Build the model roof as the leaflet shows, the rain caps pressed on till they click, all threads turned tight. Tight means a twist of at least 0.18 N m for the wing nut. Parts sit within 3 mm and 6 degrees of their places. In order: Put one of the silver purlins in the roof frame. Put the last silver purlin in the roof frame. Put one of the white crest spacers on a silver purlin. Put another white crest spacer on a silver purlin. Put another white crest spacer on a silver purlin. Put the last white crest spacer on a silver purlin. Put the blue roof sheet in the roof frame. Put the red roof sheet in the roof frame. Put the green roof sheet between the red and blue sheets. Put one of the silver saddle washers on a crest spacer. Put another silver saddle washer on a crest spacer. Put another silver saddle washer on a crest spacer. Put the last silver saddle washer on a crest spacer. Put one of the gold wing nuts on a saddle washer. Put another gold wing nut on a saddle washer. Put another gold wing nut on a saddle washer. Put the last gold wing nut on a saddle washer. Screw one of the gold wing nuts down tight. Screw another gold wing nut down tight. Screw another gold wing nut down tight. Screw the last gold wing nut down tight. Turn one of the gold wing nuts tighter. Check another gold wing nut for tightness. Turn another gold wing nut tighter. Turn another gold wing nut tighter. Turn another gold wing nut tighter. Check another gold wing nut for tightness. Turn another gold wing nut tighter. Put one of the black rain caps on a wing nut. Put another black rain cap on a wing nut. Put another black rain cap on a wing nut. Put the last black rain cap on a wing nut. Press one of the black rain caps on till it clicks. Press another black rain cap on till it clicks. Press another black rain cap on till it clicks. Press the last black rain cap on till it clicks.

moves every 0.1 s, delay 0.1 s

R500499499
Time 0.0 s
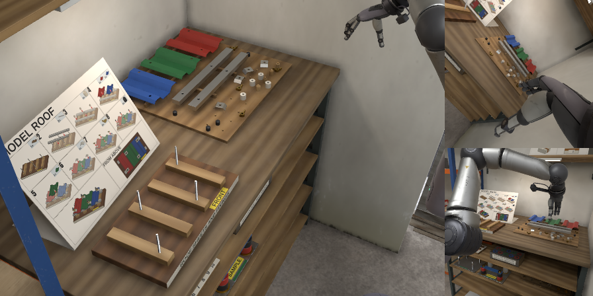C542 R601689572500600500411500545080t513490603i518589604m503590605r489590602e614634492

R499500499
R497501499500499501500
R494505500501496501500
R489509502502494503500
R484513503502491504500
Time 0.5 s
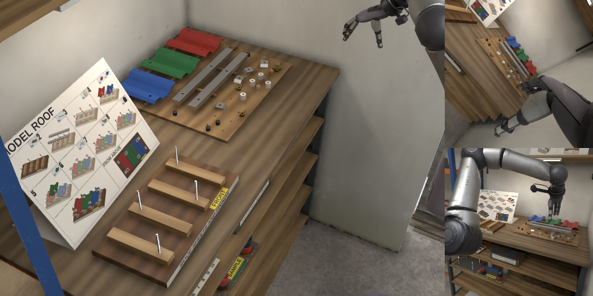C542 R600690572499600501409498542080t513490603i518589604m503590605r489590602e614634493

R479517504502489506500
R474520504503487507500
R470524504504485510500
R465525503506484512500
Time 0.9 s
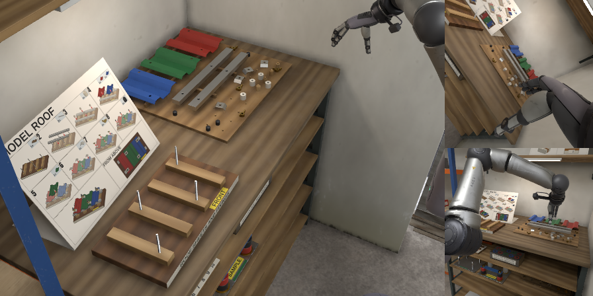C542 R591697574490599503404489527080t513490603i518589604m503590605r489590602e614635499

R461527502507484514500e507503526
R458527501508485516500e508504528
R454526499509486519500e509506531
R452524498511488521500e509508533
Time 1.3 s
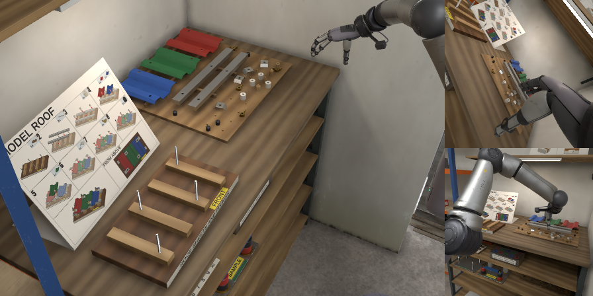C542 R578706575473596507404473509080t513490603i518589604m503590605r489590602e616636506

R450521497512491522500e511510534
R450517497513495523500e512512535
R451512497513499524500e514514536
R453506499513503524500e516516537
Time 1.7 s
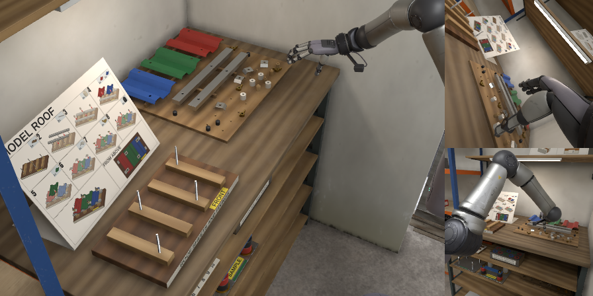C542 R559713575448584516415448494080t513490603i518589604m503590605r489590602e619639518

R456500501512508522500e518518537
R460495504511512520500e520520536
R466490507510516518500e522522535
R472486511508519515500e524524534
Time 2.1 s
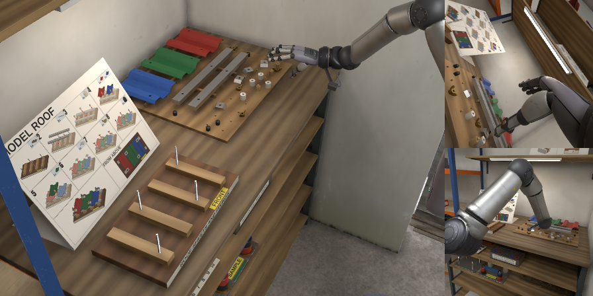C542 R543713576430564533431428493080t513490603i518589604m503590605r489590602e625645531

R479482515505521511500e526525532
R486479518502522507500e528527530
R494476521500522504500e530528528
R501474524497521501500e532529525
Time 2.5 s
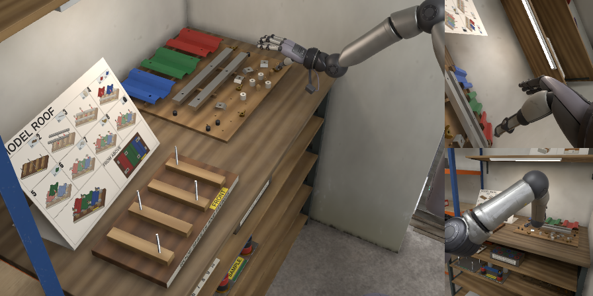C542 R536707583434553554441420506080t513490603i518589604m503590605r489590602e633654542

R508472526495518499500e533529522
R515470527493515498500e535530519
R521466528492511498500e537530516
R528464529492508498500e537531513
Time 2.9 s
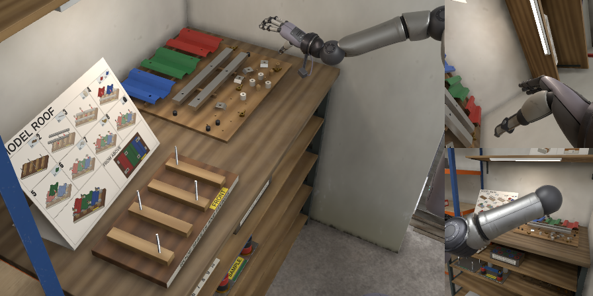C542 R539697593448557563443421524080t513490603i518589604m503590605r489590602e645664550

R534460530493505499500e537531510
R541458531494503500500e539530506
R547456531496501502500e538529503
R553455530499500504500e537527500
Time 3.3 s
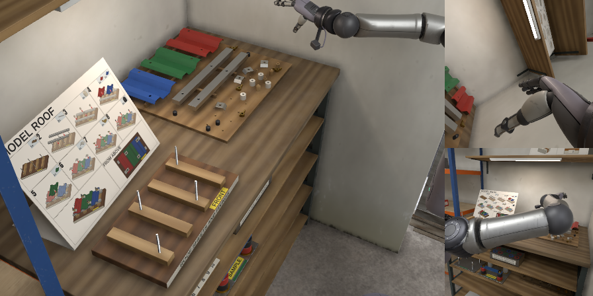C542 R551684604452564560444425535080t513490603i518589604m503590605r489590602e658675554

R544472526493505501500e523516499
R526503516483509494500
R509533505476509486500
R503549497474506481500
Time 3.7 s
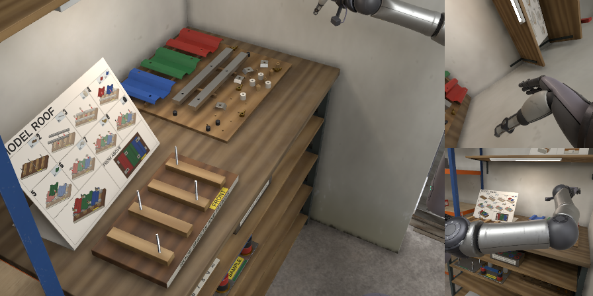C542 R565678612457572554446431548080t513490603i518589604m503590605r489590602e667681554

R505551493476503481500e489489500
R508546489478501482500e491489499
R509540486480500484500e492489499
R509533485481499485500e492491499
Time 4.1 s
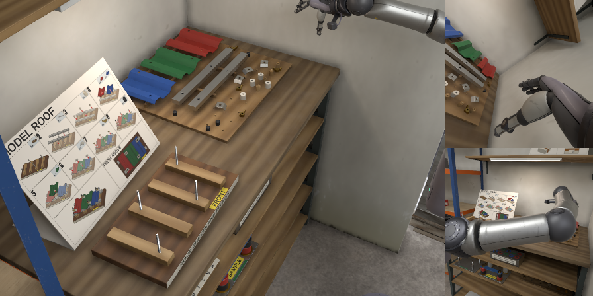C542 R568696610477592532436462566080t513490603i518589604m503590605r489590602e663678554

R508528485483499487500e493492499
R508523485485499489500e494493499
R508518486487499491500e496494499
R507513488489498492500
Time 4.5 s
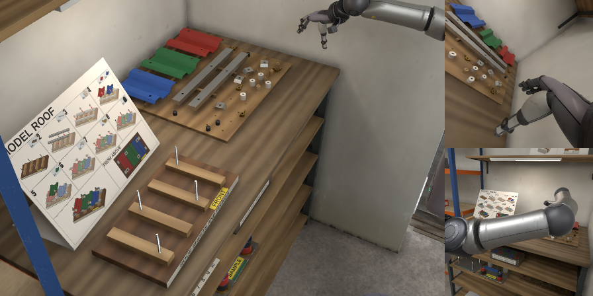C542 R571707604492599512431486571080t513490603i518589604m503590605r489590602e661675554

R505510490491498494500
R504507492493499495500
R503504494
hold
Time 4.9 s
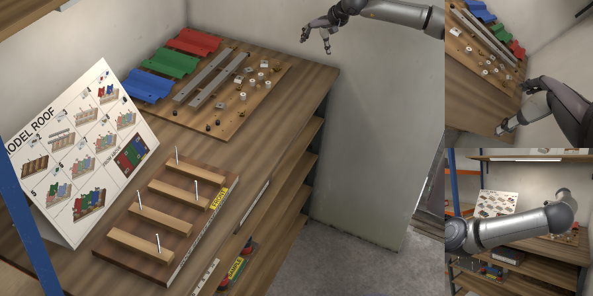C542 R574711601499600501429499570080t513490603i518589604m503590605r489590602e660674554

hold
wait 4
R500498498
hold
hold
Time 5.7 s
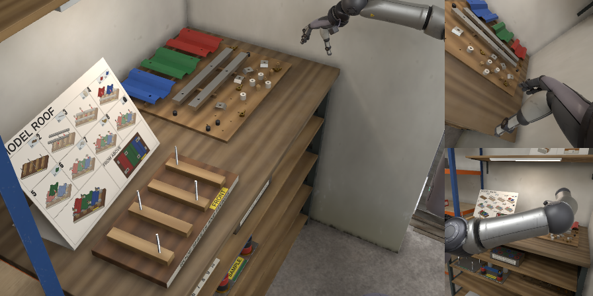C542 R574711600500600500429500570080t513490603i518589604m503590605r489590602e660673554

hold
hold
B504498503
B513494511
B526489520
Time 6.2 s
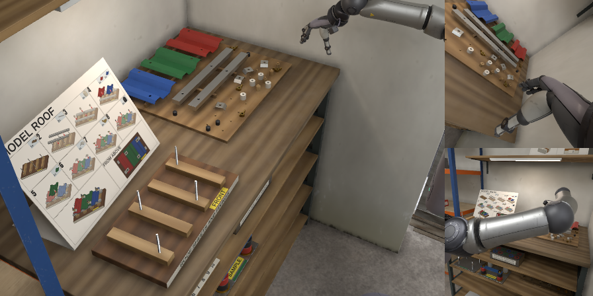C542 R571710600499600500428499570080t513490603i518589604m503590605r489590602e657674556

B537484528
B546480536
B553477541
B557476544
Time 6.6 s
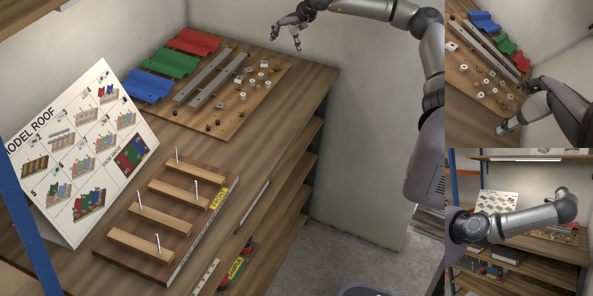C542 R546711607500600500422500563080t513490603i518589604m503590605r489590602e639674567

B558476545
B556477544
B551479540
B544482534
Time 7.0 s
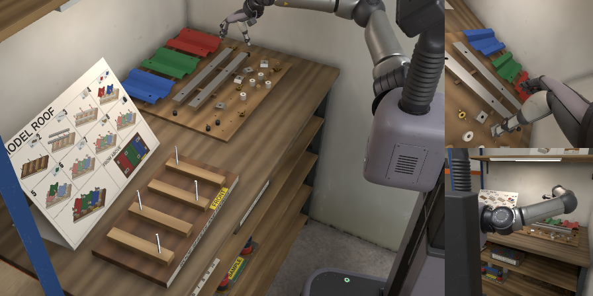C542 R507711611500600500415500552080t513490603i518589604m503590605r489590602e605673584

B535485527
B523490519
B511495509
hold
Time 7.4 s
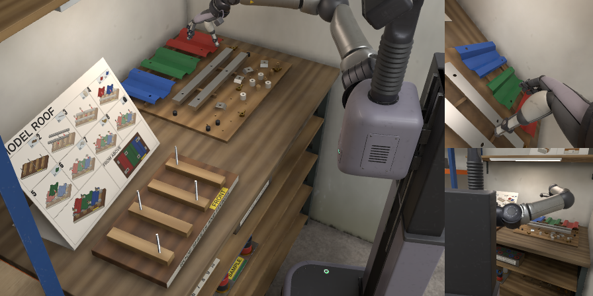C542 R485711612500600500411500546080t513490603i518589604m503590605r489590602e582673593

hold
hold
hold
hold
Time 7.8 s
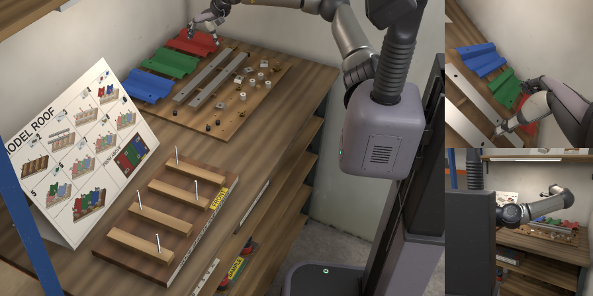C542 R486710611500600500411500546080t513490603i518589604m503590605r489590602e581673593

hold
hold
R500506499t500505501i500495501m500494500r500494500
R500516501t500512501i500488501m500488500r500488500
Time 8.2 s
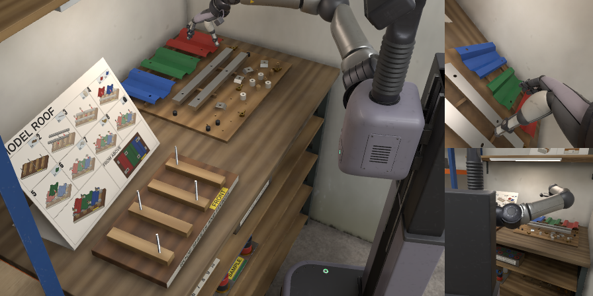C542 R486711611500600500411500546080t513490603i518589604m503589605r489590602e581673593

R500531501t500512501i500487501m500488500r500488500
R500542501t500512500i500489500m500488500r500488500
R500546500t500511500i500490500m500489500r500489500
R500542500t500507500i500497500m500498500r500495500
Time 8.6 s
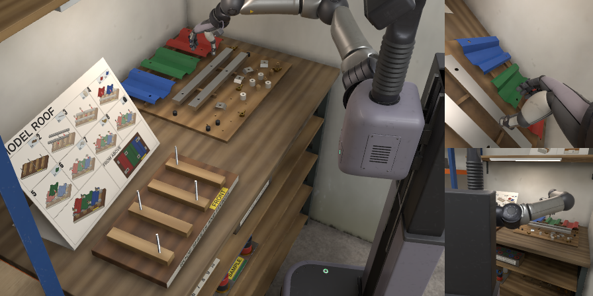C542 R485722612500600500411500546056t513505605i518573606m503574605r490574602e581676594

R500534499t500502500i500499500m500498500r500498500
R500525499t500505500i500497500m500498500r500498500
R500514499t501517498i500489499m500493499
R500506499t500503500i500499500m500499500
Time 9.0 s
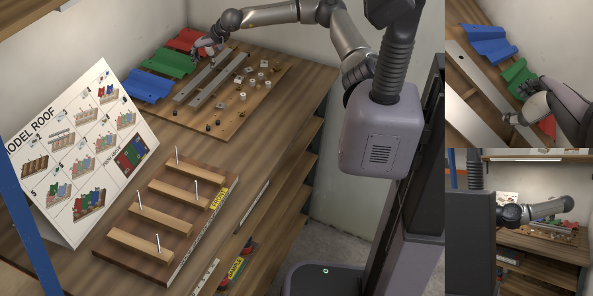C542 R485734612500600500411500546045t513512605i518568606m503570605r490569602e581679594

R501501499t500496500i500501500m500499500
hold
Ri500501500
R500500499
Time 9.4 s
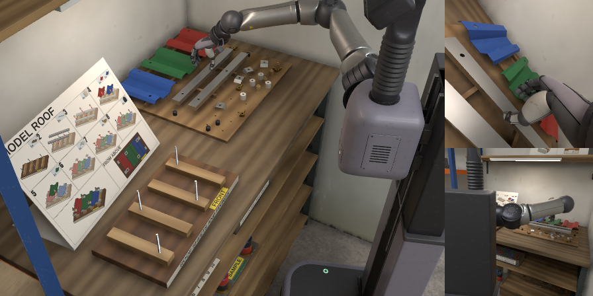C542 R485735612500600500411500546043t513512604i518567606m503568605r490568602e580679595

R501508498
R501516497
R502521498
R501520499
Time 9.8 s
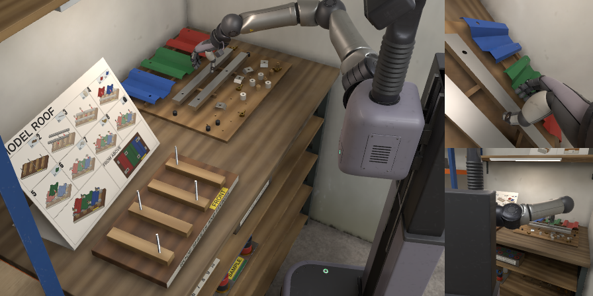C542 R486739612500600500411500546044t513511604i518567606m503568605r490568602e580680595

R501513499
hold
hold
Rt500504500i500496500m500496500r500496500
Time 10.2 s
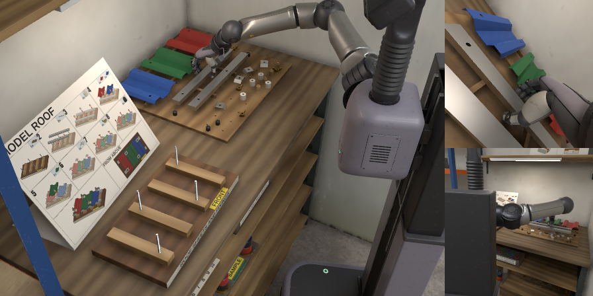C542 R486743612500600500411500546044t513511604i518567606m503568605r490568602e580681595

Rt500505500i500495500m500495500r500495500
Rt500505500i500495500m500495500r500495500
Rt500504500i500494500m500495500r500495500
Rt500504500i500494500m500495500r500495500
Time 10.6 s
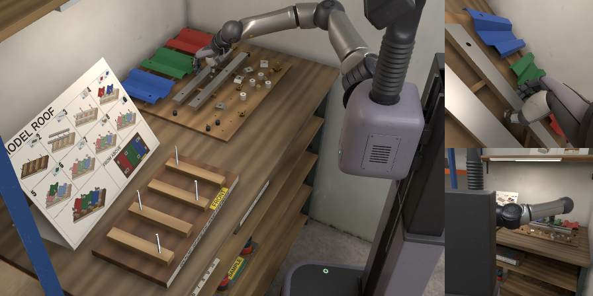C542 R486743612500600500411500546033t513516605i518561606m503562605r490563602e580681595

Rt500504500i500494500m500495500r500495500
Rt500504500i500500499m500495500r500495500
Rt500504500i500502500m500495500r500495500
Rt499500500i500499500m500499500r500494500
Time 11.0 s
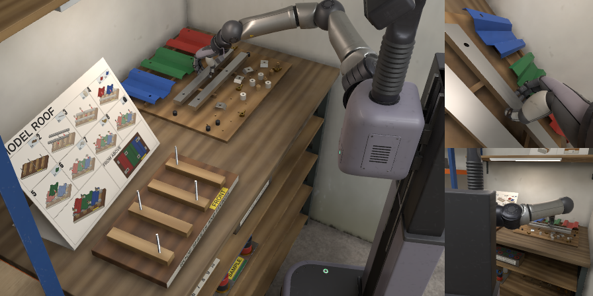C542 R486743612500600500411500546026t513519605i518558605m503557605r490557602e580681595

R500500499t500505499i500495499
Rt500510498i500493499m500498499r500498499
Rt501511498i500494499r500497499
Rt500511498i500494499m500497499
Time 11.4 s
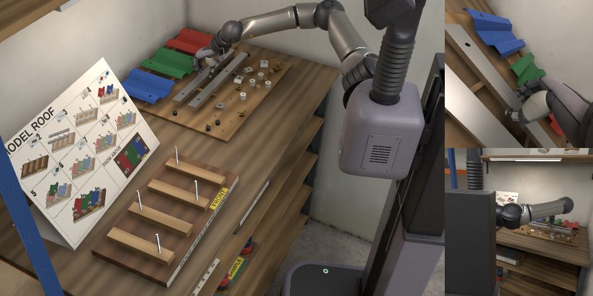C542 R486743612500600500411500546024t513519605i518556605m503556605r489555602e579681595

hold
hold
R500487499
R500473497
R499460486
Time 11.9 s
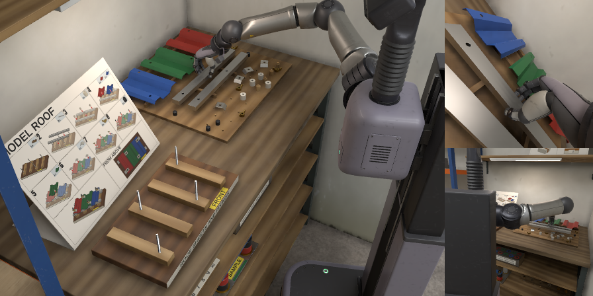C542 R486742612500600500411500546024t513519605i518556605m503556605r489554603e580681595

R499454473
R498457457500499500500
R498463446
R497472438
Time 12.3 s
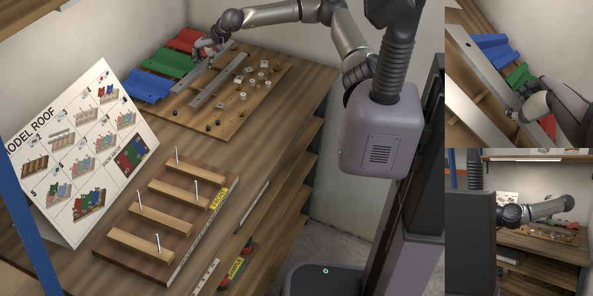C542 R485728604500600500411500546024t513519605i518556605m503556605r489554603e581677594

R497477435500499500500
R497481433
R497483432500499500500e482481489
R497486432500499499500
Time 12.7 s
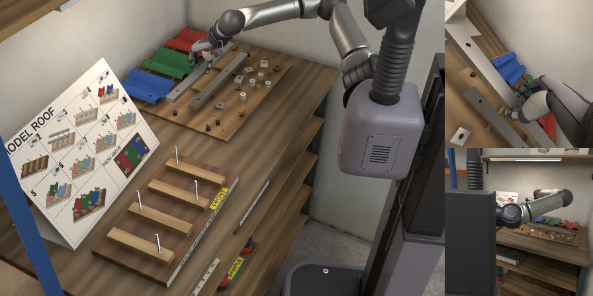C542 R484720582500600500411500545024t513519605i518556605m503556605r489554603e578671592

R497488432499498499500
R497489432
R497491432
R497492431500499500500
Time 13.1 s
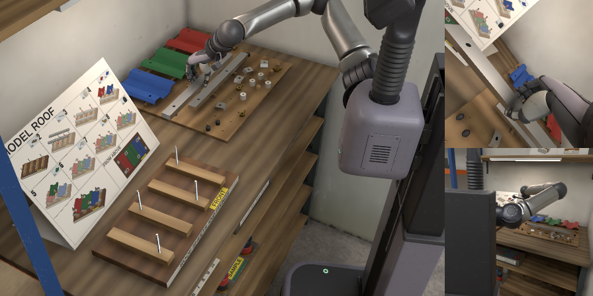C542 R483715558500600500410500543024t513519605i518556605m503556605r489554603e570663586

R497493431
R497494431500498500500
R497494431
R497495431
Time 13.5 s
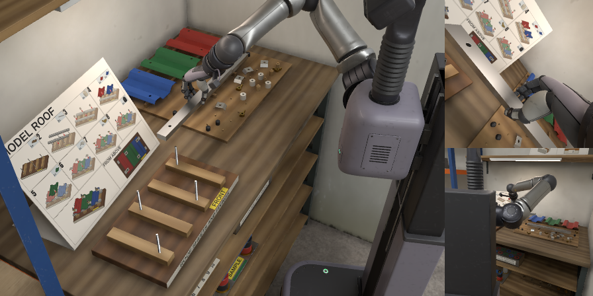C542 R482713534501600500409500542024t513519605i518556605m503556605r489554603e559655574

R497496431500499500500
R497498431
R497498431500499500500e473497452
R497499431
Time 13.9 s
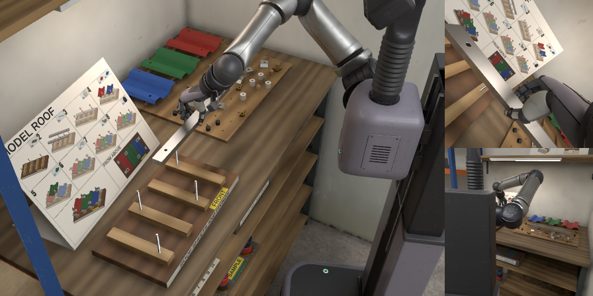C542 R480712510501600500409501541024t513519605i518556605m503556605r489554603e548649558

R497501431499498500500
R497503431
R498505432
R498508435500499501500
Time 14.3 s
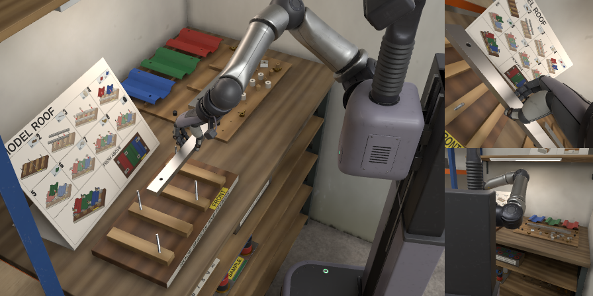C542 R479712486501600500408501540024t513519605i518556605m503556605r489554603e540650540

R498510439
R498513452
R499515467
R500511483
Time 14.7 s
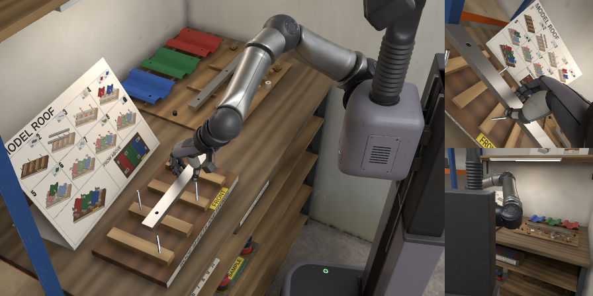C542 R478717463501600500408500539024t513519605i518556605m503556605r489554602e535656518

hold
hold
hold
R501499500500499500500t499511497
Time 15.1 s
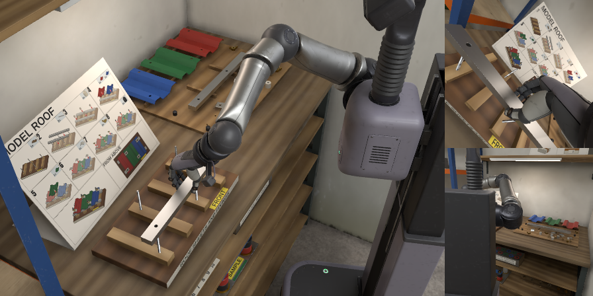C542 R478719460500600500408500539024t513519605i518556605m503556605r489554603e535657517

hold
R500501500
R499504500499499499500
R498506500
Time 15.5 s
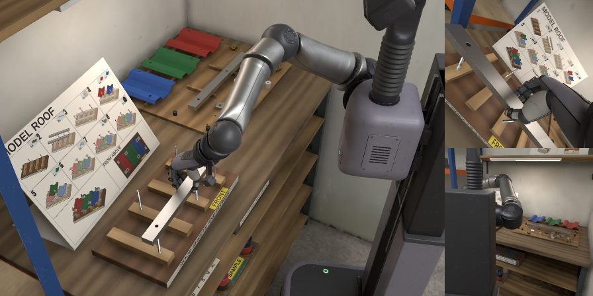C542 R478719460500600500408500538024t513519604i518556605m503556605r489554603e535657517

R499505500
R500503500
R501503500
R501503500
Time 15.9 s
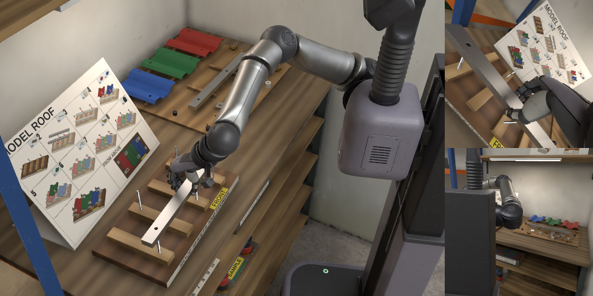C542 R477722460501600499407501537024t513519604i518556605m503556605r489554603e534658517

R501504500
R501503499
R501503499
R501502500
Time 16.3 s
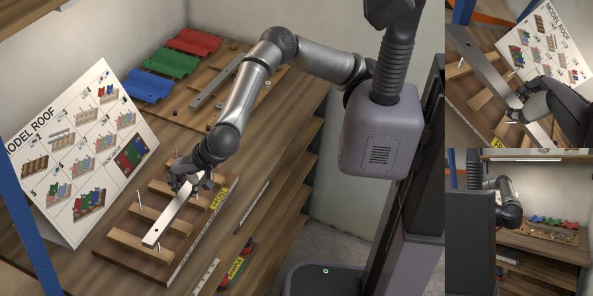C542 R477723460501600499407502537024t513519604i518556605m503556605r489554603e534659517

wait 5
R501499500
hold
hold
R501507500
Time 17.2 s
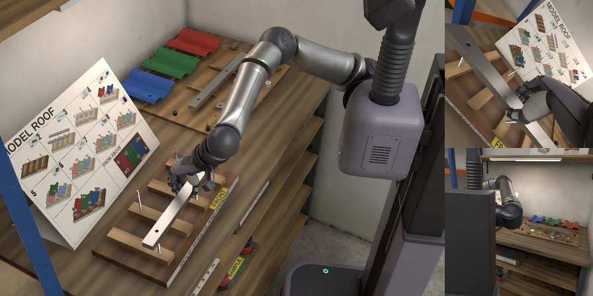C542 R477724460501600499407502537024t513519604i518556605m503556605r489554603e533659517

R501515500
R501521500
R501522500
R501522500
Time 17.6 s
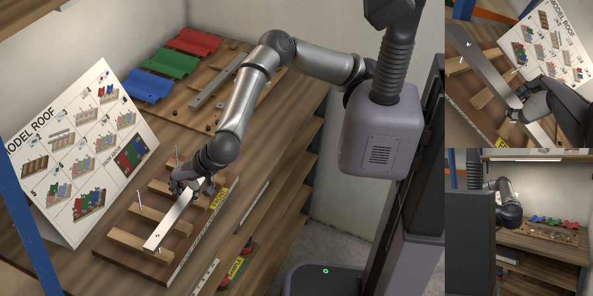C542 R478729460501600499407502537024t513519604i518556605m503556605r489554603e533661517

R501521500
R501520500
R501519500
R501513500i499493499r501497499
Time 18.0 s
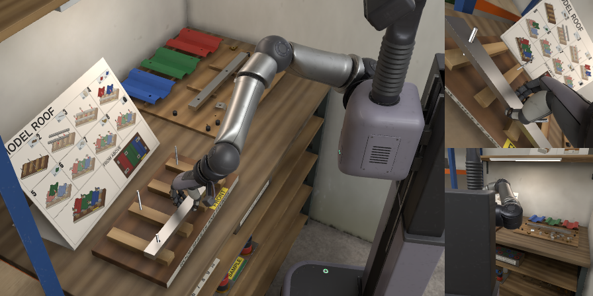C542 R478737460501600499407502537024t513519604i518556605m503556605r489554603e531664516

hold
hold
hold
R501500500t499506499i500497499m500499500r500499500
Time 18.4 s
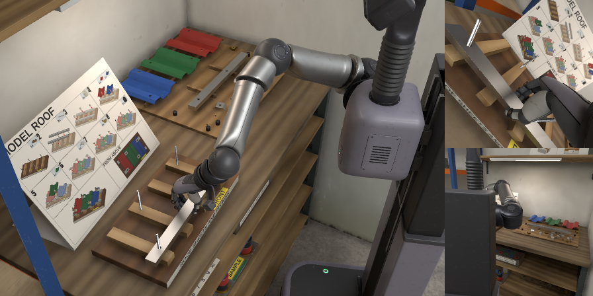C542 R478739460501600499407501537024t513519604i517556606m503555605r490554602e531666515

Rt500501500i501500500m500500501r499500500
Rt500499500i500502500m500502500r500502500
Rt500497500i500503500m500503500r500503500
Rt500496500i500504500m500504500r501504500
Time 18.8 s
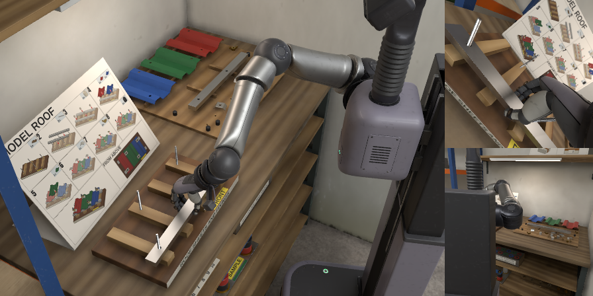C542 R478739460501600499407501537027t513518605i518557606m503557605r489555602e531666515

Rt500493500i500509500m500508500r500509500
Rt500497500i500507500r500509500
hold
Ri500501499
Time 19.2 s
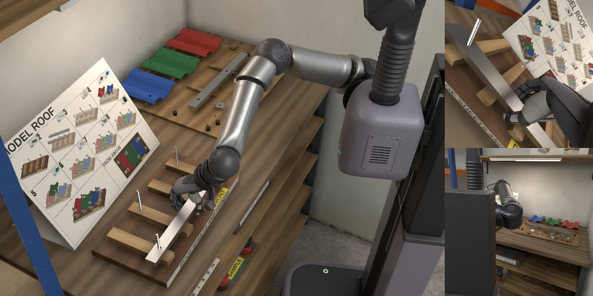C542 R478739460501600499407502537040t513513605i518566606m503565605r490565603e531666515

hold
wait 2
R500485500
R500471500
R500461500
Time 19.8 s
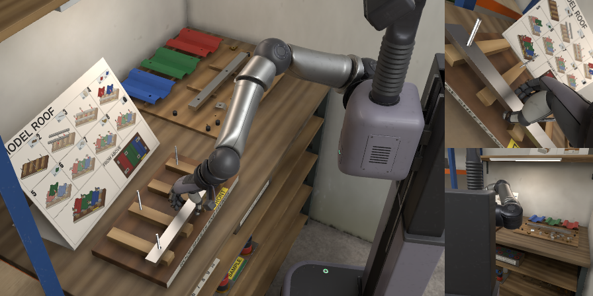C542 R478737460501600499407502537040t513513605i518566605m503565605r490566603e531664516

R500462499
R500474499
R500487500
R501496500
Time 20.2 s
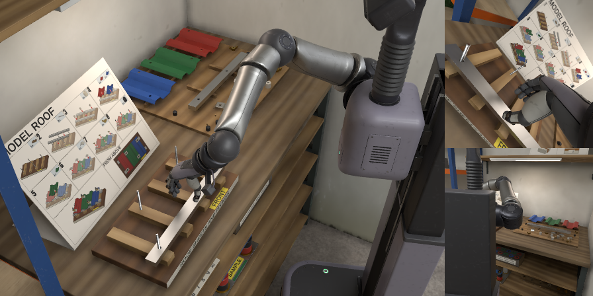C542 R477725460501600499407502537040t513513605i518566605m503565605r490566603e533660517

hold
hold
R501499499
R501495499e500495499
R501489499e500489499
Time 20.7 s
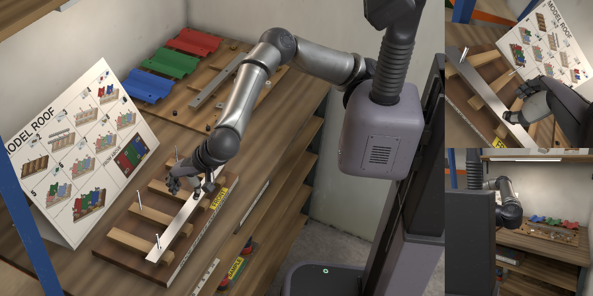C542 R478725460501600499407502537040t513513605i518566605m503565605r490566603e533660517

R500480500e500481500
R500473500e501475500
R500468500e501472501
R501468500e501472501
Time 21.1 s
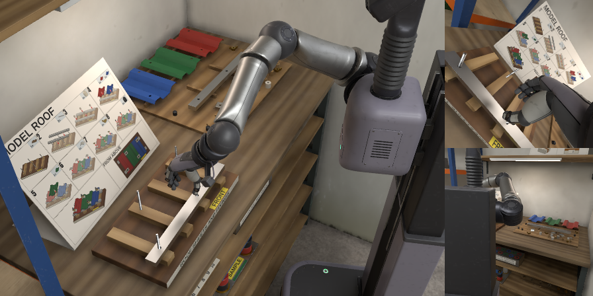C542 R477717460501600499407501537040t513513605i518566605m503565605r490566603e533651517

R501472500e500474501
R501475500e500475500
R501475500e500475500
R501475500e500475500
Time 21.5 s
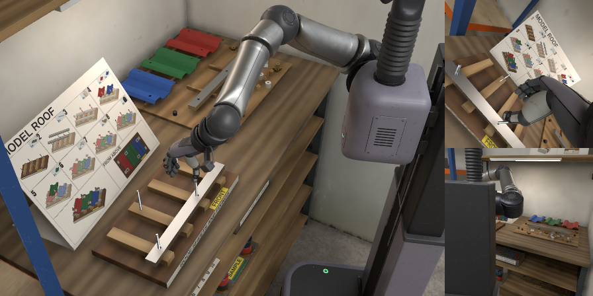C542 R477708460501600499407501537040t513513605i518566605m503565605r490566603e533644517

R501475500e500475500
R501477500e500476500
R500480500e499478499
R501487499e499483499
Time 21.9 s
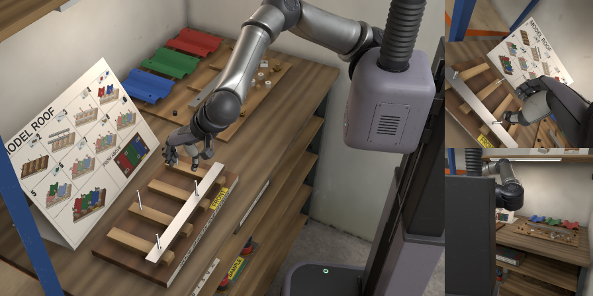C542 R478700460501600499407502537040t513513605i518566605m503565605r490566603e533636517

hold
hold
R500499500
hold
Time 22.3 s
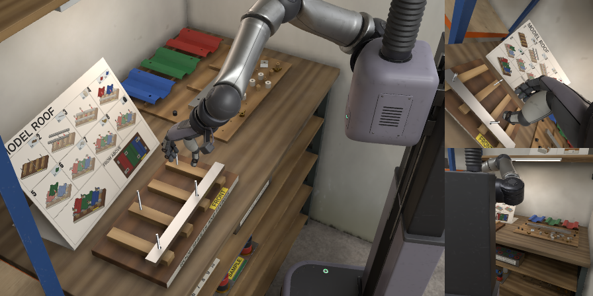C542 R478697460501600499407502537040t513513605i518566605m503565605r490566603e533631517

hold
R501498502500501500500m500501500r500501500
R503495513500505500500t500498500i500502500m500502500r500502500
R505493527500512500500m500502500
R508493545501523501500
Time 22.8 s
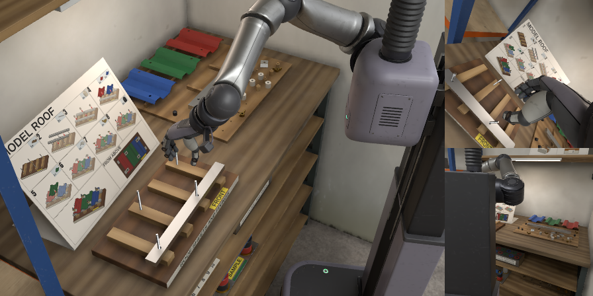C542 R478696461501600499408502539041t513513605i518566605m503566605r490567603e533631518

R510495557501532502500
R511497564502538502500
R511499564501541503500
R511501563501542503500
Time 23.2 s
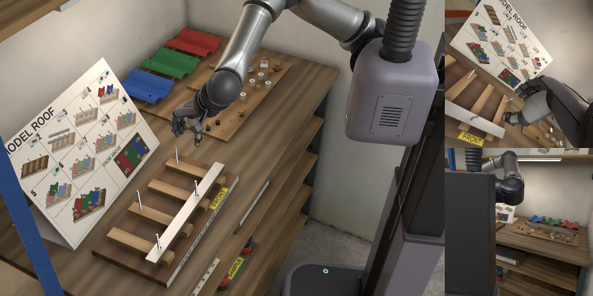C542 R480695479499600500426500567044t513511605i518568605m503567605r490568603e535626526

R511502562501542503500
R511503561501542502500
R510503561500542503500
R510505560500541503500
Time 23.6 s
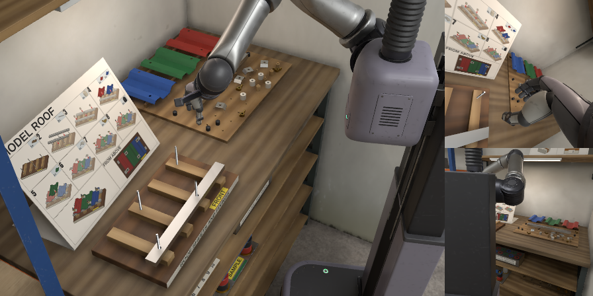C542 R484696504496600502475497597044t513511605i518568605m503567605r490568603e537625536

R510505560499541503500
R511506559499541503500
R510507559499541504500
R510508559499541504500
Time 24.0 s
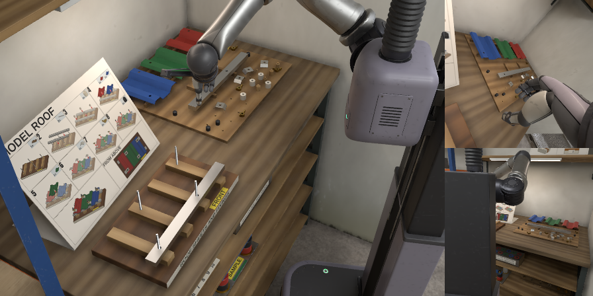C542 R487697523493600503519499598044t513511605i518568605m503567605r490568603e538626544

R510509559498541504500
R511510559498541504500
R511511559497541505500
R511512559497541505500
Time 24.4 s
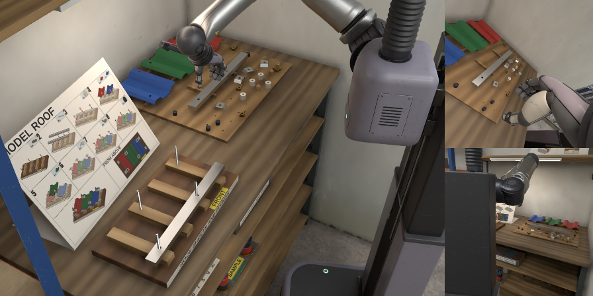C542 R490701545490599505565503576044t513511605i518568605m503567605r490568603e541629556

R510513559497541505500
R510515560497541505500
R510517560496541505500
R511521561496540505500
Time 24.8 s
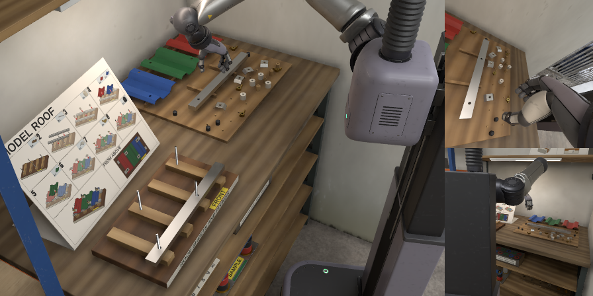C542 R493706566487599506593510535044t513511605i518568605m503567605r490568603e545635567

R511524561496540506500
R511530561495539506500
R511536560495537506500
R510541552496529505500
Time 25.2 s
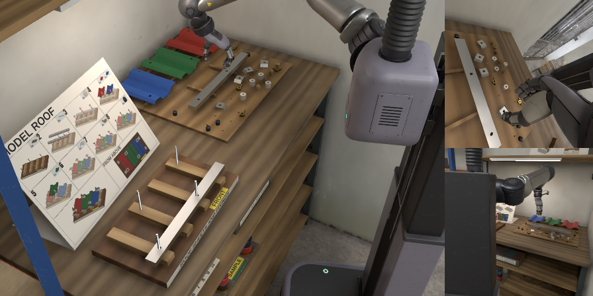C542 R497714588484598508597517485044t513511605i518568605m503567605r490568603e549644577

R508543541498521503500
R505539525499512502500
R502532512
R501519504
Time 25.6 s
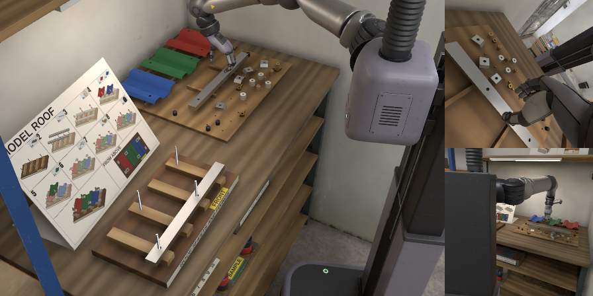C542 R499731605482598509587520456044t513511605i518568605m503567605r490568603e547660579

hold
hold
hold
hold
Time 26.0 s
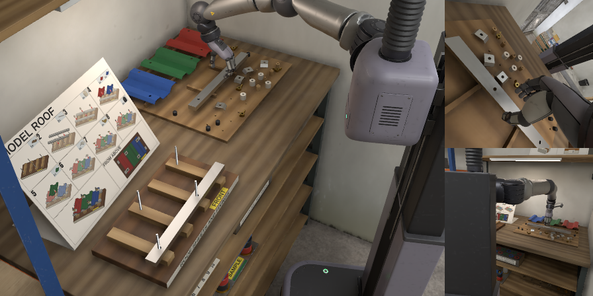C542 R500734606482598509587520455044t513511605i518568605m503567605r490568603e547661579

hold
hold
R500499498
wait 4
R501508499
R501517500
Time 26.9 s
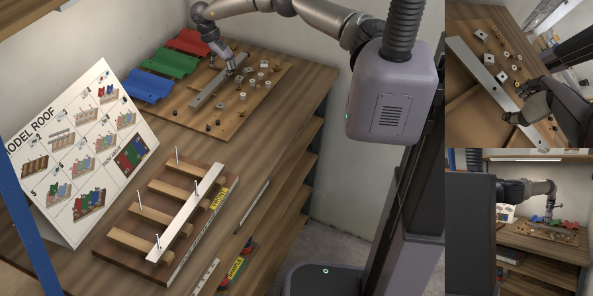C542 R499734606482598509587520455044t513511605i518568605m503567605r490568603e547661579

R501522500501501500500
R500521499
R500514499
hold
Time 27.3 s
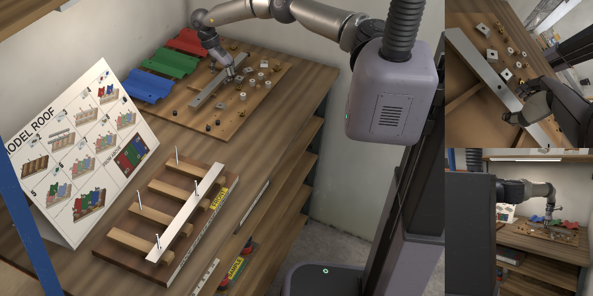C542 R499741606482598510587521455044t513511605i518568605m503567605r490568603e545666577

hold
Rt500505500i500496500m500496500r500495500
Rt500506500i500495500m500495500
Rm500495500r500495500
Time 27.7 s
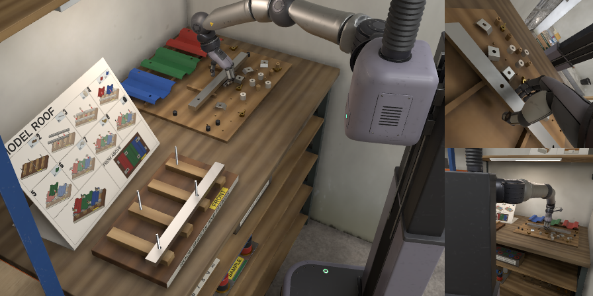C542 R499743606482598510587521455042t513512605i518567605m503566605r490567603e545668577

Rt500505500i500496500m500495500r500494500
Rt500504500i500496500m500495500r500494500
Rt500504500i500496500m500495500r500494500
Rt500504500i500496500m500495500r500494500
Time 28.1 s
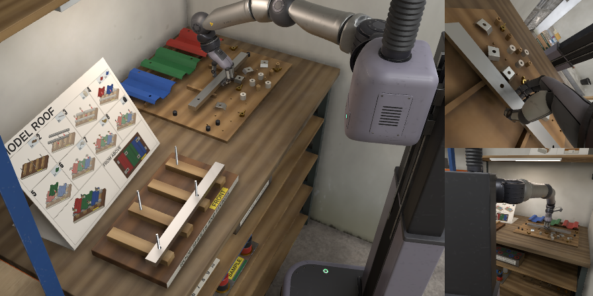C542 R499743606482598510587521455028t513519605i518560605m503559606r490558603e545668577

Rt499500500i500496501m500499500r500494499
Ri500496500r500499499
Rt500504499i500499500m500498499r500498499
Rt500510498i500499499m500497499r500499500
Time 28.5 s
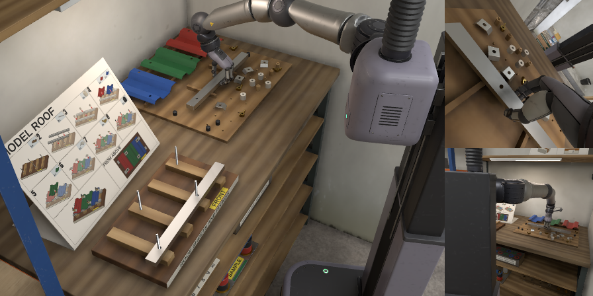C542 R499743606482598510587521455027t513517605i518557606m503557606r490554602e545668577

Rt501514497i500496499m500496499r500499500
Rr500498499
Rt500511498i500495499r500497499
Rm500496499
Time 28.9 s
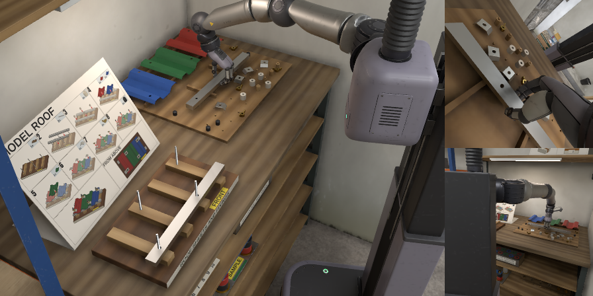C542 R499743606482598510587521455024t513520605i518558605m503557605r489555602e545668577

Rr500498499
hold
hold
R501489498
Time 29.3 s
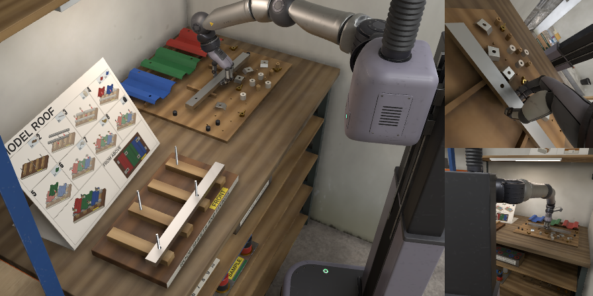C542 R499743606482598510587521455024t513520605i518558605m503556605r489555602e545668577

R501479498
R501471499
R501471499
R501480499
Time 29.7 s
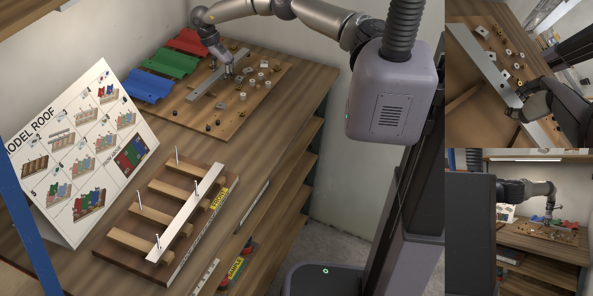C542 R499737606482598510587521455024t513520605i518558605m503557606r489555602e546663578

hold
R501496499
hold
hold
B500501500
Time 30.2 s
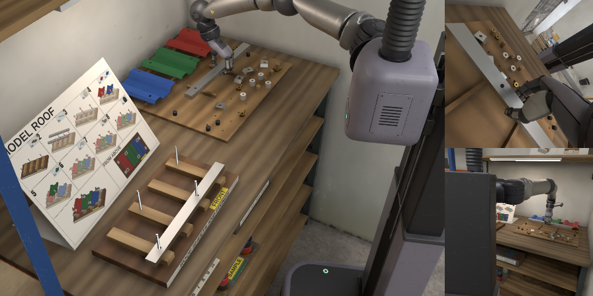C542 R499733606482598510587521455024t513520605i518558605m503557606r489555602e547660579

B500509500
B501524500
B501539500
B501549500
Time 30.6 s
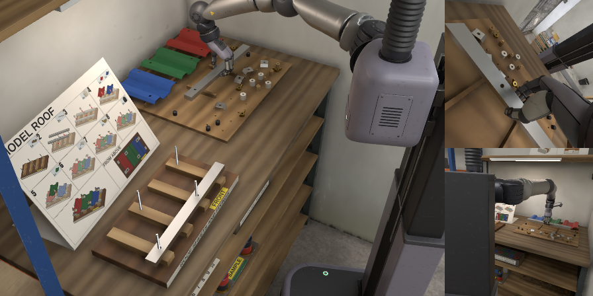C542 R499734603482598509587521455024t513520605i518558605m503557606r489555602e547660575

B502552500
B502548500
B501537500
B500522500
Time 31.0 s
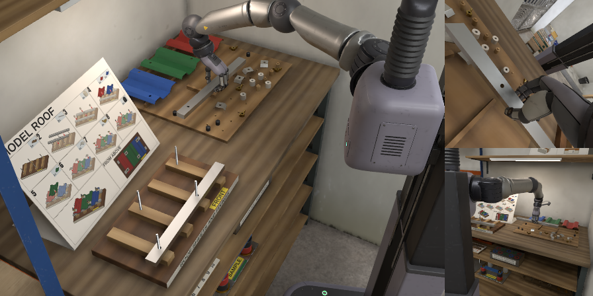C542 R494733578482598510587521455024t513520605i518558605m503557606r489555602e542660550

hold
hold
hold
hold
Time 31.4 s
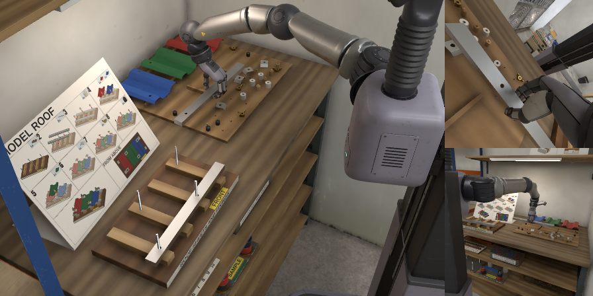C542 R493733575482598510587521455024t513520605i518558605m503557606r489555602e541660548

hold
Rt499511497i500494498r501499500
hold
hold
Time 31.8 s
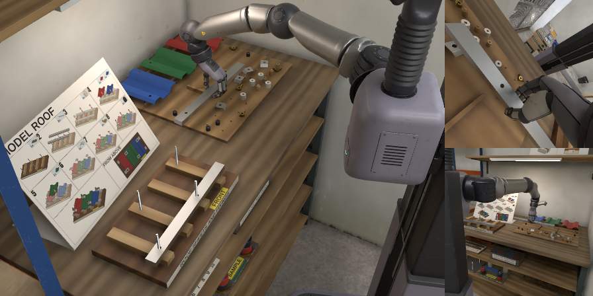C542 R493733575482598510587521455024t513520605i518558605m503557606r490555602e541660548

hold
hold
R501485492501497500500
R502474485501494499500
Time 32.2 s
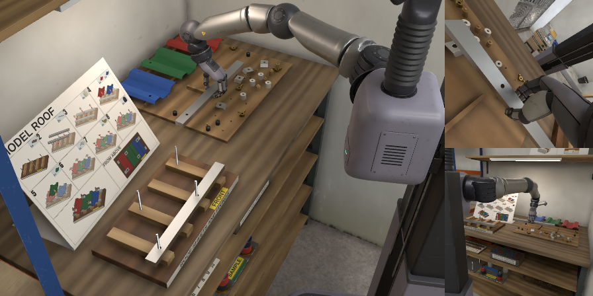C542 R493733575482598510587521455024t513520604i518557605m503557606r490555602e541660548

R502469476502487497500
R502472470502482496500
R500478468502478495500
R500482469502478495500t500510498i499495499m501495498
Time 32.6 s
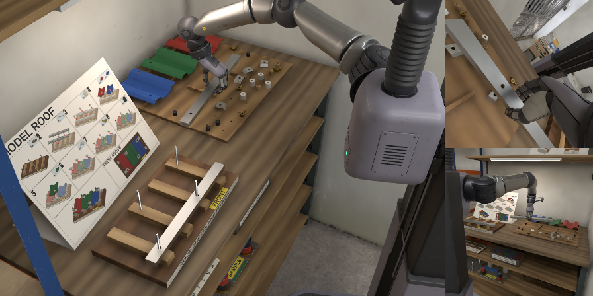C542 R494723567483598509594519470024t513520604i518557605m503557606r490555602e544650549

R499486470502477495500
R499488472502477496500
R499490472502477496500
R498490472502477496500
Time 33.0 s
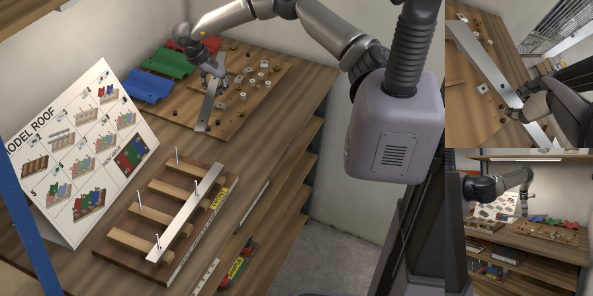C542 R493719557487599508599513498024t513520604i517558605m504556605r490555602e543644546

R498491472501477496500
R497492473501477496500
R497493473501477496500
R496493473501477496500
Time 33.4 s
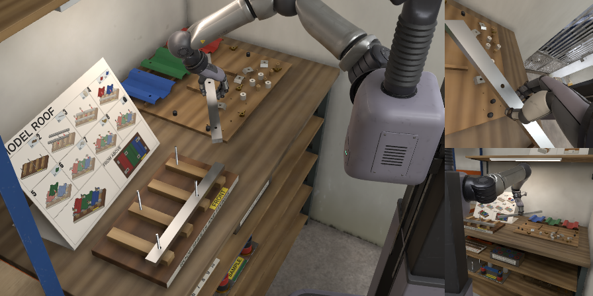C542 R493717549489599506597509523024t513520604i517558605m504556605r490555602e542641543

R495493473501477496500
R495494474500477496500
R495494474500477496500
R495495475500477496500
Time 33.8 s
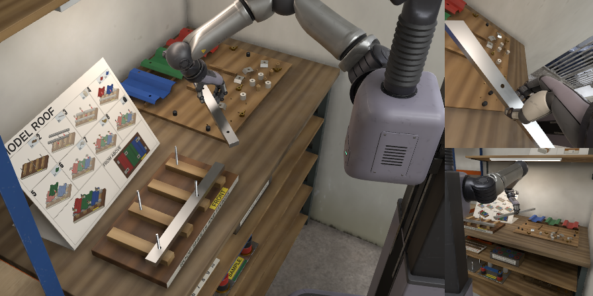C542 R491715540493600505587504550024t513520604i517558605m504556605r490555602e539638539

R494495474500477497500
R493495474500477497500
R493495475500477497500
R492496475499477497500
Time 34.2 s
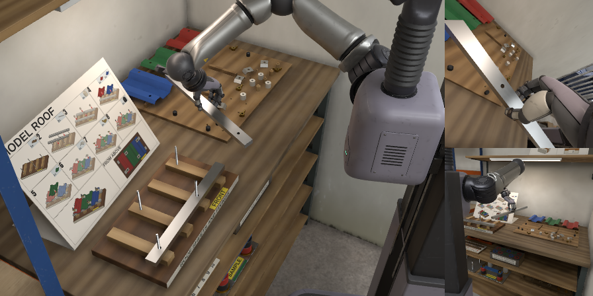C542 R489713531496600503569501572024t513520604i517557605m504556605r490555602e537636534

R492496475499477497500
R492496475499477497500
R491496475499477497500
R491497475499477497500
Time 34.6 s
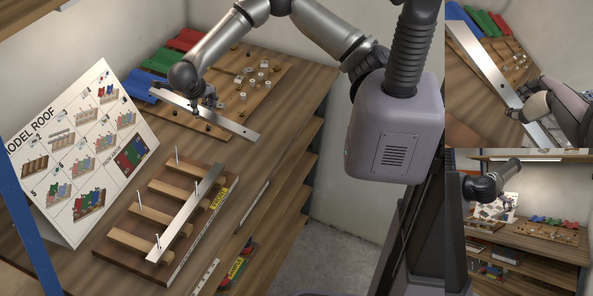C542 R486712522499600501546499589024t513520604i517557605m504556605r490555602e535635530

R490497475498477498500
R490498475498477498500
R489497476498477498500
R489498476498477498500
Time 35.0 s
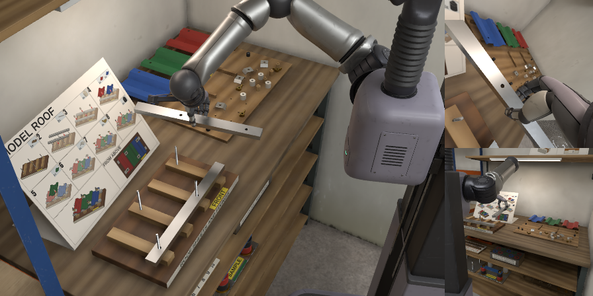C542 R482712514503600500519500598024t513520604i517557605m504556605r490555602e533633526

R489498476498477498500
R488498476498476498500
R487498476497476498500
R487499476497477498500
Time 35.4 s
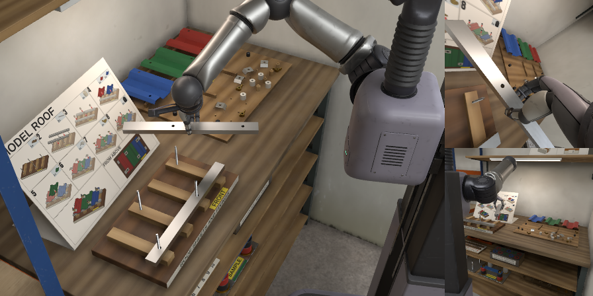C542 R478711506506600499490502600024t513520604i517558605m504556605r490555602e532633523

R486499476497477498500
R486500476497477498500
R485500476496477499500
R485500477496477499500
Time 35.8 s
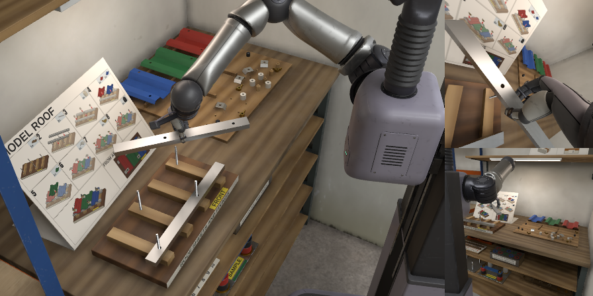C542 R473711497509600497462506592024t513520604i517557605m504556605r490555602e530634521

R484500477496477499500
R484500476496477499500
R483502476496477499500
R482502476496477499500
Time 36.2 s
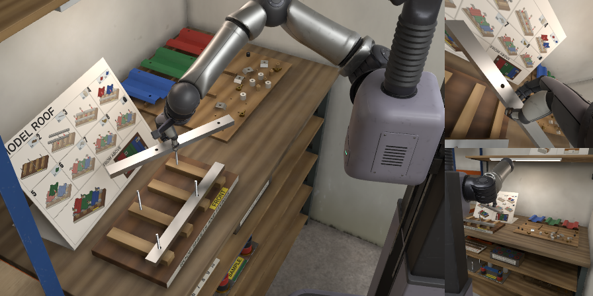C542 R466712488513599495436512575024t513520604i517558605m504556605r490555602e528636519

R481503476495477499500
R480504475495477499500
R480506475495478499500
R480509476496480500500
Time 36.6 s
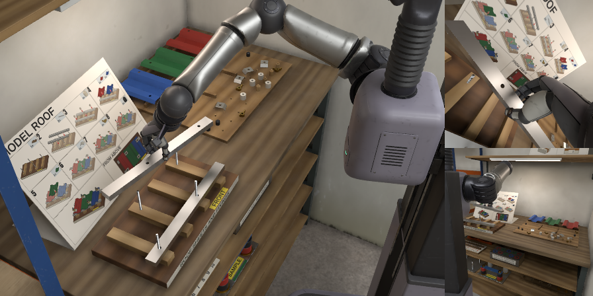C542 R460713481516599494419516557024t513520604i517558605m504556605r490555602e526639517

R482512478496484500500
R485514482497489500500
R491510489498494500500
R497505495
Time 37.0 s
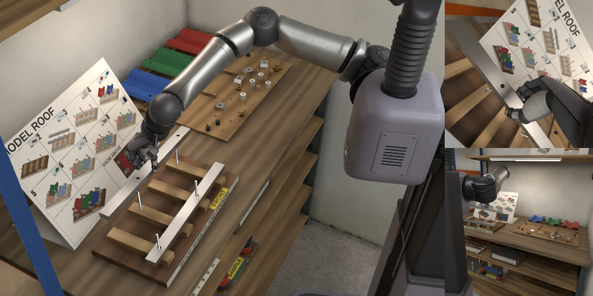C542 R454718473518598493409519538024t513520604i517558605m504556605r490555602e523646514

Rt501510498i501495499m500495498r499498499
hold
hold
hold
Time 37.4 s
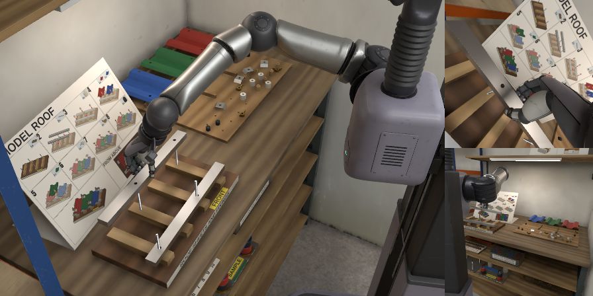C542 R453719472518598492409520535024t514520605i518558605m503556605r489554602e522647513

hold
R501499500
hold
hold
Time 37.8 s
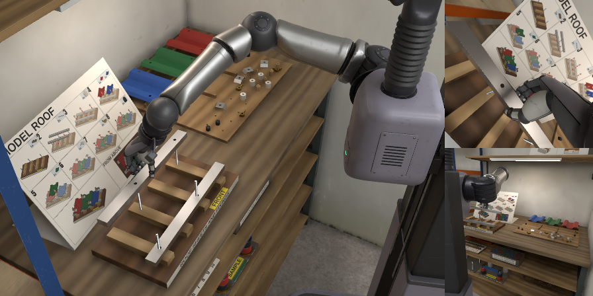C542 R453719472518598492409520535024t514520605i518557605m503556605r489554602e522647513

R502502501502499500500
R502505501503499499500
R502505500
R502503499501499500500
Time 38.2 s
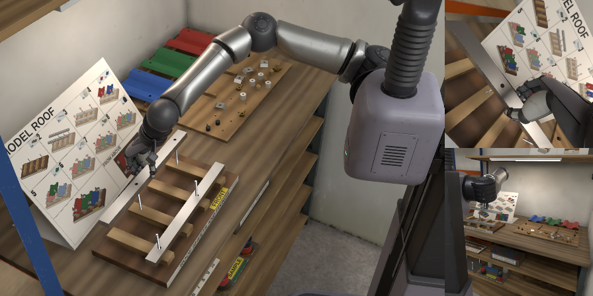C542 R453721473519598494408520535024t514520605i518557605m503556605r489554602e522647513

R501502499
R501503500
R501503500t499510498
R501503499
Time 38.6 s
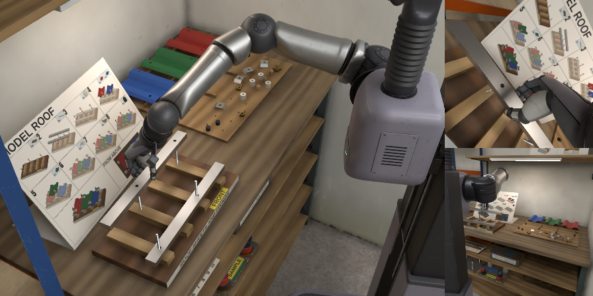C542 R453722473519598495408519534024t514520605i518557605m503556605r489554602e522648512

R501503499
R501503499
hold
hold
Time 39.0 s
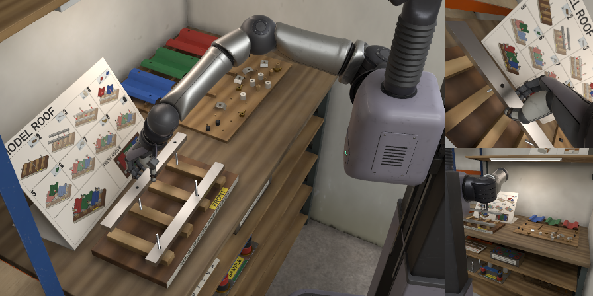C542 R453724473519598495408519535024t514520605i518557605m503556605r489554602e522649512

hold
R501507499
R501514499
R501521499
R501522500
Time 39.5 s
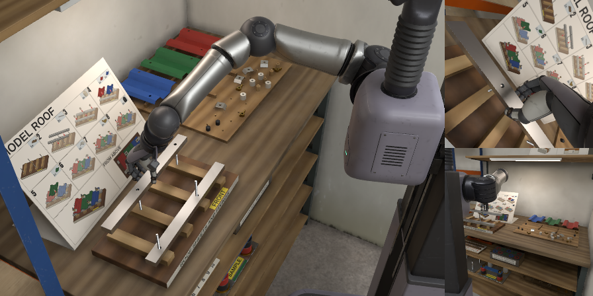C542 R453727472519598495408519534024t514520605i518557605m503556605r489554602e521651511

R501522500
R501521499
R502520499t498511498r501500500
R501518499
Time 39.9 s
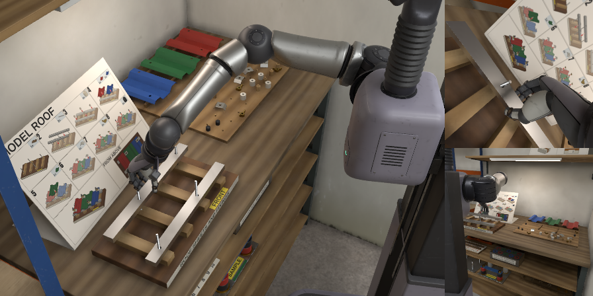C542 R453734473519598495408519535024t514520605i518557605m503556605r489554602e520655511

R501512499
hold
hold
hold
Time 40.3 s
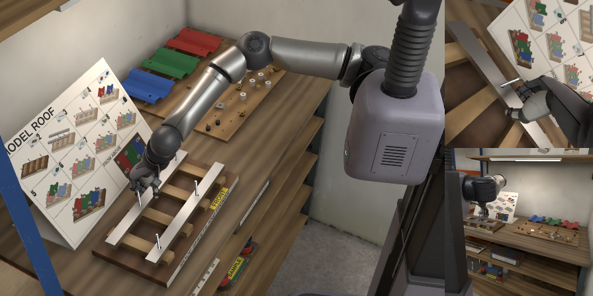C542 R453739472519598495408519535024t513520605i518557605m503556605r490555602e520658509

R501500500t499505499i500498499m500498499
Rt501500500i500500501m500499500
Rt500499500i500502500m500502500r500502500
Rt500498500i500503500m500503500r500503500
Rt500497500i500504500m500504500r500505500
Rt499494500i500506500m500507500r500509500
Rt499495500m500506500
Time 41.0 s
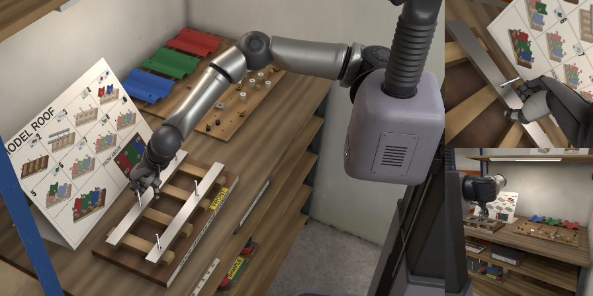C542 R453739473519598495408519534030t514517605i518561605m503559605r490558602e520658510

Rt499497500
Rt500500499
Rm500501500
hold
hold
Rr500501500
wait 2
R501489499
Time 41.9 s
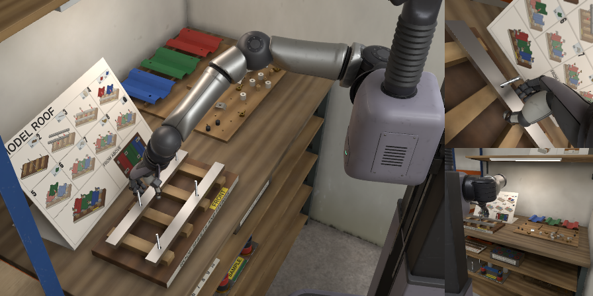C542 R453739473519598495408519534039t513513604i518565605m503566605r490566602e520658510

R501478499
R501467499
R501462499
R501463499
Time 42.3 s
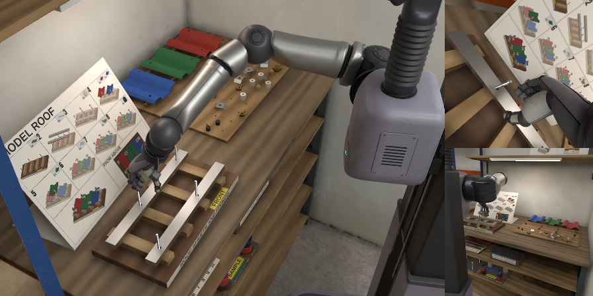C542 R453730472518598495408519535039t513513604i518565605m503566605r490566602e521652511

R501468499
R501480499
R501490499
hold
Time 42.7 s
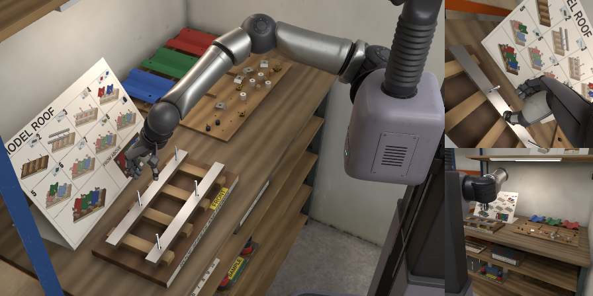C542 R453722472518598495408519534039t513513604i518565605m503566605r490566602e522648512

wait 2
Ri500501500
Rt500494501i500507501m500504500r500495499
Rt500486501i501514501m501512501r500479489
Rt500480500i502520499m501519501r501470473
Rt500482498i501514499m502519500r502475461
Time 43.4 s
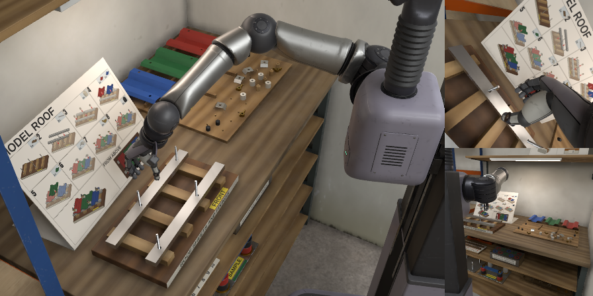C542 R453722472519598495408519534052t513507605i518573606m504570606r490558599e522648512

Ri501508498r501490468
Ri500504499r501498482
hold
Rr500500497
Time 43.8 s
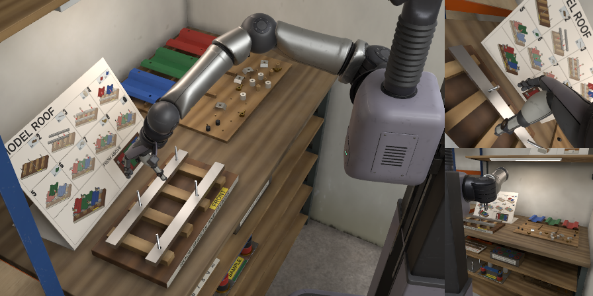C542 R453722472519598495408519534080t513490603i520589604m505589606r492534557e522648512

hold
hold
R507491509501504500500t500513501i500492501m500492499
R514483522502508500500t500517501i500488501m500489499
R525479541504517501500t500515501i500487501m500488500
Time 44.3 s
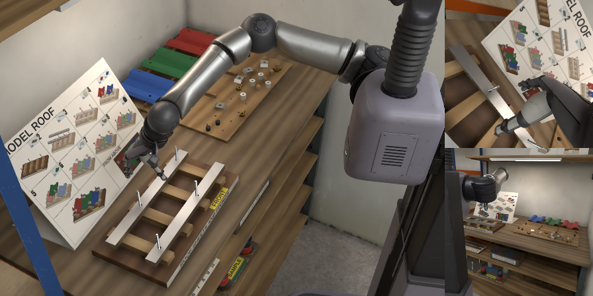C542 R453721473519598495409519536080t513492604i520587605m505587605r491534555e522647513

R534482556505525501500t500513500i500489500m500487500
R539488565506532502500t500513500i500489500m500488500
R541492568507535502500t500507500i500490500m500488500
R542496569507537502500t500505500m500495500
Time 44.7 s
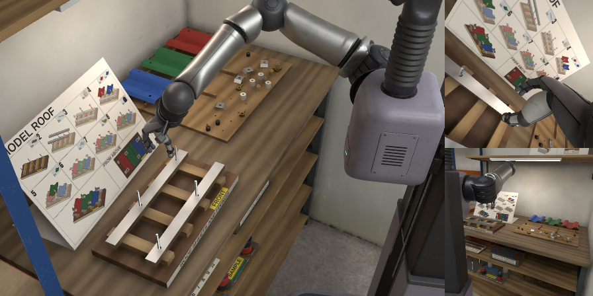C542 R465715494515599496424514564043t513514605i520569606m505569605r491534555e532637527

R542498570507538501500i500495500m500495500
R542501570506539502500i500499500m500499500
R542503570506539502500t500506499i500496499m500496499r500500498
R542505570505539502500t500501500i500498500m500499500r501500500
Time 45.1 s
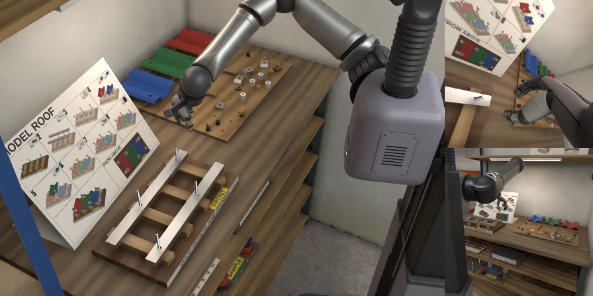C542 R477714516511599497455508589034t513516605i520564606m505563605r491534555e539634535

R542507570505539502500t500504499i500496499m500497499r500500499
R542509569504539502500t500498500i501500500m500500501r500500501
R542511569504539502500i500501500
R542513568504538502500
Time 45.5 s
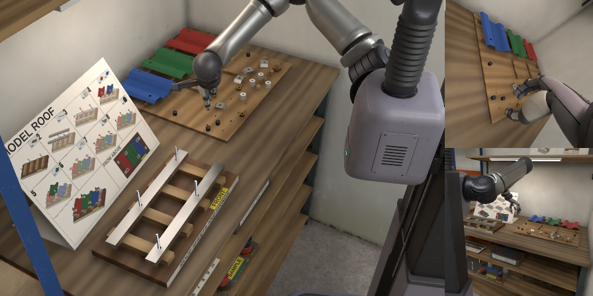C542 R492717541507600498501502600028t513520604i520560605m505561605r492534555e548635546

R541516568504537503500
R540520567503535503500
R539524565502534503500
R535529557502529502500
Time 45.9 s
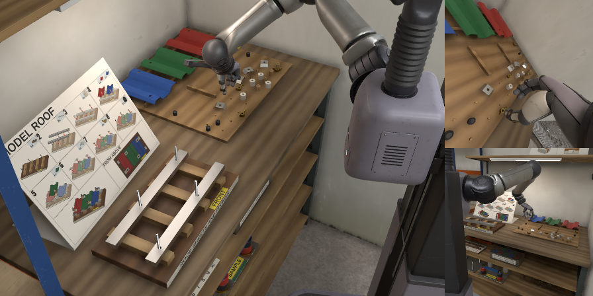C542 R508724568502600499550500587032t513517604i520562605m505562606r492534555e560642557

R529533548502522501500
R520533532501514501500
R512529519
R505518508
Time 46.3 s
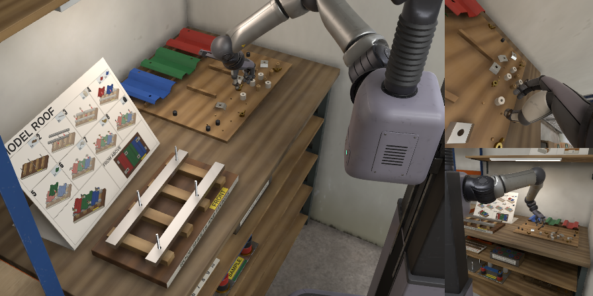C542 R517734584500600500570500572032t513517604i520562605m505562606r492534555e562648559

R502508502
R500501499501500500500
hold
hold
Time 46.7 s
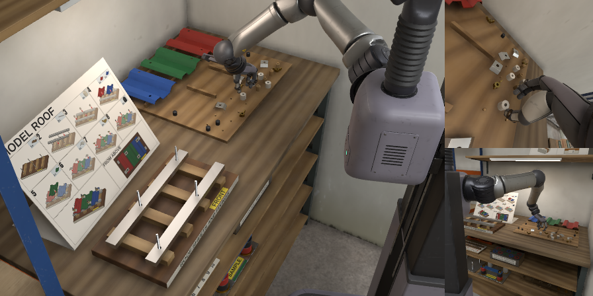C542 R518739586500600500571500570032t513517604i520562605m505562606r492534555e561650559

R499507499
R498514499
R498518499
R498517498
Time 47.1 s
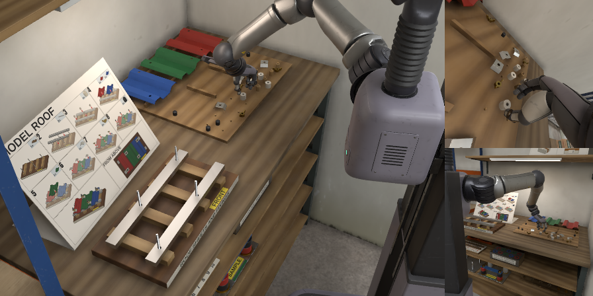C542 R518741586500600501571499570032t513517604i520562605m505562606r492534555e559651559

R499512499
hold
R501501499
Rt500503500i500496500m500495499
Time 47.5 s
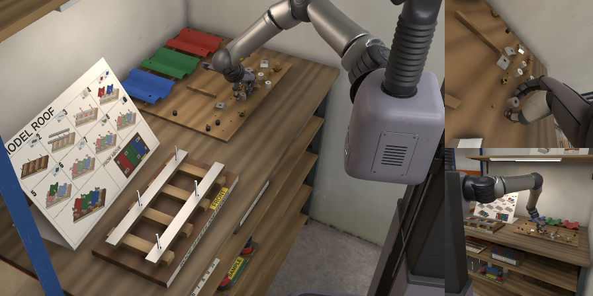C542 R517746586500600501571499570032t513517604i520562605m505562606r492534555e557654558

Rt500504500
Ri500495500m500495500
Rt500503500i500495500m500496500
Rt500503500i500495500m500496500
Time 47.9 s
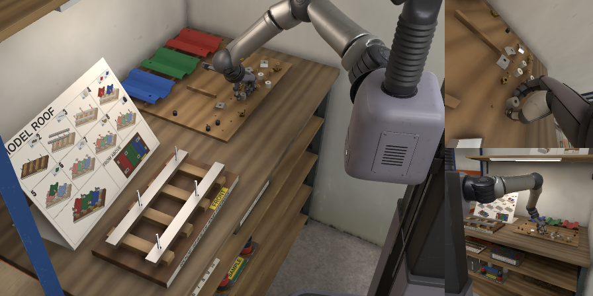C542 R517746586500600501571500570023t513521604i520557605m505557605r492534555e557654558

Rt500503500i500495500m500495500
Rt500503500i500495500m500496500
Rt500503500i500495500m500495500
Rt500504500i500495500m500495500
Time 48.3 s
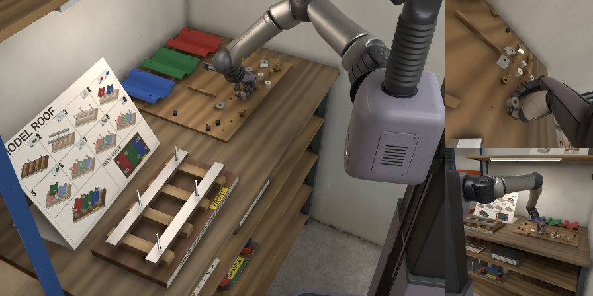C542 R517746586500600501571500570015t513524604i520551605m505551605r492534555e557654558

Rt500501500i500499500m500499500
R500499499t500505499i500498499m500499499r500500499
Rt500508498i499498498m500498498r500500497
Rt500509498i499496499m500496499
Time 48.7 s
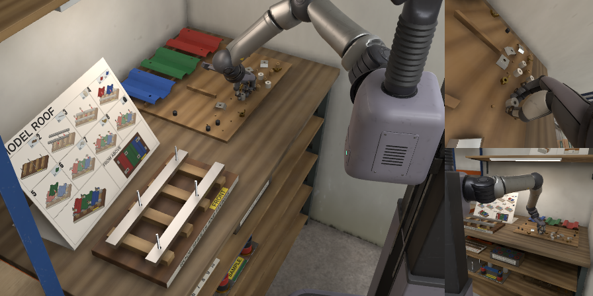C542 R517746586500600501571500570014t513524605i520550606m505550606r492534555e557654558

Rm500496499
Rt501507498r500500498
Ri499495498r500500498
Rr500500498
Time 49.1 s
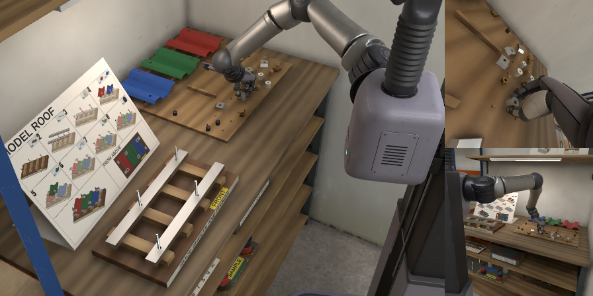C542 R517746586500600501571500570012t513525604i520550606m506550606r492534552e557654558

hold
Ri500496499r500501498
hold
R500492499
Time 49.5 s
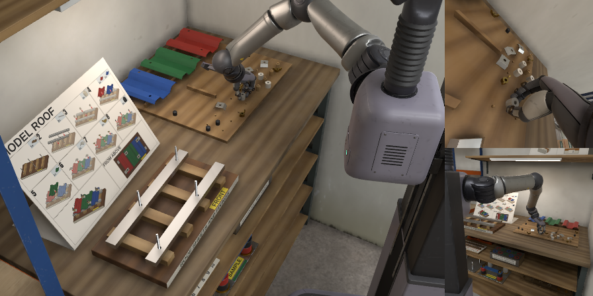C542 R517746586500600501571500570012t513525604i520549605m506550606r492534550e557654558

R500479498
R497466489500497500500
R492457472499491500500
R485455455500483500500e512476499
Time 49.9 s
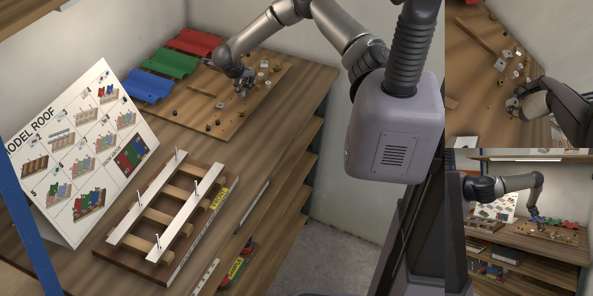C542 R517740585500600500571500571012t513525604i520549605m506550606r492535549e559651559

R480460441500475500500
R477467432500469500500
R475474428500466500500
R475478426500464500500
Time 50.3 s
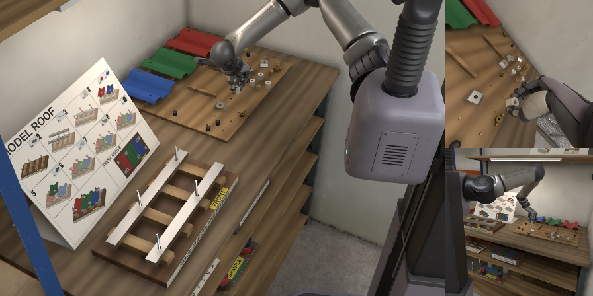C542 R510726567500600500549500587012t513525604i520549605m506550606r492535549e561642557

R474482425500462500500
R475485425500461500500
R474487425500461500500t502508498m499496498r500501499
R475488424500460500500
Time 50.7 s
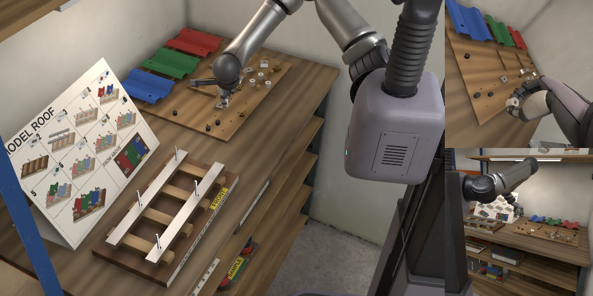C542 R501719541499600501505499600012t513525604i520549605m506550606r492535549e554634549

R474490424499460500500e475491472
R475491423499460499500e476493471
R474492424499460500500e476495470
R474493424500459500500e476496468
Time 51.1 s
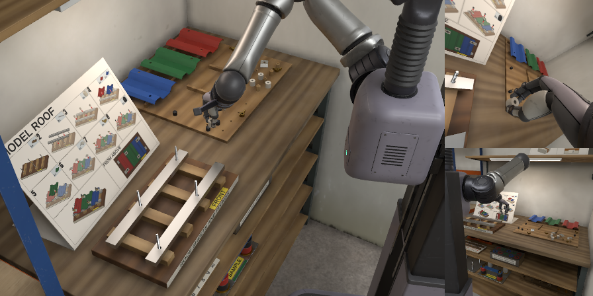C542 R492716514500600500458500591011t514525604i521549606m505549605r492536548e544630539

R473494424500459500500e477499468
R474496424500460500500
R474497424499460500500
R474498423499460500500
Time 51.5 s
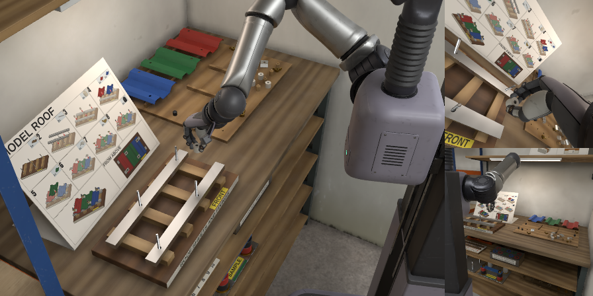C542 R482714484500600501416500554011t514525604i521549606m505549605r492536548e534630524

R473499424499460501500
R473501424499461501500
R472503424499462501500
R474506427499465500500
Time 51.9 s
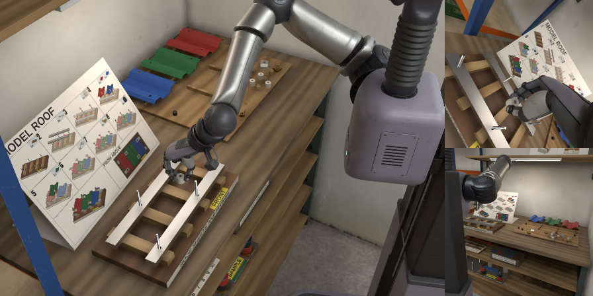C542 R473714457500600501400500508011t514525604i521549606m505549605r492536548e527634511

R476509434500469501500
R480512446500477501500
R485514461499485501500
R490513477
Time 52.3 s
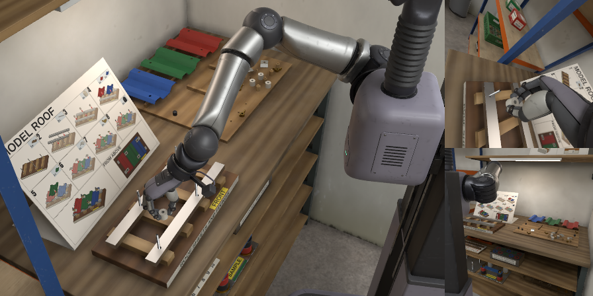C542 R465718434500600501404501473011t514525604i521549606m505549605r492536548e522642498

R495508490499497501500
hold
hold
hold
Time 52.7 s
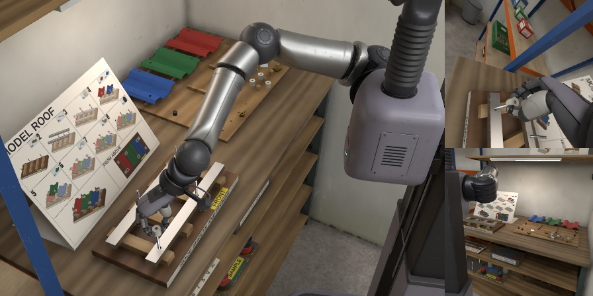C542 R463721430500600500405500469011t514525604i521549606m505549605r492536548e521645496

hold
hold
R500499501
hold
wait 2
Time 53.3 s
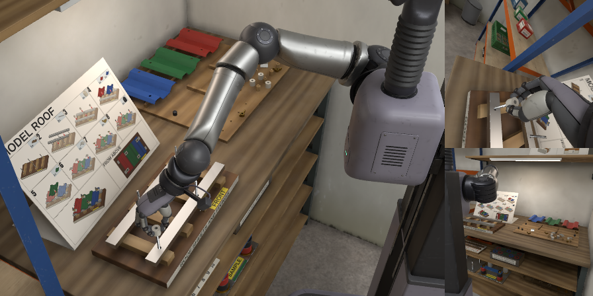C542 R463721430499600500405499469011t514525604i521549606m505549605r492536548e521645497

R501500500t500508498i498495498m501498499
R502501500
R502502500
R501503500
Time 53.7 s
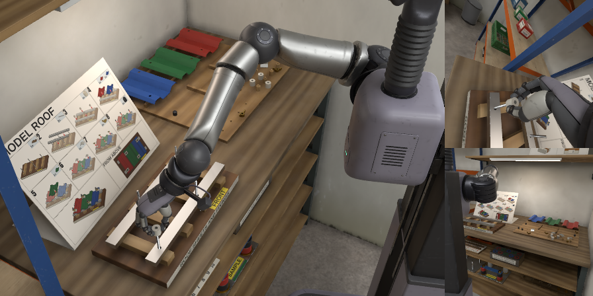C542 R463721430499600500405499469012t513525604i520549605m506550605r492536548e521645497

R501503499
R501503499
R501503499
R501504500
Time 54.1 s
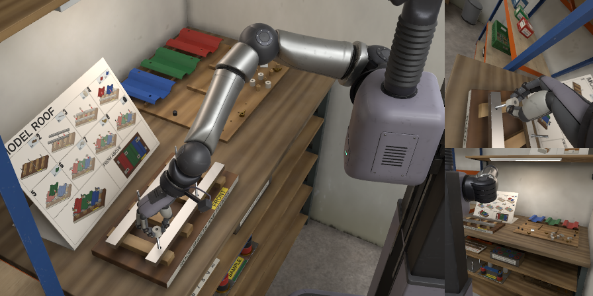C542 R463722430499600500405499469012t513525604i520549605m506550605r492536548e521646497

R501503500500500499500
hold
hold
hold
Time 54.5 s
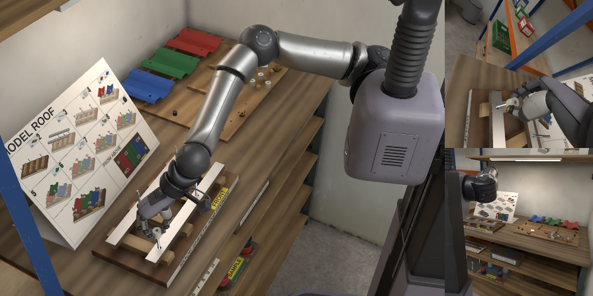C542 R463723431500600500405500469012t513525604i520549605m506550605r492536548e520646496

hold
hold
hold
R502499499
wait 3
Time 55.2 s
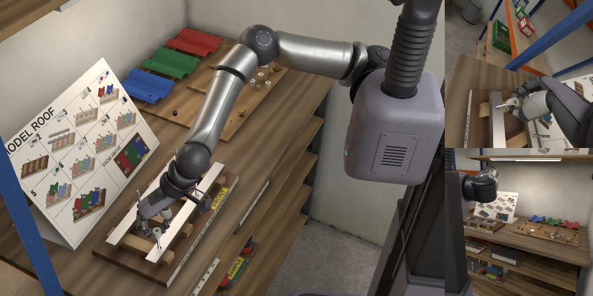C542 R463723430500600500405500469012t513525604i520549605m506550605r492536548e521646496

R501507499
R501515499
R501522500e496516498
R501524500
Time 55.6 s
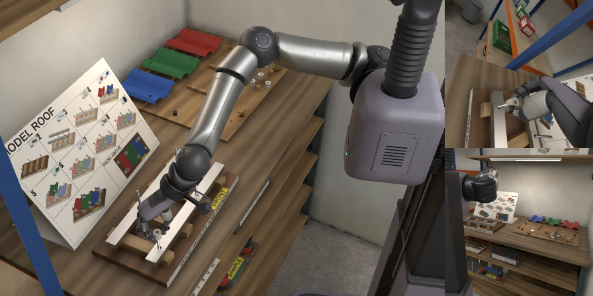C542 R463727430500600500405500469012t512525604i520549605m506550605r492536548e520649496

R501522500t502507499m499496499
R501517500
R501510500
hold
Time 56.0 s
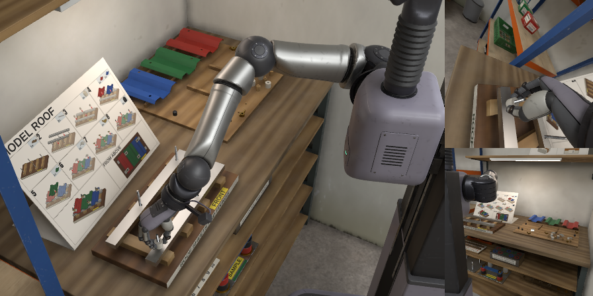C542 R463734430500600500405500469012t513525605i520549605m505550605r492536548e519653495

hold
hold
Rt501506499i500496499m500497499
Rt500502500i500499500m500499500
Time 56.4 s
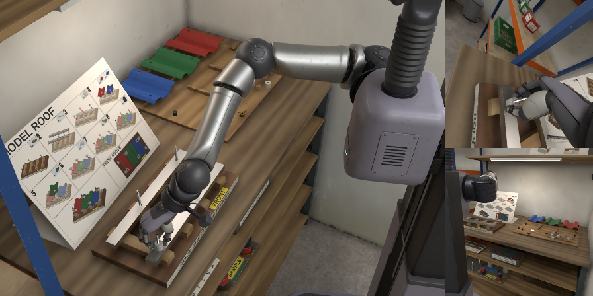C542 R463735430500600500405500469012t513525605i520549605m505550605r492536548e519654495

Rt500499500i500501500m500501500
Rt500498500i499502500m500502500
R501500499t500496500i499503500m500503500
Rt500495500i500504500m500504500
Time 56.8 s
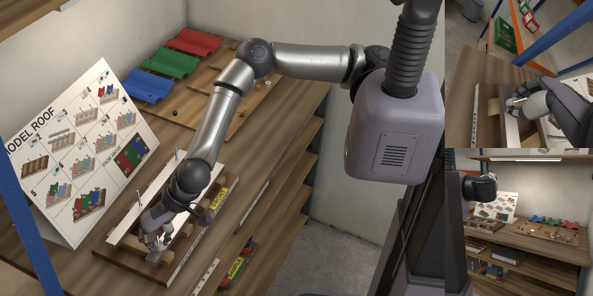C542 R463735430500600500405500469016t513523605i519552606m505552606r492536548e519654495

Rt500495500i500508500m500509500r500499503
R501499500t500497500m500507500r500498505
Rr500498506
hold
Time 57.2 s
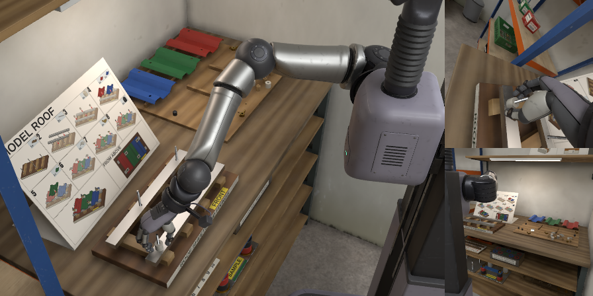C542 R463735430500600500405500469028t513519605i519559606m505559606r492534552e519654495

Rr500500503
Rt500501500
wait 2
R501487499
R500475499t500498500i500501500m500501500
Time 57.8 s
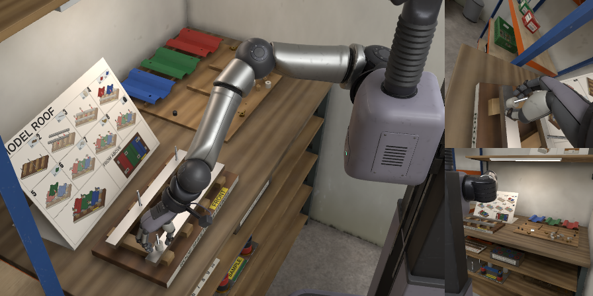C542 R463734430500600500405500469028t513519605i519560606m505560606r492534555e519653495

R500464500
R502462503501501501500
R508465520501506501500
R515471538500512500500
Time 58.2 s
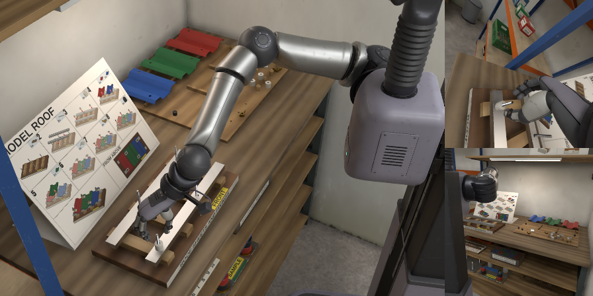C542 R464722432499600501404500471031t513517605i519561606m505561606r492534555e521645498

R521479556500520500500
R525485566500526500500
R527491571500530500500e520478543
R528494572500532500500e521484543
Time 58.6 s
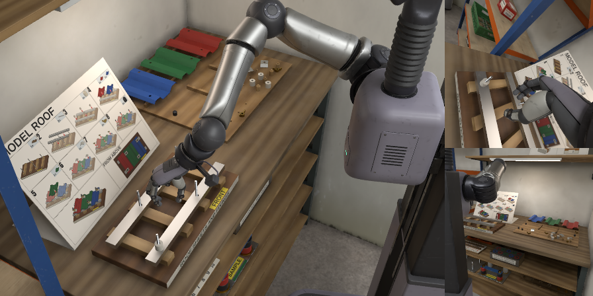C542 R470716451499600500400499494031t513517605i519561606m505561606r492534555e525636508

R528496573500533499500
R527497573500534499500
R527499573501535500500
R527500573501535500500
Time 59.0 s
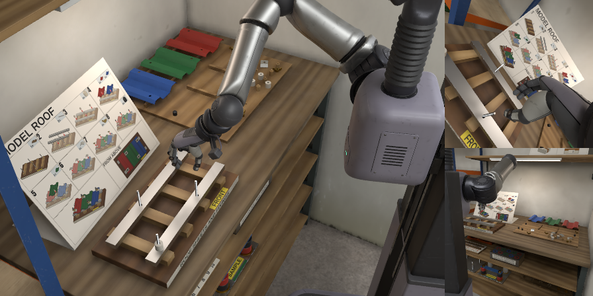C542 R480714477500600499406500533031t513517605i519561606m505561606r492534555e533631524

R528501573501535500500
R528502573500535499500
R528503573500536499500e529505535
R527504573501536499500e529508534
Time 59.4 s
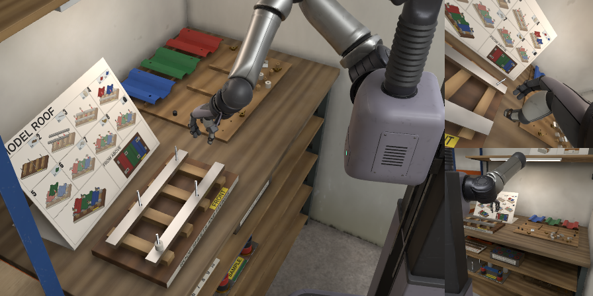C542 R489715503499600500428500569031t513517605i519561606m505561606r492534555e543629536

R527504573501536500500
R527505572501535500500
R527506572501535500500
R527507572500535499500
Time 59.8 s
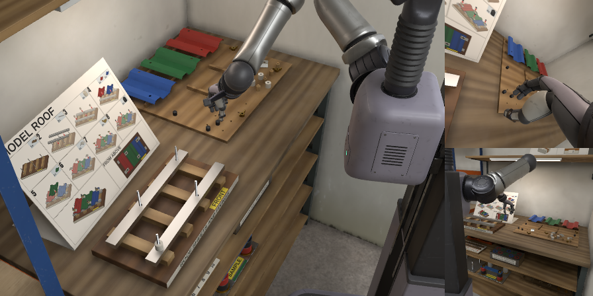C542 R498716528499600500463500593031t513517605i519561606m505561606r492534555e554632548

R527508572500535499500
R527509572501535500500e531520522
R527510572501534500500
R527511572501534500500
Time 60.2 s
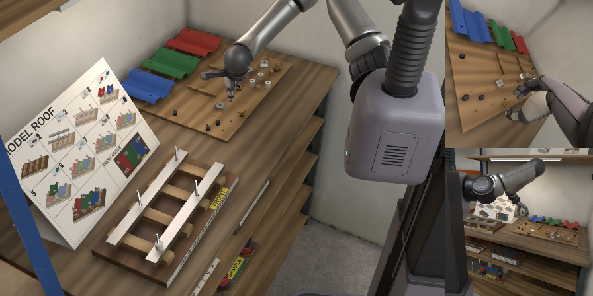C542 R508719554499600500505500600031t513517605i519561606m505561606r492534555e565637557

R526513571500533500500
R527515570501533499500
R526518570501531499500
R525521568501529500500
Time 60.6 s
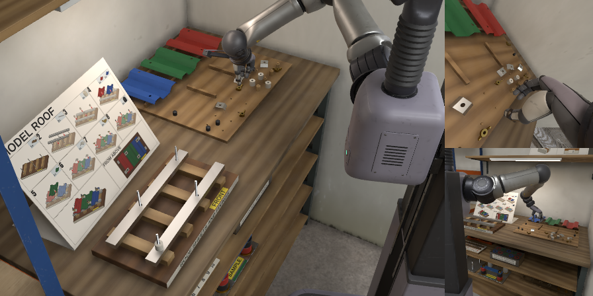C542 R518725583500600500549500587031t513517605i519561606m505561606r492534555e573646562

R522524561501524500500
R519527551501519500500
R513527535501512500500
R508524521
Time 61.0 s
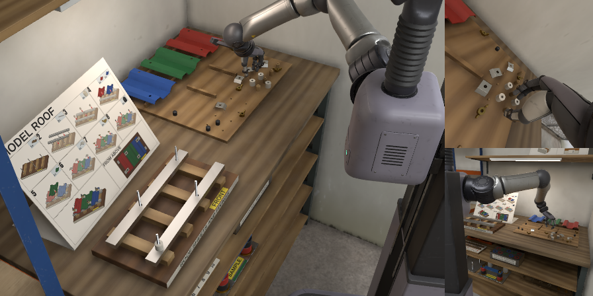C542 R524733601500600500568500573031t513517605i519561606m505561606r492534555e571650563

R504515509
hold
hold
R500499499500501500500
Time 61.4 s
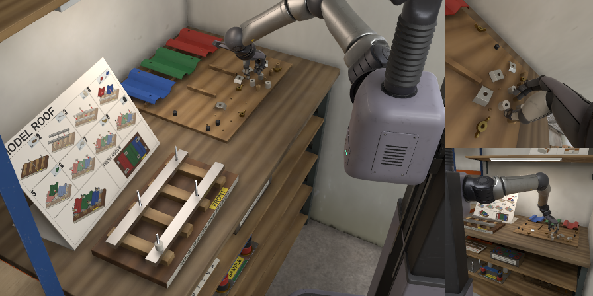C542 R526739605500600500571500571031t513517605i519561606m505561606r492534555e568654562

hold
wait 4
R500499498
hold
hold
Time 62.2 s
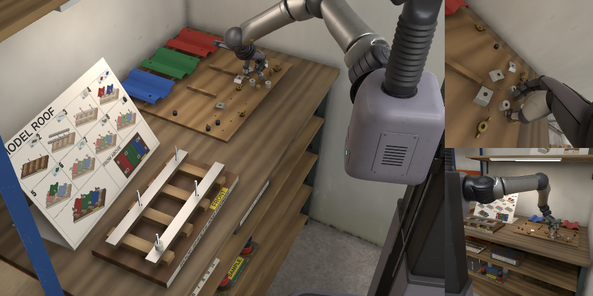C542 R526739605500600500571500570031t513517605i519561606m505561606r492534555e567654562

hold
R500507499
R500515499
R500519499
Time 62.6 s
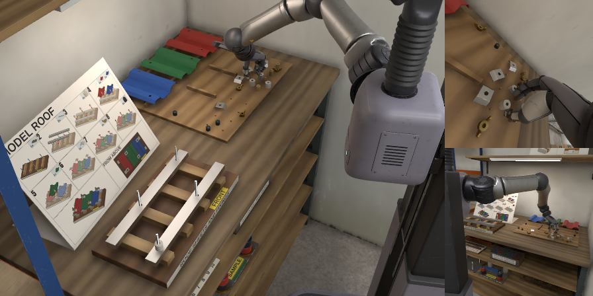C542 R526740605500600500571500570031t513517605i519561606m505561606r492534555e567654562

R500518499
R500512499500499500500
hold
hold
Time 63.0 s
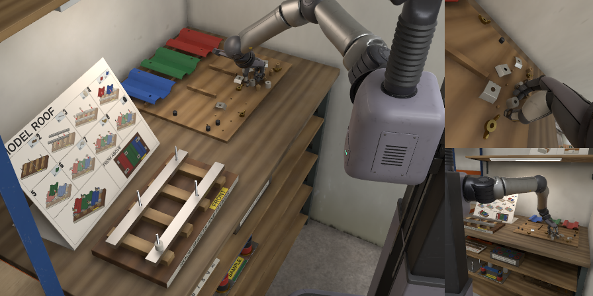C542 R525746605500600500571500571031t513517605i519561606m505561606r492534555e564657562

Rt500506500i500494500m500495500
Rt500507500i500493500m500494500
Rt500507499i500493499m500494499
Rt500506499i500493499m500494499
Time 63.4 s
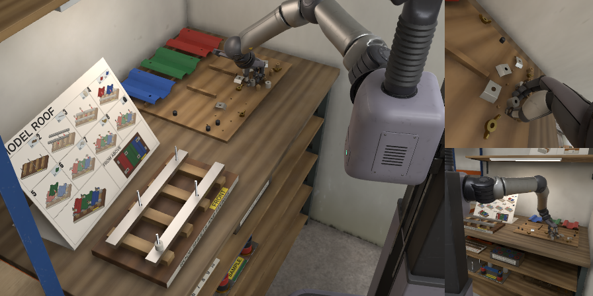C542 R525746605500600500571500571021t513523605i519555606m505556606r492534555e564657561

Rt500505500i500494500m500494500
hold
Rt500501500i500500499m500500499
Rt500506498i500498499m500498498r500500498
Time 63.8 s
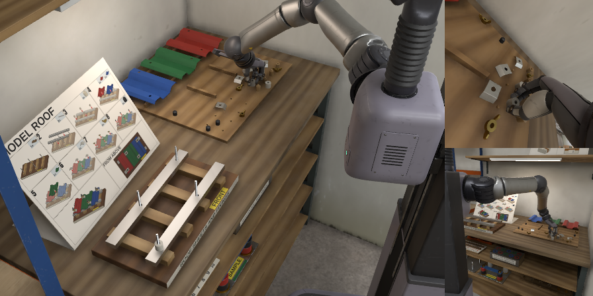C542 R525746605500600500571500571013t513525605i520551606m505552606r492534555e564657562

Rt501507497i500498499
Rt501508498i499496499m500496499r500500497
hold
Rm500495499r500500498
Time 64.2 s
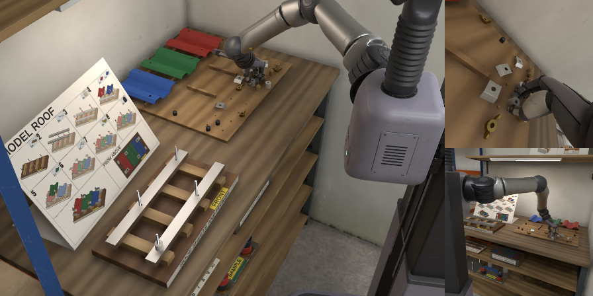C542 R525746605500600500571500571012t513527604i520551605m505552605r492534553e564657562

Rt500507498r500500498
Ri500496499r500500498
R500497499
R500486498r500501498
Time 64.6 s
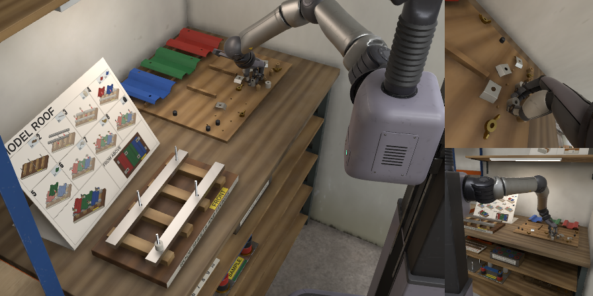C542 R525746605500600500571500571012t513526604i520550605m505552606r492534550e564657561

R499473495
R492460483500496500500
R484454468500491500500
R475457453500483500500
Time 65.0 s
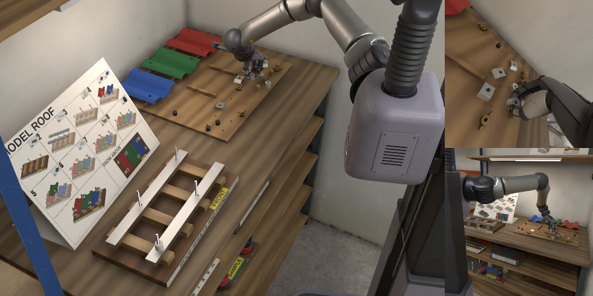C542 R523735600500600500567500574012t513526604i520550605m505552606r492535549e569651562

R470463442500478500500
R466470436500474500500
R465475433500471500500e489482491
R464479432500470500500
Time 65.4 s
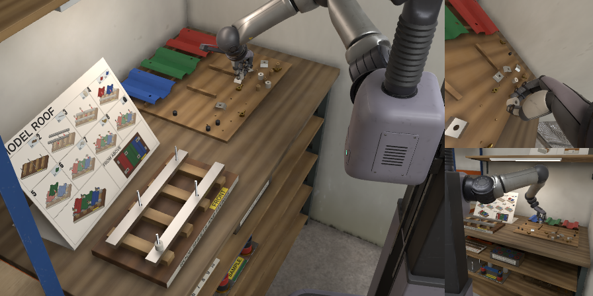C542 R513724582500600500547500588012t513526604i520550605m505552606r492535549e569645561

R464482431500469500500
R463485431500468500500
R463487430500468500500
R463489430499468500500
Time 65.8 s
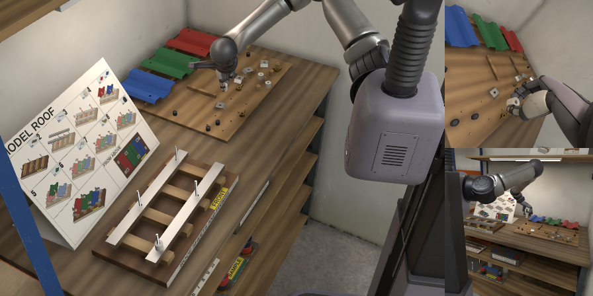C542 R500718558500600501510499599012t513526604i520550605m505552606r492535549e562638556

R463490430499468500500
R464492430499468500500
R463492430500467500500
R463493430500467500500e471497473
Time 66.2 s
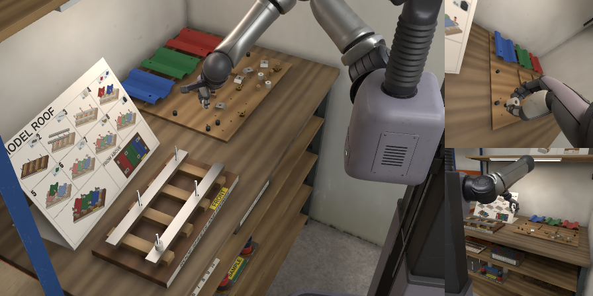C542 R487715533500600500471500596012t513526604i520550605m505552606r492535549e551633546

R463494430500467500500
R463496430499468500500
R463497430499468501500
R463499429499468501500
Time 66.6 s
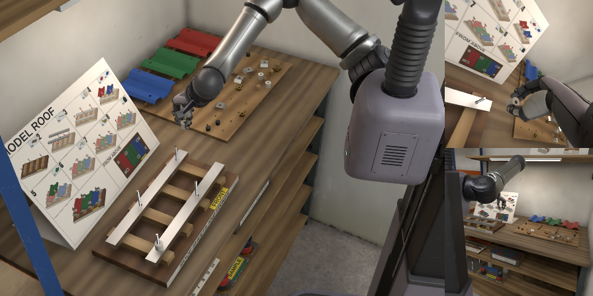C542 R474713508501600500436500576012t513526604i520550605m505552606r492535549e540632535

R463500430500468501500
R463502430500469500500
R463504431500470500500
R466507436500473501500
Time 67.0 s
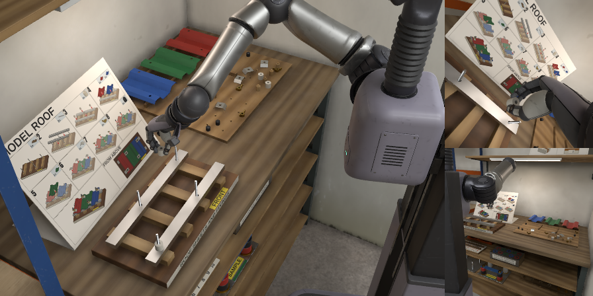C542 R460714484501600500411500546012t513526604i520550605m505552606r492535549e530635523

R470510444499478501500
R478513458499485501500
R485514472500491501500
R492510486500496501500
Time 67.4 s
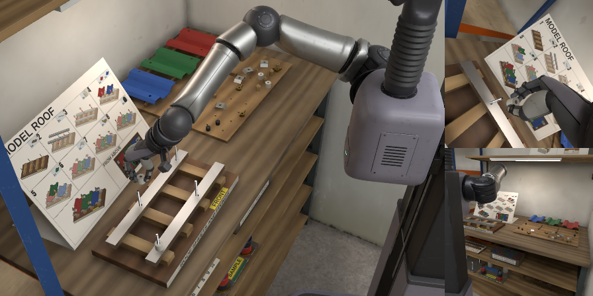C542 R450718464500600500402500521012t513526604i520550605m505552606r492535549e522644508

R497505494
hold
hold
Rt502507498m500495498r500501499
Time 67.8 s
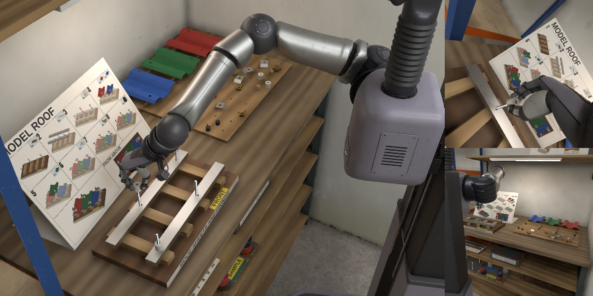C542 R449720462500600500402500520012t513526604i520550605m505552606r492535549e522645507

hold
hold
hold
R501499501
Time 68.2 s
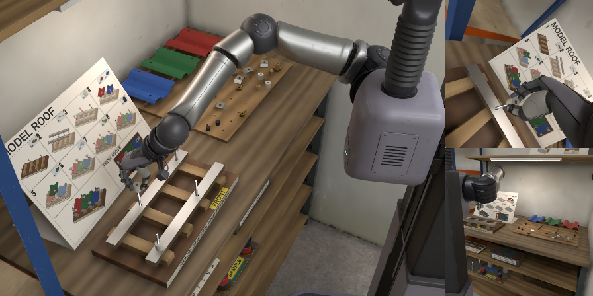C542 R449720462500600500402500520012t514526604i520550605m505551605r492536548e522645507

hold
Rt499508498m500496498
hold
hold
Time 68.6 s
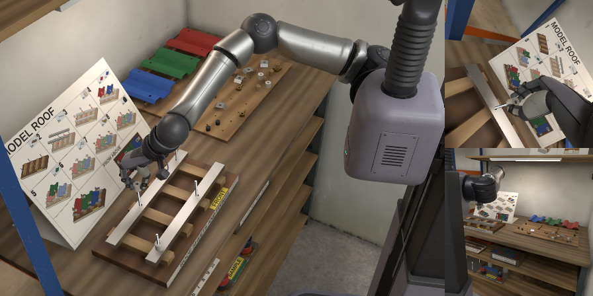C542 R449720463500600500402500520012t514526604i520550605m506551605r492536548e522645507

R500500499
R500501500
R500502500
R501503500
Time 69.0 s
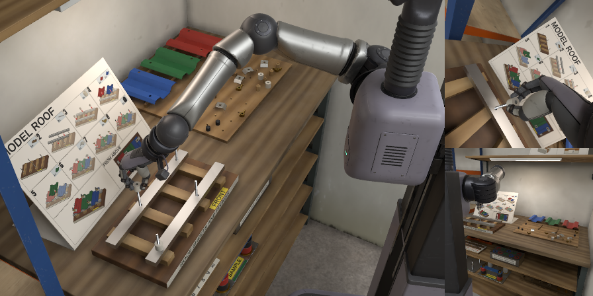C542 R449720463500600500402500520012t513526605i520550605m506551605r492536548e522645507

R501503499
R501503499
R501503499
R501503500
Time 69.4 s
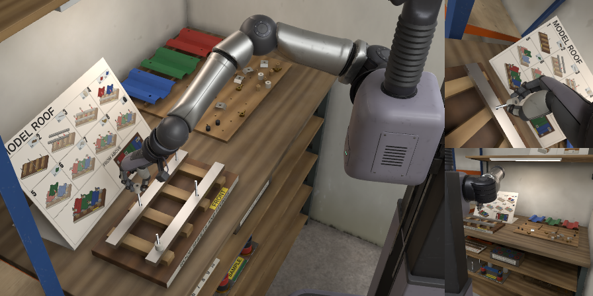C542 R449722463500600500402500520012t513526605i520550605m506551605r492536548e521646507

R501502500
hold
hold
hold
R501508499
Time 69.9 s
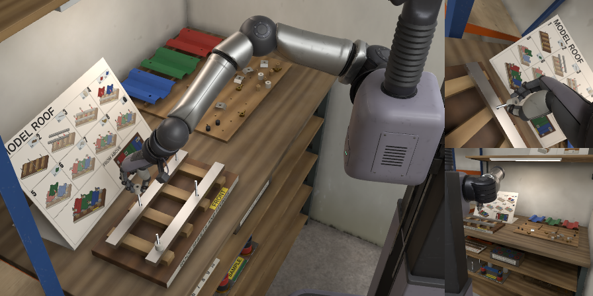C542 R449723463500600500402500520012t513526605i520550605m506551605r492536548e521646507

R501516499
R501523499
R501524499
R501522499
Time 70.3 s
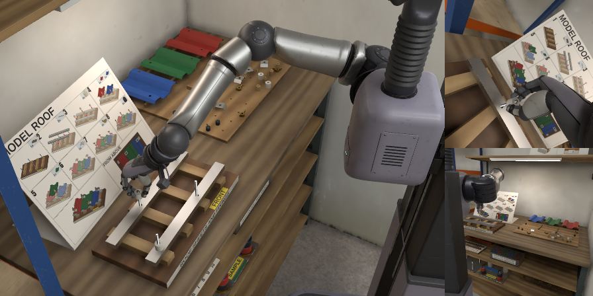C542 R449729463500600500402500520012t513526604i520550605m506551605r492536548e520650505

R501518500
R501511500
hold
hold
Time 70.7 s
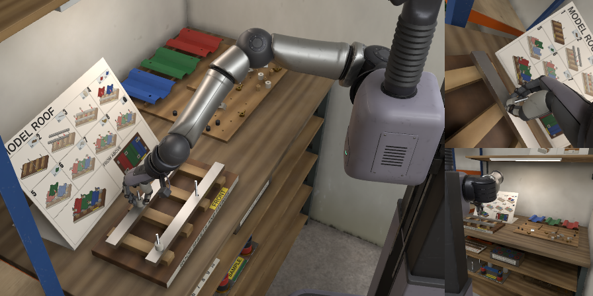C542 R449734463500600500402500520012t513526604i520550605m506551605r492536548e520653505

R501499499
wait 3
Rt500504499i500498499m500498499
Rt500501500i500499500m500499500
Rt500498500i500502500m500501500
Rt500497500i500503500m500503500
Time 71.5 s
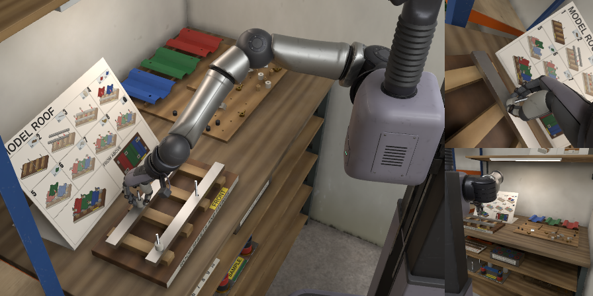C542 R449734463500600500402500520013t513526605i520550605m506552605r492536548e520653504

Rt500496500i500504500m500504500
Rt500494500i500508500m500507500r500499502
Rt500496500r500499504
Rr500499505
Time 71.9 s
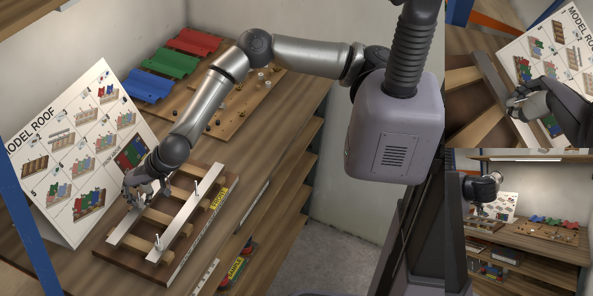C542 R449734463500600500402500520022t513521605i520555605m506556605r492536548e520653504

Rr500499504
Rr500499503
Rr500499502
hold
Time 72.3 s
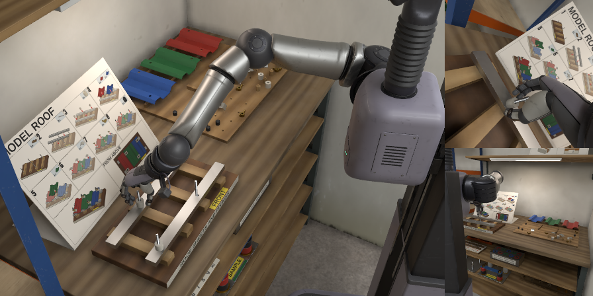C542 R449734463500600500402500520028t513519605i520560605m506560605r492534555e520653504

Rr500500501
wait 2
R501488499
R501475499t500498500i500502500m500502500
R501464499
R502462502500501500500
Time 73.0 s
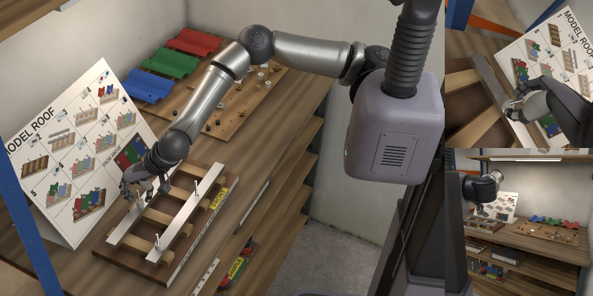C542 R449729463500600500402500520030t513518605i520561605m506561605r492534555e520651505

R511465515500507500500
R521469530500514500500
R531477547500523500500e518473533
R538484557500530500500
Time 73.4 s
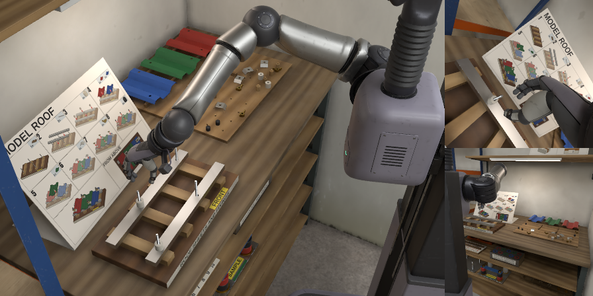C542 R455717472499600500406499534032t513517605i520561605m506562605r492534555e525639513

R542490562500536500500
R543494563500540499500
R543496563500541499500
R542498563501541499500
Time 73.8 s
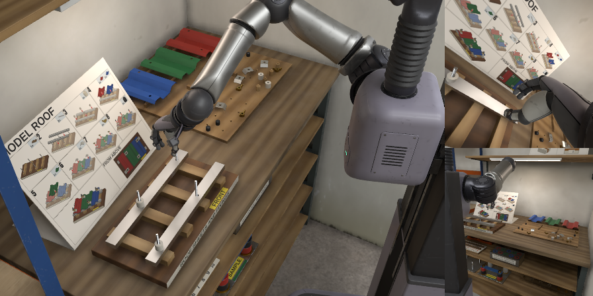C542 R467714491499600499426500568032t513517605i520562605m506562605r492534555e530634522

R542499563501541499500
R542501563501542499500
R542502562500542500500
R542503562500542500500
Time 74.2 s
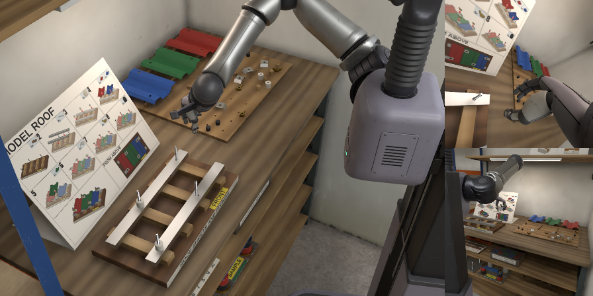C542 R482714513500600500468500595032t513517605i520562605m506562605r492534555e538631532

R542504562500542500500
R541505562501542499500
R541506561501541499500e527512531
R541506561501541499500
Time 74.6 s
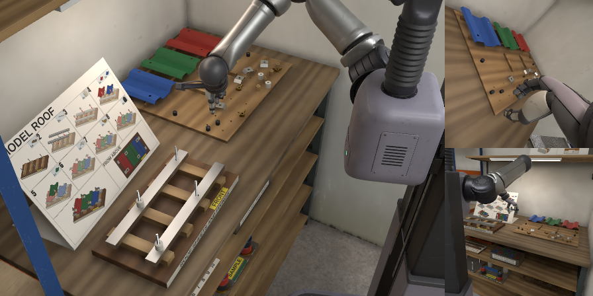C542 R496716536499600500518501598032t513517605i520562605m506562605r492534555e547632543

R542507561500541499500
R542508561500541500500
R541510561501541500500
R541512561501541500500
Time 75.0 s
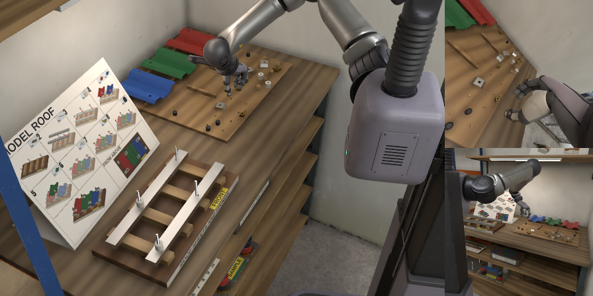C542 R510718558499600499564501577032t513517605i520562605m506562605r492534555e558637554

R541514561501540499500
R542516561500539499500
R541519560500538500500
R540523558500535500500
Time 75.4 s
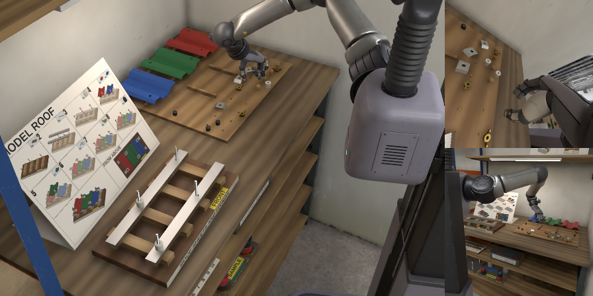C542 R525724580500600500593500537032t513517605i520562605m506562605r492534555e568644560

R535526552501529500500
R529529543501522499500
R520528529501514500500
R512525517501507500500
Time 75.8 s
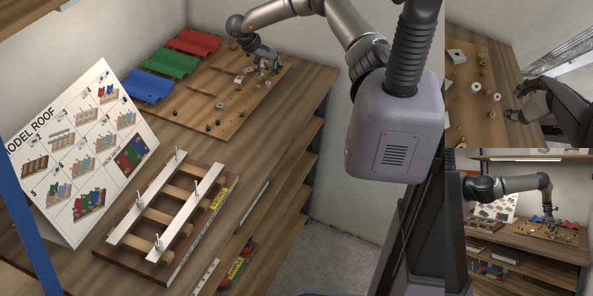C542 R537734598500600499600500504032t513517605i520562605m506562605r492534555e569653563

R505516507
hold
hold
R500499499
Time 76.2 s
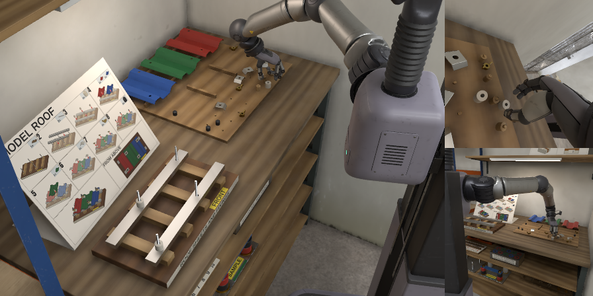C542 R539739601500600500600500500032t513517605i520562605m506562605r492534555e567657563

hold
R500500499
R499507500
R499514500
R499517500
R500516499
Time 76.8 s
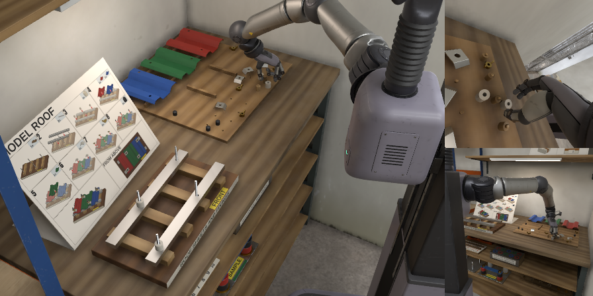C542 R538742602500600500600500500032t513517605i520562605m506562605r492534555e564659562

R500511499
hold
hold
Rt500505500i500496500m500495500
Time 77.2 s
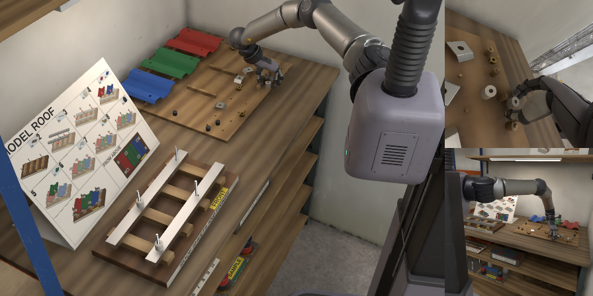C542 R538746602500600500600500500032t513517605i520562605m506562605r492534555e563661562

Rt500506500i500495500
Rt500506500i500495500m500494500
Rt500505500i499495500m500494500
Rt500504500i500495500m500494500
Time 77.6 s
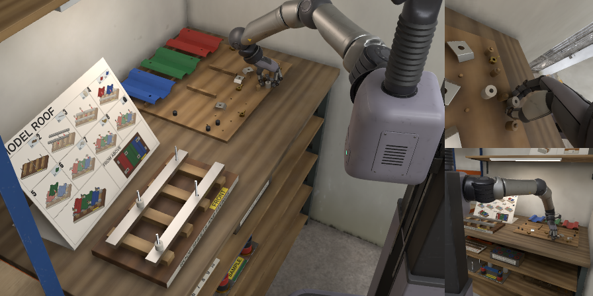C542 R538746602500600500600500500022t513522605i520557605m506557606r492534555e563661562

Rt500505500i500495500m500494500
Rt500505500i500495500m500494500
Rt499500500i500494500m499500500
Rt500505498i499498499m499497498
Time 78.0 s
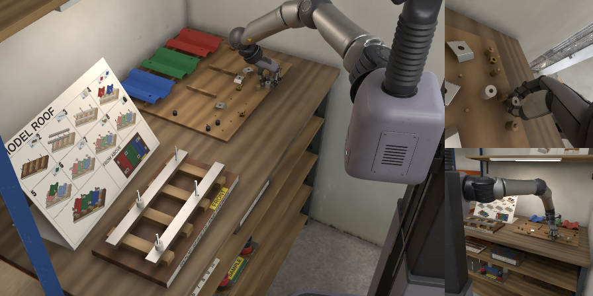C542 R538746602500600500600500500014t513525605i520552606m506551606r492534555e563661562

Rt500510497i499498499m499495498r500500498
Rt501508498i499500499m500496499
Ri500498499r500500497
hold
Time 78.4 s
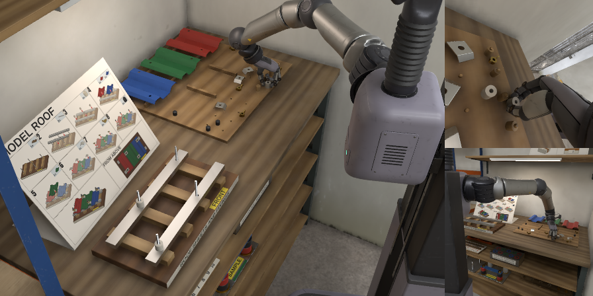C542 R538746602500600500600500500013t513526605i520552605m505551606r492534554e563661562

Rm500496498r500500498
hold
hold
Rr500501499
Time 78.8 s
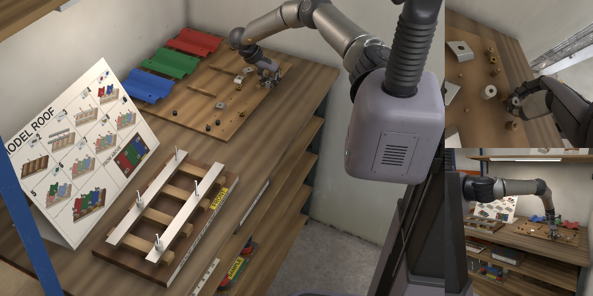C542 R538746602500600500600500500013t513526605i520551605m505551606r492534551e563661562

hold
R500499498t500507498r500501499
hold
Ri499497499r500500499
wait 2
R500486498
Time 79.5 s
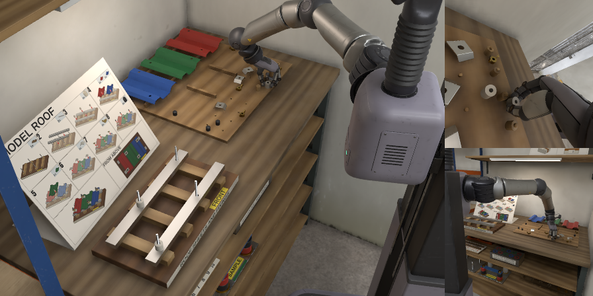C542 R538746602500600500600500500012t513526605i520551605m505551606r492535550e563661562

R499473496500499500500t500508498
R495460484500496500500
R489454470500491500500
R482455454500483500500
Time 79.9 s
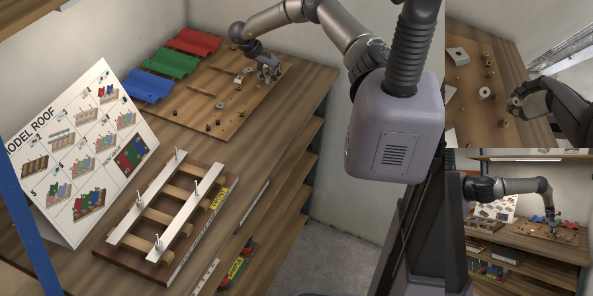C542 R538739600500600500600500502012t513526605i520551605m505551606r492535549e567656563

R477461443500476500500m500495498r500501499
R474468436500471500500
R472474432500468500500
R472479431500467500500
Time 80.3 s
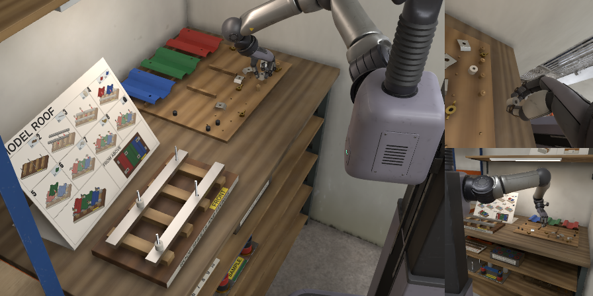C542 R530725582499600500596501527012t513526605i520551605m506551606r492536549e573647563

R472482430500466499500
R471484429500465499500
R471487428499464500500
R471489428499464500500
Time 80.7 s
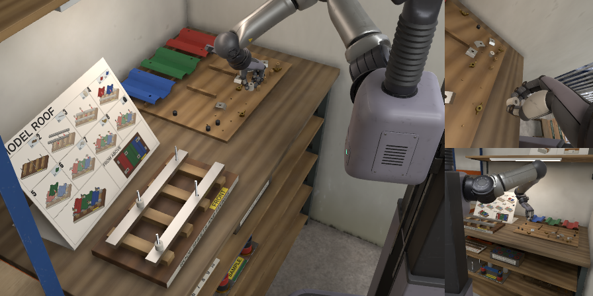C542 R520718558500600501577500564012t513526605i520551605m506551606r492536549e565639557

R471491428499464500500
R471492428499464500500
R471493428499464500500e463490465
R471495428500464500500
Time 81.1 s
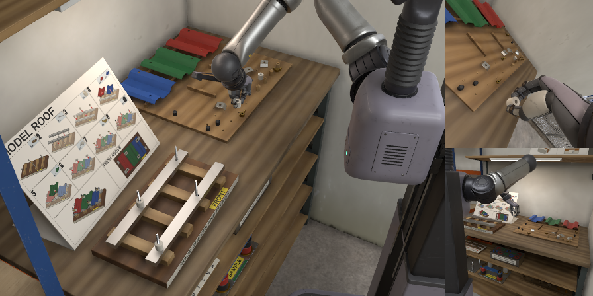C542 R508714529500600500537500593012t513526605i520551605m506551606r492536549e549631543

R471496428500465500500
R470498428499465500500
R470499428499465500500
R471502428499465500500
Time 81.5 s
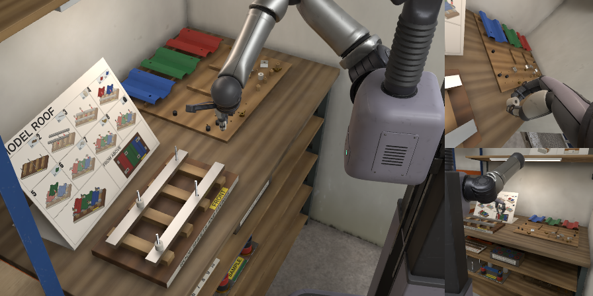C542 R499713507500600501499499600012t513526605i520551605m506551606r492536549e539629532

R472504430500466500500
R474507435500471501500
R477510443500476501500
R482514457499483501500
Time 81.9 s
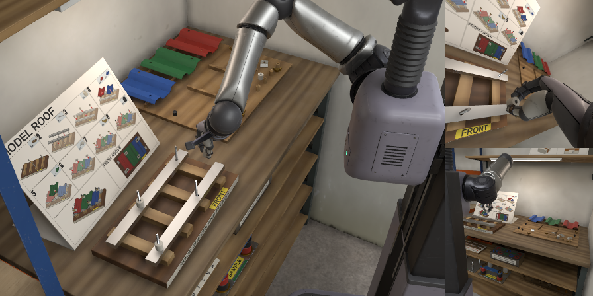C542 R489715483500600501459499591012t513526605i520551605m506551606r492536549e530630516

R488515472499490500500
R494511485
hold
hold
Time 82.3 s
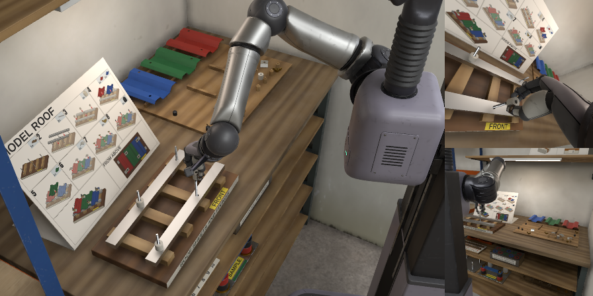C542 R484720470500600500445500584012t513526605i520551605m506551606r492536549e525635507

R501500500500500501500
hold
hold
R500500500
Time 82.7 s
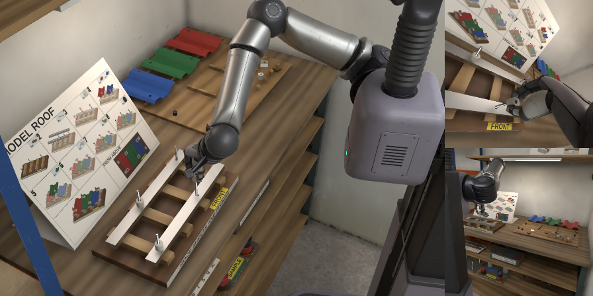C542 R484720470500600500445500584012t513526605i520551605m506551606r492536549e525635507

R500502500
R500503500
R500503500
R500503500
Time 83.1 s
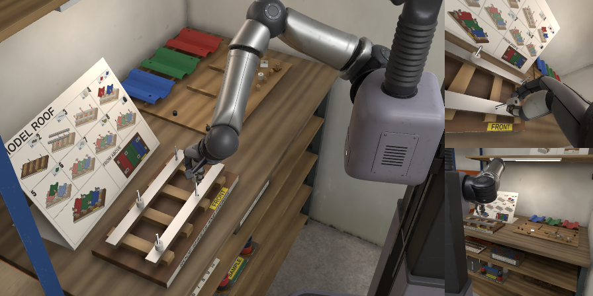C542 R484721470500600500445500584012t513526605i520551605m506551606r492536549e525635507

R500503500
R501504500
R501504499
hold
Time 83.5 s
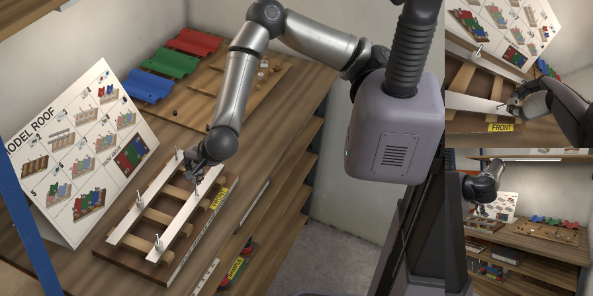C542 R484722471499600500445500584012t513526605i520551605m506551606r492536549e525636507

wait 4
R501500500
hold
hold
R501508500
R501516500
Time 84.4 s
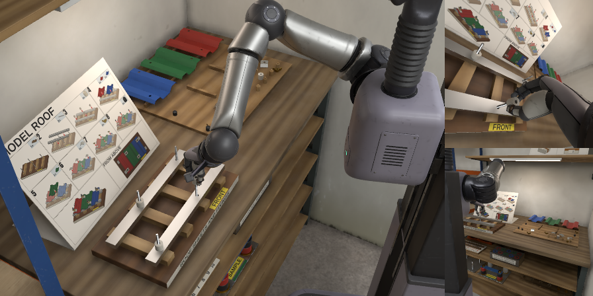C542 R484723471500600500445500584012t513526605i520551605m506551606r492536549e525637507

R500523500
R500524500
R501522500
R501518500
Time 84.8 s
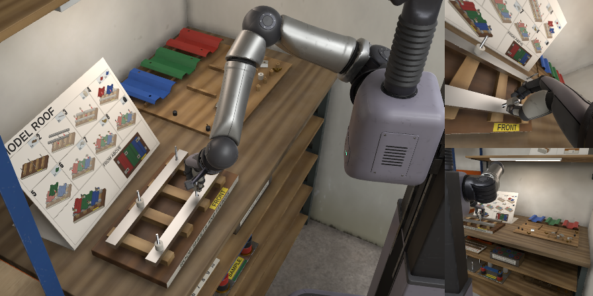C542 R484730471500600500445500584012t513526605i520551605m506551606r492536549e523641505

R501511499
hold
hold
hold
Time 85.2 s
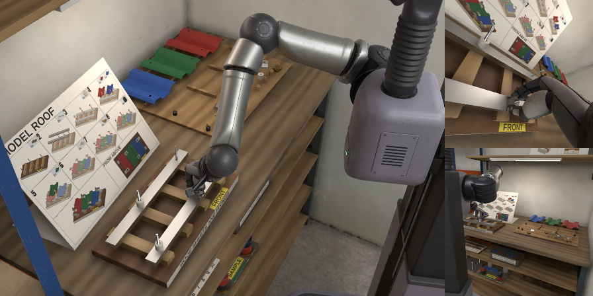C542 R484735471500600500445500584012t513526605i520551605m506551606r492536549e522644504

Rt500506499m500497499
Rt500502500i500499500m500499500
Rt500499500i500501500m500501500
Rt500498500i500502500m500502500
Rt500497500i500504500m500503500
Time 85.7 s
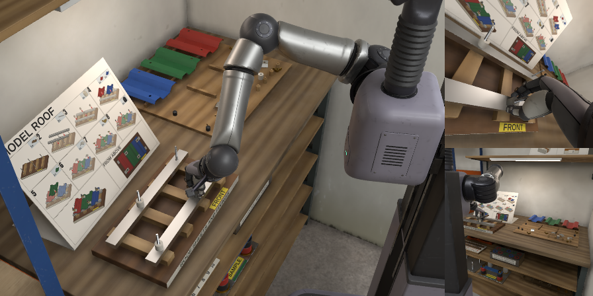C542 R484735471500600500445500584014t513525605i520552605m506551606r492536549e522644504

Rt500496500i500505500m500504500
Rt500495499i500506500m500507499r500499503
Rr500499504
Rr500499504
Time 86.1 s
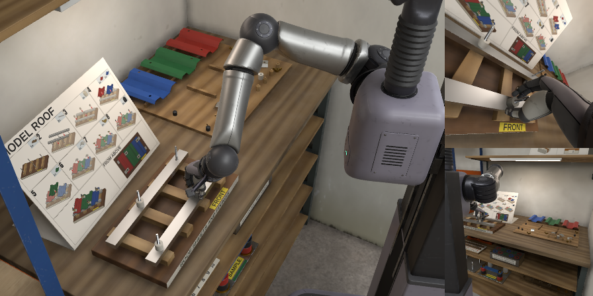C542 R484735471500600500445500584023t513521605i520557605m506556606r492535549e522644504

Rr500499504
hold
hold
R500487500r500500501
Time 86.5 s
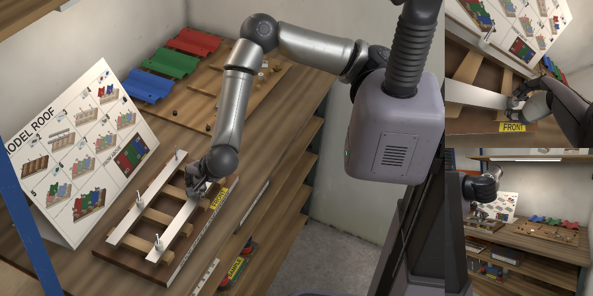C542 R484735471500600500445500584028t513519604i520559605m506560605r492534554e522644504

R500474500t500499500i500502500m499502500
R501463499
R503460503m500501500
R509463520501504500500
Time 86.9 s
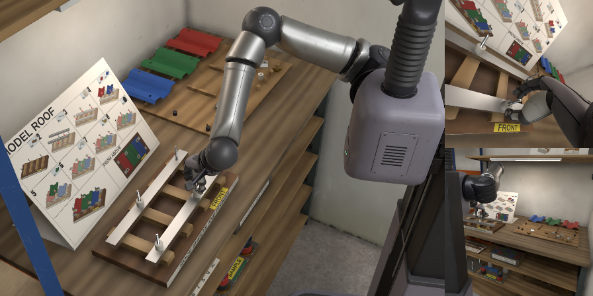C542 R484728471499600500445500584030t513518604i520561605m505561605r492534555e523639506

R515469541501510500500
R521478560500517500500e524483547
R525485570500521500500e527489552
R527491575500524499500
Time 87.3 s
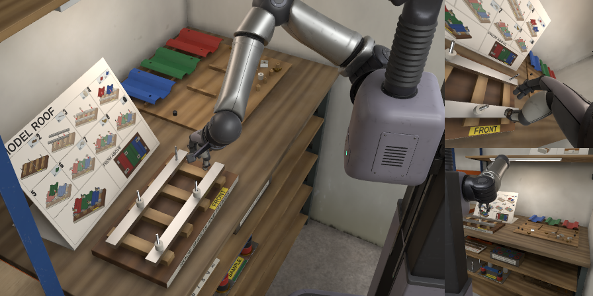C542 R488716483499600500454499589031t512518604i520561605m506562605r492534555e530631516

R527495576500526499500
R527498576500527500500
R528499575501527500500
R528501575501527500500
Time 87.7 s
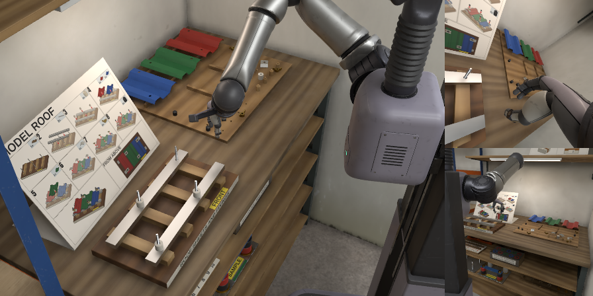C542 R497714510499600500483500599031t512518604i520561605m506562605r492534555e541629535

R527502575501527500500
R527504576500527500500
R527505576500527499500
R527506575500527499500e539521529
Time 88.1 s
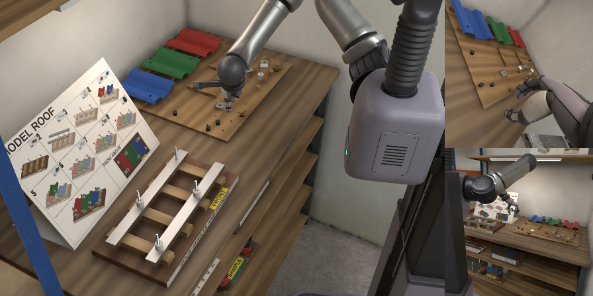C542 R506715537499600500516500599031t512518604i520561605m506562605r492534555e556632550

R527508575501527500500
R527509575501527500500
R526511576501527500500
R526513576501526499500
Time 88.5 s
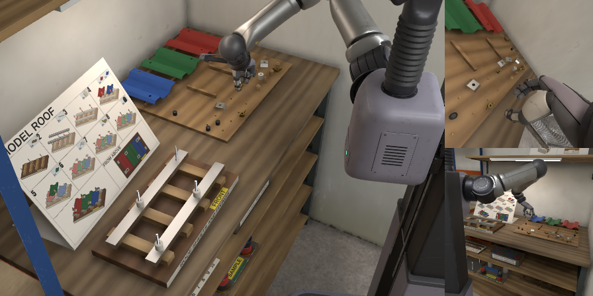C542 R517718567499600499551501586031t512518604i520561605m506562605r492534555e572641561

R526516575501526500500
R526519574501525500500
R525522572502524500500
R522527566502520500500
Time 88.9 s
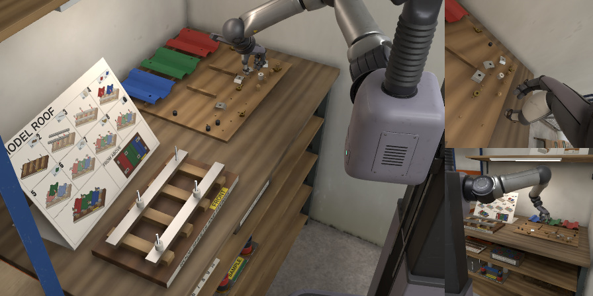C542 R525724591500600499573501568031t512518604i520561605m506561605r492534555e575647563

R518530556502515500500
R512530539501509500500
R506527523501505500500
R502517509
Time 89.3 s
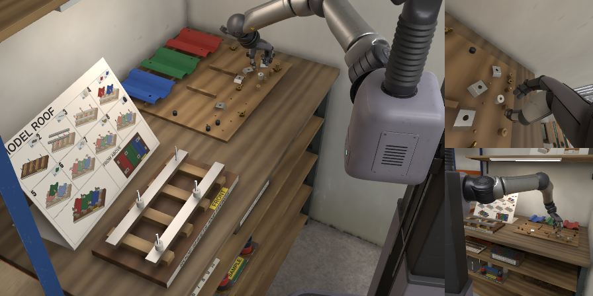C542 R532736612500600499586500551031t512518604i520561605m506561605r492534555e566656562

R500508502
hold
hold
hold
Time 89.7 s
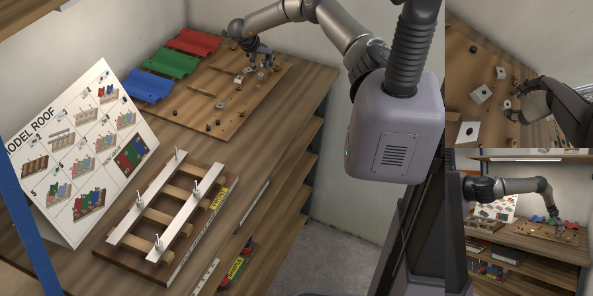C542 R533739614500600500587500550031t512518604i520561605m506561605r492534555e565657562

hold
hold
R500498499
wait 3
R501506498
R502514498
R502519498
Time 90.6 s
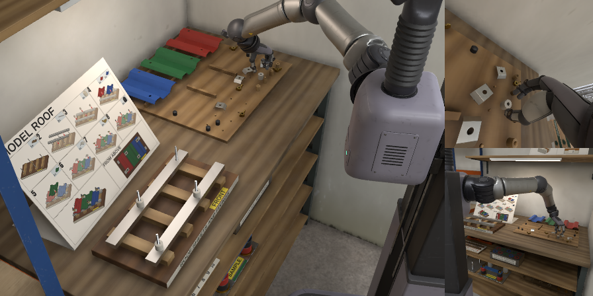C542 R533741614500600500587500550031t512518604i520561605m506561605r492534555e564658562

R502518499
R501512499
hold
hold
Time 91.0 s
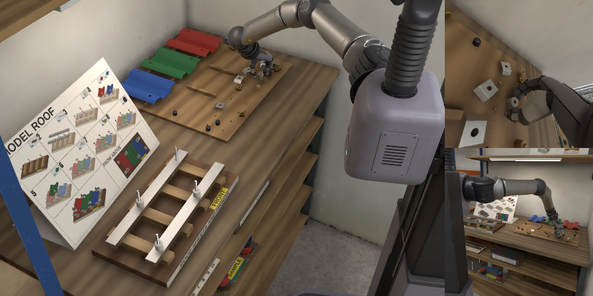C542 R533746614500600500587500550030t512518604i520561605m505560605r492534555e562661561

Rt500503501i500496500m500497501
Rt500504501i500495500m500496501
Rt500504500i500495500m500496500
Rt500506500i500495500m500495500
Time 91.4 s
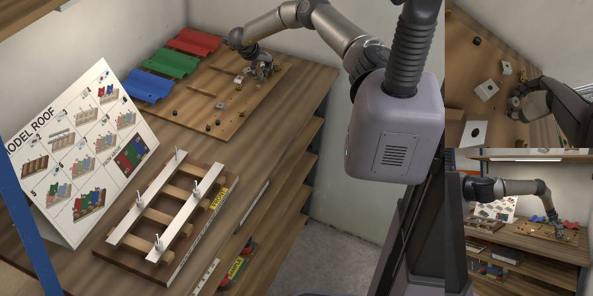C542 R533746614500600500587500550024t513521605i520557605m505557605r492534555e562661561

Rt500505500i500495500m500495500
Rt500505500i500495500m500495500
Rt500505500i500495500m500495500
Rt500501500i500495500m500500499
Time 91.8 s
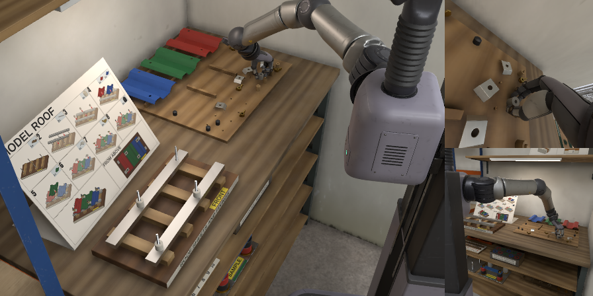C542 R533746614500600500587500550014t513525605i520552606m505552606r492534555e562661561

Rt500504499i499499499m500498499
Rt501509497i499497498m500496498r500500498
Ri499498499
Rt500506498m500497499r500500497
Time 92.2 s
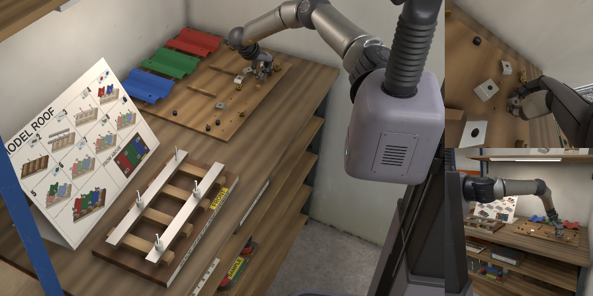C542 R533746614500600500587500550012t513526605i520551605m506551605r492534554e562661561

hold
Rr500500498
Rr500501498
hold
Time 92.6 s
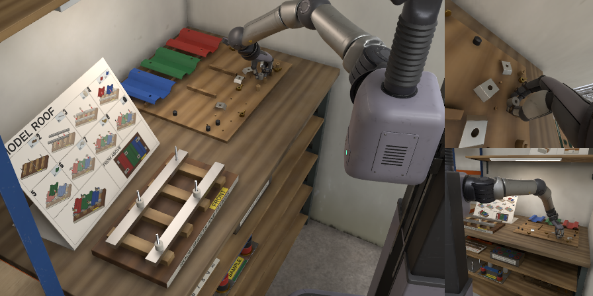C542 R533746614500600500587500550013t513526604i520551605m506552605r492534551e562661561

R500497499r500501498
R500486499t501507499
R499473496m499496499
R493460485500497500500
R485453472500492500500t500507498
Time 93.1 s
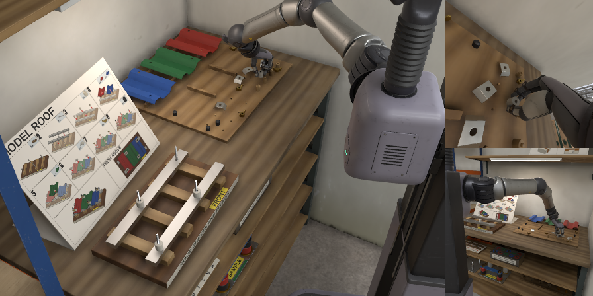C542 R533742614500600500587500550013t513526605i520551606m505552605r492535549e564659562

R476455458500485500500i500496499m500496498
R470460447500480500500t500508498r500500499
R466468440500476500500
R464473437500473500500
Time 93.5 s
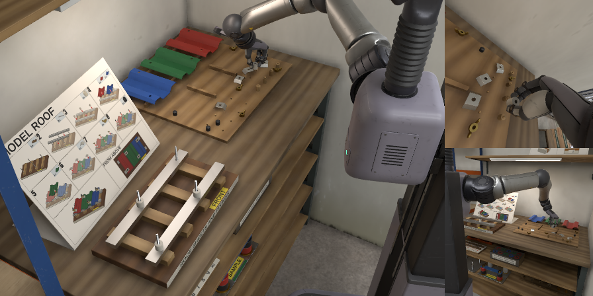C542 R526727601500600500578500563012t513526605i520551606m505551605r492535549e570649562

R464479435500472500500
R463482434500471500500
R463485433500471500500
R462487433500470500500
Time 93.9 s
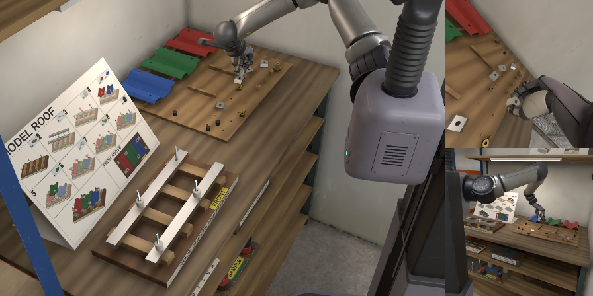C542 R511718576500600501549500587012t513526605i521551606m505551605r492535548e566639558

R462489433499470500500
R462491433499470500500
R462493433499470500500
R462495433500470500500e468493475
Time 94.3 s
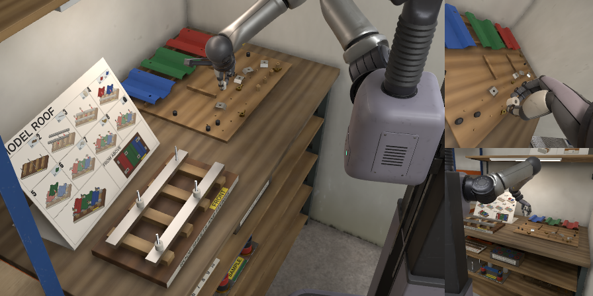C542 R499715555500600500518500598012t513526605i521551606m505551605r492535548e558634552

R462496433500470500500
R462498433500470500500
R462501433499470500500
R462504433499472500500
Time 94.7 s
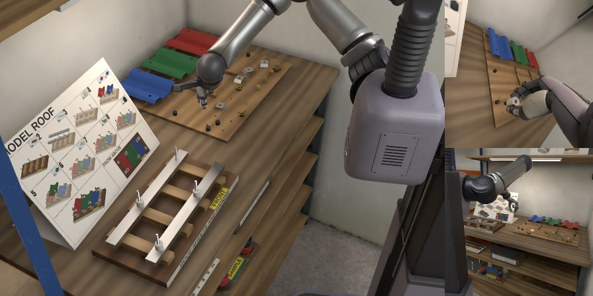C542 R485714532500600501481499598012t513526605i521551606m505551605r492535548e546632542

R465507438499475500500
R470511446500479501500
R478514460500486501500
R486515473500492501500
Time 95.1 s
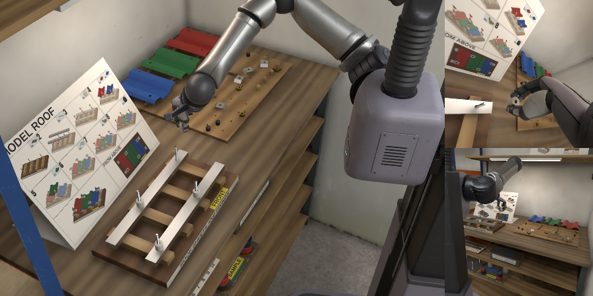C542 R473716510500600500452500588012t513526605i521551606m505551605r492535548e535634530

R493511486
hold
hold
hold
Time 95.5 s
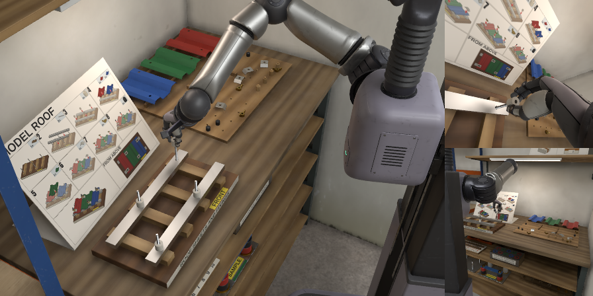C542 R469721503500600500445500584012t513526605i521551606m505551605r492535548e531637525

hold
R501499499500499500500
hold
R501500499
R502501499
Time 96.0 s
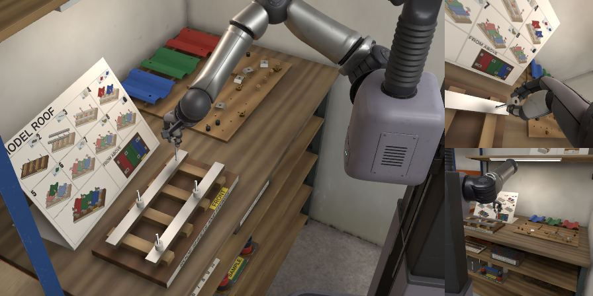C542 R469721503500600500445500583012t513526605i521551606m505551605r492535548e531637525

R502502499
R501503499
R500503499
R500503499
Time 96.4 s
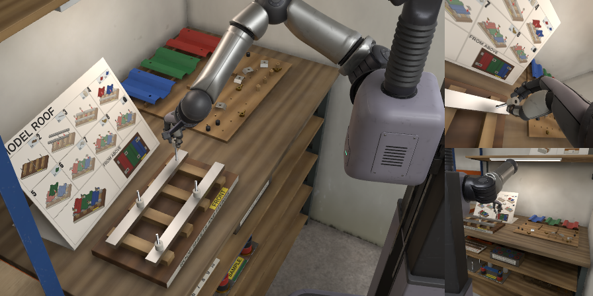C542 R469722503500600500445500583012t513526605i521551606m505551605r492535548e531637525

R501503499
R501503499
hold
hold
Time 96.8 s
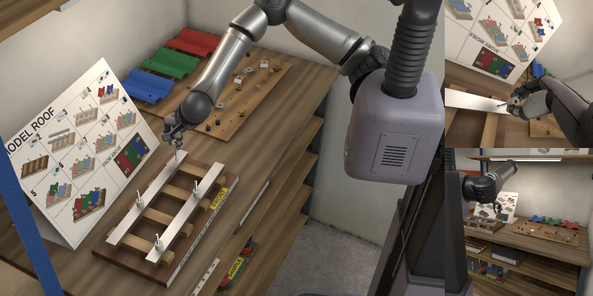C542 R469723503500600500445500583012t513526605i521551606m505551605r492535548e530638525

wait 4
R501499499t501508498i498496499m500497499
hold
hold
R501507499
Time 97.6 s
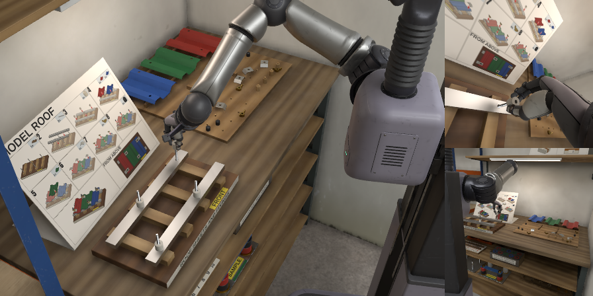C542 R469723503500600500445500583012t513526605i519551606m505551605r492535548e530638525

R501515499
R501522499
R501524499
R501521499
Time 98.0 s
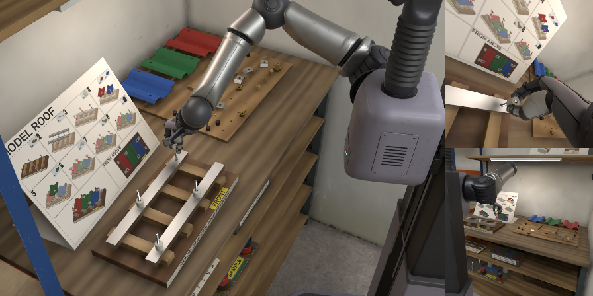C542 R469728503500600500445500583012t513526605i519551606m505551605r492535548e529640524

R501517499
R501510499
hold
hold
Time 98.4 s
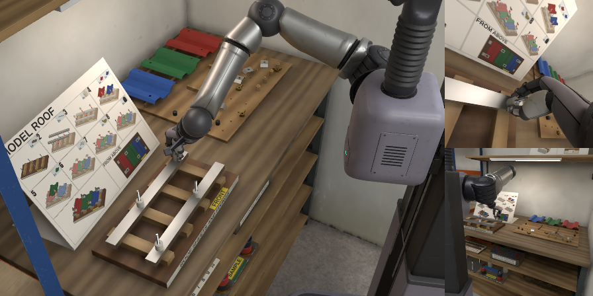C542 R469734503500600500445500583012t513526605i519551606m505551605r492535548e527644523

hold
Rt500506498i500497498m500497499
Rt500502500i500499500m500499500
Rt500499500i500501500m500501500
Rt500498500i500502500m500502500
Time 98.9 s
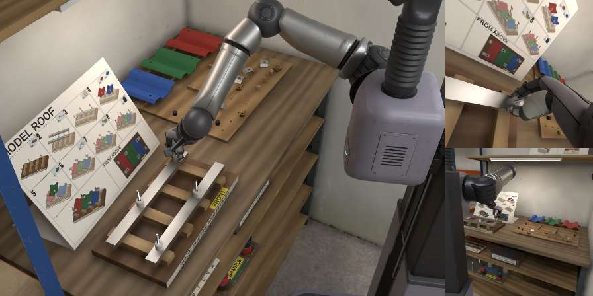C542 R469735503500600500445500583013t513526605i520552605m505552606r492535548e527644523

Rt500497500i499503500m500503500
R501500499t500496500i499504500m500504500
Rt500494500i500507500m500506500r500499503
Ri501505500r500499505
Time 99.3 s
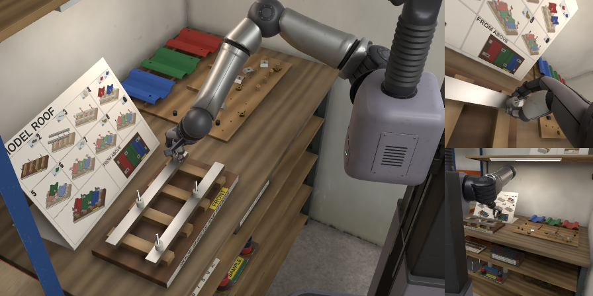C542 R469735503500600500445500583020t513523605i519555606m505555606r492535548e527644523

R501499499t500498500
Rr500500504
hold
hold
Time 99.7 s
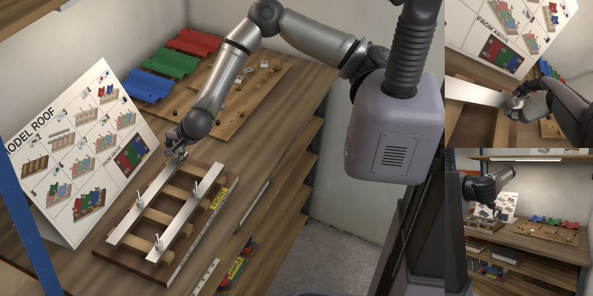C542 R470735503500600500445500583028t512519605i520560606m505560606r492534555e527644523

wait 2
R500487499
R500475499500500499500t500503499i500498499m500499499
R500464499t500507499i500496499m500497499
R501462501500502500500t500503500i500497500
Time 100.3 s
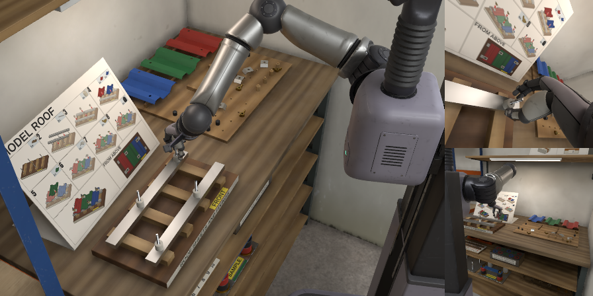C542 R469730503500600500445500583026t513520605i520559605m505559605r492534555e528642524

R499464511502510504500t500504499i500499500
R496469521503519507500t501506498i500498499m500497499r500500498
R495477529504528511500t500498500i500500501m500500501r500500501
R494485532504534514500i500501501
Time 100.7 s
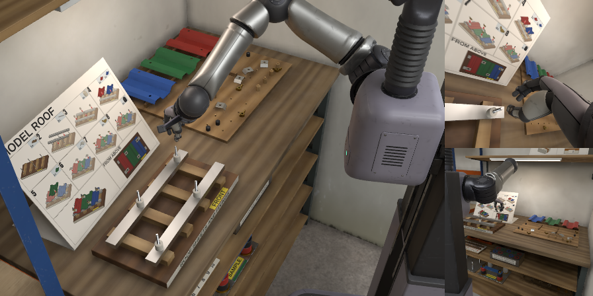C542 R468718508495600502458496590016t513527603i520556605m505556604r492534554e531636525

R495492532504537516500
R495496532503537517500
R495498531501537518500
R495499531499536519500
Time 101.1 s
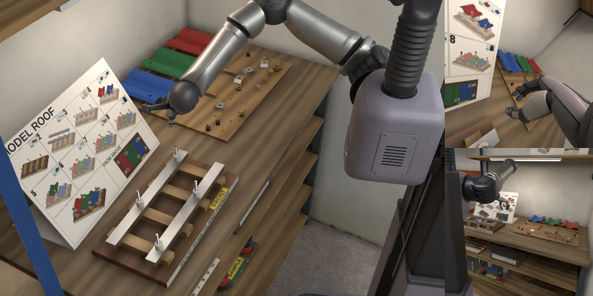C542 R466715520479597512502488599022t512522604i520557606m505557606r492534556e530636524

R495500531497535520500
R495501531496535521500
R495503530495534522500
R495504530493534523500
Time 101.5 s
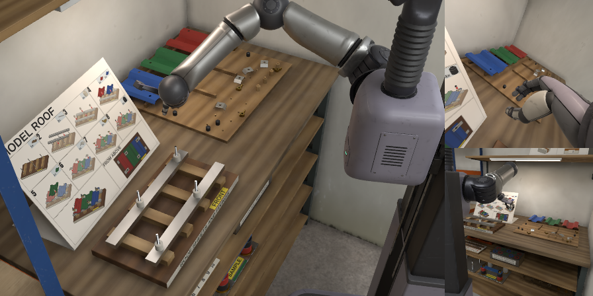C542 R463715531463590521546499589022t512522604i520557606m505557606r492534556e529640525

R495505530492533523500
R496505530490532524500
R496507530489530525500
R495508530488529526500
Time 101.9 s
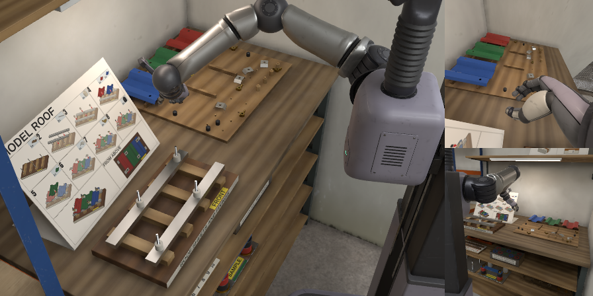C542 R460717544447579531576528559022t512522604i520557606m505557606r492534556e531645531

R495509531486528527500
R495510531485527527500
R495512531484525528500
R495514531483524528500
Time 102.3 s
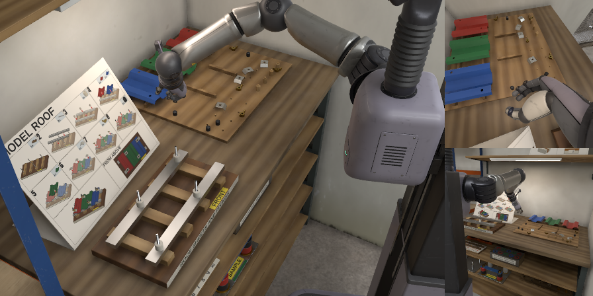C542 R458720554436567537577558528022t512522604i520557606m505557606r492534556e534648537

R495518532482522529500
R495522532482520529500
R495528531483517527500
R495533527485514523500
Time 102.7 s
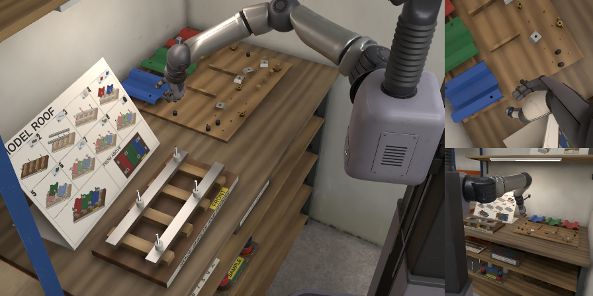C542 R455727566426551543554584494022t512522604i520557606m505557606r492534556e540654546

R497533520490509516500
R498529511495504509500
R500518504498501503500
hold
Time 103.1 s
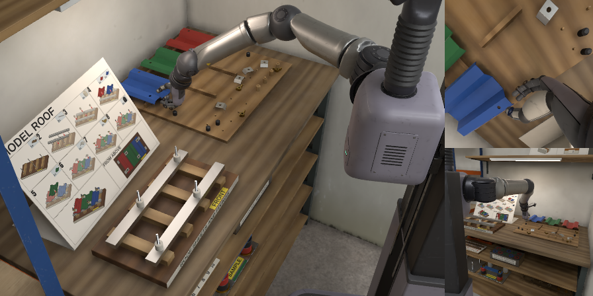C542 R454739573422543545537590479022t512522604i520557606m505557606r492534556e542663549

R501501499500500500500
hold
hold
hold
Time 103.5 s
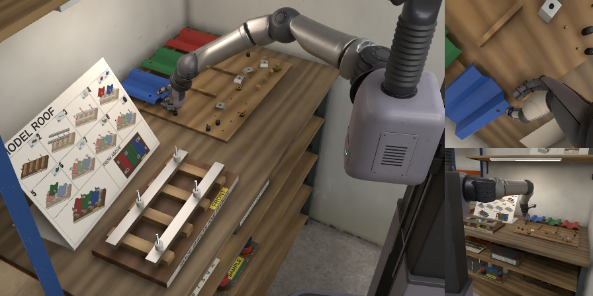C542 R454739573422543545537590478022t512522604i520557606m505557606r492534556e542664549

R497501501
R494503504
R491503506
R490501506
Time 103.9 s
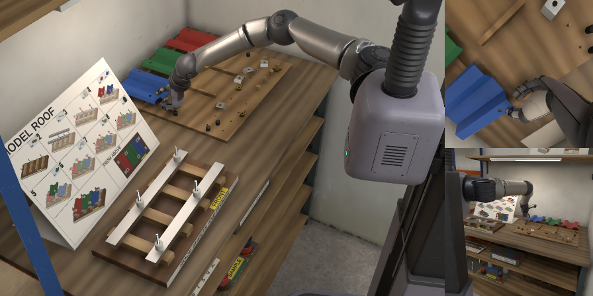C542 R452740574422543545537590478022t512522604i520557606m505557606r492534556e541665548

R490499506
R491498505
hold
R498499500
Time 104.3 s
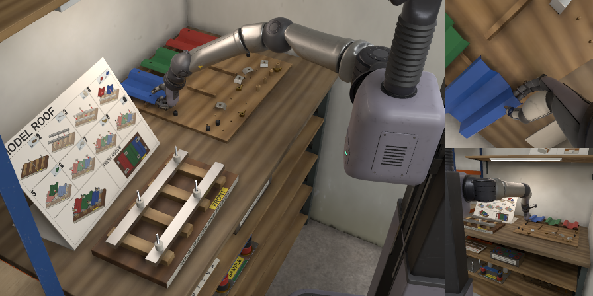C542 R448740577422543545537590478022t512522604i520557606m505557606r492534556e538669545

hold
Rt500504500i500494499m500495499
Rt500505500m500494499
Rt500505500i500494500m500494500
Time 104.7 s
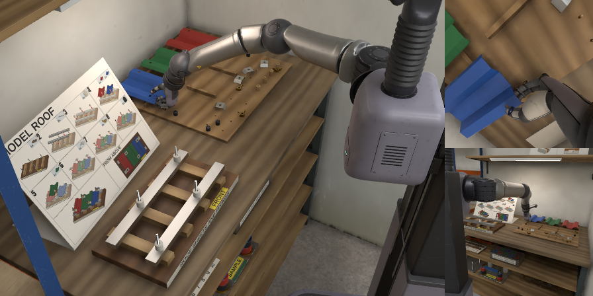C542 R448741577422543545537590479016t513525604i520553605m505553605r492534556e538669545

Rt500504500i500496500m500495500
Rt500504500i500496500m500495500
Rt500504500i500495500m500495500
Rt500504500i500495500m500495500
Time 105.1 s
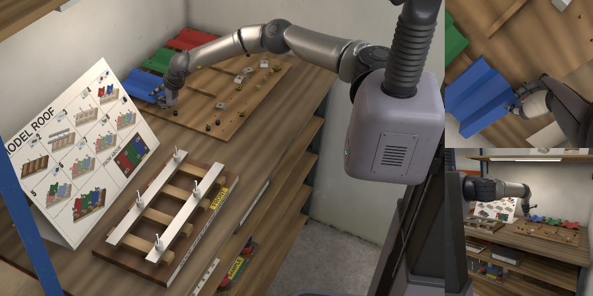C542 R448741577422543545537590479005t513530604i520548605m505547605r492534556e538669545

Rt500504500i500495500m500495500
Rt500504500i500495500
Rt500504499i499497499m500498499r500500499
Rt501511495i498495497m499495496r500500498
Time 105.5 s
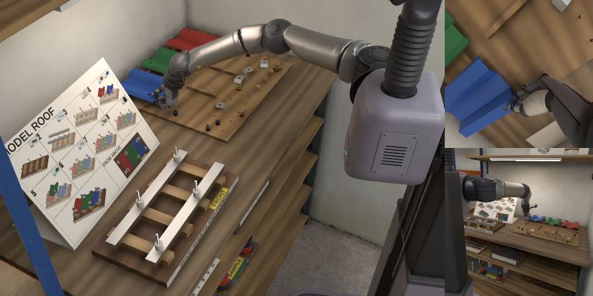C542 R448741577422543545537590479001t513531605i521544606m505544606r492534556e538669545

Rt502518492i498493496m499492495r500500497
Rt502518492i498493496m499492495
Rt502516493i498492496m499491495r500500498
R501498499501500502500r500500498
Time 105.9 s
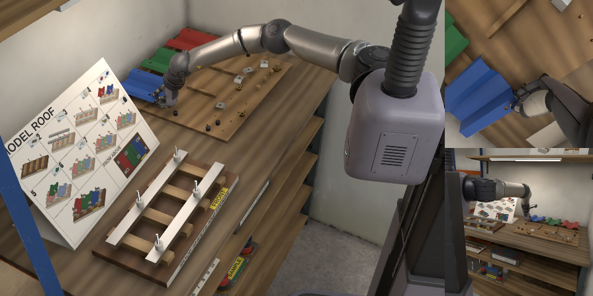C542 R448741577422543545537590479000t512534603i519544605m504544605r492534553e538669545

R501498500505501507500t502515494i498491497r500500498
R501497500509501513500m501491495r500500498
R502497499511500518500e507488508
R502496497511499519500r500500498
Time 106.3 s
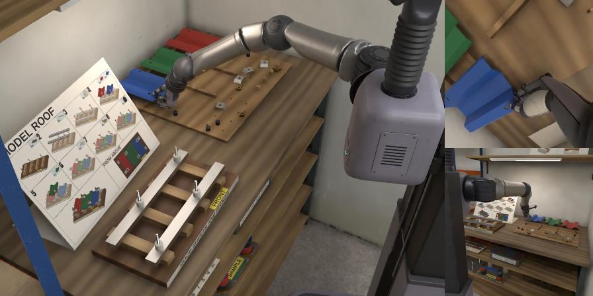C542 R448740578418528549525596487000t512533604i519544605m504543605r492534550e539666546

R502495497510499519500
R501493496510499519500m501493496r500501498
R501489497510500520500
R502485497511500520500t501517493m500494497r500501498
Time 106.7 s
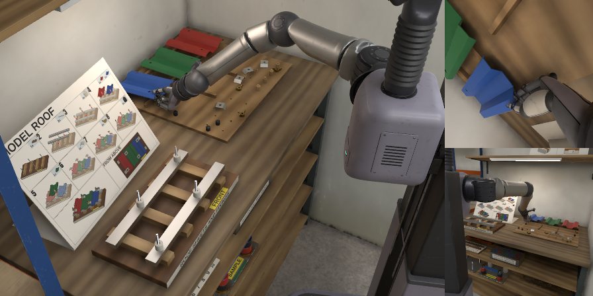C542 R449738577414506550505600498000t513533604i519544605m505542604r492535548e542666549

R503482498511500519500
R504481497510499517500
R503486497507499512500m499495498r500501500
hold
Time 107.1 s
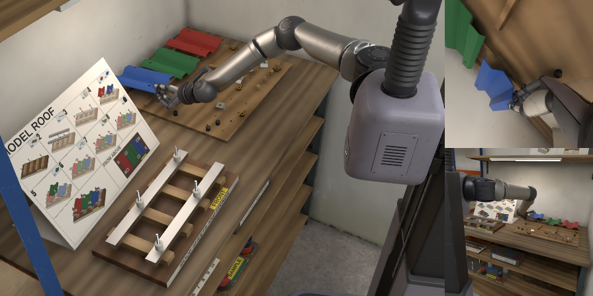C542 R450731576415480549482598510000t513532604i519544605m505542604r492536547e549672554

hold
R500498499
hold
R501496498
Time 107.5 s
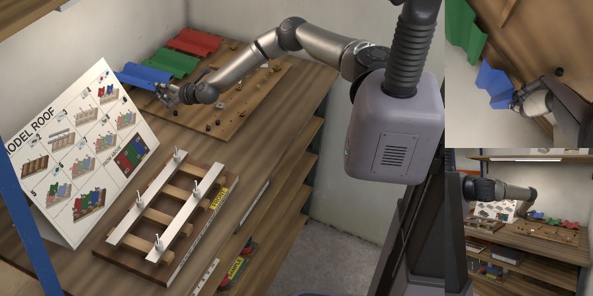C542 R450730576416478549481597511000t513532604i519544605m505542604r492536547e549673554

R505486493
R510475486
R519468474501500500500
R526467462502500499500
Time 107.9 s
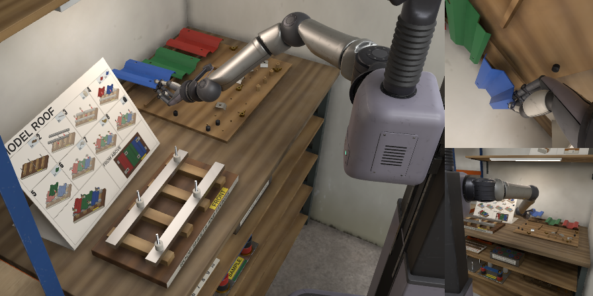C542 R453724572416478549481597511000t513532604i519544605m505542604r492536547e552668556

R532472453t499518492m500496498
R534476448502501499500
R534481445502501499500
R533484443502500499500
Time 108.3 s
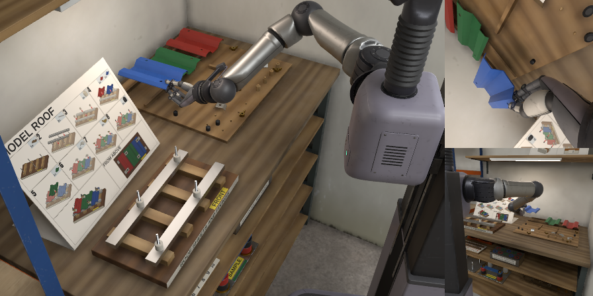C542 R463716557416478549482598513000t513532604i519544605m505542604r492536547e557664559

R531487442502500498500
R530488442503500498500
R529490440
R527492439503501498500
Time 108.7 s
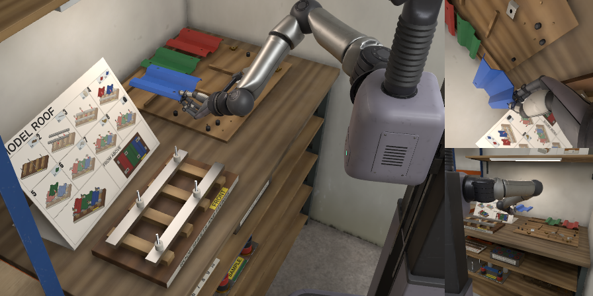C542 R474712538415479548485598515000t513532604i519544605m505542604r492536547e557663559

R525494438
R523495437503500498500
R521498437503500498500
R518499436503500498500
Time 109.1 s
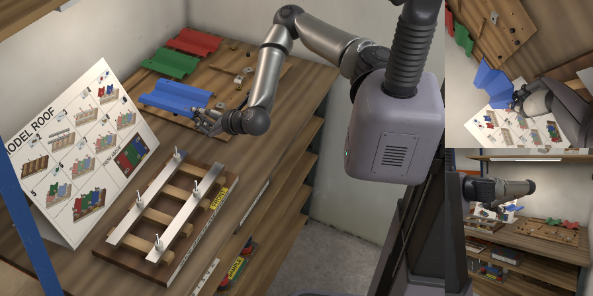C542 R482710516415480548487598518000t513532604i519544605m505542604r492536547e545663551

R516501435503500498500
R513503435503500498500
R509507435502500498500e464514439
R506511435502501498500e466502430
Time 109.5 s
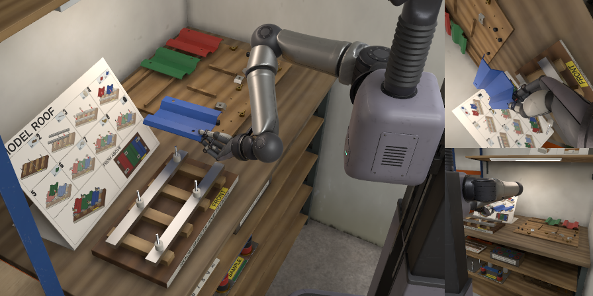C542 R488711493414481547490597521000t513532604i519544605m505542604r492536547e530667535

R503516439502500498500e472493427
R501520445502500498500e480491429
R500522460502500499500e488492443
R500523475e495496459
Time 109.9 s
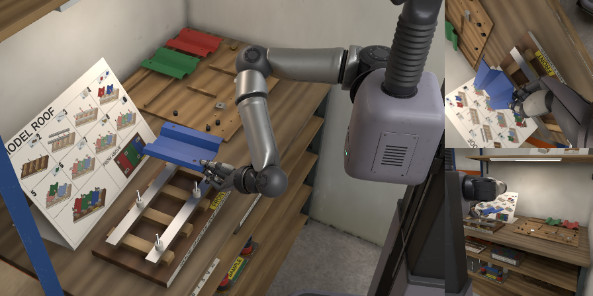C542 R489717473414482548492597524000t513532604i519544605m505542604r492536547e520667510

R500516489e498500479
Re499498492
hold
hold
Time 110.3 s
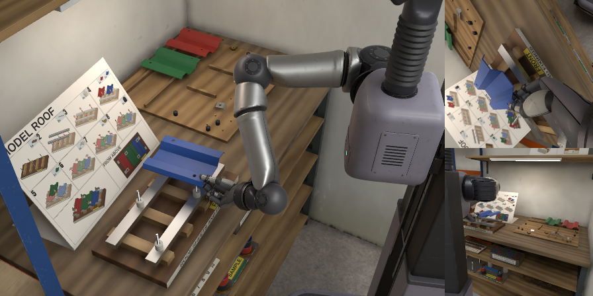C542 R488722468414481547493597524000t513532604i519544605m505542604r492536547e518667499

hold
R500501499499500500500
R500504499498500501500e499499497
R500506499497501501500e499497494
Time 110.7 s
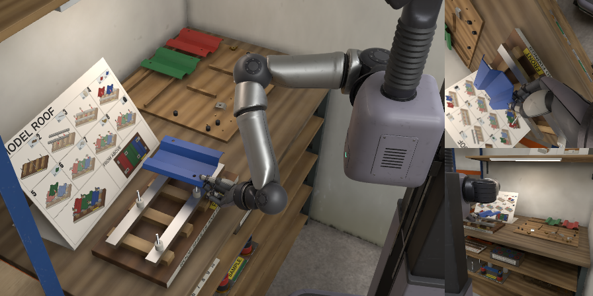C542 R488723468414482548493597523000t513532604i519544605m505542604r492536547e518666499

R501505500e501493493
R501504500e500495492
R501503500e500496494
R500503499e500495493
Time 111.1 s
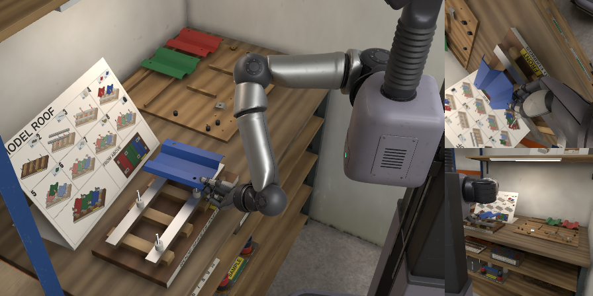C542 R488724468414483549492597521000t513532604i519544605m505542604r492536547e518665497

R500504499e500494493
R501505500e500498494
R501505500m499496498e500502497
Re500502498
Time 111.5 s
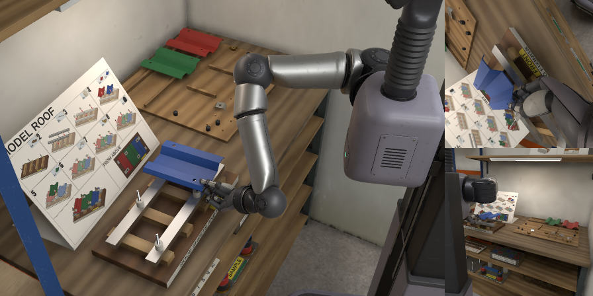C542 R488726468414482549492597521000t513532604i519544605m505542604r492536547e518663495

hold
hold
Rm500497499
hold
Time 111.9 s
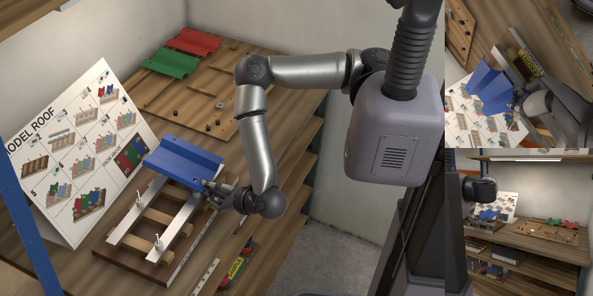C542 R488726468414482549492597521000t512533604i519544605m505542604r492536547e518664495

hold
R501497500
R501494500
R500491500
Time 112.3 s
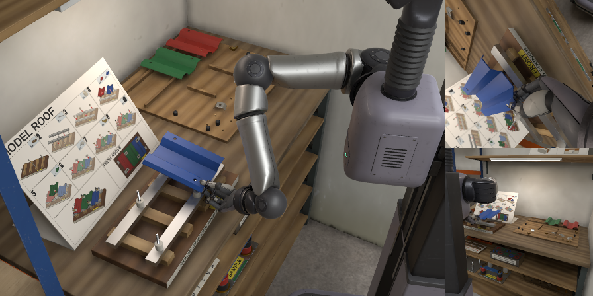C542 R489726468414483549492597521000t512533604i519544605m505543605r492536547e518664495

R500491499
R500493499500500501500
hold
hold
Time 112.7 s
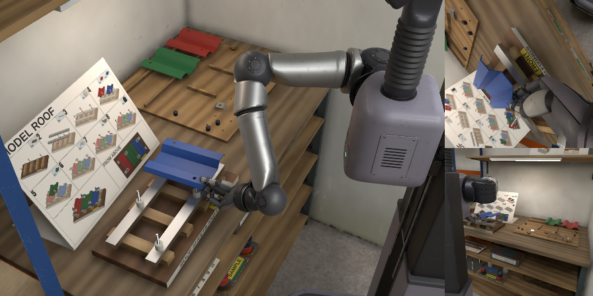C542 R488724468414483549492597521000t512533604i519544605m505543605r492536547e518662495

hold
hold
hold
hold
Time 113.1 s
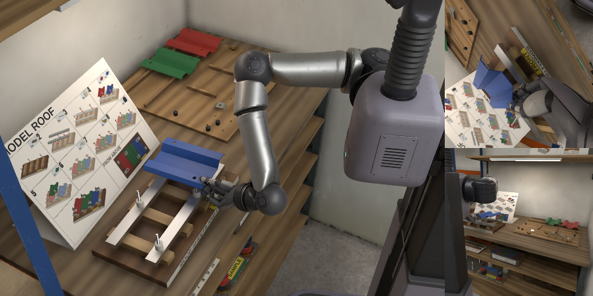C542 R488724468414482549492597521000t512533604i519544605m505543605r492536547e518662495

R501500500
hold
hold
R501500500499500501500
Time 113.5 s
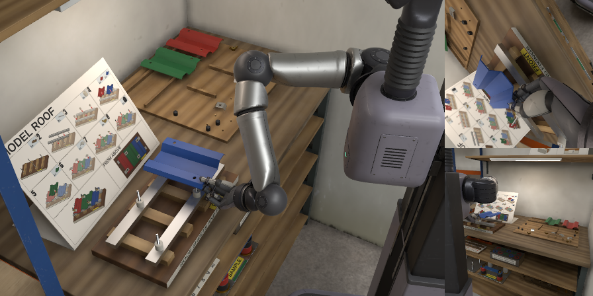C542 R488724468414482549492597521000t512533604i519544605m505543605r492536547e518662495

R502501500498500502500
R502501499497500503500
R503502499498500503500
hold
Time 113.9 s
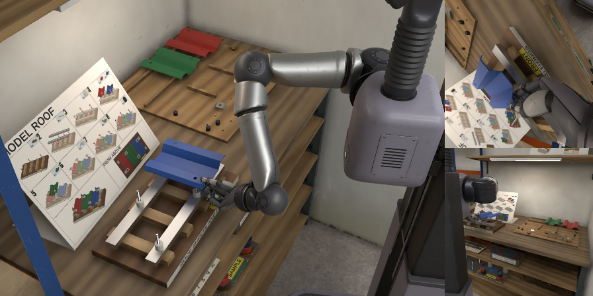C542 R489724468415482549489598518000t512533604i519544605m505543605r492536547e518662496

R501502499
R501503499
R501504499
R501505500
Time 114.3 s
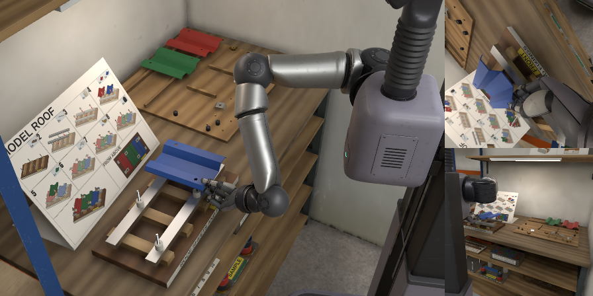C542 R489725468415481549488598518000t512533604i519544605m505543605r492536547e518664495

R500504500
R500503500
hold
hold
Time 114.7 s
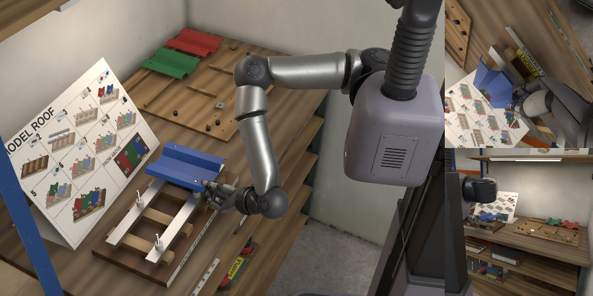C542 R489727468415481549488598518000t512533604i519544605m505543605r492536547e518664495

hold
R501506499
R501513499499500500500
R501514500498500499500
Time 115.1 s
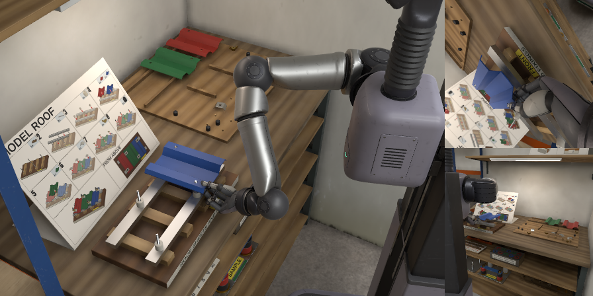C542 R489728468415481549488598518000t512533604i519544605m505543605r492536547e518665495

R501511500496499498500
R500507500495500497500
R500505500494500496500
R501504499494500496500
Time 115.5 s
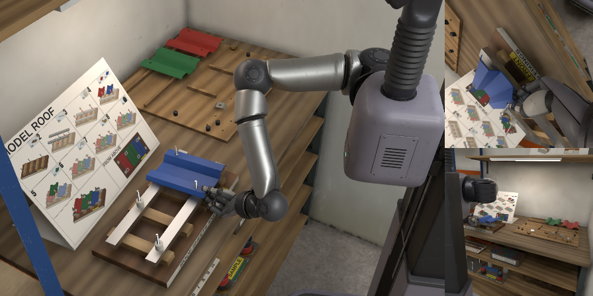C542 R489732468415486550491599513000t512533604i519544605m505543605r492536547e518667495

R501503499494500496500
R501502500494500496500
R501502500494500496500
R500502500495500496500
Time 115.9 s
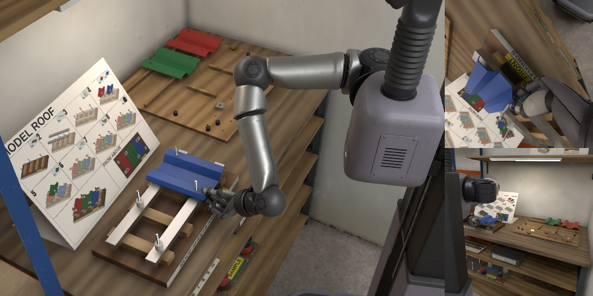C542 R489734468414494551496600505000t512533604i519544605m505543605r492536547e518667499

R500501500496500497500
hold
hold
R501501499
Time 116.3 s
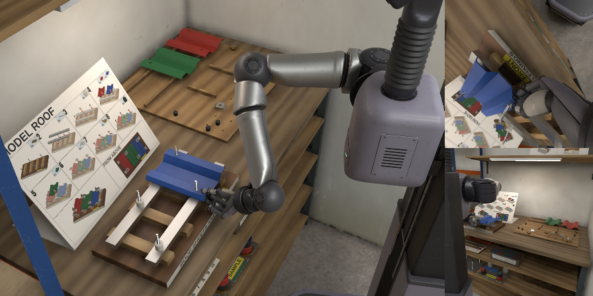C542 R489734468414499551499600501000t511533604i519543605m505544605r492536547e518666501

hold
hold
hold
Rt500509497i500496498m500497499
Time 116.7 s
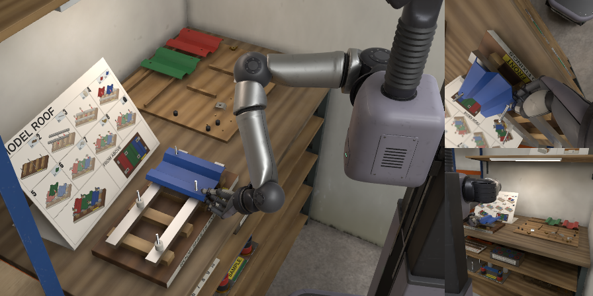C542 R489734468414499551499600500000t511533604i519543605m505544605r492536547e518666501

Rt501500500i500499500m500499500
R500500500t500499500i500502500m500502500
Rt500498500i499503500m500503500
Rt500498499i500504500m500505500
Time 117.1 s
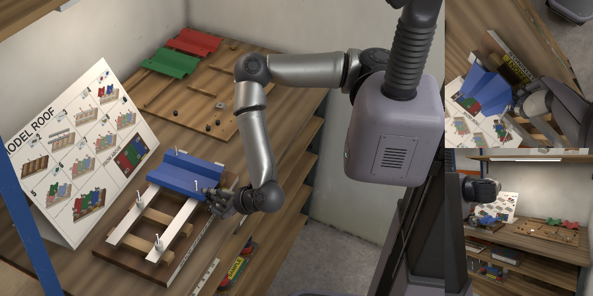C542 R489735468414499551500600501001t512530604i519544605m505544605r492536547e518667501

Rt500495499i500508500m500508500r500499502
R501500499499500500500t500495500r500498505
Rt501497501r500498506
R502499499499500498500t501500501r500499505
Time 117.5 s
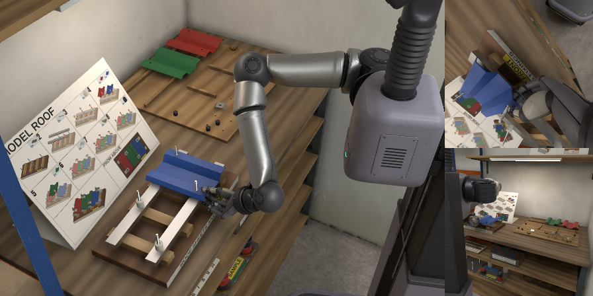C542 R489735468414500551500600500013t512526604i519551605m505551605r492535550e518667501

R504498498498500496500i501501500r500499503
R507497496497500495500m500503501r500500502
R510497495497500495500m500501500
R512497494497500495500r500500501
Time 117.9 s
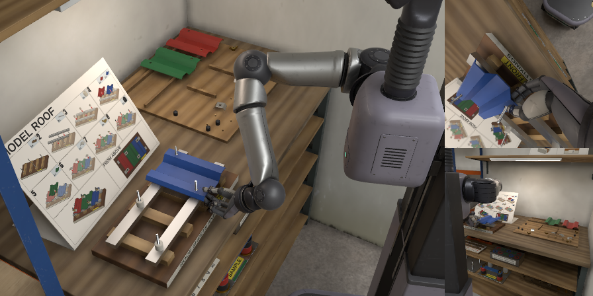C542 R491734467414505551504600497014t512526605i520553605m505553605r492534555e518666503

R512497494497500495500
R509497495498500496500
R506498497
hold
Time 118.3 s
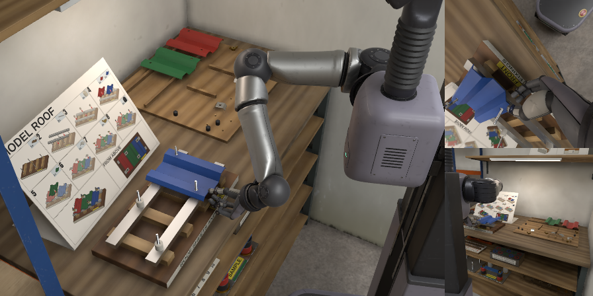C542 R495734466414511550510599494014t512526605i520553605m505553605r492534555e519666504

hold
hold
R503488498
R505477496
R506469496
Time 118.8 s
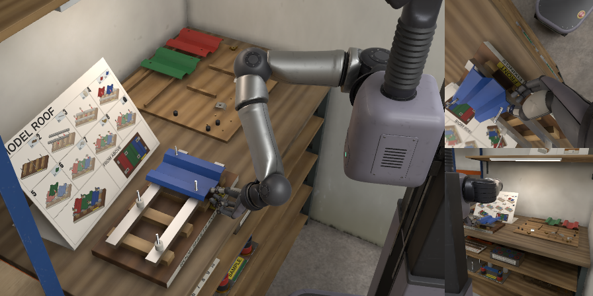C542 R496730465414512550510599494014t512526605i520553605m505553605r492534555e519664504

R505470497
R503479498
hold
hold
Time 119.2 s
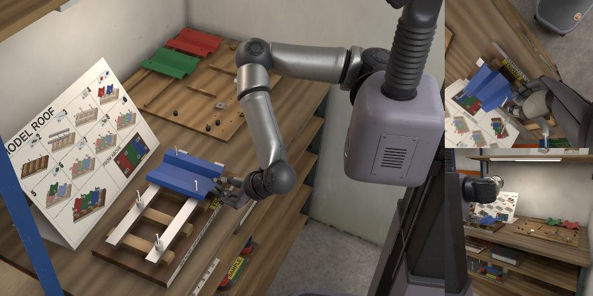C542 R497722464414512550510599494014t512526605i520553605m505553605r492534555e519659505

hold
hold
B500496500
B499485500
B497470500
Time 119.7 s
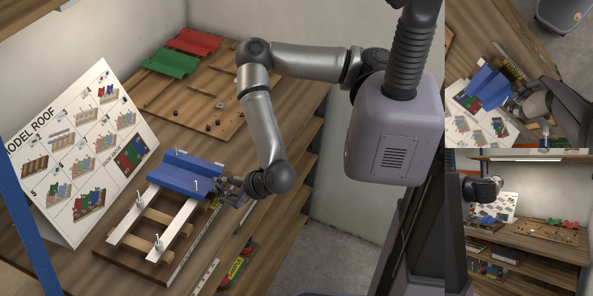C542 R497722465414512550510599494014t512526605i520553605m505553605r492534555e519659506

B496457500
R502499506 B495447500
B495443501
B495444501
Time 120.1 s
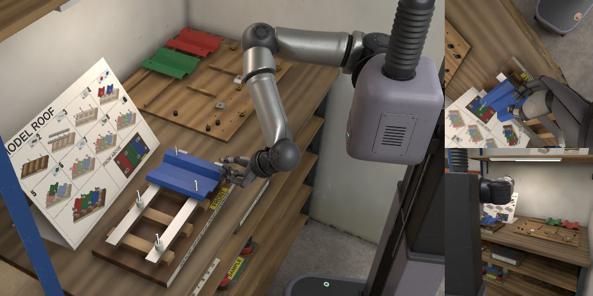C542 R502722485414512550510599494014t512526605i520553605m505553605r492534555e523659522

B495449500
B496459500
B497473500
B499489500
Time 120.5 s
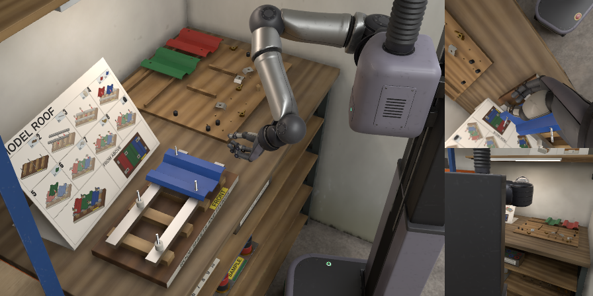C542 R507722505414512550510599494014t512526605i520553605m505553605r492534555e529659544

hold
hold
hold
hold
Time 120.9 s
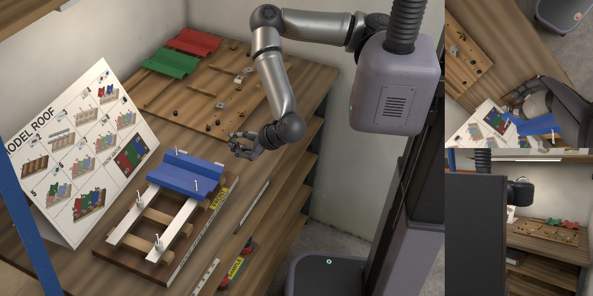C542 R507722505414512550510599494014t512526605i520553605m505553605r492534555e530659546

hold
hold
hold
R499491509t500496500i500503500m500503500
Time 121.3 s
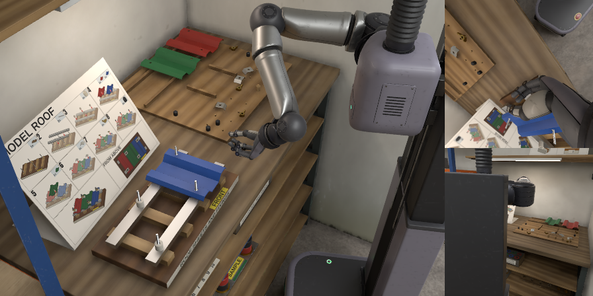C542 R507722506414512550510599494014t512526605i520553605m505553605r492534555e530659546

R498484523500500499500i500504500m500504500
R496480544499500498500
R495483560498500497500m500501500
R494488571497500496500
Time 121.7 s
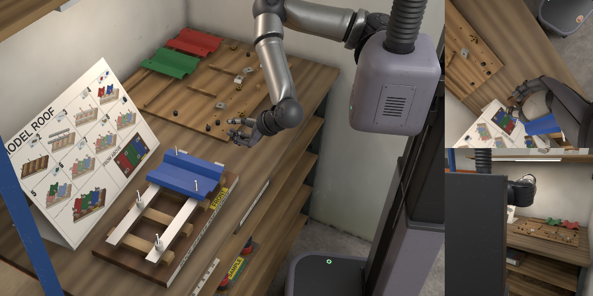C542 R506717518415514550512599493021t512523605i520557605m505557605r492534555e534653561

R494492575497500496500
R494495575498500495500
R493496575498500495500
R493498575497501495500
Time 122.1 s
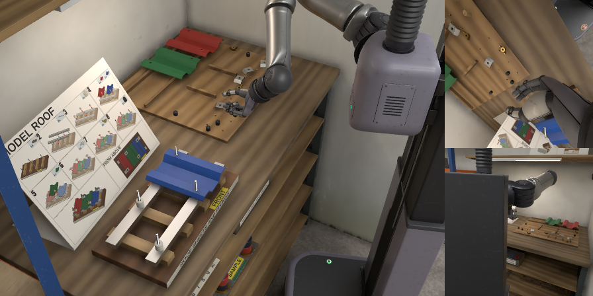C542 R503715542415520549517598490021t512523605i520557605m505557605r492534555e546649581

R493500575497501496500
R493502575497500496500
R493504575498500495500
R493505575498500495500
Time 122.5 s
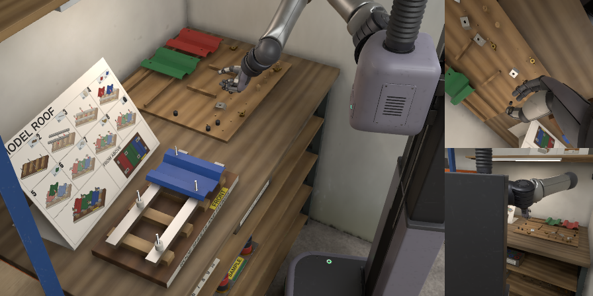C542 R501716569417526548523596486021t512523605i520557605m505557605r492534555e569651599

R493507575498500495500
R493508575497500496500
R493510574497500496500
R493513574498500495500
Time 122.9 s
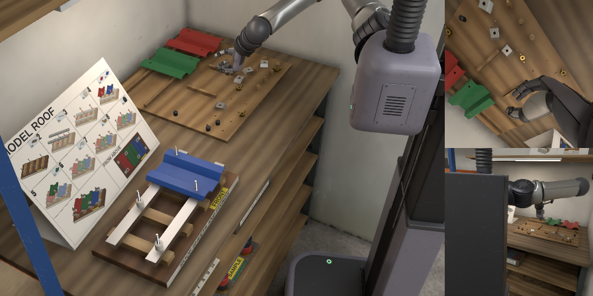C542 R498719596418533547528594483021t512523605i520557605m505557605r492534555e587657606

R493515573498500495500
R493519572498500496500
R493522570498500496500
R494527562499500497500
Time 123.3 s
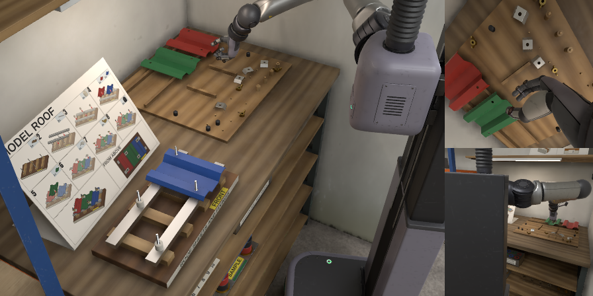C542 R495726625421540546534592479021t512523605i520557605m505557605r492534555e588659606

R495529551500500498500
R496529534
R498526520500500499500
R499517508
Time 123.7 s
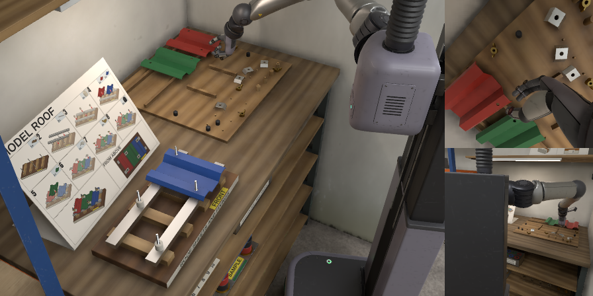C542 R493736639421542546536591479021t512523605i520557605m505557605r492534555e581660605

hold
hold
hold
hold
hold
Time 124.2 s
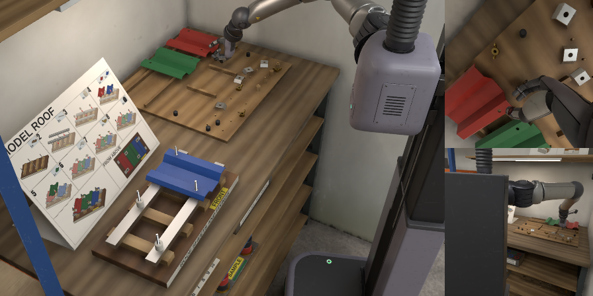C542 R493739641422542546537591479021t512523605i520557605m505557605r492534555e578662604

hold
R500498498
hold
hold
R501499498
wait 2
R497502501
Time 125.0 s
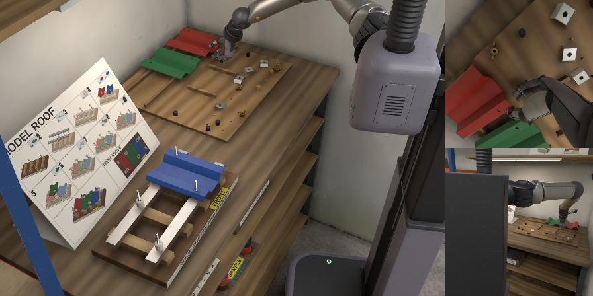C542 R493739640422542546537591479021t512523605i520557605m505557605r492534555e578662604

R493505503
R490505505
R489503505
R489501506
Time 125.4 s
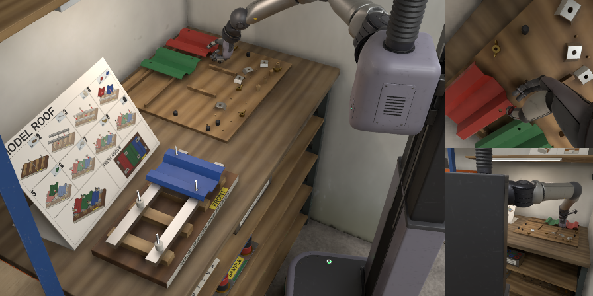C542 R491740642422542546536591479021t512523605i520557605m505557605r492534555e575663604

R490499505
R494499503
hold
hold
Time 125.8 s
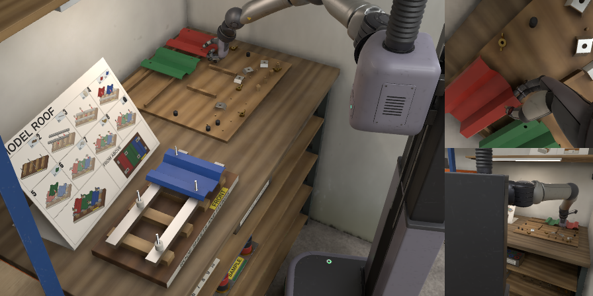C542 R487741644422542546537591479021t512523605i520557605m505557605r492534555e571664602

Rt500505500i500497500m500496500
Ri500496500
Rt500505500i500496500m500495500
Rt500505500i500496500m500495500
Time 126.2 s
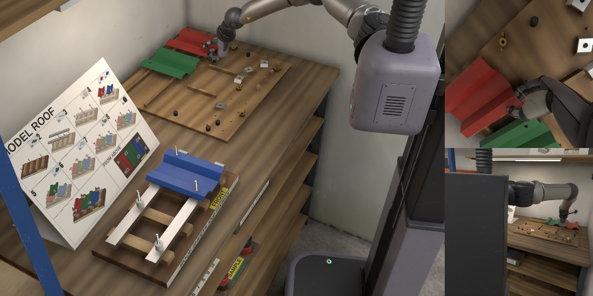C542 R487741644422542546537591479016t512526605i520554605m505554605r492534555e571664602

Rt500505500i500496500m500495500
Rt500505500i500496500m500495500
Rt500505500i500496500m500495500
Rt500505500i500496500m500495500
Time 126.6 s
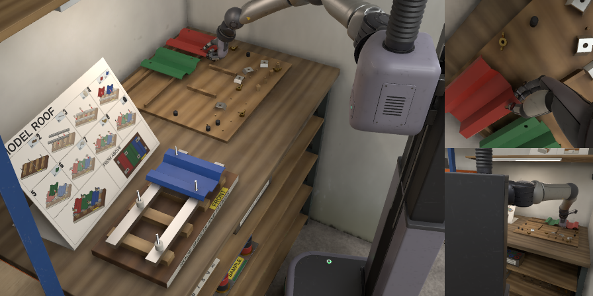C542 R487741644422542546537591479005t513531605i520550605m505548605r492534555e571664602

Rt500502500i500495500m500499500
Ri500497500m500498499
Rt501509497i499497499m500495498r500500499
Rt502517493i498495497m500492496r500500498
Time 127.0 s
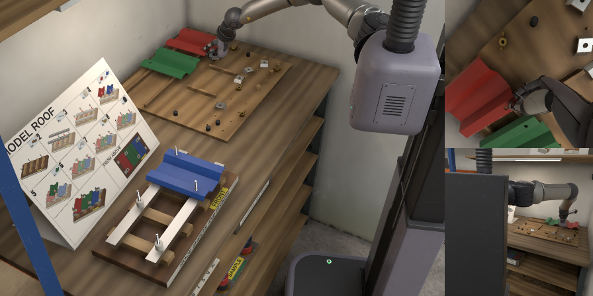C542 R487741644422542546537591479001t512532605i521546606m505546606r492534555e571664602

Rt502521491i498493496m499490495r500500497
Rt502519492
R500499499501500501500i498491496m499489494r500500498
R501498500505501507500i498491497r500500498
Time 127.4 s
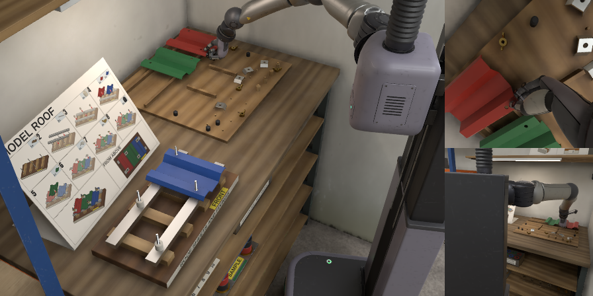C542 R487741644422542546536591479000t513536604i520546605m505546606r492534553e571664602

R501497500508501513500r500500498
R502497498510500517500e516498506
R502497496510499518500i498492497r500500498
R501496496510499518500
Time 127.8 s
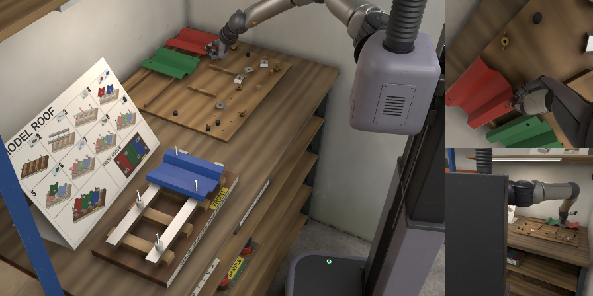C542 R487740645418528549525596486000t513535604i520546605m508545605r492534550e574663603

R500494496510499518500
R501490498511500519500r500501498
R502486499511500519500
R503482499511500519500
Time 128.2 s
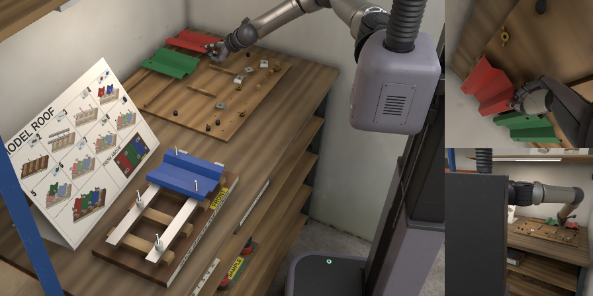C542 R488737644414501551501600500000t514535605i520546605m507544605r492534548e584671606

R504480498511499518500
R503484497508499513500i499493497m497492496r500501499
R502490497505499507500
R500495498502500503500
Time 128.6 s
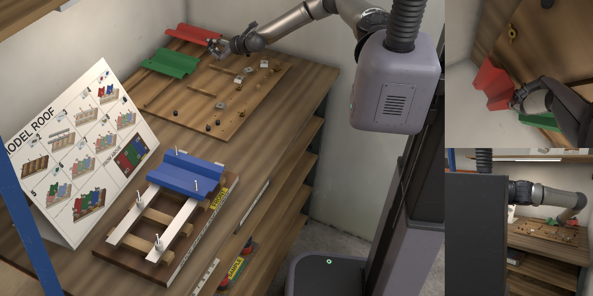C542 R489732643415481550483598510000t514534605i520546605m507544605r492535547e588674606

hold
hold
R502488497
R505478494t500520491m499493497
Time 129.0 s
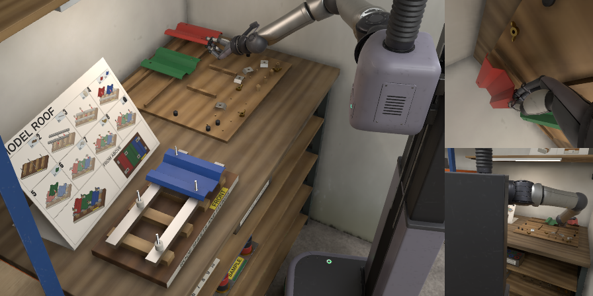C542 R489731643416478549481597511000t514534605i520546605m505543605r492536547e588674606

R512472488
R517475482
R518487481
R515498485
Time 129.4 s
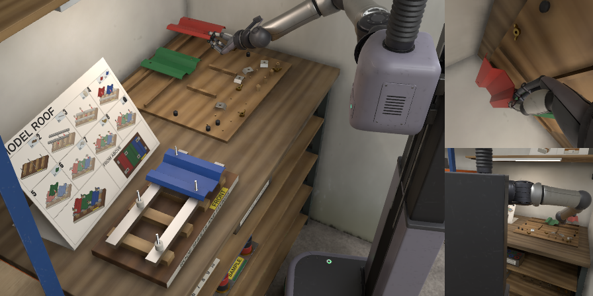C542 R492723640416478550481598511000t514534605i520546605m504543605r492536547e595671607

R508503491
hold
R501500498
hold
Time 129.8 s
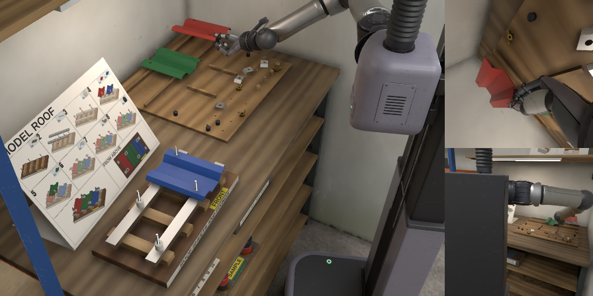C542 R496723636416478549481597511000t514534605i520546605m504543605r492536547e598670607

Rt499520491m501494497
B500501500
B499505500
B498514500
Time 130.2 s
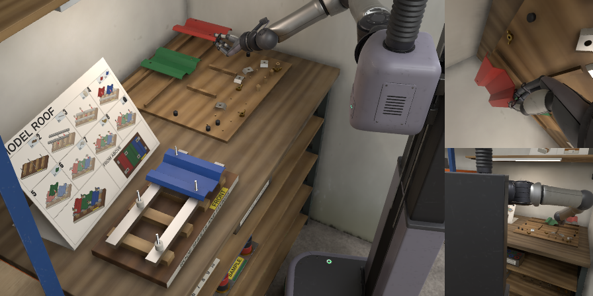C542 R496723636416478549481597511000t513534605i520546605m505544605r492536547e599670607

B497525500
B495536500
B494544500
B493551499
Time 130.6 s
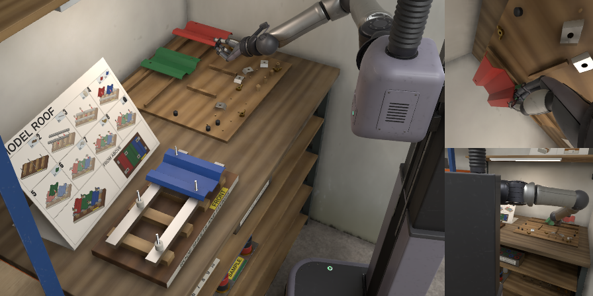C542 R496723624416478549481597511000t513534605i520546605m506544605r492536547e598670592

B492557499
B491562500
B491566500
B491567500
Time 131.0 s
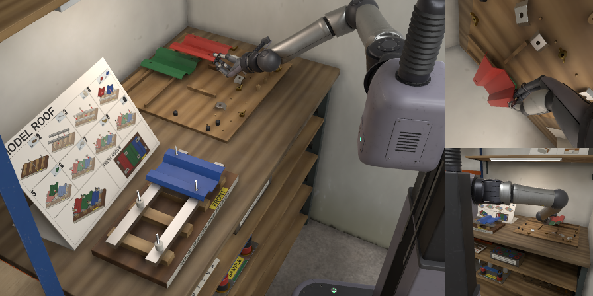C542 R495723602416478550481597511000t513534605i520546605m506544605r492536547e598670573

B491567499
B491565499
B491561500
B492556500
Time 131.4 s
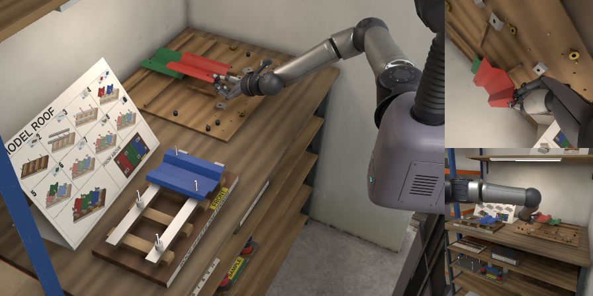C542 R495723572416478550481597511000t513534605i520546605m506544605r492536547e597670544

B493550500
B494543500
B496534500
B497524499
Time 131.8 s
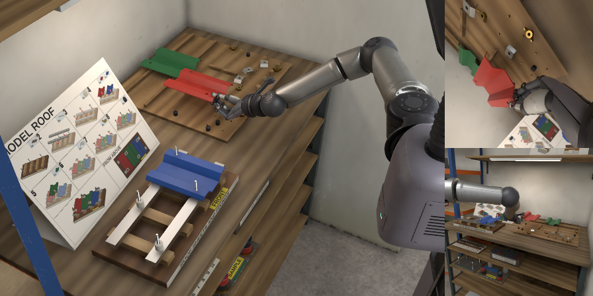C542 R494723550416478550481597511000t513534605i520546605m506544605r492536547e597670521

B498513500
hold
hold
hold
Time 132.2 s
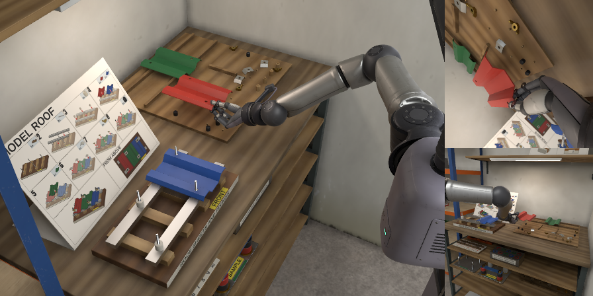C542 R494723543416478550481597511000t513534605i520546605m506544605r492536547e597670514

hold
hold
hold
hold
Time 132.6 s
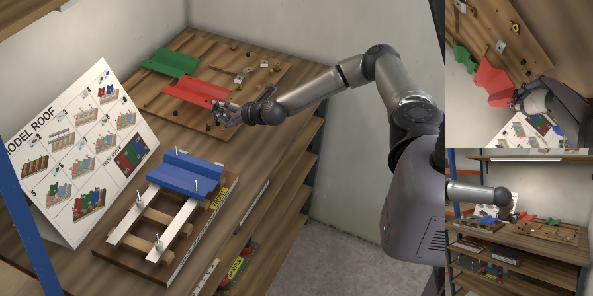C542 R494723543416478550481597511000t513534605i520546605m506544605r492536547e597670514

hold
R498488491
R496477480
R492471464501500500500
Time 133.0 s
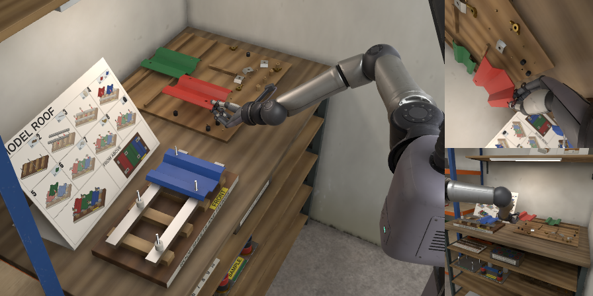C542 R494721542416478550481597511000t513534605i520546605m506544605r492536547e598670514

R490473451502499499500
R487479442502499499500
R486483438503499499500
R485487436503499499500
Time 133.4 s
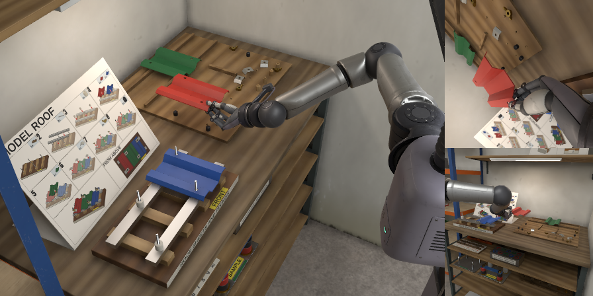C542 R491713528416478549482598512000t513534605i520546605m506544605r492536547e596669514

R486490436
R486493436502499498500
R486494436502499498500
R486496435503499499500e451507486
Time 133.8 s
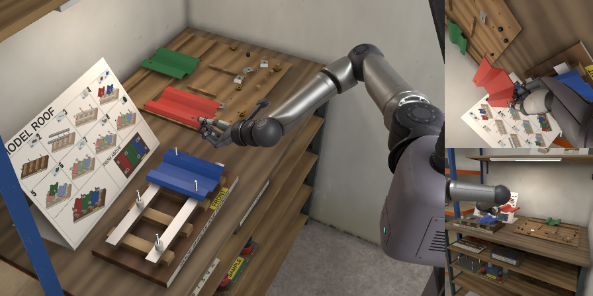C542 R485709503415478547483597515000t513534605i520546605m506544605r492536547e581670513

R486497435503499499500e450510482
R486499435503499499500
R486500435
R486502436502499499500
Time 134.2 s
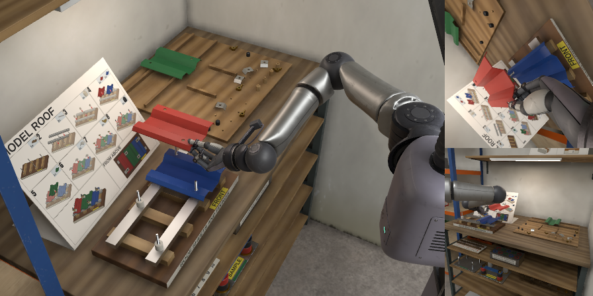C542 R480709480414478546485597518000t513534605i520546605m506544605r492536547e562673505

R486503436503499499500
R487505436
R487507435503499499500
R487510436
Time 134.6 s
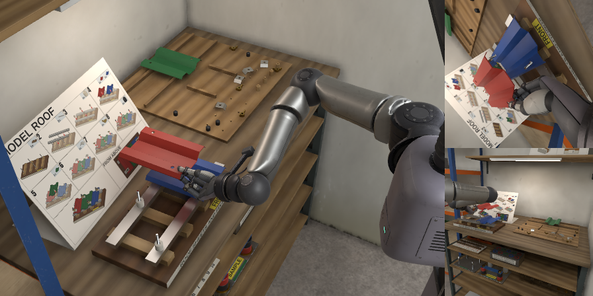C542 R476710460413478544486597520000t513534605i520546605m506544605r492536547e549675495

R487512437502499499500
R488516441502499499500t498520491i498494498
R489520447502499499500
R492523461
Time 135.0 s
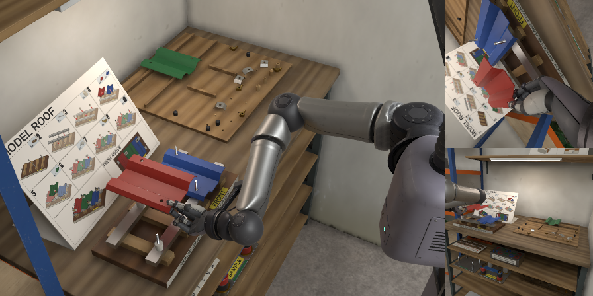C542 R471714438413478543487597523000t513534605i520546605m506544605r492536547e536680477

R496522475
R499515488
hold
hold
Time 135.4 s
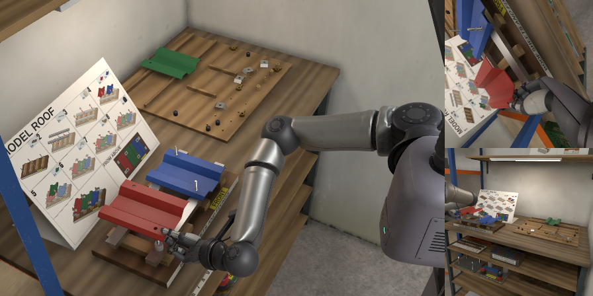C542 R469722427412478543487596523000t513535605i520546605m506544605r492536547e533685466

hold
hold
hold
hold
R501500500
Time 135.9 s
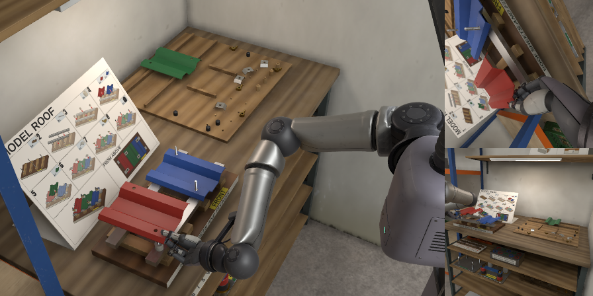C542 R469723427412478543487596523000t513535605i520546605m506544605r492536547e533686465

hold
hold
R500499500
hold
hold
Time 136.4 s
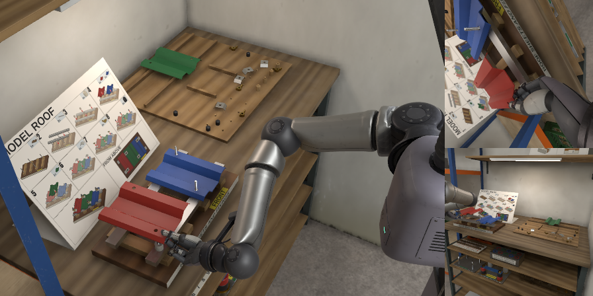C542 R469723428412478542487596523000t513535605i520546605m506544605r492536547e533686466

R501501499501502499500
R502502499501503499500
R502504499501503499500
R501503500501503499500
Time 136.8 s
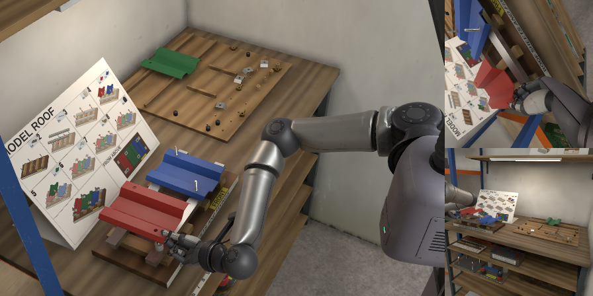C542 R469723428413479544489596524000t513535605i520546605m506544605r492536547e533686465

R501502500
hold
hold
hold
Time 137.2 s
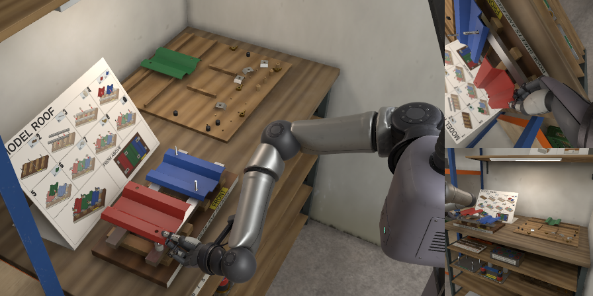C542 R469724428414480546490596525000t513535605i520546605m506544605r492536547e533687464

R501500499
R501501499
R501502499
R501502499
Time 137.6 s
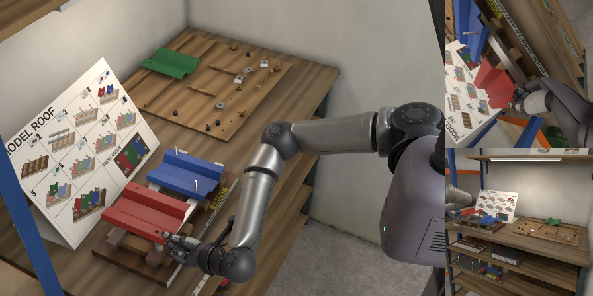C542 R469725428414480546490596525000t513535605i520546605m506544605r492536547e533687463

R501503499
R500504499
R500504499
R500504499
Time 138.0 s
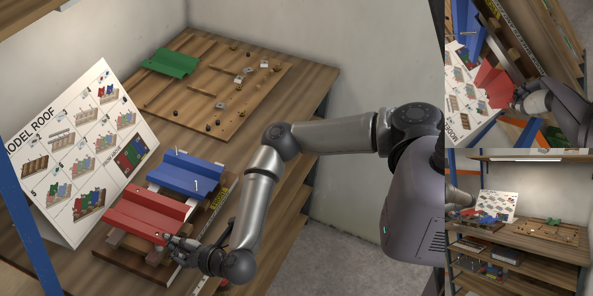C542 R469726428414480546490596525000t513535605i520546605m506544605r492536547e533688463

hold
R501501500
hold
hold
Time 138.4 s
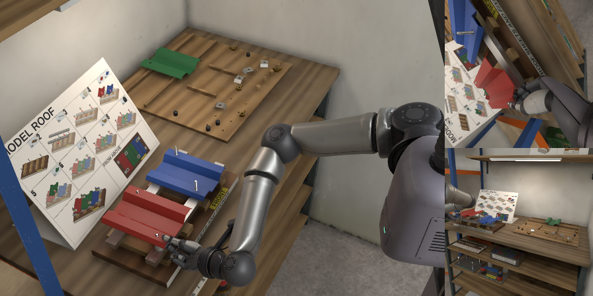C542 R469727428414479546490596525000t513535605i520546605m506544605r492536547e533688463

hold
R501506499500500500500
R501512499499500500500
R501512499497500499500
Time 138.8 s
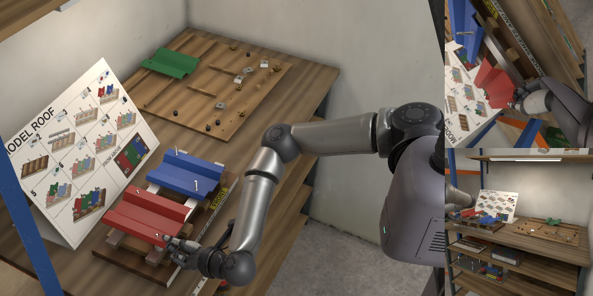C542 R469728428414480546490596525000t513535605i520546605m506544605r492536547e533688463

R500508499495500498500
R500504499494500498500
R501503499493500498500
R501503499493500498500
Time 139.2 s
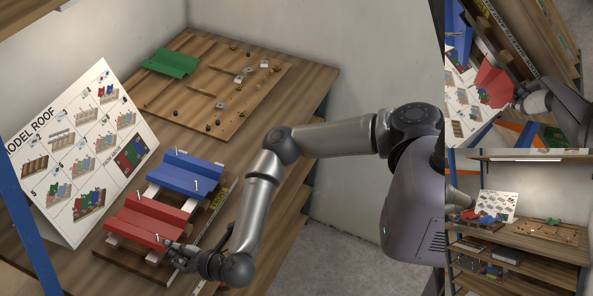C542 R469732428413484547492598520000t513535605i520546605m506544605r492536547e534690463

R501502500493500497500
R501501499493500497500
R500501499493500497500
R501501499493500497500
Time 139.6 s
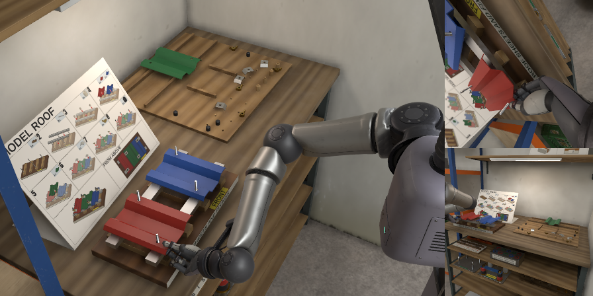C542 R469733428413492548496599510000t512535605i520546605m506544605r492536547e534690465

R500501499494500498500
R501500500495500498500t501519491m498492496
R501501500495500498500
hold
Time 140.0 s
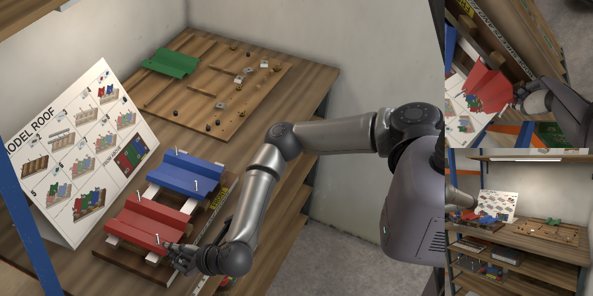C542 R469734428413498549499600502000t512535604i520545605m505545606r492536547e535690467

R500500499m500493497
hold
hold
Rt501510497i500497499m500496499
Rt500499500i500499500m499500500
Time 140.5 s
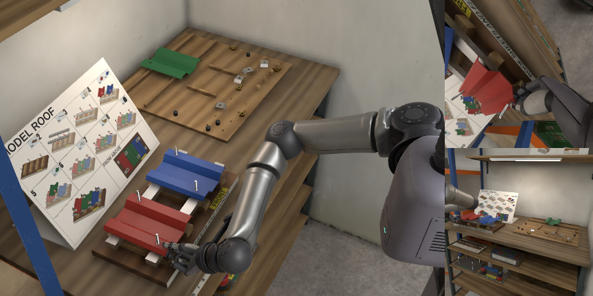C542 R469734428413500549500600500000t511535604i520545605m505545606r492536547e535690468

Rt500499500i500502500m499501500
Rt500498500i500503500m500503500
Rt500498500i500504500m500504500
Rt500494499i500506500m500506499r500499502
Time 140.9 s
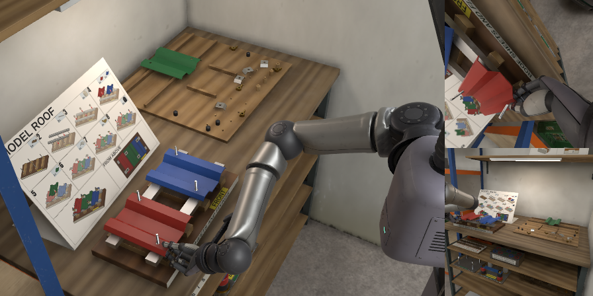C542 R469734428413500549500600500002t511532605i520547605m504546606r492536547e535690467

Rt501494499i500504500m501505499r500499504
Rt501496500r500499504
Ri500501500r500499505
Rr500499505
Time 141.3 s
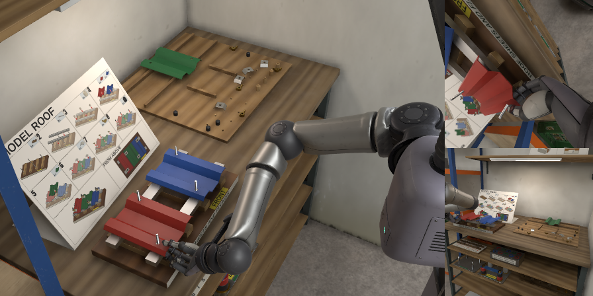C542 R469734428413500549500600500013t512526604i520552605m505552605r492535550e535690467

R502499499499500499500
R505498497498500496500
R508497496497500495500r500500501
R510497494497500494500
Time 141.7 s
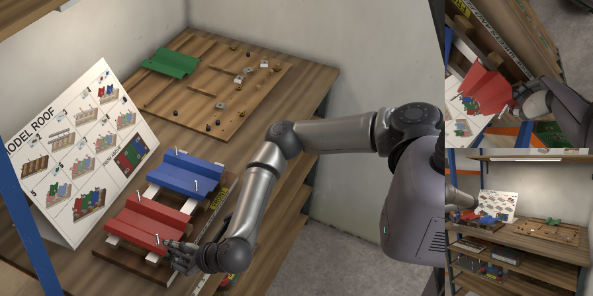C542 R469734427413502549502600499014t512526605i520552605m505553605r492534555e535690468

R512497494497500495500
R512496494497500495500
R510497495498500496500
hold
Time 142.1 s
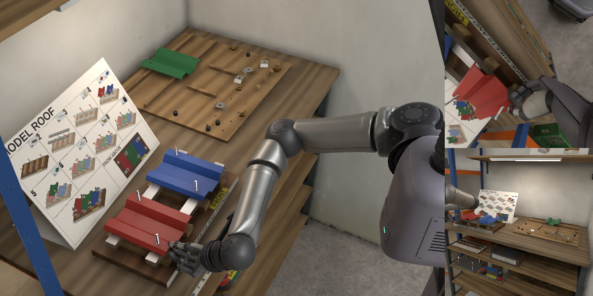C542 R473733425413510548508600495014t512526605i520552605m505553605r492534555e535689469

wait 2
R501499499
hold
R502493498
R504482497
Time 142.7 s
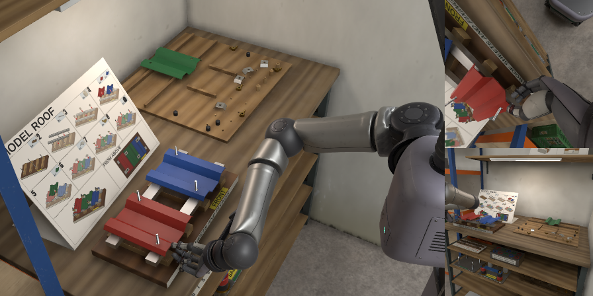C542 R474733425413512548511599494014t512526605i520552605m505553605r492534555e535689469

R505470496
R505460497500500500500
R503457498e497486504
R502460499
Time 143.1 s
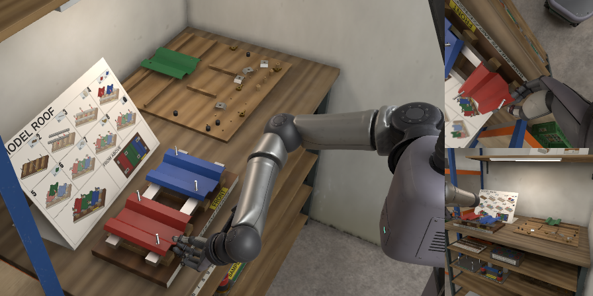C542 R476725424413512548511599494014t512526605i520552605m505553605r492534555e535686470

R501471499
hold
R501494499
hold
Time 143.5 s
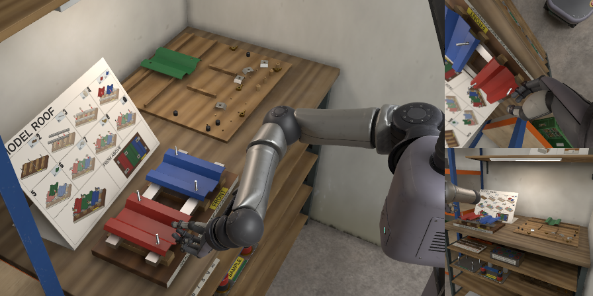C542 R476713424413512548511599494014t512526605i520552605m505553605r492534555e534682471

hold
hold
B501497500
B505489500
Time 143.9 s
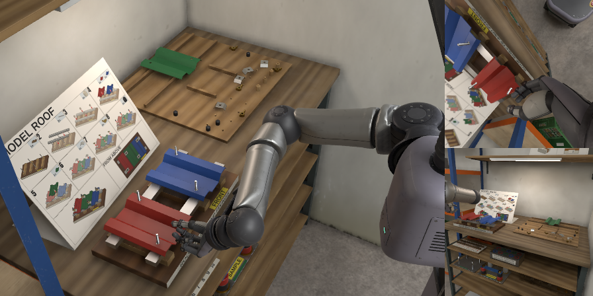C542 R476713424413512548511599494014t512526605i520552605m505553605r492534555e534682471

B512477500
B518465500
B522455500
B525449501
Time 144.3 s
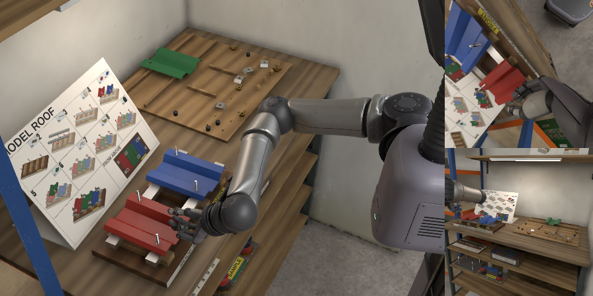C542 R472713438413512548511599494014t512526605i520552605m505553605r492534555e529682486

B527445501
B527444500
B526446500
B524450500
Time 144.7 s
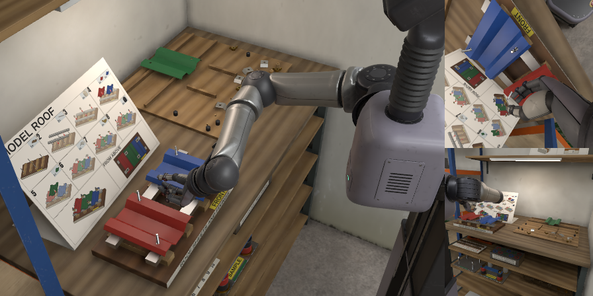C542 R465713461413512548511599494014t512526605i520552605m505553605r492534555e523682505

B521457500
B517467500
B511478500
B505490500
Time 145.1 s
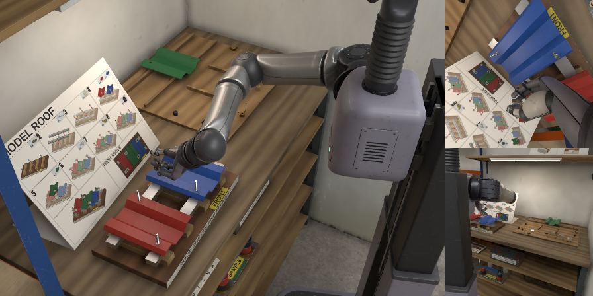C542 R459713480413512548511599494014t512526605i520552605m505553605r492534555e517682525

hold
hold
hold
hold
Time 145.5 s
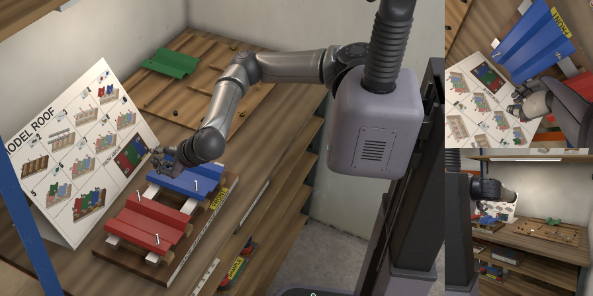C542 R459713480413512548510599494014t512526605i520552605m505553605r492534555e516682528

R500500502
hold
hold
R502491511t500498499i500503500m500502500
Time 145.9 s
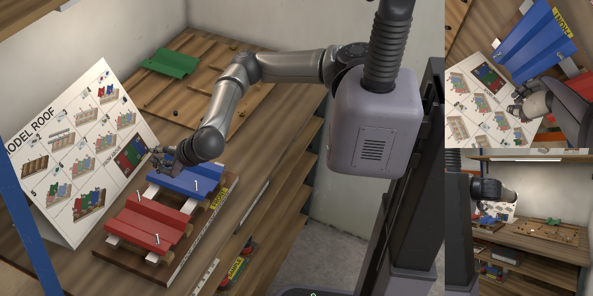C542 R459713481413512548511599494014t512526605i520552605m505553605r492534555e516682528

R504484526499500499500t500496499i500504500m500504500
R506481548499500498500t500496500
R508485564498500496500
R509490575498501495500
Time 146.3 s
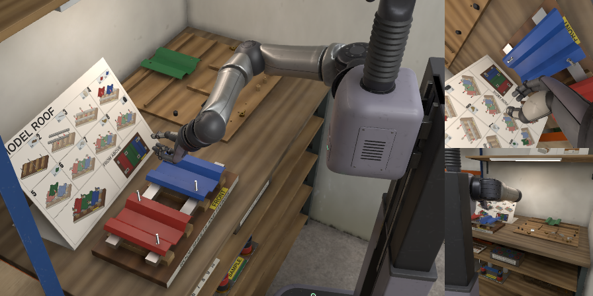C542 R460709492413514548512599493021t512522604i520556605m505556605r492534555e519679535

R510494578497501495500
R510498579497501495500
R510501579497501495500e556492544
R510503579497500495500e558495537
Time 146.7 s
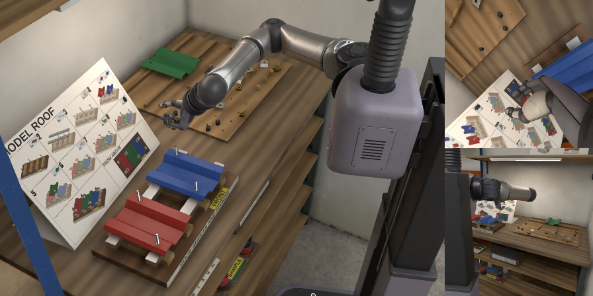C542 R463707520415521548518598489022t512522604i520556605m505557605r492534555e535675556

R510505579497500495500
R510508579497500495500
R510510579498501495500
R510512578498501494500
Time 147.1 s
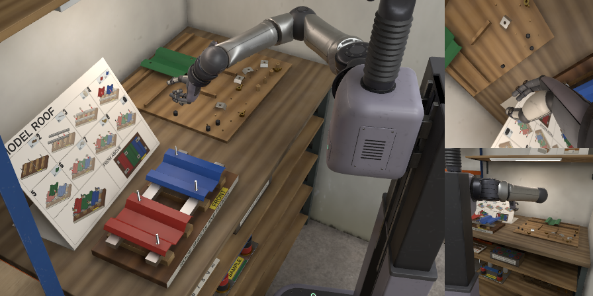C542 R466710548416529547525596486022t512522604i520556605m505557605r492534555e555673567

R510514578497501494500
R509518577497501495500
R509521576497501495500
R509527574498500495500
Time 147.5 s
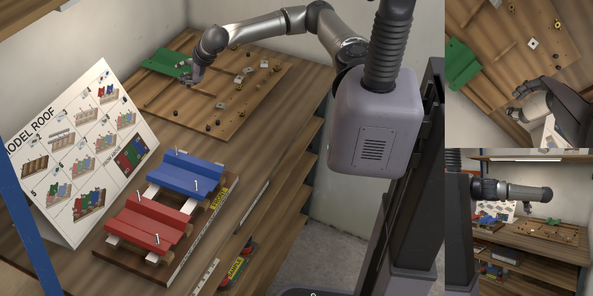C542 R469716576419536546531593482022t512522604i520556605m505557605r492534555e567670571

R509532570498500496500
R507538560499500497500
R506541548499500498500
R504538532e489516496
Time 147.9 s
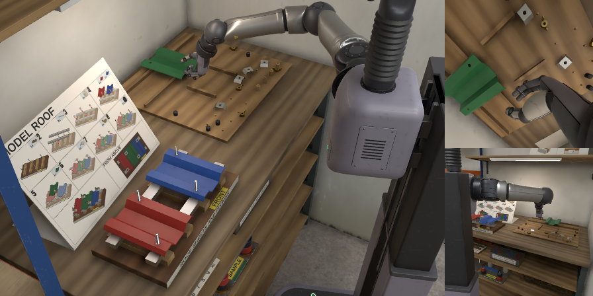C542 R472728600421541545535591479022t512522604i520556605m505557605r492534555e568671571

R503532517500500499500e491514496
R502520506
hold
hold
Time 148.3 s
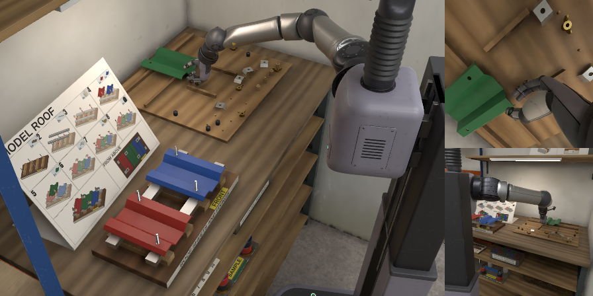C542 R473739607421542545537591479022t512522604i520556605m505557605r492534555e564676569

hold
R500499499
hold
R499501500500501500500
R496503502
R493505503
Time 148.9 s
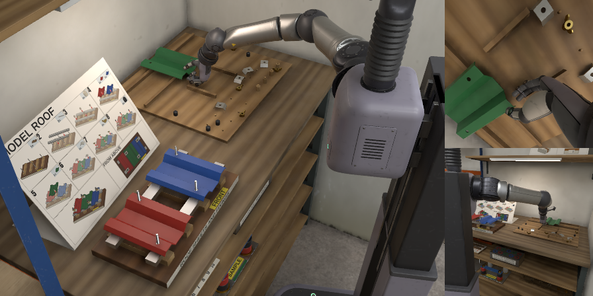C542 R472740608422542546536591479022t512522604i520556605m505557605r492534555e563676569

R491503505
R490501505
R490499505
R492499503
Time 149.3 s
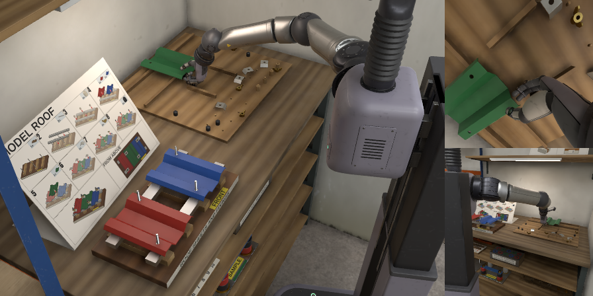C542 R469741610422542546536591478022t512522604i520556605m505557605r492534555e559678568

hold
R498499500
hold
Rt501506500i500496500m500496500
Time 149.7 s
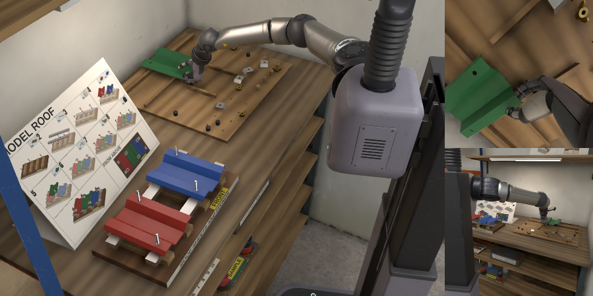C542 R468741610422542546536591479022t512522604i520556605m505557605r492534555e557678567

hold
Rt500505500i500496500m500496500
Rt500505500i500496500m500495500
Rt500504500i500496500
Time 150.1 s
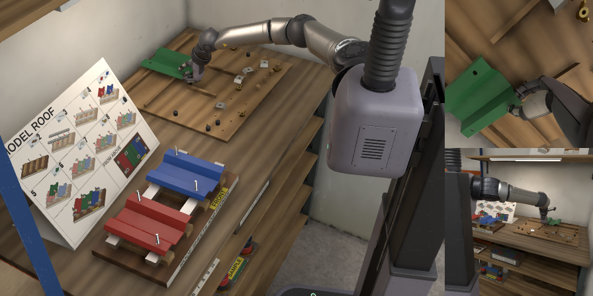C542 R468741610422542546536591479012t513527605i520552605m505552605r492534555e557678567

Rt500504500i500496500m500495500
Rt500505500i500496500m500495500
Rt500505500i500496500m500495500
Rt500505500i500495500m500495500
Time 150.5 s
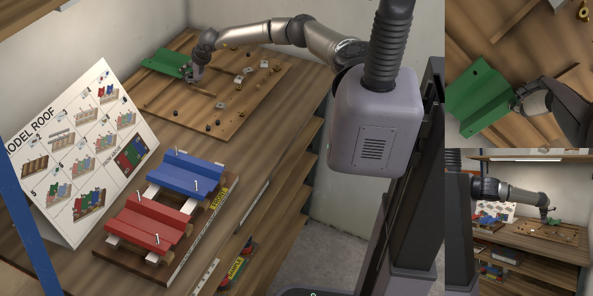C542 R468741610422542546536591479002t513532605i520547605m505547605r492534555e557678567

Rt500503499i499499500m500498499
Rt501511496i499496498m500496497r500500499
Rt502518492i498493496m499493495r500500497
Rt502519491i498492496m499491495
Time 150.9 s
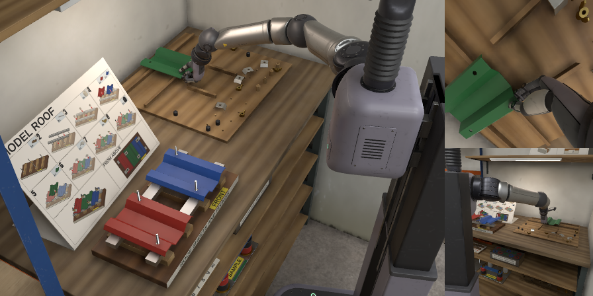C542 R468741610422542546536591479000t513534605i520546605m505546605r492534555e557678567

Rt502517492i498491496m499490495
Rt502516493r500500498
Rr500500498
Rr500500498
hold
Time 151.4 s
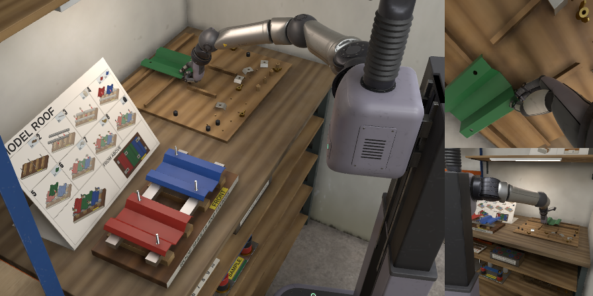C542 R468741610422542546536591479000t513536604i520546605m504546605r492534550e557678567

R501498499502500503500r500500498
R501498499506500510500
R502497499510501515500
R502496499511500519500r500501499
R501494498511500520500
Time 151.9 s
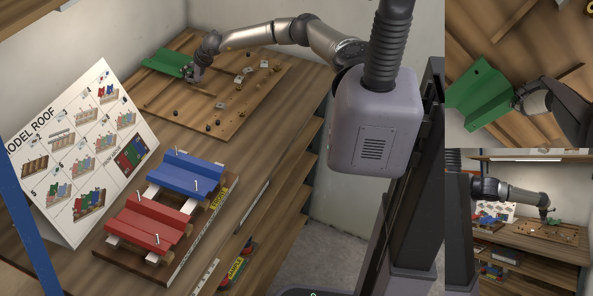C542 R468740611419532549528595484000t513535604i520546605m504545605r492534549e561678568

R501493498511499520500
R501491497511500519500m500492496r500501499
R501488496511499519500
R502485496511499518500
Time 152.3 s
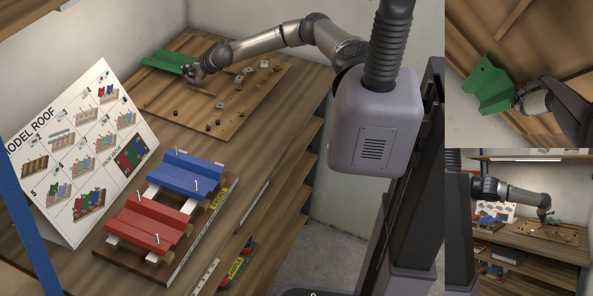C542 R468737611414502551502600499000t513535604i520546605m505544604r492535548e568679569

R503483496511499517500
R503484497509500514500
R502489498505500509500t499518492m500494497r499501499
hold
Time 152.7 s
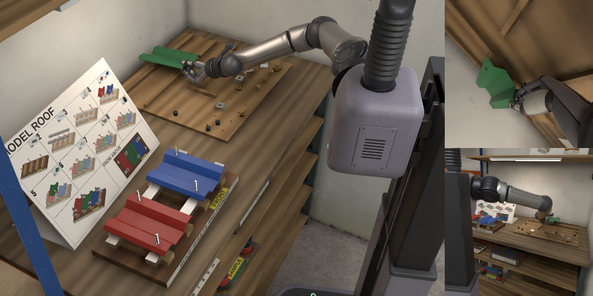C542 R469732610415482550484598510000t514534604i520546605m505543604r492535547e572681570

hold
hold
hold
hold
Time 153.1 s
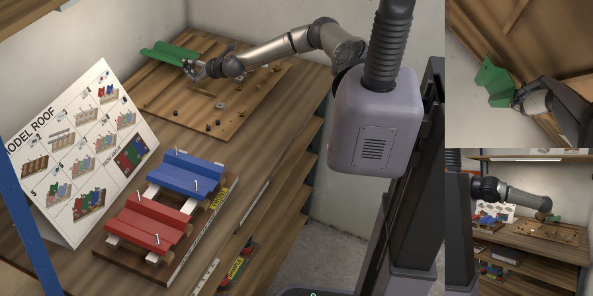C542 R469731610416478549481598511000t514534604i520545605m505543604r491536546e573682570

hold
hold
R500498498
hold
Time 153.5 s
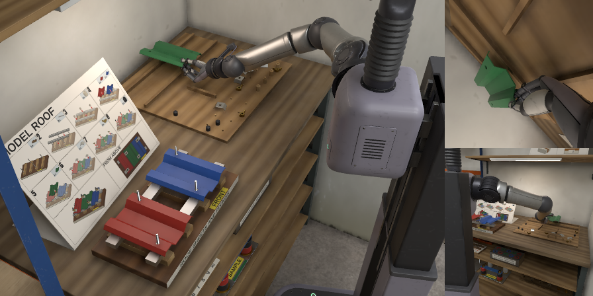C542 R469731610416478549481598511000t514534604i520545605m505543604r491536546e573682569

hold
hold
R500489499
R500478499
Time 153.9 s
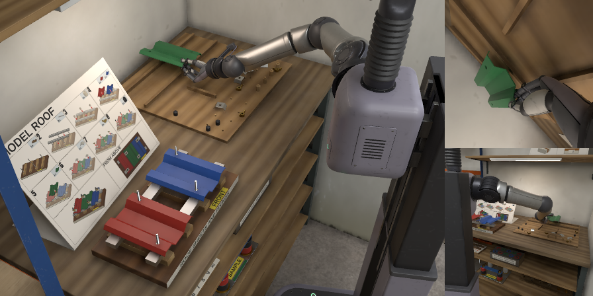C542 R469730609416478549481598511000t514534604i520545605m505543604r491536546e573682570

R500466499
R501460499
R501458499
R500458499
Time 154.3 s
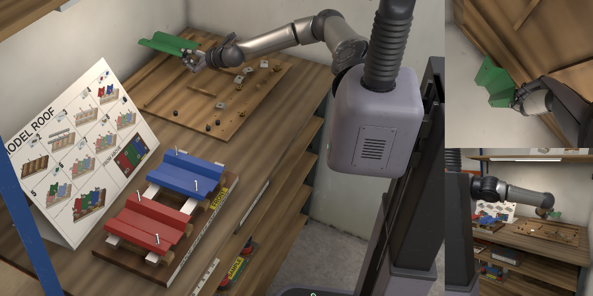C542 R469717609416478549481598511000t514534604i520545605m505543604r491536546e576675571

R500462499t498519492m499495498
R500468499
R500480499
R500490499
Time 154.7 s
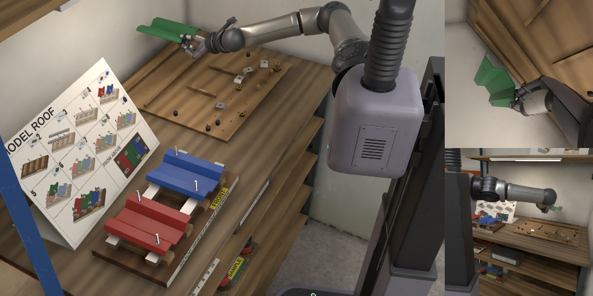C542 R469707609416478549481598511000t513534605i520545605m505544605r491536546e578671572

Ri498493498m500494497
hold
hold
B499504500
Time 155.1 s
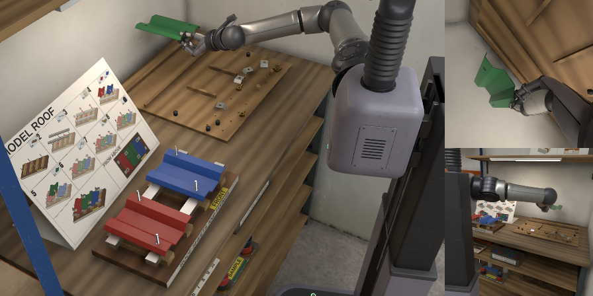C542 R469706610416478549481598511000t512534605i519546605m505544605r491536546e579671572

B495514500
R500498497 B490528500
B486542499
B483551499
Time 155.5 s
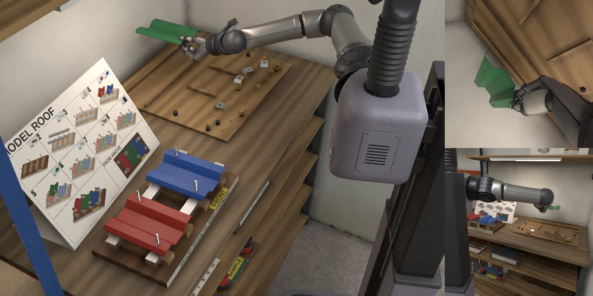C542 R471706599416478549481598511000t512534605i519545605m505544605r491536546e581671560

B482554499
B483551500
B485545500
B488534499
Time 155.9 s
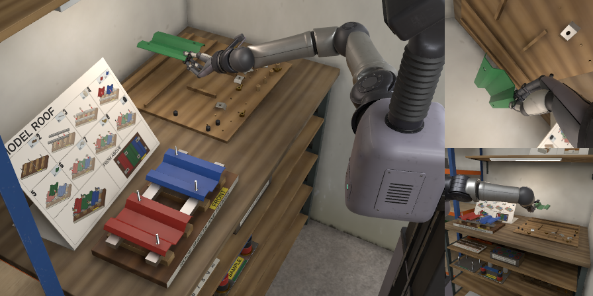C542 R475705577416478549481597511000t512534605i519545605m505544605r491536546e584671542

B493520499
hold
hold
hold
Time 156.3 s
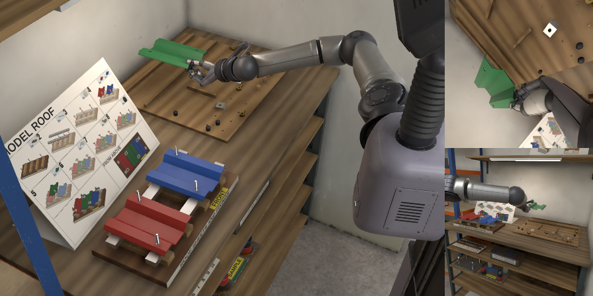C542 R476706570416478550481598511000t512534605i519545605m505544605r491536546e586671532

hold
hold
hold
hold
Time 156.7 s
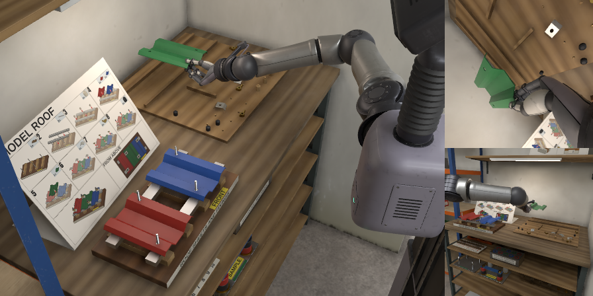C542 R476705570416478550481598511000t512534605i519545605m505544605r491536546e586671532

hold
R500491488
R500482474
R501478456501500499500
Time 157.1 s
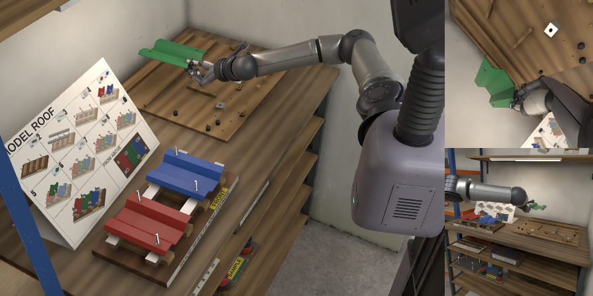C542 R476703567416478550481598511000t512534605i519545605m505544605r491536546e586670532

R501482444
R501487436501500498500
R501492433
R501494432500500498500
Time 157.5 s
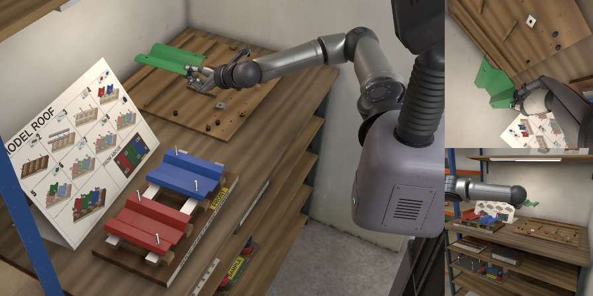C542 R476699549416479550483598512000t512534605i519546605m505544605r491536546e587669532

R501497432
R501498432501499498500
R501500432501499498500e473519496
R501502432e467523493
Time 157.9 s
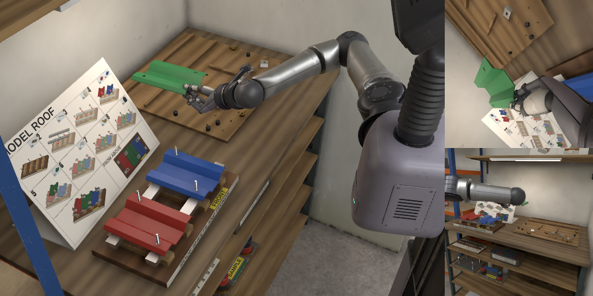C542 R477698525415481549485598512000t512534605i519546605m505544605r491536546e582671532

R501504433500500498500
R501504433
R501505432501500498500
R501507432501500498500
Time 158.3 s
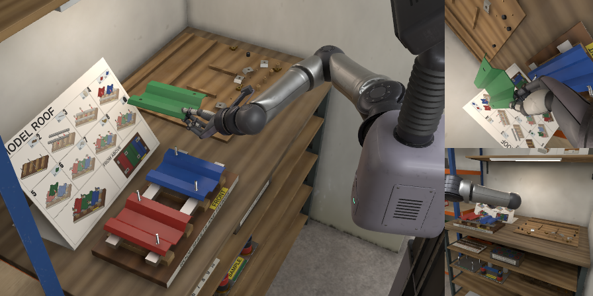C542 R477700502414483549487599512000t512534605i519546605m505544605r491536546e569680529

R501509433501500498500
R501511433e452528462
R501513434501500498500i499492497m499495498e455528457
R501516434
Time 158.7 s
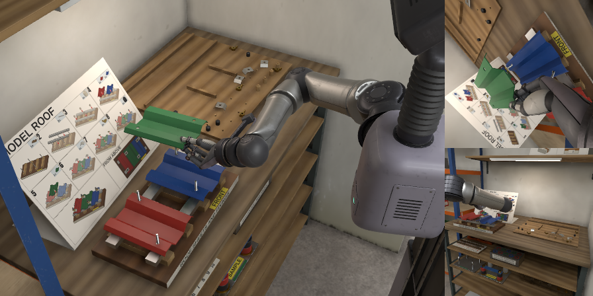C542 R478703478414485549490599513000t512534605i519546605m505544605r491536546e551689518

R501520436500500498500
R501525441500499499500
R502529448500499499500
R502530462
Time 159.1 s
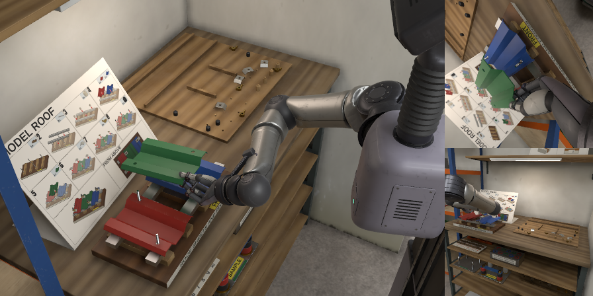C542 R478711456414487549492599513000t512534605i519545605m505544605r491536546e538698501

R501527477
R500517489
R501508496
hold
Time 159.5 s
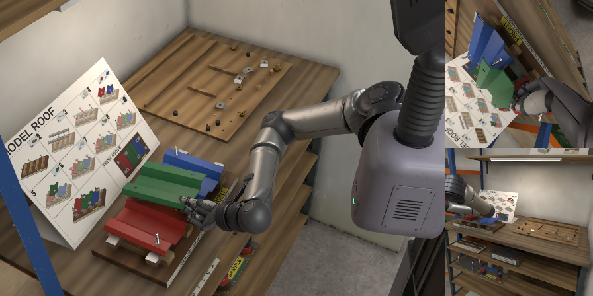C542 R478719448413487548492599513000t512534605i519545605m504544605r491536546e535703492

hold
hold
hold
hold
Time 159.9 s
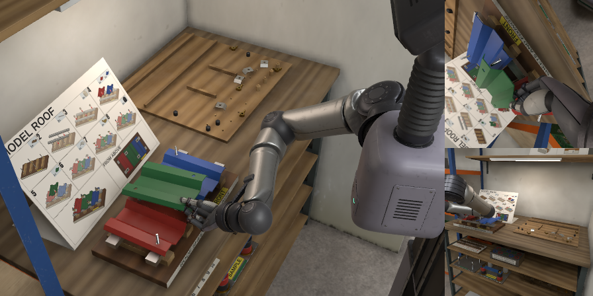C542 R478720448413487548492599513000t512534605i519545605m504544605r491536546e535703492

R500499500
hold
R500500500
hold
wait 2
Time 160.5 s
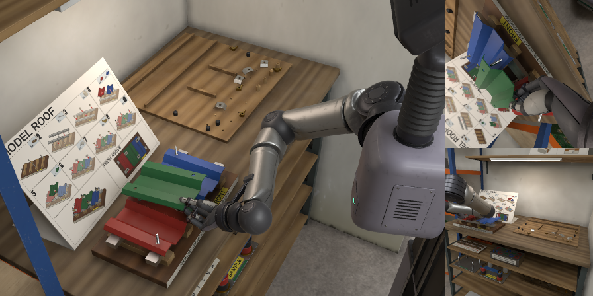C542 R478720448413487548492599513000t512534605i519545605m504544605r491536546e535703492

R501501499500501501500
R502503499500502502500
R502505498499503502500
R502505498499503502500
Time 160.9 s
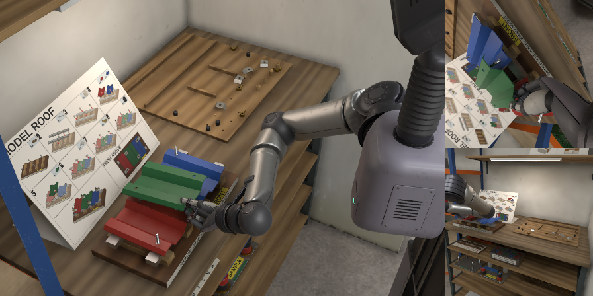C542 R478721448414486549491599512000t512534605i519545605m504544605r491536546e535703492

R501504499
R501503499
R501504499
R501504499
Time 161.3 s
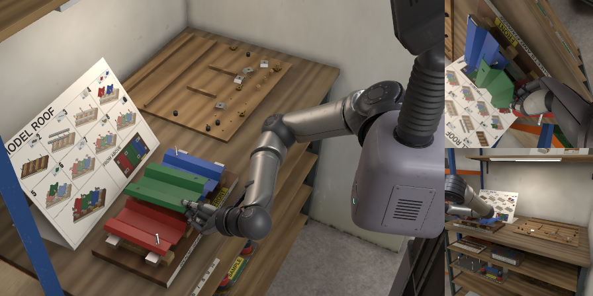C542 R479722448416485552490599512000t512534605i519545605m504544605r491536546e535704491

R500505500
R500505500
hold
hold
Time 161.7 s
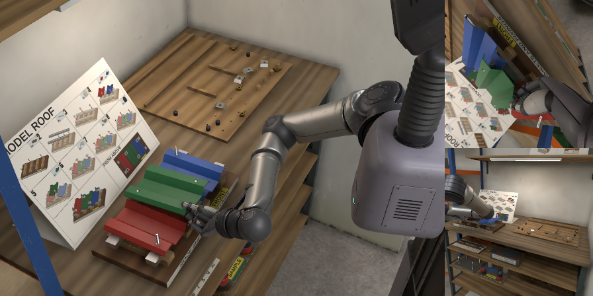C542 R479724448415486551490599512000t512534605i519545605m504544605r491536546e536705491

hold
R500500499499500499500
R501501499497500497500
R501502499495500495500
R501503499494500495500
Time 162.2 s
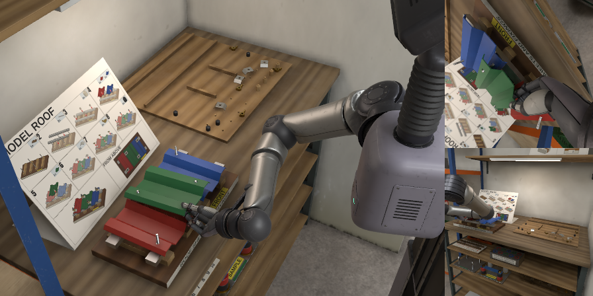C542 R479725448415489552492599509000t512534605i519545605m504544605r491536546e536705491

R500503499494500495500
R500503499495500495500
R501502498495500494500
R501501498495500494500
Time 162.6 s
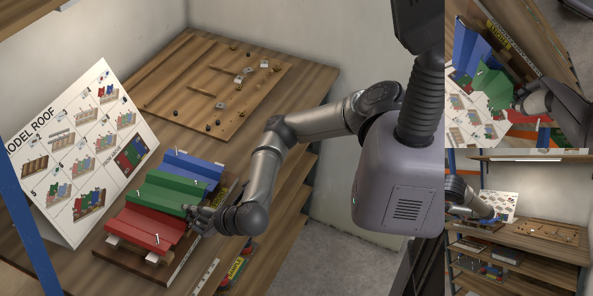C542 R479726448415497552498600503000t512534604i519545605m504544605r491536546e537705492

R501501499495500493500
R500500500496500493500
R500499500496500493500
R500499499496500494500
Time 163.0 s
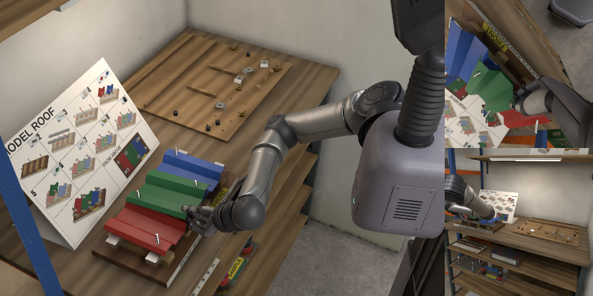C542 R479727448415507552506600497000t512535604i519545605m504544605r491536546e537706492

R500499499496500494500
R500499499496500493500
R500499500496500493500
R500499500496500493500
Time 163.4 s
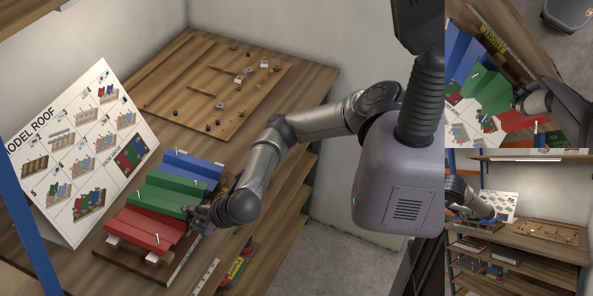C542 R479727448416517551515599492000t511535604i519545605m505545606r491536546e537705492

R500499500496500494500
R500499499495500493500
R500500499495500493500
R500500499496500493500
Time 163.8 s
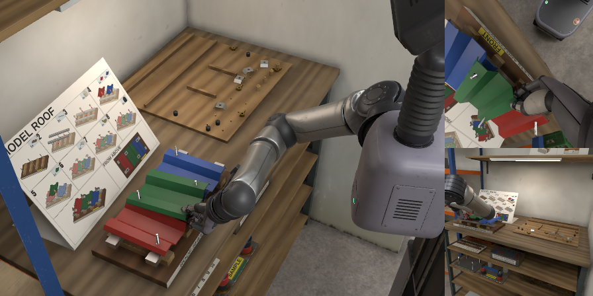C542 R479728448418526550523596487000t511535604i519545605m505545606r491536546e537705493

R500499499496500494500
R501499499496500494500
R500499500496500494500
R500500500497501495500t502517492i499492496m500492496
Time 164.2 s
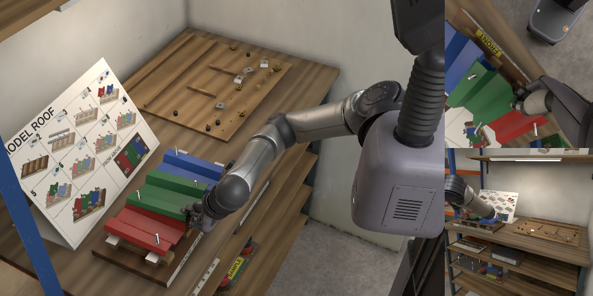C542 R479728448420536548531593481000t511536604i520545605m505546606r491536546e537705493

hold
hold
R501499499
hold
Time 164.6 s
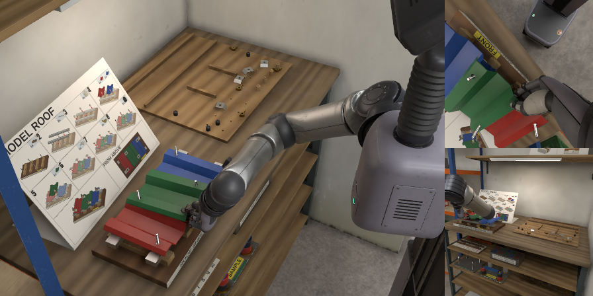C542 R479728448422541548534591479000t512536604i521546605m505546606r491536546e537705492

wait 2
R501497500498495496500t501508497i499496499m500496498
R501496500496491493500t500499500i500499500m500499500e499490510
R502497499495492491500t500499500i500501500m500501500e497487511
R503500498495496491500t500498500i500503500m500503500
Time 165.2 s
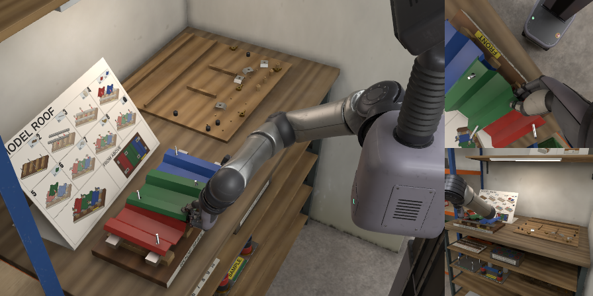C542 R479728448422546542541589478000t512534604i521546605m505546606r491536546e536702495

R504502497496499491500t500497500i500504500m500504500e496492504
R505502497497500493500t500495500i500505500m500505500r500499502e497493503
R505502498498500496500t500495500i499504500m500503499r500499504e498493504
R504503498r500499504e499494504
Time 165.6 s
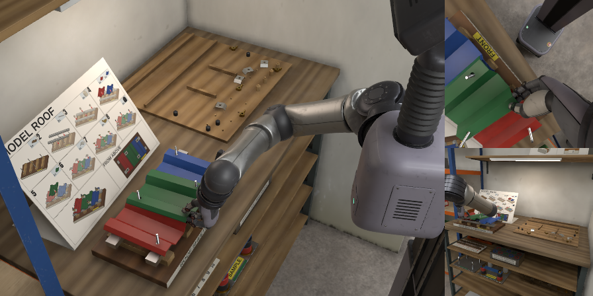C542 R480728447425555538549584475007t512531604i521551605m505551606r491536547e535700496

R504503498r500499505e498494503
R505503497r501499504e498494503
R507502496r501499504e498494502
R508501495t500499500i500499500e498495502
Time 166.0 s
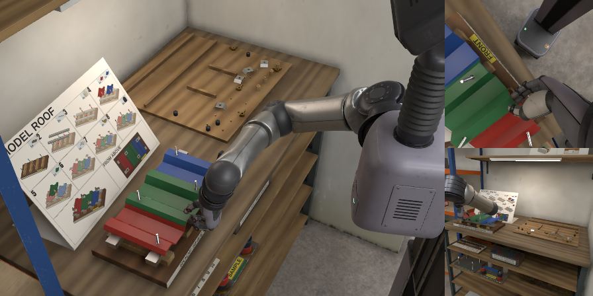C542 R482730447426556537550583475012t512528604i520553605m505552605r492534553e535698497

R507500496e499497501
R504499497
hold
hold
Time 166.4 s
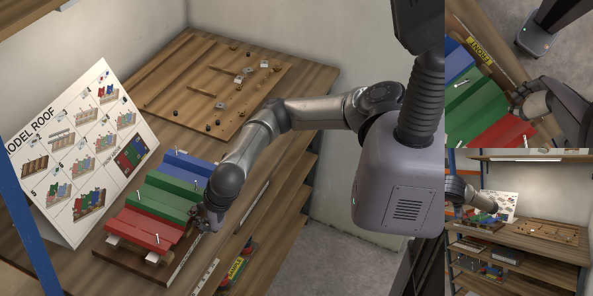C542 R484730446426556537550583475012t512527604i520552605m505552605r492534555e534697498

hold
R503487498e494487502
R505475499t501495500i500505500m500504500e490474506
R506467511502498497500t501487500i500513500m500513500e492461515
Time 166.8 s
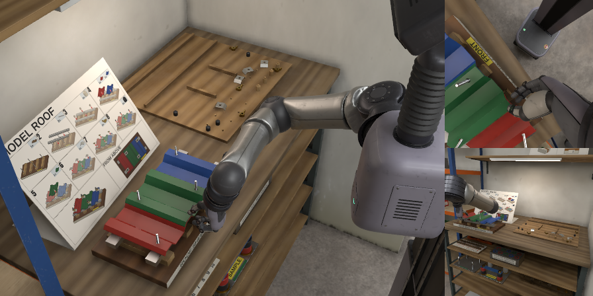C542 R484726446426556537550583475014t512526604i520553605m505553605r492534555e533693498

R507467527504495493500t500487500e500455525
R507472549508490486500i500508500e511449535
R508479565510485480500e520446538
R508486575512482475500m500501500e527450537
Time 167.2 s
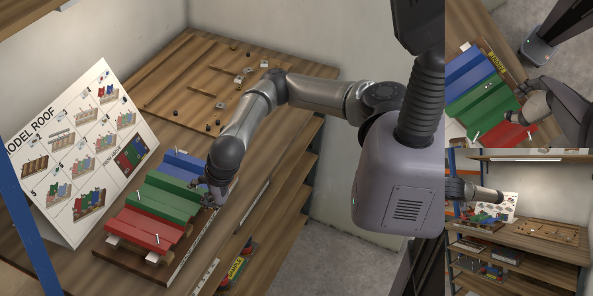C542 R486717457429561535560578485038t512514604i520565605m505565605r492534555e533681506

R508491579512479474500e530457532
R508495580512477474500
R508498579511475474500
R508500579510473474500
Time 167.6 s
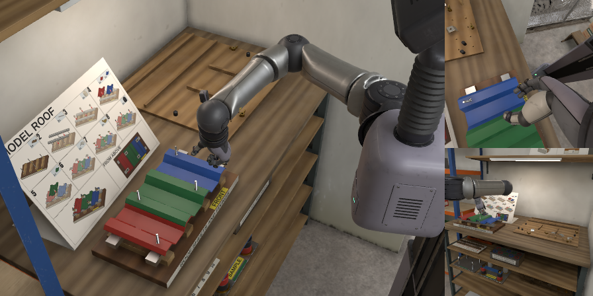C542 R489715488444578527583553518039t512513604i520565605m505565605r492534555e546664520

R508502579509472474500e527481515
R508504579507471475500e524482512
R508505579506470477500
R508507579504469478500
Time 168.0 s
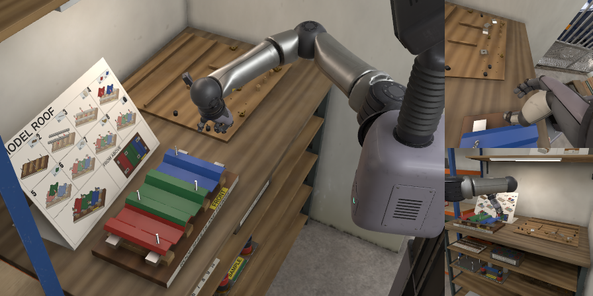C542 R492717513460590519584527547039t512513604i520565605m505565605r492534555e553660524

R507510579503468478500
R507513578501468479500
R507515578500468481500
R507519577499469483500
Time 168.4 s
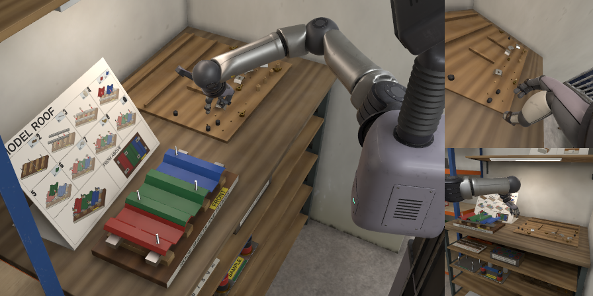C542 R495721541479597509565507576039t512513604i520565605m505565605r492534555e561659527

R507524574498470484500
R506529566498474487500
R504533555498479490500
R502532538499486494500
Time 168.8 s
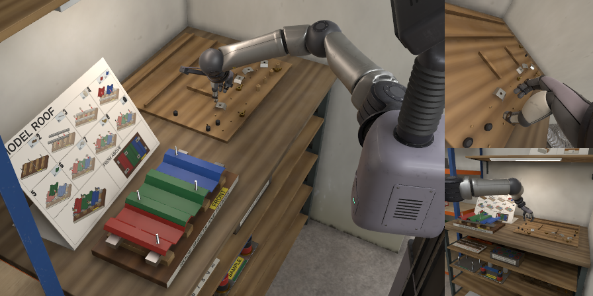C542 R498730566496600501537500593039t512513604i520565605m505565605r492534555e563662528

R501529522
R500519508
hold
hold
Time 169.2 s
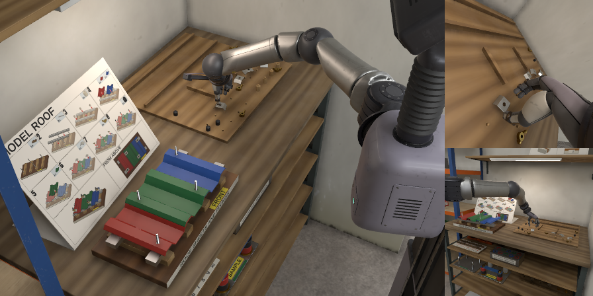C542 R499740574500600500528500596039t512513604i520565605m505565605r492534555e559666527

R500499499
hold
R500500499
R499506499
R498513499500499500500
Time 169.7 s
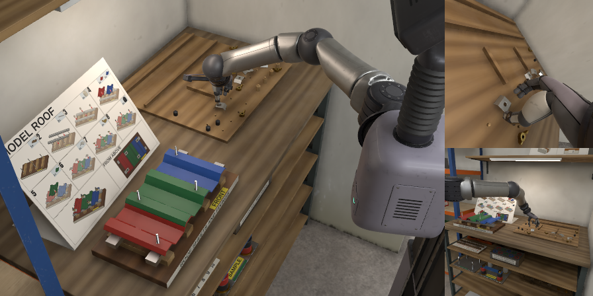C542 R499740574500600500528500596039t512513604i520565605m505565605r492534555e558666527

R499517499
R500516499
R500510499
hold
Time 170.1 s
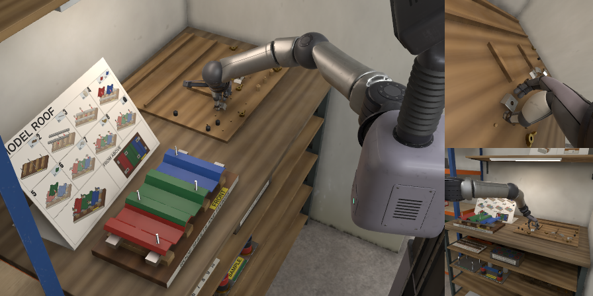C542 R499746574500600500527500596039t512513604i520565605m505565605r492534555e556668526

hold
Rt500504500i500496500m500495500
Rt500505500i500495500
Rt500505500i500495500m500495500
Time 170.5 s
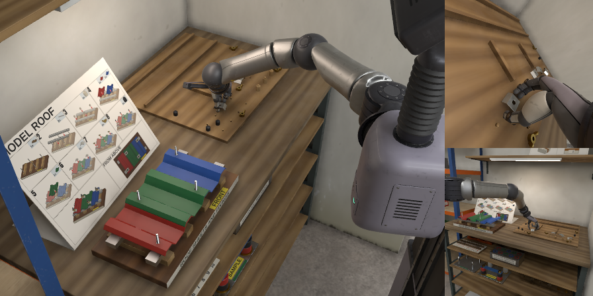C542 R498746574500600500527500596035t512515604i520563605m505563605r492534555e556669525

Rt500504500i500495500m500495500
Rt500504500i500495500m500495500
Rt500504500i500495500m500495500
Rt500504500i500494500m500494500
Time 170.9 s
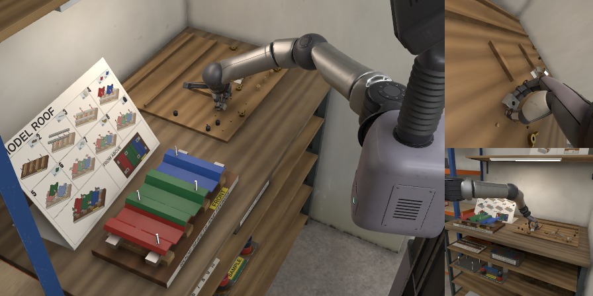C542 R498746574500600500527500596025t512519604i520557605m505557606r492534555e556669525

Rt500501500i500499500m500499500
Rt501505499i499498499m500498499r500500499
Rt501508498i499497499m500497498r500500497
Rt501509498i499495499m500495498
hold
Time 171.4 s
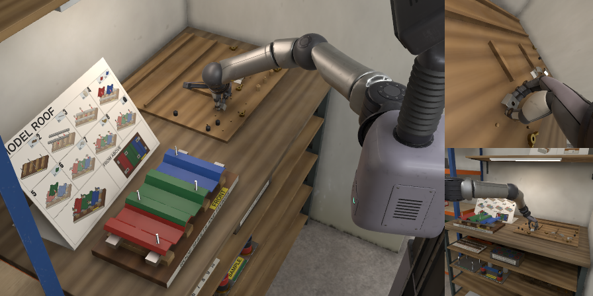C542 R498746574500600500527500596023t513520604i520555605m505555606r492534554e556669525

Rr500500498
Rr500500498
hold
Rr500501498
R501497499
R500487499
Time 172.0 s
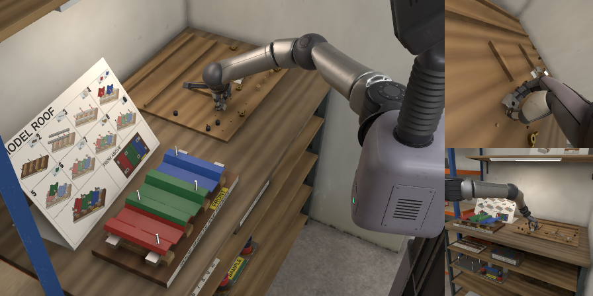C542 R498746574500600500527500596022t513520604i520555606m506555605r492534550e556669525

R499473495r499501499
R496461481500497500500
R492455464500493500500e521482508
R488458447500488500500e519485507
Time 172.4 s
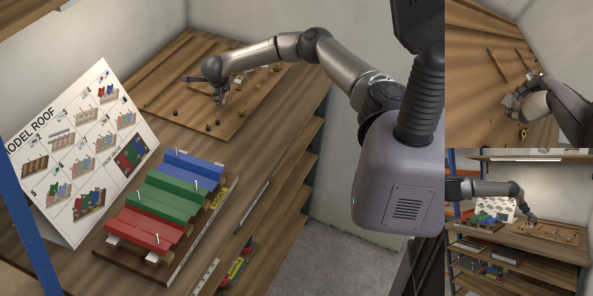C542 R498737571500600500525500597022t513520604i520555606m506555605r491536548e559665527

R484464435500484500500e515490505
R482471428500481500500e508491502
R482476426500479500500e499490499
R482481425500478500500e494490497
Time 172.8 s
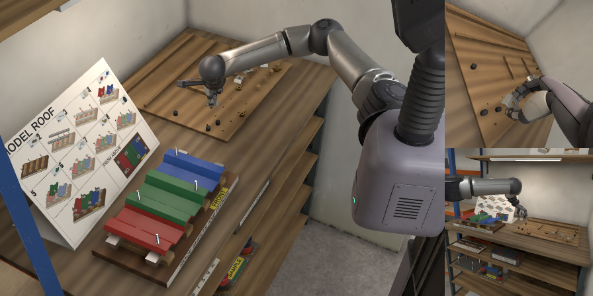C542 R492725549500600500506500600022t513520604i520555606m506555605r491536548e564661529

R482484424499478499500e486491494
R481487423499477499500
R481488423499477500500
R481490423500477500500
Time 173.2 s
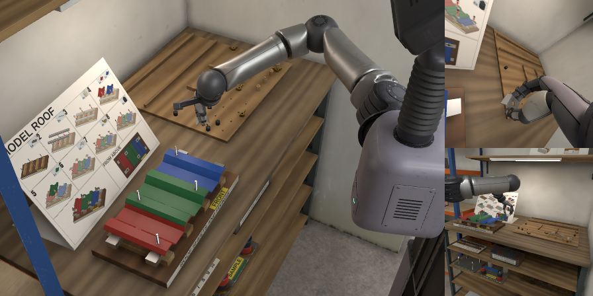C542 R485720522500600500478500598022t513520604i520555606m506555605r491536548e560657527

R482491423500477500500
R482493422500477500500e466493479
R481494422499477500500e465495476
R481496422499477500500e464497473
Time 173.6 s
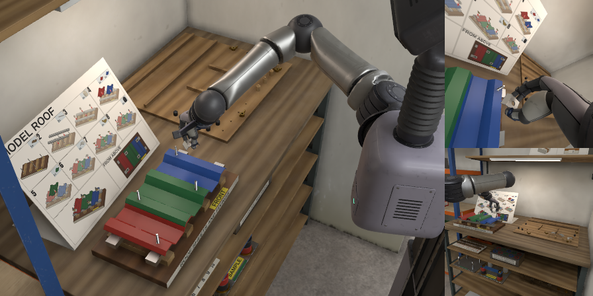C542 R478716491500600500449500586022t513520604i520555606m506555605r491536548e546653519

R481497422499477500500
R482499422500477500500
R482500423500477500500
R481502423500477500500
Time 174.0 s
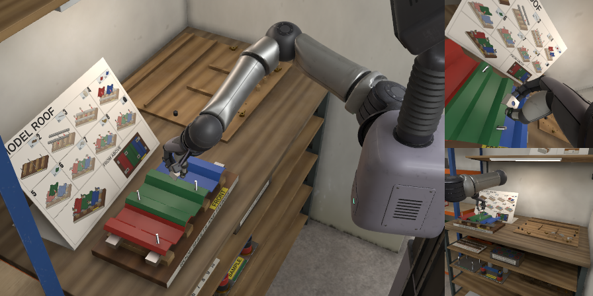C542 R472716467500600500429500571022t513520604i520555606m506555605r491536548e536652510

R481504424499478500500e469505456
R483508429499481500500t499508499i500496499m499496499e473510458
R486511437500484501500
R490514453500489501500
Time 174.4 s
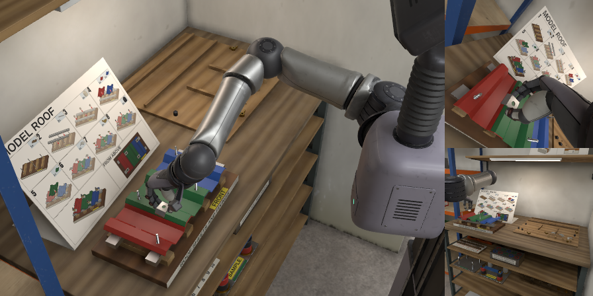C542 R465719439501600500412501548022t512520605i520555606m505555606r491536548e523654491

R493515468500493501500
R497511483
R499505493
Rt502508498
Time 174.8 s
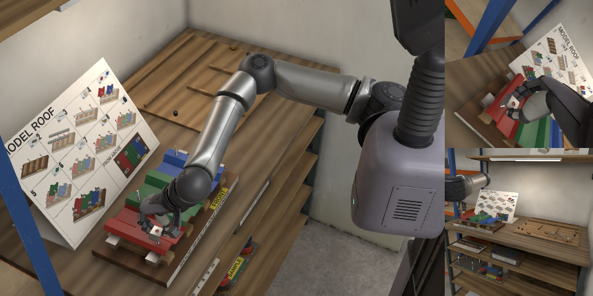C542 R463723431500600500410500543022t511520605i520555606m505555606r491536548e520656484

hold
hold
R501501500500503500500
R500502500500505500500
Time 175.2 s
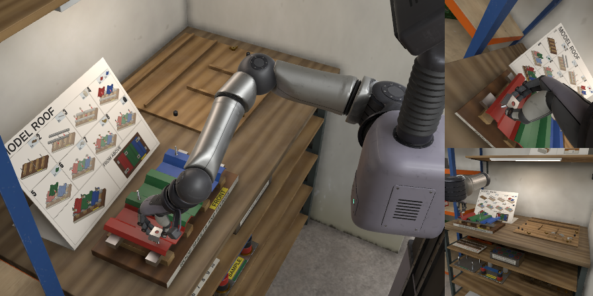C542 R463723431500600500410500543022t512520604i520555606m505555606r491536548e520657484

R500503499
R500503499
R501503499
R501503500
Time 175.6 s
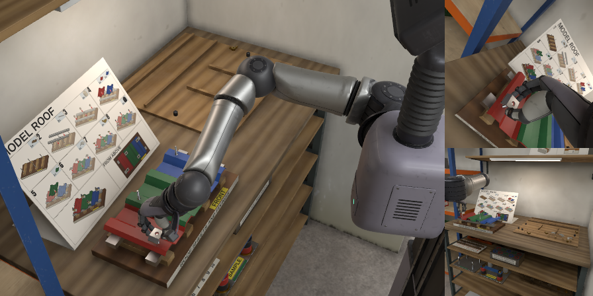C542 R463724430500600500412500547022t512520604i520555606m505555606r491536548e519657483

R501503500
R501503499
R500502499
hold
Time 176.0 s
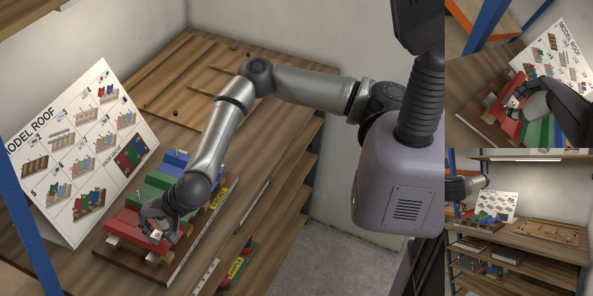C542 R463726431500600500412500547022t512520604i520555606m505555606r491536548e519658483

hold
hold
R501505499
R502511499
R501513500
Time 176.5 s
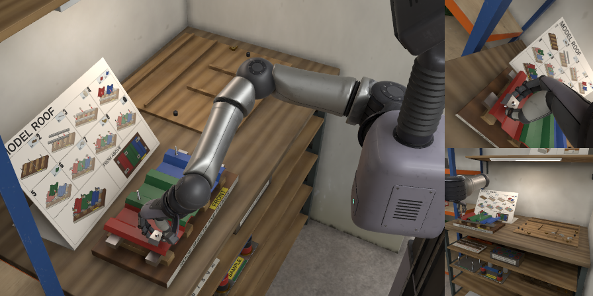C542 R463727430500600500412500547022t512520604i520555606m505555606r491536548e519658483

R501512500
hold
hold
hold
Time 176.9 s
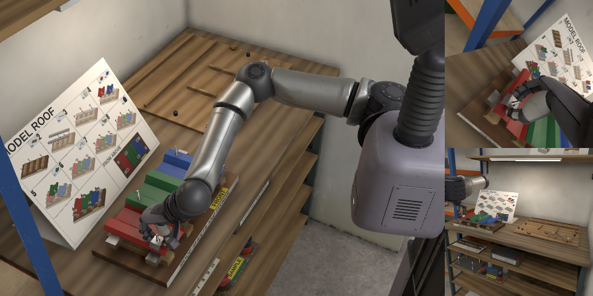C542 R463731431500600500412500547022t512520604i520555606m505555606r491536548e519660482

Rt500506499i499497499m500497499
Rt500502500i500499500m500499500
Rt500499500i500501500m500501500
Rt500498500i500502500m500502500
Rt500497500i500504500m500504500
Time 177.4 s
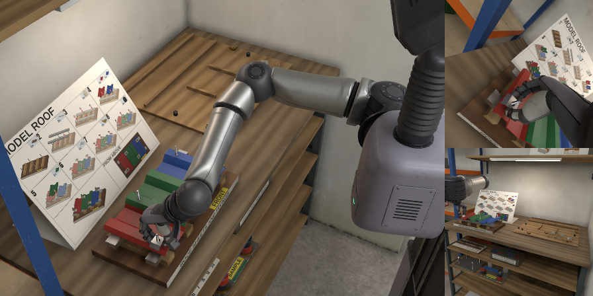C542 R463731431500600500412500547024t512518605i520555606m505555606r491536548e519660482

Rt500496500i500505500m500505500
Rt501494500i500509500m500509500r500499503
Rt501494500i500509500m500509500r500499504
Rr500499505
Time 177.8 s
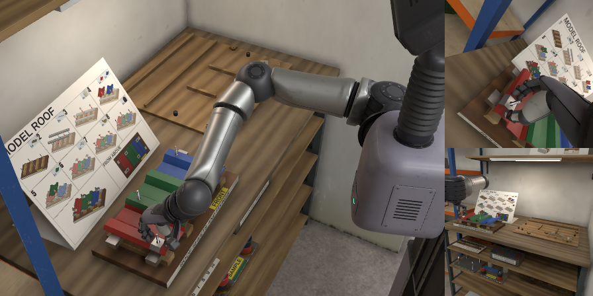C542 R463731431500600500412500547033t512515605i520561606m505561605r491535549e519660482

Rt500501500m501504500r501499504
Rt500503500i500502500
Ri500500499m501501500
R500500499i500501500m500501500r500500501
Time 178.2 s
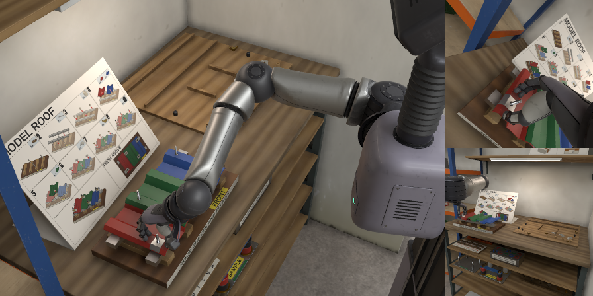C542 R463731431500600500412500547041t513514605i520567605m506567605r492534555e519660482

Rt500506499i500497499m500497499r499500500
Rt500508499i499496500m499496499r500500497
hold
R501498499t500505499i500497500m500497500
R501491499t500494501i501500501m500500501r500500503
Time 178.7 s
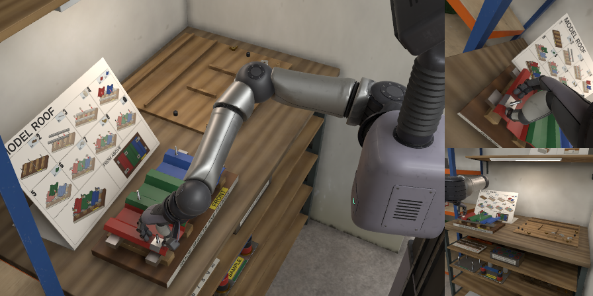C542 R463731431500600500412500547030t513520604i519563605m505564604r492534552e519660482

R500481499t500494501
R500471499i500501500
R500465499
R501467500500501499500e503485503
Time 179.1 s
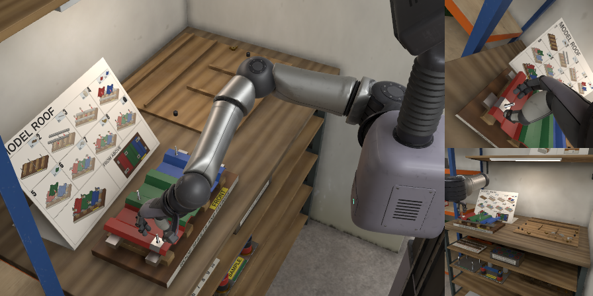C542 R463724430500600500412500547035t513516605i520563605m505564605r492534555e519658483

R501472500e503490504
R501482500
hold
hold
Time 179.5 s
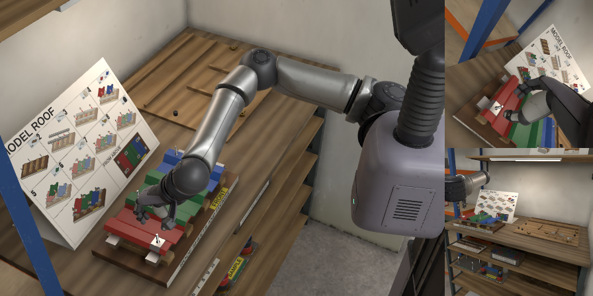C542 R463715431501600500412501547036t513515605i520564605m505564605r492534556e520653484

hold
hold
B500497500
B500490500
B499479500
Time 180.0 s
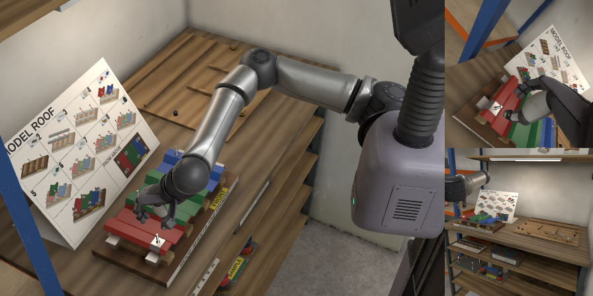C542 R463715431501600500412501547036t513515605i520564605m505564605r492534556e520653484

B498468500
B498458500
B498449501
B497443501
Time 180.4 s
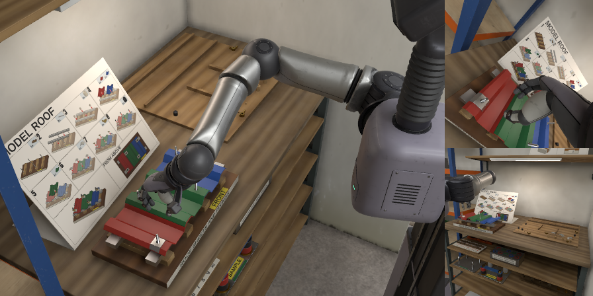C542 R465715443501600500412501547036t513515605i520564605m505564605r492534556e523653497

B497438501
B497435500
B497433500
B496434500
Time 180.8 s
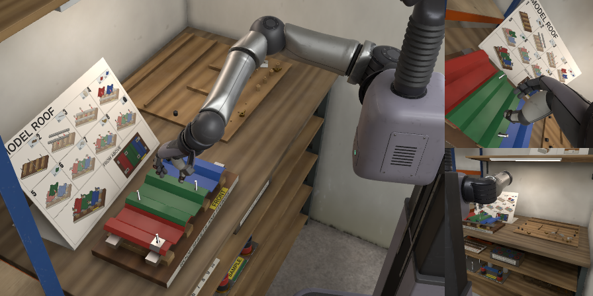C542 R471715469501600500412501547036t513515605i520564605m505564605r492534556e528653522

B497436501
B497441501
B498447501
B498455500
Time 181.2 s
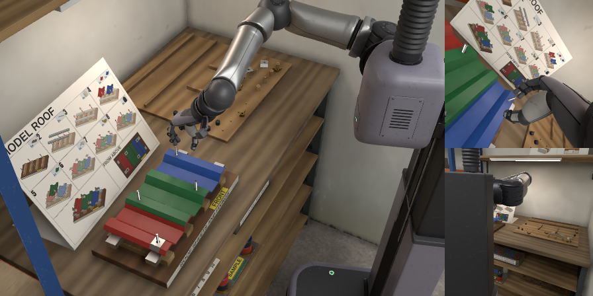C542 R477715496501600500412501547036t513515605i520564605m505564605r492534556e534653549

B498463500
B498473500
B499484500
hold
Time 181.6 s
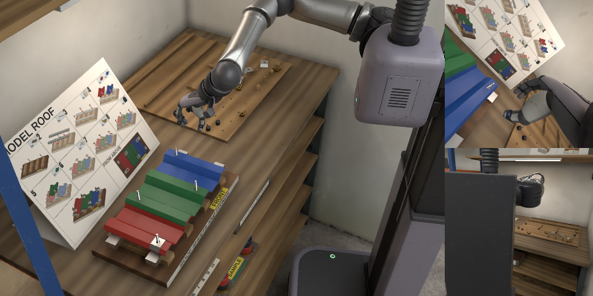C542 R480715513501600500412501547036t513515605i520564605m505564605r492534556e538653565

hold
hold
hold
hold
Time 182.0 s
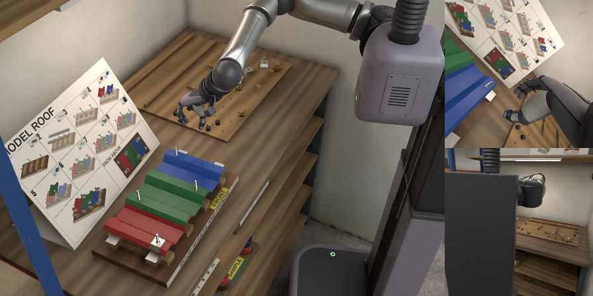C542 R480715513501600500412501547036t513515605i520564605m505564605r492534556e538653567

hold
hold
hold
Re500496498
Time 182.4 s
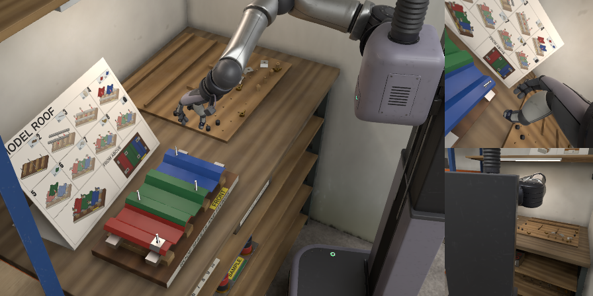C542 R481715514501600500412501547036t513515605i520564605m505564605r492534556e538653567

Re502484495
Re503471487
Re505464482
R501499499e507462478
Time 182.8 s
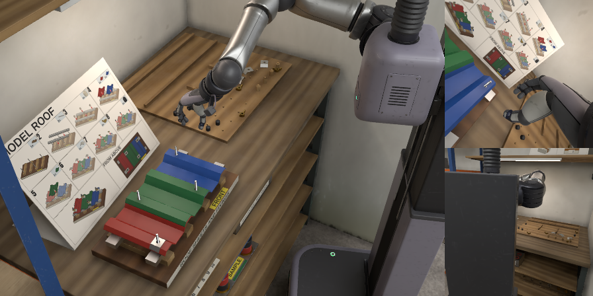C542 R481715514501600500412501547036t513515605i520564605m505564605r492534556e539648565

Re508464475
Re508469476
hold
hold
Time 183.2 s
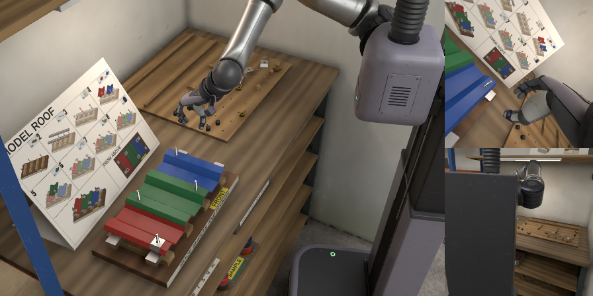C542 R481715513501600500412501547036t513515605i520564605m505564605r492534556e541636557

hold
hold
R504491509500505500500t500498500i500502500m500502500
R508483519500512500500
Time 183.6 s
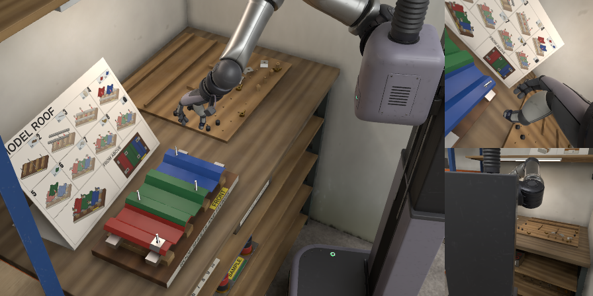C542 R481715514501600500412501547036t513515605i520564605m505564605r492534556e542634555

R512481532500524500500
R516485540500533500500
R517490545501539500500
R517494545501541500500
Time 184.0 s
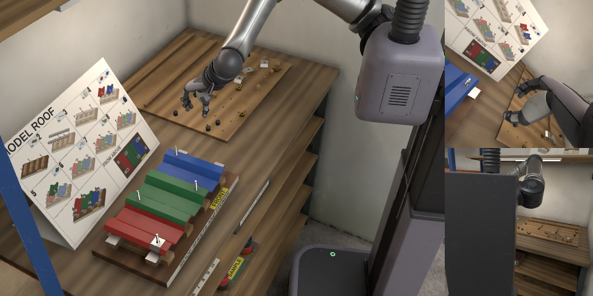C542 R485709525501600499430501571039t513514605i520565605m505566605r492534556e545629560

R517497544501542500500
R517499543501543500500
R517500543501543499500
R516502542501542499500
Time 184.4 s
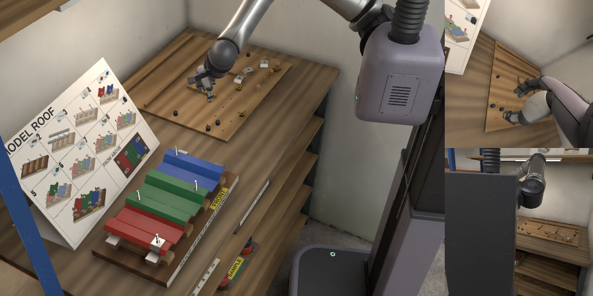C542 R490708539500600500468500595039t513514605i520565605m505566605r492534556e546629563

R516503542500542500500
R516504542500542500500
R516505541500542500500
R516505541501542500500
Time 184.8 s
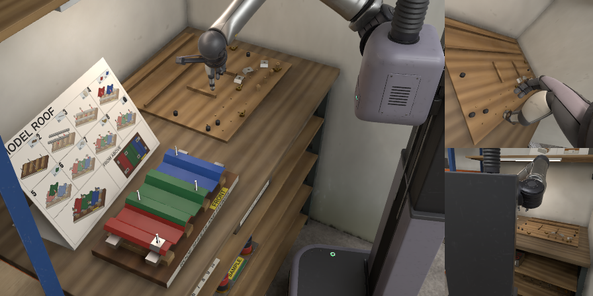C542 R495709555500600499520501598039t513514605i520565605m505566605r492534556e547631568

R516506541501542500500
R516508542501542500500
R516509542500542499500
R516510542500541499500
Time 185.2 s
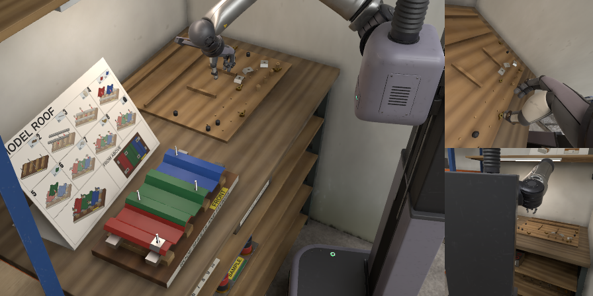C542 R501712570500600500566500575039t513514605i520565605m505566605r492534556e548635575

R516511542500541500500
R517513542501542500500e508515521
R517515542501542500500
R517518543501542500500
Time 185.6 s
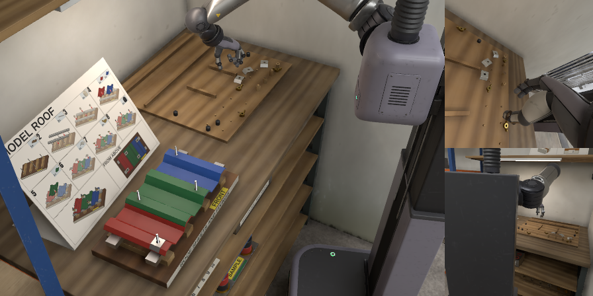C542 R506716585500600499595500532039t513514605i520565605m505566605r492534556e550641584

R517522544500542500500
R517527544500541500500
R516534541500536500500
R514539535501528500500
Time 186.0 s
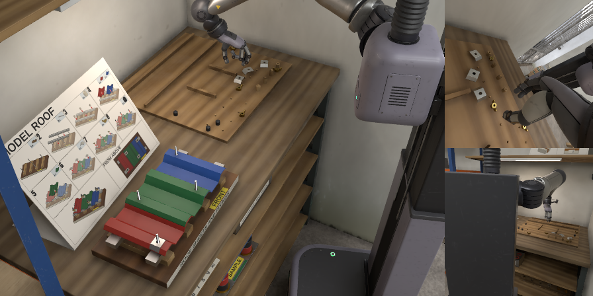C542 R512724601500600499598499481039t513514605i520565605m505566605r492534556e553649592

R510538524501518500500
R506532513
R503519505500503501500
hold
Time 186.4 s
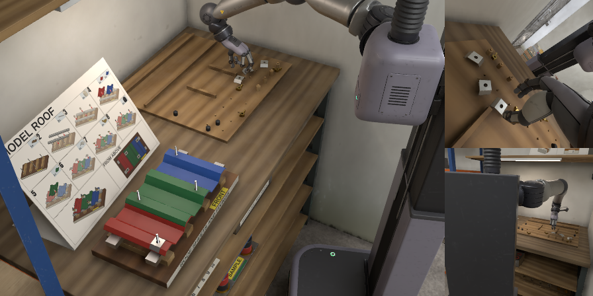C542 R515737611501600500589499455039t513514605i520565605m505566605r492534556e554661595

R501501499
hold
hold
hold
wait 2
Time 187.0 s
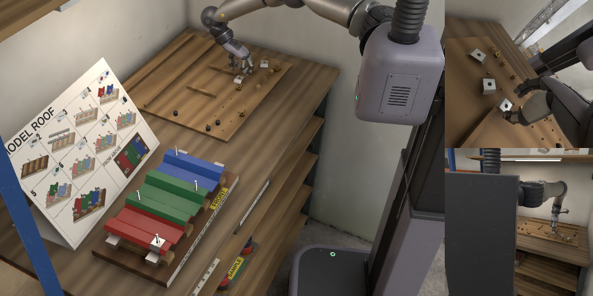C542 R516740612500600500589500455039t513514605i520565605m505566605r492534556e554663595

R501499498
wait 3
R500506498
R499513497
R499517497
R499516498
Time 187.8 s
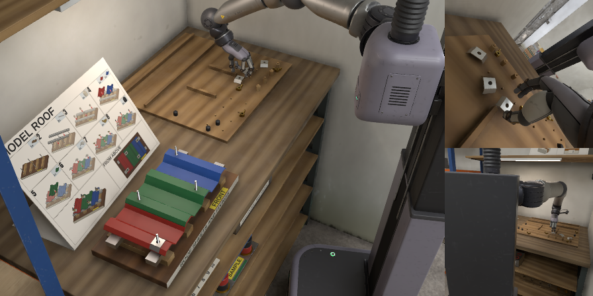C542 R516742611500600500589500455039t513514605i520565605m505566605r492534556e553664594

R500511499
hold
hold
Rt500505500i500496500m500496500
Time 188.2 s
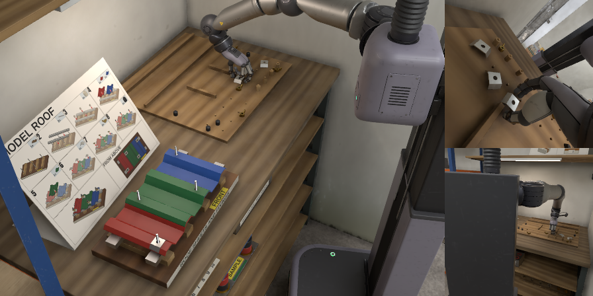C542 R515746611500600500589500455039t513514605i520565605m505566605r492534556e552668593

Rt500506500i500495500m500495500
Ri500495500m500495500
Rt500505500i500495500m500495500
Rt500504500i500495500m500495500
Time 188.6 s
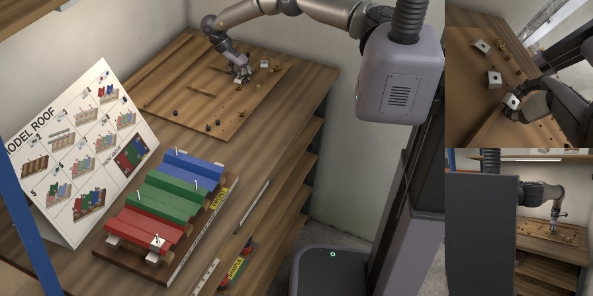C542 R515746611500600500589500455030t513519605i520561605m505561605r492534556e552668593

Rt500504500i500495500m500495500
Rt500500499i500495500m500495500
Rt500504499i500499500m500499499
Rt501509498i499498499m500498499r500500498
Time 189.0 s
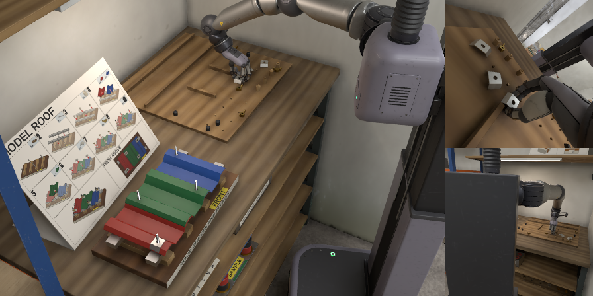C542 R515746611500600500589500455023t513520605i520556606m505556606r492534556e552668593

Ri499499499
Ri500497499m500497499r500500497
Ri500496499
Rr500500498
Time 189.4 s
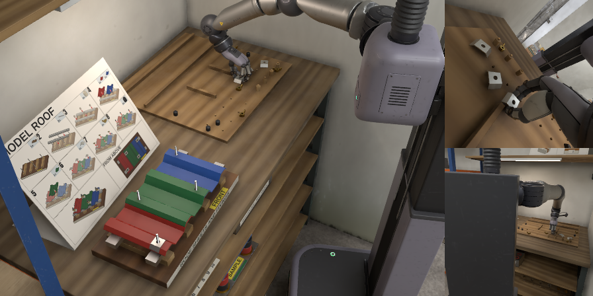C542 R515746611500600500589500455022t513522604i520557605m505557605r492534553e552668593

Rr500500498
hold
Rt500507499m500496499r500500498
R501497499
R501486499
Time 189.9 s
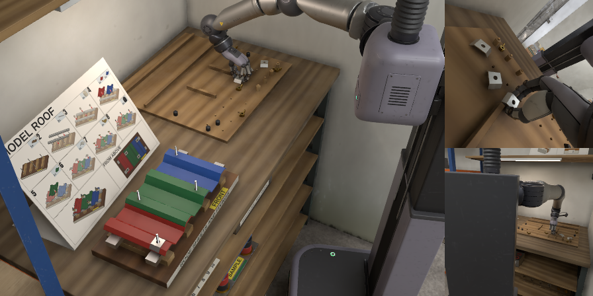C542 R515746611500600500589500455022t513522604i520557605m505557605r492534550e552668593

R501475499501500500500r500501499
R501468499
R501468499
R501477499
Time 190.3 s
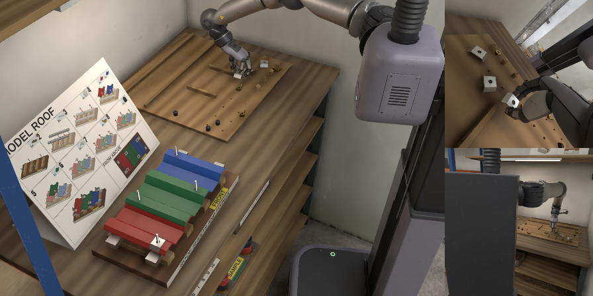C542 R515740611500600500589500455022t513522605i520557605m505557605r492535549e553663594

hold
hold
hold
hold
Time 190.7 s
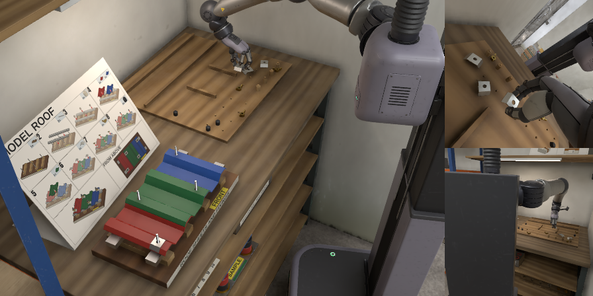C542 R515734611500600500589500455022t513522605i520557605m505557605r492535549e555659595

B500503500
B499513500
B497526500
B495539500
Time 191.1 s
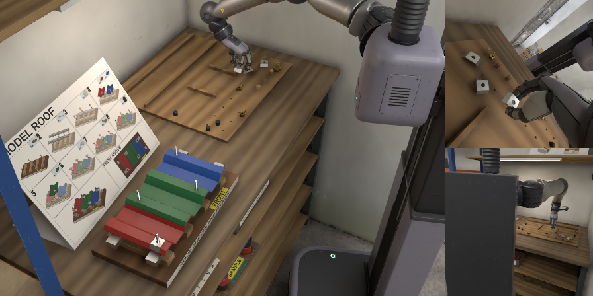C542 R515735609500600500589500455022t513522605i520557605m505557605r492535549e554659593

B494550500
B494557500
B493561500
B493561501
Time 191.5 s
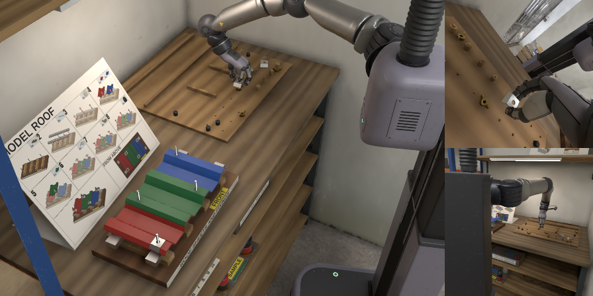C542 R514734582500600500589500455022t513522605i520557605m505557605r492535549e553659566

B494558501
B494551500
B495543500
B496532500
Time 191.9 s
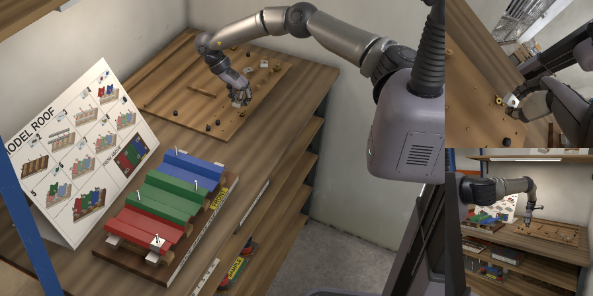C542 R513734560500600501589500455022t513522605i520557605m505557605r492535549e552659548

B498518500
hold
hold
R497488497500497500500 B500500500
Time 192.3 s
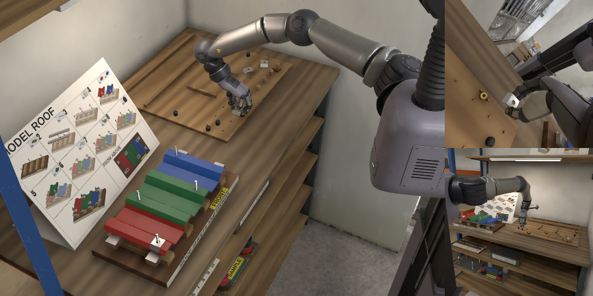C542 R512734554500600501589500455022t513522605i520557605m505557605r492535549e552659538

R491475486500492500500
R482466470500480500500
R476468461500469500500
R472474459500462500500
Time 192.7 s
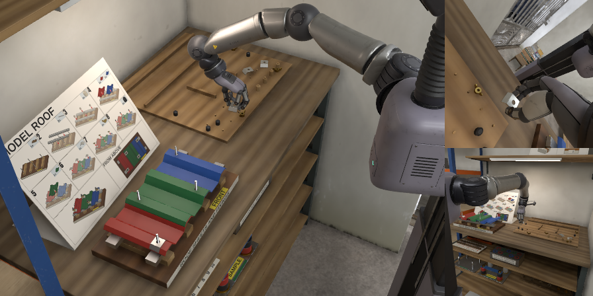C542 R507725546500600500597500474022t513522605i520557605m505557605r492535549e549653534

R471480458500459500500
R471484458500459500500
R472487458500458500500
R473489459500458500500
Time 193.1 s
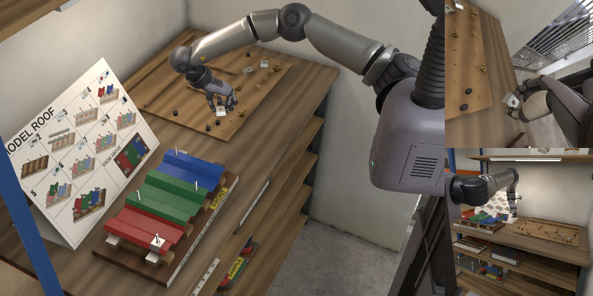C542 R497719532500600500597500524022t513522605i520557605m505557605r492535549e542648523

R473491460500458500500
R473492461500459500500
R473493460500459500500
R474494460500458501500
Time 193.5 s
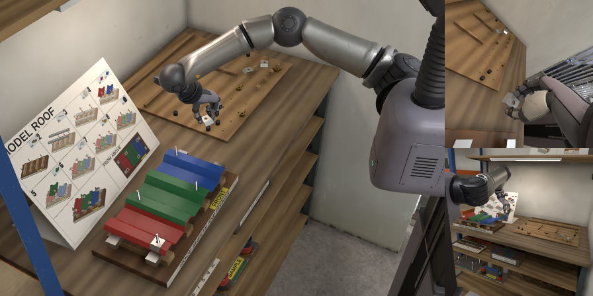C542 R488717520500600500577500564022t513522605i520557605m505557605r492535549e539646515

R474495460500458501500
R474496461500458500500
R473496461500459500500
R473497460500459500500
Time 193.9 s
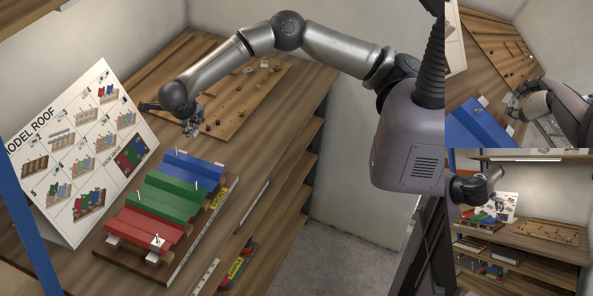C542 R477715504501600500529500596022t513522605i520557605m505557605r492535549e536643505

R474498460500458501500e498493481
R474499460500458501500
R474499461500458501500
R473500460500458500500
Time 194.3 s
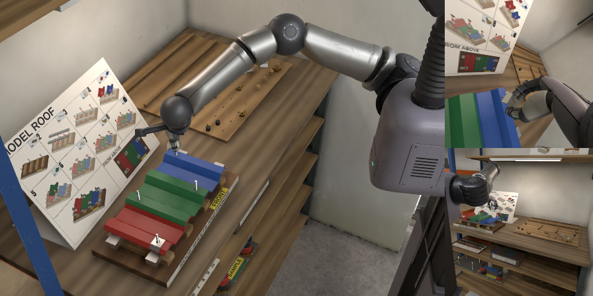C542 R469715492500600500484500599022t513522605i520557605m505557605r492535549e536642500

R473502460500458500500
R472504459500458500500
R472506459499459501500
R473508460499462501500
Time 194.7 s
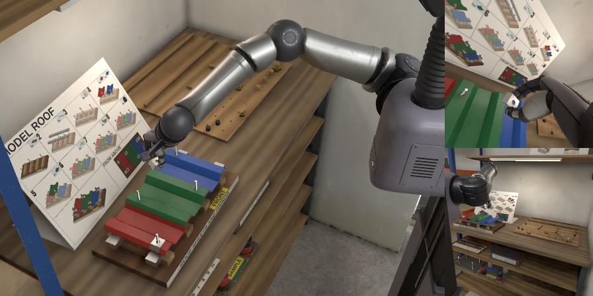C542 R459716478501600500437500578022t513522605i520557605m505557605r492535549e535643496

R475511463499466501500
R480514471500475501500
R486516479500485501500
R492512488500493500500
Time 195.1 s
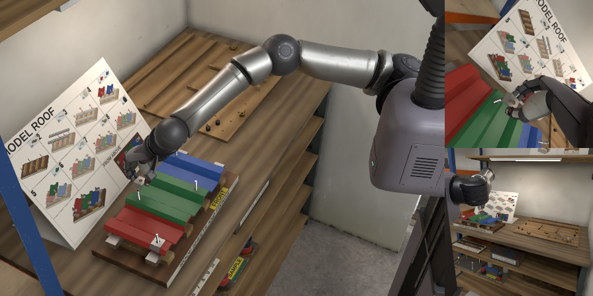C542 R450720466500600500412500548022t513522605i520557605m505557605r492535549e533650492

hold
R500501498
hold
R501499500500500501500
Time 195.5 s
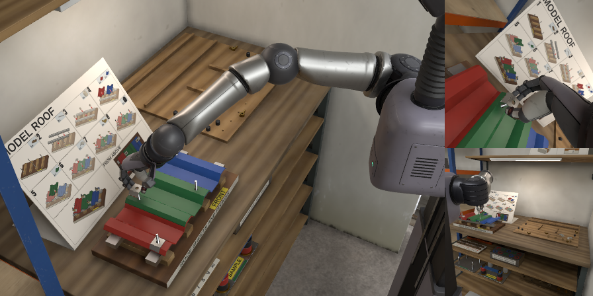C542 R448723464500600500411500545022t513522605i520557605m505557605r492535549e532654490

R501499500
R501499500
hold
hold
R502499499
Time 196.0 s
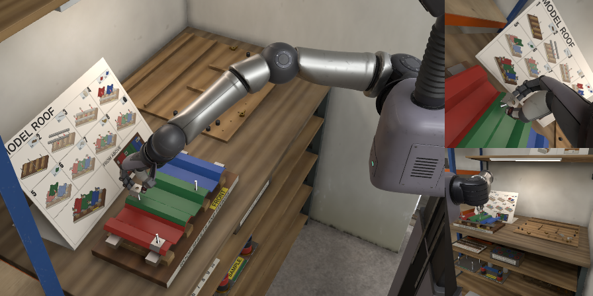C542 R449723464500600500411500545022t513522605i520557605m505557605r492535549e532653490

R502499498500499500500t501508498i500497499m500496498r500501499
hold
R501500498
R501501499
R501502499
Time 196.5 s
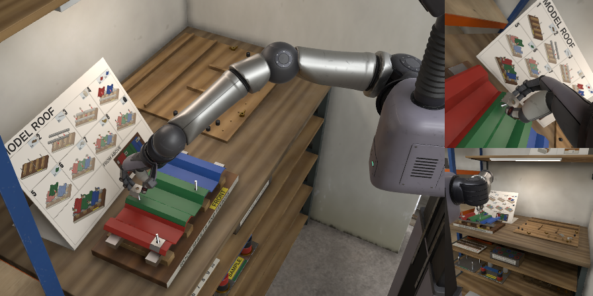C542 R449723463500600500410500544022t513522605i520557605m505557605r492536548e532653490

R501502499
R501503499
R501503499
R501503500
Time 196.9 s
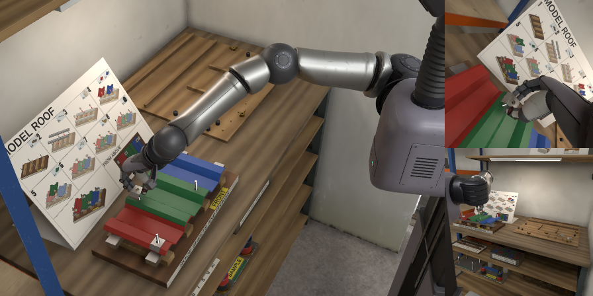C542 R449724463500600500410500544022t513522605i520557605m505557605r492536548e532654490

R501502500
hold
hold
hold
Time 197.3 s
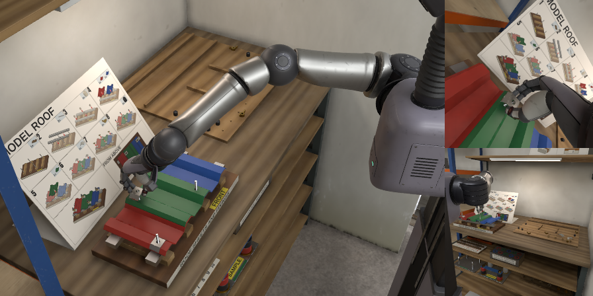C542 R449725463500600500410500544022t513522605i520557605m505557605r492536548e532655490

hold
hold
hold
R502499500
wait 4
R501505499
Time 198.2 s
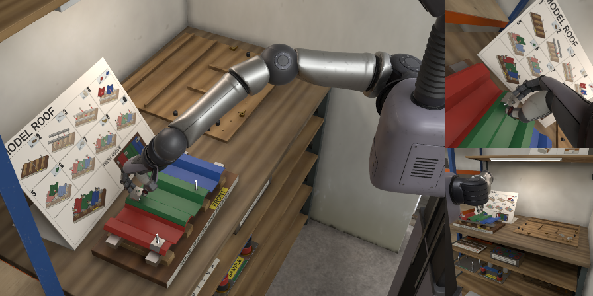C542 R449725463500600500410500544022t513522605i520557605m505557605r492536548e532654490

R501511499
R501514499
R501512500
hold
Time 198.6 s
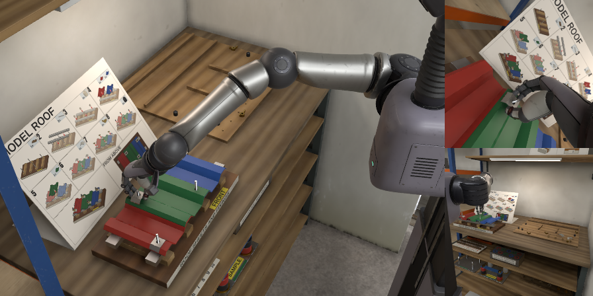C542 R449729463500600500410500544022t513522605i520557605m505557605r492536548e531656489

R501503500
hold
hold
Rt500506499i499498500m500497499
Rt500502500i500499500m500499500
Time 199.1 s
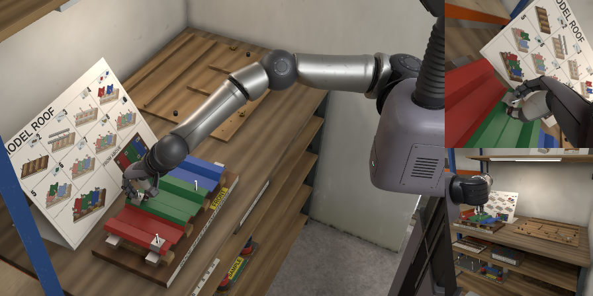C542 R449730463500600500410500544022t514522604i520557605m505557605r492536548e531657489

Rt500499500i500501500m500501500
Rt500498500i500502500m500502500
Rt500496500i500503500m500503500
Rt500495500i500504500m500504500
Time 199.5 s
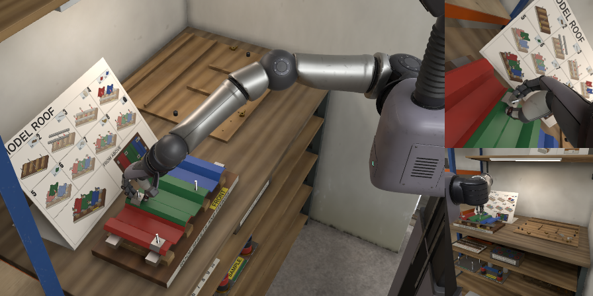C542 R449730464500600500410500544025t514521604i520559605m506559605r492536548e531657489

Rt499492500m500505500r500499503
Rt499492500m500505500r500499504
Rt499493500i500501500m500504500r500499505
R501500499i500501500r500499504
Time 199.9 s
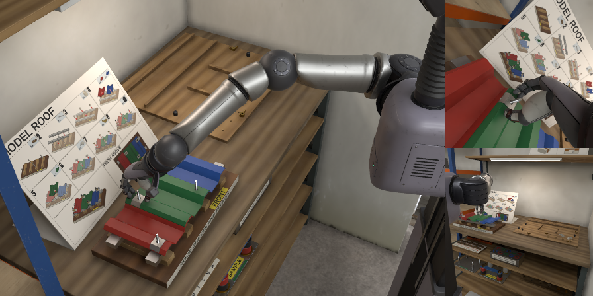C542 R449730464500600500410500544034t513516604i520562605m506563605r492535550e531657489

Rt499497500r500499503
Ri499502500
Rt499500500i499501500r500500501
Rt500506500i499498500m500498500
Rt501509500i500496500m500497500r500500497
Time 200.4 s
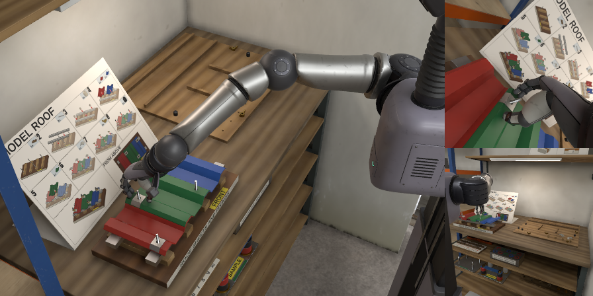C542 R449730463500600500410500544039t512512604i520564605m506565605r492534555e531657489

hold
R500498499m500497500
R500488499t500496500i500503500m500501500r500500503
R500477500500501500500t500493500i500506500m500503500
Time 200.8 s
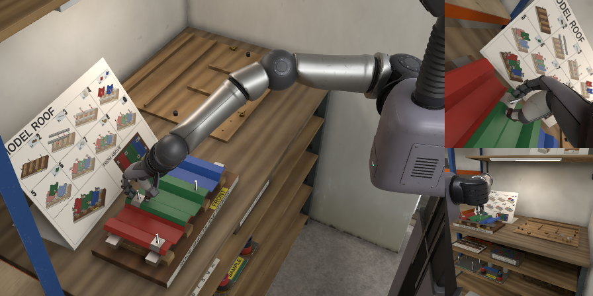C542 R449730463500600500410500544028t513520604i520560605m505562605r492534552e531657489

R504468508
R510466518500502500500t500497500m500502500
R519472537500503500500
R526479553500506500500
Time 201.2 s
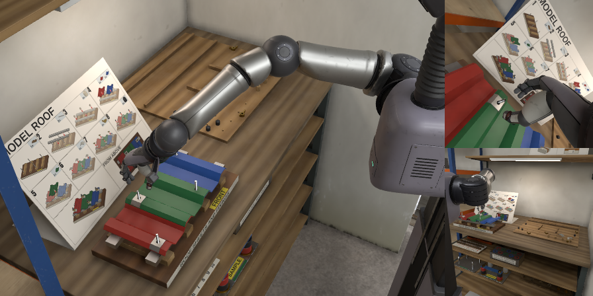C542 R451720467500600500411500545039t513513604i520566605m506565605r492534556e532651493

R531486564500507499500
R534490568500508499500e525471548
R534494568500509499500
R534496568500509500500
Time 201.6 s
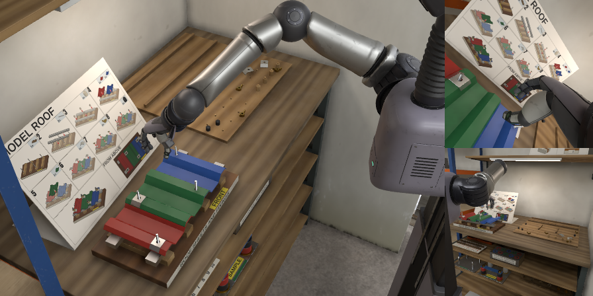C542 R461715490500600500415500553040t513513604i520566605m506565605r492534556e539639510

R534498568500509500500
R534499568500509500500
R534500568501509499500
R534501568501509499500
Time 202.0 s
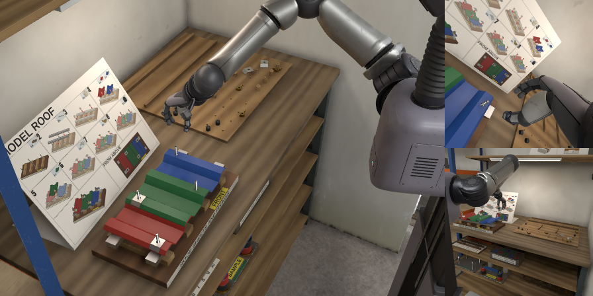C542 R474714518500600499422500563040t513513604i520566605m506565605r492534556e554633529

R534502568501509499500
R534503567500510500500
R533503567500510500500
R533504567500510500500
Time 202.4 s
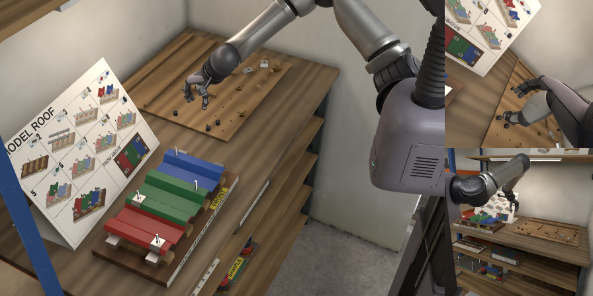C542 R484715539500600500429500571040t513513604i520566605m506565605r492534556e563633538

R533505568501509499500
R533507568501509499500
R533507568501509500500e533519522
R533509567500509500500
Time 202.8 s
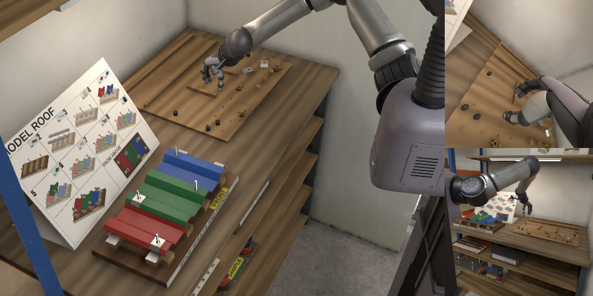C542 R496718564500600500438500578040t513513604i520566605m506565605r492534556e576637547

R534510567500509500500
R533511567501509500500
R533513567501509500500
R532515566501509500500
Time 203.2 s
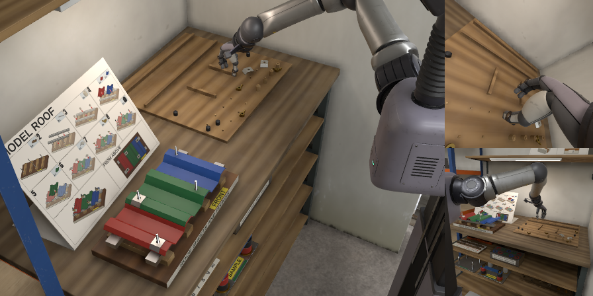C542 R509722591500600500448500585040t513513604i520566605m506565605r492534556e588645555

R532518566501509500500
R531522564501508500500
R528526557501507500500
R523528547501505500500
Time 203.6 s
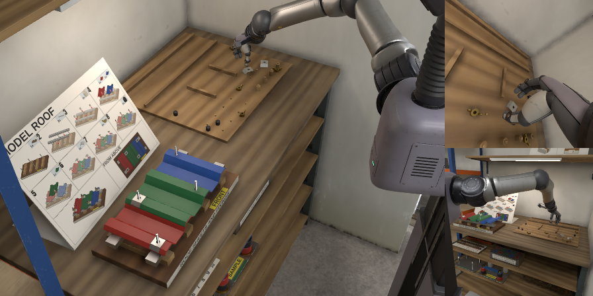C542 R520730614500600499457501590040t513513604i520566605m506565605r492534556e587653556

R516527532
R510524519
R504515508
hold
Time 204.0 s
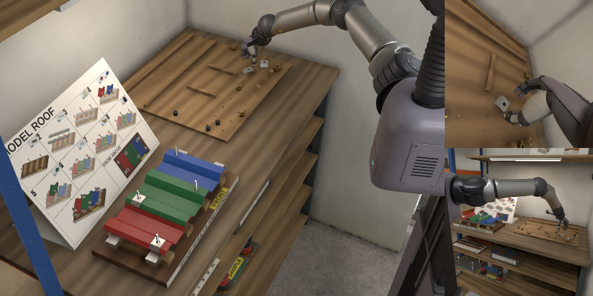C542 R524738623500600500459500591040t513513604i520566605m506565605r492534556e583659556

R500501499500501500500
hold
hold
R500506499
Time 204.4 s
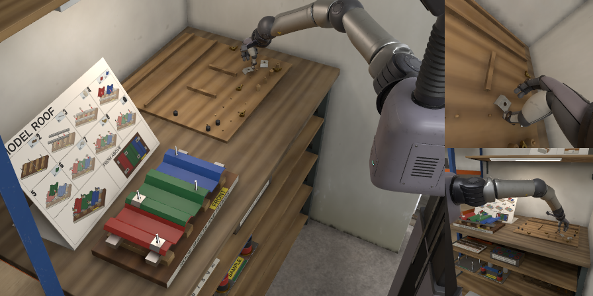C542 R524740624500600500459500591040t513513604i520566605m506565605r492534556e582661556

R499513499500501500500
R499518499
R499517498
R500511498
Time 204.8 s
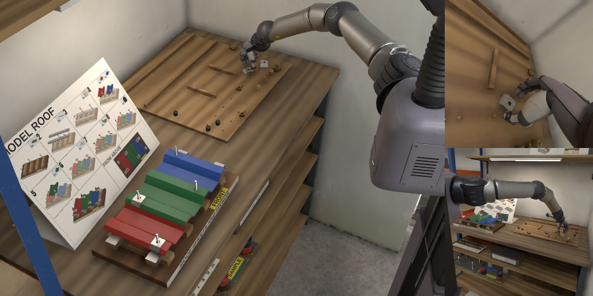C542 R524744624500600500460500592040t513513604i520566605m506565605r492534556e580663555

hold
R501500498
Rt500505500i500496500m500496500
Rt500506500i500495500
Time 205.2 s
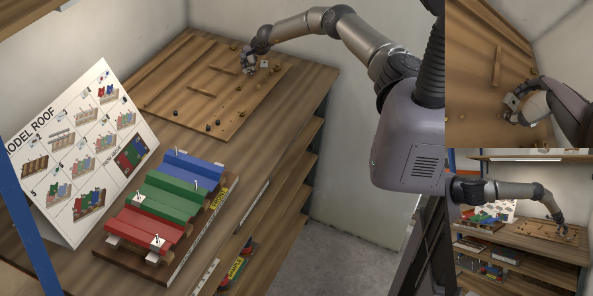C542 R523746624500600500460500592039t513513604i520566605m506565605r492534556e578665555

Rm500495500
Rt500504500i500496500m500496500
Rt500504500i500496500m500496500
Ri500496500m500496500
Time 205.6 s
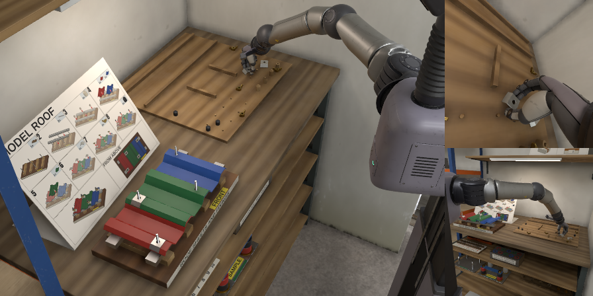C542 R524747624500600500460500592027t513519604i520560605m505559605r492534556e578665555

Rt500504500i500496500m500496500
Rt500499500i500496500m500498500
Rt500502500i500499500m500499500
Rt500507498i500498499m500498499r500500498
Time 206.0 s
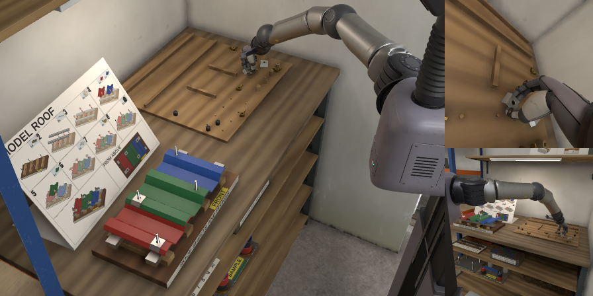C542 R524746624500600500460500592024t513520605i520556605m506557605r492534556e578665555

Rt500509498
Rt500509498i500497499m500496499r500500497
Rt501507499
Rr500500498
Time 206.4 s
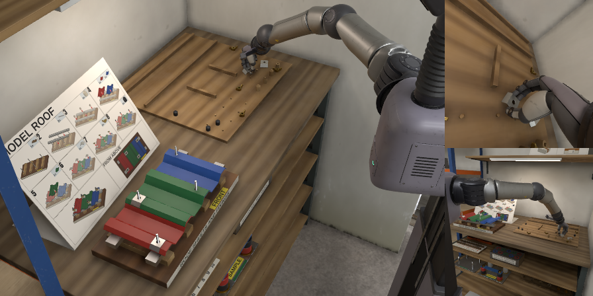C542 R524746624500600500460500592022t513522604i520557605m506557605r492534553e578665555

Rr500500498
hold
Rr500500498
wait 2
R500498498r500501499
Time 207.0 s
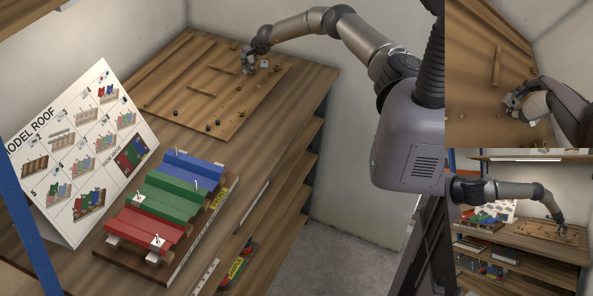C542 R524746624500600500460500592022t513522605i520557605m506556605r492534550e578665555

hold
hold
R500499498r500501499
hold
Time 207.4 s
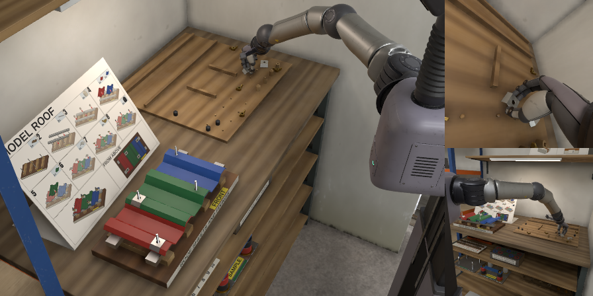C542 R523746623500600500460500592022t513522605i520557605m506556605r492535549e578665555

hold
R500486498
R500473495
R496461482500499501500
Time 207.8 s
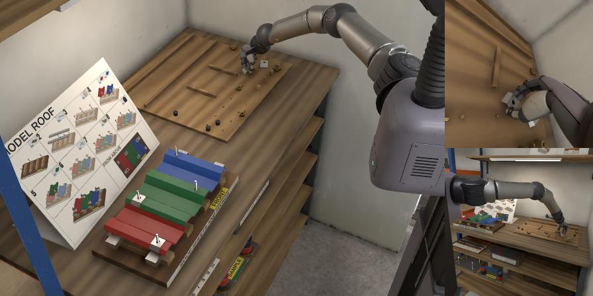C542 R523744623500600500460500592022t513522605i520557605m506556605r492536548e579664555

R493456466500497500500e535471505
R487458448500494500500
R484464437500492500500
R481471430500491500500e528496503
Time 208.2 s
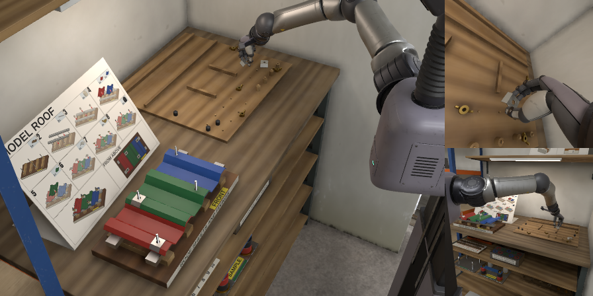C542 R520730611500600500456500590022t513522605i520557605m506556605r492536548e589654557

R480476427500491500500e520497501
R480480426500490500500
R481483426500490500500
R481485426499489500500
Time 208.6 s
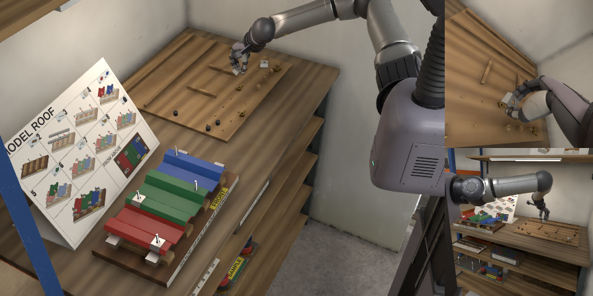C542 R513722586500600500446500584022t513522605i520557605m506556605r492536548e597652557

R481487425499489500500
R481489425499489500500
R480491424500489500500e471478489
R480492424500489500500e465475484
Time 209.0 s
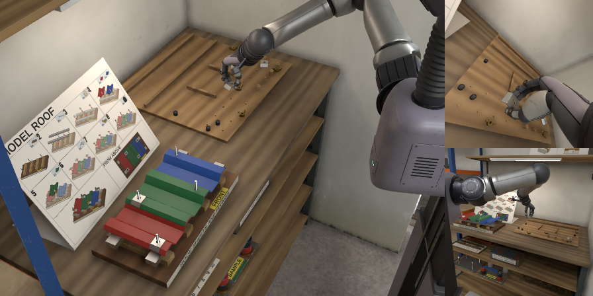C542 R507718560500600500435500576022t513522605i520557605m506556605r492536548e592645555

R480494424499489500500e461474479
R480495425499489500500e459476475
R480496425499489500500e458481473
R481496425499489500500e457485470
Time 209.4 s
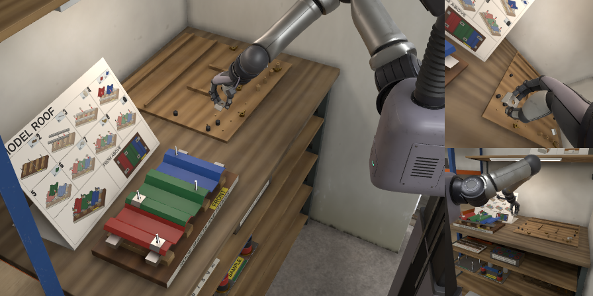C542 R499716533500600500426500567022t513522605i520557605m506556605r492536548e578636548

R481497424500489500500e457488467
R481499424500490500500
R481501424500490500500
R481503425499490500500
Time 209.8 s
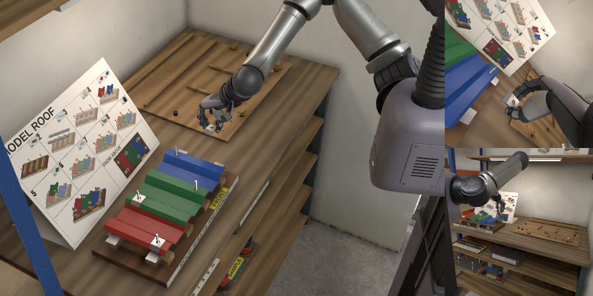C542 R493715506500600500418500557022t513522605i520557605m506556605r492536548e563631536

R481505426499490500500
R482508431499491500500
R485510439500492500500
R489513454
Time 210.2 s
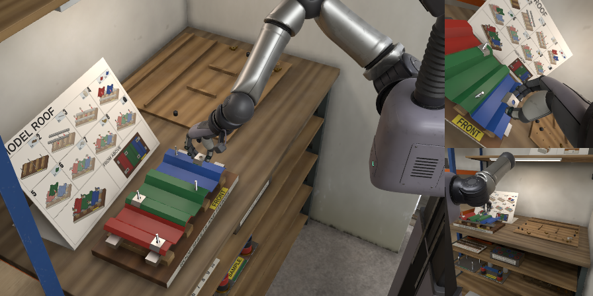C542 R486717481501600500412501547022t513522605i520557605m506556605r492536548e549631520

R493514469500497501500
R497511484
R499505494
hold
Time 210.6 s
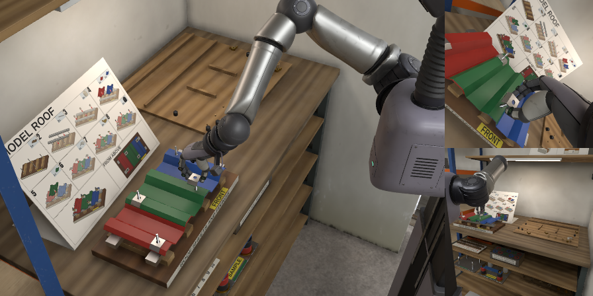C542 R483722471500600500410500544022t513522605i520557605m506556605r492536548e542634510

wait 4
R501500500
hold
hold
hold
R501501500
R502502499
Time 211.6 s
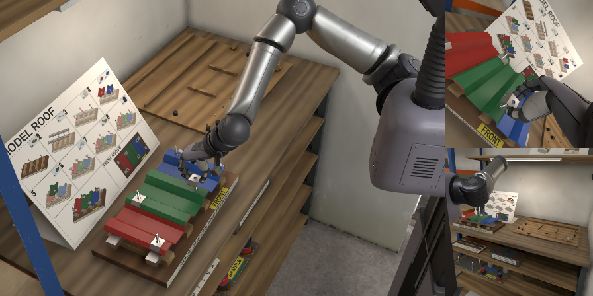C542 R483722471500600500410500544022t513522605i520557605m506556605r492536548e542635510

R502503499
R502503499
R501503499500501500500
R501503499
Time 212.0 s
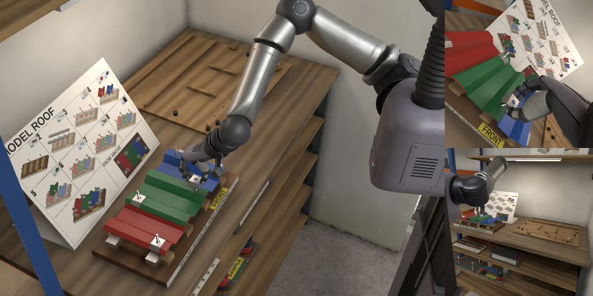C542 R484723471500600500410500544022t513522605i520557605m506556605r492536548e542635510

R500504499
R500504499
hold
Rt501507498m499495498
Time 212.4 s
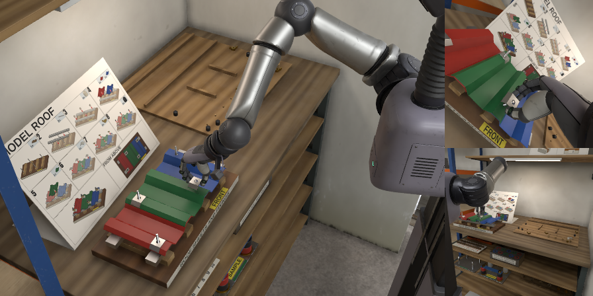C542 R484725471500600500411500545022t513522605i520557605m506556605r492536548e541636510

hold
hold
R501505500
R501510500
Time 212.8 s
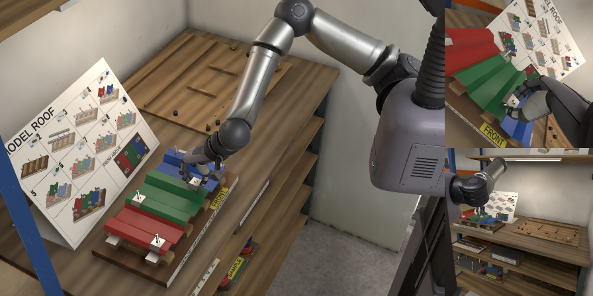C542 R484725471500600500411500545022t514522604i520557605m505556605r492536548e541636510

R501513499
R500511499
hold
hold
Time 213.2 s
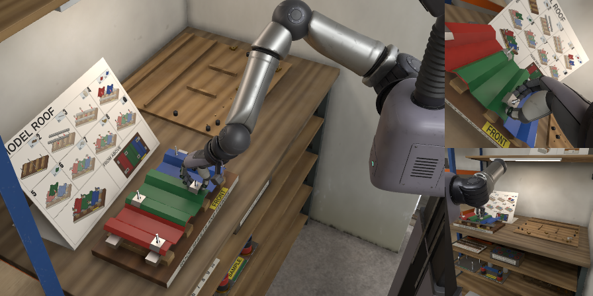C542 R484729471500600500411500545022t514522604i520557605m505556605r492536548e540638509

R501500499
hold
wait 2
Rt500506499i499497500m500497499
Rt500502500i500499500m500499500
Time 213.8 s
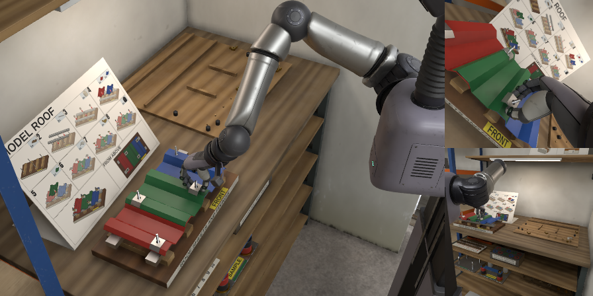C542 R484730471500600500410500545022t514522604i520557605m505556605r492536548e539639509

Rt500499500i500501500m500501500
Rt500498500i500502500m500502500
Rt500497500i500504500m500503500
Rt500496500i500505500m500504500
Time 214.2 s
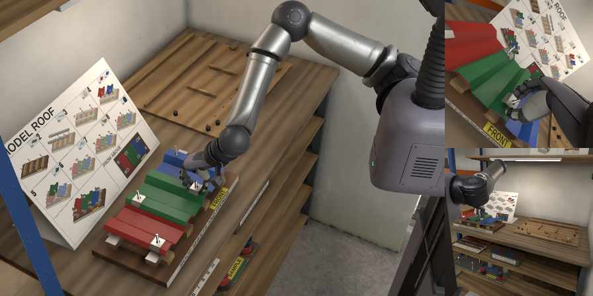C542 R484730471500600500410500545026t514519605i520558605m505558605r492536548e539639509

Rt500496500m500505500r500499503
Rt499497500m500504500r500499504
Ri500501500r500499505
Rr500499504
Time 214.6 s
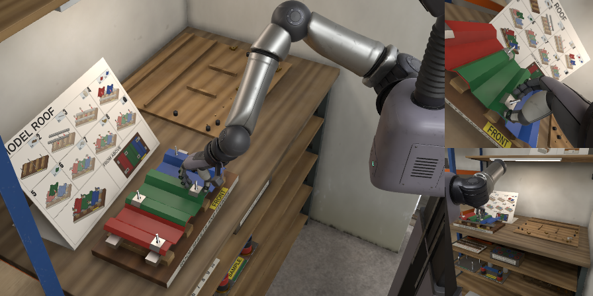C542 R484730471500600500411500545035t513515605i520563605m505563605r492535551e539639509

Rr500499503
hold
hold
R501487499e504495505
R501475499
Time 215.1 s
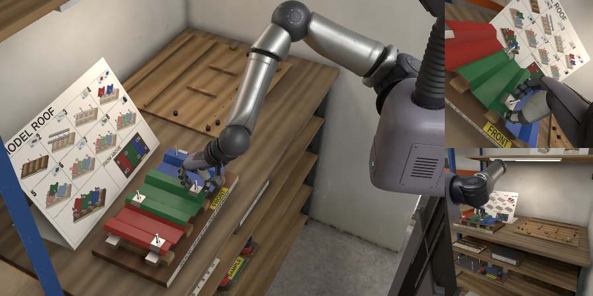C542 R484730471500600500411500545035t513515605i520563605m505563605r492534555e539639509

R501467499500499500500
R502468499
R502478498
R501488498
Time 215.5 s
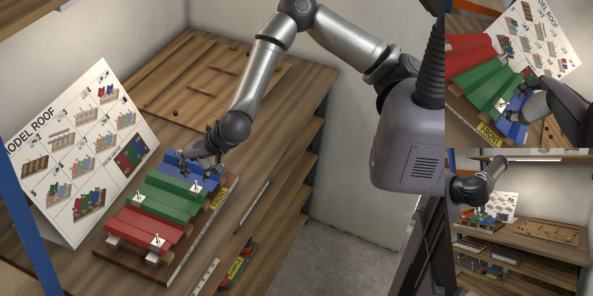C542 R484719471500600500410500544035t513515605i520563605m505563605r492534555e542634511

R500496499
hold
hold
hold
B502493500
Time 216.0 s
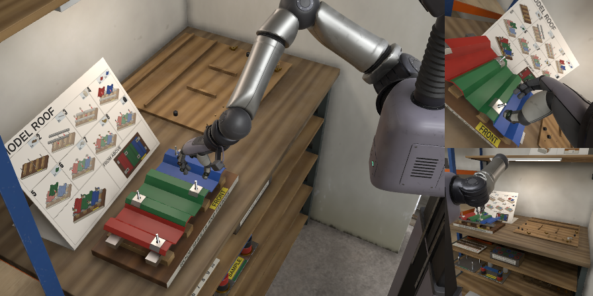C542 R484718471500600500410500544035t513515605i520563605m505563605r492534555e543632511

B504479500
B507465500
B510453500
B512445500
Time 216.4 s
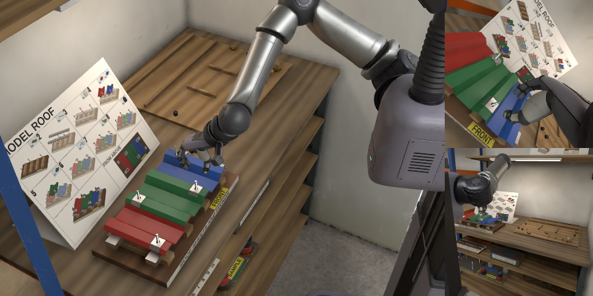C542 R484718477500600500410500544035t513515605i520563605m505563605r492534555e543632519

B512442500
B511443500
B511448500
B509456500
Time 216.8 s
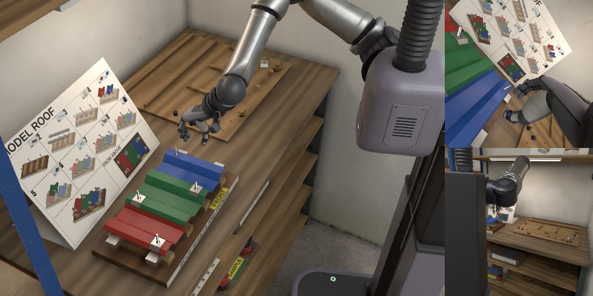C542 R482718507500600500410500544035t513515605i520563605m505563605r492534555e542632550

B507468500
B504482500
hold
hold
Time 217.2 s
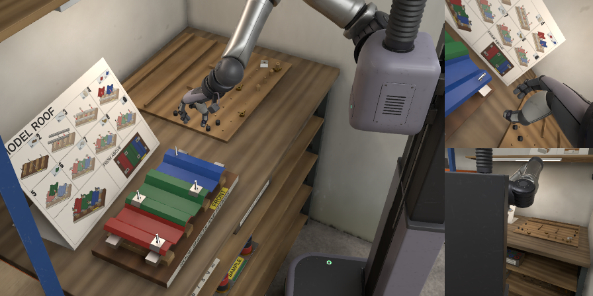C542 R481718520500600499410500544035t513515605i520563605m505563605r492534555e541632559

hold
hold
hold
hold
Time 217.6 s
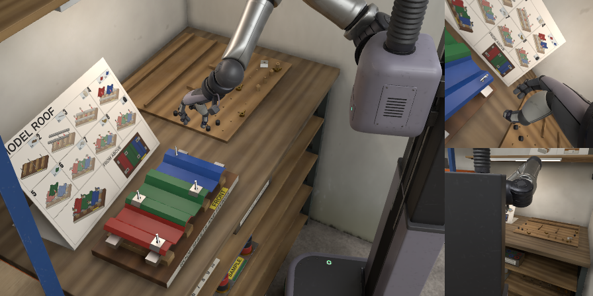C542 R482718518500600500410500544035t513515605i520563605m505563605r492534555e541632559

hold
hold
R506491509500504500500t500498500i500502500m500502500
R511484521500510500500
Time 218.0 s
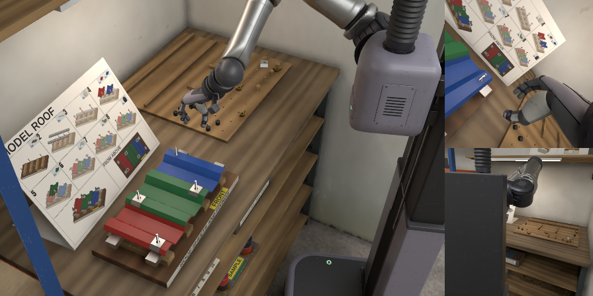C542 R482718519500600500410500544035t513515605i520563605m505563605r492534555e541632559

R520481538500522500500
R526484550500532500500
R530489557500538500500
R530493559501541500500
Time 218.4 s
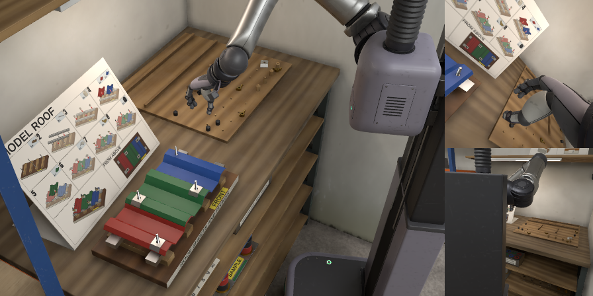C542 R487713530500600499422500563039t513513605i520565605m505565605r492534555e547628565

R529497558501542499500
R529499556501543499500
R529501556500543499500
R529501556501543500500
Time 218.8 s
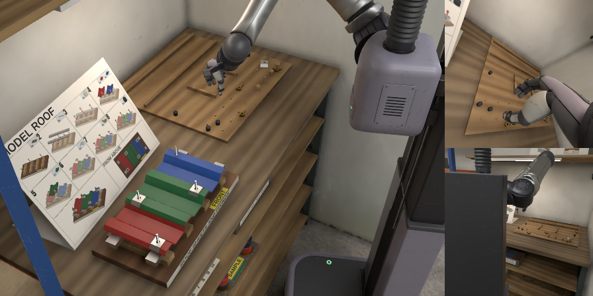C542 R497711551500600499462500592039t513513605i520565605m505565605r492534555e553626573

R528503555501542500500
R528504554501542500500
R528505554500542500500
R528506554500542499500
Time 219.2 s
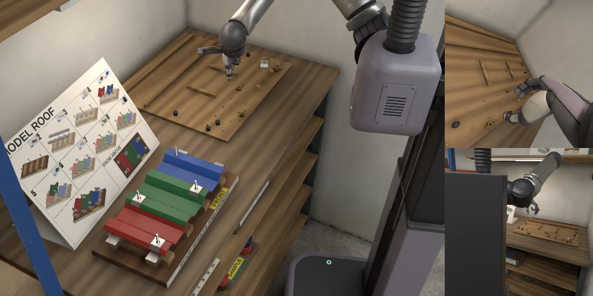C542 R507712571500600500513500599039t513513605i520565605m505565605r492534555e559628580

R528508555500542499500
R528509555501542499500
R528511555501542500500
R528512555501541500500
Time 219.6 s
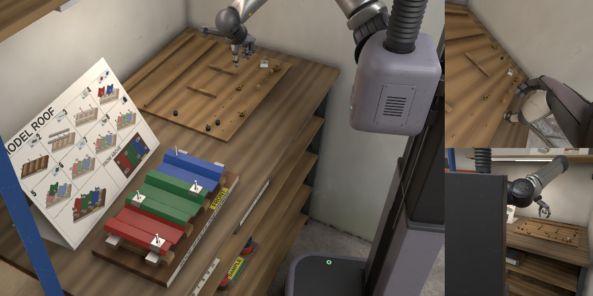C542 R517715591500600499561500579039t513513605i520565605m505565605r492534555e565633588

R529515555501541500500
R529517556500541500500
R530522557500542500500
R529527557501540500500
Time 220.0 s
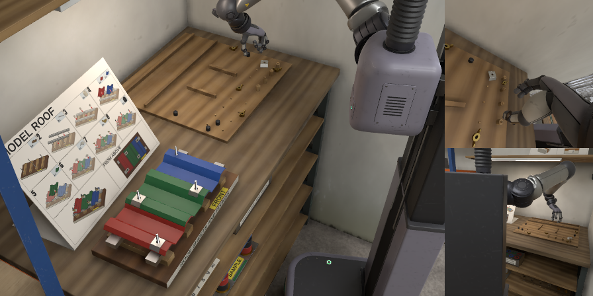C542 R527720611500600500592500539039t513513605i520565605m505565605r492534555e570640595

R527533552501534499500
R522536543501526500500
R515534529501516500500
R509529516501508500500
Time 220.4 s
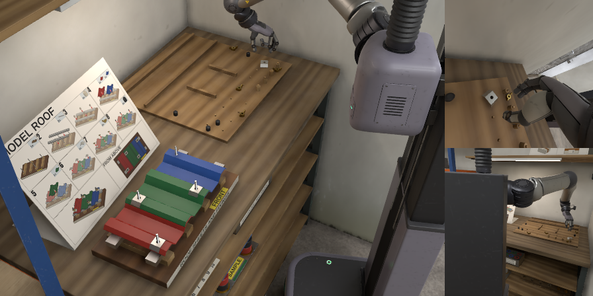C542 R536731630500600499600500496039t513513605i520565605m505565605r492534555e569652599

R503518506
hold
R500501500
hold
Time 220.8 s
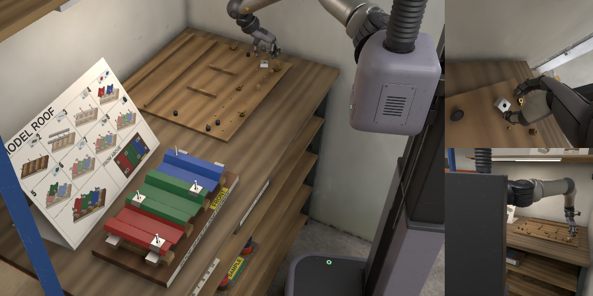C542 R538739635501600500599499489039t513513605i520565605m505565605r492534555e566658598

R501499499
R501500499
R500506499500500501500
R499513499
R499517499
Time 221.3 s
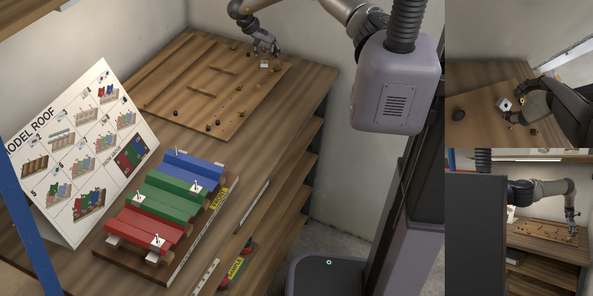C542 R538742635500600500599500489039t513513605i520565605m505565605r492534555e566659598

R499517499
R500511499
hold
hold
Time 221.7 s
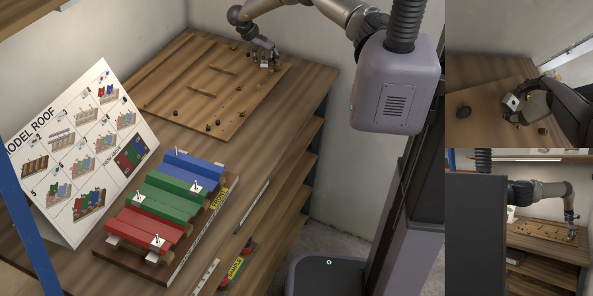C542 R538746635500600500599500489039t513513605i520565605m505565605r492534555e564663597

Rt500505500i500496500m500496500
Rt500506500i500495500m500495500
Ri500495500m500495500
Rt500505500i500495500m500495500
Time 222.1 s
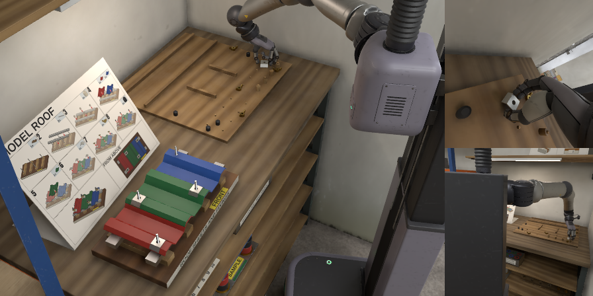C542 R538746635500600500599500489031t513518605i520561605m505561605r492534555e564663597

Rt500504500i500495500m500495500
Rt500504500i500495500m500495500
Rt499500500i500495500m500495500
Rt500504499i500498499m500499499
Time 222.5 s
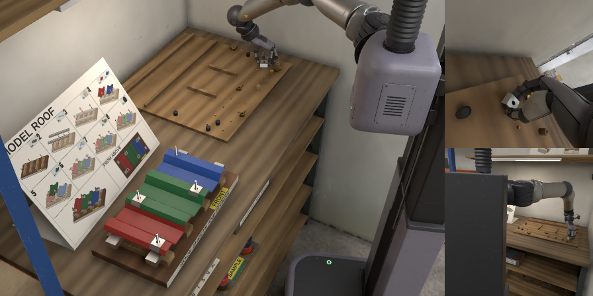C542 R538746635500600500599500489023t513520605i520556606m505556606r492534555e564663597

Rt501509498i499498499m500498499r500501498
Rr500500497
Rt501509498i499496499m500496499
Rr500500498
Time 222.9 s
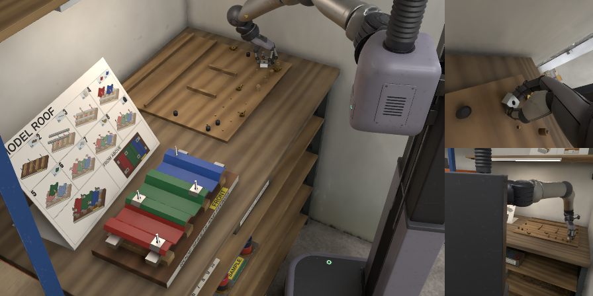C542 R538746635500600500599500489022t513522604i520556605m505557605r492534553e564663597

Rr500500498
Rr500500498
hold
Rr500501498
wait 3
R500499498
hold
hold
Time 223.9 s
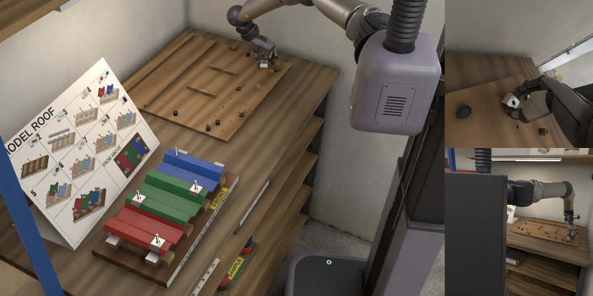C542 R538746635500600500599500489022t513522604i520556605m505556605r492535549e564663597

hold
R500487499500499500500
R499474496500498500500
R493461484500494500500
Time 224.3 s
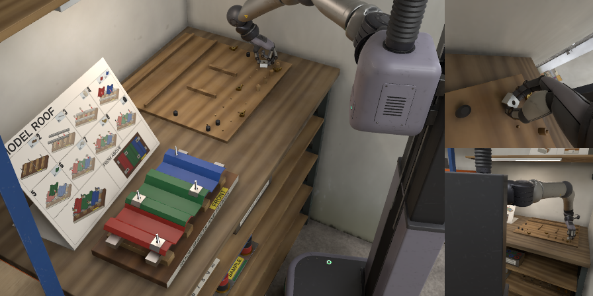C542 R537744634500600500599500490022t513522604i520556605m505556605r492535549e565660598

R486456470500488500500
R478458454501478500500
R472465444501470500500
R468472438500464500500
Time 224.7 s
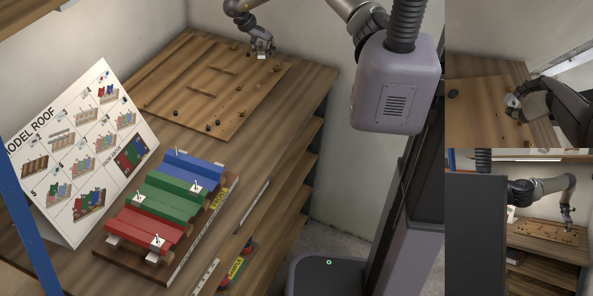C542 R533732626499600500600501503022t513522604i520556605m505556605r492535549e568650598

R467477436500462499500
R467481435500460499500
R467484435500460500500
R467486436500460500500
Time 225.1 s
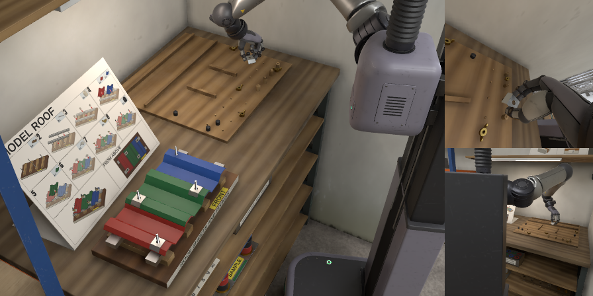C542 R521723604500600501588500547022t513522604i520556605m505556605r492535549e564640592

R468488437500460500500
R468490437500460500500
R468492437499459500500
R468493437499459500500
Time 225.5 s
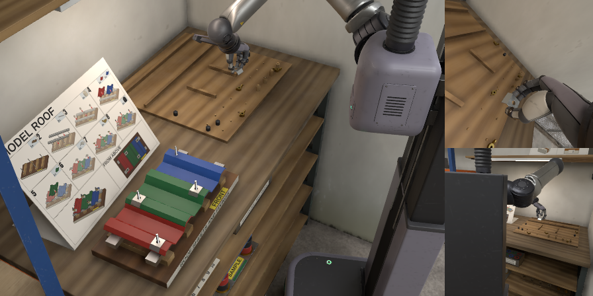C542 R508718579500600501550499587022t513522604i520556605m505556605r492535549e554633580

R468494437500460500500
R468495437500460500500
R468495437500460500500
R468496437500460500500
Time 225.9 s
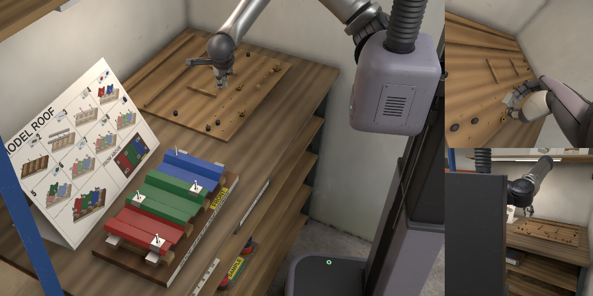C542 R497717557500600501502499600022t513522604i520556605m505556605r492535549e546631568

R468498437500460501500
R467499437500459501500
R467501436499459500500
R466503435500460500500
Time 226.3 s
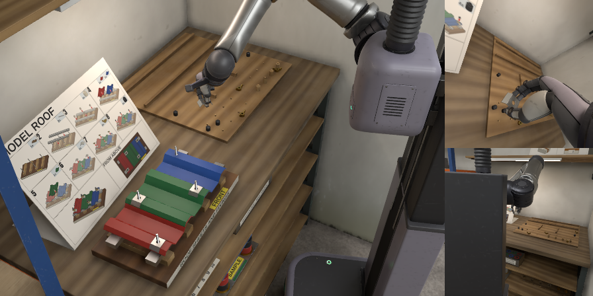C542 R487716537500600501459499591022t513522604i520556605m505556605r492535549e542631560

R466505435500461500500t500507498i500496499r499501499
R469508439500465501500
R473510447499471501500
R479513461499480501500
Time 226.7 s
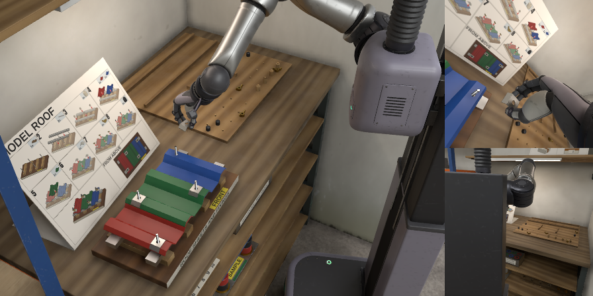C542 R475718515500600501422500562022t513521604i520556605m505556605r491536548e536636549

R486515474499488500500
R493511486
hold
R500501499500500501500
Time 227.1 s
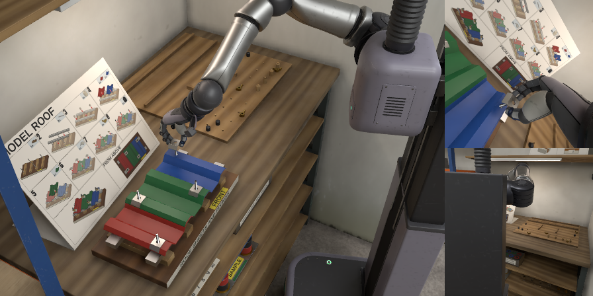C542 R469723503500600500411500546022t513521604i520556605m505556605r491536548e533642543

hold
hold
R501500500
R501501500
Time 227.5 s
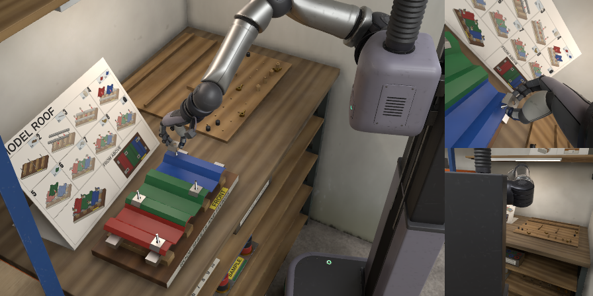C542 R469723503500600500411499546022t513521604i520556605m505556605r491536548e533642543

R502502501
R501503500
R501503500
R501503500
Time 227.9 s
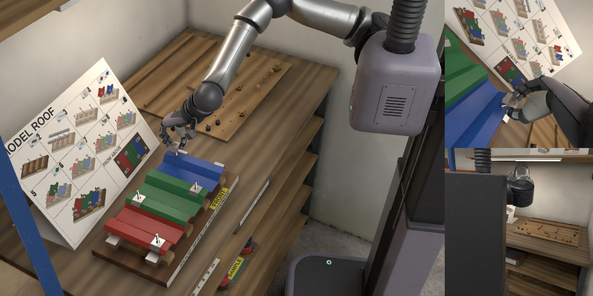C542 R469724503500600500411500546022t513521604i520556605m505556605r491536548e533642543

R501503500
R501503500
R501502499
hold
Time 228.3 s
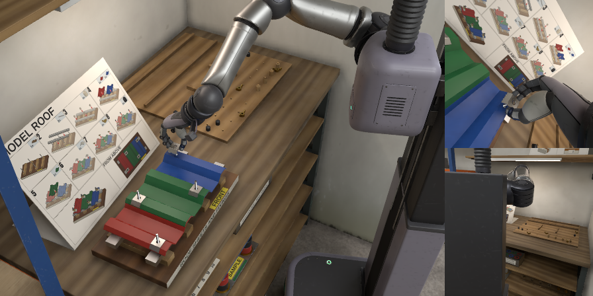C542 R469726504500600500411499546022t513521604i520556605m505556605r491536548e532643543

hold
hold
R500506500t501507499m500495498
R500511500
R501514500
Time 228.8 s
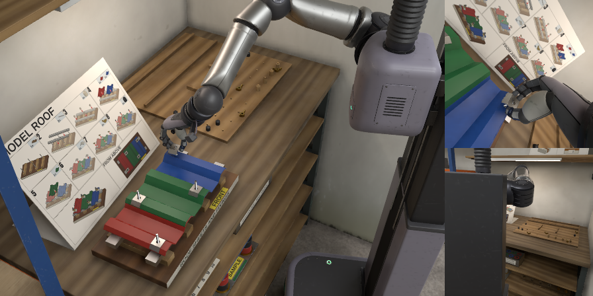C542 R469727504499600500411499546022t513521604i520556605m505556605r491536548e532643542

R501512499
hold
hold
hold
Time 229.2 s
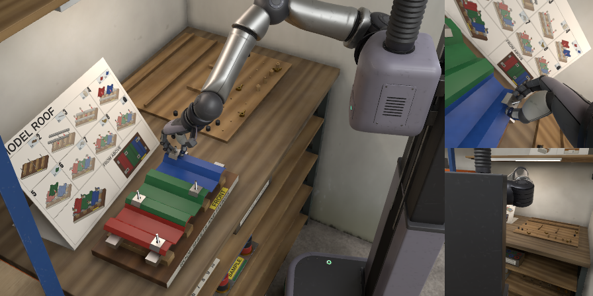C542 R469731504499600500411499546022t513521604i520556605m505556605r491536548e531646542

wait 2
Rt500504500i500498500m500498500
Rt500499500i500499500m500499500
Rt500498500i500501500m500501500
Rt500497500i500503500m500503500
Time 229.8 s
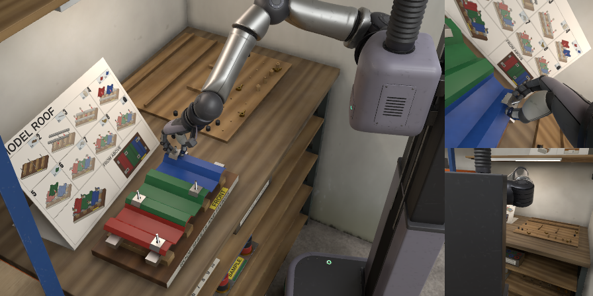C542 R469731504500600500411500546023t513520605i520556605m506556606r491536548e531646542

Rt500496500i500504500m500504500
Rt500494500i500506500m500506500r500499502
Rt500494500r500499504
Rt500495500m500504500r501498505
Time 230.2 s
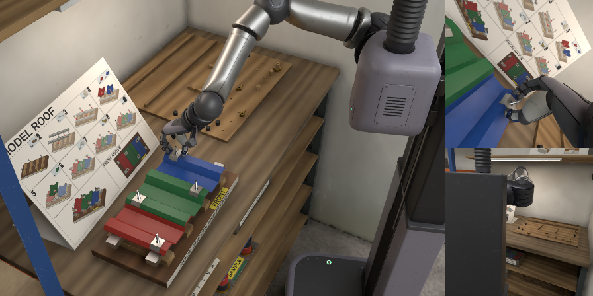C542 R469731504500600500411500546032t513517604i520562605m506561605r491535549e531646542

Rt500496500r501499504
Rm500502500r500500503
Rr500500502
Rr500500502
Rt499499500
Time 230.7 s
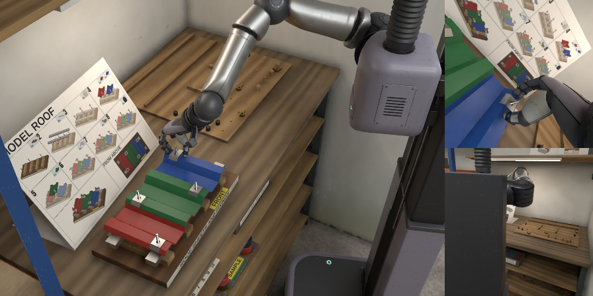C542 R469731503500600500411499546038t513513604i520563605m505564605r492534556e531646542

Rt499500500
Rm499500500
hold
R501494500t500501500
R501483500
R502472504500501500500t500505500i500495500m501495500
R504466513500502500500t500505500
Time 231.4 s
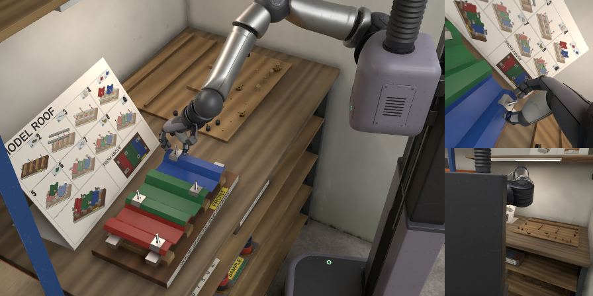C542 R469726504500600500411499546036t513514604i520562605m505563605r492534556e532643543

R509469529500504500500t500505500
R514475549500506500500t500502500i499498500
R519483563500509500500t500506499i499497499m500497499r500500498
R521489571500511500500t500501500i500499500m500499500r500500499
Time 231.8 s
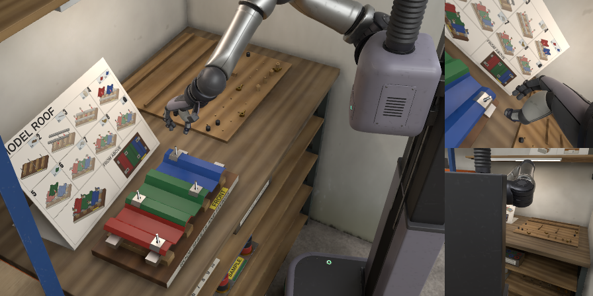C542 R472718515499600500414499551027t513519604i520558605m506559605r492534556e536637550

R522493572500512500500i500501500r500500501
R522495572500512500500r500500501
R521497572500513499500
R521499572500513499500e531500542
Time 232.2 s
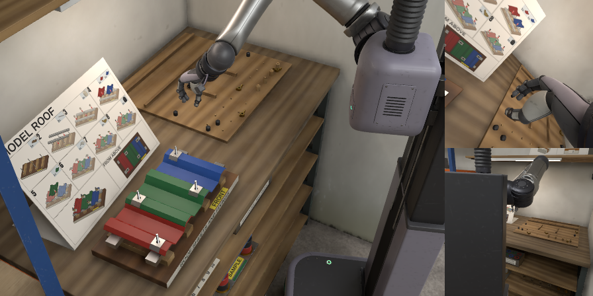C542 R480715545499600500423500564026t513520604i520558605m506559605r492534555e548631571

R521501572501513499500e532503540
R521502572501513500500
R521502572501513500500
R521503572500513500500
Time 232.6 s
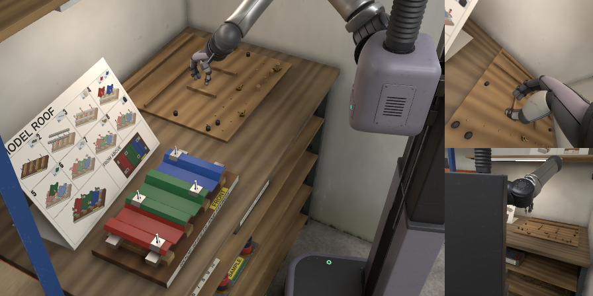C542 R486716568500600500433500574026t513520604i520558605m506559605r492534555e557632582

R521504572500513500500
R521505572501513500500
R521507571501513500500
R521508571501513500500e527517521
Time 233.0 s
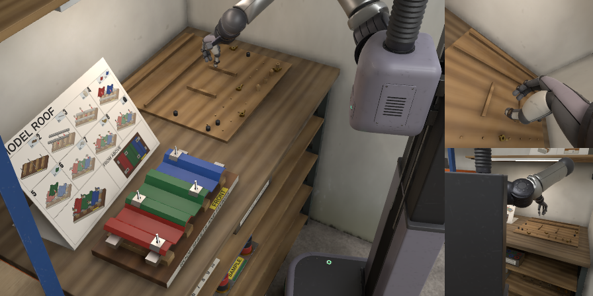C542 R494717594499600500446500584026t513520604i520558605m506559605r492534555e569635592

R521509571500512500500e524519519
R521510572500512500500e520520516
R520512571501512500500
R520514571501512500500
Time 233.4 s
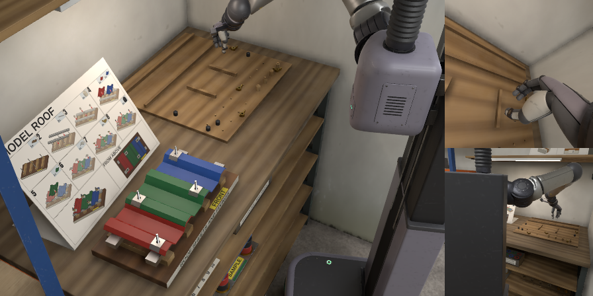C542 R501721620499600499459500591026t513520604i520558605m506559605r492534555e578641599

R520517570501512500500
R520521569501512500500
R519525563501510500500
R516528555501508500500
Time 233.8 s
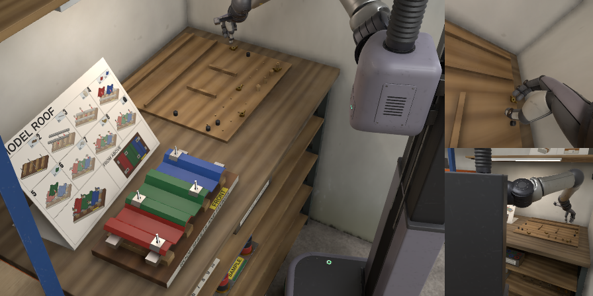C542 R508728645500600500473500596026t513520604i520558605m506559605r492534555e579647602

R512528541501505500500
R507527526501503500500
R504521513
hold
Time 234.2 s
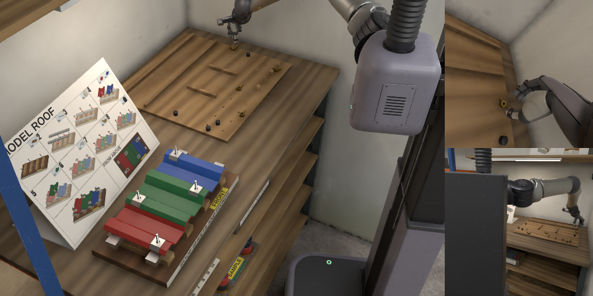C542 R511738659500600500479500598026t513520604i520558605m506559605r492534555e574656601

hold
hold
hold
R500500499500503500500
R499502499499505500500
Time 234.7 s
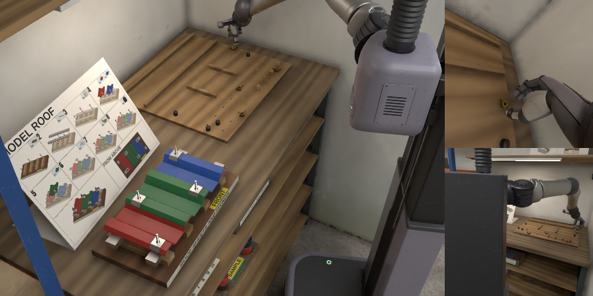C542 R512740660500600501479499598026t513520604i520558605m506559605r492534555e572658601

R498507499499505500500
R499512499
R500516499
R501516499
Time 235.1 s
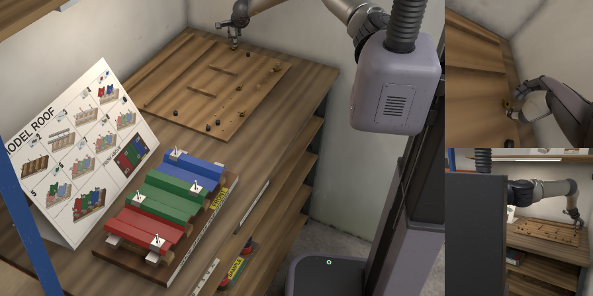C542 R511742660500600500484500599026t513520604i520558605m506559605r492534555e569660600

R500510499
hold
R500500499
Rt500504500i500496500m500496500
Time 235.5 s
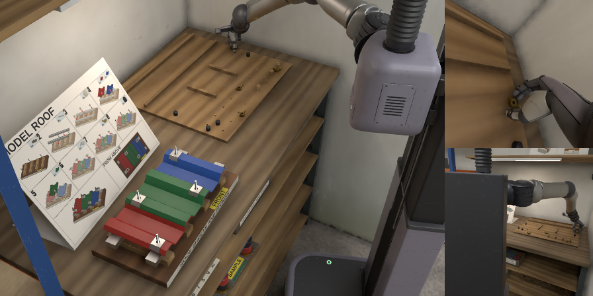C542 R511747660500600499484501599026t513520604i520558605m506559605r492534555e567662599

Rt500505500m500495500
Rt500505500i500495500m500495500
Rt500504500i500495500m500495500
Rt500504500i500495500m500495500
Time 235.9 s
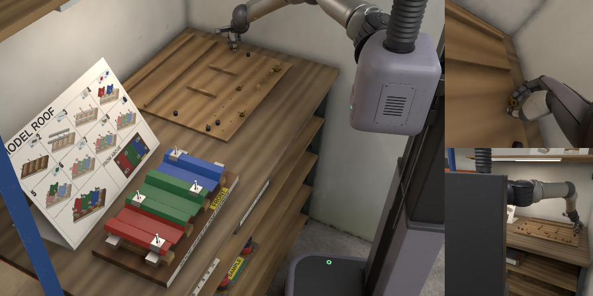C542 R511747660500600500484500599016t513524604i520554605m506553605r492534555e567663599

Rt500504500i500495500m500495500
Rt500504500i500495500m500495500
Rt500499500i500495500m499500500
Rt500503499i500499499m500498499
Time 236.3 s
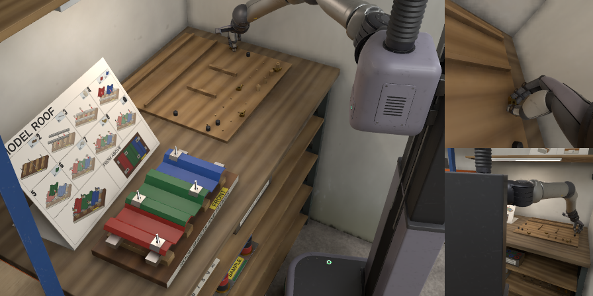C542 R511747660500600500484500599010t513526605i520548606m506549606r492534555e567663599

Rt501508498i499498499m500497498r500500498
Rt501508498i500500499
Ri500499500r500500497
hold
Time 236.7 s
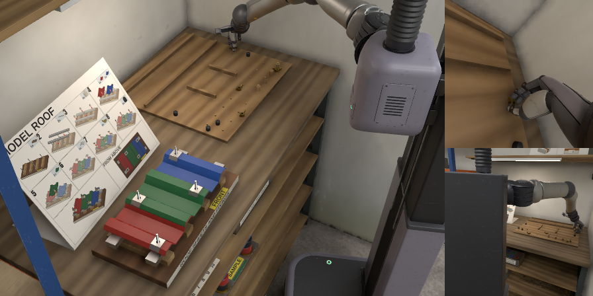C542 R511747660500600499484500599009t513528605i520548605m506549605r492534554e567663599

Rt500505499i499497499r500500498
Rr500501498
hold
R501497499
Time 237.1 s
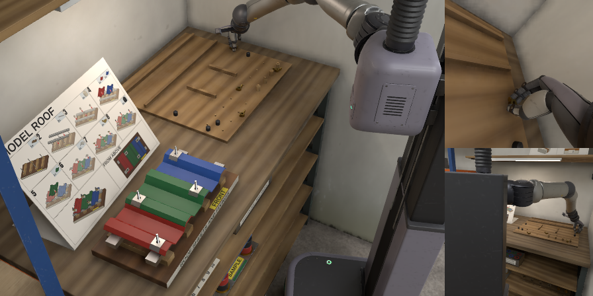C542 R511747660500600499484500599009t513527605i520548605m506549605r492535551e567663599

R501487499
R501475499
R500467499
R501467498
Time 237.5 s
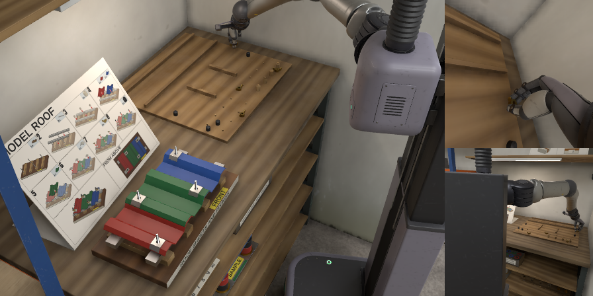C542 R511742660500600500484500599009t513527605i520548605m506549605r492535551e569660600

R501478498
hold
R500496499
hold
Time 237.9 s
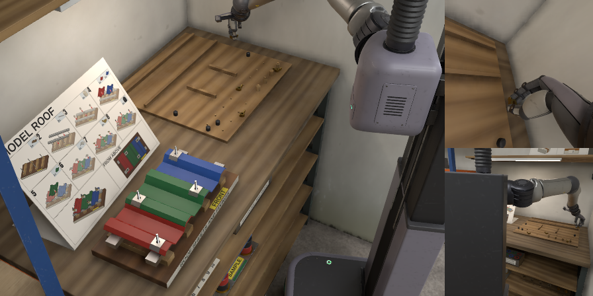C542 R511735660500600500484500599009t513527605i520548605m506549605r492535551e572656601

hold
Rt501506498i500499500 B500501500
B503507500
B507519500
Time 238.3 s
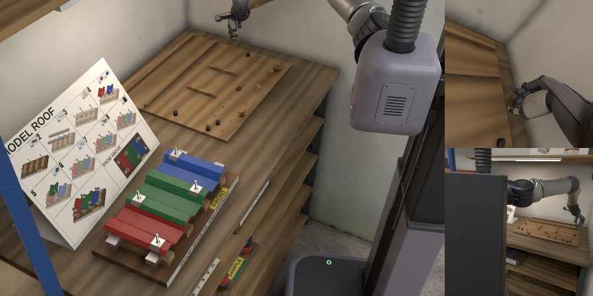C542 R511735660500600499484501599009t513528605i520548605m506549605r492535551e572656601

R499498497501501500500 B512533500
B516544500
B519552500
B521556500
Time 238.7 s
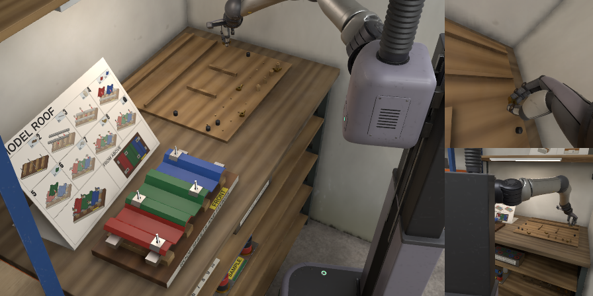C542 R503735645500600500485500599009t513528604i520549606m506549605r492535551e566655589

B521556500
B519552500
B517545501
B513536501
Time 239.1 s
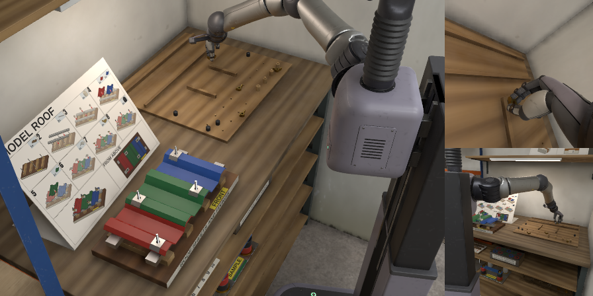C542 R490735623500600500485500599009t513528604i520549606m506549605r492535551e553656567

B509524500
R502500501
hold
hold
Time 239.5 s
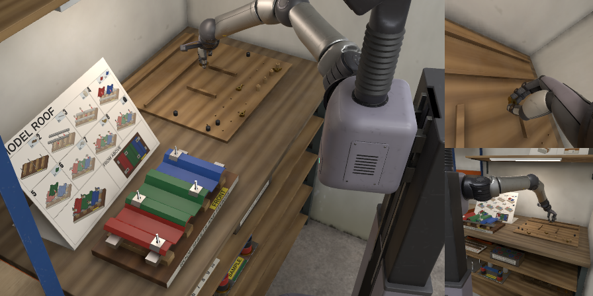C542 R485735615500600500485500599009t513528604i520549606m506549605r492535551e547656556

hold
hold
hold
hold
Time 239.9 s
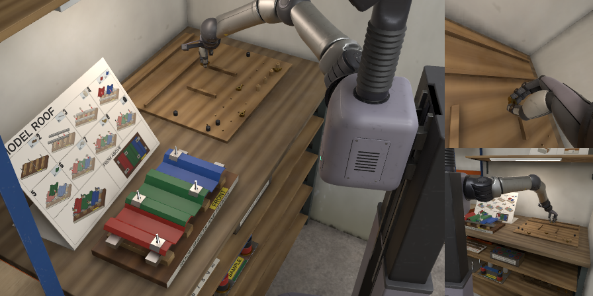C542 R486735616500600500485500599009t513528604i520549606m506549605r492535551e547656557

hold
R500486493
R498473482500501500500
R495464463500503500500
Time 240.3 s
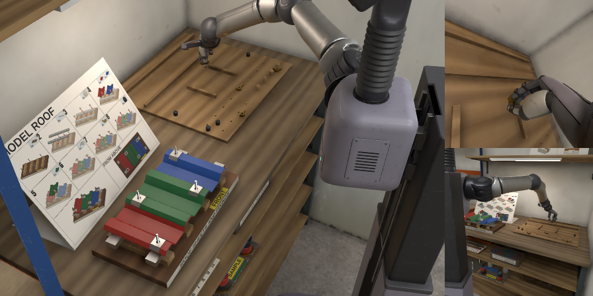C542 R486733615500600500485500599009t513528604i520549606m506549605r492535551e548655557

R492463445500504500500
R490468432500506500500t500505499i500497499
R489473426500507500500t500506499m499496499r500500499
R488479423500507500500i499496499
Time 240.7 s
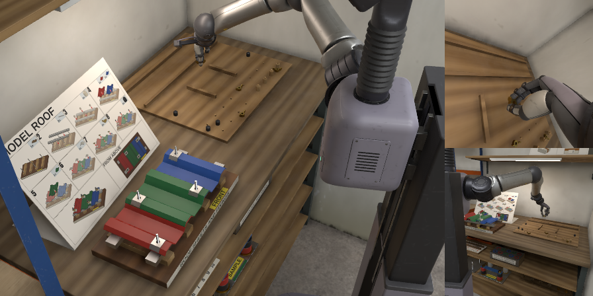C542 R483721596499600500491500600009t513528604i520548606m506549605r492535550e553645556

R488484421500507499500t500508498r500501498
R488488420500508499500
R488490420500508499500
R488493419499508500500m500496498
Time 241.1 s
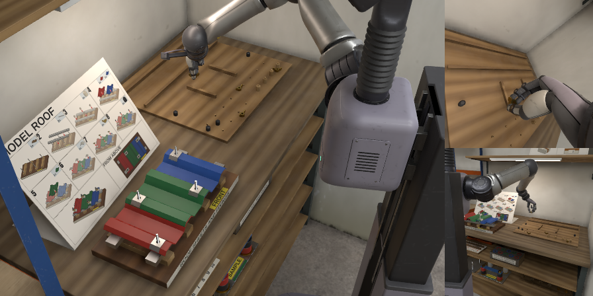C542 R478715565500600501501499600008t513528605i520548606m505549606r492536548e545635549

R488495419499508500500
R488497420499508500500
R488499420499507499500
R488502420499507499500
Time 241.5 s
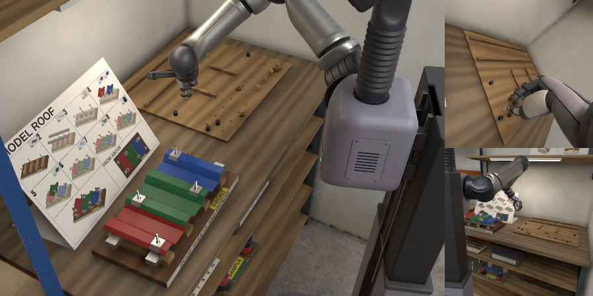C542 R474714541499600500510500600008t513528605i520548606m505549606r492536548e535632541

R488505421500507500500
R489509427500507500500t500506498m500496499
R491513436500505500500i500498499m500497499
R494516452499504500500i500497499m500496499
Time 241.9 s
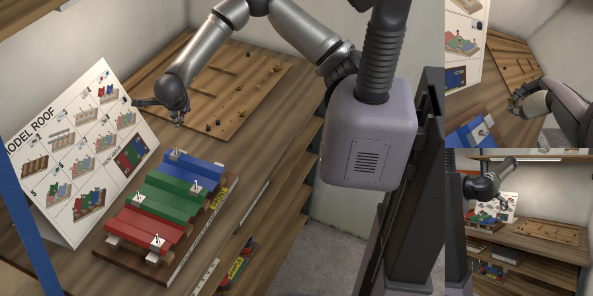C542 R470716514500600501518499598008t513528605i520548606m505549606r492536548e522632526

R496517467t500505499i500498499r500499501
R498513483
hold
Rt501506498m500497498r500500501
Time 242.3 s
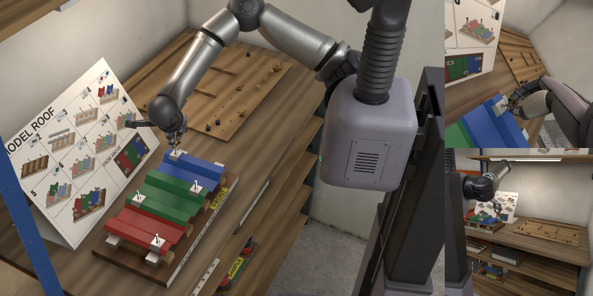C542 R469722503500600500521500598008t512527605i520548605m505549606r492535549e515636517

hold
hold
hold
hold
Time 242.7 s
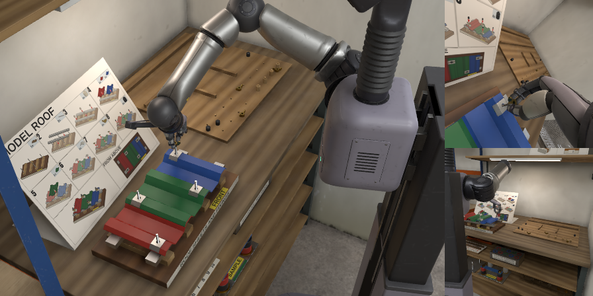C542 R468722503500600500521500598008t513528604i520548605m505549606r492535550e514637516

R501499500
hold
R501499500
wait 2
R501500499
R502500499
R502501499
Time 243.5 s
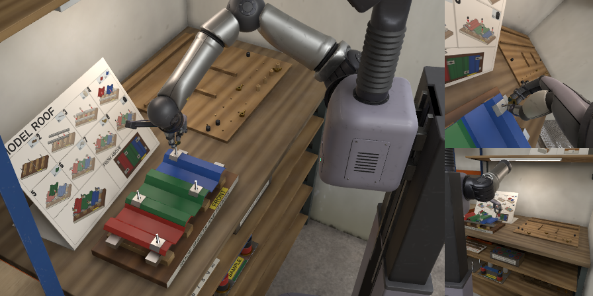C542 R469722503500600500521500598008t513528604i520548605m505549606r492535550e515637517

R502502500
R501503500
R501503499
R501503499
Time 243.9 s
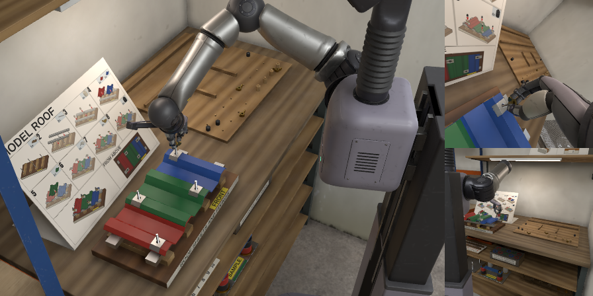C542 R469723503500600500521500598008t513528604i520548605m505549606r492535550e514637517

R501503499
R501502499
hold
hold
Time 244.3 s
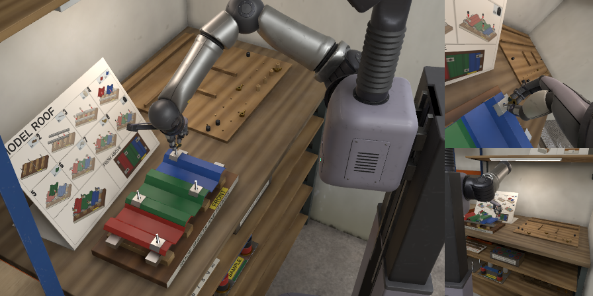C542 R469724503500600500521500598008t513528604i520548605m505549606r492535550e514638517

hold
R500505499
R500510499
R501514499
R501513499500502500500
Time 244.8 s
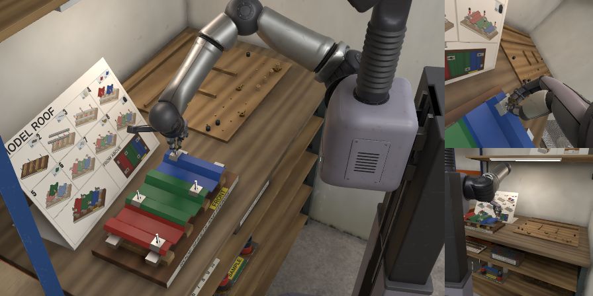C542 R469727503500600500521500598008t513528604i520548605m505549606r492535550e513639516

R501508499500516500500
R501503500500531500500
R501501500500541500500
R500501500500545500500t502507498i499498499m500496499
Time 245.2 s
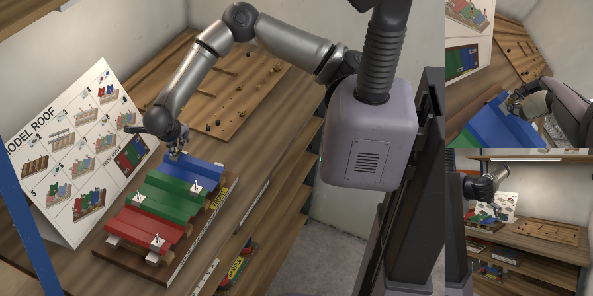C542 R469729503500600500542500591008t512527604i520547605m505549605r492535550e511642515

R500500500500546500500t503508498i499498499r500500499
R501500500500546500500
R501500500500546499500m499495498
R501500500500544499500r500501499
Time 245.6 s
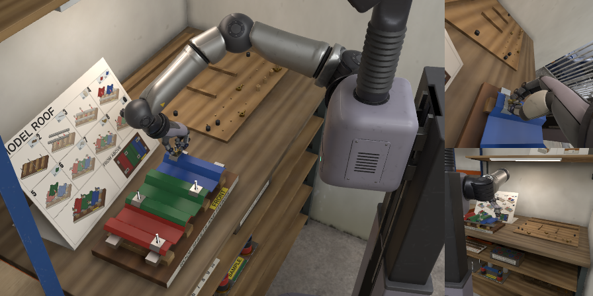C542 R469729503500600500584500554007t512528604i520547605m506549606r492535549e509649514

R501500500500531500500
hold
hold
hold
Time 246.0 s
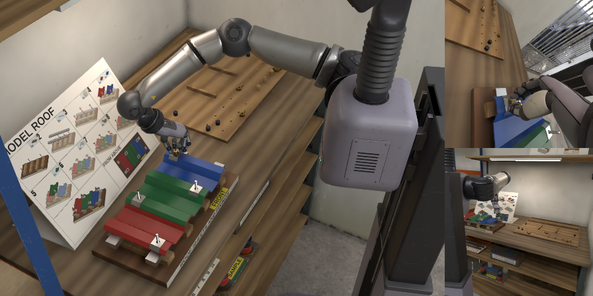C542 R469729503500600500597500523007t512528604i520547605m505549606r492536548e509653516

hold
Rt502504499i500499500m500498499
Rt499500500i500499500m500500501
Rt500498500i500502500m500502500
Rt500497500i500503500m500503500
Rt501497500i500505500m500504500
Rt501495500i500507500m500507500r500499502
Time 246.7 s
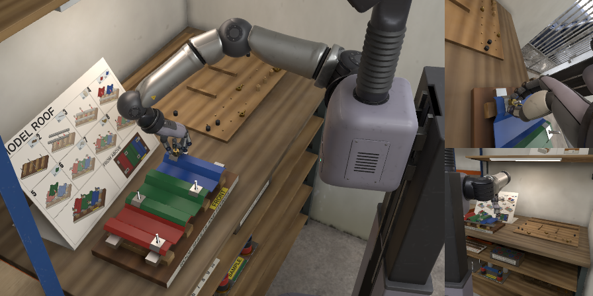C542 R469729504500600500597500523012t511525604i520549605m505551606r492536548e509653516

Rt501497500i500506500r500499504
Rr500498505
Rr500499504
Ri500501500r500499503
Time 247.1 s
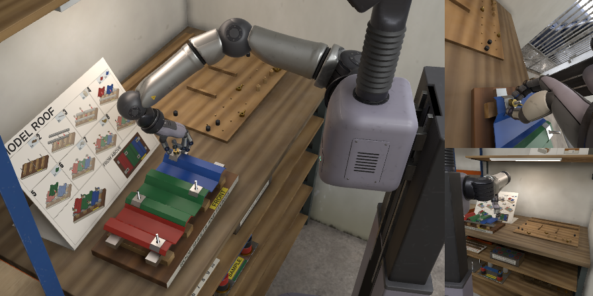C542 R469729504500600500597500523022t512522604i520556605m505557606r492534553e509653516

hold
hold
R500488499
R500477499501501499500
R500469498
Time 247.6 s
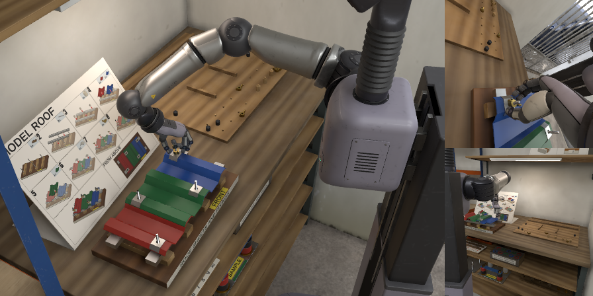C542 R469728504500600500597500523023t512522604i520557605m505557606r492534555e509653516

R501470498
R501479498500500500500
hold
hold
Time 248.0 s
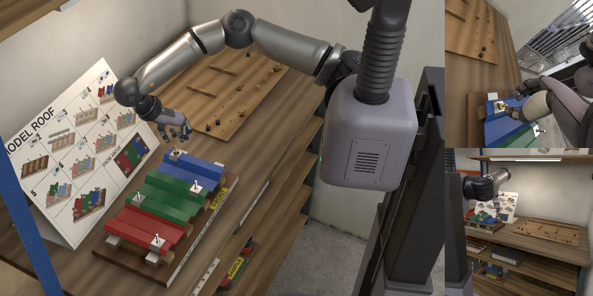C542 R469719503501600500597499523023t512522604i520557605m505557606r492534555e510648517

hold
B500499499
B500492491
B501480476
B501466459
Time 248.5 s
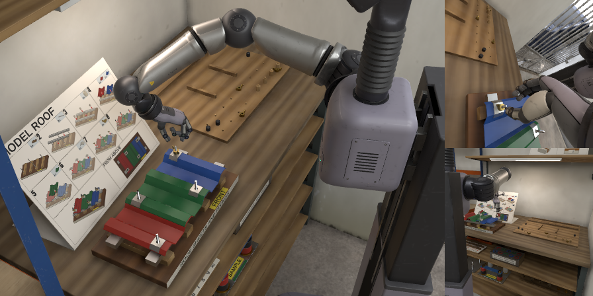C542 R469718505501600501598499522023t512522604i520557605m505557606r492534555e511647519

B500454445
B500447436
B500445433
B500447436
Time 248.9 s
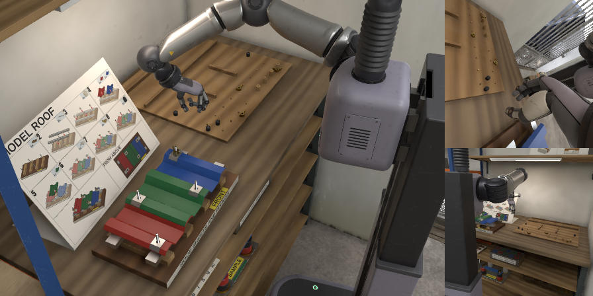C542 R482719541501600500600499506023t512522604i520557605m505557606r492534555e526647547

B500453444
B500463455
B500476470
B500491487
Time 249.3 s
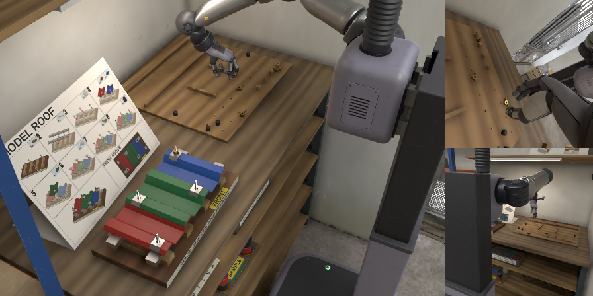C542 R504718578501600500599499489023t512522604i520557605m505557606r492534555e547647576

hold
R498499496
hold
hold
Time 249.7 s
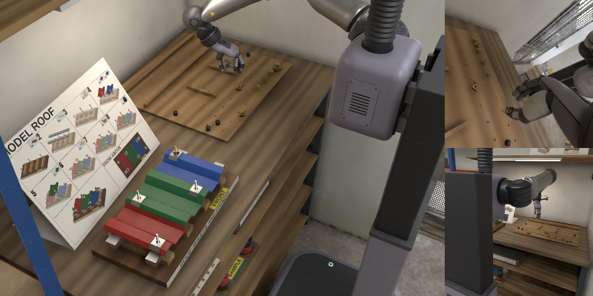C542 R506718580501600500599499487023t512522604i520557605m505557606r492534555e550647579

hold
hold
hold
R507490505500502500500t500495500i500505500m501504499
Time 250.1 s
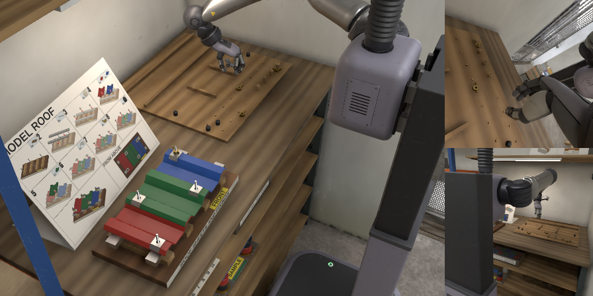C542 R507718581501600500599499487023t512522604i520557605m505557606r492534555e550647579

R515483514500505500500
R530482529500511500500m500503500
R542488541500517500500
R550497549500521500500
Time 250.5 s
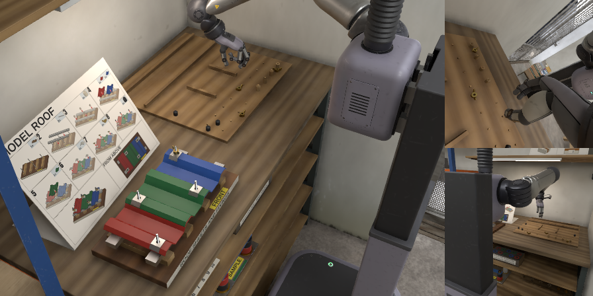C542 R513714588501600500598499479031t512517604i520561605m505561605r492534555e559643586

R552505551500523500500
R552513550501523500500
R550520549501523500500
R548528547501522500500
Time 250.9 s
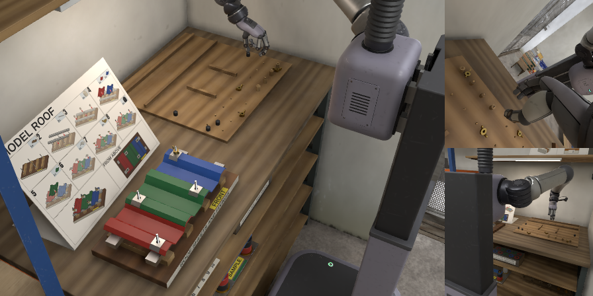C542 R529715604500600500590500456032t512517604i520562605m505561605r492534555e571644594

R544535544500520500500
R536541535500515500500
R527543526501510500500
R517539515501506500500
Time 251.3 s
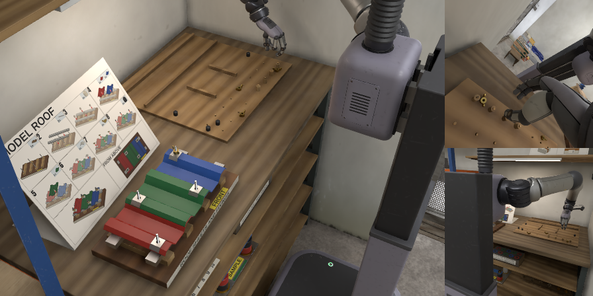C542 R544727620500600499576500435032t512517604i520562605m505561605r492534555e581651600

R509531507
R504518502
R501508500
hold
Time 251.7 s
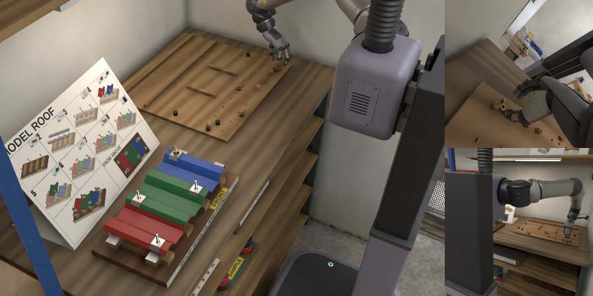C542 R549739624500600500572500431032t512517604i520562605m505561605r492534555e581658601

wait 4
R500499498
hold
R499499498
hold
hold
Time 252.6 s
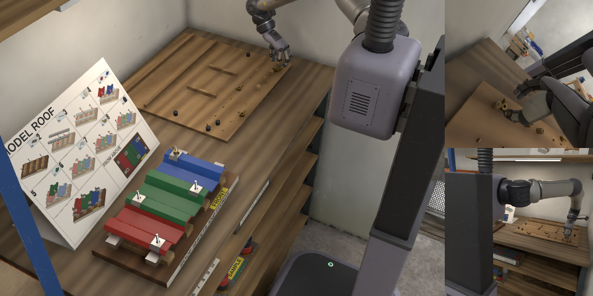C542 R549740624500600500573500431032t512517604i520562605m505561605r492534555e580658601

hold
R500506499
R499514500
R499518500
R499518500
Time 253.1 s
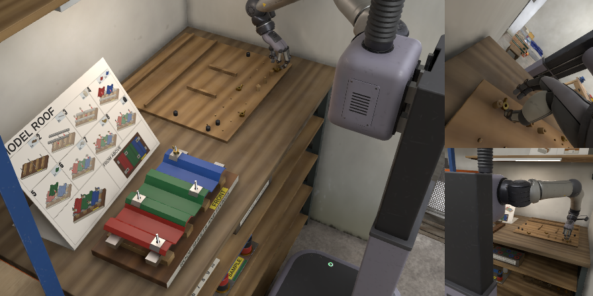C542 R548742624500600500573500431032t512517604i520562605m505561605r492534555e579660601

R499511499
R500505499
hold
Rt500504500i500497500m500496500
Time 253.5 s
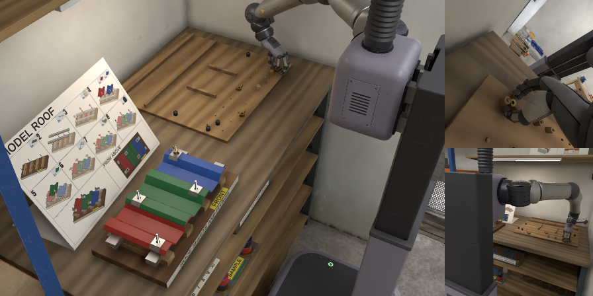C542 R548747624500600500573500431032t512517604i520562605m505561605r492534555e577663600

Rt500505500i500496500m500495500
Rm500495500
Rt500504500i500496500m500495500
Rt500504500i500496500m500495500
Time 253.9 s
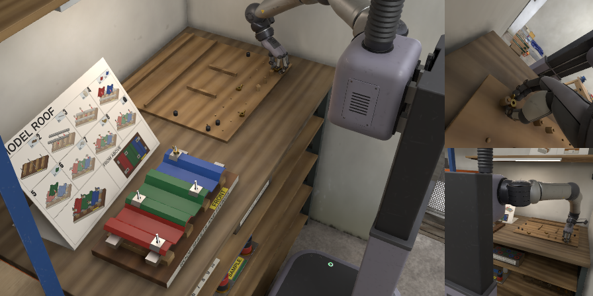C542 R548747625500600500573500431023t512521604i520558605m505556605r492534555e577663600

Ri500496500m500495500
Rt500504500i500496500m500495500
Ri500496500m500495499
Rt500504500i500496500m500494499
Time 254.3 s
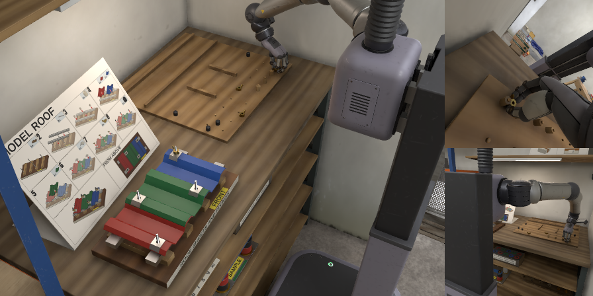C542 R548747625500600500573500431014t512525604i520553605m505551606r492534555e577663600

Rt500504500i500496500m500495500
Rt500499500i500496500m501500500
Rt500502499i499500500m500500499
Rt501508498i499499499m500498498r500500499
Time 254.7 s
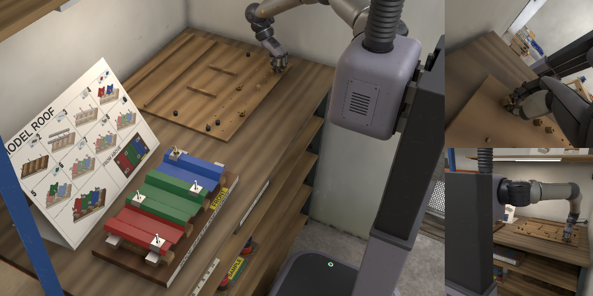C542 R548747625500600500573500431009t512526605i520550605m505547606r492534555e577663600

Rt501507498r500500498
Rt501505499r500500497
Rt500504499
Rr500500498
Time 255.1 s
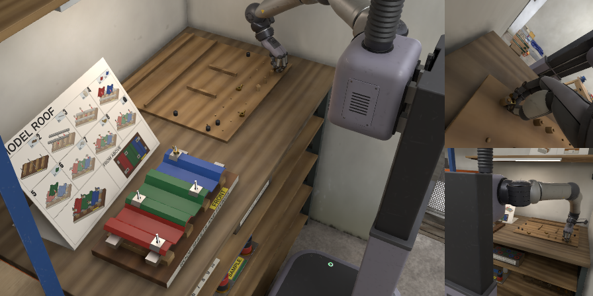C542 R548747625500600500573500431008t513528604i520551605m505547605r492534553e577663600

Rr500501498
hold
hold
R500486499
R499472498500499500500
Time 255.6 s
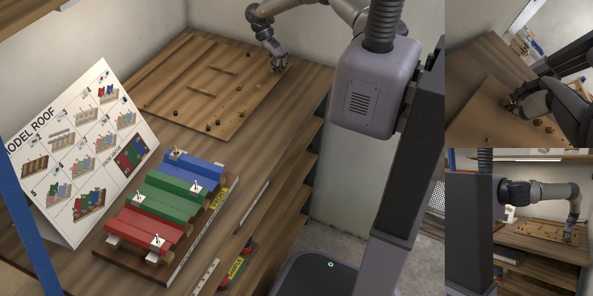C542 R548747625500600500573500431008t513528604i520551605m505547605r492535550e577663600

R498457493500498500500
R495448486500494500500
R488445471500484500500
R481447456500473500500
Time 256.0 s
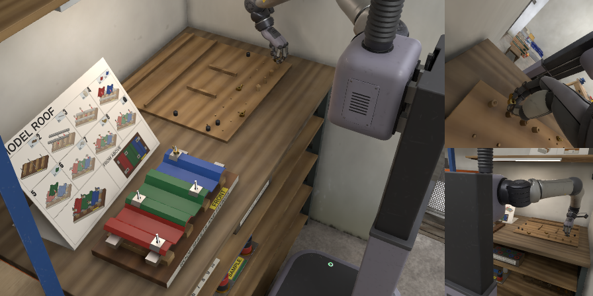C542 R547734623500600500575500433008t513528604i520551605m505547605r492535550e581655601

R475456443500464499500t500505498i500497499
R472465438500460499500t500506498m500497499r500501499
R472477436500458499500r500501498
R472486436500457500500
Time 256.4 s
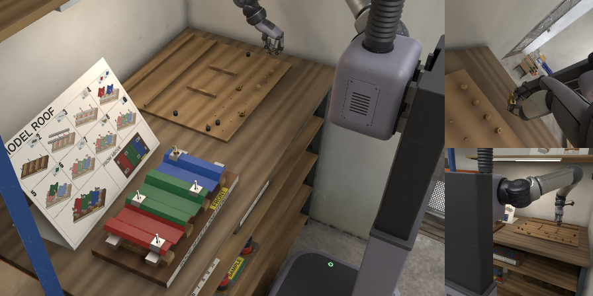C542 R539718605500600500594500466008t513528604i520550605m505547605r492535550e580642597

R474495439499460500500
R476503444499465500500
R482511457499474500500
R487516471499484500500
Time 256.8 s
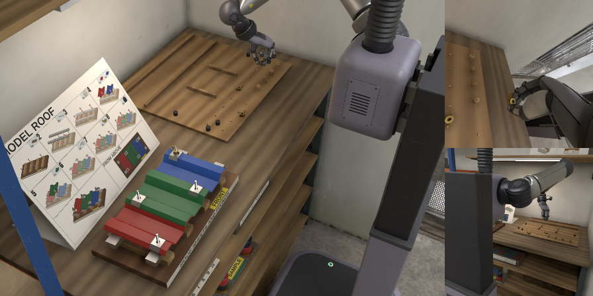C542 R530715584500600500599500515008t513528604i520550605m506547605r492536548e570636590

R494513485
R497507493500498500500t500503499
Rr500500501
Ri499498500
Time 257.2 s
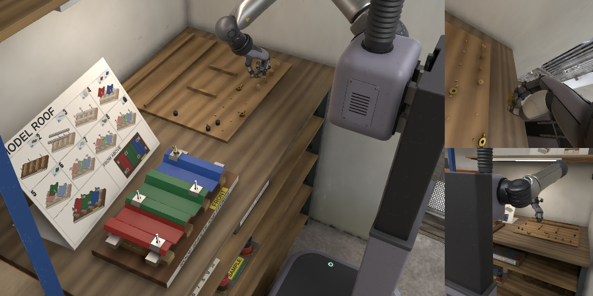C542 R527720577500600500596500529008t513528604i520550605m506547605r492536548e564638587

Rt500505499
B500501500
B499507500
B497518500
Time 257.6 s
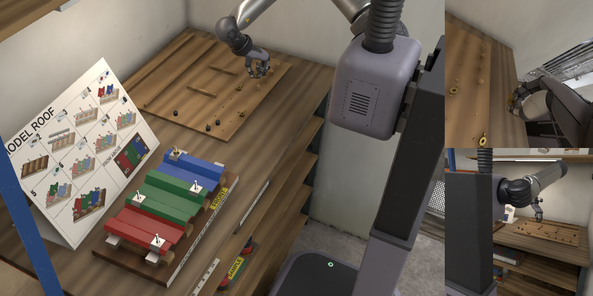C542 R527720577500600500596500529008t513528604i520550605m506547605r492536549e563638587

B494532500
R499498495 B493544500
Ri500498499 B491553501
B490558501
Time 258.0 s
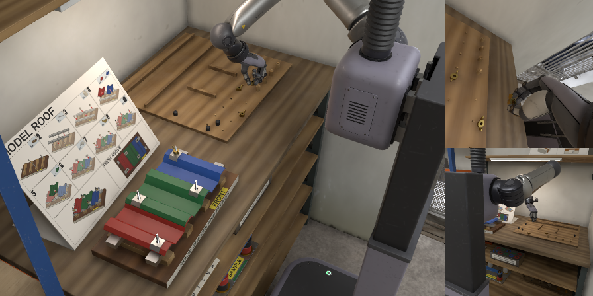C542 R522720565500600500596500529008t513528604i520550605m506547605r492536549e559638575

B490561501
B490561500
B490558500
B491552500
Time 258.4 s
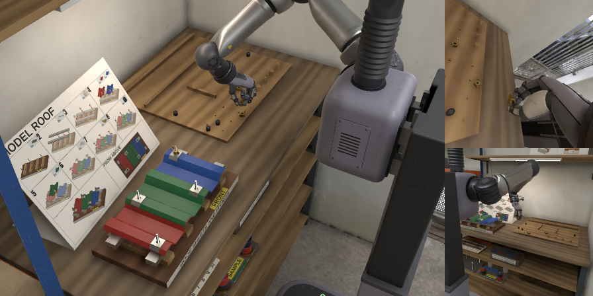C542 R513720540500600500596500529008t513528604i520550605m506547605r492536549e550638550

B493544501
B495533501
B497520500
B498508500
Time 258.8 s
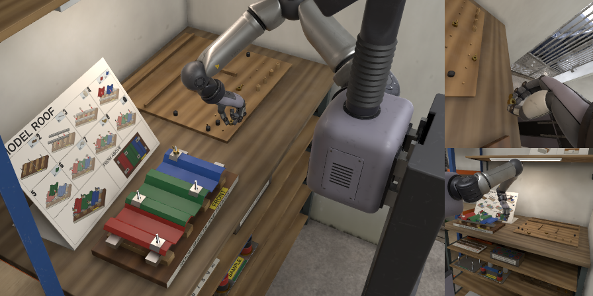C542 R505720519501600500596499530008t513528604i520550605m506547605r492536549e542638530

hold
hold
hold
hold
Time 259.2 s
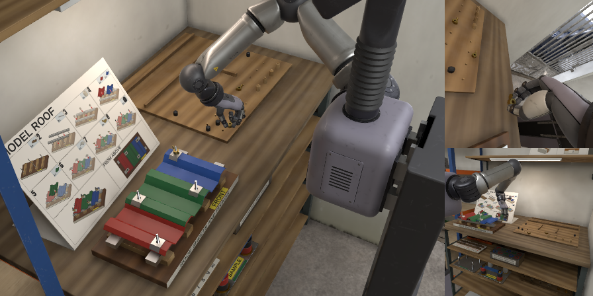C542 R506720520500600500596500530008t513528604i520550605m506547605r492536549e542638529

R499497496
R496489490500496500500
R492480480500490500500
R484478463500479500500
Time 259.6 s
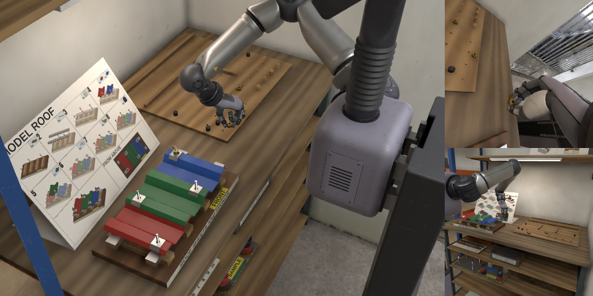C542 R505718518500600500595500532008t513528604i520550605m506547605r492536549e542636528

R478481448500469500500
R474487439500462500500
R472493436500459500500
R473500436500458500500
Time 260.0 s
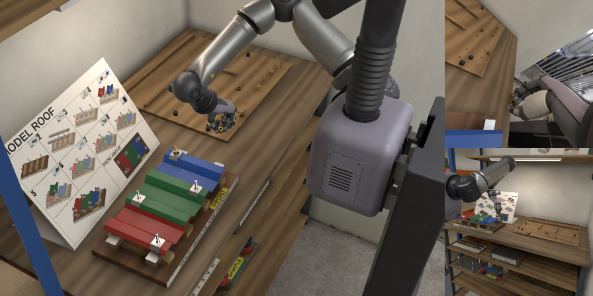C542 R498712503500600500580500560008t513528604i520550605m506547605r492536549e535633520

R473505437500459500500
R475511441500462500500
R478516447499467500500t501506499
R484520461499477500500i500497499r500500499
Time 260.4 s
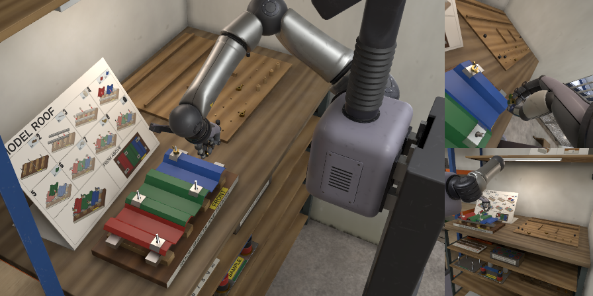C542 R488714479501600501537499593008t513528604i520550605m506547605r492536549e522634501

R489521475499487501500
R495515488500494501500t501506498
Rt501505498i499498499
Rt500504499i499499500
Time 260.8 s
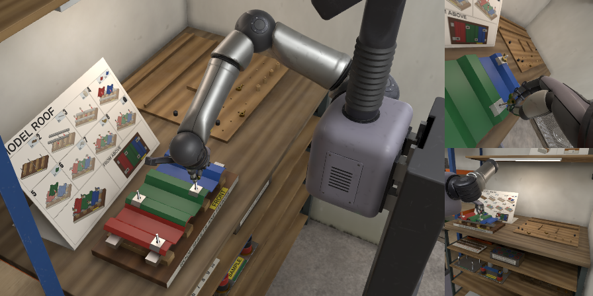C542 R484721470500600500520500598007t513528604i521550605m506547605r492536548e518638496

Rr500500501
hold
Rm499498499
hold
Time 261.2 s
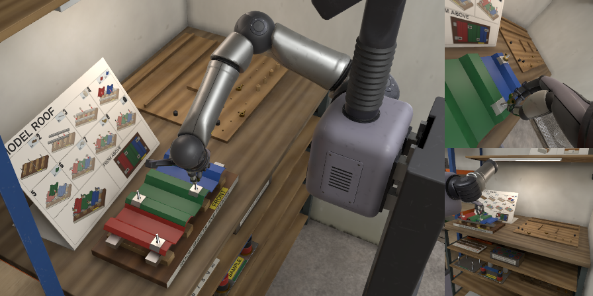C542 R484721470500600500520500598008t513528605i520551605m506547605r492536549e518638496

R500500500
R501500501t500505499i500497499
hold
hold
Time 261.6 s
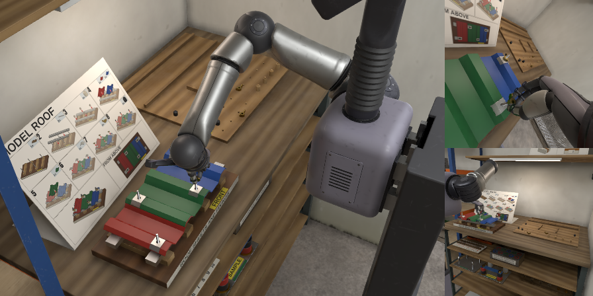C542 R484721470500600500520500598008t513528605i520551605m505547605r492536549e518638496

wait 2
R500500500
hold
R500502500
R501502500
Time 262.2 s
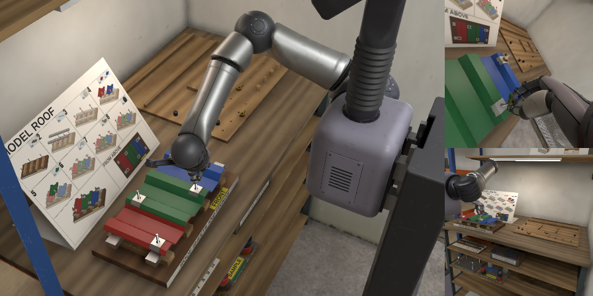C542 R484721470500600500520500598007t513528605i521550605m505547605r492536549e518638496

R501503499
R501503499
R500504499
R500504500
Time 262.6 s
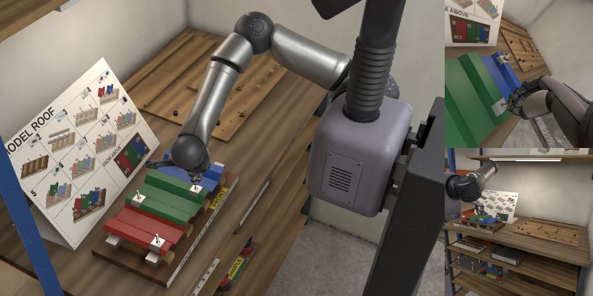C542 R484722470500600500520500598007t513528605i521550605m505547605r492536549e518639496

hold
hold
hold
R501505499
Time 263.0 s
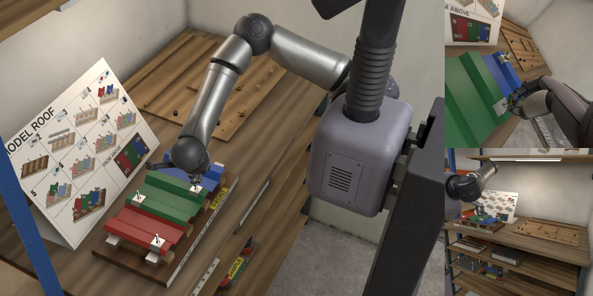C542 R484723471500600500520500598007t513528605i521550605m505546605r492536549e518639496

R501511499
R501514500
R500513500500503500500
R500508499500516500500
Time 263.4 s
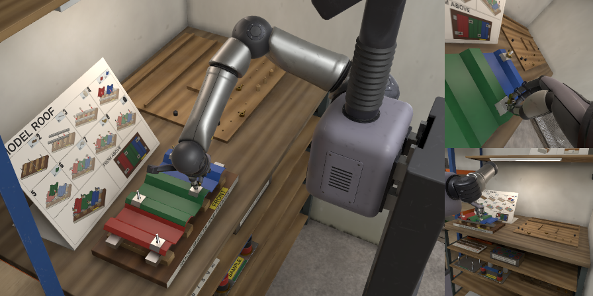C542 R484727471500600500521500598007t513528605i521550605m505546605r492536549e517642495

R500504499500531500500
R500501499500541500500
R500501499500545500500t501506498i499497499m501498500
R500501499500546500500t502507498
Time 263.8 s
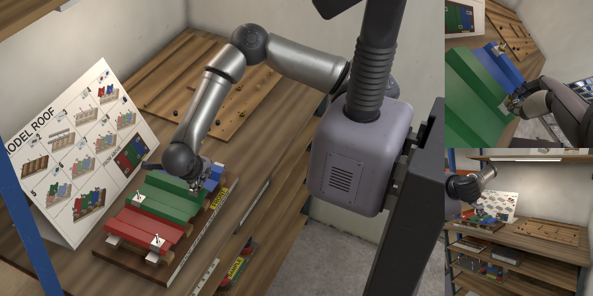C542 R484729470500600500554500584007t511528604i521550605m505546605r492536549e515647495

R500500500500547500500t503506498i499496499m500497499r500500499
R499500500500547500500
R499500500500545500500t504506499
R500500500500531500500
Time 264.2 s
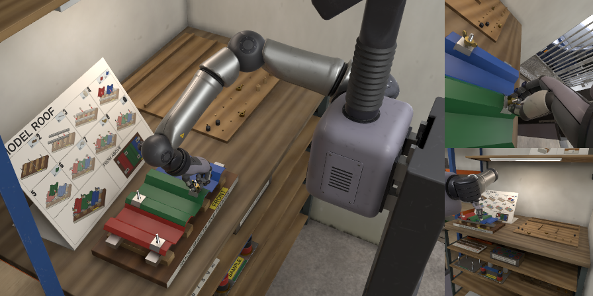C542 R484729470500600500588500548006t510529604i520549605m505546605r492536549e514650497

R500500500500516500500
hold
Rt505507498
hold
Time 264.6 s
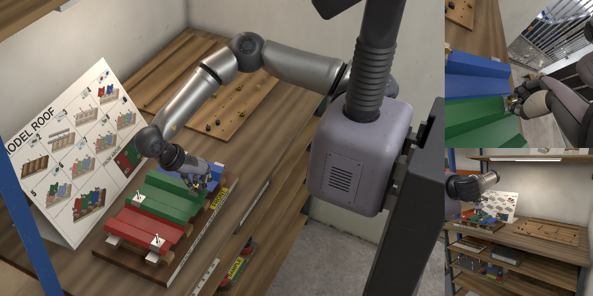C542 R484729470500600500597500523006t511529604i520549605m505546605r492536548e515652499

Rt504505498i499497499m500498499
Rt501502500i500499500m500499500
Rt500499500i500501500m500501500
Rt500498500i500502500m500502500
Rt500497500i500504500m500504500
Rt500496500i500505500m500505500
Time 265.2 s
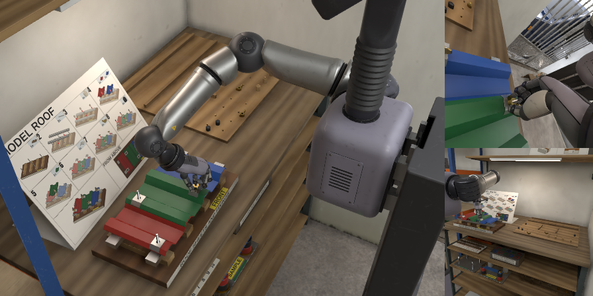C542 R484729470500600500597500523009t510527604i520550605m505547605r492536548e515652499

Rt501495500i500505500m500510500r500499503
Rt502496500r500499504
Rm500505500r500499505
Rr500499504
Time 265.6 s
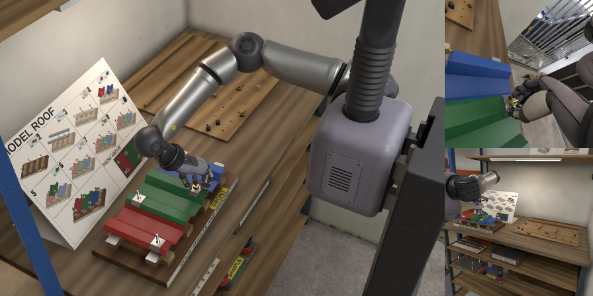C542 R484729470500600500597500523022t512522604i520556605m505557605r492535552e515652499

hold
hold
R501487499r500500501
R501475502500499500500t500498500i500502500m500501500
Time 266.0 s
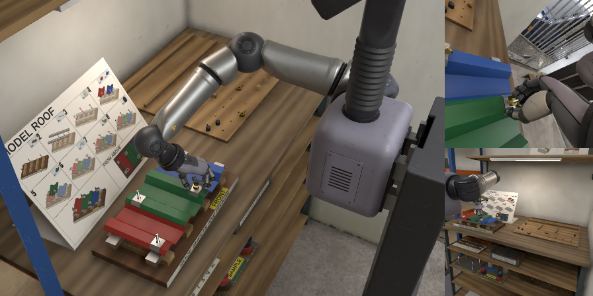C542 R484728470500600500597500523023t512521604i520556605m505557605r492534555e515652499

R504466514500495500500
R508467531500489500500
R514474552500479500500
R517483566499471500500
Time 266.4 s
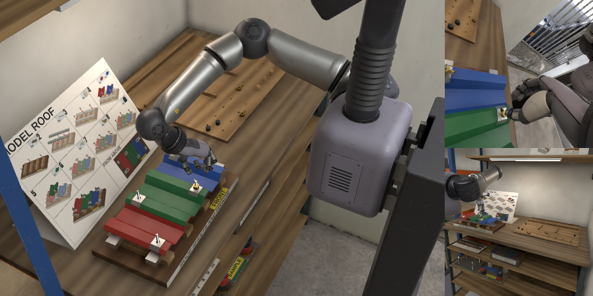C542 R485718477500600500595500531026t512520604i520558605m505558605r492534555e518646503

R519490575500465500500
R520494577500462500500
R520497577501460500500
R520500577501459500500
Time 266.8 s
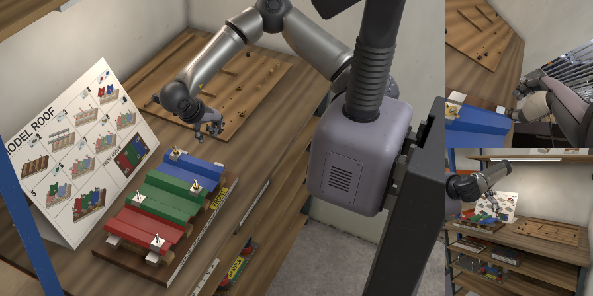C542 R491714503500600499574501567026t512520604i520558605m505558605r492534555e530638517

R520502577501459499500
R520504577501459499500
R520506577500459500500
R520508576500459500500
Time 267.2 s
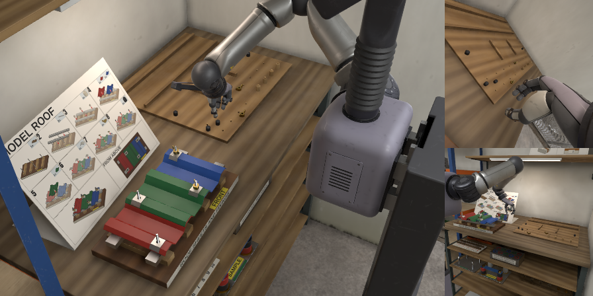C542 R498715531501600499532500595026t512520604i520558605m505558605r492534555e549635532

R520510576500459500500
R519512576501460500500
R519515576501461501500
R519518575501461501500
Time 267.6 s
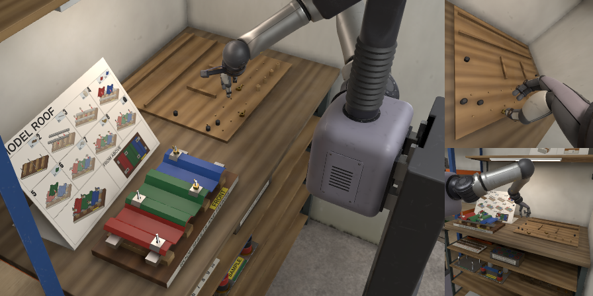C542 R506720562501600499478502597026t512520604i520558605m505558605r492534555e579642543

R519522575501462501500
R518526573501464501500
R516531566501470501500
R514534556501477501500
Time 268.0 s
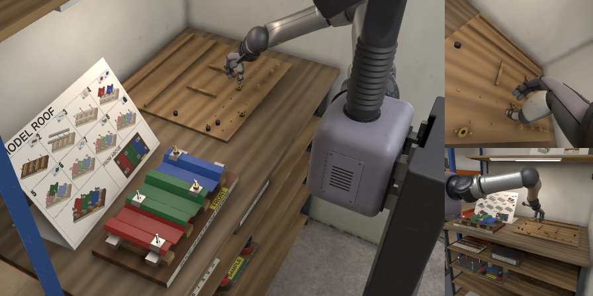C542 R511728584501600498441502581026t512520604i520558605m505558605r492534555e589649544

R509532539502486501500
R505527523
R502517510
R501508503
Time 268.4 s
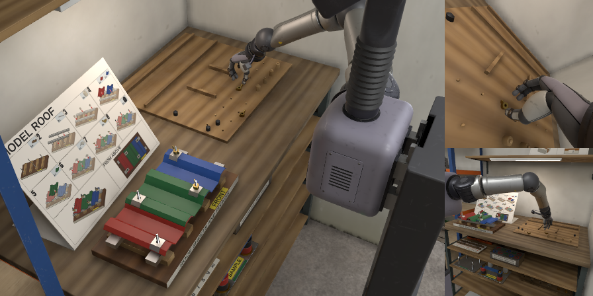C542 R515740597501600499429501570026t512520604i520558605m505558605r492534555e583655546

hold
hold
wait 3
R500499498
hold
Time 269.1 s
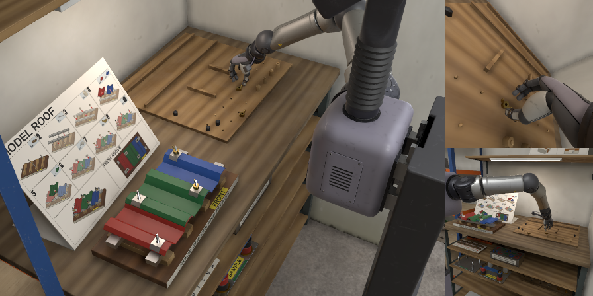C542 R515740598500600500429500570026t512520604i520558605m505558605r492534555e583655546

hold
hold
R500506499
R500513499500501500500
R499517499
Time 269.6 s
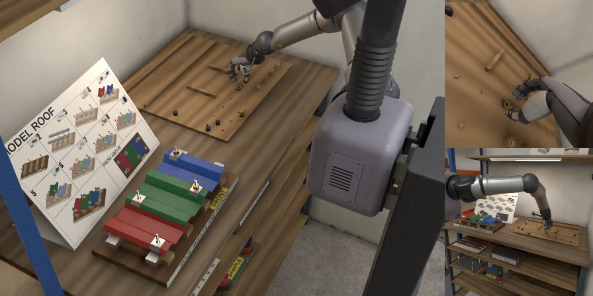C542 R515742598500600500429500570026t512520604i520558605m505558605r492534555e582655546

R499516499
R499510499
hold
hold
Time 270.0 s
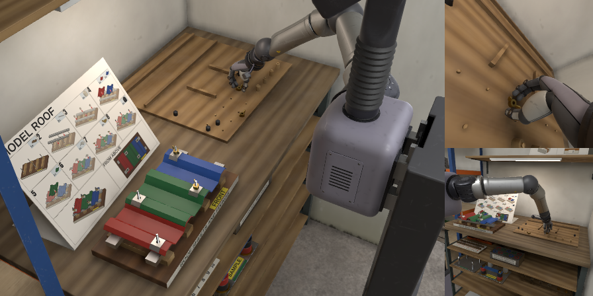C542 R514747598500600500430501571026t512520604i520558605m505558605r492534555e579657546

Rt501504500i500496500m500496500
Rt501505500i500495500
Rt500505500i500495500m500496500
Rt500504500i499495500m500495500
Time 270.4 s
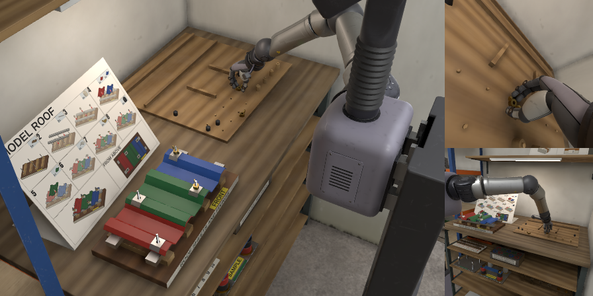C542 R514747598500600500430500571018t513524604i520554605m505555605r492534555e579657546

Rt500504500i500495500
Rt500504500i500495500m500495500
Rt500504500i500495500m500495500
Rt500499500i500494500m500497500
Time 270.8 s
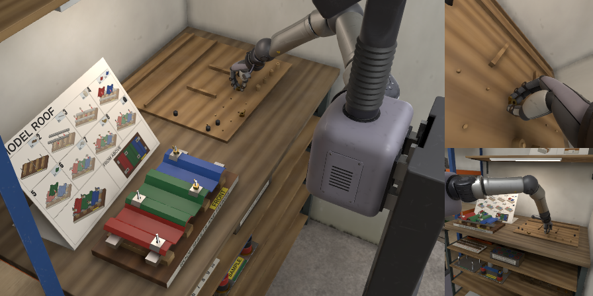C542 R514747598500600500430500571010t513527605i520549606m505550605r492534555e579657546

Rt500503499i499499499m500499499
Rt501508498i499498499m500498499r500500499
Ri499500499r500500497
Rt501506498i500498499m500498499
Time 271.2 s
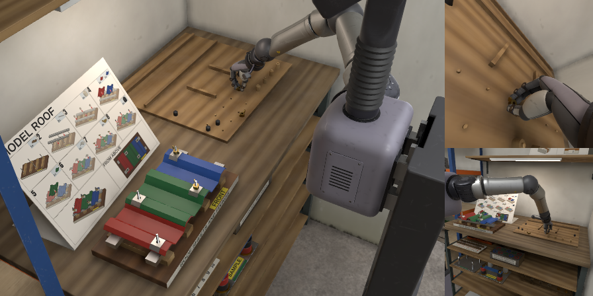C542 R514747598500600500430500571008t513528604i520548605m505550605r492534555e579657546

hold
Rt500505499m500497499r500500498
hold
hold
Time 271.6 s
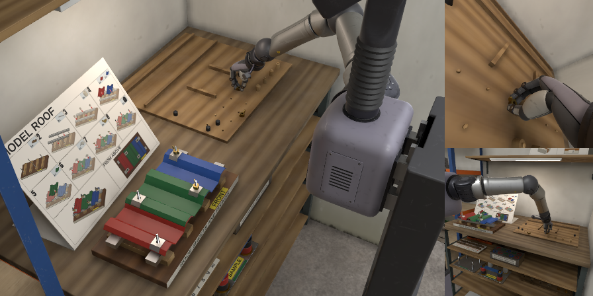C542 R514747598500600500430500571008t513528604i520548605m505550605r492534552e579657546

R500487498r500501499
R500474497
R498458492500503500500
R495448483500507500500e526481495
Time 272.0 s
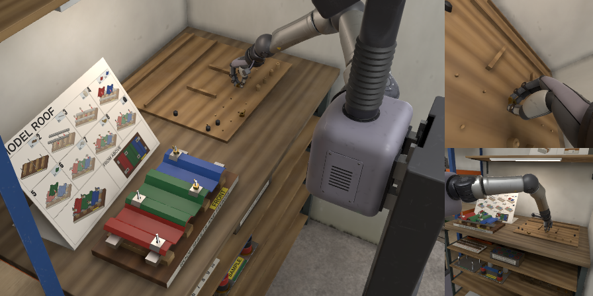C542 R514742598500600500430500571008t513528605i520548605m505550606r492535551e581656546

R490445468500515500500e523479494
R486448456500522500500t500506498m500496498r500500499
R482457445501529500500
R480467440501534500500t500508498i499497499m500495498
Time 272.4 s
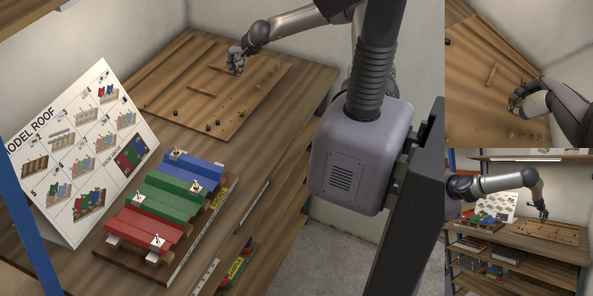C542 R511723586500600499445501583008t513528605i520548605m505550605r492535550e588649544

R480480440500534500500r500501499
R482492446500530500500
R486505459500522500500r500501499
R491511472500514500500
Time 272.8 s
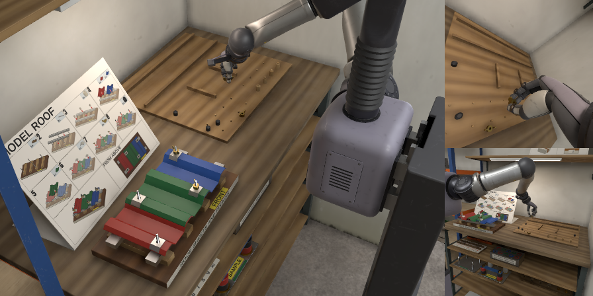C542 R504717566500600500480500598008t513528605i520548605m506550606r492536549e579639542

R496510485
hold
R500501498
hold
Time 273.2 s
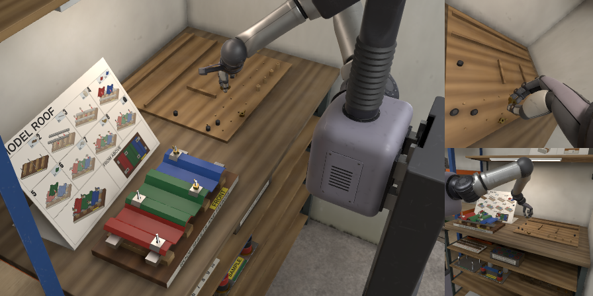C542 R502720561500600500489500599008t513528605i520548605m506550606r492536548e571638541

hold
B500502504
B502510516
B503520533
B504530549
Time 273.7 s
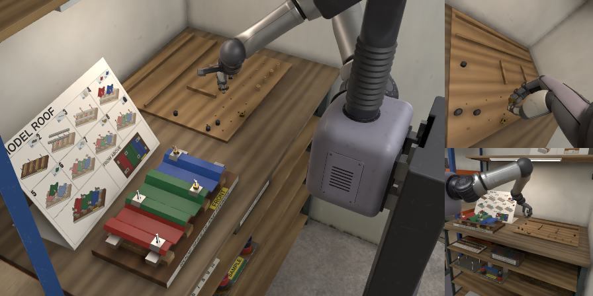C542 R500720559499600500487500599008t513528605i520548605m506550606r492536548e568638539

B505537560
B505541566
B505541566
B504537560
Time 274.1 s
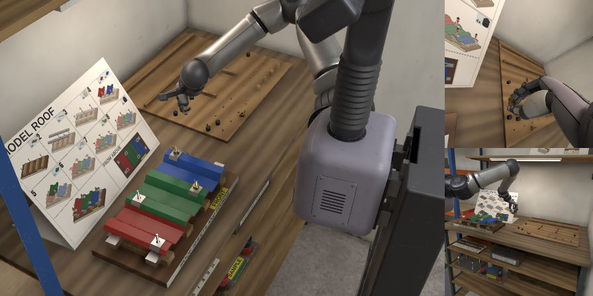C542 R466720526500600500467500595008t513528605i520548605m506550606r492536548e534638519

B504530549
B502521535
B501510517
hold
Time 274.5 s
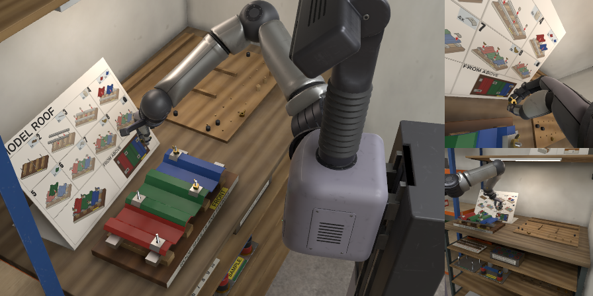C542 R448720502500600500456500590008t513528605i520548605m506550606r492536548e520638507

hold
hold
hold
hold
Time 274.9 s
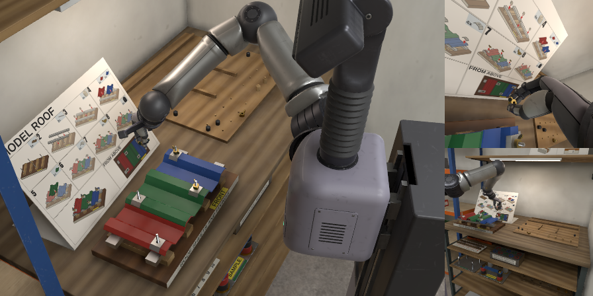C542 R448720502500600500455500589008t513528605i520548605m506550606r492536548e520638506

hold
hold
R501491491500503500500
R500483480500508500500
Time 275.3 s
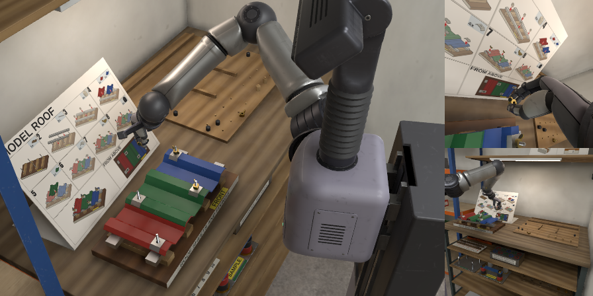C542 R448720502500600500455500589008t513528605i520548605m506550606r492536548e520638506

R500480461500517500500
R500483446500526500500
R500492435500533500500i500498500m499494497
R500499432500535499500
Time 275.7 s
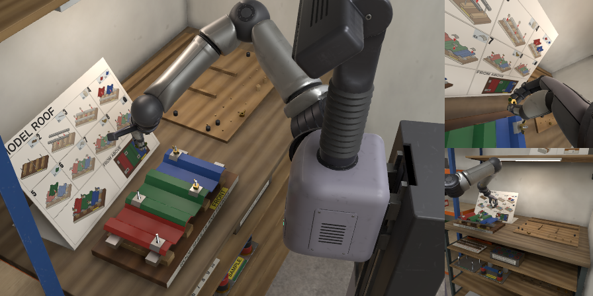C542 R448714488499600500477500597008t513528605i520548605m506550606r492536548e509633496

R501507437500532499500
R502513446500527499500
R502517462500518500500
R501517476500511500500
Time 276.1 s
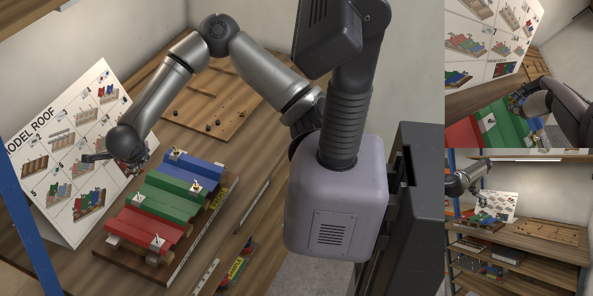C542 R448716469500600500511500599007t513529605i521547606m505549605r492536548e498634484

R501512488
R501506495
hold
hold
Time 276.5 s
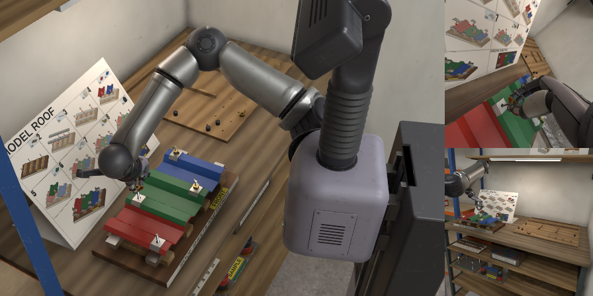C542 R448721463500600500521500598007t513529605i521547606m505549605r492536548e493637479

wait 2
R500500500
R500501500
R501503500
R501503500
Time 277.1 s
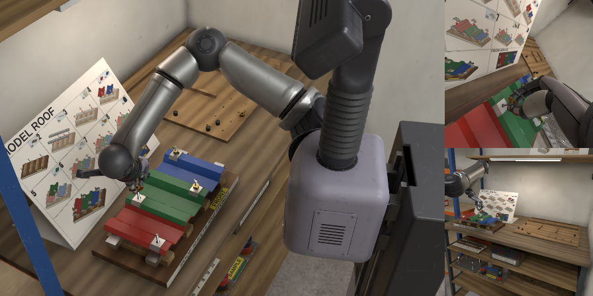C542 R448722463500600500520500598007t513529605i521547606m505549605r492536548e493638479

R501503499
R501503499
R501504499
hold
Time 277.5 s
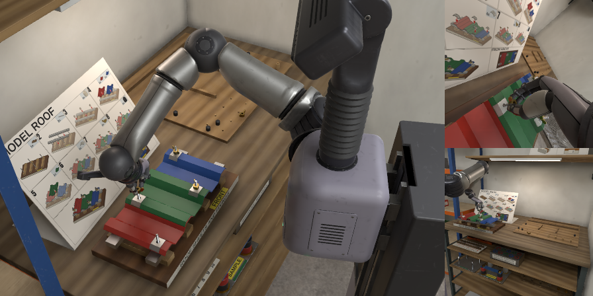C542 R448723463500600500520500598007t513528605i521547606m505549605r492536548e493638479

hold
hold
hold
R500504499
R500510499
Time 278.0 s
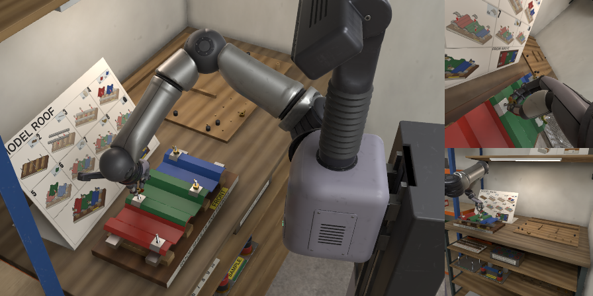C542 R448724463500600500520500598007t513528605i521547606m505549605r492536548e492639479

R500513499
R501512499500502501500
R501507499500516501500
R501503499500531501500
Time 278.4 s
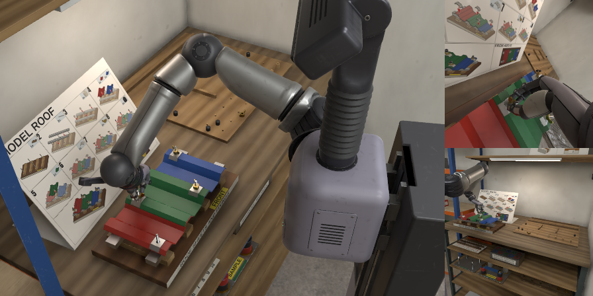C542 R448728463500600500522500597007t513528605i521547606m505549605r492536548e491641478

R501501500500541500500m500496498
R501501500500545500500
R501501500500546500500
R501500500500547500500
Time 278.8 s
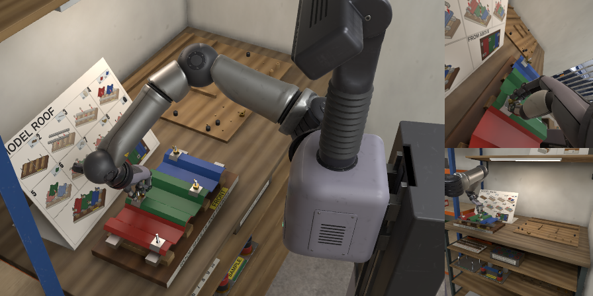C542 R448728463499600500565500576007t511529604i521547605m505550605r492536548e489645477

R501500500499547500500
R501500500499544500500t504508497m500495498
R501500500500531500500
hold
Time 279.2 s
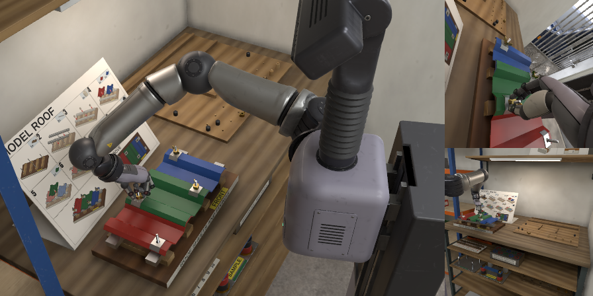C542 R448728463499600500595501531007t511529604i521547605m505550605r492536548e488651478

hold
R501500499500501500500
hold
Rt503505499m500496499
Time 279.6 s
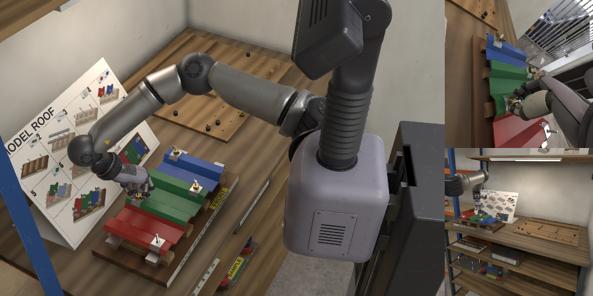C542 R449728463499600500597500523007t511529604i521547605m505550605r492536548e488652478

Rt501502500i500499500m500499500
Rt500499500i500501500m500501500
Rt500498500i500502500m500502500
Rt500497500i500504500m500504500
Rt500496500i500505500m500505500
Rt501495500i500508500m500505500r500499503
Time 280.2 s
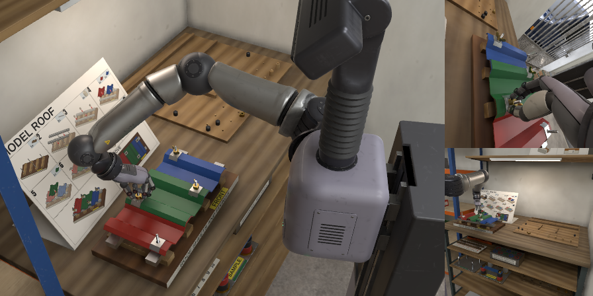C542 R449729463500600500597500523013t511526604i521550606m505553605r492536548e488652478

Rt501497500r500498505
Ri499504500r500498505
Rr500499504
Rt501499500
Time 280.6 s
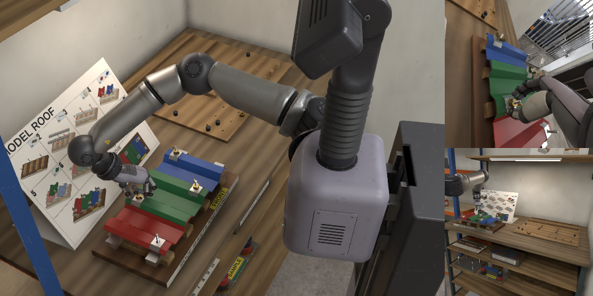C542 R449729463500600500597500523022t512522604i520557606m505557605r492534553e488652478

hold
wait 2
R501487499
R502476501500500499500t500498500i500502500m500502500
R508467510500501499500
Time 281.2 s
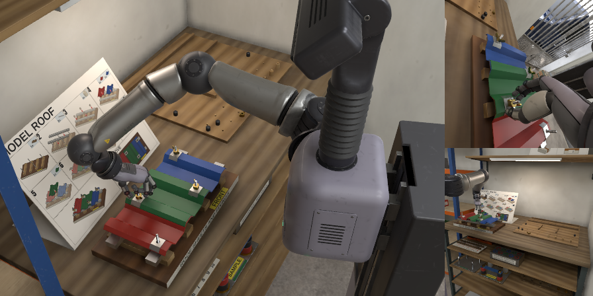C542 R448727463499600500597500523023t513521604i520557606m505557605r492534555e488651478

R516468522500503500500
R527473538500506500500
R536481551500509500500
R541489559500511500500
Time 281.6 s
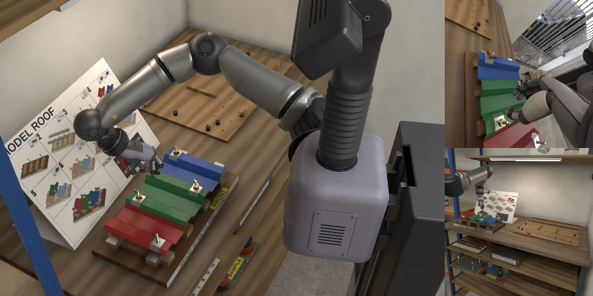C542 R456716475500600500599500517027t512520604i520559606m505559605r492534555e497643490

R543494561500512500500
R543498561500512499500
R543500561500512499500
R543502561500512499500
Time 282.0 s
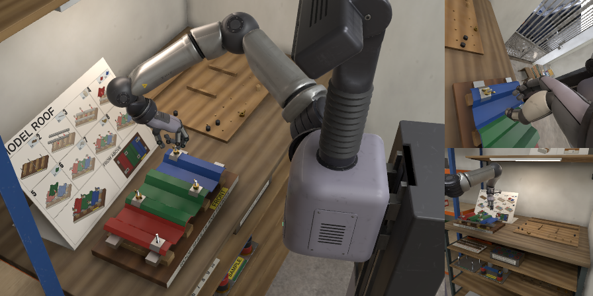C542 R469714495500600500600500504027t512520604i520559606m505559605r492534555e510642502

R543504561500512500500
R543506561501512500500
R543508560501512499500e540514518
R542510560501512499500e534513513
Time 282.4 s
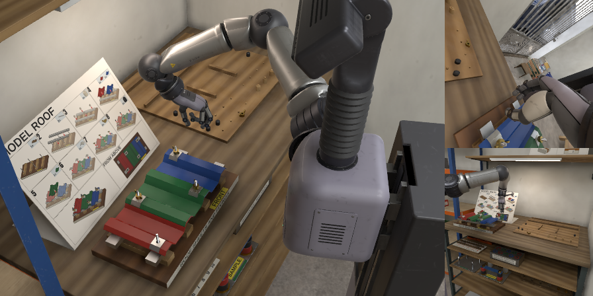C542 R484716517499600499599500489027t512520604i520559606m505559605r492534555e527645512

R542512560501512499500e527510509
R541514560501512500500e520510507
R541517560501512500500
R540521559501511500500
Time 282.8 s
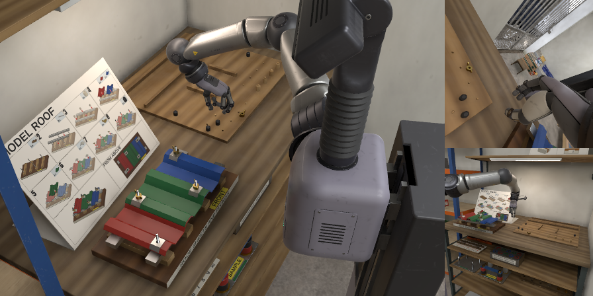C542 R499721539500600499597500474027t512520604i520559606m505559605r492534555e538650516

R539526557501510499500
R533530550501508499500
R526533540501506500500
R517531526
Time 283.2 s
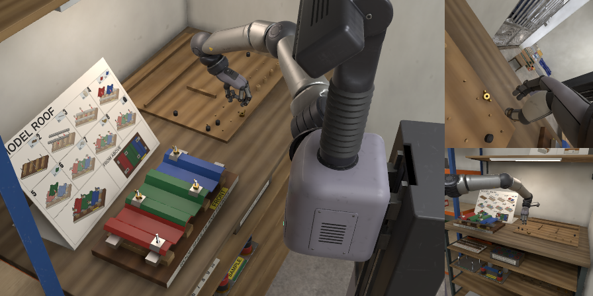C542 R512731558501600499593499462027t512520604i520559606m505559605r492534555e537656517

R510527515
R504517506
R501508501501500500500
hold
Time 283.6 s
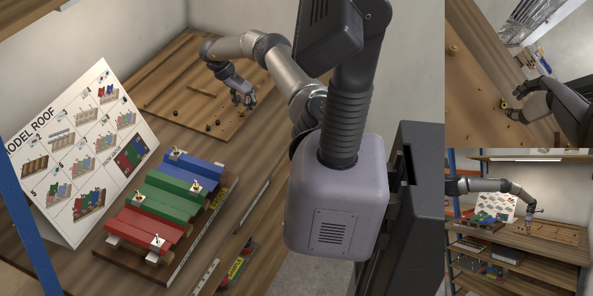C542 R516740564500600499592499461027t512520604i520559606m505559605r492534555e531663516

hold
hold
R500506499501499500500
R500513499501498500500
R500517499
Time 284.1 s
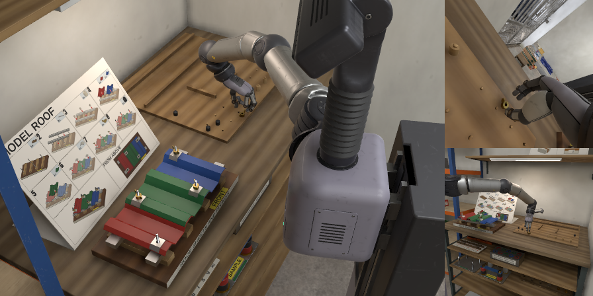C542 R516742564500600500592500462027t512520604i520559606m505559605r492534555e530665516

R499517499
R500511499500499500500
hold
hold
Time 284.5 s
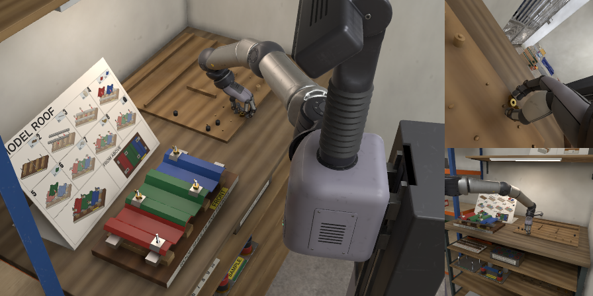C542 R516747564500600500593500463027t512520604i520559606m505559605r492534555e528668515

Rt500504500i500495500m500496500
Rt500505500i500494500m500495500
Ri500494500m500495500
Rt500504500i500494500m500495500
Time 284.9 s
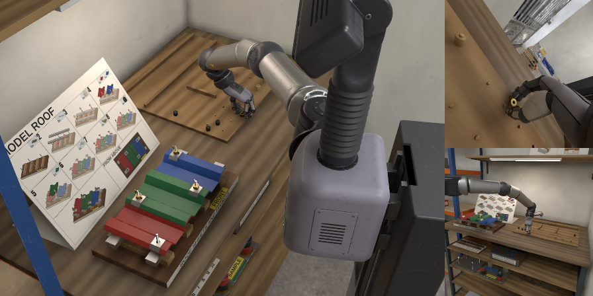C542 R516747564500600500593500463019t513523604i520554606m505555605r492534555e528668515

Rt500503500i500494500m500495500
Rt500503500i500494500m500495500
Rt500504501i500493500m500495500
Rt500499500i500498499m500495500
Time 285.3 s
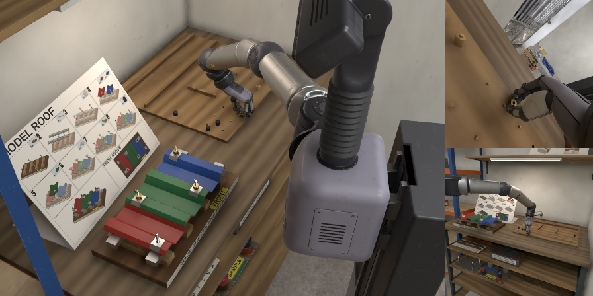C542 R516747564500600500593500463010t513526604i520548606m505549605r492534555e528668515

Rt500502499i500496498m500499499
Rt501507498i499495498m500498498r500500499
Rt501510498r500500497
Rt501509498m500498499
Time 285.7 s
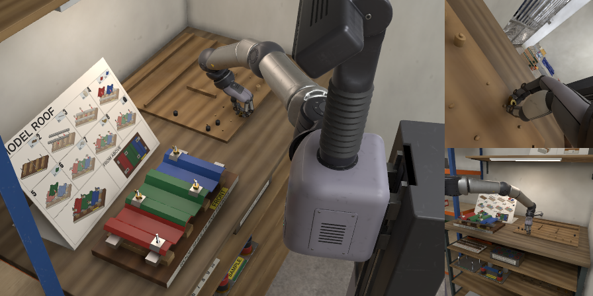C542 R516747564500600500593500463008t512526605i521546606m505548605r492534555e528668515

Rm500497499
Ri498495498r500500498
Rr500500498
hold
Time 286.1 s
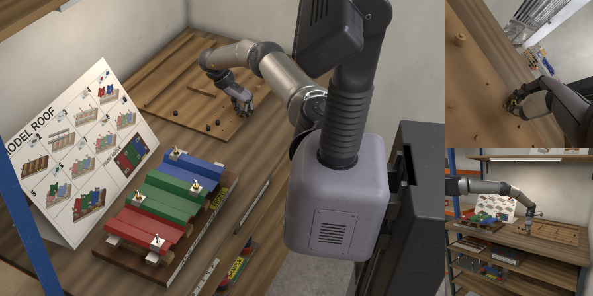C542 R516747564500600500593500463008t512527605i520546606m506548605r492534551e528668515

R500497499r500501498
R500487498
R500474496
R496463485500497500500
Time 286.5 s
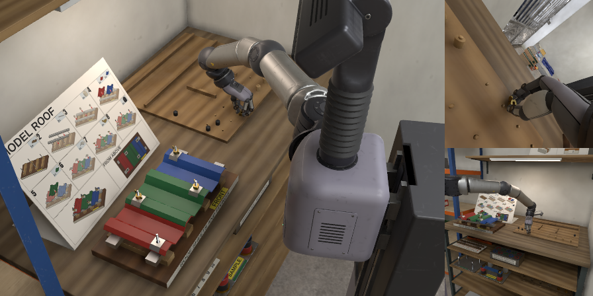C542 R515745564500600500593500463008t512527605i520546606m506548605r492535549e528667516

R491458473500494500500t502508498r500501499
R484459459500488500500e545478505
R479463447500483500500e541490504
R475469439500478500500
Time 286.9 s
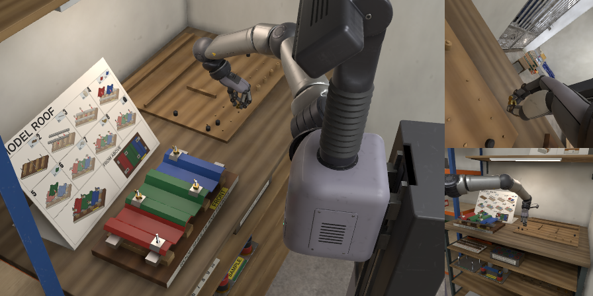C542 R512731554500600500596500472008t513527605i520546606m506548605r492536548e540657518

R472473433500475500500
R471477430500473500500
R472480429500472500500
R472484428499472500500
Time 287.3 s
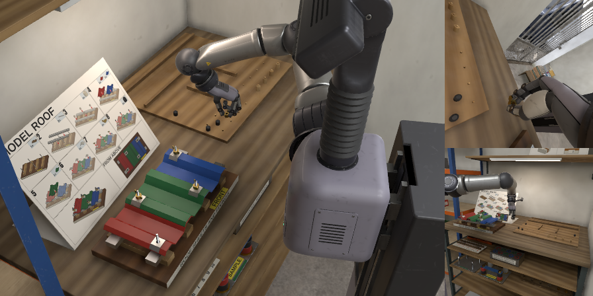C542 R502722531500600501600500502008t513527605i520546606m506548605r492536548e548655518

R471486427499472500500
R471489426498471500500
R471491426498471499500
R471493426498471499500
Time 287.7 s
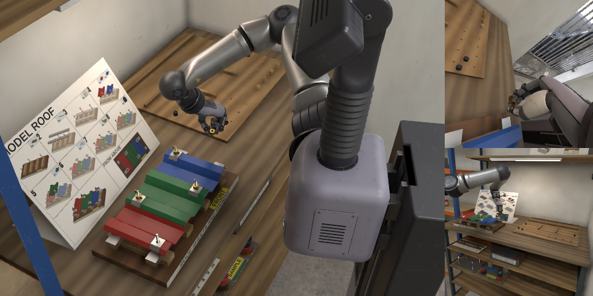C542 R492717506500600502593500536008t513527605i520546606m506548605r492536548e537644515

R471494425499471499500
R471496425499471500500
R471497424498470500500
R471499424498470500500
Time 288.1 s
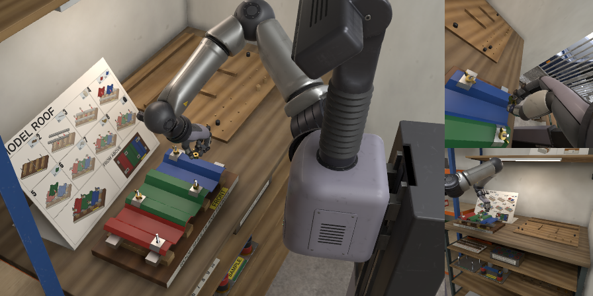C542 R481715478500600502572499570008t513527605i520546606m506548605r492536548e513633499

R471500424498471499500
R471503424498472499500
R471505424498472499500
R473508428499474500500
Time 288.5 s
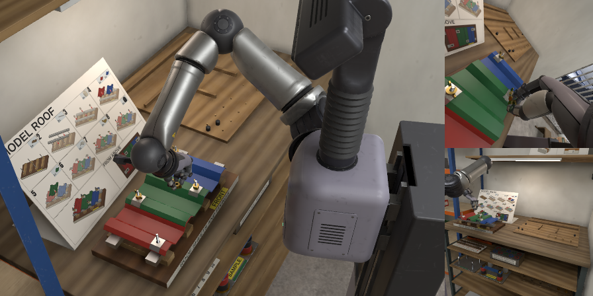C542 R472715456500600502547499588008t513527605i520546606m506548605r492536548e501631485

R476511435499478500500
R482514448499484500500
R487517463499490500500
R493514478499495500500
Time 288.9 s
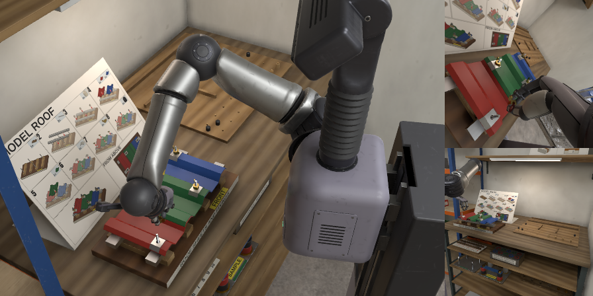C542 R463720433500600501523499597008t513527605i520546606m506548605r492536548e488636464

hold
R500502496499499500500
hold
hold
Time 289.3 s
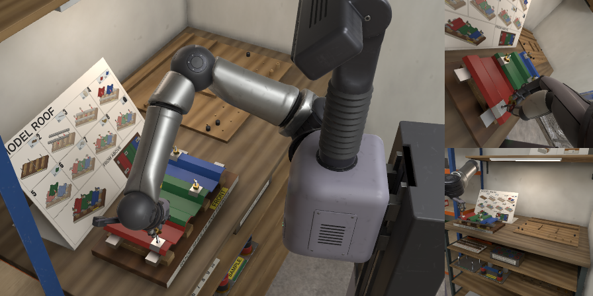C542 R463722431500600500521500598008t513527605i520546606m506548605r492536548e487637462

hold
R501500500
R502501500
R502502500
R501503499
R501503499
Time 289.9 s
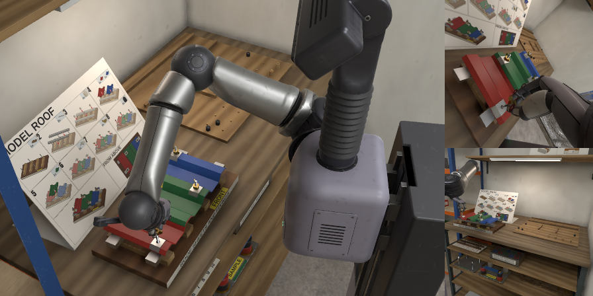C542 R463722431500600500521500598008t513527605i520546606m506548605r492536548e487637462

R501503499
R501503499
R501503499
R500502499
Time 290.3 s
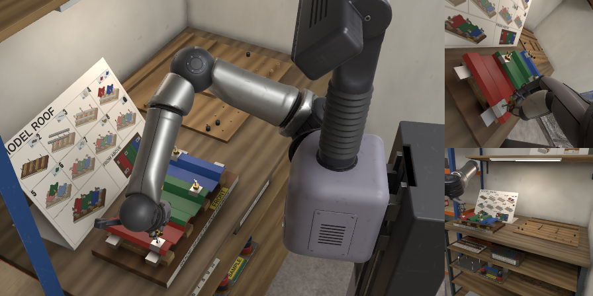C542 R463724431500600500521500598008t513527605i520546606m506548605r492536548e486638462

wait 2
R501500500
hold
R501501500t500508497i500496498
R501505499
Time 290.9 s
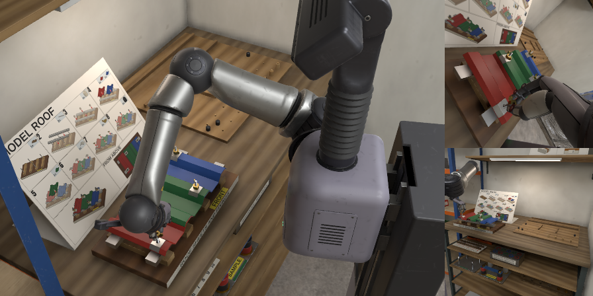C542 R463724431500600500521500598008t513527605i520546606m506548605r492536548e486639461

R501510499
R500513500
R500512500500502500500
R500508500500515501500
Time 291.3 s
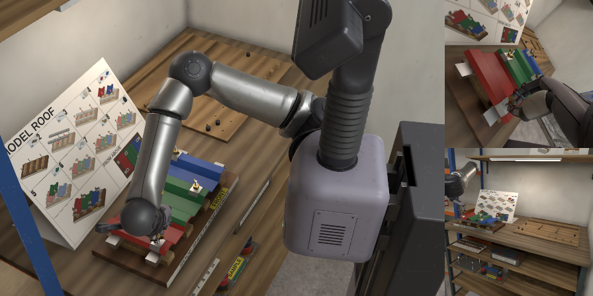C542 R463727431500600500521500598007t512527604i521546605m506548605r492536548e485640461

R501504499500530501500
R501501500500541500500t503508498i499497500
R501501500499546500500
R501501500499547500500
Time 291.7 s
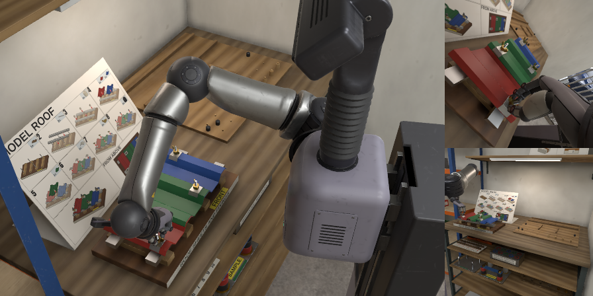C542 R463729431500600500548500588007t511527604i521545605m506548605r492536548e484644461

R501501499500547500500
R502500499500547499500
R501500498500544500500
R501500498500531500500
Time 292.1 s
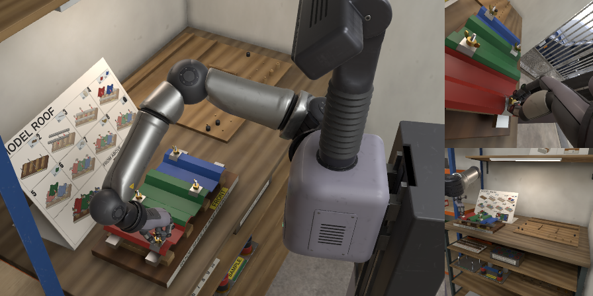C542 R463729431500600500587500548007t512527604i520544606m506549605r492536548e484648465

R501500499500516500500
hold
hold
hold
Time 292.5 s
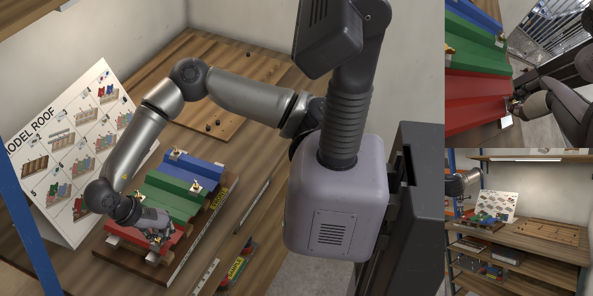C542 R463729431500600500597500523007t513527604i520545606m506549605r492536548e485649468

Rt501504499i500499500m500498499
Rt499500500i500500501m500499500
Rt500498500i500502500m500502500
Rt500497500i500503500m500503500
Rt501497500i501507501m500504500
Rt500494500i501511499m500507500r500499502
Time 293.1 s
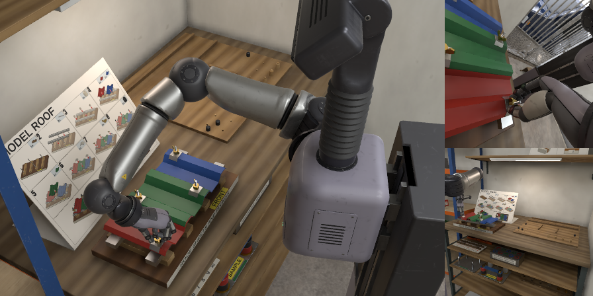C542 R463729431500600500597500523013t512524604i521548606m506552605r492536548e485649468

Rt500497500i499510499m500505500r500499504
Rt500499500i499506499r500499505
Rr500499504
Rr500499503
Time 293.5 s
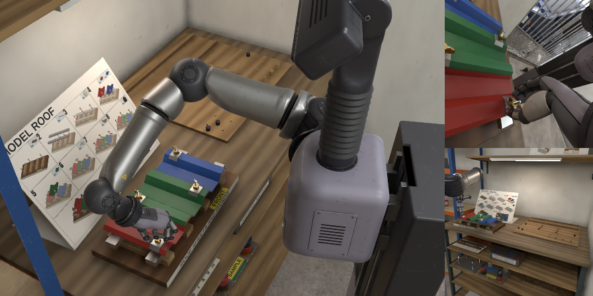C542 R463729431500600500597500523023t512521604i520557605m506557605r492534553e485649468

hold
Rr500500501
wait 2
R501490499
R501479498
R501472498
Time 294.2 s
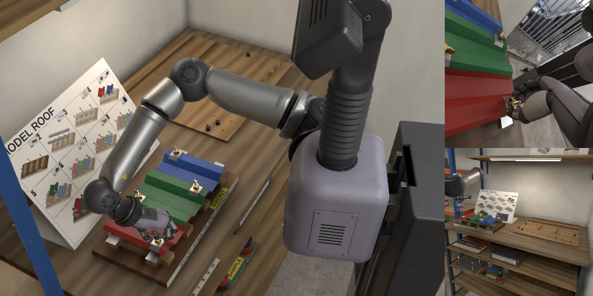C542 R463728431500600500597500523023t512522604i520557605m506557605r492534555e485647469

R502473499
R501481499
hold
hold
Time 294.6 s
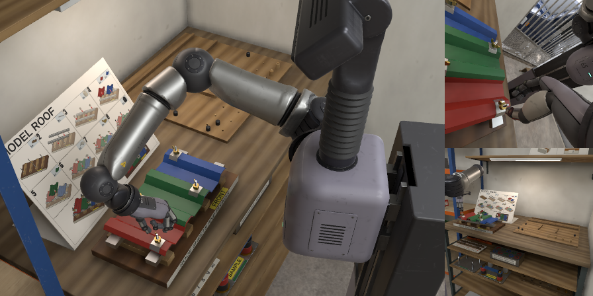C542 R463720431500600500597500523023t512522604i520557605m506557605r492534555e487643470

hold
hold
Rt512504501i500509501m500504501r500500501
Rt533520494i502530498m500523503r500499513
Rt542537481i502547488m499550496r497521540
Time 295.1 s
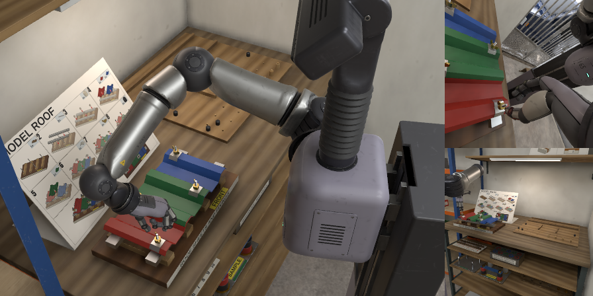C542 R463719431500600500597500523024t515522605i520559606m506558606r492534555e487643470

Rt530548467i502550477m498560483r494564540
Rt502549463i500529483m498541482r494582514
Rt492532475i500513489r496567485
Rt494512490i500504496m499508492r500524488
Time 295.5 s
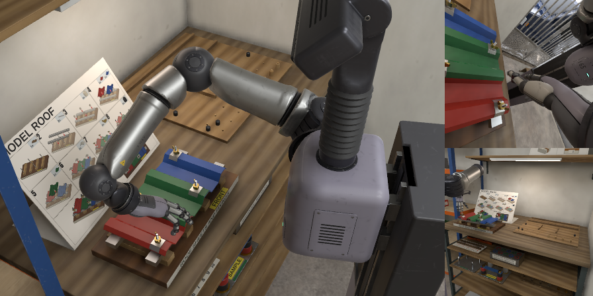C542 R463719431500600500597500523032t560572574i523614588m504619595r486590601e487643470

Rt497501501i501500499m500498502r500505496
Rt497493509i501491508m500463516r501482511
Rt488488514i502484512m500420502r504438509
Rt481485513i501482513m501419462r506418477
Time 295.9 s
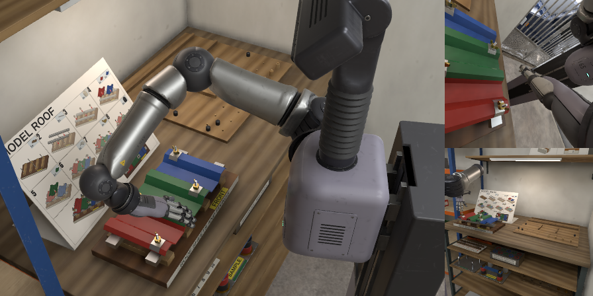C542 R463719431500600500597500523019t551583567i523614588m504614598r486612591e487643470

Rt480488507i501487508m501452448r505440450
Ri500492504r502478455
Rt495497499i500494503
Rt499498500r500501494
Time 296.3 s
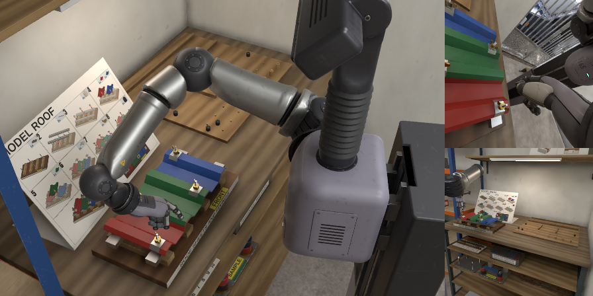C542 R463719431500600500597500523000t529568579i524596600m504534557r492531555e487643470

R501498501
R501491508500499500500i500499500
R501482518499498501500
R501479536499495502500
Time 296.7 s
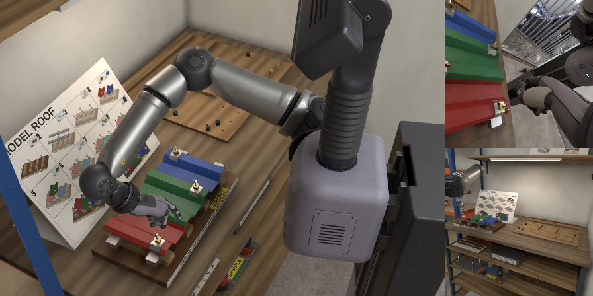C542 R463719431500600500597500523000t528566579i524592602m504534554r492532549e487643470

R502481553498492503500
R502487565498490503500
R502492570498489504500
R502498571499488504500
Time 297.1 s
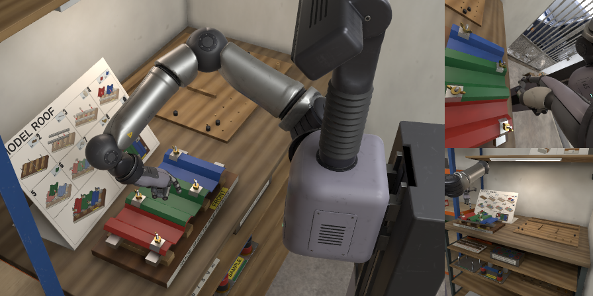C542 R463712451496600497594505533000t528566579i524592602m504534554r492532549e497638486

R502503571499488504500
R501507570499488504500
R501512568499488504500
R501517561500490504500
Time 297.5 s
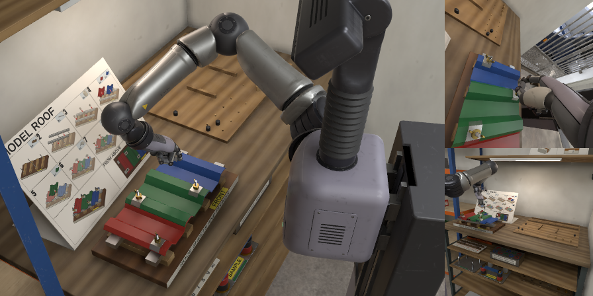C542 R463713473492600494589509544000t528566579i524592602m504534554r492532549e505638496

R501521551500492504500
R501522535
R501521520500497501500
R500515508
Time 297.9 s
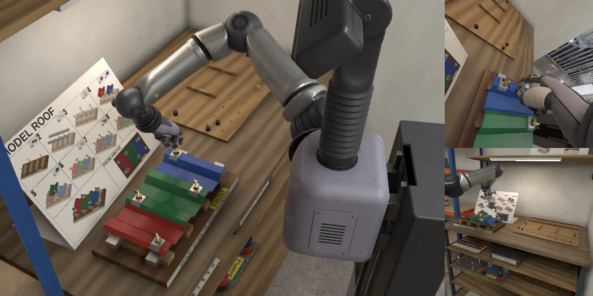C542 R463720493489599492584514553000t528566579i524592602m504534554r492532549e513642504

R500507502
hold
hold
R501505498501500501500
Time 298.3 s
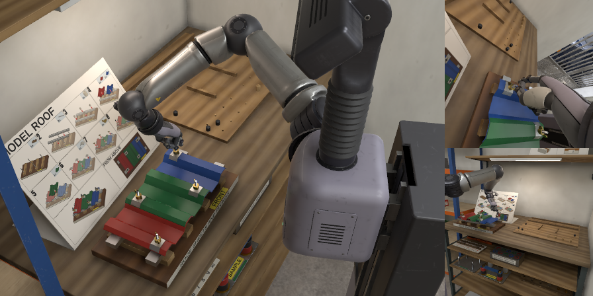C542 R463724495489599492583514554000t528566579i524592602m504534554r492532549e512644504

R500510498
R500514498
R499513498
R499509495
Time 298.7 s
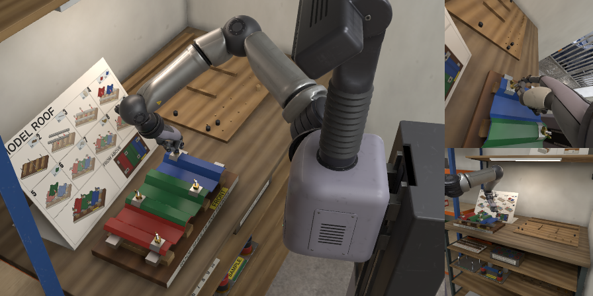C542 R463727495488599492583514554000t528566579i524592602m504534554r492532549e511646504

R499504492
R498500491
R497499491
R496499492
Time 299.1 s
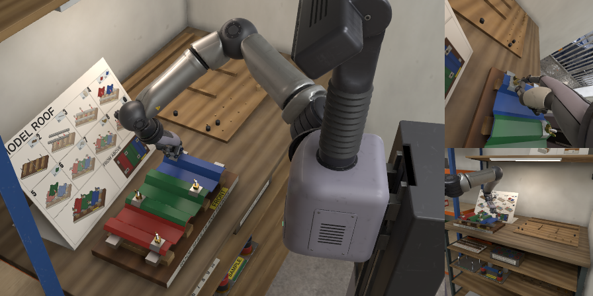C542 R463729493488599493583514554000t528566579i524593601m504534554r492532549e509646503

R496499493
R495499494i500497501
R494499495
R493499496
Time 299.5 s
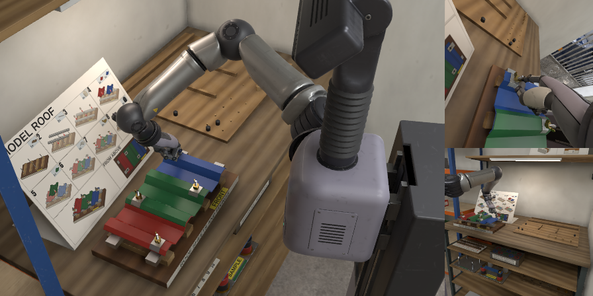C542 R462729491488599493583514554000t528566579i525596600m504534554r492532549e508646502

R492499498
R492499500
R492500502i501495502
R493500503
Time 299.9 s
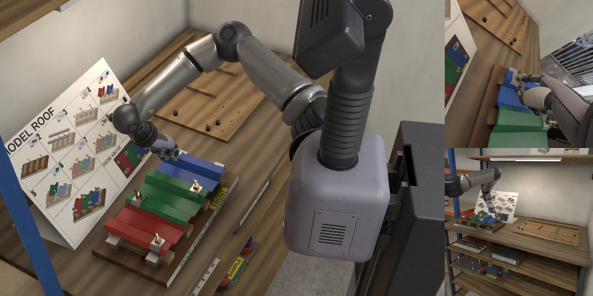C542 R459729490488599493583514554000t528566579i522595600m504534554r492532549e506646500

R494500505i502495503
R494500506i503494503
R494500507i506493503
R495500508i508493502
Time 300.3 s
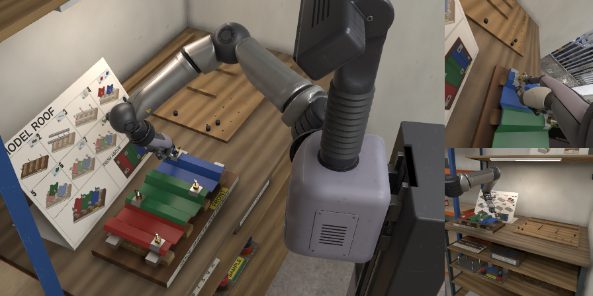C542 R458729491488599493584514553000t528566579i518594602m504534554r492532549e505647500

R496500509i508496501
R499500508i504498500
R501499507i502500500
R503499506i501501500
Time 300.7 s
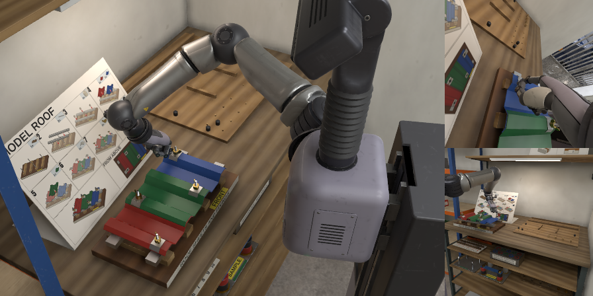C542 R456729494488599493583514554000t528566579i525587604m504534554r492532549e505647500

R505499505i501503499
R506500504
R507500503i501504498
R508499501i501505498
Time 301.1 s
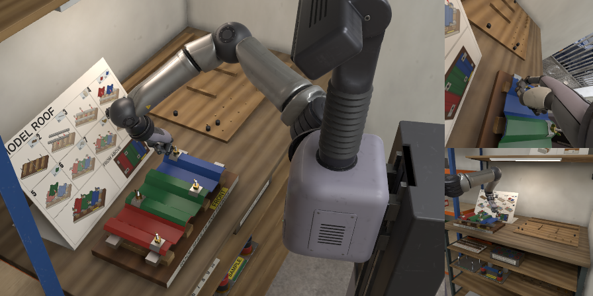C542 R457729496488599493583514554000t528566579i525586604m504534554r492532549e507647501

R508499500i500506498
R508499499i500507498
R508499498i500508497
R508499496i499508497
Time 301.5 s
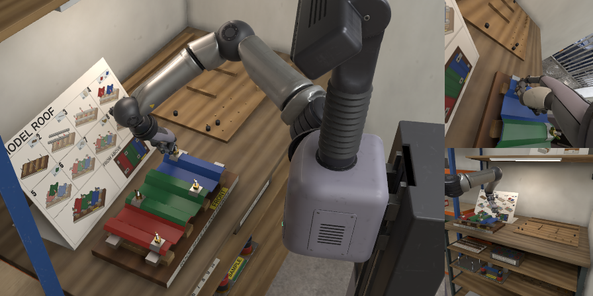C542 R460729497488599493583514554000t528566579i525588603m504534554r492532549e509647502

R508499495i499508497
R507499493
R506499492i498504498
R505499491i497504498
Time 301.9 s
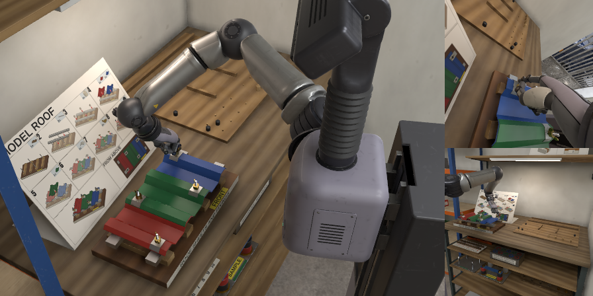C542 R462729496488599493583514555000t528566579i526596601m504534554r492532549e510646503

R503499491i497502499
R501499491i497501500
R500499491i497500500
R499499492
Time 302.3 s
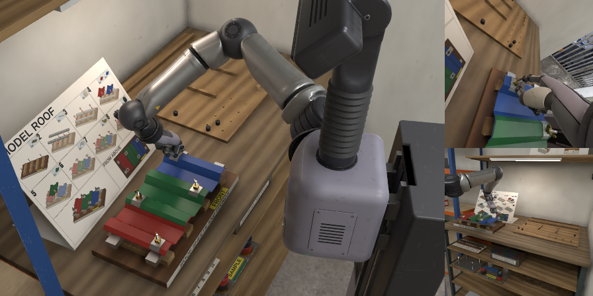C542 R463729494488599493583514555000t528566579i526599599m504534554r492532549e510646503

R497499492i497498501
R496499493i497497501
R495499494i498496502
R494499495i498494502
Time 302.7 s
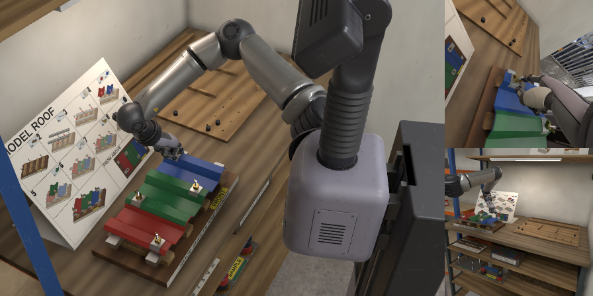C542 R462729491488599493583514555000t528566579i524600599m504534554r492532549e508646502

R493499496i499493503
R493499498i499493503
R493499500i500493503
R493499502i500493503
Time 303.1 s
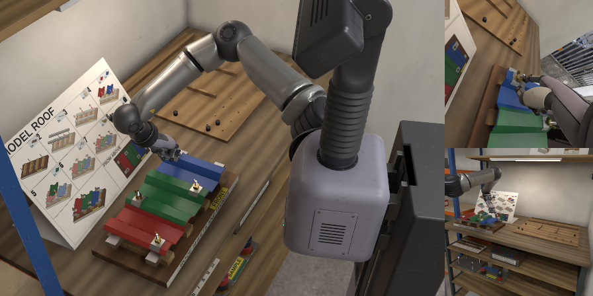C542 R460729490488599492583514554000t528566579i522597600m504534554r492532549e506646501

R493499503i501492503
R493500504i501492503
R494500506i502492503
R495500507i503493502
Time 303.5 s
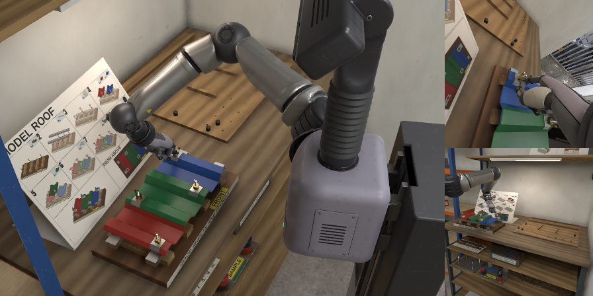C542 R458729491488599493583514554000t528566579i520591602m504534554r492532549e505647500

R496499507
R498499507i504497501
R500500507i504498501
R502500506i504499500
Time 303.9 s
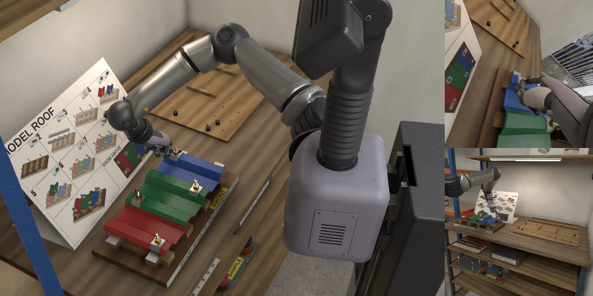C542 R457729494488599493583514554000t528566579i522585604m504534554r492532549e505647500

R503500506i504503499
R504500505i503505498
R505499504i502506498
R507499503i502506498
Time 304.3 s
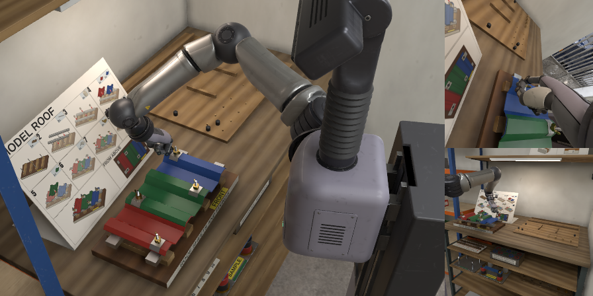C542 R457729496488599493583514554000t528566579i525585604m504534554r492532549e507647501

R508499501i501505499
R508499500i501506498
R508499499i501507498
R508499497i500507498
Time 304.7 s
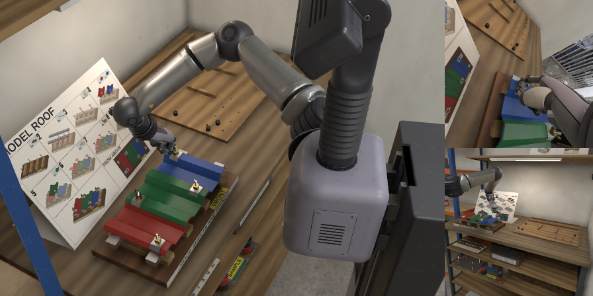C542 R459729497488599493583514554000t528566579i526588603m504534554r492532549e508647502

R507499496i500507498
R507499494i499505498
R506499493i498502499
R505499492
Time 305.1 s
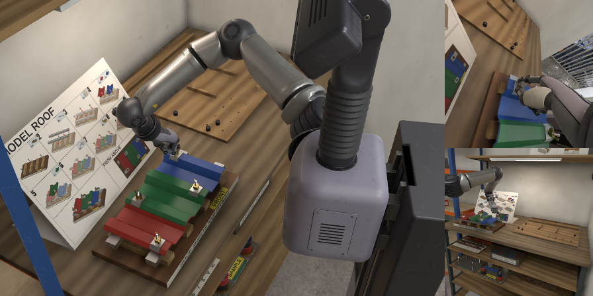C542 R462729496488599493583514555000t528566579i528594602m504534554r492532549e510646503

R504499492i497503498
R503499491
R502499491i496502499
Ri496501500
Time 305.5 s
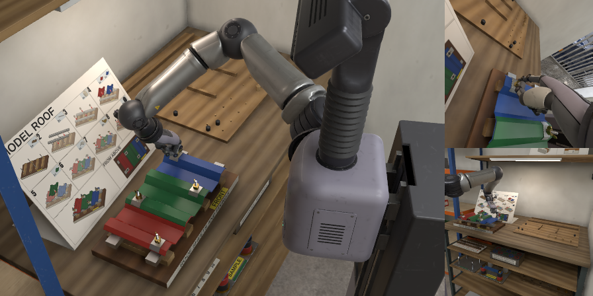C542 R463729494488599493583514555000t528566579i527596600m504534554r492532549e510646503

Ri495500500
hold
Ri496498501
Ri497495502
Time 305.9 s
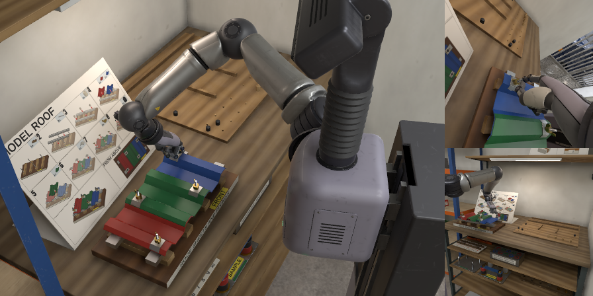C542 R463729493488599493583514554000t528566579i524598599m504534554r492532549e509646503

hold
Ri498495502
Ri499497501
Ri500497501
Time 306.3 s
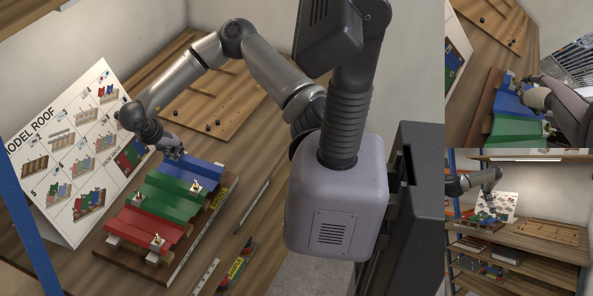C542 R463729493488599493583514554000t528566579i523595600m504534554r492532549e509646503

Ri500497502
hold
R499499498i500496502
R498499496i500495502
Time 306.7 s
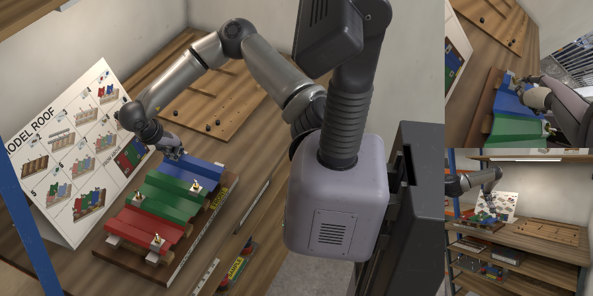C542 R463729493488599493583514554000t528566579i523595601m504534554r492532549e509646503

R497500494i500495502
R496500494i500494502
R495500494
R494499495i500494502
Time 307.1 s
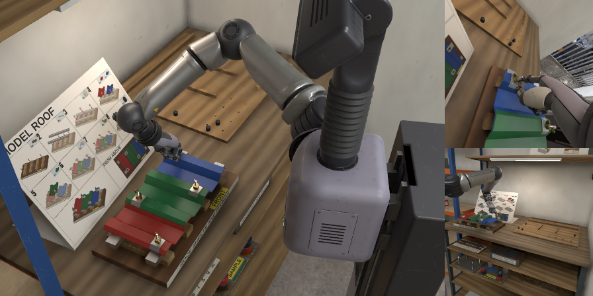C542 R462729492488599493583514554000t528566579i524594602m504534554r492532549e508646502

R493499496i500494502
R492499498
R492499499
R493500501
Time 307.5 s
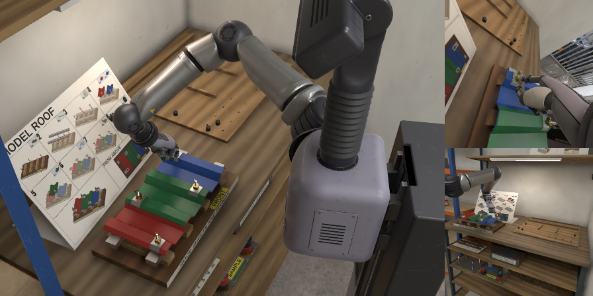C542 R460729491488599492583514554000t528566579i523592602m504534554r492532549e507646501

R493500503
R494500504i502496501
R495499505i502497501
R496499505i503498501
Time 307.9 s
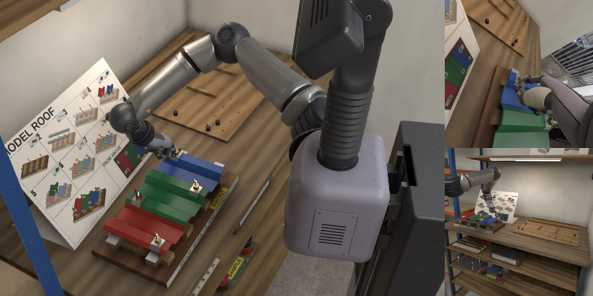C542 R457729492488599492583514554000t528566579i523589603m504534554r492532549e505647500

R497499506
R498500507i503500500
R499500507i503502499
R501500507i503503498
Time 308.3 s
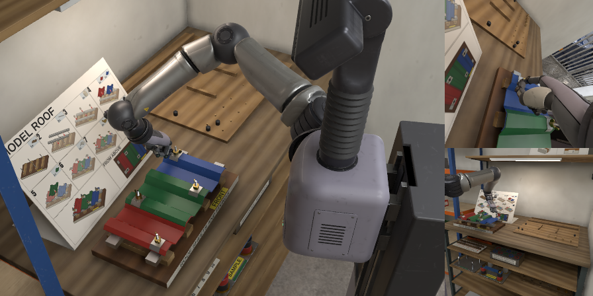C542 R457729494488599492583514554000t528566579i524587604m504534554r492532549e505647500

R502500506i502504498
R504499506
R505499505i501504499
R507499504i501504499
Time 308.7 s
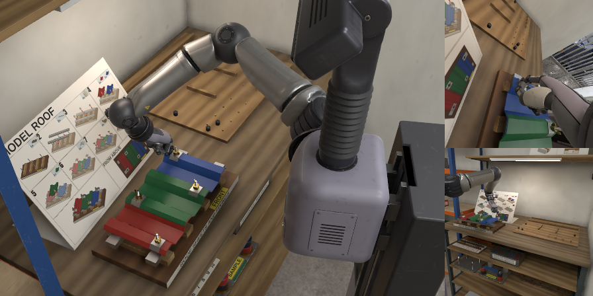C542 R457729496488599493583514554000t528566579i525589603m504534554r492532549e506647501

R507500502
R508499501i501505498
R508499499i500506498
R508499498
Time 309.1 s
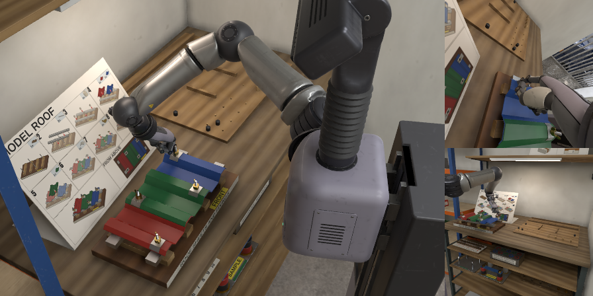C542 R459729497488599493583514554000t528566579i526591603m504534554r492532549e508647502

R508499496i499505498
R507499495
R507499494i498504498
R506499493
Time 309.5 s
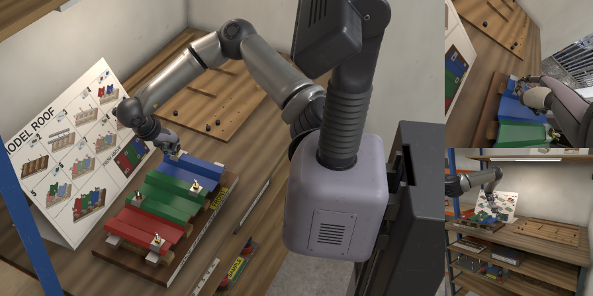C542 R461729496488599493583514555000t528566579i526593602m504534554r492532549e510646503

R505499492i497503499
R503499492
R502498491i497501500
R500498491i497499500
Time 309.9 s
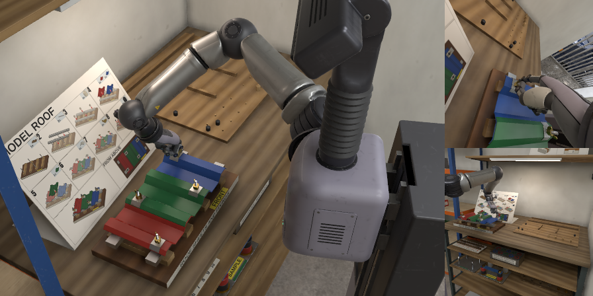C542 R462729494488599493583514555000t528566579i526596601m504534554r492532549e510646503

R499499491
R498499491i497498501
R496499491i497499501
R495498492i497496502
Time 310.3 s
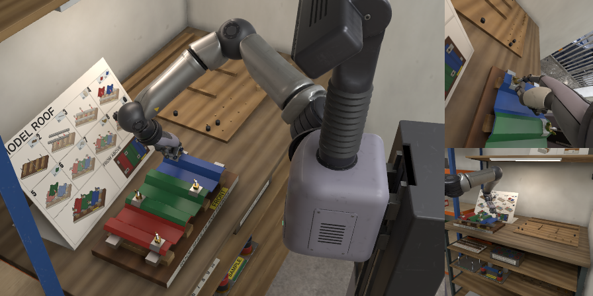C542 R462729492488599493583514555000t528566579i525597600m504534554r492532549e508646502

R494499494i497496502
R493499495i498495502
R492499497i499494502
R492499498
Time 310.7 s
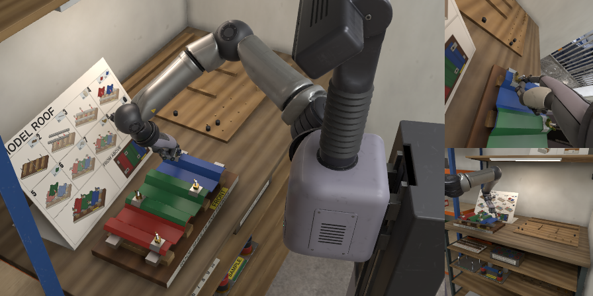C542 R461729491488599493583514554000t528566579i522597600m504534554r492532549e507646501

R492499500i500493503
R492499502
R493499504i501494502
R493499505i502493502
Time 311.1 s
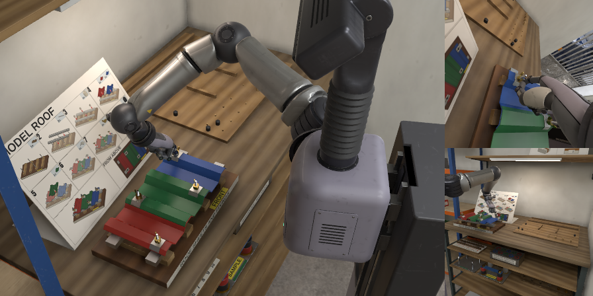C542 R459729491488599493583514554000t528566579i519594601m504534554r492532549e506646500

R494500506500499500500i504494502
R494500507i506495502
R496500507i507496502
R498500507i506500500
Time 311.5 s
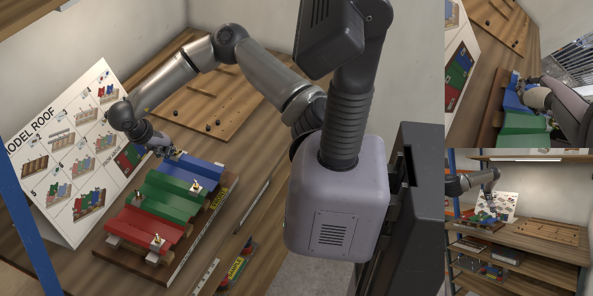C542 R457729494489599492583513554000t528566579i521587604m504534554r492532549e505647500

R501499506i504501500
R502499506i504504499
R504499505i503503499
R505499504i503506498
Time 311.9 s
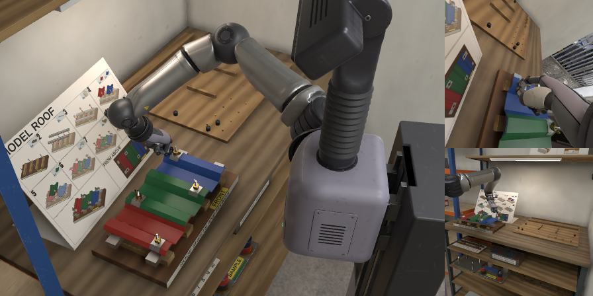C542 R457729496489599492583514554000t528566579i524587604m504534554r492532549e506647500

R506499503i502506498
Ri501507497
hold
Ri500504498
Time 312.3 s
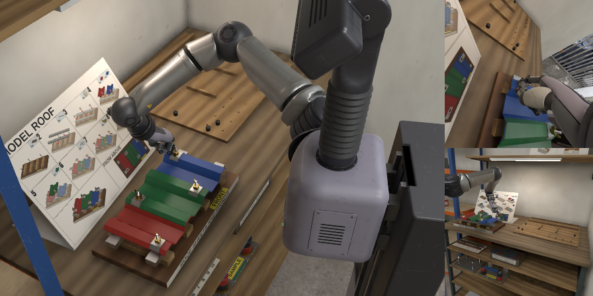C542 R458729497488599492583514554000t528566579i526590603m504534554r492532549e507647501

R501499499i500506498
Ri499505498
R502499499
R504499499i498504498
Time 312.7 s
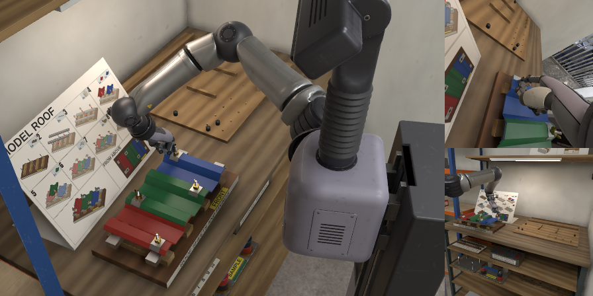C542 R458729497489599492583514554000t528566579i526593602m504534554r492532549e507647501

R506499499i498503499e505503505
R507498499e506501505
R508498498e505500504
R507499497e504500503
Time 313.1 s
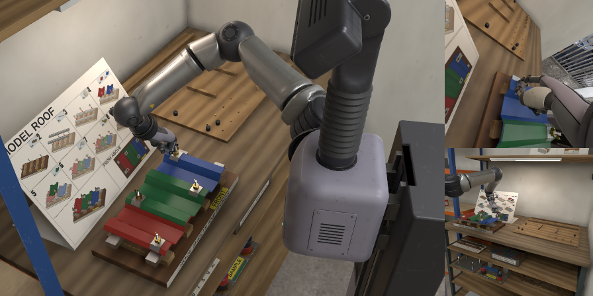C542 R460729497488599492583514554000t528566579i525593602m504534554r492532549e509647503

R507499496e504500503
R506499495i498502499
R506499494
R505499493
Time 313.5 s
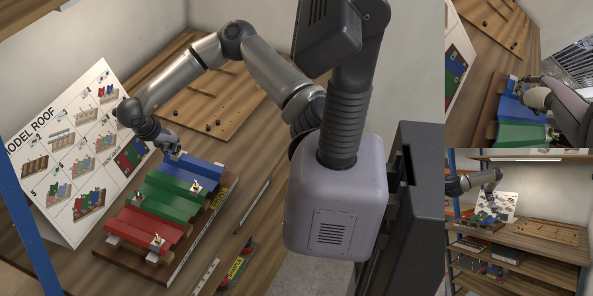C542 R461729496489599492583514555000t528566579i525593602m504534554r492532549e510647503

R505498493
R504498492
R502498492
R501499491i497500500
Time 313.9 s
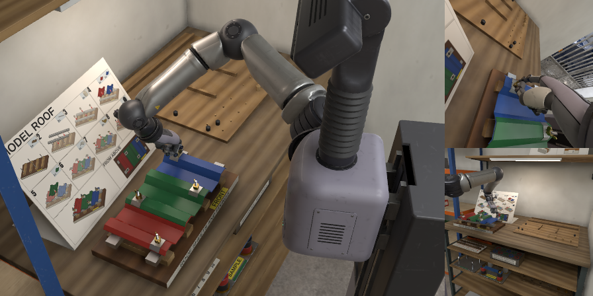C542 R463729494489599493583514555000t528566579i525595601m504534554r492532549e510647504

R500499492
R500499493
Ri497498501
hold
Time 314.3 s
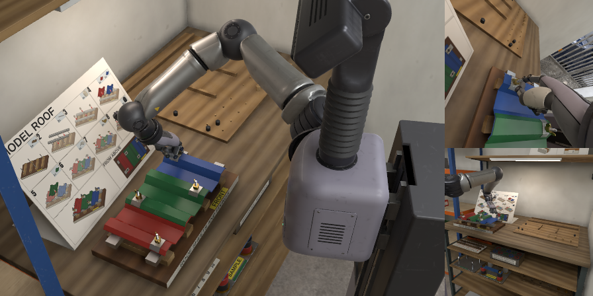C542 R463729493489599493583514555000t528566579i525596600m504534554r492532549e509647503

hold
R502490500i497496502
R503481503
R505472500i498495502
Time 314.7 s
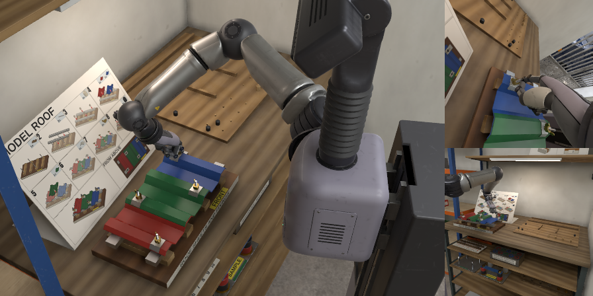C542 R463727493489599492583514554000t528566579i523595601m504534554r492532549e511646504

R507468492i499495502
R513472474i501499500
R519479456i502501500
R524489444
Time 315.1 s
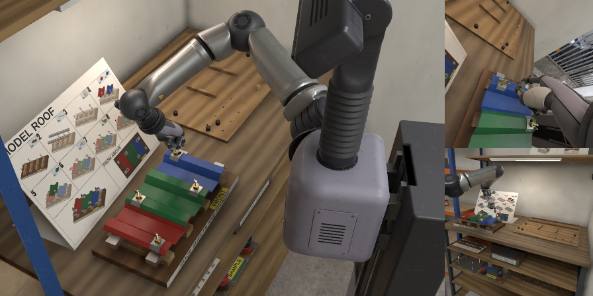C542 R466718488488599492583514554000t528566579i523591602m504534554r492532549e514642504

R526497440
R524505444
R521511452
R516516465
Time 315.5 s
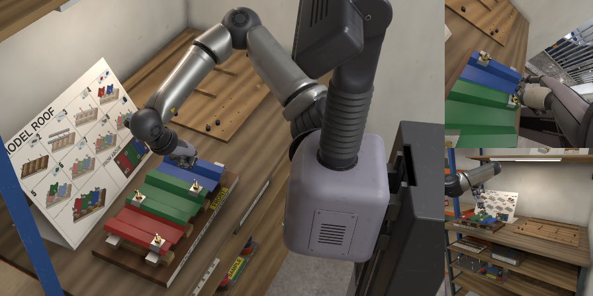C542 R475717469488599493583514554000t528566579i524592602m504534554r492532549e511638501

R510517477
R505512488
hold
hold
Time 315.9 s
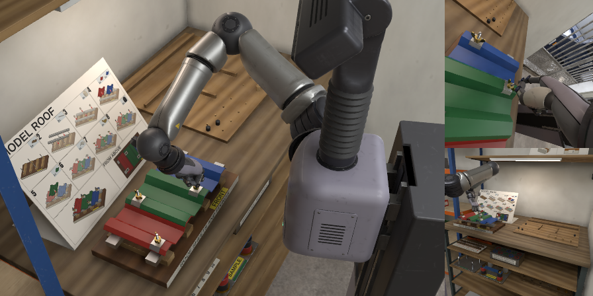C542 R478722461489599493583514554000t528566579i524592602m504534554r492532549e506639497

hold
R501505499
R501511499
R500515499
R500515498
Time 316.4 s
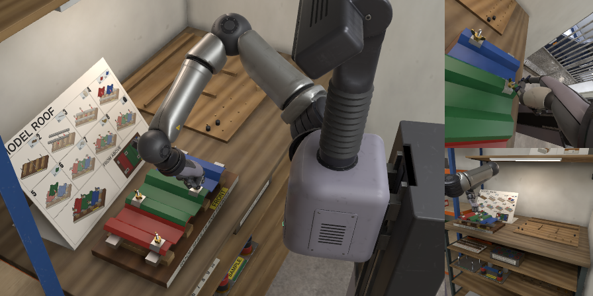C542 R478724461489599492583514554000t528566579i524592602m504534554r492532549e505640497

R498510496
R497504493
R496501492
R495499492
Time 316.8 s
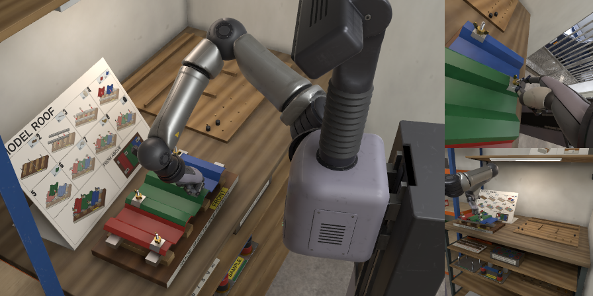C542 R478728460489599492583514554000t528566579i524592602m504534554r492532549e503642496

R495499493
R494499495
R493499496
R493500497i500497501
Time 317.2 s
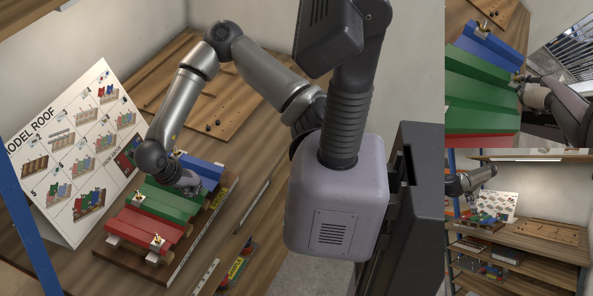C542 R476728458489599492583514554000t528566579i524595601m504534554r492532549e501642494

R493500498i500496501
R493500500i501495501
R492499502
R493499504
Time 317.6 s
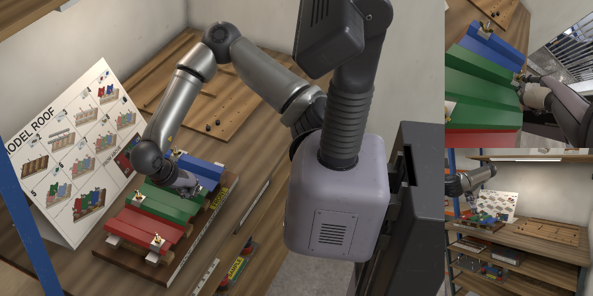C542 R474728458489599492583513554000t528566579i522594601m504534554r492532549e500642493

R493499505
R494500506i503496502
R494500507i506495502
R496500508i507496502
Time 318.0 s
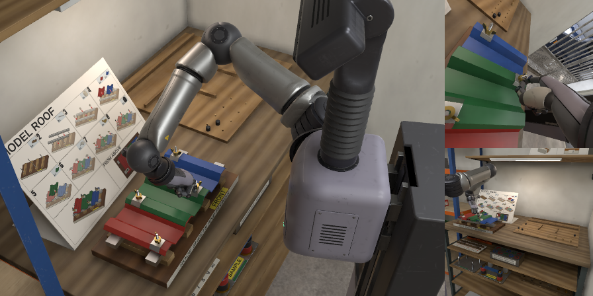C542 R472728459489599492583514553000t528566579i520592601m504534554r492532549e500643493

R498500509i507498501
R501500508i502501500
R502499507
R504500506
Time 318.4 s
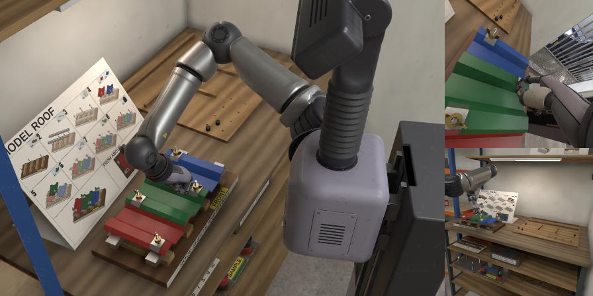C542 R471728462489599492583514554000t528566579i525588604m504534554r492532549e501643494

R505500505
R506500504i501505498
R507499502
R508499501i501506497
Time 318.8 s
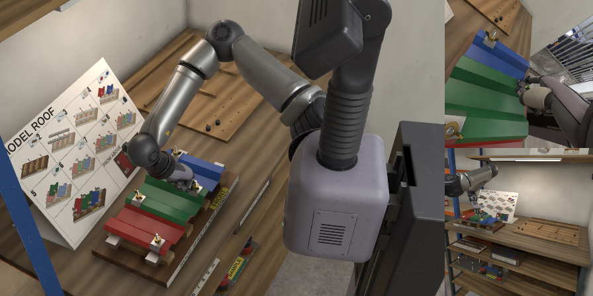C542 R472728464489599493583514554000t528566579i524588604m504534554r492532549e503642495

R508499500i501505498
R508499499i500506497
R508499497i500506498
R508500495i499506498
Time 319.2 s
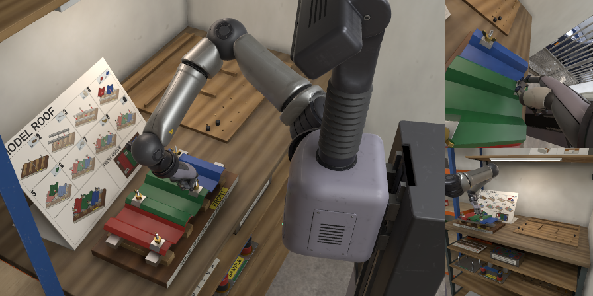C542 R474728464489599492583514554000t528566579i526590602m504534554r492532549e504642497

R508500494
R507499493i498503499
R506499492i497502499
R504499491
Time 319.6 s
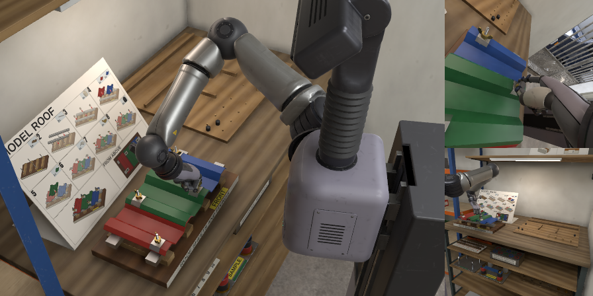C542 R476728463489599493583514555000t528566579i526594601m504534554r492532549e504642497

R502499491
R501499490i497500500
R500499490
R498499491i497499501
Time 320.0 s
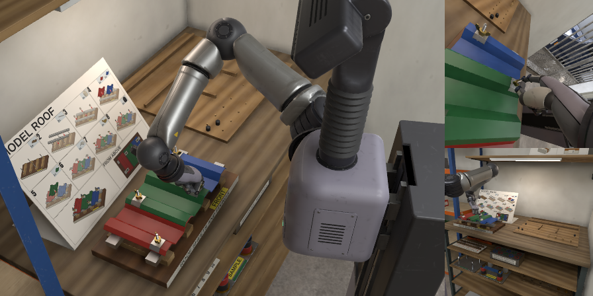C542 R477728461489599493583513555000t528566579i525596600m504534554r492532549e503642496

R496499492i497498501
R495499493
R494500493i497496502
R494500495i498495502
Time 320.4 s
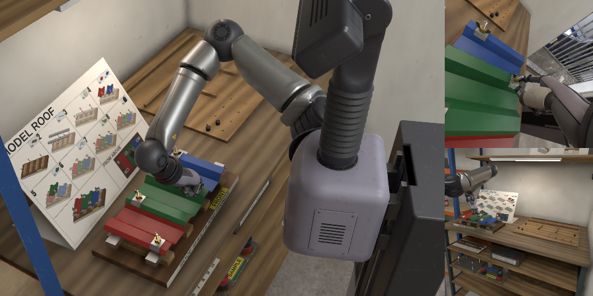C542 R476728459489599493583513555000t528566579i524597600m504534554r492532549e502642494

R493499496
R493499498i500494502
R493499499i500494502
R493500501
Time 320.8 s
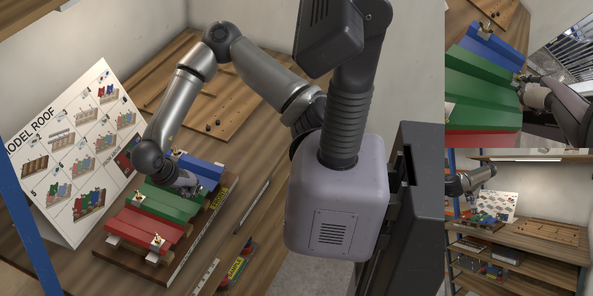C542 R474728458489599493583513554000t528566579i522596600m504534554r492532549e500642493

R493500503i501495502
R493500504i503494502
R494500505i505494503
R494500507i506493503
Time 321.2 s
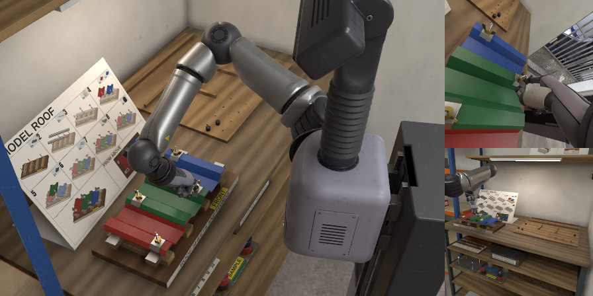C542 R473728459489599493583513554000t528566579i518594601m504534554r492532549e500642493

R495500508i507494502
R497500509i507497501
R500500507i503501500
R502500506
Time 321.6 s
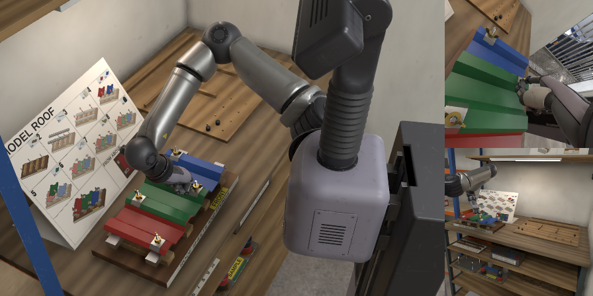C542 R471728461489599493583513554000t528566579i523587604m504534554r492532549e501642494

R504500505
R505500504
R506500504i502503499
R507500503
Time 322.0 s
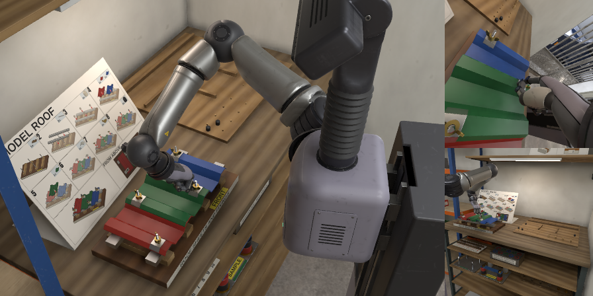C542 R472728463489599493583514554000t528566579i524587604m504534554r492532549e503642495

R508500501i501505498
R508500500i501506498
R508500498i500507497
R508500497i500507497
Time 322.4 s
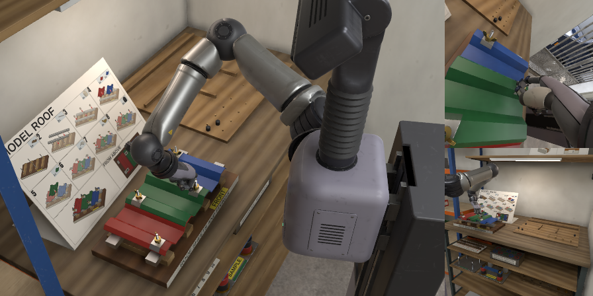C542 R474728464489599493583514554000t528566579i525587604m504534554r492532549e504642496

R509499495i499507497
R508499494i499509496
R507499493
R505499492i498506498
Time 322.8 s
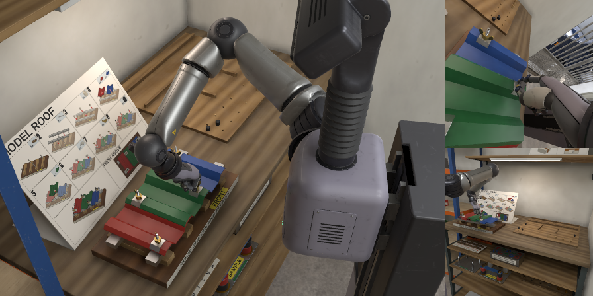C542 R476728463489599493583514555000t528566579i527594601m504534554r492532549e504642497

R504499491i497505498
R502499491
R501499491i496501499
R500499491i496499500
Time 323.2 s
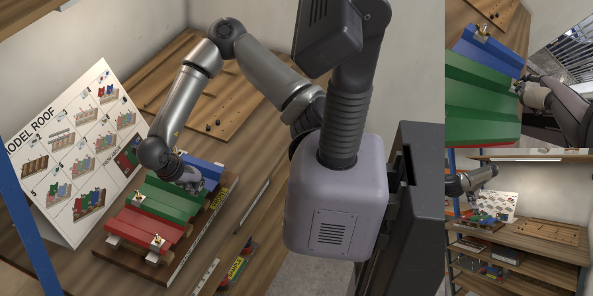C542 R477728461489599492583514555000t528566579i526600598m504534554r492532549e503642495

Ri497498501
R499499496i497497502
Ri498496503
Ri499495503
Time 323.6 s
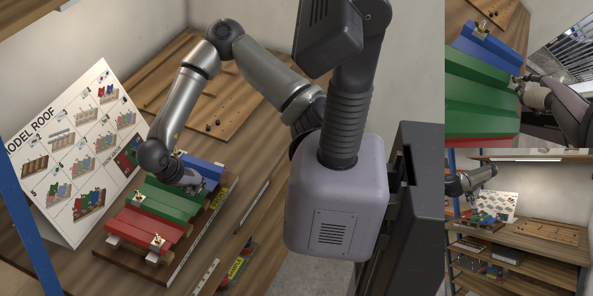C542 R477728459489599492583514554000t528566579i524600598m504534554r492532549e502642495

Ri500494503
Ri500492503
Ri500492503
Ri500492503
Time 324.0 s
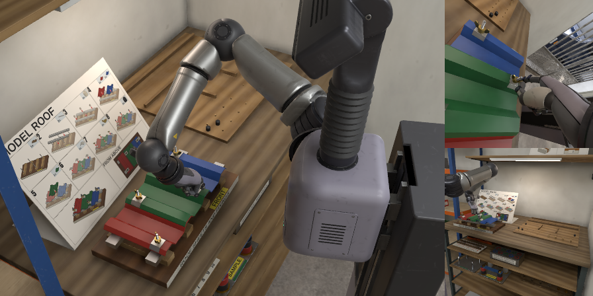C542 R477728459489599493583514554000t528566579i523597600m504534554r492532549e502642495

Ri500493503
Ri500493503
hold
Ri501495502
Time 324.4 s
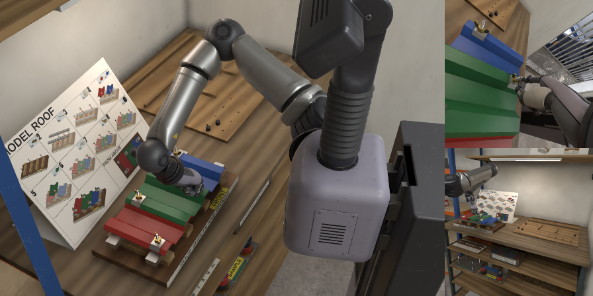C542 R477728459489599493583514554000t528566579i523592602m504534554r492532549e502642495

Ri501496501
hold
hold
R498500498i501497501
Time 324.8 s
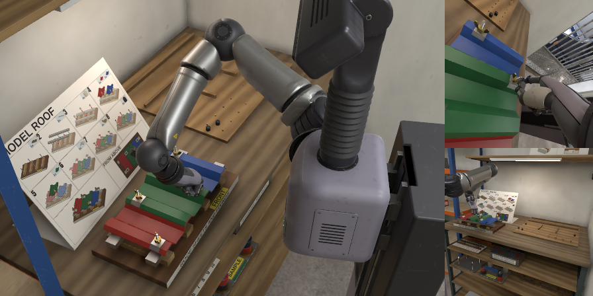C542 R477728459489599493583514554000t528566579i523590603m504534554r492532549e502642495

R496500496i502498501
R494500495i502498500
R493500496
R492500497i501497501
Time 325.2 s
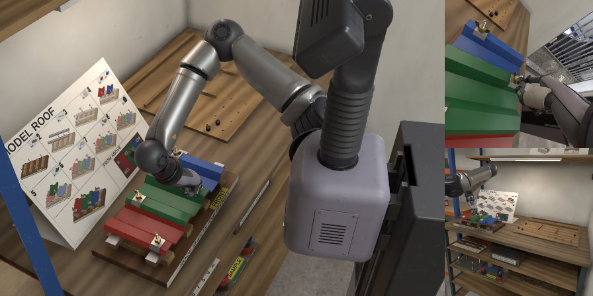C542 R476728458489599493583514554000t528566579i524592602m504534554r492532549e501642493

R492500498
R493500500
R493500501
R493500503
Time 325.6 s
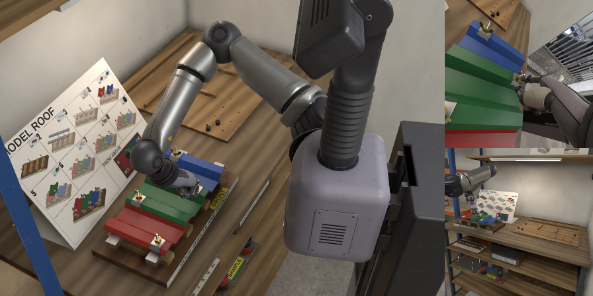C542 R474728458489599492583514554000t528566579i523593602m504534554r492532549e500642493

R493500504
R493500506
R494500507
R497500507i503500500
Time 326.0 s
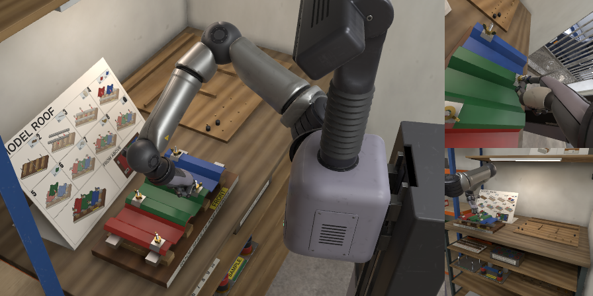C542 R472728459488599493583514554000t528566579i523590603m504534554r492532549e500642493

R499499507
R501499507
R502500507e505503507
R503500506
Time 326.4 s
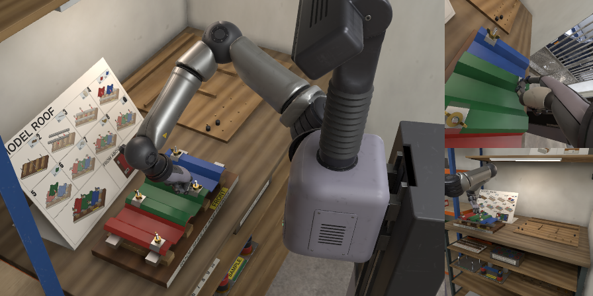C542 R471728462488599492583514554000t528566579i524588604m504534554r492532549e501642494

R504500505i501502499
R505500504i501503499
R506500503
R507500502i501504498
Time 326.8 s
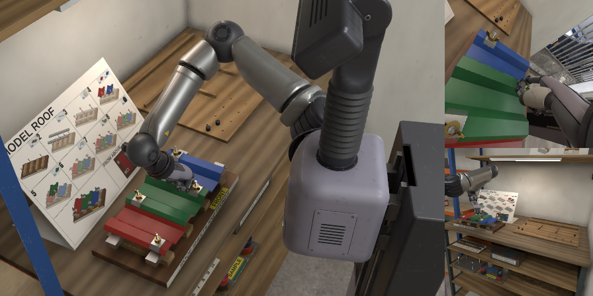C542 R472728464489599492583514554000t528566579i525588604m504534554r492532549e503643496

R508499501i501507497
R509499500
R508499498i500507497
R508499496i499506497
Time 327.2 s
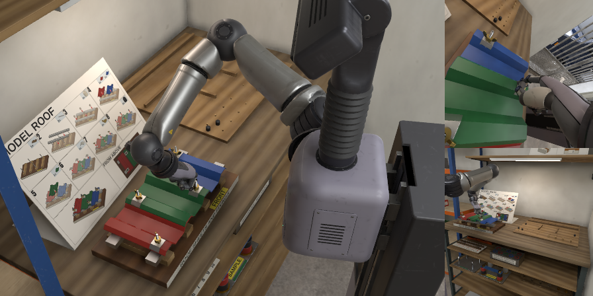C542 R474728464489599493583514554000t528566579i526590603m504534554r492532549e504643497

R507499495i499505498
R507499494i498504499
R506499493i498504499
R505499492i497504499
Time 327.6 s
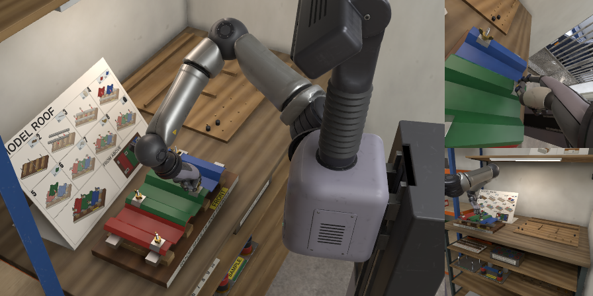C542 R476729464488599492583514555000t528566579i526593601m504534554r492532549e504643497

R503499491i497503499
R502499490i497501500
R500499491i497500500
R499499491
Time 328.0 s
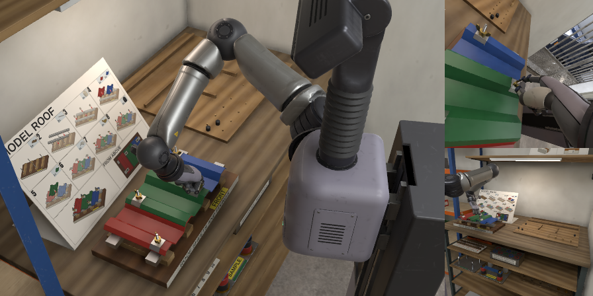C542 R477729461489599492583514555000t528566579i525597600m504534554r492532549e503642496

R497499492i497498501
R496499492
R495499493
R494499494i498496502
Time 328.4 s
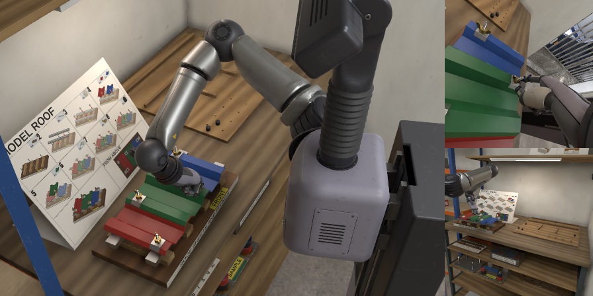C542 R476728459489599493583514555000t528566579i524598599m504534554r492532549e502642494

R493499495i498495502
R493499497
R493499499i500494503
R492499500i500493503
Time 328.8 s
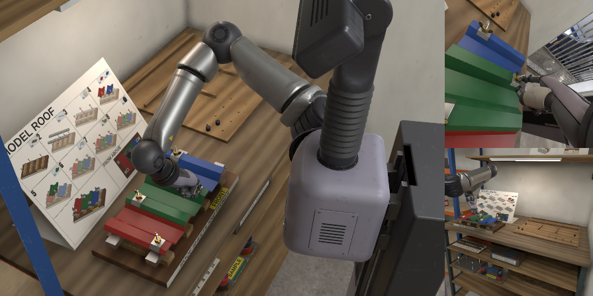C542 R475728458489599493583513554000t528566579i522598599m504534554r492532549e501643493

R492499502i500492503
R492500504i503490503
R493500505i504491503
R494500506i506491503
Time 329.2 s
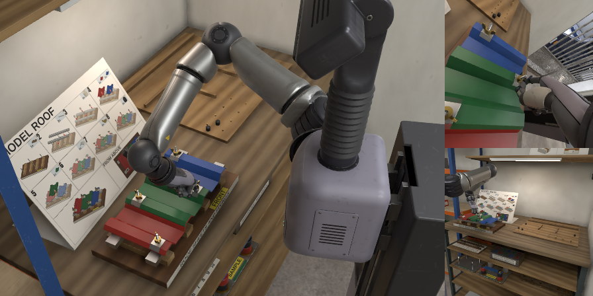C542 R473728459489599493583513554000t528566579i518594601m504534554r492532549e500643493

R494500508
R497500508i504497501
R499500507i504500500
R501500506
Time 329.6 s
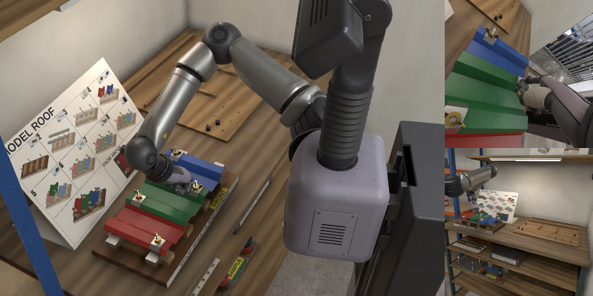C542 R471728461489599492583513554000t528566579i523585604m504534554r492532549e501643494

R502500505
R504500505i502503499
R506500504i502504499
R507499503i501505499
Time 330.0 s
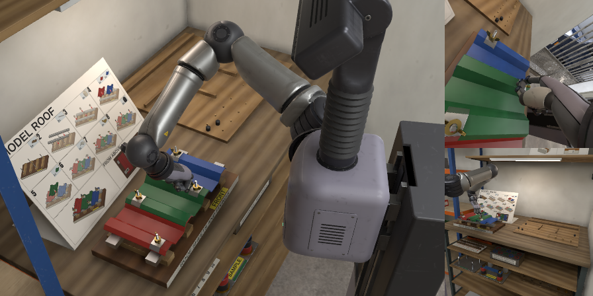C542 R471728463489599493583514554000t528566579i525585604m504534554r492532549e502643495

R507499502i501506499
Ri501508497
Ri501509496
Ri500510496
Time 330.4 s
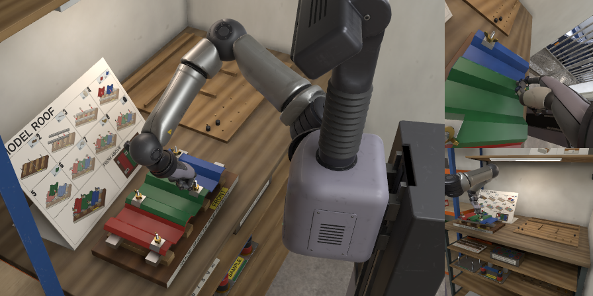C542 R473728465488599492583514554000t528566579i527587604m504534554r492532549e504643497

Ri500508497
R502499499i499507497
Ri498506498
hold
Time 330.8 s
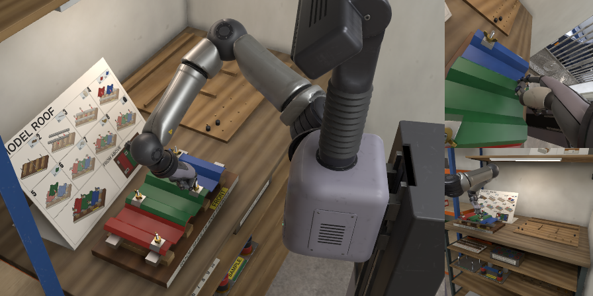C542 R473729465489599492583514554000t528566579i526592602m504534554r492532549e504643497

Ri497505498
hold
Ri499499500
hold
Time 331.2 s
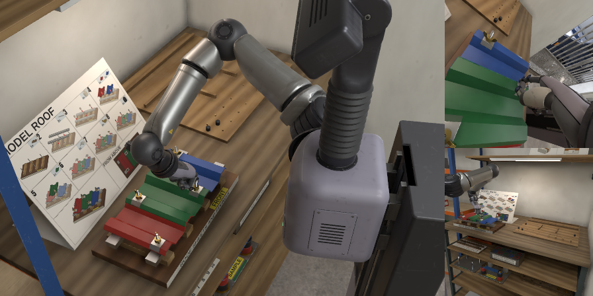C542 R474729465489599492583514554000t528566579i525595601m504534554r492532549e504643497

R502499498i499499501
R503499498i499499501
R505499497i499498501
R506499497i500499500
R507499496i499500500
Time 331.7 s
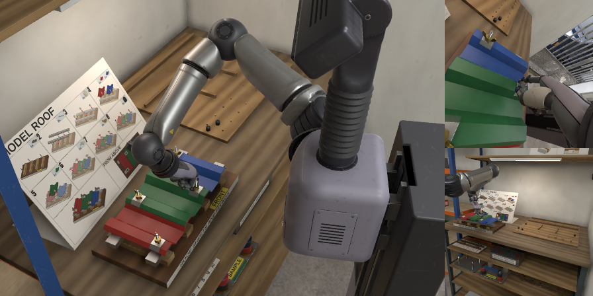C542 R474728465489599492583514554000t528566579i525593602m504534554r492532549e504643497

R507499495i498500500
R506499494
R505499493i497500500
R505499492
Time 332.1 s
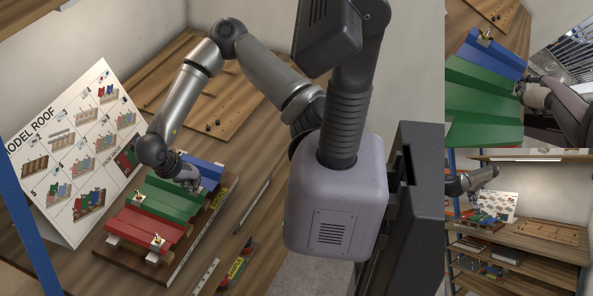C542 R476728464489599493583514555000t528566579i526592602m504534554r492532549e504642497

R504499491i496500500
R503499491
R502499491i495499500
R501499491
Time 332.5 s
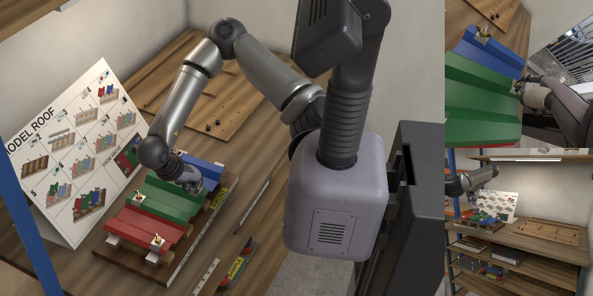C542 R477728462489599492582514555000t528566579i526594601m504534554r492532549e504642496

R499499490i494497501
R499498491i494498501
R499498493
hold
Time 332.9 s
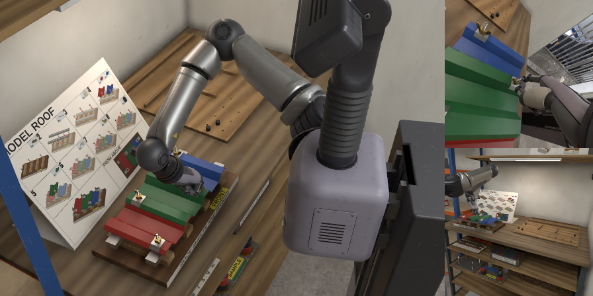C542 R477728460489599493582514555000t528566579i525597600m504534554r492532549e502642495

Ri495495502
Ri495494503
Ri495493503
R501496497i495492503
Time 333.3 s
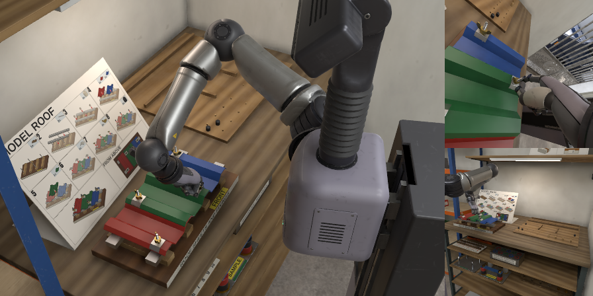C542 R476728460488599492582514555000t528566579i525598600m504534554r492532549e502642495

R504490501i495491504
R505482503i495491504
R502473502i496490504
R492469498500499500500
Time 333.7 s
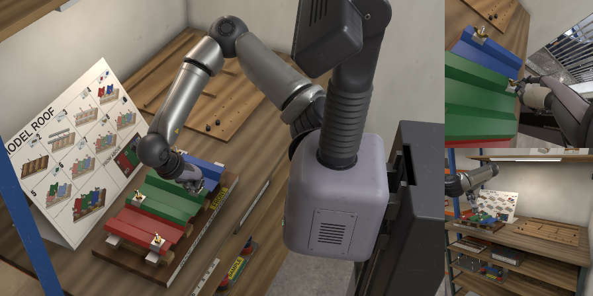C542 R477723461488599492583514555000t528566579i520589603m504534554r492532549e505640497

R473473493500494500500i502501499
R455480489500489500500i504505498
R443491485500486499500
R440500484500485500500i502503499
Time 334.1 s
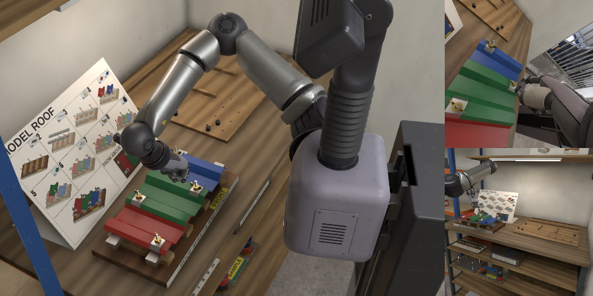C542 R467716459489599491578514561000t528566579i523590603m504534554r492532549e503637493

R445508485500487500500
R456514488500489501500
R471517491500493501500
R483516494
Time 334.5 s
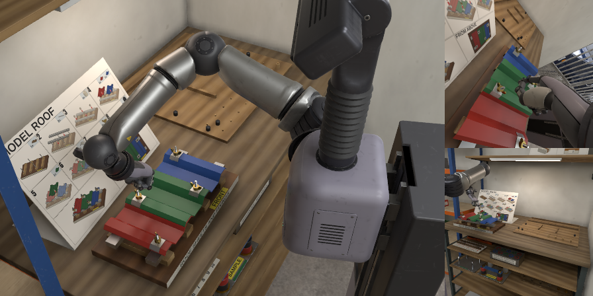C542 R449719454492599489568513572000t528566579i524592602m504534554r492532549e492641481

R493510497
hold
hold
hold
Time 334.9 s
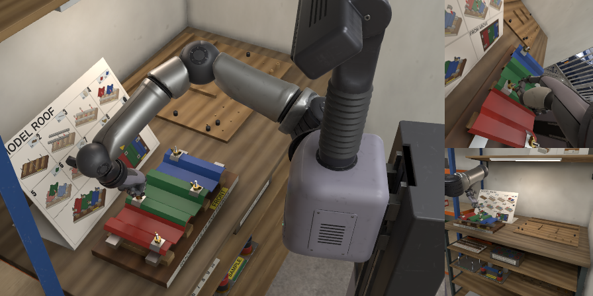C542 R446723453491599489566514573000t528566579i524592602m504534554r492532549e489645478

R501506499
R501511498501499500500
R501515498
R500514498
R500510496
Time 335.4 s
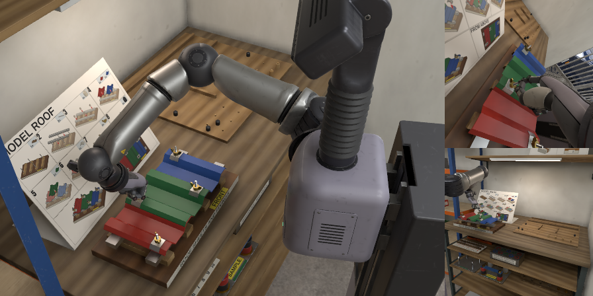C542 R446726453491599490566513574000t528566579i524592602m504534554r492532549e488646477

R500505493
R499501491
R498499491
R497499492
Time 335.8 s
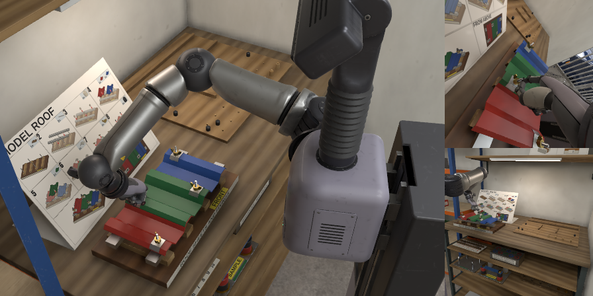C542 R446729451491599490566513574000t528566579i524592602m504534554r492532549e487648475

R496499493
R495499494
R494499495i500496501
R493499496i500495502
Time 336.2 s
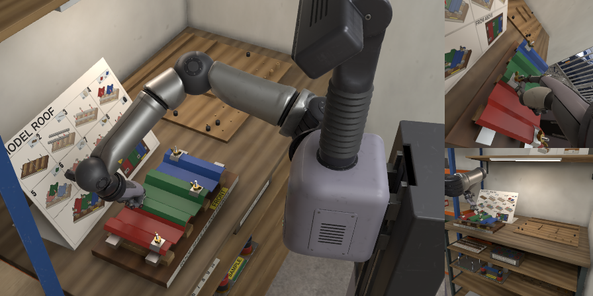C542 R444729449491599490566513574000t528566579i524596601m504534554r492532549e486649473

R492499497i501495502
R492499499
R492500501i502495502
R492500503i503495502
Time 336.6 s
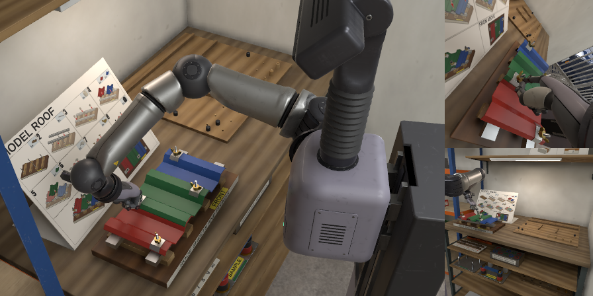C542 R442728448491599490566513574000t528566579i522594601m504534554r492532549e485650472

R492500505i505494502
R492500506
R493500507i507496501
R496500507i504499500
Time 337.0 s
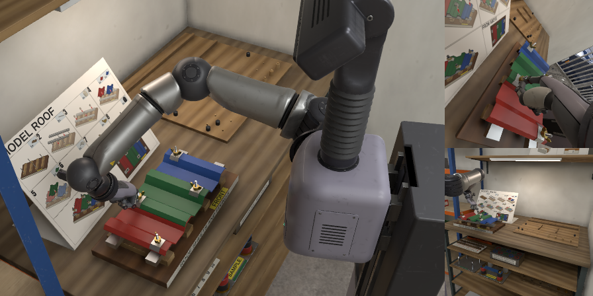C542 R440728449491599490567513573000t528566579i522590603m504534554r492532549e485650471

R499499507i503500500
R501499507i502501500
R502499507i502503499
R503500507
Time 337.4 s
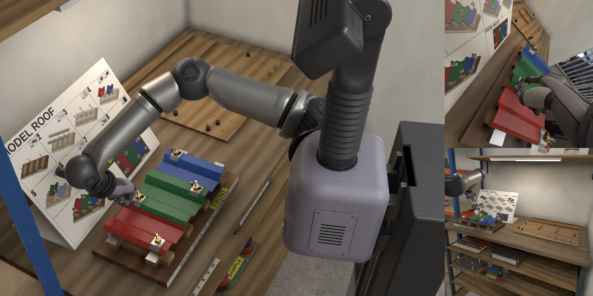C542 R439728452491599490566513574000t528566579i525587604m504534554r492532549e485650472

R504500506i501504499
R506500505i501505499
R507499503i500505498
R508499502i500506498
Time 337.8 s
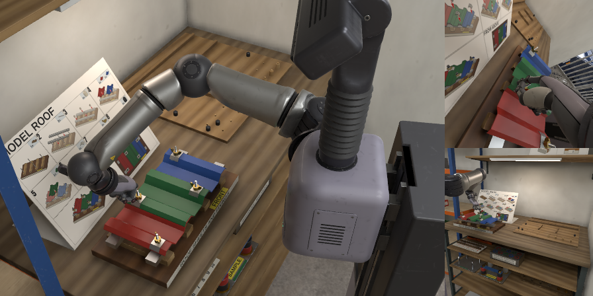C542 R440729454491599490566513574000t528566579i526589603m504534554r492532549e486650474

R509499501i500506497
R509499500i499505498
R509499498i499505498
R508499496i498504498
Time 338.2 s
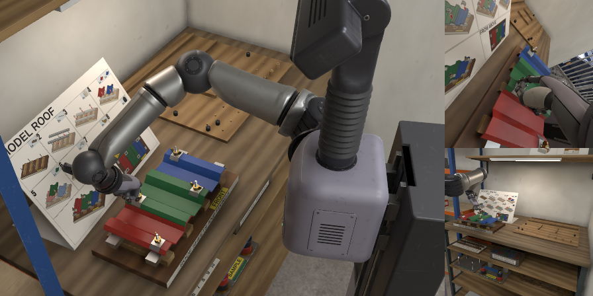C542 R442729455491599490566513574000t528566579i526592602m504534554r492532549e487649476

R508499495
R507499493i497503499
R506499492i497502499
R505499491i497500500
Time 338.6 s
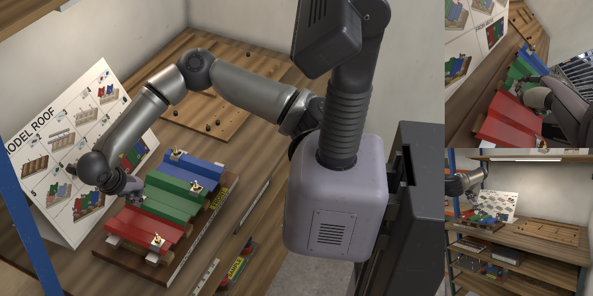C542 R444729454491599490566513574000t528566579i526595601m504534554r492532549e488648476

R503499491i497499500
R502499491
R500499491
R499499490i497497502
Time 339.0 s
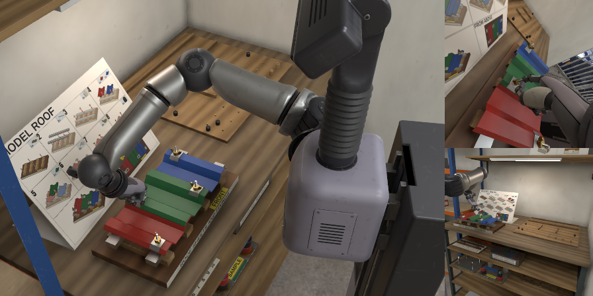C542 R445729452491599490566513574000t528566579i525596600m504534554r492532549e487648476

R498499491i497496502
R496499492
R495500493
R494499494i499495502
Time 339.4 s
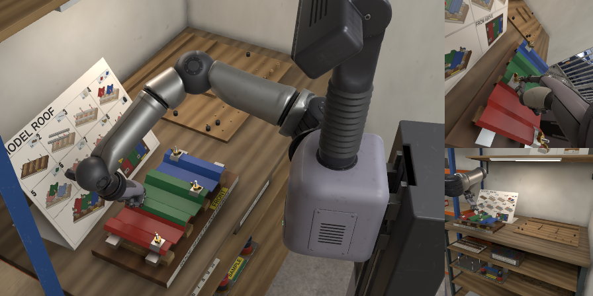C542 R444729450491599490566513574000t528566579i523597600m504534554r492532549e486649473

R493499495
R492499497i500494503
R492499499i500494503
R492499501i502492503
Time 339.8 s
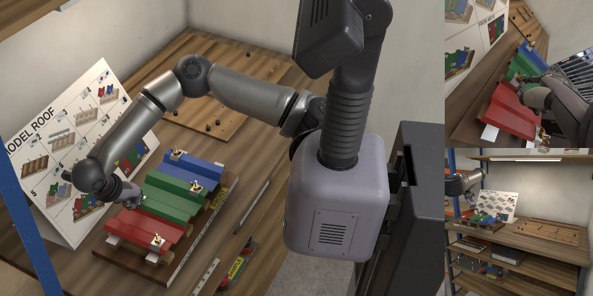C542 R442728449491599490566513574000t528566579i520595601m504534554r492532549e485650472

R493500503i504494502
R493500504i506494502
R493500506i507495502
R494501507
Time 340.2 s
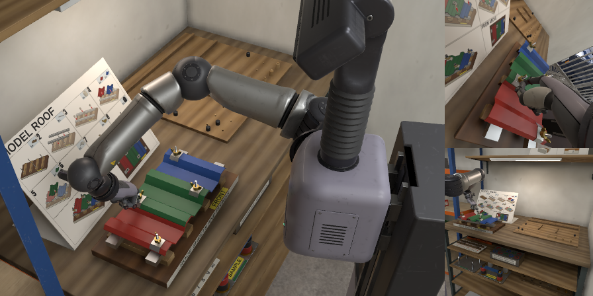C542 R440728449491599490567513573000t528566579i519590603m504534554r492532549e485650471

R496501507i504500500
R499499506i503503499
R501499506i503504498
R502500507
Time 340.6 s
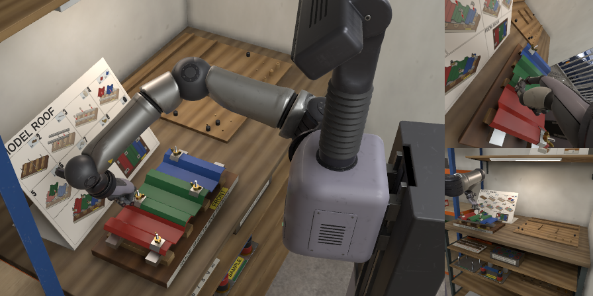C542 R439729451491599490566513574000t528566579i523587604m504534554r492532549e485651472

R504500507i502505498
R505499506
R507499504i501505498
R508499503i501505498
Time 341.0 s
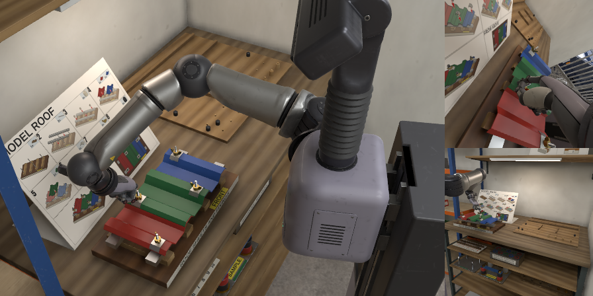C542 R440729454491599490566513574000t528566579i525589603m504534554r492532549e486650474

R508499501i500506498
R508499500i499505498
R508499498i499505498
R509499497i498504498
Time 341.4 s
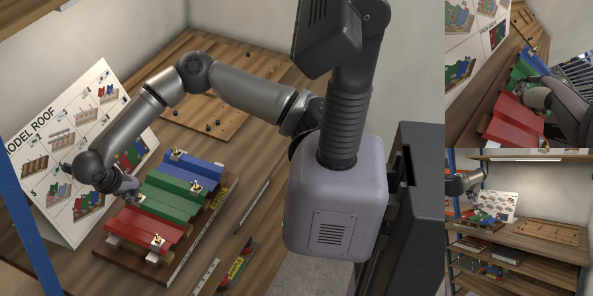C542 R442729455491599490566513574000t528566579i526592602m504534554r492532549e487649476

R508499496
R508499494
R506499493i497503499
R505499492
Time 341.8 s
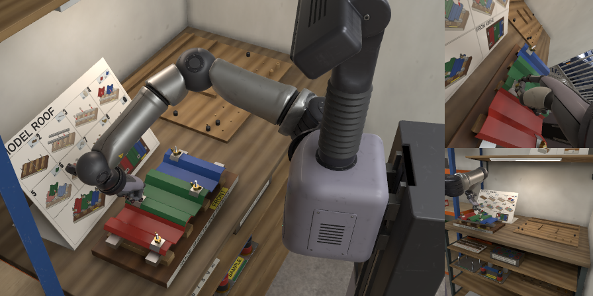C542 R444729454491599490565513574000t528566579i526594601m504534554r492532549e488648476

R504499491
R503499491i497501500
R501499491i497500500
R501499493i497498501
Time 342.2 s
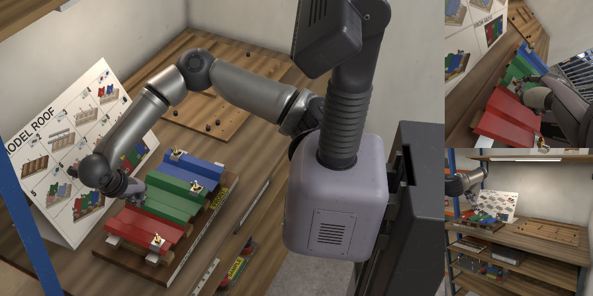C542 R445729452491599490566513574000t528566579i525598600m504534554r492532549e487648475

hold
R501499496
Ri498496502
hold
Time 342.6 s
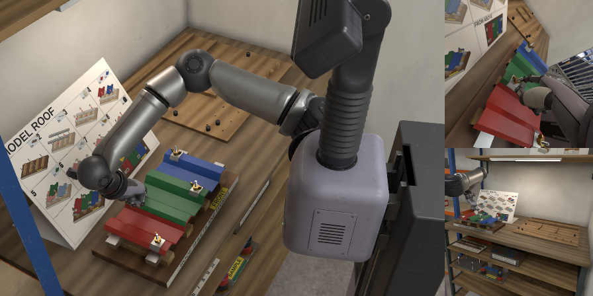C542 R445729451491599490566513574000t528566579i524597600m504534554r492532549e487648475

Ri498495502
Ri498494502
Ri498493503
hold
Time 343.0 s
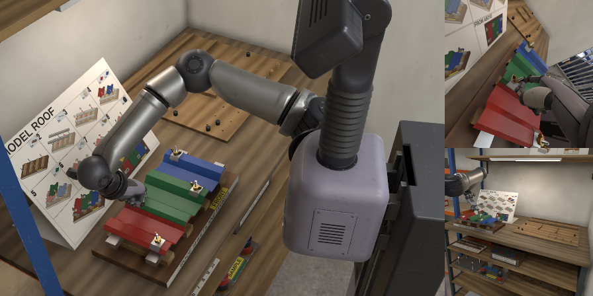C542 R445729451491599490566513574000t528566579i523595601m504534554r492532549e487648475

Ri499494502
hold
Ri500495502
hold
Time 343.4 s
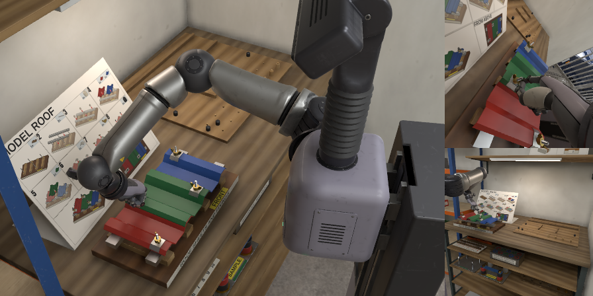C542 R445729451491599490566513574000t528566579i523592602m504534554r492532549e487648475

hold
R499499496i500496501
R497500494499500500500
R495500493i500496501
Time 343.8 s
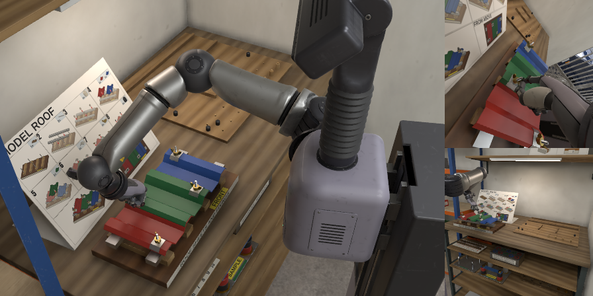C542 R445728451491599490566513574000t528566579i524592602m504534554r492532549e487648475

R494499493
R493499494
R493499495i501495502
R492499496
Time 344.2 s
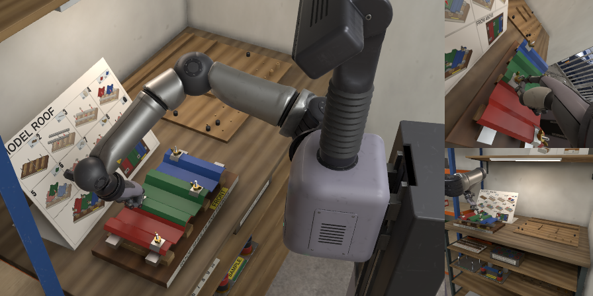C542 R444729449492599490566513574000t528566579i523593602m504534554r492532549e486649473

R492499498
R492500500i503495501
R492500502i503496501
R492500504
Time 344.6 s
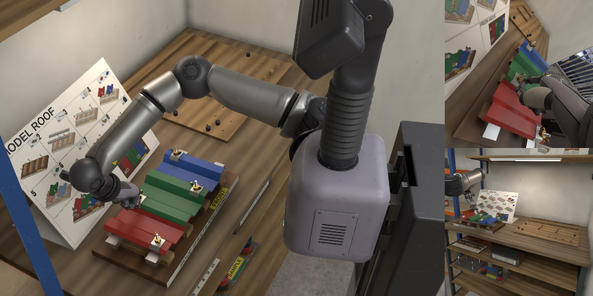C542 R442728449492599489567514573000t528566579i521591602m504534554r492532549e485650472

R494500505i502499500
R495499506i503500500
R497499506i503502499
R498500507i503504499
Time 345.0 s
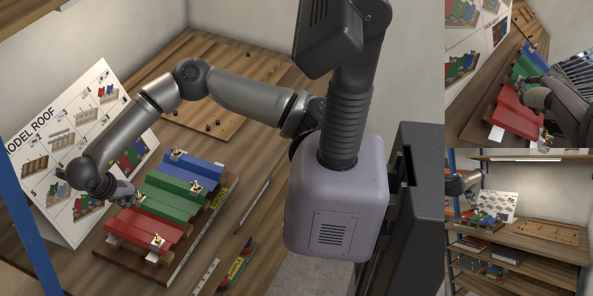C542 R439728450492599489566514574000t528566579i523588603m504534554r492532549e485651472

R500500507i503504499
R501500507
R503499506i502503499
R504499506
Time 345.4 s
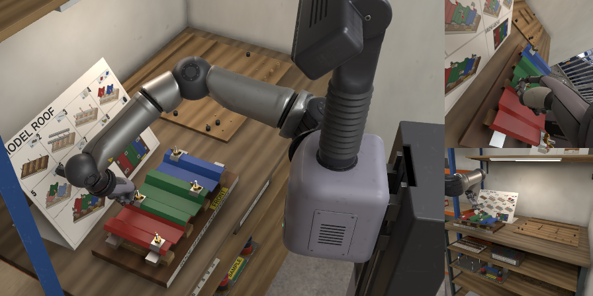C542 R439729452491599489566514574000t528566579i525590603m504534554r492532549e486651473

R506499505i501504498
R507499504i501505498
R508499502i500506498
R508499501i500507497
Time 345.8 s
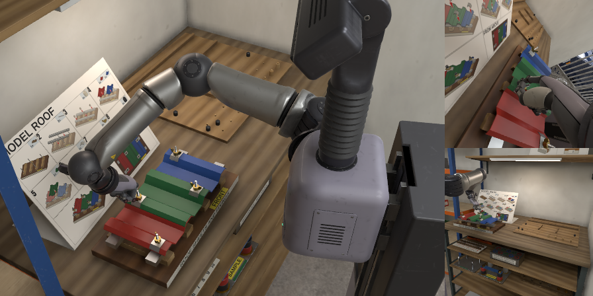C542 R440729454491599489566514574000t528566579i526589603m504534554r492532549e487649475

R509499500
R509499498i499506498
R509499496
R508499495i498503499
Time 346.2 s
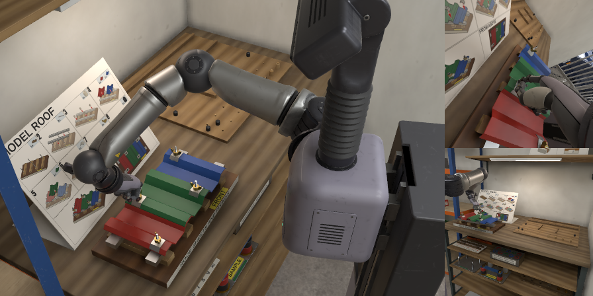C542 R443729455491599489566514574000t528566579i526593601m504534554r492532549e487649476

R507499494i497502499
R505499493i497501499
R504499492i497502499
R503499491i497500500
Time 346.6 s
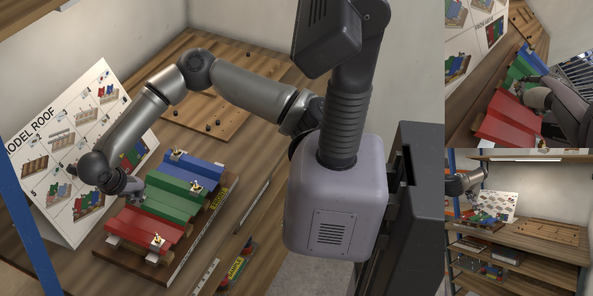C542 R445729453491599489566514574000t528566579i526596600m504534554r492532549e488648476

R502499491
R501499491i497499501
R499499491i497498501
R497499491i497497501
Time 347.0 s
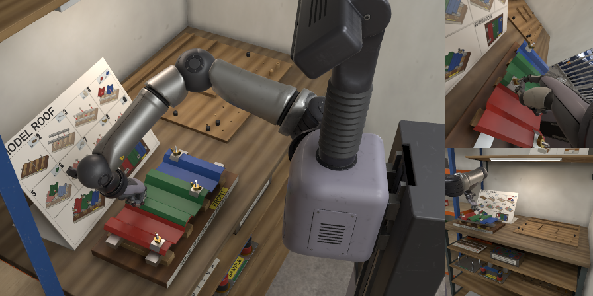C542 R445729451491599489566514574000t528566579i525597600m504534554r492532549e487648475

R496499491
R495499493i498495502
R494499494i498495502
R493499496
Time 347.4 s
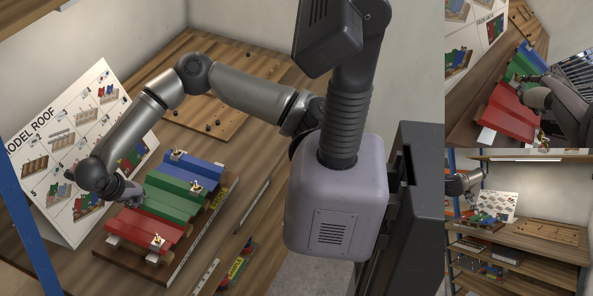C542 R444729449492599489566514574000t528566579i523598599m504534554r492532549e486649474

R492499497i500493503
R492499499i500493503
R492499501i503492503
R492499503i504492503
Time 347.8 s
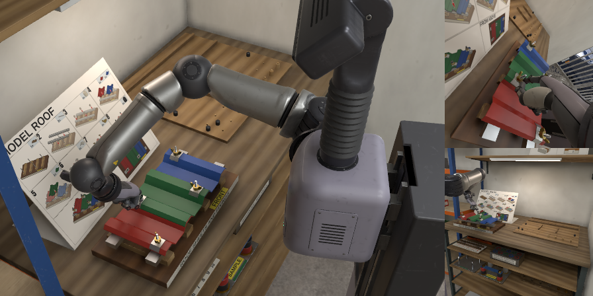C542 R442729449492599489566514574000t528566579i520595601m504534554r492532549e485650472

R492499504i505492503
R492500506i506492503
R494501506i503497501
R496500507i504499500
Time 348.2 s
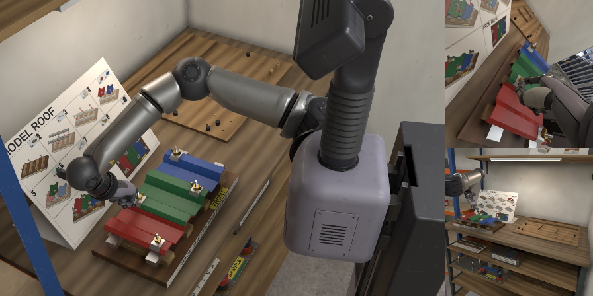C542 R440728450492599489567514573000t528566579i521588603m504534554r492532549e485651472

R499499507i504499500
R501499507i504500500
R502500507
R503500507i503504499
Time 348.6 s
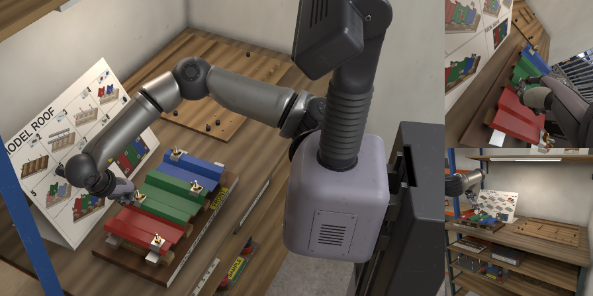C542 R439728452491599489566514574000t528566579i523582605m504534554r492532549e486650473

R504501507i503507498
R504500505i502507498
R503500502i502507498
Ri501508498
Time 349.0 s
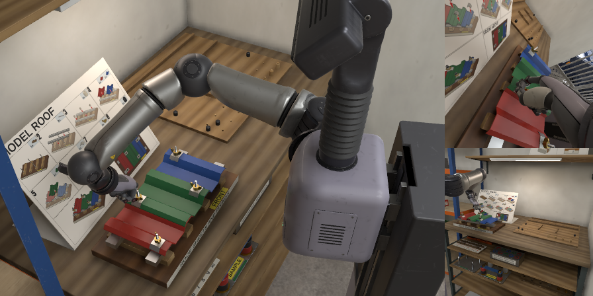C542 R440728454491599489566514574000t528566579i525585604m504534554r492532549e486650475

Ri501509497
Ri501509497
Ri500509497
Ri499508497
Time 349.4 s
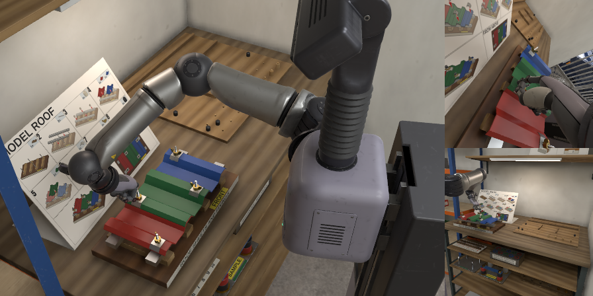C542 R440729454491599489566514574000t528566579i526591603m504534554r492532549e486650475

Ri498503498
R503499500i498500499
R505498500i498501499
R507498500
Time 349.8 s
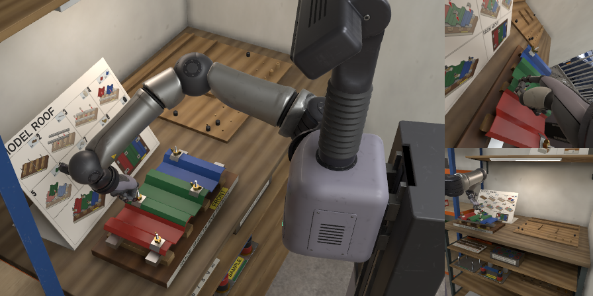C542 R440729454491599489566514574000t528566579i525595601m504534554r492532549e487650475

R507499499i498501499
R508499498
R507499497i498501500
R507498496i498501500
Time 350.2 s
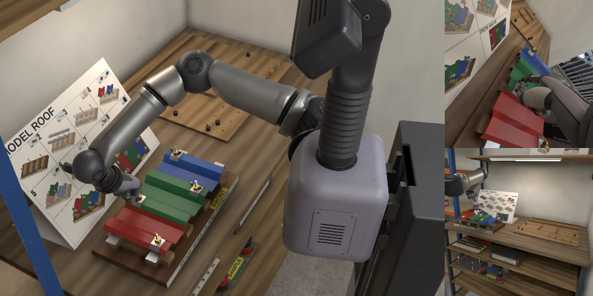C542 R443729454491599489566514574000t528566579i525594601m504534554r492532549e487649476

R506498496
R506499495i498500500
R506499494
R505499493i497499501
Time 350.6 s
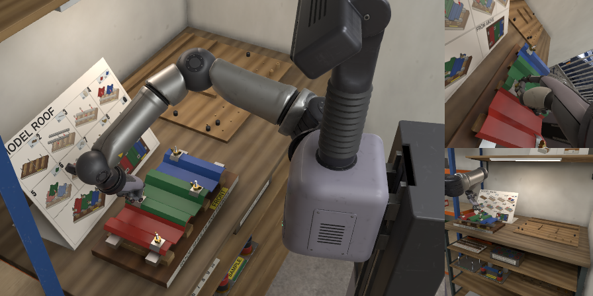C542 R444729454491599489566514574000t528566579i525594601m504534554r492532549e488648477

R504499492
R503499492
R502499491
Ri497497501
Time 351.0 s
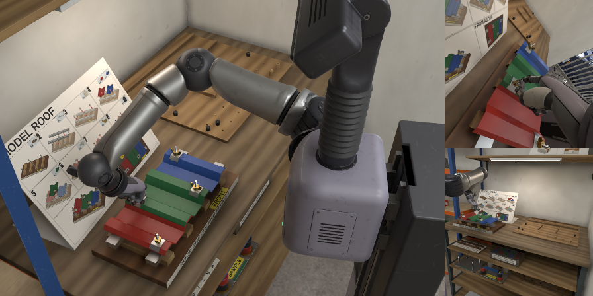C542 R445728452491599489566514574000t528566579i525595601m504534554r492532549e488648476

R501499494
Ri496496501
hold
Ri497495502
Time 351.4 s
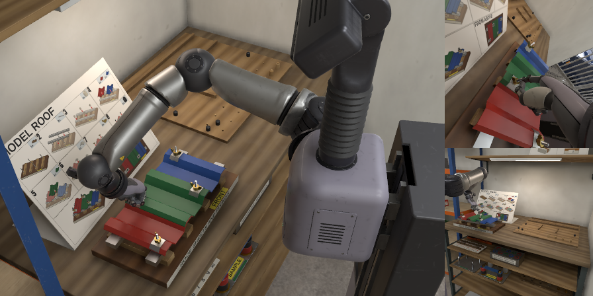C542 R445728451491599489566514574000t528566579i525595601m504534554r492532549e487648475

hold
hold
Ri497494502
hold
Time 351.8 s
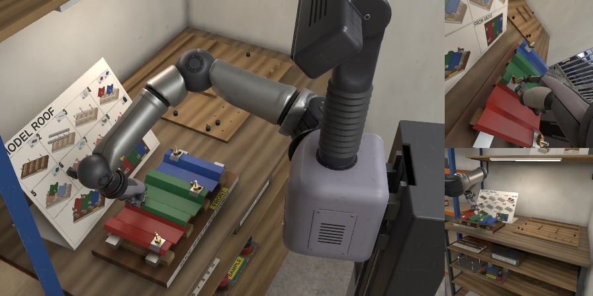C542 R445728451491599489566514574000t528566579i524594601m504534554r492532549e487648475

R502492499i498493502
R503482501i498494502
R505471496500503500500i498494502
R506465488501507500500i499495502
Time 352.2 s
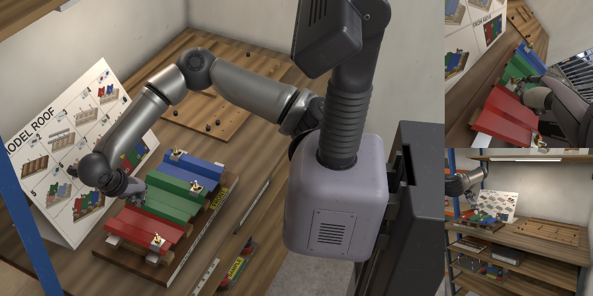C542 R446726451492599489566514574000t528566579i523592602m504534554r492532549e488647476

R512471469501516500500i501501500
R517482450501527500500i502504499
R520496440500533500500i502504499
R520507441500533500500
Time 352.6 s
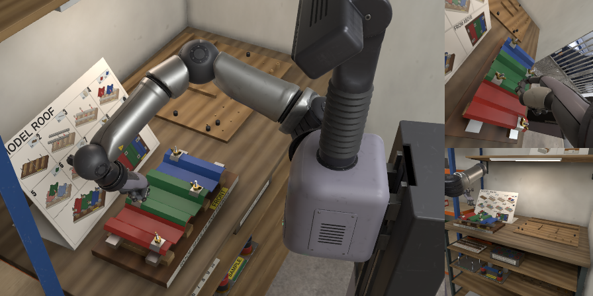C542 R450716440489599492581513557000t528566579i523590603m504534554r492532549e487642471

R516516454500525500500
R511520470500516500500
R506516484
R503509494499503500500
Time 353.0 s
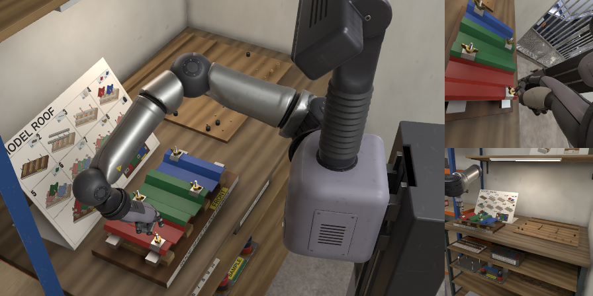C542 R455721426487599496593513534000t528566579i524592602m504534554r492532549e485645466

hold
hold
hold
R501506499
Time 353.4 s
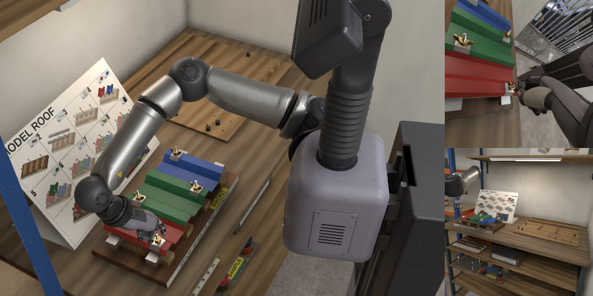C542 R455723424487599495594514531000t528566579i524592602m504534554r492532549e484646465

R501511499
R501515499
R500514499
R499510496
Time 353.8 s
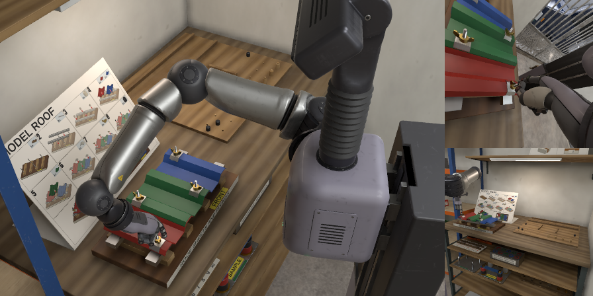C542 R456726424487599495594514531000t528566579i524592602m504534554r492532549e484648465

R498505493
R497501492
R496499493
R496499494i500500499
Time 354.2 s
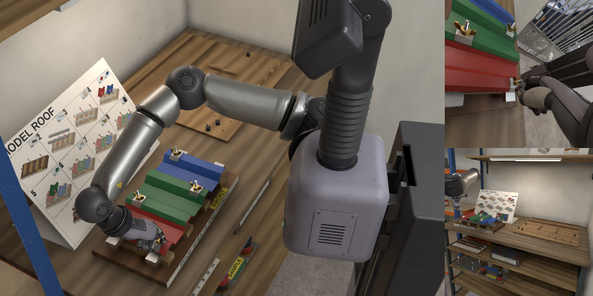C542 R455729422487599495594514531000t528566579i524592602m504534554r492532549e483650463

R495499495
R494500496i500499500
R493500497i500499501
R493499498i500496502
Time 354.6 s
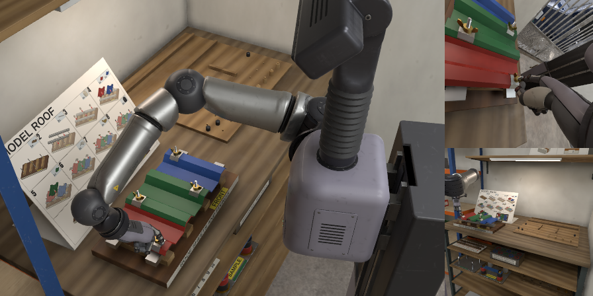C542 R453729421487599495594514531000t528566579i524596600m504534554r492532549e482651461

R493499500i500494503
R493500502i500493503
R493500503
R494500505i502493503
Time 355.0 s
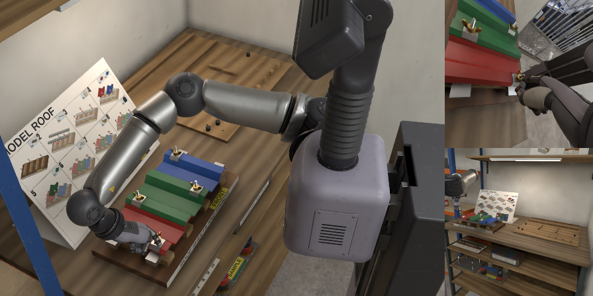C542 R451729421487599495594513531000t528566579i522595601m504534554r492532549e482652460

R495500507i502493502
R495500508i503493502
R496500509i503494502
R497501510i506495502
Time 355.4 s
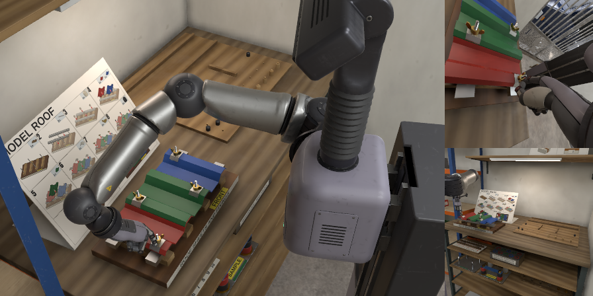C542 R450729422487599495594513530000t528566579i520592602m504534554r492532549e482652460

R499501510i505498501
R502500508
R504500507
R505500507i503504499
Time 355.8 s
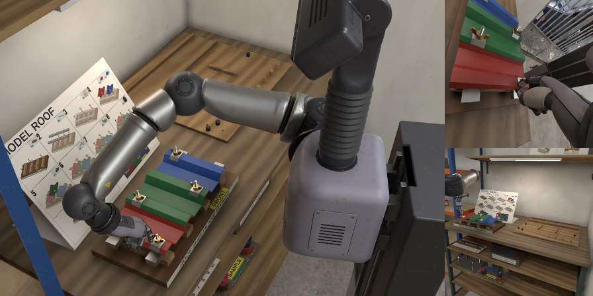C542 R449729425487599495594513530000t528566579i524587604m504534554r492532549e482652462

R506500506i503505498
R507500505i502505498
R508500503i502505498
R509499501i501504498
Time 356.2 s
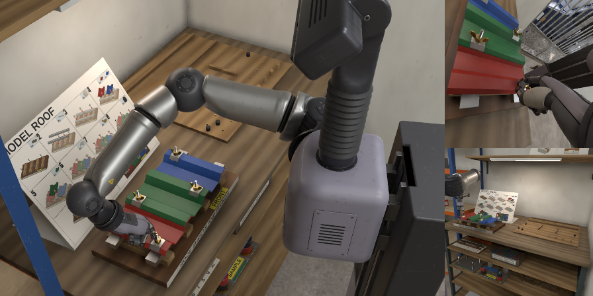C542 R450729426487599495594514531000t528566579i525588604m504534554r492532549e483651464

R509499500i500504498
R509499498i500505498
R508499497i500506498
R508499495i499506498
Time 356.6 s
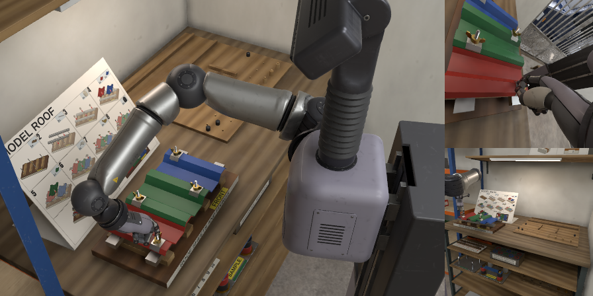C542 R452729427487599495594514531000t528566579i526589603m504534554r492532549e483650465

R507499493i499506498
R506499492i498505498
R504499491
R503499491i497503499
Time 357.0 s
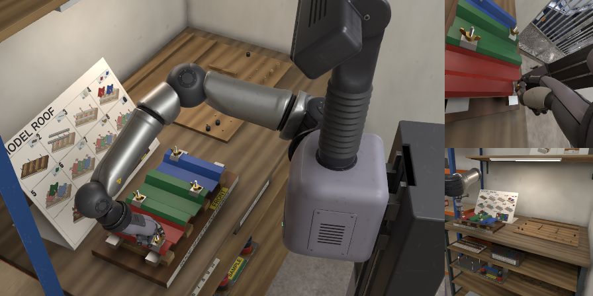C542 R454729425487599495594514531000t528566579i527594601m504534554r492532549e483650465

R502500491i496501499
R500500491i496500500
R499499492
R497499492i497500500
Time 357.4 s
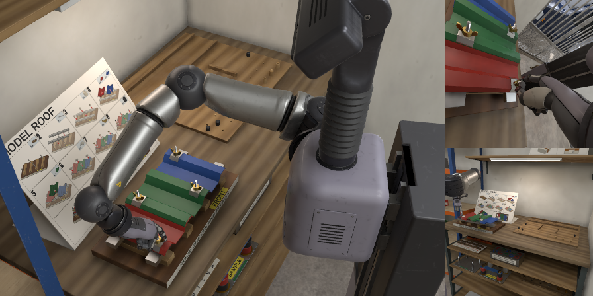C542 R454729423487599495594514531000t528566579i525596600m504534554r492532549e483650463

R496499493i497499501
R495499494i497495502
R494500496
R494500497i498495502
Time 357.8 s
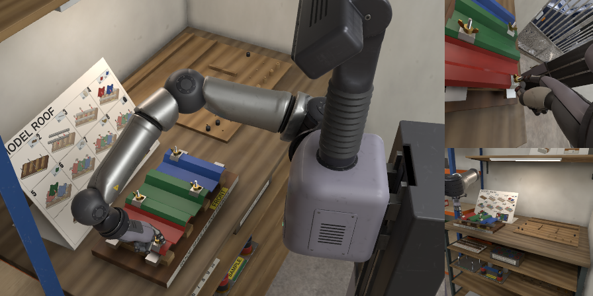C542 R453729421487599495594514531000t528566579i523597600m504534554r492532549e482651461

R494500498i499496502
R493499500i500496502
R493499502i500495502
R494500504i500493503
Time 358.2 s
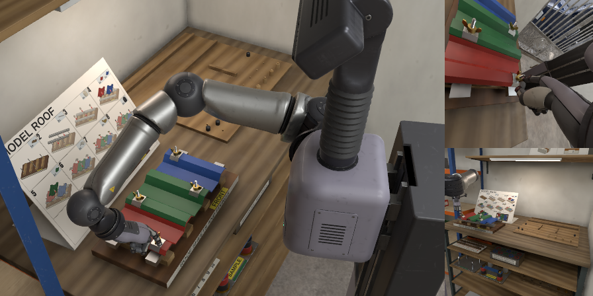C542 R451729421487599495594513531000t528566579i522597600m504534554r492532549e482652460

R495500505i501493503
R496500507i503493503
R496500508i504492503
R497500509i506493502
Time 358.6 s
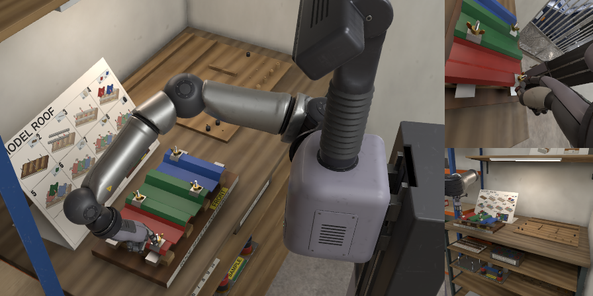C542 R450729422487599495594513530000t528566579i519594601m504534554r492532549e482653460

R498501510i507494502
R500500509i504499500
R502500508i504500500
R504500507
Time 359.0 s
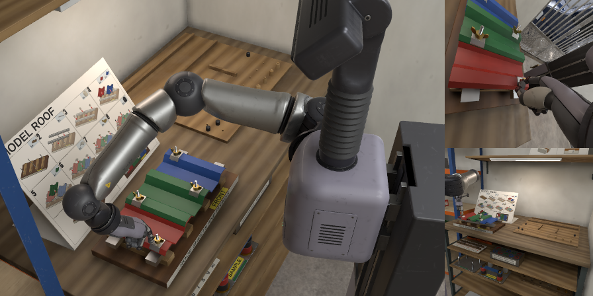C542 R449729424487599495594513530000t528566579i523587604m504534554r492532549e482652462

R506500506
R507500505i502502499
R508500503
R508500502i501504499
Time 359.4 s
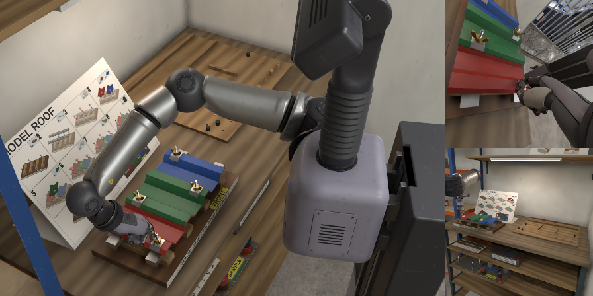C542 R450729426487599495594514531000t528566579i525585604m504534554r492532549e483651464

R509500501i501507498
R509500499
R509500497i500509497
R508500496i500507497
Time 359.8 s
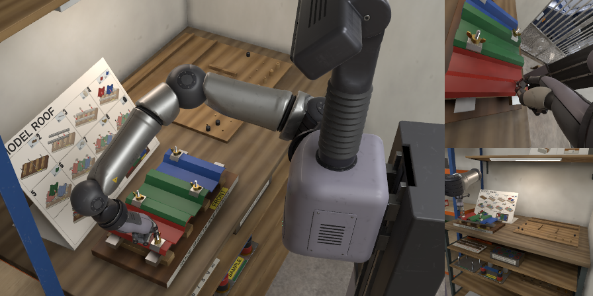C542 R452729427487599495594514531000t528566579i526588604m504534554r492532549e483650465

R507499494i499507497
R506499493i499507497
R505499492i498506498
R504499491
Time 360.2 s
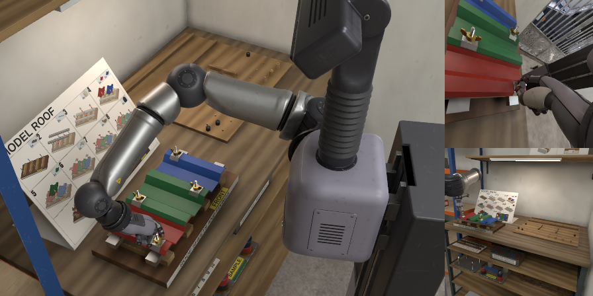C542 R454729425487599495594514531000t528566579i527594601m504534554r492532549e483650465

R502499491i497502499
R501499491i496501500
R500499492
R500499493
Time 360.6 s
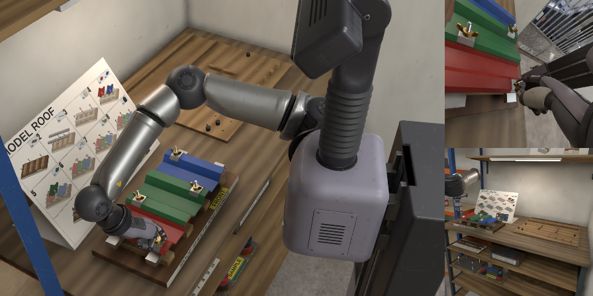C542 R454729423487599495594514531000t528566579i526597600m504534554r492532549e483650464

Ri497496501
Ri497495502
hold
hold
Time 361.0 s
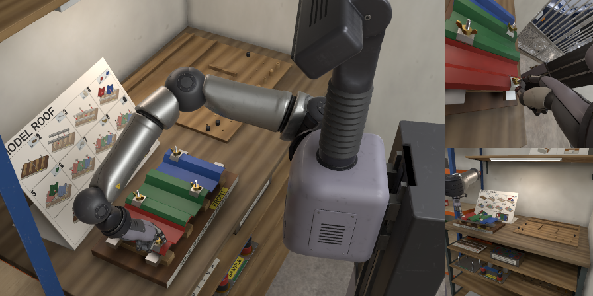C542 R454729422487599495594514531000t528566579i524596600m504534554r492532549e483651463

Ri498496502
Ri498495502
R500499497i498495502
R498499496i499495502
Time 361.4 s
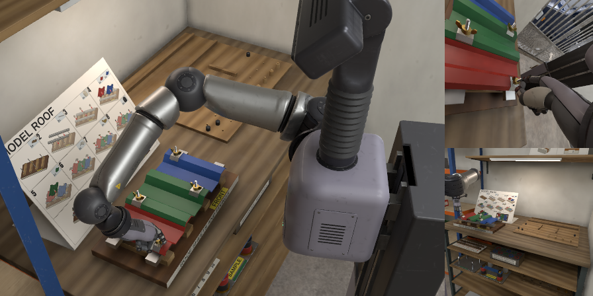C542 R454729422487599495594514531000t528566579i524595601m504534554r492532549e483651463

R496499495i499495502
R494500495
R493500496i499495502
R493500497
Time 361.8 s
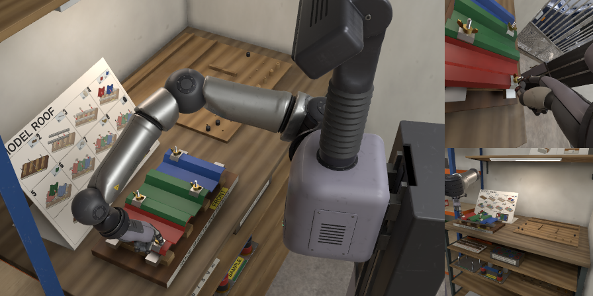C542 R453729421487599495594514531000t528566579i523594602m504534554r492532549e482651461

R493500499i500494502
R493499500
R494499502
R494499504i501495501
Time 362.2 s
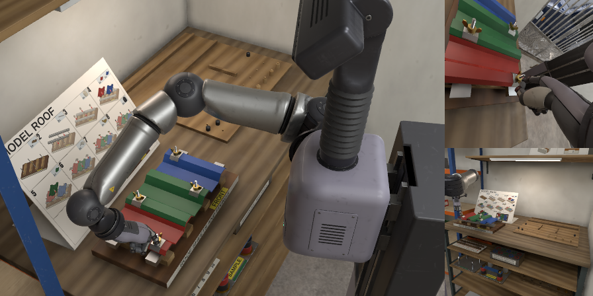C542 R451729421487599495594513531000t528566579i522592602m504534554r492532549e482652460

R495500506i502496501
R496500507
R497500507i503497501
R498500507
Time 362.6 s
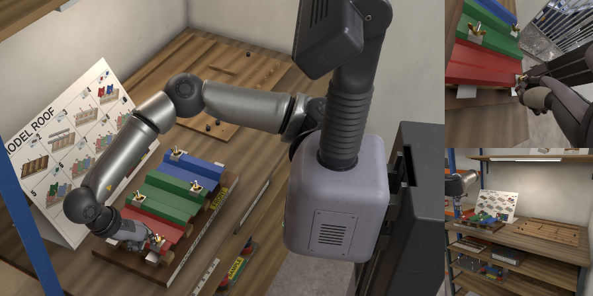C542 R449729422487599495594514531000t528566579i522590602m504534554r492532549e482653460

R500500508i504499500
R501499508
R503499508i504502499
R504500507i503504499
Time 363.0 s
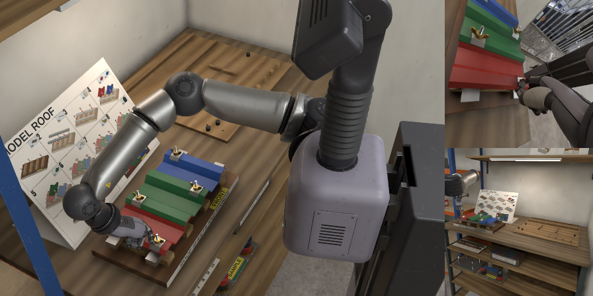C542 R449729425487599495594514531000t528566579i524587603m504534554r492532549e482652462

R506500506
R506500504i502505499
R507499502i501504498
R508499501i501504498
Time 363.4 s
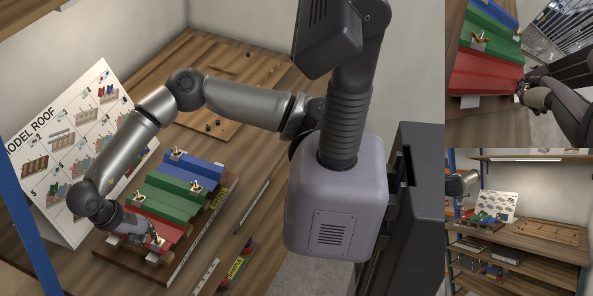C542 R450729427487599495594514531000t528566579i525588603m504534554r492532549e483651464

R509499500i500505498
R509499498i500507498
R508499497
R508499495i499506498
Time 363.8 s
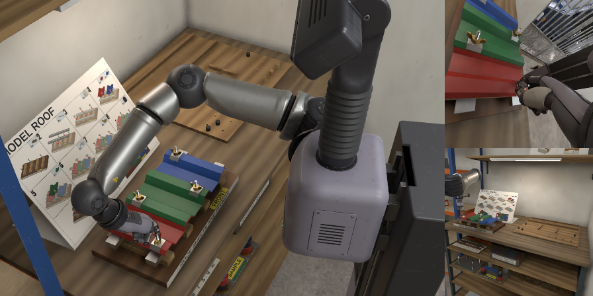C542 R452729427487599495594514531000t528566579i526590603m504534554r492532549e483651465

R507499494
R506499492i498504498
R504499491i498504498
R503499491i497503498
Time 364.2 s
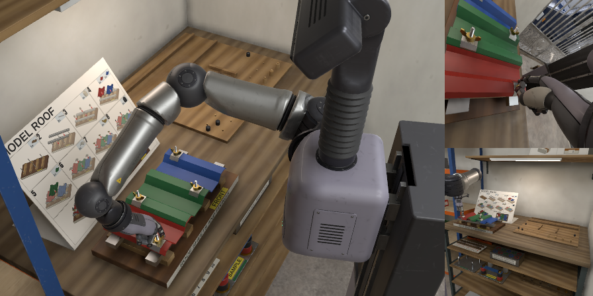C542 R454729426487599495594514531000t528566579i526593602m504534554r492532549e483650465

R502499491i497502499
R500499491
R499499491i497502499
R497499492i497501500
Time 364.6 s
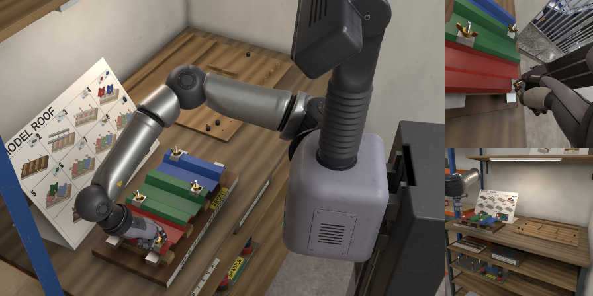C542 R455729423487599495594514531000t528566579i525596600m504534554r492532549e483651463

R496499493
R495499494i497498501
R494499495
R493499496i498496502
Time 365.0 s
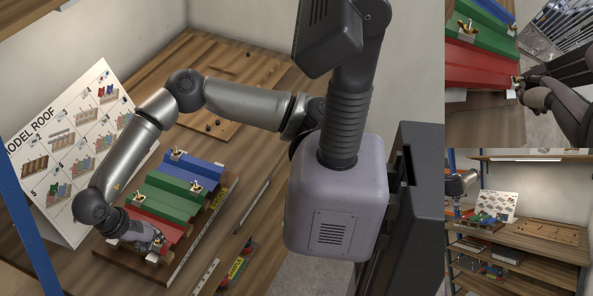C542 R453729421487599495594514531000t528566579i524599599m504534554r492532549e482651461

R493499498i499494503
R493499499i499493503
R494499501i500493503
R494500503i500492503
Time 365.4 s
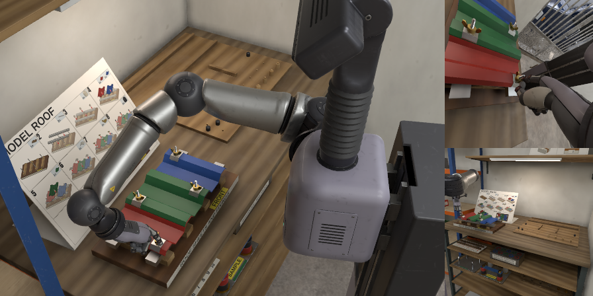C542 R451729421487599495594513531000t528566579i522598599m504534554r492532549e482652460

R494500505i501491504
R494500506i501491504
R495500508i504491503
R496500509i505491503
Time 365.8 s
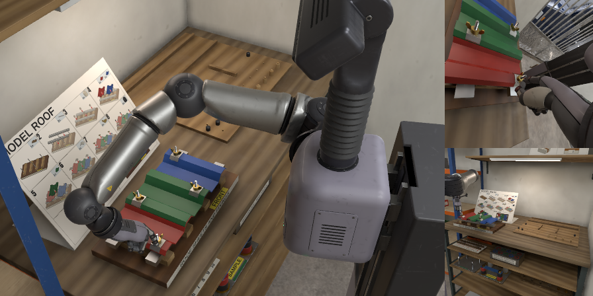C542 R450729422488599495594513530000t528566579i519593602m504534554r492532549e482653460

R497500510i506493502
R500500508i503498501
R502500507i503499500
R503500507i504500500
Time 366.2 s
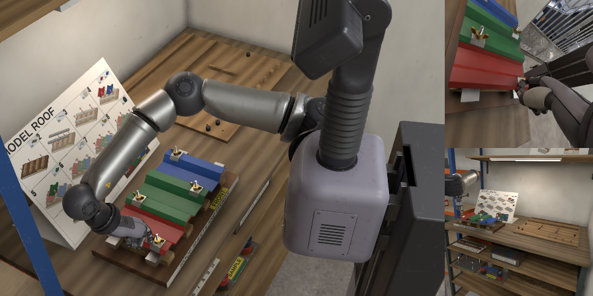C542 R449729425487599495594513530000t528566579i522585604m504534554r492532549e482652462

R504500506i504502499
R505500506
R505500504i502504499
Ri502504499
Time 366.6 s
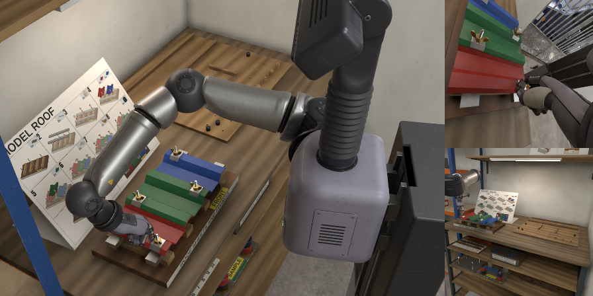C542 R450729427487599495594513531000t528566579i525585604m504534554r492532549e483652464

Ri501505498
Ri501507498
R502499500i501507498
Ri500508497
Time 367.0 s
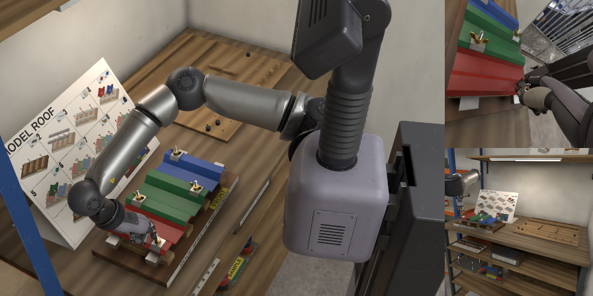C542 R450729427487599495594514531000t528566579i526587604m504534554r492532549e483651464

Ri500510496
Ri500511495
Ri499510496
Ri499508497
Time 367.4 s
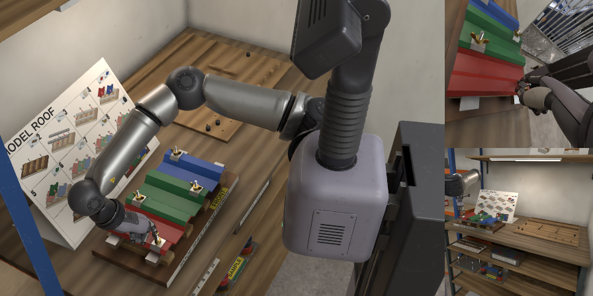C542 R450729427487599495594514531000t528566579i526593601m504534554r492532549e483651465

hold
Ri499504498
Ri499501499
R503499499
R504499499
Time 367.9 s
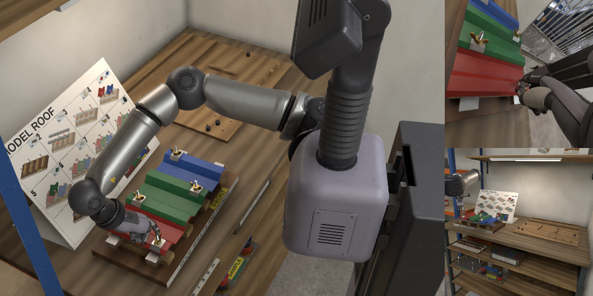C542 R451729427487599495594514531000t528566579i525596600m504534554r492532549e483651465

R506499498
R507500498i498502499
R507500497i498502500
R507499497i498502500
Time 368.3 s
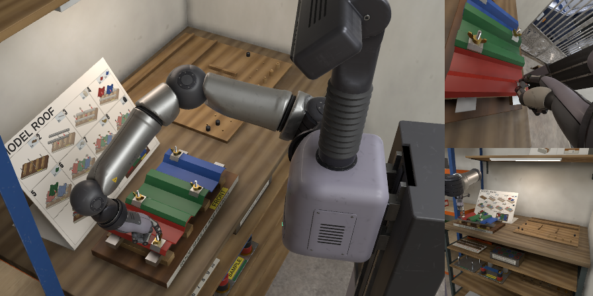C542 R452729427487599495594514531000t528566579i525595600m504534554r492532549e483651465

R507499496i499500500
R506499494i499501500
R505499493i499501500
R504499493i498501500
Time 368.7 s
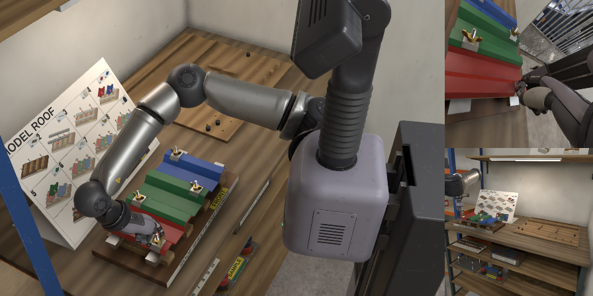C542 R454729426487599495594514531000t528566579i525594602m504534554r492532549e483650465

R503499493i498501499
R503499492i498500499
R502499491i498501499
R501499491i497499500
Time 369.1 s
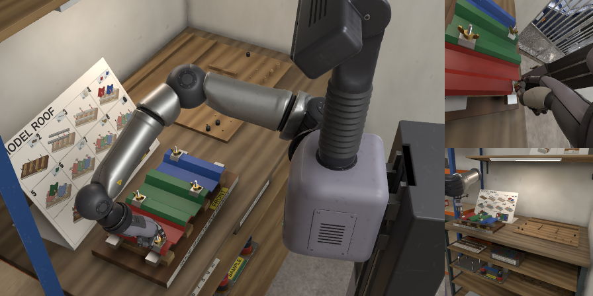C542 R455729424487599495594513531000t528566579i526594601m504534554r492532549e483650464

R500499492
Ri496498501
hold
R500499496
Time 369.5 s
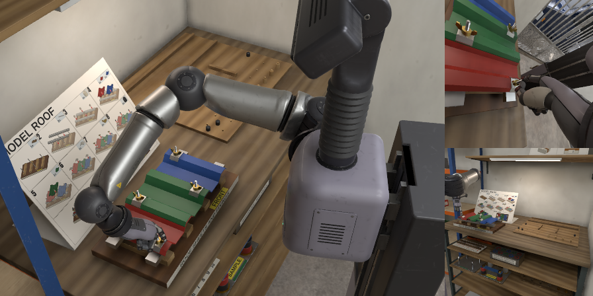C542 R455729423487599495594513531000t528566579i526595601m504534554r492532549e483651463

Ri496496501
Ri495496502
hold
hold
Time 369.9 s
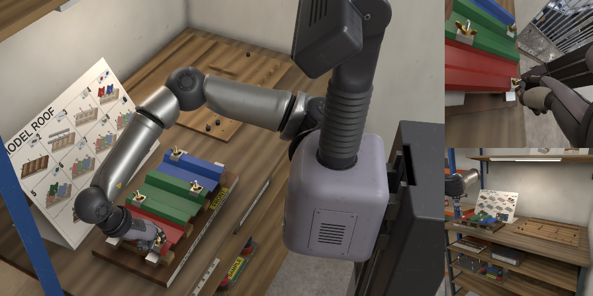C542 R455729423487599495594513531000t528566579i525594601m504534554r492532549e483651463

Ri496495502
hold
Ri496494502
hold
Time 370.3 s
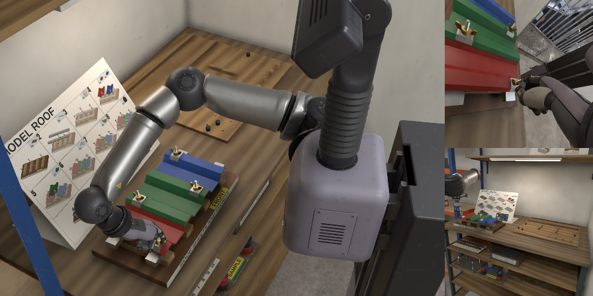C542 R455729423487599495594513531000t528566579i524594601m504534554r492532549e483651463

Ri497494502
hold
R500496498
R502487501
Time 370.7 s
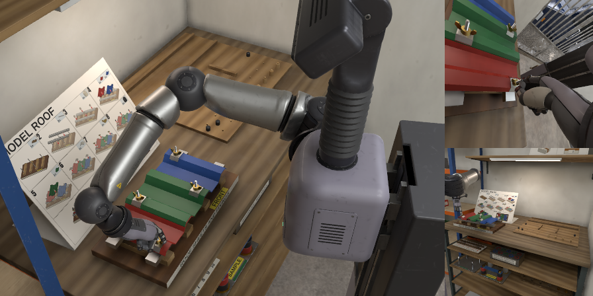C542 R455729423488599495594513531000t528566579i524593602m504534554r492532549e483651463

R503477503i498494502
R502469503
R502471502i500498501
R501481501i502503499
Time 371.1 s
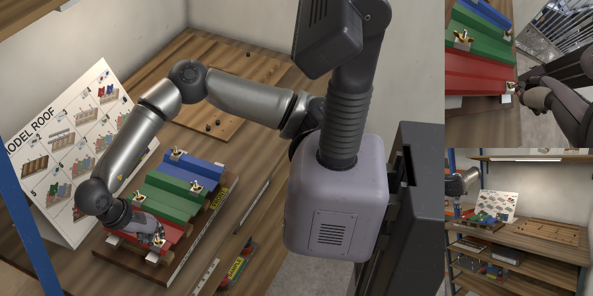C542 R455721423487599495594514531000t528566579i522587604m504534554r492532549e485645466

Ri502504498
Ri502504499
Ri501502499
hold
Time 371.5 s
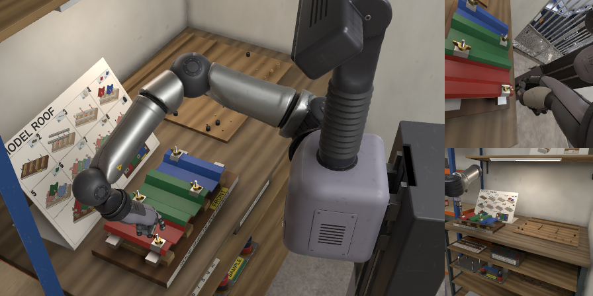C542 R455718424487599495594514531000t528566579i524592602m504534554r492532549e485644466

Rt500499501
R501500499t499490511i499500501m500499507r500499502
Rt495466525i496499502m500505529r500497517
Rt491443524i495497502m500526545r499516545
Rt488439513i495497502m499554541r498547550
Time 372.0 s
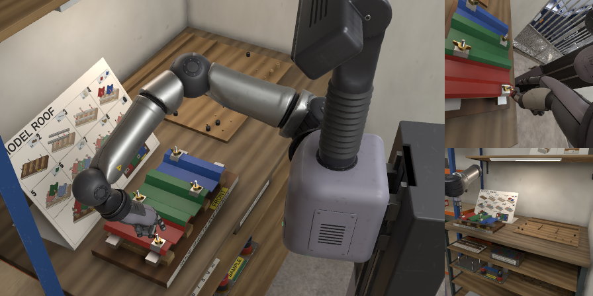C542 R455718424487599495594514531004t525546598i522592603m504534574r492528560e485644466

Rt489454501m499550522r498560532
Rt493475496r499539509
Rm500512499r500516499
Rm500504499r500508498
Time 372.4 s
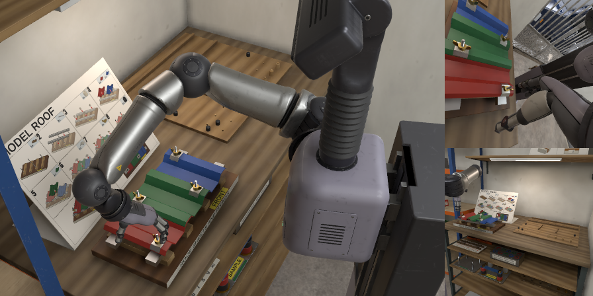C542 R456718424487599495594514531080t513492604i518588605m503587606r490583604e485644466

hold
hold
hold
hold
R502493500501493500500t500513502i500492501m500492500r500491500
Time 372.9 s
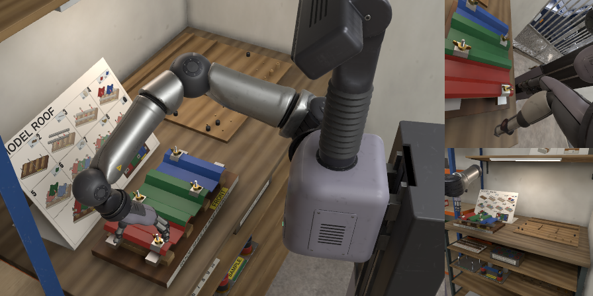C542 R456718424487599495594514531080t513490603i518588605m503590605r490590602e485644466

R503487500503484500500t500517502i500488501m500488500r500488500
R504485500504473500500t500514501m500488500r500488500
R504488501505465500500t500510500i500495499m500488500r500488500
R504492501505459500500t500509499i500494499m500488500r500488500
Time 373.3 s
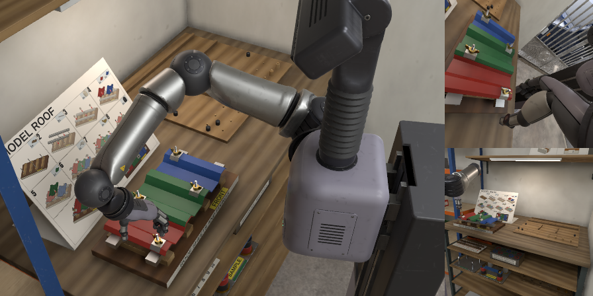C542 R456715424488599496585512551058t513505605i517575606m503577605r490577602e486642465

R504494501506457501500t500511499i500491499m500488500r500488500
R505495501506457500500t500511500i500491500m500488500r500488500
R505496501505457500500t500503500i500489500m500495500r500495500
R505498501505457500500t500502500i500495500m500495500r500496500
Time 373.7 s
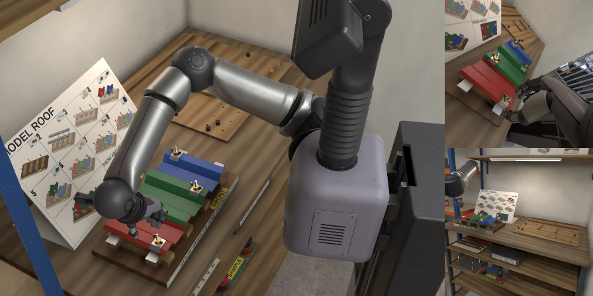C542 R458713425490599497542507590032t513518605i517564606m504561605r490561602e487637462

R504498501504457500500t500502500i500495500
R504499502504457500500t500504499i500498499
R504499501504457500500t500502500i500498500
R504500502504457500500t500503500i500497500m500499500
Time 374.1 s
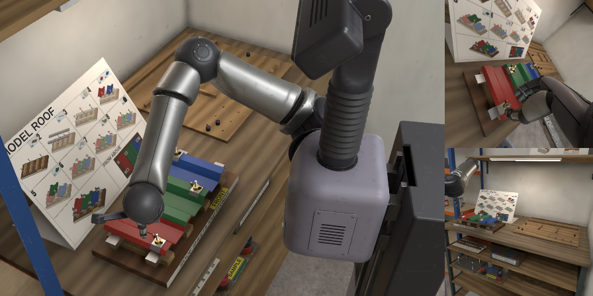C542 R459712426492600497497503600027t513520604i517559605m504559605r490560602e489633463

R504500501504457500500t500498500i500501500m499500500
R504500501504457500500t500499500i501500500m500501500
R505501501504457499500t500499500i500501500
R505501501503457499500
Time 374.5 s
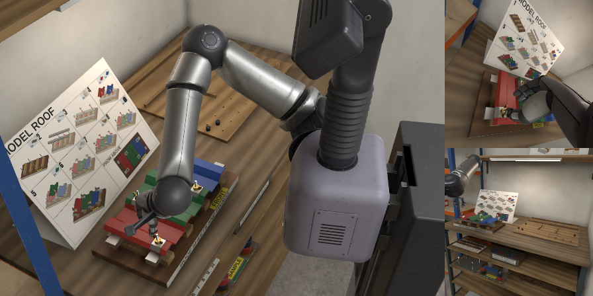C542 R460713426493600498446498584027t513519604i518559605m503559605r490560602e492630467

R505502502503457499500
R504502501502457499500m500499500
R504503501502457499500
R504503501502457499500
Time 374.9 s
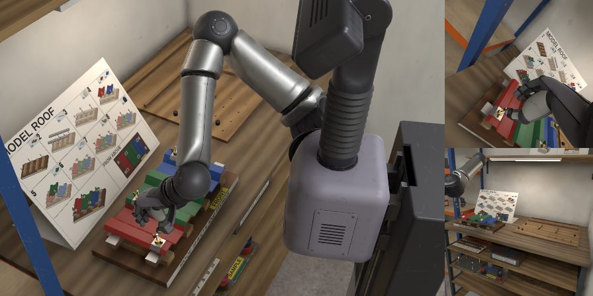C542 R462714427496600498411497545027t513519604i517559605m504559605r490560602e498627476

R504504501502457499500
R504505501502457499500e522507533
R504506501502457499500
R504507502501457499500
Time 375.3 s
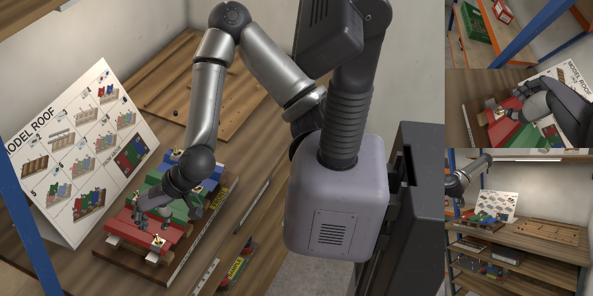C542 R463715427498600499400498493027t513519604i517559605m504559605r490560602e505628487

R504508502501457499500
R504510501501460499500
R504512500501464499500
R503516500500473500500
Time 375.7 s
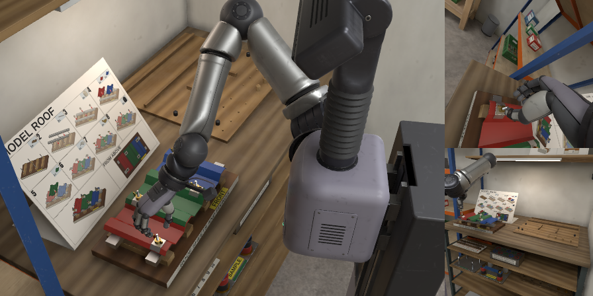C542 R465719429500600500416500445027t513519604i517559605m504559605r490560602e511628493

R503519500500481500500
R502515500
R501508499500496499500
hold
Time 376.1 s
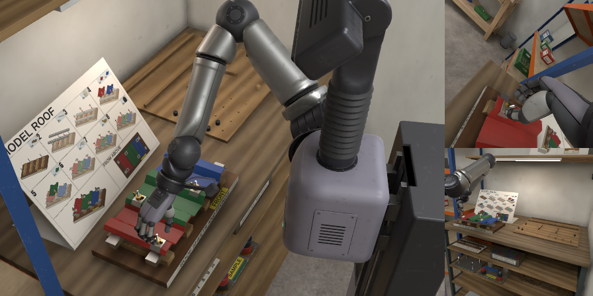C542 R465725429500600500430500428027t513519604i517559605m504559605r490560602e508629492

hold
hold
R501504499
R501510498500500501500
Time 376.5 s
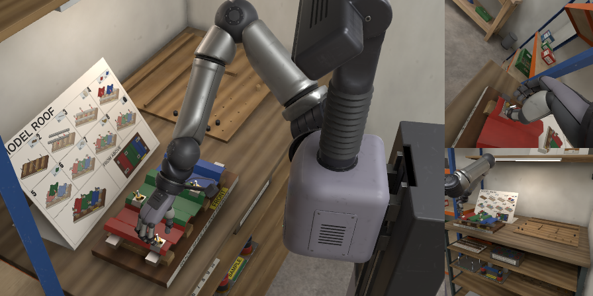C542 R465725429501600500430500428027t513519604i517559605m504559605r490560602e508629492

R501513498
R500513499
R500509499
hold
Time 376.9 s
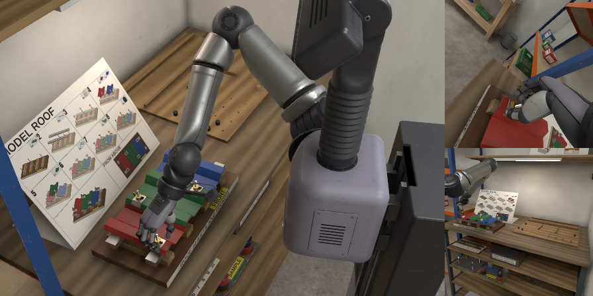C542 R465729429500600500430500428027t513519604i517559605m504559605r490560602e507634494

hold
Rt500504500i500496500m500496500r500496500
Ri500495500m500495500r500495500
Rt500504500i500495500m500495500r500495500
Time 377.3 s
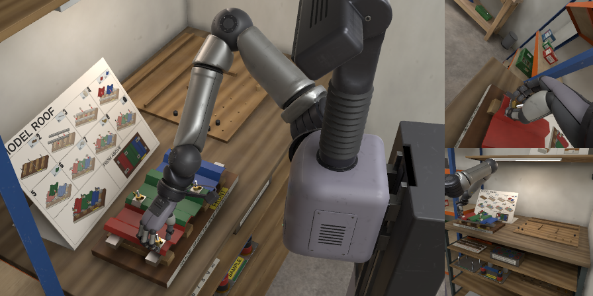C542 R465730428500600500430500428021t513522604i517556605m504555605r490557602e506635495

Rt500504500i500495500m500495500r500495500
Ri500495500m500495500r500495500
Rt500503500i500495500m500494500r500495500
Rt500504500i500495500m500500499r500495500
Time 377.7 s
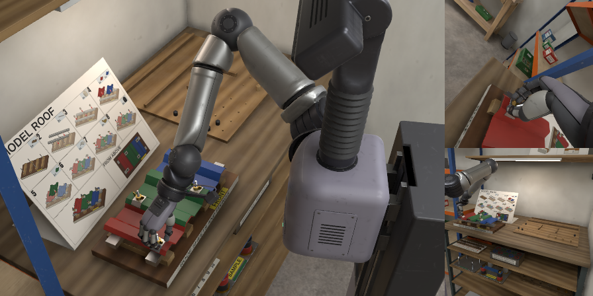C542 R465730428500600500430500428013t513526604i517551605m504551606r490551602e506635495

Ri500494500r500495500
Rt500504500i500494500r500494500
Rt500504500i500494500r500495500
Rt499504500i500498499r500499499
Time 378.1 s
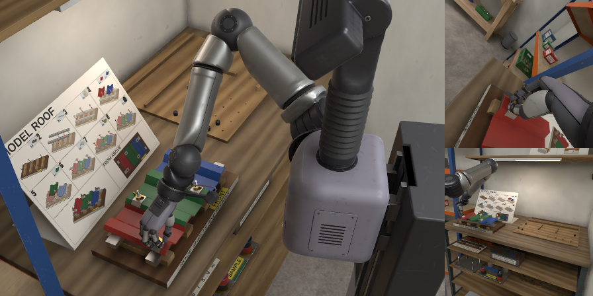C542 R465730428500600500430500428006t513530604i518546606m503552605r489546603e506635495

Rt499504500i500499499r500500499
hold
Rt501509496i499490496m500498499r500498499
Rt503519491i499484493m500495498r501496499
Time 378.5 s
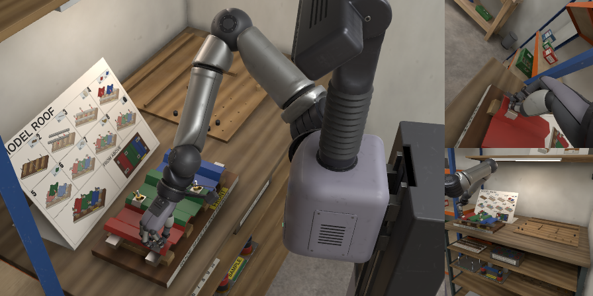C542 R465730428500600500430500428003t512532605i518544606m503552605r489546602e506635495

Rt504526486i498480490m500493497r501495498
Rt504525487i499481491
hold
R500498500500502500500
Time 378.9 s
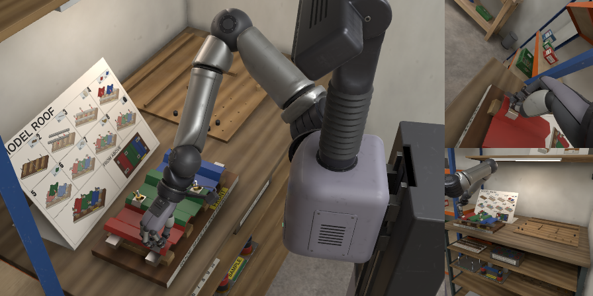C542 R466730428500600500431500428000t512535603i518542605m503550604r490545602e506636495

R499498500500509500500i498485493m501494498r501495498e502509507
R498498499500516500500t505520490i498487493m501492497
R497498499500521500500
R497498499500523500500t506521490m500491497
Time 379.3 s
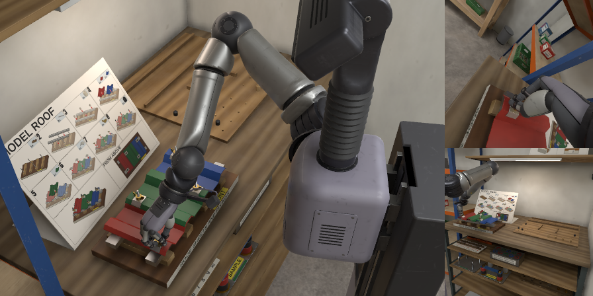C542 R465730428500600500420500439000t510537602i517535603m504551604r489546602e506640497

R497498499500524500500t505522488m500492497r501496498
R497498499500524500500e493513500
R497498499500524500500t506523488
R497498500500522501500
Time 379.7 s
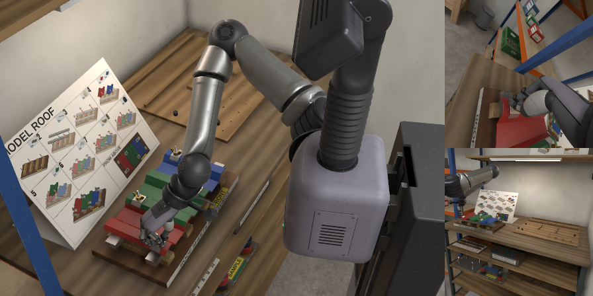C542 R465730427500600500408500461000t510537603i517535603m504551605r489546602e504643497

R498498500500516501500
hold
hold
hold
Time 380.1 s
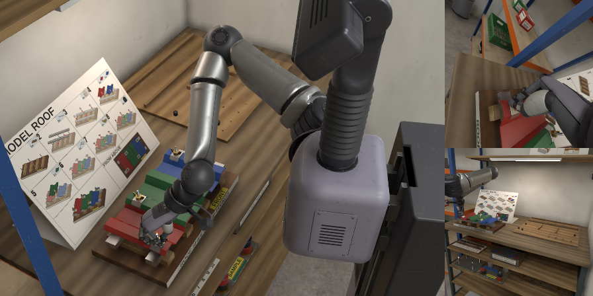C542 R464730427500600500403500477000t510537603i517535603m504551605r489546602e501646496

hold
R498498501500507500500
R498498501500515500500
R497498501500520500500m500491496
R497498501500522500500
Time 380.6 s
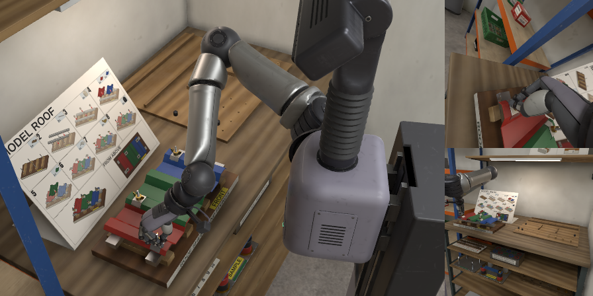C542 R464730427500600500401500487000t510537603i517535603m504551605r489547602e500646494

R497498501500522500500
R497498501500522500500e488505487
R498498502500522500500
R498498502500521500500r501495498
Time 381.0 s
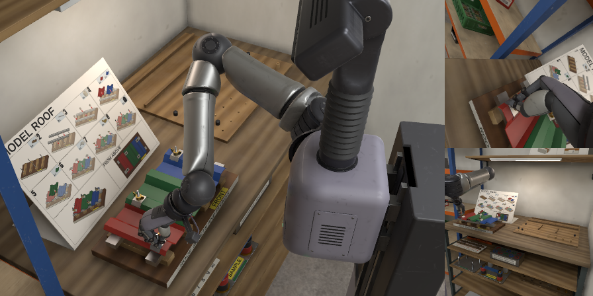C542 R463730427500600500401500513000t510537603i517535603m503551605r489547602e496647490

R499498502500514500500
hold
R500498502500503501500
Rr500496498
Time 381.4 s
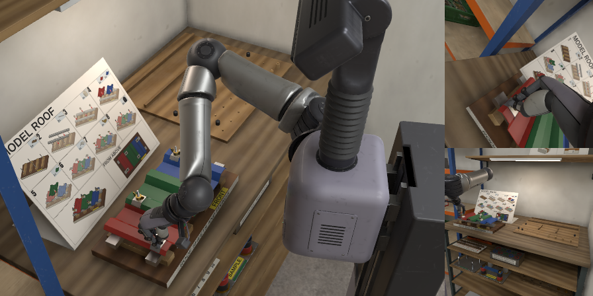C542 R463730427500600500404500528000t510537603i517535603m503551605r490547602e493648486

Rr500496499
hold
R500499502500502500500
R500499502500508500500
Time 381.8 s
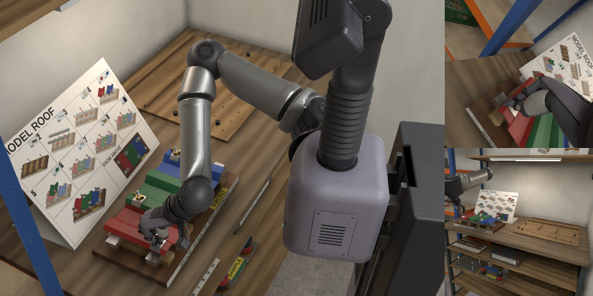C542 R463730427500600500404500529000t510537603i517535603m503551605r489546603e493648486

R499499502500516500500r501495498
R499499502500521499500
R498499503500524499500
R499499503500524500500
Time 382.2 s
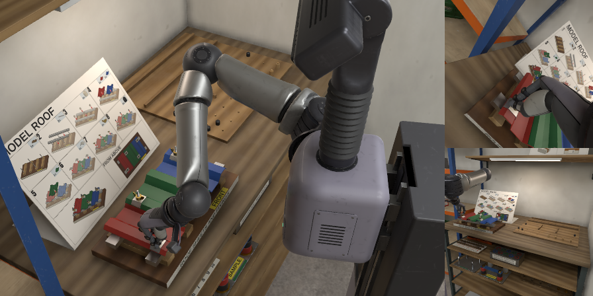C542 R462730427500600500413500549000t510537603i517534603m503551605r489546603e490650482

R499499503500524500500e492510488
R500499503500524500500t506523488r501496498
R500499504500523500500
R501499503501516500500
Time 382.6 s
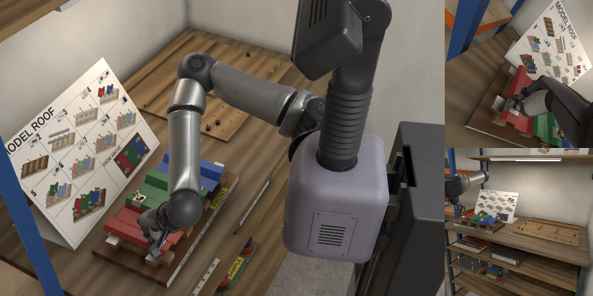C542 R461730428500600499427500569000t510537603i517534602m503551605r489547603e488652479

R501499503501509500500
hold
hold
hold
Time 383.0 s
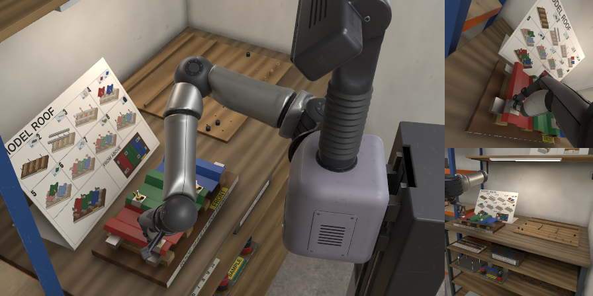C542 R461730428500600500435500576000t510537603i517534602m503551605r489547603e487653477

R502499503500508500500r501496499
R501499503500516500500
R501499504500522500500
R501499504500523500500r500495498
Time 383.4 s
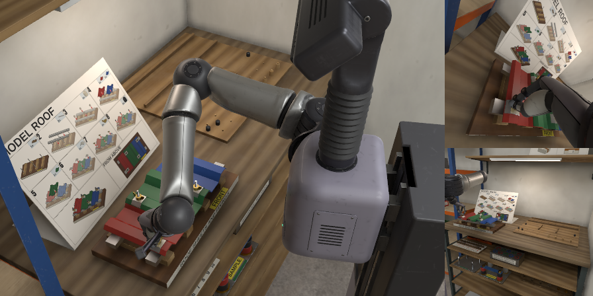C542 R461730428500600500444500583000t510537603i517534602m503552605r489548603e486654476

R501499504500524500500e496499490
R502499505500524500500r501494498e497495490
R502499505500524500500e497494489
R503499504500522500500e498492489
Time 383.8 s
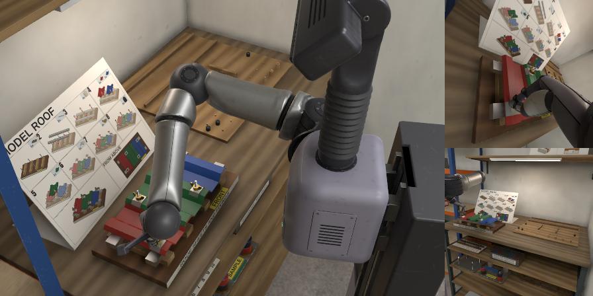C542 R460730429500600500469500595000t509536603i517533602m503552605r489548603e485654472

R503499504500516500500e499492492
hold
hold
R504499502
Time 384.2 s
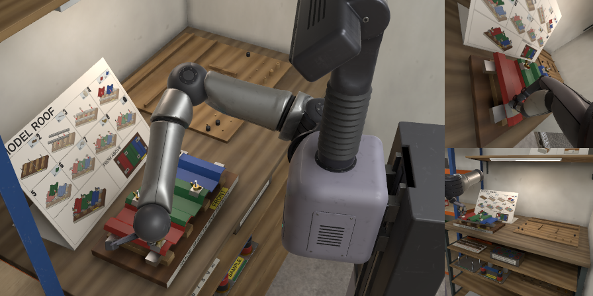C542 R460730429500600500485500599000t509536603i517533602m503552605r489548604e484652469

hold
R504499502500502500500
R504499503500507500500
R504499503500514500500
R504499504500518499500t508524487e499498496
R504499504500520499500e499495493
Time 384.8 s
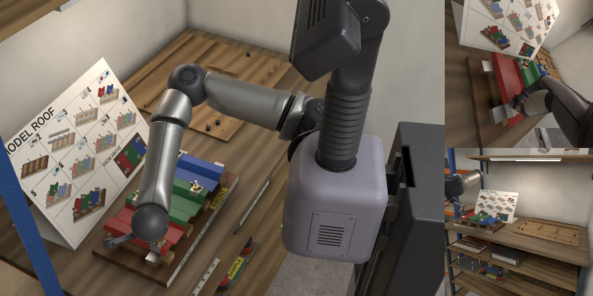C542 R460730430499600500495500600000t509536603i517532602m503552605r489549604e484652468

R504499504500520500500t508525487e499496494
R505499503500521500500
R505499503500521500500
R505499503500519500500
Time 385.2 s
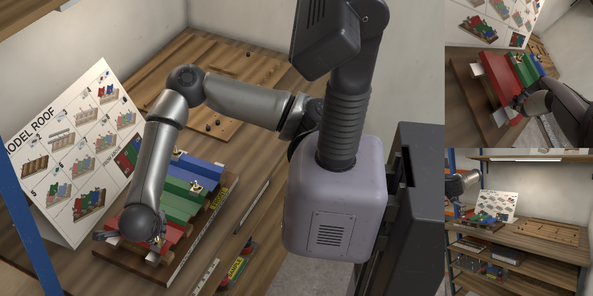C542 R459730430500600500518500598000t509535603i517532601m504552605r489549604e483652466

R506499502500514500500
Rt509526487
Rm500491496
hold
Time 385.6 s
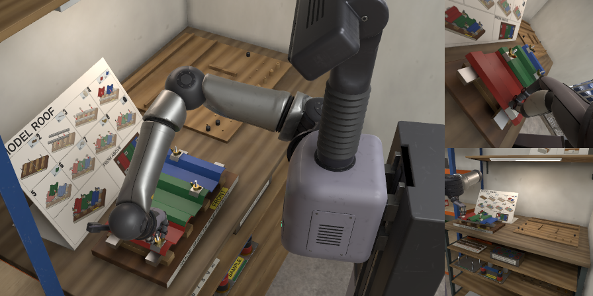C542 R459730431499600500532500595000t508535604i517532601m504552605r489550604e483652467

hold
R505499501500507499500
R506499502500514499500t510526486
R506499502500519499500
R506499502500520500500r501491496
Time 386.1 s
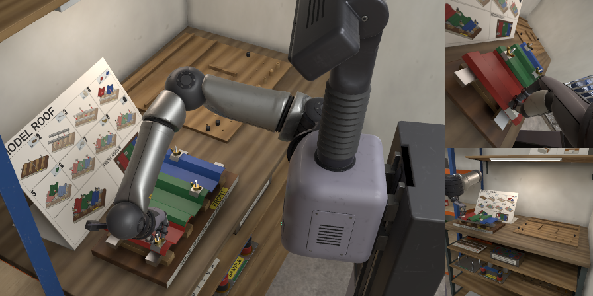C542 R460730431500600500541500591000t508534604i517531601m504552605r489550604e483653467

R506500502500520500500t511528486
R506500501500520500500m500492497
Rr500492497
R506500500499508499500
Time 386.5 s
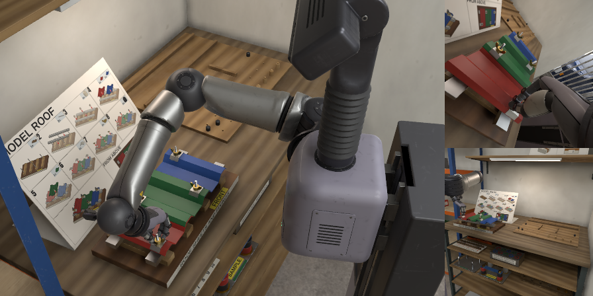C542 R460730432499600500558500581000t508533604i517531601m504551605r490551604e483654468

hold
hold
hold
R506499500500508500500t513529485
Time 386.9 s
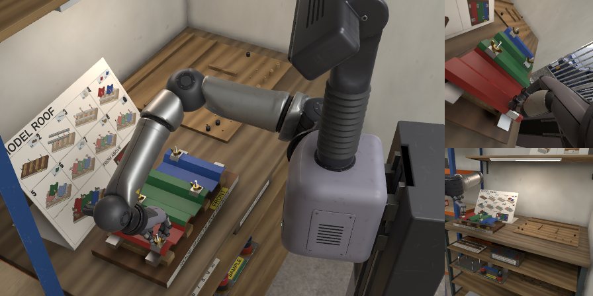C542 R460730432500600500563500577000t508533604i517531601m504551605r489551604e483655468

R506499500500516500500
R507500500500521500500
R507500500500521500500m499493497
R507500500500516499500
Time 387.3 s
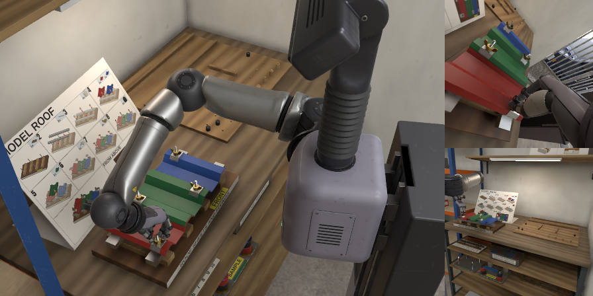C542 R460730433499600500573500568000t508532604i517531601m504551605r489551604e483655469

R506500499t514530485
hold
hold
R505500498500507500500t515531484
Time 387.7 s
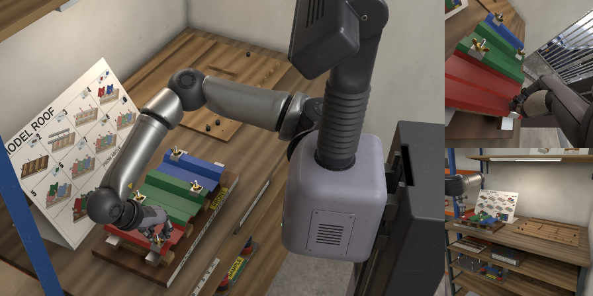C542 R461730433500600500581500558000t508532604i516530600m503551605r489551604e484656470

R506500498500512500500m500493497
R506500499500516500500i499495497
R506500499499516500500
R505500498500512500500
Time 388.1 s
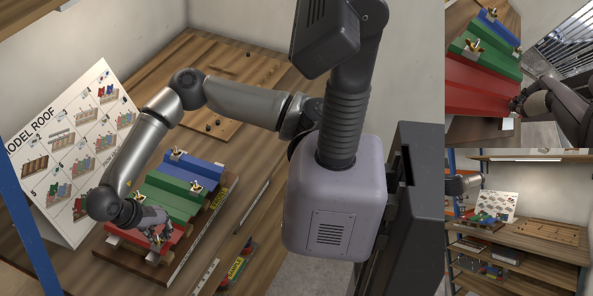C542 R461730433500600500587500550000t508531604i516528599m503552605r489552604e484657471

R505500498
Rt516532483
hold
Rm500493497
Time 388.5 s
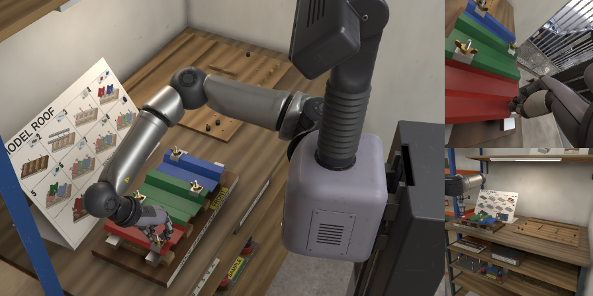C542 R461730433500600500591500542000t507531604i516528599m503552605r489552604e484657472

Rt517532483
R504500497499496500500
R504500497499490500500
R503500497500486499500r500491496
R503500497500485499500
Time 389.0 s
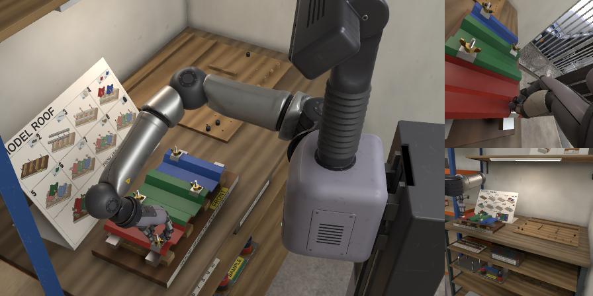C542 R461730433499600500587501548000t508531604i516528599m503552605r489552604e484657472

R503500497500484500500
R503499497500485500500t513524489i500497498m501495498r500495498
R503499497500489500500t505508498i500499499m500498499r500499500
Rt500498500i500499500m500501500r500502501
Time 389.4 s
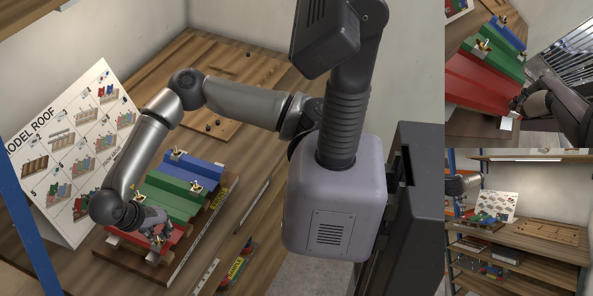C542 R461730433500600500577500564000t508533604i516529600m503552605r489550603e484656470

Rt500497500i500501501m499502500r500503500
Rt501496500i500503501m500504500r500505500
Rt502495500i501508503m500505500r501505500
Rt504489500i501527504m500511500r501510499
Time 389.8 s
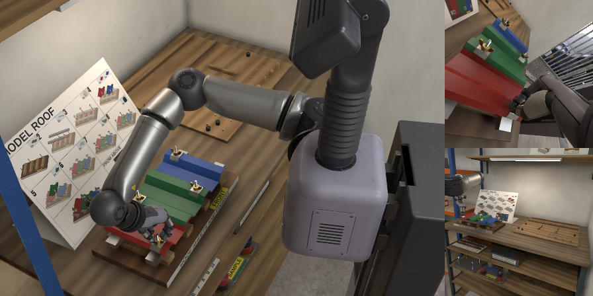C542 R461730433500600500575500566000t507529604i516528599m502555605r489554603e484655469

Rt505491501i502534505m501508500r500506499
Ri503538505m501502500r500503499
Rt503498501i502536505m501496500r500499500
Ri501521503m500496500r500499500
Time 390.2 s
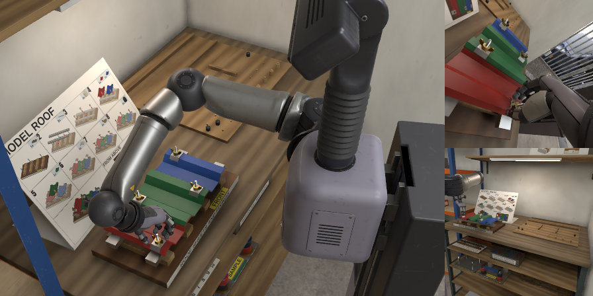C542 R461730432500600500575500566027t511520604i518558603m503562605r489560602e483655469

Rt501500500i499498502
Ri499490502
Ri499490501
hold
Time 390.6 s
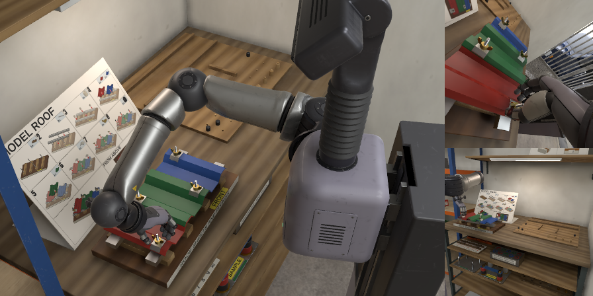C542 R461730432500600500575500566028t512520605i518562605m503559605r489560602e484656469

hold
R501487500
R500474502
R495466512500497500500e507473505
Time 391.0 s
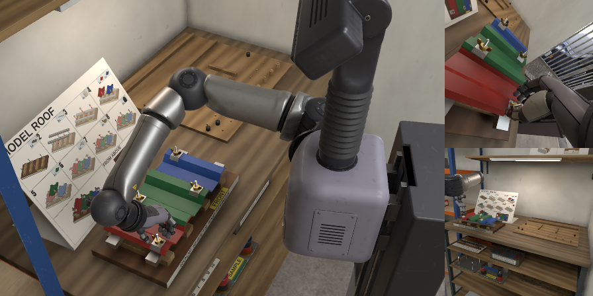C542 R461726433500600500575500566026t512520605i518559605m503559605r489560602e484653470

R489466526500492500500e511464506
R480476545500486500500e513470513
R473487559500481500500
R471500564500480500500
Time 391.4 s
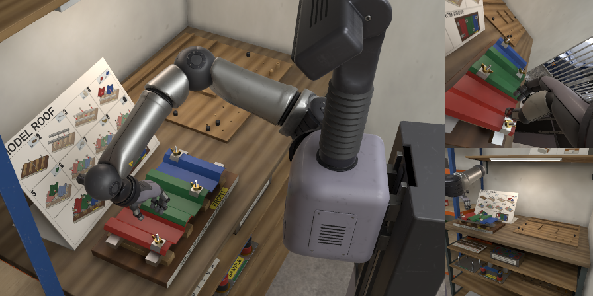C542 R456717443500600499567500574026t512520605i518559605m503559605r489560602e487645472

R474510559501481500500
R481517543501486500500
R488520526501491500500
R494515512
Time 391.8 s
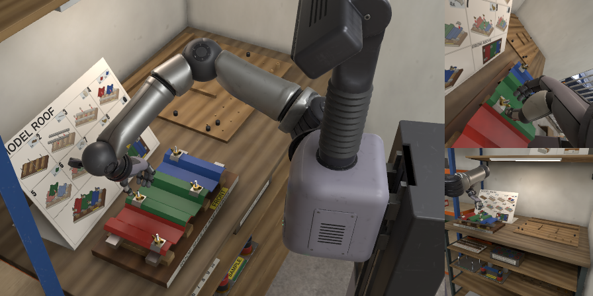C542 R447722463501600499549500587026t512520605i518559605m503559605r489560602e490646481

hold
hold
hold
hold
R501505499
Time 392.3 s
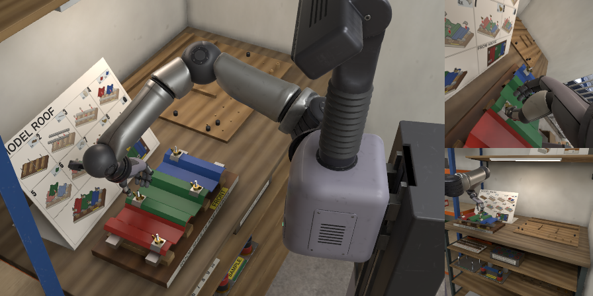C542 R447724465500600500548500588026t512520605i518559605m503559605r489560602e490647481

R500510498
R500514498
R500513498
R501508499
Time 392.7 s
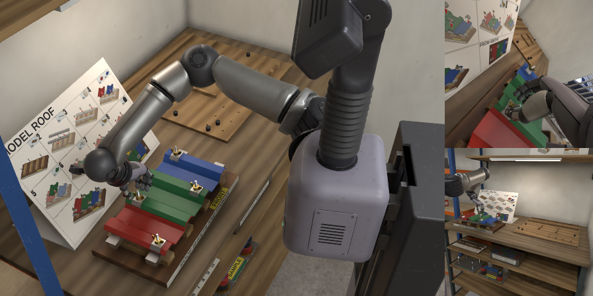C542 R446728464500600500548500588026t512520605i518559605m503559605r489560602e489648480

hold
R501500499
Rt500504500i500496500m500495500r500495500
Rt500505500r500494500
Rt500505500i500496500m500494500r500494500
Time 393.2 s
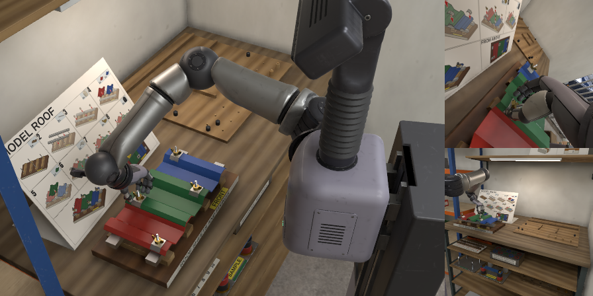C542 R447729464500600500548500588024t512521605i518558605m503558605r489559602e489650480

Rt500504500i500496500m500494500r500494500
Rt500505500i500496500m500499500r500494500
Rt500505500i500495500r500494500
Rt500505500i500495500r500494500
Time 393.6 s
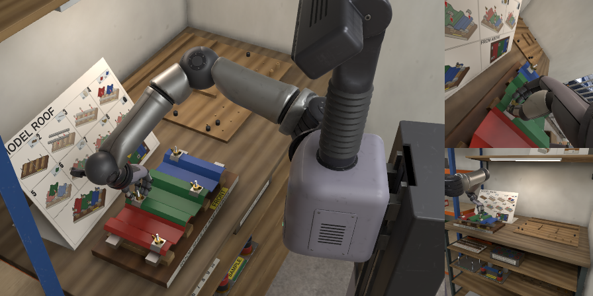C542 R447729465500600500548500588013t513527605i518553605m503553606r489551603e489649480

Rt500505500i500495500r500494499
Rt500505500i500495500r500495499
Rt500505500i500495500r500499500
Rt500502499i500495500m500499499
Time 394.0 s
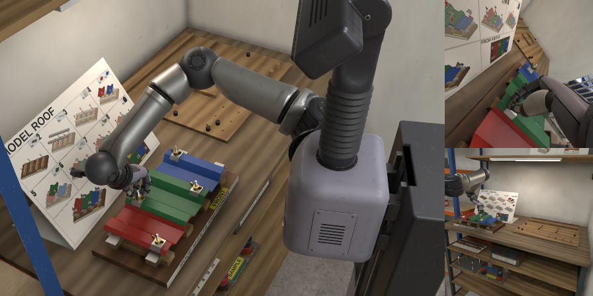C542 R447729464500600500548500588006t513532605i518547605m503553606r489545603e489650480

Rt501511496i499495498m500496499r501498499
Rt502521490i499489494m500493497r501496498
Rt503528486i499486492m501492497r501495498
Rr501495498
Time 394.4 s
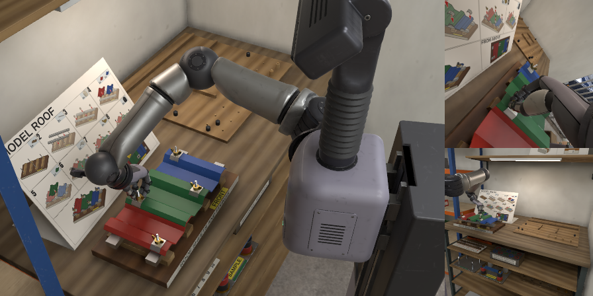C542 R446729464500600500548500588001t513534604i517544605m503551605r490545602e489650480

Ri499486493
hold
hold
Ri496494497m500492497r501494497
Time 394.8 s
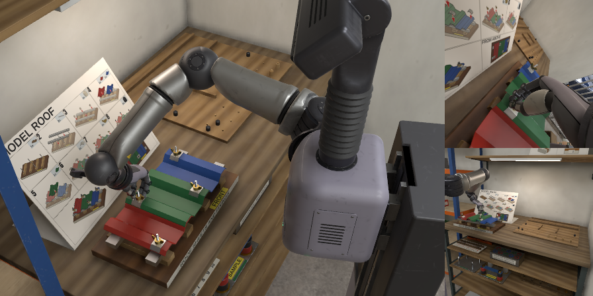C542 R446729464500600500548500588000t513536604i521539603m504551605r490545603e489650480

Rt505524487i497499499m500491496r501492496
R502499500500502500500i497494497r501493497
R503499501500509500500i497492496
R504499501500516500500
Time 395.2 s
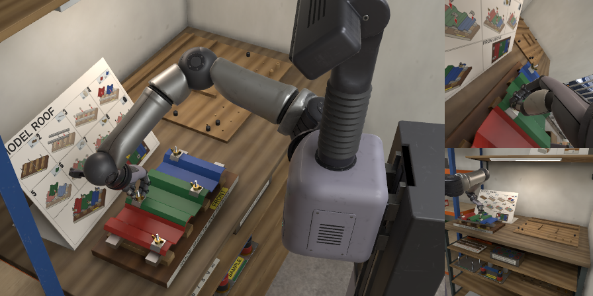C542 R446729464500600500549500587000t511536604i520537602m504551605r490546603e489650480

R504499502500522500500t506524488i496495498
R504499502500524500500
R505499501501525500500t507525487i498495497r501491496
R507499500501525500500t510526487i500495497m500492497
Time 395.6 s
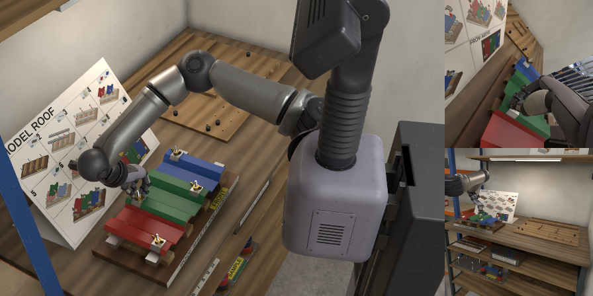C542 R446729465500600499569501573000t508534604i516535602m504551605r489549604e488652479

R506499500501525500500t511527486m500493497
R506500500500524499500t511528486i499498499m499493497r501489495
R505500500500517499500i499500500
Rt513530485i500500499
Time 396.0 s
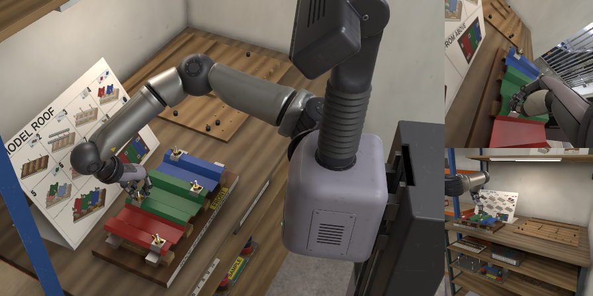C542 R447729466500600500584500554000t508532605i517532600m504551605r490551604e488654480

R504499498500504500500t515531485i500499499m500493497r500488494
hold
R504500498t516531485i500500501
R504500498500503500500r501489495
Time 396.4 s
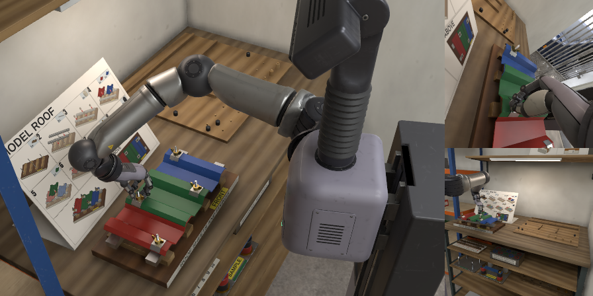C542 R447729466500600500588500548000t507531605i517532599m504552605r489552604e488654480

R505500498500509500500
R505500499500515499500t517531484i500499499
R506500499500520499500r500489495
R506500499500520499500
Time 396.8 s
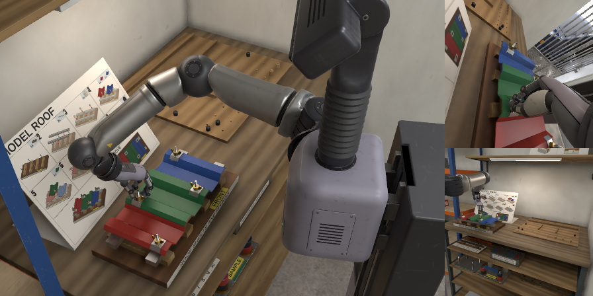C542 R447729466500600500592500539000t508531605i517531599m504552605r491553604e488655480

R505499499500515500500t518531484i500502501r499489495
hold
Ri499500500r499489495
Ri500498499r500490496
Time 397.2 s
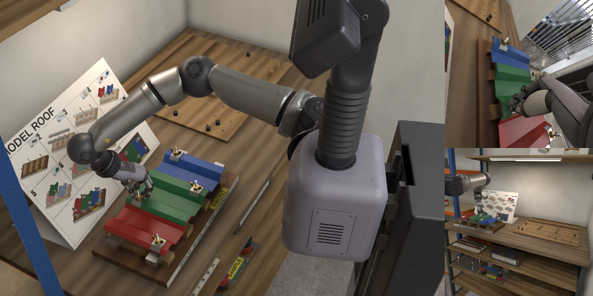C542 R447729466499600500597501525000t508531605i517532600m504552605r490554603e488656481

hold
R504499497500501499500
R504499497500495499500
R503499496500489499500
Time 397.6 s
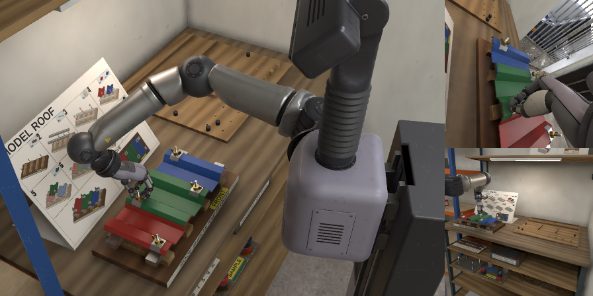C542 R447729466500600500596501526000t507531605i516533600m503552605r490553603e488656481

R503499496501484500500
R502499496500482500500
R502499496500482499500
R502499495500483499500t513525489m500496498r500496498
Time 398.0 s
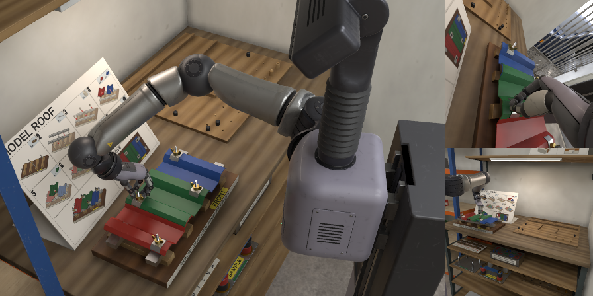C542 R447729466499600500590501543000t508531605i516534601m503550605r489550602e488655480

R503500495500488499500t505508498i500499499m500499500r500499500
Rt499498500i500500499m500502500r500502501
R504499496t500497500i500501499m500503500r500504501
R504499495500499500500t500496500i500503500m500505500r500505500
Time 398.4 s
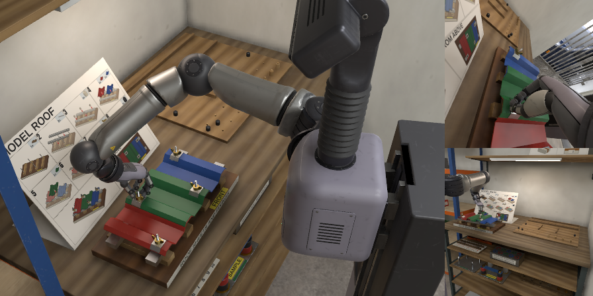C542 R447729466500600500584500554000t507529605i516534600m503551605r489550602e488654480

R503498495t501496500i499505501m500505500r500506500
Rt503488500i499517504m500511501r500509500
Rt505488499i499526505m500509500r500507500
Rt504494499i501529505m500504500r500502500
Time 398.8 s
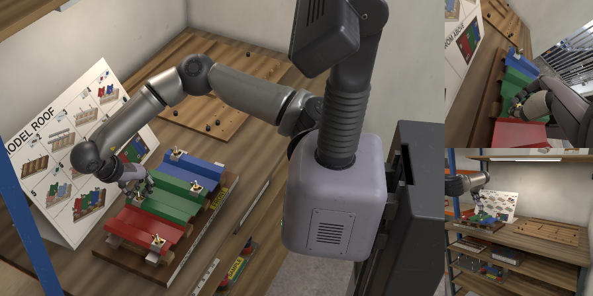C542 R446729466500600500584500555015t509522605i516539600m503560605r489559602e488654480

Rt502500500i503518503m500498500
Ri502503501m500496500
Ri501496500
Ri500496500m500499500
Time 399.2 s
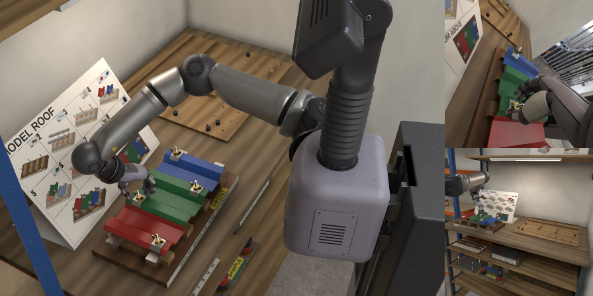C542 R447729465500600500584500555029t512519604i517562605m503559605r489559602e488654480

Ri500498500
hold
hold
R501489499
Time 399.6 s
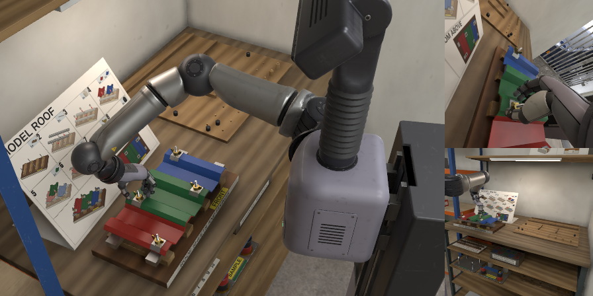C542 R447729465500600500584500555027t512519605i518559605m503559605r489559602e488654480

R501477499
R501465499
R501459499
R501456499e507470496
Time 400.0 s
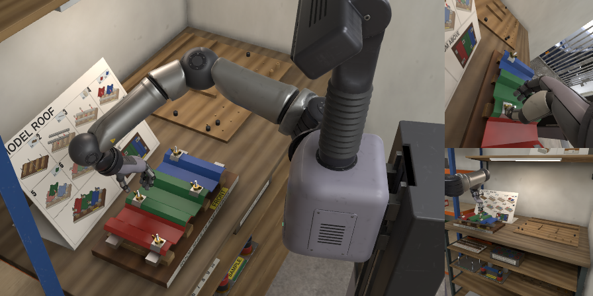C542 R447721465500600500584500555027t512519605i518559605m503559605r489559602e489650480

R501456499e508465491
R501460499e507466488
R501467499e507473489
R500479499e504484492
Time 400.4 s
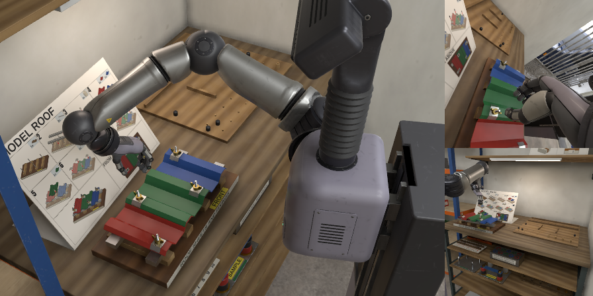C542 R447707465500600500584500555027t512519605i518559605m503559605r489559602e492639478

R500490499
hold
R501499499
R501499499
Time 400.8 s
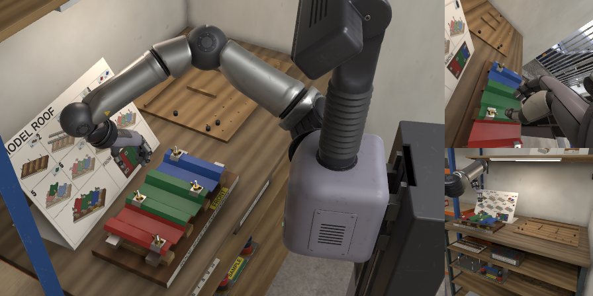C542 R447703465500600500584500555027t512519605i518559605m503559605r489559602e493635476

B500499500
B498493500
B494483500
B489470500
B485459501
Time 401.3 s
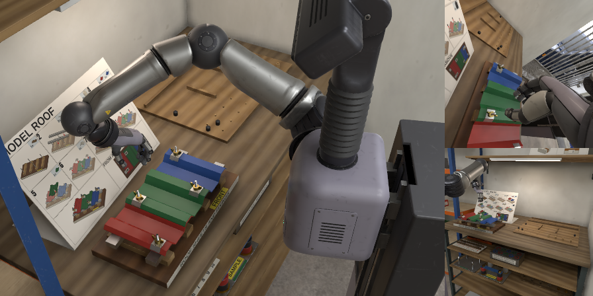C542 R448703467500600500584500555027t512519605i518559605m503559605r489559602e494635480

B482450501
B480444500
B479441500
B479441501
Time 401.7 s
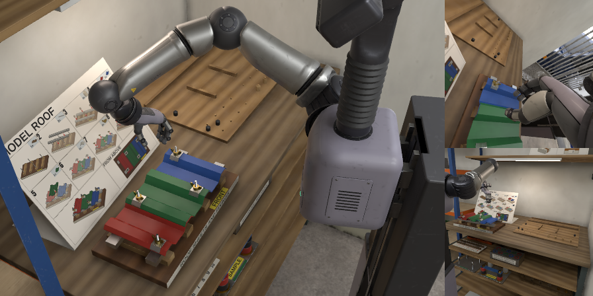C542 R459703487500600500584500555027t512519605i518559605m503559605r489559602e505635499

B480445501
B482451500
B485459500
B489468500
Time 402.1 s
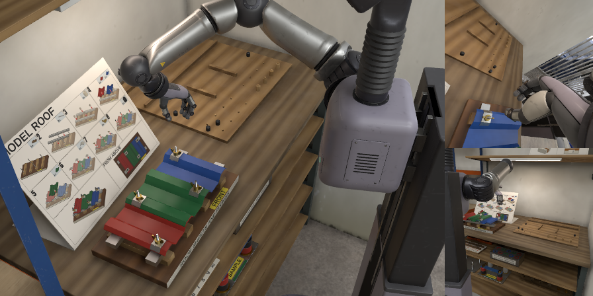C542 R472703510500600500583500555027t512519605i518559605m503559605r489559602e517635521

B494480500
hold
hold
hold
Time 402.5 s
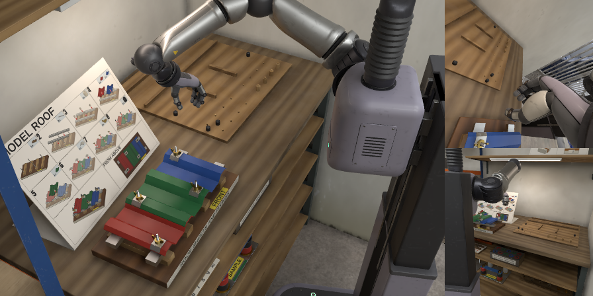C542 R477703519500600500583500555027t512519605i518559605m503559605r489559602e522635529

hold
hold
hold
hold
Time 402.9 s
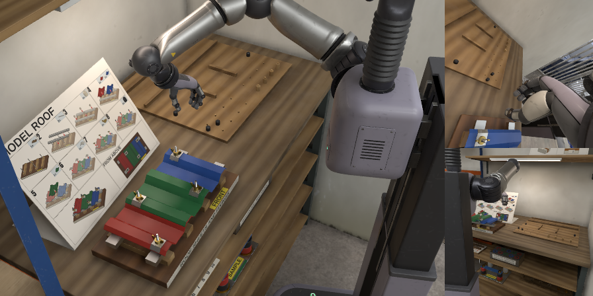C542 R476703518500600500583500555027t512519605i518559605m503559605r489559602e522635529

hold
R501490494500494500500
R503483489500486500500e505484492
R504481483500475500500e508476487
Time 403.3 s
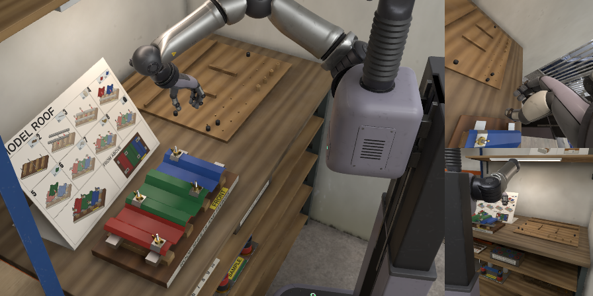C542 R476702518500600500583500557027t512519605i518559605m503559605r489559602e522635529

R505485479500467500500
R505490478501461500500
R505493478500459500500
R504496479500458500500
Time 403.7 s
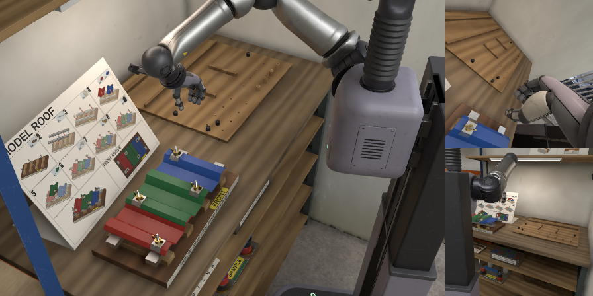C542 R478697512500600500557500582027t512519605i518559605m503559605r489559602e525627526

R504497479500458500500
R504499479500458500500
R504500479500458500500
R504501480500458500500
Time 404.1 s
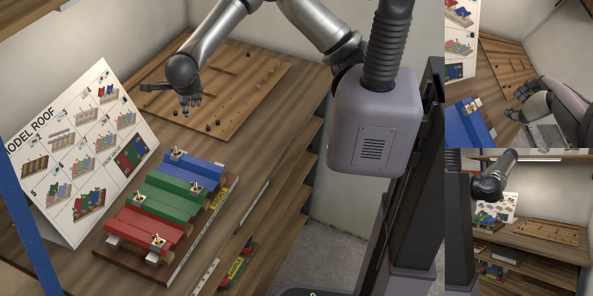C542 R479696505500600500509500600027t512519605i518559605m503559605r489559602e529622526

R505501480500458500500
R505502480500458500500
R504503480500459500500
R504504480500459500500
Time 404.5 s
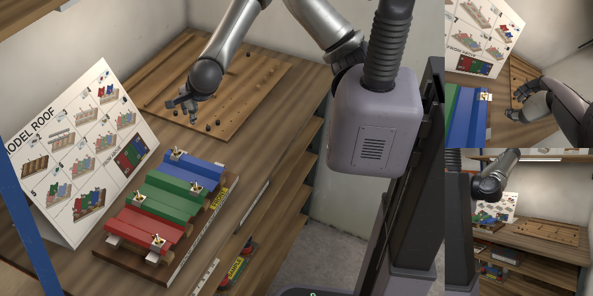C542 R481697497500600500452500588027t512519605i518559605m503559605r489559602e534620530

R504505480499458500500
R504506480499458500500
R504506480500458500500
R504507480500458500500
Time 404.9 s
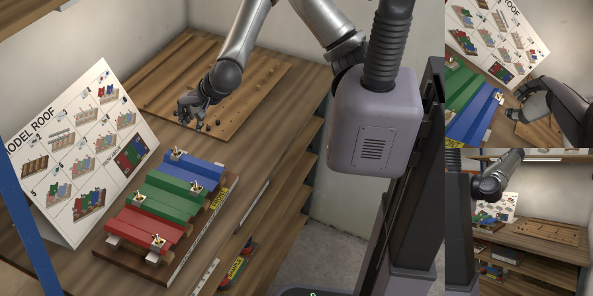C542 R482698491500600500419500558027t512519605i518559605m503559605r489559602e536620535

R504509479500458500500
R504510479500458500500
R504511480500459500500
R504513480500459500500
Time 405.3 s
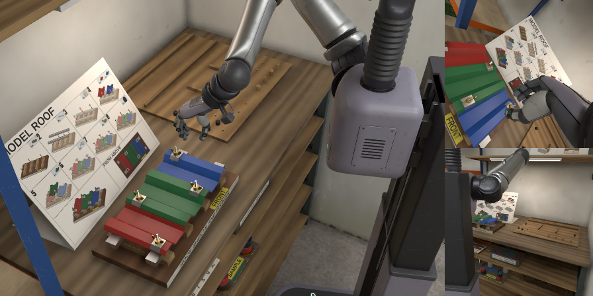C542 R483702483500600500400500503027t512519605i518559605m503559605r489559602e539624543

R504516479499458500500
R504519479499458500500e494516507
R504522479499459500500e490514502
R504529479500462500500e483516496
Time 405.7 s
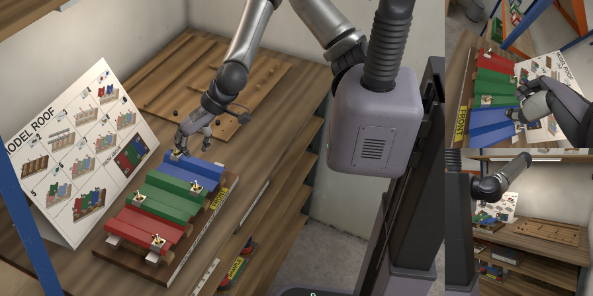C542 R484708476501600500411500454027t512519605i518559605m503559605r489559602e537629545

R503535480500468501500
R503536485500478500500
R502531491500488500500
R501520496
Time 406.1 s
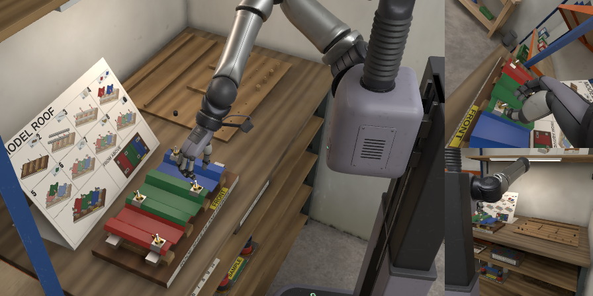C542 R485719470500600500432500427027t512519605i518559605m503559605r489559602e531634543

hold
hold
hold
R502505497
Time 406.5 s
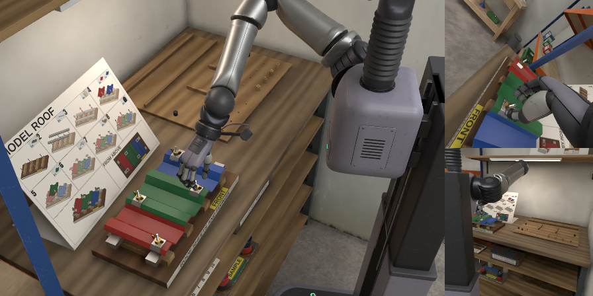C542 R486724469500600500435500424027t512519605i518559605m503559605r489559602e528637542

R502510496
R502514497
R501514498
R501509499500500501500
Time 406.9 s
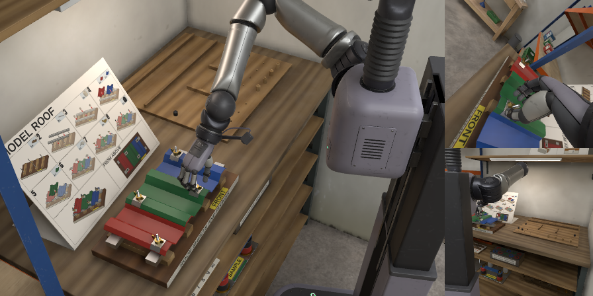C542 R486727469501600500435500424027t512519605i518559605m503559605r489559602e527640542

hold
hold
R501500499t501504500i500497500m500496500r500495500
Rt501505500i500496500
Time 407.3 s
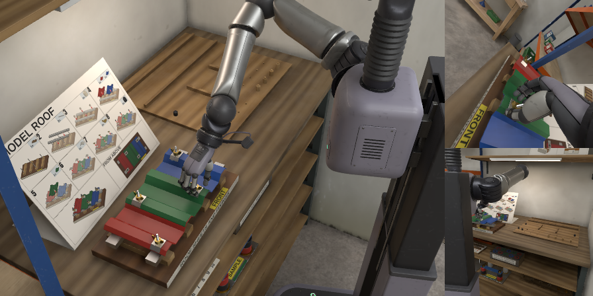C542 R486729469500600500435500424027t512519605i518559605m503559605r489559602e526643543

R500500499t500505500i500496500m500495500r500495500
Rt500505500i500496500m500495500r500495500
Rt500504500i500496500m500495500r500495500
Rt500505500i500496500m500495500r500494500
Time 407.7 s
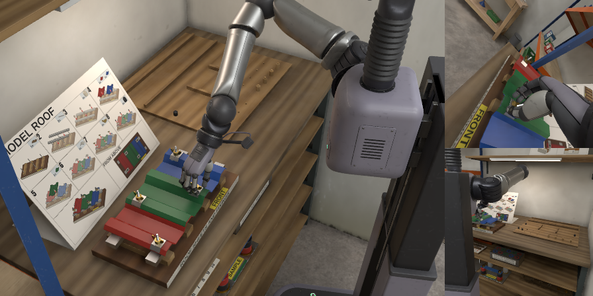C542 R486729469500600500435500424016t513525605i517555605m503553605r489553602e526643543

Rt500505500i500496500m500501500r500494500
Rt500505500i500496500r500494500
Rt500505500i500496500r501499500
Rt500501500i500495500
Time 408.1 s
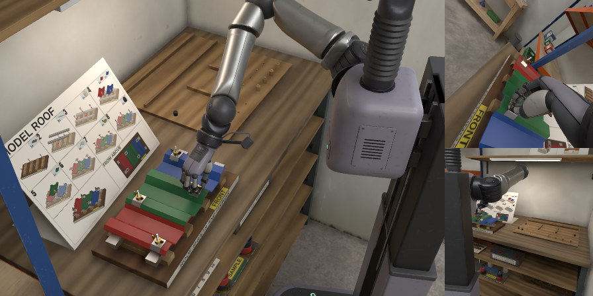C542 R486729469500600500435500424008t513531605i517549605m503553605r489547603e526643543

Ri500495500
Rt500499499i500495500r500499499
Rt500507498i500498499m500498499r500497499
Rt502518493i499493496m500495498r500496498
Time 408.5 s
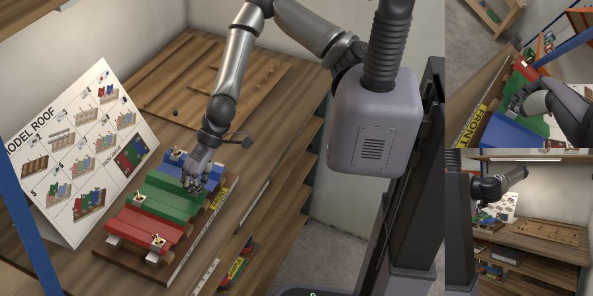C542 R486729469500600500435500424005t513531605i518544606m503553605r490548603e526643543

Rt503525489i499489494m500493497r500495498
Rt503525488i499488494
Rt504526487i500487493m501493497r501494498
hold
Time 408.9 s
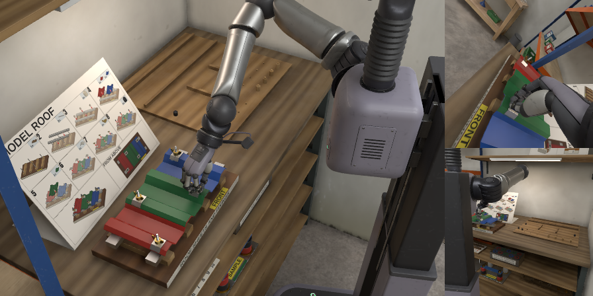C542 R486729469500600500435500424001t512534604i515543604m503552604r489548603e526643543

hold
R499499499500508500500
R499499498500516500500
R498499498500522500500
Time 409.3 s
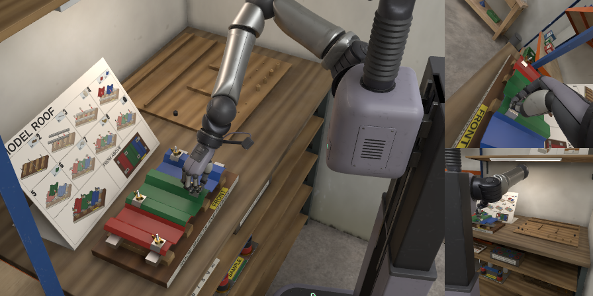C542 R486729468500600500432500427000t511534604i514543604m504551604r489548603e526645544

R498499498500523500500
R498499498500523500500
R498499499500522500500e495513498
R498499499500516501500
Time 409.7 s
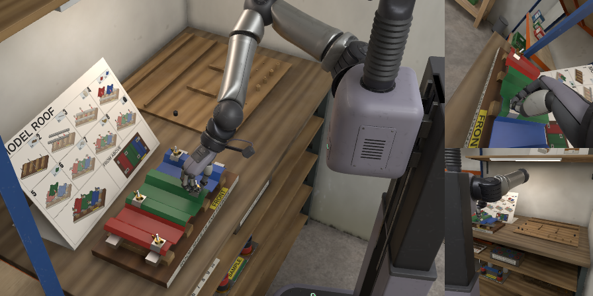C542 R486729468500600500416500445001t511534604i514543604m504551604r489548603e525649544

hold
hold
hold
hold
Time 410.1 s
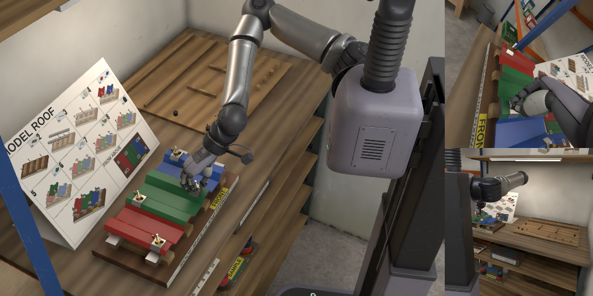C542 R485729468500600500409500458001t511534604i514543604m504551604r489548603e524652543

R499499500500508500500
R498499500500515500500
R498499500500521500500t506527486i502488495m499495498r501493497
R498499500500523500500
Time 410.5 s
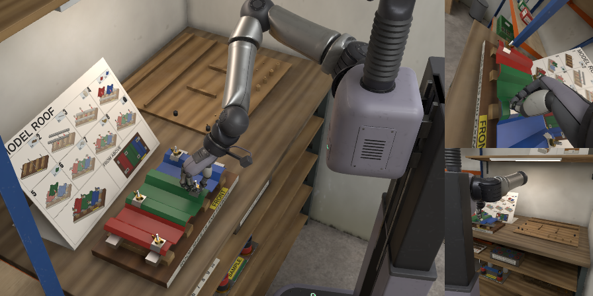C542 R485729468500600500405500467001t511534604i514543604m504551604r489548603e523652542

R498499500500523500500
R498499500500522500500
R499499501500516500500
hold
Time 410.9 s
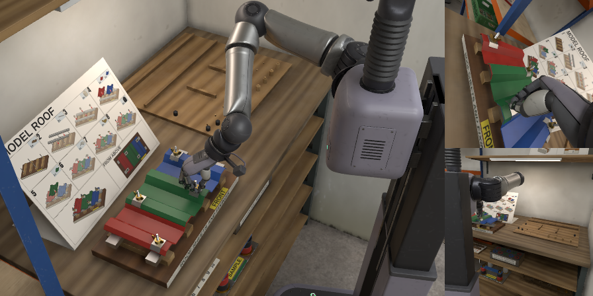C542 R484729467500600500400500494001t512534604i515543604m503551605r490548603e520653538

R500499501
hold
hold
R500499501501508500500e497504497
R499499501501516499500
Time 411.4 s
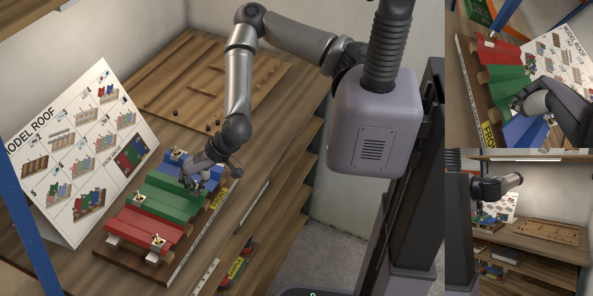C542 R484729467500600500400499498001t512534604i515543604m503551605r490548603e519653536

R498499501500521499500
R498499501500523500500
R499499502500523500500
R499499502500522500500
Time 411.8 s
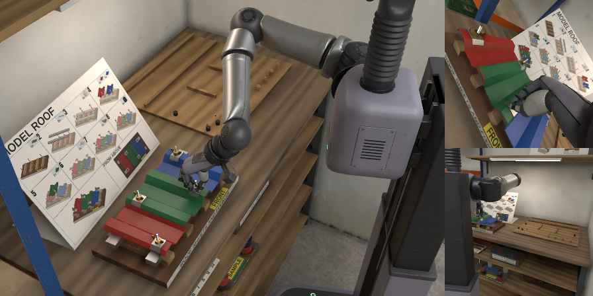C542 R483729467500600500402500519001t512534604i515543604m503551605r490548603e517655532

R500499502501516500500
hold
hold
hold
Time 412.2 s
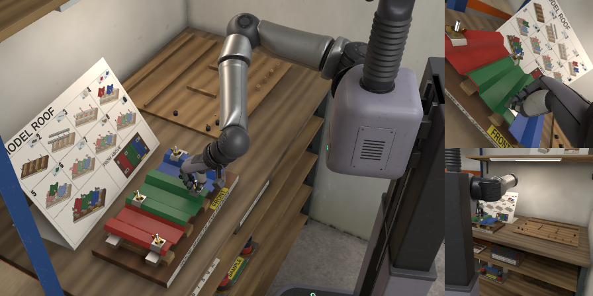C542 R483729467500600500408500538001t511533604i515543604m503552605r490549603e515656528

R501499502500508500500
R500499502500515500500
R499499502500521499500
R499499503500523499500e495507489
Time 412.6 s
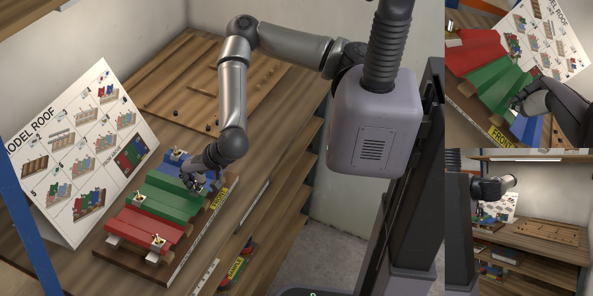C542 R482729467499600500412499548001t511533604i515542604m503552605r490549603e513657525

R500499503500523500500
R500499503500522500500
R501499503500515500500
hold
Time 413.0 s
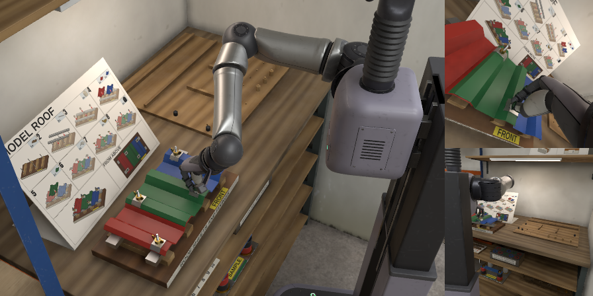C542 R482729468500600500426500567001t511533604i515542604m503552605r490549603e512659522

R502499502
hold
hold
R502499502500507499500t507528486i502490495r500491496
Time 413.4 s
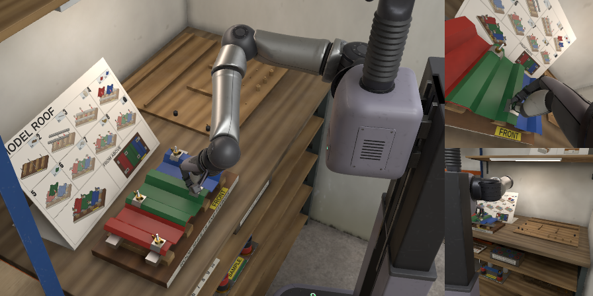C542 R481729468499600500430500572001t511533604i515542604m503552605r490549603e512660521

R501499502500513499500
R501499503500517499500i501492496m500493497
R501500503501518500500i500498499e497495486
R502500503501518500500i500501500e498488486
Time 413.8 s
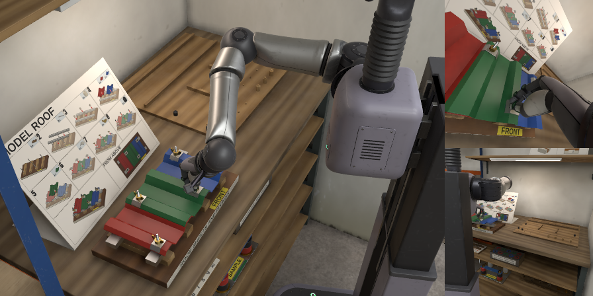C542 R481729468500600499441500581000t511533604i518539603m503552605r488550603e511661519

R502499504501517500500e498487485
R502499503500512499500t508527486i499498499e499492491
R503499503500507499500
hold
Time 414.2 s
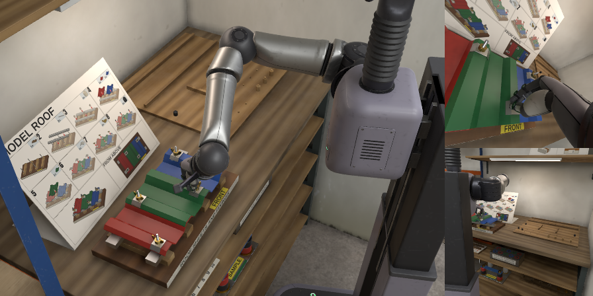C542 R481729468500600500455500590001t511534604i518541603m503552605r488550603e510657515

hold
hold
R503500503500509499500e500498497
R502500504500517499500e499494489
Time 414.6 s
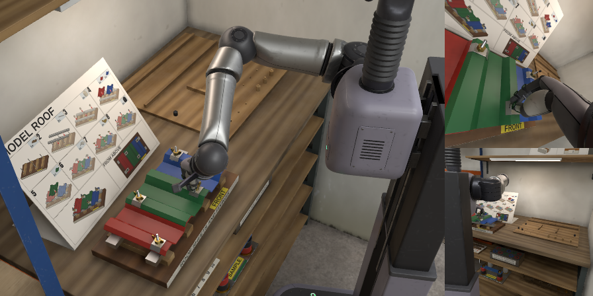C542 R481729469500600500458500591001t511534604i517542604m503552605r488550603e510657514

R502499504500522500500e499495489
R503499504500522500500e499495489
R503500504500516500500t509528486i500496499r502490495e499497491
R503500503500509499500e500497496
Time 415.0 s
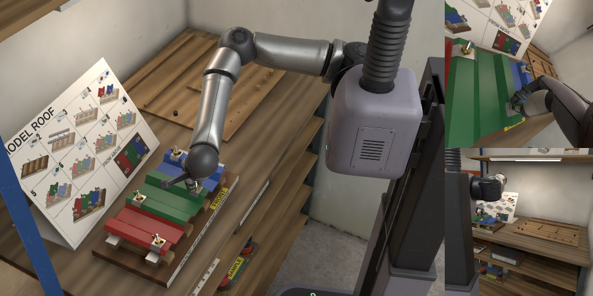C542 R480729469499600500479500598001t511533604i517541603m503553605r488551603e510655511

Rt510528485i500498499
hold
Rt510529485i499500500r501490495
hold
R503499501500497500500
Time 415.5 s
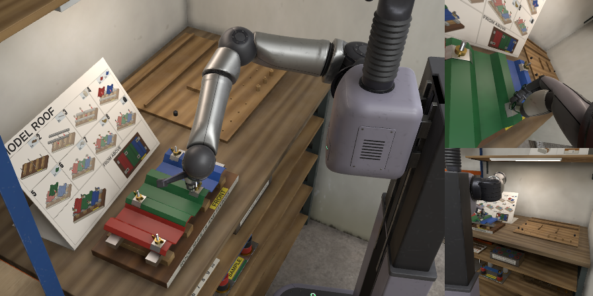C542 R480729469500600500483500599002t511533604i517541604m503553605r489551602e510655510

R503499501500493500500i500497499r501491496
R503500501500490499500i500496498
R503500501500490499500t507522490i500497499m500494498r501494497
R503499501500493499500t502508497i500499499m500498499r500498499
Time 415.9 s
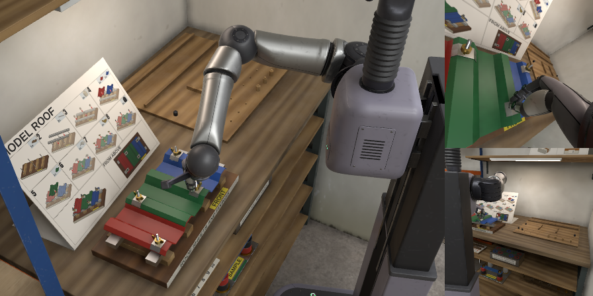C542 R481729469500600500474500597002t512533604i517542604m503553605r489550602e510654510

Rt499499500i499500500m500501500r500502501
Rt499497500i500502500m500502500r500503501
Rt499497500i500503500m500504500r500505500
Rt499496500i500504500m500505500r500505500
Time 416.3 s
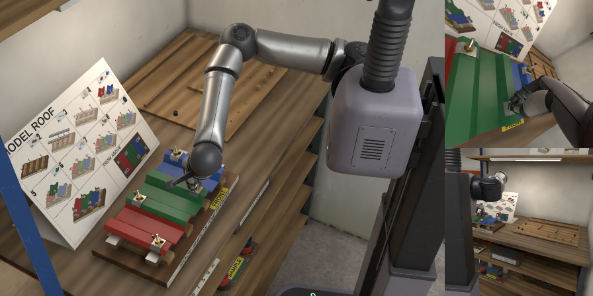C542 R481729470500600500470500595006t512530605i517544604m503554605r489553602e511653511

R501500499500499500500t500489500i500513501m500509500r500509500
R500500499t501491500i500512501m501505500r500505500
Ri500509501m501501501r500502500
Rm501497500
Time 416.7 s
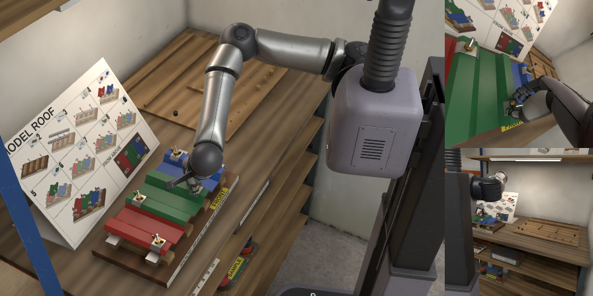C542 R481729470500600500469500595025t512521605i517556605m503562605r489560602e511653511

Ri500502500m500497500
hold
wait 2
R501487499
R501475499500499500500
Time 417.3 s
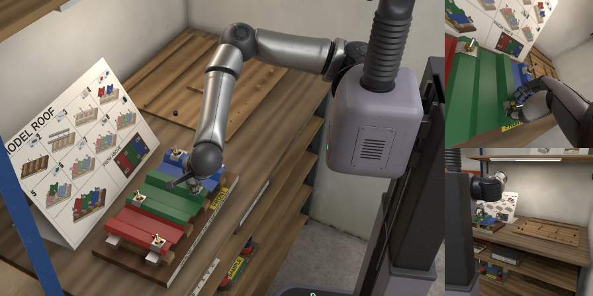C542 R481729470500600500469500595026t512520605i517559605m503559605r489560602e511653511

R501472499500493500500
R501479499501487500500
R501495499501484500500
R501508498500486500500
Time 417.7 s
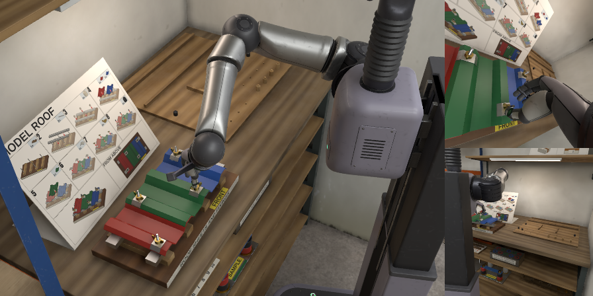C542 R481721469500600500460500592026t512520605i517559605m503559605r489560602e512647513

R501511499500491500500
hold
hold
hold
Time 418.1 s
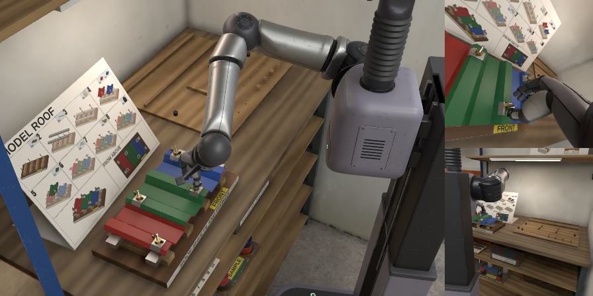C542 R481724469500600500451500587026t512520605i517559605m503559605r489560602e512648514

hold
R500505499
R500510499
R500514499
R500513499
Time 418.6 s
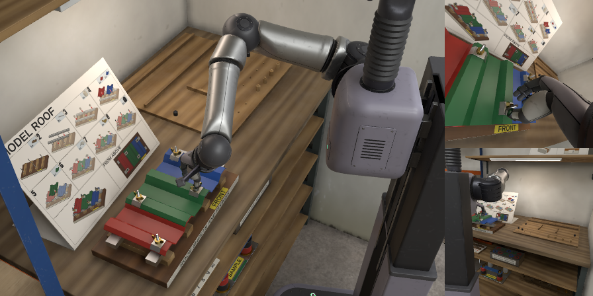C542 R481726469500600500451500587026t512520605i517559605m503559605r489560602e512649513

R500509499
hold
R501501500
Rt500505500i500496500m500496500r500495500
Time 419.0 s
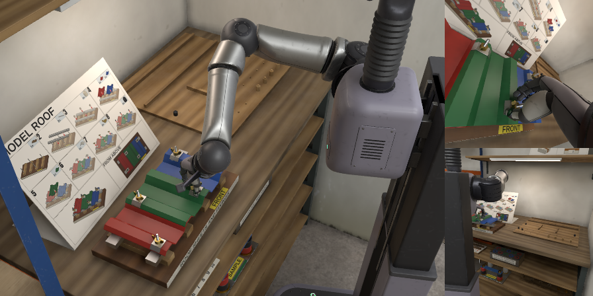C542 R481729469500600500451500587026t512520605i517559605m503559605r489560602e511651512

Rt500506500i500495500m500495500
Ri500495500m500495500r500494500
Rt500505500i500495500m500495500r500494500
Rt500505500i500495500m500495500r500494500
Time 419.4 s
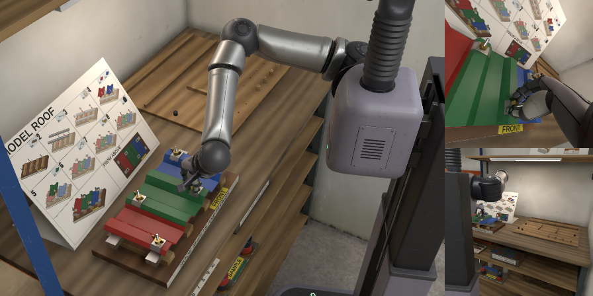C542 R481729469500600500451500587017t513525605i517554605m503554605r489555602e511651513

Rt500505500i500495500m500495500r500494500
Rt500505500i500494500m500500499r500494500
Rt500505500i500494500m500501499r500494500
Rt500505500i500494500r500495500
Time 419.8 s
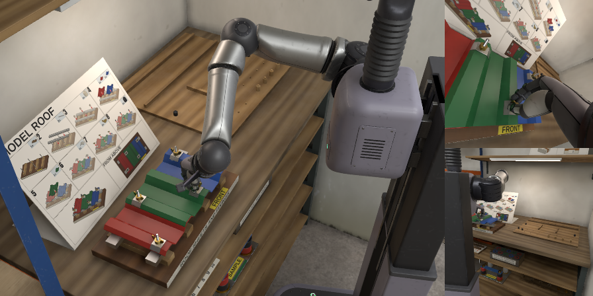C542 R481729469500600500451500587007t513530605i517548606m503551606r489547603e511651513

Rt500505499i500496499m500498500r500498499
Rt501515494i500492496m500495499r501495498
Rt503524488i499487493m500492497r501494497
Rt504527485i499486492m501492496
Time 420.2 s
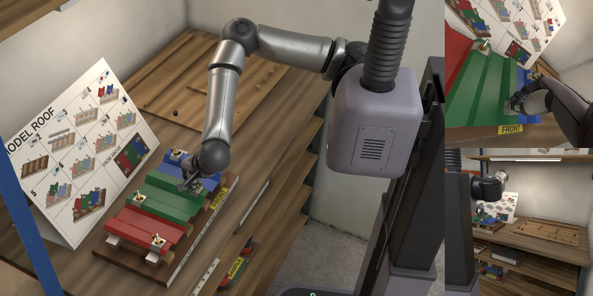C542 R481729469500600500451500587002t513533605i518544605m503551605r489546603e511651513

Rt504527486i499485493m501491496r501494497
R501499499
Rm500492497
Ri498486493
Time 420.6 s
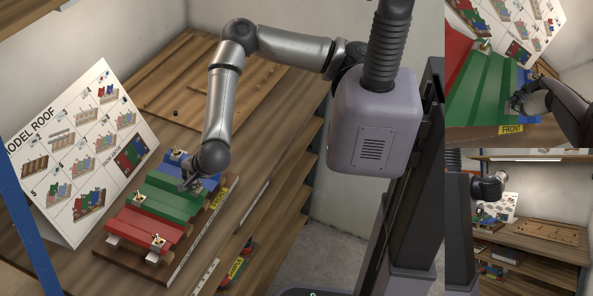C542 R481729469500600500450500587000t512534604i519543605m504550605r489545603e511651513

hold
R501499499500502501500
R501499500500507501500
R501499500500513500500
R500499501500518500500
R500499501500520500500
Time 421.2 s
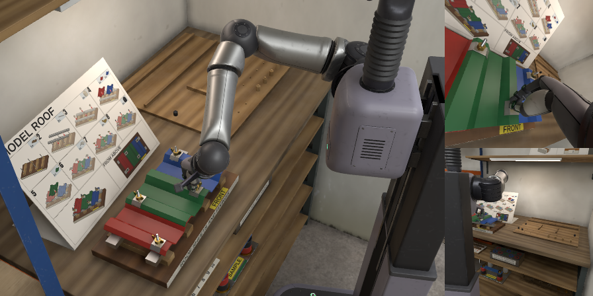C542 R481729469500600500459500591000t512534604i518542605m504551605r489546603e511652511

R501499501500520500500t506527486i499488494
R501499502500520500500
R501499502500520500500i500491496m500491496r502490496
R502499502500519500500e499500492
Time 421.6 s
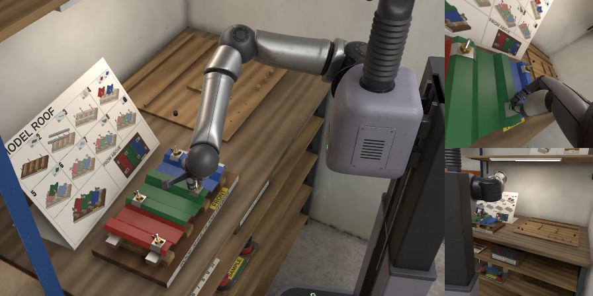C542 R481729470500600500478500598001t510532605i515540604m504551605r488549604e510654510

R502499501500514501500t509530485i501493497r502489495
Rt510530485i500495498
hold
hold
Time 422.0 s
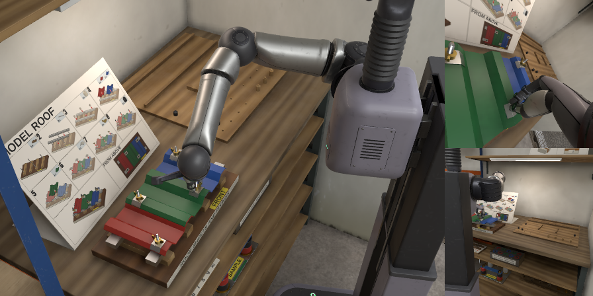C542 R481729470500600500495500600001t509531605i517538603m503551605r490552604e510654508

R502500500500495500500
R502500499500489500500t512531485i499497498
R502500499500484500500
R502500499500484500500t509524490i500497498m500493497r500492497
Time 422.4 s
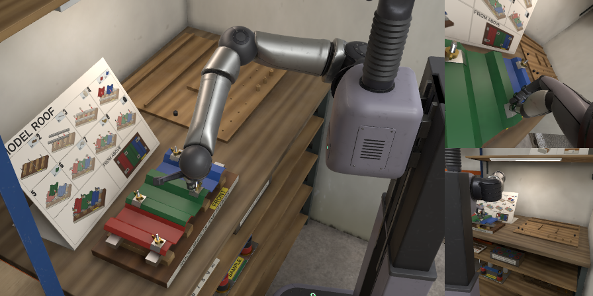C542 R481729470500600500489500599001t510531605i517539604m503551605r490551604e510653508

R501499499500489500500t502508498i500498499m500497499r500498499
R501499499500494500500t498499500i501499500m500501500r500502500
Rt498497500i500500499m500502500r500504500
Rt499496500i500502500m500503500r500505500
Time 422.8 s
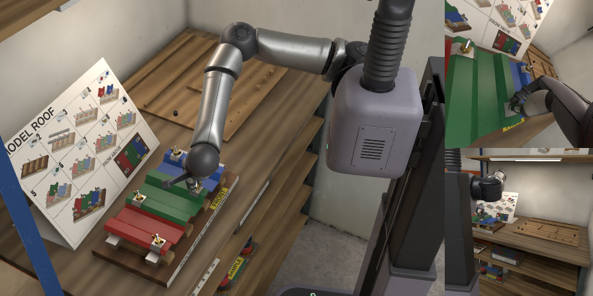C542 R481729470500600500474500597003t510531605i517541604m503552606r490550603e511651509

Rt499496500i500503500m500504500r501505500
Rt501490499i500516501m500510500r500508500
Rt502492500m500506500r500505499
Rt503494500m500501500
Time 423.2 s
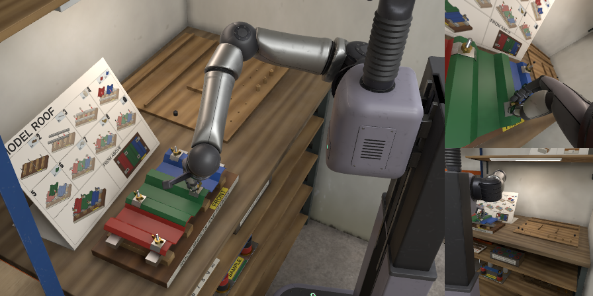C542 R481729470500600500474500596019t510523605i518551605m503560606r490559603e511651509

Rt502498500i500505501
hold
hold
R501488500
R500476501500499500500t500498500i500502500m500502500r500502500
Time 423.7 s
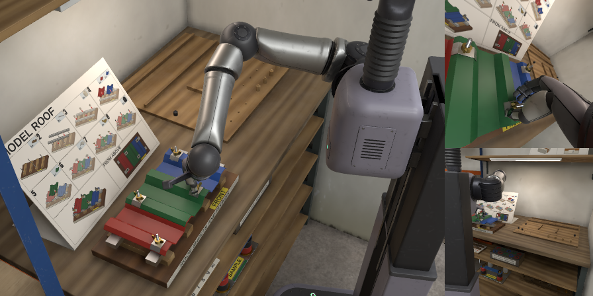C542 R481729470500600500474500596026t512520605i518559606m503559606r490560602e511651509

R499468505500494500500
R497468510500487500500r500501500
R496474515500477500500
R494482519500468500500
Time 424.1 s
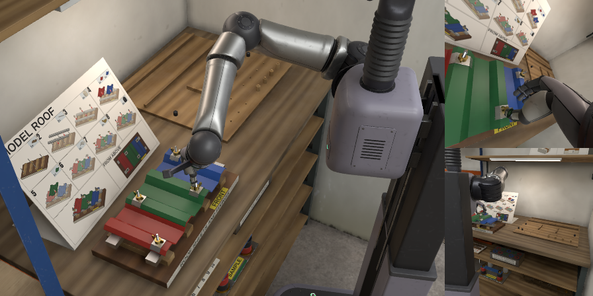C542 R480719472500600500464500593030t512518605i518561606m503560606r490561602e514643515

R494489522500462500500
R494494522500460500500t501500500
R494496522500459500500
R494498521500460500500
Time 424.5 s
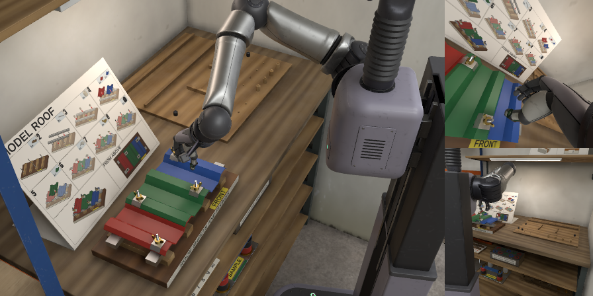C542 R478715479500600500431500573030t512518605i518561606m503561606r490561602e518639526

R494499521500460500500
R494501521500460500500
R494502522500459501500
R494503522500459501500e531511539
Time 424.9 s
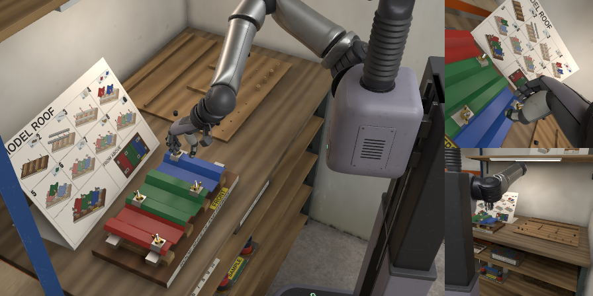C542 R475715486501600500405501531030t513518605i518561606m503561606r490561602e527638541

R493505521501460501500e528512533
R493508521501461500500e524510525
R493511520500463500500e518507517
R494513518500467500500e511507511
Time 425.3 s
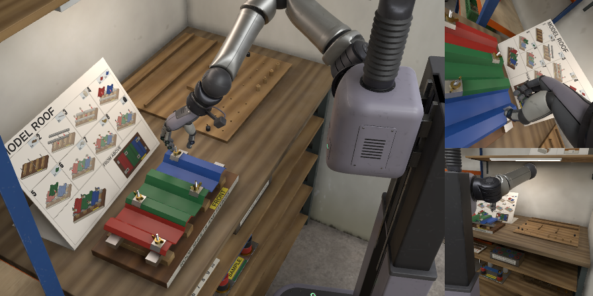C542 R473717494500600500402500482030t513518605i518561606m503561606r490561602e538642553

R495516514500476501500e504507506
R496518510500484501500
R498514505
hold
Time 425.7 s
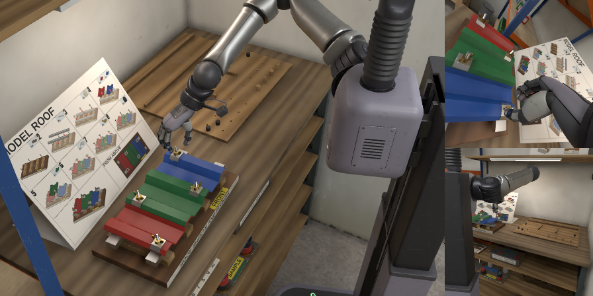C542 R471723500500600500412500452030t513518605i518561606m503561606r490561602e540644556

hold
hold
hold
R501505499
R501511499501499500500
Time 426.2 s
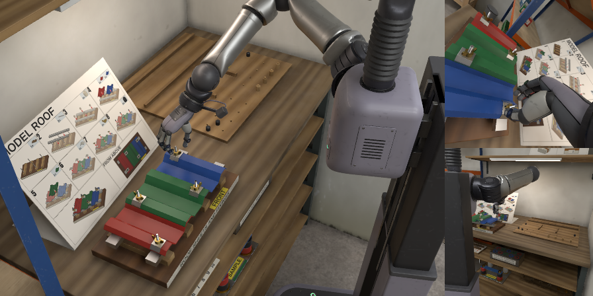C542 R471725501500600500414500449030t513518605i518561606m503561606r490561602e540645556

R501515499
R500514499
hold
hold
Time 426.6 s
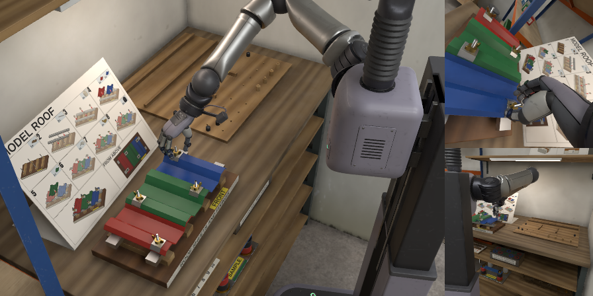C542 R471730501500600501414500448030t513518605i518561606m503561606r490561602e538647556

R501500499
Rt500504500i500494500m500495500r500496500
Rt500505500m500494500r500495500
Rt500505500i500493500m500494500r500495500
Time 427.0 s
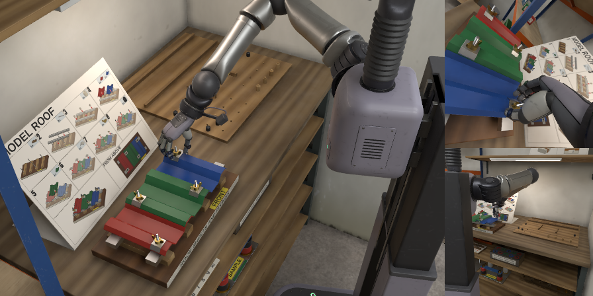C542 R471730501500600500414500448025t513520605i518558606m503558606r490559602e538647556

Rt500505500i500493500m500499500r500495500
Rt500504500i500493500r500495500
R501500499t500504500i500493499r500495500
Rt500504500i500493499r500500499
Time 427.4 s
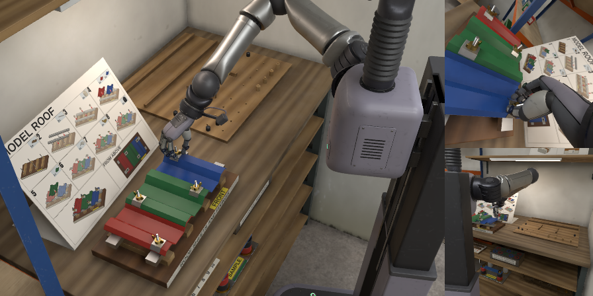C542 R471730501500600500414500448015t513525605i518549606m503556606r490554603e538647556

Rt499500500i500494500r500500499
Rt500501499m501498499r500499499
Rt501511496i499496497m501495498
Rt502522492i499491494m500492497r500497499
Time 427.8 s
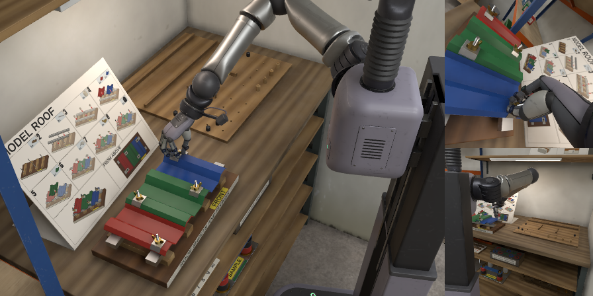C542 R471730501500600500414500448011t513526604i518543606m503556606r490555602e538647556

Rt503527488i499489493m500491497r500496499
Rm500490496
Rt503522490m500489496
Ri498489494m500493497r500497499
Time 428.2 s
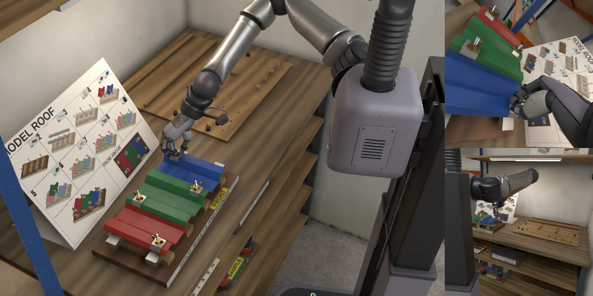C542 R471730501500600500414500448002t512532603i518541603m503553604r490552601e538647556

Rt504522490i498488494m501492497
hold
hold
R499499499500507500500
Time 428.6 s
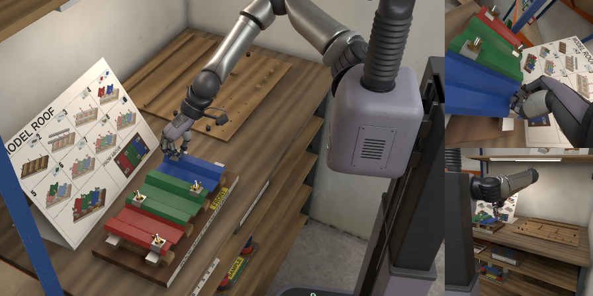C542 R471730501500600500414500448001t512533603i518541604m504552604r489551601e538647556

R498499499500514500500i498486493
R497499499500519500500
R497499499500520500500
R498499499500514500500
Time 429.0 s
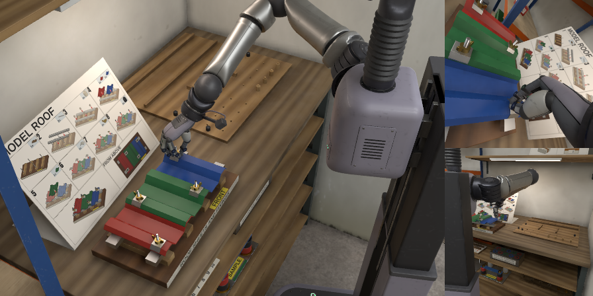C542 R471730500501600500406501465001t512532603i518540604m504552604r489551601e537650556

hold
hold
hold
hold
R498499500500509500500
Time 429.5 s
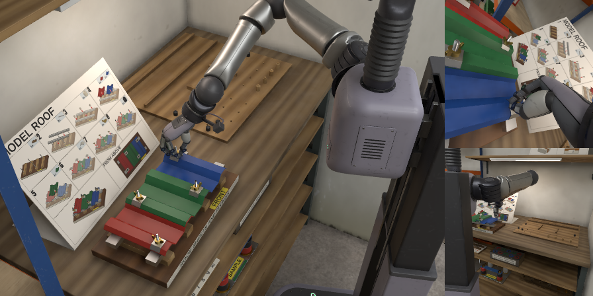C542 R471730500501600500404501471001t512532603i518540604m504552604r489551601e537650556

R498499500500517500500
R497499500500522500500
R497499500500522501500e493507496
R498499500501516501500m499494498r501497499
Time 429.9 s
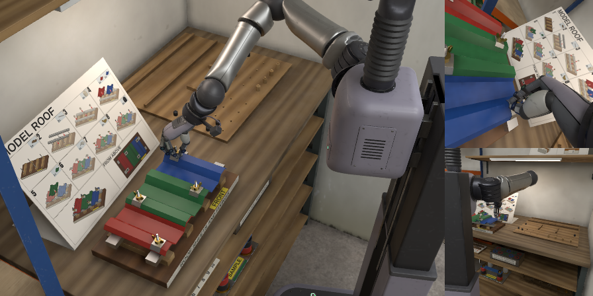C542 R470730500501600500401501486001t512532603i518540604m504552604r489551601e536651555

hold
hold
hold
hold
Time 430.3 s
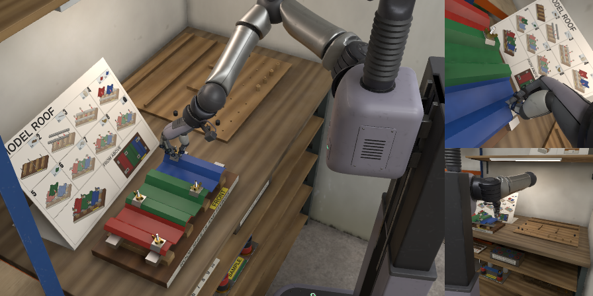C542 R470730500500600500400500500001t512532603i518540604m503552605r490551601e534652554

R499499501500507500500
R498499501500514500500
R498499501500519500500t505522490i498487492m501493498
R498499501500520500500
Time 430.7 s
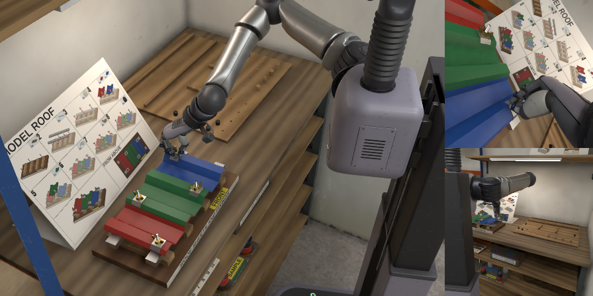C542 R469730500500600500400500510002t512532603i518540604m503552605r490551601e533653553

R498499501500514500500
Rt506524489
hold
hold
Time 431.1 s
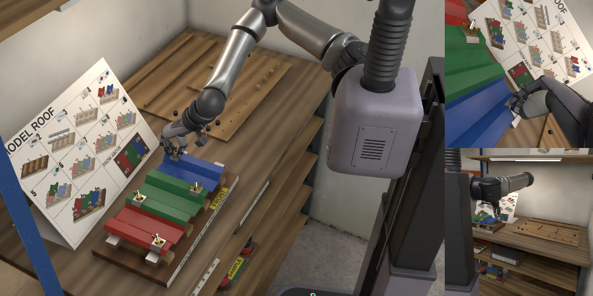C542 R469730500500600500403500524002t512531604i518539603m504552605r490551601e530653551

R500499501500507500500
R499499501500512500500
R499499501501516499500
R499499501501517499500
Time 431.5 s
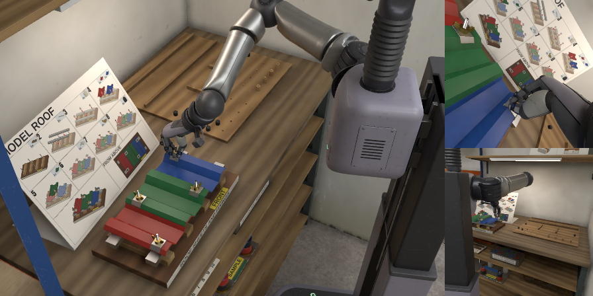C542 R468730500500600500406500535002t513531604i518539603m504552605r490551601e529653549

hold
R500499501500507500500
hold
Ri499489494
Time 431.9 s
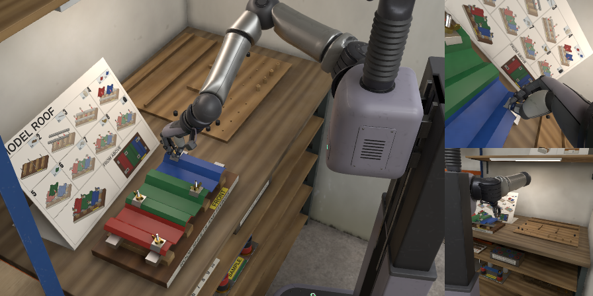C542 R468730500500600500410500544002t513531604i518539603m504552605r490551601e527653547

hold
R500499500501499500500
R501499500501493500500
R502499500500486500500e508502509
R502499500500481500500
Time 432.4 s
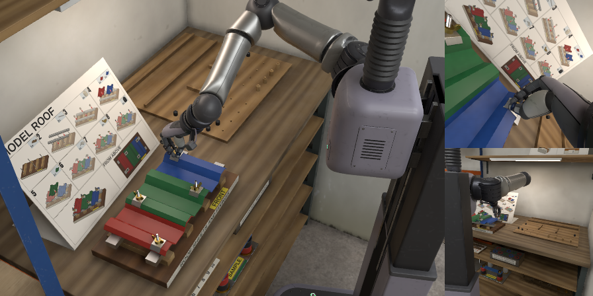C542 R468730500500600500410500543002t512531604i516540603m504552605r490551601e527653547

R503499500500480500500t505518492i500491495m500496498r500499500
R503499500500486500500t501506498i500496498m500499499r500501500
Rt499498500i500499499m500501500r500502501
Rt499497500i501500499m500503500r500504500
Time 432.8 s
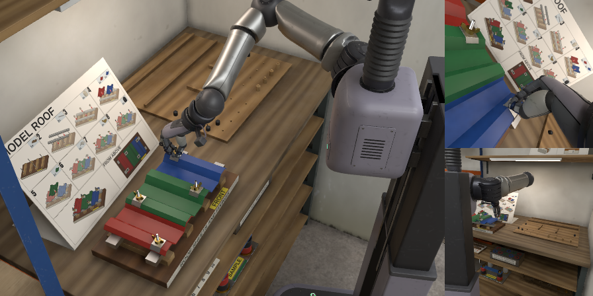C542 R468730500500600500403500523002t514532604i515542604m504551605r490550601e531653551

Rt499496500i500501499m500504500r500505500
Rt499495500i500503500m500505500r500505500
Rt500491500i500514501m500508500r500509501
R501500499501499500500i501517501m500504500r499505501
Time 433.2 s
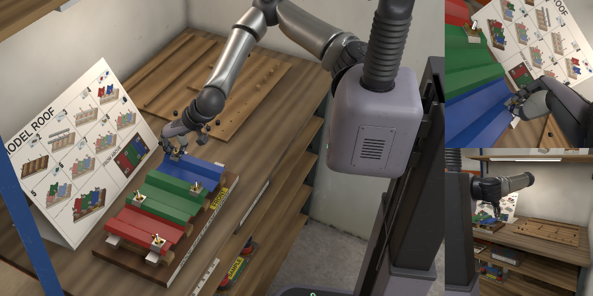C542 R469730500500600500402500521012t513526604i516546604m504556605r490556601e531653552

Ri502511501m500501500r499502501
Rt500498501
hold
Ri500499500
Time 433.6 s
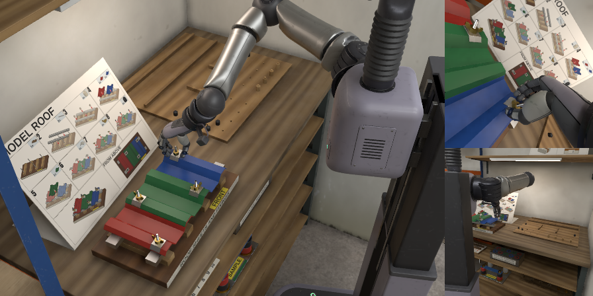C542 R469730501500600501402500520026t513520605i518559605m504559605r489559602e531653552

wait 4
R500499498
hold
hold
hold
Rt500505499i500497500m500497500r500496500
Rt500506499i500496500m500496500r500495500
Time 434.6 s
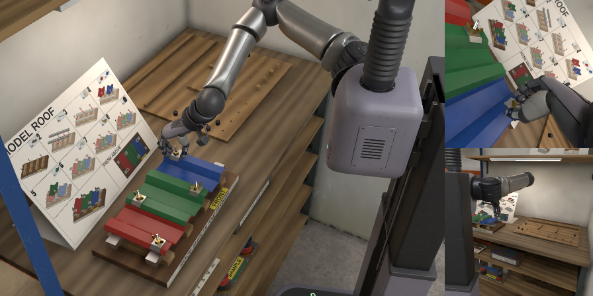C542 R469730500500600501402500520024t513521605i518558605m504558605r489558602e531653551

Rt500505500m500496500r500495500
Rt500503500i500496500m500496500r500495500
Rt500503500i500496500m500496500r500495500
Rt500504500i500496500m500496500r500495500
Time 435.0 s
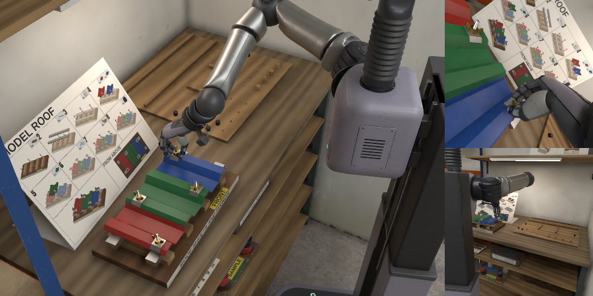C542 R469730500500600501402500520015t513526604i518554605m504554605r489552602e531653551

Ri500496500m500496500r500495500
Rt500504500i500496500m500501500r500495500
R501500499t500504500i500496500r500494500
Rt500504500i500496500r500499500
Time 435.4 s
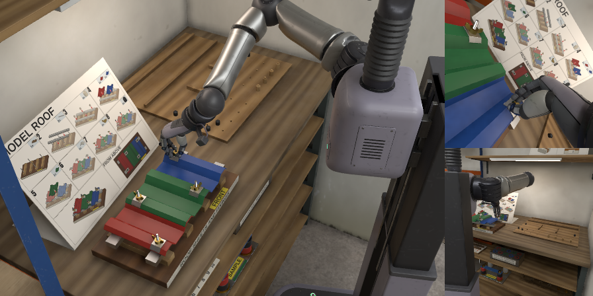C542 R469730500500600501402500520007t513530604i518548605m504553605r489547603e531652551

Ri500495500
Rt500499500i500495500
Rt500506498i500498499m500499499r501497499
Rt501516493i499493496m500495498r501495498
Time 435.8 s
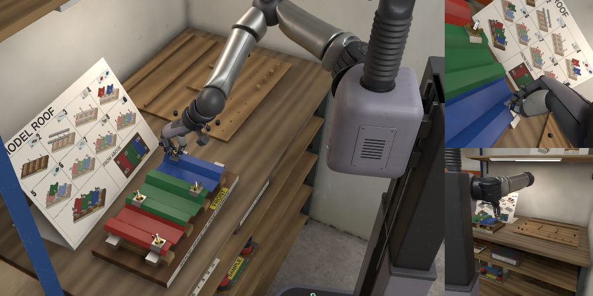C542 R469730500500600501402500520005t513531605i518544606m504553605r489548603e531652551

Rt503526488i499489494m500493497r501495498
Rt503526487i499487493m500493497r501494497
hold
Rt504524488i499488494
hold
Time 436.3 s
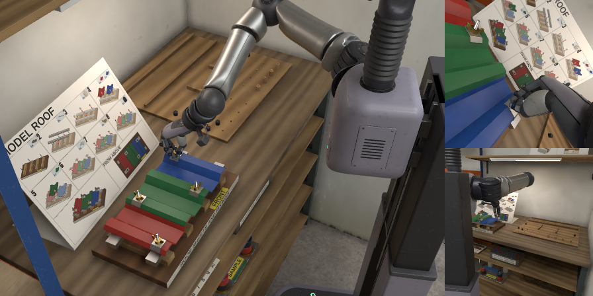C542 R469730500500600501402500520000t512534604i518543604m503552604r490547603e531653551

Rm500493498r500495498
Ri496492496m500493497
Ri497496498m501491496r501494498
R499499501500502500500
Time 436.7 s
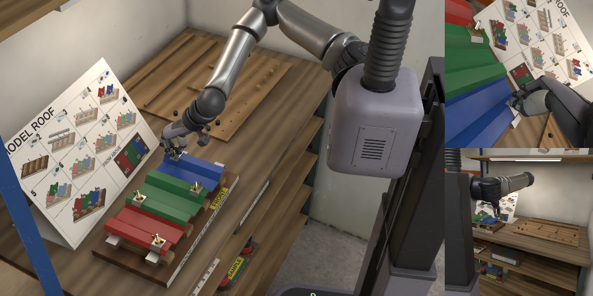C542 R469730500500600501402500520000t512537603i518538602m503552605r489547602e531653551

R499499503500509500500
R498499503500517500500t508522489r501493497
R497499503500523500500
R497499504500525500500
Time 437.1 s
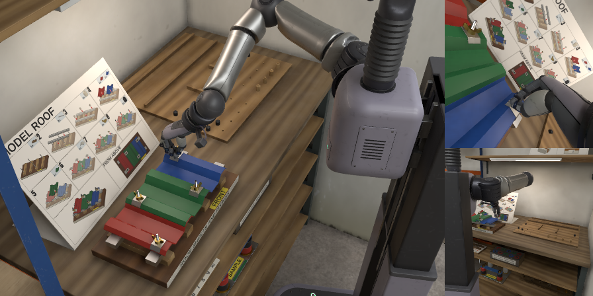C542 R469730499500600500405500531000t509537603i517537602m504551604r489548603e528653549

R498499504500525500500t510523488i500497499r502491496e488504487
R498499504500525500500e489505488
R498499505500525500500e489505487
R499499504501524500500e489505487
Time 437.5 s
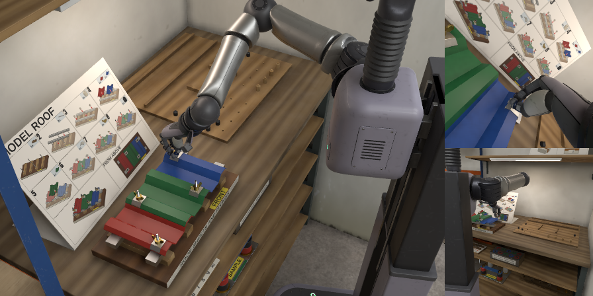C542 R468730500501600500418501557000t510536603i517537602m504551604r489548603e524654544

R500499504501517501500e493502491
R501499504501510501500t511524487i500499499m499491496r501491496e496502495
hold
R501499503500502500500
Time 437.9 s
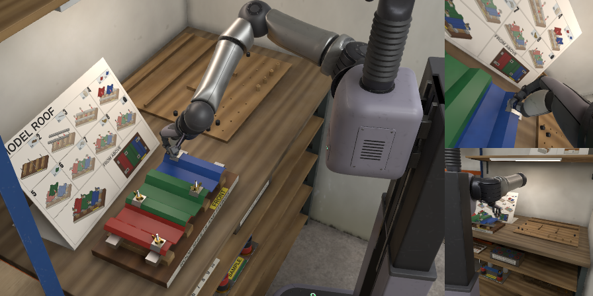C542 R467730500500600500429500570000t510536603i517537602m504551604r489548603e522655542

Rt511523488i499493496r502492497
hold
R502499503500503500500t512523488
R501499503500509500500i499494497
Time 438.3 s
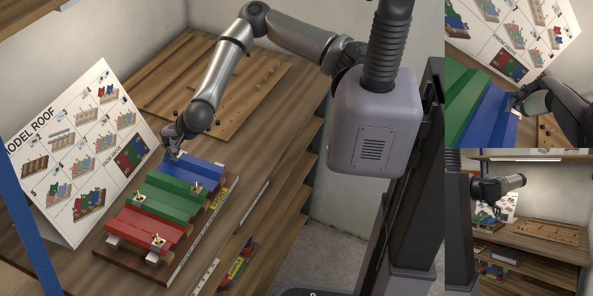C542 R467730500500600500429500571000t510536603i518537602m503552604r489548603e522655542

R500499504500517500500
R500499504501523500500
R501499505501525500500
R502499506500526500500t515526486r501491496
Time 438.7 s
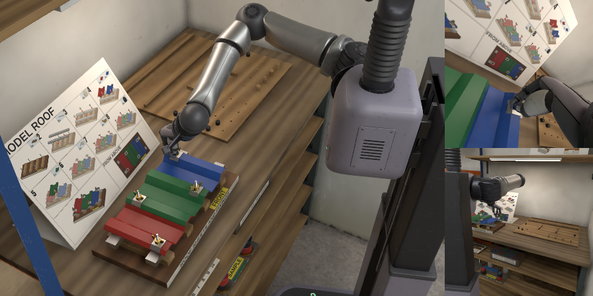C542 R466730500500600500441500581000t509535603i516536601m503551604r489549603e520656539

R502499506500526500500
R503499506500526500500m501492497
R504499505501524500500t516526486i501496498
R504499504501517500500
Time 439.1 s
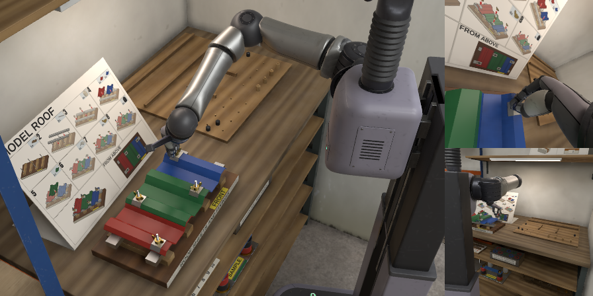C542 R466730501500600500467500594000t509534604i516535601m503551604r489550603e517657534

Ri500496497r501491496
Ri499498499m499491496
hold
Rt515527486
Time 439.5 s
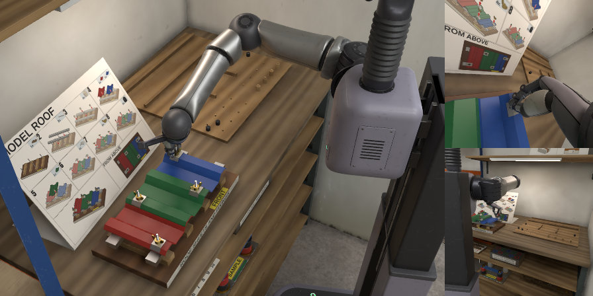C542 R466730502500600500480500598000t511534604i518534601m505552605r489551603e516658532

R504499503500503500500
R504499504500510500500
R503500504500517499500i499496498
R504500504500521499500
R504500505500523499500
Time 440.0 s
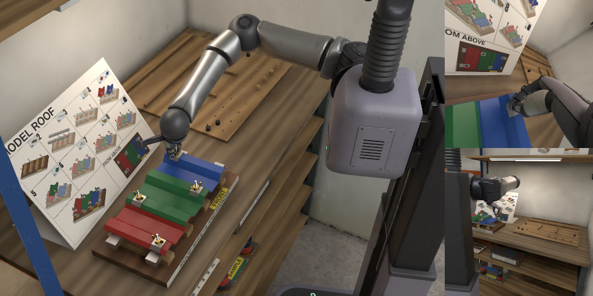C542 R466730502500600500488500599000t510533604i517533601m504552605r489552603e516659531

R504500504501523500500
R504500504501523500500t516529484i499500499m499492496r501490496e495503489
R504500503501517500500e497500492
Re498497494
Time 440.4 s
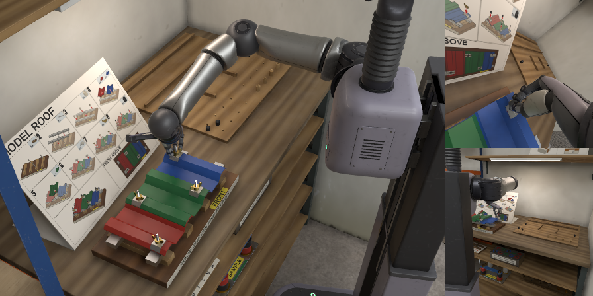C542 R466730503500600500512500599000t509531605i517532600m504552605r489553604e514660528

Ri500498499r500489495
hold
hold
R505500500500494499500t518532483m500493497r500491496
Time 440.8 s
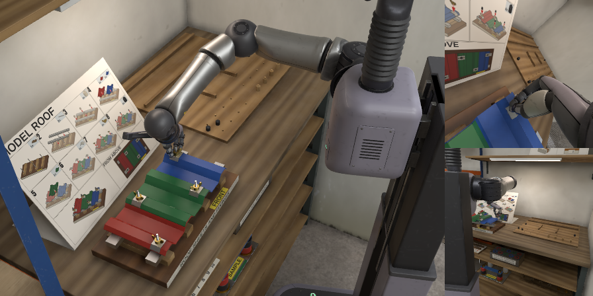C542 R465730503500600500519500598000t508530605i516533600m503552605r489553603e514659527

R505499499500486499500
R504498496499480500500t501527486i501494497m501495499r501496499
R503498494500478500500t492513493
R502498494500478500500t491505498
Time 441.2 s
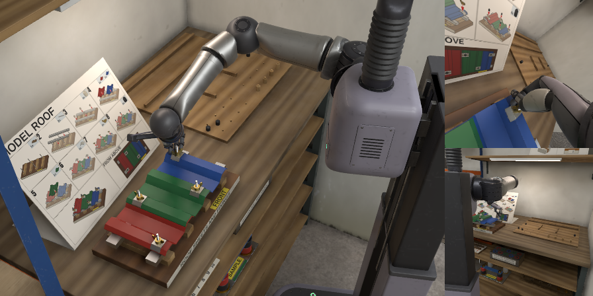C542 R466730504500600500506500600000t526552595i515537602m503547603r489547601e515658529

R502499495500478500500t494503499
R502499496500485500500t492496502i501498498m500500499r500502500
R502499496500492500500t490480507i501509502m500507501r500508501
Rt491474508i501516502m500509501r500509501
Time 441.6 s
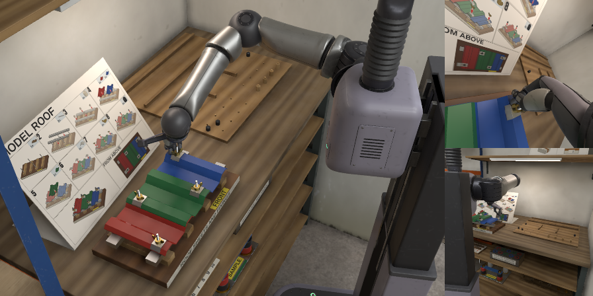C542 R466730503500600500480500598000t525551596i516539602m504548603r490548601e516655531

Rt491470509i500517502m500510502r500509501
Rt490475506i500517502r500506500
Rt492485502i501509501
Rt496495500
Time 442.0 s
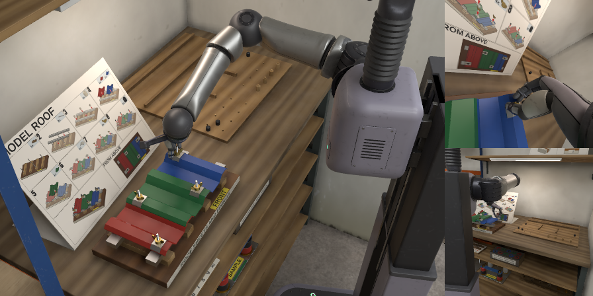C542 R467730502500600500479500598019t517524605i516555604m504557605r490558602e516655531

Rt498499500i501501501m499502500
hold
hold
Rm500499500
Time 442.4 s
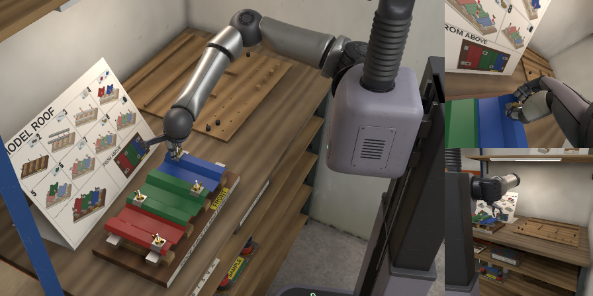C542 R467730502500600500479500598027t513519605i517559605m503560605r490559602e516655531

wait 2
R501488499
R500476498500499500500
R499466494500495500500
R497465488500488500500e504484501
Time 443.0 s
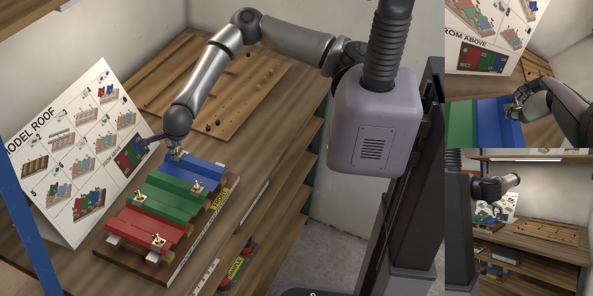C542 R466725502500600500478500598026t513520605i517559605m503559605r490559602e517652532

R494471480500478500500e504486501
R492479475500469500500e503489500
R491487472500463500500e503491501
R490491472500460500500e504492503
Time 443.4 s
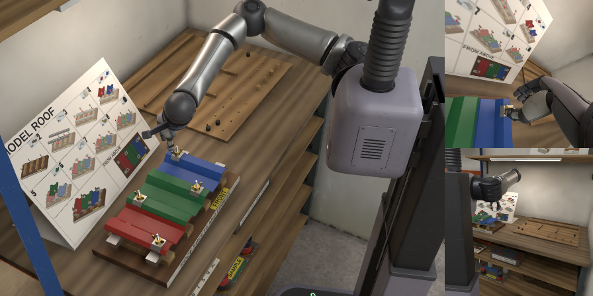C542 R464717497500600500457500590026t513520605i517559605m503559605r490559602e518648532

R491494473500460500500e504496505
R491496473500460500500
R491497473500460500500
R491498473500460501500
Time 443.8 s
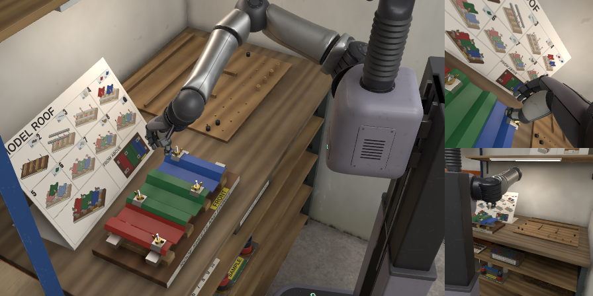C542 R461714487501600500420500560026t513520605i517559605m503559605r490559602e519646534

R491500473500461500500
R491501474499461500500
R491503474499461500500
R491504473499460500500
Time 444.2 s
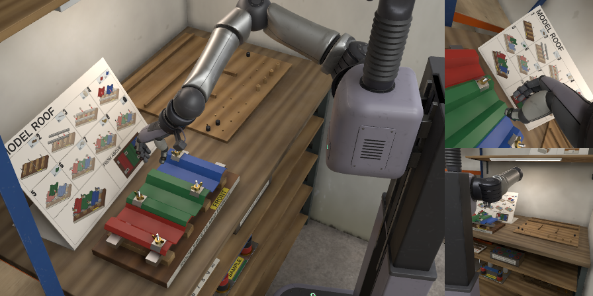C542 R458714478501600501401501515026t513520605i517559605m503559605r490559602e520647535

R491506473500460501500e496514500
R491507473500461501500
R491510474500464501500
R492513476500469500500
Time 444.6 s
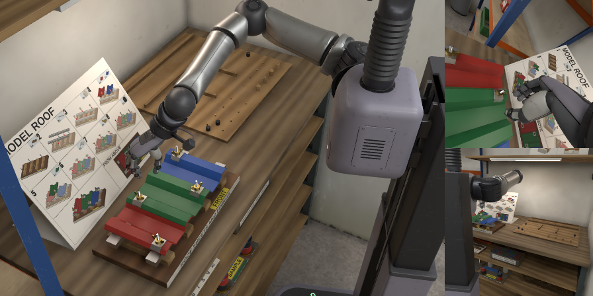C542 R454717467501600500408501462026t513520605i517559605m503559605r490559602e518652534

R494517481500477500500
R496518486500485500500
R498513492500492501500
hold
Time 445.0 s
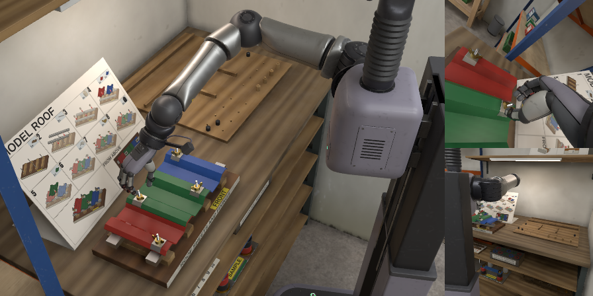C542 R452722461501600500420501440026t513520605i517559605m503559605r490559602e516656531

hold
R501500499
hold
R501501499
R501505500
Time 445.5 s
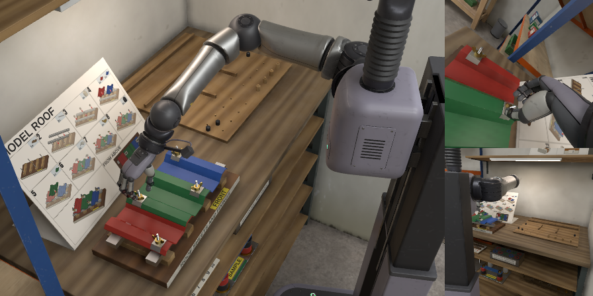C542 R451724461500600500422500437026t513520605i517559605m503559605r490559602e515658530

R500510500
R500514500
R500514499
R501509499
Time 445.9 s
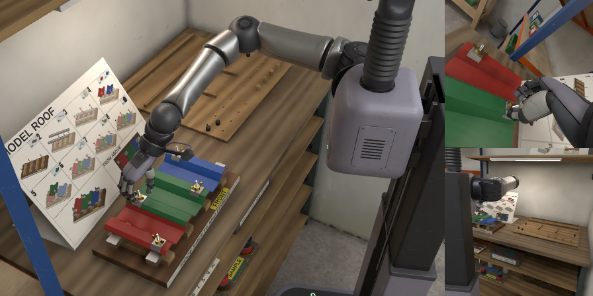C542 R451727461500600500422500437026t513520605i517559605m503559605r490559602e515659530

R501504499
hold
Rt500505500i500496500m500496500r500496500
Rt500506500i500495500m500495500
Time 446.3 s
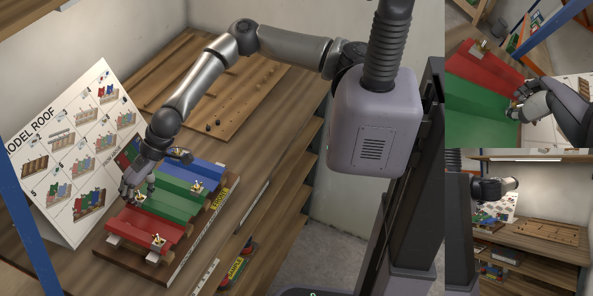C542 R451730461500600500422500437026t513520605i517559605m503558605r490559602e515660529

Rt500506500i500495500m500495500r500495500
Rt500505500i500495500m500495500r500495500
Rt500505500i500495500m501500500r500495500
Rt499506500i500495500r500495500
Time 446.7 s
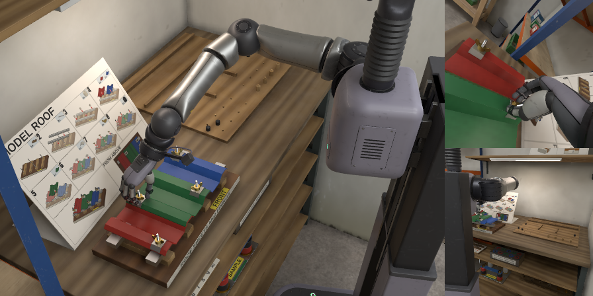C542 R451729461500600500422500437014t513526605i517552605m503554606r490553602e515660529

Rt499506500i500494500r500495500
Rt499507499i500494500r500495500
Rt499508499i500494500m499500500r500499500
Rt499509497i500496498m499497499r500498499
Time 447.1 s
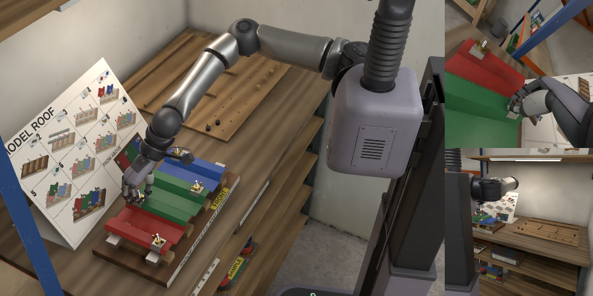C542 R451729461500600500422500437008t514530606i517546606m504554605r490549602e515660529

Rt500519492i500491496m500494498r500497499
Rt502528486i499487493m500491497r500496498
Rt502529485i499487493r501495498
hold
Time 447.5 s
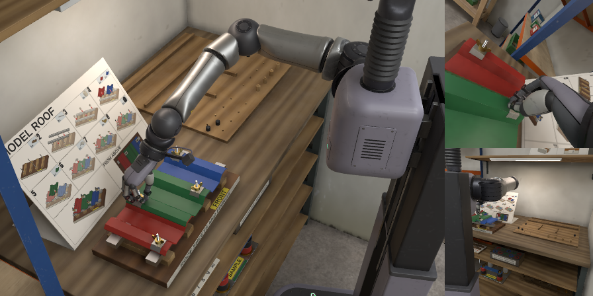C542 R452730461500600500422500437001t515533605i518542605m503552605r489549602e515660529

hold
R498498500500507500500m501494498
R498498500500513500500
R497498500500518500500
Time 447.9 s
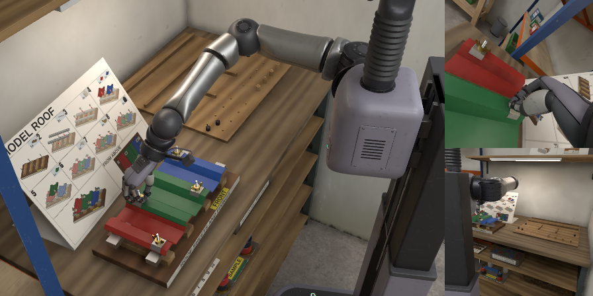C542 R452730460500600500420500440000t514533605i516542604m503551604r490548602e515660529

R497498500499519500500
R497498500500519500500
R497498500500519500500
R497498501500519500500i500490495
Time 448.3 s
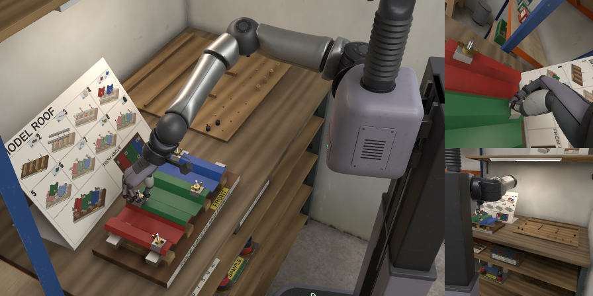C542 R451730460500600500409500458000t514533605i516541604m504551604r490548602e514658527

R497498501500518500500
R498498501500513500500
hold
R499498502
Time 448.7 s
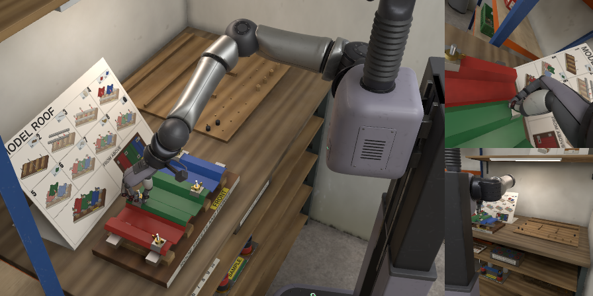C542 R450730460501600500403500475001t514533605i514542604m504551604r490549602e513658524

R499498502500502500500
hold
hold
R498498502500509500500e499504498
R498498502500516500500
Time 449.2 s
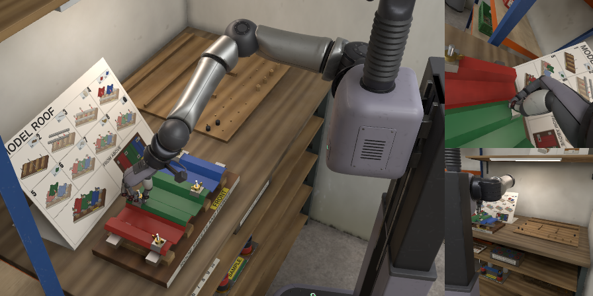C542 R450730460500600500403501477001t514533605i514542604m504551604r490549602e513658524

R497498502500522500500
R497498502500524500500
R497498502500524500500
R497498503500523500500
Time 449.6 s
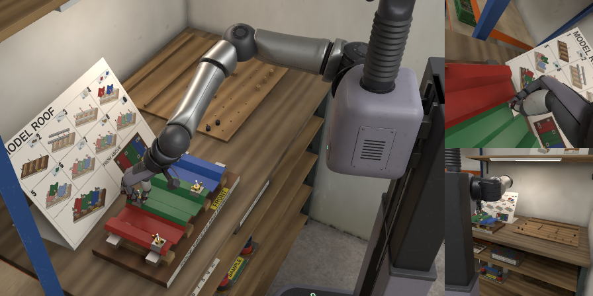C542 R450730459501600500400501501001t514533605i515542604m504551604r490549602e512659520

R498498503500516500500
hold
Rt502528486i502489495r500493497
hold
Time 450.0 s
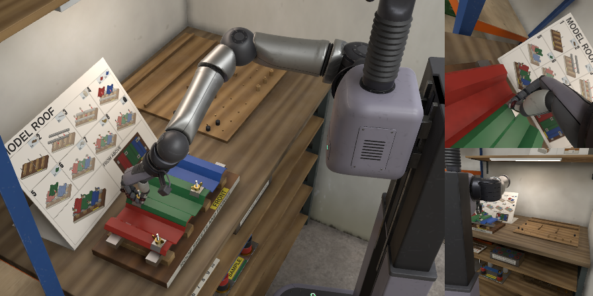C542 R449730459501600500401501517001t514533605i515542604m504551604r490550602e511659516

hold
R499498503500509500500
R499498503500515500500i501491496
R498498503500520500500
R498498504500521500500
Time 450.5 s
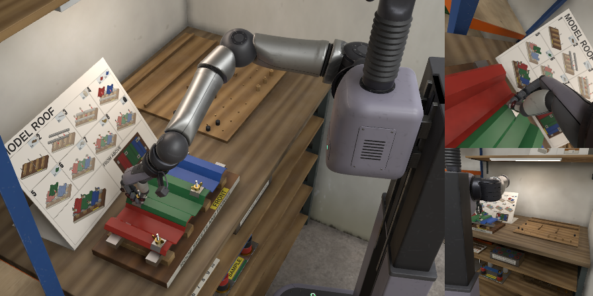C542 R449730459501600500403501524001t513533605i516541604m504551604r489550602e510659514

R498498504500522501500i500495498
R499499505500521501500t504529485i500498499
R499499505501515500500
R500499504501508500500
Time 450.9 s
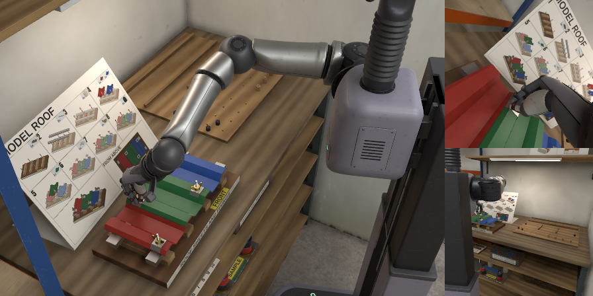C542 R448730459500600499411501546000t511532605i518539603m504552605r489551603e509660509

Rt506529485i500499500m500492497r501490496
hold
hold
R500499504500508500500
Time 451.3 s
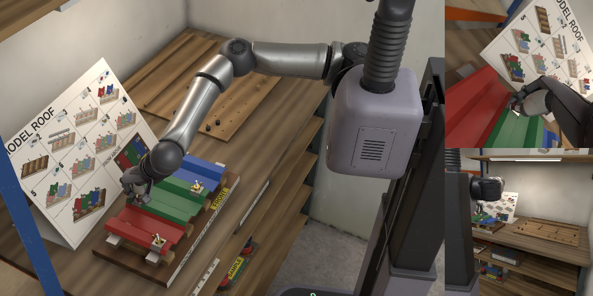C542 R448730459501600500414500551001t511532605i518539603m504552605r489552603e509660507

R499499503500514500500
R499499502500518500500t507529485i500500499r502489495
R499499501500518500500
R500499501500513500500t506528486i499491495m499493497r501491496
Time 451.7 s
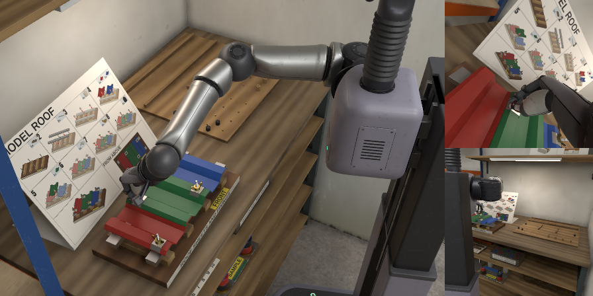C542 R447730459500600500422500563000t516537604i518541604m504551604r489551602e509661504

Rt500519490m500495498r500497499
Rt502515491
R505498498t504516491i501481492
hold
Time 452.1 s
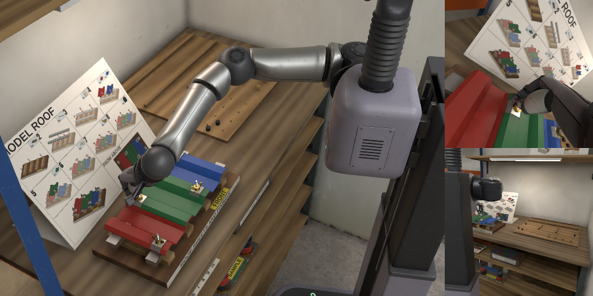C542 R446730460500600500428500569000t511544601i515548606m504548604r489550602e509662501

R505499498500502500500
R504499499500507500500t505516491
R503499499500513500500
R502499500500518500500
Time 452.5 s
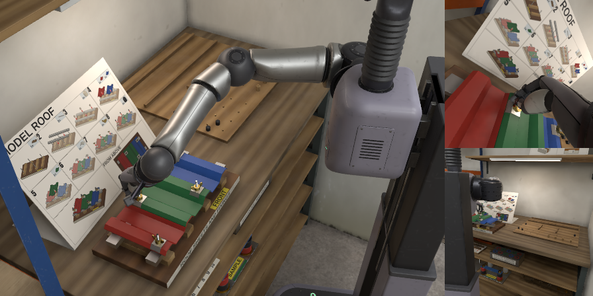C542 R446730460500600500432500574000t511545601i517545605m504549604r489551602e509663499

R502499500500519500500
R502499500500520499500
R502499500500520499500
R502499500500520500500
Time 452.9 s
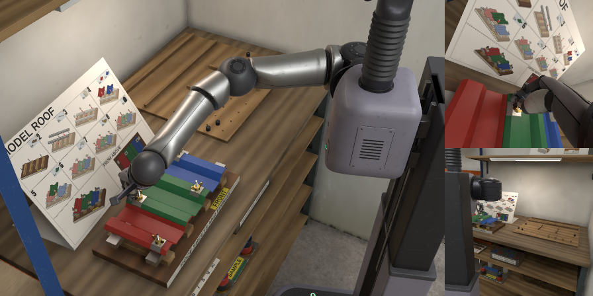C542 R445730461500600500449500586000t511544601i517545605m504548604r490552602e509665494

R503499500500519500500m500495498
R504499499500513500500t505517490r500495498
Rt505514492i499485493m500497498r500496498
Rt503506497i500491497m500499500r500497499
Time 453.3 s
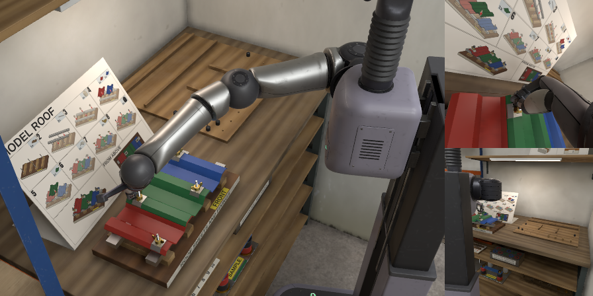C542 R445729462500600500466500594000t511544601i517544605m503548604r490553603e511668487

Rt502498500i500496499m500502501r500498499
Rt501494501i500498500m500503501r499499499
Rr499498499
R503500499t501495501i501500500
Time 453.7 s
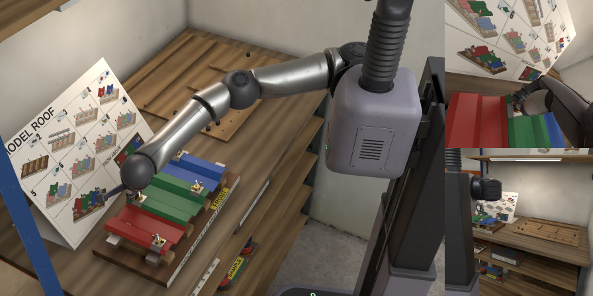C542 R445729461500600500466500594000t511539602i518545606m503550605r490555603e511668487

R502500500t501492501i501507501
R501500500t501482501i500515500m500509500r499504500
Rt500483501i500515501
R501499499500500500500i499510500r500506500
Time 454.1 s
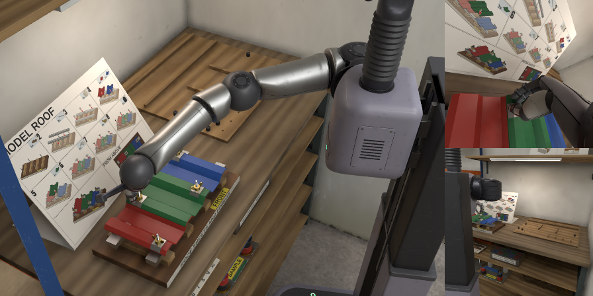C542 R445730461500600500467500594015t512526603i519554606m503555605r490556602e511669486

Ri499504499r500505499
Rt501499501i499500499
Rr500501500
Rr500499500
hold
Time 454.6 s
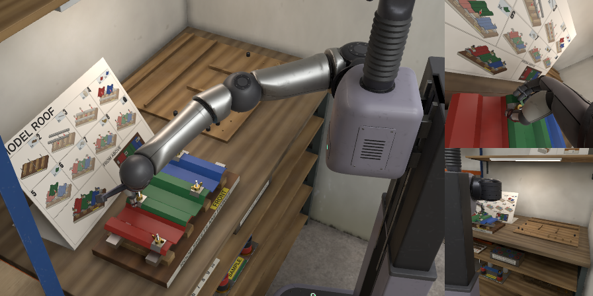C542 R445730461500600500467500594028t512519605i518560606m503560605r490561602e511669485

Rr500499500
hold
hold
R501499501
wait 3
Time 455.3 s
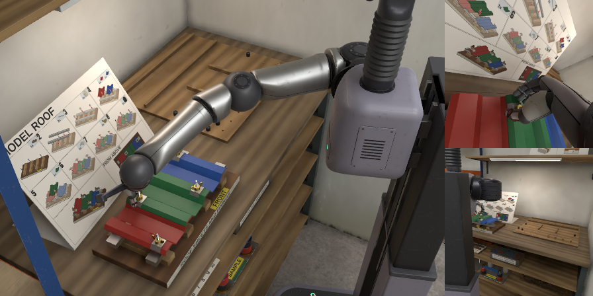C542 R445730461500600500467500594028t512519605i518560606m503560605r490561602e511669485

hold
R501487500t500501500i500499500m500499501r500499500
R502476500500498500500
R503473499500488500500m500499500
R505479499500476500500
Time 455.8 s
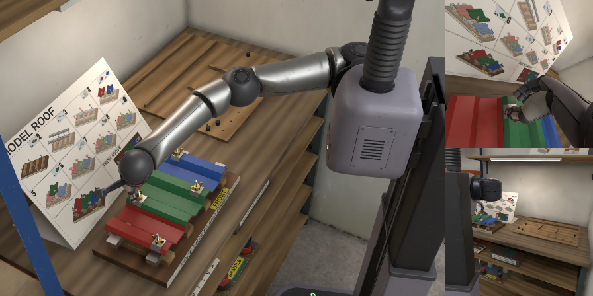C542 R445725462500600500465500594027t513520605i518559606m503559606r490560602e511667487

R505487499500466500500e496479542
R506493499500462500500e499484545
R506497498500460500500
R507500498500460500500
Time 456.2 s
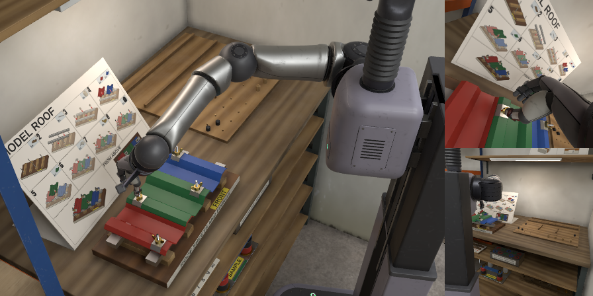C542 R446720461500600500431500572026t513520605i518559606m503558605r490560602e509659500

R506502498500462500500
R506504498500466500500
R505507498500474500500
R504510499500482500500
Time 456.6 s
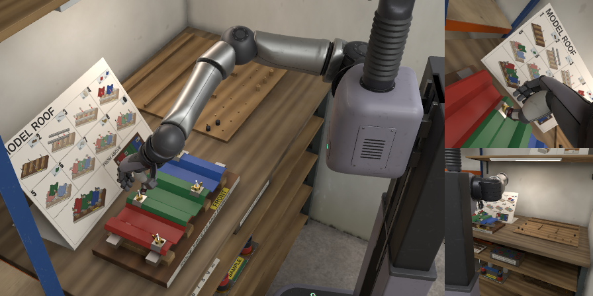C542 R448722461500600501406500535026t513520605i518559606m503558605r490560602e510656513

R502508499500490500500
hold
hold
hold
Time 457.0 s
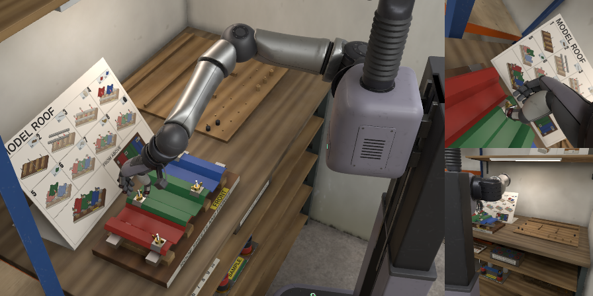C542 R449724460500600501403500523026t513520605i518559606m503558605r490560602e511656516

R501505499499500500500
R501510499
R501514499
R500513499
R501509499
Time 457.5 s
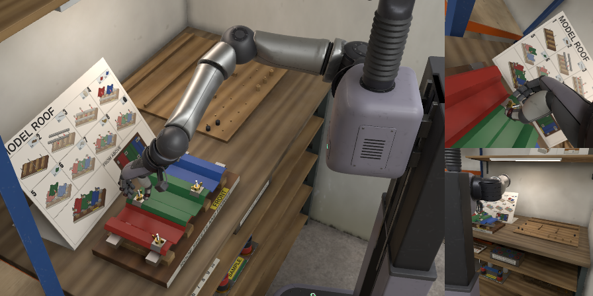C542 R449727460500600500403500523026t513520605i518559606m503558605r490560602e511658516

hold
hold
Rt500504500i500494500m500496500r500497500
Rt500505500i500493500m500495500r500496500
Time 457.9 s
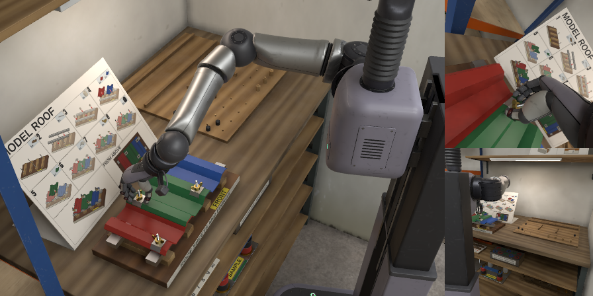C542 R449730460500600500403500523026t513520605i518559606m503558605r490560602e510659516

Rt500505500i500493500m500495500r500496500
Rt500504500i500493500m500500499r500496500
Rt500504500i500493499m500500499r500496500
Rt500504500i500493500r500496500
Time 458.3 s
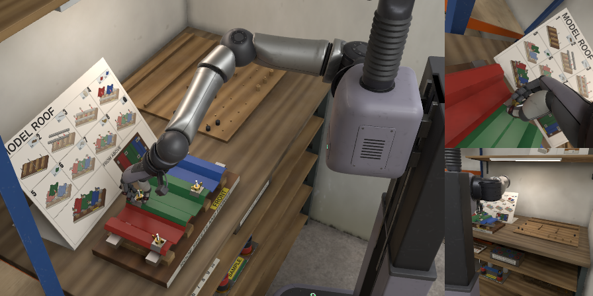C542 R449729460500600500403500523015t513525605i518550606m503556606r490555602e510659516

Rt500505500i500494499r500496500
Rt500505500i500499499r500496500
Rt500505500r500496500
R501499500t500505500r500496500
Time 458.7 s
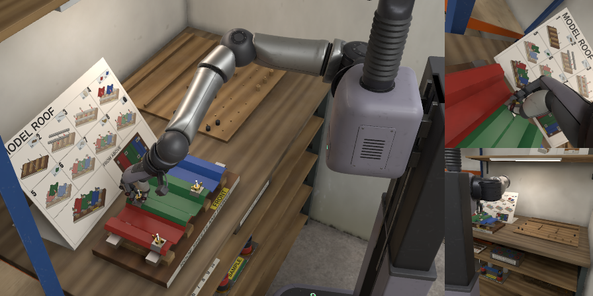C542 R449730460500600500403500523008t513530605i518546606m503556605r490550602e510659516

Rt500506500r500496500
Rt500506498i499495499m500499500r500498500
Rt502515493i499490496m500496499r500498499
Rt503524487i499484493m500493498r500496498
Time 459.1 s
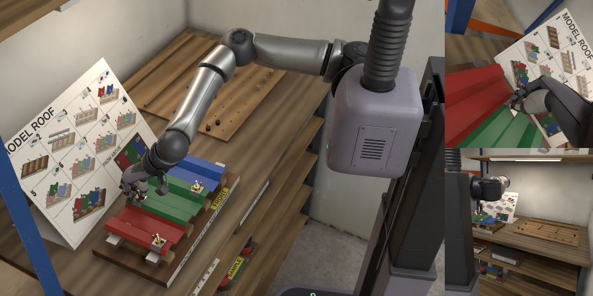C542 R449729460500600500403500523005t513534605i518547606m503556605r490547602e510659516

Rt503524486i499484492
Rt503524487i496485493m501495498r501496498
Ri497494497m501493497r501494498
Rt507521489i499495498r501493497
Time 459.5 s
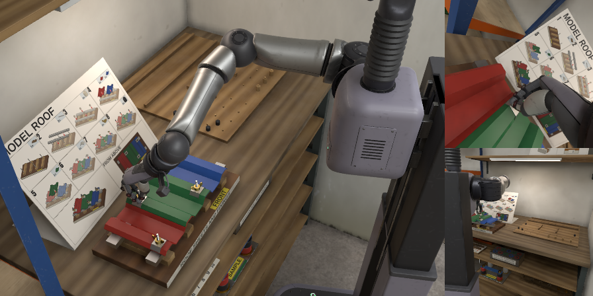C542 R449730459500600500402500522000t510538602i517538602m503553604r489548602e510659515

hold
hold
R498498504500509500500
R498498504500517500500t509522489r502492497
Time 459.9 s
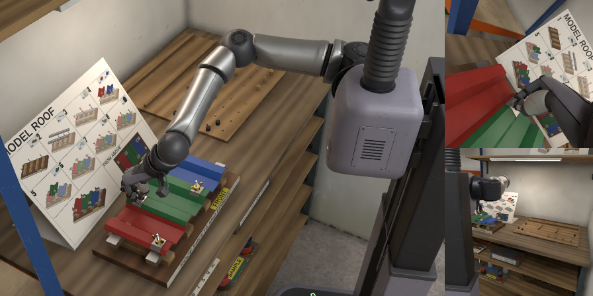C542 R449730459500600500403500522000t509538603i517538603m504552604r488547602e510659515

R497498504501523500500
R497499505501525500500
R497499505500525500500t511524487i500498499r502490496
R498499506500526500500
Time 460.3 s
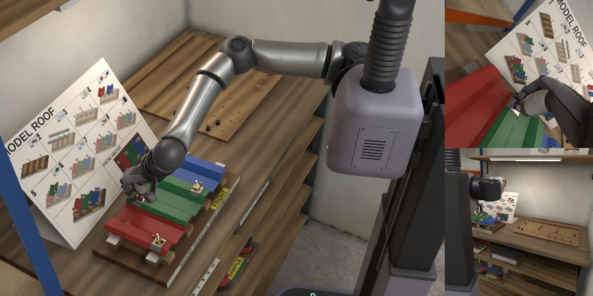C542 R448730459501600500411501546000t508536603i516536602m504552604r489550603e509660510

R498499506500526500500t512525487i500493496r502489495
R498499506500525500500m499495498
R499499506500518501500t513527487i500496498
Ri500497499r501489495
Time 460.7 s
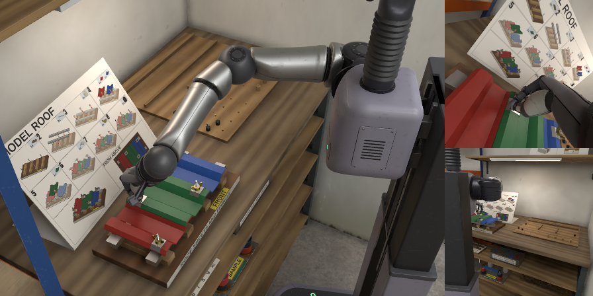C542 R447729460501600499429501570000t508533604i516531599m504553604r490553604e509663501

Rt515528486
Rt515529485i500499500r500489495
Rt516529485i500499499r500490495
R501500504501503500500
R500500505501509500500t517529485r500490496
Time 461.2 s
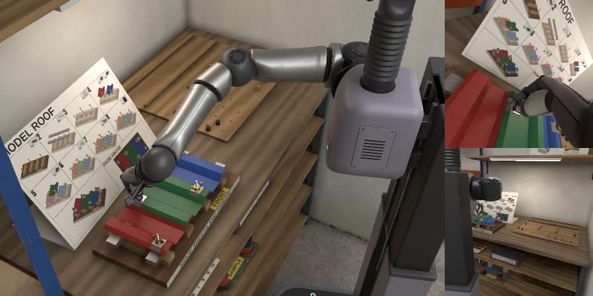C542 R447729460500600500431500572000t508533604i516530599m504554604r491554603e509663501

R499499506500517500500r500491496
R499499506500522500500
R499500506500523500500t518529485r499490496
R500500506501517500500
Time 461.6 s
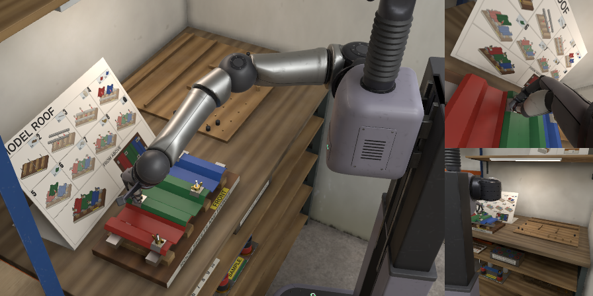C542 R447729460500600499444501583000t507532604i516529598m503554605r491556603e509664497

Rr498490496
Rr498493497
hold
Rr498490496
R501499505500502500500
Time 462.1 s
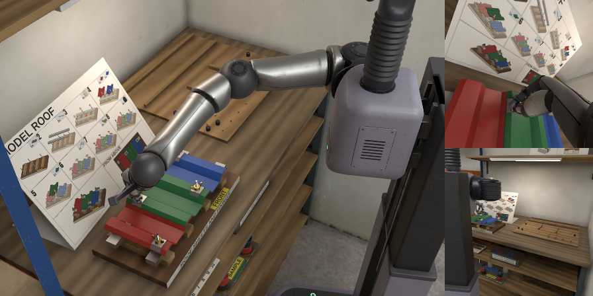C542 R447729460500600500452500588000t506532604i516530599m503555605r491559602e509666493

R501499505500496500500
R501499504500490500500t520530484r498491497e498499514
R501499504500486500500
R501499504500485500500
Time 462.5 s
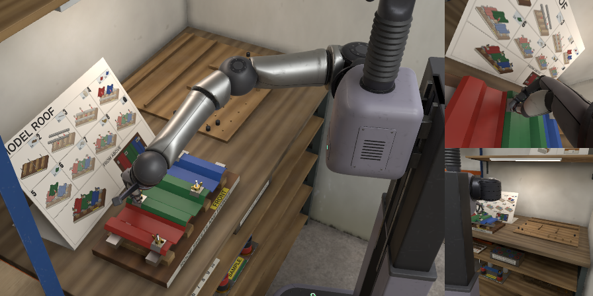C542 R447729460501600500444501583000t507532604i516530599m503555605r490558602e509665496

R501499504500484501500
R501499503501483501500t518529485
R501499503501483501500
R501499503500484500500t512522490m500495498r500495498
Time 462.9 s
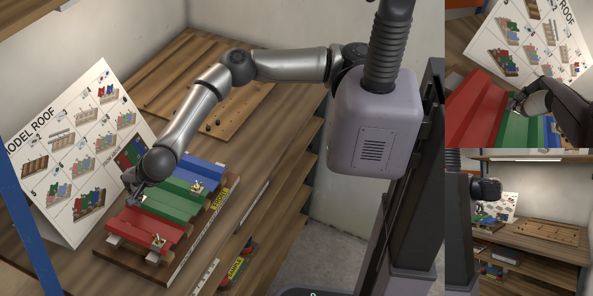C542 R448729460500600500428500569000t508534604i516530599m503555605r489555601e509663502

R501499504500489500500t505507498m500498499r500499500
Rt500498500i500501500m500501500r500502501
Rt500497500i500502500m500502500r500504501
Rt501496500i500505501m500504500r500505500
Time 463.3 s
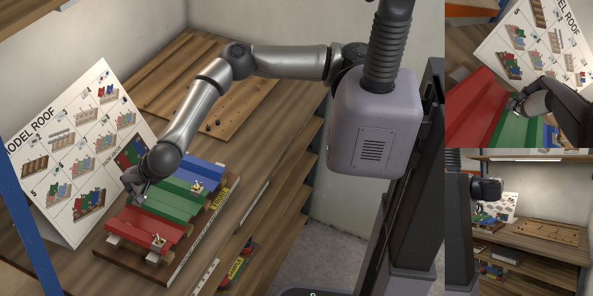C542 R448729460500600500419500559000t507532604i517529598m503555605r489555602e509662506

Rt502496500i500507502m500505500r500506500
Rt504488501i500524507m500509501r500510500
R500500503t505489501i501528508m500506501r500506500
Ri502536509m501501500r500501500
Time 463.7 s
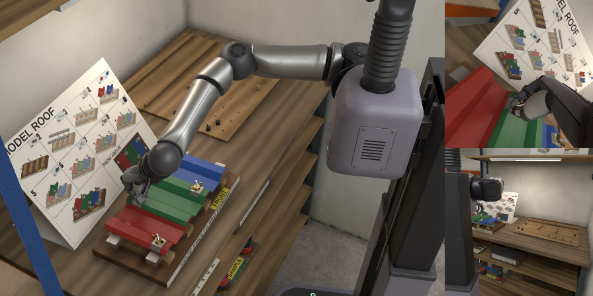C542 R448729460500600500419500559010t508525604i517533597m503563605r489564602e509662506

Rt503497500i502536508m501496500r500496500
R495502506i503538507m500495500r500494500
Ri503540505
Ri503542505m500495499
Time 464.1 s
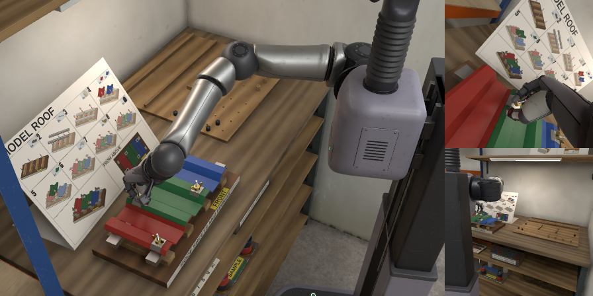C542 R450729459500600500419500559019t512520604i517541598m503563606r489562602e509662506

Ri503543506m500493499r501496500
Ri503544506
Ri503545505m500491498r501495500
Ri504546505r500494499
Ri504547505m500489497r500493499
Rm500488497
R492502507m500488496r501492499
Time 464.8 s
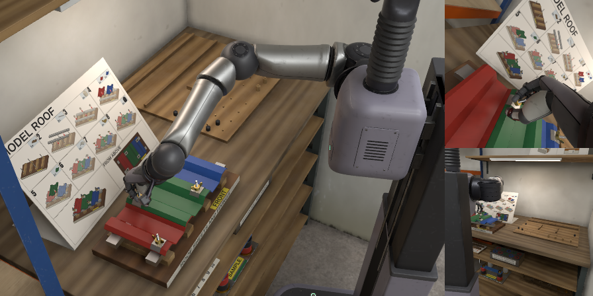C542 R450728459500600500419500558020t512520604i517542599m503564606r489562603e509662506

R492501506i504549503m500487496r501492498
R492499504i504550503
R492498503m501487496r500492498
R492496502m501486496
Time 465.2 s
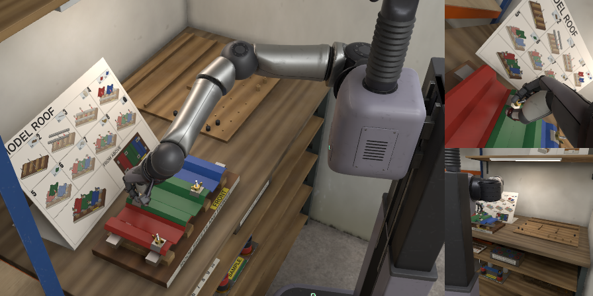C542 R450728459500600500419501558019t512520604i517541600m503562606r490561603e509661505

R492495501r500491497
R493494501m500485495r500489497
R495492501m500483494
R495492501r501487496
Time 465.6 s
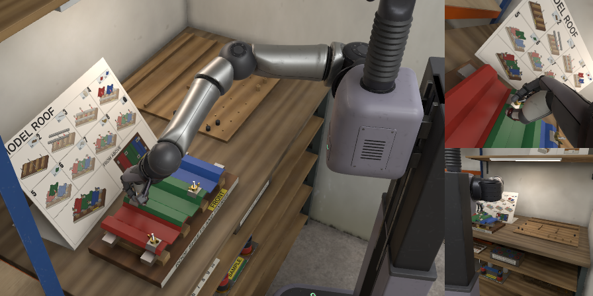C542 R449728459501600500419501559021t512520604i517544602m504563606r489563603e509661505

Rm500482494r501486496
Rm500480493
Rm500479493r501484495
Rm500478492r501483495
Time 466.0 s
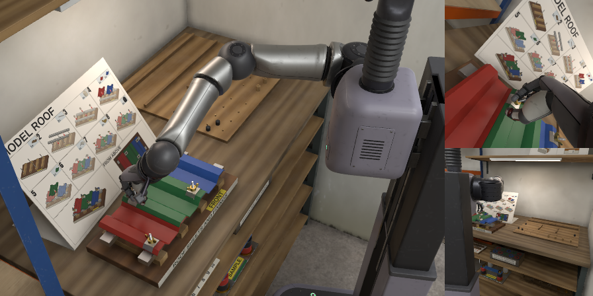C542 R448728459501600500419501558022t512520604i517545603m503564606r489564603e509661505

Rm500477491r501483494
Rm501476491r501482494
R499493499m501476490r501482494
R500493499i505546500m501475490r501482494
R501493498m501474489r501482494
R502493497m501473488r501481494
R503493497
R504493496m501472487r501480494
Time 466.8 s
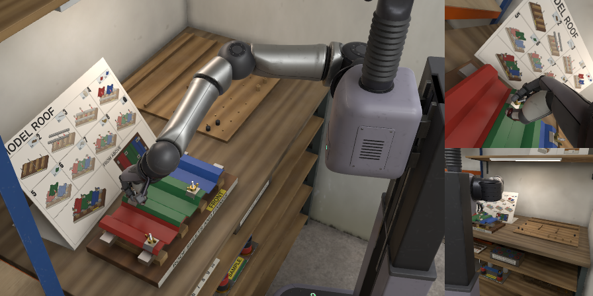C542 R448728459501600500419501558022t512520604i517545603m503564607r489562602e509661505

R507495495i502525498m502475487
R509497494i497482501m501482490r500501502
R505498497i497473502m500499500r500509504
R502500498i498479500m499512507r500512504
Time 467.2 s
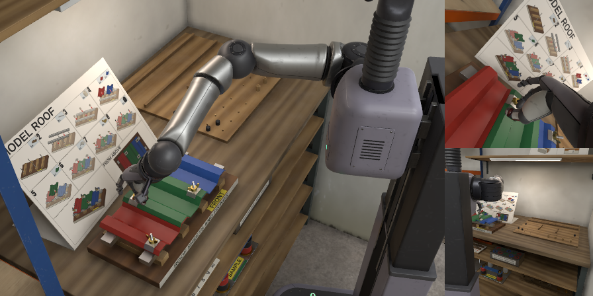C542 R449726458500600500419500559026t512520604i520581605m504537594r490544597e509660505

R502500498i499490499m499516509r500509503
R503499497m499513506r500507502
R503499498m500514505
Ri500499500m500516505
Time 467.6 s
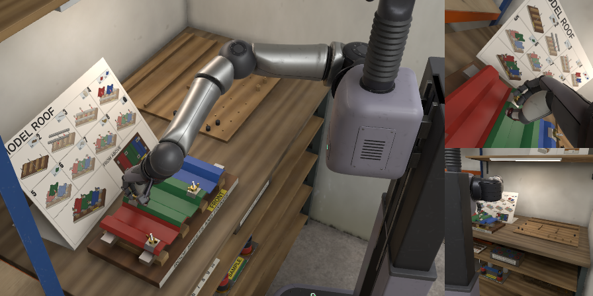C542 R450726456500600500420500559021t512520604i518559605m503549602r490558602e509660504

Rm501516505
Rm501514504
Rm500509502
Rm500506501
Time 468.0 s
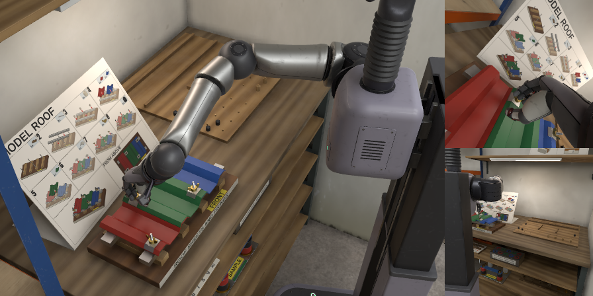C542 R450726456500600500420500559027t512520604i518559605m504562606r490559602e509660504

R500498501m499505501
R501488500500499500500m499504501
R501476498500497500500m499503500
R505472490500486500500m499500500
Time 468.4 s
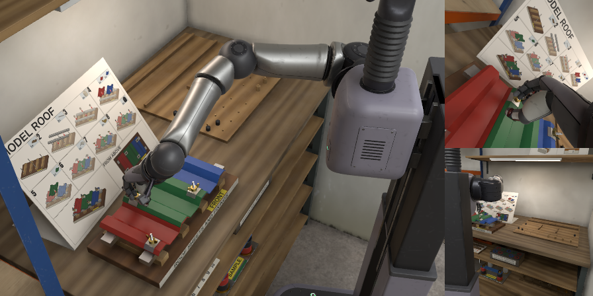C542 R450725456500600500419500559029t512520604i518559605m504565607r490559602e509659504

R509476482500474500500m500496499
R511484477500464500500m500494499
R511490475500460500500m500495499e503495519
R511495475500458500500
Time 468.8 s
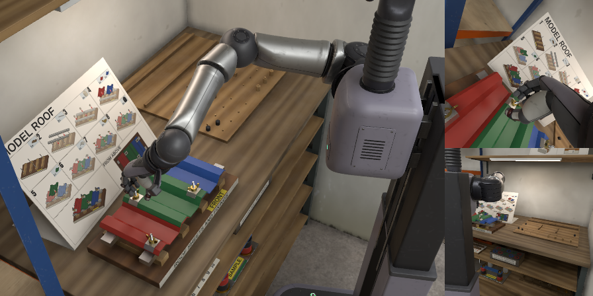C542 R453716451500600500405500531027t512520604i518559605m503561606r490559602e510653509

R511498475500458500500
R511500475500458500500
R512502476499458500500
R512504476499458500500
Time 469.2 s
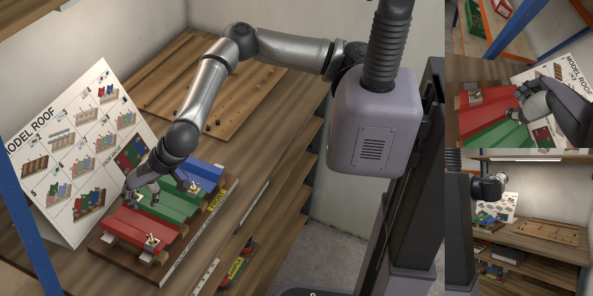C542 R456716443500600501401500486026t512520604i518559605m503560605r490559602e511654513

R511507476499459500500
R510510477500462500500e498517500
R509513478500466500500
R508517482500474500500
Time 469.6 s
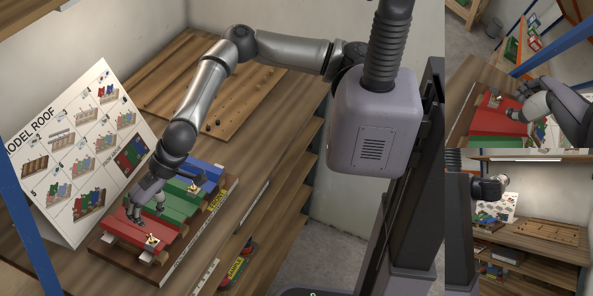C542 R460719434501600500423501436026t512520604i518559605m503559605r490559602e510659514

R506519488500483501500
R504515493
R502508497500497500500
R501502499500499500500
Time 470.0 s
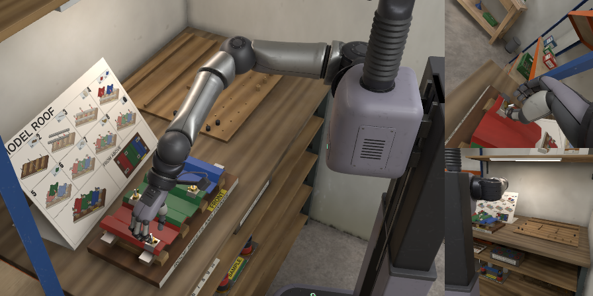C542 R462724430500600500437500422026t512520604i518559605m503559605r490559602e510663513

hold
hold
R501504499
R501510498
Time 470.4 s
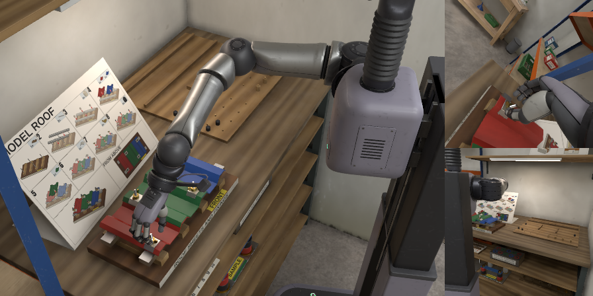C542 R462725429500600500438500422026t512520604i518559605m503559605r490559602e510664513

R501514498
R501513499
R501508500
hold
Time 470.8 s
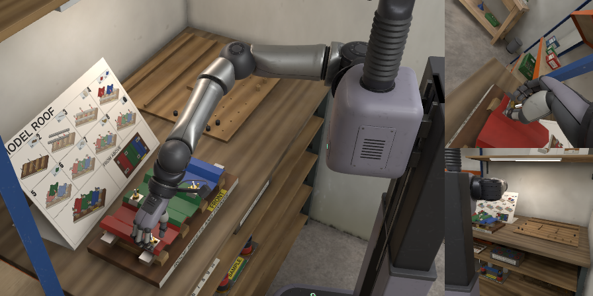C542 R462729429500600500438500422026t512520604i518559605m503559605r490559602e510666512

hold
R501500499t500504500i500496500m500495500r500496500
Rr500495500
Rt500504500i500495500m500494500r500495500
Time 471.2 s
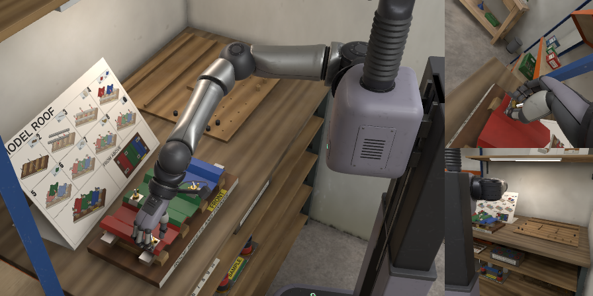C542 R462730429500600500438500422021t512523604i518556605m503556606r490556602e510666512

Rt500504500i500495500m500494500r500495500
Rt500504500i500495500m500494500r500495500
Rt500504500i500495500m500499499r500495500
Rt500504500i500495500m500500499r500495500
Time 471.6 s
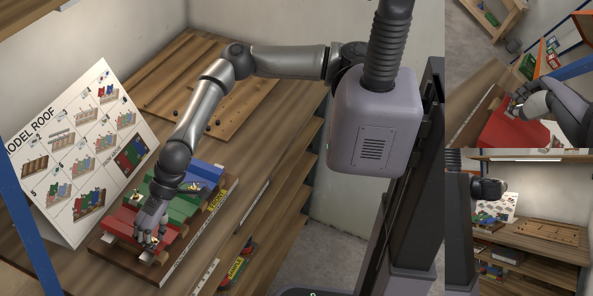C542 R462730429500600500438500422011t513527604i518550605m503552606r490550602e510666511

Rt500504500i500495500r500495500
Rt500504500i500495500r500495500
Rt500504500i500495500r500500499
Rt500504500i500496500r500500499
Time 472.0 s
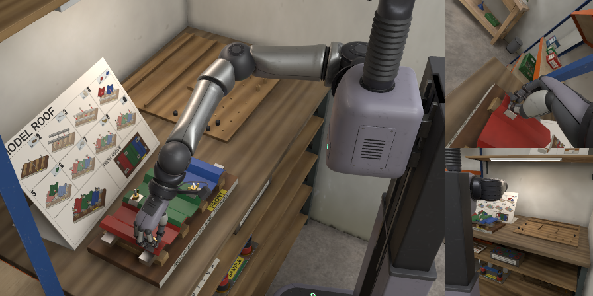C542 R462730429500600500438500422005t513531604i518545606m503553605r490546603e510666511

Rt500502500i500498499r500498499
Rt501510496i499493497m500497499r500498499
Rt502519491i499487494m500494497r500496499
Rt503526486i498484491m501492496r501495498
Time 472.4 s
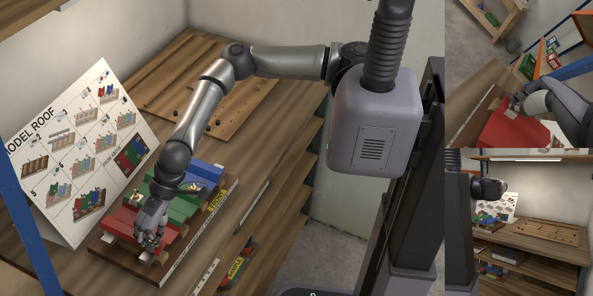C542 R462730429500600500438500422001t513533604i519542605m503551605r489546602e510666511

Ri497486492m501493497
Rt505525487i498494497m501491497r501494497
Rt506523489i498492497
hold
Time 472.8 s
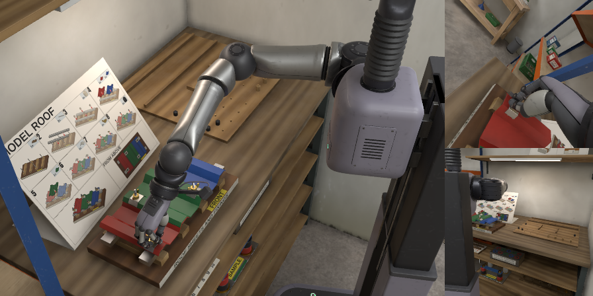C542 R463730429500600500438500421000t510536603i518535603m504551605r490548603e510666512

Rt507524488i498491495m500490496r501494497
R498499500500502501500
R498499500500507501500
R497498499500513501500t509524488i499491495
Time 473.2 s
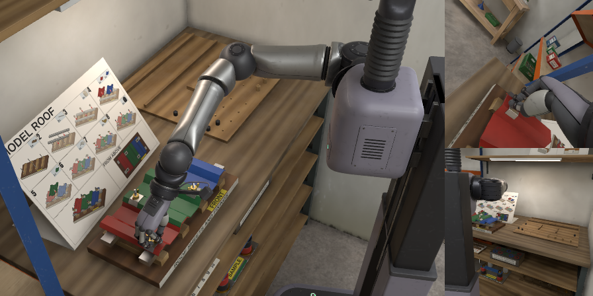C542 R463730429500600500437500422000t510536603i517534602m504551605r489548602e510666512

R496498499500518500500
R496498499500520500500
R495498499500521500500t510525487r501493497
R495498500500521500500t511526487
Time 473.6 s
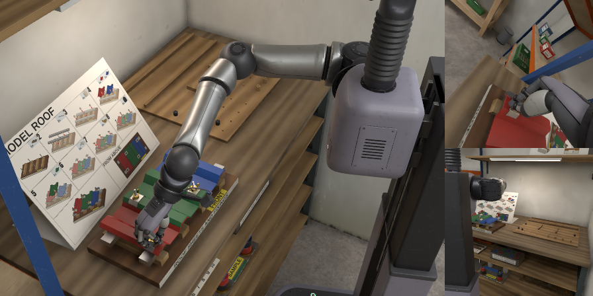C542 R463730428500600500423500436000t509535604i517532602m504551605r489550603e509664510

R495499500500521500500t512527487
R495499500500520501500m499490496r500492497e499501490
R495499501500515501500t513528486e500502495
Rt514529485
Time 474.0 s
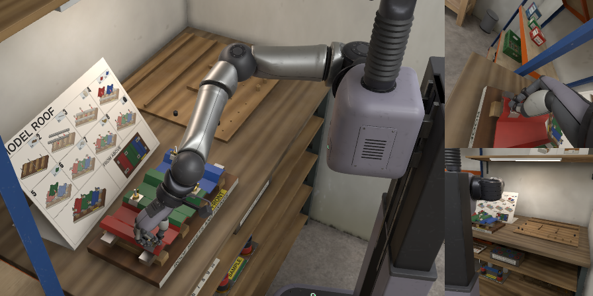C542 R462730428500600500411500455000t507532604i516530600m504551606r489552603e509664506

Rt516530485i500496498m499491496
hold
hold
R496500502501507500500t517531484
R495500502501512500500
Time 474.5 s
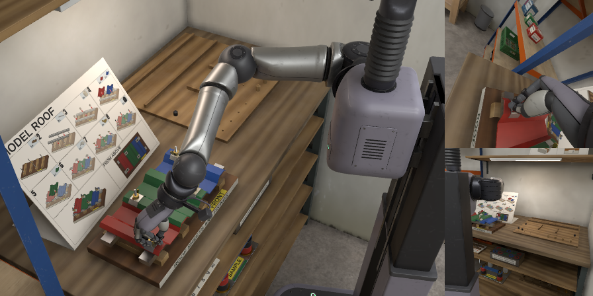C542 R462730427500600499409500458000t507532604i516529600m504551606r489553603e509664506

R495500502501516500500t519531484
R495500503500516501500
R495500503500512501500
hold
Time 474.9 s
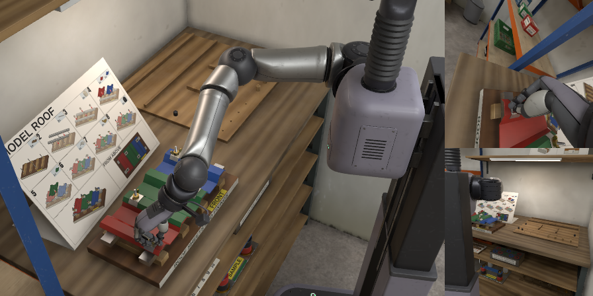C542 R462730427500600500405500470000t505531604i516528600m504551606r489554604e509664503

hold
Rt521533483r501489496
hold
Rt514526489i500498499m500494497r500492497
R497500503t506509498i500499500m500498499r500497499
R499500501t500499500i500501500m500501500r500501500
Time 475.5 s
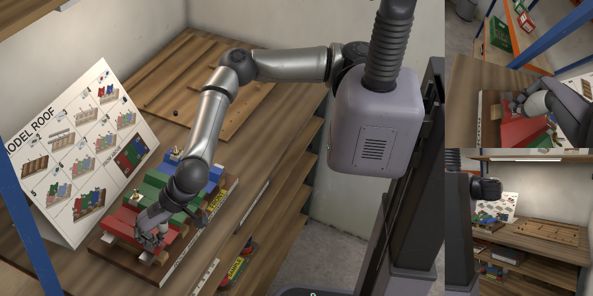C542 R462730427500600499403500474000t504530604i516528599m504551606r490555604e509664502

R500500500501503500500t500498500i500502501m499503500r500502500
R502500499t501497500i500505502m500503500r499503500
R502499499t501496500i500507503m500504500r499504500
Rt506490499i500522504m500512499r500508499
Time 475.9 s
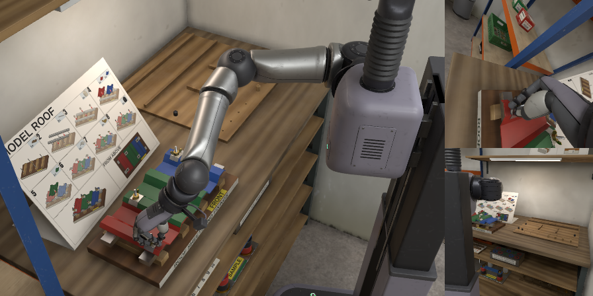C542 R462730427500600500403500476004t504526604i516532601m504555606r489559604e509664501

R501498499t507490500i500522504m500514499r501507498
Rt506493500i501520503m499507500r500507499
Rt503498500i501513501m499499500r500501500
Rt502500500m500494500r500497500
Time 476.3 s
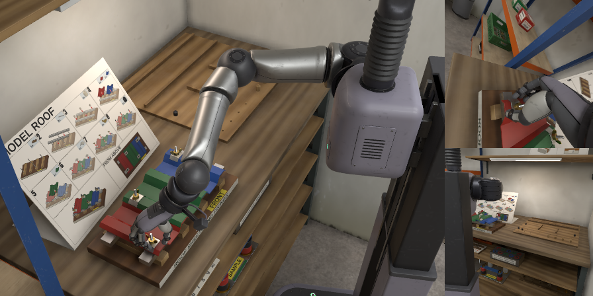C542 R462730427500600500403500477030t511518604i517555605m503566605r490566602e509664501

Rr500495500
R501498500i500502500
R501488500r500498500
R501476501500501500500r500497500
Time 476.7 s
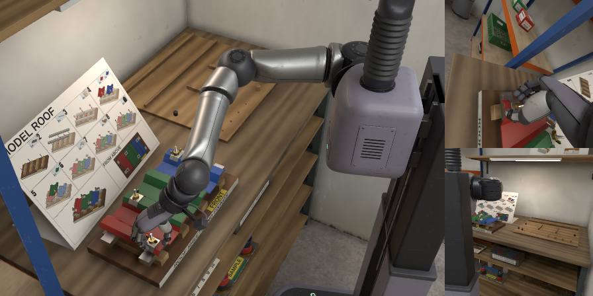C542 R462729427500600500403500477030t512518604i517560605m504561605r490562602e509664501

R504467507500505500500t501504500i500498500m500499500
R508465515500511500500t500502500i500499500m500498500
R513471527500522500500t501503500i500498500m500499500e503481517
R516479536500532500500t500499500i501500500e503486516
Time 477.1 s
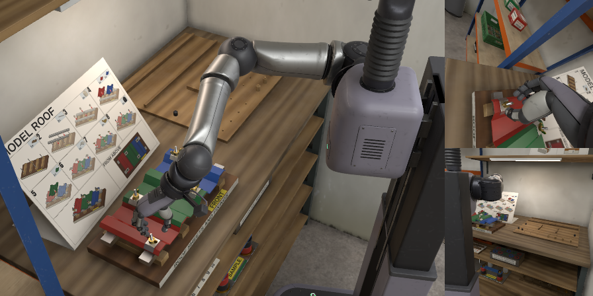C542 R464718431500600500401500489026t513520604i517559605m504559605r490559602e510656505

R518488541500538500500t500499500e503490515
R518493541500540500500t500499500e502494511
R518497541501541500500
R518501541501541500500
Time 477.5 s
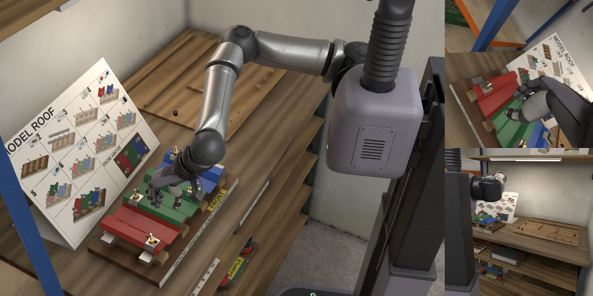C542 R469714444500600499404500530027t513520604i518559605m504559605r490559602e510654509

R519505542501541499500i499500500
R519508541500540499500e501502509
R518512539500537499500e502496508
R516516535501532500500e503490505
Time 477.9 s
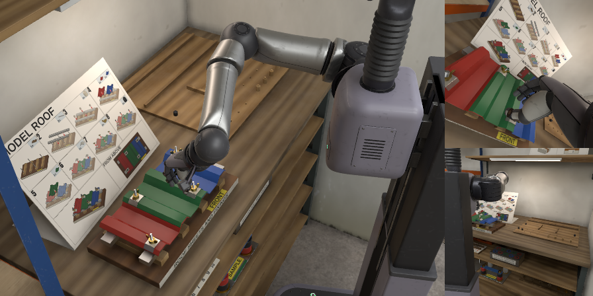C542 R476716459500600499430501571027t513520604i517559605m504559605r490559602e511654513

R512519527501523500500e502493503
R508520518501515500500e500502502
R504514509
hold
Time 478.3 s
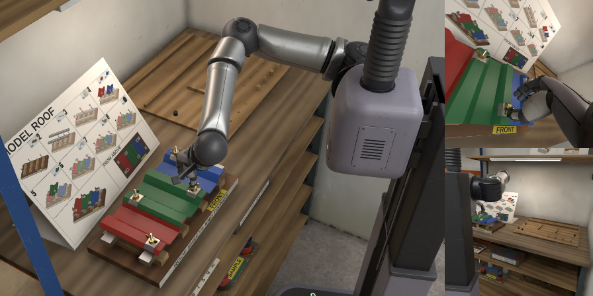C542 R479723468500600500452500588027t513520604i517559605m504559605r490559602e511652515

R501502500
hold
hold
R501505499
R501511499
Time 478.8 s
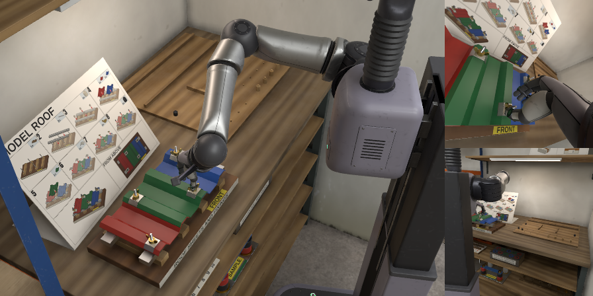C542 R480724469500600500453500588027t513520604i517559605m504559605r490559602e511653515

R501515499
R501514499
R501509499
hold
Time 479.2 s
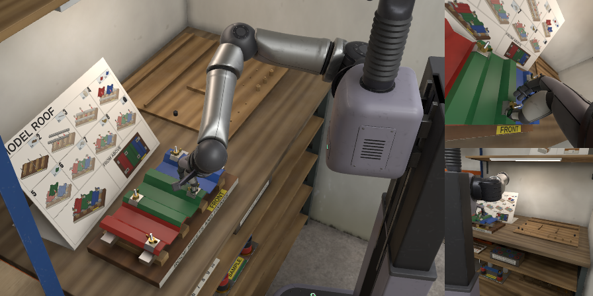C542 R480728468500600500452500588027t513520604i517559605m504559605r490559602e511655514

hold
Rt500504500i500496500m500496500r500496500
Rr500495500
Rt500504500i500495500m500495500r500495500
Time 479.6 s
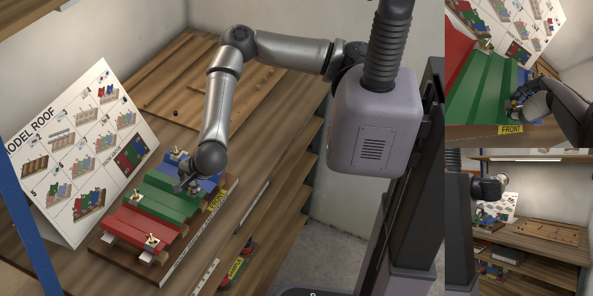C542 R480729468500600500453500588025t513520604i517558605m504558605r490558602e511656514

Rt500504500i500495500m500495500r500495500
Ri500495500m500495500r500495500
Rt500503500i500495500m500495500r500495500
Rt500504500i500495500m499500500r500494500
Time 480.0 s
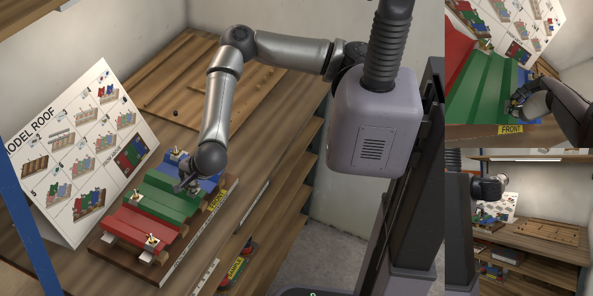C542 R480729468500600500453500588013t513526604i517551605m504552605r490551602e511656514

Rt500504500i500495500m500501500r500494500
Rt500504500i500495500r500494500
Rt500504500i500495500r500499500
Rt500504500i500496500
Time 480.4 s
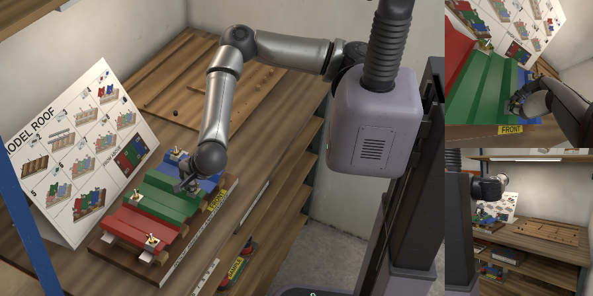C542 R480729469500600500453500588007t513529604i517546606m504553606r489546603e511656514

Rt500504500i500499499r500500499
Rt500501500i500497499m500499500r500498499
R501500499t501510496i500491496m500496498r500497499
Rt502520491i499486494m500493497r501496498
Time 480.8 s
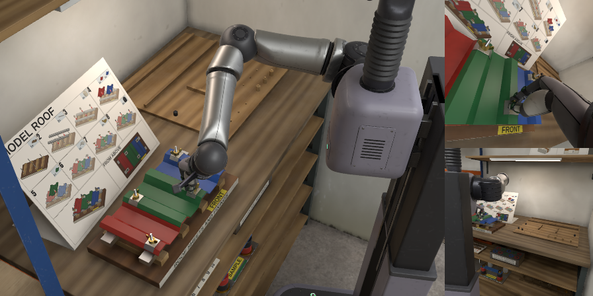C542 R480729469500600500453500588003t513532605i517544606m504552606r489546603e511656514

Rt503526486i498483492m500492496r501495498
Ri498485492m500494497
Rt504527487i498483492m500493498
Rt504525487
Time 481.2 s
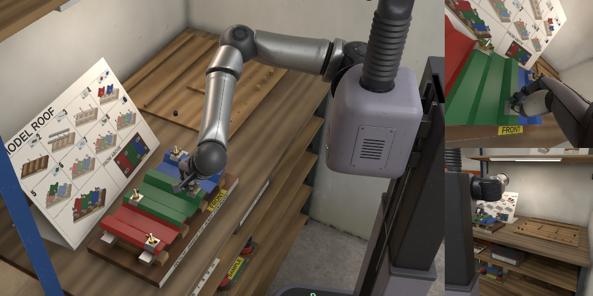C542 R479730469500600500452500588000t513534604i518542606m504550604r490545602e510656514

hold
hold
R502499500500507500500
R501499501500514500500
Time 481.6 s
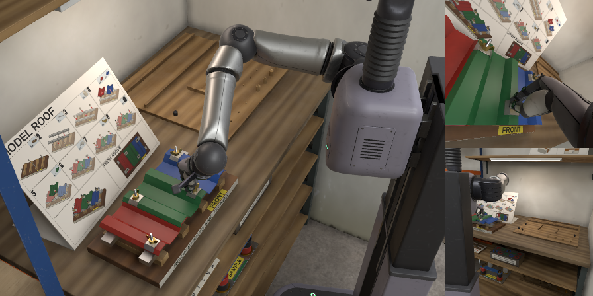C542 R479730468500600500453500588000t512534604i517543606m503550605r489545602e510656514

R501499501500519500500e498502490
R501499501500520500500e499497489
R502499501500520500500
R502499502500521500500t507528486i499486493r501493497e499496488
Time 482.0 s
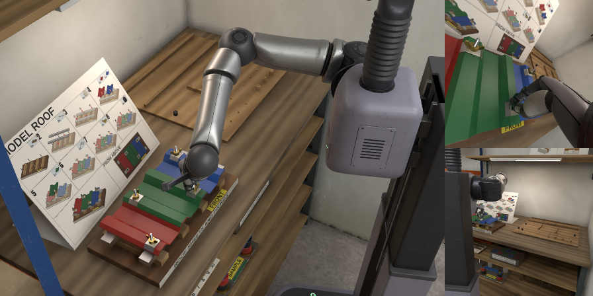C542 R479729469500600500475500597001t510532604i517540605m503550605r489548603e510656510

R502499502500521500500e499495487
R502499502500520500500i499489494r501491496
R502500501500514500500
Rt510530485i499492496m500492496
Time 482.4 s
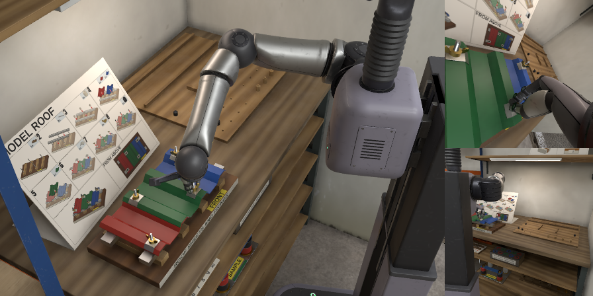C542 R479729469501600500495500600001t509531604i518537603m503551606r489550604e510655507

Ri499494497r501489495
hold
hold
R502500501500507500500
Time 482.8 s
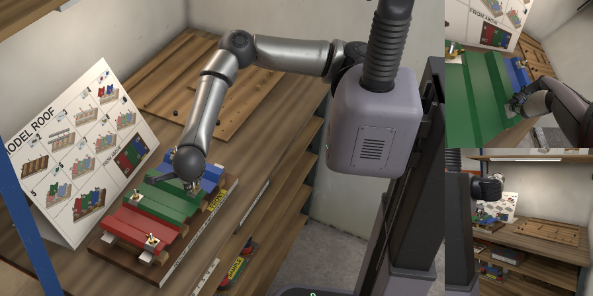C542 R479729470501600500498500600001t509531604i519537603m503551605r489551603e510655507

R503500501500512500500t512530485r501490496e500499495
R503500502501516500500e500497492
R503500502501517500500
hold
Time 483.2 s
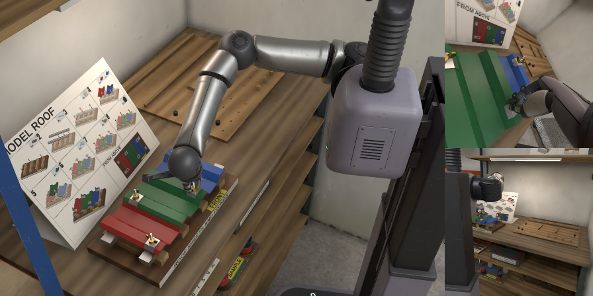C542 R479729470501600500514500599000t511532604i520538604m503551605r490549603e510654505

R502499501500507500500t510529485i496491496m501490496
hold
hold
hold
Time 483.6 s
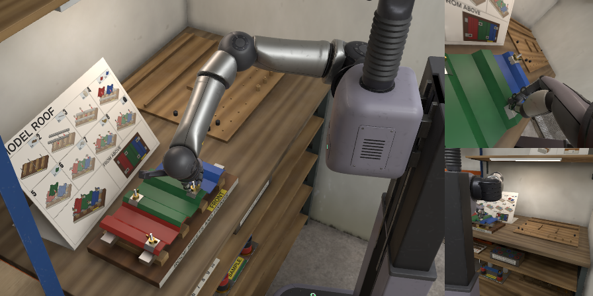C542 R479729470501600500519500598000t511532604i520536603m503552606r490550603e510655504

R503500501500507500500
R503500502500514500500
R503500503500519500500t511529485i497496498m501489495r501490496
R503500502501519500500e500502496
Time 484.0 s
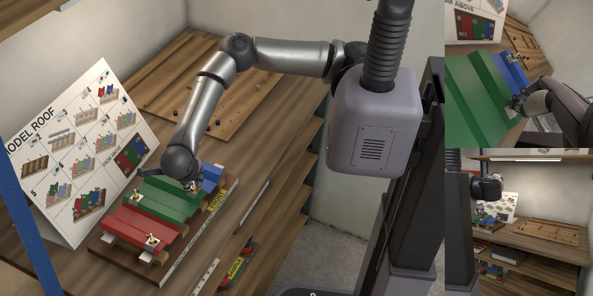C542 R479729470501600500528500596000t511533604i519534603m503552606r490550603e510655504

R504500502501514500500i499498499
Rt514529484i501503501
R505499500500503500500
hold
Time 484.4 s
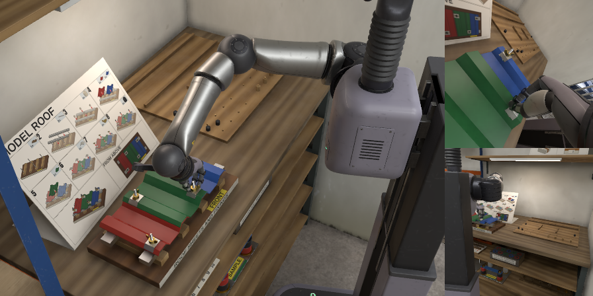C542 R479729471500600500541500591000t510532604i517533602m505550605r489550603e510656503

Rt515530484m499490495r501489495
R504499501500502500500
R505499501500508500500
R505499502500513500500
R505499502500512500500
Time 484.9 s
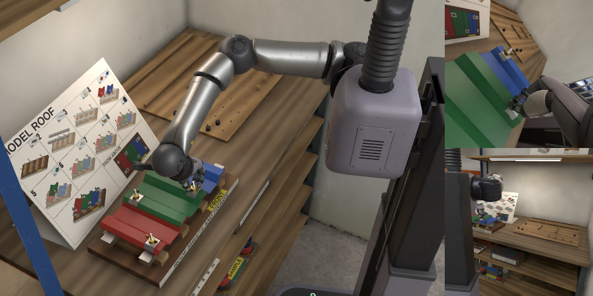C542 R479729471500600500545500589000t510532604i517533602m504551605r490551603e510656503

hold
hold
hold
R505499501500510500500
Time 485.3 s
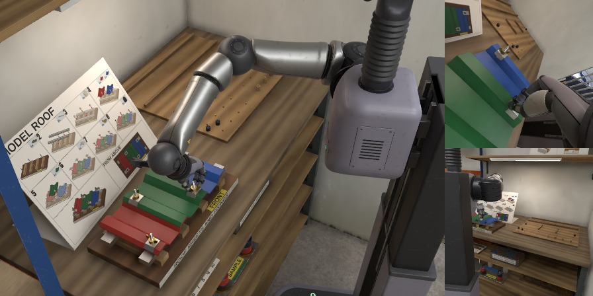C542 R479729471500600500551500586000t510532604i517533602m504551605r490551603e509657504

R505499502500518500500
R506499502500523500500
R506500502500523499500t516530483i501505502m499488494r501488494
R506500501500517499500
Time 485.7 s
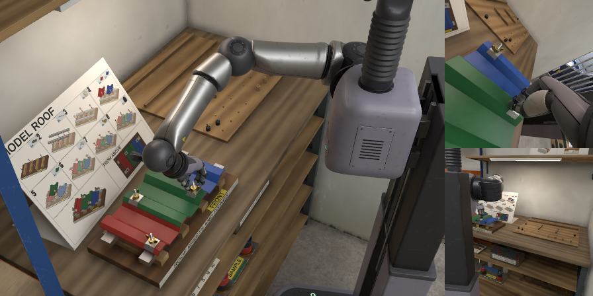C542 R479729472500600500566500575000t510532604i517532602m504551605r490551603e509658504

hold
Rr501492496
R504499499
hold
R504499499500503500500
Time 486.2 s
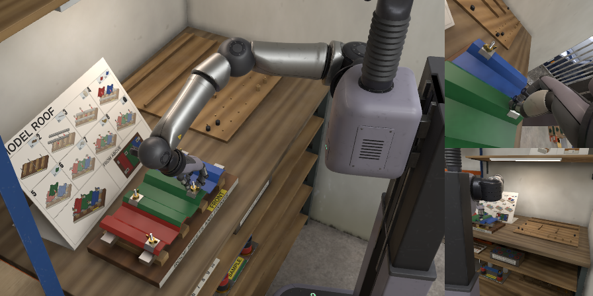C542 R479729472500600500574500567000t510533604i517533602m502552605r490550602e509659505

R505499500500509500500t516529484i499493496m501491496r500495498
R506499500500517500500
R505499501500523500500i499495497m501490496
R506499501500524499500
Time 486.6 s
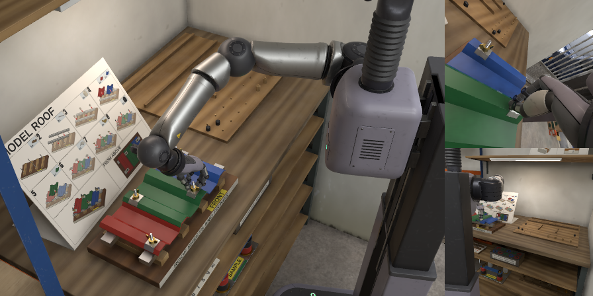C542 R480729472500600500581500558000t511532604i517532602m503552605r489552602e509660506

R505499500500517499500
Ri500498499r500491496
R504499500500504500500i499500500
hold
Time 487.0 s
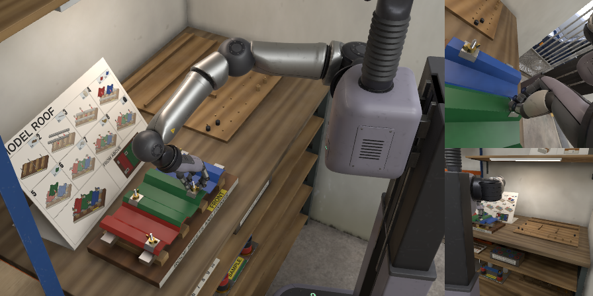C542 R480729472500600500590500544000t509530604i516531601m503552605r490554603e509660508

R505499498
R505499498500503500500t518532483r500492497
R505499498500509500500
R506499498500515500500
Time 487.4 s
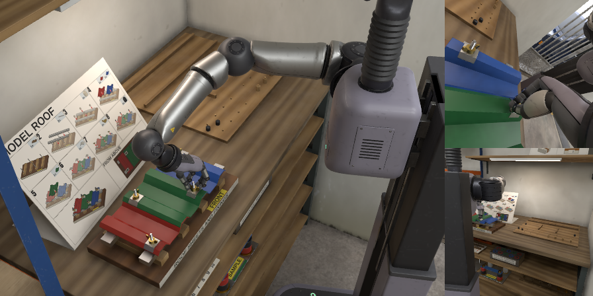C542 R480730473500600500591500542000t507530604i516531601m503552605r490554602e509660508

R506499499500514500500
hold
hold
Ri500502501m501490495r499491496
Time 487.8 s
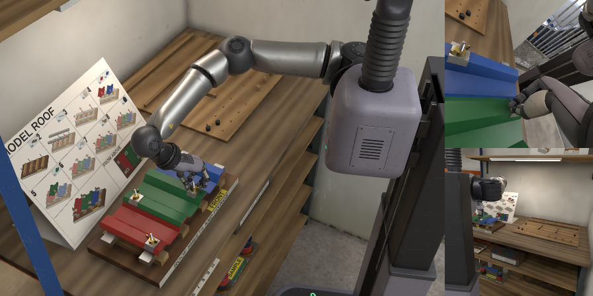C542 R481729473500600500595500531000t507529604i516530600m503552605r490556603e509661510

hold
Rt513526490m500492497r500493498
R503499499t506509498i500501500m499497499r500497500
R502499499t500499500m499501500r500501500
R501500500t501498500i500503501m500502500r499502500
R500500501t501497500i499504501m500504500r500504500
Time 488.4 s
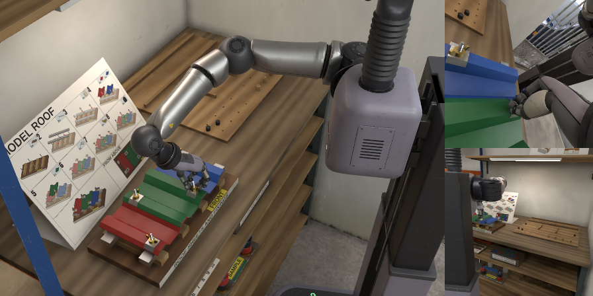C542 R481729473500600500595500530001t505527605i516530600m503552605r491556603e510661510

R500499501t502497500i499506502m500505500r500504500
Rt505490500i498522504m500511500r500509500
Rt507490499i498528504m500508500r499508500
Rt505494500i500522503m500503500r499503499
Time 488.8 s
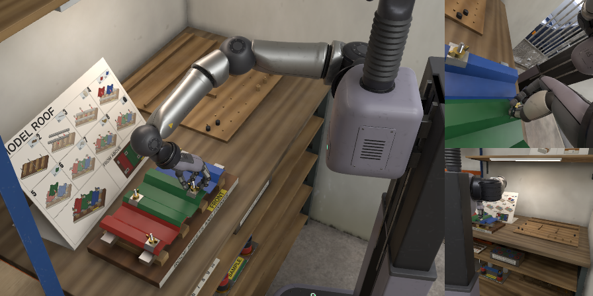C542 R481729473500600500596500529014t507522605i515538602m503559605r491562603e510661510

Rt502499500i502511502m500498500r499498499
Ri503503501r500495500
Rt501502500r500496500
R500497499i501500500
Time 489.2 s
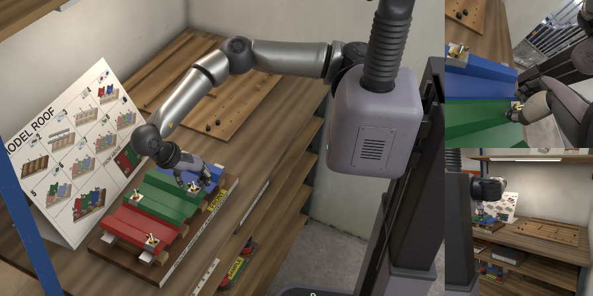C542 R481729473500600500596500529031t512517605i517560605m503561605r490563602e510661510

R500488499
R500478499
R501472500
R501472500
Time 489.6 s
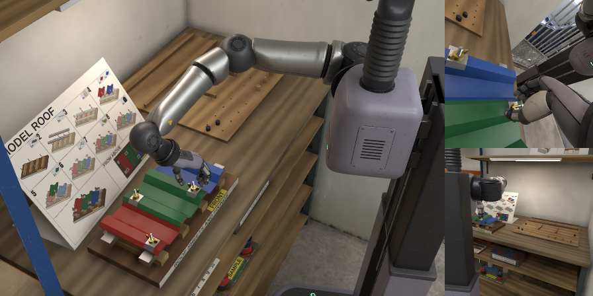C542 R480726473500600500596500529030t513518604i517560605m503561605r490561602e510659510

R501480499
R501490499
hold
hold
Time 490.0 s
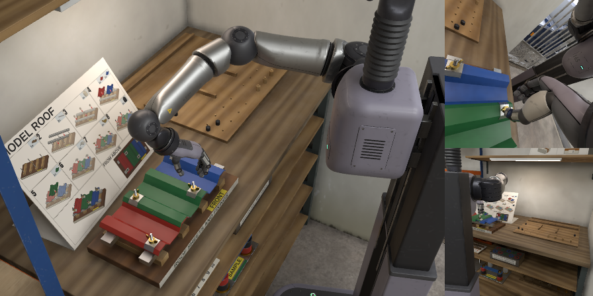C542 R480719473500600500596500529030t513518604i517560605m503560605r490561602e510655511

hold
Rt500499500i501502500
Rt500493501i501509502m500505501r500495498
Rt500483501i501517501m501514501r501482489
Rt500477500i502524499m502523501r501473472
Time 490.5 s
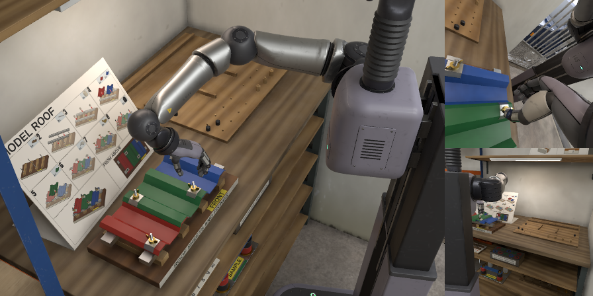C542 R480719473500600500596500529044t513511606i518569607m503566606r490554598e510655511

Rt500479498m502523499r501480463
Ri501511497r501491470
Rt500494498r501499482
hold
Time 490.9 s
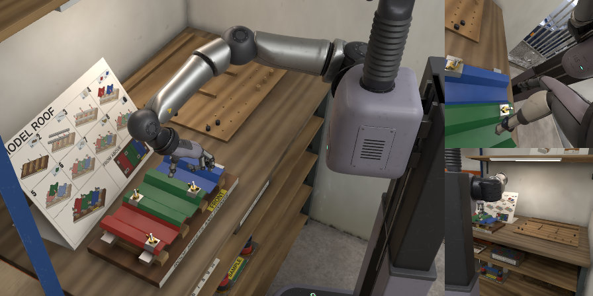C542 R480719473500600500596500529080t513491604i520587605m505588606r491533561e510655511

Rm500501500r500500496
R502495505500499500500t500512501i500494500m500492500
R505488516500498500500t500517502i500490500m500488500
R510483534500495500500t500515501m500489500
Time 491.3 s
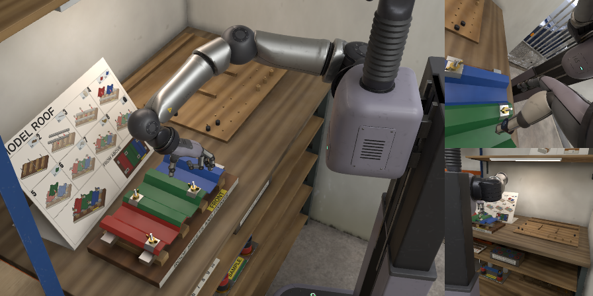C542 R481717475500600500595500530068t513500605i519579606m505582605r491533555e511654513

R514483553500491500500t500512500i501491499m500488500e516473541
R518487567501488500500t500511500i501490500m500488500e523470547
R520491573501486500500t500513500i500489500m500488500e528468546
R521494574500485499500t500505500i500488500m500488500e532474546
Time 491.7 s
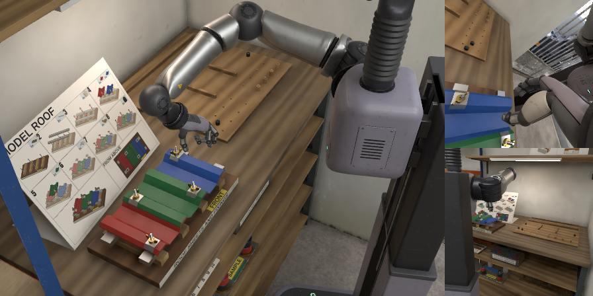C542 R485713493500600500592500540044t513512605i520569605m505569606r491533555e515647525

R521495575500484499500t500503500i500495500m500495500e534480545
R521497575500483499500i500498500m500498500e537482542
R521499575501483500500t500505499i500498499m500498499r500500499e539486540
R520500575501483500500t500503500i500498500m500497500r500501500
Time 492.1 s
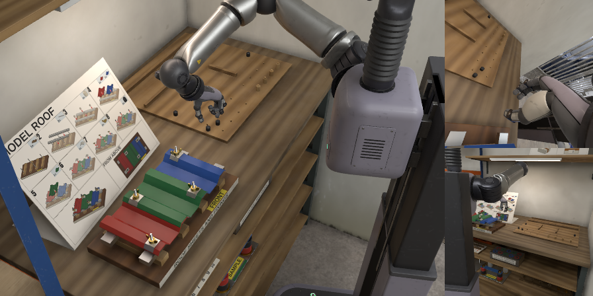C542 R492711520500600499582500557031t513517605i520561605m505562606r491533555e527639541

R520501575501483500500t500503499i500498499m500497499
R520502575501483500500t500500501i500499500m500499500r500500501
R520503575501483500500t500499500
R520504575501483500500t500499500
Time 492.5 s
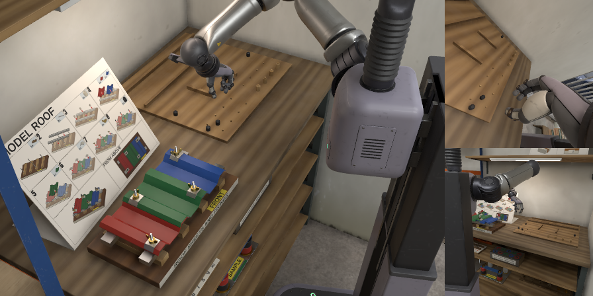C542 R499712547500600499569501573026t513520605i520559605m505559605r491534556e543637555

R519505575501483500500
R520506575501483500500
R519507576501483500500
R519508576501483500500e549535518
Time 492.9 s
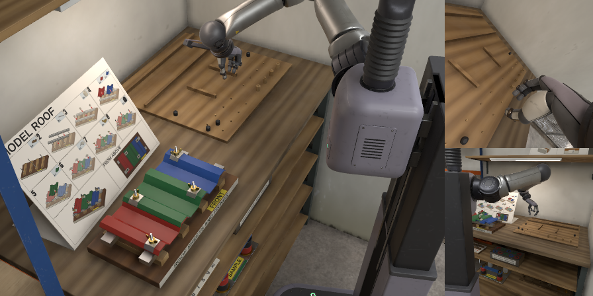C542 R506714574500600499552501585027t513519604i520559605m505559605r491534556e561643566

R520509576502483500500e547545515
R520510576502483500500e543550510
R520512576502483500500e536550505
R520514576502484500500e527544502
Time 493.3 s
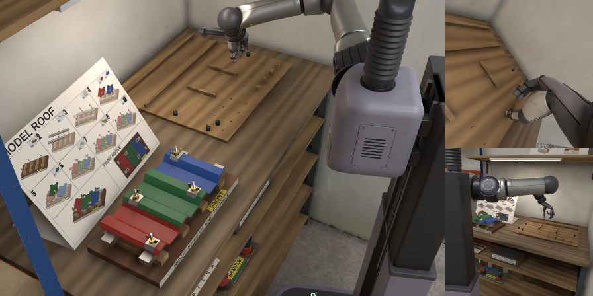C542 R513718604500600499530501595027t513519604i520559605m505559605r491534556e581661572

R520516575502484500500
R521519575501485499500
R521523574501485499500
R520525569501488500500e475473501
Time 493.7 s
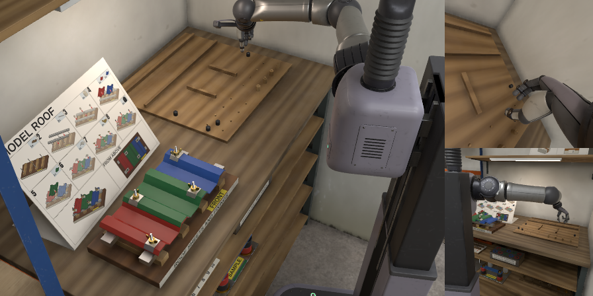C542 R520726629501600498511502599027t513519604i520559605m505559605r491534556e584666572

R516525560502490501500
R511524547502493501500
R505523531503496501500
R501520518
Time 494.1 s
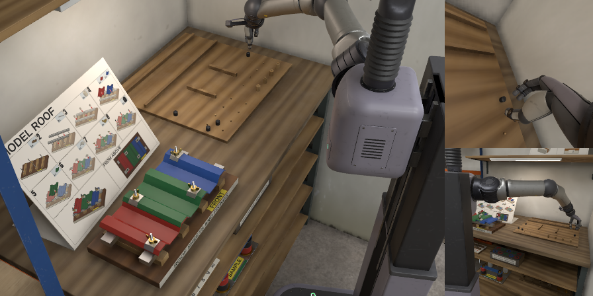C542 R525735646501600498502502600027t513519604i520559605m505559605r491534556e574661572

R500513507
hold
hold
R500498499
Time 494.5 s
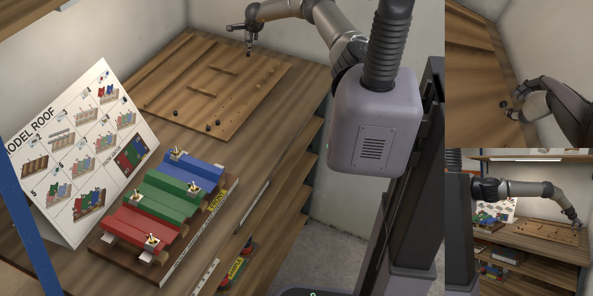C542 R525740649500600500501500600027t513519604i520559605m505559605r491534556e566663571

hold
hold
R499506499500499500500
R498514499
R499519499
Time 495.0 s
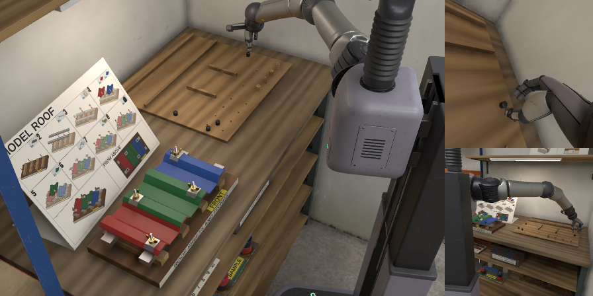C542 R525740650500600500501500600027t513519604i520559605m505559605r491534556e566664571

R499517498
R500511498
hold
hold
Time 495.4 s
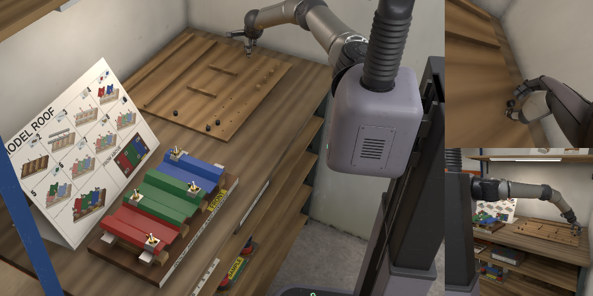C542 R524746650500600500500500600027t513519604i520559605m505559605r491534556e562668570

Rt500504500i500497500m500496500
Rt500505500i500496500m500495500
Rt500505500i500496500m500495500
Rt500504500i500496500m500495500
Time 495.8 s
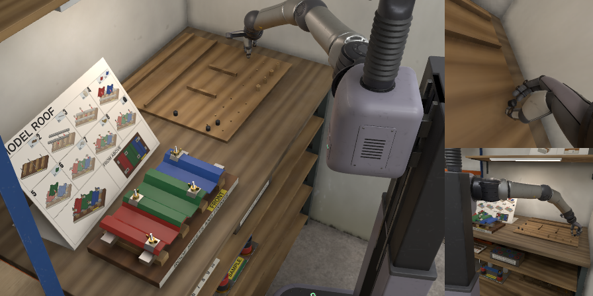C542 R524747650500600500500500600020t513523604i520556605m505555605r491534556e562668570

Rt500504500i500496500m500495500
Rt500504500i500496500m500495500
Rt500504500i500496500m500495500
Rt500504500i500496500m500495500
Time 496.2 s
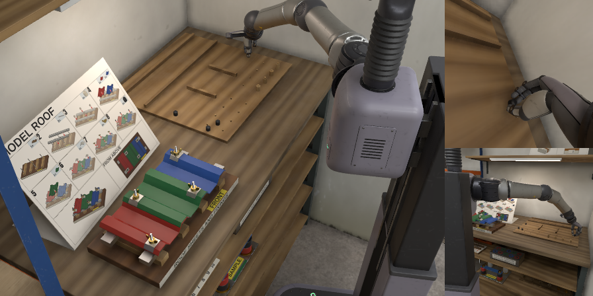C542 R524747650500600500500500600011t513527604i520552605m505550605r491534556e562668570

Rt500499500i500496500m500500499
Rm500501499
Rt500507498i499499499m500497498r500500499
Rt500509498m500495499r500500497
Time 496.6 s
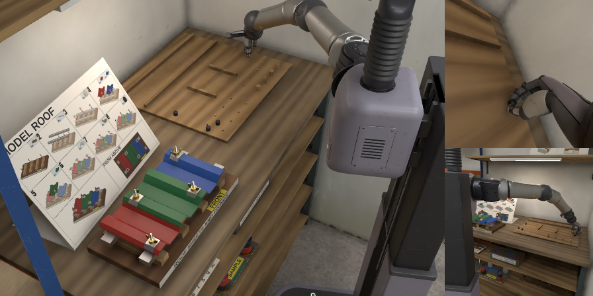C542 R524746650500600500500500600010t513526605i520548605m505549605r491534556e562668570

Rt500507498m500496499
Rr500500497
Ri500498500
Rr500501498
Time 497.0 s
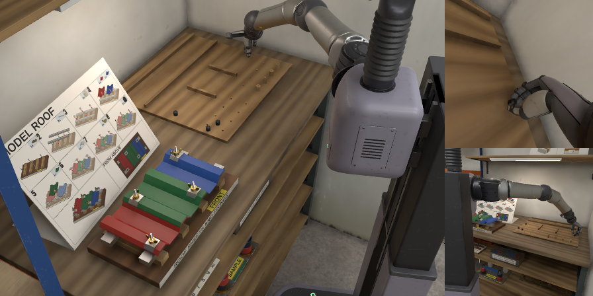C542 R524747650500600500500500600008t513529604i520550605m505548605r491534553e562668570

hold
Rt500506499i499497499r500501499
Rm500496499r500500499
Rr500500499
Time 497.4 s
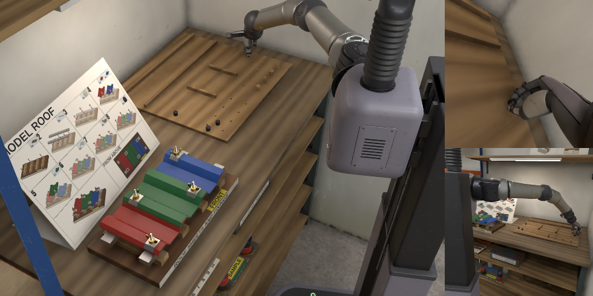C542 R524747650500600500500500600008t513528604i520549605m505548605r491535551e562668570

Rm500496498
R500499498
hold
hold
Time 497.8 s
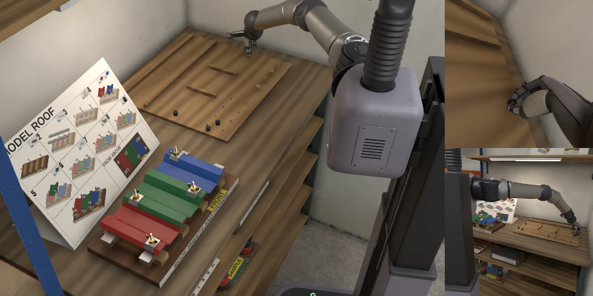C542 R524747650500600500500500600008t513528605i520549605m505548605r491535550e562668570

R500486497t500507498r500500499
R499473495
R493461484500499500500
R485456472500498500500e537482505
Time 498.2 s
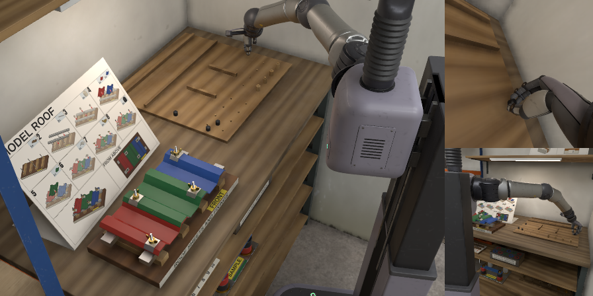C542 R524743649500600500500500600007t513528605i520549605m505548605r491535549e564665571

R475458457500496500500t501508497m500495498e539493504
R468461447500494500500r500501499
R463467439501493501500t500508498i500497499
R463472435501492501500
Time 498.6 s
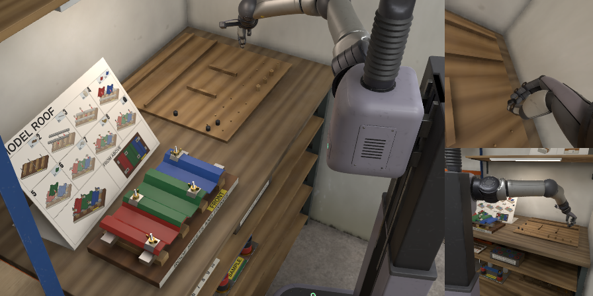C542 R515727634500600500495500600007t514529604i520549605m506548605r491535549e579662572

R464478433500492500500
R466482432500492500500
R467485431500492500500
R468487429499491500500
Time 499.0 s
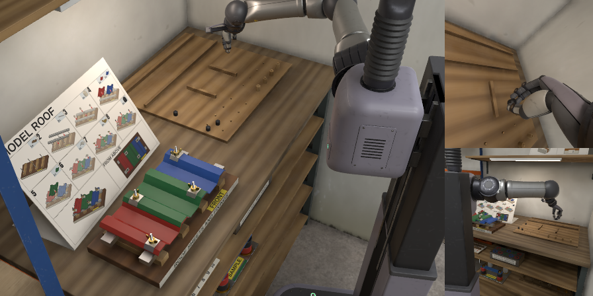C542 R502720611500600501485499599007t513529605i520549605m506548605r491536548e579659572

R470489428499491500500
R471490428499491500500
R473492427499492499500
R473494427499492499500
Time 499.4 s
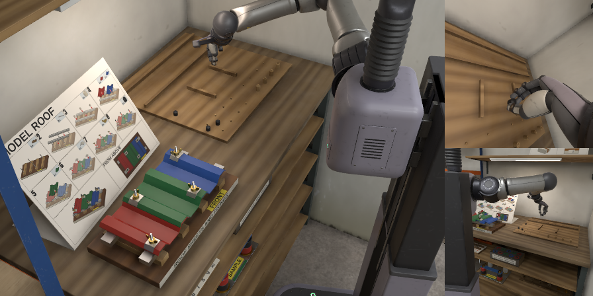C542 R492716586500600501475499597007t513529605i520549605m506548605r491536548e569649569

R474495426499492500500
R476496426500492500500
R478497425500492500500
R479498424499492500500
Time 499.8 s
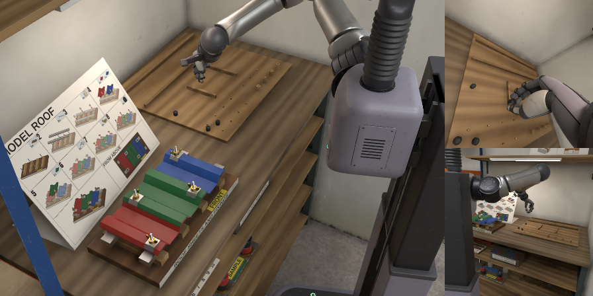C542 R484715563500600501467500594007t513529605i520549605m506548605r491536548e558641564

R480499424499492500500
R481501424499492500500
R482503424500492500500
R484505425500493500500e458499461
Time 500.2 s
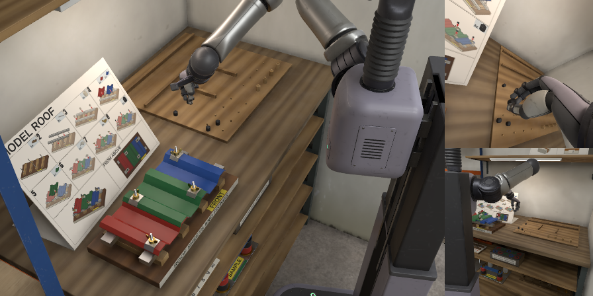C542 R476714536500600500458500591007t513529605i520549605m506548605r491536548e541635553

R486507430500494500500
R489510438499495500500
R492513452499496501500
R495515466
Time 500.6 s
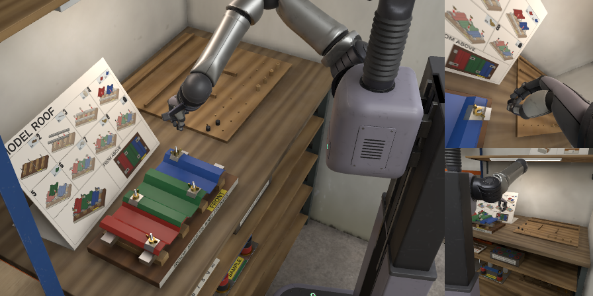C542 R471717512501600501451500587007t513529605i520549605m506548605r491536548e527635539

R498511481
R499505492
hold
hold
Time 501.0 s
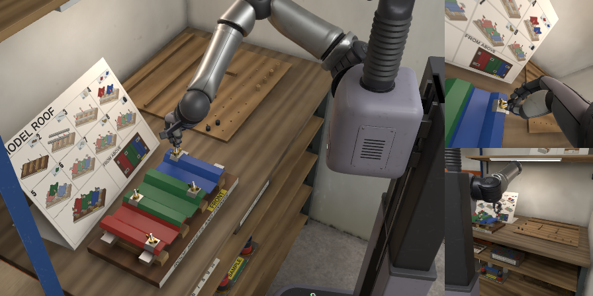C542 R470721503500600500449500586007t513529605i520549605m506548605r491536548e522638533

hold
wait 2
R501499500
hold
hold
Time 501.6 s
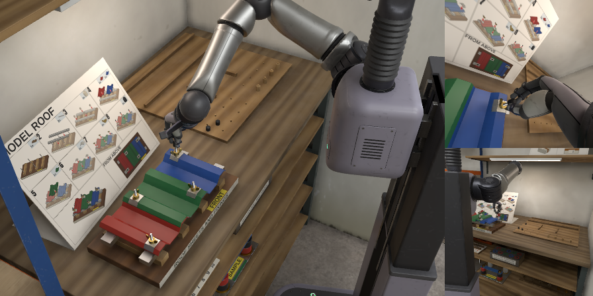C542 R470721503500600500449500586007t513529605i520549605m506548605r491536548e522638533

hold
R500500500
R500501500
R500502500
R500503500
R501503499
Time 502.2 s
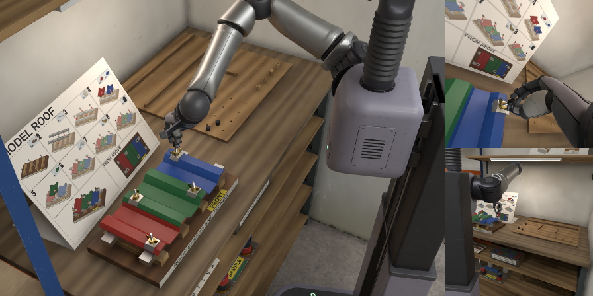C542 R469722503500600500449500586007t513529605i520549605m506548605r491536548e522638533

R501503499
R501504499
R501504499
R500504499
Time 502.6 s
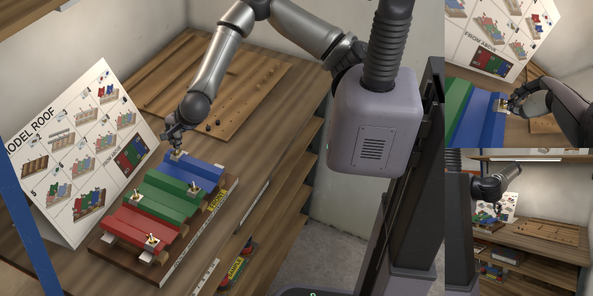C542 R470723503500600500449500586007t513529605i520549605m506548605r491536548e522639533

R500504499
hold
hold
hold
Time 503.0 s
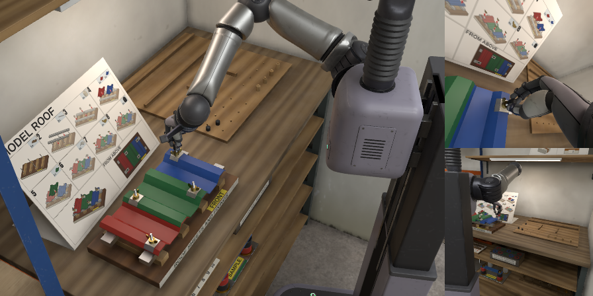C542 R469725503500600500449500586007t513528605i520549605m506547605r491536548e521639532

Rt499504499i500499500m499497499
Rt499500500i500499500m500500501
Rt500498500i500502500m500502500
Rt500497500i500503500m501503500
Rt500496500i500504500m500504500
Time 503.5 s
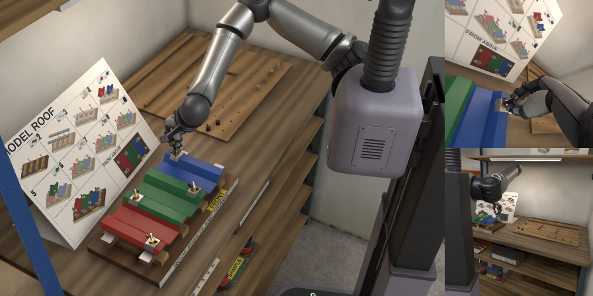C542 R469725503500600500449500586010t513526605i520550605m506549606r491536548e521639532

Rt500494500i500507500m500508500r500499502
Rt500496500i500505500r500499504
Rr500499505
Rr500499504
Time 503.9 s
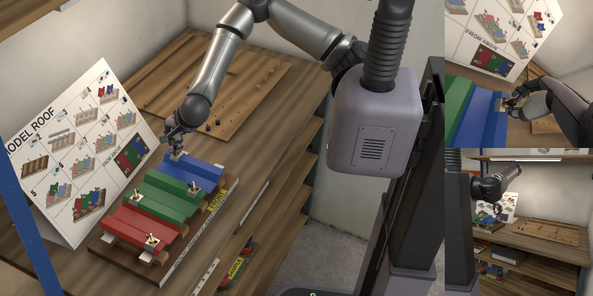C542 R469725503500600500449500586022t513522605i520556605m506556605r492535550e521639532

Rr500499503
hold
Rr500500501
Rr500500501
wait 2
R503488503500501500500t500499500i500502500m500502500
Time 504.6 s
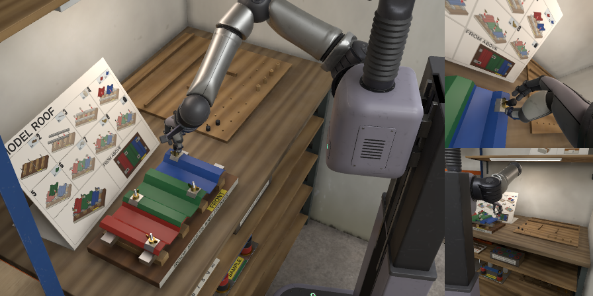C542 R469725503500600500449500586023t513521605i520557605m506557605r492534555e521639532

R506478510501503500500
R516475527501508500500
R525481544500513500500
R532491557500517500500
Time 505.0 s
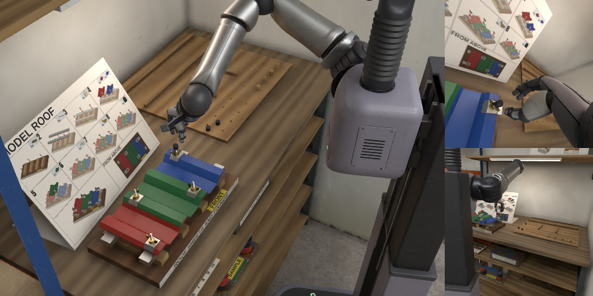C542 R472718509500600501454499589026t513520605i520559605m506559605r492534555e525636535

R535499562500519500500
R535508562500521499500
R535515560500521499500e533513536
R533523557501520499500
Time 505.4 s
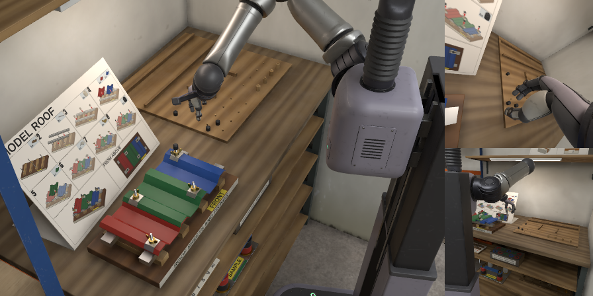C542 R484719531500600500476500597026t513520605i520559605m506559605r492534555e537635549

R531530554501518500500
R526536545501514500500
R520538534500510500500
R513535520
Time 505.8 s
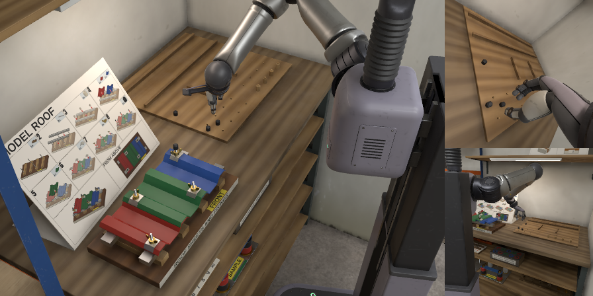C542 R495730550500600500497500600026t513520605i520559605m506559605r492534555e546641559

R507529510500503500500
R503518503
hold
hold
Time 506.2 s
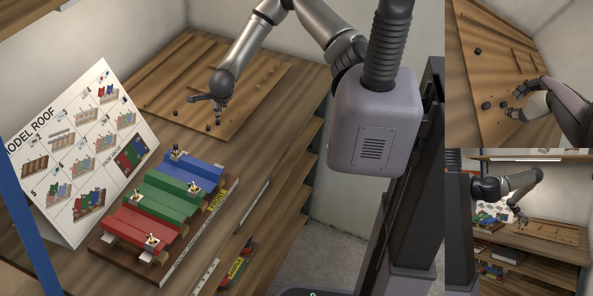C542 R497739554500600500501500600026t513520605i520559605m506559605r492534555e545646561

hold
R500507499
R499514500501499500500
R499519500
R499517500
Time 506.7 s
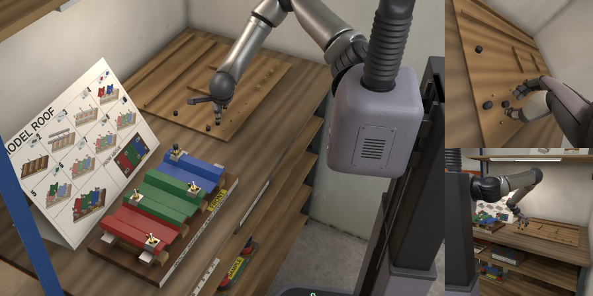C542 R497742554500600500501500600026t513520605i520559605m506559605r492534555e544648560

R500511499
hold
hold
Rt500506500i499495500m500495500
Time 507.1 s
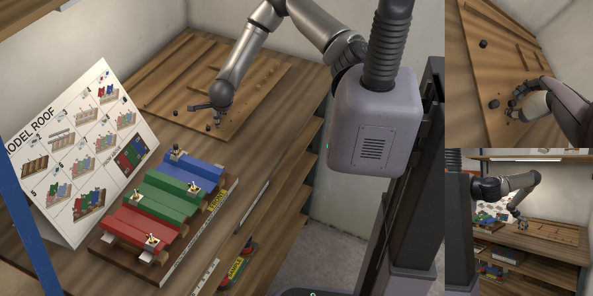C542 R497747554500600501500499600026t513520605i520559605m506559605r492534555e541650559

Rt500507500
Rt500507500i500494500m500494500
Rt500507500i500494500m500494500
Rt500506500i500494500m500494500
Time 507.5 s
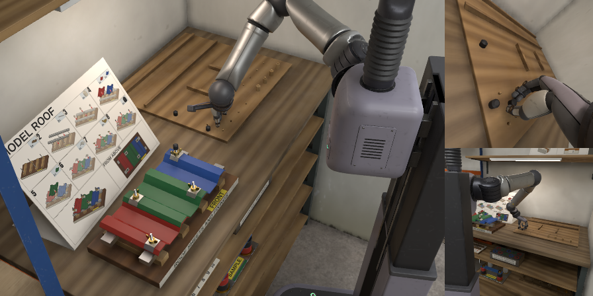C542 R497747554500600501500499600015t513526605i520554606m506554606r492534555e541650559

Rt500507500i500494500m500494500
Rt500504498i500498499m499498499
Rt500509497i499497499m499497498r500500499
Rt501511496i499497498m499496497r500500497
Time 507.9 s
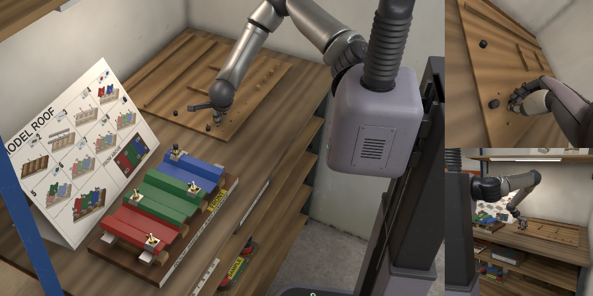C542 R497746554500600501500499600008t513529606i520549606m505550606r492534555e541650559

Rt501509497
hold
Ri499496499r500500498
hold
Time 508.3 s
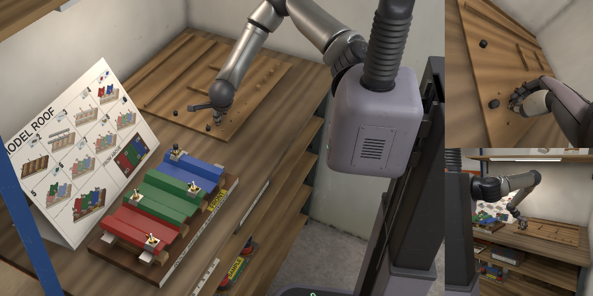C542 R497747554500600501500499600007t513531605i520550605m505550605r492534553e541650559

hold
R500487499t499508498r500500498
R500473496e513490505
R498457486500498500500
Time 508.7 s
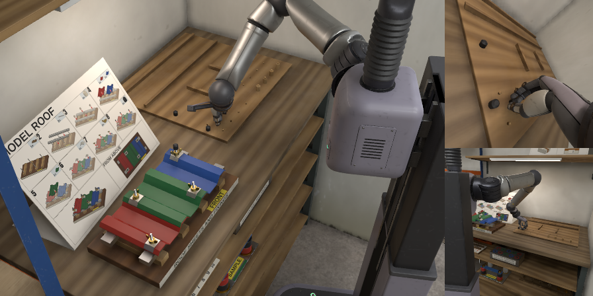C542 R497744554500600501500499600007t513530605i520549605m505550605r492534550e543648560

R497449473500495500500r500501499
R493448457500490500500
R491454443500485500500
R489462434500482499500
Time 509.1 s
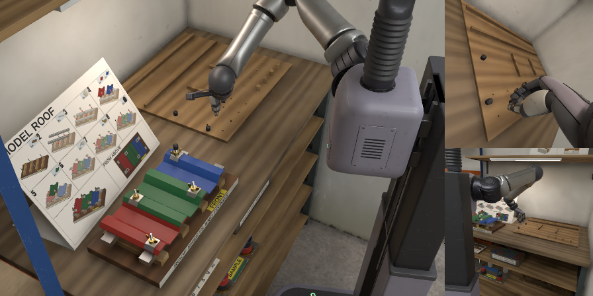C542 R495730546500600500494500600007t512530605i520549605m505550605r492535549e546642559

R488470429500480499500r500501499
R488477426500479500500
R488482424500478500500e469487463
R488487423499478500500
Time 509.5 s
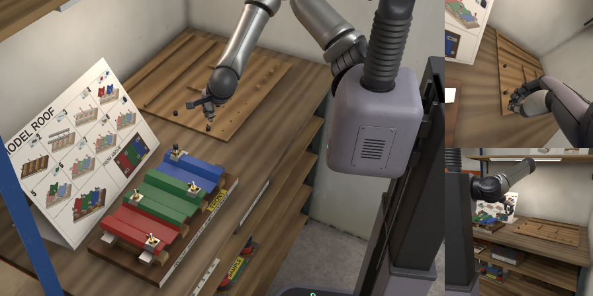C542 R491718522500600501471499596007t512530605i520549605m505550605r492535548e537633549

R487491423499478500500
R487495423499478500500
R488499423500479500500
R489505429500481500500
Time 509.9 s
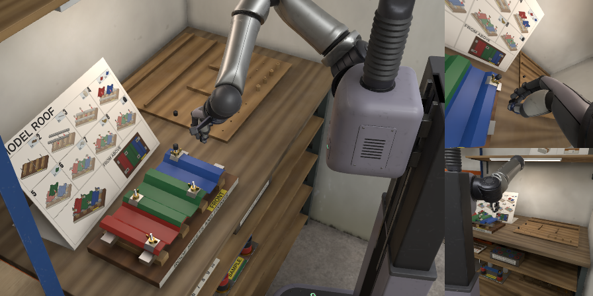C542 R486714492500600501444499583007t512530605i520549605m505550605r492536548e524631528

R491511438500484500500
R493516455499489500500
R496518470499493500500
R498513486
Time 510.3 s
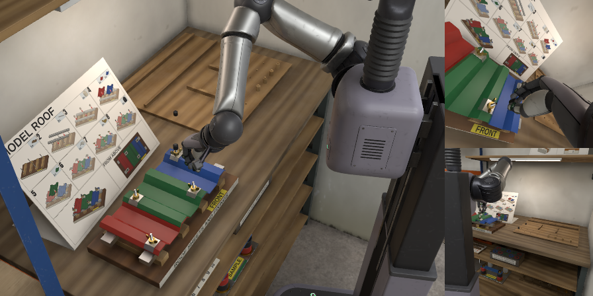C542 R483718473500600501431499572007t512530605i520549605m505550605r492536548e518633517

hold
R500501499
hold
hold
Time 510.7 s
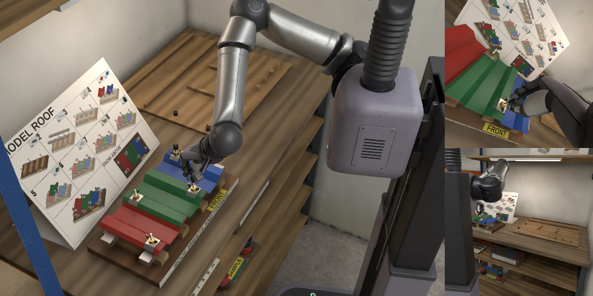C542 R483721469500600500429500570007t512530605i520549605m505550605r492536548e516636513

R500500499
hold
R500501499
R500502499
R500503499
R500503499
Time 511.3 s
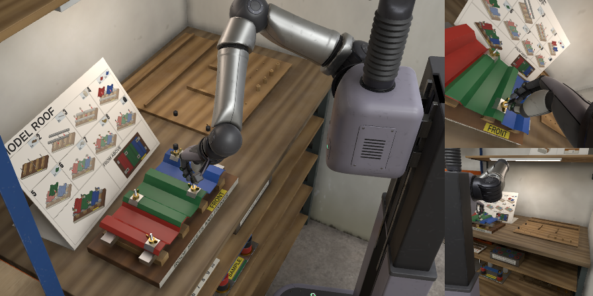C542 R482722469500600500429500570007t512530605i520549605m505550605r492536548e516636513

R501504499
R501504500
R501504500
R500504500
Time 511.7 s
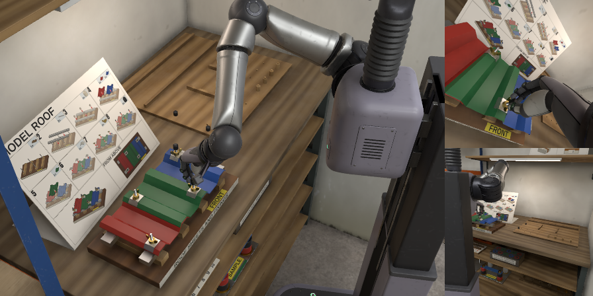C542 R482723469500600500429500570007t512530605i520549605m505550605r492536548e516637513

hold
hold
hold
hold
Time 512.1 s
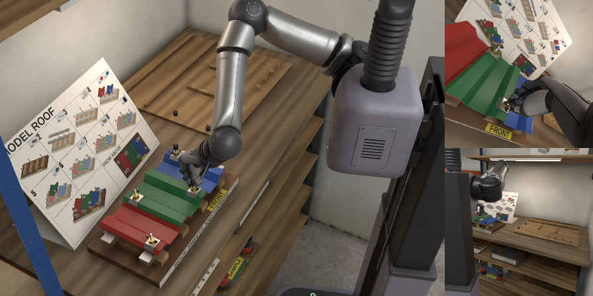C542 R482724469500600500429500570007t512530605i520549605m505550605r492536548e515637512

hold
hold
R500500499
hold
hold
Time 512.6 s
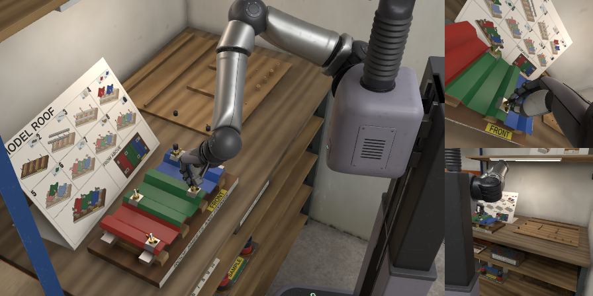C542 R482724469500600500429500570007t512530605i520549605m505550605r492536548e515637512

Rt500504498i500498499m500498499
Rt501500500i500501500m500499500
Rt500498500i500502500m500501500
Rt500497500i500503500m500503500
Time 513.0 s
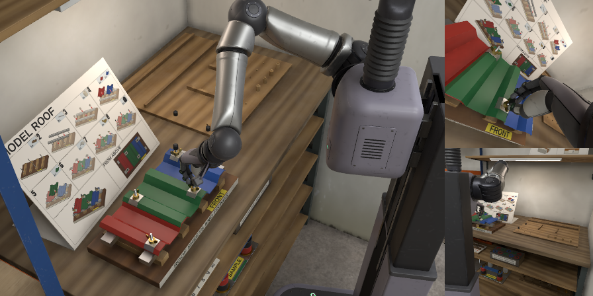C542 R482724469500600500429500570009t512529605i520550605m505551606r492536548e515638512

Rt500496500i500504500m500504500
Rt500492500i500507500m500508500r500499502
Rt500494500i500505500m500505500r500499504
Rm500501500r500499505
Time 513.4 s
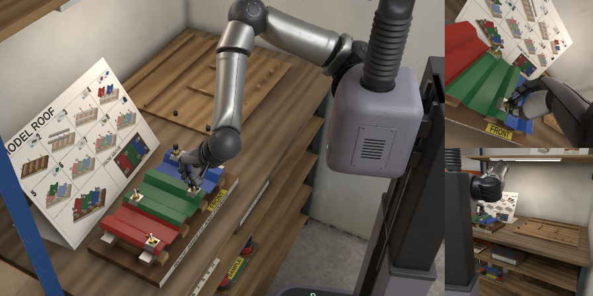C542 R482724469500600500429500570020t512523605i520556605m505557605r492535549e515638512

Rr500499504
Rr500499503
Rr500500502
hold
Rr500500501
hold
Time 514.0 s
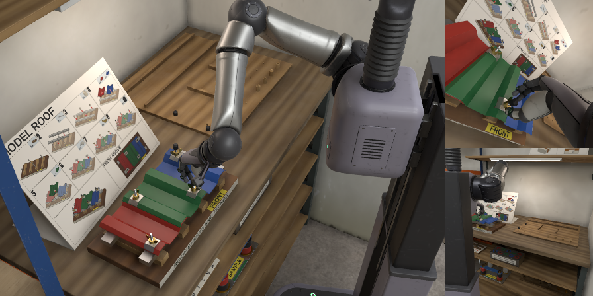C542 R482724469500600500429500570023t512521605i520557605m505557605r492534555e515638512

hold
R500489504t500499500i500502500m501502500
R499478511
R495473530499500501500i500501500m500502500e516485533
R492477549e521488547
R489485564e526492555
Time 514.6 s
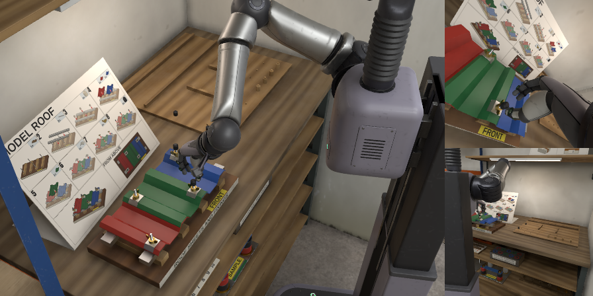C542 R481718475500600500429500570026t512520605i520559605m505559605r492534555e520633522

R488491571e529496554
R487496572501501500500e530501551
R488500571
R488503571
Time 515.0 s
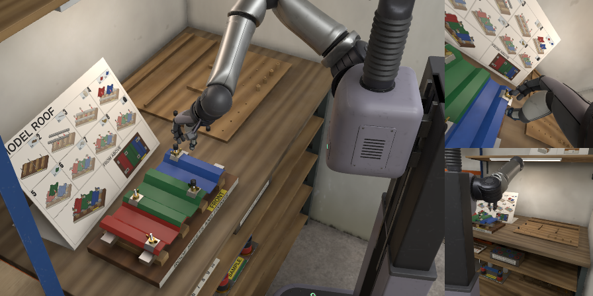C542 R476714500500600500429500570026t512520605i520559605m505559605r492534555e530633541

R488506571
R487509571
R487512571
R487515570
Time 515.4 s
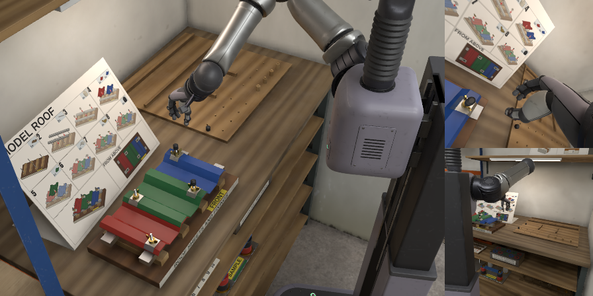C542 R472717523500600500429500571026t512520605i520559605m505559605r492534555e538636551

R487518569e518521522
R488523567
R489528563
R491533554
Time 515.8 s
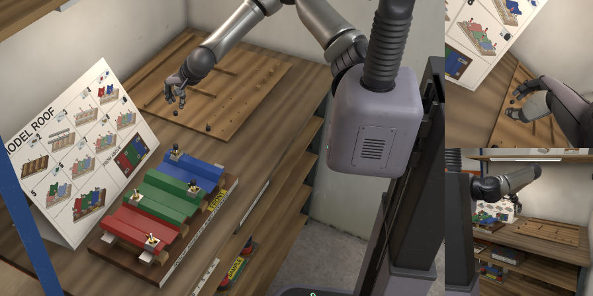C542 R467723548500600500429500571026t512520605i520559605m505559605r492534555e545642559

R493535542
R495533527
R498527514500501500500
R499517505
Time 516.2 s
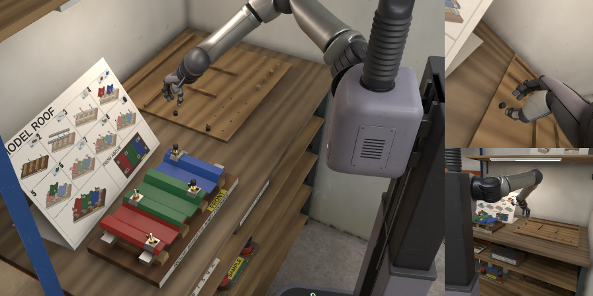C542 R464735564500600500429500571026t512520605i520559605m505559605r492534555e543649560

hold
hold
hold
hold
hold
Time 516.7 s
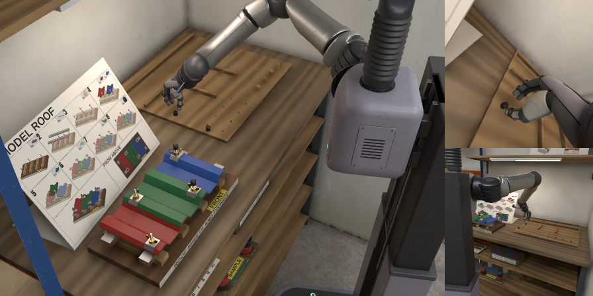C542 R464740566500600500430500571026t512520605i520559605m505559605r492534555e541652560

hold
R501498498
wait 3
R500506499
R500513500
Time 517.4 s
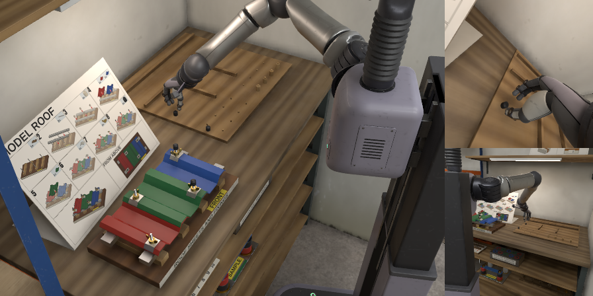C542 R464740566500600500430500571026t512520605i520559605m505559605r492534555e541652560

R501518500500499500500
R501516499
R501511498
hold
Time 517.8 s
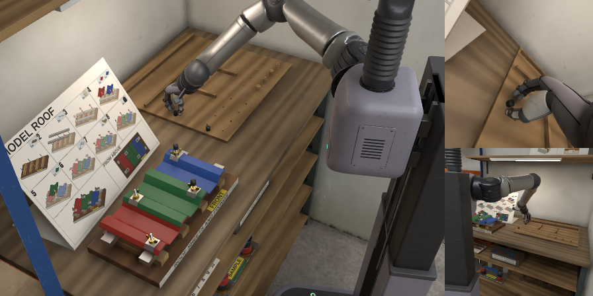C542 R464746566500600500429500571026t512520605i520559605m505559605r492534555e539655559

hold
Rt500506500i500496500m500495500
Rt500507500i500495500
Rt500507500i500495500m500494500
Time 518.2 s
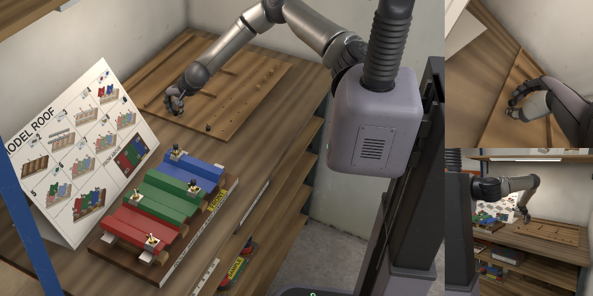C542 R464746566500600500429500571021t512523605i520557605m505557606r492534555e539655559

Rt500507500i500495500m500494500
Rt500506500i500495500m500494500
Rt500506500i500495500m500494500
Rt500501499i500494500m500499499
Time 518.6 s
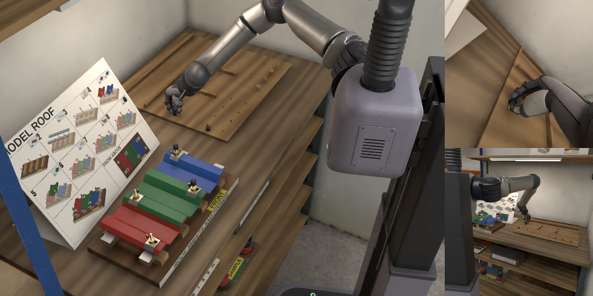C542 R464746566500600500429500571009t512529606i520551606m505551606r492534555e539655559

Rt501507497i499498499m500497498
Rt501511496i499498498m500496497r500500498
Rt501509498i499500499m500497499
Rt501507498i499498499r500500497
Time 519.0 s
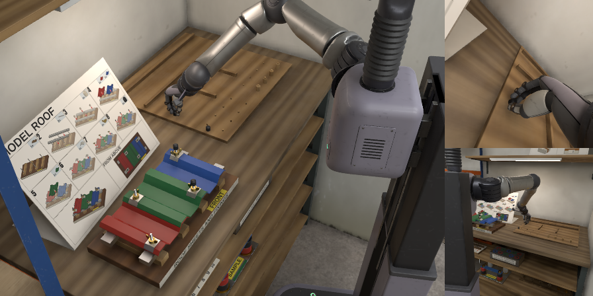C542 R464746566500600500429500571007t512531605i520551605m505550605r492534554e539655559

Ri499497499
Rm500496498r500500498
hold
hold
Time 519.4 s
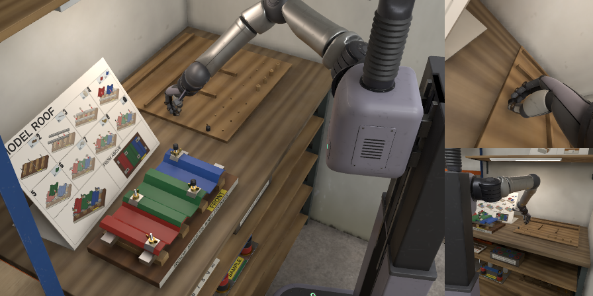C542 R464746566500600500429500571007t513531605i520551605m505550605r492534552e539655559

R500486499t500506498r500501499
R500472497e510487504
R498456485501499500500e512480503
R496449469500497500500e510476500
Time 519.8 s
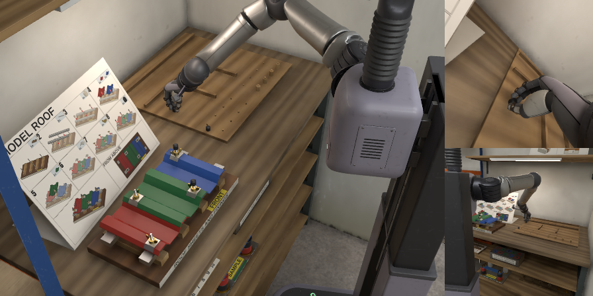C542 R464741565500600500429500571007t513530605i520551605m505550605r492535551e540653559

R493450451500494500500e502475494
R491457439500491499500
R489465430501489499500
R489472426500489500500
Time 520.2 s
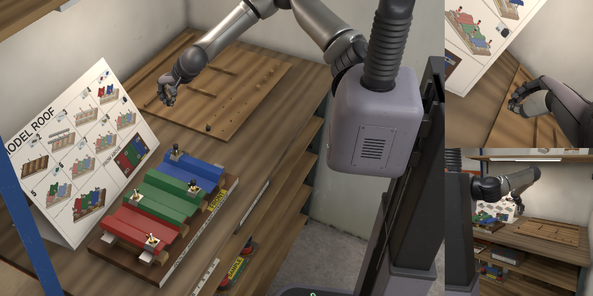C542 R461724548500600500424500565007t513530605i520551605m505550605r492535551e542644558

R489477424500488500500
R489482423500488500500
R488486422500488500500t499507498m500497499r500500499e473492468
R488489421500487500500t499508498i500496499
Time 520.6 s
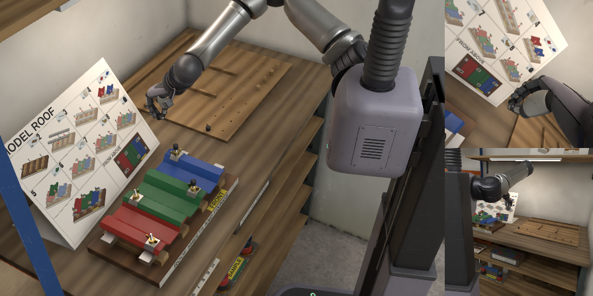C542 R457717522500600501415500553007t513530605i520551605m505550605r492535551e534638548

R488492421500487500500m500496499
R488494421499487500500t500509497r500501499
R489498421499488500500
R489501422499488500500m500495498r500501499
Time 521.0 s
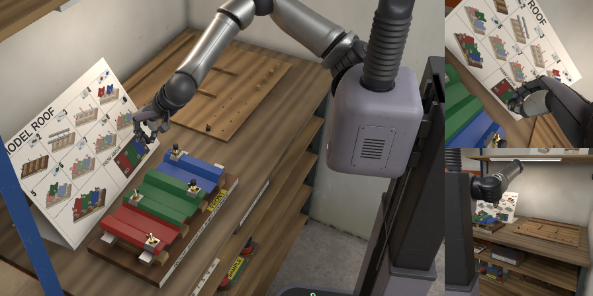C542 R452714494500600500408500539007t512531605i520550605m505551606r492535549e524636534

R490506427500489500500t501508498
R491511436500491500500
R493515453500494500500
R496517469499496501500
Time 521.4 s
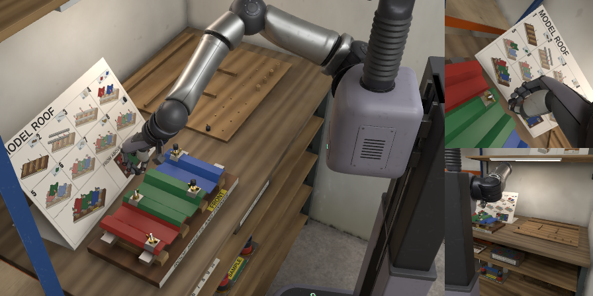C542 R449717469501600501404501527007t512531605i520550605m506551606r492536549e516639518

R498512484
R500506494
hold
hold
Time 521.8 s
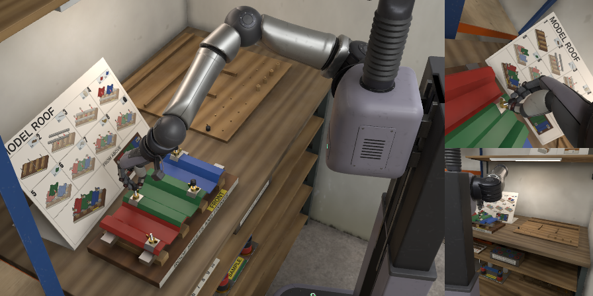C542 R448721464500600500403500525007t512531605i520550605m506551606r492536549e513643512

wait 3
R501500500
hold
hold
R500500500
R500500501501500500500
R500501501
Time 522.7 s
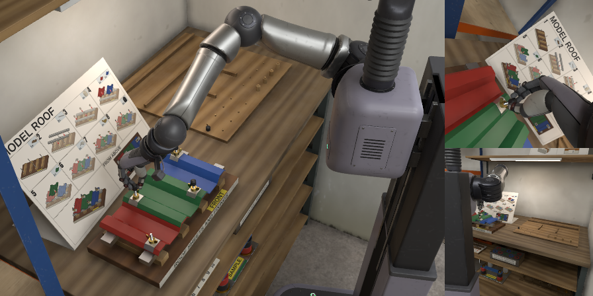C542 R448721464500600500403500525007t512531605i520550605m506551606r492536549e513643512

R501502500t502508498
R501503499
R501503499
R501503499t501507498
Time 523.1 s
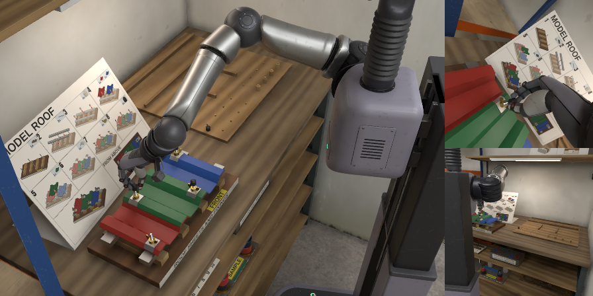C542 R448722464500600501403500525007t513531605i520550605m506550606r492536549e513644511

R501505499i499497499
R501506499r500499500
R501506499t501508497m499495498
Ri499496499
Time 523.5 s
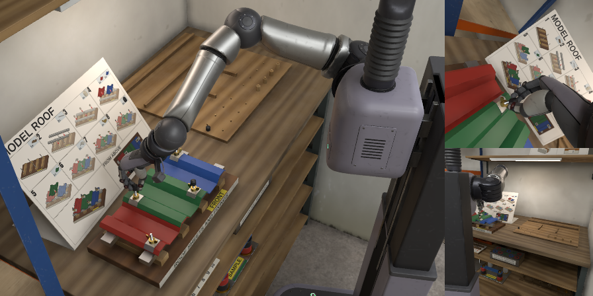C542 R448723464499600501403499525007t513531605i520550605m506550606r492535549e513644511

hold
Rr500501500
hold
hold
R501501498
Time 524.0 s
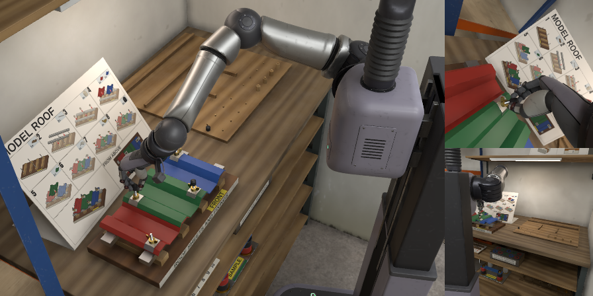C542 R448723464499600501403499525006t512531604i520550605m505550606r492536549e513644511

R501497498
R500494498
R500493499
R500493500t499505499i500497499m500497499
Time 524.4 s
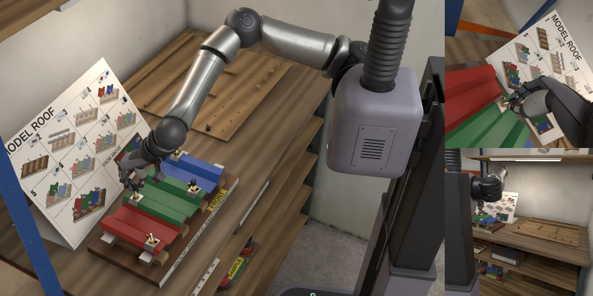C542 R448722464500600501403500525006t514531604i520551605m505549605r492536549e513644511

R501496500r500499501
hold
hold
R501501499
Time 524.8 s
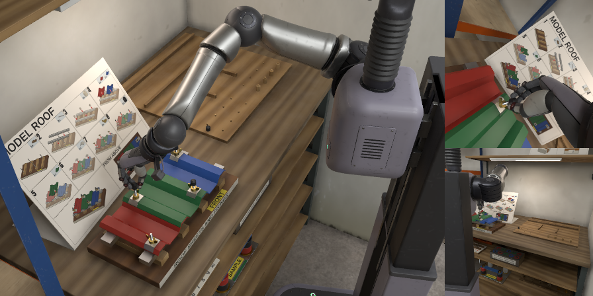C542 R448721464500600500403500525007t513531605i521550605m505550606r492535549e513643512

R501503499
R501504499499500500500
R501504499
R500503500
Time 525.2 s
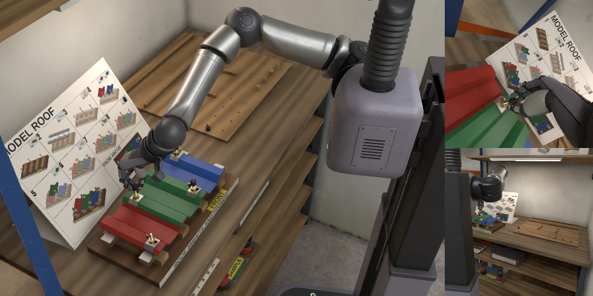C542 R448722464500600500403500525007t513531605i521550605m505550606r492535550e513644512

R501503500
R501503499
R501503499
R501504499
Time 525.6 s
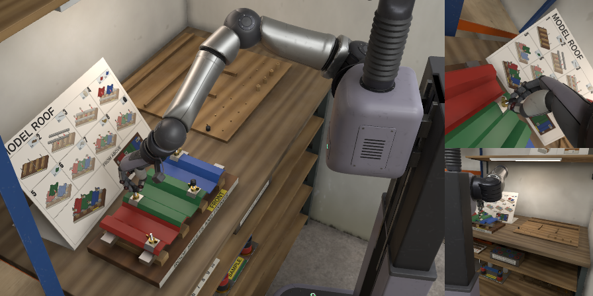C542 R448723464500600500403500525007t513531605i521550605m505550606r492535550e513644512

R500504500
hold
hold
R501501500t499507498i499497499
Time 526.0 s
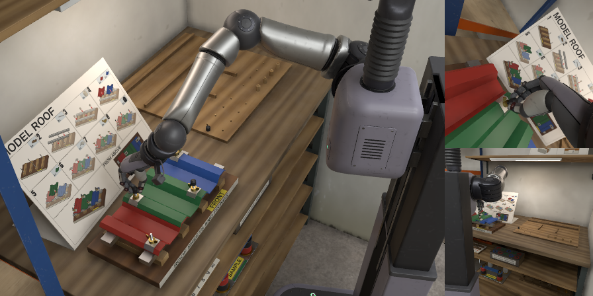C542 R448724464500600499403500525006t513531605i521550605m505549605r492535550e512645511

hold
Rt499508497i499496499m500497498r500500499
Rt499506498i499497499m500497499
Rt500502500i500499500m500499500r500501500
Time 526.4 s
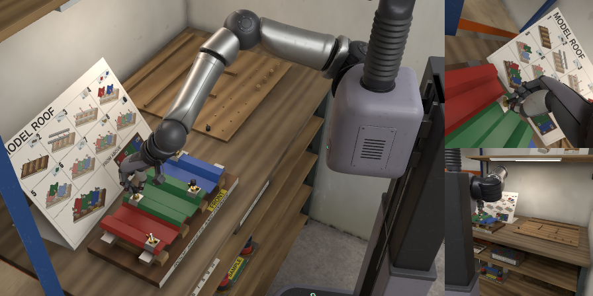C542 R448725464500600500403500525006t513531605i520550605m505549605r492535549e512645511

Rt500499500i500501500m500501500r500500501
Rt500498500i500502500m500502500
Rt500497500i500503500m500504500
Rt500496500i500504500m500505500
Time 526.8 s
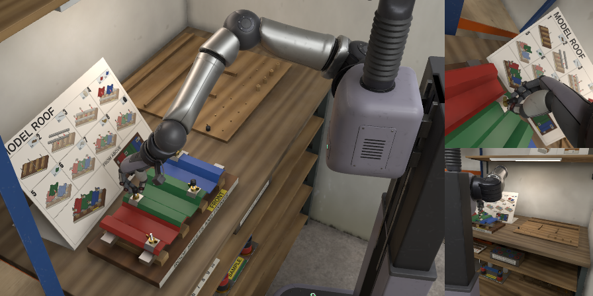C542 R448725464500600500403500525011t513529605i521553605m505551605r492535550e512645511

Rt500492500i500507500m500506500r500499502
Ri500503500r500499504
Rt500496499i499501500r500499504
Rr500500503
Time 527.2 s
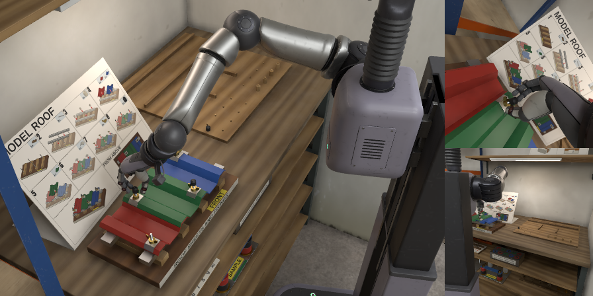C542 R448725464500600500403500525023t513522605i521557605m505557605r492534553e512645511

Rm501500500r500500502
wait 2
R502487503t500498500i500502500m500502500
R505475510501501500500
R515470528501503500500e514479530
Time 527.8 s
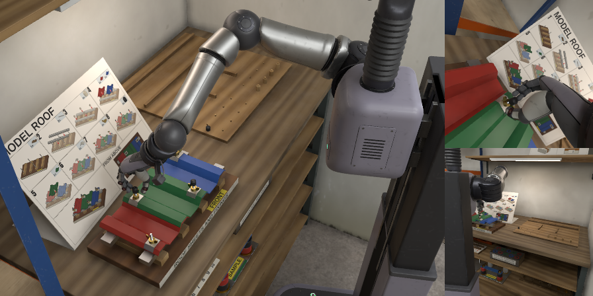C542 R448724464500600500403500525024t513521604i520557605m506558605r492534555e513645512

R525474547500504500500e522476545
R533483562500505500500e529478555
R536491569500506500500e534482557
R538498570500507499500e537489556
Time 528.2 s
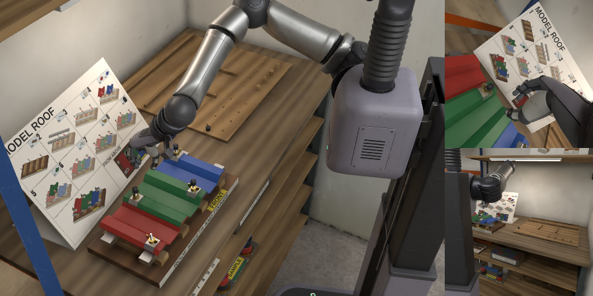C542 R456715482500600500405500530027t513520604i520559605m505559605r492534555e522635530

R538502570500508499500e540495554
R537506569500508499500e543501552
R537509569500507500500
R537513568501507500500
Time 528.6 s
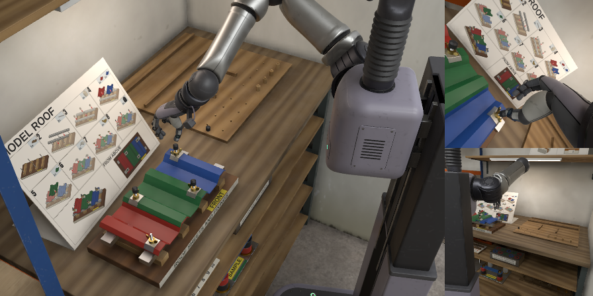C542 R467715504500600500407500538027t513520604i520559605m505559605r492534555e533634545

R536518567501507500500
R535523565501507499500
R533529562500506499500e551531535
R529535554500505500500e544534528
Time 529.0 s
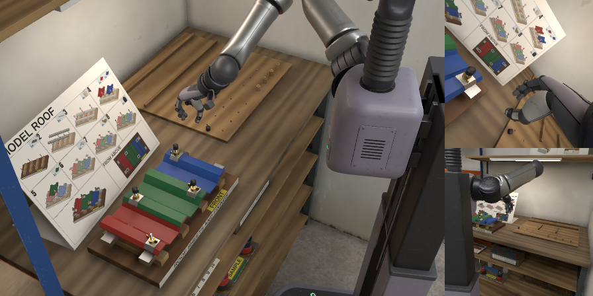C542 R481722531500600500411500546027t513520604i520559605m505559605r492534555e556642564

R524539544500504500500e533533520
R516537529
R509531516
R504520506
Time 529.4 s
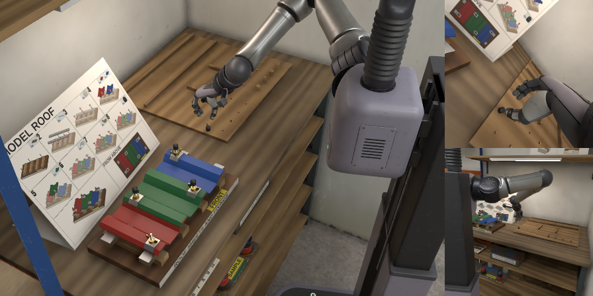C542 R489736546500600499413500550027t513520604i520559605m505559605r492534555e563651569

hold
hold
hold
hold
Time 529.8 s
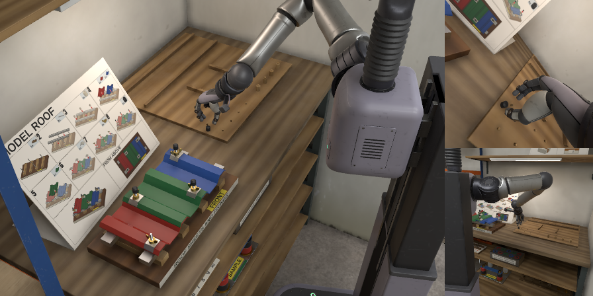C542 R490739547500600500413500550027t513520604i520559605m505559605r492534555e563652569

hold
R499499498
hold
R499499498
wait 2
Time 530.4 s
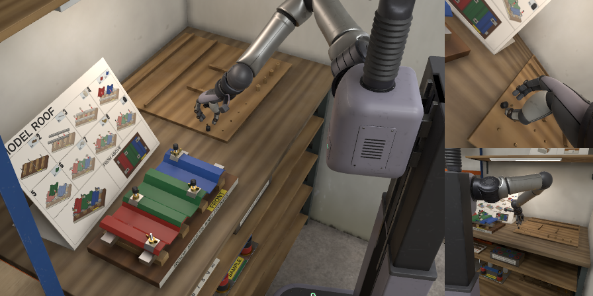C542 R490739547500600500413500550027t513520604i520559605m505559605r492534555e562652569

hold
R500507500
R500514500501501500500
R500519500
R499518499
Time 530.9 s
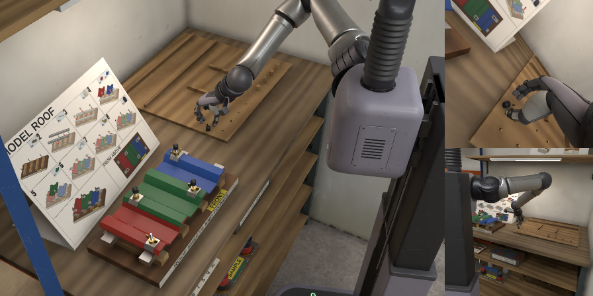C542 R490742547500600500414500550027t513520604i520559605m505559605r492534555e561652569

R500512499
hold
hold
Rt500504500i500496500m500496500
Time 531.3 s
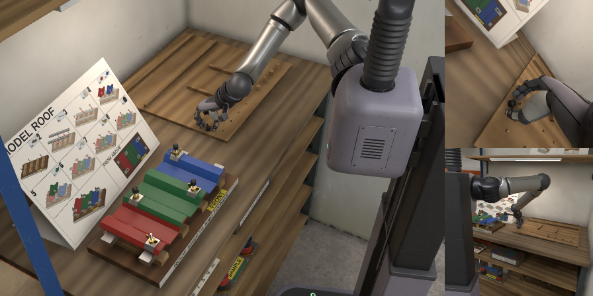C542 R489746547500600501414500551027t513520604i520559605m505559605r492534555e558654568

Ri500495500m500495500
Rt500504500i500495500m500495500
Rt500504500i500495500m500495500
Ri500495500m500495500
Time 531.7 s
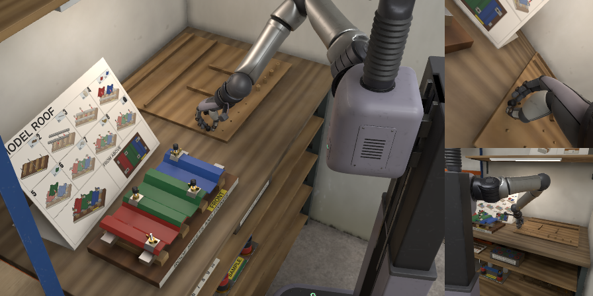C542 R489746547500600500414500551018t513524604i520554605m505554605r492534555e558654568

Rt500503500i500495500m500495500
Rt500503500i500495500m500495500
Rt500504500i500494500m500495500
Rt500499500i500494500m500499500
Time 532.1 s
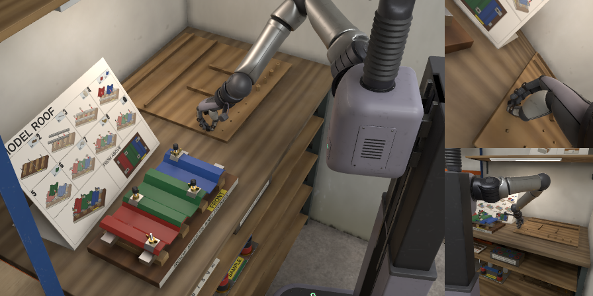C542 R489746547500600500414500551009t513526605i520548606m505548606r492534555e558654568

Rt500503499i500498499m500498499
Rt501508498i499498498m500497498r500500498
Rt501507499i499500499
Rt501507498i499498499r500500497
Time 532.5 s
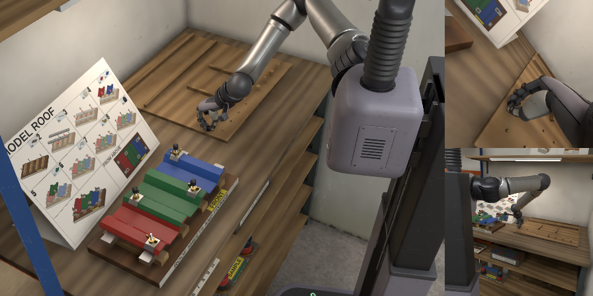C542 R489746547500600500414500551008t513527605i520547605m506548605r492534554e558654568

hold
Rr500500498
hold
hold
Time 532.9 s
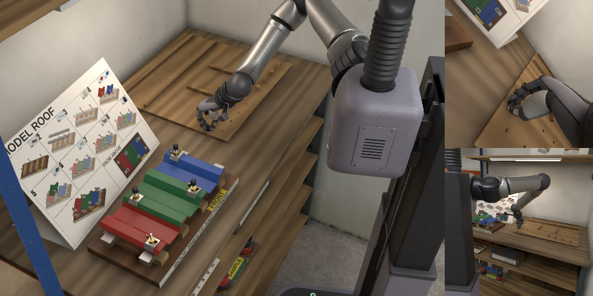C542 R489746547500600500414500551008t513527604i520547606m506548605r492534551e558654568

R500486498t500506499i499496499m499496499r500501499
R499472496500499500500
R496458483500496500500r500501499e513485501
R492452467500492500500t500507498i500497499e503480496
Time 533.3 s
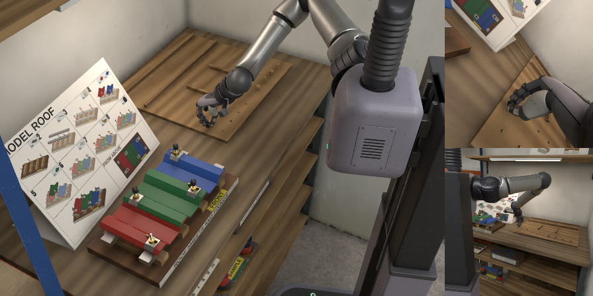C542 R489741547500600500413500550007t513527605i520547606m505547606r492535550e560652568

R487453449500486500500e488474489
R484460437500481500500e475470482
R482468429500477499500e465471476
R481474426500476499500i499496499m500496498r500500499e461473472
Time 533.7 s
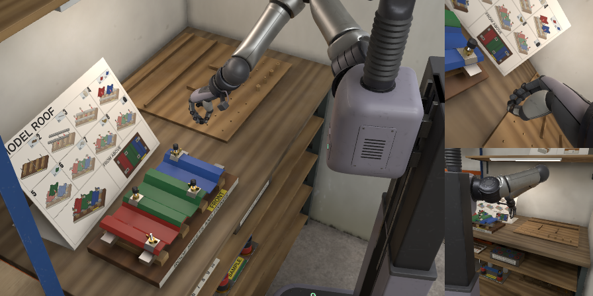C542 R485725529500600500406500534007t513527604i520547606m505547606r492535550e557644565

R481479424500474500500t500508498e459477467
R481483423500474500500r500500499e459480464
R481486422499473500500e460484460
R480488422499473500500t501507498e462488458
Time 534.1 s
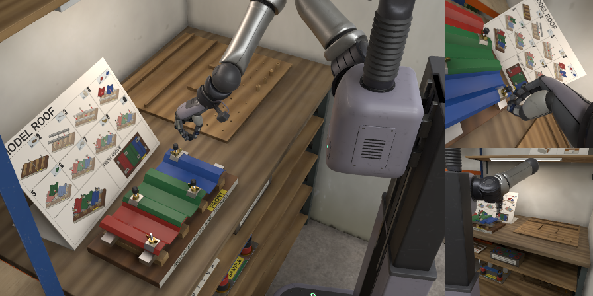C542 R478718502500600501400500503007t512527604i520546606m505547606r492535549e543635554

R480490421499473500500e463492455
R480492421500473500500e465496453
R481495421499473500500
R481497421499473501500
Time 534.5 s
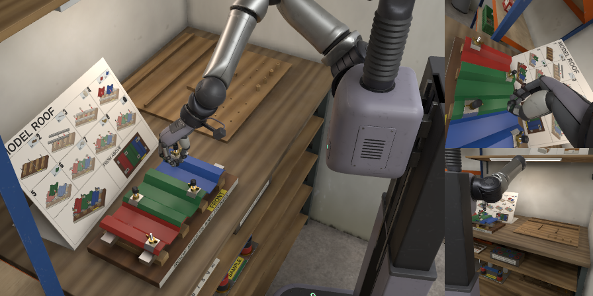C542 R470715471501600501406501466007t513527604i520546606m505547606r492535549e526631533

R480500422499473501500
R480503423500474501500
R481507429500477500500
R484511437499480500500
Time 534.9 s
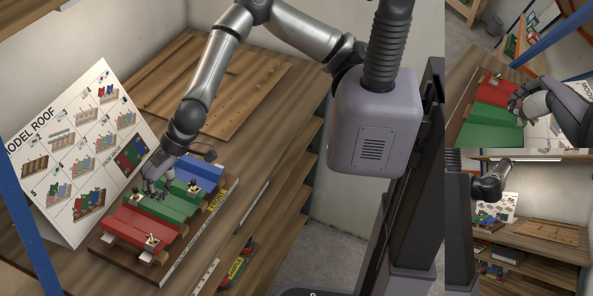C542 R464715447500600501419501441007t513527604i520546606m505547606r492535549e519634519

R488515453499486500500
R492517470499492501500
R495512485
R498506494
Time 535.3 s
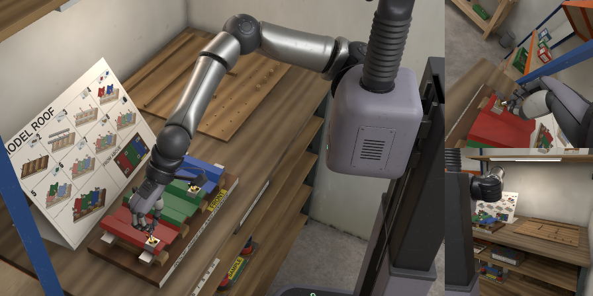C542 R460721431501600500430501429007t513527604i520546606m505547606r492535549e512645507

hold
hold
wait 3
R501499501
hold
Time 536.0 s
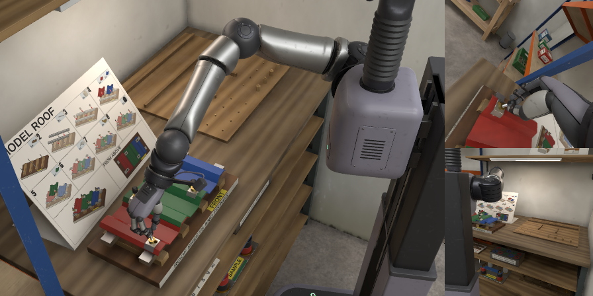C542 R459722430500600500430500429007t513527604i520546606m505547606r492535549e511647505

R501500501
hold
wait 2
R502499499
hold
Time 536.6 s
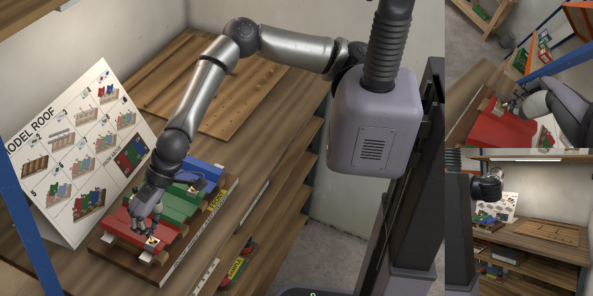C542 R459722431500600500430500429007t513527604i520546606m505547606r492535549e512647505

R502500499
R501502499
R501503499
R501503499t501508498i499495498r500501499
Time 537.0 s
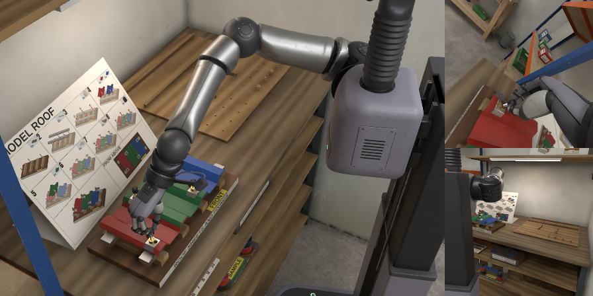C542 R460722431500600500430500429007t513527604i520546606m505547606r492535549e512647505

R501503500
R501504500
R501504500
R501504499
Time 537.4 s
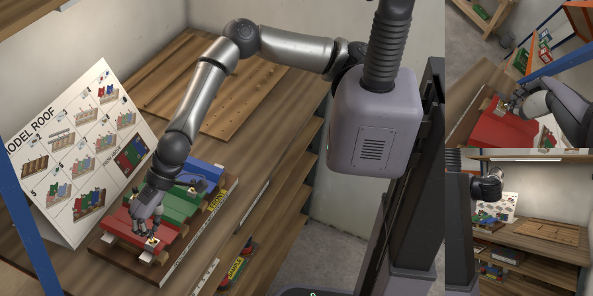C542 R460723431500600500430500429007t513527604i520546606m505547606r492536548e511647505

hold
hold
R501500500
hold
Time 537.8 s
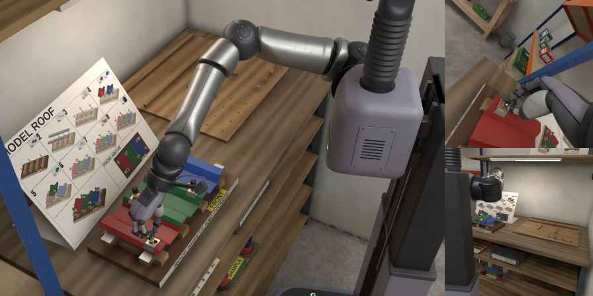C542 R460724430500600500430500429007t513527604i520546605m505547606r492536548e511648505

hold
Rt500504499i499498499m500498499
Rt500499500i500499500m500499500
Rt500498500i500501500m500501500
Rt500497500i500503500m500503500
Rt500497500i500504500m500504500
Rt500494500i500510500m500509500r500499502
Rt500497500r500499504
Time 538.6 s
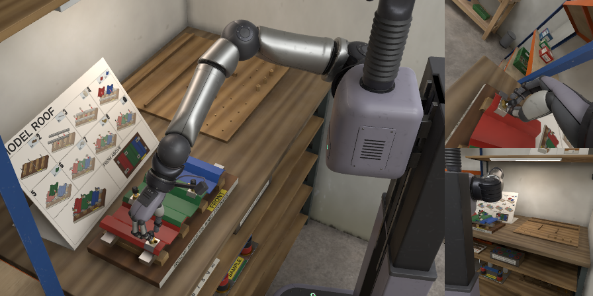C542 R460725431500600500430500429014t512523605i521550606m505551606r492536548e511648505

Rt500499500r500498505
Ri499502500m500501500r500499504
Rr500499503
Rr500500502
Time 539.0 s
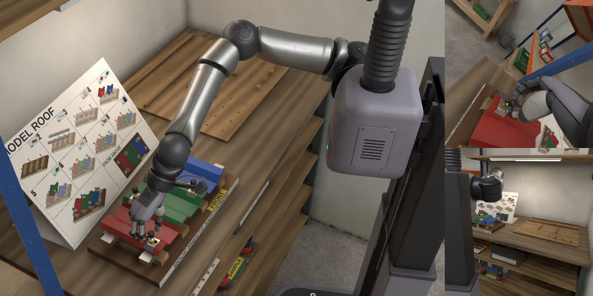C542 R460725431500600500430500429023t512521605i520557606m505557606r492534554e511648505

hold
Rr500500501
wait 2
R501489499
R501481499
R501481499
hold
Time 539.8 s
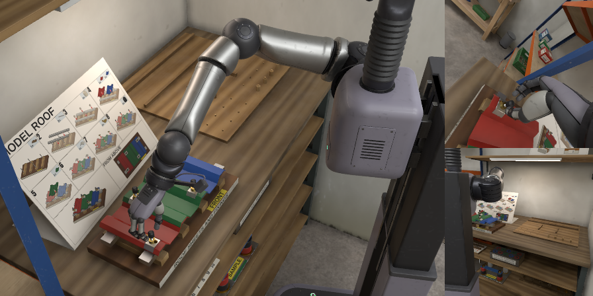C542 R460721430500600500430500429023t512521605i520557606m505557606r492534555e512646506

hold
hold
hold
Rt504502500i501503500m500501500
Rt523511498i501515501m500510502r500499506
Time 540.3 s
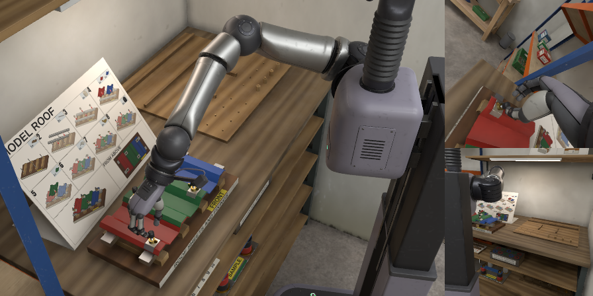C542 R460719430500600500430500429023t513521605i520557606m505557606r492534555e512645506

Rt539528488i502539493m500537501r499507528
Rt538543474i502554479m499552493r496541544
Rt518549464m499556479r494579526
Rt496541468i500520487r495579496
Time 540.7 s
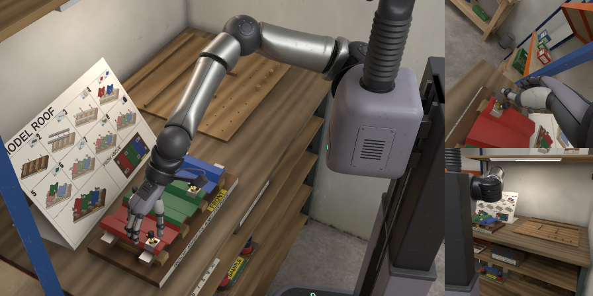C542 R460719430500600500430500429035t552546594i522595600m505592608r491542586e512645506

Rt490524481i500508493
Rt494508494i499501500m499503497r499517486
Rt497495505i494483514m499482512r500497502
Rt494482511i491455523m499442516r502463518
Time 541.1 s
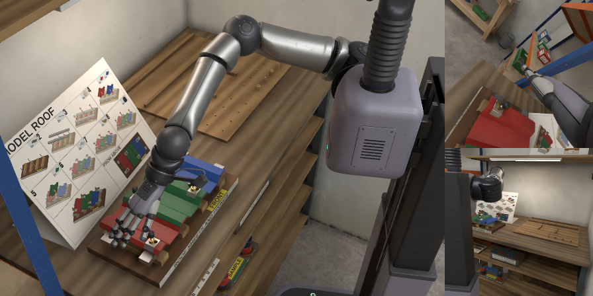C542 R460719430500600500430500429024t551585563i522617585m504627588r485620583e512645506

Rt485471510i494435517m501418488r504426504
Rt475463501i498443505m502434464r505426471
Rt476469494m503469463r505454458
Rt483480494
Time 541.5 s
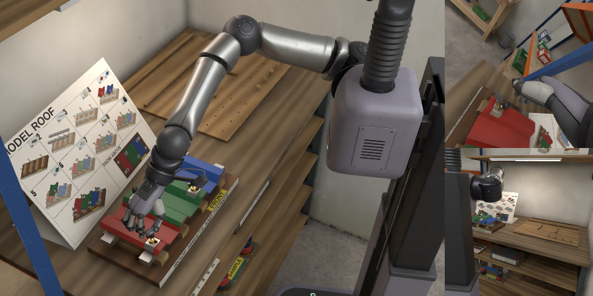C542 R460719430500600500430500429000t535558574i513555608m504543584r490547588e512645506

Rt492491498i501495499m500498494
Rt497497499m500500496r500500495
R502494505t498498499r500501496
R503484514500502501500
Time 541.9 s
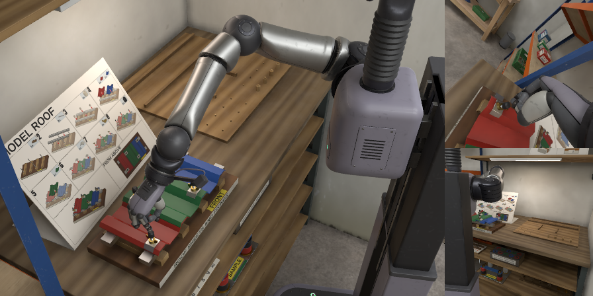C542 R460719430500600500430500429000t519539569i515542605m505536565r492533558e512645506

R505477531500505502500t499499499m500500499r500500499
R508476552499510503500
R511481567498514504500
R513487576498516504500
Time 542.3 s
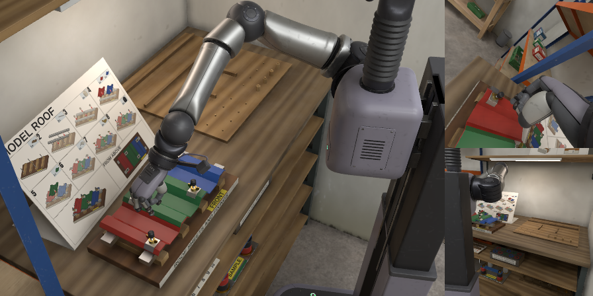C542 R461713440498600500426498433000t518537568i515541605m505537563r492534556e515638514

R513493578498517504500e532484557
R513498578498517504500e534497560
R513502578497517504500e536508561
R513507577497517504500e539516560
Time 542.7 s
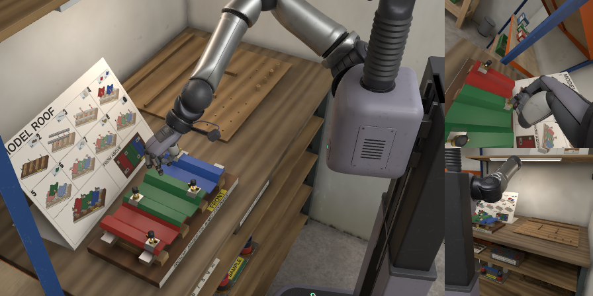C542 R465710467492600498414492449000t518537568i515541605m505536563r492534556e526631534

R512511573497516504500e539522554
R510517566498514504500e536526545
R508521552499511503500e528526533
R505524534499507501500e517524522
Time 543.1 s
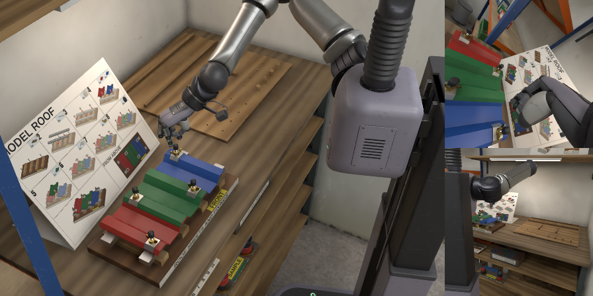C542 R469714497485599495406485469000t518537568i515541605m505536563r492534556e543641557

R503520518
hold
R501504502
hold
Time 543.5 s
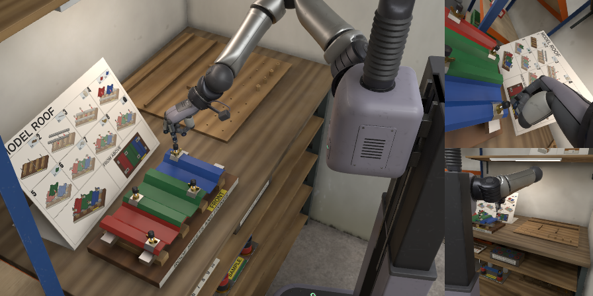C542 R470720504485599495405484474000t518537568i515541605m505536563r492534556e545645560

hold
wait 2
R500499498
R500499497
hold
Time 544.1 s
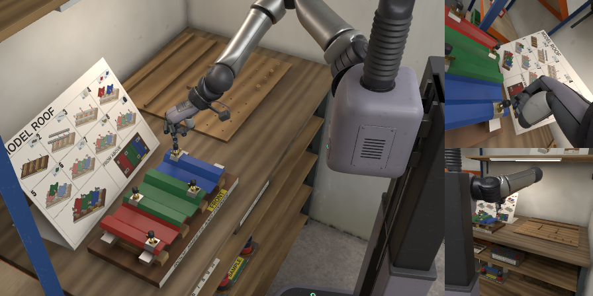C542 R470721504485599495405484474000t518537568i515541605m505536563r492534556e545645560

R500499498
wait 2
R500502499
R500504499
R500506499501500500500
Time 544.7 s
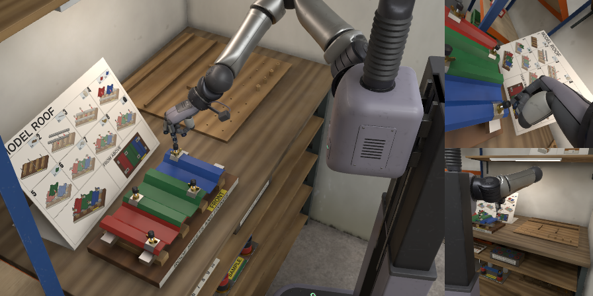C542 R470721503485599495405484474000t518537568i515541605m505536563r492534556e544645560

R500506499
R500506499
R500507500
R500509500
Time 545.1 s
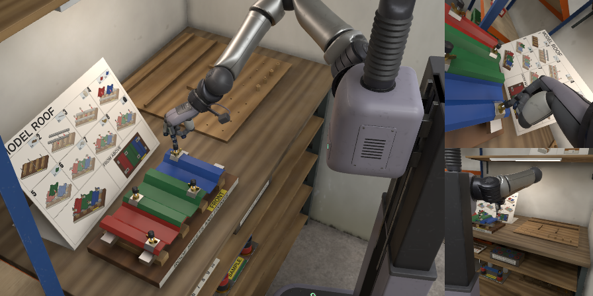C542 R470722503484599496405484473000t518537568i515540605m505536563r492534556e544646559

R500511500i499500500
R501512501
R501513501
R501515501
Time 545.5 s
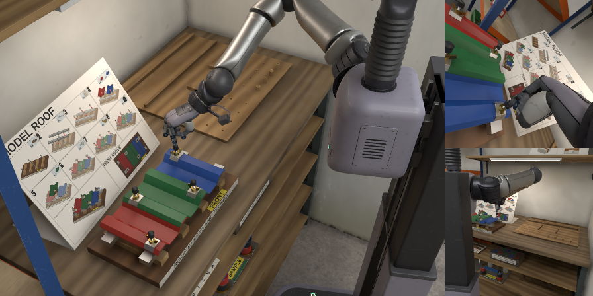C542 R470722503483599496405483473000t518537568i514541605m505536563r492534556e543647560

R500517502
R500519502
R500520502
hold
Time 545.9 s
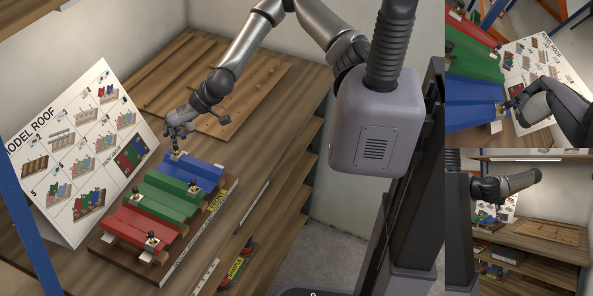C542 R469722503482598496405482473000t518537567i514540605m505536563r492534556e543648560

R501520502
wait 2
R501513502
R501506502i499501500
R500499501
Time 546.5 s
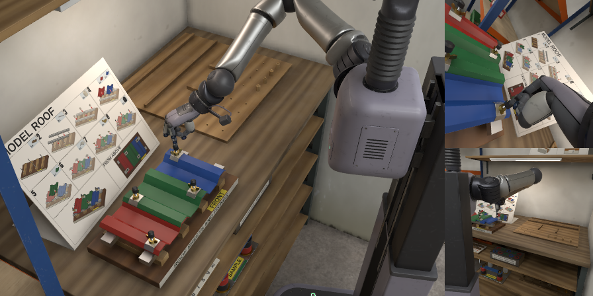C542 R470722503483598496405483473000t518537567i514541605m505536563r492534556e543647560

R500493501i500501500
R501492501i500501500
Ri500501500
Ri500501500
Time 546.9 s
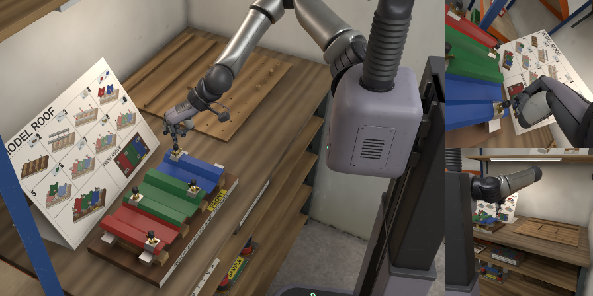C542 R470721504485599496405484474000t518537567i515539604m505536563r492534556e544644559

Ri500501500
Ri500501500
R500498498500501500500i500501500
R503490491500505500500i499500500e499499499
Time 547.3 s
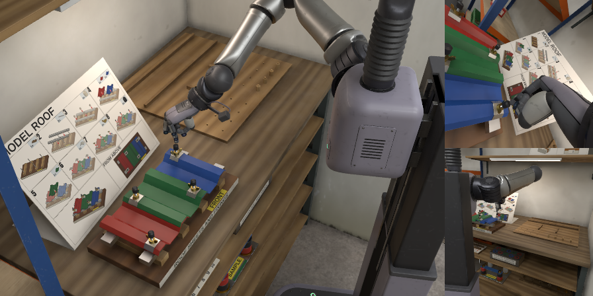C542 R470721504485599496405485474000t518537568i515538604m505536563r492534556e544644559

R507482481500510500500i499500500
R512480466500520499500i500501501
R516483454500530499500i500502501
R518491447500537499500
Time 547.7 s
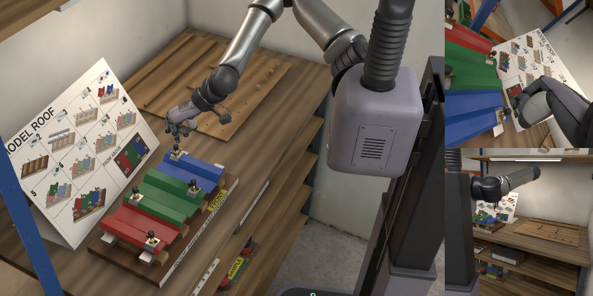C542 R473714494486599499401486495000t518537567i515538604m505536563r492534556e538641554

R519497445500538500500
R518504448501536501500
R517509454501532502500e457509434
R514514465501523502500
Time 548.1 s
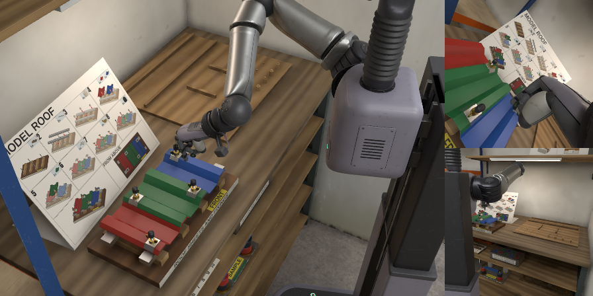C542 R479715478486599505407485533000t518537567i515540605m505536563r492534556e524639537

R510516477500515501500
R506512488
hold
hold
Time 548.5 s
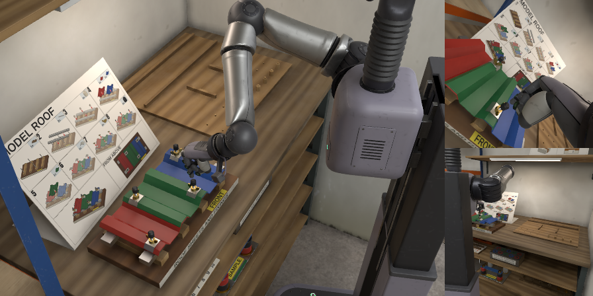C542 R482719470486599508414484549000t518537567i515540605m505536563r492534556e515644522

hold
hold
hold
R500500500
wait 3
R501503500
R501505500
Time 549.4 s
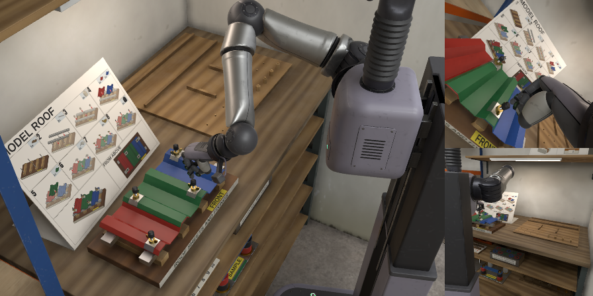C542 R482720470486599507414484549000t518537567i515540605m505536563r492534556e515644521

R502507500
R501507500
R501506500
R501506500
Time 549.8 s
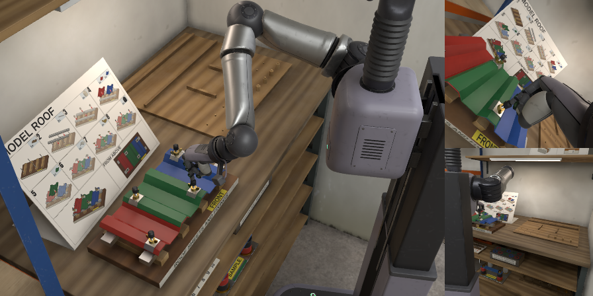C542 R482722470486599507414484549000t518537567i515540605m505536563r492534556e515645521

R501508500i499501500
R501509499
R501510499
R501511499i500501500
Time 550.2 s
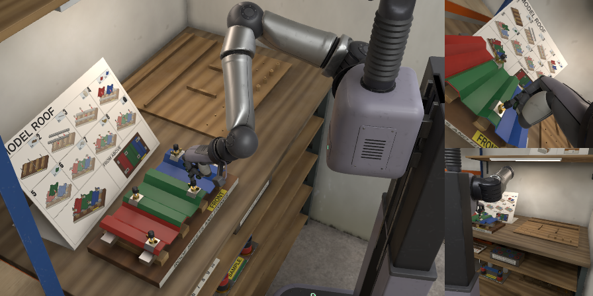C542 R482722471485599507414483549000t518537567i515539604m505536563r492534556e514645521

R501513499
R501515499
R501517499i500501500
R501518499
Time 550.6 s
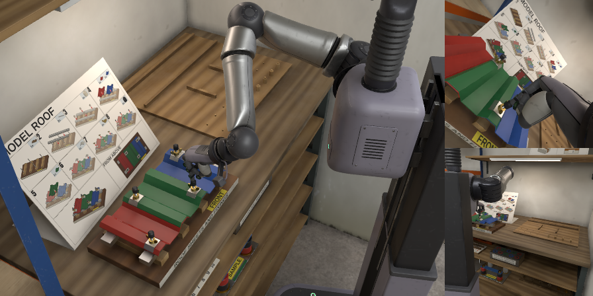C542 R482722471484598507415483549000t518537567i515539604m505536563r492534556e514646521

hold
hold
R502511499
R502504499
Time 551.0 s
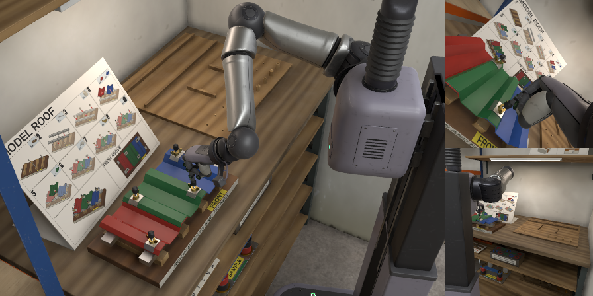C542 R482722471484598507415482549000t518537567i515539604m505536563r492534556e514646521

R501497499
R501491499
R501491499
R501493499
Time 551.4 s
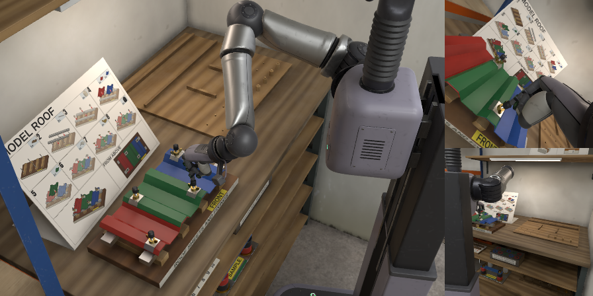C542 R482721470486599507414484549000t518537567i515538604m505536563r492534556e515644521

Ri500501500
hold
Ri499502501
R499498499
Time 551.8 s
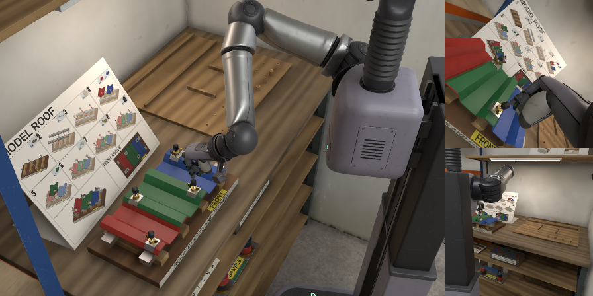C542 R482720470486599507414484549000t518537568i515538604m505536563r492534556e515643521

R494492498501498500500i500501501
R485485497500494500500i500501500
R468482494500487499500
R453485492500480499500e504499511
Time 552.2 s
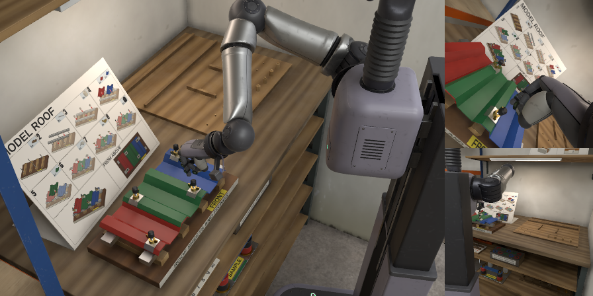C542 R479717470486599507412484545000t518537567i515539604m505536563r492534556e516642522

R442491491500474500500
R439498490500472500500
R444505491500474501500
R453510492500478501500
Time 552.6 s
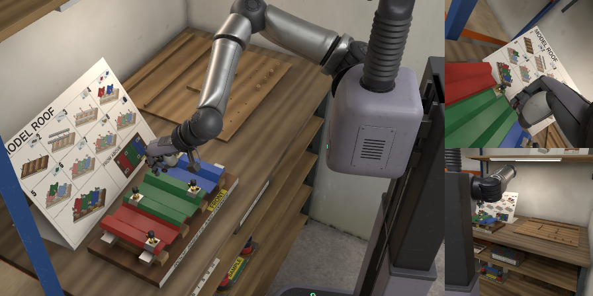C542 R459714466486599503403486517000t518537567i515540604m505536563r492534556e517643525

R467514494500485501500
R479516496500491501500
R490512497
hold
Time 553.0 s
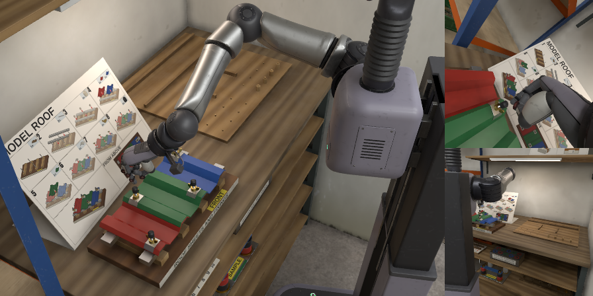C542 R447719465485599501401485500000t518537567i515540604m505536563r492534556e514648523

hold
hold
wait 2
R501501499
R501503499
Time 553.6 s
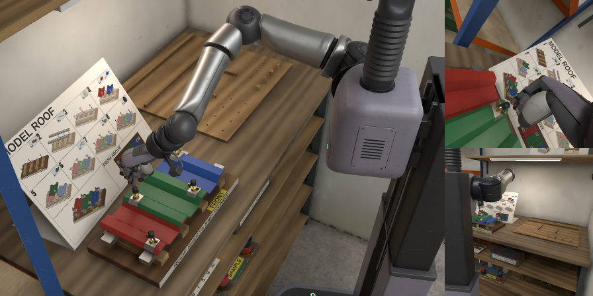C542 R447720464485599501401485499000t518537567i515540604m505536563r492534556e514649523

R501505499499500500500
R501506500
R501506500
R501506500i499503501
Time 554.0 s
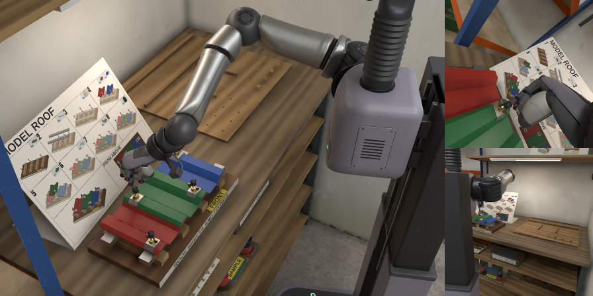C542 R447721464485599500401485499000t518537567i515540604m505536563r492534556e514649523

R502507499
R501509499
R501510499i500502501
R501511500
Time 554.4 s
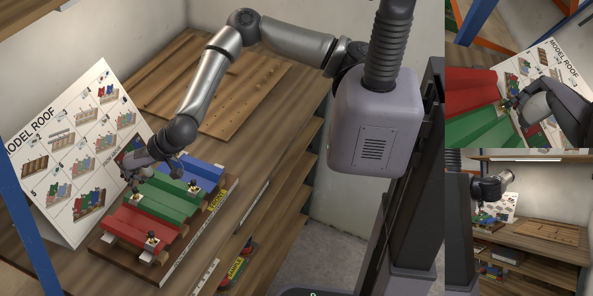C542 R447722464484599499401484500000t518537567i514543605m505536563r492534556e514650523

R501512500i500499500
R501514500i500497499e498510500
R501516499i501496499
R502517500
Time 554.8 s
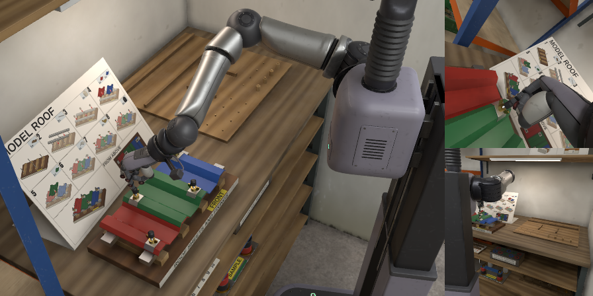C542 R447722464483599499401483500000t518537567i514542605m505536563r492534556e514651523

R502517500i501497499
Ri500497499
hold
R503517499i500497499
hold
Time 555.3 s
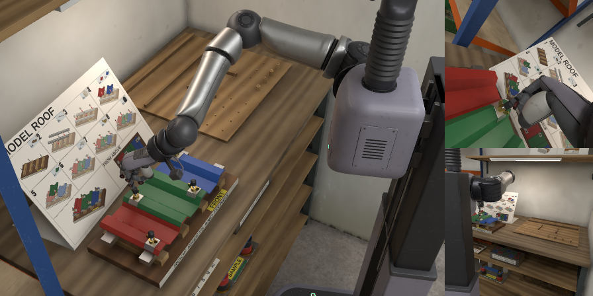C542 R446722464482598499402482500000t518537567i514540605m505536563r492534556e514652523

R503516499
R503510499
R503502499
R502496500
R502491500
R502490499
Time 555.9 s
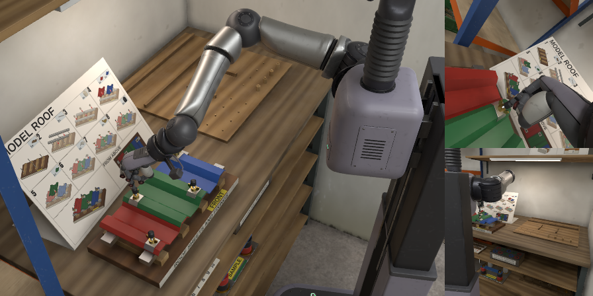C542 R447722464484599499401484500000t518537567i514540605m505536563r492534556e514650523

Ri500499500
Ri500501500
hold
hold
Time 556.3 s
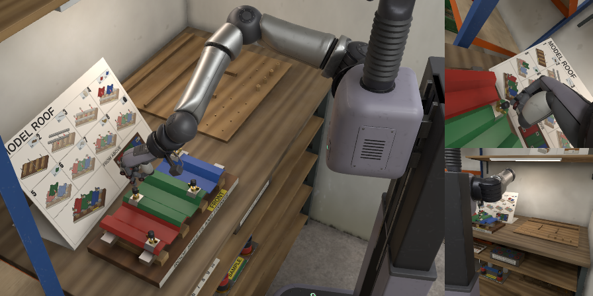C542 R447720464485599500401485500000t518537567i515538604m505536563r492534556e514649523

R503492493501497500500
R506484484501494500500
R512482468500486500500
R518485454500479500500e498495489
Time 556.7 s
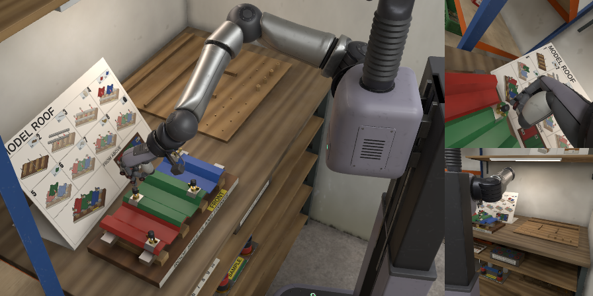C542 R448716461485599500401485495000t518537568i515537604m505536563r492534556e514647523

R521493444500474500500
R522499442500473500500
R520506447500475500500
R517511455500479501500
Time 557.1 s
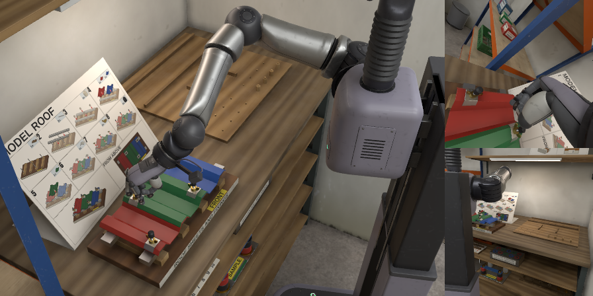C542 R455714442486599495407485465000t518537568i515537604m505536563r492534556e513646517

R513515468500486501500
R508516480499492500500
R504511491499496500500
R502506497
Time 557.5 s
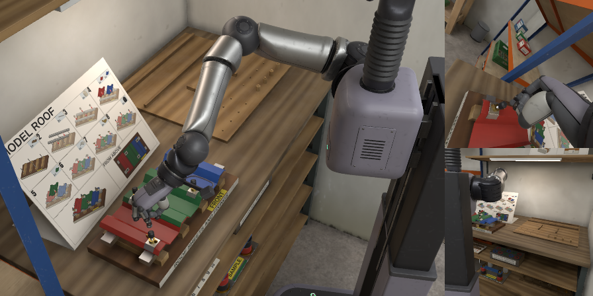C542 R459719431486599493415484451000t518537568i515537604m505536563r492534556e511649511

hold
hold
hold
R501502499
R501505499
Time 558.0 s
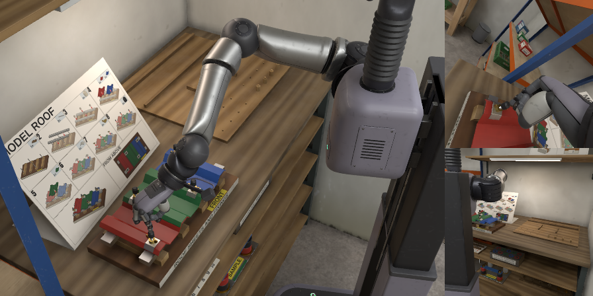C542 R459720431486599492415484450000t518537568i515537604m505536563r492534556e511650511

R501506500
R501506500
R501506500e499507502
R501506500
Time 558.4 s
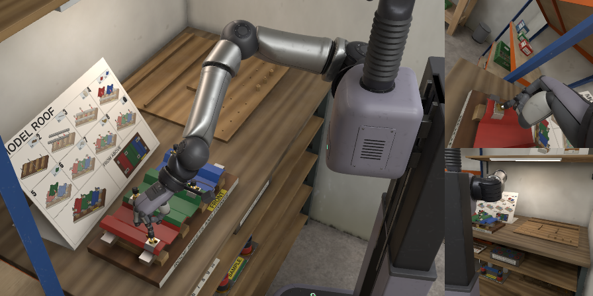C542 R459722431486599492415484450000t518537568i515537604m505536563r492534556e511651510

R501508500
R501510500i499502501
R501511500i499503501
R501512501i499503501
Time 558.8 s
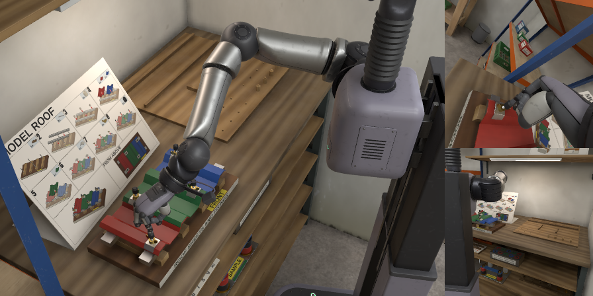C542 R460722431485599491415483450000t518537568i515539604m505536563r492534556e511652511

R501514501
R500516501i499504501
R500518501
R499520501
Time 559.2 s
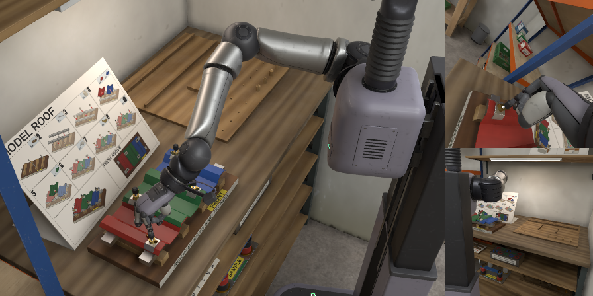C542 R460723431485598491415482450000t518537567i515540604m505536563r492534556e511653511

Ri499503501
hold
hold
R499513501i499504501
R499505501
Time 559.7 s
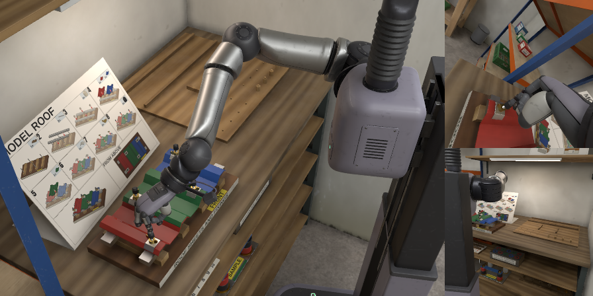C542 R460722431484598490415481450000t518537567i514540604m505536563r492534556e511653511

R499498500
R499493500
R500492500
R501493500i500502501
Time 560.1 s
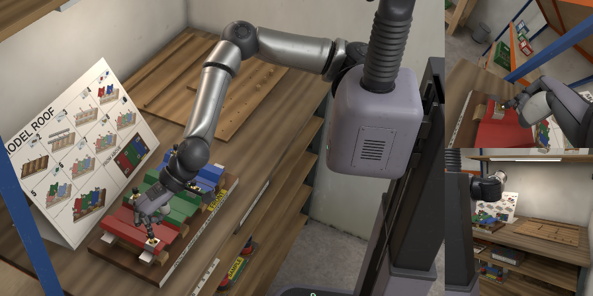C542 R459722431486599492415484450000t518537567i514540604m505536563r492534556e511651511

Ri500501500
Ri500499500
Ri500499500
R501498500
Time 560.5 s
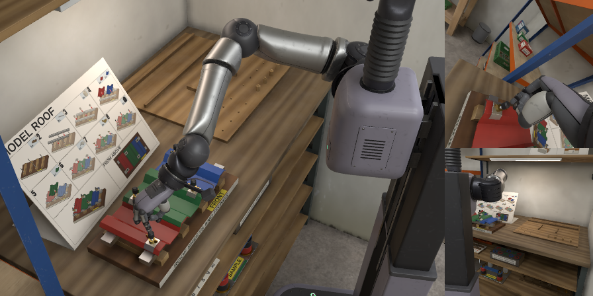C542 R460720431486599492415484450000t518537567i514541605m505536563r492534556e511650511

R502488500e501496503
R503476500
R507460501501500499500
R514450502502500497500
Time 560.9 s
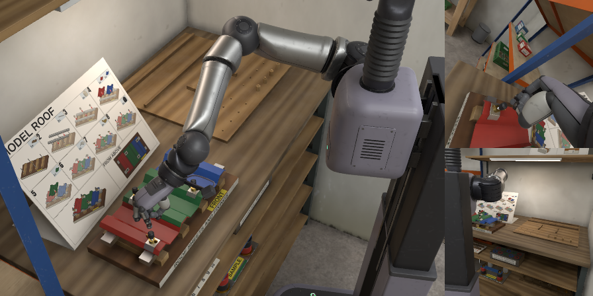C542 R460717431486599492415484450000t518537567i515539604m505536563r492534556e512648512

R523445504503500495500e515464509
R531447505504500494500
R536457506504500493500
R536470507504500492500
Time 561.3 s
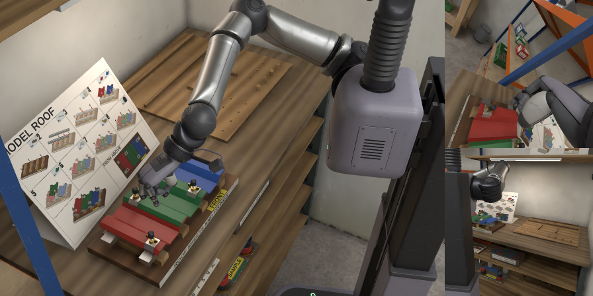C542 R466699433491599495414490450000t518537567i515539604m505536563r492534556e517636515

R530486506504500493500
R522498504503500495500
R513503502
hold
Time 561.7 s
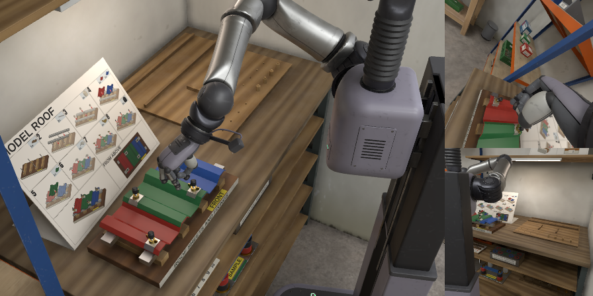C542 R478692435499600500414499449000t518537567i515539604m505536563r492534556e521630518

hold
R501500499
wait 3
Rt500500502i500503501
Rt499499515i499515504m499501510r500499504
Rt497484532i500533503m499512529r499500521
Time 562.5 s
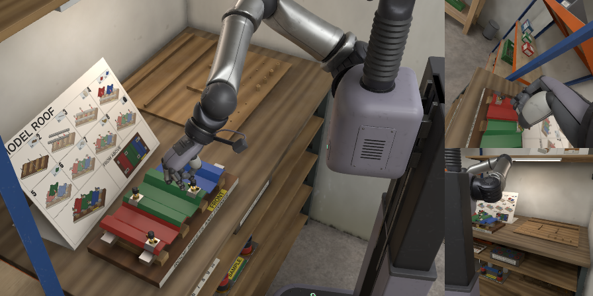C542 R479692435500600500414500449000t518537568i515540605m505536563r492534556e521630518

Rt496464534i502541500m498531539r498522542
Rt496456520m499548530r498546541
Rt498469505m499542513r499554523
Rt499484498i502510497m500521501
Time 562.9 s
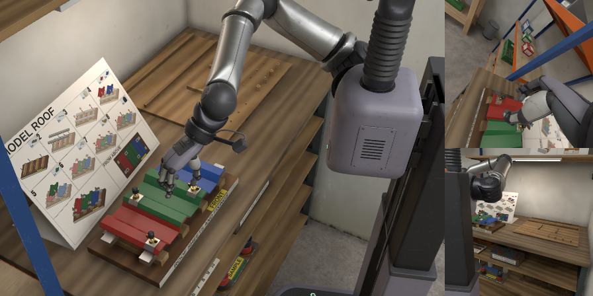C542 R479692435500600500414500449053t513506606i516579607m503565603r490553598e521630518

Rt500493498m500509499r500516498
Rr500505498
hold
hold
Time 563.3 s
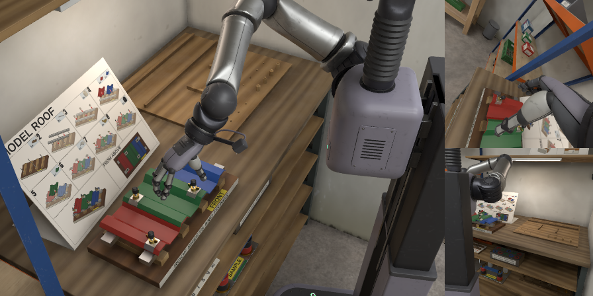C542 R479692435500600500414500449080t513490603i517586605m503589605r490589602e521630518

Rr500501500
hold
hold
hold
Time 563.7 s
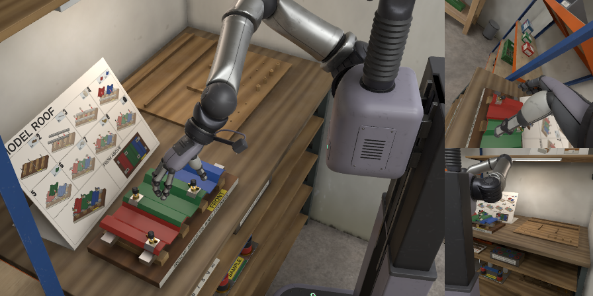C542 R479692435500600500414500449080t513489603i517586605m503589605r490590602e521630518

hold
hold
hold
hold
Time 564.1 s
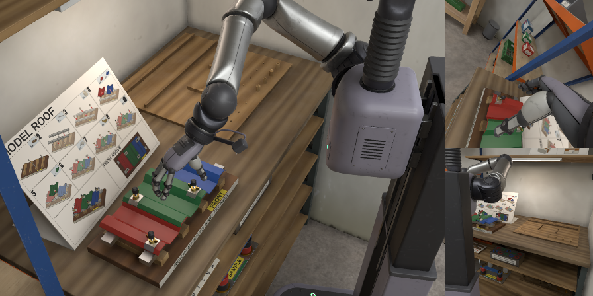C542 R479692435500600500414500449080t513489603i517586605m503589605r490590602e521630518

done
